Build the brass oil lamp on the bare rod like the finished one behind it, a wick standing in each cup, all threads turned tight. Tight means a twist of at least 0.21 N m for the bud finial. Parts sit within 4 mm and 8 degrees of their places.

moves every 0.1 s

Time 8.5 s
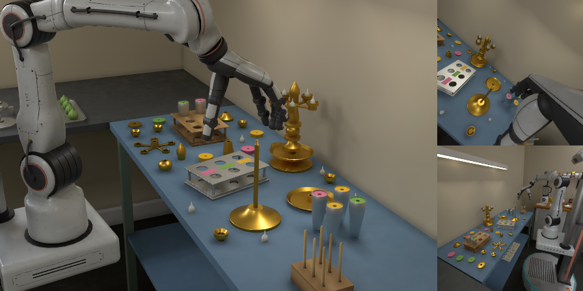C522 R508614564500600500586500552136t521485675i530648677m506649678r482650673l460647646e389562587

hold
Ri499500500m500498500
Ri497500500m500473498r500485502l500497502
Ri494500500m501437479r501441491l502469509
Ri493500499m502422446r502416458l509424494
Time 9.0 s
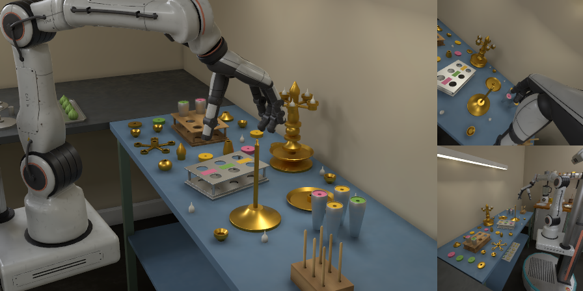C522 R508614564500600500586500552119t521485675i525648677m506602667r483609671l461628653e389562587

Rm503443439r503428424l511413455
Rm502476456r501466433l506444432
Rr501494464l502483451
Rm500498491l501501480
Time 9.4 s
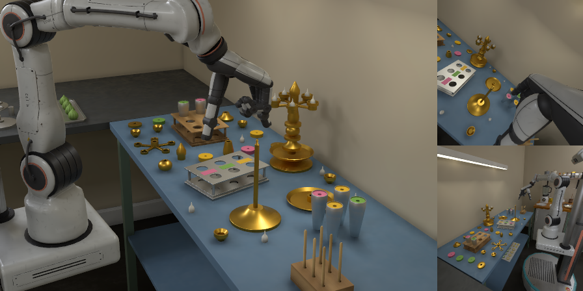C522 R508614564500600500586500551097t521484675i522643678m509562612r485557596l469554591e389562587

Ri499501500m500500493r501501497l501501493
R501502502t500506501i499496500l501501495
R504504504501499501500t500511501i500490500l500501496
R508508508502498501500t500513501i500488500
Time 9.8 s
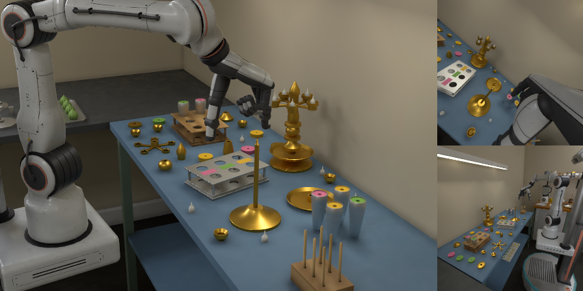C522 R509616565499600501585500552085t522493676i521635678m509562606r486557594l470555585e390562586

R511512510502498501500t500513500i500489500
R513515513503497502500t500513500i500488500
R516517515504497502500t500513500i500488500
R517519517504497502500t500513500i500489500
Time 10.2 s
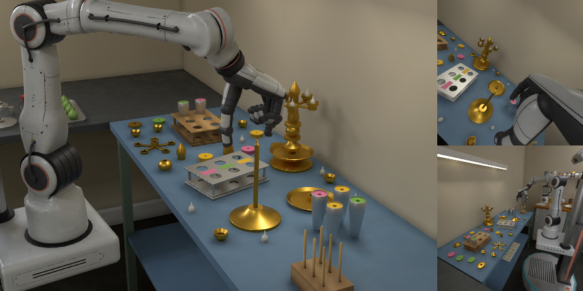C522 R515622572496600505583500556061t522509677i521620678m509562606r486557594l469555585e396562584

R517521517504496502500t500512500i500488500
R518520517504496502500t500511500i500488500
R518520517504497502500t500510500i500488500
R517519517504497502500t500510500i500488500
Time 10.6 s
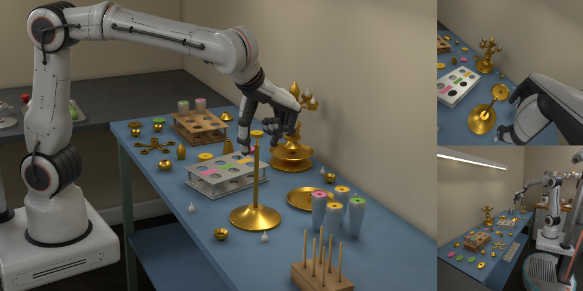C522 R523631579491599510580501561040t522522677i522606678m509562605r486557594l469555585e406563581

R517519517504497502500t500509500i500495500
R518520517504496502500t500510500i500494500
R518519517504496502500t500501500i500496499
R517520517504497502500t500509498i501485497m500500497r500500497l501501498
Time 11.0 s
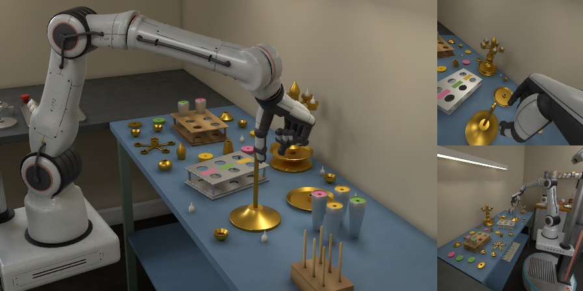C522 R531640587486598515576501565028t522531677i522599678m509562605r486557593l469555585e417565578

R517519517504497502500t500503500i500498500m500500501r500499500l501500500
R518519517504497502500t500506499i500497499m500501500l501500500
R518520518504497502500t501513498i501490498m500500497r500500497l500500497
R517520517503497502500t500499500i499501500m500500501r500500501l500500501
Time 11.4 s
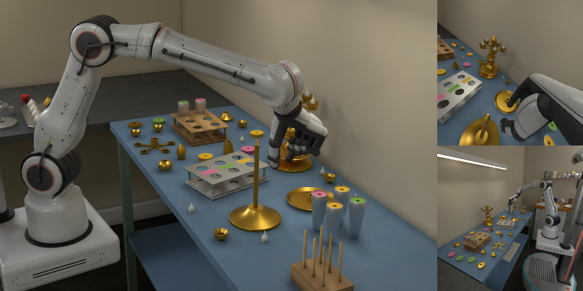C522 R538649595480596519572501569013t522541675i523589676m509562603r486557591l470556582e429570577

R517519517503497502500t500503500i500497500m500500499r500501499l500500499
R518519517503498502500t499492502i498510502m500500503r500500503l500500502
R518519517504498502500i499506501
R517519517504497502500
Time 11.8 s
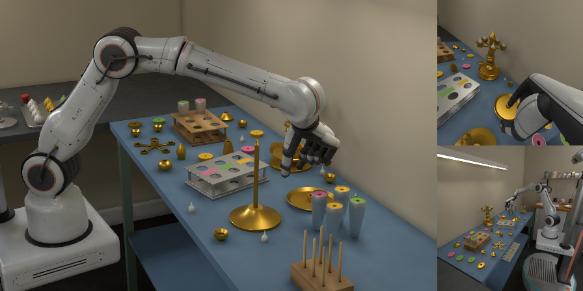C522 R546658603475594523569501572023t521535677i522597678m509562605r486557594l469556584e441576577

R517519517503497502500t500499500
R517520517503498502500
R517519518503498502500
R517519517503498502500
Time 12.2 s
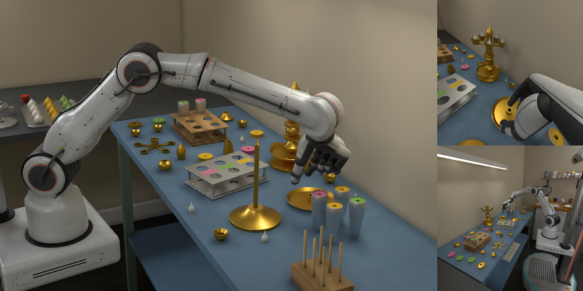C522 R554666611470592525566501575023t521535676i522598678m509562605r486557594l469556584e453585577

R517519517503498502500
R514517515502498501500
R512515513502498501500
R509511509502499501500
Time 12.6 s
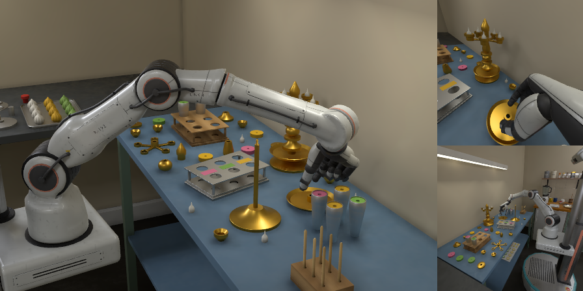C522 R560674617466590527563501578023t521535676i522598678m509562605r486557594l469556584e463595579

R506508506
R503503504
R500501502
hold
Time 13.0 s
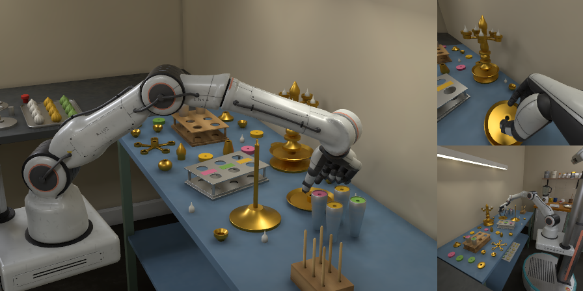C522 R561676618466590527563500578023t521535676i522598678m509562605r486557594l469556584e465598579

hold
hold
R499499500500499500500
R499500499
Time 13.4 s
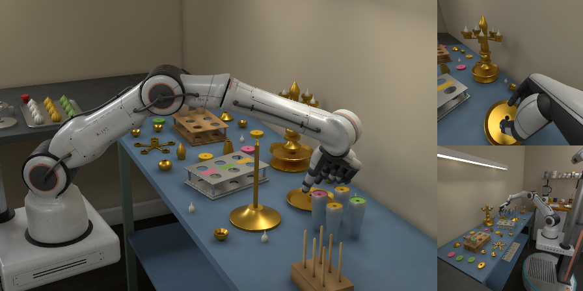C522 R561676618466590527562500578023t521535676i522598678m509562605r486557594l469556584e465599579

R500506499
R500511498
R500515499
R499514499
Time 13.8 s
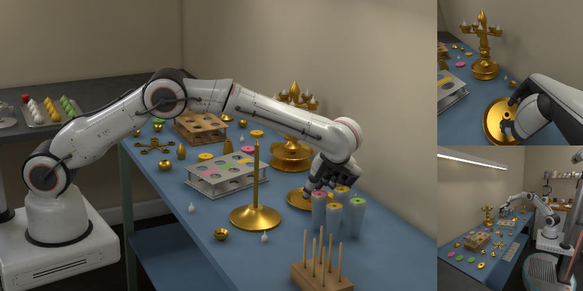C522 R562681618466590527562500578023t521535676i522598678m509562605r486557594l469556584e466600579

R498511500
R499507500
R499503500
hold
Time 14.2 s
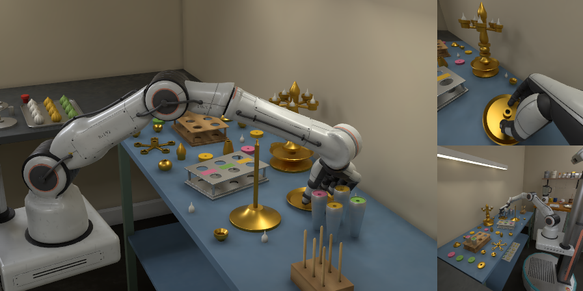C522 R561684617465590527562500578023t521535676i522598678m509562605r486557594l469556584e467602579

hold
Rt500503500i500498500
Rt500505500i500496500
Ri500496500
Rt500504500i500496500
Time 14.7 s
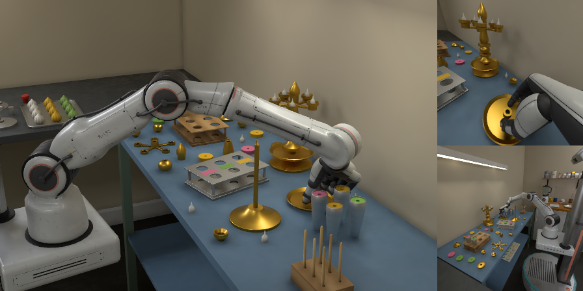C522 R561684617466590527562500578018t521539676i522595678m509562605r486557594l469556584e467601579

Rt500503500i500496500
Rt500503500i500496500
Rt500503500i500495500
Rt500503500i500495500
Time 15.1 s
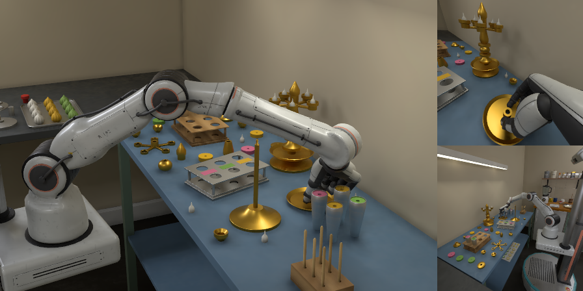C522 R561684617466590527562500578012t522543676i522591678m509562605r486557594l469556584e467601579

Rt500503500i500495500
Rt500503500i499500500
Rt500499500i500498499
Rt500506498i501491497m500500498r500500498l501500499
Rt501512497i503485496m500499495r500500496l501501496
Rt501517495i503482495r500500496
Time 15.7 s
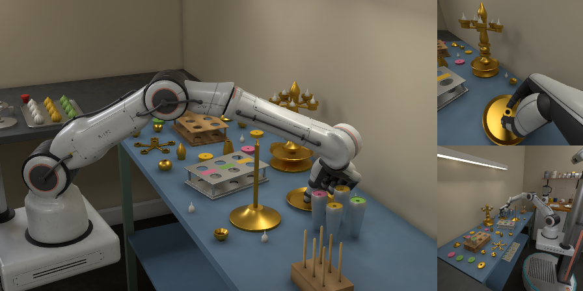C522 R561684617466590527562500578008t522545676i522587678m509562603r486557592l470556583e467601579

Rt501517495m500500495r500500496l501501496
Rm500500495r500500496l501501497
Rr500500496l501501497
Rm500500496r500501496l500501497
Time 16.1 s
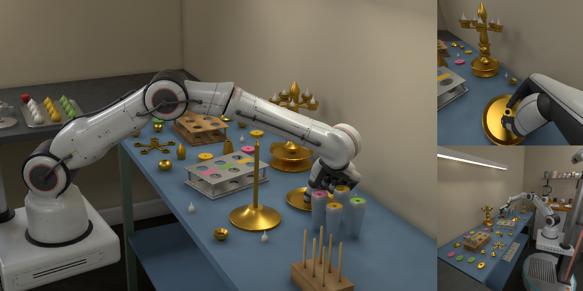C522 R561684617466590527562500578007t522545676i523587678m509561597r486557587l470557578e467601579

Rm500500496r500501496l500501497
hold
Rm500500496r500501496l500501497
R499498501
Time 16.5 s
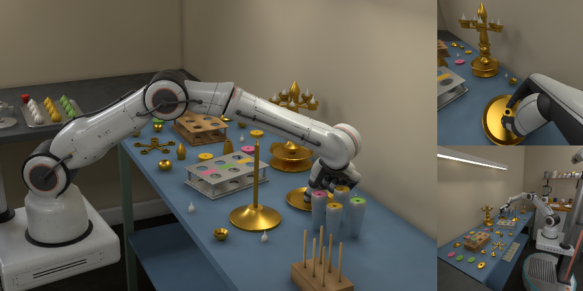C522 R561684617466590527562500578007t522545676i523587678m509562593r486558583l470558575e467601579

Rm500501497r499501497l500501497
hold
R498498500t502517495m500502498r499502499
hold
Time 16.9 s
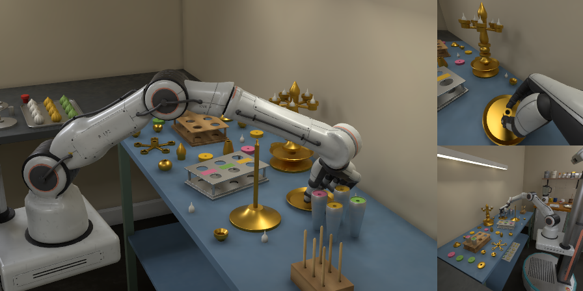C522 R561684618466590527562500578008t521545676i522587678m509563590r486559580l469559572e467601579

R499498500
R499493500
R499485500
R498474499500501500500
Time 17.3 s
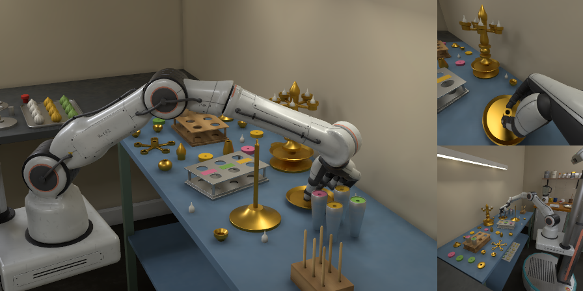C522 R561682618466590527562500578008t521545676i522587678m509564589r486560580l469559572e466600579

R496464497500503500500
R491457494500506500500
R486452491500510500500
R482450489500512500500
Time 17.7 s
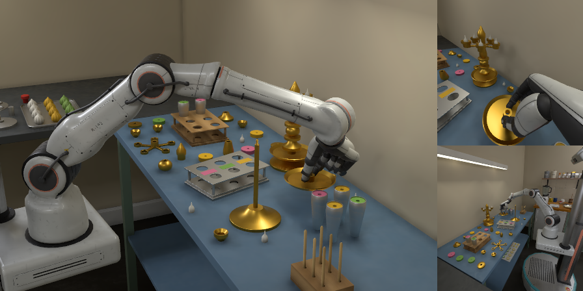C522 R558665615468590530569500572008t521546676i522587678m509564589r486560580l469559572e458590578

R481450488500512500500
R481451488500511500500
R480452488499511500500
R478452487499511501500
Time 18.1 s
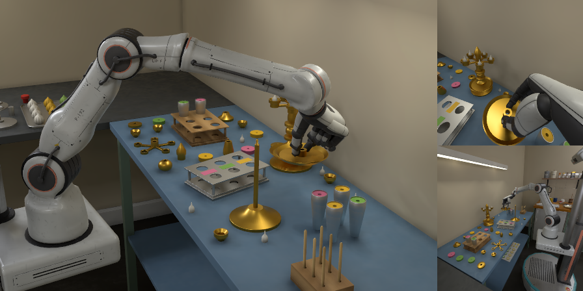C522 R551644610475590536581499558008t521546676i522587678m509564589r486560580l469559572e441576578

R476452486500511501500
R474456484500511500500
R471461483500511500500t503517495r500502499
R473469485500510501500
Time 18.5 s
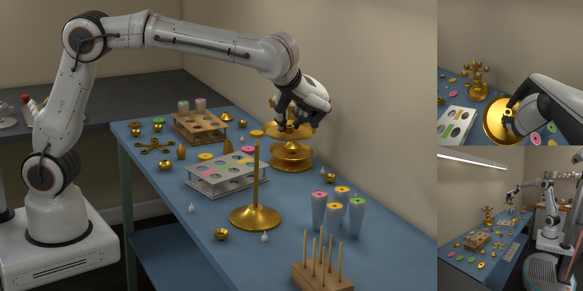C522 R540626604482590540590499543008t521546676i522587678m509564589r486560580l469559572e422566579

R480479489499506501500
R488489493499503501500
hold
hold
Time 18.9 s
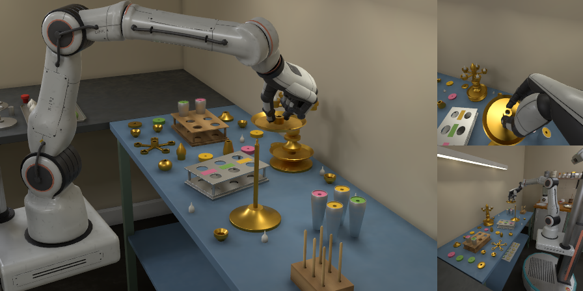C522 R534620601485590541593500536008t522546676i522587678m509564589r486561579l469559572e414564580

hold
hold
hold
R490500495
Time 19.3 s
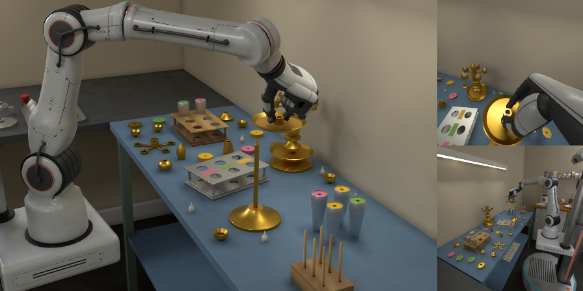C522 R534621601484590541593500537008t522546676i522587678m509564589r486561579l469559572e415564580

R481502489
R475502486
R474504485
R477506487
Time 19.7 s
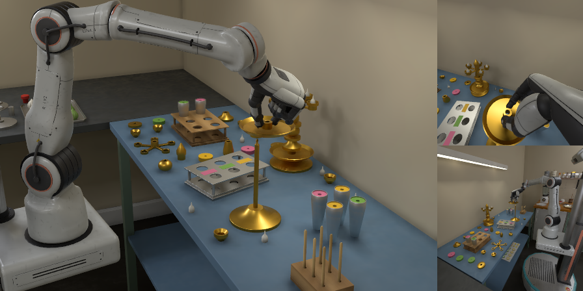C522 R525623595485590541593499536008t522546676i522587678m509564589r486561579l469559572e407563581

R481508489
R489507494
R497506498
R500507500
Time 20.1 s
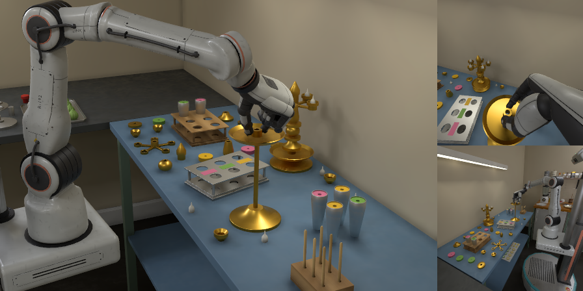C522 R520626592484590541593500536008t522546676i522587678m509564589r486561579l469559572e403562582

R500509500
R499511500
R499513500
R499515500t504517495i502484495
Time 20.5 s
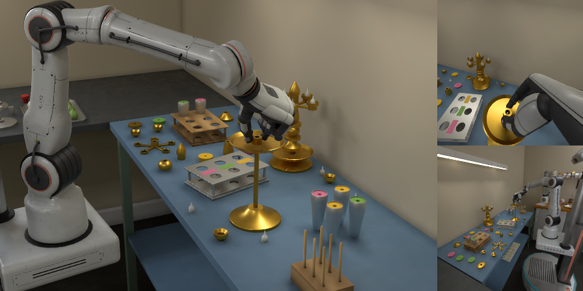C522 R520631592484590541593500537008t522546676i522587678m509564589r486561579l469559572e404562581

R499518500
R499527500
R499536500
R498542500
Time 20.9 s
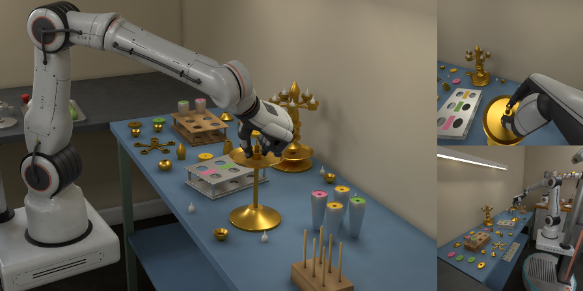C522 R521643592484590541593500537008t523546676i522587678m509564589r486561579l469559572e407563580

R498545500
R498547500
R498547500
R498541500
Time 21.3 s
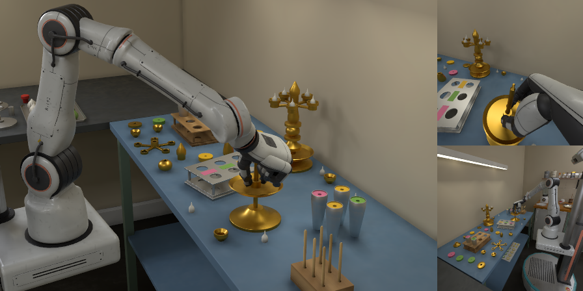C522 R521663592483590541593500537008t523546676i522587678m509564589r486561579l469559572e413564578

R498534500
R498523500
R498515500
R498506500t502516496
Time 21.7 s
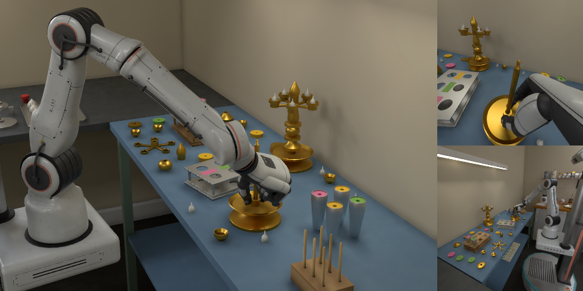C522 R521675592484590541593500537008t523546676i522587678m509564589r486561579l469559572e418565577

hold
hold
R499500500t501508498i501491498
Rt500500499i500499500
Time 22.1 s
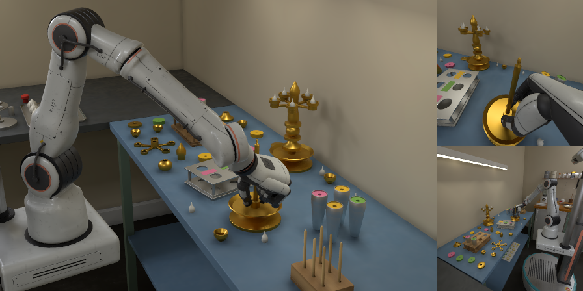C522 R521675592484590541593500537008t522546676i522588678m509564589r486561579l469559572e418565577

Rt500499500i500501500
Rt500498500i500501500
Ri500502500
R499500500t501497500i500502500
Rt500492500i500508499m500499506r500498505l501498505
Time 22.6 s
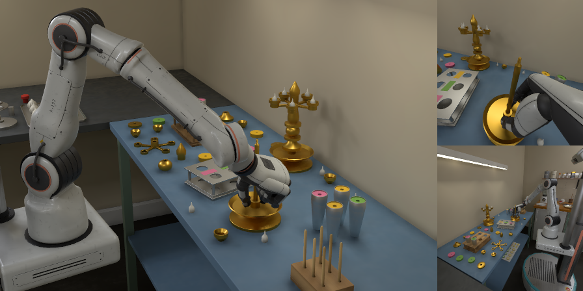C522 R520675592484590541593500537013t522543676i522591679m509564589r486561579l469559572e418566577

Rl500498504
Rt499495500m500498511r500497510l501497508
Ri499501500m499500506r500499506l500499504
Rm499501506r500500505
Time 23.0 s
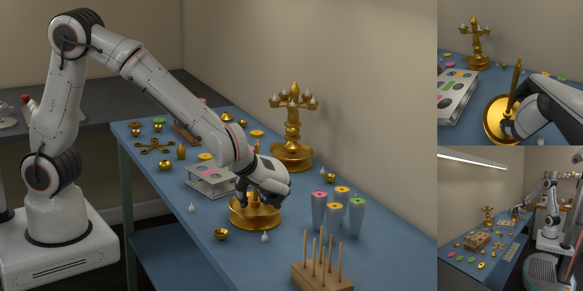C522 R520675592484590541593500537022t522536676i522598678m509562599r486558588l469556579e418566577

Ri500499500m500500503r500500503l500500502
Ri500499500m500500503r500500503l501500502
Rm500500503l501500502
Rm500500503r500499502l501500502
Rm500500503l500500502
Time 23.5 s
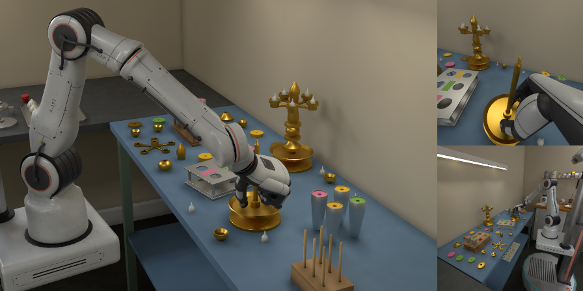C522 R520675592484590541593500537023t522536676i521598678m509562604r486558593l470556582e418566577

Rr500499502l500500502
Rl500499502
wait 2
R500491500l501500500
R500480500
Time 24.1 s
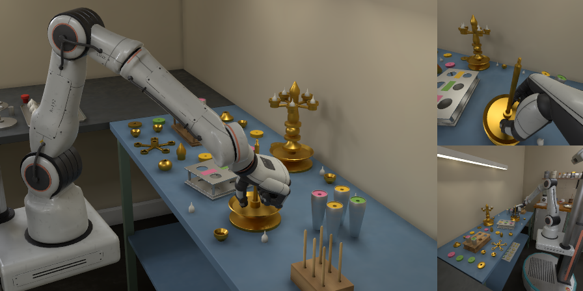C522 R520674592484590541593500537022t522536676i521598678m509562605r486557594l469555585e418565577

R501470496
R502464493
R503457489500501500500
R503453488
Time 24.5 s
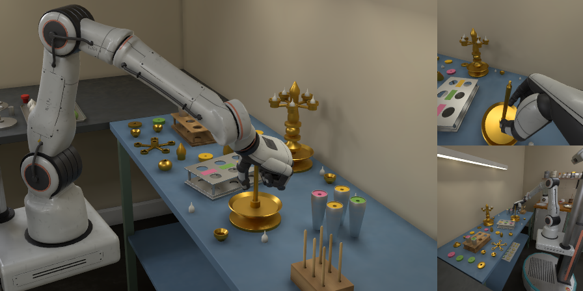C522 R521659589485590541593500536022t522536676i521598678m509562605r486557594l470555584e412564578

R503450489500501500500
R502451493500501501500
R499451501500502501500
R496454510501503500500
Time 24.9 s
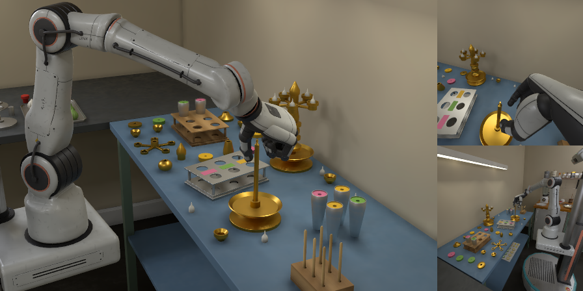C522 R522638586485590541594500533022t522536676i521598678m509562605r486557594l470555584e407563580

R492462523501503500500
R489474530500503500500
R490484529500503500500
R493490521500503500500
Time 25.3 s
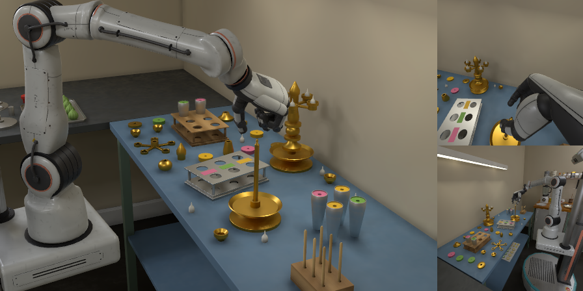C522 R518625597488590542596500528022t522536676i521598678m509562605r486557594l470555584e397562584

R496496511
hold
R500500500501500500500
hold
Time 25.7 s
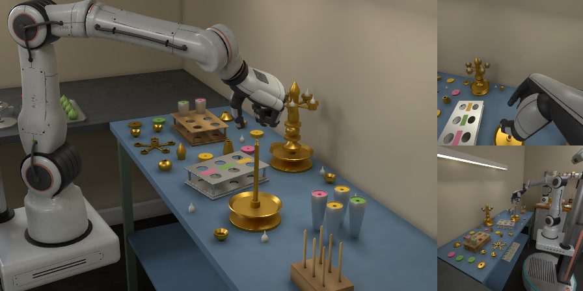C522 R518624600488590542596500527022t522536676i521598678m509562605r486557594l470555584e395561585

B500501500
B503508500
R499499500 B509521500
B516536500
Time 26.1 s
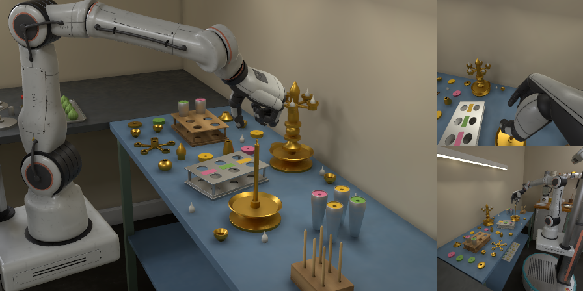C522 R517624603488590543596500527022t522536676i521598678m509562605r486557594l470555584e394561589

B520546500
B521550500
B520547500
B516539501
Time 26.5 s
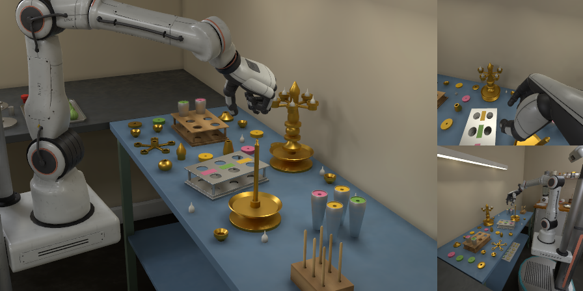C522 R514624627488590542596500527022t522536676i521598678m509562605r486557594l470555584e391561611

B511527501
B505512500
hold
hold
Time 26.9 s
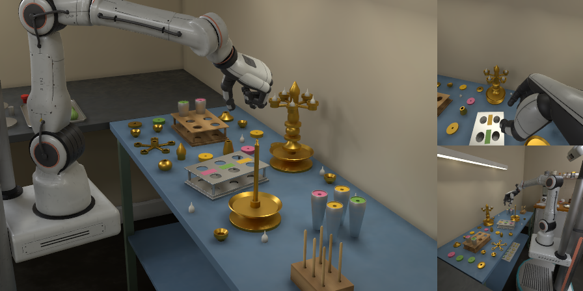C522 R513624634488590542596500527022t522536676i521598678m509562605r486557594l470555584e390561619

hold
hold
hold
Rt499495501i499506501
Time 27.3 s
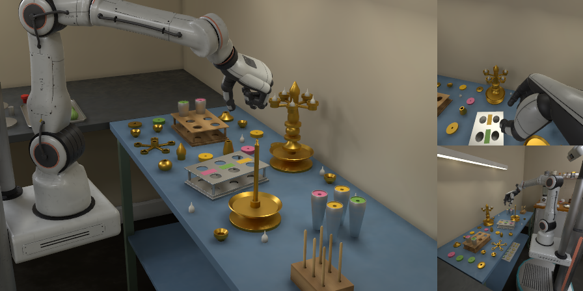C522 R513624634488590542596500527022t522536676i521598678m509562605r486557594l470555584e390561618

Rt499481503i499518503
Rt500468502i499536501
Rt500456498i500538498
Rt501467497i501527497
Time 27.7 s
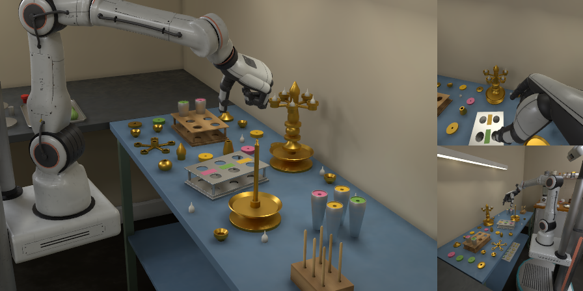C522 R513624634488590542596500527071t521505679i520632680m509562605r486557594l470555584e390561618

Rt500480496i501516496
hold
Rt500497499
Ri500502500
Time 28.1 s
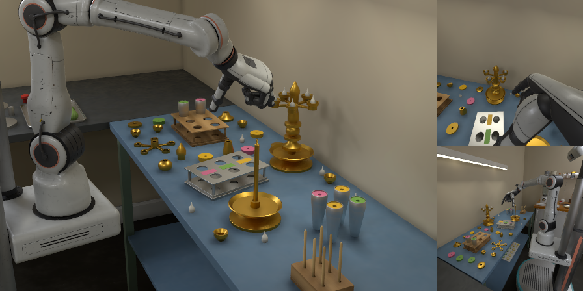C522 R513624634488590542596500527099t521485675i521648676m509562605r486557594l470555584e390561618

hold
hold
hold
hold
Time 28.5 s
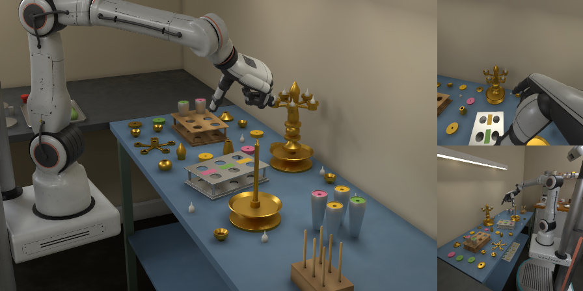C522 R513624634488590542596500527100t521484675i521649676m509562605r486557594l470555584e390561618

R498502511500498500500t500509501i500496501
R496505523499496500500t500515502i500491502
R495509537499494499500t500516501i500486501
R494511546499492499500t500513501i500485501
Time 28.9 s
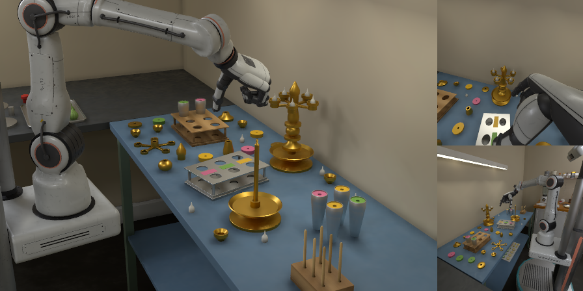C522 R511627646486590540594500534078t521500677i521636678m509562605r486557594l470555584e389561619

R493513552499492499500t500511500i500488500
R493513553500492499500t500513500i500488500
R493513553500492499500t500511500i500489500
R494512553500492499500t500510500i500488500
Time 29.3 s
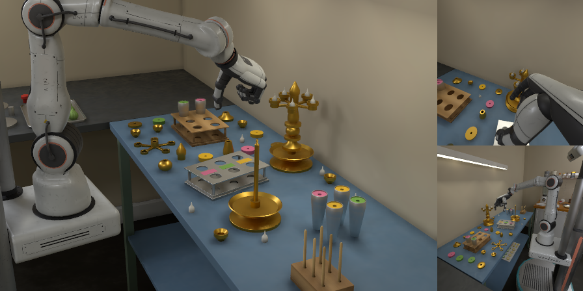C522 R508633668481591537589500545056t521514677i521621678m509562605r486557594l470555584e390561619

R496510554501492498500t500509498i500488495
R498509554501493498500t500509493i500488489
R498511554501493499500t500510486i500491487
R498513554501493500500t501508484
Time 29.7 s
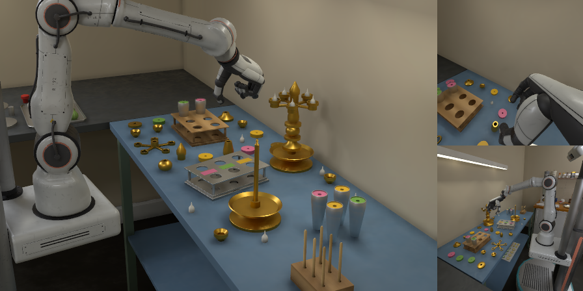C522 R507638692478592534583499556035t522527667i521605666m509562605r486557594l470555584e397562621

R498514553502494499500t500503492i501497492
R498515552502495499500t501509493i502492494
R498518552502495499500t501503494i501497494
R498519551502496500500t500499498i500501499
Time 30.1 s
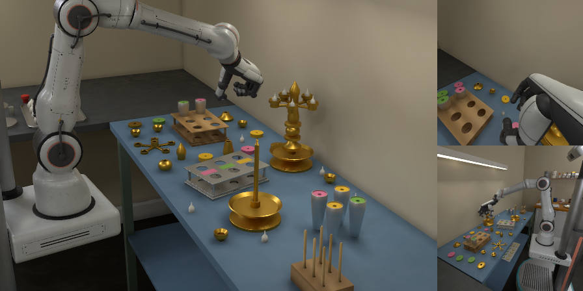C522 R506645715475591532578499563025t523534656i523600658m509562605r486557594l470555584e406564627

R498519550502496500500t500496500
R498520550502496499500
R498522551502496499500
R497522550502497499500
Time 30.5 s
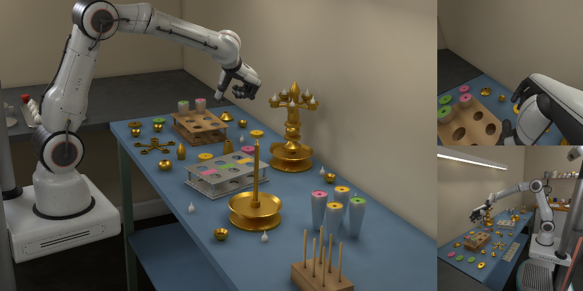C522 R505655737473591531573498568031t523530658i523603659m509562605r486557594l470555584e416568636

R497522550502497500500
R498521549502496500500
R498523550502496499500
R498523549502497499500
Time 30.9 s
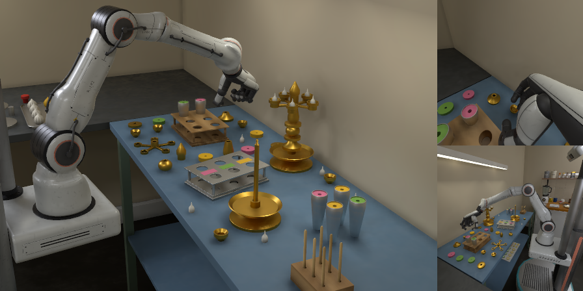C522 R503665759470591530568498573031t523530658i523603659m509562605r486557594l470555584e426575648

R497523548502497500500
R498523548502497500500
R498524548502497500500
R498522544502497499500
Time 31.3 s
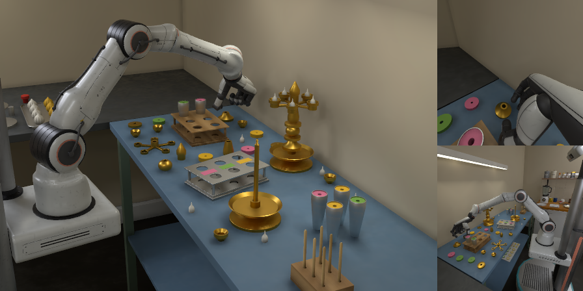C522 R502675779468590529564499577031t523530658i523603659m509562605r486557594l470555584e433587662

R499518534502498499500
R499513522502499499500
R500506510
hold
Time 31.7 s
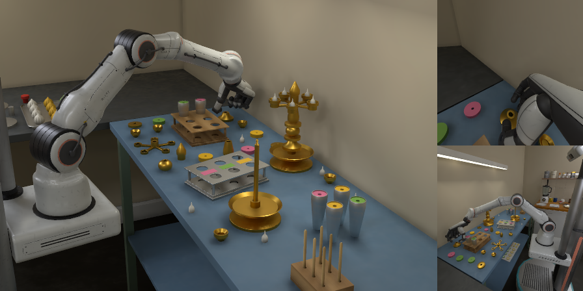C522 R501680788468590529562497578031t523530658i523603659m509562605r486557594l470555584e437595669

hold
hold
hold
hold
R501498498
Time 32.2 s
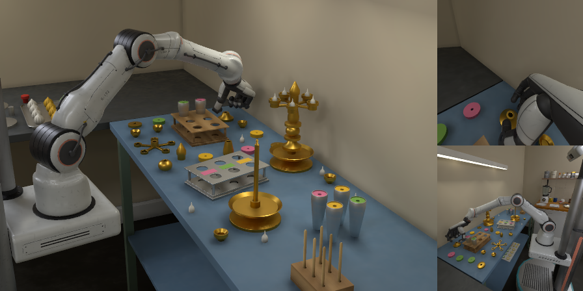C522 R501680788468590530563497578031t523530658i523603659m509562605r486557594l470555584e436595669

hold
R500498498
hold
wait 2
R501504496
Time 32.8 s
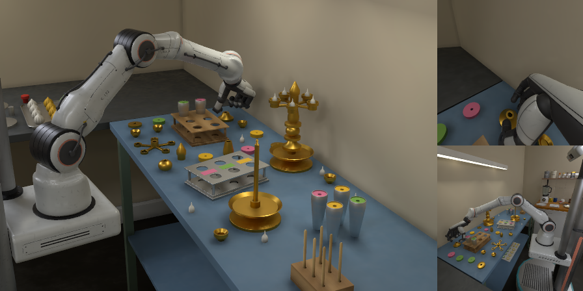C522 R502680788468590530563496578031t523530658i523603659m509562605r486557594l470555584e436595669

R502510493
R502514494501500501500
R501514497
R500511499500500500500
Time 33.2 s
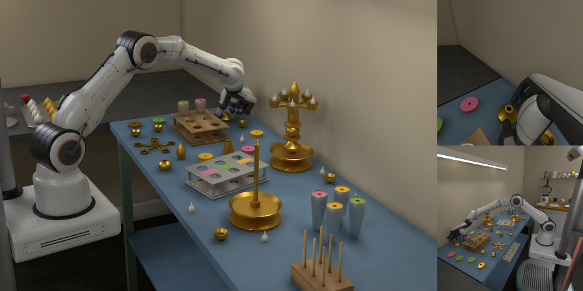C522 R503686786468590530563497578031t523530658i523603659m509562605r486557594l470555584e438596669

R499508499
R499503499
hold
hold
Rt501503497i501497497
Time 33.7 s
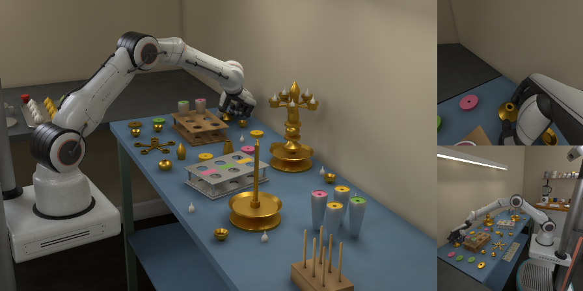C522 R502688786468590530563497578031t523530658i523603659m509562605r486557594l470555584e438597669

Rt501505497i501495497
Ri500500499
Rt499506499i500494499m500500498r500500498l500500499
Rt500512497i502488497m500499495r500500496l500500496
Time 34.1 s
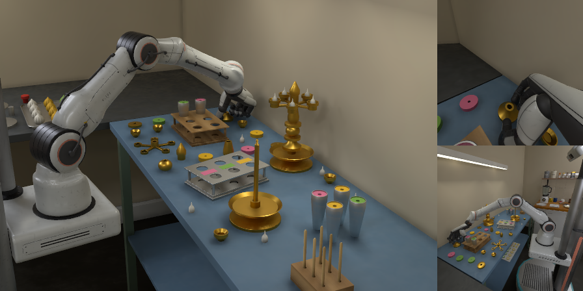C522 R502688786468590530563497578029t523532656i523603658m509562604r486557593l470555584e438597669

Rt501517496i503481494r500500496l501500496
Rm500500495r500500496l501501496
Rt501517495m500500495r500500496l501501496
Rr500500496
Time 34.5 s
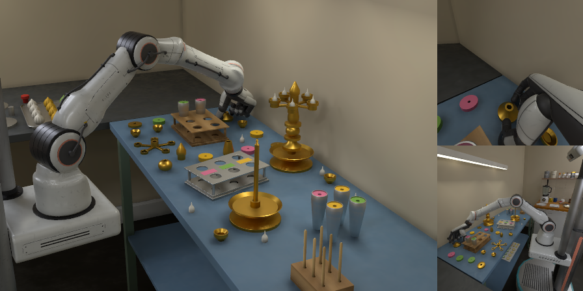C522 R503688786468590530563497578029t524532657i523602659m509561598r486557588l470556578e438597669

Rm500500496r500501496l500501497
Rm500500496r500501496l500501497
hold
Rm500500496r499501496l500501497
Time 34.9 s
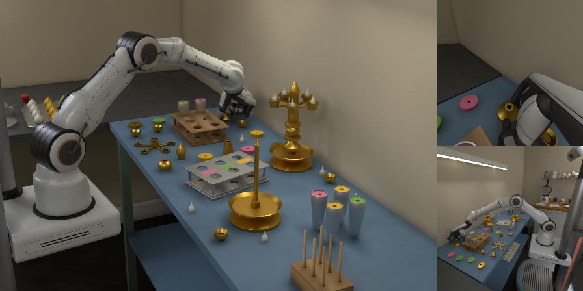C522 R502688786468590530563497578029t524532657i523602659m509561593r486558583l470558575e438597669

hold
R500497499m500501497r499501497l500501498
R500495499
R500493499m500502498r500502498l500501499
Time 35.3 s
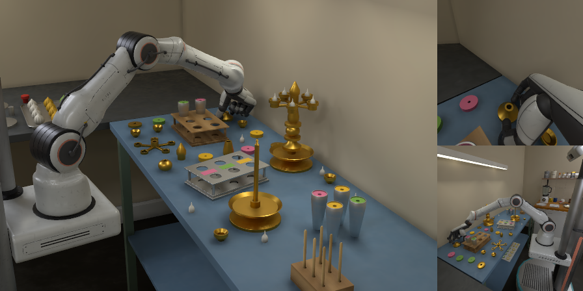C522 R503687786468590530563497578029t524532657i523602659m509562590r486559580l469559573e438597669

R499492499
hold
R499497499
R500498499
hold
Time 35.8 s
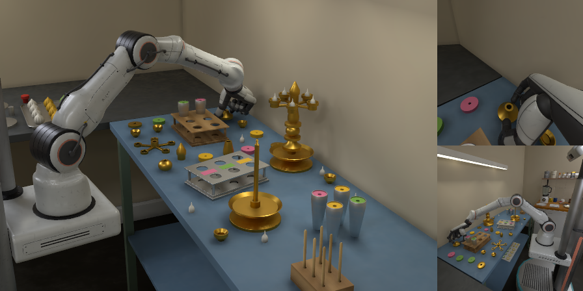C522 R502686786468590530563497578030t524532657i523602659m509564589r486560579l469559572e438596669

R500497499
R500489499
R500480497
R500476490
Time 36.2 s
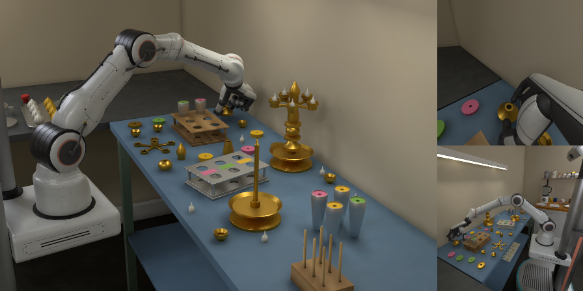C522 R502681786468590530563497578030t524532657i523602659m509564589r486560579l469559572e437595668

R500479480
R500478467499501499500
R500475456499502499500
R500474450498501499500t501516493i502486493r500501500
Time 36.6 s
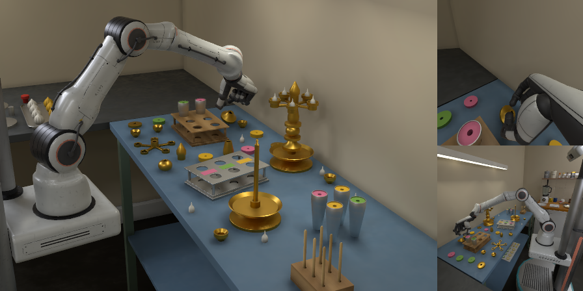C522 R503671771470590530565496576005t524548652i526585652m509564589r486560579l469559572e432584659

R500477448498501499500t501510496i501492497
R500478449498501499500t500490504i499504505m500498517r500497514l501496513
R500485466t500492505i499503506
Rt499497505i499501505
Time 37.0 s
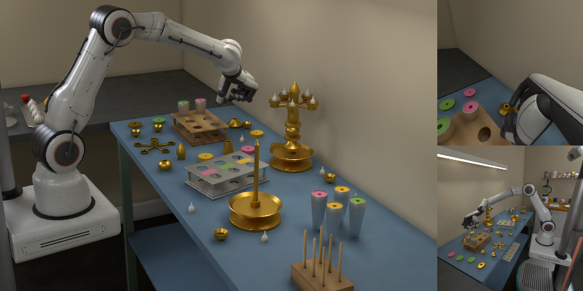C522 R503663754472591530566495575008t525544654i525586656m509561604r486557592l469555584e425575647

Rt500506501
Rt500508500i500495500r500500501
Rt500507500i501495500
R500499499500500500500t500504500i501495500
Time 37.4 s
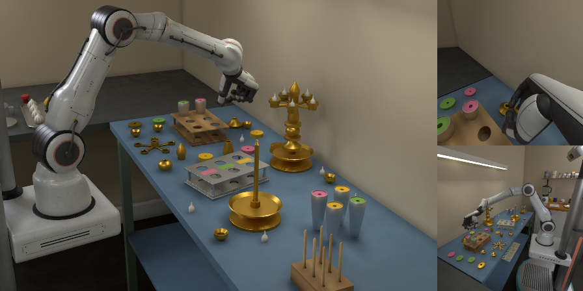C522 R503664754472592529565496576000t524553655i526580657m509561605r486557594l469555585e426575648

R500499499i501495500
Rt500503500i500495500
R500500500t500495500i499507500
R501503502t500489500i498514500
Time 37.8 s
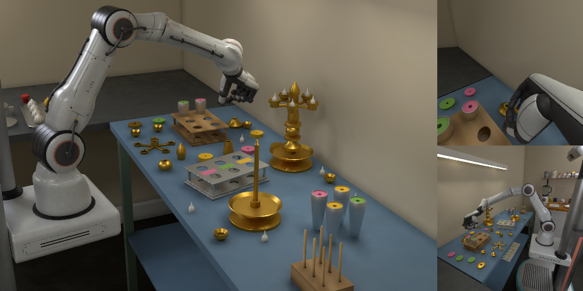C522 R504664755472592529565496576000t524552655i526580657m509562606r486557594l469555585e426575648

R503506505t499483501i498515499
R505508509501499501500t499483501i498516499
R507510513t499486503i498514503
R509514515501499501500t499491502i498510503
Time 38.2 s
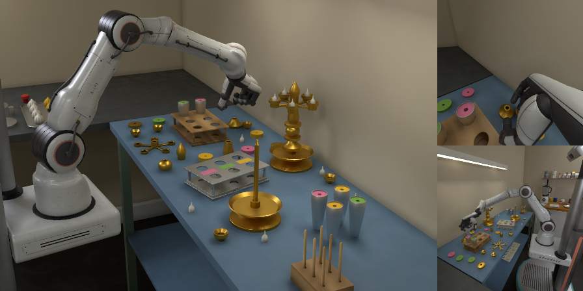C522 R506669759470591529564497576027t523533657i523600658m509562606r486557594l469555585e430579651

R510515517502499501500
R509517516502499501500
R506516514
R504515511501499500500
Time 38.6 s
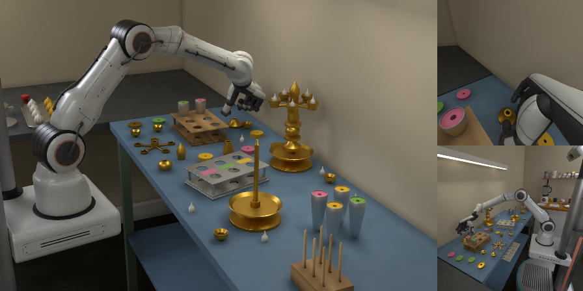C522 R510676767468590529563497578031t523530658i523602659m509562606r486557594l469555585e436586657

R503511508
R502509505501500500500
R501505502
R500502499
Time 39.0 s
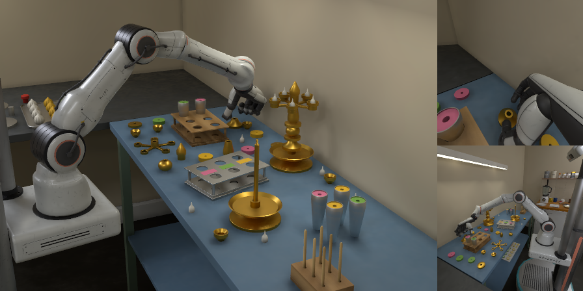C522 R510680769468590529562497578031t523530658i523602659m509562606r486557594l469555585e439590660

hold
hold
R500499499
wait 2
R499499500
hold
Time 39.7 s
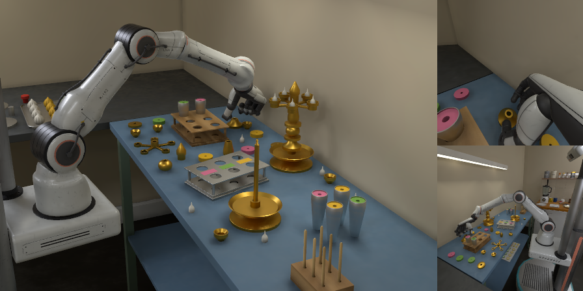C522 R510680769468590530563497578031t523530658i523602659m509562606r486557594l469555585e439590660

hold
R500499499
hold
R500503499
R500511498
R499518497
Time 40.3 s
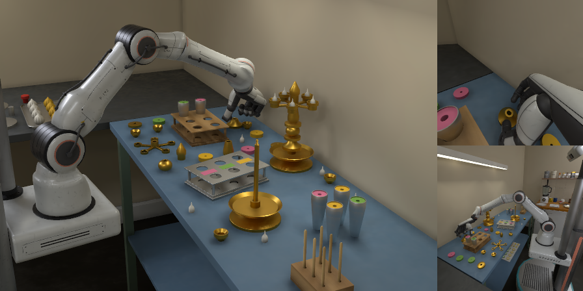C522 R510682769468590530563497578031t523530658i523602659m509562606r486557594l469555585e439591660

R499517497
R499511498
R500504499
hold
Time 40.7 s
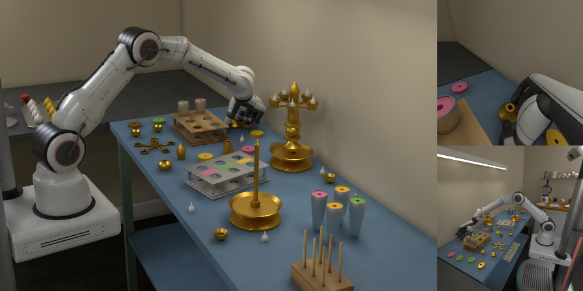C522 R510688768468590530563497578031t523530658i523603659m509562606r486557594l469555585e440592661

hold
Rt501503497i501499497
Rt501506497i501495497
hold
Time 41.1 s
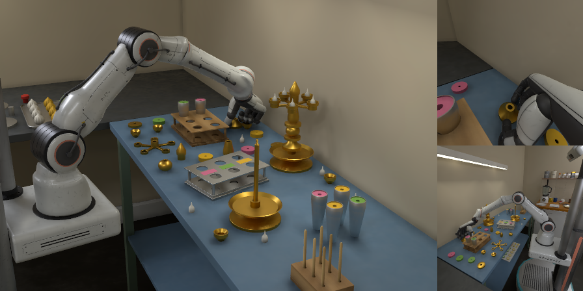C522 R510688768468590530563497578030t523531656i523603658m509562606r486557594l469555585e440592661

Rt500505500i501495500m500500499r500500499l501500499
Rt500512498i501488498m500500496r500500496l501500496
Rt501518495i503482495m500499495
Rm500500495r500500496l501501496
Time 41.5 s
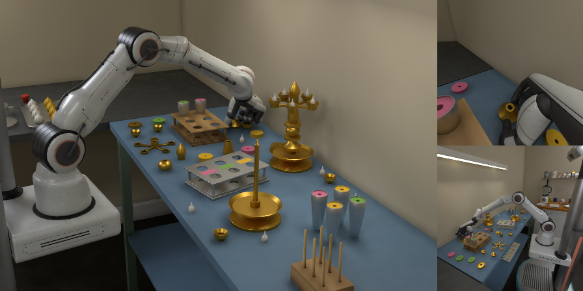C522 R510688768468590530563496578030t523531657i523602659m509562602r486557590l470556582e440592661

Rm500500495r500500496l501501496
Rm500500495r500500496
Rm500500496r500501496l500501497
Rm500500496r500501496l500501497
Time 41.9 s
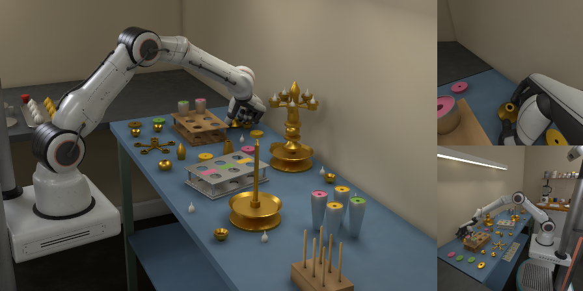C522 R510688768468590530563496578030t523531657i524602659m509561596r486557586l470557578e440592661

Rm500500496r500501496l500501497
Rm500500496r499501496l500501497
Rm500501496l500501497
hold
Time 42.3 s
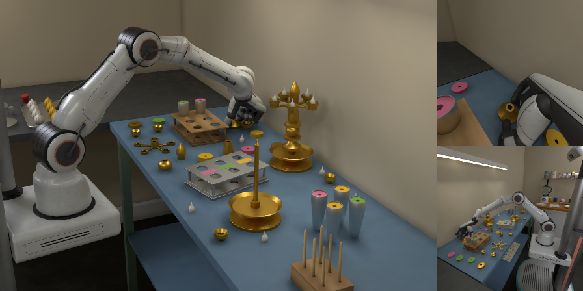C522 R510688768468590530563496578030t523531657i524602659m509562591r486558581l469558574e440592661

R500498499m500502498r500502498l500501498
R500496499
R500494499
R500492499
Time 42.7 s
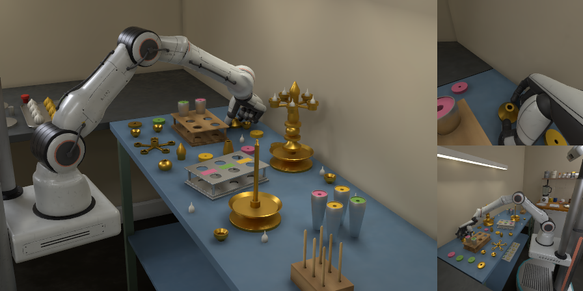C522 R510687768468590530563497578031t523531657i524602659m509564589r486560580l469559572e440592661

hold
R499497499
R499498499
hold
hold
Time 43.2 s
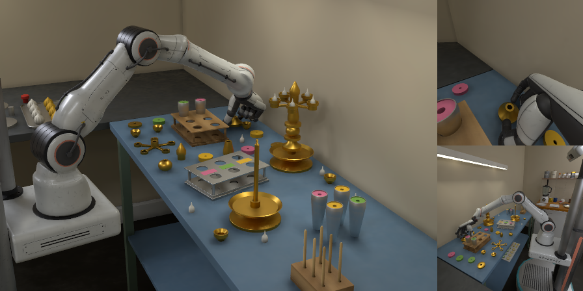C522 R510686768468590530563497578031t523531657i524602659m509564589r486560580l469559572e440591660

R500498499
R500497499
R500489499
R500480498
R499476491
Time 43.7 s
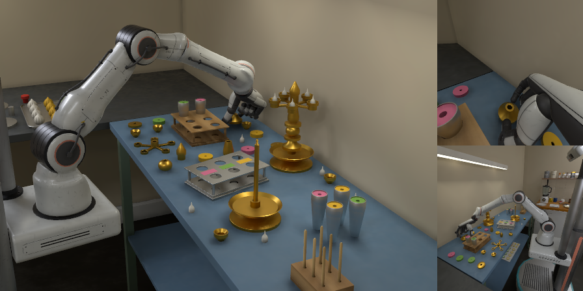C522 R510682768468590530563496578031t523531657i524602659m509564589r486560580l469559572e439590660

R497477482500501500500
R496475469499501499500
R495472460499501499500
R495470453499502499500
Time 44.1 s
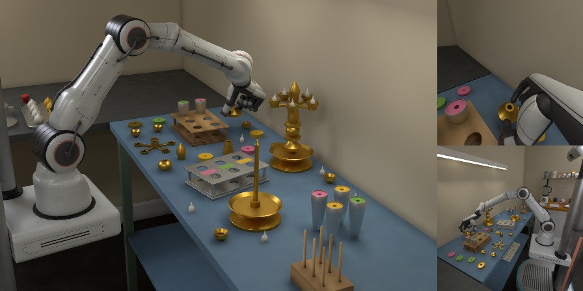C522 R509672757470591530564496577031t523531657i524602659m509564589r486560580l469559572e433581651

R494471451498502499500
R494472451
R495473451498501500500
R496474451498501500500
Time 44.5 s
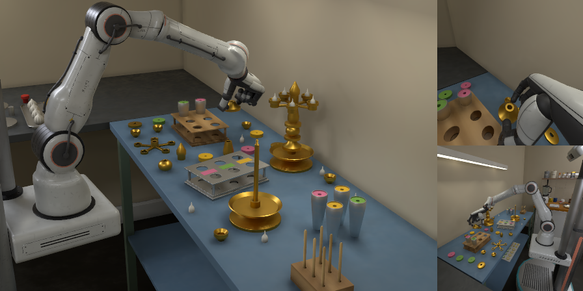C522 R507660736473591530567495574031t523531657i524602659m509564589r486560580l469559572e422571639

R495473449498501500500
R496474449498501500500
R497475449498502499500
R497476449
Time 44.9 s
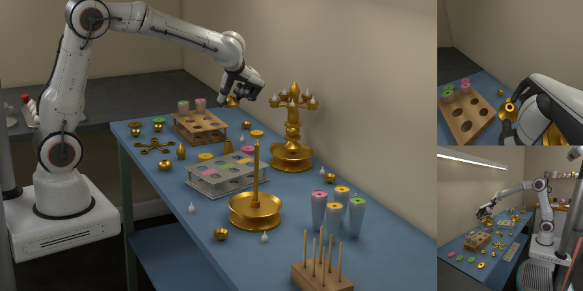C522 R506649714476592530569495572031t523531657i524602659m509564589r486560580l469559572e411565629

R498477449498501500500
R499479447497502500500
R500480447
R502482446498501501500
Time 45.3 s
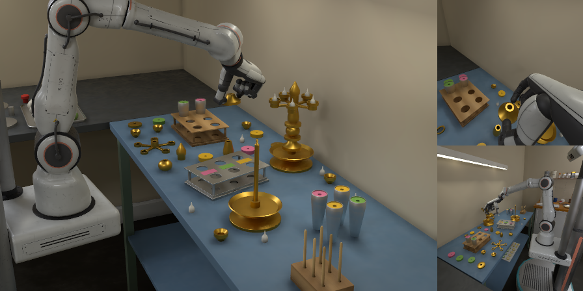C522 R506640692478593529571495570031t523531657i524602659m509564589r486560580l469559572e402563622

R504484446499502501500
R505486445499502501500
R506489446499502501500
R509491445499502501500
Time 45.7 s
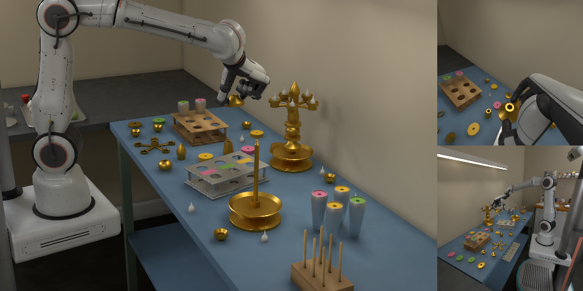C522 R508635669479593530574495567031t523531657i524602659m509564589r486560580l469559572e399562619

R511493445500502501500
R513495446500502502500
R513497445500503502500
R514496444500503502500
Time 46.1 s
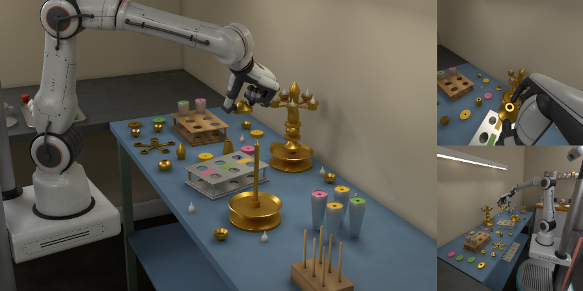C522 R514632646479593532577496564031t523531657i524602659m509564589r486560580l469559572e403563616

R513495445501503502500
R514494445501503502500
R513493445501504502500
R512493446501504502500
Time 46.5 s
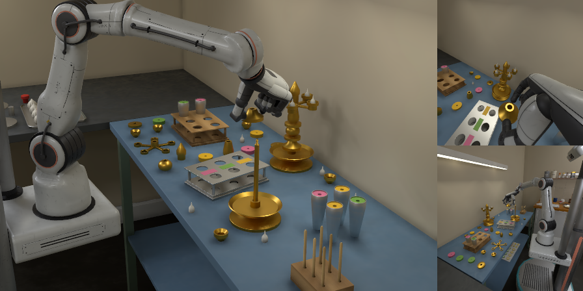C522 R520630623479591535580496559031t523531657i524602659m509564589r486560580l469559572e412565610

R511494446501504501500
R511495447501504501500
R510496450501504501500
R508497460501504501500
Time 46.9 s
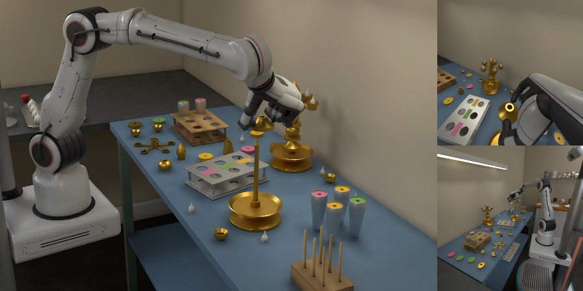C522 R525628600480590538584496554031t523531657i524602659m509564589r486560580l469559572e421570601

R505499474
R502499487500501501500
hold
Rt502518495i502482493r499501500
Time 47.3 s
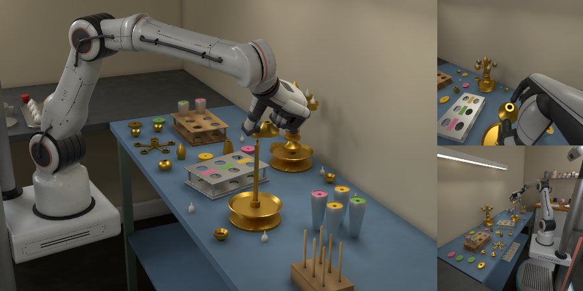C522 R526627593480589540585497552031t523531657i524602659m509564589r486560580l469559572e424572598

hold
hold
hold
R499499502
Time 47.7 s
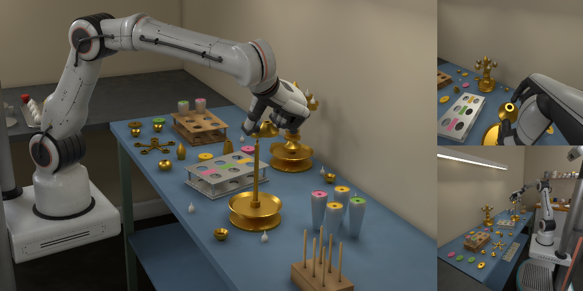C522 R526627593479590539585497552031t524531657i523602659m509564589r485561580l469559572e424572598

hold
hold
hold
R490500500
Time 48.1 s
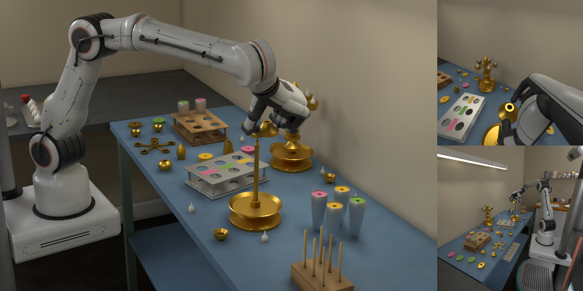C522 R526628593479590539585497552031t524531657i523602659m509564589r485561580l469559572e424572598

R482502500
R483504499
R490505499
R495506500
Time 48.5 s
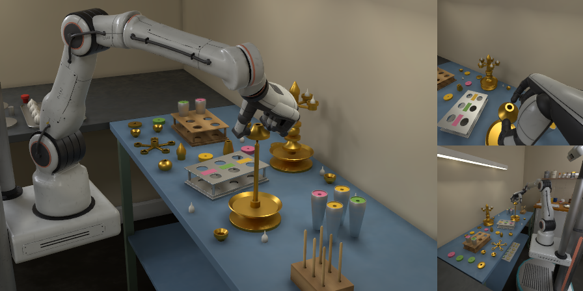C522 R520630593480590539586496552031t524531657i523602659m509564589r485561580l469559572e419569600

R498506501
R499509501
R499512500
R499514500
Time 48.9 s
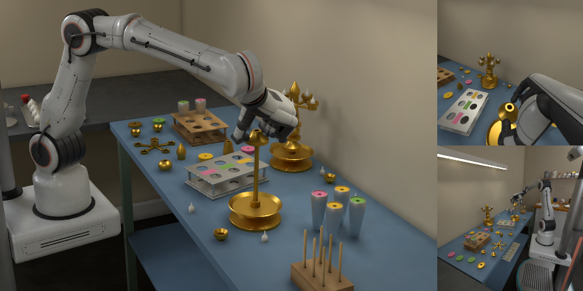C522 R520634593480590539585497552031t524531657i523602659m509564589r485561580l469559572e420569600

R499515500
R499521501
R498528501
R498536502
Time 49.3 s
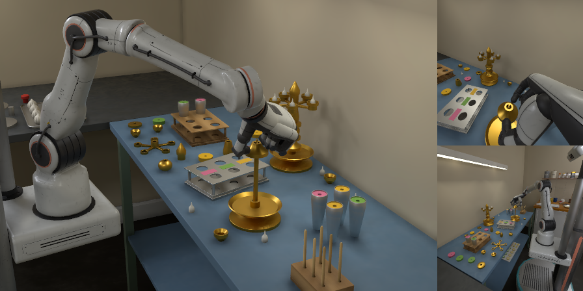C522 R520643592480590539585497552029t524532657i523602659m509564589r485561580l469559572e421570599

R498544502
R498547502
R498547502
R498542502
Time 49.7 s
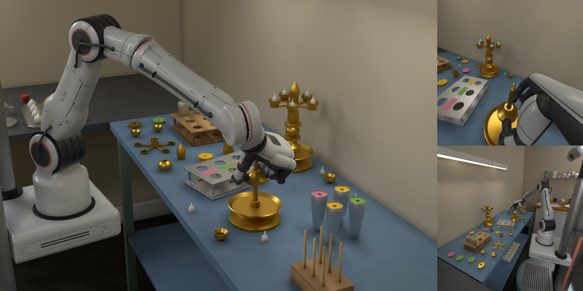C522 R520662592479589540585497552029t524532657i523602659m509564589r485561580l469559572e425573596

R497534502
R497524502
R498516502
hold
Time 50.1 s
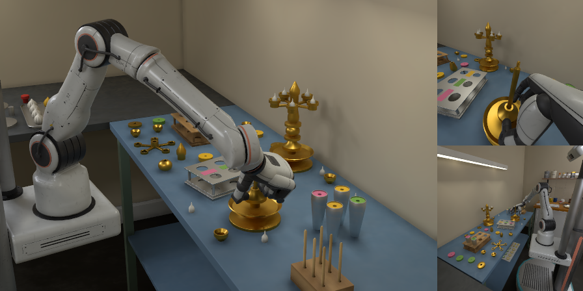C522 R520673592479589540585497552029t523532657i523602659m509564589r485561580l469559572e428575594

R498502502t501517494
hold
hold
Rt500513496i502486495
Rt500504499i501495499
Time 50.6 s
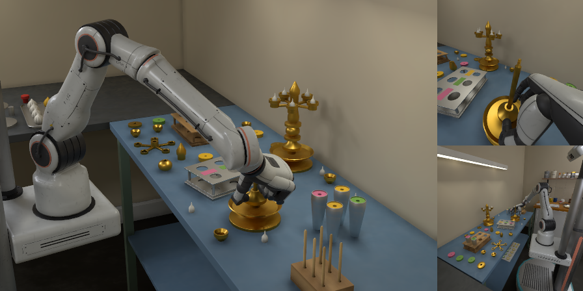C522 R520674592480590539585497552029t523532657i523602659m509564589r485561580l469559572e428575594

Rt500499501i500500501
Rt498499503i499501503
Rt499498505i499502505
Rt498498504m500500501r500500501l500500501
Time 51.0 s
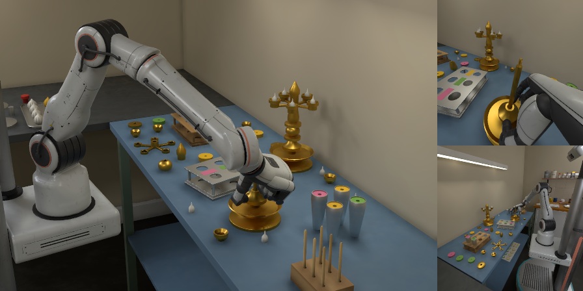C522 R520674593480590539585497552032t521530661i522604663m509564589r485561580l469559572e428575594

Rt501499502m500499502r500499502l500499502
R499500500
Rt499500500
Rt497499500m500500501
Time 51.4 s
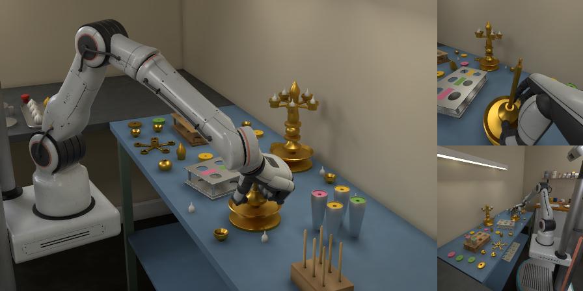C522 R520674593480590539585497552033t522530662i522604664m509563591r485560582l468558574e428575594

Ri500500499
R499498501t501499500
R499489501
R499478500t503502495i500501500m500499514r500497512l502497511
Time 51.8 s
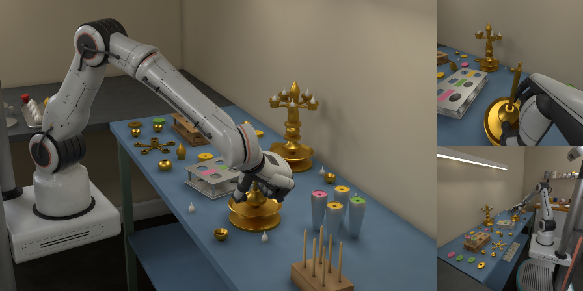C522 R520671593480590539585497552034t521529662i522604663m509563592r485559582l468558574e428574595

R501465497t501503499i500498500m500499513l502497510
R502456496499499499500t501508498i501492498m500500507r500499506l501499506
R502449496498499499500t500501498i500498498m500500503r500500503l500500502
R501447498498498499500t500503499i500497499m500500499r500501499l500500499
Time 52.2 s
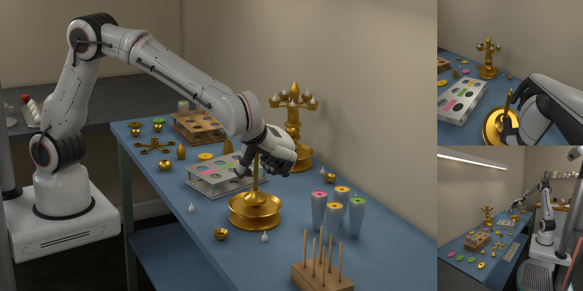C522 R521652591481591537585496553026t522534658i523600661m509562604r486557592l469556583e423571597

R497447506497497498500t501506498i501494498m500500496r500501496l501501497
R491453517496497498500t500498498i500501496m500500502r500500501l501500501
R483465532496497498500t500498500i500502499m500500502r500500502l501500502
R477480542497497498500t500501499i500500499m500500499r500500499l500500499
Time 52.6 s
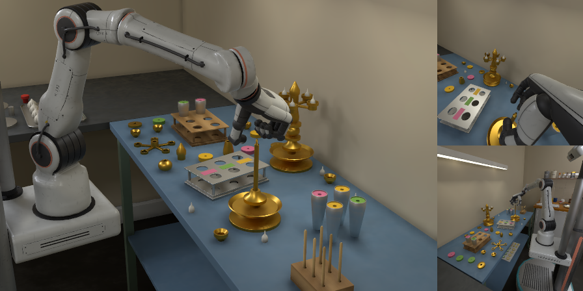C522 R516635600483593531583497556026t522533657i523600659m509562604r486557593l470556584e414567604

R473492549498497499500t501497499i500502499m500500501r500500502l500500501
R473500549498498499500
R473505550498499499500r500500503
R473508549498499499500
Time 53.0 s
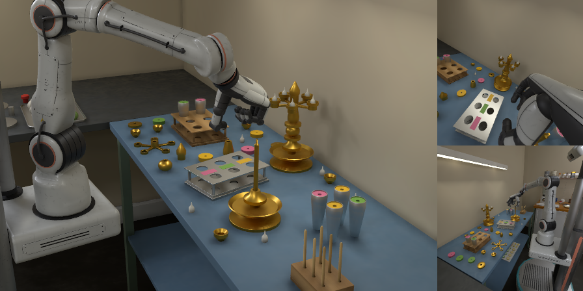C522 R505635621484595527581497558029t523531656i523601658m509561605r486557594l470556584e398562615

R473510548499499499500
R474511547499499498500
R474512547499499498500
R473514548499499499500
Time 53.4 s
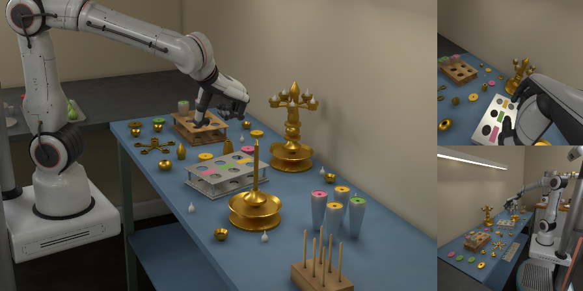C522 R493641642485596524580497560029t523531656i523602658m509561605r486557594l470556584e381562620

R473514547499499499500
R474514546499499499500
R473515547499499499500
R474515546499499498500
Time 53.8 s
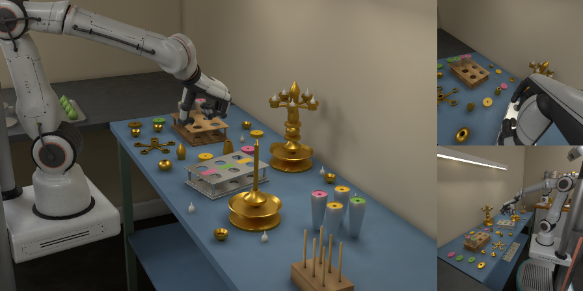C522 R482647662486597521579498561029t523531656i523602658m509561605r486557594l470556584e368564618

R474515546499499498500
R473515547
R473516547499500498500
R474516547499500498500
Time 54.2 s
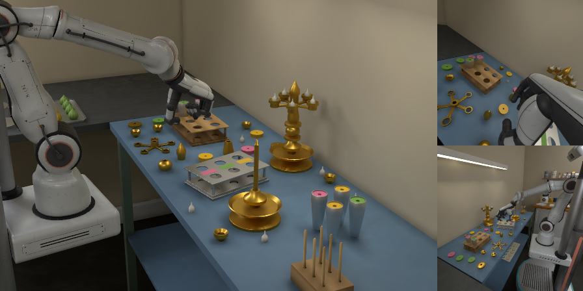C522 R470654682489598518579498562029t523531656i523602658m509561605r486557594l470556584e363566610

R474515546500499498500
R474515546500499498500
R473515545499499498500
R472515547499499499500
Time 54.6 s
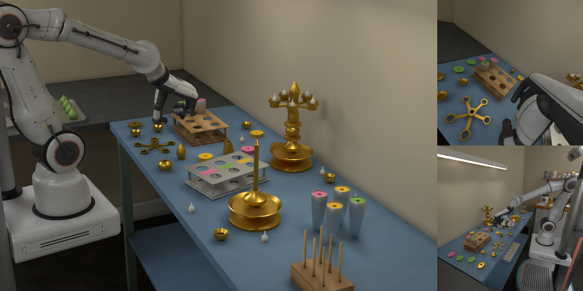C522 R458661701491598515578498563029t523531656i523602658m509561605r486557594l470556584e368565603

R473514546499499499500
R474514545499499498500
R474514544
R473514544500500499500
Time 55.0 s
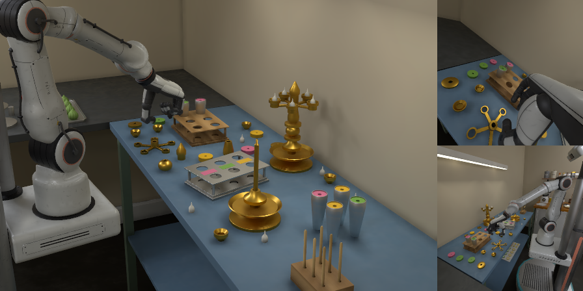C522 R447668720493599513577497564029t523531656i523602658m509561605r486557594l470556584e380563606

R472514545499499499500
R472515547498499498500
R472515546498499498500
R472514545499499498500
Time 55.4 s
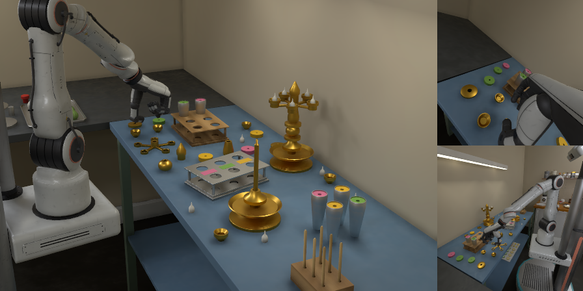C522 R435674740496600509576498565029t523531656i523602658m509561605r486557594l470556584e389561620

R472514546499499498500
R472514546499499499500
R472514545499499499500
R474513542499499498500
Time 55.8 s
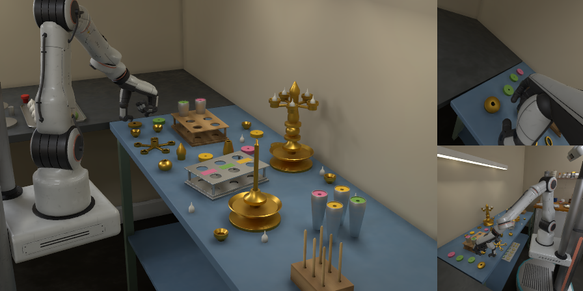C522 R422680760498600505576498566029t523531656i523602658m509561605r486557594l470556584e391564640

R479511533499499498500
R485509524
R492504512
R498501503501500500500
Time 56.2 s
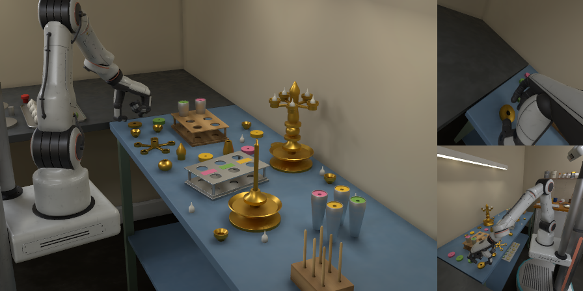C522 R417684769500600504575497566029t524531656i523602658m509561605r486557594l470556584e390568651

R500499499
hold
R501499499500500500500
R501499499
R501501499
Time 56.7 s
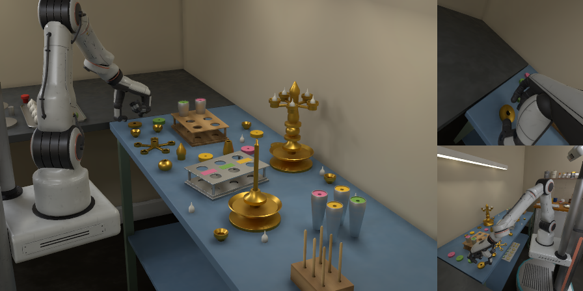C522 R417684769500600504575497566029t524531656i523602658m509561605r486557594l470556584e390568652

R503507498
R504512498
R503513498
R501511499
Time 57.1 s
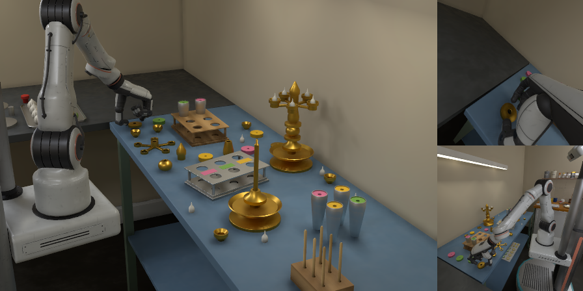C522 R418688769500600504575497566029t524531656i523602658m509561605r486557594l470556584e391569654

R501509499
R500507499
hold
hold
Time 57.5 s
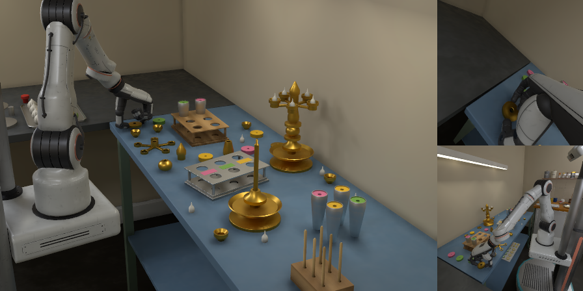C522 R418691769500600505575497566029t523531655i523602657m509561605r486557594l470556584e391569655

Rt500508499i500496499r500500499
Rt501512497i501491497m500500496r500500496l501501497
Rt501517496i502487496m500499495l501501496
Ri502487496r500500496
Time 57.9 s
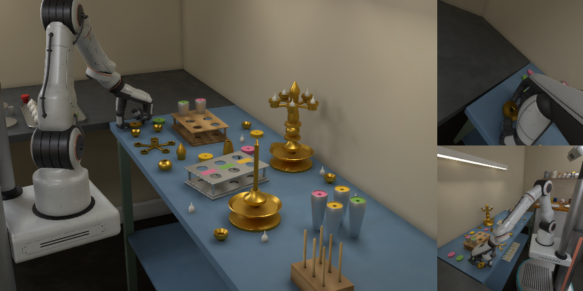C522 R418691769500600505575497566025t523535654i523601656m509561601r486557590l470557581e391569655

Ri502487496m500500495r500500496l501501496
Rm500500495r500500496
Rr500501496l500501497
Rt502513496m500500496r500501496l500501497
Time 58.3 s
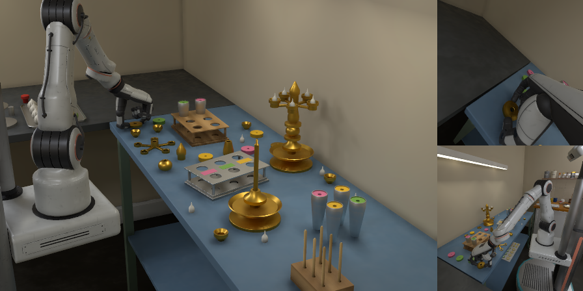C522 R418691769500600505575497566025t523535654i523601656m509561596r486558586l470558577e391569655

Rm500500496r500501496l500501497
hold
Rm500501497r500501497l500501497
R500500499
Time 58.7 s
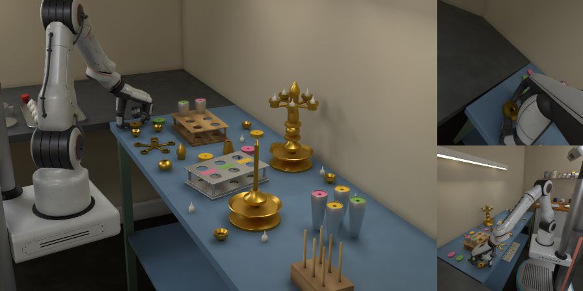C522 R418691769500600505575497566025t524535654i523601656m509562591r486559582l469559574e391569655

R500498499m500502498r499502498l500501498
R500494499
R500488499m500502498r499502498
R501484498
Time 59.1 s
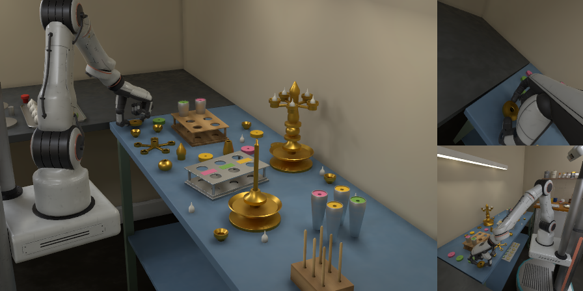C522 R418688769500600504575497566026t524535654i523601656m509564589r485560580l469560572e391569654

R504483493
R509484485500500501500
R517484473
R523484463
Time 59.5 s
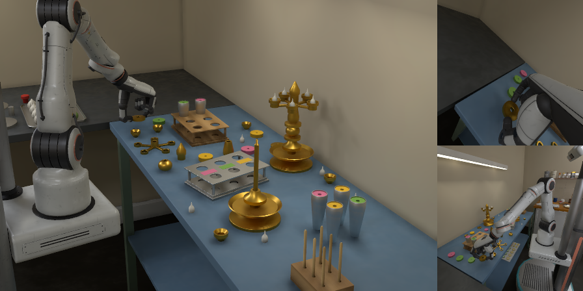C522 R423681760499600505575497566027t524535654i523601656m509564589r485561579l469560572e391566646

R527484457
R528485455500501501500
R529485454
R529485454500500500500
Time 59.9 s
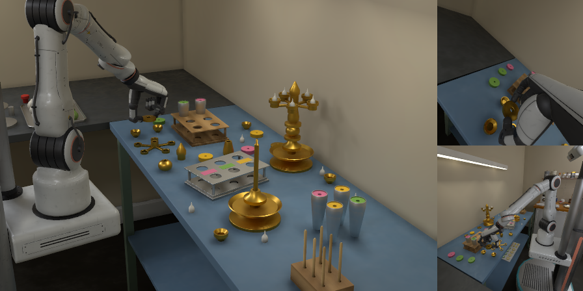C522 R436675741498600506575498566027t524535654i523601656m509564589r485561579l469560572e390562628

R529485453500500500500
R529485454
R529486454500501500500
R530486453
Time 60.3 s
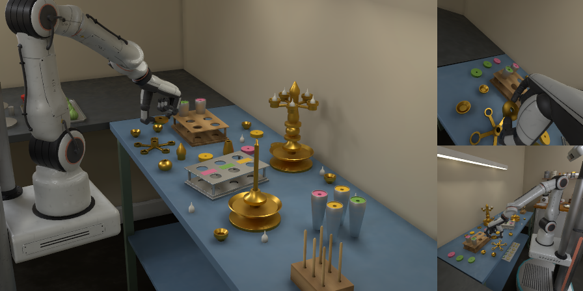C522 R448669721498600507576497565027t524535654i523601656m509564589r485561579l469560572e384562611

R529485454
R529485455499500501500
R529486455500500501500
R530486454
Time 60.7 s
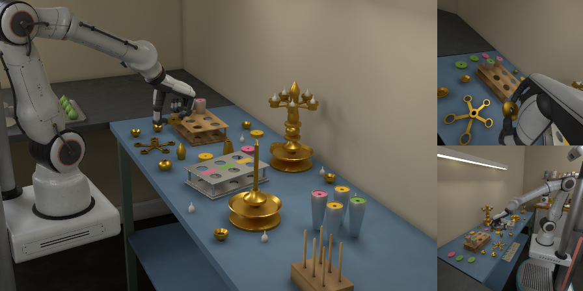C522 R461663702497600508576497565027t524535654i523601656m509564589r485561579l469560572e374564603

R530486453499501500500
R529486453499501500500
R529485454
R529485454499501501500
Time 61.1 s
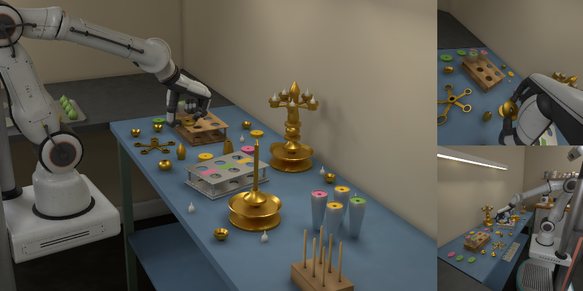C522 R473657682497600509576497565027t524535654i523601656m509564589r485561579l469560572e365565606

R529485454
R529485453
R529485453499501500500
R529486453
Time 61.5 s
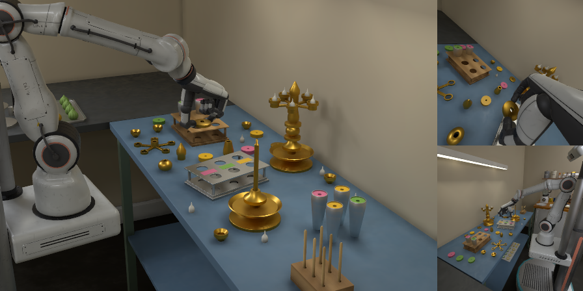C522 R485651662497600509577497564027t524535654i523601656m509564589r485561579l469560572e366564614

R528485453499502501500
R526485454499502501500
R525485453499503500500
R525485452498504499500
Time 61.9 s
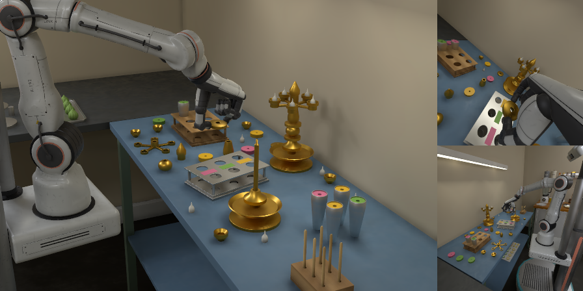C522 R497644642497600510579496561027t524535654i523601656m509564589r485561579l469560572e373563620

R523486452497504499500
R523486451497504500500
R523487450498503500500
R523487452498503500500
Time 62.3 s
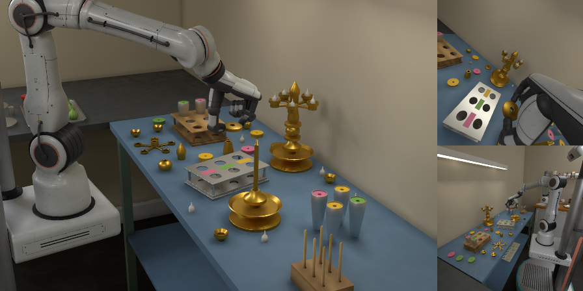C522 R506638621499600507582497557026t524535654i523601656m509564589r485561579l469560572e383562620

R523487451498504499500
R522487452498503499500
R521488453498503500500
R520489458498503500500
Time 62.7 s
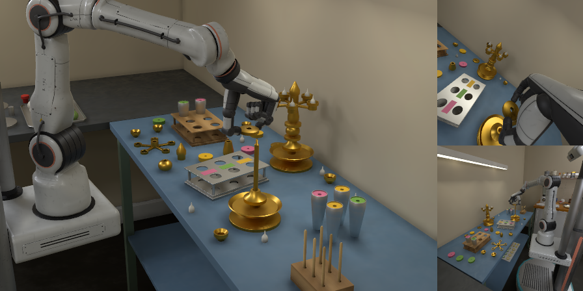C522 R516633600500600506585497553027t524535654i523601656m509564589r485561579l469560572e395562616

R515492468
R509494480498501499500
R504497491
hold
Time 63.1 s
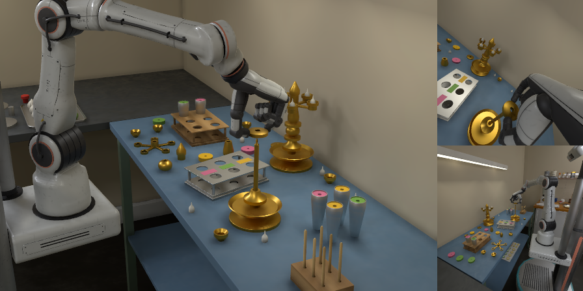C522 R520631592500600504585497552026t524535654i523601656m509564589r485561579l469560572e401563612

hold
hold
R498505503
R497510504
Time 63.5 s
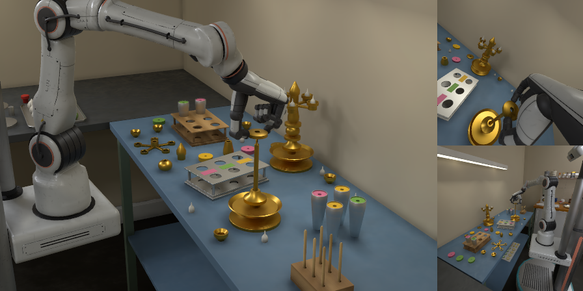C522 R520633593500600504585498552026t524535654i523601656m509564589r485561579l469560572e401563613

R498514503
R499514501
R499515500
R499515500501500500500
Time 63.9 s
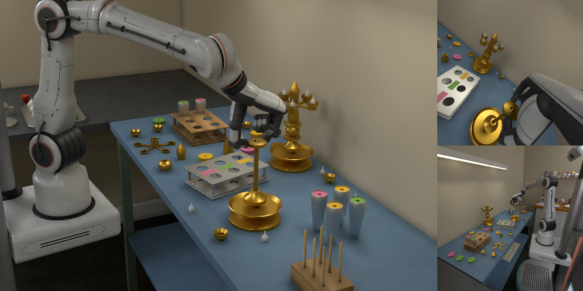C522 R519639593500600504585498552026t524535654i523601656m509564589r485561579l469560572e401563613

R499513500503500502500
R499512499507500504500
R500513499511500506500
R500516499513500508500
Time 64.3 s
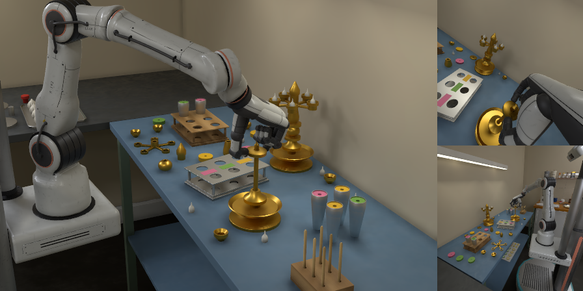C522 R519645594493599516585497552026t524535654i523601656m509564589r485561579l469560572e407564609

R500518499515500509500
R500517498514500508500
R500516499512500507500
R499515499508500505500
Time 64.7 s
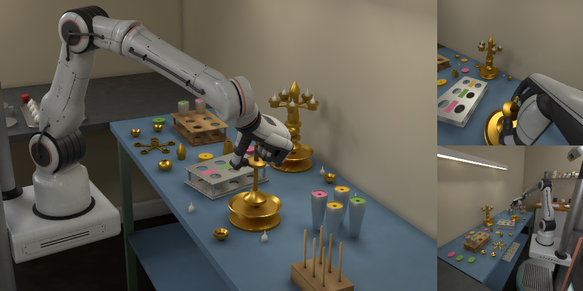C522 R519652594482592534586498552026t524535654i523601656m509564589r485561579l469560572e417568602

R499521500504500503500
R499529500
R499533500
R499531500
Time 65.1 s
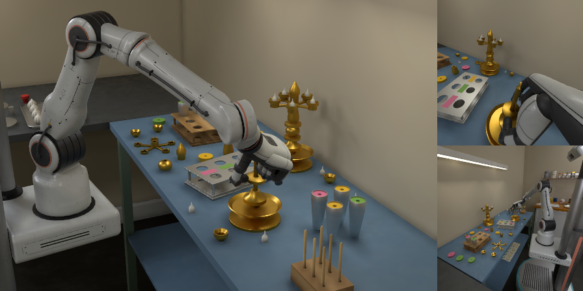C522 R519664594480591536586498552026t524535654i523601656m509564589r485561579l469560572e422571599

R499523501500500499500
R499514501
R498506500
R499502500
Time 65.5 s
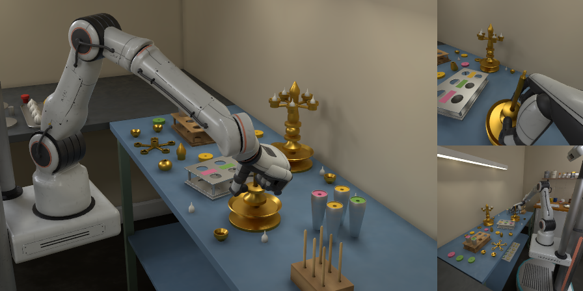C522 R519669594481591536585497552026t524535654i523601656m509564589r485561579l469560572e424572597

hold
hold
Rt500510498i502490497
Rt500503499i501496499
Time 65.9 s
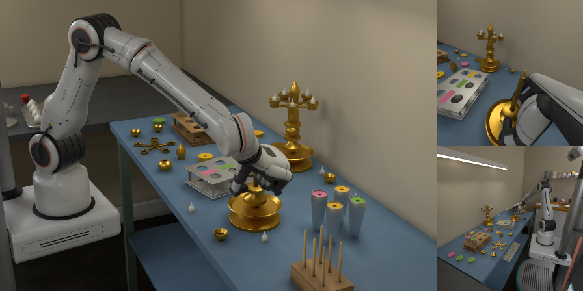C522 R519669594481591536586497552026t524535654i524601656m509564589r485561579l469560572e424572597

Rt500499500i500500501
Rt500499500i499501503
Rt500498500i499502505
Rt499498502i499501505
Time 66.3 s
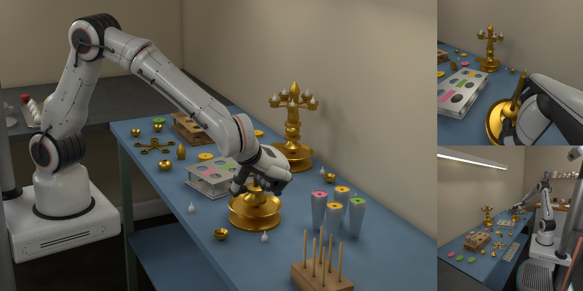C522 R519670594481591536586497552030t524533654i523604661m509564589r485561579l469560572e424572597

Rt498498504i499503507
Ri499502505
Rt496498505i499500501m500499505r500499502l501498503
Rt497498503i500499498m500498510r500499505l500498504
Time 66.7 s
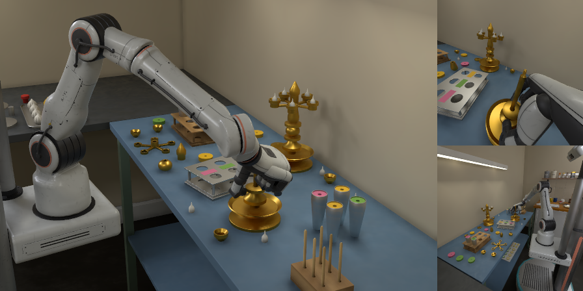C522 R519670594481591536586497552033t521530660i521605665m509563591r486560581l469559574e424572597

Rm500497511r501496507l500497508
Rt501498502i500500499m500499510r501498508l500499505
Rm500500507r500500506
R499497501t502499501r500500506l501500502
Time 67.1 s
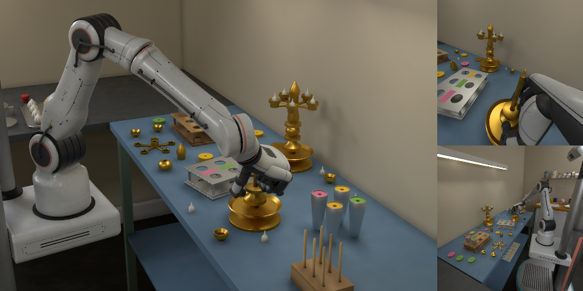C522 R519670594481591536586497552034t521528662i522605664m509562604r486558590l469557580e424572597

R499489501r499500503l501500502
R500478500500499500500t502502496i501498496m500500501r500499503l501499505
R503466497499496500500t500503499i500497500l501499503
R506459494498492499500t500501497i500499497l501499503
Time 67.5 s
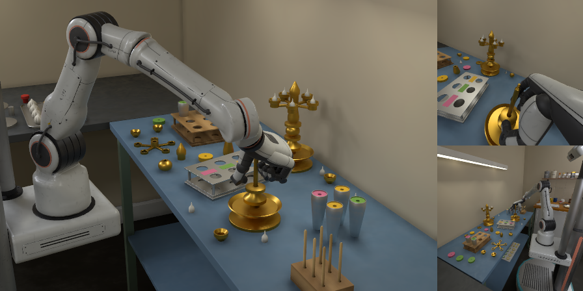C522 R520659593480592534583497555031t522530660i522603662m509562605r486557593l470556584e423571598

R506452495498487499500t499502500i500498500l501500500
R503449499497484498500t500504499i501496498m500500496r500501497l500500497
R495454507497482498500t500500499i500501499m499500500r500500501l500500501
R486462516497481498500m500500501r500500501l500500501
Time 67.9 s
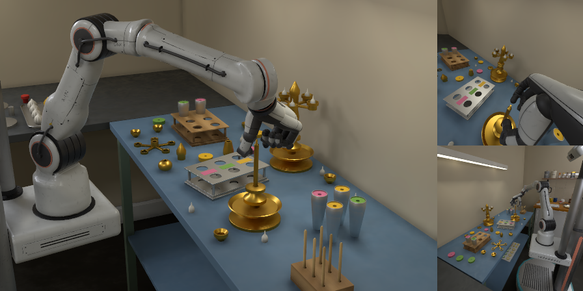C522 R519639593477594525568498573028t522532659i523601660m509562604r486557593l470556584e425572598

R477475528497481497500
R469486537498482497500m500500501
R463497542498483497500
R462505542498484497500
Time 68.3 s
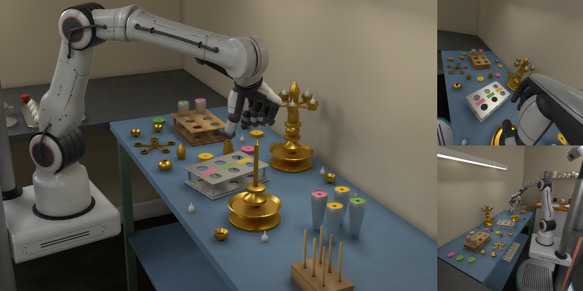C522 R506635608478596514547498588031t522530658i522604660m509562605r486557594l470556585e416567606

R462511543499485498500
R464515542499486498500
R464518542500486497500
R465519540500486497500
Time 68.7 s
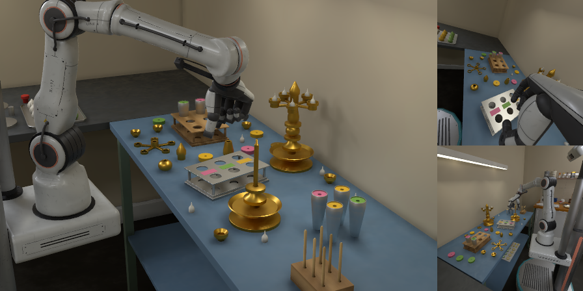C522 R491642625480598507528498596031t522530658i522604660m509562605r486557594l470556585e403563614

R466522539500486497500
R467525539500486497500
R467527540500486497500
R468528538500486497500
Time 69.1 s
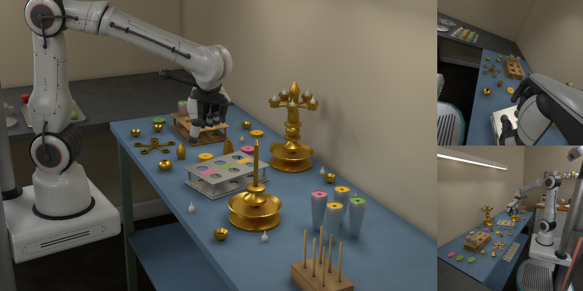C522 R477652642484599502507499600031t522530658i522604660m509562605r486557594l470556585e393562618

R468529538501485497500
R469530537502485497500
R470531536502485496500
R470532536502485496500
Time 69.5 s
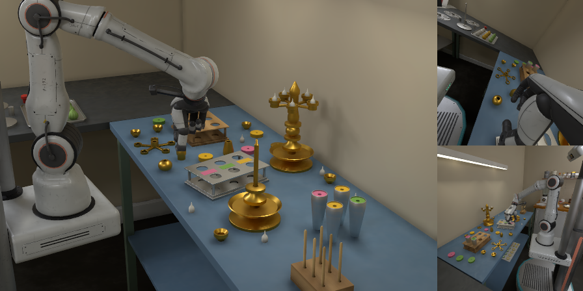C522 R465666657490599499484499599031t522530658i522604660m509562605r486557594l470556585e388561619

R471531534502485496500
R473531532502486497500
R479525524502490498500
R486519516502493498500
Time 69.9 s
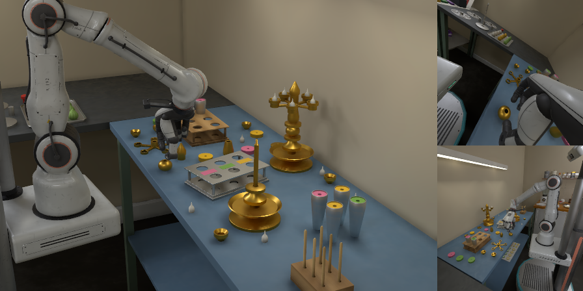C522 R455677669494600498466500594031t522530658i522604660m509562605r486557594l470556585e389561619

R493509508502496499500
hold
hold
hold
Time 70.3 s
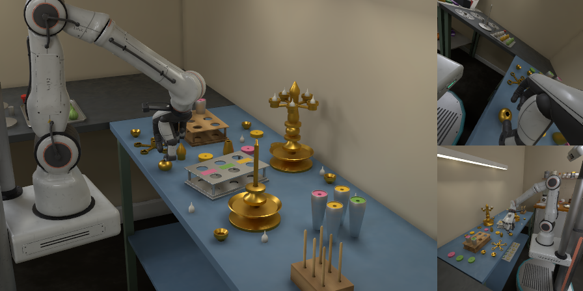C522 R454679671494600499464499593031t522530658i522604660m509562605r486557594l470556585e390561619

hold
hold
R500501499
hold
R500500499
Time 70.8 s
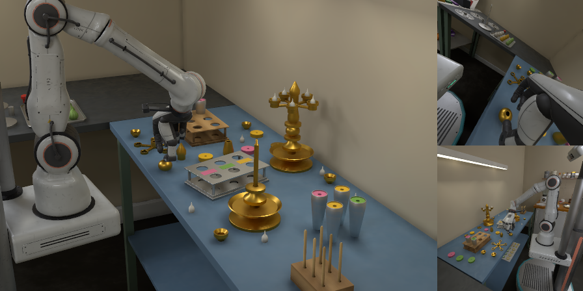C522 R454679670494600499464498593031t522530658i522604660m509562605r486557594l470556585e390561619

hold
hold
R502507499
R503515499
R502519499
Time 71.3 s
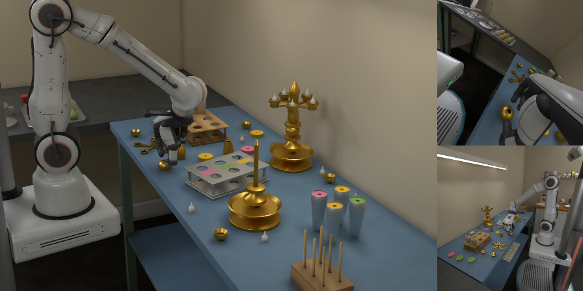C522 R455684670494600499464499593031t522530658i522604660m509562605r486557594l470556585e393562620

R500518500501500499500
R499514500
R499510499
hold
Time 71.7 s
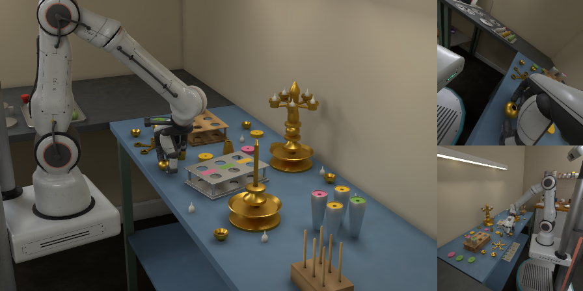C522 R455689670495600500464498593031t522530658i522604660m509562605r486557594l470556585e397562621

hold
R500499500
Rt502503496i501497496
Rt502505496i501495496
Ri501495497
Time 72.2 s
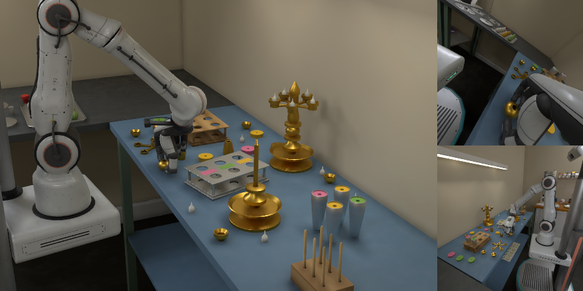C522 R455689670495600500464498593027t523533655i523601657m509562605r486557594l470556585e397562621

Ri500496500
Rt500501500i501495500
Rt500501501i500499500
Rt500503500i500498499
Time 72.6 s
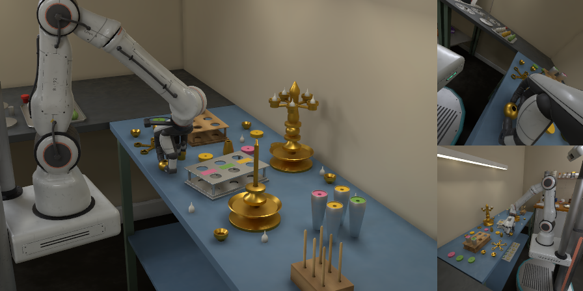C522 R455689670495600500464498593023t524534655i524597657m509562605r486557594l470556585e397562621

Rt501507499i501495498m500500497r500500497l500500497
Rt501510497i502491497m500499495r500500496l501500496
Rt501510497i502491497r500500496
Rt501510497i501490497m500500495r500500496l501501496
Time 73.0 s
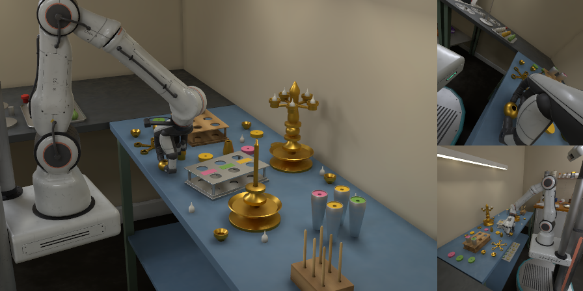C522 R455689670495600500464498593020t524537654i524596656m509561601r486557590l470556581e397562621

Rm500500495r500500496
Rr500500496l501501497
Rm501500496r500501496l500501497
Rm501500496r499501496l500501497
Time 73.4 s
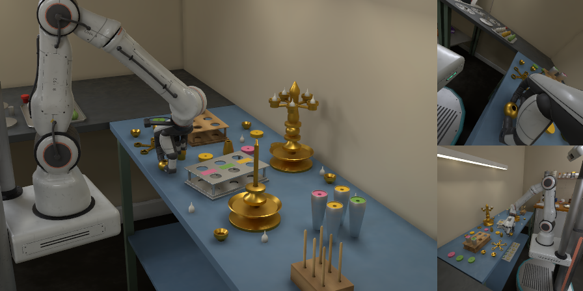C522 R455689670495600500464498593020t524537654i524596657m509561596r487557586l470557577e397562621

hold
R500496500m500501496r499501496l500501497
R500491500
R500483499
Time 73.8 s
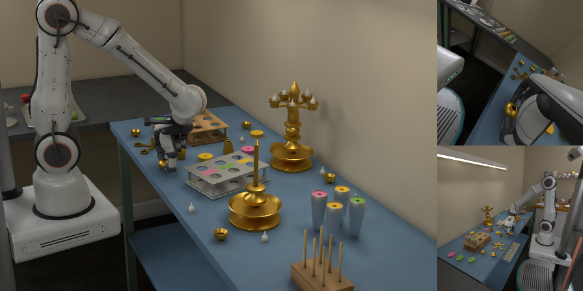C522 R455688670495600500464498593021t524537655i524596657m509562591r486558581l469559574e396562621

R501478497500501500500m500502498r500502499l500501499
R508474490500505500500
R516474481499510501500
R523472473500514501500r500502499
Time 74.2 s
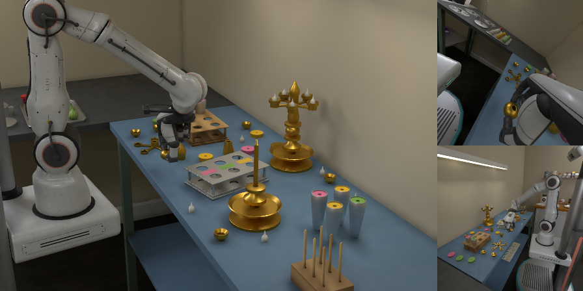C522 R459677666495600501471498596022t524537655i524596657m509564589r486560580l469560573e389561619

R527470467500516500500
R528469465499517500500
R529470465499518500500
R530470464499518500500
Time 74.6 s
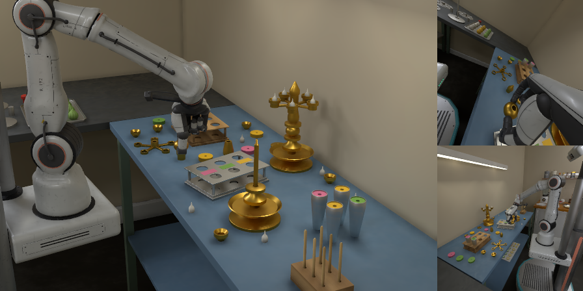C522 R470664652495600503496497600022t524537655i524596657m509564589r486561579l469560572e385562619

R530471463499518500500
R530471463498518500500
R530472464498518500500
R531472464499519500500
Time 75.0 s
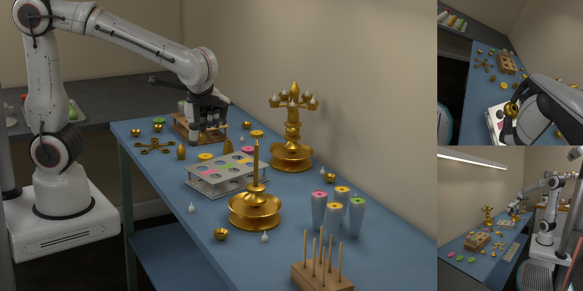C522 R483651636496600504524497597022t524537655i524596657m509564589r486561579l469560572e386561619

R529474464499519500500
R530474464499519500500
R530474464499519500500
R530475464498519499500
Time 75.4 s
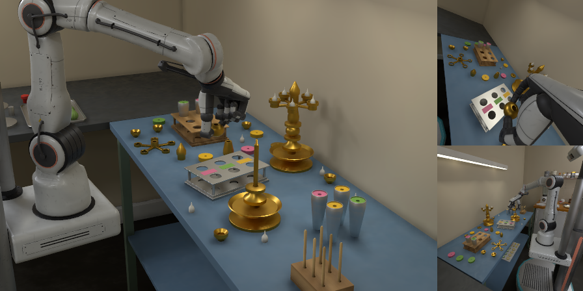C522 R496640621496600505550498587022t524537655i524596657m509564589r486561579l469560572e390561618

R530477464498519499500
R530480465499519499500
R530484464499519499500
R530488465499518499500
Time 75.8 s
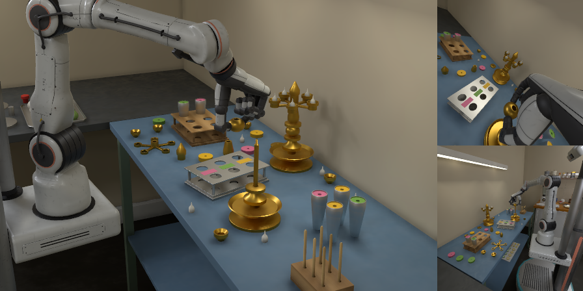C522 R509632605497600506572498569022t524537654i524596657m509564589r486561579l469560572e396562615

R529492466499517499500
R523496473499514499500
R516498481499510499500
R508499491
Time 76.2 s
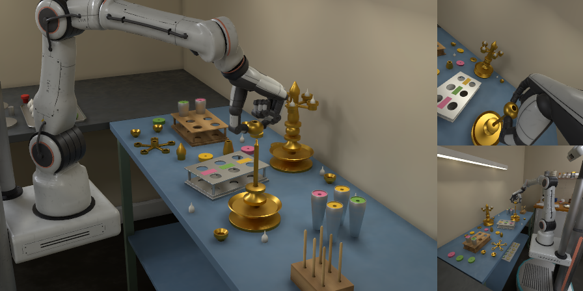C522 R519629594498600506585499553022t524537654i524596657m509564589r486561579l469560572e402563612

hold
hold
hold
hold
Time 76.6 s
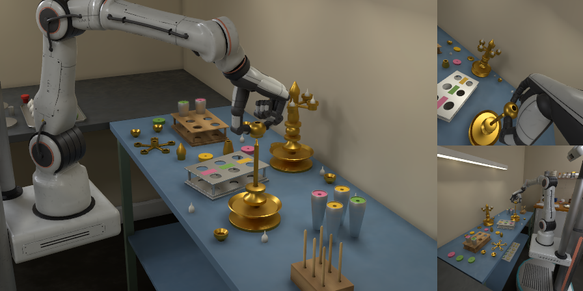C522 R520629593499600505585498552022t524537654i524596657m509564589r486561579l469560572e402563612

hold
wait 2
R499505501
R498512502
R499515501
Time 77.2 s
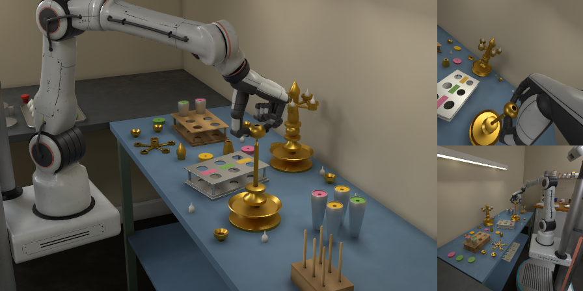C522 R520632593499600505585498552022t524537654i524596657m509564589r486561579l469560572e402563612

R499515501
R499515500
R499515500
R499514500504500502500
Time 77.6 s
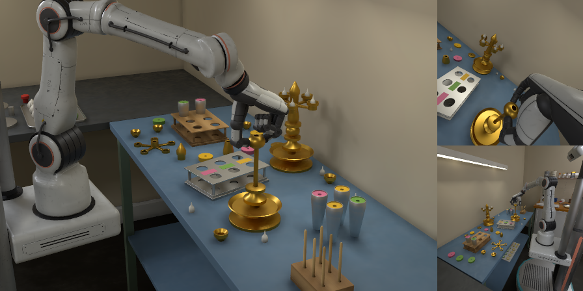C522 R520639593499600505585498552022t524537654i524597657m509564589r486561579l469560572e402563612

R500513500508500505500
R500516499512500507500
R500519499514500508500
R500519499514500508500
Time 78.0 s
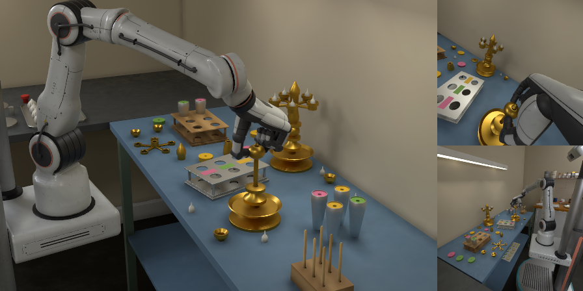C522 R519646594489597521585498552021t524538654i524597657m509564589r486561579l469560572e411565606

R499517500512500507500
R499519500507500504500
R499522501503500502500
R499526501
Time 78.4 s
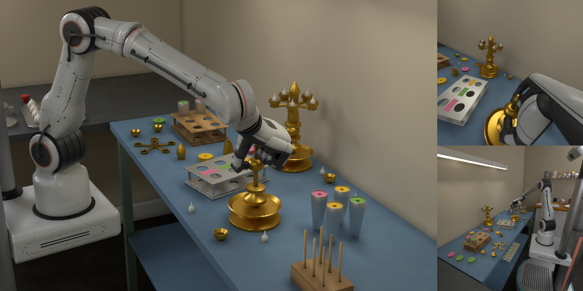C522 R519655594482593532585498552021t524538654i524597657m509564589r486561579l469560572e419569601

R499528501
R499522501
R498514501
R498506501
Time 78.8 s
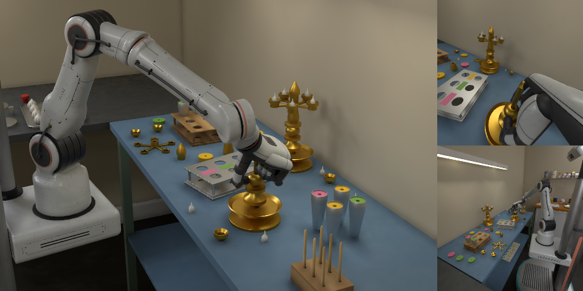C522 R519664594482593533585498552021t524538654i524597657m509564589r486561579l469560572e421570600

hold
R499500500
hold
hold
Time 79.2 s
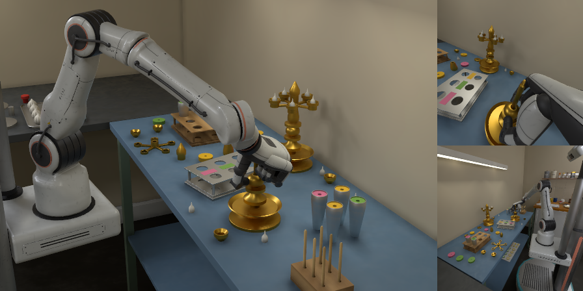C522 R519665594482593532585498552021t524538654i524597657m509564589r486561579l469560572e421570600

Rt501507498i501493498
Rt500502499i500497499
Rt500499500i500501500
Rt500499500i500501500
Rt500498500i500502500
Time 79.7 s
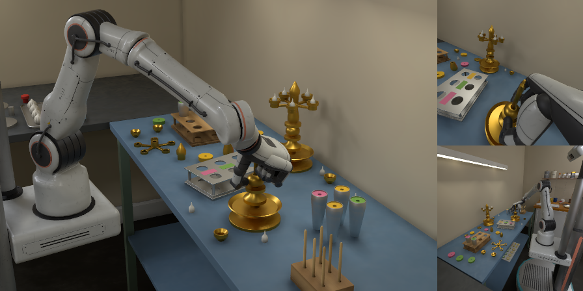C522 R519665594482593532585498552024t524536654i524599657m509564589r486561579l469560572e421570600

Rt500498500i500502500
Rt499494505i499506504m500499503r500499502l500499502
Rt497494506i498506505m500499508r500500505l500500504
Ri499504504m500499508r500498505l500498505
Rt499498502m499500509r500497509l501497508
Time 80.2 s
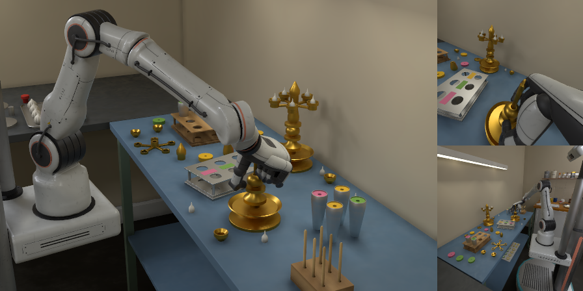C522 R519665594482593532585498552033t521529660i522605662m509563596r486560584l468559576e421570600

Ri500499500m499500508
Rm500499507r499501505l501500504
Rr500500503l501500502
Rm500499502r500500503l501500502
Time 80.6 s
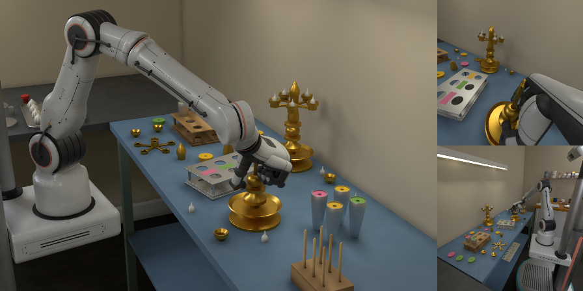C522 R519665594482593532585498552033t522529660i522604662m509562605r486558591l469556583e421570600

Rr500499502
R499498501r500499502l500499501
R499489501
R500478501t501503495i501497495
R503466505500503500500t500503499i500497499r500500499l501500500
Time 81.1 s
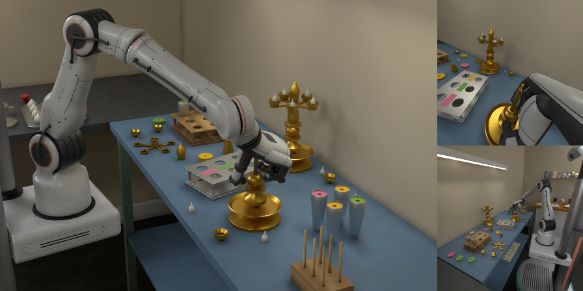C522 R519660594482593532585498552032t522529659i522603660m509561605r486557594l469555584e420569600

R506460512500506500500t501502497i501498497r500501500
R510459524500510500500t500502501i500498500r500500499
R512464535501514500500t501504499i501495498m500500496r500501497l500501497
R511473544500517500500t500499501i500501500m500501500r499500500l500500501
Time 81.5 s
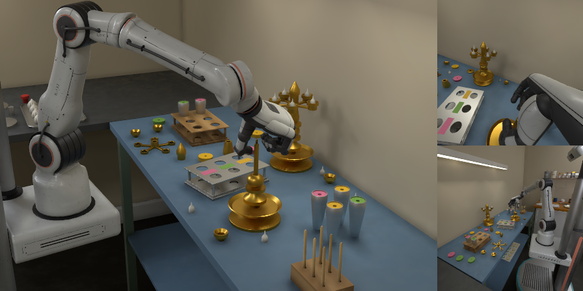C522 R524644604487593535592498539027t522533658i523600658m509561604r486557593l470556584e412566607

R509482550500519500500t501499498i500502499m500500501r500500501l500500501
R504491554499519499500
R499498556499518499500m500500501
R493505555499516499500
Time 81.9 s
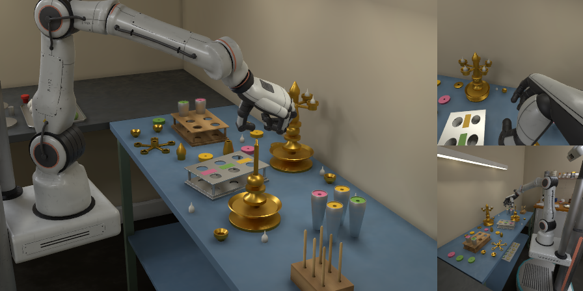C522 R526639626496593537599499513028t523532656i523601657m509562605r486557594l470556584e398562616

R489511555498515499500
R487514549498513499500
R486515545498511499500
R487514539498509499500
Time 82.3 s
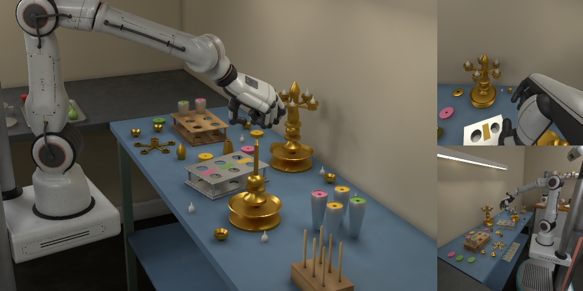C522 R522645648504594534600499493029t523532656i523602657m509562605r486557594l470556584e386561619

R489514535499508500500
R490514532499507500500
R491514532499507500500
R491514533499508500500
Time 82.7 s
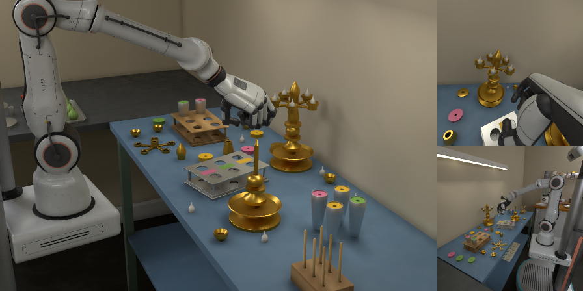C522 R518651662508595531598498481029t523532656i523602657m509562605r486557594l470556584e384562618

R492516532498508501500
R493517533498508501500
R495520537498509501500
R497522540498510501500
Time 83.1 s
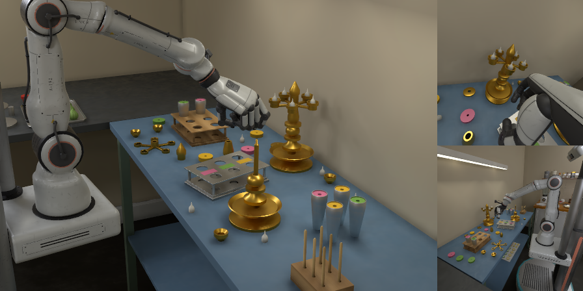C522 R515659677511596527595498469029t523532656i523602657m509562605r486557594l470556585e390561620

R502524543498512501500
R509525545497513501500
R517526544497514501500
R525525541497515501500
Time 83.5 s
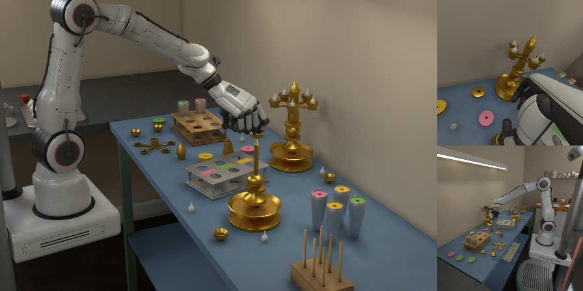C522 R519670696514597520587498451029t523532656i523602657m509562605r486557594l470556585e407565635

R533522537497515502500
R537520532498514502500
R540518527498513501500
R541516524498513501500
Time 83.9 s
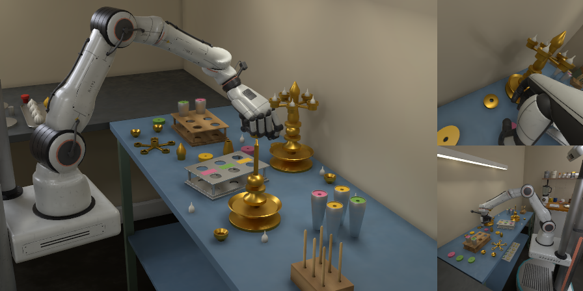C522 R534679710514598512574498433029t523532656i523602657m509562605r486557594l470556585e427579655

R535512518499510501500
R527509511500507500500
R516504505500504499500
hold
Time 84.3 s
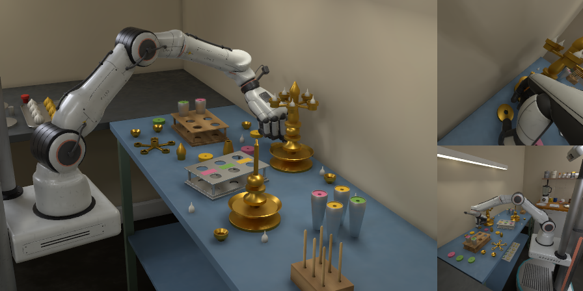C522 R546684716513599508565498424029t523532656i523602657m509562605r486557594l470556585e438593665

hold
R500498499
hold
R500505499
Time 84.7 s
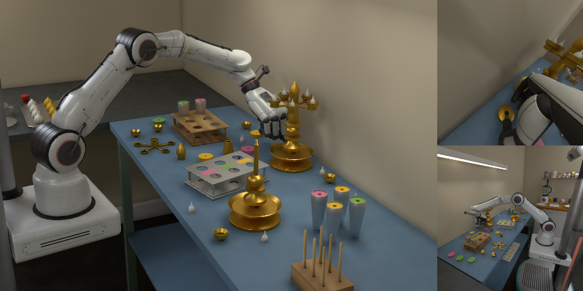C522 R546684716514599509566497424029t523532656i523602657m509562605r486557594l470556585e438593665

R501514500501500500500
R501518500
R500515499
R499507499
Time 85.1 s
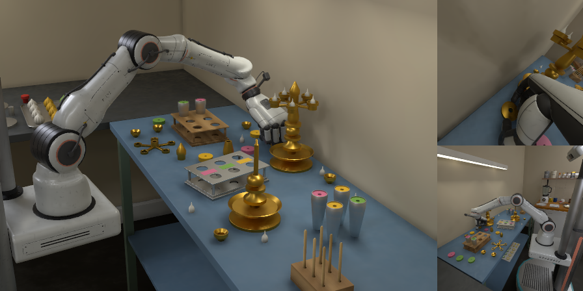C522 R547690716514599509565498424029t523531655i523602657m509562605r486557594l470556585e440595666

hold
Rt499500500
Rt499503500i500496499
Rt500508499i501492498m500500496r500500496l501500497
R499502499t501513498i502487496
Ri502487496m500500495r500500496l501501496
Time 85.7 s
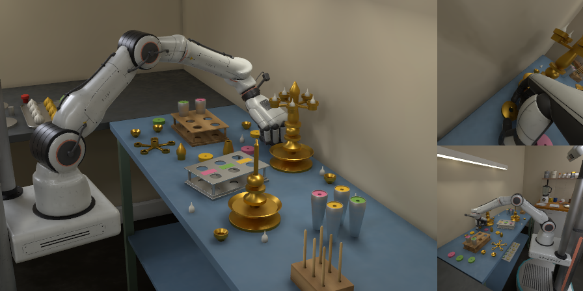C522 R547690717514598510565498424027t523533655i523601657m509562602r486557591l470556582e440595666

Rt501512497m500500495r500500496l501501496
Rt501513496i502487495r500500496
Rm500500496r500500496l500501497
Rm500500496r500501496l500501497
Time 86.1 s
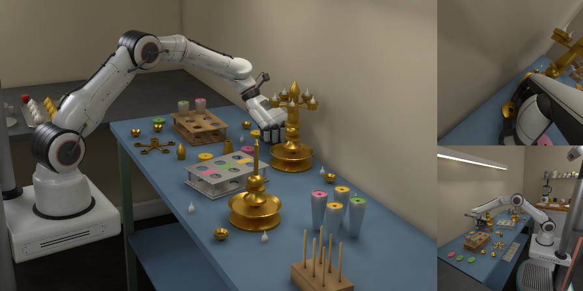C522 R547691717514598510565498424026t524534654i523600656m509562597r486557586l470557578e440595666

hold
Rm500500496r499501496l500501497
Rm501500496l500501497
R500500499
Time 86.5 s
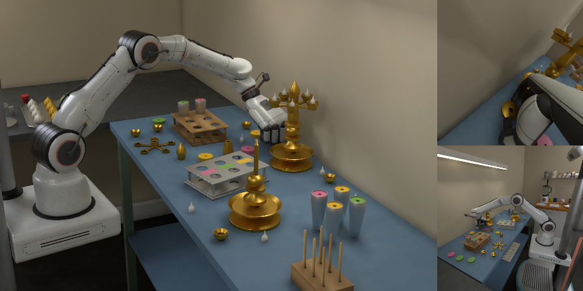C522 R547691717514598510565498424026t524534654i523600656m509562592r486558582l469558574e440595666

R500498499m500501497r500502498l500501498
R500494499
R499488499500499499500
R498483499m500501499r499502499
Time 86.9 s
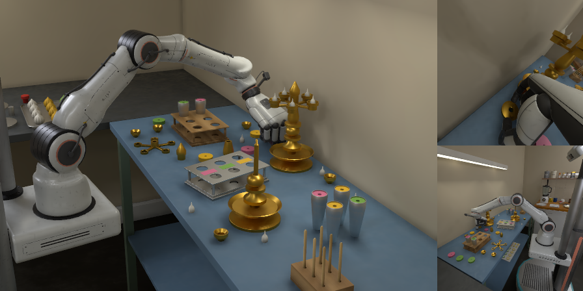C522 R547689716515598510566498425027t524533655i523600656m509563589r486560580l469559572e439594665

R492480497500499500500
R483479493500497500500
R470476487500495500500
R460474482501493500500
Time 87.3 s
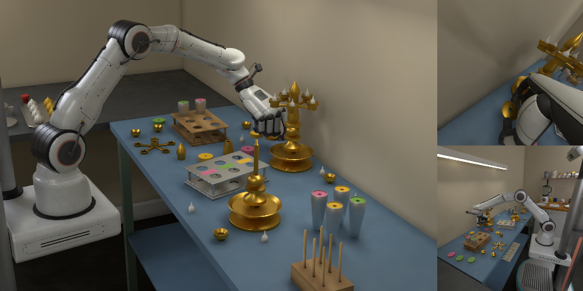C522 R539680714515598510569497428027t524533655i523600656m509564588r485561580l469560572e432585660

R457472478501491500500
R458472474500490500500
R461470469500490501500
R467470465500491501500
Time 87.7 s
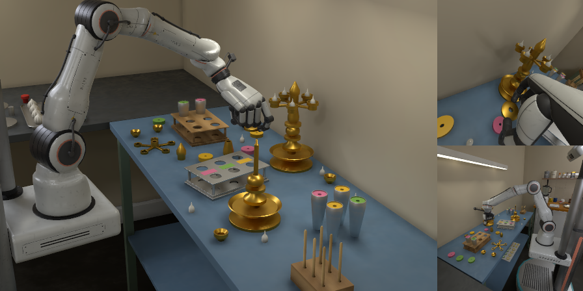C522 R521668703514598514579497439027t524533655i523600656m509564588r485561580l469560572e414569644

R475468461500491501500
R482467457500490501500
R490466454499490501500
R497466454499491501500
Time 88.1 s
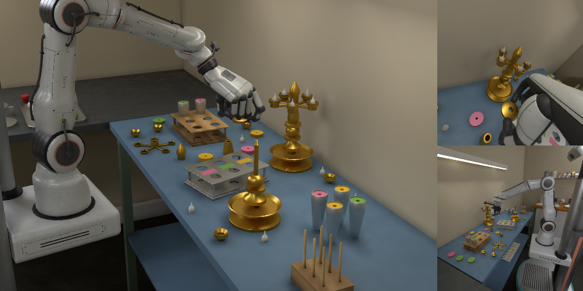C522 R513655686512598516587497451027t524533655i523600656m509564588r485561580l469560572e397562626

R504465454500492501500
R510465455500492500500
R514465457499491500500
R518463460499491500500
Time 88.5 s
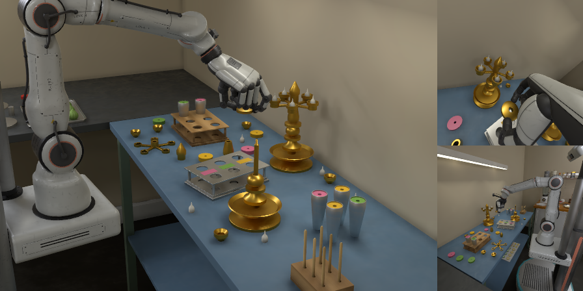C522 R517640667509598517593498463027t524533655i523600656m509564588r485561580l469560572e387561618

R523460465499490500500
R526459472499489500500
R529459481498489500500
R527464489498490499500
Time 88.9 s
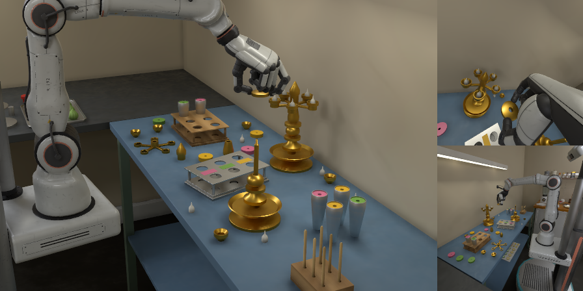C522 R527623654505598517598499478027t524533655i523600656m509564588r485561580l469560572e391561619

R518476495499493499500
R507489492500495499500
R498499477500492499500
R492504461500488499500
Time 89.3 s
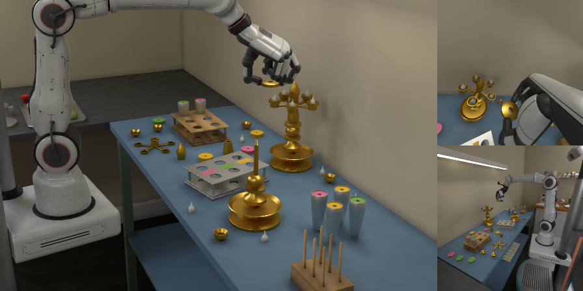C522 R532617649504599516599498490027t524533655i523600656m509564588r485561580l469560572e394562620

R489508452501485499500
R488510448501484500500
R488511446500483500500
R488512447500483500500
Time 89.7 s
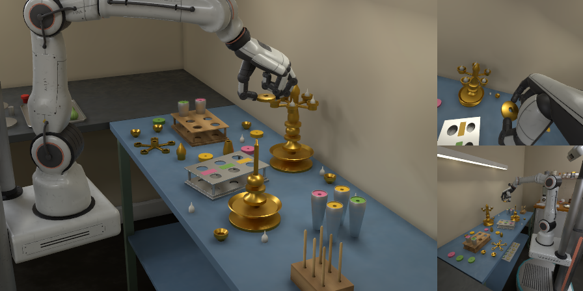C522 R527621627500598517599497514027t524533655i523600656m509564588r485561580l469560572e392562618

R488512447500483500500
R488513447500482501500
R488514449499482501500
R489515452499483501500
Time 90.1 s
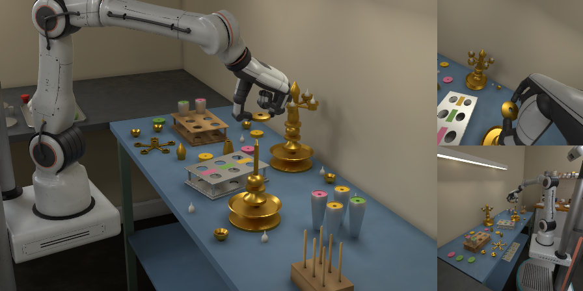C522 R522627605496598517592497539027t524533655i523600656m509564588r485561580l469560572e400562614

R492512463500487501500
R494509475500491501500
R497505489
hold
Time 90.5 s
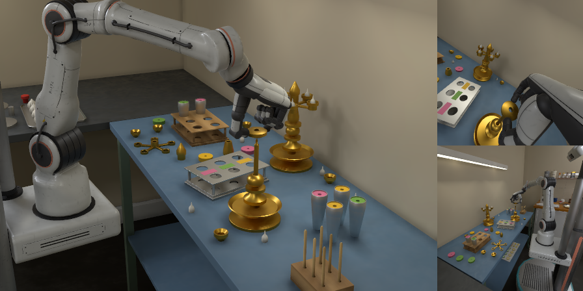C522 R520631593494598517586496551027t524533655i523600656m509564588r485561580l469560572e407564609

hold
hold
R499505501
R499512501
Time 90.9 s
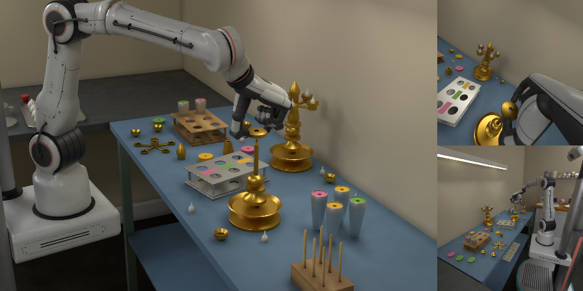C522 R520632593493598516586497551027t524533655i523600656m509564588r485561580l469560572e407564609

R500516501
R500516500
R499515500
R499517500501500501500
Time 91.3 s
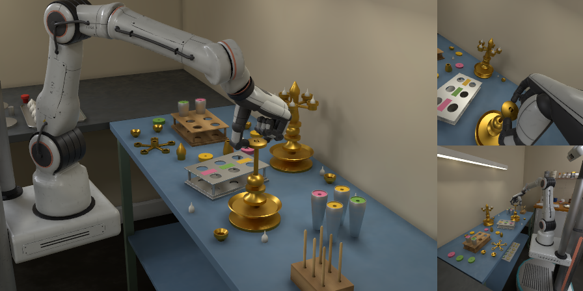C522 R520639593493598516586498551027t524534655i523600656m509564588r485561580l469560572e408564609

R499523500505500503500
R499530499508500504500
R500533499507500504500
R499531500505499503500
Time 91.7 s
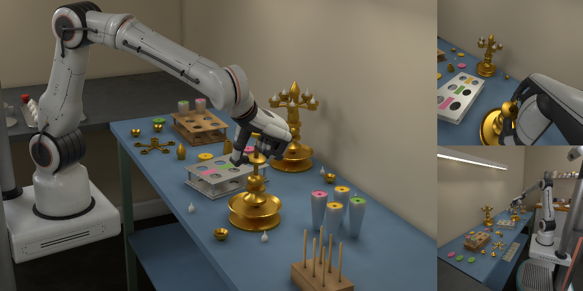C522 R520651593488596525586498551027t524534655i523600656m509564588r485561580l469560572e414567604

R499524500503500501500
R499514500
R498506500
hold
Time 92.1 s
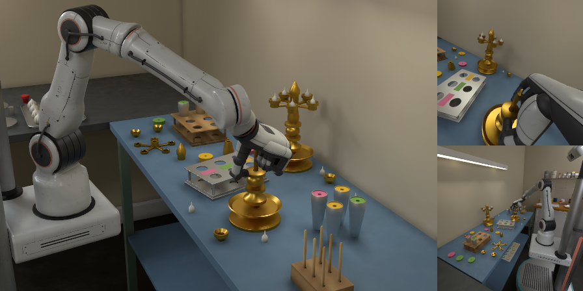C522 R520658593487595527586497551027t524534655i523600656m509564588r485561580l469560572e417568603

R499500500
hold
Rt500509497i501491497
Rt500503499i500497499
Rt500499500i500501500
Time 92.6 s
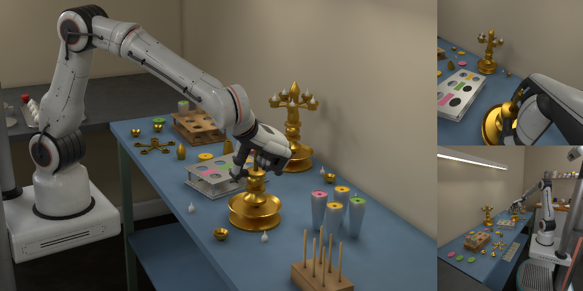C522 R520658593487595527586497551028t524533654i523601656m509564588r485561580l469560572e417568603

Rt500499500i500501501
Rt500498500i500501502
Rt499498502i499501504
Rt499496506i498503508
Rt497497505i498503508
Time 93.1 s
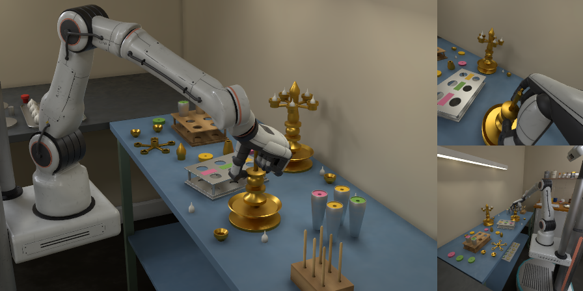C522 R520659593487595527586497551033t523530657i522604661m509564588r485561580l469560572e417568603

Rt498498505i499501503m500499503r500499502l500499502
Ri500499499m500498509r501496505l500497504
Rt497501501m500497511r501497509l500497508
Rt499500501i500500499m500498510r501499505l500499505
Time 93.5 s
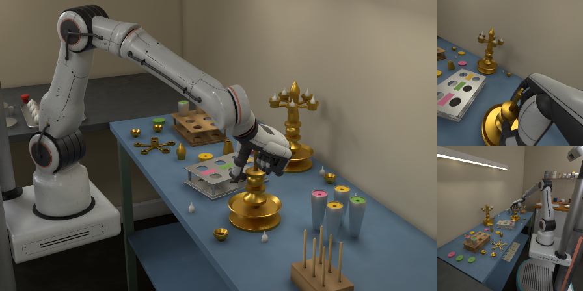C522 R520659593487595527586497551034t521528662i522605664m509562597r486557585l468557577e417568603

Rt501499500m500500508r500500503l501500503
Rt502499500r499500503l501500502
Rm500501503
R500498500r500500503l501500502
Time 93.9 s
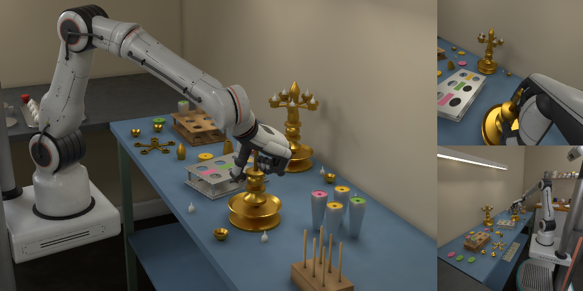C522 R520658593487595527586497551034t521528662i522605664m509561604r486558590l469556581e417568603

R501491498m500500501r500500503l501500502
R502482494500499500500r500500503l501500502
R504472489500498500500r500500503l500500502
R504466484500497500500l500499502
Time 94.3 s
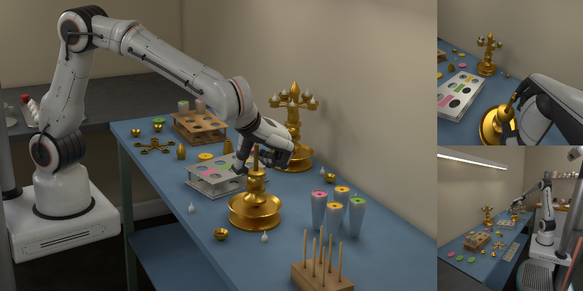C522 R521651591487595527585497552034t522528662i522605664m509561605r486557593l470556583e417568602

R504461479500495500500
R504458475500493500500
R504459474500493501500
R503462476500494501500
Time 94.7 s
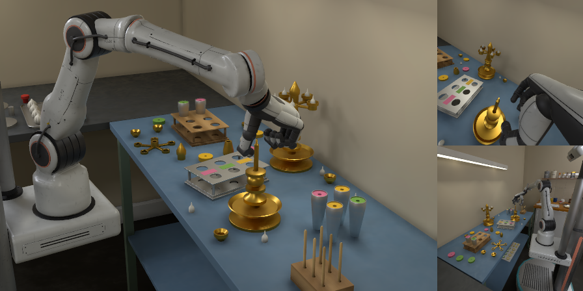C522 R523634580485596525580497559034t522528662i522605664m509561605r486557594l469555585e422571597

R502469481500495500500
R501479488500497500500
R501490495500498501500
R500496499
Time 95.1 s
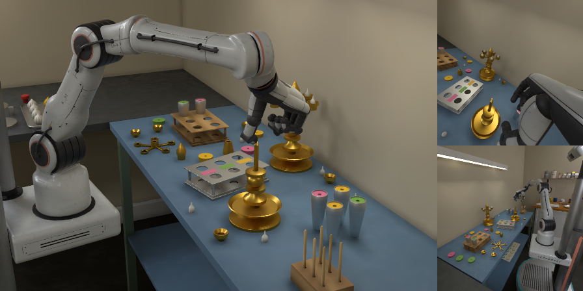C522 R524625574483596524577497563034t522528662i522605664m509561605r486557594l469555585e427575592

hold
hold
R499500500t501499501i500502501
Rt502492507i499511509
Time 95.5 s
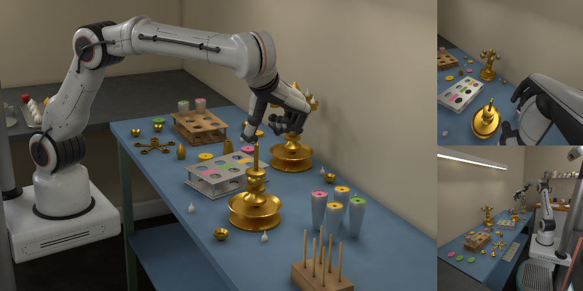C522 R524625574483595524577498564035t522527662i522606665m509561605r486557594l469555585e427575592

Rt504477514i499527514
R499499501t500467513i500532511
Rt493472507i501525504
Rt498481501
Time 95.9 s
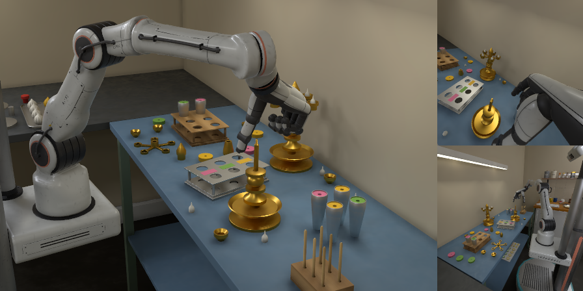C522 R524625574483595524577498564088t520492677i521643678m509561605r486557594l469555585e427575592

Rt500490498i501508498
Rt502494499
Ri500504499
hold
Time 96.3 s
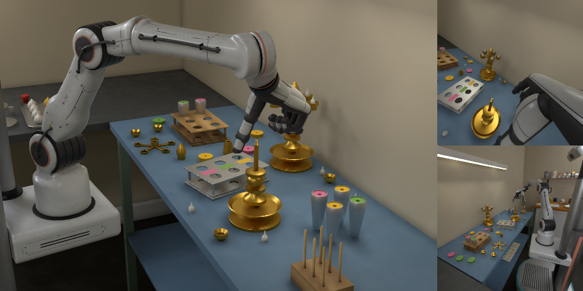C522 R524625574483595524577498564099t521484675i522649676m509561605r486557594l469555585e427575592

hold
hold
R497501509t500510502i500495502
R495504518500498499500t500516501i500489502
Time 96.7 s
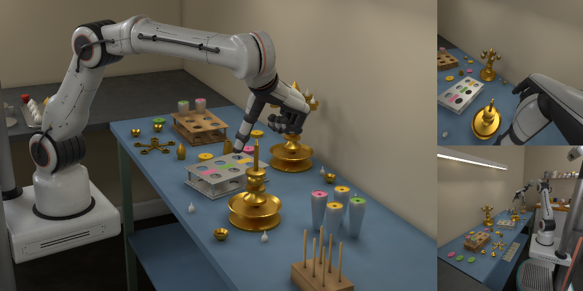C522 R523626576483595525577498564092t521490677i522646677m509561605r486557594l469555585e427575592

R492507529499497499500t500515501i500489502
R491509537499496499500t500510500i500491500
R491510541499496499500t500510500i500497498
R490512543499496499500t500512500
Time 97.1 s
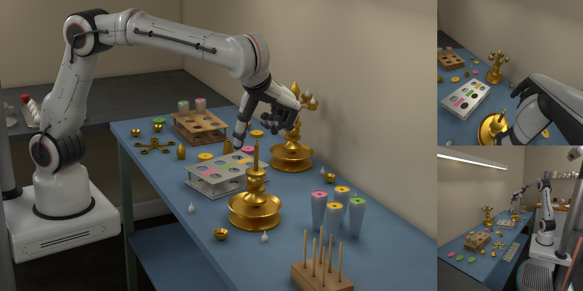C522 R520630592483596522573498568069t521506677i522631679m509561605r486557594l469555585e420570600

R490512544498496499500t500511500i500495499
R490512544498496499500t500510500i500490500
R490513544499496499500t500509500i500489500
R490513544499497498500t500509500i500490500
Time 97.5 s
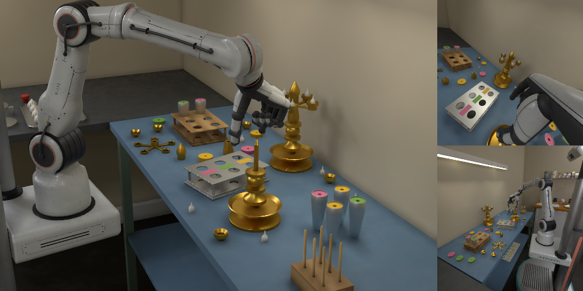C522 R516636611483597518569499573051t521519677i522621678m509561605r486557594l469555585e413566608

R490513543499497498500t500509500i500489500
R489512544499497498500t500508500i500489500
R489513543499497498500t500508500i500489500
R488513543499497498500t500502500i500494500
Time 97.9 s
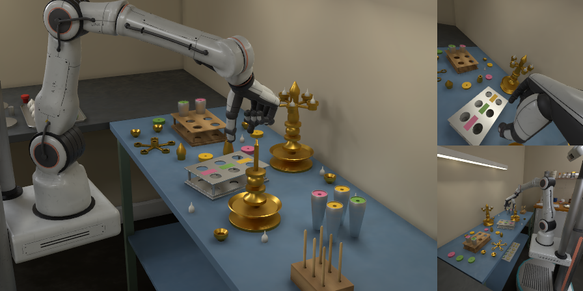C522 R511642629484598515565499576035t521528677i522608678m509561605r486557594l469555585e406563614

R488512542499497498500t500502500i500494500
R487512542499497498500i500497499
R487512542500497498500t500509498i500490498m500500498r500500497l501500498
R488513541500497498500t500502500i500497500m500501500r500499500l501500500
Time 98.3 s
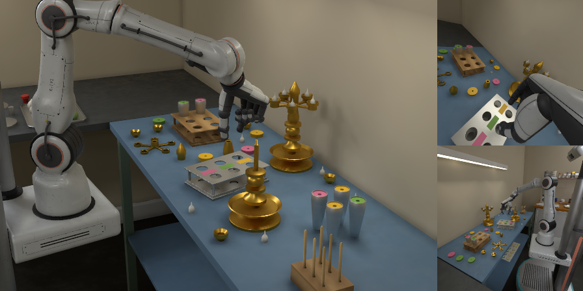C522 R506648648486598512561499579027t522533676i522600677m509561604r486557593l470555584e399562618

R489513542500497499500t500507499i500493500m500500498r500500498l501500498
R489513543500497499500t500497501i500503501m500500502r500500501l500500501
R491514543500496499500
R493515542500496499500
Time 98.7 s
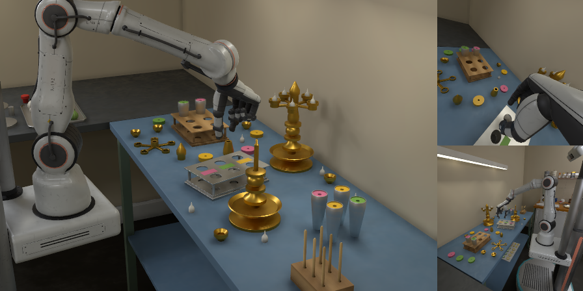C522 R502655666486598510557500582028t521532677i522601678m509561606r486557593l470555584e398562620

R497516542501497500500i499501500
R499516542501497501500
R502517542502496501500
R504517540502496501500
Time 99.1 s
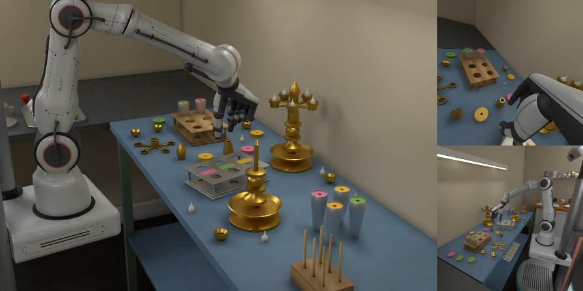C522 R501662684483598509552501585029t521531677i521602678m509562606r486557593l470555584e404563623

R506518538502497501500
R507517534502497501500
R506514526502498501500
R505510516502499500500
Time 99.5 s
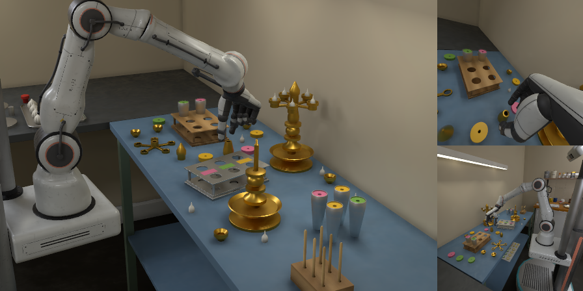C522 R503669698480598510548501588029t521531677i521602678m509562606r486557593l470555584e415566628

R503504507
hold
R500499499501500500500
hold
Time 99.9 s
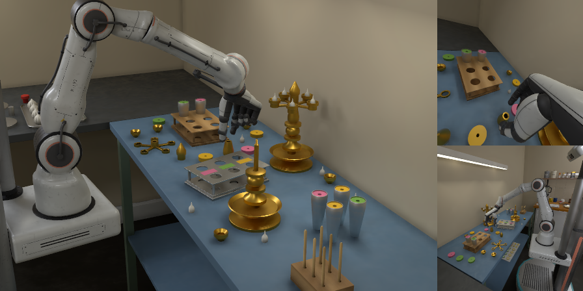C522 R504670699481598511548500588029t521531677i521602678m509562606r486557593l470555584e416567629

hold
R499499499
hold
R499499498
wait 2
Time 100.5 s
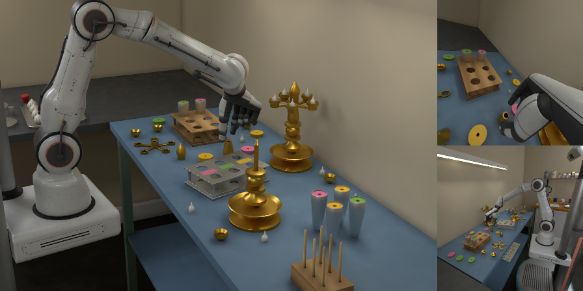C522 R504670699481598511548500588029t521531677i521602678m509562606r486557593l470555584e416567629

hold
R500509499
R500519499
R500526499
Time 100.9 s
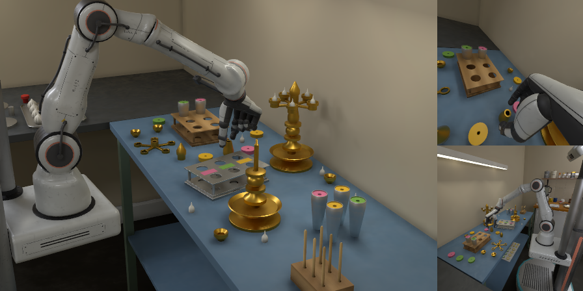C522 R504676699480597511548500588029t521531677i521602678m509562606r486557593l470555584e418567629

R500525499
R499521499
R499513499
R499505499
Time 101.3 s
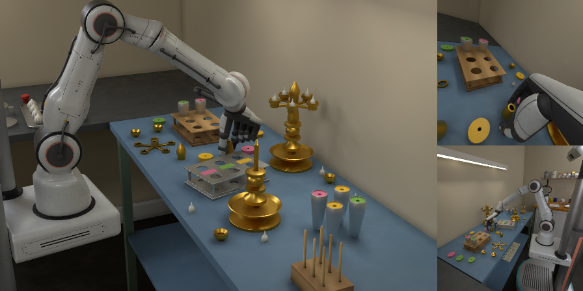C522 R504684698480597511548500588029t521531677i521602678m509562606r486557593l470555584e422569630

R499501499
hold
Rt500504500i500497500
Rt500506500i500495500
Rt500506500i500495500
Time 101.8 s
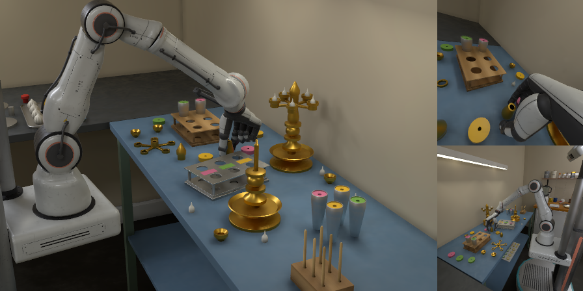C522 R504684698481598511548500588025t522534677i521600678m509561606r486557593l470555584e422569630

Rt500505500i500495500
Rt500505500i500495500
Rt500505500i500495500
Rt500505500i500494500
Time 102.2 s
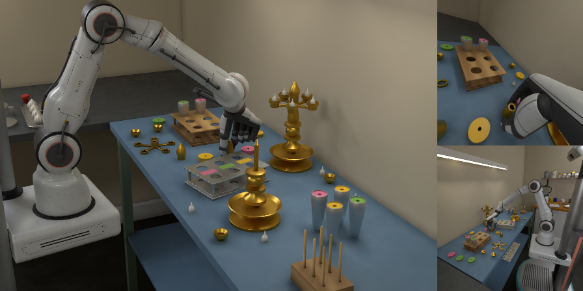C522 R504684698481598511548500588017t522540677i522595679m509561606r486557593l470555584e422569630

Rt500502499i500497499
Rt500508498i501491498m500500497r500500498l501500498
Rt501514496i502485496m500499495r500500496l501501496
Rt501517495i502484495r500500496
Rt501518495i502484495m500500495r500500496l501501496
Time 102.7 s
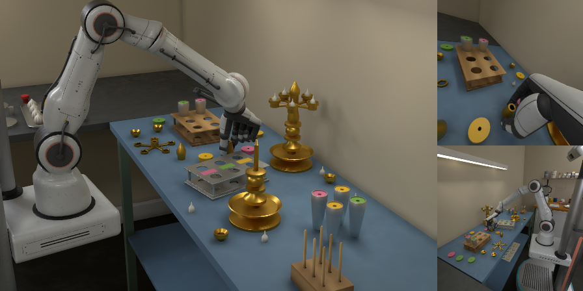C522 R504684698481598511548500588014t522541677i522593678m509561602r486557590l470556581e422569630

Rm500500495r500500496l501501497
Ri502484496r500500496l501501497
Rm500500496r500501496l500501497
R500497499t502517496m500500496r500501496l500500497
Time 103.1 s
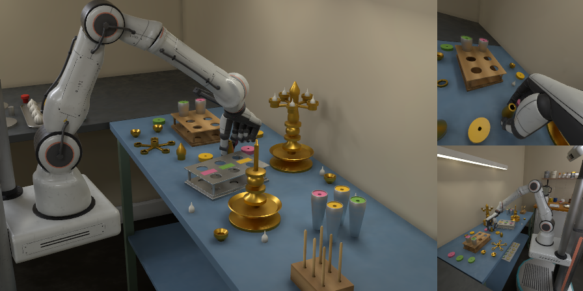C522 R504684698481597511548500588014t521542676i521593678m510561596r486557586l470557577e422569631

R500490500m500500496r499501496l500501497
R499482500t502516496m500500496r499501496l500501497
R499474498500501500500
R498469494m500501497r500502498l500501498
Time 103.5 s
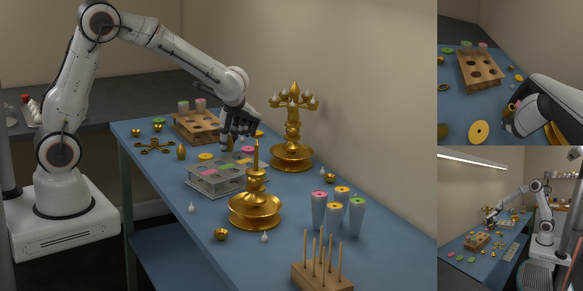C522 R504677698481597511549500587014t521542676i521593678m510561591r486558581l469559573e419568629

R496466483499503498500
R493467471498505497500m500502498r500502499
R493468461498507497500
R496471456498507498500
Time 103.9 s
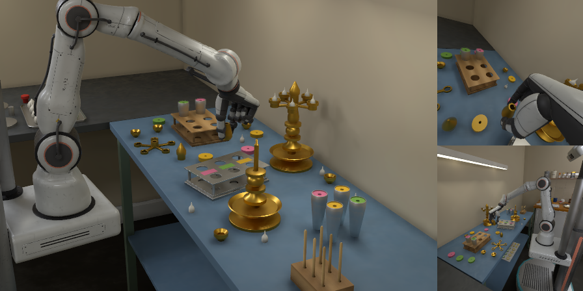C522 R502664687485598511555499584015t521542676i521593678m510563589r486560580l469559572e406563624

R501474453498507499500
R505476452498507500500
R508478451499507500500
R510479451499507501500
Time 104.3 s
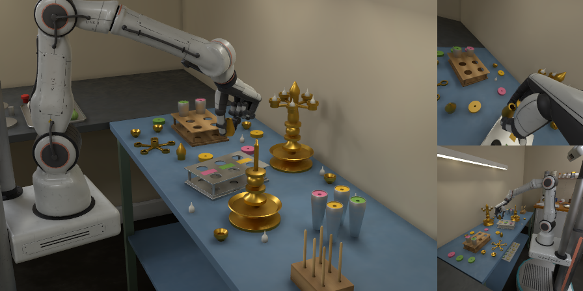C522 R504653667489599511564499577015t521542676i521593678m510563589r486560580l469559572e396562620

R511480450500506502500
R512480450500506502500
R511479450500507502500
R510478451500507501500
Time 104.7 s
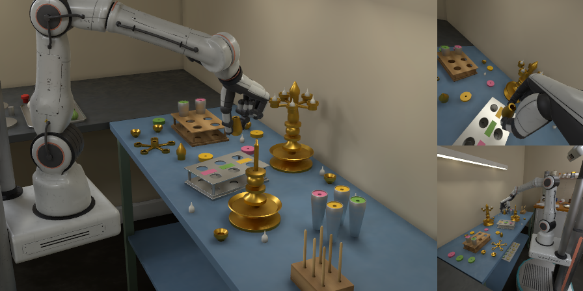C522 R509644646488598514571499570015t521542676i521593678m510563589r486560580l469559572e396562618

R510478451500507501500
R509479451500506502500
R510480450500506502500
R510481451500506501500
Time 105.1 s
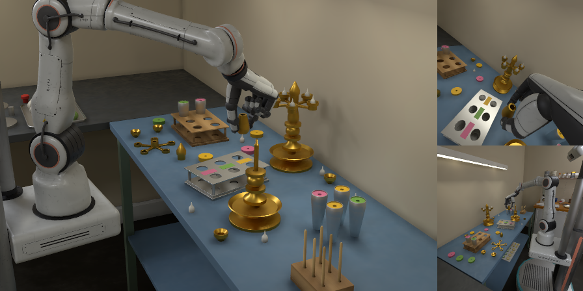C522 R513635625488598516578499562015t521542676i521593678m510563589r486560580l469559572e399562616

R510481450500506501500
R509482451500506501500
R509483452500505501500
R509484455500505501500
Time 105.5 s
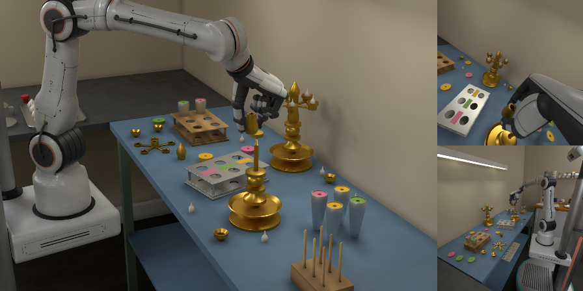C522 R517627604489598519583499555015t521542676i521593678m510563589r486560580l469559572e405564611

R507488464500504501500
R505492475
R502496488
hold
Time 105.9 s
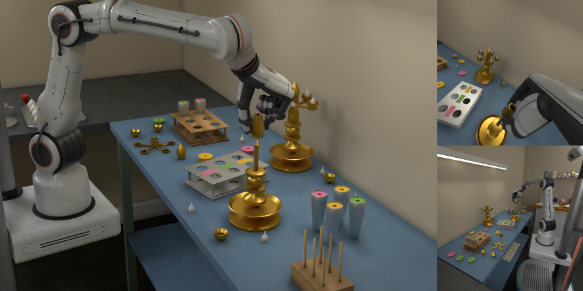C522 R520624592488597520585500552015t521542676i521593678m510563589r486560580l469559572e411565607

hold
hold
hold
R500499502500501500500
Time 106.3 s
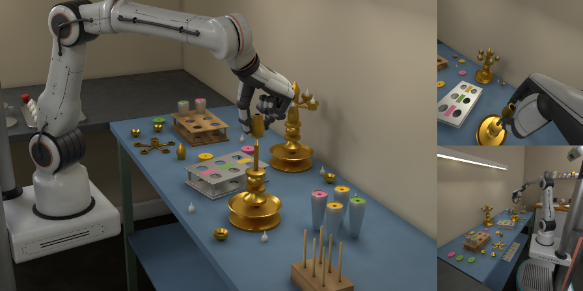C522 R520624592488597519585500552015t521542676i521593678m510563589r486560580l469559572e411565607

hold
hold
hold
R498505501
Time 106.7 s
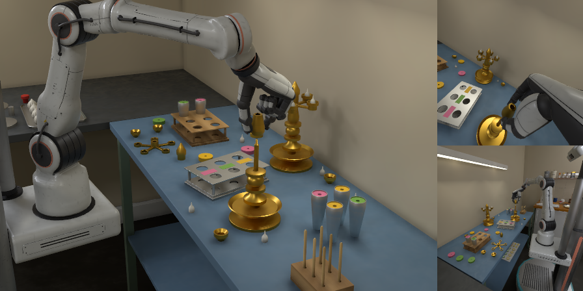C522 R520624593488597519586500551015t521542676i521593678m510563589r486560580l469559572e410565607

R498511501
R498515501
R499515500
R499515500
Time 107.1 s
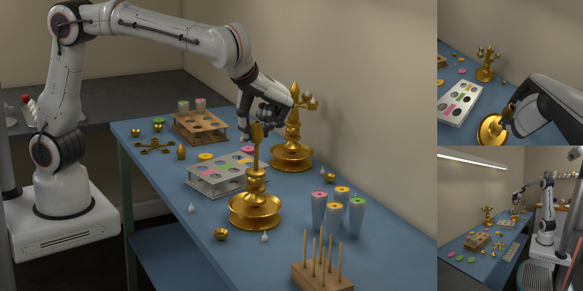C522 R520630593488597519586500552015t521542676i521593678m510563589r486560580l469559572e410565607

R499515501
R499519501
R499523500
R499528500
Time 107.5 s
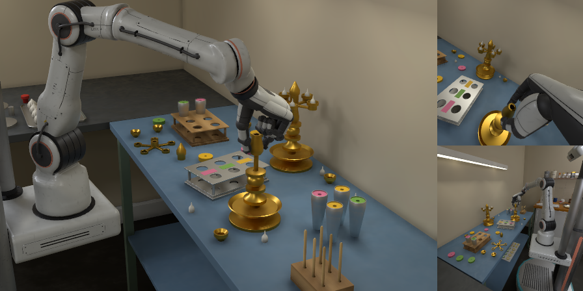C522 R520639593488597519586500552015t521542676i521593678m510563589r486560580l469559572e411565607

R499527500
R499521501
R498513500
hold
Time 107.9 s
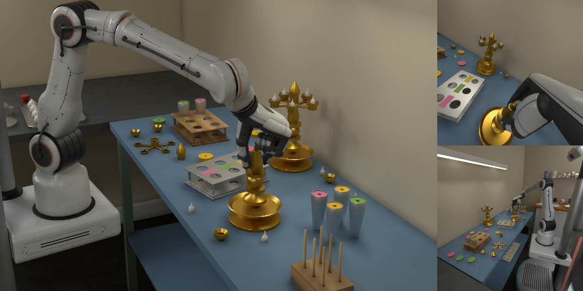C522 R520648593488597519586500552015t521542676i521593678m510563589r486560580l469559572e412566606

R499501500
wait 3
Rt501512497i502487497
Rt500504499i500496499
Rt500499500i500501500
Rt500499500i500501500
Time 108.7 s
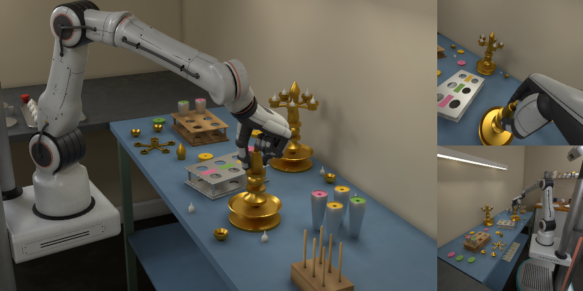C522 R520648593489597519586500551016t521541676i521594678m510563589r486560580l469559572e412566606

Rt500498500i500502500
Rt500498500i500502500
Rt500493500i500505500m500499503r500499502l500499502
Ri500505500m500499508r500496504
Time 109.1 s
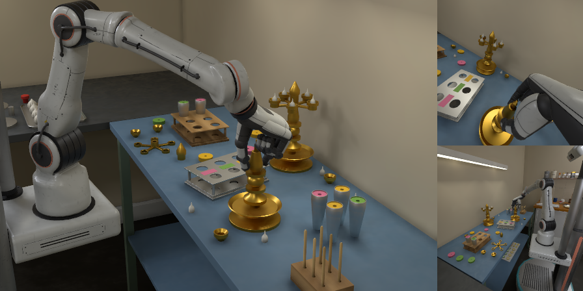C522 R520649593488597519586500552021t521538677i521597678m510563589r486560580l469559573e412566606

Ri500503500m499500510r500498508l501497507
Rm499500509r500499506l501498504
Rm500500503r500500504l501498508
Rm500500503r500500503
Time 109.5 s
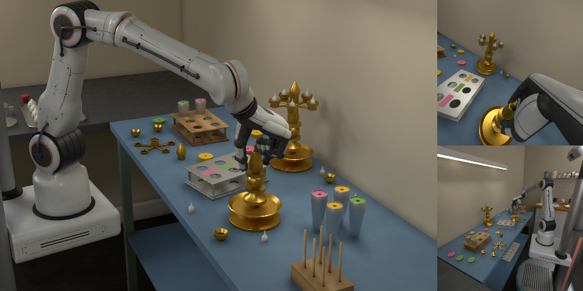C522 R520649593488597519586500552027t521533676i521601678m509562600r486558588l469556579e412566606

Ri500499500m500500503r500500503l501499505
Rr500500503
Rm500500503r500500503l500500502
R499498500m500500503r500500503l500500501
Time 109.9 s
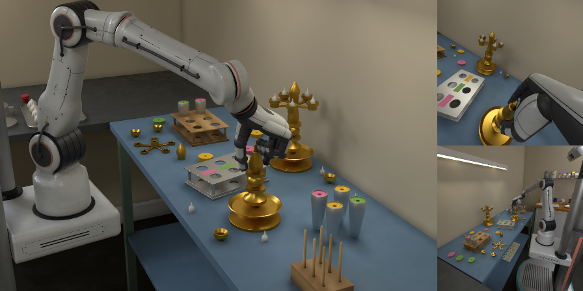C522 R520649593488597519586500552027t521533676i521601678m509562603r486557592l470555584e412566606

R501490498
R503480496t500502500i500497500
R501476499499501500500t500504499i500495499l501500499
R497477506498503499500t500501500i500498500l501500500
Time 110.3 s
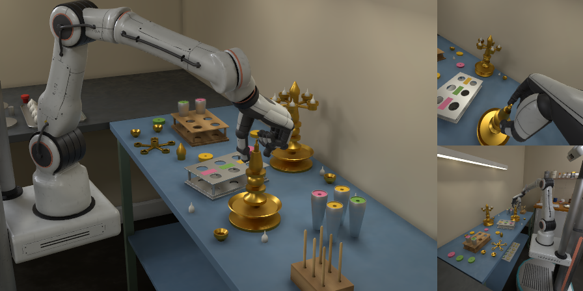C522 R520641592489598518586500550023t521536676i521598678m509562605r486557593l470555584e411565606

R489477522497506498500
R482477537496509498500
R478481547494511497500
R478486550494512497500
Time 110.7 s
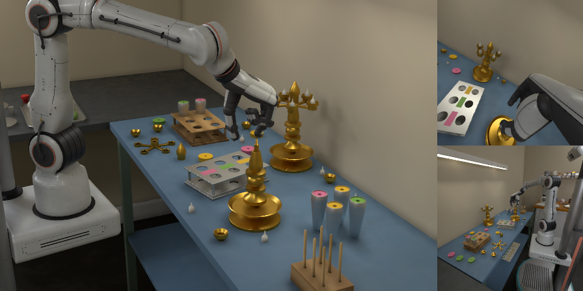C522 R513633608495599513593500538024t521534676i521599678m509562605r486557593l470555585e395562616

R479493552495512498500
R481501552495512499500
R482509551496511499500
R482514550497511499500
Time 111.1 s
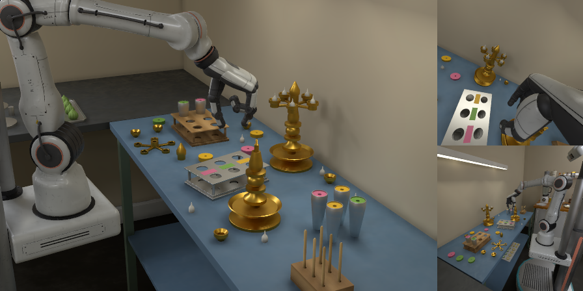C522 R505634630499600506598500520024t521534676i521599678m509562605r486557593l470555585e374563620

R481517548498511499500
R482518544498510500500
R481519542499509500500
R479520542499509500500
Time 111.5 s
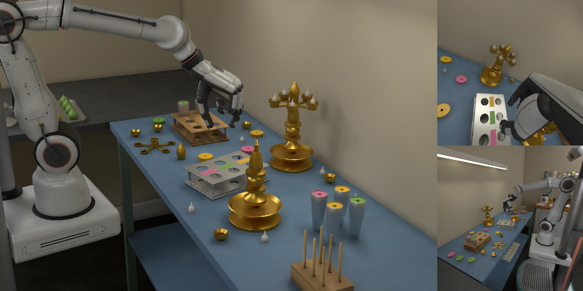C522 R497643649500600503600500506024t521534676i521599678m509562605r486557593l470555585e366564614

R476522543499510500500
R474522543499510500500
R472521543500509501500
R471520541500509501500
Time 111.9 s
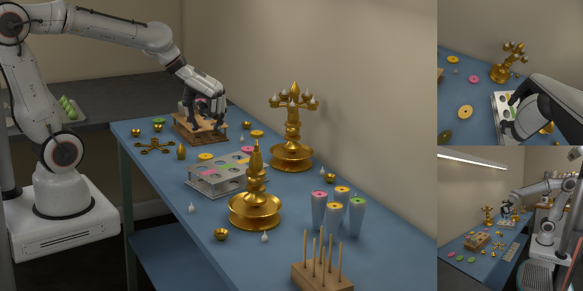C522 R485652667501600501600499491024t521534676i521599678m509562605r486557593l470555585e369564606

R470520541500510501500
R469520540500510501500
R468518539500509501500
R466518539500509502500
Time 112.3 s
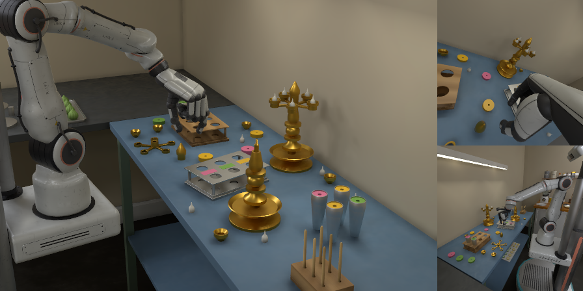C522 R471660685502600500597498477024t521534676i521599678m509562605r486557593l470555585e379563607

R466518539500509502500
R466518538500509502500
R466518538501510502500
R465518537501510502500
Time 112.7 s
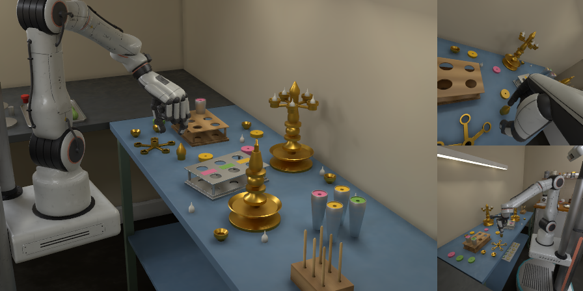C522 R456667702502600500593498463024t521534676i521599678m509562605r486557593l470555585e388561619

R466517536500509503500
R466516535500508503500
R472514529501507502500
R480511520501505502500
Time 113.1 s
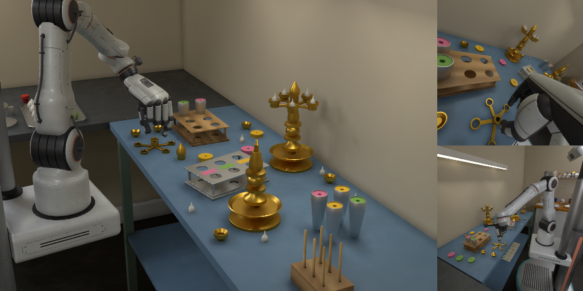C522 R443674716502600499588498453024t521534676i521599678m509562605r486557593l470555585e392563636

R490507510501503502500
R497503502
hold
hold
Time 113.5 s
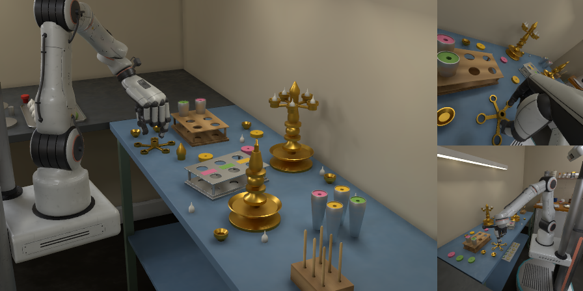C522 R441675717501600500587499452024t521534676i521599678m509562605r486557593l470555585e392564639

R500499499500500501500
hold
R502506500
R503515501
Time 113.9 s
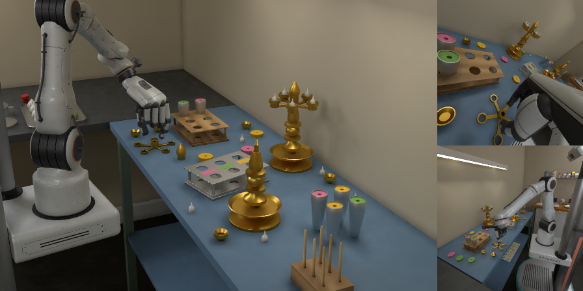C522 R441677718500600499588500452024t521534676i521599678m509562605r486557593l470555585e392564640

R503518501
R501515500
R500508499
hold
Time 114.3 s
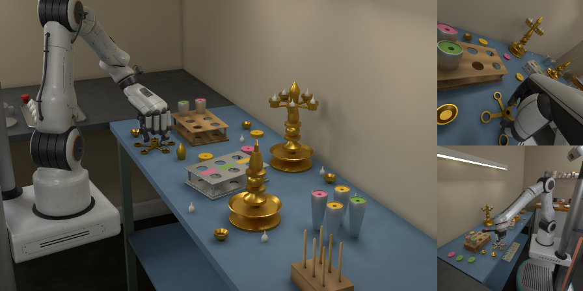C522 R442683718500600499587500452024t521534676i521599678m509562605r486557593l470555585e393565643

hold
Ri500498500
Rt500504500i500494500
hold
Rt500504500i500494500
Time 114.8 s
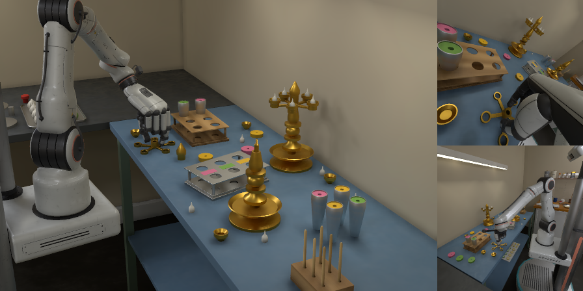C522 R442683718500600500588500452019t521538676i522594678m509562605r486557593l470555585e393565643

Rt500504500i500494500
Ri500494500
Rt500504500i500493499
Rt500504500i500498499
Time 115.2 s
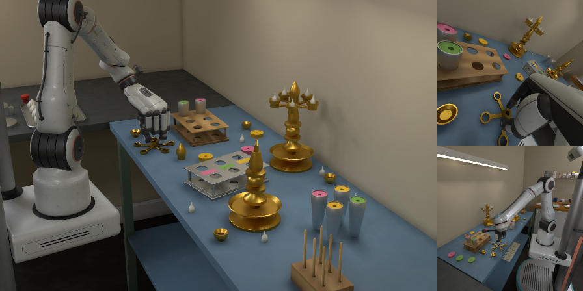C522 R442683718500600500588500452012t521542677i522587678m509562605r486557593l470555585e393565643

Rt500504500
Rt500501500i500497500
Rt500506498i501491498m500500498r500500498l500501498
Rt501507498i502489498m500499495r500500496l501500496
Rt501508498l501500496
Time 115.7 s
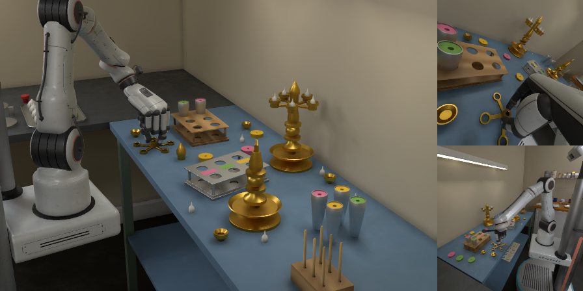C522 R442683718500600500587500452009t521543676i522585678m509562602r486557591l470556582e393565643

Rm500500495r499500496l501501496
Rt501509498m500500495r499500496l501501496
Rr500500496
Rt501510497i501491497m500500496r500501496l500500497
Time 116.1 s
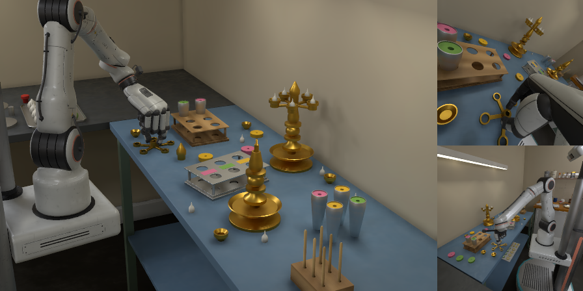C522 R442683718500600499587500452009t522543676i523585678m509562597r486557586l471557578e393565643

Rm500500496r500501496l500500497
Ri501490497m500500496r500501496l500501497
R501499498t501511498m500500496r500501496l500501497
R501499497m500501496
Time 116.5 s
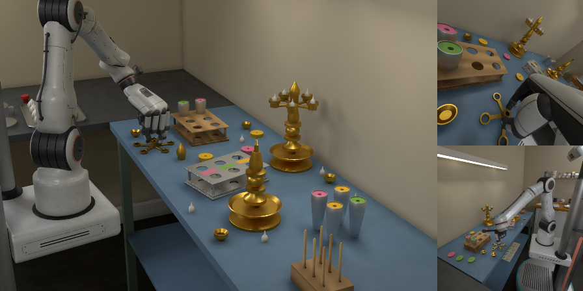C522 R442683718500600499588500452009t522543676i522585678m510562592r486558581l470558574e393565643

Ri502489497r499502498l500501498
Rt501512497m500502498l500502499
Rr499502499
Ri501488496
R500497499t501513497
R500489499r500501499
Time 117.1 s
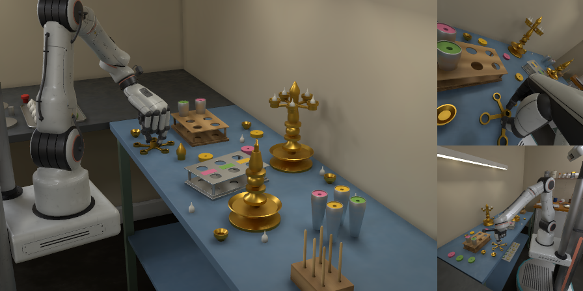C522 R442682718500600499587500452010t522543677i522585678m510564589r486560580l469560572e393565643

R501481498t501514496i502487496
R505477493500499501500t501515496i502486496
R511476486500497501500t502516495i503485495
R518474477500495500500t502517495i503483494
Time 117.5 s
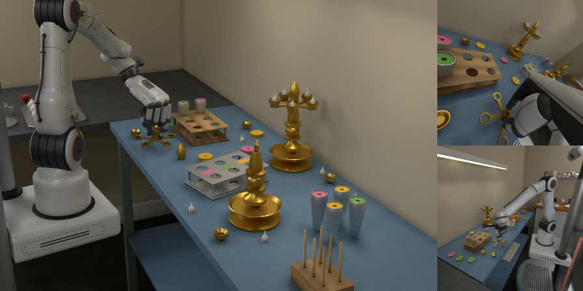C522 R444674715499600500588501453010t522544677i522585678m510564589r486561579l469560572e392563636

R523471469499493500500
R526471465499493500500
R528471463499492500500
R529472462499492500500
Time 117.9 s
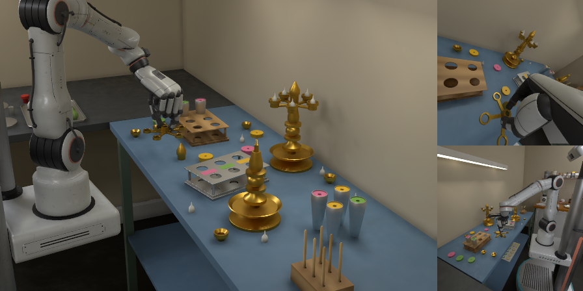C522 R455662701498600499593501464009t522544676i523584678m510564589r486561579l469560572e388561619

R529472462498492500500
R528473462498492499500
R529473461498492499500
R528474462499492499500
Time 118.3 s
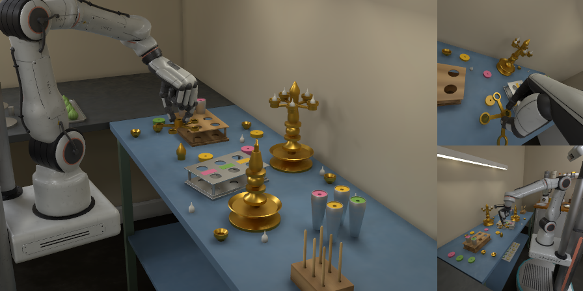C522 R468651684498600497597501476009t522544676i523584678m510564589r486561579l469560572e379563606

R529474462499491499500
R529474461499491499500
R529475461498492499500
R529476460498491499500
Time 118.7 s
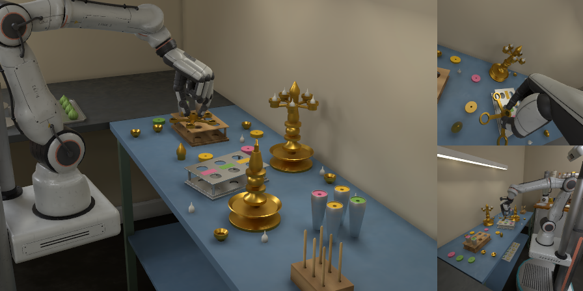C522 R480640667498600495599502489009t522544676i523584678m510564589r486561579l469560572e369565603

R530477459499491499500
R530478459499491498500
R529479458499490498500
R528481457499490499500
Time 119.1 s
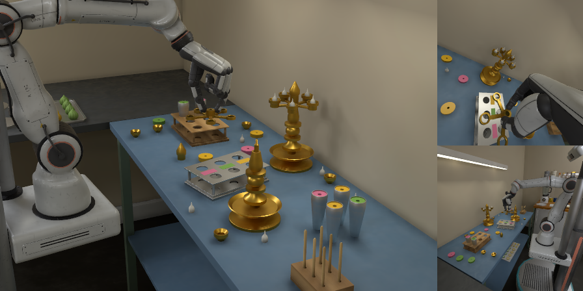C522 R493631650499600494600501504009t522544676i523584678m510564589r486561579l469560572e364565609

R529483455499489499500
R528487455499489499500
R527489453500488498500
R524491452500487499500
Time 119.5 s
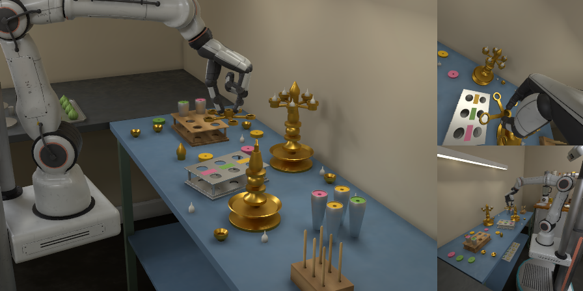C522 R505625630500600493598501521009t522544676i523584678m510564589r486561579l469560572e370563618

R522492450500487499500
R520493449501487500500
R519494450502487500500
R518496451502488500500
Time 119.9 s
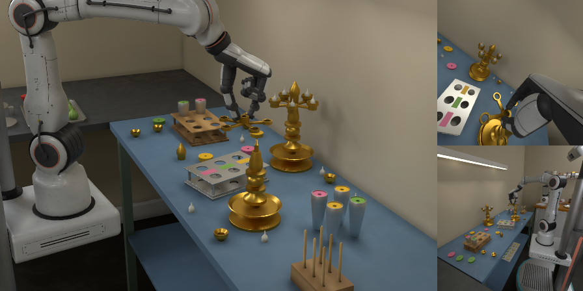C522 R514622609501600496592500540009t522543676i523584678m510564589r486561579l469560572e385561620

R516499455502489501500
R511502466502492501500
R508503477502495501500
R503501490
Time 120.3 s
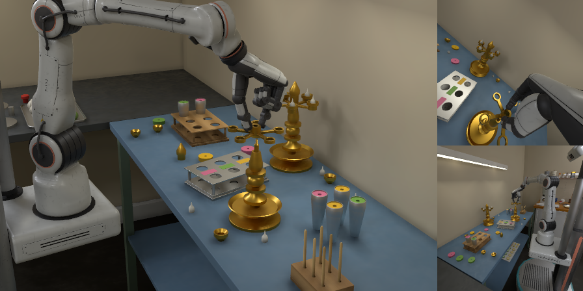C522 R520623593500600500586500552009t522543676i523584678m510564589r486561579l469560572e400562614

hold
R499499501499500500500
hold
R499500501499500500500
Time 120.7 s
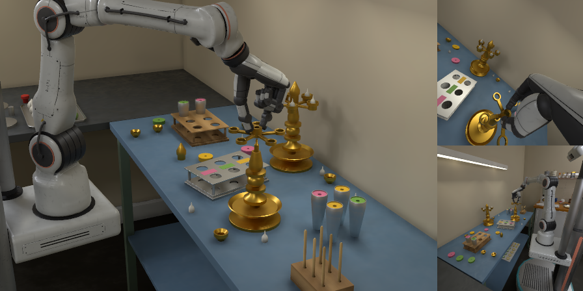C522 R520623593500600500585500552009t522543676i523584678m510564589r486561579l469560572e400562613

R499504504497501499500
R499508505495501498500
R499512504
R499514502
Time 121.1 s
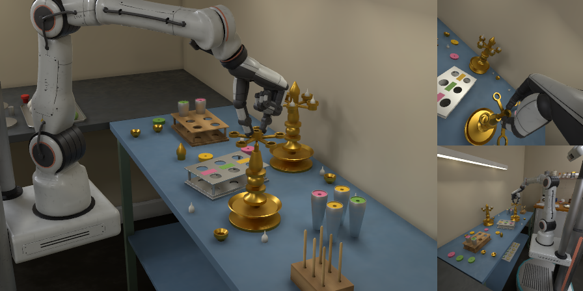C522 R520627594502600495586501551009t522543676i523584678m510564589r486561579l469560572e398562615

R499516500
R499514500
R499509500502500501500
R500505499
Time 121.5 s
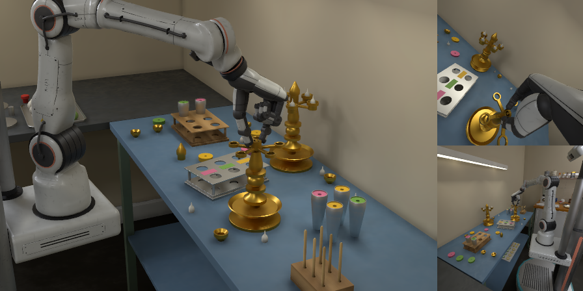C522 R520633594501600496586501551009t522544676i523584678m510564589r486561579l469560572e399562614

R500504499502500501500
R499503500502500501500
R499501500
hold
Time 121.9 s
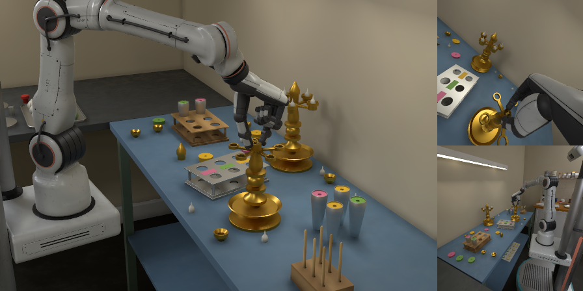C522 R520634594500600499586501551009t522544676i523584678m510564589r486561579l469560572e400562614

hold
Rt501512497i501489497
Rt500503499i500497499
Rt500499500i500501500
Rt500498500i500501500
Rt500498500i500502500
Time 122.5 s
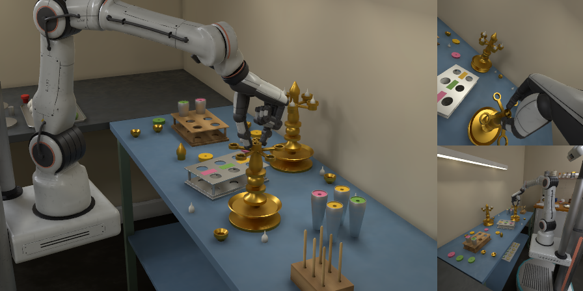C522 R520634594500600499586501551013t522541677i522587678m510564589r486561579l469560572e400562614

Rt500498500i500502500
Rt500494500i499509500m500500503r500499502l500499502
R500500500i499509500m500498509r500495505l501497507
Rt500497500i499507500m500499506r500497509l500498505
Rm499498509r500499505l501498507
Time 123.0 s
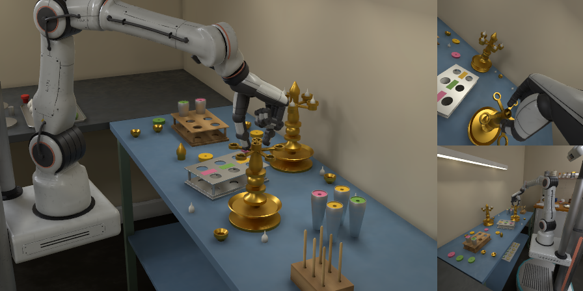C522 R520635594499600499586501551022t521536677i521596678m510563596r486557585l469557578e400562614

Rt500501500m499501505r500500503l501499506
Rm499502505r500500503
Rm500500503l501499503
Rm500500503r500500503
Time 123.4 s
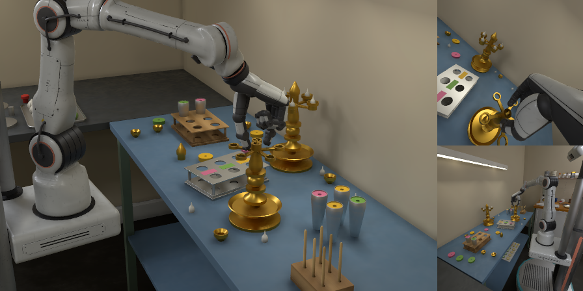C522 R520634594499600499586501551022t522537677i521597678m509563601r486557589l469556583e400562614

Rr500500503l501500501
Rm500500503r500500503
Rr500500503
R499499501
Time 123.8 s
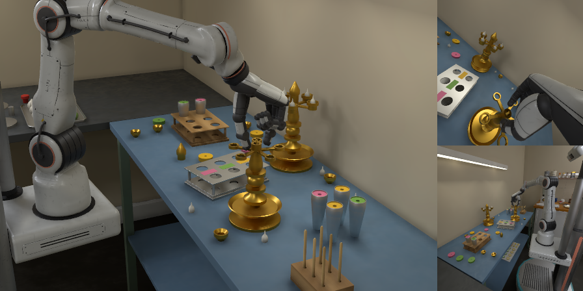C522 R520634594500600499586501551021t522537677i521597678m509562605r486557593l470556584e400562614

R498499502m500500501
hold
hold
hold
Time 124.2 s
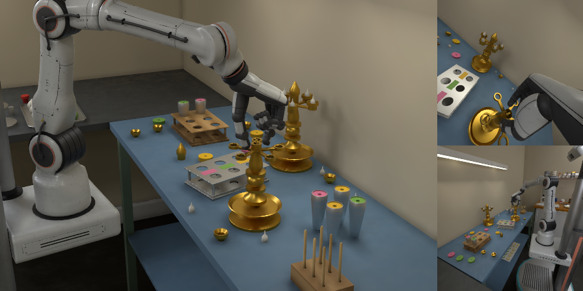C522 R520634594500600499586501551021t522537677i521597678m509562605r486557594l470556584e400562614

R500490500
R500480500501501500500
R499472497501505500500
R498471495500509500500
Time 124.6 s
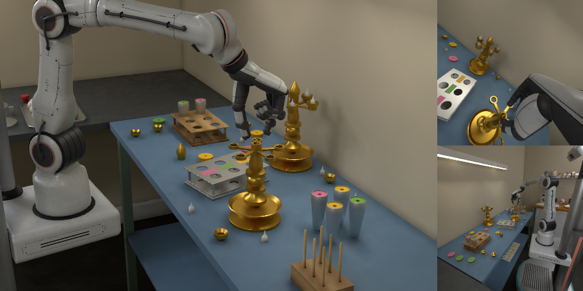C522 R520626593499600499588501547021t522537677i521597678m509562605r486557594l470556584e399562614

R497475494500510500500
R498483494500508500500
R499491496
hold
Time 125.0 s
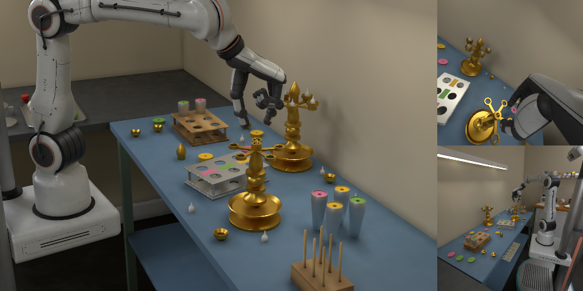C522 R519620591500600500592501539021t522537677i521597678m509562605r486557594l470556584e397562615

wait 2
Rt500494502i500507502m499500506
Rt499479503i502523503m498502527
Rt500464502i506536502m498530559
R499499500t501460498i509534499m498576564
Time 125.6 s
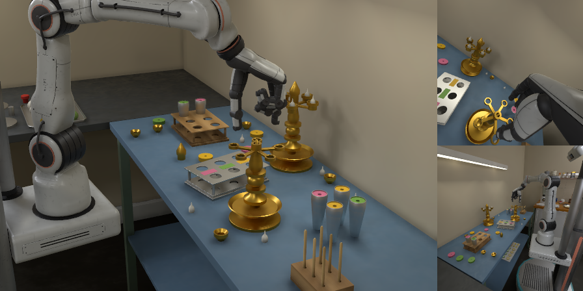C522 R519620591500600500592501539070t521510680i525627682m507575652r486557594l470556584e397562615

Rt501470496i506525496m501574542
Rt500481496i507516496m502550513
Rm502524500
hold
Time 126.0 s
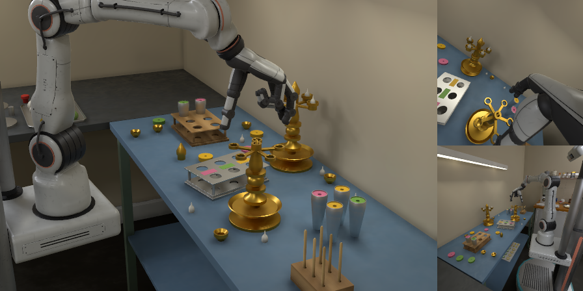C522 R519620591500600500592501539136t521484675i533647677m509645678r486557594l470556584e397562615

hold
R497503507500502500500t500503501i500497501m500496500
R494506515499504500500t500508502i500491501m500489500
R491509524499505500500t500511501i500488501m500488500
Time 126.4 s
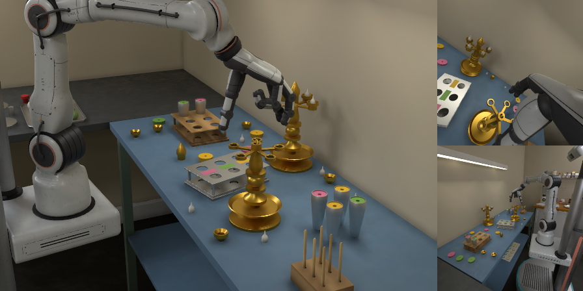C522 R518622595499600499594501535130t521489677i534641679m509641678r486557594l470556584e394562616

R489512530499506500500t500512501i500490500m500488500
R488514534500507500500t500511500i500491499m500488500
R486515537500508500500t500511500i500490500m500488500
R486515537499508499500t500510500i500489500m500488500
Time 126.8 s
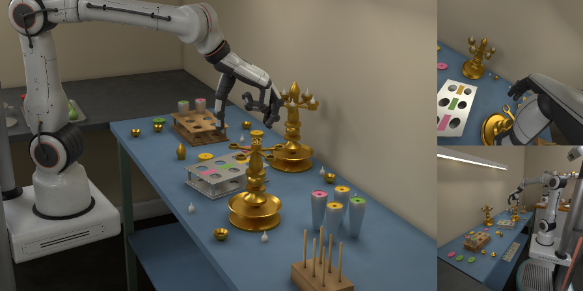C522 R512628610499600498597501524102t521504677i534628678m509626678r486557594l470556584e383562620

R486515537499508499500t500510500i500488500m500488500
R485515537500508500500t500510500i500489500m500488500
R485516537500508500500t500510500i500489500m500488500
R485516537500507500500t500509500i500488500m500488500
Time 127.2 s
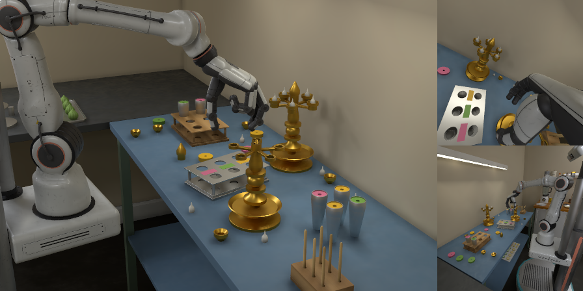C522 R506635626499600497599501512075t521516677i534614678m508611678r486557594l470556584e372563619

R484516536501507500500t500509500i500488500m500488500
R483517535501507500500t500510500i500488500m500495500
R482517535501507500500t500510500i500494500m500495500
R481517535501507500500t500510500i500496500
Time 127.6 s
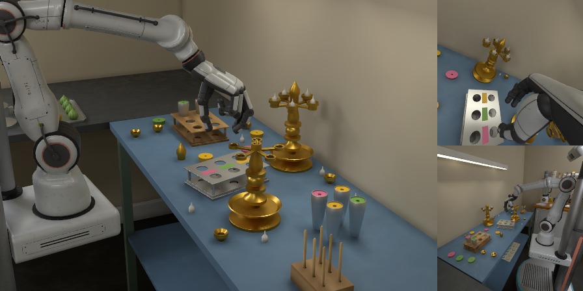C522 R499642641500600498600500501052t521528677i534601678m508602678r486557594l470556584e367564614

R480517534501507500500t500502499i500497499m500496499r500500499
R480517533501507501500t500501500i500499500m500499500r499500500
R479516533501507501500t500502500i500499500
R479516533501506501500t500509499i500497500m500497500r500500498l500500498
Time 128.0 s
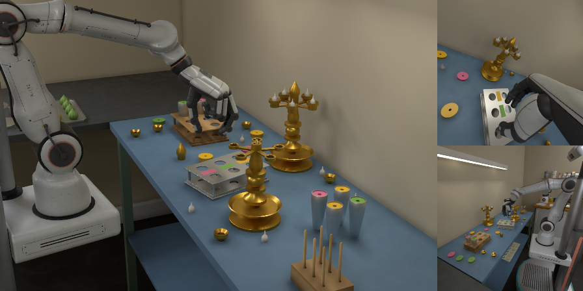C522 R490650656500600498600500491047t522531677i534600678m508600678r485557594l470556584e367565608

R479517533501506500500t500502500i500501500m500501500r501500500l500499500
R479517532501506500500i500501500r500500501
R478517533501506501500t500497500l500500501
R478517533501506501500t500499500
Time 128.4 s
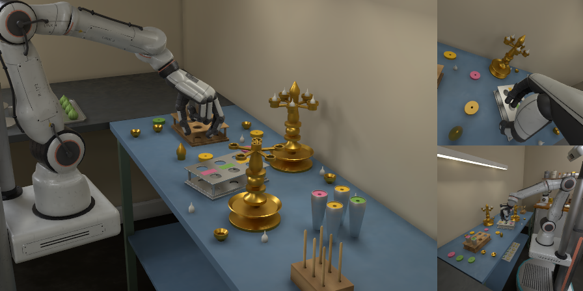C522 R480657671501600499598499481046t521533676i534600678m508600678r486557594l469555585e373564605

R479516532501506501500
R478517532501506501500
R478517532501506501500
R480516529501506502500
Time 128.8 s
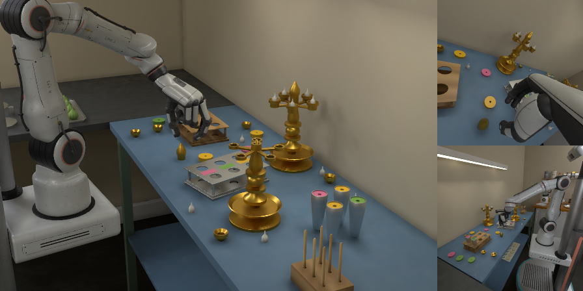C522 R471664684501600499596499472046t521533676i534600678m508601678r486557594l469556585e381562609

R482514525501505502500
R487511518501503501500
R491508512501502501500
R496504506
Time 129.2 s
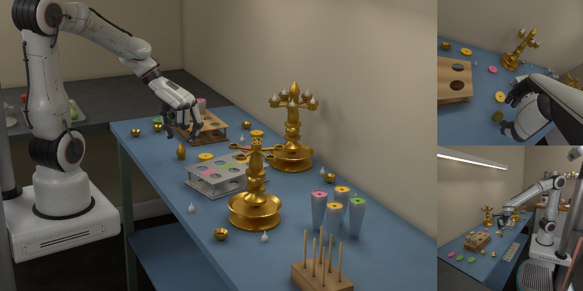C522 R465669692500600500595500467046t521533676i534600678m508601678r486557594l469556585e386562616

hold
hold
hold
hold
hold
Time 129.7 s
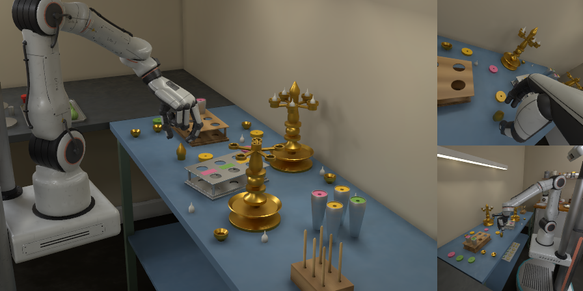C522 R465669692500600500595500467046t521533676i534600678m508601678r486557594l469556585e387561616

R501500498
hold
hold
hold
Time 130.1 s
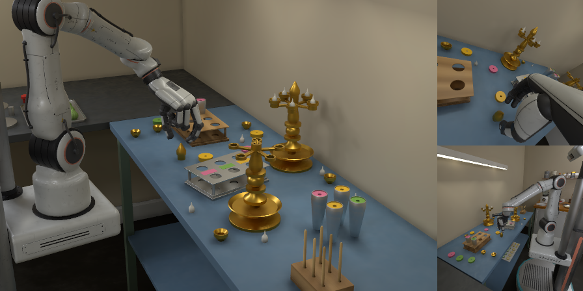C522 R466669692499600500595501468046t521533676i534600678m508601678r486557594l469556585e387562616

R501508501
R502518502
R501524501
R500524500
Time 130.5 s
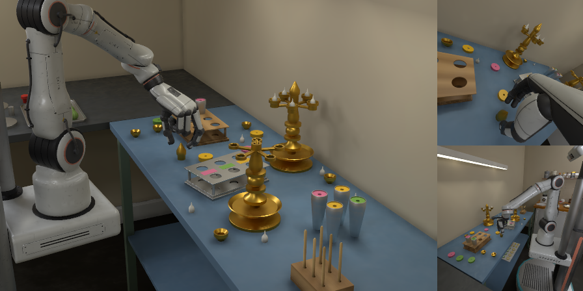C522 R466675693499600500595501467046t521533676i534600678m508601678r486557594l469556585e389561620

R500519499
R500513499
hold
hold
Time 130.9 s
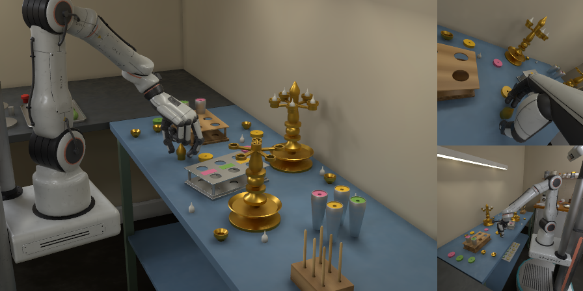C522 R466682693499600500595501467046t521533676i534600678m508601678r486557594l469556585e391562623

R500499499
R500500499t500503500i500497500m500497500
Rt500505500i500495500m500495500
Ri500495500
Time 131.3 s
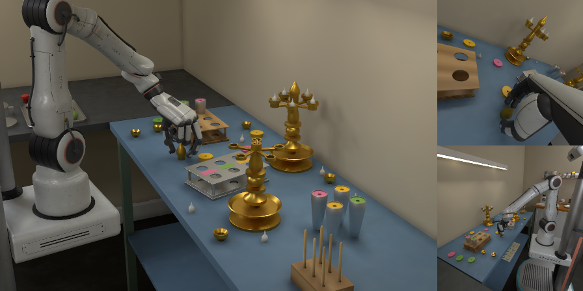C522 R466682693500600500595500468039t522536676i534596678m508597678r486557594l469556585e390562623

Rt500504500i500495500m500495500
Rt500504500i500495500m500495500
Ri500495500m501495500
Rt500504500i500495500m501495500
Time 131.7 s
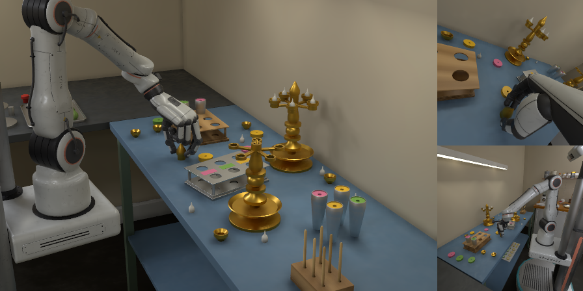C522 R466682693500600500595501468029t522540677i534590678m509591678r486557594l469556585e390562623

Rt500504500i500495500m500495500
Rt500499500i500495500m500495500
Rt500501500i500499500m500499500
Rt500506499i499498499m500498499r500500499l501500499
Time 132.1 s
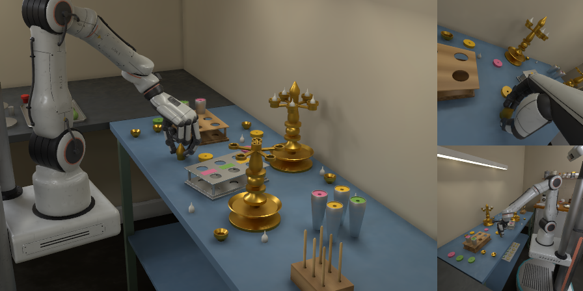C522 R466682693500600500595500468027t521540677i534587678m509588678r486557594l469556585e390562623

Rt501513497i499497498m500497498r500500496l501501496
Rt501514496i499495498m499495497
Ri499494498r500500496l501501496
Ri499492498m499493498r500500496l501501497
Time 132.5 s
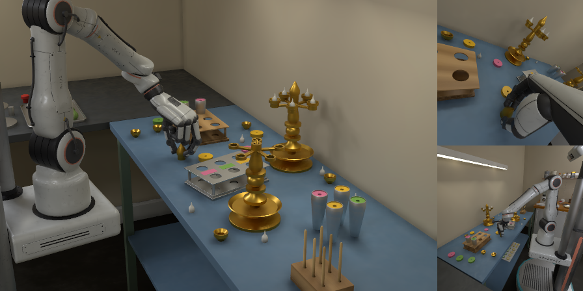C522 R466682693499600500595501468024t522543676i533588678m508588677r486557589l470557580e390562623

Rr500501496l501501497
Rm500494498r500501496l500501497
R500498500t501513497i499494498r500501496l500501497
R500490500
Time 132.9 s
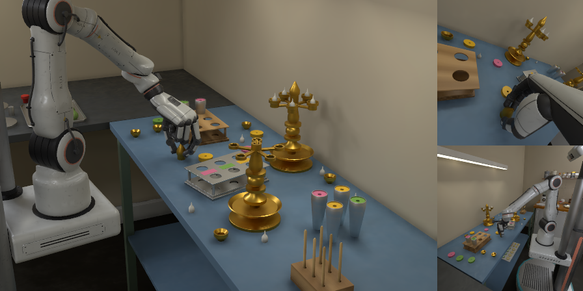C522 R466681693499600500595501468024t522542676i534587678m509587678r486558584l469558576e390562623

R500481499r500501496l500501497
R502475497500499500500
R505473494500497500500r500501497l500501497
R512472484500493500500r499502498
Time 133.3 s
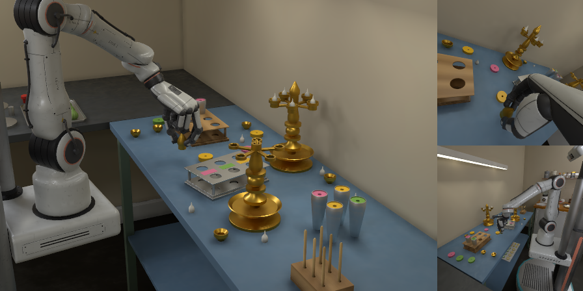C522 R468671691500600500596500471024t522542676i534587678m509587678r486559581l469559573e387561617

R520472473499488500500
R524472465499486500500
R527470462500484500500r500502499
R527471462500483499500
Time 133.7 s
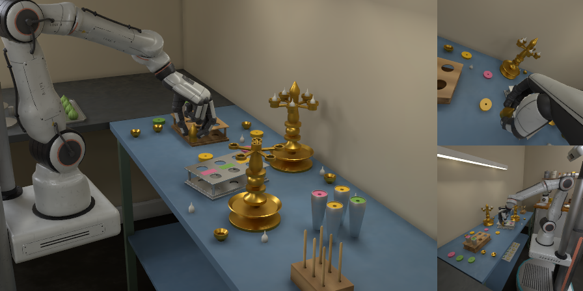C522 R478659676499600499600501493024t522542676i534587678m509588678r486561580l469560572e376563606

R527473462500484499500
R525476464499485499500
R523478467499486499500
R521479468500487499500
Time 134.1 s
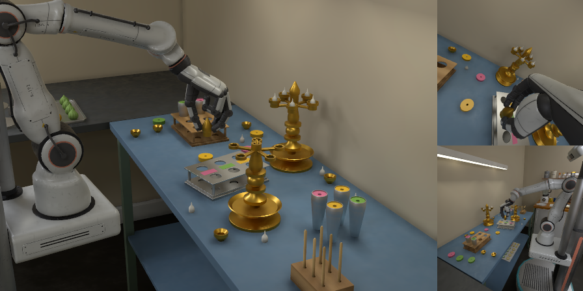C522 R489649661499600499599501516024t522543676i534587678m509588678r486561579l469560572e367565608

R520480468500487499500
R520481467499487498500
R519482467499487499500
R519481465500486499500
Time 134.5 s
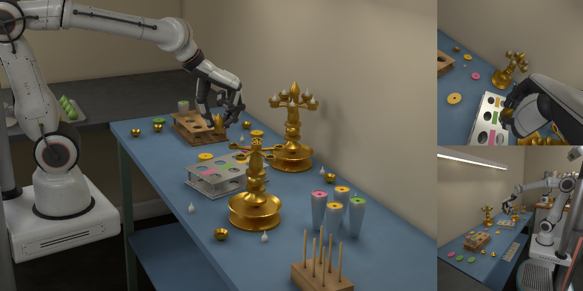C522 R497640647500600498594500535024t522543676i534587678m509588678r486561579l469560572e366564615

R519482464500486499500
R519482461500485499500
R519481458500484500500
R519481455500483500500
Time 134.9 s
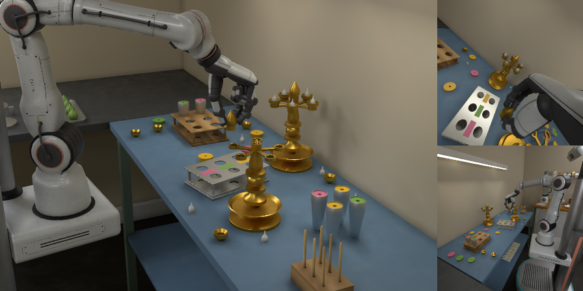C522 R506632630501600499583499555024t522543676i534587678m509588678r486561579l469560572e376562620

R520481452499482501500
R519483450499482501500
R519484449500482501500
R518486450500482501500
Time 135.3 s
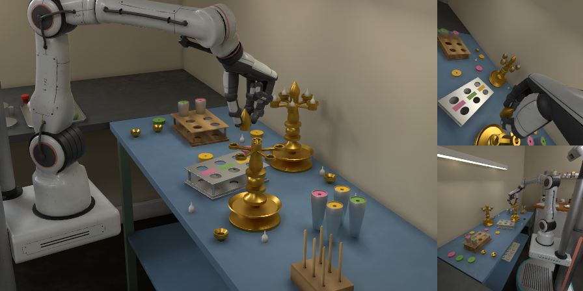C522 R514625609502600500565499576024t522543676i534587678m509588678r486561579l469560572e396562616

R518488451500482501500
R514492461499485501500
R509494472499490501500t500512497
R504497486499494501500
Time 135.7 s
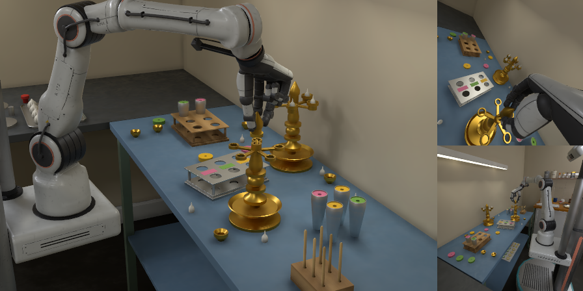C522 R520621593501600501550499587024t521542676i534587678m509588678r486561579l469560572e414566607

R501499496499498501500
hold
hold
hold
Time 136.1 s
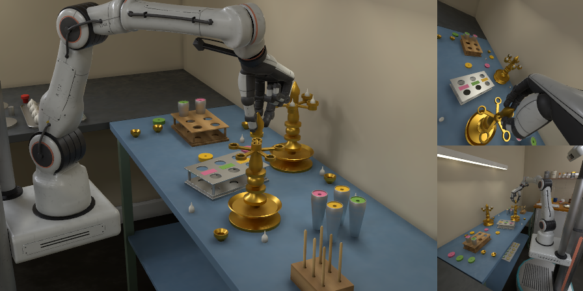C522 R520621593500600500549500587024t521543676i534587678m509588678r486561579l469560572e415567606

hold
R499499501
R498499502
hold
hold
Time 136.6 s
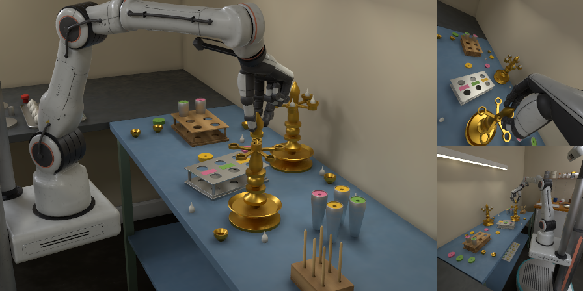C522 R520621593500600500549500587024t521543676i534587678m509588678r486561579l469560572e415567606

hold
R499504500
R498509500500500501500
R498510500
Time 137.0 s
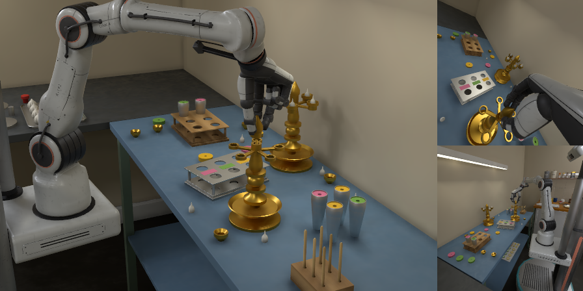C522 R519624593499600500549501587024t521543676i534587678m509588678r486561579l469560572e415567606

R499507501
R499505501
R499504500
R499503500
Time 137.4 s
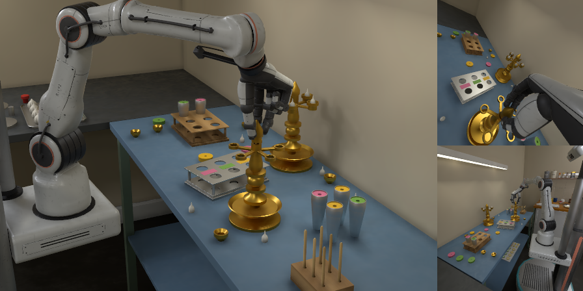C522 R520627593499600500549500587023t521543676i534587678m509588678r486561579l469560572e415567606

hold
hold
R498499500500505500500
R498499500500512500500
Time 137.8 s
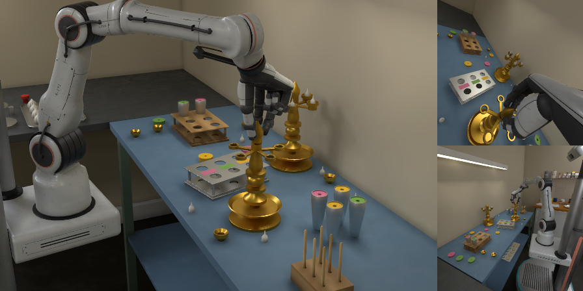C522 R520627593499600500553500585023t520543676i534587678m509588678r486561579l469560572e414566606

R498499500500523499500
R498499500499534499500
R498499500499539500500t503512498m500493498
R498499500499536499500
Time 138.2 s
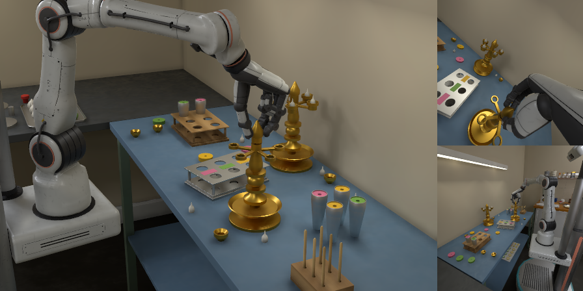C522 R520627593499600501587501550023t520543676i534587678m509589678r486561579l469560572e402563613

R498499500499533499500
R498500501499532499500
R498500501499530499500t503510497i499493498
R498500501499528500500t503509497
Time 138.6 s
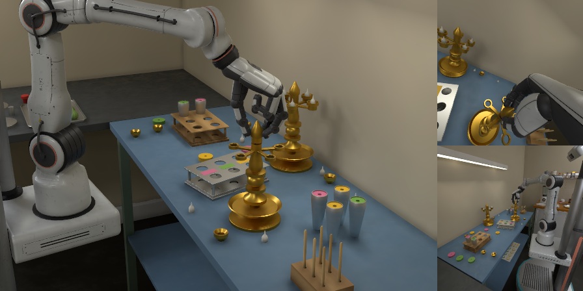C522 R520627593500600501600500505023t521544676i534588678m509589678r486561579l469560572e390561618

R498500501499527500500t503508498i499493499m500493497
R498500501499527500500
R498500501499528500500t502510498i498492498m500492497
R498500501499528501500
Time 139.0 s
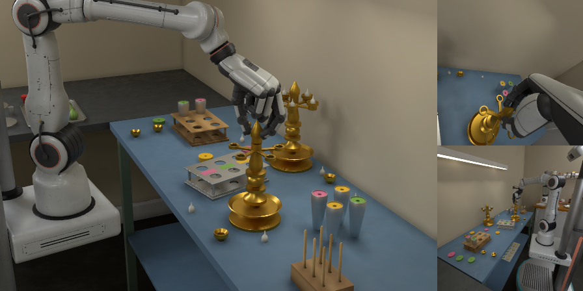C522 R520627593500600501594500465024t522543676i534588678m509589678r486561579l469560572e385561619

R498501501499527501500t501509498i498493498m500493498
R498501501499530501500t501508498m500494498
R498500501499535501500i499494498
R498500501499538501500t501507498
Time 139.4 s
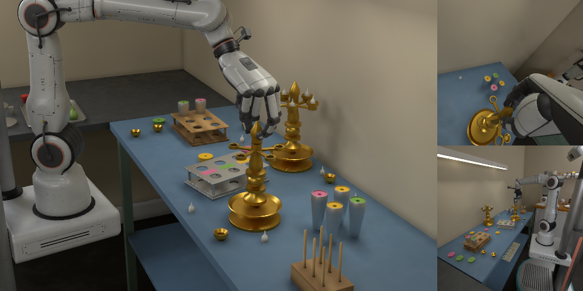C522 R520627593501600501566500425024t522543676i534589678m509589678r486561579l469560572e389561619

R498500500499543502500t501506498
R498500500499546502500t500507498
R499500500499547502500t499508498i498492498
R499500501499545502500t499510498m499494498
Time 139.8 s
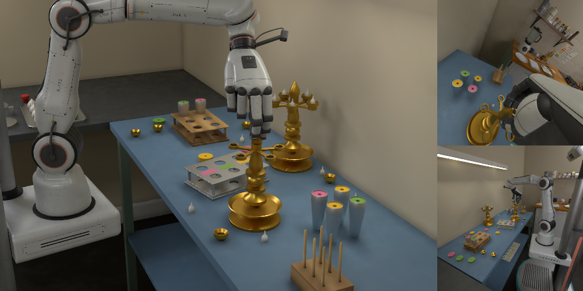C522 R520627593502600500505500400024t523542676i534588678m510588678r486561579l469560572e406563620

R498500500500542502500t499511497m499494497
R498500500500539502500i499493498
R498499500500536502500t499510497
R498499500501533502500
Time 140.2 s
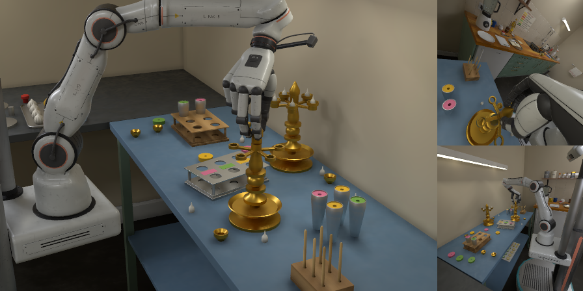C522 R520627593501600499449500414024t522542676i534587678m509587677r486561579l469560572e426570621

R498499500501523501500
R498499501501513501500t500512497m500495498
R498499501501505501500
hold
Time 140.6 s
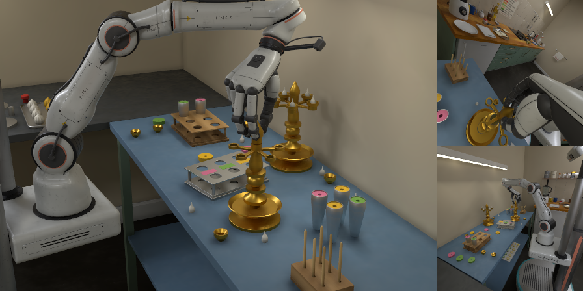C522 R520627593501600500435501424023t521542676i534587678m509587677r486561579l469560572e434574620

R498499501500500501500
hold
hold
R497500501500495500500t501508498i499496499m500497499
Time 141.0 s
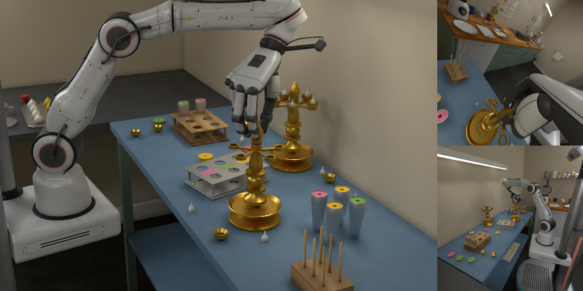C522 R520627593500600500435500424023t521542676i534587678m509587677r486561579l469560572e435575620

R498501501500488500500t500502500i500499500m500499500
R498501500501478500500t500499500i500501500m500501500
R498501500501470500500t499498500i500501500m500502500
R498501501500465499500t499498500i500502500m500503500
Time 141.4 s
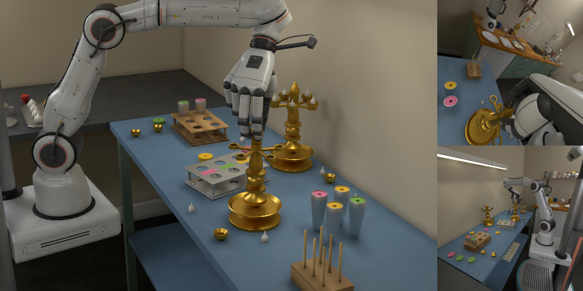C522 R520628593499600500466500406028t522540677i534589678m509588677r486561579l469560572e426570620

R499500502500461499500t499498500i500503500m500503500
R499499501501457499500m500503500
R498499501501455498500t500499500
R498499501501454498500t500501500i500503500m500502500r500499502l500499502
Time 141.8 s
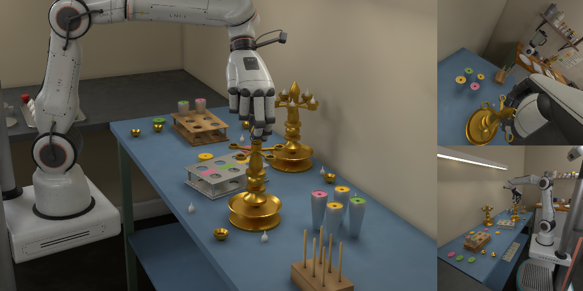C522 R520628593498600501528501404032t522538677i534591678m509592677r486561579l469559572e406563620

R498499501501454498500r500498506l501498505
R499499501500457498500m500501500l500498504
R499499501501461497500r500496506l502496505
R499499501501464497500r500497505l501497505
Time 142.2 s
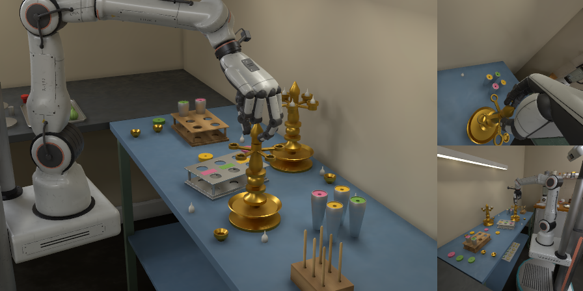C522 R519628593498600500579502439033t522539677i534594678m509593677r486557587l469555578e390561619

R499499500501468498500r500498505
R499499500501471498500
R500499500501472498500r500500503l501500502
R500498500501473498500r500500503l501500502
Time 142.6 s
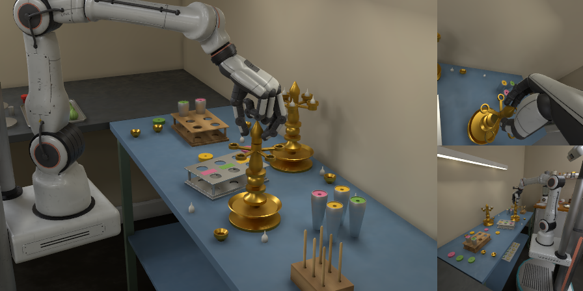C522 R519628593498600499598501478033t522539677i534594678m509593677r486556591l470554582e386561619

R500499500501473498500
R500499499501472499500r500501502l500501502
R500499499501472499500
R500500500502471499500
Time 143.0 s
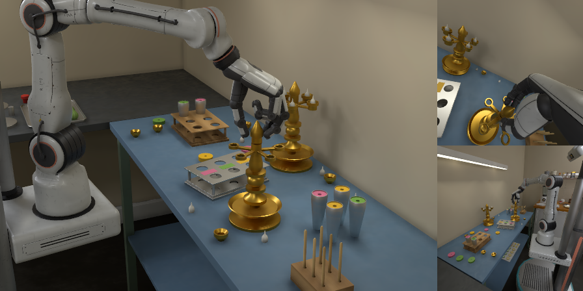C522 R519627593499600499598501520033t522539677i534594678m509593677r486557594l470555584e391561618

R500499500502469499500
R500499500501467500500
R500500500501465500500
R500501500501463500500
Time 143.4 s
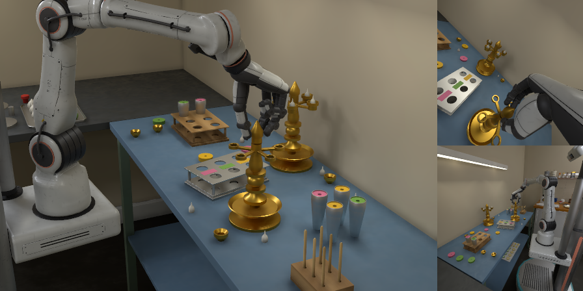C522 R519627593500600499576501565033t522539677i534594678m509593677r486557594l470555584e402563612

R500500500501460500500
R501500501501458501500
R501500500501459501500
R500501500501461502500t500501500i500498500
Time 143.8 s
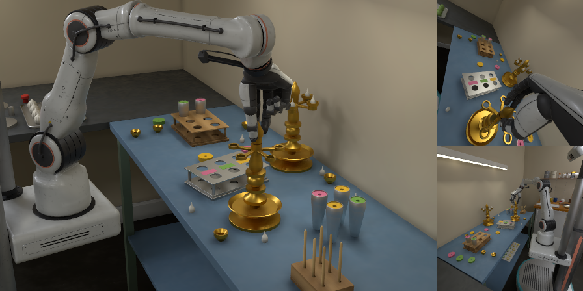C522 R520627593502600499524501597033t522539677i534594678m509593677r486557594l470555584e420569604

R500500501501469502500t500505500i500494500m500496501
R500500502501480502500
Rt500505500i500495500m500495500
R499500501500504501500t500503499i499499499m500500499
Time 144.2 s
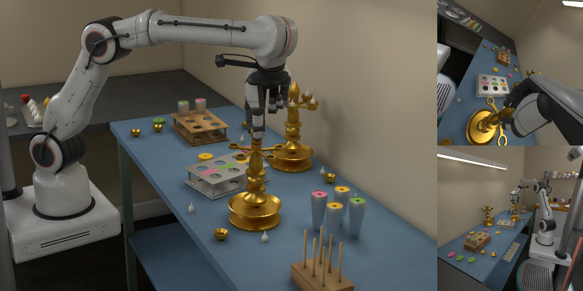C522 R520627593500600500501500600026t522542677i534588679m509589678r486557594l470555584e430574601

R499500501500517501500t500508497i499497498m500499498r500500497l500501497
R499500501500530500500t500511497i499496498m500497498r500500496l501501496
R499500501500537500500t501512497i499495499r500500496
R498499501500540499500r500500496l501501496
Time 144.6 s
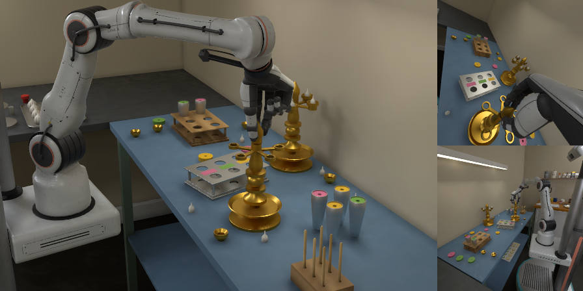C522 R520628593498600500544501590024t521543676i534588678m509589677r486557590l470556581e420569604

R499499501499542498500t502511497i499495499m500496499r500500496
R499499501499542498500r500500496l501501497
R499499501499538498500r500501496l500501497
R499499501499536498500
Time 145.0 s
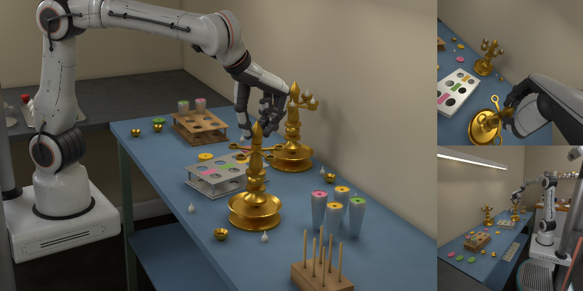C522 R520627593498600501587501550024t521543676i534588678m509589677r486558585l470558576e402563612

R499500501499535498500t503511497r500501496l500501497
R499500501499532499500
R499500501498529499500r499501497l500501497
R499500501498528500500
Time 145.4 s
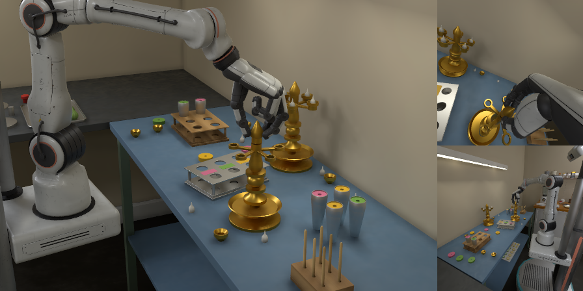C522 R520627593499600501600501505024t521544676i534588678m509589677r486559581l469559573e390561618

R499500501499528500500i499494498r499502498
R499500501499528500500
R499500501498527500500
R499500501498526500500
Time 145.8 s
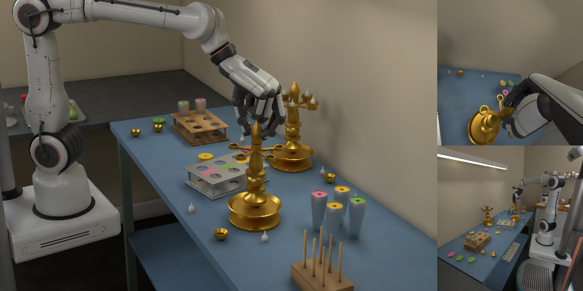C522 R520627593500600501594501465024t522544676i534588678m509589677r486560580l469559572e386561619

R499500501499528500500
R499500501499532501500
R499500501499535501500
R499500500499537501500
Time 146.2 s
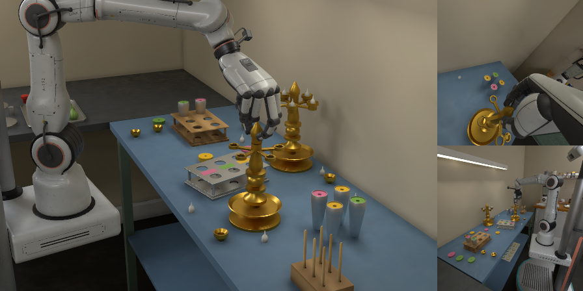C522 R520627593501600501566500425024t522544676i534589678m509589677r486560580l469559572e389561619

R499500500499542501500
R499500500499546502500
R499499500499546502500
R499499500499545502500
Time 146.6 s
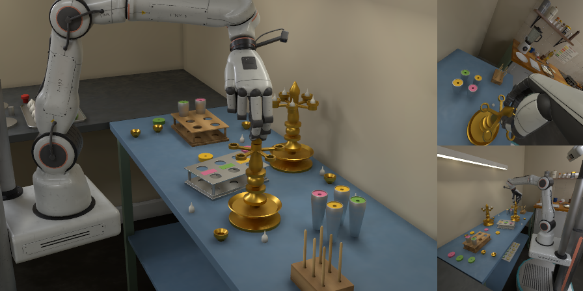C522 R520627593502600500505500400024t523544676i534589678m509589677r486560580l469559572e406563620

R499499500499542502500
R499499500500539502500
R499499499500537502500
R498499499500533501500
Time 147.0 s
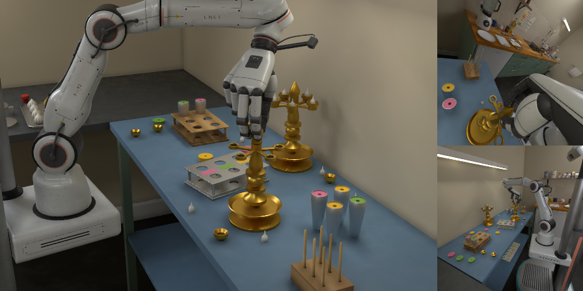C522 R520628593501600499449500414024t523544676i534589678m509589677r486560580l469559572e427570621

R498499499501523501500
R499499500501513501500
R498499500500506501500
Rt500511498r500501499
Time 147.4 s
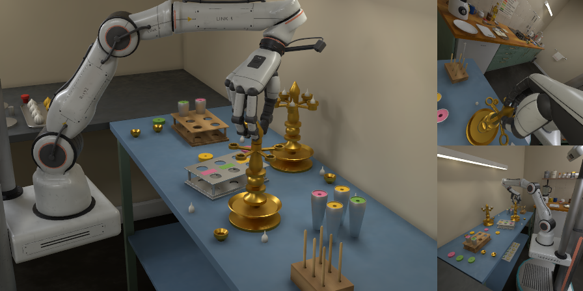C522 R520628594501600500434500425024t523543676i534588678m509588677r486560580l469559572e435575620

hold
hold
R498499500501495500500t500507498i499496499m500498499
R498498500501488500500t500502500i500499500m500499500
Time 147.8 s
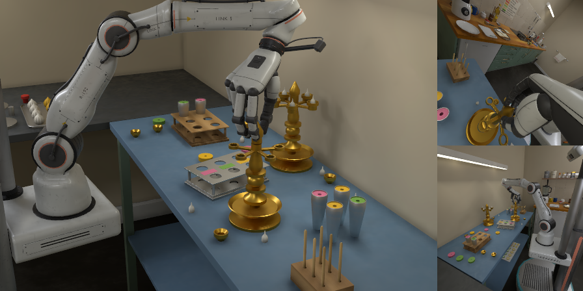C522 R520628594500600501438501421024t523543676i534589678m509589677r486561580l469559572e434574620

R498498500500478500500t500499500i500501500m500501500
R498498500500469500500t500499500i500501500m500502500
R498499501500464499500t500498500i500502500m500503500
R498499501500460499500t499498499i500502500
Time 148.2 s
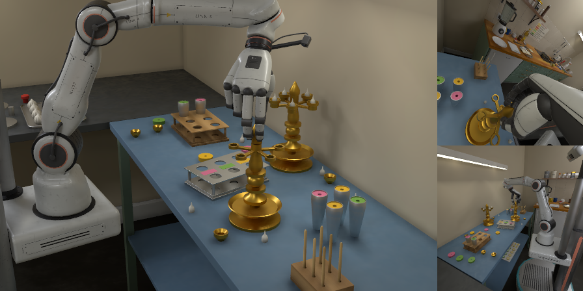C522 R520627593499600501479500402029t523541677i534591678m509591677r486561580l469559572e421568621

R498499501500458499500
R499499501500455498500t499500500i500502500m500501500r500499502l500499502
R499499501501453498500t499500500m500501500
R499498500501454498500m500501500r500497509l501497507
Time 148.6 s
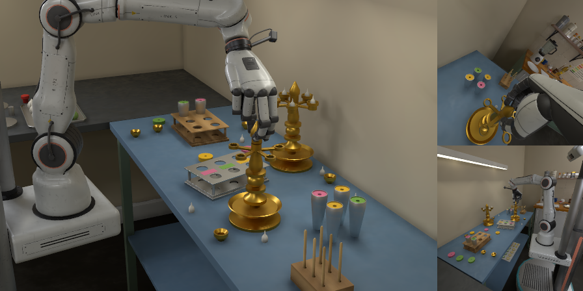C522 R520628594498600500544501410031t522540676i534593678m509592678r486560582l469558574e401562619

R499498500501457498500m500501500r500499506l500499505
R499498501501460497500t499499500r500499504l501499504
R499499501501463497500i499500500r500500503l501500502
R499499500501468498500l501500502
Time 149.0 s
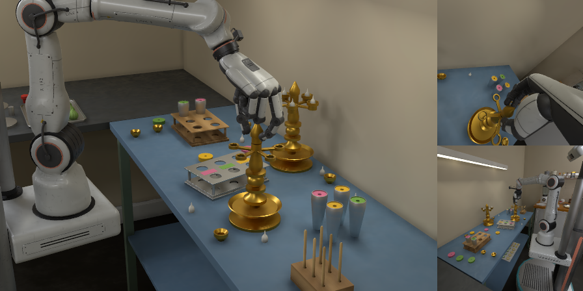C522 R519627594498600500586502449032t522539676i534593678m509593678r486558588l470556580e388561619

R500499500501471498500r500500503l500500502
R500499500501473498500r500500503l500500502
R499498499501473498500r500500503l500500502
R500498499501472498500l501500502
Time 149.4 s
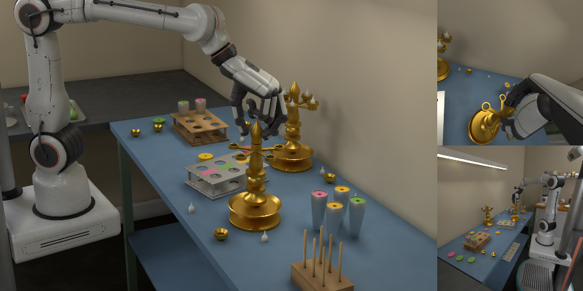C522 R519627594498600500599502488033t521539676i533593678m509593678r486558592l469556582e387561619

R500499500501472498500r500499502l501500502
R501499500501472499500l501499502
R501499500501471499500
R500499500501469499500
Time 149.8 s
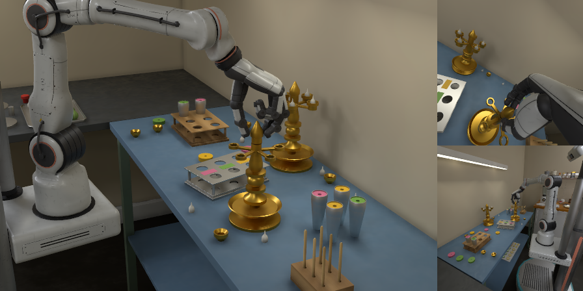C522 R520627594500600499595501532033t521539676i533593678m509593678r486557594l470555584e393562617

R500500500501467499500
R500500499501466500500
R500499500501463500500
R500499500501459501500
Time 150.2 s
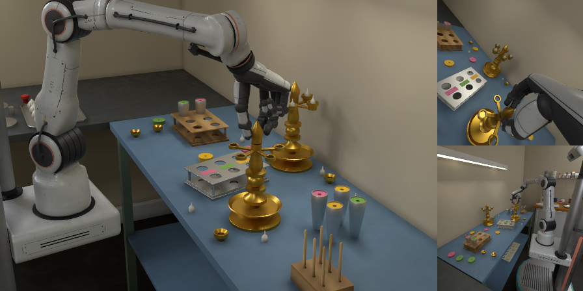C522 R519627594501600499565500576033t521539676i533593678m509593678r486557594l470555584e406564611

R501500500501458501500
R501501500501460501500
R500500500501461501500
R500500501501468502500t500504500i500495500m500496500
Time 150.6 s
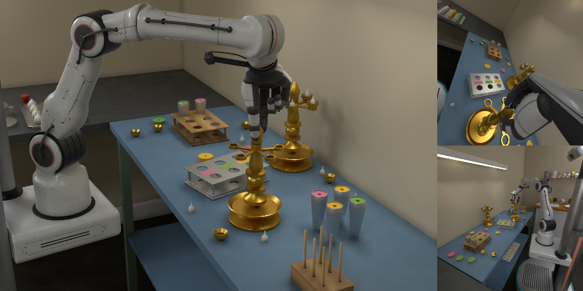C522 R520627593502600499511500599033t521539676i533593678m509593678r486557594l470555584e424571602

R500501501501480502500
Rt500500501i500495500m500496500
R499500501500504501500t500501500i500500499m500501500
R499500501500517501500t500506498i500498499m500499499r500501498l500500498
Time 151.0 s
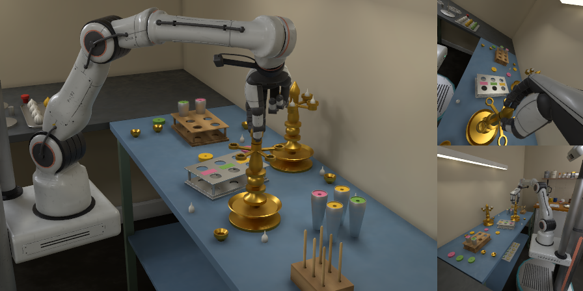C522 R520627593500600500506500600028t521540677i533589678m509590678r486557594l470555584e430574601

R499499500500530501500t501511497i500496499m500497499r500500496l501500496
R498499501500537500500t502512497i499495499m500496498r500500496
R498498502499540499500t502512498i499494499m500496499r500500496l501501496
R498498502499542498500r500500496l501501496
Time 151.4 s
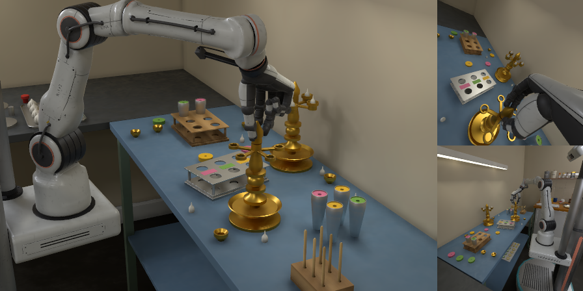C522 R520627593498600500557501582024t520542676i533587678m509588677r486557589l470556580e416567606

R498498501499542498500r500500496
R498499501499539498500t504512497r500501496l500501497
R499499502499537498500t504511497m499496498r500501496l500501497
R499499502499535498500
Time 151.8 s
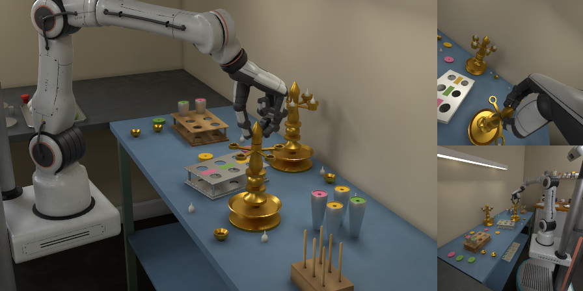C522 R520627593498600501593501538024t519543676i534588678m509588677r487558584l470557575e399562614

R498499502499531499500r499501496l500501497
R498499502498529499500
R499499502498529499500
R499499502499528499500i499494498r500502498l500501499
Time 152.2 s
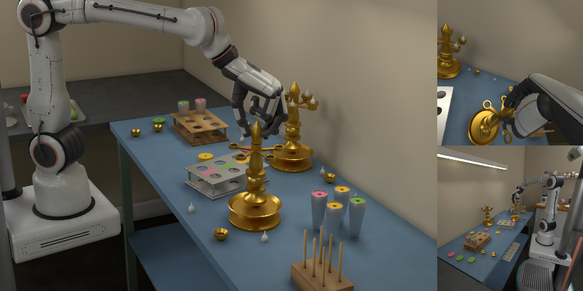C522 R520627593499600501600501494024t519543676i534588678m508589677r486558581l469558573e389561619

R499499501499528500500
R499499501499527500500
R499499502499527500500t504510498i499493498m500495499r499502499
R499499502499528500500
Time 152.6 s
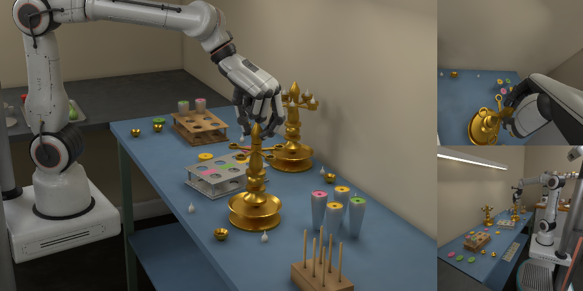C522 R520627593500600501589501455024t520544676i534588678m508589677r486561579l469559572e386561619

R499500502498532501500
R499499501498535501500
R500499501499537501500
R500499501499541501500
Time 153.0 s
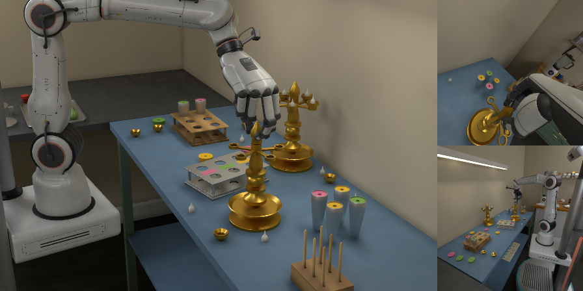C522 R520627593501600501553501415024t521544676i534589678m508589677r485561579l469559572e392562619

R500499501499545501500
R500499501499546501500
R500499501499545502500
R500499501500542502500
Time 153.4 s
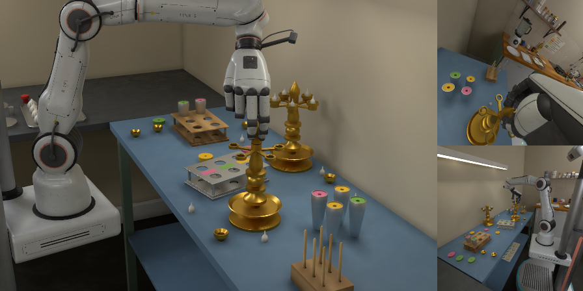C522 R520627594501600500488500401024t522543676i534589678m508588677r485561579l469559572e412565620

R499499500500538502500
R499498500500535502500
R499498500500532501500
R499499500500524501500t500510497
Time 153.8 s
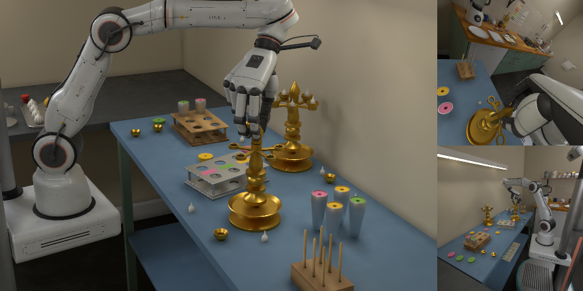C522 R520627594501600500442500419024t522543677i534589678m508588677r485561579l469559572e430572620

R499499500500515501500
hold
R498499500501502500500
hold
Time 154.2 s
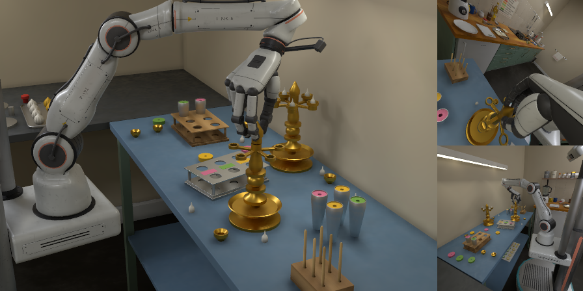C522 R520627594500600500434500424023t521543676i534588678m508588677r485561579l469559572e435575620

R499498500500500500500
hold
hold
R498498500500495500500t501507498i499494498m500498499
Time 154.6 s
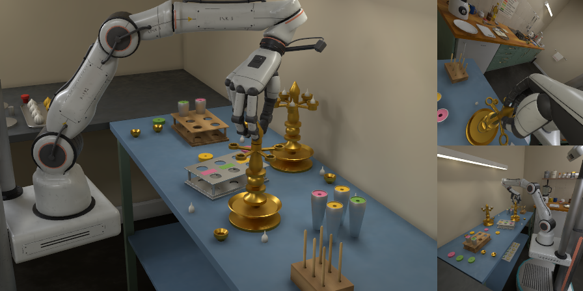C522 R520627594500600500435500424023t521543676i534588678m508588677r485561579l469559572e435575620

R498498500500489500500t500502500i500498500m500499500
R498498500500478500500t500499500i500501500m500501500
R499498500500469500500t499499500i500502500m500502500
R499499501501465499500t499499500i500502500m500503500
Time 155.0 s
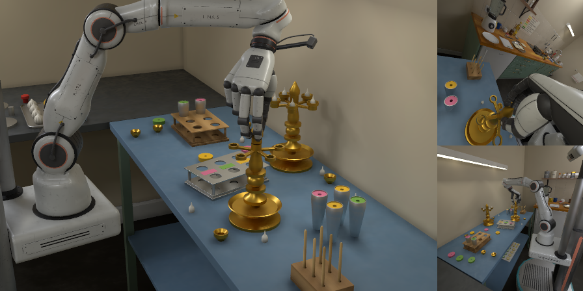C522 R520627593499600500467500406027t521541677i534590678m508589677r485561579l469559572e426570621

R499499501501462499500t500498500i500503500m500503500
R498499501500459498500t500498500
R498499501500455498500t500499500i500502500m500502500r500499502l500499502
R498499500501453498500
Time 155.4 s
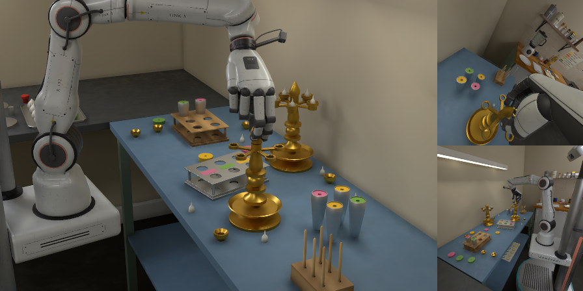C522 R520627594498600500529501404032t521540677i534593678m508592677r486560580l469559573e406563620

R499499500501454498500r500497508l501497507
R499498500500458498500m500501500r500499506l501499505
R499498500500462498500i499500500r500499504l501499503
R499499500501464498500r500500503l501498504
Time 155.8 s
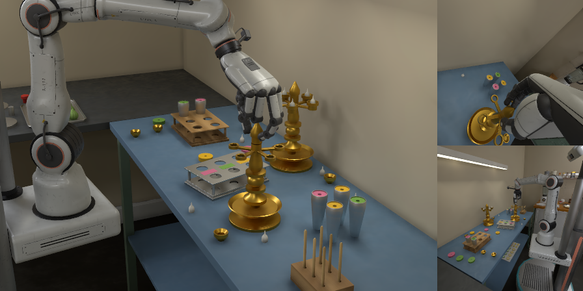C522 R520627594498600500580501439032t521540677i534593678m508593677r486559587l469557579e390561619

R499499499501468498500r500500503l501498504
R499499499501472498500r500500503l501499505
R499499499501473499500r500500503
R499499499501473499500r500500503
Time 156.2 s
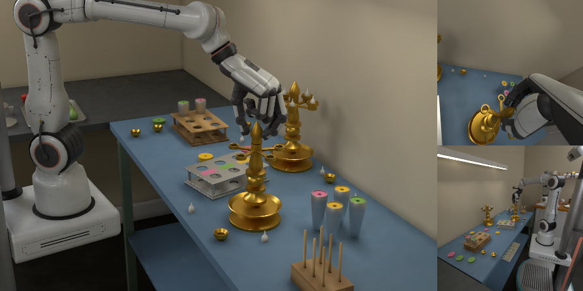C522 R520627594499600500598501479032t521540677i533593678m508593677r486558591l470555584e386561619

R500500499501473499500
R500500499501473499500r500499502
R500499499501472499500
R500499500501471499500
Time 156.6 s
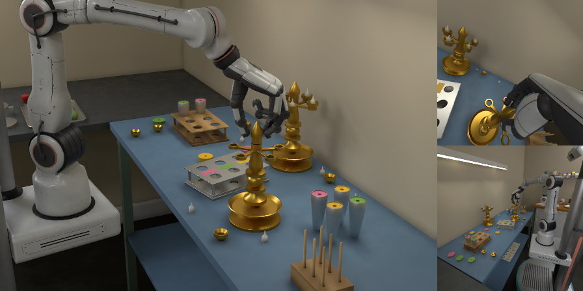C522 R520627594500600499598500520032t521540677i533593678m508593677r486558593l470555584e391561618

R500499500501469500500
R500500499501467500500
R500501499502465500500
R499500500502463501500
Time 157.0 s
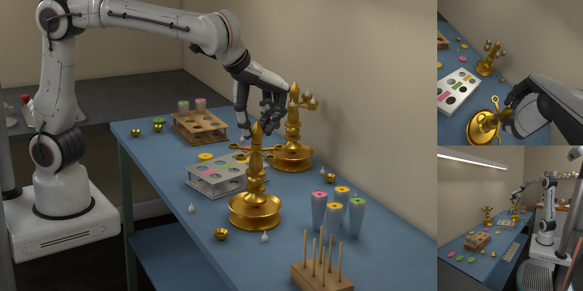C522 R520627594501600499576500565032t521540677i533593678m508593677r486557593l470555584e402563613

R500500500501460501500
R500500500501458501500
R500501500501460502500
R500501500501461502500i500499500
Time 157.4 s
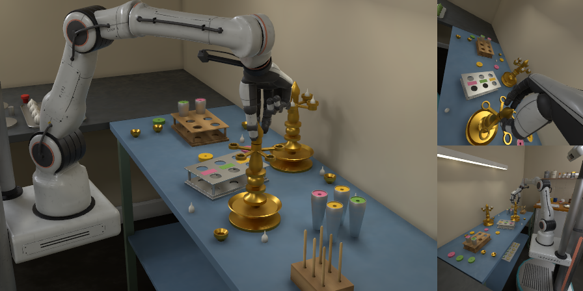C522 R520627593501600499526501597032t521539677i533593678m508593677r486557593l470555584e420568604

R500500501501468502500i500494500m501496501
R500500501501479502500
R499500501500492502500m500495500
R499500501500504502500t500503499i500499499m500500499
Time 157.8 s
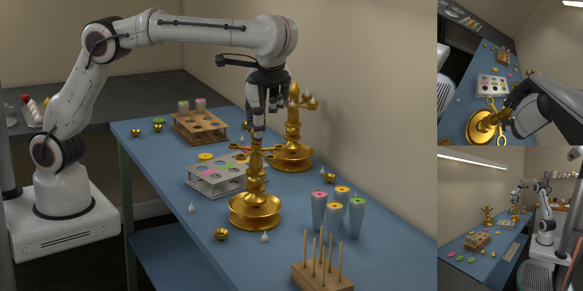C522 R520627594501600499501501600028t521539677i534588678m509589678r486557593l470555584e430574601

R499500501500517501500t501507499i500498499m500499499r500500498l500501498
R498500500500530500500t501508498i500498499m500499499r500500496l501501496
R498499501500537500500t502509498i499497499m500498499r500500496
R498499501500540499500t503509498i499496499m500498499r500500496l501501496
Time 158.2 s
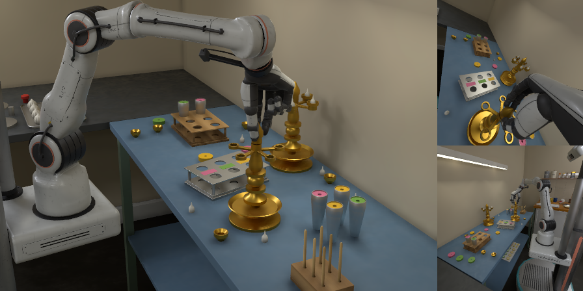C522 R520627593498600500544501590025t520542676i533588678m509588677r486557590l470556580e420569604

R498499501500542499500t503510498i499495499m500497499r500500496l501501497
R498498502500543498500t503511498r500501496l501501497
R498499502499539498500i499494498r500501496l500501497
R498499502499536498500t504512497i499493498m500496499r500501496l500501497
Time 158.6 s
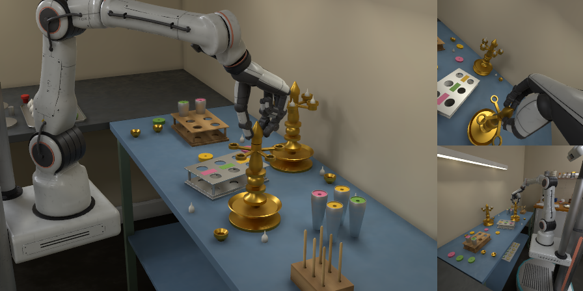C522 R520627593499600500587501549024t519543676i533588678m509588677r486558585l470558576e402563613

R498499502499534499500r500501496l500501497
R498499502499531499500r500501496l500501497
R498499502499529499500
R498499503499529499500r499502498l500501498
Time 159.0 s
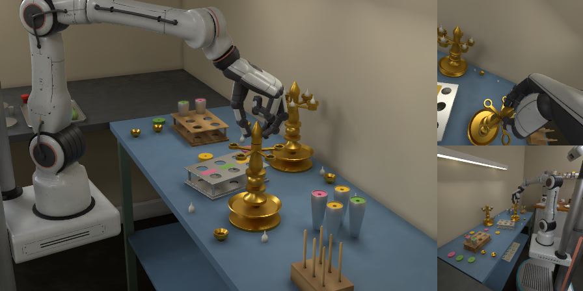C522 R520627593499600501600501505024t519543676i534588678m509588677r486559581l469559573e391561618

R499500503499528500500
R499500502499527500500t505511498r499502499
R499500502499527500500
R499500503499527500500
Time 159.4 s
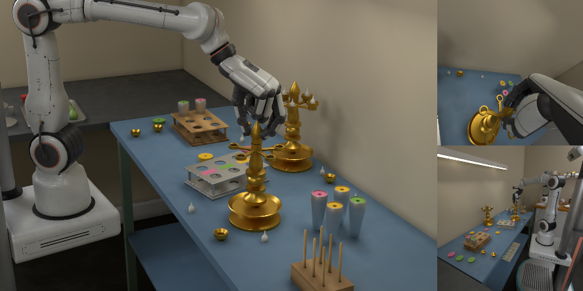C522 R520627593500600501593500464024t520543676i534588678m509588677r486561580l469560572e386561619

R499500503499528501500
R499500503499531501500
R500500502499535501500
R500500502499538501500t506510498m499495498
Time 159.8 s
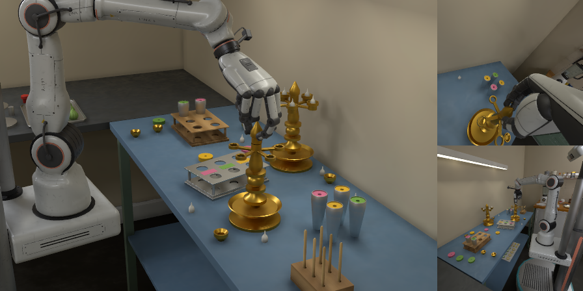C522 R520627593501600501566500425024t520544676i534589678m509588677r485561580l469560572e389561619

R500500502499542501500
R500500502499545502500
R500499502499546502500
R500499501499546502500
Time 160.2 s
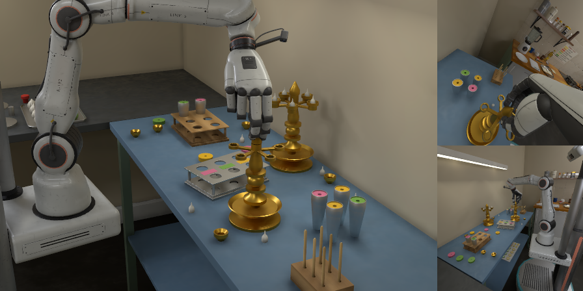C522 R520627593501600500505500400023t522544676i534589678m508588677r485561580l469560572e406563620

R500499501500542502500
R501499501500539502500t502510497
R500499500500536502500
R500499500500532501500
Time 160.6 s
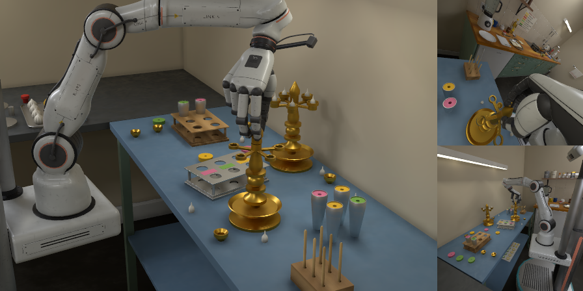C522 R520627594501600500451500413023t522543676i534589678m508587677r485561580l469560572e426570621

R500499500500524501500
R500499500500515501500
hold
R499499500501502500500
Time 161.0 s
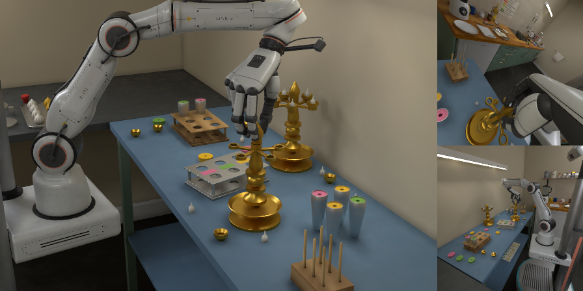C522 R520627594500600500435500424023t522543676i534589678m508587677r485561580l469560572e435575620

hold
hold
R499499500500495500500t501507498i499494498m500498499
R499499500500489500500t500502500i500498500m500499500
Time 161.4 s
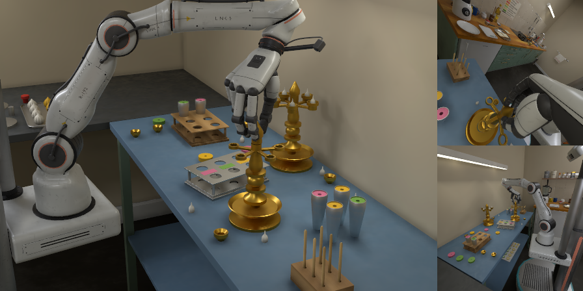C522 R520627594500600500439500421024t522543676i534589678m508587677r485561580l469560572e434574620

R499499500500478500500t500499500i500501500m500501500
R499499500500470500500t500499500i500502500m500502500
R499499501500465499500t500498500i500502500m500503500
R499499501500461499500t500498500i500502500m500503500
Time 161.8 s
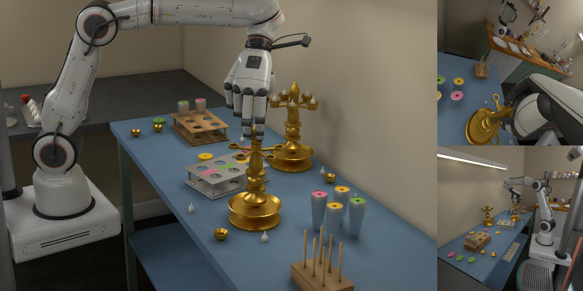C522 R520628594499600500480500402028t522541676i534591678m508590677r485561580l469560572e421568621

R498499500500459499500i500502500
R498499500501457498500
R498499500501454498500i500502500m500501500r500499502l500499502
R498498500501454498500r501496504l500498505
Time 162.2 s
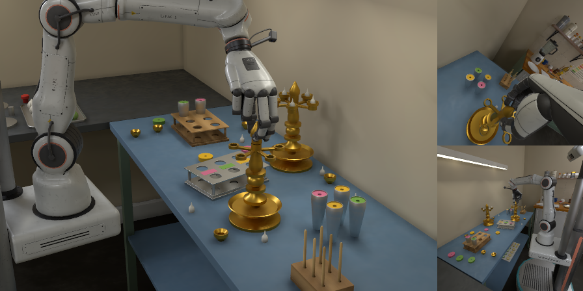C522 R520628594498600500545501411031t522540676i534594678m508592677r486560581l469559573e401562619

R499498500500458498500m500502501r501496505l500499504
R499498500500461498500t499500500r501497504l500500504
R498499500501464498500r500499503l501500502
R498499499501468498500r499500503l501500502
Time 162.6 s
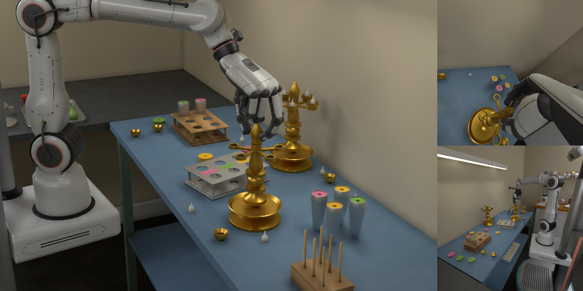C522 R520627594498600500586501449033t521540676i534594678m508593678r487556586l469558578e388561619

R499499499501471498500l501500502
R500499499501473499500r500500502l500499502
R499499499501474499500r500501502
R499499499501473499500r500500503l500499502
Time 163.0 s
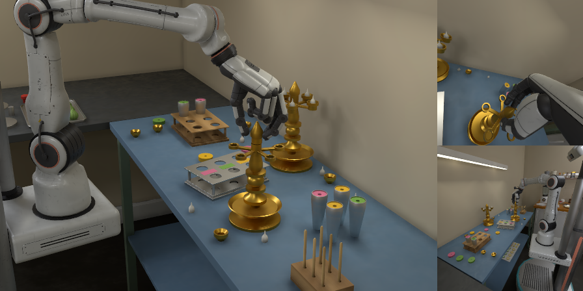C522 R520627594499600499599501488033t521540676i534594678m508593678r486557589l469557580e387561619

R499499499501472499500i500499500r500500503l501500502
R500499499501472499500m501500500r500500503l501500502
R500500500501471500500r500500503l501500502
R500499500501469500500l500499502
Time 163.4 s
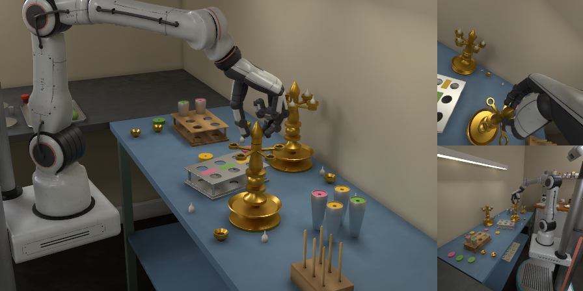C522 R520627594500600499595501531032t521540676i534593678m509593678r486557593l470557583e392562617

R500500499501467500500
R500500499502465500500l500499501
R500500500502462501500l501499501
R499500500501460501500
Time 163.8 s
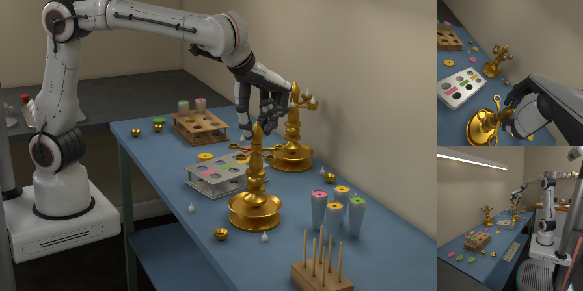C522 R520627594501600499565500576032t521540676i534593678m509593678r486557593l470555584e406564610

R500500500501459501500
R500500500501460502500
R500500501501460502500i500498500m500499500
R500500501501467502500t500505500i500494500m500495500
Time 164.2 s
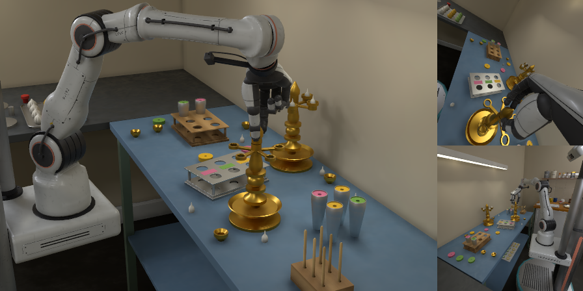C522 R520627594502600499512501599032t521539677i534592678m509593678r486557593l470555584e424571603

R500500501501479502500
R499500501501493502500t500501500i500498500m500499500
R499500501500504502500t500504499i499499499m500500499r500501499l500500499
R498500501500517502500t500509497i499497498m499498498r500501496l500501497
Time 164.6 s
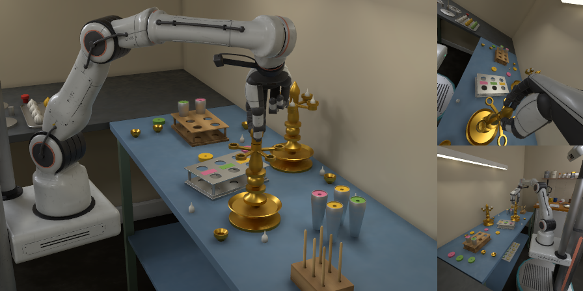C522 R520627593500600499506501600027t521541677i534589678m509590677r486557593l470555584e430574601

R498499501500530501500t501512497i499495498m499496498r500500496l501501496
R498498501500537500500r500500496l501501496
R498498502500541499500t503511497i499494498m500496499r500500496l501501496
R498498502500542498500r500500496
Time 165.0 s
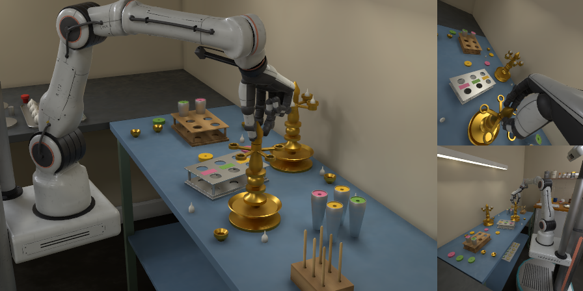C522 R520628593498600500558501582024t520542676i534588677m508588677r486557587l470557579e415567606

R498498502500541498500i499494499r500501496l500501497
R498498502499539498500i499495499r500501496l500501497
R498498502499536498500t504512498r500501496l500501497
R498499502499534499500r499501496l500501497
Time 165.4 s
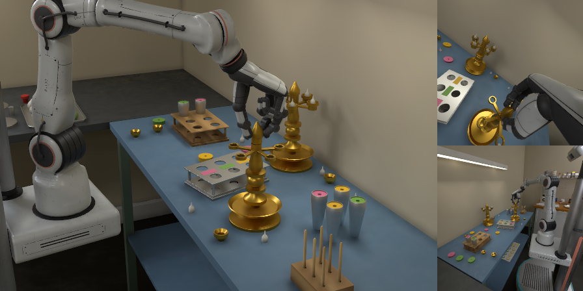C522 R520627593499600501593501537024t519543676i534588678m509588677r486558583l470558575e398562614

R498499502499531499500
R498499502499529499500r499502498l500501498
R498499502499528500500
R499500502499528500500
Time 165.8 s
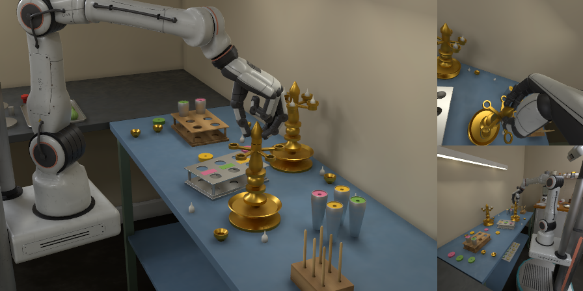C522 R520627593499600501600501494024t520543676i534588678m509588677r486560580l469559573e389561619

R499500503498527500500t505510497i499493498r500502499
R499499503499527500500
R499500502499528500500
R499500502499528500500
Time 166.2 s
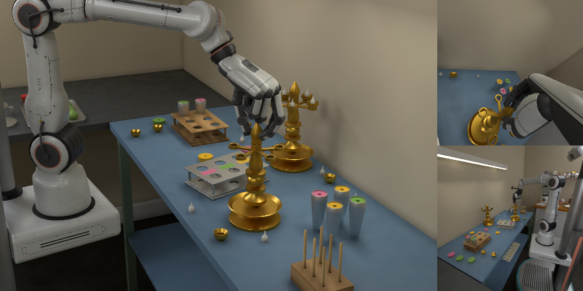C522 R520627593500600501589500455023t521544676i534589678m509589677r486561580l469559572e386561619

R499500502499531501500
R499499502499535501500
R500499502499538501500
R500499501499542501500
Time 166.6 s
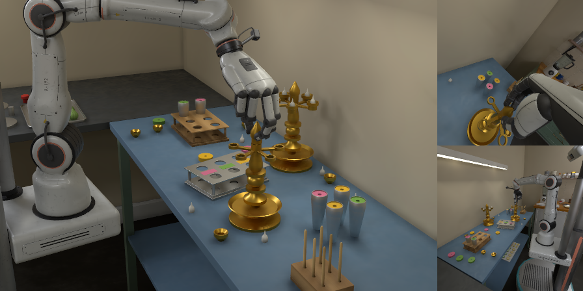C522 R520627593501600501553500415023t521544676i534589678m509589677r486561580l469559572e392562619

R500499501499545502500
R500499501499546502500
R500499501499544502500
R500499501500543502500
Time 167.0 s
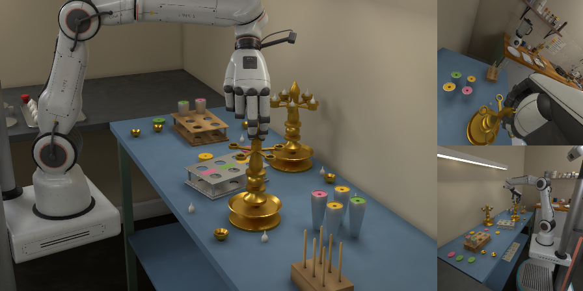C522 R520627594501600500490500401024t522544676i534589678m509588677r486561580l469559572e411565620

R500499500500540502500
R499498500500536502500t501509498m500495498
R499498500500532501500
R499499500500524501500
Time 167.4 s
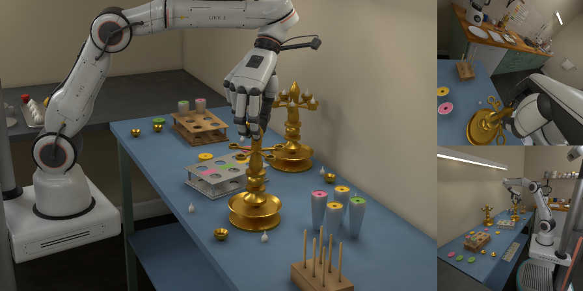C522 R520627594501600500442500418024t522543676i534589678m509588677r486561580l469559572e430572620

R499499500501515501500
hold
hold
hold
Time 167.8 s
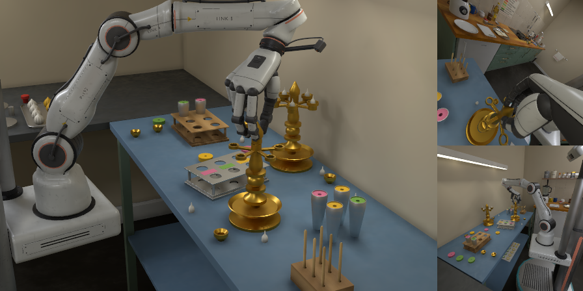C522 R520628594500600500435500424023t522543676i534589678m509588677r486561580l469559572e435575620

R499499501500496500500t501504499i499497499m500498499
R498499501500489500500t499500500i500501500m500501500
R498499500500478500500t500499500
R499499500500470500500t499498500i500501500m500502500
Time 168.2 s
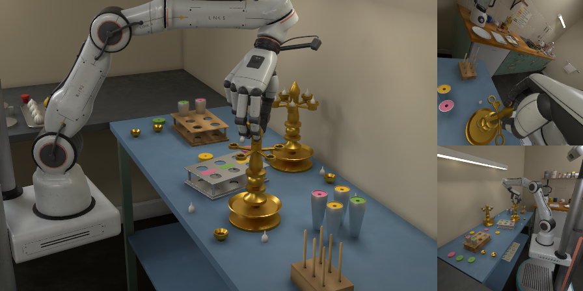C522 R520628593499600500454500411027t523542676i534590678m509589677r486561580l469559572e430572620

R499499501500465499500t499498500i500502500m500502500
R498499501500461499500m500502500
R498499501500458499500m500502500
R499499500501456498500i500502500r500499502l500499502
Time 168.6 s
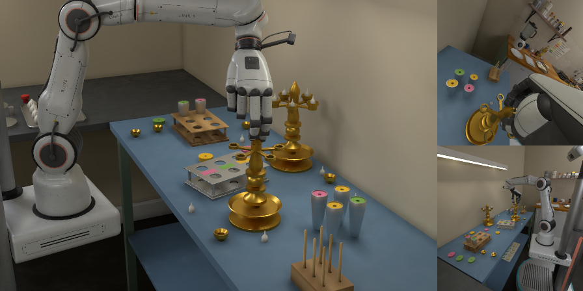C522 R520628594498600500512500401030t522540676i534592678m509592677r486561580l469559572e411565620

R499499500501455498500
R498498500501454498500r500499502l501498503
R498498501501457498500m500501501r500499503l501498505
R499498500501462497500l500500504
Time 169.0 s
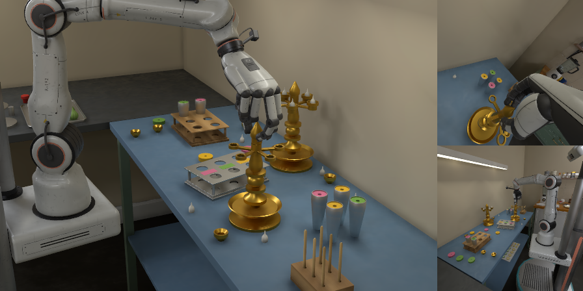C522 R520628594498600500570502429032t522540676i534594678m509593678r486559583l469557577e393562619

R499499500501464498500r500499503l500500504
R499499500501468498500r500499503
R499499499501472498500
R499499499501473498500r500500503l501499501
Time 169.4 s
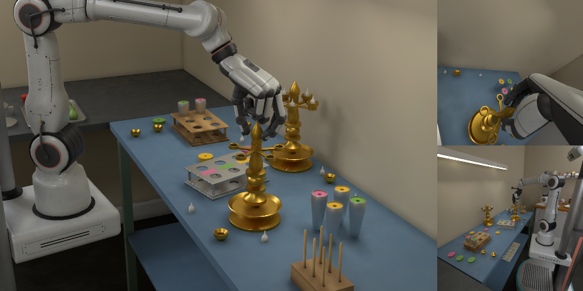C522 R520628594498600500595502468032t522540676i534594678m509593678r486558587l469557580e386561619

R500499499501473498500r500500503l501499501
R500499499501473499500
R500499499501472499500r500500503l501500502
R500499500501472499500t500499500r500500503l501500502
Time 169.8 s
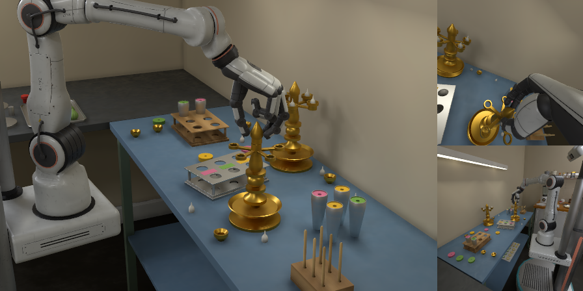C522 R520627594499600499600501510032t522540676i534594678m509593678r486558590l470556582e389561619

R500500500501472499500l500500502
R500500500501469500500r500499502l500499502
R500500499501467500500r500499502
R500500499501465500500
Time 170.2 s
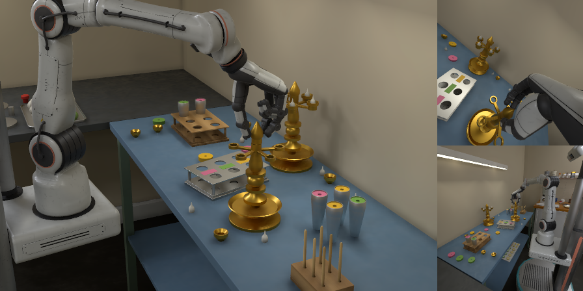C522 R520627594500600499584500554033t522539676i534594678m509593678r486557593l469555584e398562614

R500499500501463501500m500501500
R500500500501459501500
R500500500502458501500
R500500500502459501500
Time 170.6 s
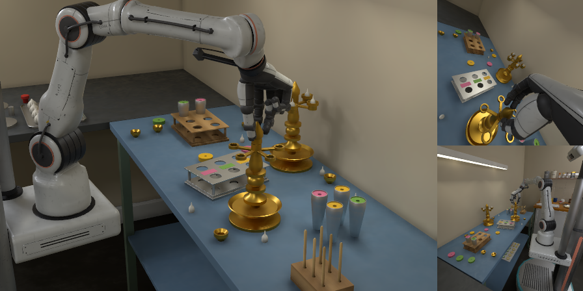C522 R520627594502600499539500592034t522539676i534594678m509594678r486557593l469555584e415567606

R500500500501460502500i499499500m500499500
R500501501501468502500t500504500i499495500m500495500
R500501501501480502500
R499500501500493502500t500499500i500495500m500495500
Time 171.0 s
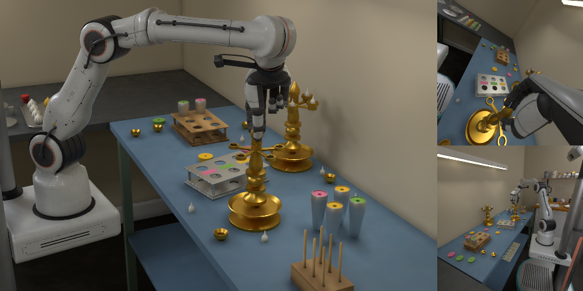C522 R520627593501600500500500600028t522541677i533589678m509590678r486557593l469555584e430574601

R499499501500504502500t500502499i500500499m500500499
R499500501500517501500t500507498i500498499m500499499r500500497l501501498
R498500500500530500500t500511497i499498498m500498498r500500496l501501496
R498498501500537500500t501512498i499496499m500497499r500500496
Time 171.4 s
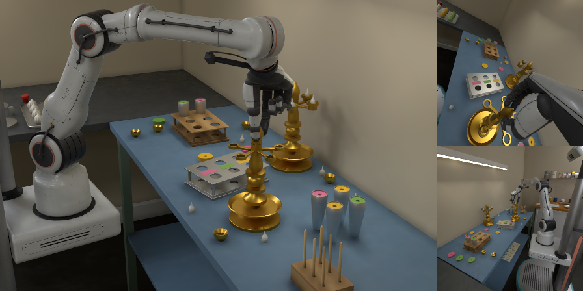C522 R520628593499600499531501595025t520542676i533589677m509588677r486557590l470556581e424571603

R498498502500541499500r500500496l501501496
R498498502500542498500t503510498i500495499m500497499r500500496l501501497
R498498502500541498500r499500496l501501497
R498499502500539498500r499501496l500501497
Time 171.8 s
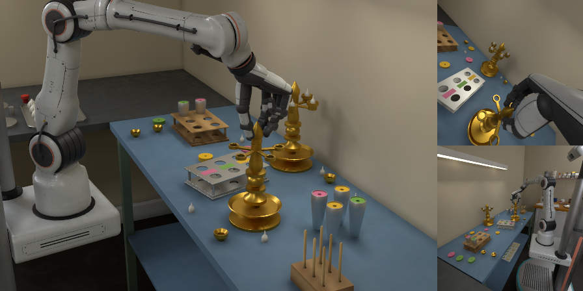C522 R520628593498600500579501561024t520543676i534588677m509588677r486557586l470557577e406564610

R498499503499536499500t504511498i499494499m500496499r500501496l500501497
R498499503499534499500r500501496l500501497
R499499503499531499500r500501496l500501497
R498499503499529499500
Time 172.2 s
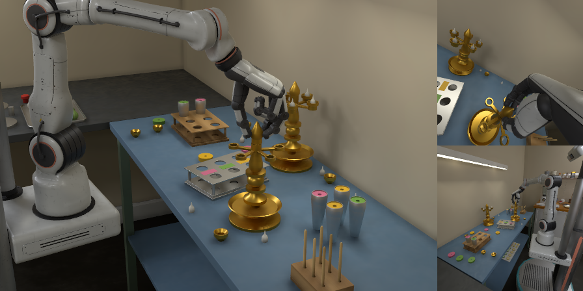C522 R520627593499600501599501516024t519543676i533588678m509588677r486558581l469559573e393562617

R498500503499529499500t505511497r499502498l500501498
R499500503499528499500
R499500503499527500500
R499500503499527500500
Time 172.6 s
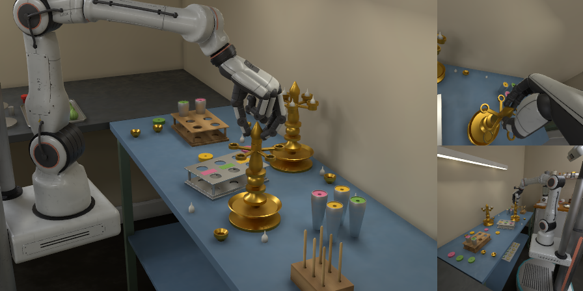C522 R520627593500600501596501474024t520543676i534588678m509588677r486560580l469560572e386561619

R499500503499527500500
R499500503499528501500
R499500503499531501500
R500500502499534501500
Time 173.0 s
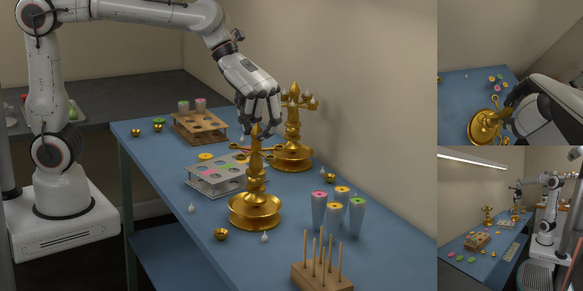C522 R520627593501600501575500434024t520544676i534589678m509589678r486560580l469560572e387561619

R500499502499537501500
R500500502499541502500
R500500502499546502500
R500499502499546502500
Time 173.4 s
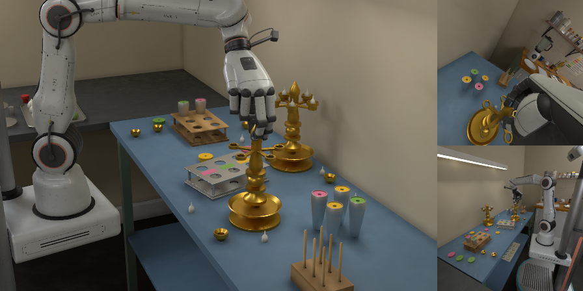C522 R520627593501600500522500402024t522544676i534589678m509588678r486560580l469560572e401562619

R500499501499545502500
R500499501500543501500
R500499501500539501500
R500499500500536502500
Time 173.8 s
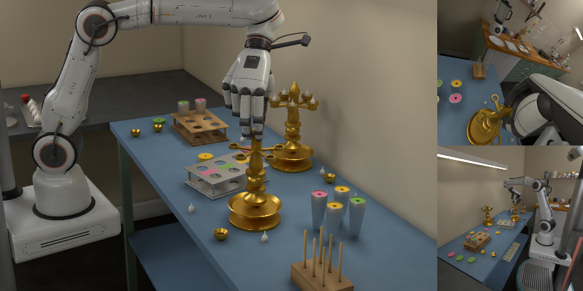C522 R520627594501600500462500407024t522544676i534589678m509588677r486560580l469560572e421568621

R500499500500533502500
R500499500501524501500
R500499500501514501500
R499499500501507501500
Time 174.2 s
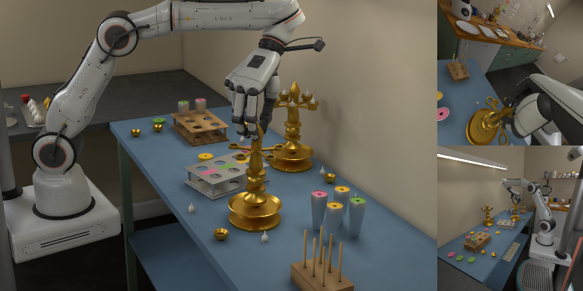C522 R520628594500600500435500424024t522544676i534589678m509588677r486560580l469560572e434574620

hold
R499499500500500500500
hold
hold
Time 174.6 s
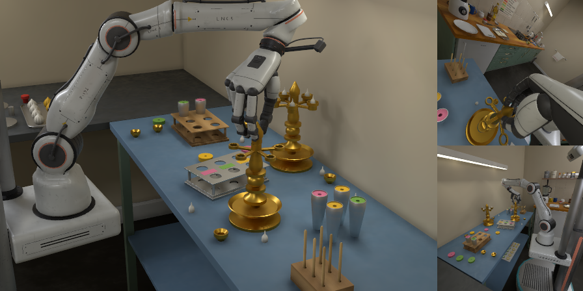C522 R520628594500600500435500424024t522544676i534589678m509588677r486560580l469560572e435575620

R499499500500495500500t502507499i499494499m500497499r500501500
R499499500500489500500t500502500i500498500m500499500
R499499500501479500500t500499500i500501500m500501500r500499500
R499500500501470500500t499499500i500502500m500502500r500499500
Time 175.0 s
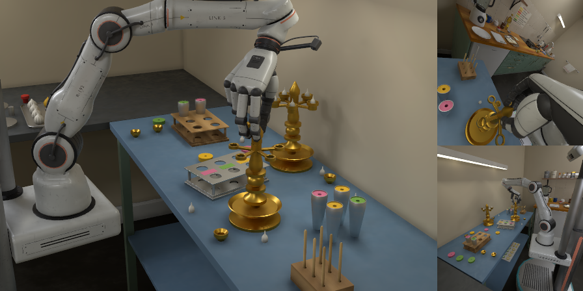C522 R520628594499600500454500411026t522542676i534591679m509589678r486560580l469559572e430572620

R499500500500465499500t500498500m500503500
R499499501500461498500t500498500i500502500m500503500
R498498501500458498500
R498498500501456499500t500500499
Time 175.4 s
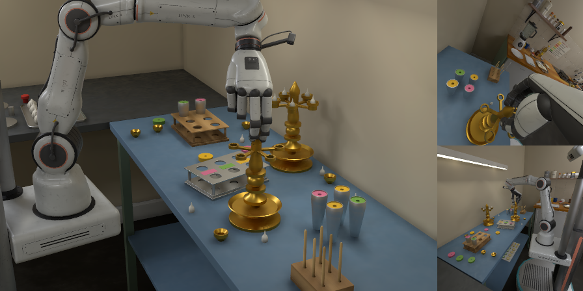C522 R520628594499600500512500401031t522540676i534593679m509592678r486559580l469559572e411564620

R498499500501454499500i500501500r500500501l500500501
R499499500501454498500i500501500m500501500r500500502l500499502
R498498500500459497500r500499503
R499498500500461497500t500500501l501499502
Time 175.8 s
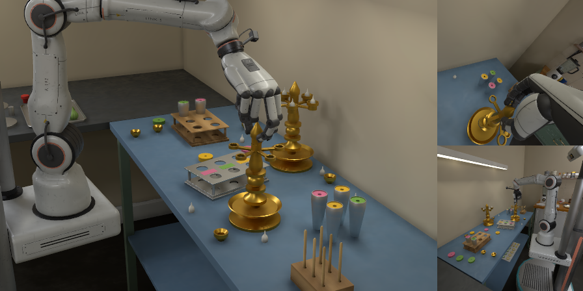C522 R520628594498600500570501429031t522541676i534594679m509593678r486559582l468558574e392562619

R499499500501464498500
R499499499501469499500
R499499499501472498500
R499498499501473498500
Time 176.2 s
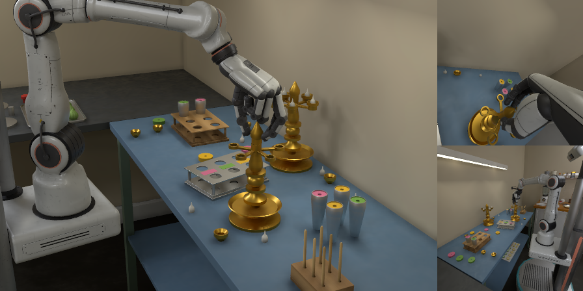C522 R520628594499600500595501469031t522541676i534594679m509593678r486558583l469558575e386561619

R499498498501473499500
R499499499501473499500t499499500r500500503l500499502
R500500499501473499500r500498504l501498505
R500499499501473500500r500497505l501498506
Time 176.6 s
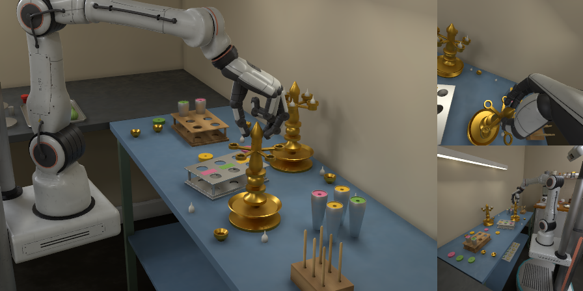C522 R520628594500600499600500509032t522540676i534594679m509593678r486557586l469556578e389561619

R500500499501472500500i500500499r500498505l500500504
R500499500501470500500t500499500l500500504
R499499500501467500500r500500503
R499500500501466500500r500501502
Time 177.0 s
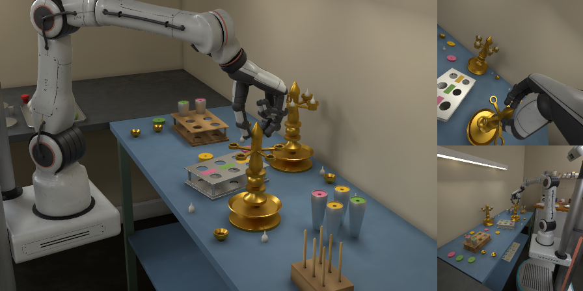C522 R520627594500600499585500553033t522539677i534594678m509593678r486556591l469556583e398562615

R500500500502462500500r500501502l501499501
R500500500501460501500r500501502l501499501
R500500499501459502500
R500500500501459502500
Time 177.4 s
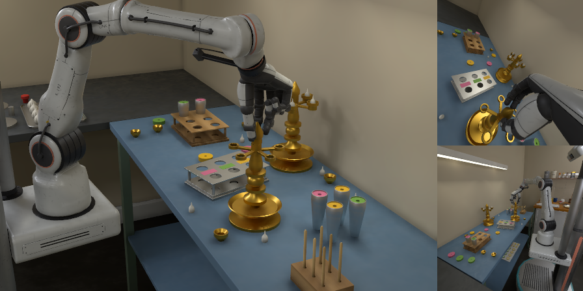C522 R520627593501600499540501591033t522539677i534594678m509593678r486557593l470555584e415566606

R500500500501461502500
R499500501501467502500t500505500i500496500m500495500r500500501l500500501
R499500501501478502500
Rt499500500i500496500m500495500
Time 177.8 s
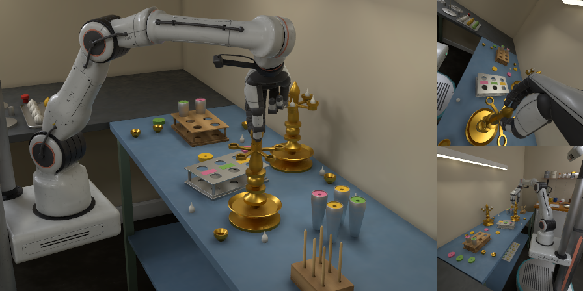C522 R520628593502600499500501600027t522541677i534590678m509589678r486557594l470555585e429574601

R499500501501503502500t499501500i500499500m500501500
R499500502500516502500t500505499m500499500r500501499l500500499
R499499501500529501500t500511497i499498499m500497498r500500496l501501496
R498498501500537500500t501514497i499496499m500495498r500500496
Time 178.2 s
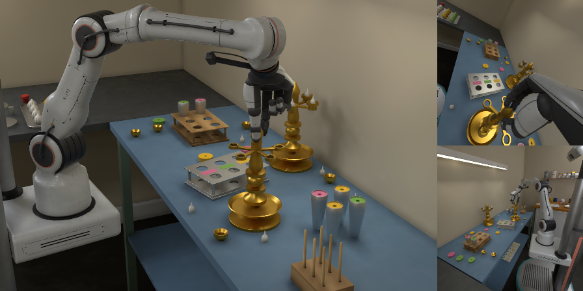C522 R520628593499600499529501596025t520542676i534589677m509587677r486557591l470556583e425571602

R497498501500540499500t502513497r500500496l501501496
R498498502500542498500t503513497i499496499m500496499r500500496l501501496
R498498502500541498500t504512497r500500496
R498498502499539499500r500501496l501501497
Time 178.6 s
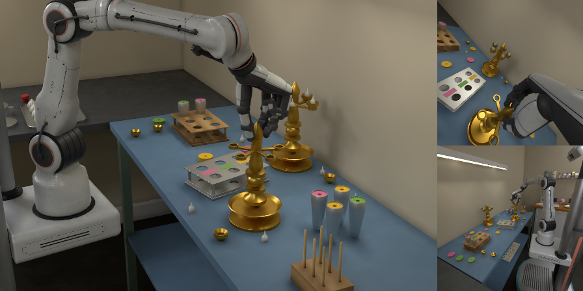C522 R520628593498600500579501562024t519543676i533589677m509587677r486557587l470557578e407564610

R498498503499537499500r499501496l500501497
R498498503499535498500
R498498503499532498500r499501496l500501497
R498499503499529499500
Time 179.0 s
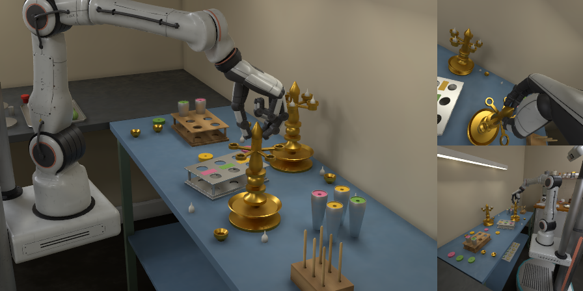C522 R520628593499600501599500517024t519543676i533589677m509587677r486558582l470558575e393562617

R498499503499527500500i500496499r500501497l500501497
R499499503499527500500
R499499503499527500500r500502499
R499499503499528500500
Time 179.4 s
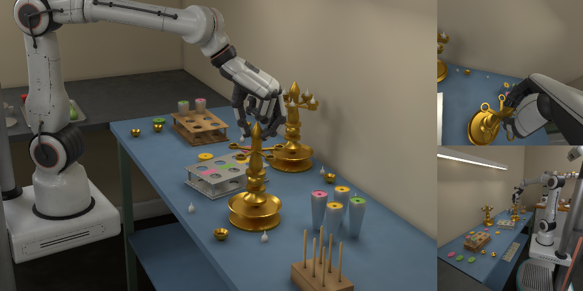C522 R520628593500600501597501476024t519543676i534589677m509588677r486559580l469559572e387561619

R499499503499528500500
R499499503499527501500m499495498r499502499
R499499503499530501500
R500499503499535501500
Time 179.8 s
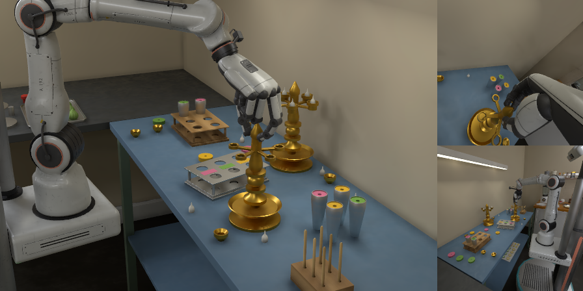C522 R520628593500600501578500437023t519544676i534590678m508588677r485561580l469559572e387561619

R500499502499537501500
R500499502499541501500
R500499502499545501500
R501499501499546502500
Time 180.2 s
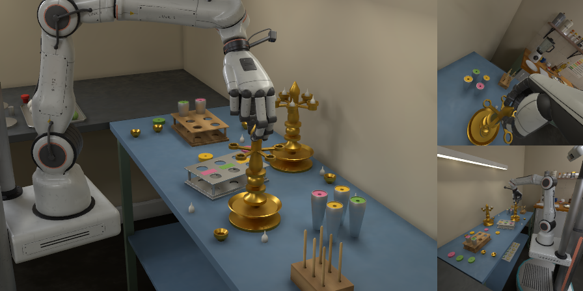C522 R520628594501600501525500403023t520544676i534590678m508588677r485561580l469559572e400562619

R501498501499545502500
R500498501500543502500
R500498500500540501500
R500498500500538501500
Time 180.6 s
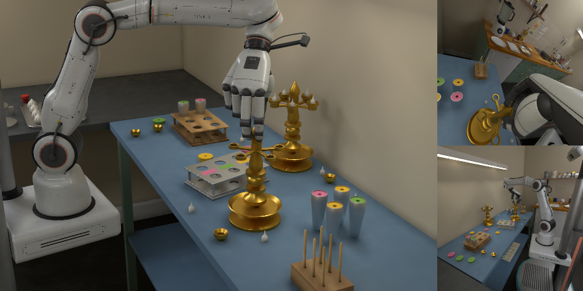C522 R520628594501600500465500407023t521544676i534590678m508588677r485561580l469559572e420568621

R500498500500535502500
R500498500500526501500
R500498500500516501500
hold
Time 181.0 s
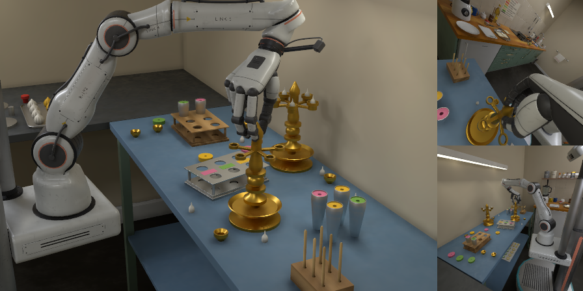C522 R520628594500600499435500424023t520545676i534590678m508588677r485561580l469559572e434574620

R499498500501502500500t502509498i499493498
hold
R499498500
Rt501507499i499495499m500496499
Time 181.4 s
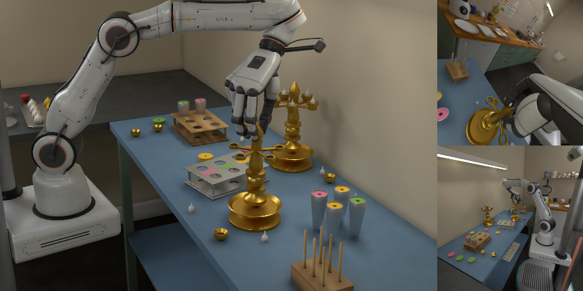C522 R520628594500600500435500424023t521544676i534590678m508588677r485561580l469559572e435575620

R499498499500496500500t500502500i500498500m500499500
R499498498500489500500t500499500i500501500m500501500
R499498498500478500500i500502500m500502500
R499499499500469500500t500499500i500503500m500502500
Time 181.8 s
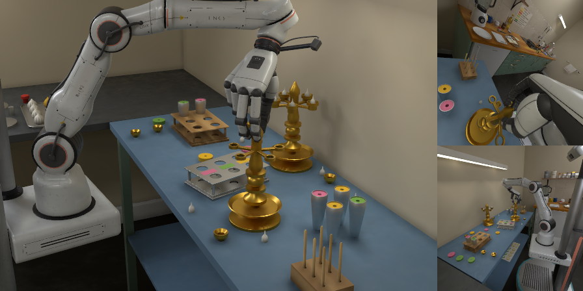C522 R520628593499600500455500411027t521541677i534591678m508589678r485561580l469559572e430572620

R498499501500465499500t500499499m500503500
R498499501500462499500i500501500
R498498500500458499500
R498499500501455498500
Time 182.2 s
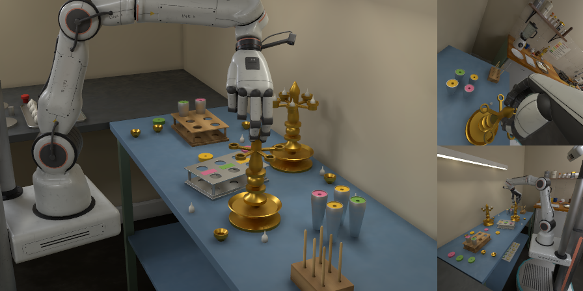C522 R520628593498600500513500401030t521541676i534593678m508592678r485561580l469559572e411565620

R498499500501453498500m500501500r501499502l500499502
R498499500501453498500t500499501r501500505l499499502
R499498500500458498500m501501500r501499506l500497507
R499498500500463498500m501501500r501495507l500499505
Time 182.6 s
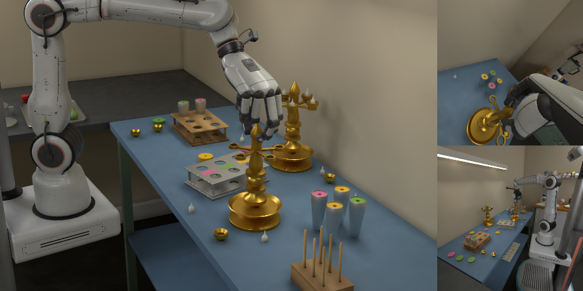C522 R520628594498600500571501430032t521540677i534593678m509593678r487560585l468557577e392562619

R499499500501465498500t501500500i499501500r500496506l502498508
R498499500501468498500r499498506l502499506
R499499499501471498500r499501505
R499499499501472499500r499500503
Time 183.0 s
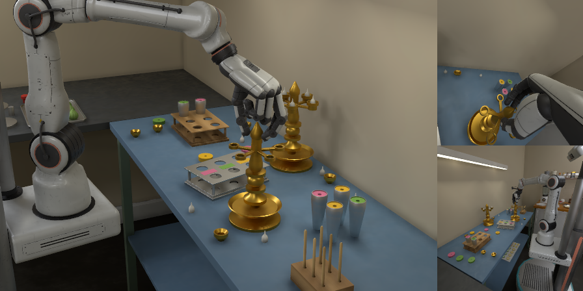C522 R520628594499600500595501470032t521540677i533594678m509593678r486557592l470556584e386561619

R499499499501473499500r500500502l500500501
R499499499501473499500r500500501
R500499499501473499500
R500500500501472499500
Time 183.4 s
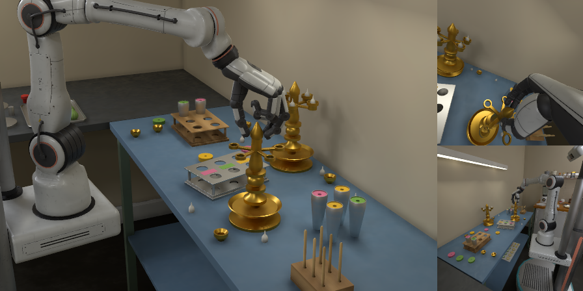C522 R520628593500600499599500510032t521540677i533594678m509593678r486557593l470555585e389561618

R500500500501472500500
R500499500501469500500
R500500500502467500500
R499500500502466500500
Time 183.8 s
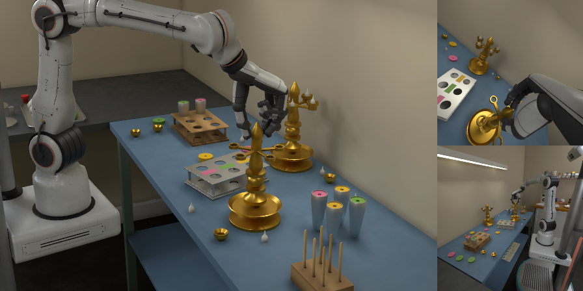C522 R520628594501600499584500554033t522539677i533594678m509593678r486557593l470556585e399562614

R499500500501472501500
R500500500501482501500
R500500500501490501500
hold
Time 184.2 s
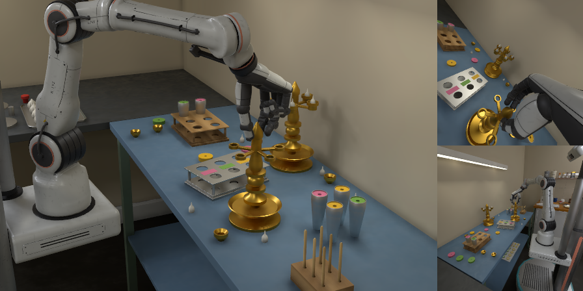C522 R520628593500600500568500573033t522539677i533594678m509593678r486557593l470556585e407564610

hold
Rt500501500i500499500m500499500
Rt500505500i500495500m500496500
hold
Rt499500500i500495500m500495500
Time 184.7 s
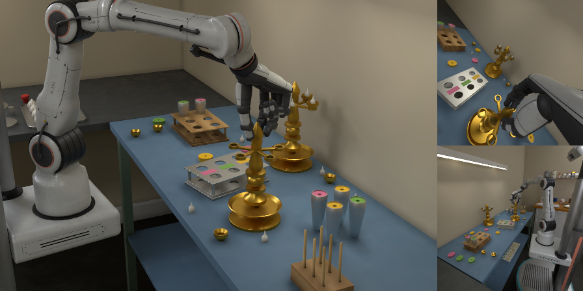C522 R520628593500600500568500573027t522541677i533590678m509590678r486557593l470556585e408564609

Rt500499500i500495500m500495500
Ri500498500
Rt500509498i500497499m500498499
Rt501520495i499494498m499495497r500501496l501501497
Rt502529491i498489496m499490495r500500496l501501496
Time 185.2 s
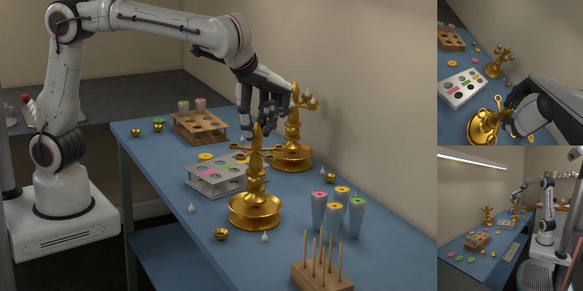C522 R520628593500600500568500573024t521542677i534587678m509587678r486557593l470556584e408564609

Rt503529491i498488496m499489495r500500496
Ri498487496m500488495r500500496l501501496
Rr500500496
Rr500501496l501501497
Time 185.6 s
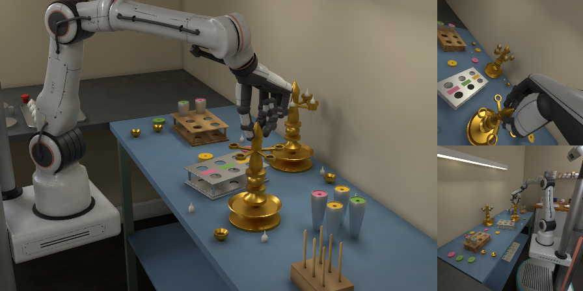C522 R520628593500600500568500573022t522543676i534587678m509587677r486557587l470557579e408564609

Rr500501496l500501497
R499500501500503500500
R499501501500508500500r499501496l500501497
R499501501500516500500
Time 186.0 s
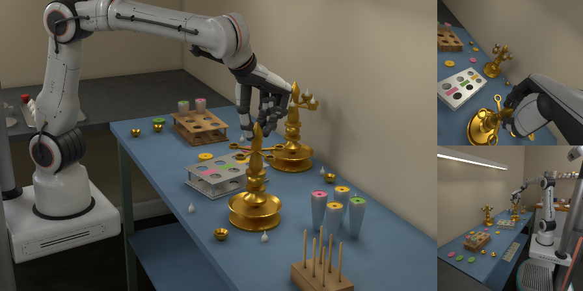C522 R520628593500600500572500569022t521543676i534587678m509587677r486558583l470558575e406564610

R499501501500523500500r499501497l500501497
R499501501499526500500
R499501501499527499500r500502498
R499501501499528499500
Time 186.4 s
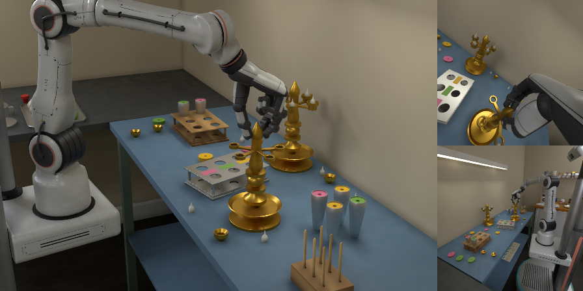C522 R520628593499600500592500538022t520543676i534586678m509587677r486559580l469559573e397562615

R499501501499527500500
R499501501499527500500
R499502501499527500500
R499502501499528500500
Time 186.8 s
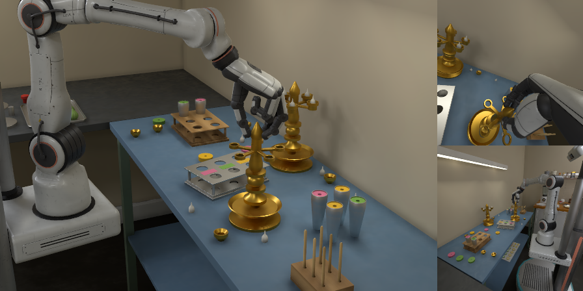C522 R520628593499600501600501498022t519543676i534586678m509587677r486560579l469559573e389561619

R499502501499527500500
R499502501499527500500t507527491r499501500
R499502501499527501500
R499502501499528501500
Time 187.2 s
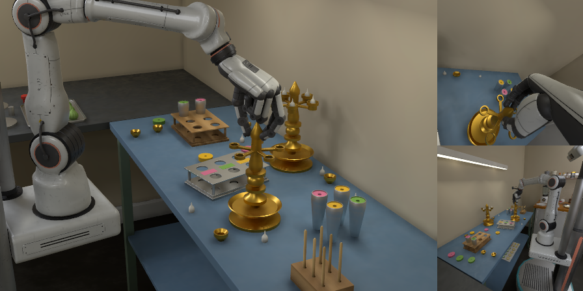C522 R520628593500600501591500459022t519544676i534586678m509588677r485560580l469559573e386561619

R499502501499528501500
R499502500499528501500
R499501500499528501500t509527492
R499501500499527501500
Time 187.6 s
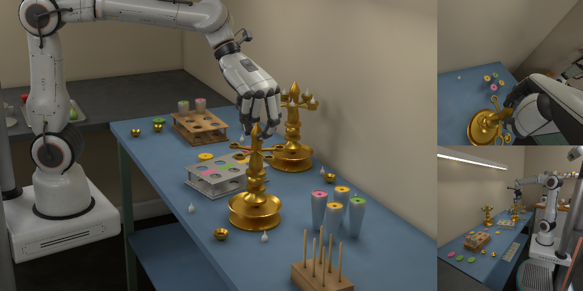C522 R520628593501600500567500426022t519544676i534586678m509588677r485561580l469559573e390561619

R499501500500527501500
R499501500500524502500
R499502500500517502500
R499501500500510501500
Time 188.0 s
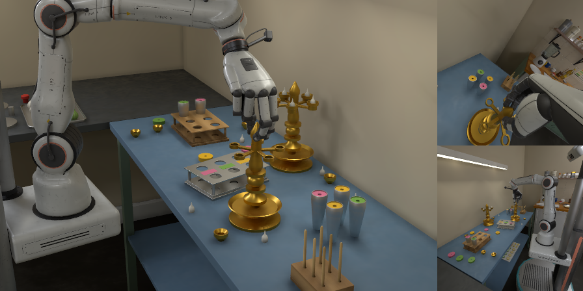C522 R520628593501600500540500408022t518544676i534586678m509588677r485561580l469559573e398562619

Rt511527491i497487495m499486494
hold
R499501500500501501500
hold
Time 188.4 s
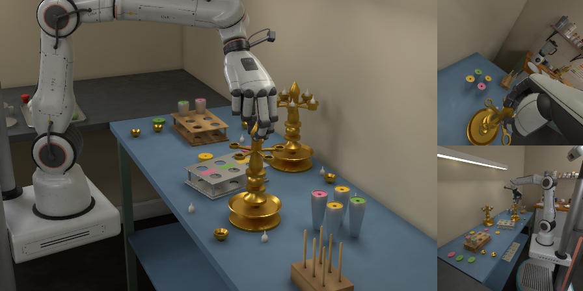C522 R520628593501600500537500407022t519544676i534586678m509588677r485561580l469559573e399562619

hold
R498501500500507501500t512527491
R498501500500515501500
R499501500500519500500
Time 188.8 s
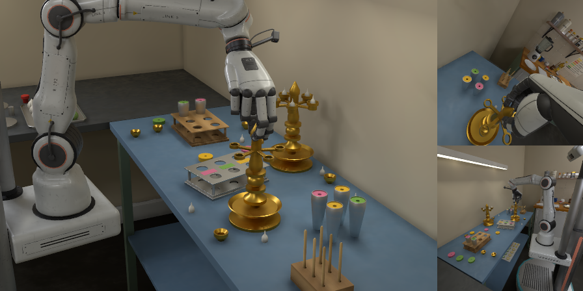C522 R520628593500600500528500404022t519544676i534587678m509588677r485561580l469559573e402563619

R499501500500520500500
R499501500500515501500
hold
Rt513527491i497486495
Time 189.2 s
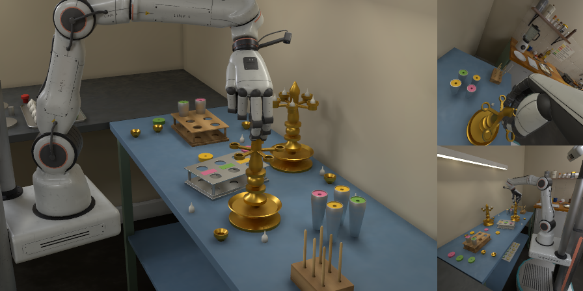C522 R520628593500600500509500400022t519544676i534587678m509588677r485561580l469559573e409564620

hold
Rt512524492i497487496m499487495
Rt506511497i498494498m499494498
Rt500499500i500501500m500501500
Ri500501500
Rt500499500i500502500m501502500
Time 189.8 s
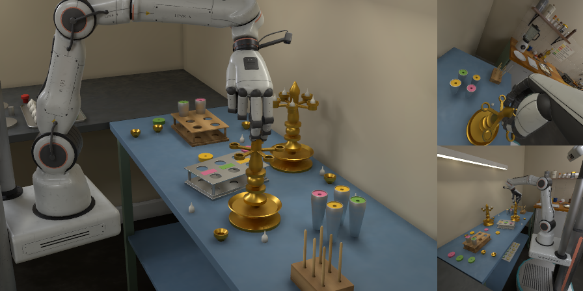C522 R520628593500600500509500400025t519542676i535588678m509589678r485561580l469559573e409564620

R499500500500501500500t500498500i500502500m500502500
R499500500t500496500i500503500m500504500
Rt502491500i499510500m500509500r500500504l501497504
Rt502493500r500498505l500498504
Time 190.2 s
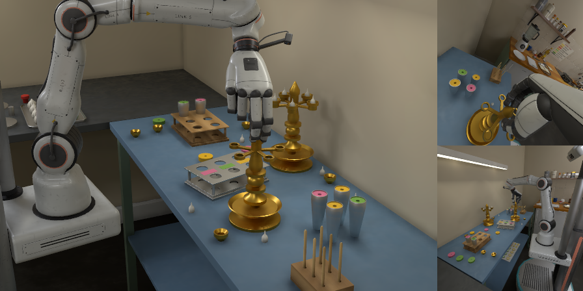C522 R520628593500600500508500400034t519538676i535593678m509594678r485560580l469559573e409564620

Rr500497510l501497508
Rt501499500r500499506l500499505
Rr500500505l501500504
Rr500500503l501500502
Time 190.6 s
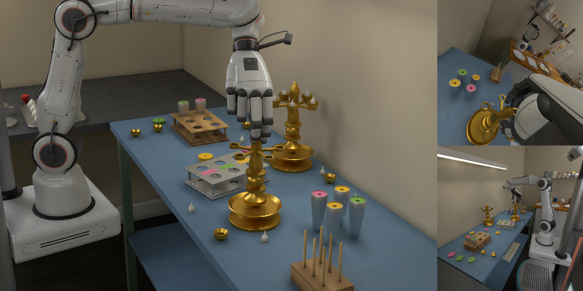C522 R520628593500600500508500400044t521534676i534599678m509599678r486558589l469556581e409564620

Rr500500503l501500502
Rr500500503l500500502
Rr500499502l500500502
hold
Rr500499501l501499501
hold
R499499499
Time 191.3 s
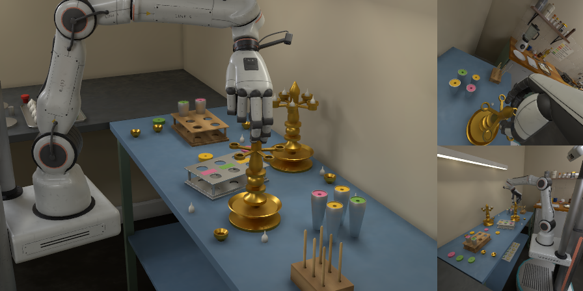C522 R520628593500600500508500400044t521534676i534599678m509599678r486557594l470555584e409564620

hold
hold
R500491500
R500481500
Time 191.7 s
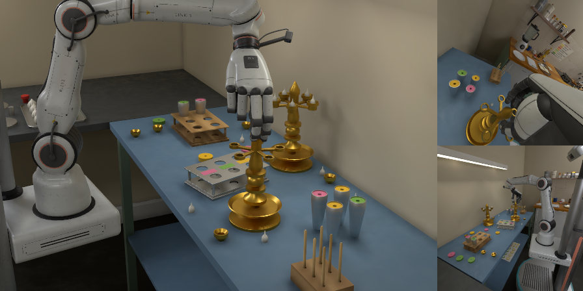C522 R520626593500600500508500400044t521534676i534599678m509599678r486557594l470555584e409564620

R499474500
R497472502
R489473509500497500500
R479478518500495500500
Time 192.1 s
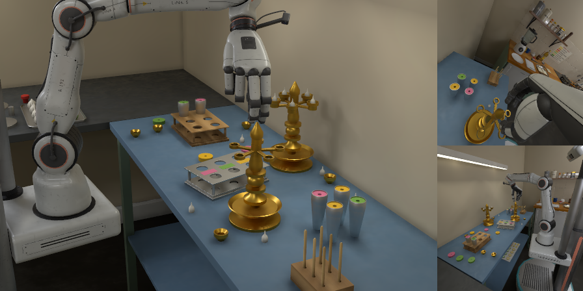C522 R517614596500600500511500401044t521534676i534599678m509599678r486557594l470555584e407564620

R469488529500493500500
R467499534500493500500
R468505535500493500500
R471507533500494501500
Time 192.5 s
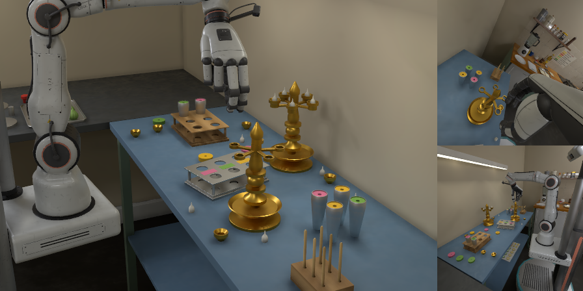C522 R503614610501600499521499402044t521534676i534599678m509599678r486557594l470555584e392562620

R478507526501495501500
R485505518501496501500
R492503509
hold
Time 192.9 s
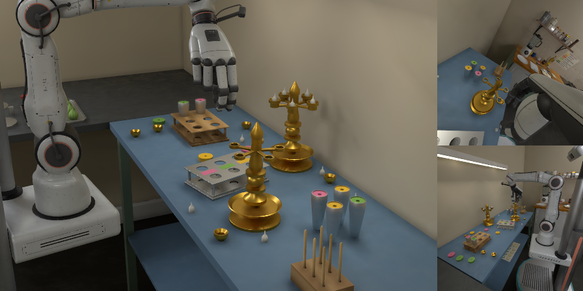C522 R498616617501600500525499403044t521534676i534599678m509599678r486557594l470555584e385561618

hold
hold
hold
hold
Rt500495501i499507502m499494497
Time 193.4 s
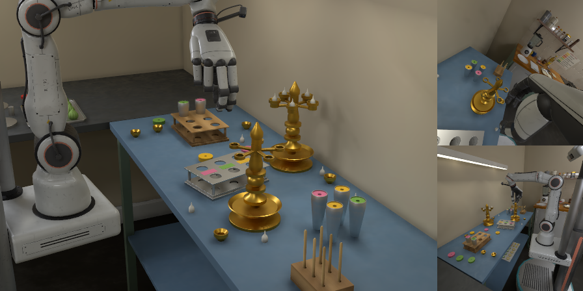C522 R498616617500600500525500403044t521534676i534600678m509599678r486557594l470555584e386561618

Rt500480503i496520503m498477481
Rt500466502i494534502m498463454
Rt501462499i490538497m500472446
Rt501473497i492524496m501488456
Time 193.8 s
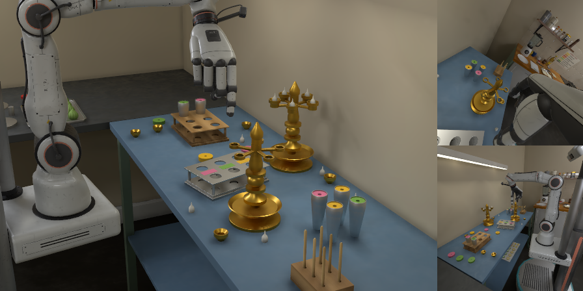C522 R498616617500600500525500403083t521496678i526639679m508562625r486557594l470555584e386561618

Rt500482496i494515496m502498473
hold
Rm500499493
hold
R499500501t500508502i500497501
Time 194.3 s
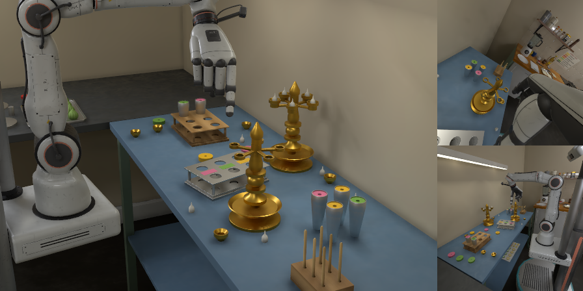C522 R498616617500600500525500403100t521484675i522649676m509562606r486557594l470555584e386561618

R495503508500498500500t500514502i499492502
R489507517500496500500t500516501i499489501
R482512528500494500500t500512500i500489501
R478516536500492500500t500509500i500489500
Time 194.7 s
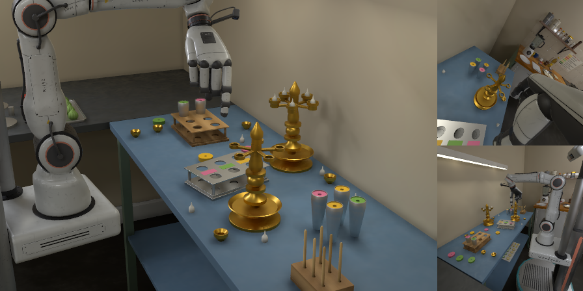C522 R494619624500600500530500405077t521501677i521637678m508562606r486557594l470555584e382562617

R475518541500491501500t500511500i500488500
R474518542501491501500t500513500i500488500
R474517542501491501500t500511500i500489500
R474517542501491501500t500510500i500488500
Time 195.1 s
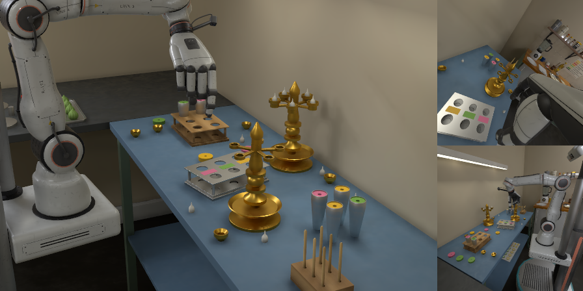C522 R482627642500600499543499410056t521515677i521622678m508562606r486557594l470555584e378562612

R475518542501491501500t500509500i500488500
R475518541502491501500t500509500i500488500
R474518542502491501500t500509500i500488500
R474518542501491501500t500508500i500495500
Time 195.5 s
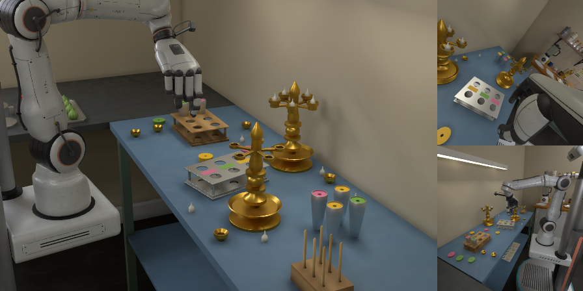C522 R471635660501600499555499416038t521525677i521607678m508561606r486557594l470555584e380562610

R475519542501492501500t500502500i500495500
R475520542502492502500t500503500i500497500
R475520542502492502500t500503499i500494499m500501499r500500499
R475519541502492501500t500502500i500498500m500501500r500501500
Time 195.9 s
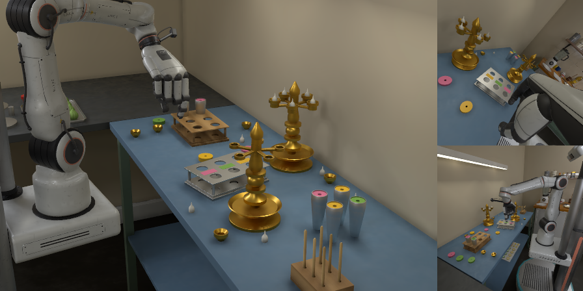C522 R460643679500600498564499424031t521530677i522603678m508561605r486557594l470555584e385562613

R475519541502492501500r500500501
R474520542501492501500m500500501r500500501
R475520541501493501500
R475521541502493501500
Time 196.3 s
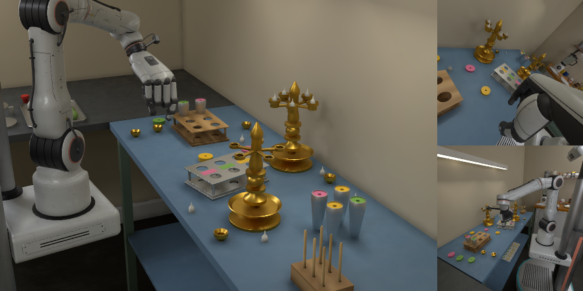C522 R449652697501600498573498431030t521531677i522603678m509562605r486557594l470555584e389562622

R475521541502493501500
R475520541502493501500
R475520541502493501500
R476520541502493501500
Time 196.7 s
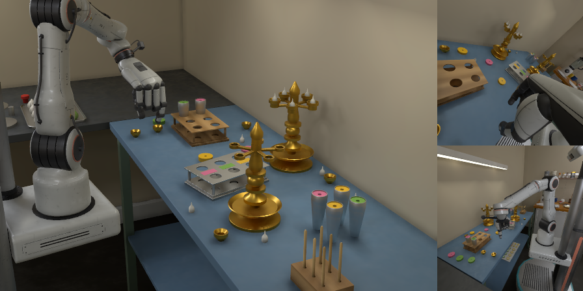C522 R438661714501600499579499439030t521531677i522603678m509562605r486557594l470555584e391563636

R475521542502493501500
R475521541501493501500
R476521539501493501500
R478520536502494501500
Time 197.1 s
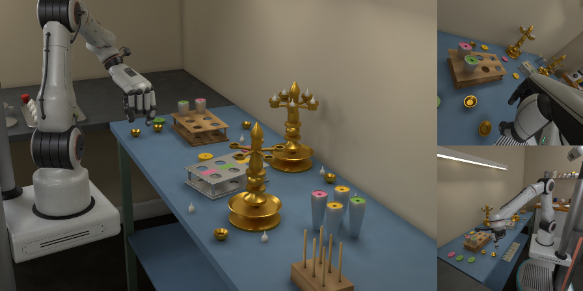C522 R427670732501600498585498447030t521531677i522603678m509562605r486557594l470555584e390567651

R483516528502495501500
R489511519
R495505509502498501500
R499501503
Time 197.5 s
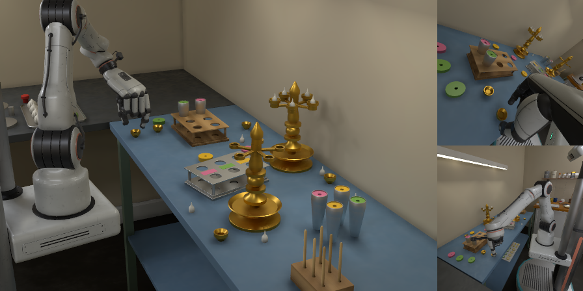C522 R421676741501600499588499452030t521531677i522603678m509562605r486557594l470555584e389571658

hold
hold
hold
hold
R501499499
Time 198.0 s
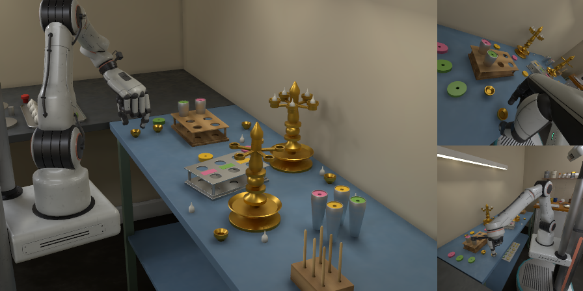C522 R421676742500600500588500452030t521531677i522603678m509562605r486557594l470555584e389570658

R501499498
hold
hold
hold
R502506500
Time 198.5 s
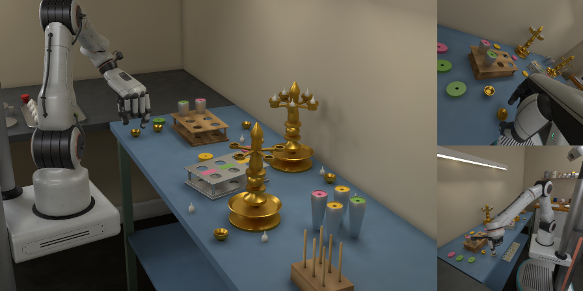C522 R422676741500600500588500452030t521531677i522603678m509562605r486557594l470555584e389570658

R504512499
R503514499
R501512499
R500510499
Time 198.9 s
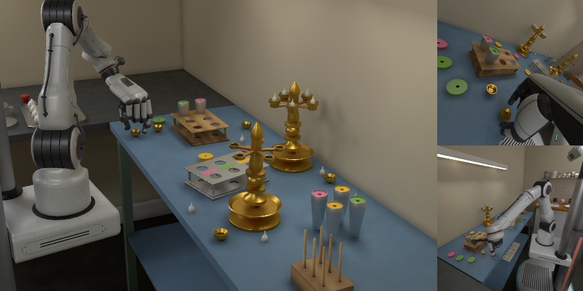C522 R423681742500600500588500452030t521531677i522603678m509562605r486557594l470555584e389572660

R499508499
R499504499
hold
hold
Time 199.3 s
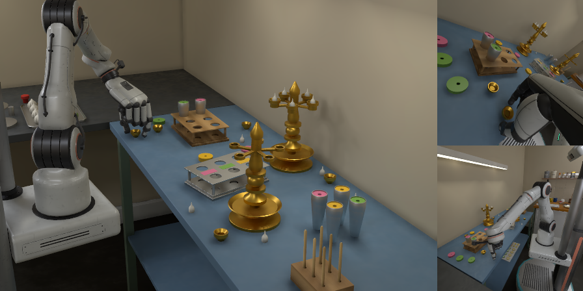C522 R423684741500600500588500452030t521531677i522603678m509562605r486557594l470555584e389572661

Rt500504500i500497500
Rt500506500i500494500
Rt500506500
Rt500505500i499494500
Rt500505500i499494500
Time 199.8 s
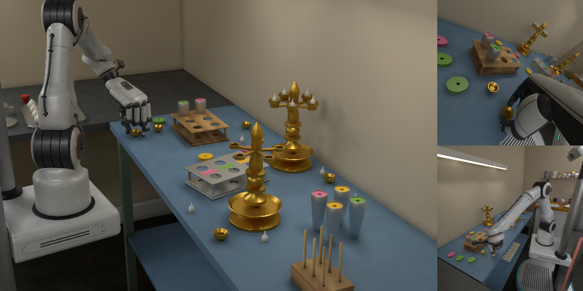C522 R423684741500600500588500452021t521537677i522597678m509562605r486557594l470555584e389572661

Rt500505500i500494500
Rt500505500i500493500
Rt500502499i500496499r500500499
Rt501506498i501493498m500500498r500500497l500501498
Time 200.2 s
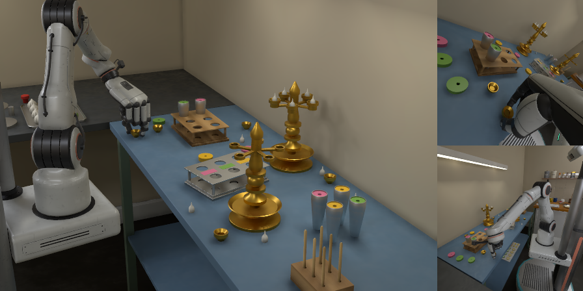C522 R423684741500600500588500452017t521539677i521593679m509562605r486557594l470555584e389572661

Rt501510497i502490497m500499495r500500496l501501496
Rt501511497i501490497r500500496
Rt501511497i501490497m500500495r500500496l501501496
Rm500500495r500500496l501501497
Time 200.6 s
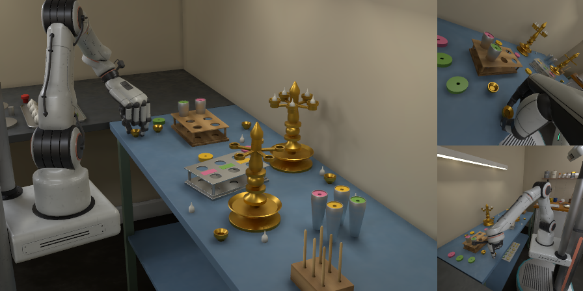C522 R423684741500600500588500452015t522540676i522592678m509561599r486557589l470557579e389572661

Rr500501496l501501497
Rt500510498m500500496r500501496l500501497
R500498499m500500496r500501496l500501497
R500490499
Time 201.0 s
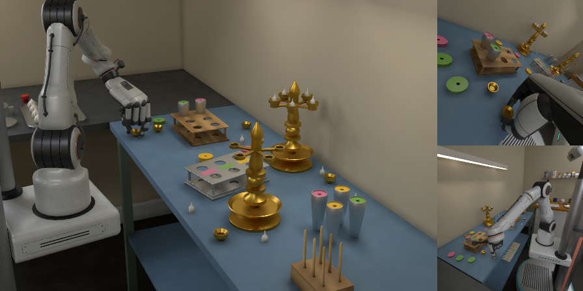C522 R422683741500600500588500452016t521540676i522592678m509561594r486558584l470558575e389572661

R501482498t501511498m500500496r500501496l500501497
R505479494500499500500
R510480487499498500500m500501497r499501497l500501498
R519479476499495500500
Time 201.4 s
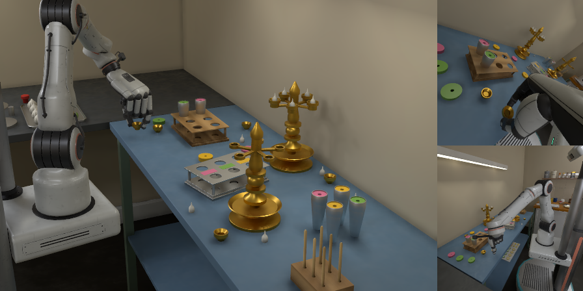C522 R426675738500600500589500454016t521540677i522592678m509562590r486559580l469559573e389569655

R526477467500493500500m500502498r499502499
R529477462500492500500
R531478460500492500500
R532478459500492500500
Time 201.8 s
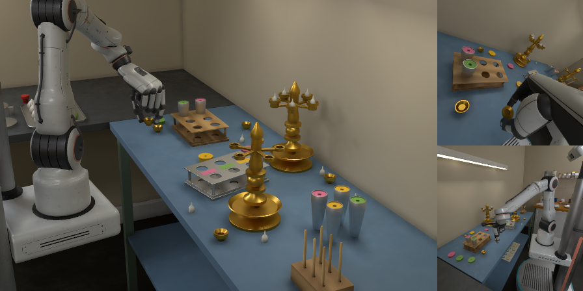C522 R439665722499600500594501466016t521540677i522592678m509564589r485560580l469559573e391563636

R532479459500492500500
R531479459499492499500
R532480459499492499500
R533480458499492499500
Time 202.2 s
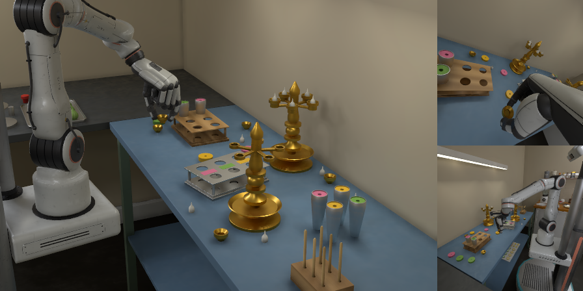C522 R453657704498600500598502478016t521540677i522592678m509564589r485560580l469559573e387561616

R533482458499492499500
R532483459500491499500
R533483458500491499500
R533483457500491498500
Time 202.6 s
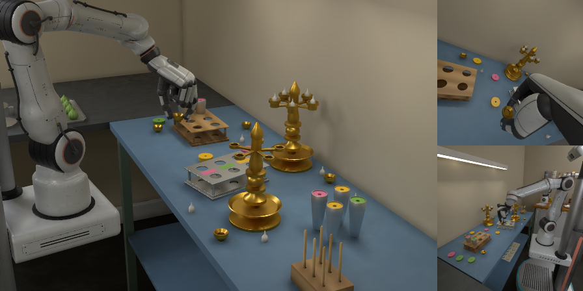C522 R467649687498600500600502491016t521540677i522592678m509564589r485560580l469559573e377564602

R533485458499491498500
R533485458499491499500
R533485458500491499500
R533485457500491498500
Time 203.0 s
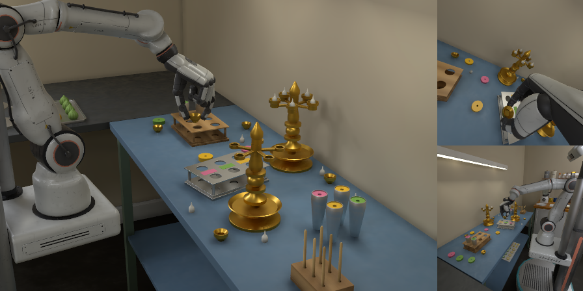C522 R481643669498600500600502506016t521540677i522592678m509564589r485560580l469559573e366566602

R534485456500491498500
R533485458500491499500
R533484457499490499500
R533485456499490498500
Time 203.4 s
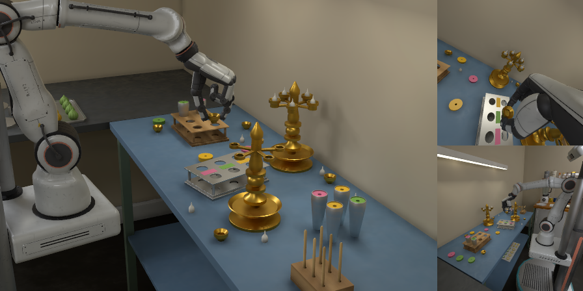C522 R495637650499600499598501521016t521540677i522592678m509564589r485560580l469559573e364565612

R532486456500490498500
R531487455500490499500
R530489455499490499500
R530491454499489499500
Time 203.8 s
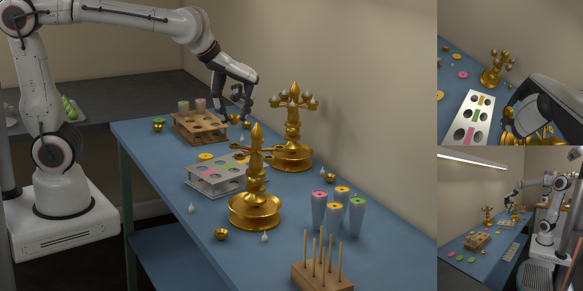C522 R508632631500600500593501536016t521540677i522592678m509564589r485560580l469559573e375562619

R529493454500490499500
R528495455500490500500
R525496458500491500500
R520497466499493499500
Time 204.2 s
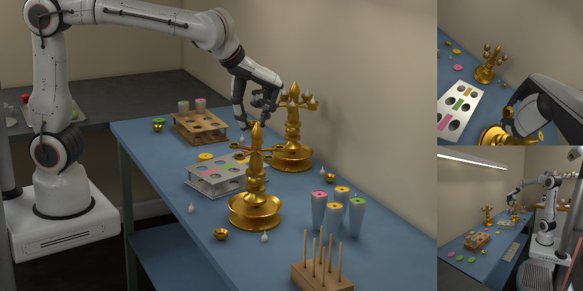C522 R520630612500600500587500549016t521540677i522592678m509564589r485560580l469559573e393562618

R513498476499495499500
R506499489
R502500497
hold
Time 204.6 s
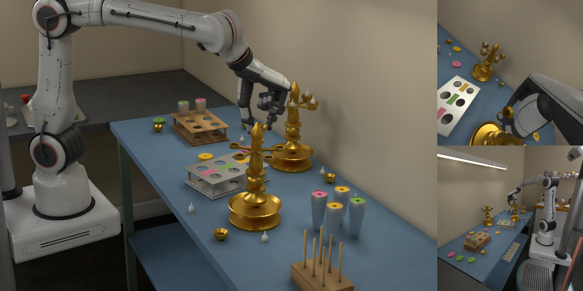C522 R523630608500600500585500552016t521540677i522592678m509564589r485560580l469559573e399562616

hold
hold
hold
R498499501
R498500502
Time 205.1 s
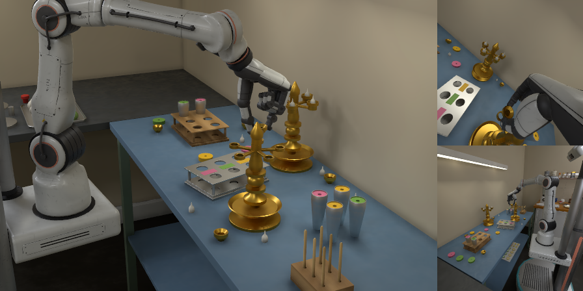C522 R523630608500600499585500552016t521540677i522592678m509564589r485560580l469559573e398562616

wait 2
R499499500
hold
R498502500
R497507500
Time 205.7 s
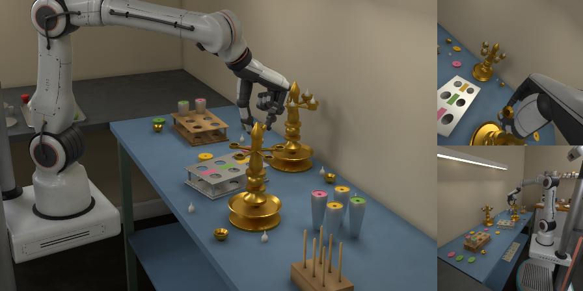C522 R522630608500600499585500552016t521540677i522592678m509564589r485560580l469559573e398562616

R497510500
R499509500
R500506500
hold
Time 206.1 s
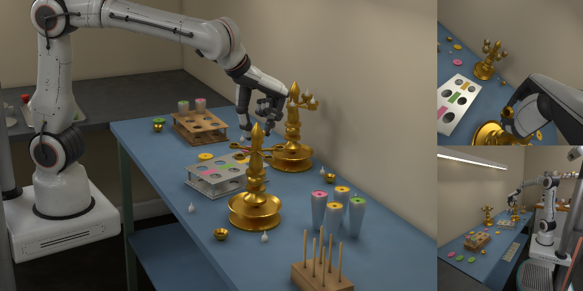C522 R522634608500600499585500552016t521540677i522592678m509564589r485560580l469559573e398562616

R499500500
hold
hold
hold
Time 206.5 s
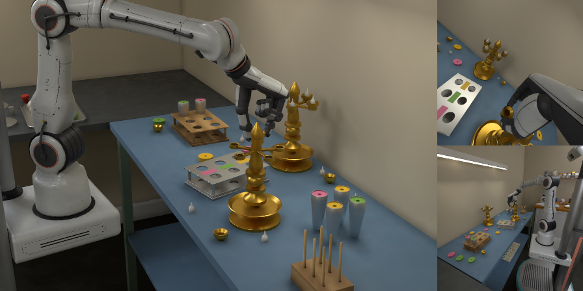C522 R522634608500600499585500552016t521540677i522592678m509564589r485560580l469559573e398562616

hold
R500502500
R500504500t502508498i501493498r500501499
Rt500503500i500498500
R499500500t500499500i500501500r500499500
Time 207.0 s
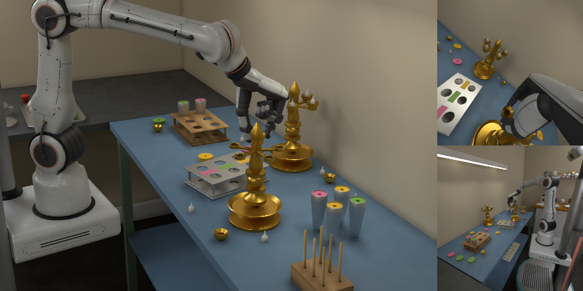C522 R522635608500600499585500552017t522540677i522593678m509564589r486561580l469559573e398562616

Rt500498500i500501500r500499500
Rt500498500i500501500
Rt500498500i500502500
Rt500495500i500505500m500499503r500500502l500499502
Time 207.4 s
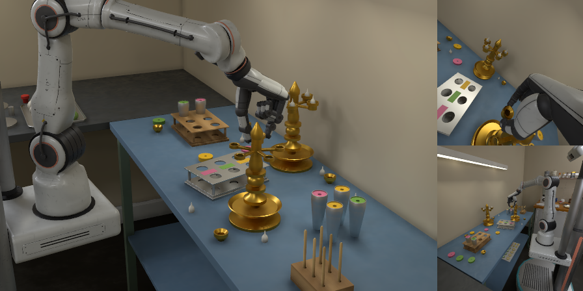C522 R522635608500600499585500552021t522537677i521595678m509564589r486560580l469559573e398562616

Rt500496500i500504500m500499508r500497504l500500504
Rm500497510r500498508l500499505
Rm500498510r500499506l502496506
Rm500500507r500500504l501497507
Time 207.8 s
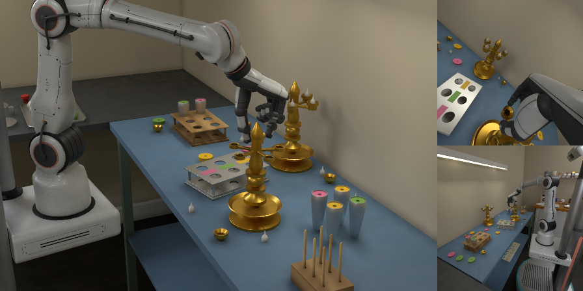C522 R522635608500600499585500552024t521534677i521599678m509560600r486557588l469556579e398562616

Rm500502505r500500503
Rm500500503r500500503
Rm500500503r500500503l501500502
Rr500500503
R499498500r500500503
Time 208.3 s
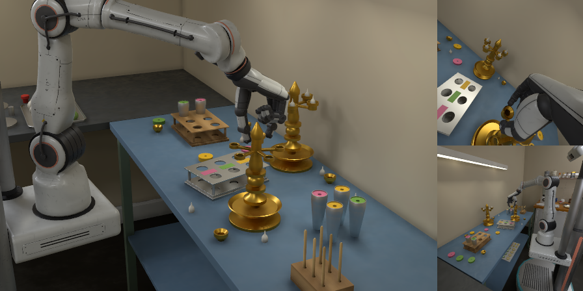C522 R522635608500600499585500552025t521534677i522599678m509561605r486557592l470555584e398562616

R499490500
R499483501t500498500i500502500
R496485507500502500500t500497500i500503500
R490494516500503500500
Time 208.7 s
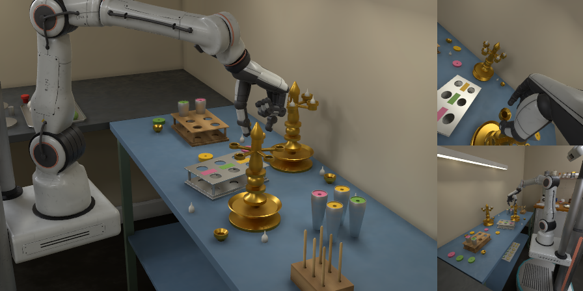C522 R521631609500600500586500551027t521532677i522601678m509561605r486557593l470555584e396562616

R483503529500505500500
R478509539500508500500
R475513545500509500500
R474514546500509500500
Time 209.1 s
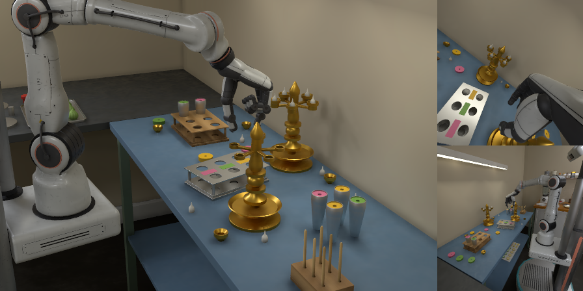C522 R513634625500600499591500541029t521531677i522602678m509561605r486557593l470555584e383562619

R474514545500509500500
R474515546500509500500
R474514545501509500500
R474514545501509500500
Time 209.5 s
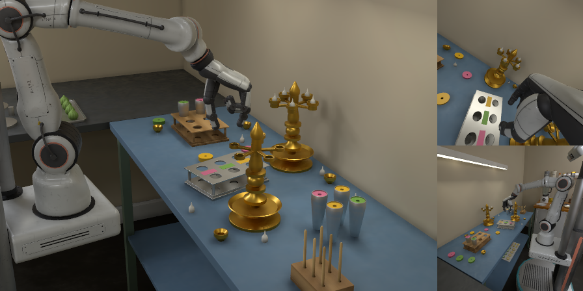C522 R502641644500600499596500528030t521531677i522602678m509561605r486557593l470555584e370563616

R475515544501509500500
R474516546501510501500
R474515545501510501500
R474515546501509501500
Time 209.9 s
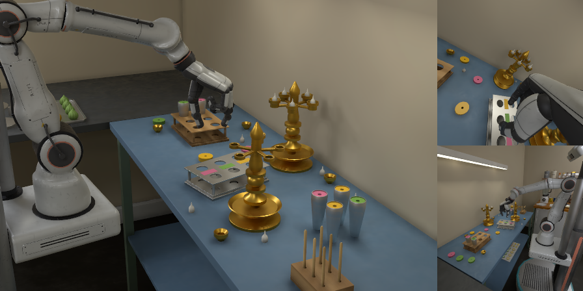C522 R490647664500600499599500514030t521531677i522602678m509561605r486557593l470555584e368564608

R475514545501509501500
R475515545500509501500
R474515546500510501500
R475514545501510501500
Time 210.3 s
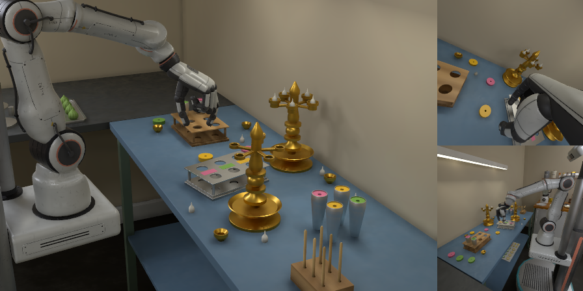C522 R479654684500600499600500500030t521531677i522602678m509561605r486557594l470555584e377563607

R475514545501509501500
R475515546501509501500
R475515546501509501500
R475514545501509501500
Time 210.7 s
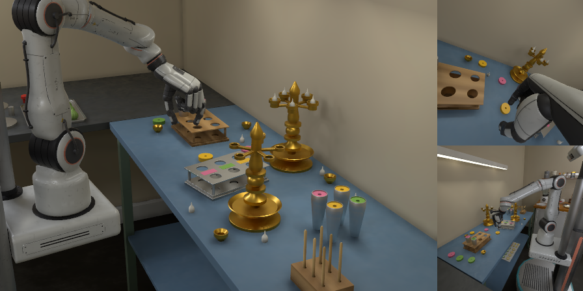C522 R468660704501600499599499486030t521531677i522602678m509561605r486557594l470555584e388561618

R475514545501509501500
R475514545501509501500
R475514545501509501500
R475513544500510501500
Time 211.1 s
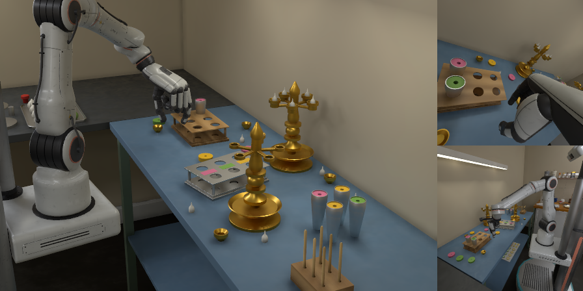C522 R457666724501600500596499472030t521531677i522602678m509561605r486557594l470555584e394563637

R475514545500510502500
R475514546501509502500
R476514544501508501500
R478513540501508501500
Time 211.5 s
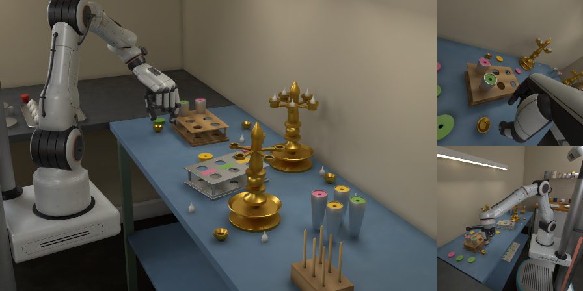C522 R446672743501600499591499458030t521531677i522602678m509561605r486557594l470555584e395571658

R482511532501507501500
R489508521501504501500
R495503510
hold
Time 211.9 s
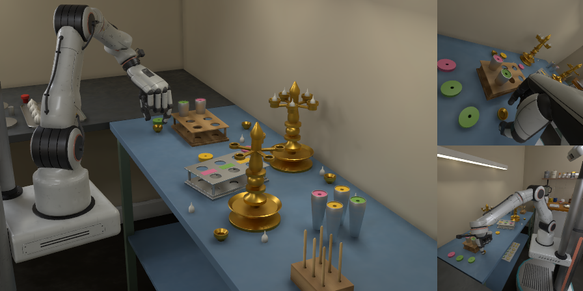C522 R440676754501600499588499452030t521531677i522602678m509561605r486557594l470555584e395577669

hold
R500499498
hold
hold
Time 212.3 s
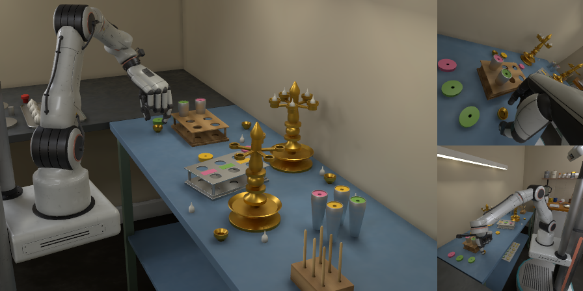C522 R440676754500600500588500452030t521531677i522602678m509561605r486557594l470555584e395577669

R501499498
hold
R501499498
hold
hold
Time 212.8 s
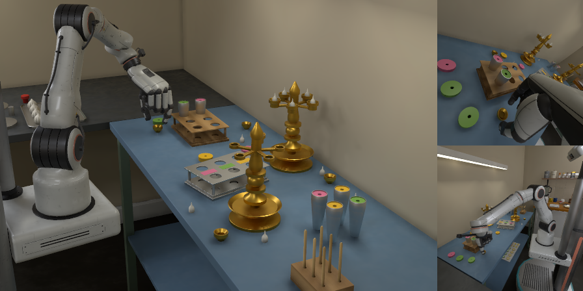C522 R440676753500600500588500452030t521531677i522602678m509561605r486557594l470555584e395577668

hold
R501505499501501500500
R503511499
R503514498
R501512498
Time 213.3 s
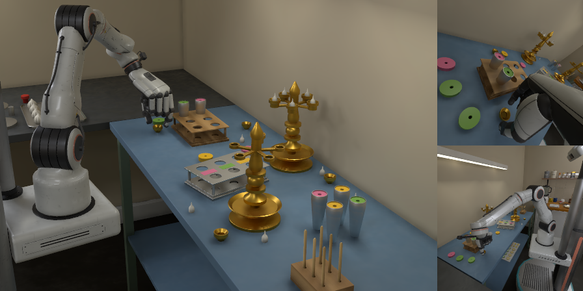C522 R441680753500600500588500452030t521531677i522602678m509561605r486557594l470555584e396578669

R499510499
R499507499
R500504499
hold
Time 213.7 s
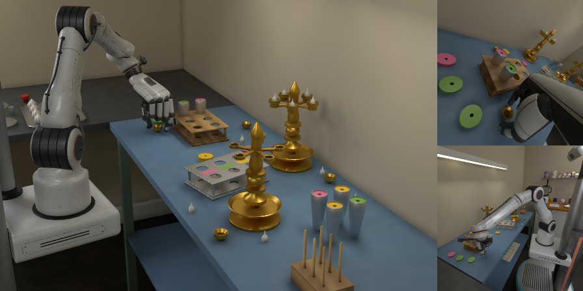C522 R441684753500600500588500452030t521531677i522602678m509561605r486557594l470555584e396578670

hold
Rt500504500i500497500
Rt500506500i500495500
Rt500506500i500495500
Rt500505500i500495500
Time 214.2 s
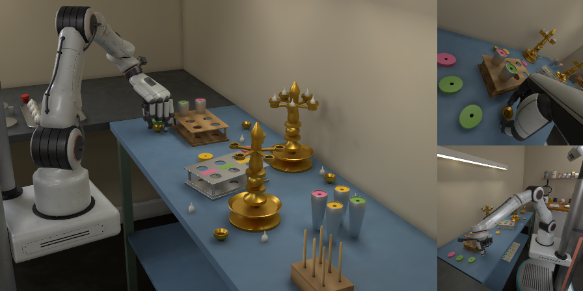C522 R441684753500600500588500452022t521536677i522598678m509561605r486557594l470555584e396578670

Rt500505500i500495500
Rt500504500i500494500
Rt500505500i500494500
Rt500502499i500497499
Rt500506498i500494498m500500498r500500498l500500498
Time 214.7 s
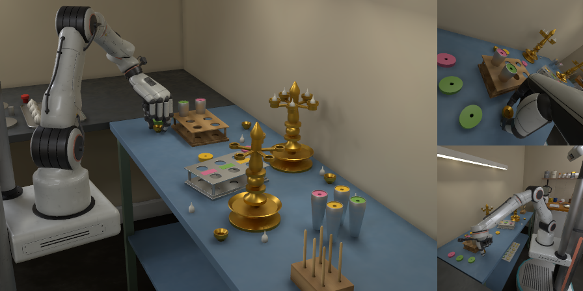C522 R441684753500600501588500452016t522540677i522594679m509561605r486557594l470555584e396578670

Rt501509497i501491497m500499495r500500496l501500496
Rt501510498i501491498r500500496
Rt500510498i501491498m500500495r500500496l501501496
Rm500500495r500500496l501501496
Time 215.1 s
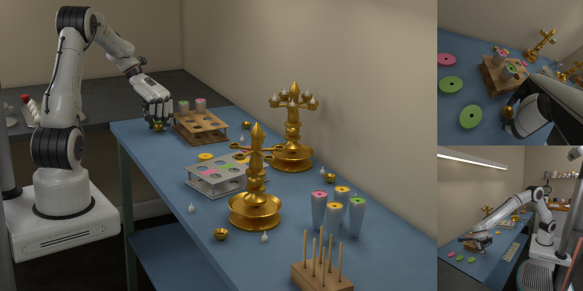C522 R441684753500600500588500452015t522541676i522593678m509561600r486557589l470556580e396578671

Rr500501496
Rm500500496r500501496l500501497
R500497499m500500496r500501496l500501497
R500490499
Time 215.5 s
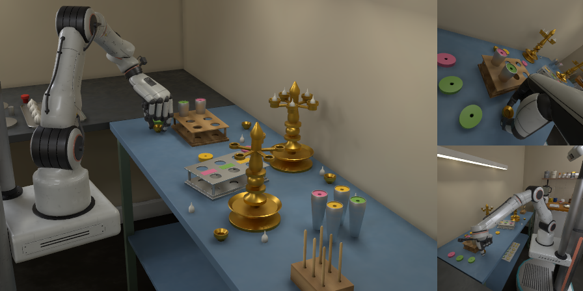C522 R441683753500600500588500452015t521541676i522593678m510561595r486558584l470557576e396578670

R500483498m500500496r499501496l500501497
R503481494500499500500
R509481487500497500500m500501497r499502498l500501498
R517481476500495500500
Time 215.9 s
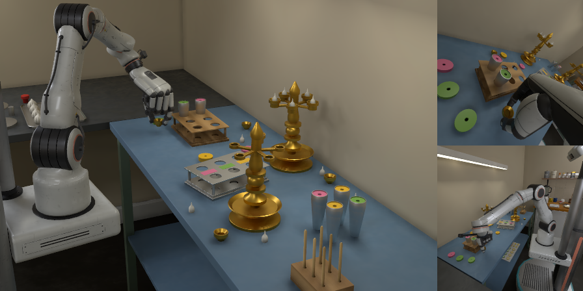C522 R443676751500600500588500453015t521541676i521593678m510561591r486559580l469558573e396575666

R524479466500493500500m499502499r500502499l500501499
R528479461500491500500
R530479459500491500500
R530479458500491499500
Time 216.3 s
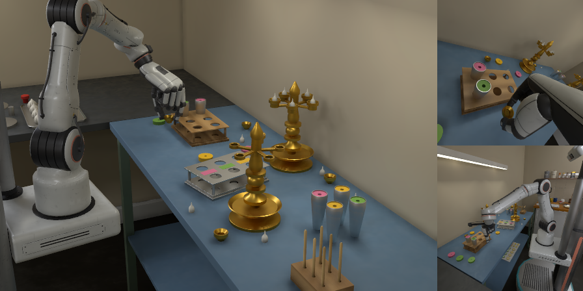C522 R455668736499600501594501465016t521541676i521593678m509563589r486560580l469559572e396567648

R530480458500491499500
R529480458500491499500
R530480457499490499500
R530481458499490499500
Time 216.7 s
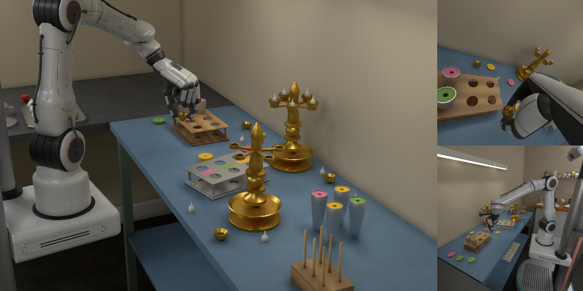C522 R468659718499600501598501479016t521541676i521593678m509563589r486560580l469560572e393562630

R530482458500490499500
R531481457500490499500
R531481457500490499500
R531482458500489499500
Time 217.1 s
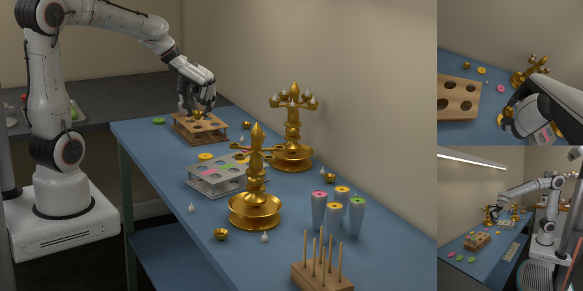C522 R481652700499600501600501495016t521541676i521593678m509563589r486560580l469560572e387561617

R531483458500488499500
R531483458500488499500
R532483458500488499500
R532483458500488499500
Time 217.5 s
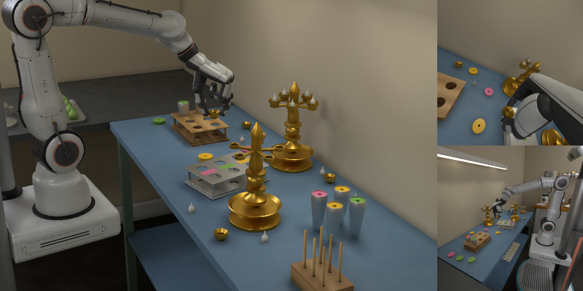C522 R495645682499600501599501514016t521541676i521593678m509563589r486560580l469560572e380562613

R533483459500488499500
R533482461500489499500
R534481460499489499500
R533481460499489499500
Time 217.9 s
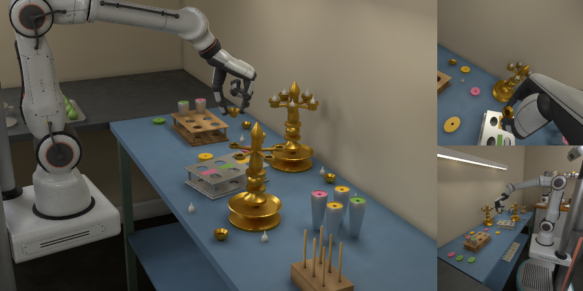C522 R509637665499600501595501531016t521541676i521593678m509563589r486560580l469560572e382562617

R533481459500488499500
R530484459500488499500
R528486456499489499500
R525488453499489499500
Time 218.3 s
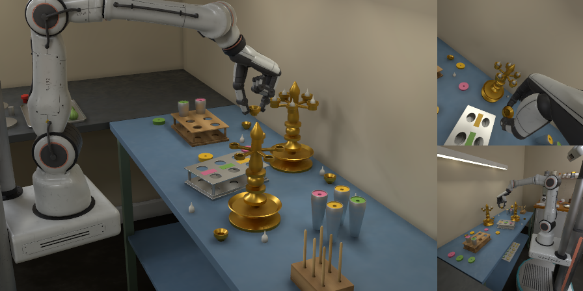C522 R523630646499600500588501547016t521541676i521593678m509563589r486560580l469560572e394562619

R522491452500488499500
R519493449500488500500
R516496448500488500500
R512499447499488500500
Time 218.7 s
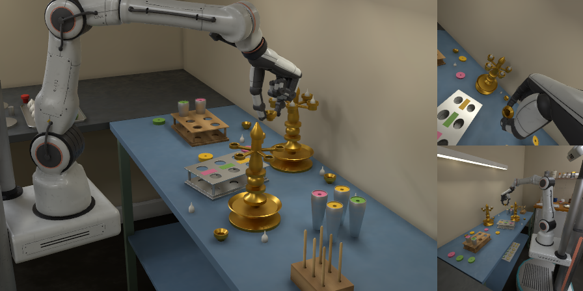C522 R531627625500600501578500562016t521541676i521593678m509563589r486560580l469560572e407564616

R509502446499488500500
R505503449500489500500
R503505452500490500500
R501505462499492500500
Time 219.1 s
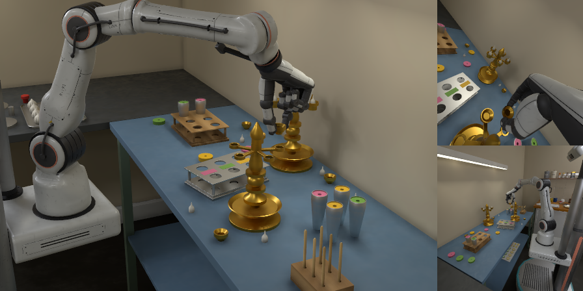C522 R535628603500600501567499575016t521541676i521593678m509563589r486560580l469560572e419568608

R500504474499495500500
R499502487
R499500497499499501500
hold
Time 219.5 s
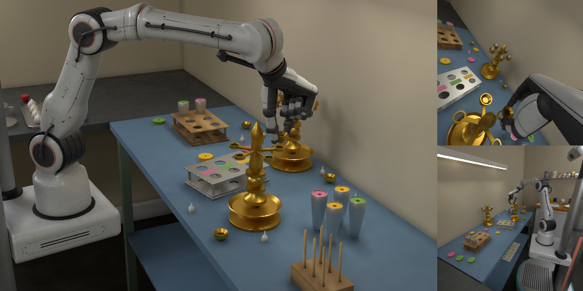C522 R535630595500600500563500578016t521541676i521593678m509563589r486560580l469560572e423570605

R499499501
hold
hold
R498499501
hold
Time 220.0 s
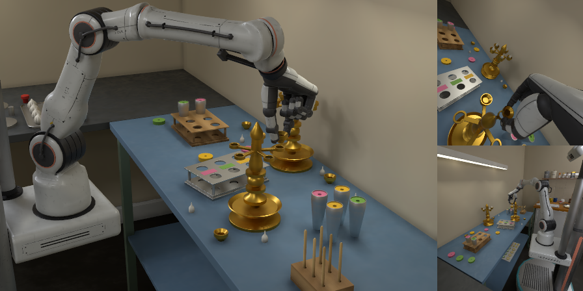C522 R535630595499600500563500578016t521541676i521593678m509563589r486560580l469560572e423570605

hold
R499499501
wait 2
R498504500
R498509500
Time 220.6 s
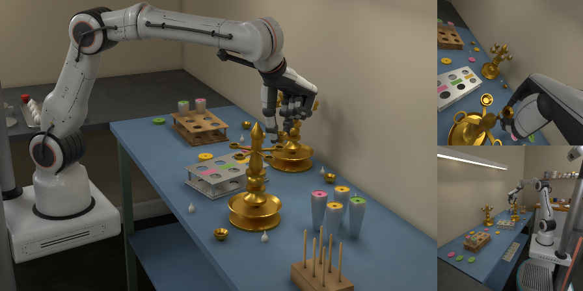C522 R535631596500600500563501578016t521541676i521593678m509563589r486560580l469560572e422569605

R498510500
R498507501
R499503501
R499501500
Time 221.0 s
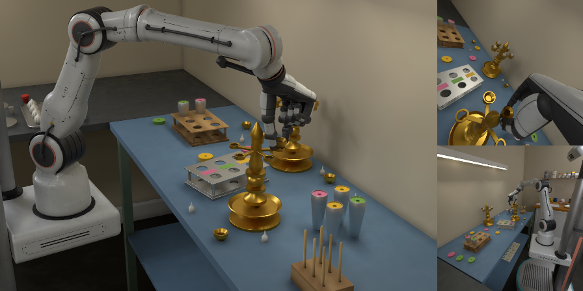C522 R534634596499600500563500578016t521541676i521593678m509563589r486560580l469560572e422569605

R499499500
hold
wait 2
R499501500
R499503500t500507498i501492498
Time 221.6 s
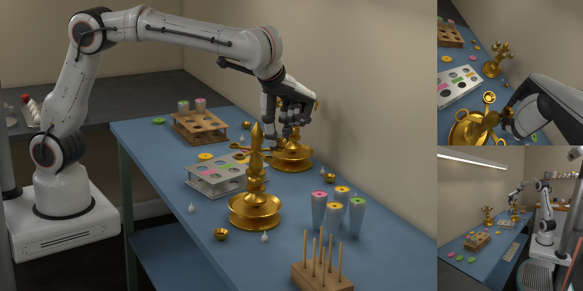C522 R534634596500600500563501578016t521541676i521593678m509563589r486560580l469560572e422569605

Rt500502500i500497500
Rt500499500i500501500
Rt500499500i500502500
Rt500498500i500502500
Rt500498500i500502500
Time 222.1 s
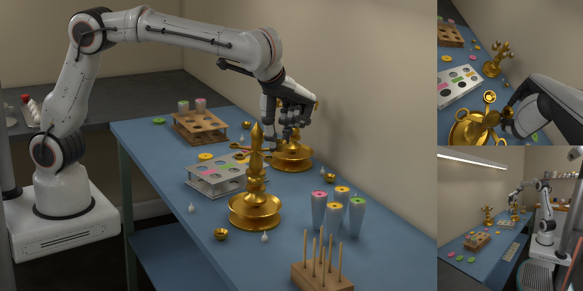C522 R534635596499600500563500578020t521538677i521595678m509563590r486560580l469560572e422569605

Rt500495500i500504500m500499502r500499502l500499502
Rm500499507r500496504
Rm500499508r500498508l501497507
Rm500499505r500499506l501498504
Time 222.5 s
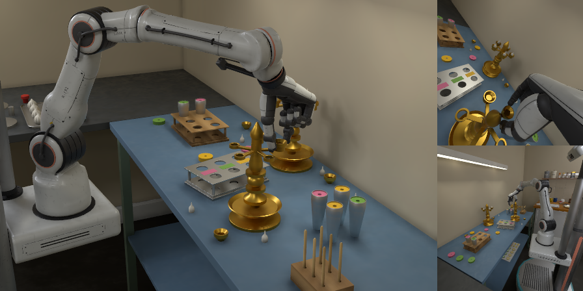C522 R534635596499600500563501578025t521534677i521599678m509562596r486557586l469557577e422569605

Rm500497506r500500504l501498508
Rm500498506r500500503
Rr500500503l501499506
Rr500500503
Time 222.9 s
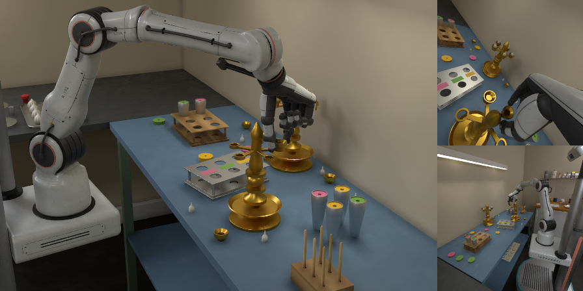C522 R534635596499600500563501578024t521534677i521600678m509559602r486557590l470555584e422569605

Rm500501502r500500503
R499498501r500500503
R499489501m500501502
R499479502t501497500i500502500m500502502
R503473513500502500500
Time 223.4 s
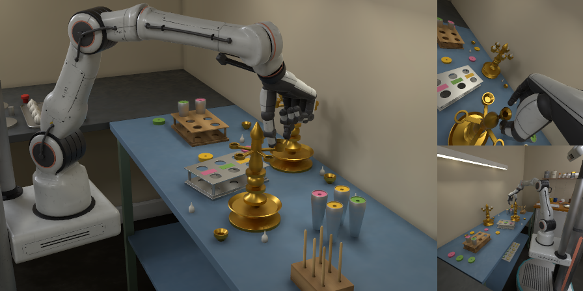C522 R534631596500600500563500578026t521533677i521600678m509560604r486557593l470555585e422569605

R507474527500504500500
R503480542500505500500t500499500
R495487550499505499500
R487493554499505499500
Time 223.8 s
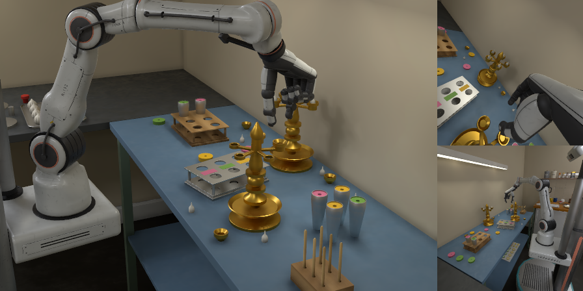C522 R535623612499600499568501573030t522531677i522602678m509562605r486557593l470555585e418567611

R482498554500505499500
R479502554500505499500
R478505553500505499500
R479507552500505499500
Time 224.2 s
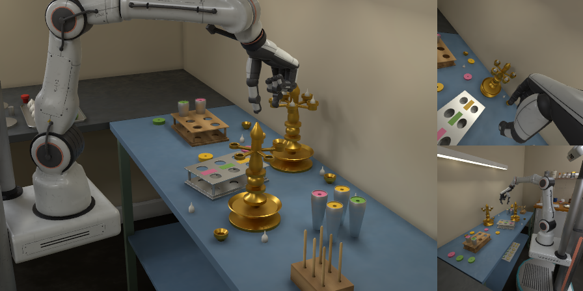C522 R527623635500600498573501568030t522531677i522602678m509562605r486557593l470555585e404563617

R481509552500505499500
R483511551500504499500
R484513552501504499500
R486514551501504499500
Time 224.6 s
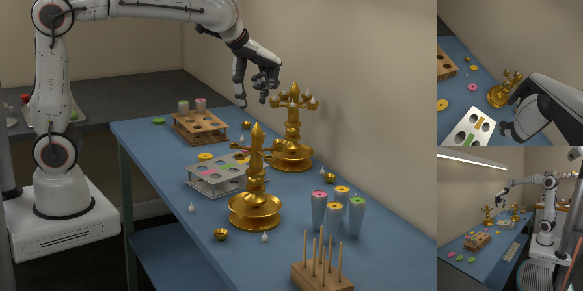C522 R520628657501600498578501562030t522531677i522602678m509562605r486557593l470555585e395562620

R487515551501504500500
R489517552500504500500
R492519551500504500500
R494520551501504499500
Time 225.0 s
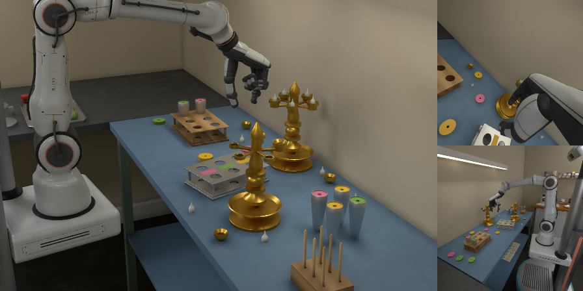C522 R515636680500600497582501557030t522531677i522602678m509562605r486557593l470555585e395562621

R496521550501504499500
R497522551501504500500
R499522551501505500500
R501522550502505500500
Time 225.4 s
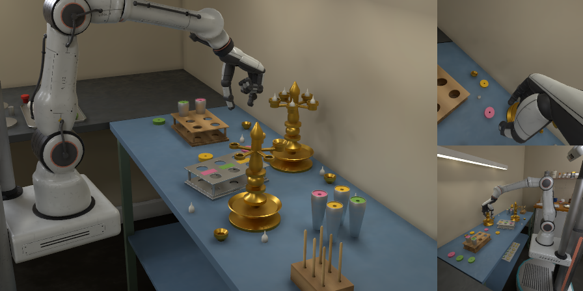C522 R514645702500600497586501552030t522531677i522602678m509562605r486557593l470555585e402563628

R502523550502504499500
R503524549501504499500
R503524548501504500500
R505525548501504500500
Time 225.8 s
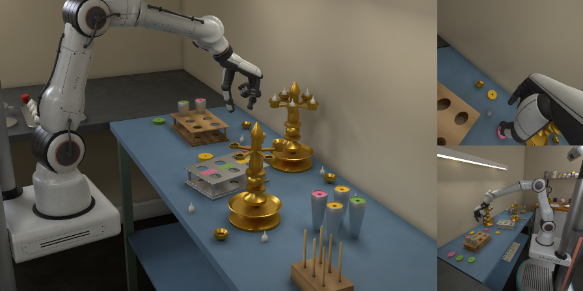C522 R515655724500600498589501546030t522531677i522602678m509562605r486557593l470555585e412567639

R506526548501504499500
R506526548501504499500
R506525547502504499500
R508525546502505499500
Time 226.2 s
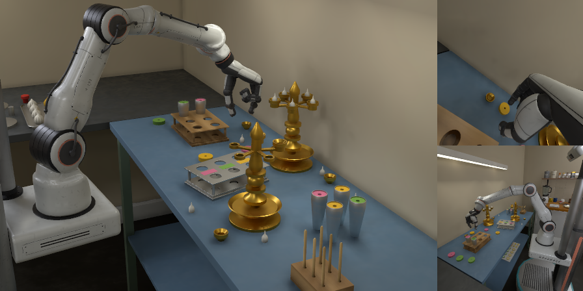C522 R517666746500600499591501541030t522531677i522602678m509562605r486557593l470555585e421576654

R508524543501504500500
R507519532501503500500
R505514522
R503507509
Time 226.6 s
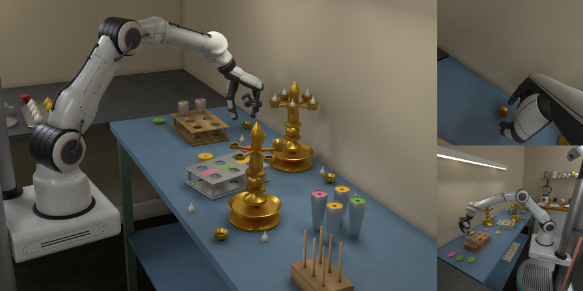C522 R519675761499600499593501537030t522531677i522602678m509562605r486557593l470555585e427586666

R502502501501501499500
hold
hold
hold
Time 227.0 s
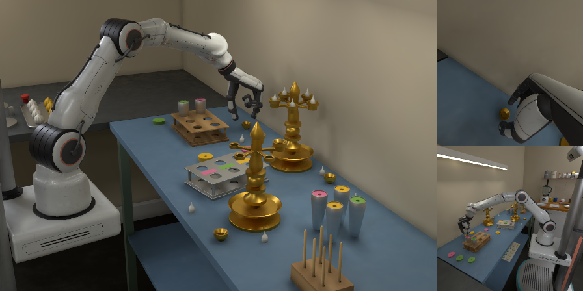C522 R520676762500600500593500536030t522531677i522602678m509562605r486557593l470555585e427587667

hold
R500498498
R501498497
hold
hold
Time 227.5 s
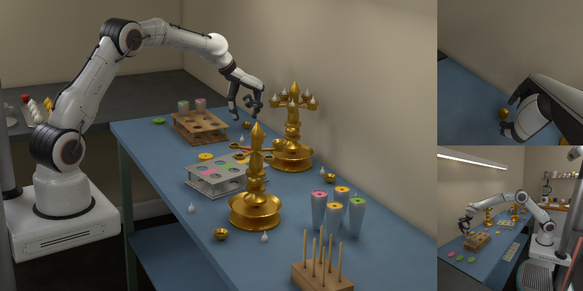C522 R520676761500600500593500536030t522531677i522602678m509562605r486557593l470555585e428587667

hold
R502504499
R504510499
R503513499
R501512499
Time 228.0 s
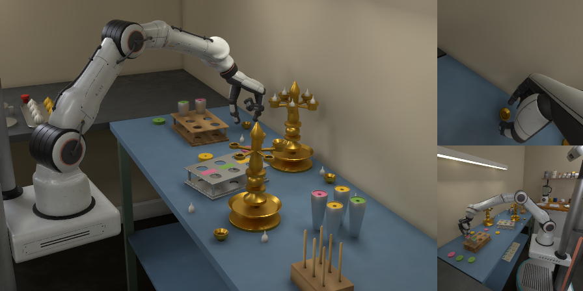C522 R521680761500600499593500536030t522531677i522602678m509562605r486557593l470555585e429588668

R500509499
R500507498
R499504498
hold
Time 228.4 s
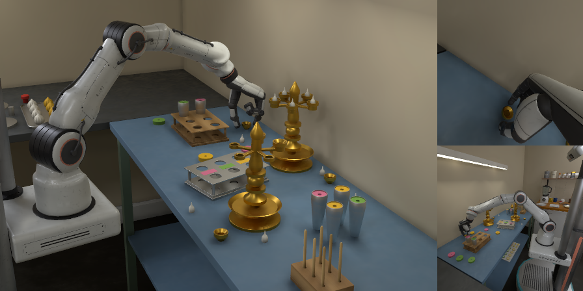C522 R521683761500600500593500536030t522531677i522602678m509562605r486557593l470555585e429589668

hold
R500498499t500503500i500496500
Rt500505500i500494500
Ri500494500
Rt500504500i500494500
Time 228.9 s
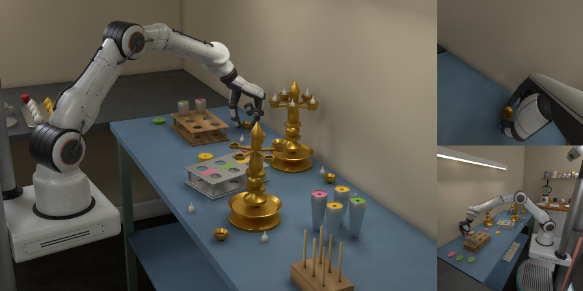C522 R521683761500600500593500536023t522535677i522597678m509562605r486557593l470555585e429589668

Rt500504500i500494500
Ri500494500
Rt500504500i500493500
Rt500501500i500497499
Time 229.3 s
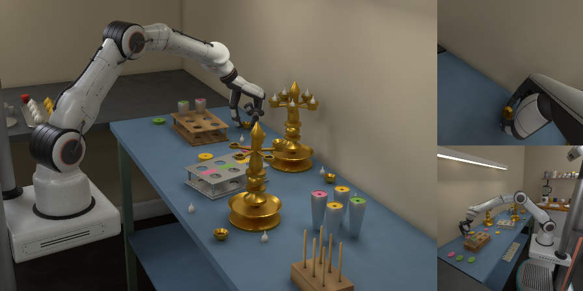C522 R521683761500600500593500536018t522538677i522592679m509562605r486557593l470555585e429589668

Rt500505499i500494498m500500498r500500499l500500498
Rt500509498i501491497m500499495r500500496l501500496
Rt500511497i501490497m500499495
Rt501512497m500500495r500500496l501501496
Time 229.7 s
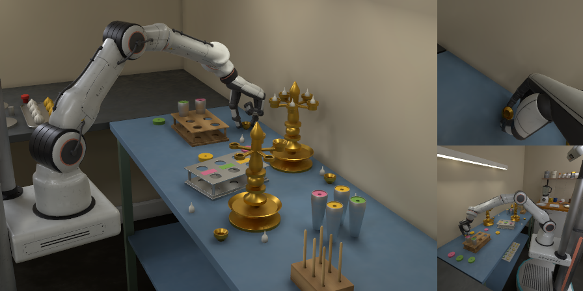C522 R521683761500600500593500536016t521538677i522590678m509561601r486557590l470555581e429589668

Ri501490498m500500495r500500496l501501496
Rt501511498r500500496
Rt501510498m500500496r500501496l500501497
R500497499i502489497m500500496r499501496l500501497
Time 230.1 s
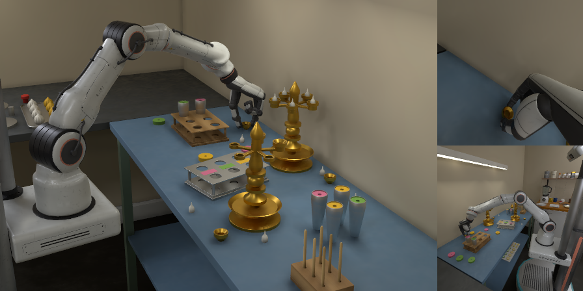C522 R521683761500600500593500536016t521539676i521591678m509562596r486557586l470557577e429589668

R500490499
R500483498m500500496r499501496l500501497
R498480493
R497482485m500501497l500501498
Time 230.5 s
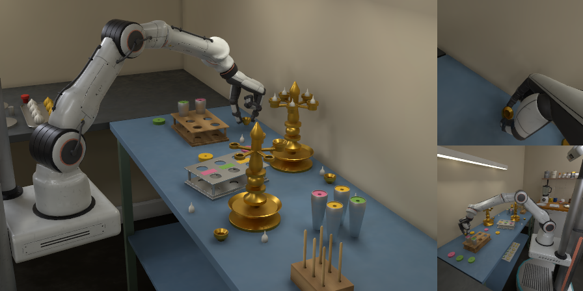C522 R521678761500600500593500536016t521539676i522590678m510562591r486558581l469558574e428587667

R496482471501501500500m500502498r500502498l500501498
R494481459501501501500
R492480451501502501500
R492480449501502501500
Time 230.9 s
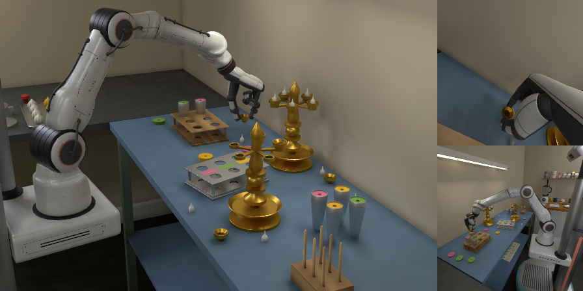C522 R519670745500600502594499534017t521539676i522590678m510564589r486560579l469559572e422577655

R492480448501502501500
R492480447501502501500
R491481447500502501500
R492482449500502501500
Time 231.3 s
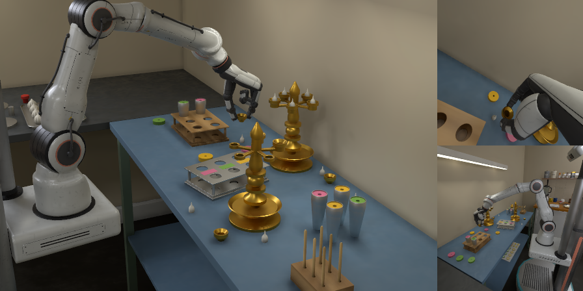C522 R516662723500600504595499531017t521539676i522590678m510564589r486560579l469559572e412567640

R492482448500502502500
R492481447500502502500
R491481447500502501500
R491482448500502501500
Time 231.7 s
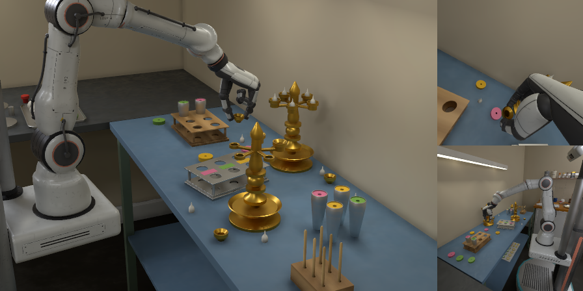C522 R512655701499600506596499528017t521539676i522590678m510564589r486560579l469559572e400563627

R492483448500502501500
R493482448500502501500
R492482448500502501500
R492482447500502501500
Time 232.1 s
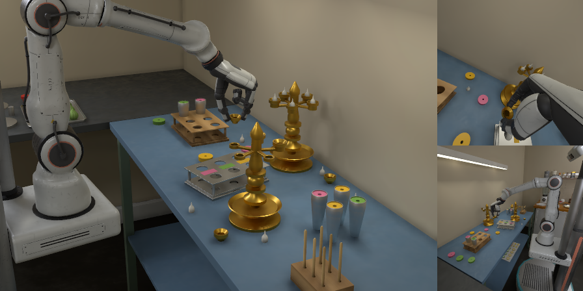C522 R509647678499600508597499526017t521539676i522590678m510564589r486560579l469559572e387561618

R492483448500502501500
R493483447500502501500
R492484447500502501500
R492484448499502501500
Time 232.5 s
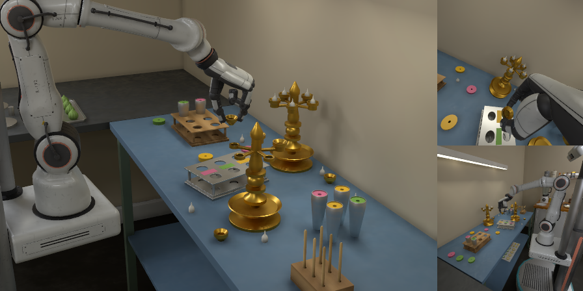C522 R506641656499600509597499523017t521539676i522590678m510564589r486560579l469559572e375562616

R493484447499502501500
R493485447500503501500
R493485448500503501500
R493485447499503501500
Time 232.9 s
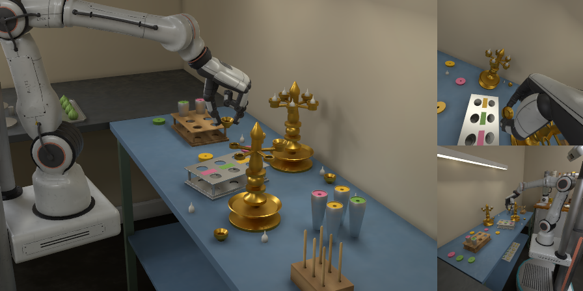C522 R502634633499599511598499519017t521539676i522590678m510564589r486560579l469559572e368564620

R494486447499503501500
R494487447499503501500
R495488446499503501500
R496489445498504501500
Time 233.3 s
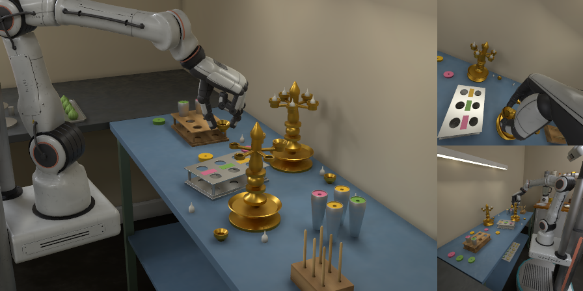C522 R499629610500599511599499514017t521539676i522590678m510564589r486560579l469559572e369564625

R498491446497505501500t502510498r500501500
R502493448496506501500
R512498455495507501500
R521505466494506501500
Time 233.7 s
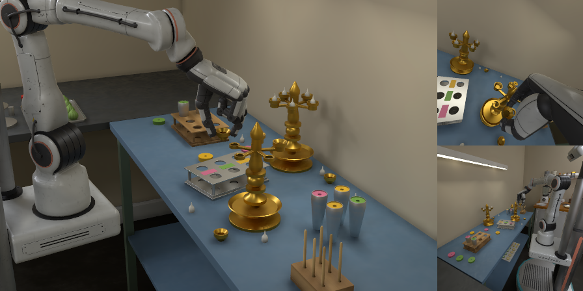C522 R501626589500600507600500505017t522538677i522590678m510564589r486561580l469559572e377562625

R524508479494503500500
R522507489495501500500
R513504496
R505501500498500499500
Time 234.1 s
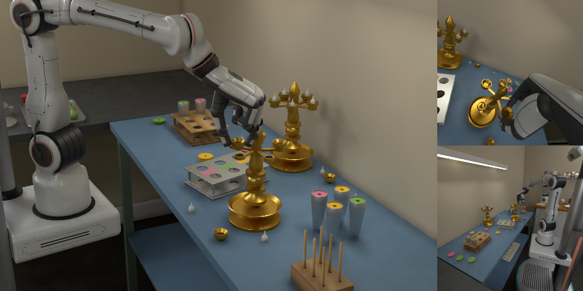C522 R509630582499600501600501502017t522538677i522590678m510564589r486561580l469559572e384562621

hold
hold
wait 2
R500500501
hold
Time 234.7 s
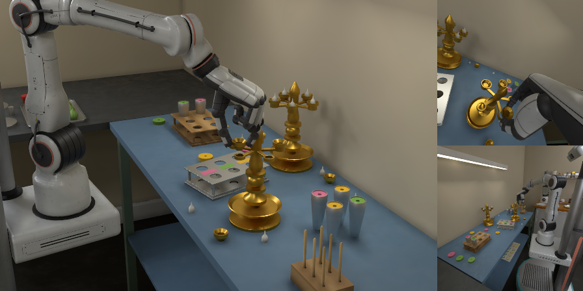C522 R509630582500600500600500502017t522538677i522590678m510564589r486561580l469559572e383562621

R499500501
hold
hold
hold
R501505500
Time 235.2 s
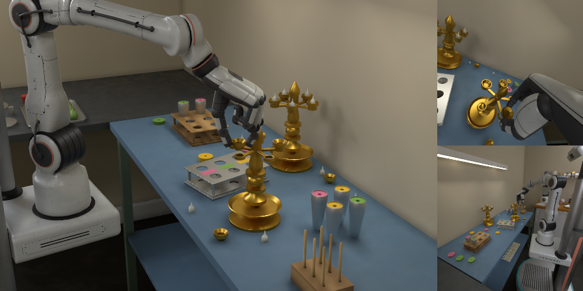C522 R509630582500600500600500502017t522538677i522590678m510564589r486561580l469559572e383562621

R502510500
R502511500
R500508500
R499504500
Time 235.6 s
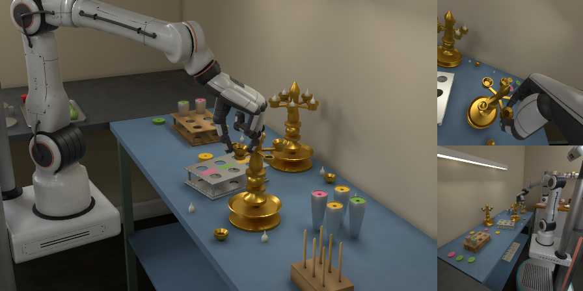C522 R510634582500600500600500502017t522538677i522590678m510564589r486561580l469559572e384562621

hold
hold
R500501500
R500502500t500508498i500493498
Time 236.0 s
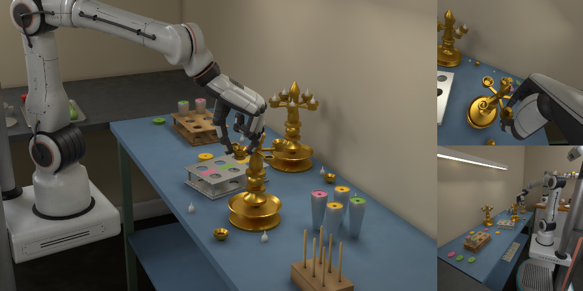C522 R510635582500600500600500502017t522538677i522590678m510564589r486561580l469559572e384562621

R500502500t500503499i500498499
Rt500499500i500501500
Rt500499500
Rt500498500i500501500
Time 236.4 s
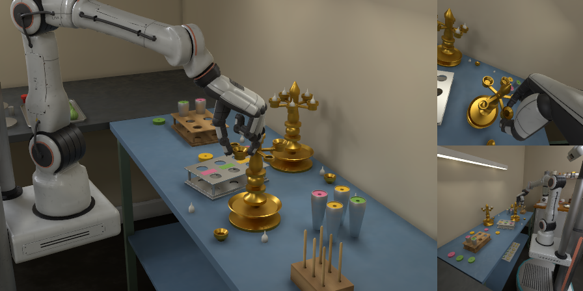C522 R510635582500600500600500502020t522537677i522592678m510564589r486561580l469559572e384562621

Rt500498500i500502500
Rt500494500i500507500m500499502r500499502l500499502
Rt500496500i500507500m500501505r500498506
Rt500498500m499499508r500498505l500499506
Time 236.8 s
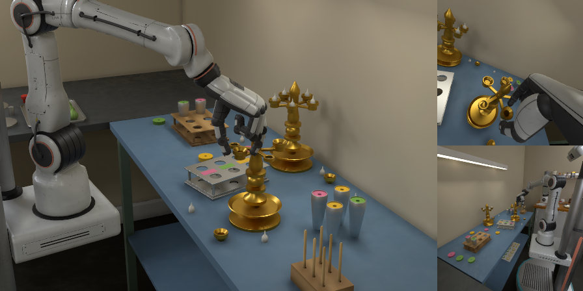C522 R510635582500600500600500502028t522532677i522599678m510564593r486559583l468558574e384562621

Rt500501500m499500509r500498509l502496506
Rm499500508l501498508
Rt499501500m500500503r500499507
Rm500500503r500500503l500501504
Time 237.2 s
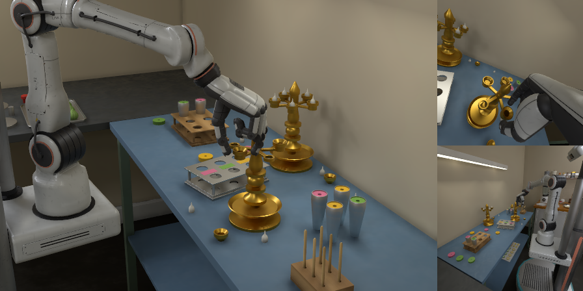C522 R510635582500600500600500502027t522533677i522600678m509563601r486557592l469556582e384562621

Rm500500503r500500503
Rl501500502
R500498500m500500503
R500490500m500499502
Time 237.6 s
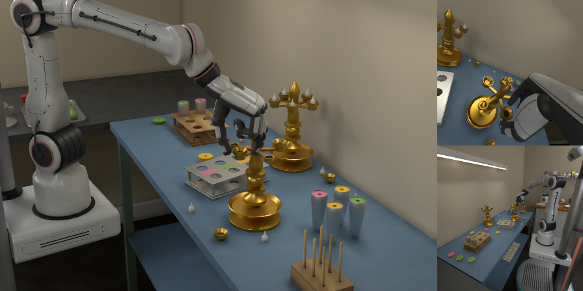C522 R510634582500600500600500502027t521533676i522600678m509562604r486557594l470556584e384562621

R501482500
R509479500499498499500
R520483501498495499500
R534485502497491499500
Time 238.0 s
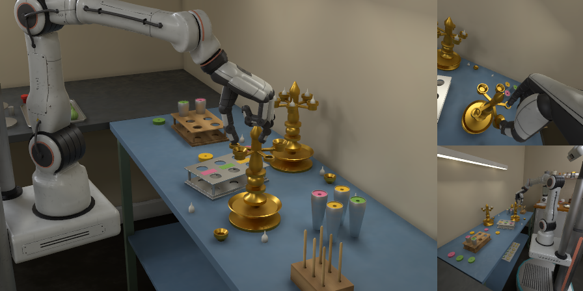C522 R516626582501600498600499507026t521533676i522600678m509562605r486557594l470556584e387561619

R543488505496488498500
R549491509495487497500
R549495513495487496500
R546501520495487495500
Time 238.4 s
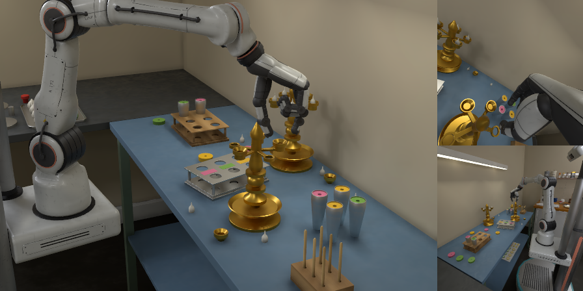C522 R537623586505599491596497527026t521533676i522600678m509562605r486557594l470556584e404563613

R542508527496487495500
R537514533496487495500
R532519535496488494500
R527523536496489494500
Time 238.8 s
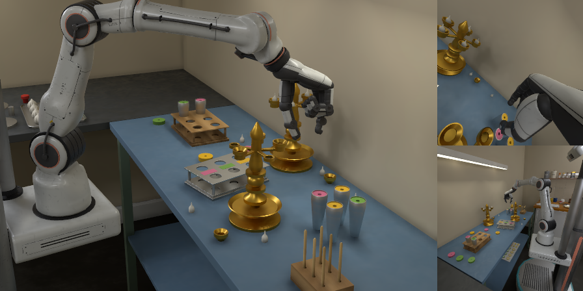C522 R553630600513598486589495544026t521533676i522600678m509562605r486557594l470556584e416566612

R523527537497489495500
R520530538497489495500
R518531537497489494500
R517533537497489494500
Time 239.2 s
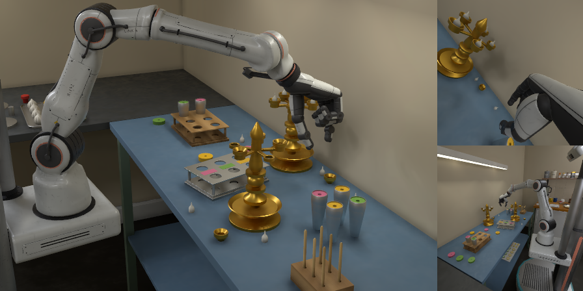C522 R563643616521596484580492559026t521533676i522600678m509562605r486557594l470556584e423569614

R516533536498490495500
R515534536498490495500
R515535536498489495500
R514535534498489495500
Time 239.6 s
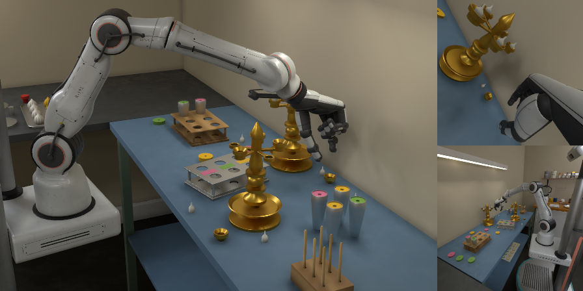C522 R571658632529594484570491571026t521533676i522600678m509562605r486557594l470556584e431572617

R513536534498490494500
R512536533498490494500
R510533530499491495500
R508526522499493496500
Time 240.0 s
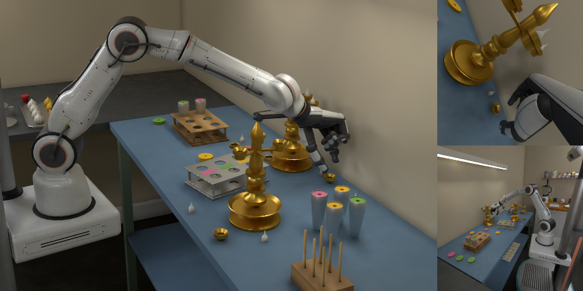C522 R577673645537592485558489581026t521533676i522600678m509562605r486557594l470556584e440578620

R505519515500495497500
R501508507
hold
hold
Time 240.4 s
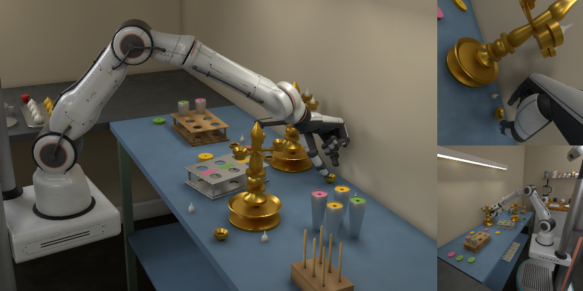C522 R578676648540591486555488582026t521533676i522600678m509562605r486557594l470556584e442580622

hold
hold
hold
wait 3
R499505501
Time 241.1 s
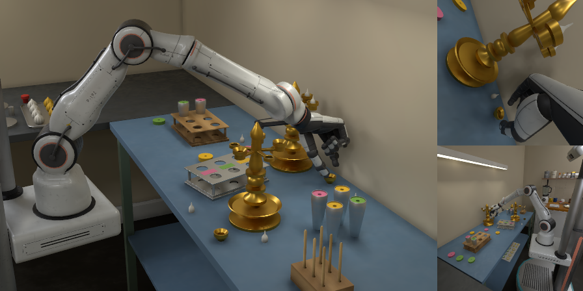C522 R578676648540591487555488582026t521533676i522600678m509562605r486557594l470556584e442580621

R499511502
R498513502
R499511501499500499500
R499509500
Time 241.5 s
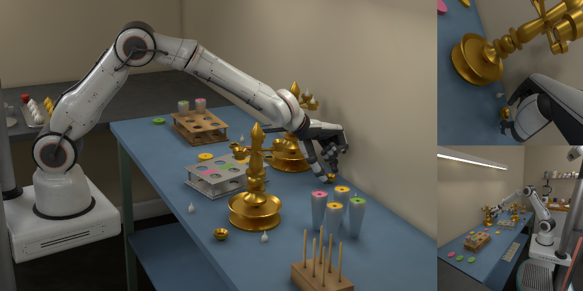C522 R578682649540591486555488582026t521533676i522600678m509562605r486557594l470556584e444581622

R499507500
R499503499
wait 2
R499499500t500502500i499497500
Rt500505500i499494500
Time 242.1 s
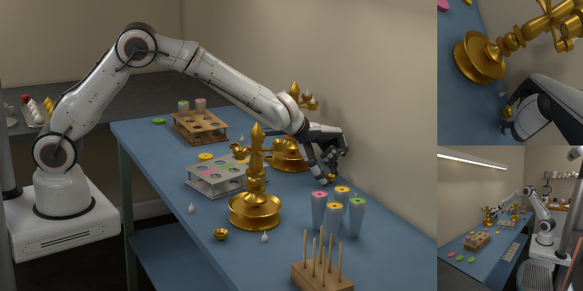C522 R578684649540590486555488582026t521534676i522600678m509562605r486557594l470556584e445582622

hold
Rt500504500i500493500
Rt500504500i500493500
Ri500493499
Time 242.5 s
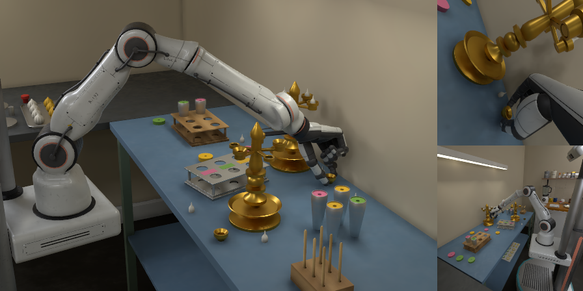C522 R578684649540590486555488582018t521538677i521593679m509562605r486557594l470556584e445582622

Rt500501500i500496499
Rt501505499i501494498m500500498r500500498l500500498
Rt501510497i502491497m500500495r500500496l501500496
Ri501491497
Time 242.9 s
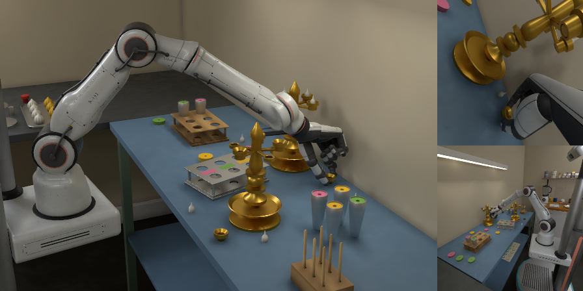C522 R578683649540590486555488582017t521538677i522591678m509562603r486557592l470556583e445582622

Rt501511498i501490498m500500495r500500496l501501496
R499499500t501511498m500500496r500500496l501501496
Rm500500496r499500496
Rm500500496r499501496l500501497
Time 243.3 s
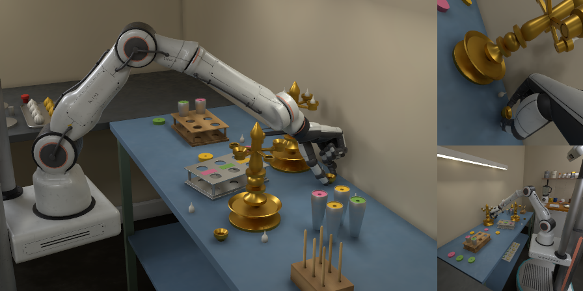C522 R578684649540590486555488582016t521539677i522591678m509562597r486557587l471557578e445582622

Rm500500496r500501496l500501497
R499498500m500500496r500501496l500501497
R499490500m500500496r500501496l500501497
R499482499
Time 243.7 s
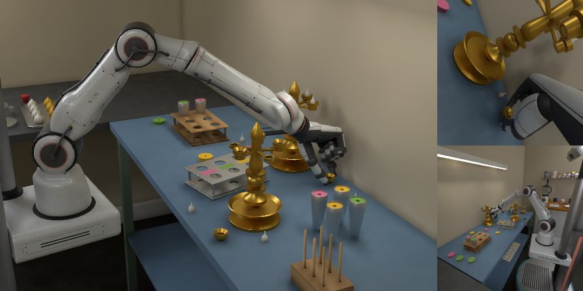C522 R578682649540591486555488582016t522539677i522591678m509562592r486558582l470558574e444581622

R497476493m500501497r499502498l500501498
R494475485501501501500
R490470474501503501500
R486467465501504501500m500501499r500502499
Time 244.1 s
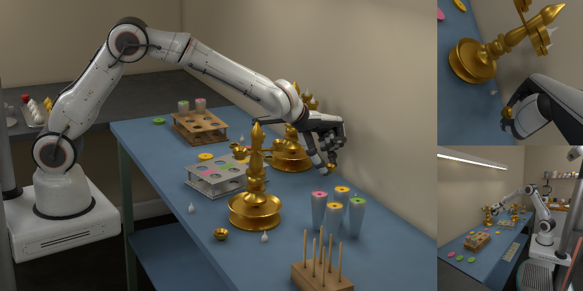C522 R575672642540591486557488581017t522539677i521591678m509563589r486560580l469559572e439577620

R484466460500505501500
R484466458500505501500
R483466458500505501500
R483466459500505502500
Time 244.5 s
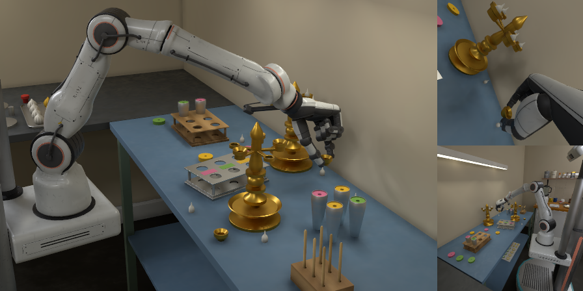C522 R569657625538591484563487577017t522539677i521591678m509564589r486561580l469559572e428571615

R482467459500505502500
R481467457500505501500
R480468458500505501500
R478469459500506501500
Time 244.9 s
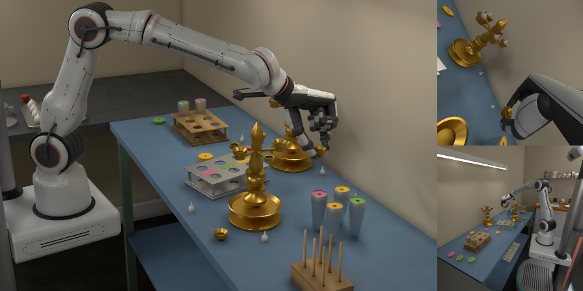C522 R561643606536592482568487572017t522539677i521591678m509564589r486561580l469559572e419567612

R475471460500507501500
R471473461499508501500
R465476466498509500500
R458481471498510500500
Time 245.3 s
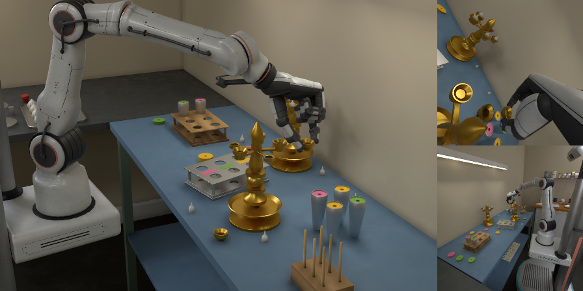C522 R548632590534591478576487564017t522539677i521591678m509564589r486561580l469559572e407564612

R453489477498510500500
R452495483498509500500
R461500490498507501500
R472502494499505501500
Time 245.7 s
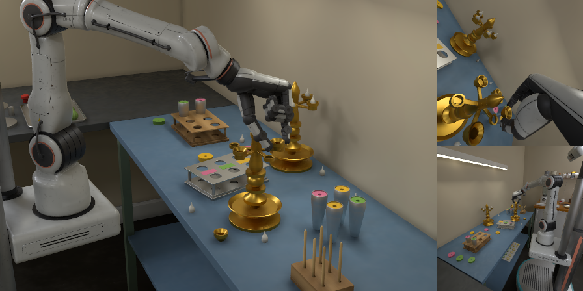C522 R529629581533590472583487554017t522539677i521591678m509564589r486561580l469559572e390561618

R486503497499503501500
hold
hold
hold
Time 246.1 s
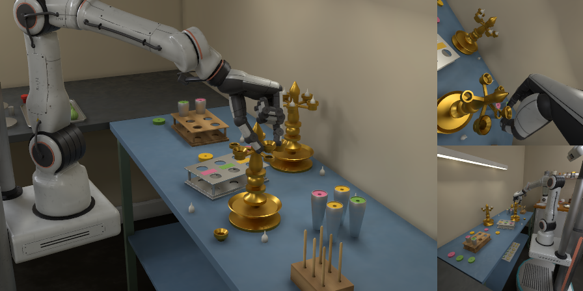C522 R526630580531590471585487552017t522539677i521591678m509564589r486561580l469559572e386561620

R500499501500500501500
hold
R500502500
R500507500
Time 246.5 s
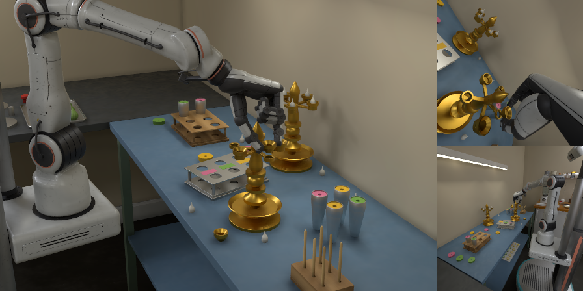C522 R526630581530591471585488552017t522539677i521591678m509564589r486561580l469559572e387561619

R500510500
R500509500
R499505500
R499502501
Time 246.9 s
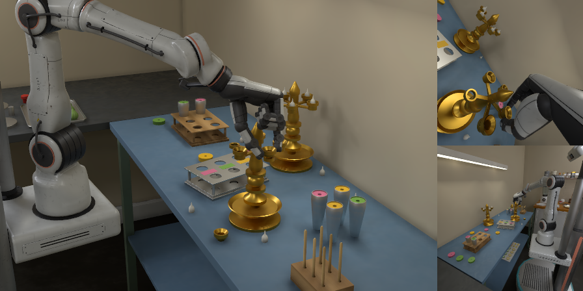C522 R526634581530591471585488552017t522539677i521591678m509564589r486561580l469559572e388561619

hold
hold
hold
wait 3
R500501500
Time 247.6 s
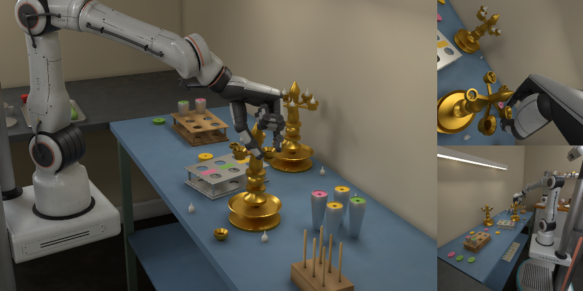C522 R526634581531591471585488552017t522539677i521591678m509564589r486561580l469559572e387561619

R500503499t500508498i501492498
Rt500503499i500497499
R499501500t500499500i500501500
Rt500499500i500501500
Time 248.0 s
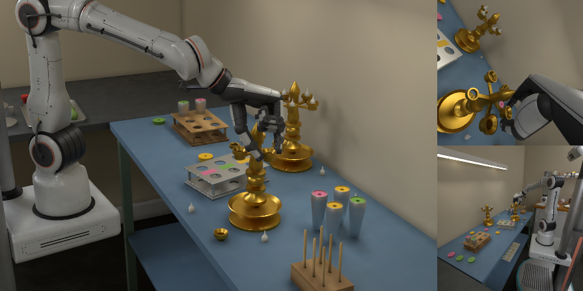C522 R526635581531591471585488552019t521538676i521593678m509564589r486561580l469559572e388561619

Rt500498500i500502500
Rt500497500i500502500
Rt500494500i500507500m500499502r500499502l500499502
Rt500496500m500500503r500500505
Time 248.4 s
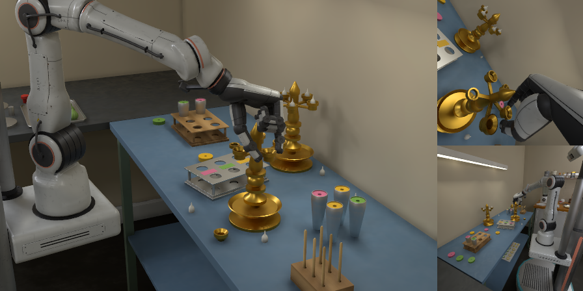C522 R526635581531591471585488552025t521534677i521597679m509563590r486561581l469559573e388561619

Rt500499500i500504499m500497511r500497508l501497507
Rm500497511r500499505l501498505
Rm500499511r500496506l502497505
Rm500500503r500497505l501499506
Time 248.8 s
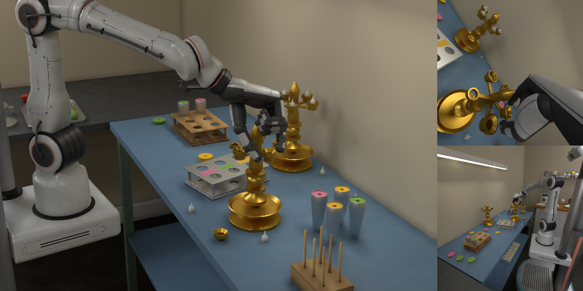C522 R526635581530591471585488552025t521534677i521600678m509561602r486557589l470555580e388561619

Rm499501503r500498505
Rm499501503
Rr500501502
Rl500500501
hold
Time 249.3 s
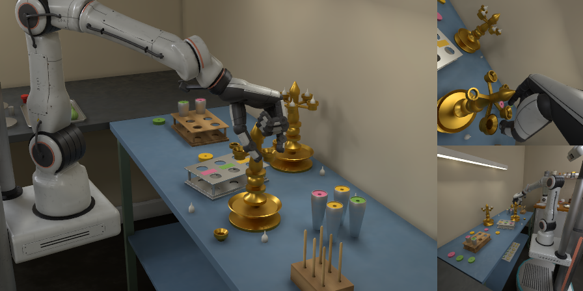C522 R526635581531591471585488552026t521534677i521600678m509562605r486557594l470555585e388561619

hold
R500500501
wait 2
R500499500
hold
R500494500
R500486500
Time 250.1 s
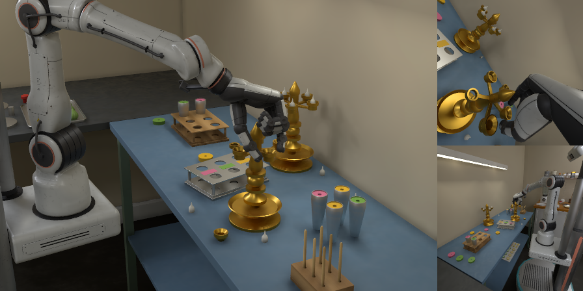C522 R526634581530591471585488552026t521534677i521600678m509562605r486557594l470555585e388561619

R496481496500499500500t500497500i500502500
R490481489502497501500
R482487479503494503500
R474494468504491505500
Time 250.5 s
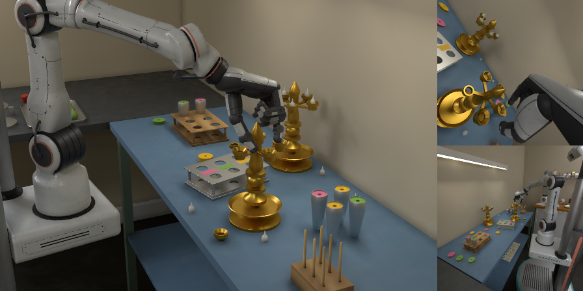C522 R522627576530592474582489555029t521531677i522602678m509562605r486557594l470555585e388561619

R468505464504489507500
R467516465504488507500
R470526472503489506500
R473535478502490506500
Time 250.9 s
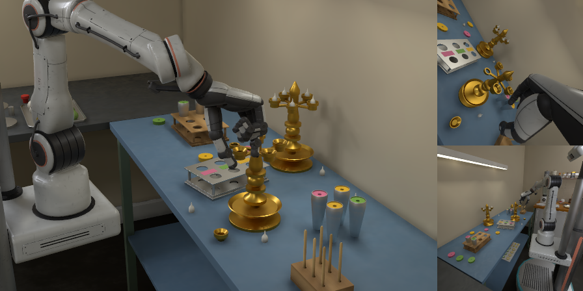C522 R509633562527595483573491568030t521531677i522602678m509562605r486557594l470555585e393562614

R475542485501490506500
R479547491500490506500
R483549499500490505500
R488549507500490505500
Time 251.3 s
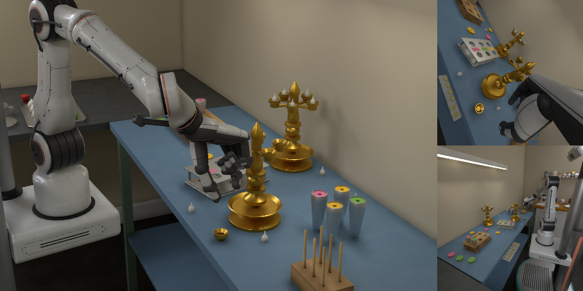C522 R500652558523597488562495578030t521531677i522602678m509562605r486557594l470555585e399563608

R492548513499490504500
R496545518499491504500
R498537518499492504500
R500525514500494502500
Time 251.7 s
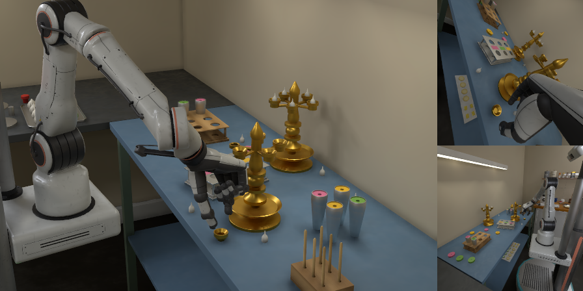C522 R498672564519598489551500586030t521531677i522602678m509562605r486557594l470555585e404564604

R500515509500497501500
R500505504
R500500501500500500500
hold
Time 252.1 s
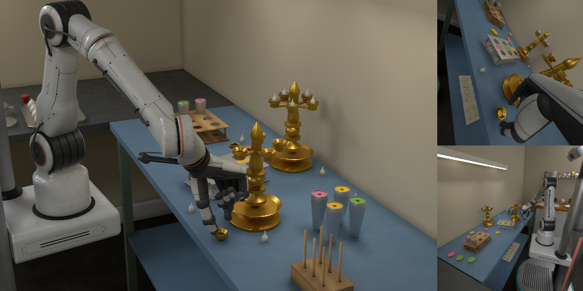C522 R498676567518598490549500587030t521531677i522602678m509562605r486557594l470555585e406565603

hold
R499505502
R498511503
R498514503
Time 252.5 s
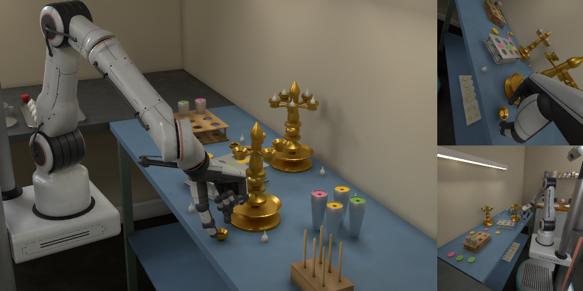C522 R497679567518598490549500587030t521531677i522602678m509562605r486557594l470555585e407565602

R499512501
R500510501
R500508501
hold
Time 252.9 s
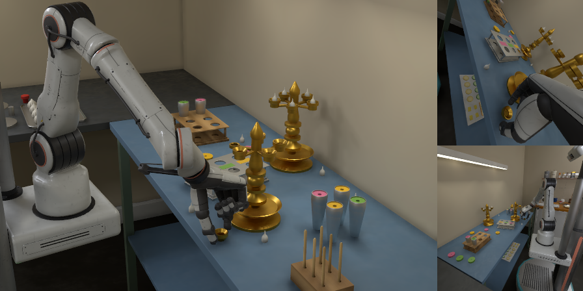C522 R497683568518598490549500587030t521531677i522602678m509562605r486557594l470555585e408566601

R499501500
hold
Rt500505500i499496500
hold
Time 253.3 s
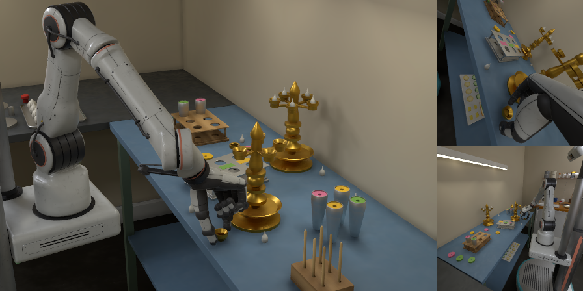C522 R497683567518598490549500587027t521533677i521601678m509562605r486557594l470555585e408566601

Rt500505500i500496500
Rt500504500i500496500
Rt500504500i500496500
Rt500504500i500496500
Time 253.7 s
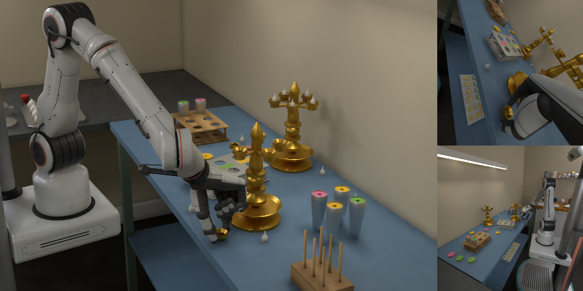C522 R497683567518598490549500587020t521538677i522597678m509562605r486557594l470555585e408566601

Rt500504500i500496500
Rt500504500i500496500
Rt499500500i500495500
Rt500501499i500498499
Rt500505498i500494498m500500497r500500498l500501498
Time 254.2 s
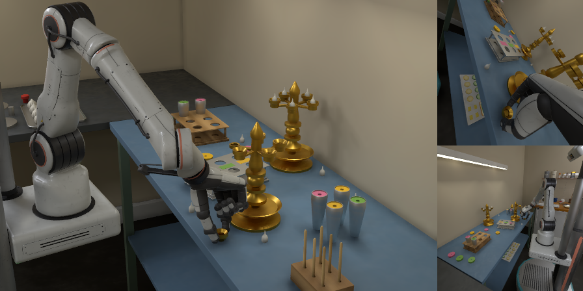C522 R497683567518598490549500587017t521540676i522594678m509562605r486557594l470555585e408566601

Rt501511498i501492498m500500495r500500496l501501496
Rt501510498r500500496
Rm500500495r500500496l501501496
Ri501491498m500500496r500500496l501501496
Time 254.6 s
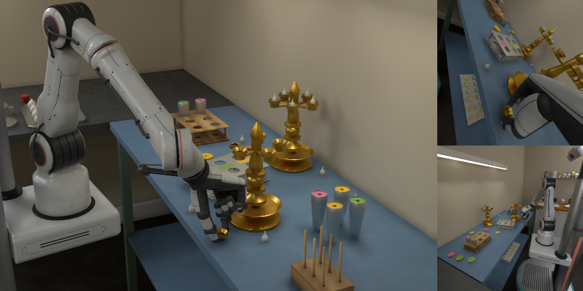C522 R497683567518598490549500587015t521542676i522594678m509562599r486557589l470557580e408566601

Rm500500496r500500496
Rm500500496r500501496l500501497
R500495501m500500496r500501496l500501497
R500487501m500500496r499501496l500501497
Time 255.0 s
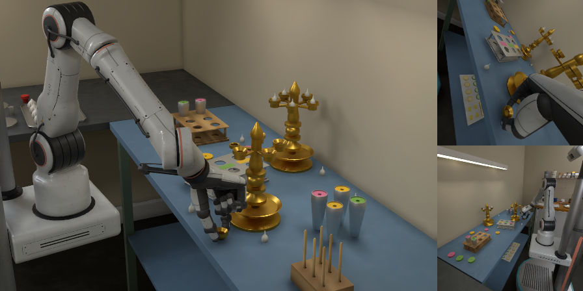C522 R497682567518598490549500587015t521542676i522594678m509562594r486558584l470558576e408566601

R500478498m500500496r499501496l500501497
R502470493500501500500
R505463486500503501500m500501497r500502498l500501498
R507457482501504501500
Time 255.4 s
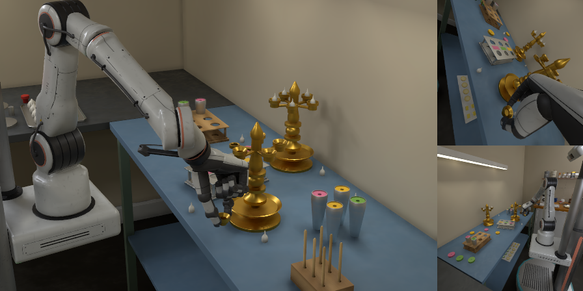C522 R499668563517598489551500586015t521542676i522594678m509563590r486559580l469559573e405565603

R508453482501505501500
R508451484501505501500m500501499r499502499
R507449491500505501500
R505450501500505501500
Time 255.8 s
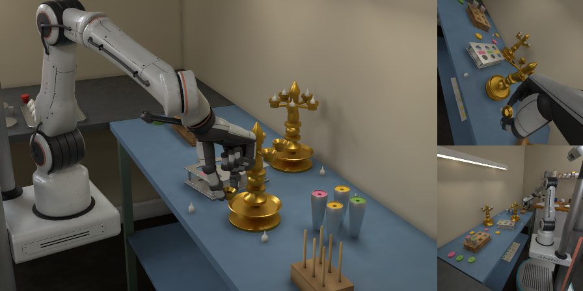C522 R502647558515598489557500582016t521542676i522594678m509564589r485561579l469560572e404564604

R504450513500504500500
R502455524500503500500
R501460534500503500500
R500467540
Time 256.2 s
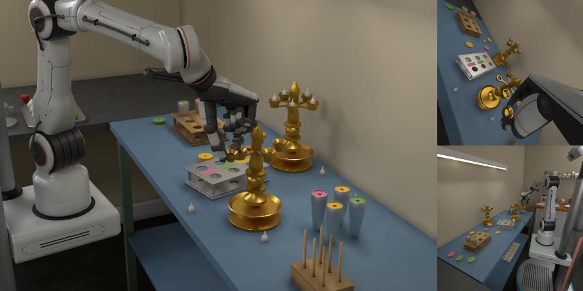C522 R503628569515598488561500579016t521542676i522594678m509564589r485561579l469560572e398562611

R500477545500501500500
R502486550500501500500
R504499550500501499500
R507510547
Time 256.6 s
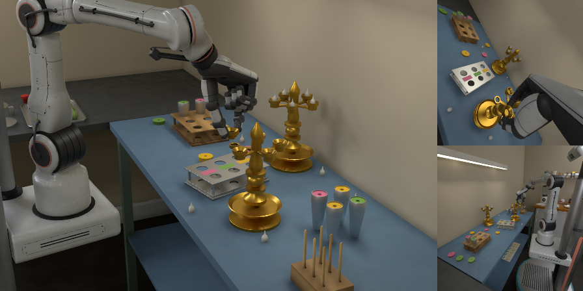C522 R504624590515598487563501578016t521542676i522594678m509564589r485561579l469560572e388561619

R507515538500500499500
R505514528
R502509516
R501504506
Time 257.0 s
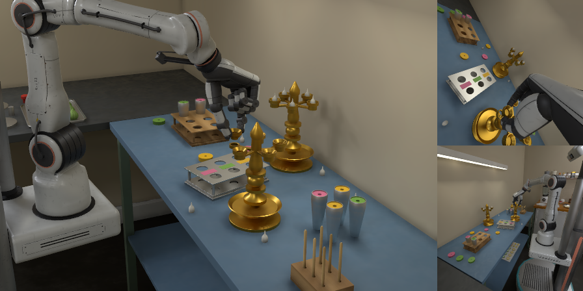C522 R506630600515598486563501578016t522542676i522594678m509564589r485561579l469560572e385562620

hold
R500500500500500499500
R500500500500500499500
hold
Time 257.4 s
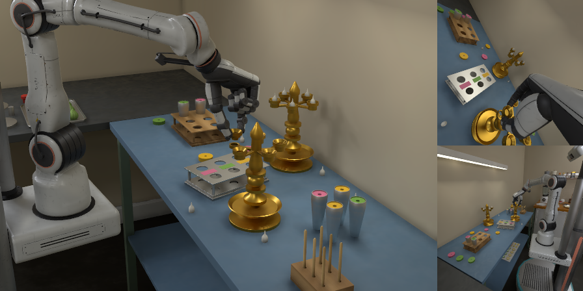C522 R506630600516598487563500578016t521542676i522594678m509564589r485561579l469560572e384562620

R499502500
R499507500
R499510499
R500509499
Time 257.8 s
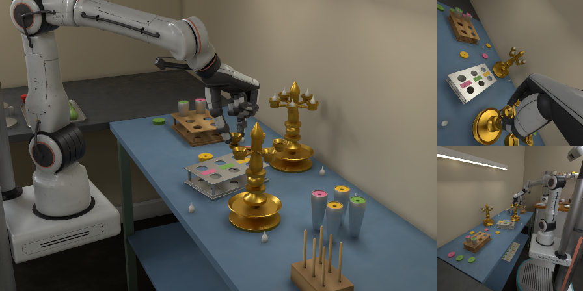C522 R506633600516598487563500578016t521542676i522594678m509564589r485561579l469560572e384562620

R500506500
R500502500
hold
hold
R499502500
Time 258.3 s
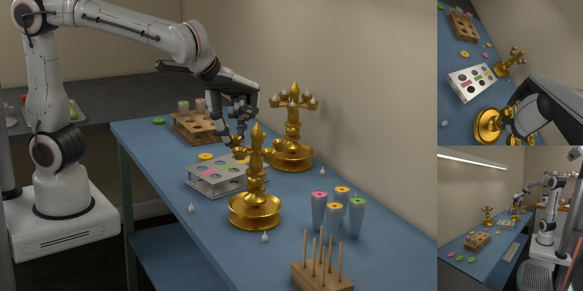C522 R506634600516598487563500578016t521542676i522594678m509564589r485561579l469560572e385562620

R499503500t501506499i501493499
Rt500502500i500498500
Rt500499500i500501500
R500501500t500499500i500502500
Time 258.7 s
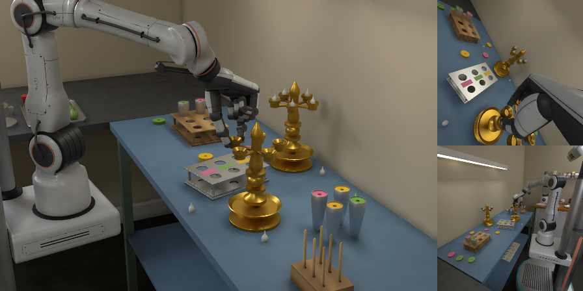C522 R506635600516598487563500578018t521541677i522595678m509564589r485561579l469560572e384562620

Rt500498500i500502500
Rt500498500i500502500
Rt500496500i500503500
Rt500496500i500502500m500499505r500498503l501498503
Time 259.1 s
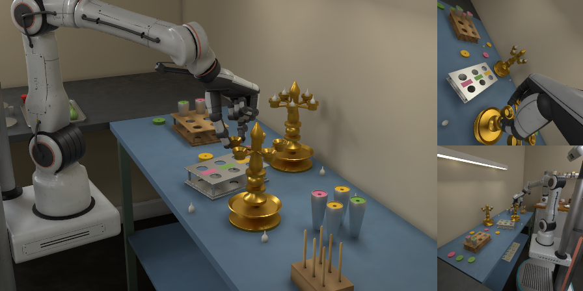C522 R506635600516598487563500578022t521537677i522598678m509564589r485561579l469560572e385562620

Rt500496500m500498510r500499505l501497504
Rm500497511r501496507l501497508
Rr501498508l500499505
Rt500499500m500499505r500500506l500499504
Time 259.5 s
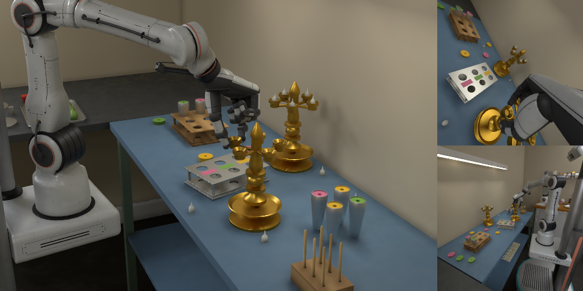C522 R506635600516598487563500578024t521535676i522599678m509560600r486557588l469556580e385562620

Rr500500506l500500502
Rm500500503r499500503l501500502
Rm500501503r500500503l501500502
R499498500r500500502l501500502
R499490500l500500502
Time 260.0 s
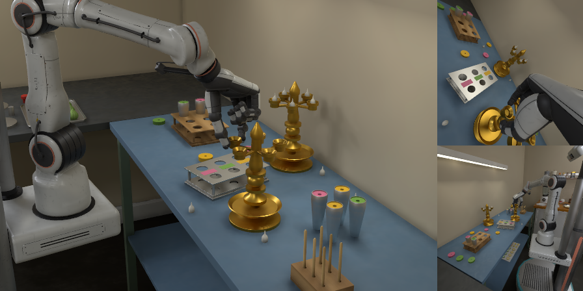C522 R506635600516598487563500578024t521534676i522599678m509561604r486557593l470556583e385562620

R500483501t500503500i499497500m500501501l500500502
R500484507t500505500i499494500
R500491516500499501500
R500497529t500504500i500493500
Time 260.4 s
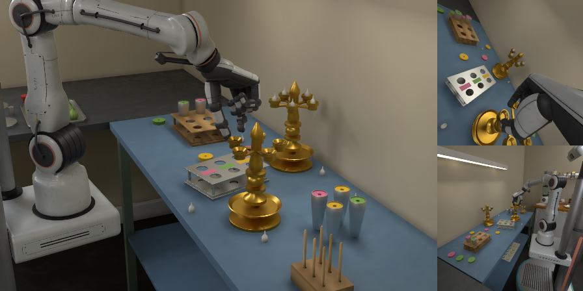C522 R506629603516598487562501578018t521538676i521595678m509561605r486557594l469556584e383562621

R500501540501499501500t500504500i501493500
R499504548501499501500i501493500
R499505550501498501500t500504500i501493500
R499506551t500504500i500494500
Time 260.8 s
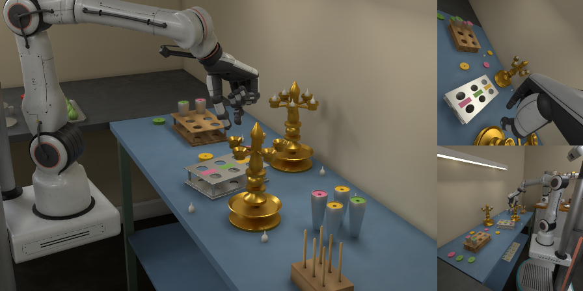C522 R506631623514598487561502579011t521542677i522587679m509562605r486557594l469556584e379562620

R500508551502498500500t500504500i500494500
R500509549503498501500t500504500i501493500
R500511549503498501500t500504500i501493500
R500513548502498501500t500504500i501493500
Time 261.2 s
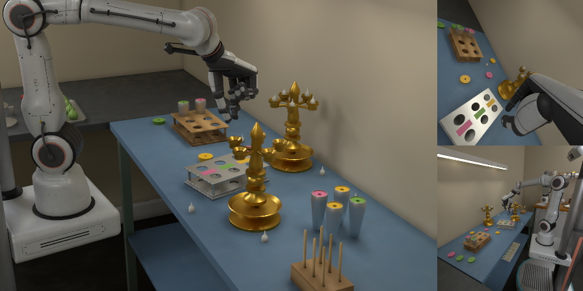C522 R506635644512599489559501581002t522547677i523579679m509562605r486557594l469556584e380562619

R501516548502497501500t500505500i501495499
R503519546503497501500t500505500
R504522545503497501500t500505500
R505525543503497502500t500505500
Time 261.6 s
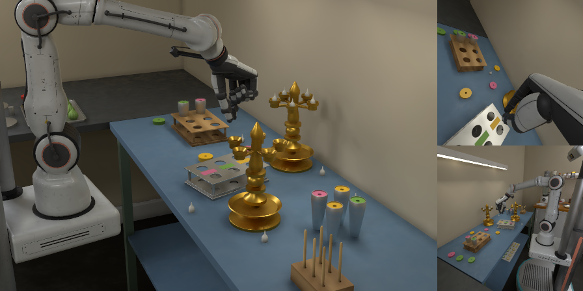C522 R507643665510599491556502583000t522553677i524573678m509562605r486557594l469556584e387561618

R506526543503497502500t500505500
R507525542503498501500t500505500
R507524544503498501500t500502499i500498499r500500499
R507523544503498501500t500504498i500495499m500500498r500500497l501500498
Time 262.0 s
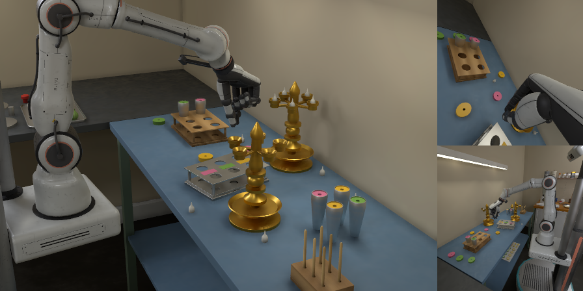C522 R509653684507600494553502585000t522556677i524575678m509562605r486557594l469556584e398562622

R507523545503498502500m500500496
R508522544503499502500t500501500i500499500m500500498
R508521544503499501500t500495500i499507500m500500501r500500501l500500501
R508522544503498501500t500491500i499510499m500500503r500500502l500500502
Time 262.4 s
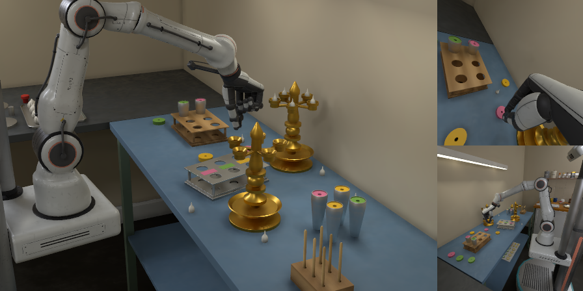C522 R512663704503600496551502586000t521555677i523575678m509562603r486557592l470556583e411565630

R507521544i498512500
R507521543503499501500i499508500
R506519540503499501500
R506516530t500499500
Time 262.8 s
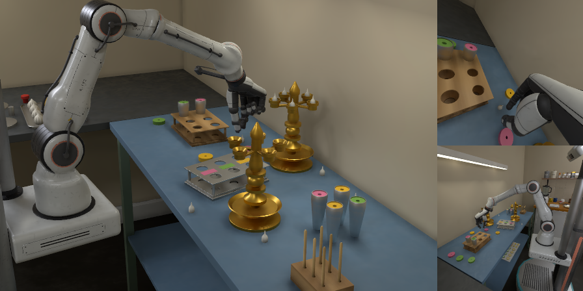C522 R515672723500600498549502587005t521547676i522586678m509562605r486557593l470556584e422571640

R504510520502500500500
R502505510
hold
hold
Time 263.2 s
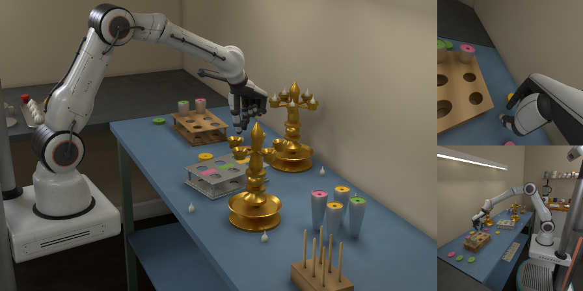C522 R516676729500600499548501588006t521546676i522586678m509562605r486557593l470556584e425573644

hold
hold
hold
R500499498
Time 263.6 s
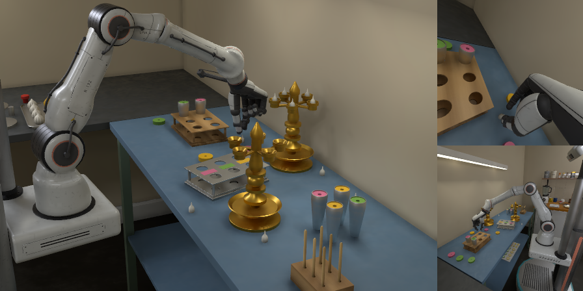C522 R516676729500600500549500587006t521546676i522586678m509562605r486557593l470556584e425573643

hold
hold
hold
R500505498
R500512498500499500500
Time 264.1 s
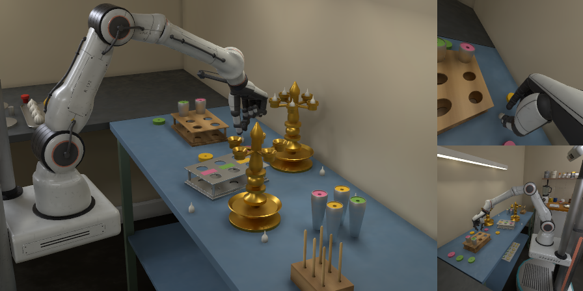C522 R516677728500600500548500588006t521546676i522586678m509562605r486557593l470556584e425573643

R499515499
R499513499
R500510499
R500507499
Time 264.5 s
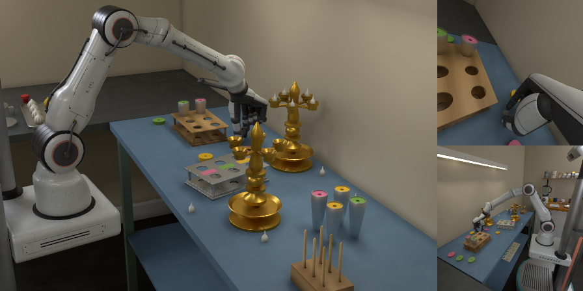C522 R516683728500600500548500588006t521546676i522586678m509562605r486557593l470556584e427575645

R499503499
hold
hold
Rt500503500i500498500
Rt500505500i500496500
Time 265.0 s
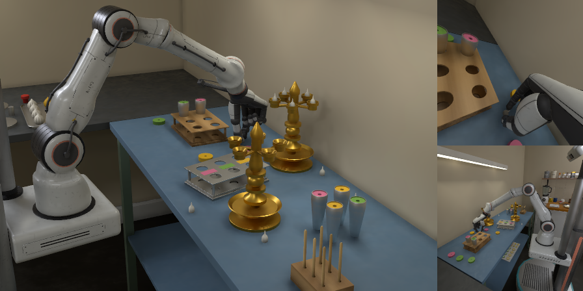C522 R516683728500600500548500588004t521548676i522585678m509562605r486557593l470556584e427575645

hold
Rt500504500i501496500
Rt500504500i501496500
Rt500499500i500501500
Rt500503499i500497499l500500499
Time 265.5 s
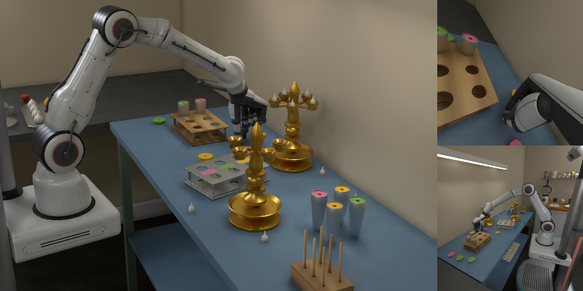C522 R516683728500600500548500588000t522551677i523582678m509562605r486557593l470556584e427575645

R500500499t501507498i501493498m500500496r500500496l500500497
Rt501510497i501491497l501501496
Rm500500495r500500496
Rt500510497i501491497m500500495r500500496l501501496
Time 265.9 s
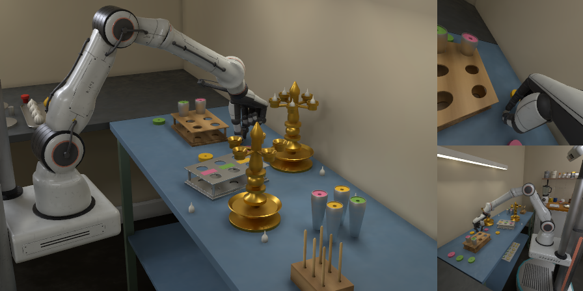C522 R516683728500600500548500588000t522553676i523580678m509562601r486557590l470557581e427575645

Rr500500496
Rt501509497m500500496r500500496l500501497
R499498500m500500496r499501496l500501497
R499491500
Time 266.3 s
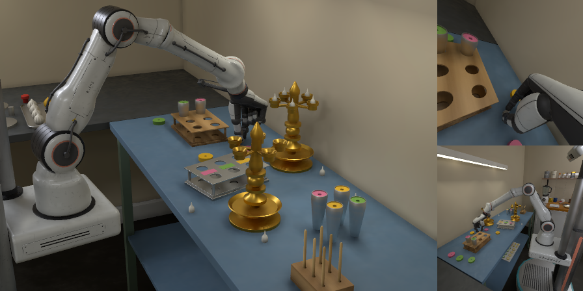C522 R516683728500600500548500588000t522553676i523580678m509562596r486557585l470558577e427575645

R499483499m500500496r500501496l500501497
R499478493500501499500m500500496r500501497l500501497
R497478486500502499500
R494477475499503499500m500501497r499502498
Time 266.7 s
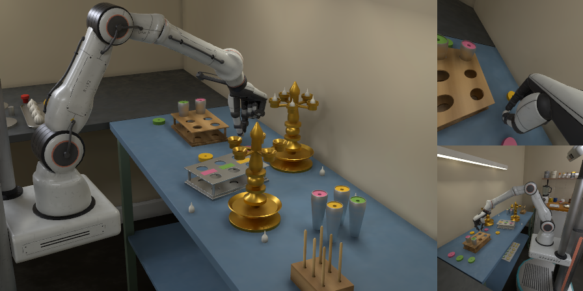C522 R516676726501600500549500587000t522553676i523580678m510563591r486558581l469559573e423572642

R491475464499505498500
R490473456498506498500
R491474454498506499500r500502499l500500499
R492475454498506499500
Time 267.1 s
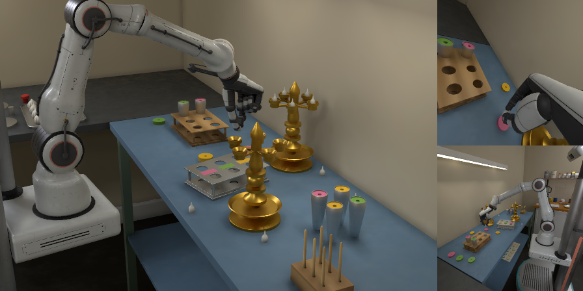C522 R512665708504600499556499583000t522553676i523580678m510564590r486560580l469559573e411565631

R492475452497506499500
R493475453497506499500
R494476453498506499500
R496477451498506500500
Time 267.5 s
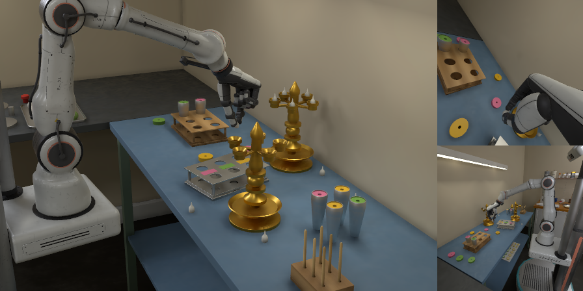C522 R510654688507600497564498577000t522553676i523580678m510564590r486561579l468559572e397562623

R499477450498506500500
R502478450498506501500
R504478450499506501500
R507479451499505501500
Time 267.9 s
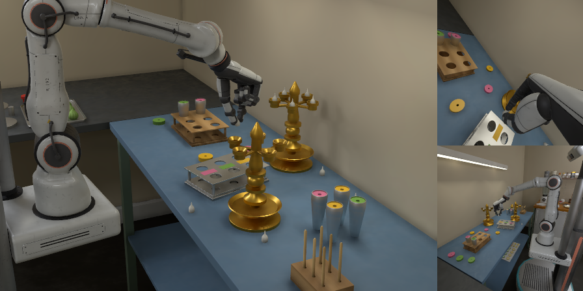C522 R510645667507600496570498571000t522553676i523580678m510564590r486561579l468559572e388561619

R509479451499505502500
R510479452500506502500
R510478451501506502500
R511478450501506502500
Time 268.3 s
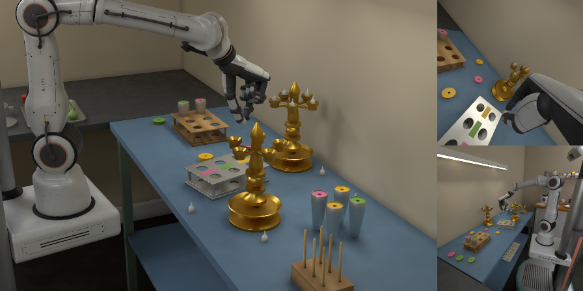C522 R514636646504600497576499565000t522553676i523580678m510564590r486561579l468559572e387561619

R511480450501506503500
R511483450501506502500
R511485448500506502500
R510489449500506502500
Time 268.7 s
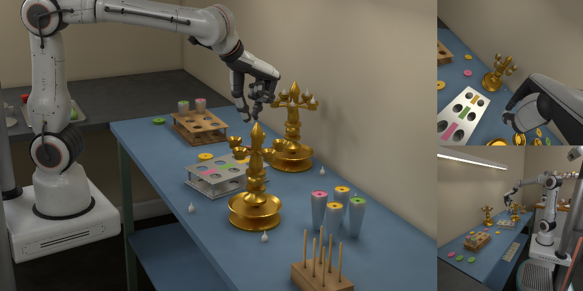C522 R518628625502600499581499558000t522553676i523580678m510564590r486561579l468559572e392562618

R510493452500506501500
R508496463500504501500
R506498475500503500500
R503500487
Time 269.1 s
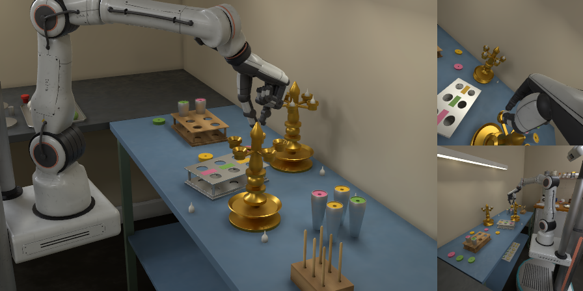C522 R522626608500600501585499553000t522553676i523580678m510564590r486561579l468559572e398562616

hold
hold
R499499501499500500500
hold
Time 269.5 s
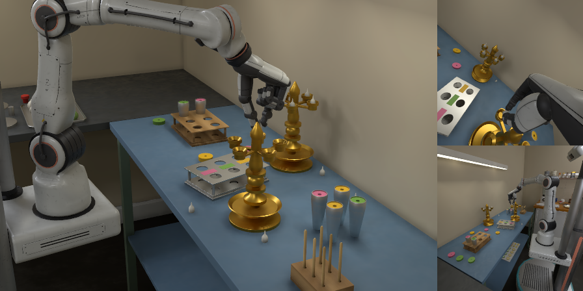C522 R522626607500600500585500552000t522553676i523580678m510564590r486561579l468559572e398562616

R499500500
R499505501
R499509501
R499510501
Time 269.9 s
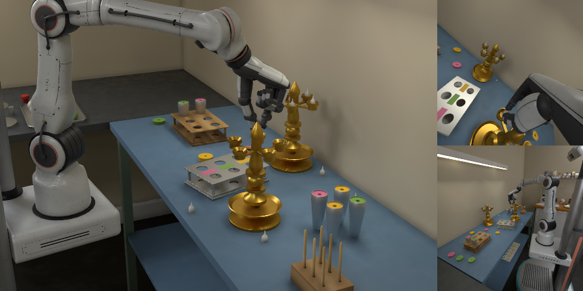C522 R522629608500600500585500552000t522553676i523580678m510564590r486561579l468559572e398562616

R499508500
R499505500
hold
hold
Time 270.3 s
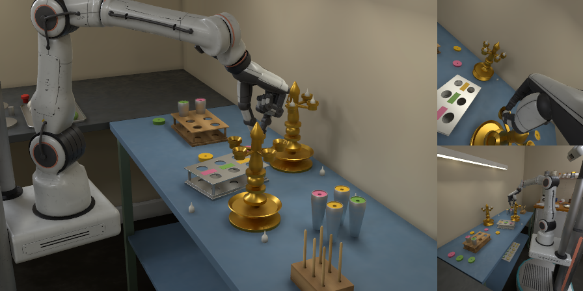C522 R522631608500600500585500552000t522553676i523580678m510564590r486561579l468559572e398562616

hold
hold
R500499501
hold
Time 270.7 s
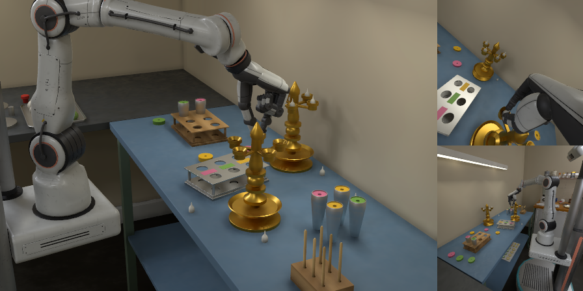C522 R522631608500600500585500552000t522553676i523580678m510564590r486561579l468559572e398562616

R499500501
hold
hold
hold
Rt501504499i501495499
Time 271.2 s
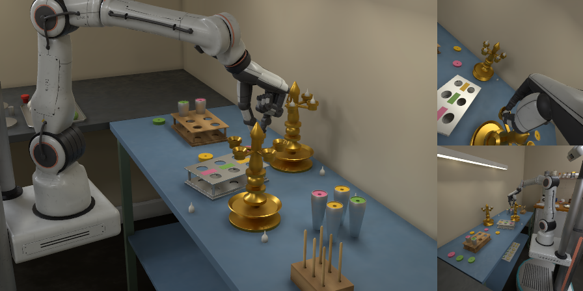C522 R522631608500600500585500552000t522553676i523580678m510564590r486561579l468559572e397562616

Rt499500500i500500501
Rt500499500i500501500
Rt500499500i500502500
Rt500498499i499503499
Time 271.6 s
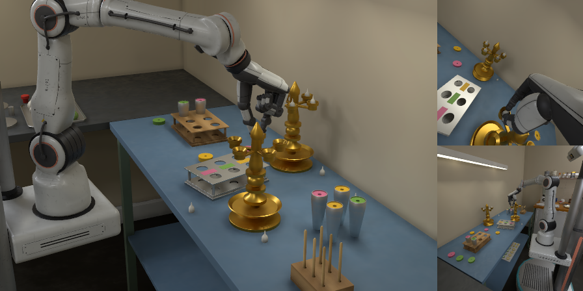C522 R522631608500600500585500552000t522550676i523581678m510564589r486561579l468559572e397562616

Rt500498500i499504500
Rt500497500i499505500
Rt500498500i499505500
Rt500499500i499505501
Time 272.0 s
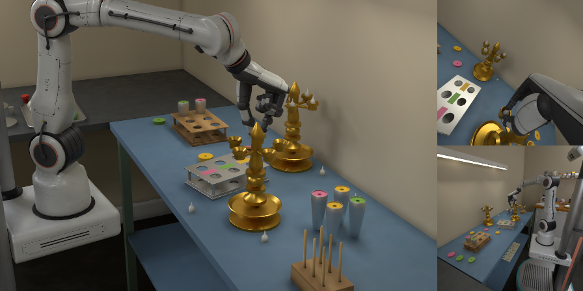C522 R522631608500600500585500552005t521548676i522584677m510564589r486561579l468559572e397562616

Ri499505501
hold
hold
R500490500i500499500m500500503r500499502l500499502
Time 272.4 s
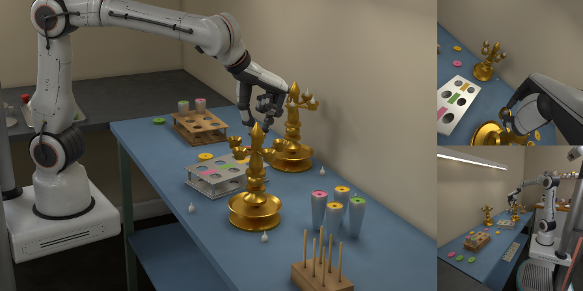C522 R522631608500600500585500552007t521548676i522588678m510564589r486561579l468559572e398562616

R501480502t500499500m500498510r500497509l501497508
R510478509503499498500m499500508r500498506l501498505
R520485518505498495500m499500504r500496506l502497505
R528502523505498495500m499498505r500497505l501498504
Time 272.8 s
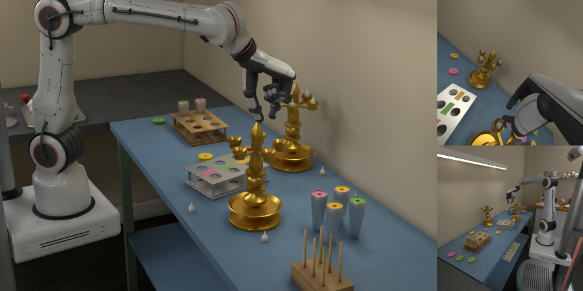C522 R528623613505600504584494554007t521547676i522587678m509563597r486557587l469556579e400562615

R533518526505498496500m500498506l501498504
R534530526505498496500r500500503
R532534527504498496500m500501503r500501502l501500502
R529535527503499496500m499501502r500501502l501501502
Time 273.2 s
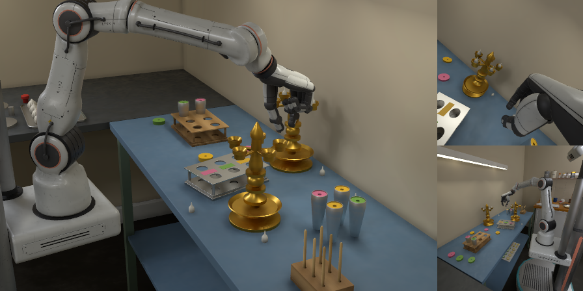C522 R543636625508599510582487556006t521547676i522587678m509561603r486556592l470554583e411565614

R528535528502499496500m499501502r500501502
R527535529501499496500l500501502
R526535530501499496500i501500500
R526535530501500496500
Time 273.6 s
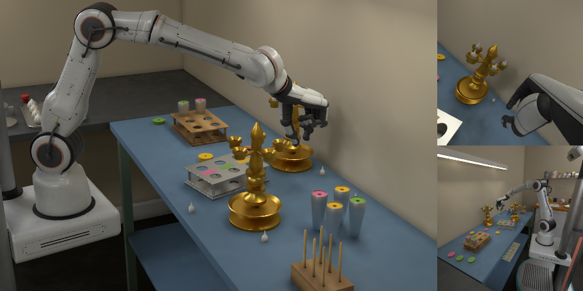C522 R555651638511599512580484557006t521547676i523587678m508562605r486557593l470556585e422568615

R526534529501500496500
R526534530
R525534531501500496500
R524534530500500496500
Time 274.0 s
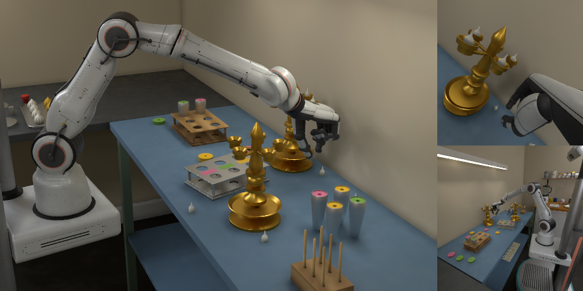C522 R567666651515598513580481557006t521547676i523587678m508562605r486557593l470556585e435575618

R522531527500500496500
R517525521
R511517514
R505508507
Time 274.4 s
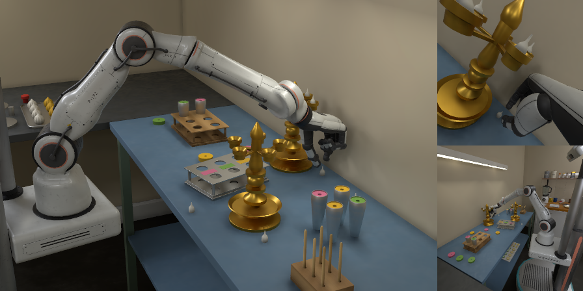C522 R574675659517598513579479558006t521547676i523587678m508562605r486557593l470556585e444581622

R501502502500500498500
hold
hold
R500504504
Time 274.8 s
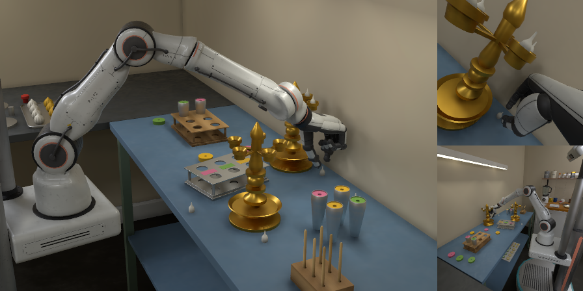C522 R574676659518598513579478558006t521547676i523587678m508562605r486557593l470556585e444581622

R502510507501500500500
R501514506
R500514503
R500512502
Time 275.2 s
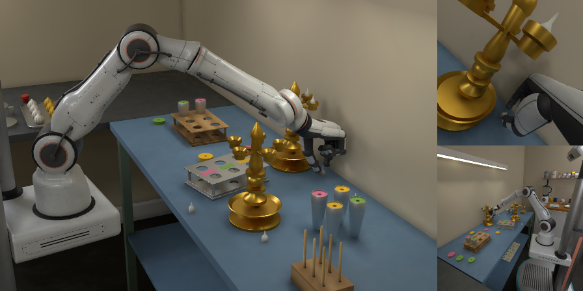C522 R575681661518597514579477557006t521547676i523586678m508561604r486557593l470556585e446583623

R500510501m500501502
Rm500502502
Rt500501500i500498500
Rt500504500i500496500m499501501
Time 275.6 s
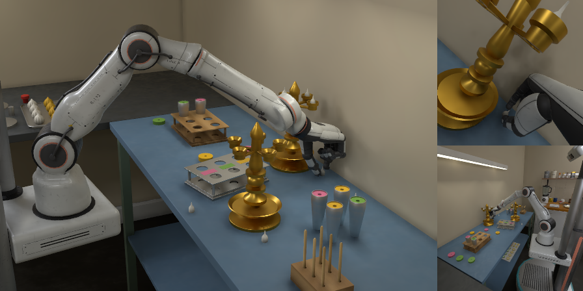C522 R575683661519597514579476557005t521547676i523586678m508561604r486557593l470556585e447584623

R500501500
Ri500496500
Rt500503500i501496500
Rt500503500i501496500
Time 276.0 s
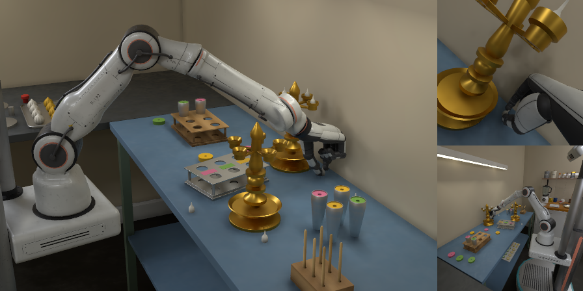C522 R575683661519597514579476557000t521551676i524581678m507561604r486557593l470556585e447584623

Rt500503500i501495500
Rt500501499i500498499m501501501l500500499
Rt500504499i500495498m501501499r500500498l500500497
Rt500505498m501501497r500500496l501500496
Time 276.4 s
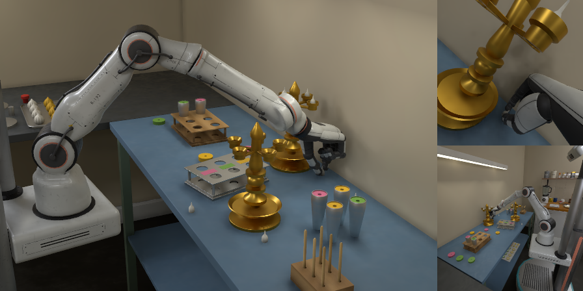C522 R575683661519597514579477557000t521551676i524579678m508561603r486557592l470556583e447584623

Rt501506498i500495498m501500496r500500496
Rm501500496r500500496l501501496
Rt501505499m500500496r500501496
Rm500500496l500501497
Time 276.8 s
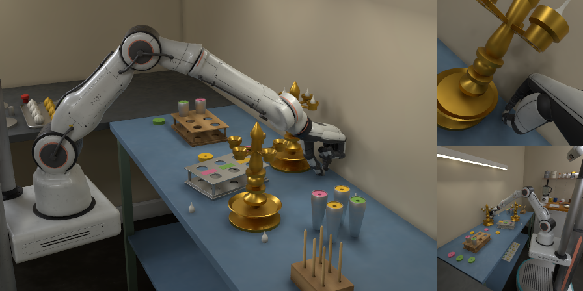C522 R575683661518597513579477557000t521552676i523579678m509561598r486557587l470557579e447584623

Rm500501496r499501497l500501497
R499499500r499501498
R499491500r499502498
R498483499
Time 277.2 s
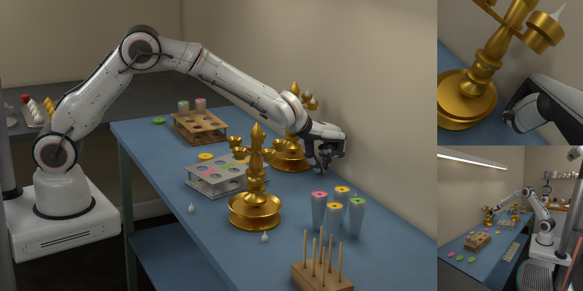C522 R575681661518597513579478557000t521552676i523579678m509562595r486559584l469558576e447584623

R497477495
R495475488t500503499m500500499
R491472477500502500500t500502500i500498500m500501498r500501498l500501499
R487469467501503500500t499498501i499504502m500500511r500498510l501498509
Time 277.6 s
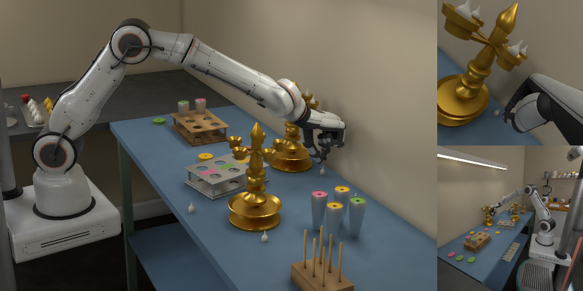C522 R572670654519597513580477556000t522556675i524575677m509563594r486559584l469558576e441579621

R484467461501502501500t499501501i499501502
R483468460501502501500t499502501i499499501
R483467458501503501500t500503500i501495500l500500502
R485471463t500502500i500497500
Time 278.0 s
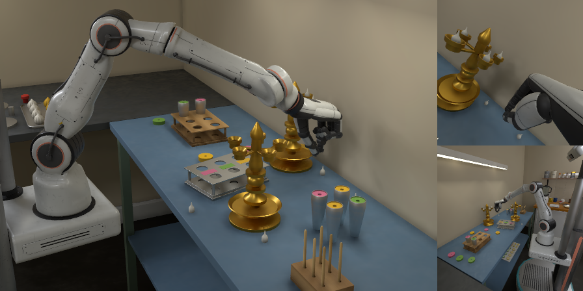C522 R565656637519597514582476552000t521557677i523576679m509562605r486557594l470555585e431573615

R491484479500501502500t501504499i501495499m500500499r500500499l500500499
R497496495t501508498i501491497m500500495r500500496l501500496
Rl502501496
Rt500504499i500496499m500500495r500500496l501501496
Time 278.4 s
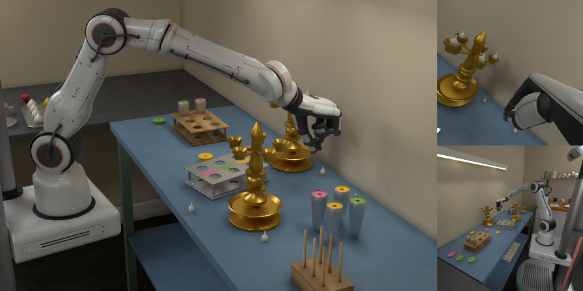C522 R564654634518597514582477552000t521557677i523574678m509562601r486557590l470556581e429572614

R499499500500500500500m500500497r500500497
R500500504502502501500t500500499i500500499m500500499r500500499l501500499
R502503508504505503500t500493499i499508500m500499504r500500503l500500502
R504506513505508505500t500490500i498512501m500499506r500501504l500498504
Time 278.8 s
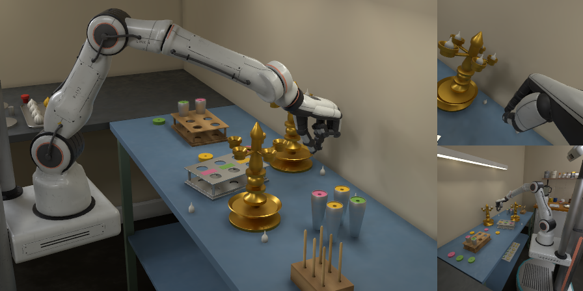C522 R565655636515597517586478547000t521553676i523576679m509562601r486557590l470556581e430572614

R505508516507511507500t500491500i498514501r500500503
R506508518508512507500i499509500r500500503l500500502
R506509520509512507500i500503499l500501501
R506510519509512507500m500500501
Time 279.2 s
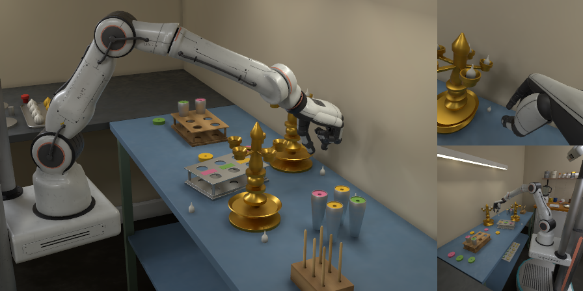C522 R567659645508596528595484528007t521546676i522587679m509561605r486557594l469556584e434574616

R506511518509512507500
R507512518510513507500
R506513517510513506500
R505516516510513505500
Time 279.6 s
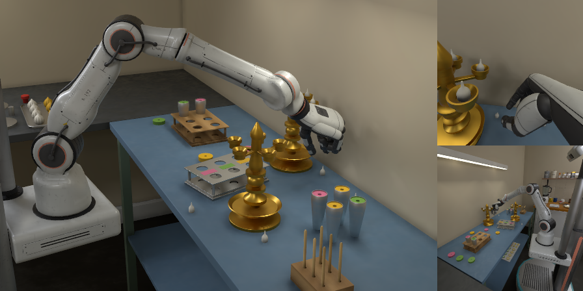C522 R571665653504591540599492508007t521546676i522587678m509562606r486557594l469556584e438577619

R505517515511513504500
R505519514511513504500
R505519512510512503500
R503517509508510502500t500501500
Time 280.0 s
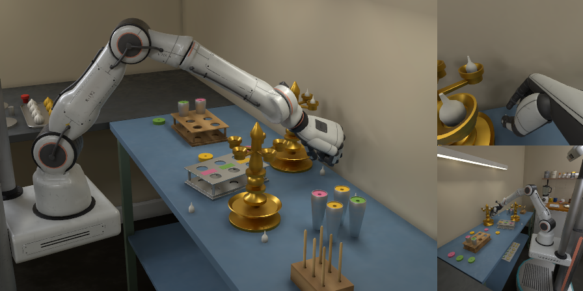C522 R573674660507584554599499489007t521546676i522587678m509562606r486557594l469556584e441579621

R502512506506507501500
R500505503
hold
R499499500
hold
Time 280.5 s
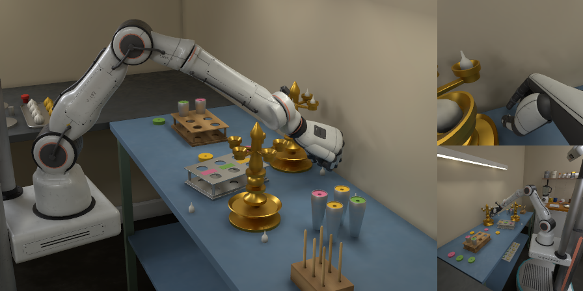C522 R574676661509582557599500485006t521547676i522587678m509562606r486557594l469556584e442580621

R500500500
R502505499
R504510498
R503514499
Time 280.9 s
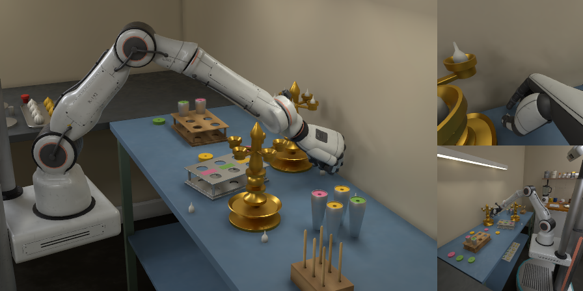C522 R575679661508582556599500485006t521547676i522587678m509562606r486557594l469556584e444581621

R501513500
R499512500
R499508500
hold
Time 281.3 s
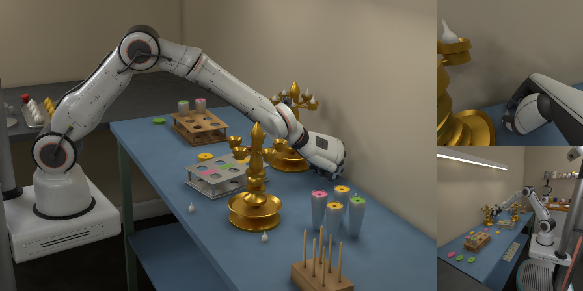C522 R576684661508582557599500485006t521547676i522587678m509562606r486557594l469556584e447583621

hold
hold
Rt500502500i500497500
Rt500504500i500495500
Rt500504500
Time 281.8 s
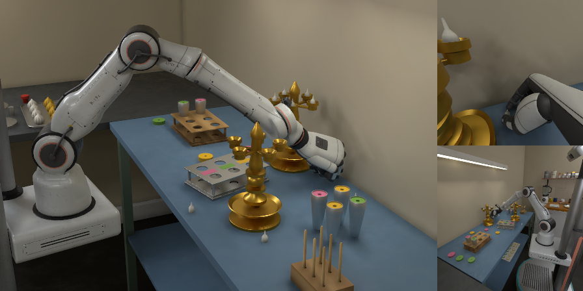C522 R575684661509582557599500485002t521549676i522584678m509562606r486557594l469556584e447583621

Rt500504500i501495500
Rt500504500i501495500
Rt500501500i500497499
Rt501504499i501495498m500500498r500500498l501500499
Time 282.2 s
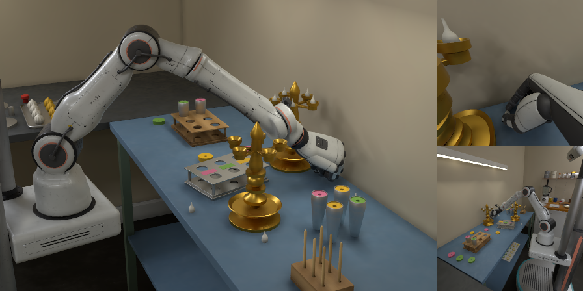C522 R576684661509582557599500485000t521550677i523581679m509562606r486557594l469556584e447583621

Rt501508497i501491496m500499495r500500496l501501496
Rt501509497r500500496
Rt500510497i501491497m500500495r500500496l501501496
Rt501510497m500500495r500500496l501501497
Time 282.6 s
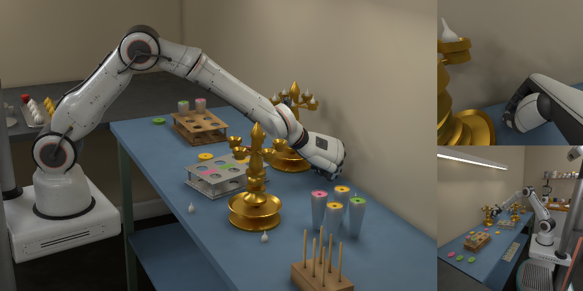C522 R575684661509582557599500485000t521551676i523580678m509561600r486557589l470557580e447583621

Rr500500496l501501497
Rm500500496r500501496l500501497
R499498500i501490497m500500496r500501496l500501497
R499490500m500500496r500501496l500501497
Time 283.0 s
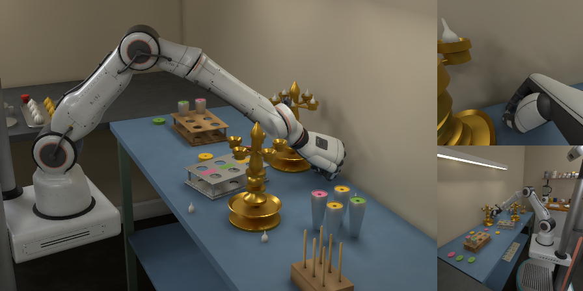C522 R575684661509582557599500485000t521551676i523580678m509562595r486558584l470558576e447583621

R498481499m500500496r499501496l500501497
R496473494500498500500m500501496l500501497
R492471487500496500500r499502498
R488466476500493500500
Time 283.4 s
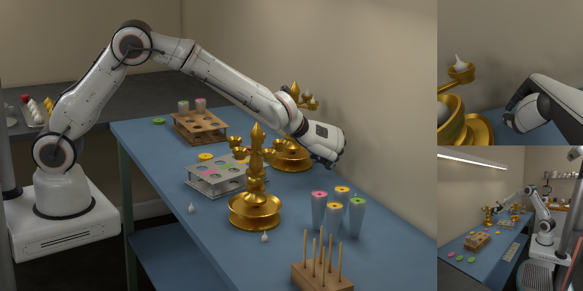C522 R573672657507582557599500489000t521551676i523580678m510563591r486559581l469559573e442580620

R483462469500490500500m500502498r500502499
R481461465500489500500
R480461463500488501500
R480462463500488501500
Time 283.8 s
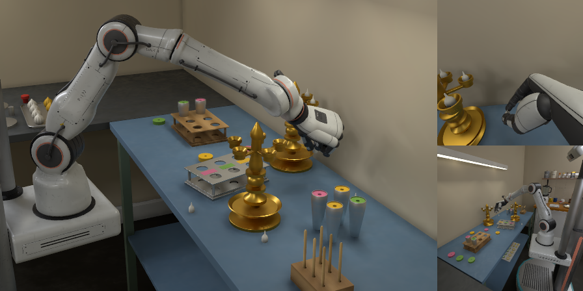C522 R565656642498583556600499504000t521551676i523580678m510565589r486560580l469559572e436576613

R479462462500487501500
R478463462500487501500
R478464462501487501500
R476465461501487501500
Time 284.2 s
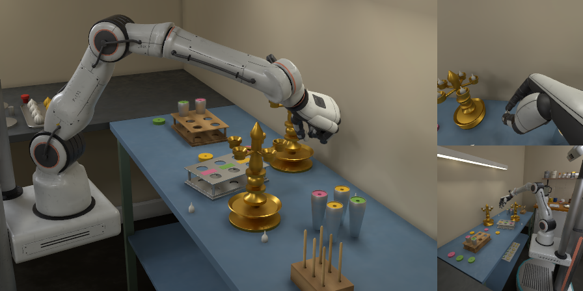C522 R555641625488583555598499522000t521551676i523580678m510565589r486560580l469559572e433575607

R475468461501487501500
R474470460501487501500
R474473459501486501500
R474479458501486501500
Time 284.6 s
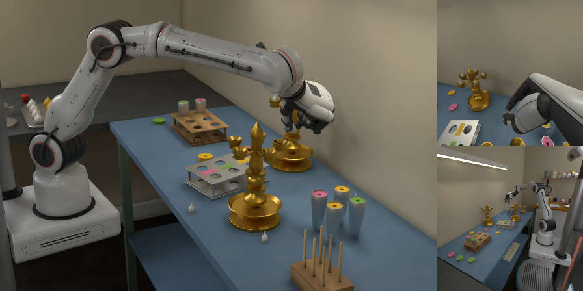C522 R544629608479583552592499539000t521551676i523580678m510565589r486560580l469559572e434576600

R475486459501487501500
R479493466501489501500
R484498476501492501500
R491500488500495502500
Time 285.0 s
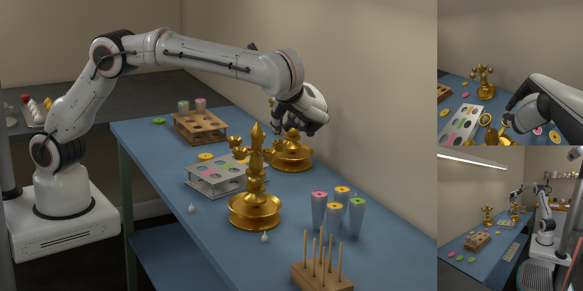C522 R536627595472582550586499550000t521551676i523580678m510565589r486560580l469559572e436580592

hold
hold
hold
R499505500
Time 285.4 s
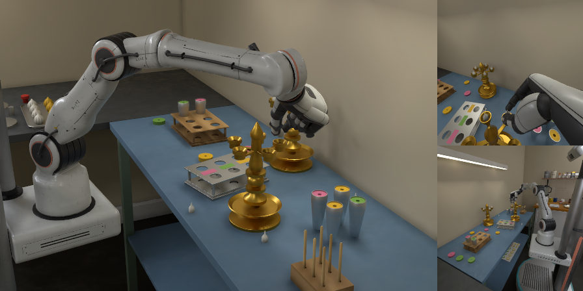C522 R535627594470582549586500552000t521551676i523580678m510565589r486560580l469559572e438582592

R498510501
R498511501
R499507501t502510497i501491497r500501499
R499504500
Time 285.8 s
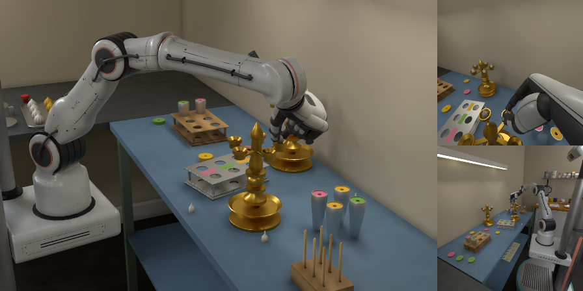C522 R535631594470582549586500552000t521551676i523580678m510565589r486561580l469559572e438582592

hold
hold
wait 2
Rt502508498i501493498
Rt500503499i500498499
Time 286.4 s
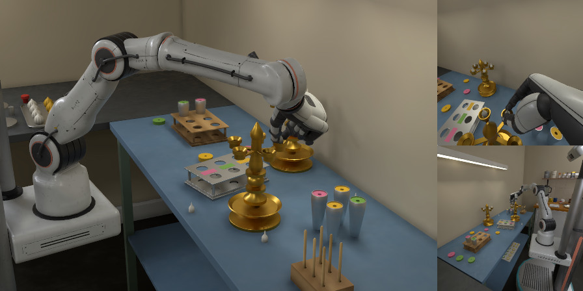C522 R535632594470582549586500552000t522551676i523580678m510565589r486561580l469559572e438582591

Rt500499500i500501500
Ri500501500
Rt500498500i500502500
R499499501t500498500i499503500
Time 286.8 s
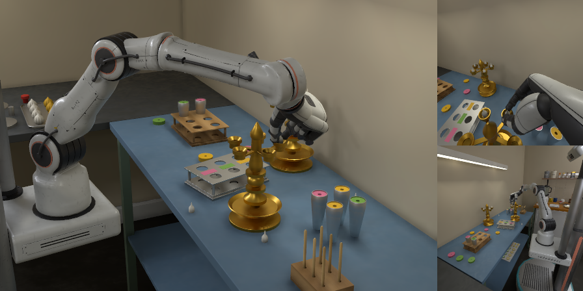C522 R535631594470582549586500552003t521549676i523582678m510565589r486561580l469559572e438582592

Rt500496500i499504500
Rt500498500i499504500
hold
hold
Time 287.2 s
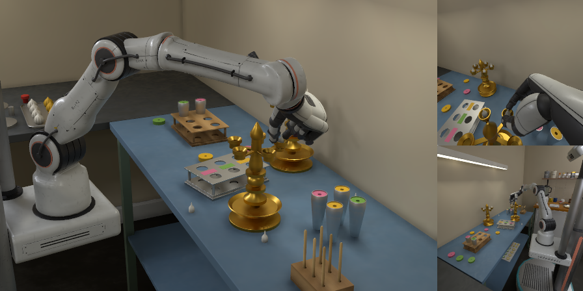C522 R535631594470582549586500552006t521547676i522584678m510565589r486561580l469559572e438582592

Ri499503500
hold
hold
Rr501500500l499500500
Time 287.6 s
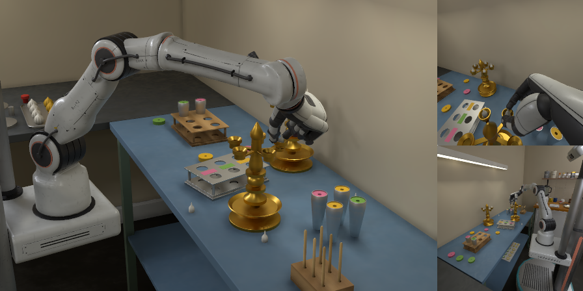C522 R535631594470582549586500552007t521547676i522586678m510564589r486561580l469559572e438582592

hold
hold
R499498501i500500501r499500500l501500500
R499496501l501500500
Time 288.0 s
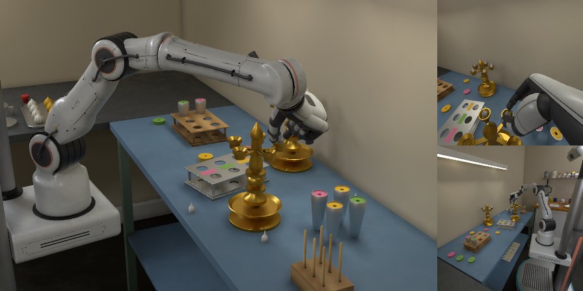C522 R535631594470582549586500552008t521547676i522587678m510564589r486561580l468559572e438582592

R499495501m500499502r499499502l501500502
R499495501r500498506l501498505
R498496500m499498510r500498505l501498504
R498496500m499499507r500498509l501497507
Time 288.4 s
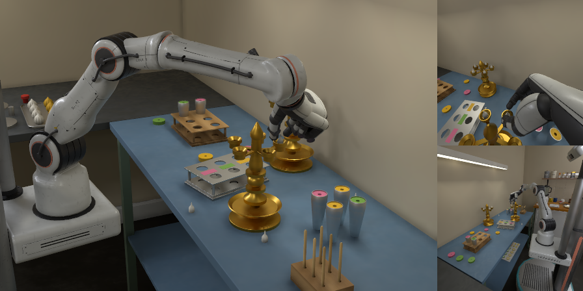C522 R535630594470582549586500552007t521547676i522587679m509562595r486559585l469557577e438582592

Rm499499511l500500505
R499498501m500500507r500499507l500501504
Rm500500507l501500502
Rl501500502
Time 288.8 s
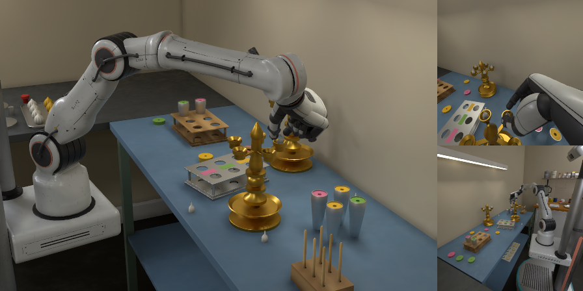C522 R535629594470582549586500552006t521547676i522587679m509562604r486557593l469557582e438582592

Rr500500501l500499502
Rl500499502
hold
R498499501l501499501
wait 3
R499489501
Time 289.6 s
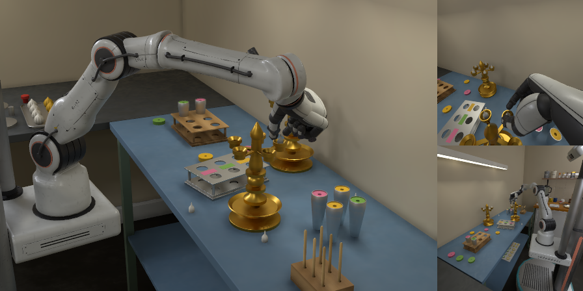C522 R535629594470582549586500552006t521547676i522587679m509562605r486557593l470555584e437582592

R500480501500501499500
R506478504498504498500
R514482507496508498500
R521487510494512498500
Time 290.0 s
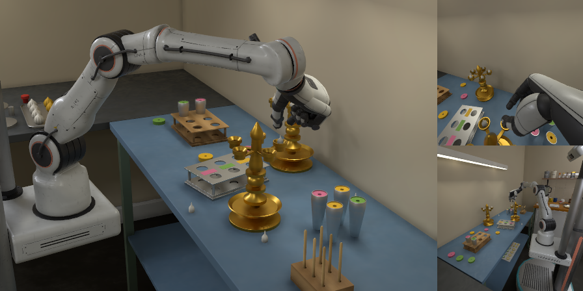C522 R539622596474584548589500547006t521547676i522587679m509562605r486557593l470555584e437580593

R526492512493516497500
R528499514492517496500
R529505514492517496500
R529513514492517497500
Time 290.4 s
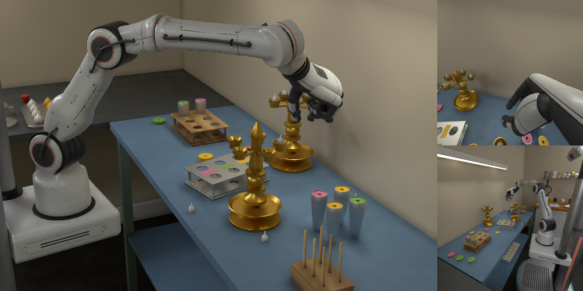C522 R551621601488589544597501525006t521547676i522587679m509562605r486557593l470555584e434576600

R529520513491518497500
R528525514491518498500
R527529513491517498500
R526532513491517499500
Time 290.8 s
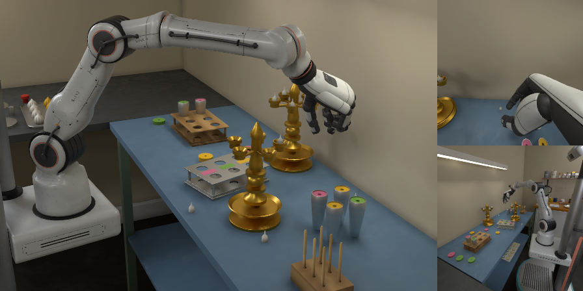C522 R565632606498594535600502500006t521547676i522587679m509562605r486557593l470555584e433575606

R525534513490517499500
R524535513490517500500
R522534512490517500500
R521534511491517501500
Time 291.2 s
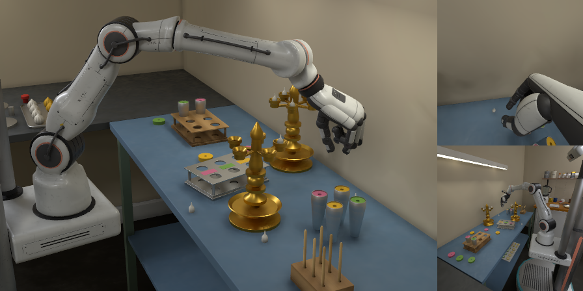C522 R576647610504598522597502475006t521547676i522587679m509562605r486557593l470555584e438577612

R520533511491516502500
R520534510490516502500
R519534510490517502500
R518535510491516503500
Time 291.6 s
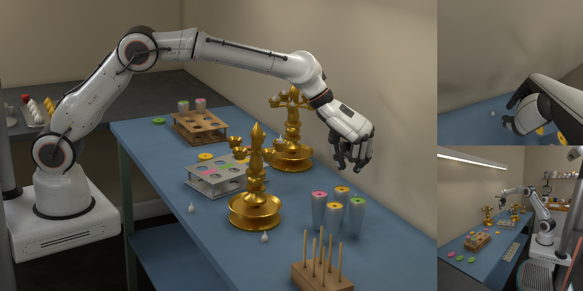C522 R585662613504600509588501452006t521547676i522587679m509562605r486557593l470555584e448585619

R517534508492515504500
R512530506494511503500
R507523504496507502500
R502512501
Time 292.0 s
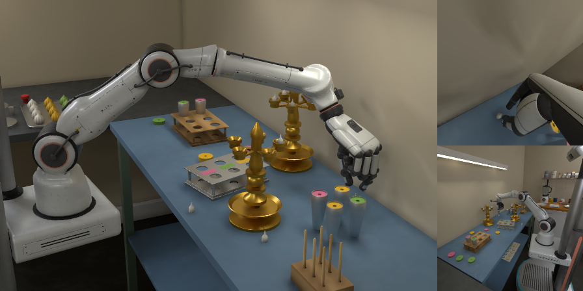C522 R590674616500600501578501438006t521547676i522587679m509562605r486557593l470555584e459597624

hold
hold
hold
R500505502
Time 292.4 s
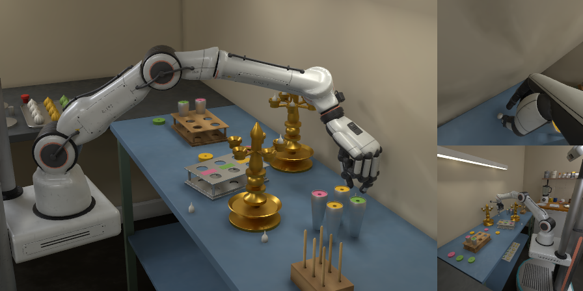C522 R590675616500600500578500438006t521547676i522587679m509562605r486557593l470555584e459597624

R500511503
R499515503
R499513501
R499510500
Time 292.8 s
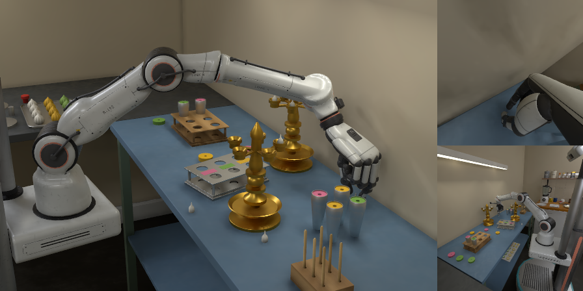C522 R591681617500600500578500438006t521547676i522587679m509562605r486557593l470555584e460599625

R498508499
hold
R499500500
hold
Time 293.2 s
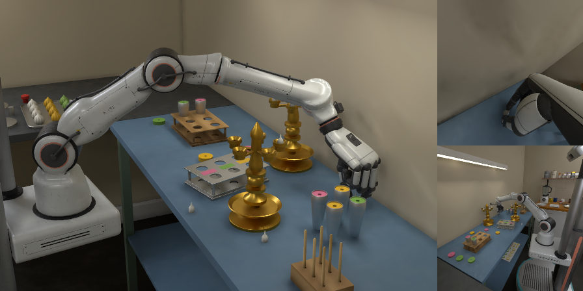C522 R591684617500600500578500438006t521547676i522587679m509562605r486557593l470555584e460599625

Rt500502500i500496499
Rt500504500i500493499
Rt500504500
Rt500504500i500496500
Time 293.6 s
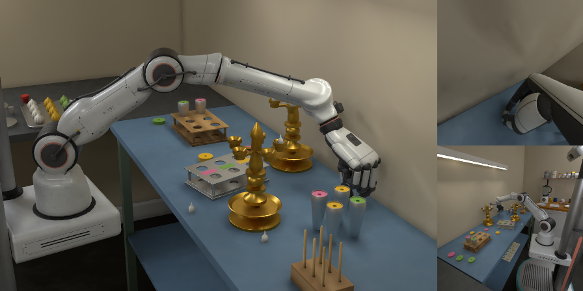C522 R591684617500600500578500438001t521550677i523581678m509562605r486557593l470555584e460599625

Rt500501500i500499500
Rt501504498i501496498m500500498r500500498l500500499
Rt501508497i501492497m500499495r500500496l501500496
Rt501509497i501492497
Rm500500495r500500496l501501496
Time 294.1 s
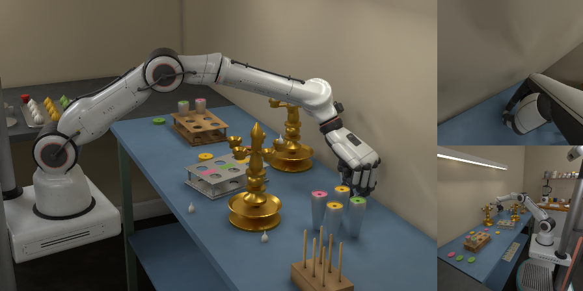C522 R591684617500600500578500438000t522551676i523580677m509561601r486557590l470555581e460599625

Rm500500495r499500496l501501496
Rr499500496
Rm500500496r500501496l500501497
Rm500500496r500501496l500501497
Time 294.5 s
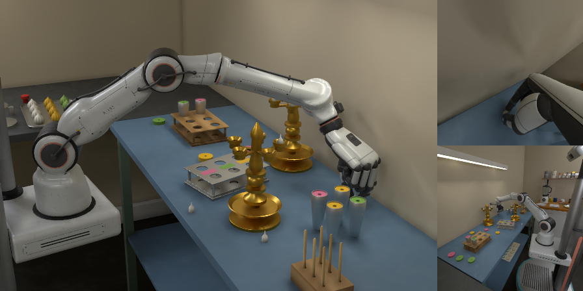C522 R591684617500600500578500438000t522551676i523580677m509562596r486557586l470557577e460599625

hold
Rm500500496r500501496l500501497
hold
R499498499m500501497r499502498l500501498
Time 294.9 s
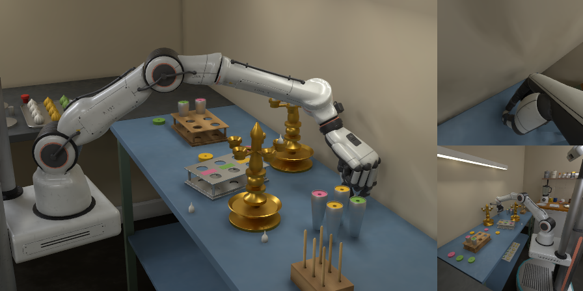C522 R591684617500600500578500438000t522551676i523580677m509562592r486558581l469558574e460599625

hold
Rm500502498r499502499l500501499
hold
hold
R499490500
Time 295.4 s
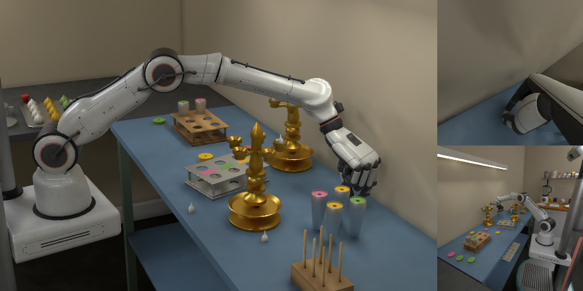C522 R591683616500600500578500438000t522551676i523580677m509564590r485560580l469559572e460599625

R498481500
R494472496500497500500
R488471492500494500500
R480466485500489500500
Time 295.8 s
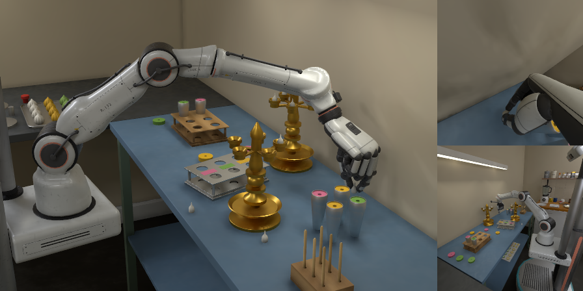C522 R589674615500600500581500441000t522551676i523580677m509565589r485560580l469559572e456594623

R472461480500485500500
R468458476500483500500
R467459476500482500500
R466461477500482501500
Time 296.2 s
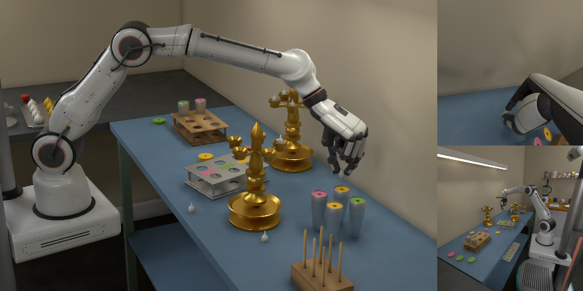C522 R576657605500600499593499462000t522551676i523580677m509564589r485560580l469559572e441579617

R465461477500483501500
R464462478501483501500
R463464478501483501500
R461466478501482501500
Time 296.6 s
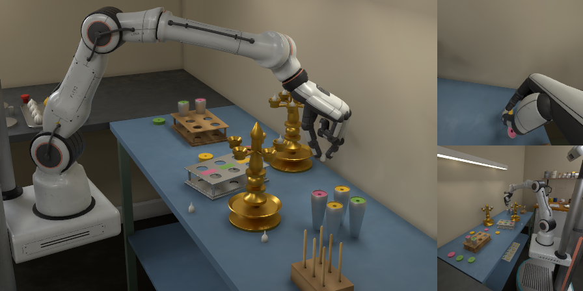C522 R561641595501600498599499488000t522551676i523580677m509564589r485560580l469559572e425570612

R459467479501482501500
R457470479501482501500
R455474480501481501500
R454482481502482502500
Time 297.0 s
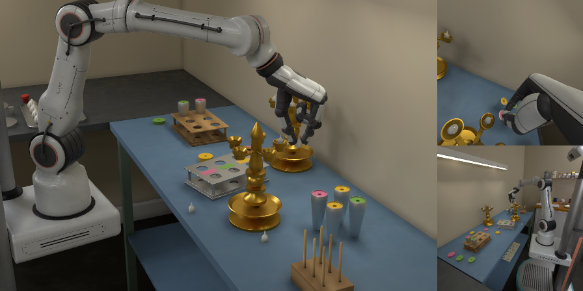C522 R543629586502600498599499515000t522551676i523580677m509564589r485560580l469559572e412565611

R455489481502483502500
R464495485502486502500
R475499490501490502500
R487501496501495502500
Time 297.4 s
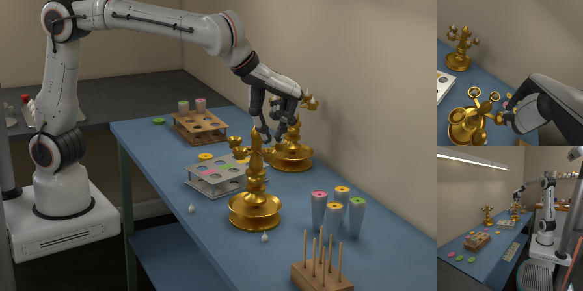C522 R528626580502600499594498535000t522551676i523580677m509564589r485560580l469559572e405564610

R495501499501498502500
hold
hold
hold
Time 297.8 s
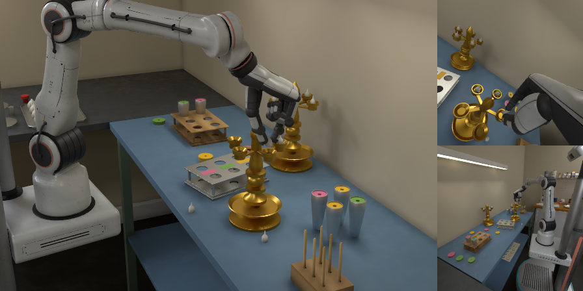C522 R527626579500600500593500537000t522551676i523580677m509564589r485560580l469559572e406564610

hold
R499500501
hold
R499500501
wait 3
R500504501
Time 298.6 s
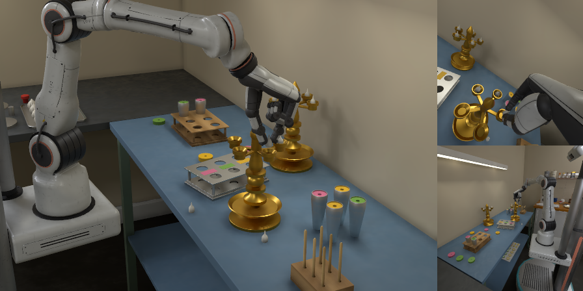C522 R527627580500600500593500537000t522551676i523580677m509564589r485560580l469559572e406564610

R501509501
R500511501
R500508500
R499504500
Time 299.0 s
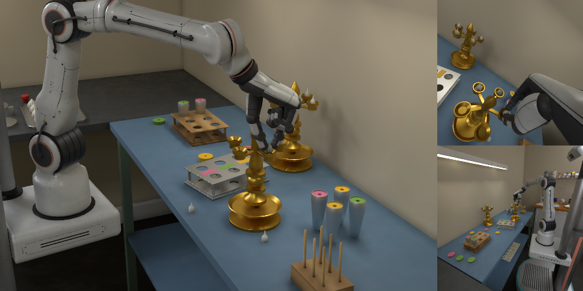C522 R527631580500600500593500537000t522551676i523580677m509564589r485560580l469559572e406564609

hold
hold
hold
Rt500504499i500496499
Rt500499500i500499500
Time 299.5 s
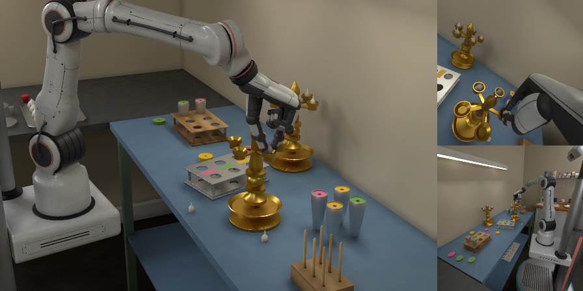C522 R527631580500600500593500537001t521550676i523580678m509564589r485560580l469559572e406564610

Ri500501500
Rt500498500i500502500
Rt500499500i499503500
hold
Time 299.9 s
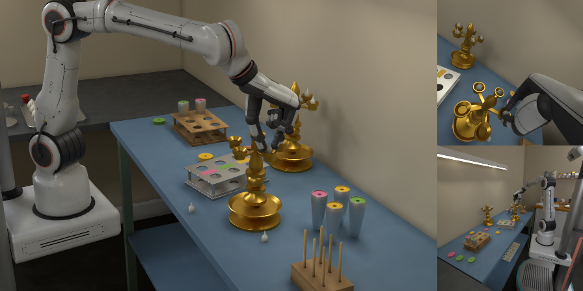C522 R527631580500600500593500537004t521548676i523581677m509564589r485560580l469559572e406564610

hold
Ri499503500
hold
hold
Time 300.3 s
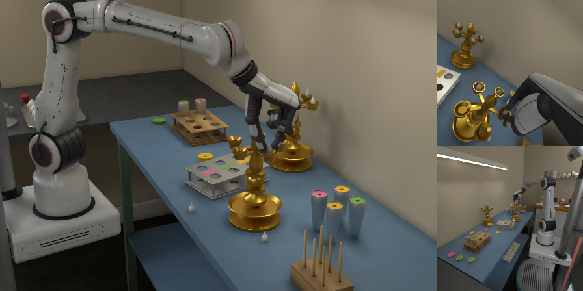C522 R527631580500600500593500537004t521548676i522583677m509564589r485560580l469559572e406564610

Rr501500500l499500500
Ri500502500m500498504r501499502l500498503
Rt500499500m500499505r501495505l501497504
Ri500502501m499498510r500498509l501497508
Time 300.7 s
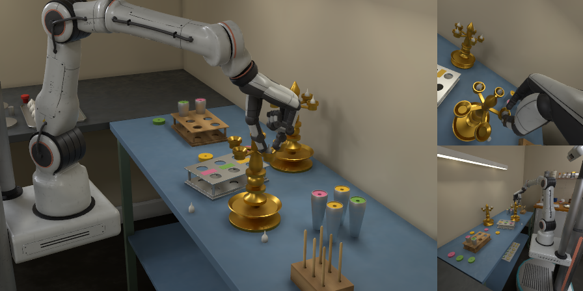C522 R527631580500600500593500537005t521548676i522586677m509563593r487557583l469557576e406564609

Rm499500507r499499506l501499505
R500498501t500499500r499500504
Rm500500503r500500503l501500502
Rm500500503r500500503l501500502
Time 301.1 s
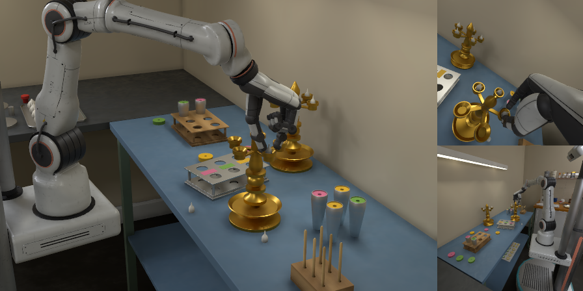C522 R527631580500600500593500537006t521547676i522587678m509562600r486557590l469556581e406564610

Rm500500503r500500503l501500502
Rm500500503r500500503l500500503
R499498500m500500503r500500503
R499490500
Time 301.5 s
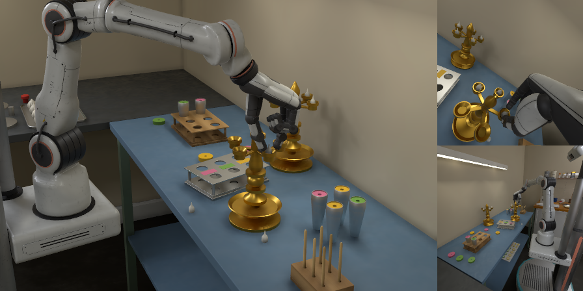C522 R527630580500600500593500537006t521547676i522586678m509562604r486557593l469556584e406564609

R497481500m500500502l501499501
R488477500500497500500
R477480500500494500500
R463488501500491500500
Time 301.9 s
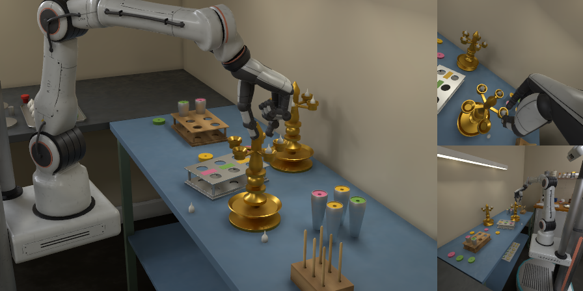C522 R520622580501600500591499542006t521547676i522586678m509562606r486557594l470555585e403563611

R453496504500488500500
R449506508499487500500
R451516511499487500500
R455526514499488501500
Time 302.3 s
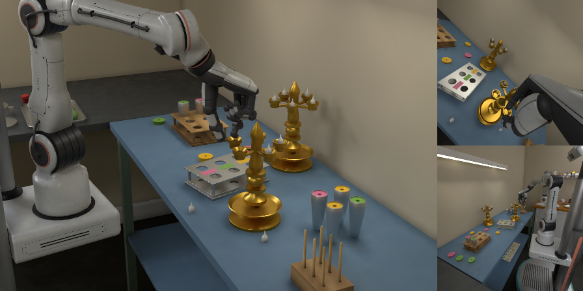C522 R500626583503600498581499558006t521546676i522586678m509562606r486557594l470555585e390561618

R460532516499489501500
R463536517499490501500
R466539518500490501500
R469542518500490501500
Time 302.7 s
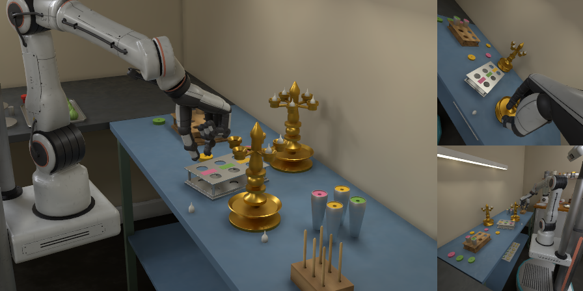C522 R484642590504600497572499570006t521546676i522586678m509562606r486557594l470555585e380562625

R474543518500490501500
R478545519500489501500
R484546519501488502500
R492547518501488503500
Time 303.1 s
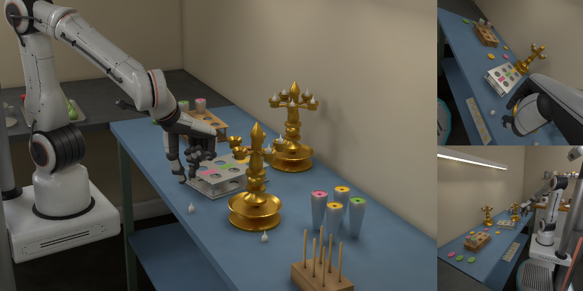C522 R476662598503600497559500581006t521546676i522586678m509562606r486557594l470555585e379562626

R501544516502488503500
R506533512502491502500
R507522507502494502500
R504510504501497501500
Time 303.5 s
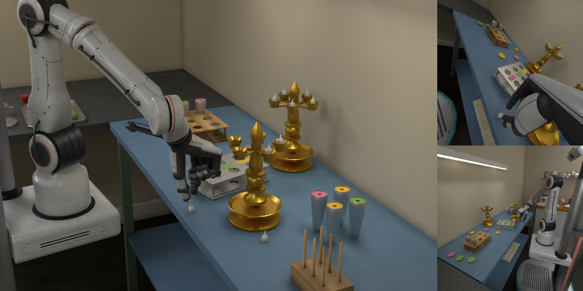C522 R478675602499600500548500588006t521546676i522586678m509562606r486557594l470555585e389561618

hold
hold
hold
hold
hold
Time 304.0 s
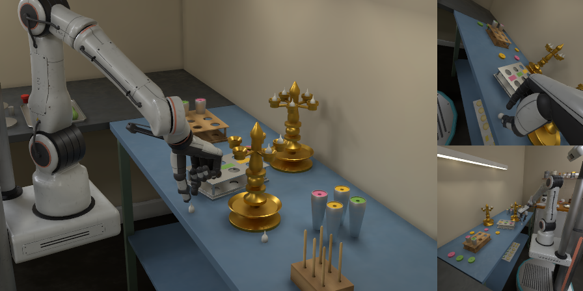C522 R478675602500600500548500588006t521546676i522586678m509562606r486557594l470555585e390561618

R500500499
hold
hold
hold
R500507501
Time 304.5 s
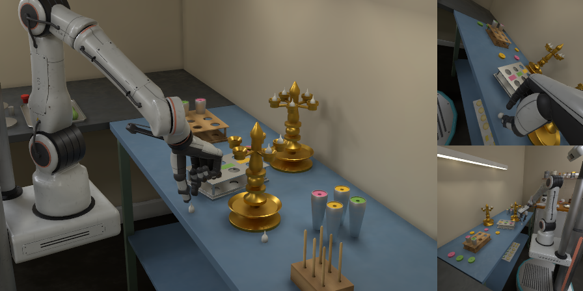C522 R478675602500600500548500588006t521546676i522586678m509562606r486557594l470555585e390561618

R500513502
R500515502
R500513501
R500511500
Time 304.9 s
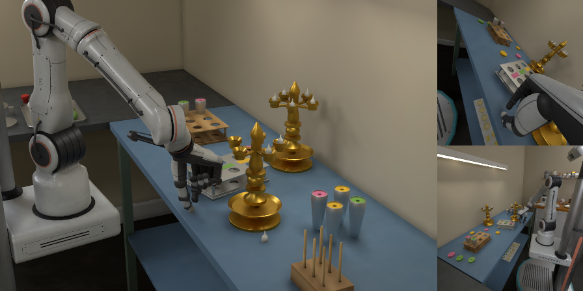C522 R478681603500600500548500588006t521546676i522586678m509562606r486557594l470555585e393562616

R499508500
R499504500
hold
R500500500
Rt500502500i500497500
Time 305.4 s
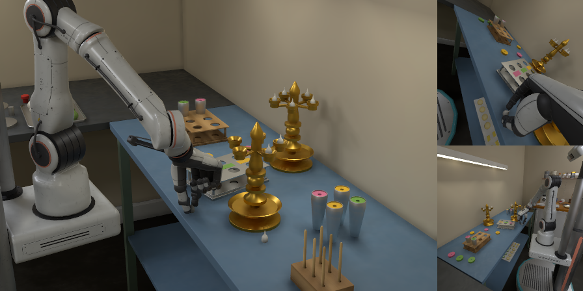C522 R478684603500600500548500588006t521546676i522586678m509562606r486557594l470555585e394562615

Rt500504500i500495500
Ri500495500
Rt500503500i500494500
Rt500503500i501494500
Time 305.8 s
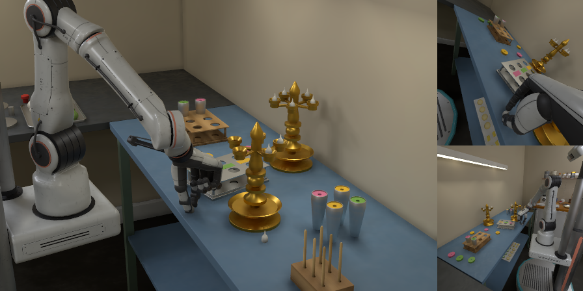C522 R478684603500600500548500588000t521550676i523581679m509562606r486557594l470555585e394562615

Ri501496500
Rt500502499i500497498m500500499r500500499
Rt501506498i501494497m500500497r500500497l500501497
Rt501510497i501490496m500499495r500500496l501500496
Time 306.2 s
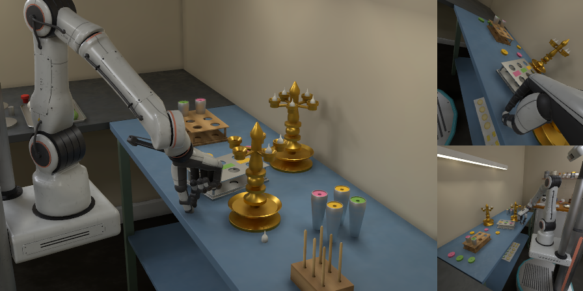C522 R478684603500600500548500588000t521550676i523579678m509562605r486557593l470555584e394562615

Rr500500496l501501496
Ri501491497m500500495r500500496l501501496
Rm500500495r500500496l501501496
Rr500500496
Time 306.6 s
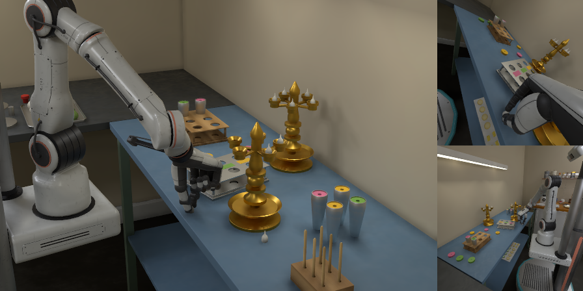C522 R478684603500600500548500588000t521551676i523578678m509562598r486557588l470557578e394562615

Rt501506498i501494498m500500496r500501496l500501497
Rt501505499i501495499m500500496
R500498500
R500491500m500501499r499502499
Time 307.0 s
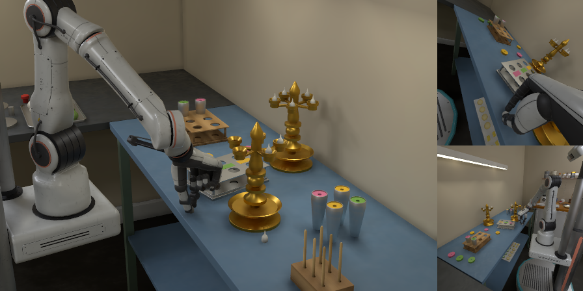C522 R478683603500600500548500588000t521551676i523578678m509562594r486558584l470558576e394562615

R499483501500500499500t501507498i501494498m500501501r499501500l500500501
R497472504499502498500
R495462507498505497500
R496454508497508496500
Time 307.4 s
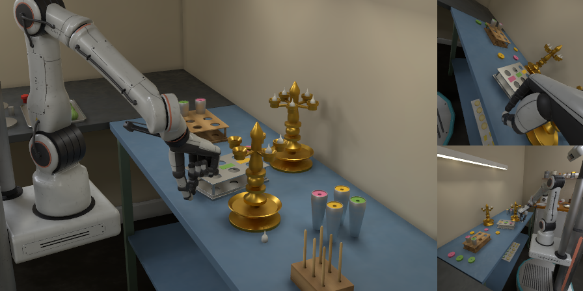C522 R477672604503600498551500586000t522551676i523578678m509563595r486559584l469558576e384562621

R500451506497510496500
R507449502499510498500
R513449499500510500500
R519451495501511502500
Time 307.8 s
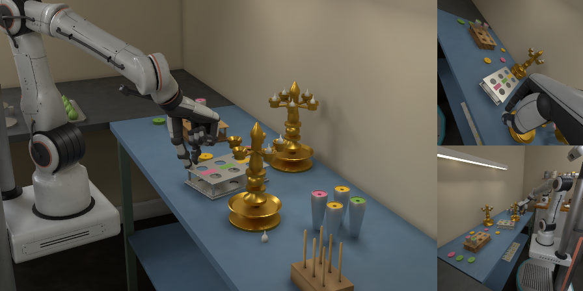C522 R480650605507600495564500577000t522551676i523578678m509563595r486559584l469558576e371564629

R522454493502511503500
R528457492503511502500
R533460492503512502500
R538471492502513502500
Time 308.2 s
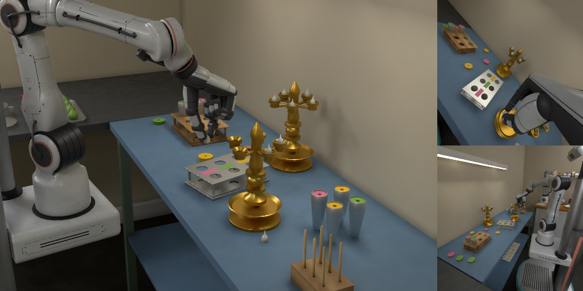C522 R491631602502600498576500565000t522551676i523578678m509563595r486559584l469558576e376562625

R542481493501513501500
R535492495501509500500
R525499497501506499500
R513502498
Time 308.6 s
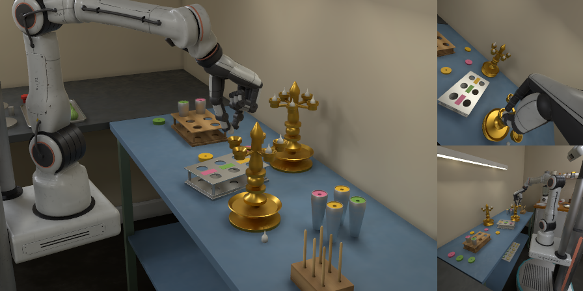C522 R505626600499600500585501553000t522551676i523578678m509563595r486559584l469558576e386561620

R504501499500501499500
hold
hold
R499500500500500499500
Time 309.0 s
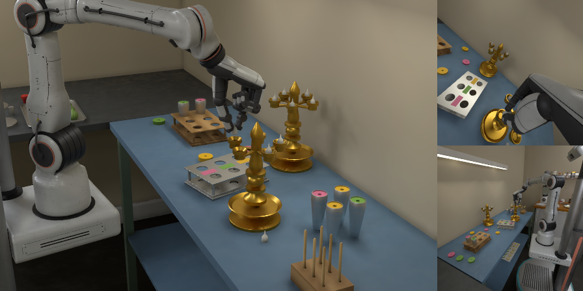C522 R507626600500600500585501552000t522551676i523578678m509563595r486559584l469558576e387561619

hold
R500503501
R501508501
R501511501
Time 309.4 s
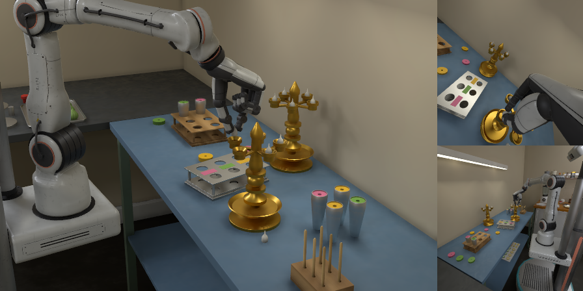C522 R507628600500600500585500552000t522551676i523578678m509563595r486559584l469558576e387561619

R500511500
R500507500
R500503500
hold
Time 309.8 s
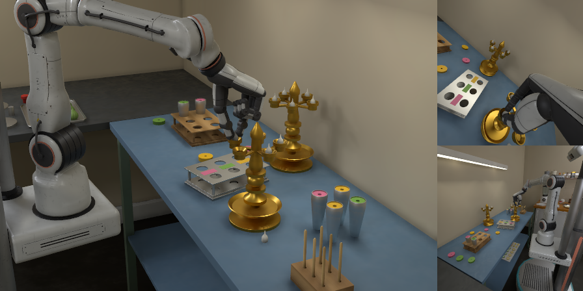C522 R507631600500600500585500552000t522551676i523578678m509563595r486559584l469558576e387561619

hold
hold
Rt501504499i500497499
Rt500499500i500499500
Ri500501500
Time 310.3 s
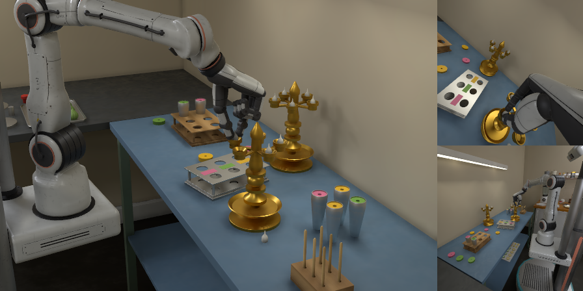C522 R507631600500600500585500552000t522550676i523579678m509563595r486559584l469558576e387561619

Rt500498500i500502500
Rt500498500i500503500
Rt500497500i499504500
Rt500495500i499508500m500500503r500500503l500499502
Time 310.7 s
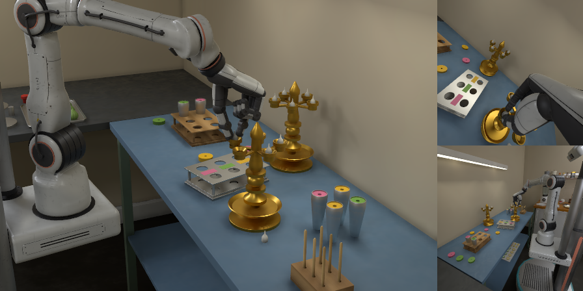C522 R507631600500600500585500552003t521548677i523580678m509563595r486559584l469558576e387561619

Rt500497500i498509500m500499507r500498504l501498504
Ri498508500m500499507r500497505l501498504
Rt500501500i499502500m500498505r500498504l501498504
Rt500502500i500499500m500500503r500500503l500500502
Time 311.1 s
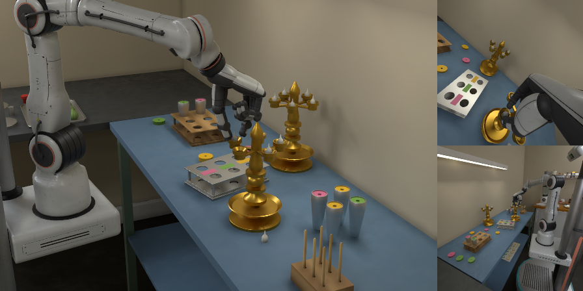C522 R507631600500600500585500552009t521545677i522589678m509562602r486556590l470555581e387561619

Rm499500503r500500503l501500503
Rt500501500r500501502
Ri500499500r500501502l501500502
Rr500501502
R500494500
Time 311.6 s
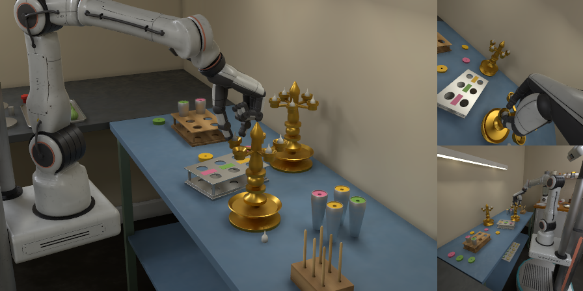C522 R507631600500600500585500552007t521546677i522587678m508562605r486557593l470555584e387561619

R500484500
R498477493500501500500
R495476481501504501500i501500500
R495483466502506502500
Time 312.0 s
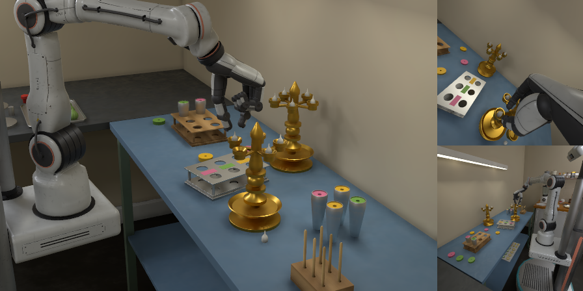C522 R506623596500600500587500550007t521546677i522587678m508562605r486557594l470555584e387561619

R498494454503508502500
R503509449504509502500
R509523452503508502500
R514534458503508502500
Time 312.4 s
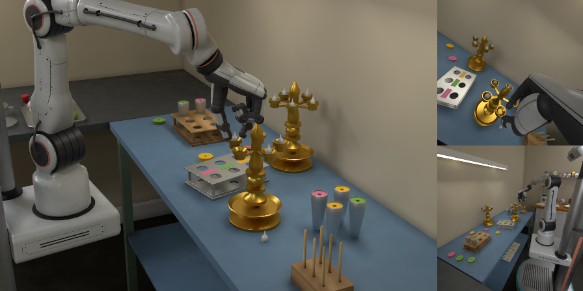C522 R507625577498600506592500539007t521546677i523587678m508562605r486557594l470555584e395562614

R517540465502507501500i499500500
R519545472501507500500
R520548477499506500500
R519551485498506499500
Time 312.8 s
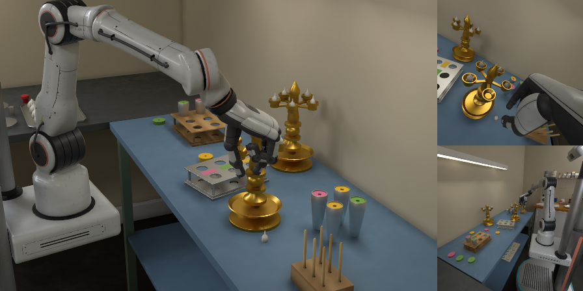C522 R515643563496600509595501530007t521546677i522587678m508562605r486557594l470555584e406565605

R518552493496506498500
R516553501495506498500
R514550507494505498500
R511545510494504498500
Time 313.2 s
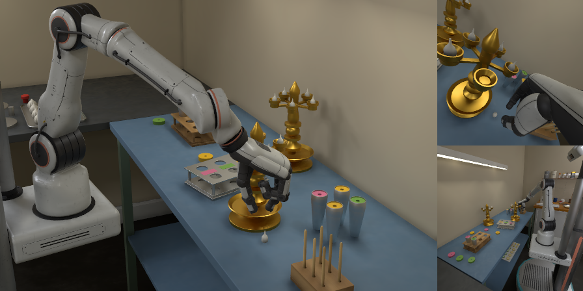C522 R523665562498600505598501522007t521546677i522587678m508562605r486557594l470555584e413567602

R507534509495503498500
R503520506497502498500
R501508504
R500501502499500499500m499500500
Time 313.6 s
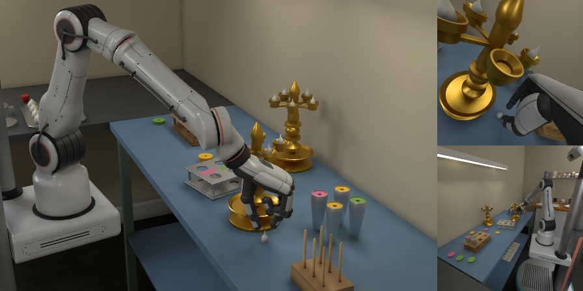C522 R525675564500600500598500519007t521546677i522587678m508562605r486557594l470555584e415567602

Ri501500500
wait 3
R499499501
hold
Rm499500500
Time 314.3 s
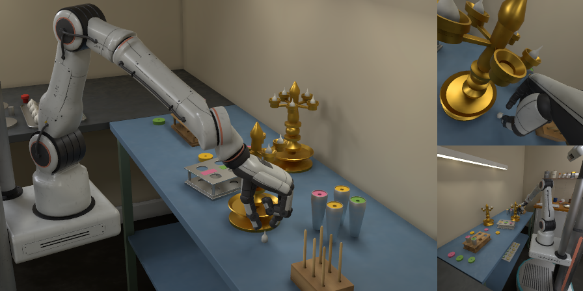C522 R525675564500600500598500519007t521546677i524586678m507562605r486557594l470555584e414567602

R500499501
hold
R499500501m499500500
R499506503i501500500
R499511504
R499514503m499500500
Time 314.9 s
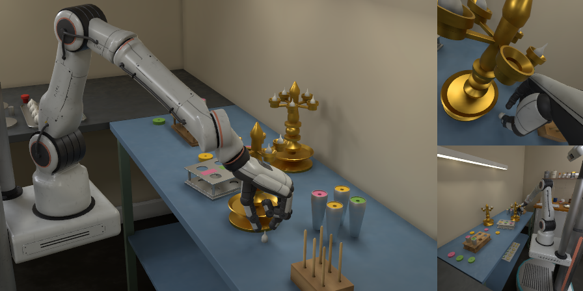C522 R525678565500600500598500519006t521546677i525586678m506562606r486557594l470555584e415567602

R498513502
R499511501
R499508500i500501500m499499500
R499504500
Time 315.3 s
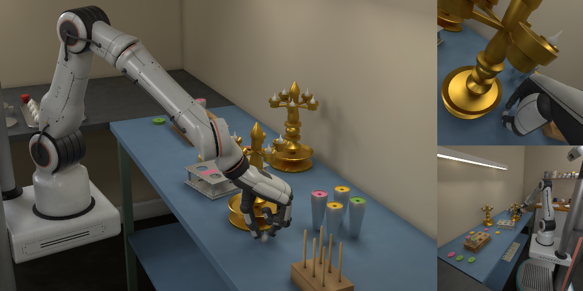C522 R525683566500600500598500519006t521546677i525586678m506562606r486557594l470555584e417568601

Ri501501500
Rm499500499
Rt500503500i501500500
Rt500505500i501498500
hold
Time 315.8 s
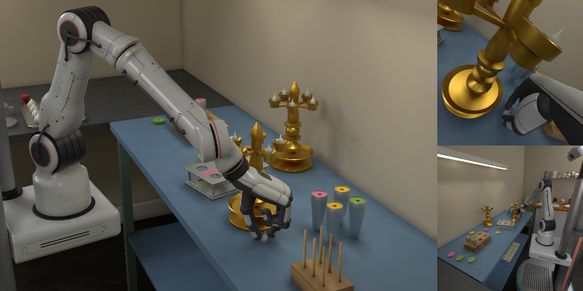C522 R525684565500600500598500519003t521549677i527585678m505562606r486557594l470555584e417568601

Rt500505500m499500500
Rt500504500i500498500m499500500
Rt500504500
Rt500504500
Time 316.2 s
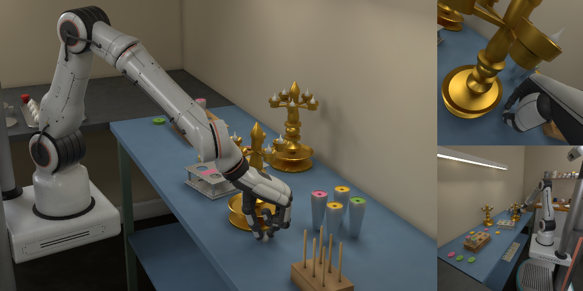C522 R525684565500600500598500519000t521553677i528583678m504562605r486557594l470555584e417568601

Rt500502499i498500499m501500500r500500499
Rt500505498i498496498m502500497r500500497l500501498
Rt501505498i498495498m503499495r500500496l501500496
Rr500500496l501501496
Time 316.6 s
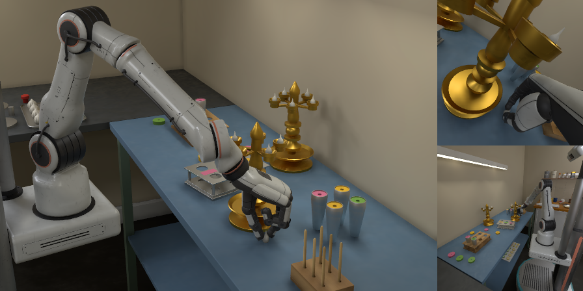C522 R525683565500600500598500519000t521555676i526583677m506562603r486557591l470556582e417568601

Ri499495499m502500495r500500496l501501496
Rt501505498m501500496r500500496l501501496
Rt501506498m501500496r500501496
Ri500494498m501500496r500501496l500501497
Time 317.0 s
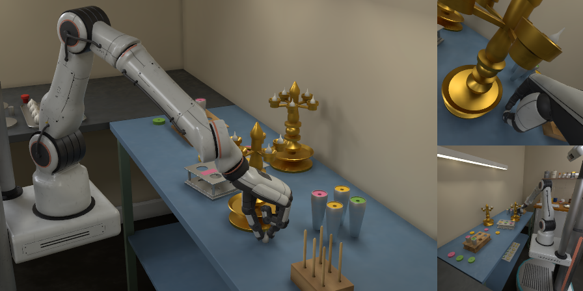C522 R525684565500600500598500519000t521555676i524582678m508562597r486557586l470557578e417568601

R500498501t500507498m501500496r500501496l500501497
R500492501m501500496r499501496l500501497
R500483500i500493498m500500496r499501496l500501497
R499472497501501500500m500501496r499501497
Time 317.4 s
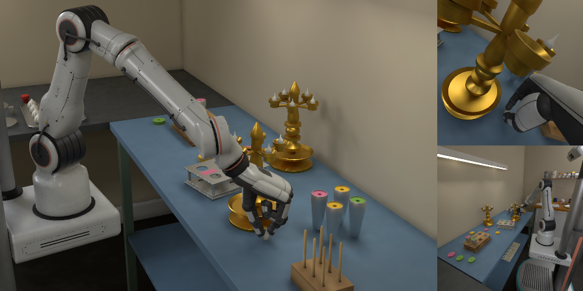C522 R525680566500600500598500519000t520555676i524582677m509562592r486558582l470558574e416568602

R498464494504503501500r500502498l500501498
R495457493506504501500t501508498i501492498m500502498l500501499
R493452493506505501500r500502499
R491450497504505501500i501492497
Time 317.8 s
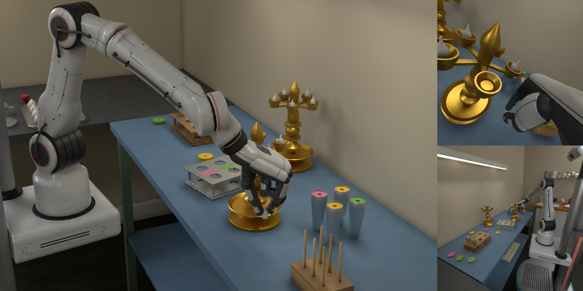C522 R523663563500600507599499514000t520555676i523582678m509564589r486560580l469560572e410566604

R489450502502504501500t500509497i501491497
R487452508501503501500
R487452512500503500500
R486454517498503500500
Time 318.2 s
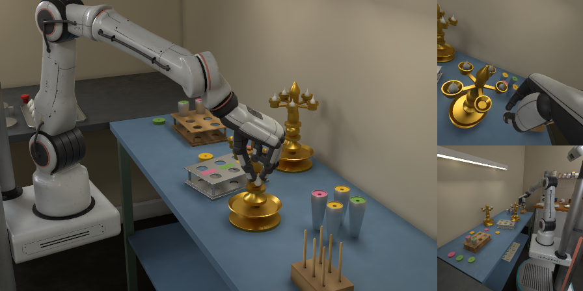C522 R518642566500600508600499508000t519555676i523582678m509564589r486560579l469560572e401563610

R485457521497503501500
R484465529496503501500
R485477534495503501500
R488489531496502501500
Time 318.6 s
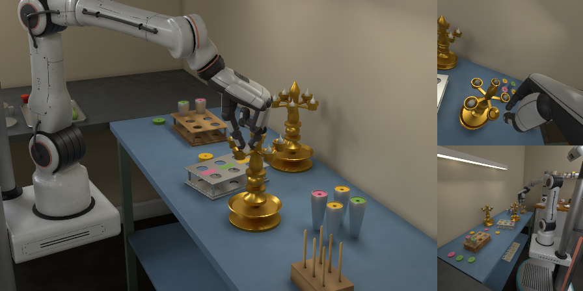C522 R512627577501600502600499503000t519555676i523582678m509564589r486560579l469560572e388561619

R492497522497501501500
R496501511
hold
Rt500508498
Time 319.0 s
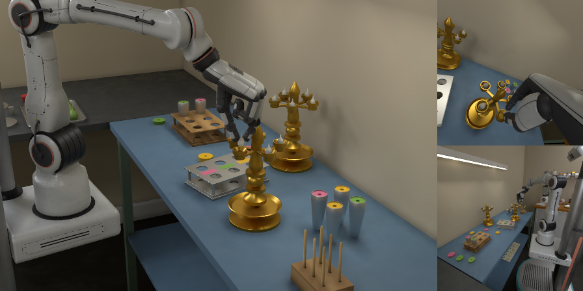C522 R509626583500600499600500502000t519555676i523582678m509564589r486560579l469560572e383562621

hold
hold
hold
R498504501
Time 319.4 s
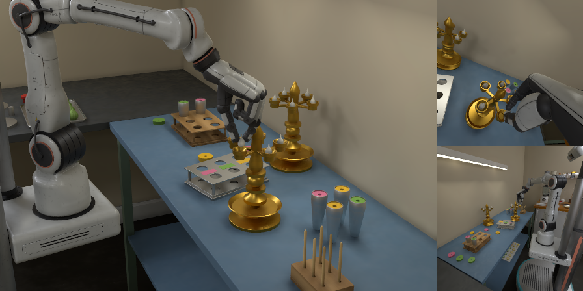C522 R509626582500600499600500502000t518555676i523581677m509564589r486560579l469560572e383562621

R497508501
R497510501
R499508501
hold
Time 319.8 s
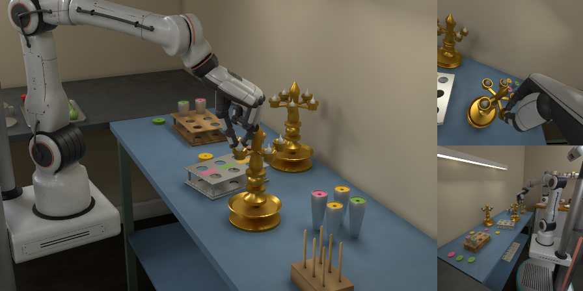C522 R509630583500600499600500502000t518555676i523581677m509564589r486560579l469560572e383562621

R500501500
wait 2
Rt501507498i501494498
Rt500502499i500498499
Rt500499500i500501500
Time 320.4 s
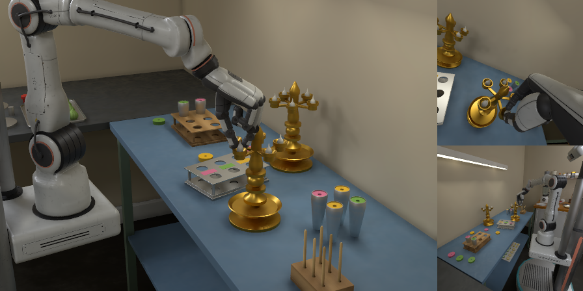C522 R509630583500600499600500502000t518554676i523582677m509564589r486560579l469560572e383562621

Rt500499500i500501500
Rt500498500i500502500
Rt500498500i499502500
Rt500496500i499504500
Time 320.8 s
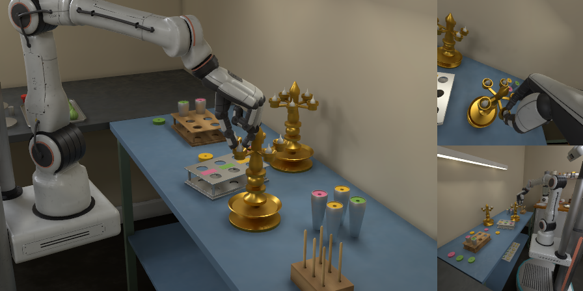C522 R509630583500600499600500502001t518552676i523584677m509564589r486560579l469560572e383562621

Rt501494500m500498504r500499502l501498503
Rt502495500i499502500m500497506r500499505l500498505
Rt503497500m500498511r500496507l501497508
Rm500501507r500498508l501498507
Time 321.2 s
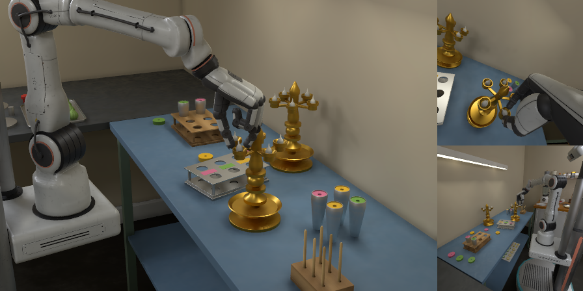C522 R509630583500600499600500502006t520547676i522587678m509561598r486558586l469557578e383562621

Rm500500505r500500506l500500504
Rm500500503r500500506l500500502
Rm499500503r500500503l500500502
Rm499500503r500500503l501499503
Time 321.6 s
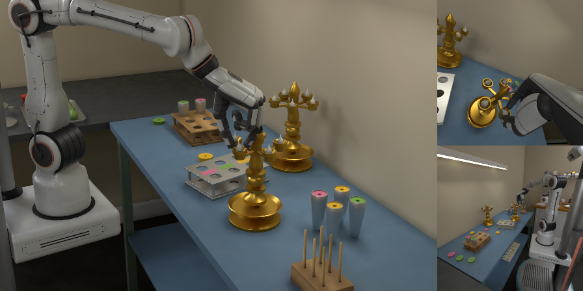C522 R509630583500600499600500502006t521547676i522587678m509562602r486557592l469556582e383562621

R499499501m499500503r500500502
R497496503m500500503
R495493506
R494491507i501500500m499501501
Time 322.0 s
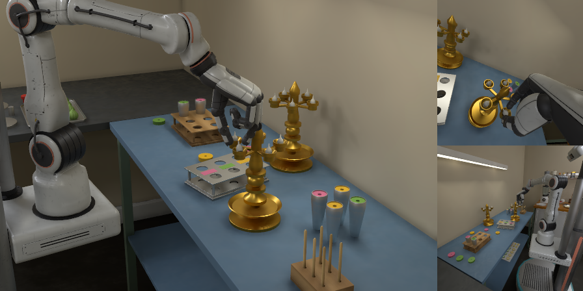C522 R507629584500600499600500502006t521547676i522587678m509561605r486557594l470556584e381562622

R493492508
R492494508
R492496509
R493498509
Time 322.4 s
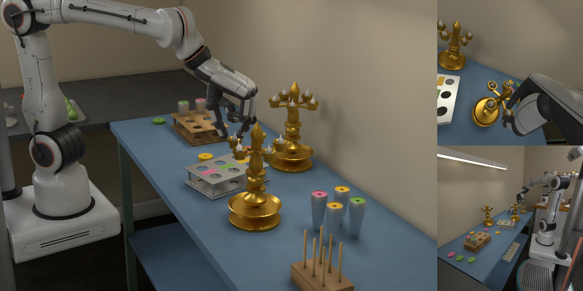C522 R504626588500600499600500502006t521547676i523587678m508562605r486557594l470556584e377562624

R494502510
R495506509
R497508507
R499509503
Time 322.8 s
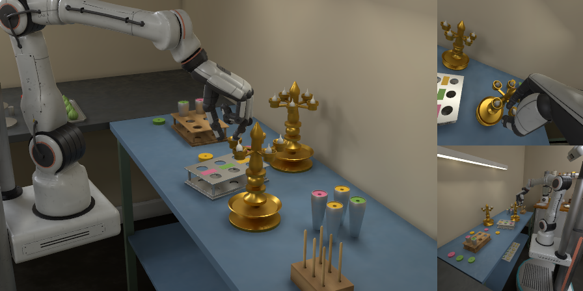C522 R502629591500600499600500502006t521547676i523587678m508562605r486557594l470556584e374563625

R500507498
R500504495m499500501
R500500495i501500500
R501498495
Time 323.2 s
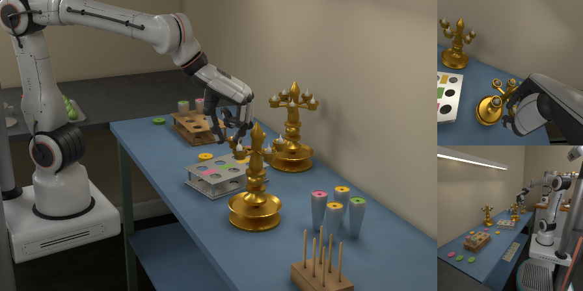C522 R503630589500600499600500502006t521547676i524587678m507562606r486557594l470556584e375563624

R501498495m499500500
R501498495i501500500
R500498496m499500500
R500499497
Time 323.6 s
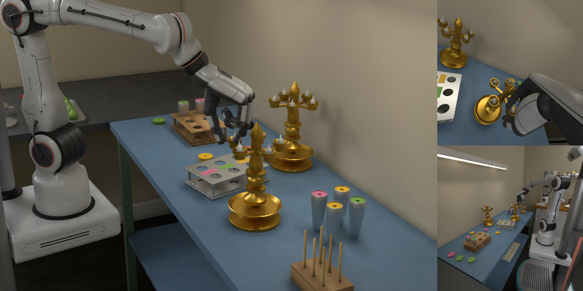C522 R503630587500600499600500502006t521547676i525587678m506562606r486557594l470556584e376562624

R500499499m499500500
hold
hold
R499498501499500500500t501502500
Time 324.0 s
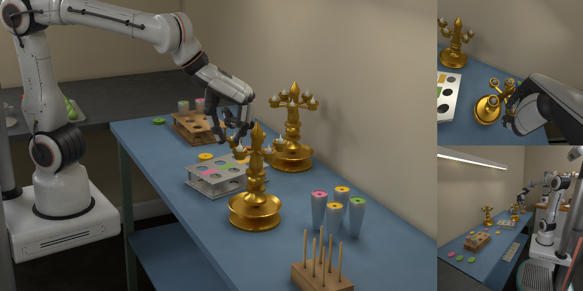C522 R503630587500600499600500502006t521547676i525586678m506562606r486557594l470556584e376562624

R499496502498500500500t500504500i500498500
R499494502497499499500
R499494502496499500500t500504500i501498500m499500499
R499494502497500500500t500504500i501498500
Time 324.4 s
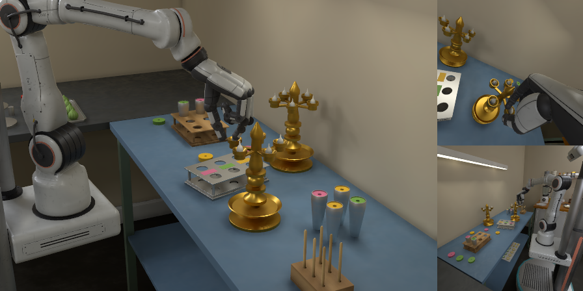C522 R503627588500600495600500503001t521551676i526584678m505562605r486557594l470556584e374563625

R501494501497500500500m499500500
R502495500497499500500t500504500i500498500
R503496500497499500500t500504500
R504496500497499500500i500498500m499500500
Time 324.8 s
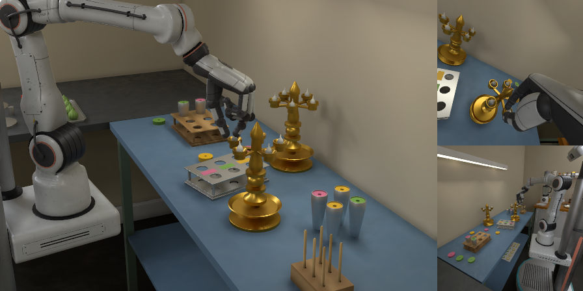C522 R504625588500600490600500503000t521556676i527582678m505562606r486557594l470556584e374563624

R505497499497500500500t500504500i501498500
R505498498497500500500
R505499498497499500500t500492500i501502500m499500500
R505499499497499499500t500488500i501506500m499500500
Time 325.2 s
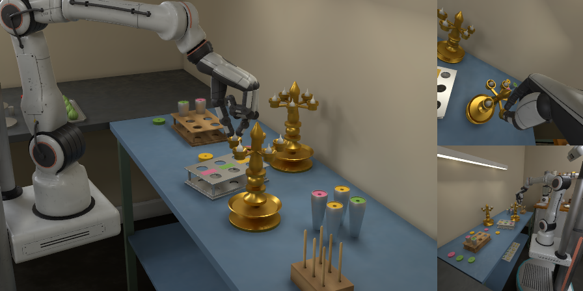C522 R506625587500599486600500504000t521555676i528581678m504562606r486557594l470556584e375562623

R505499499497500499500m499500500
R504500499496500500500m499500500
R504501498496499500500i500502501
R504501498497499500500m499500500
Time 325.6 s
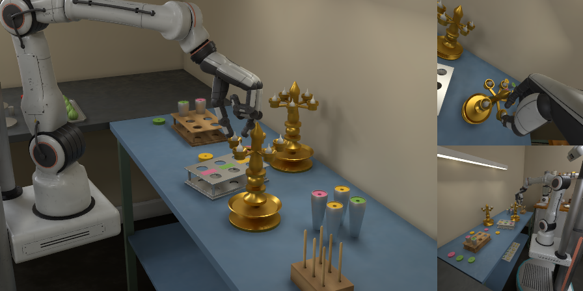C522 R508625586501598481600500505006t521547676i529586678m503562606r486557594l470556584e376562623

R504500499498500499500i500501500m498500500
Ri501500500
R500500500499500500500
Rm498499500
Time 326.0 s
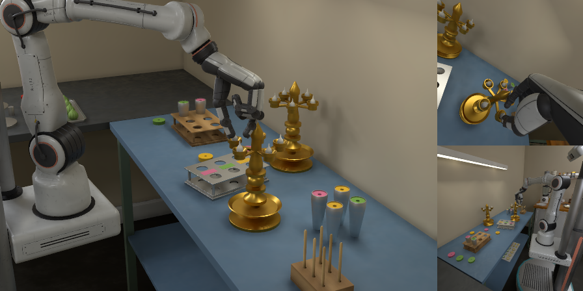C522 R509625585501598479600500505006t521547676i530586678m502562606r486557594l470556584e377562622

R500500500i501501500
hold
hold
Rr499500500
R500500499
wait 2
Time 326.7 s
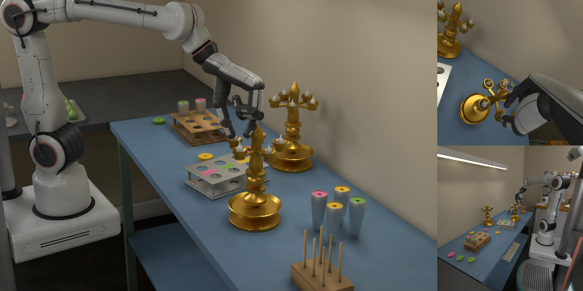C522 R509625585501598479600500505006t521547676i532586678m501562606r485558594l469556584e377562622

hold
R500493498
R500486494
R500481492
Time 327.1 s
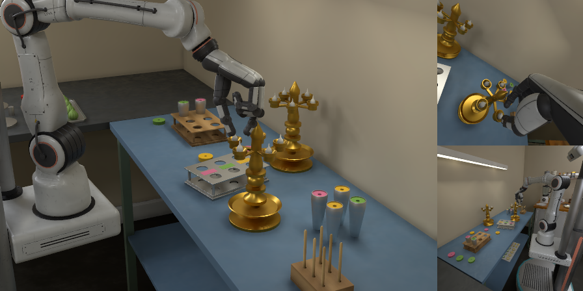C522 R509622584501598479600500505006t521547676i532586678m501562606r485558594l469556584e377562622

R500479491r499500499
R500481492
R500485493
R500492496
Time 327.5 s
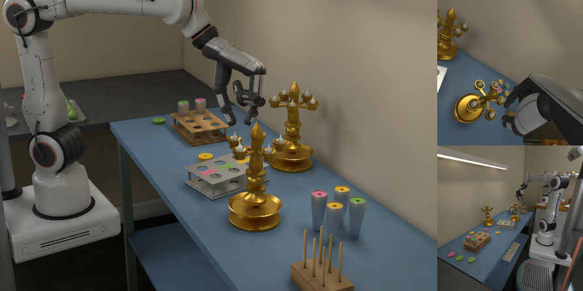C522 R509615580501598479600500505006t521547676i532586678m501561606r484557594l469556584e379562622

Rr499500500
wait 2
Rt500498501i501503501m498500500
Rt499485503i500518504m498501511r499500504l502499501
Rt499464504i503538504m500514541r499502535l503495519
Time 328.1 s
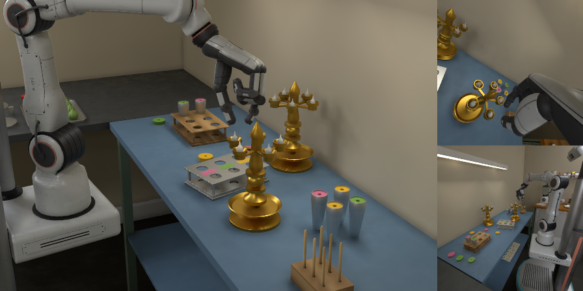C522 R509614580501598479600500505011t521543678i533591680m501561608r483557595l469556585e379562622

Rt500453500i506548500m500551565r498538571l500512554
Rt501454496i505542496m497585558r498577571l492556567
Rt501470495i501527495m492561528r497591542l488586543
Ri497512496m498530505l492573510
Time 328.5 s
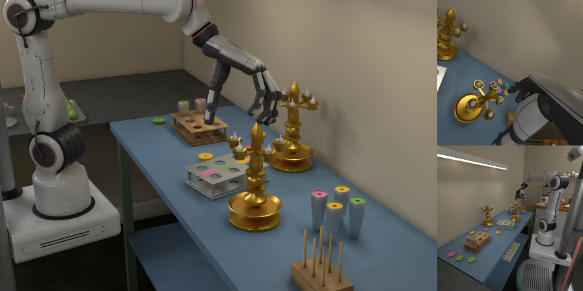C522 R509614580501598479600500505130t521489677i538645678m499636678r481625675l463604656e379562622

Ri496504499m502514500r500524498l499537493
Rm498509500r501508499l501513494
Ri498501500m498507500l500508496
Ri498500500m498502500l499506497
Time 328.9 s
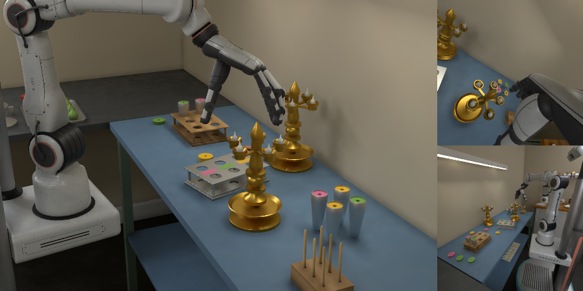C522 R509614580501598479600500505136t521484675i534649677m498648678r480650673l461643648e379562622

Ri496500500m499490500r501497500
Ri494500500m501458491r501473499l501487506
Ri492500500m505427463r503422475l506444506
Ri493499500m505430438r504415439l510413477
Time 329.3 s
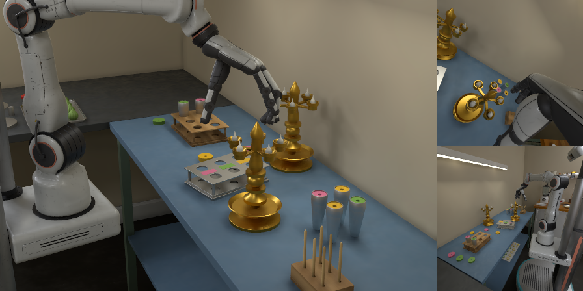C522 R509614580501598479600500505121t521484675i527649677m497604667r478614671l461627654e379562622

Rm508459443r506443424l509427441
Ri498500500m500486471l505465437
Rm498497492r499499478l501496465
Ri498500500m499499496r499501496l501501489
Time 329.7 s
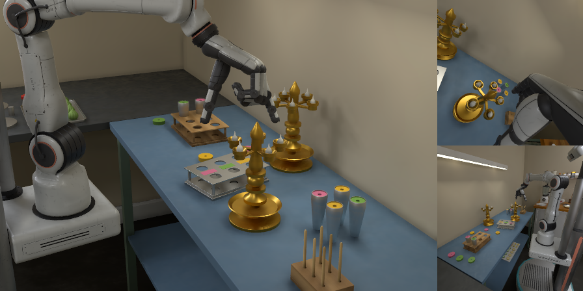C522 R509614580501598479600500505100t521484675i523649676m505562612r484557595l469554591e379562622

Rt500508502i498497501m500500493r500500499l501501494
Rt500509501i498495501l501501495
R500500501t500508501i499496501
Rt500505500i500495501
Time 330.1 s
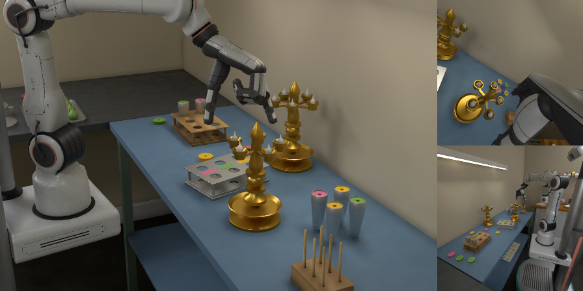C522 R509614580501598479600500505087t522493677i522642678m505562605r484557594l469555585e379562622

Rt499505500i499499500m501500501
Rt500504500i499499499
Rt500504500i499500499
Rt500504500i499501499
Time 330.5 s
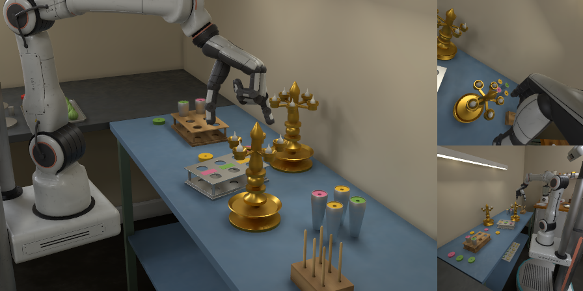C522 R509614580501598479600500505079t521498677i522635680m506561605r484557594l469555585e379562622

Rt500505500i499503498
Rt500504500i499504498
Rt500504500i499505498
Rt500504500i499505498
Rt500504500i499510498
Rt500504500
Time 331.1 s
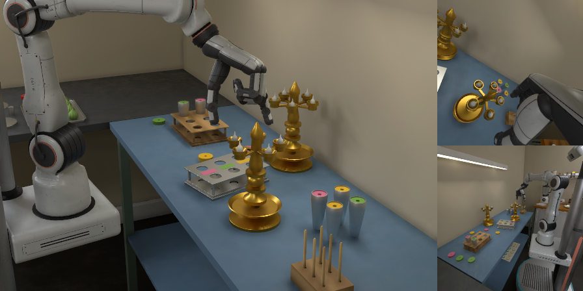C522 R509614580501598479600500505071t521506677i522635680m506561605r484557594l469555585e379562622

Rt500504500
Rt500504500
Rt500504500
Rt500503500m501500500
Rt500503500
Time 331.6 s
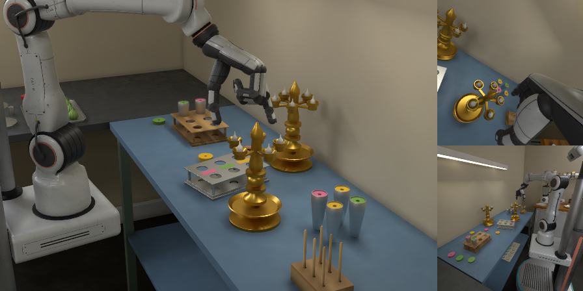C522 R509614580501598479600500505068t522512677i521642678m507562606r484557594l469555585e379562622

Rt500503500
hold
Rt500502500
Rt500502500m501500500
hold
Rt499502500
Rt499502500
Rt500502500
Rt500502500
Rt500502500
hold
Rt500497500
Rt500501500i500498501m500500499r500500499l501500498
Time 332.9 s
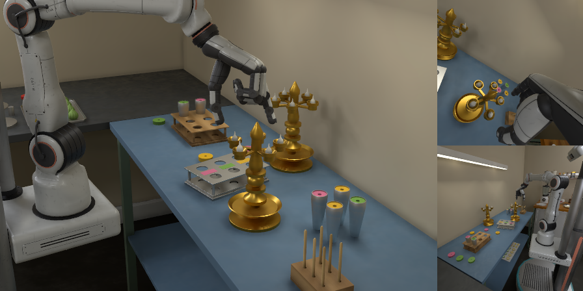C522 R509614580501598479600500505063t521517677i521641678m508562606r484557594l469555585e379562622

Rt500499500i500499500r500500499l501500499
Rt500502500i500497500r500499500l501500500
Rt500502500i500498499r500500501
Ri500497500m500500501
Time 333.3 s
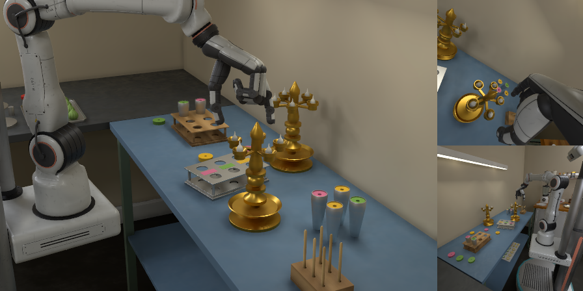C522 R509614580501598479600500505060t521519677i521637678m508562605r485557594l469555585e379562622

Ri500497500
Rt500501500i500496500
Rt500501500
Rt500502500i500497500
Ri500496500
hold
Rt500502500i500497500
Ri500497500
Ri500496500
Rt500502500
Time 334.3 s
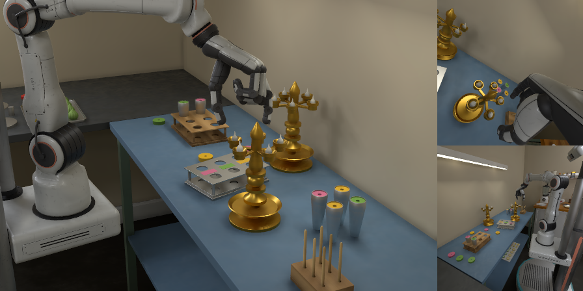C522 R509614580501598479600500505050t521522677i521627678m508562606r485557594l469555585e379562622

Ri500496500
Rt500502500i500496500
Rt500502500
Rt500502500i500496500
Rt500502500i500496500
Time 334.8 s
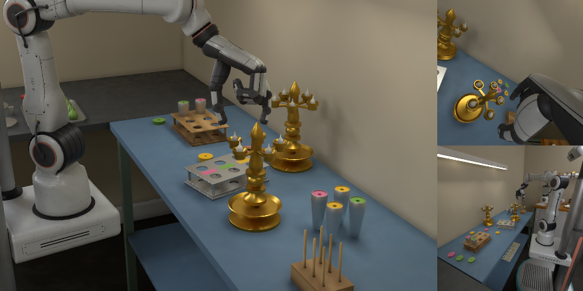C522 R509614580501598479600500505045t521525677i522621678m508562606r485557594l469555585e379562622

R499500500t500502500i500496500
R499501500t500502500i500496500
R500501501t500503500i500496500
R500501501t500503500i500496500
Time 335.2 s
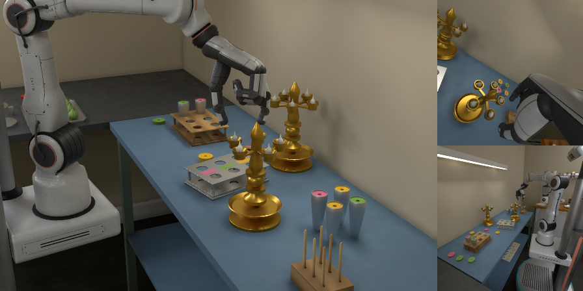C522 R509615580501598479600500505040t521528677i522616678m508562606r485557594l469555585e379562622

R500501501t500503500i500496500
R499501501t500503500i500495500
R499501501t500503500i500495500
R500501501t500504500i500495500
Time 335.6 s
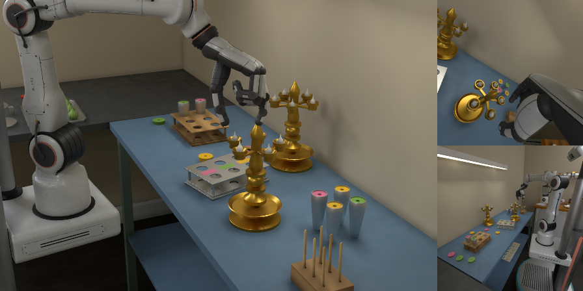C522 R509615581501598479600500505034t521531677i522610678m508562606r485557594l469555585e379562622

R500502501t500504500i500494500
R500502501t500504500i500494500
R500502501t500504500i500494500
R500501501t500504500i500494500
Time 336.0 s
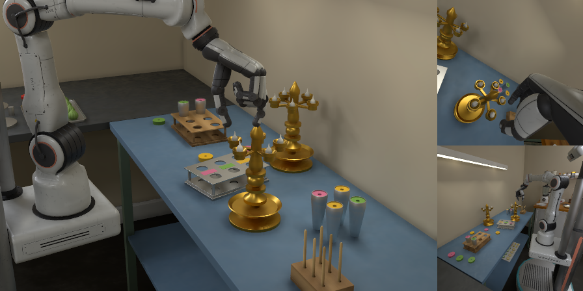C522 R509616581501598479600500505026t521536677i522604678m508562606r485557594l469555585e379562622

R499501501t500504500i499494500
R499501501t500504500i499494500
R500502501t500504500i499494500
R500502501t500505500i500493500
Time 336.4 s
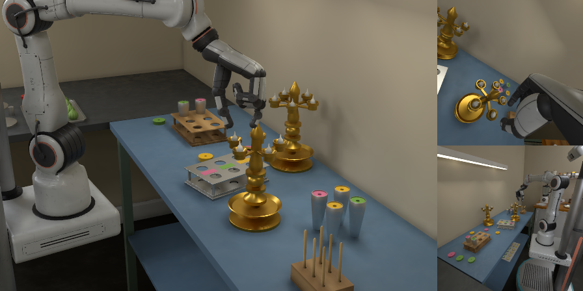C522 R509617581501598479600500505018t521541677i521597679m509562606r485557594l469555585e379562622

R500501501t500505500i500493500
R500501501t500504500i501493500
R500501501t500505500i501493500
R499502502t500505500i501492500
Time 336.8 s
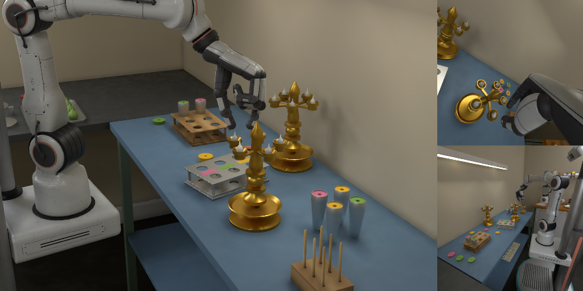C522 R509618582501598479600500505007t522546677i523589679m509562606r485557594l469555585e379562622

Rt500505500i501493500
R500501501t499505500i500493500
R500502501t499505500i500493500
Rt500505499i500493499
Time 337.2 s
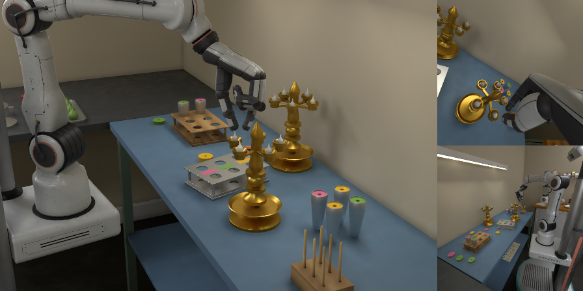C522 R509619582501598479600500505000t521553677i523580679m508562606r485557594l469555585e378562622

R500501501t500506499i500492499
R500501501t500505500
R500502501i500497500
R499502500t500504500
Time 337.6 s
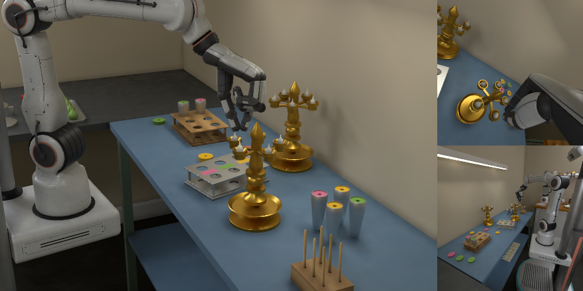C522 R509619583501598479600500505000t521557677i523576679m508562606r485557594l469555585e378562622

R499501500t501504498i501494498m500500499r500500499l501500499
R500501501i501494498m501500496r500501496l501501497
R500501501l501501496
R500502501t500505499m500500495r500500496l501501496
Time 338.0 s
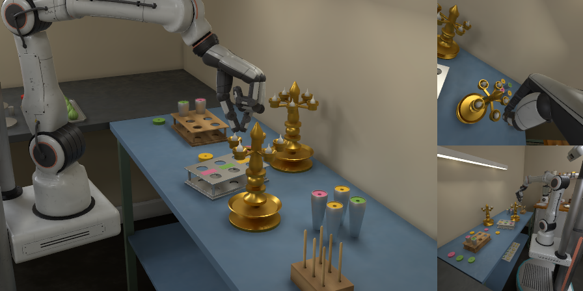C522 R509620583501598479600500505000t522556676i523574678m509562602r485558590l469556582e378562622

R500502501t500505499m500500496r500501496l501501497
Rm500500496l501500497
R499501501t500504499l501500498
R499502501m500500498r499501498
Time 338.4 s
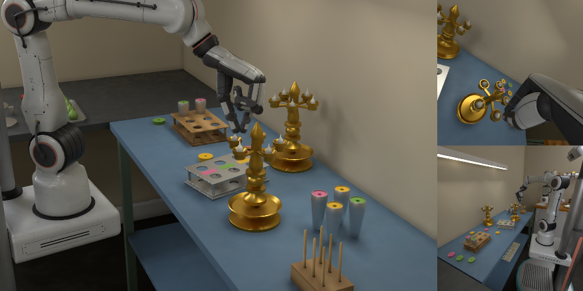C522 R509621583501598479600500505000t521557677i523574678m509562598r485558587l470557579e378562622

R500502501i501496499
R500501501501499500500
R500501501
R500502501500500500500
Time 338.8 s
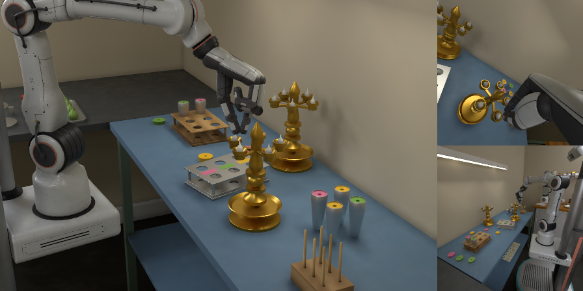C522 R509622584501598480600500506000t521557677i524574679m509562597r484558586l469557578e378562622

Ri500496499
R499501501t500503499
R499501501
R500502501t500502499i501497499
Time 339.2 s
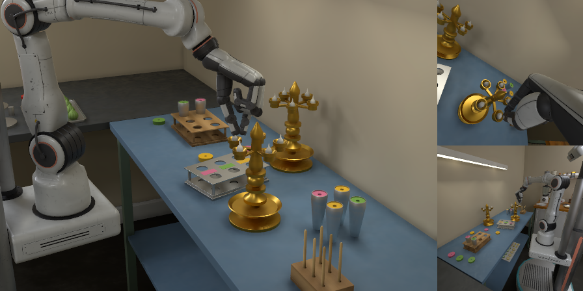C522 R509623584501598480600500505000t521556677i523574679m509562597r484558586l469557578e378562622

Rm500500501r500500501l501500501
R500501501m500500502
R499502501t500503499i500501500m500500503r500499502l501499502
R499502501i500502500m500500503r500499503l501499502
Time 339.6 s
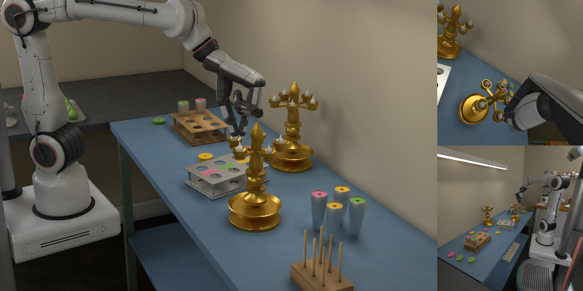C522 R509623584501598480600500505000t521554677i524572678m509562599r485558588l469556580e378562622

R500501501m500500503l501499502
R500501501r500500502l501500502
R500502501m500500502
Rr500500501
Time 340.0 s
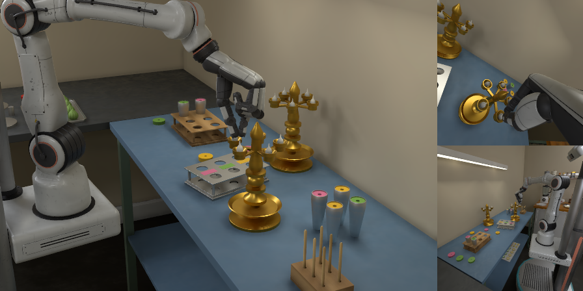C522 R509624585501598480600500505000t521554677i524571678m509562602r485558591l469556582e378562622

R499501501
R499501501t500503499i500503501
R500501501t500499499i498511503m500500501r500500501l501500501
Rt500493499i498514502m500500502r500500502l501500502
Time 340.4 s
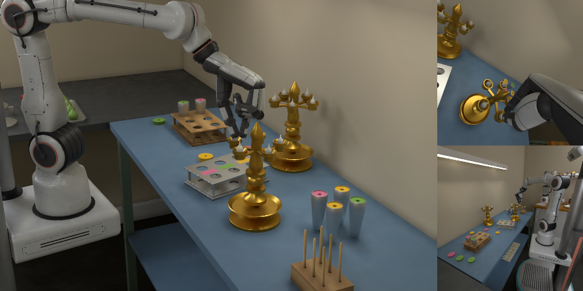C522 R509625585501598480600500505000t521554676i524577679m509562603r485557591l470556583e377562622

R500501500t500489499i498516501m500500503r500500503
Rt500491500i499510499
Rt500496500
hold
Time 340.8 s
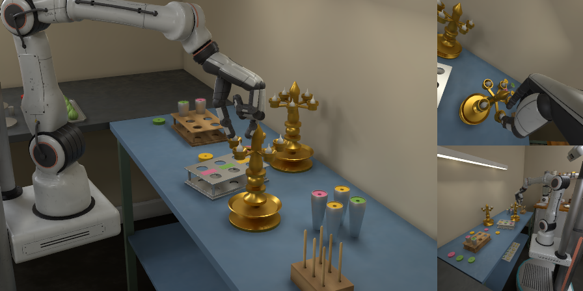C522 R509625585501598480600500505009t521544676i522588679m509562606r485557594l470556584e377562622

hold
Rt500501501
hold
R500500501t500501500
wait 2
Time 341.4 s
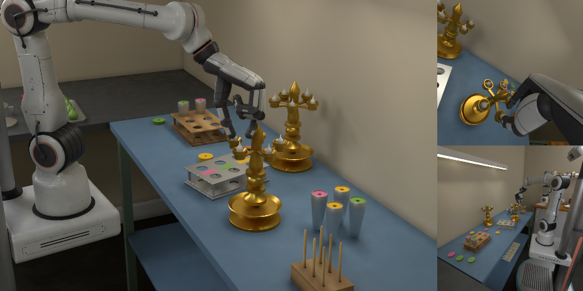C522 R509625585501598480600500505008t521546676i522588679m509562606r485557594l470556584e377562622

R499500500
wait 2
R499504499500500498500
R498509498500500496500t500501500
R498510498500500495500
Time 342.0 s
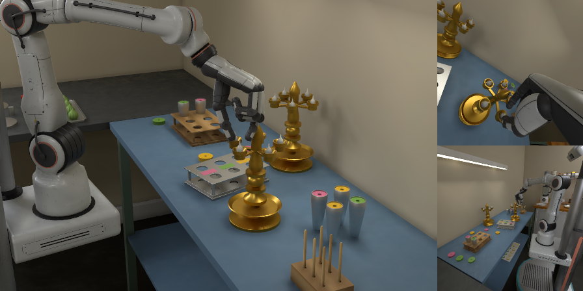C522 R509627585504598480600497505008t521546676i522588679m509562606r485557594l470556584e376562623

R499508498500500496500
R499507498
R499507499
hold
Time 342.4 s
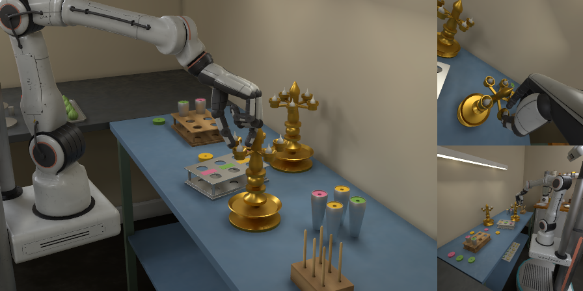C522 R509631584507598480600494505007t521547676i522588679m509562606r485557594l470556584e374563624

R500501500
hold
Rt500503501i500494500
hold
Rt500504500i500494499
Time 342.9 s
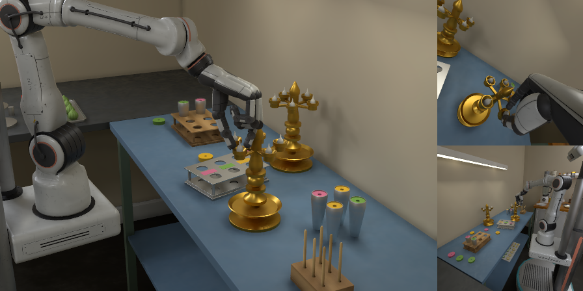C522 R509631584507598480600494505003t521548677i522584679m509562606r485557594l470556584e374563624

hold
Rt500506498i501494498m500500498r500500498l500500499
Rt500506498i501494498m500499495r500500496l501500496
Rt500507498i501493498r500500496
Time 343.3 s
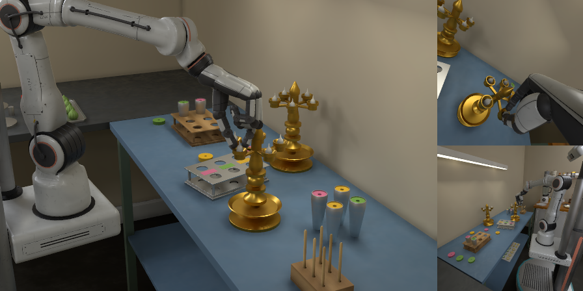C522 R509631584507598480600494505000t521551676i523580678m509562604r485557592l469556583e374563624

Rt501505499i501495499m500500495r500500496l501501496
Rm500500496r500501496l501501497
Rm500500496r500501496l501501497
Rt500502500m500500496r500501496l500501497
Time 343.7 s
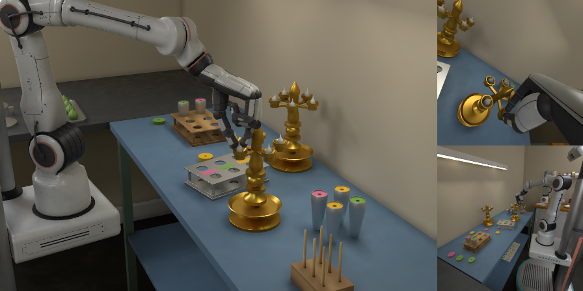C522 R509631584507598480600494505000t521553676i524577677m509561598r485558587l470557578e374563624

Rm500501497r500501497
Ri500499500m500501499r500501499
Rl501500501
hold
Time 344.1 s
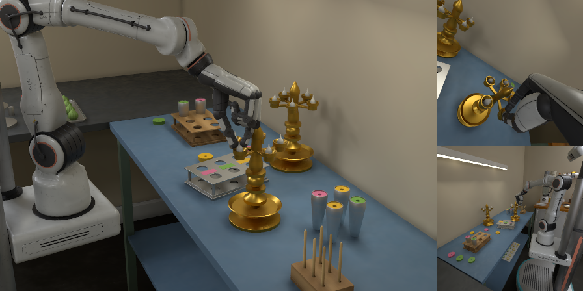C522 R509631584507598480600494505000t521553676i523577678m509562596r486559585l469558576e374563624

Rt500501500
Rt500499500i500500499l500500499
Ri500501500
Rt500498500i500502500
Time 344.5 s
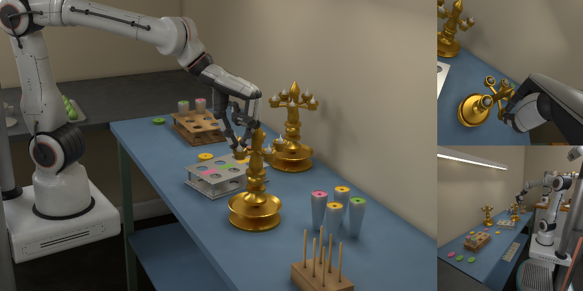C522 R509631584507598480600494505000t521553676i523578677m509563596r486559585l469558576e374563624

Rt500497500i500503500
Rt500496500i499504500
Ri499504500
Ri499504501
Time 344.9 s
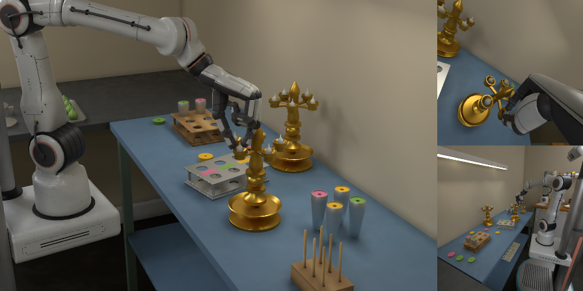C522 R509631584507598480600494505001t521549676i523580677m509563596r486559585l469558576e374563624

R500499500501500500500i499504501
R500499499503500500500
R500499498506500500500i500502500
R500498498508500500500m500500503r500500503l501498503
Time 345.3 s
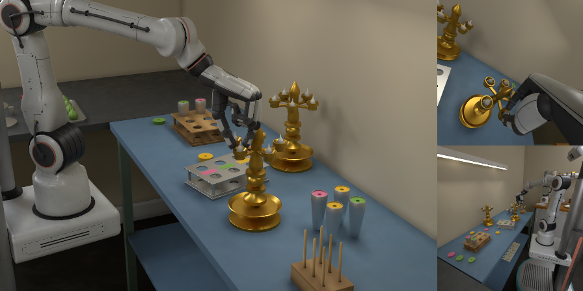C522 R509631584507599486600494505003t521549676i523583677m509563596r486559585l469558576e376562624

R500497498508499500500t500499500m500498505r500499506l501498506
R500497499506499500500i499502501m500498506r500499507
R500498499504500500500m499499505r500498504l501500505
Rr500500503
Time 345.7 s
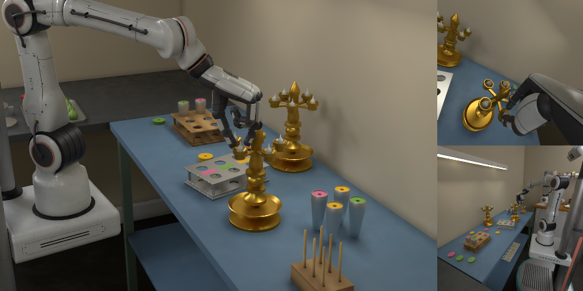C522 R509630584507600494600493505004t521548676i522585678m509561603r486557592l470556583e378562623

Rm500501503r500500502
Rm500501502l500500501
hold
R498499502
R496498505
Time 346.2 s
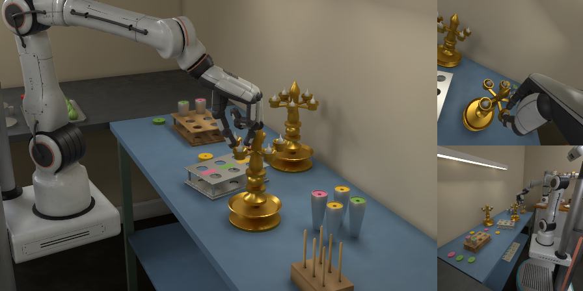C522 R509630584507600494600493505004t521548676i522585678m509562605r486557594l469556585e378562623

R495498507
R494499507
R493499505
R492499502
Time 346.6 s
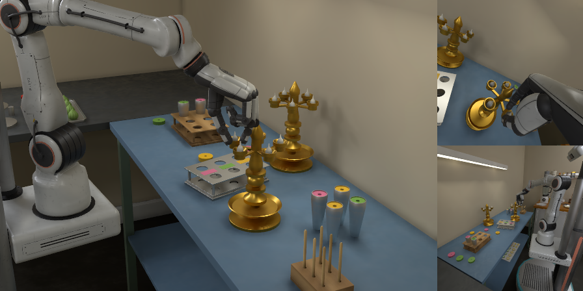C522 R506629587507600493600493505004t521548676i522585678m509562605r486557594l469556585e375563625

R493499500
R495499498
R498500496500500501500
R500500496
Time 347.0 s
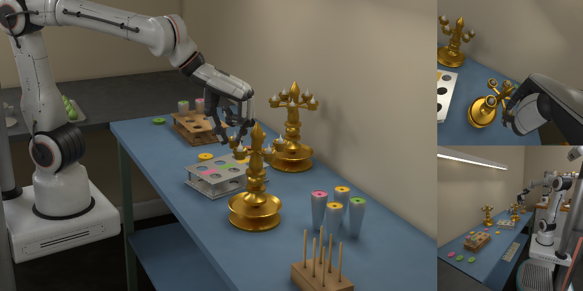C522 R504629586507600494600494505004t521548676i522585678m509562605r486557594l469556585e373563626

R501499496
R500499496
R500499496
R500499497
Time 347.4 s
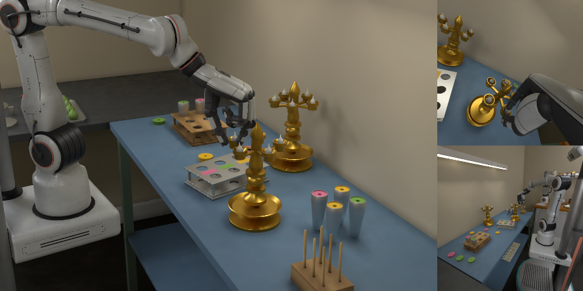C522 R504629584506600494600494505004t521548676i522585678m509562605r486557594l469556585e375563625

R500499497
hold
R499499501
R499499504
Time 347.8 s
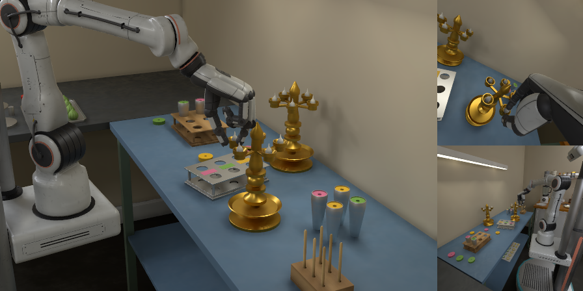C522 R504629583506600494600494505004t521548676i522585678m509562605r486557594l469556585e375563625

R500499505
R500499505
R500499506
R500498506
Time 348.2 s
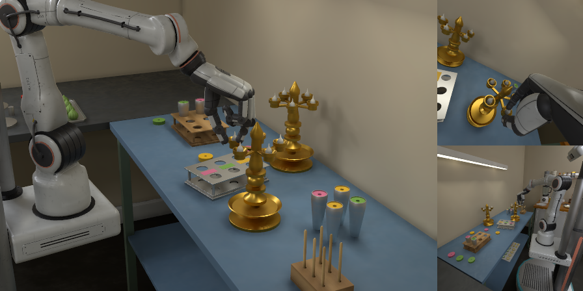C522 R504629586506600494600494505004t521548676i522585678m509562605r486557594l469556585e374563625

R500498504
hold
hold
hold
R499492507
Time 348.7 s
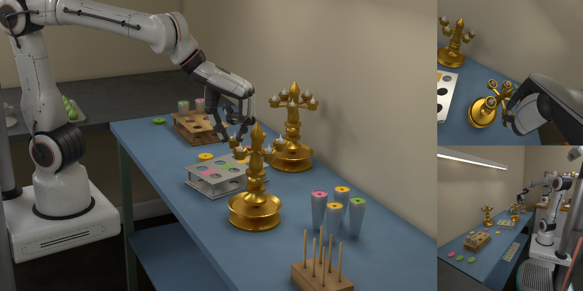C522 R504628587506600493600494505004t521548676i522585678m509562605r486557594l469556585e373563625

R499483513t500497501i499503500
R500471516t500491501i499508500
R502462516t500486500i499514499
R503454513t500486500i499514500
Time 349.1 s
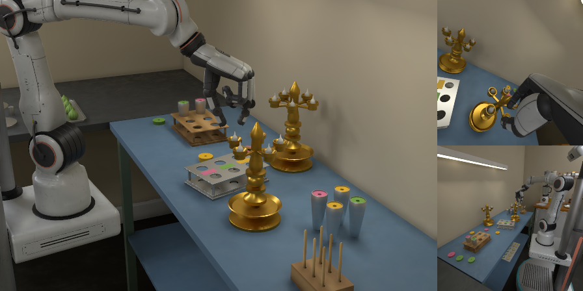C522 R504617593507600493600494505015t521540677i522592678m509562605r486557594l469556585e371563625

R504449511i500510500
R505449509
R506451508
R505463506
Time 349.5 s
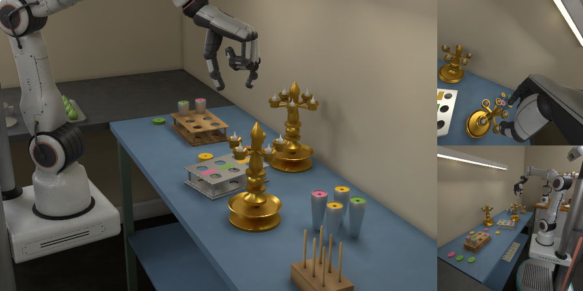C522 R506595597507600493600494505029t521531677i522602678m509562605r486557594l469556585e375563623

R504475504
R502487502
hold
hold
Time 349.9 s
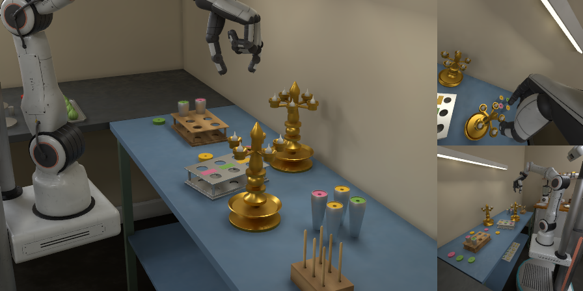C522 R507588598506600493600494505029t521531677i522602678m509562605r486557594l469556585e377562622

hold
hold
hold
hold
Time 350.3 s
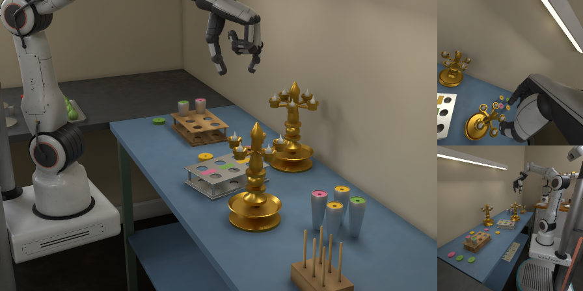C522 R507588598506600494600494505029t521531677i522602678m509562605r486557594l469556585e377562622

hold
hold
hold
hold
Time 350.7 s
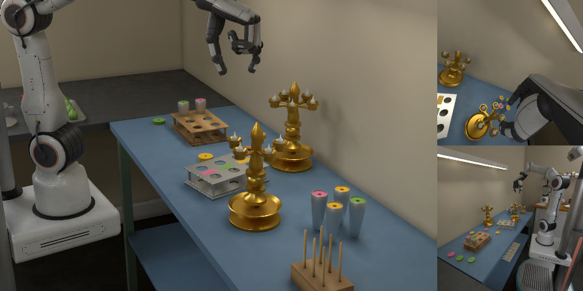C522 R507588598506600494600494505029t521531677i522602678m509562605r486557594l469556585e377562622

done
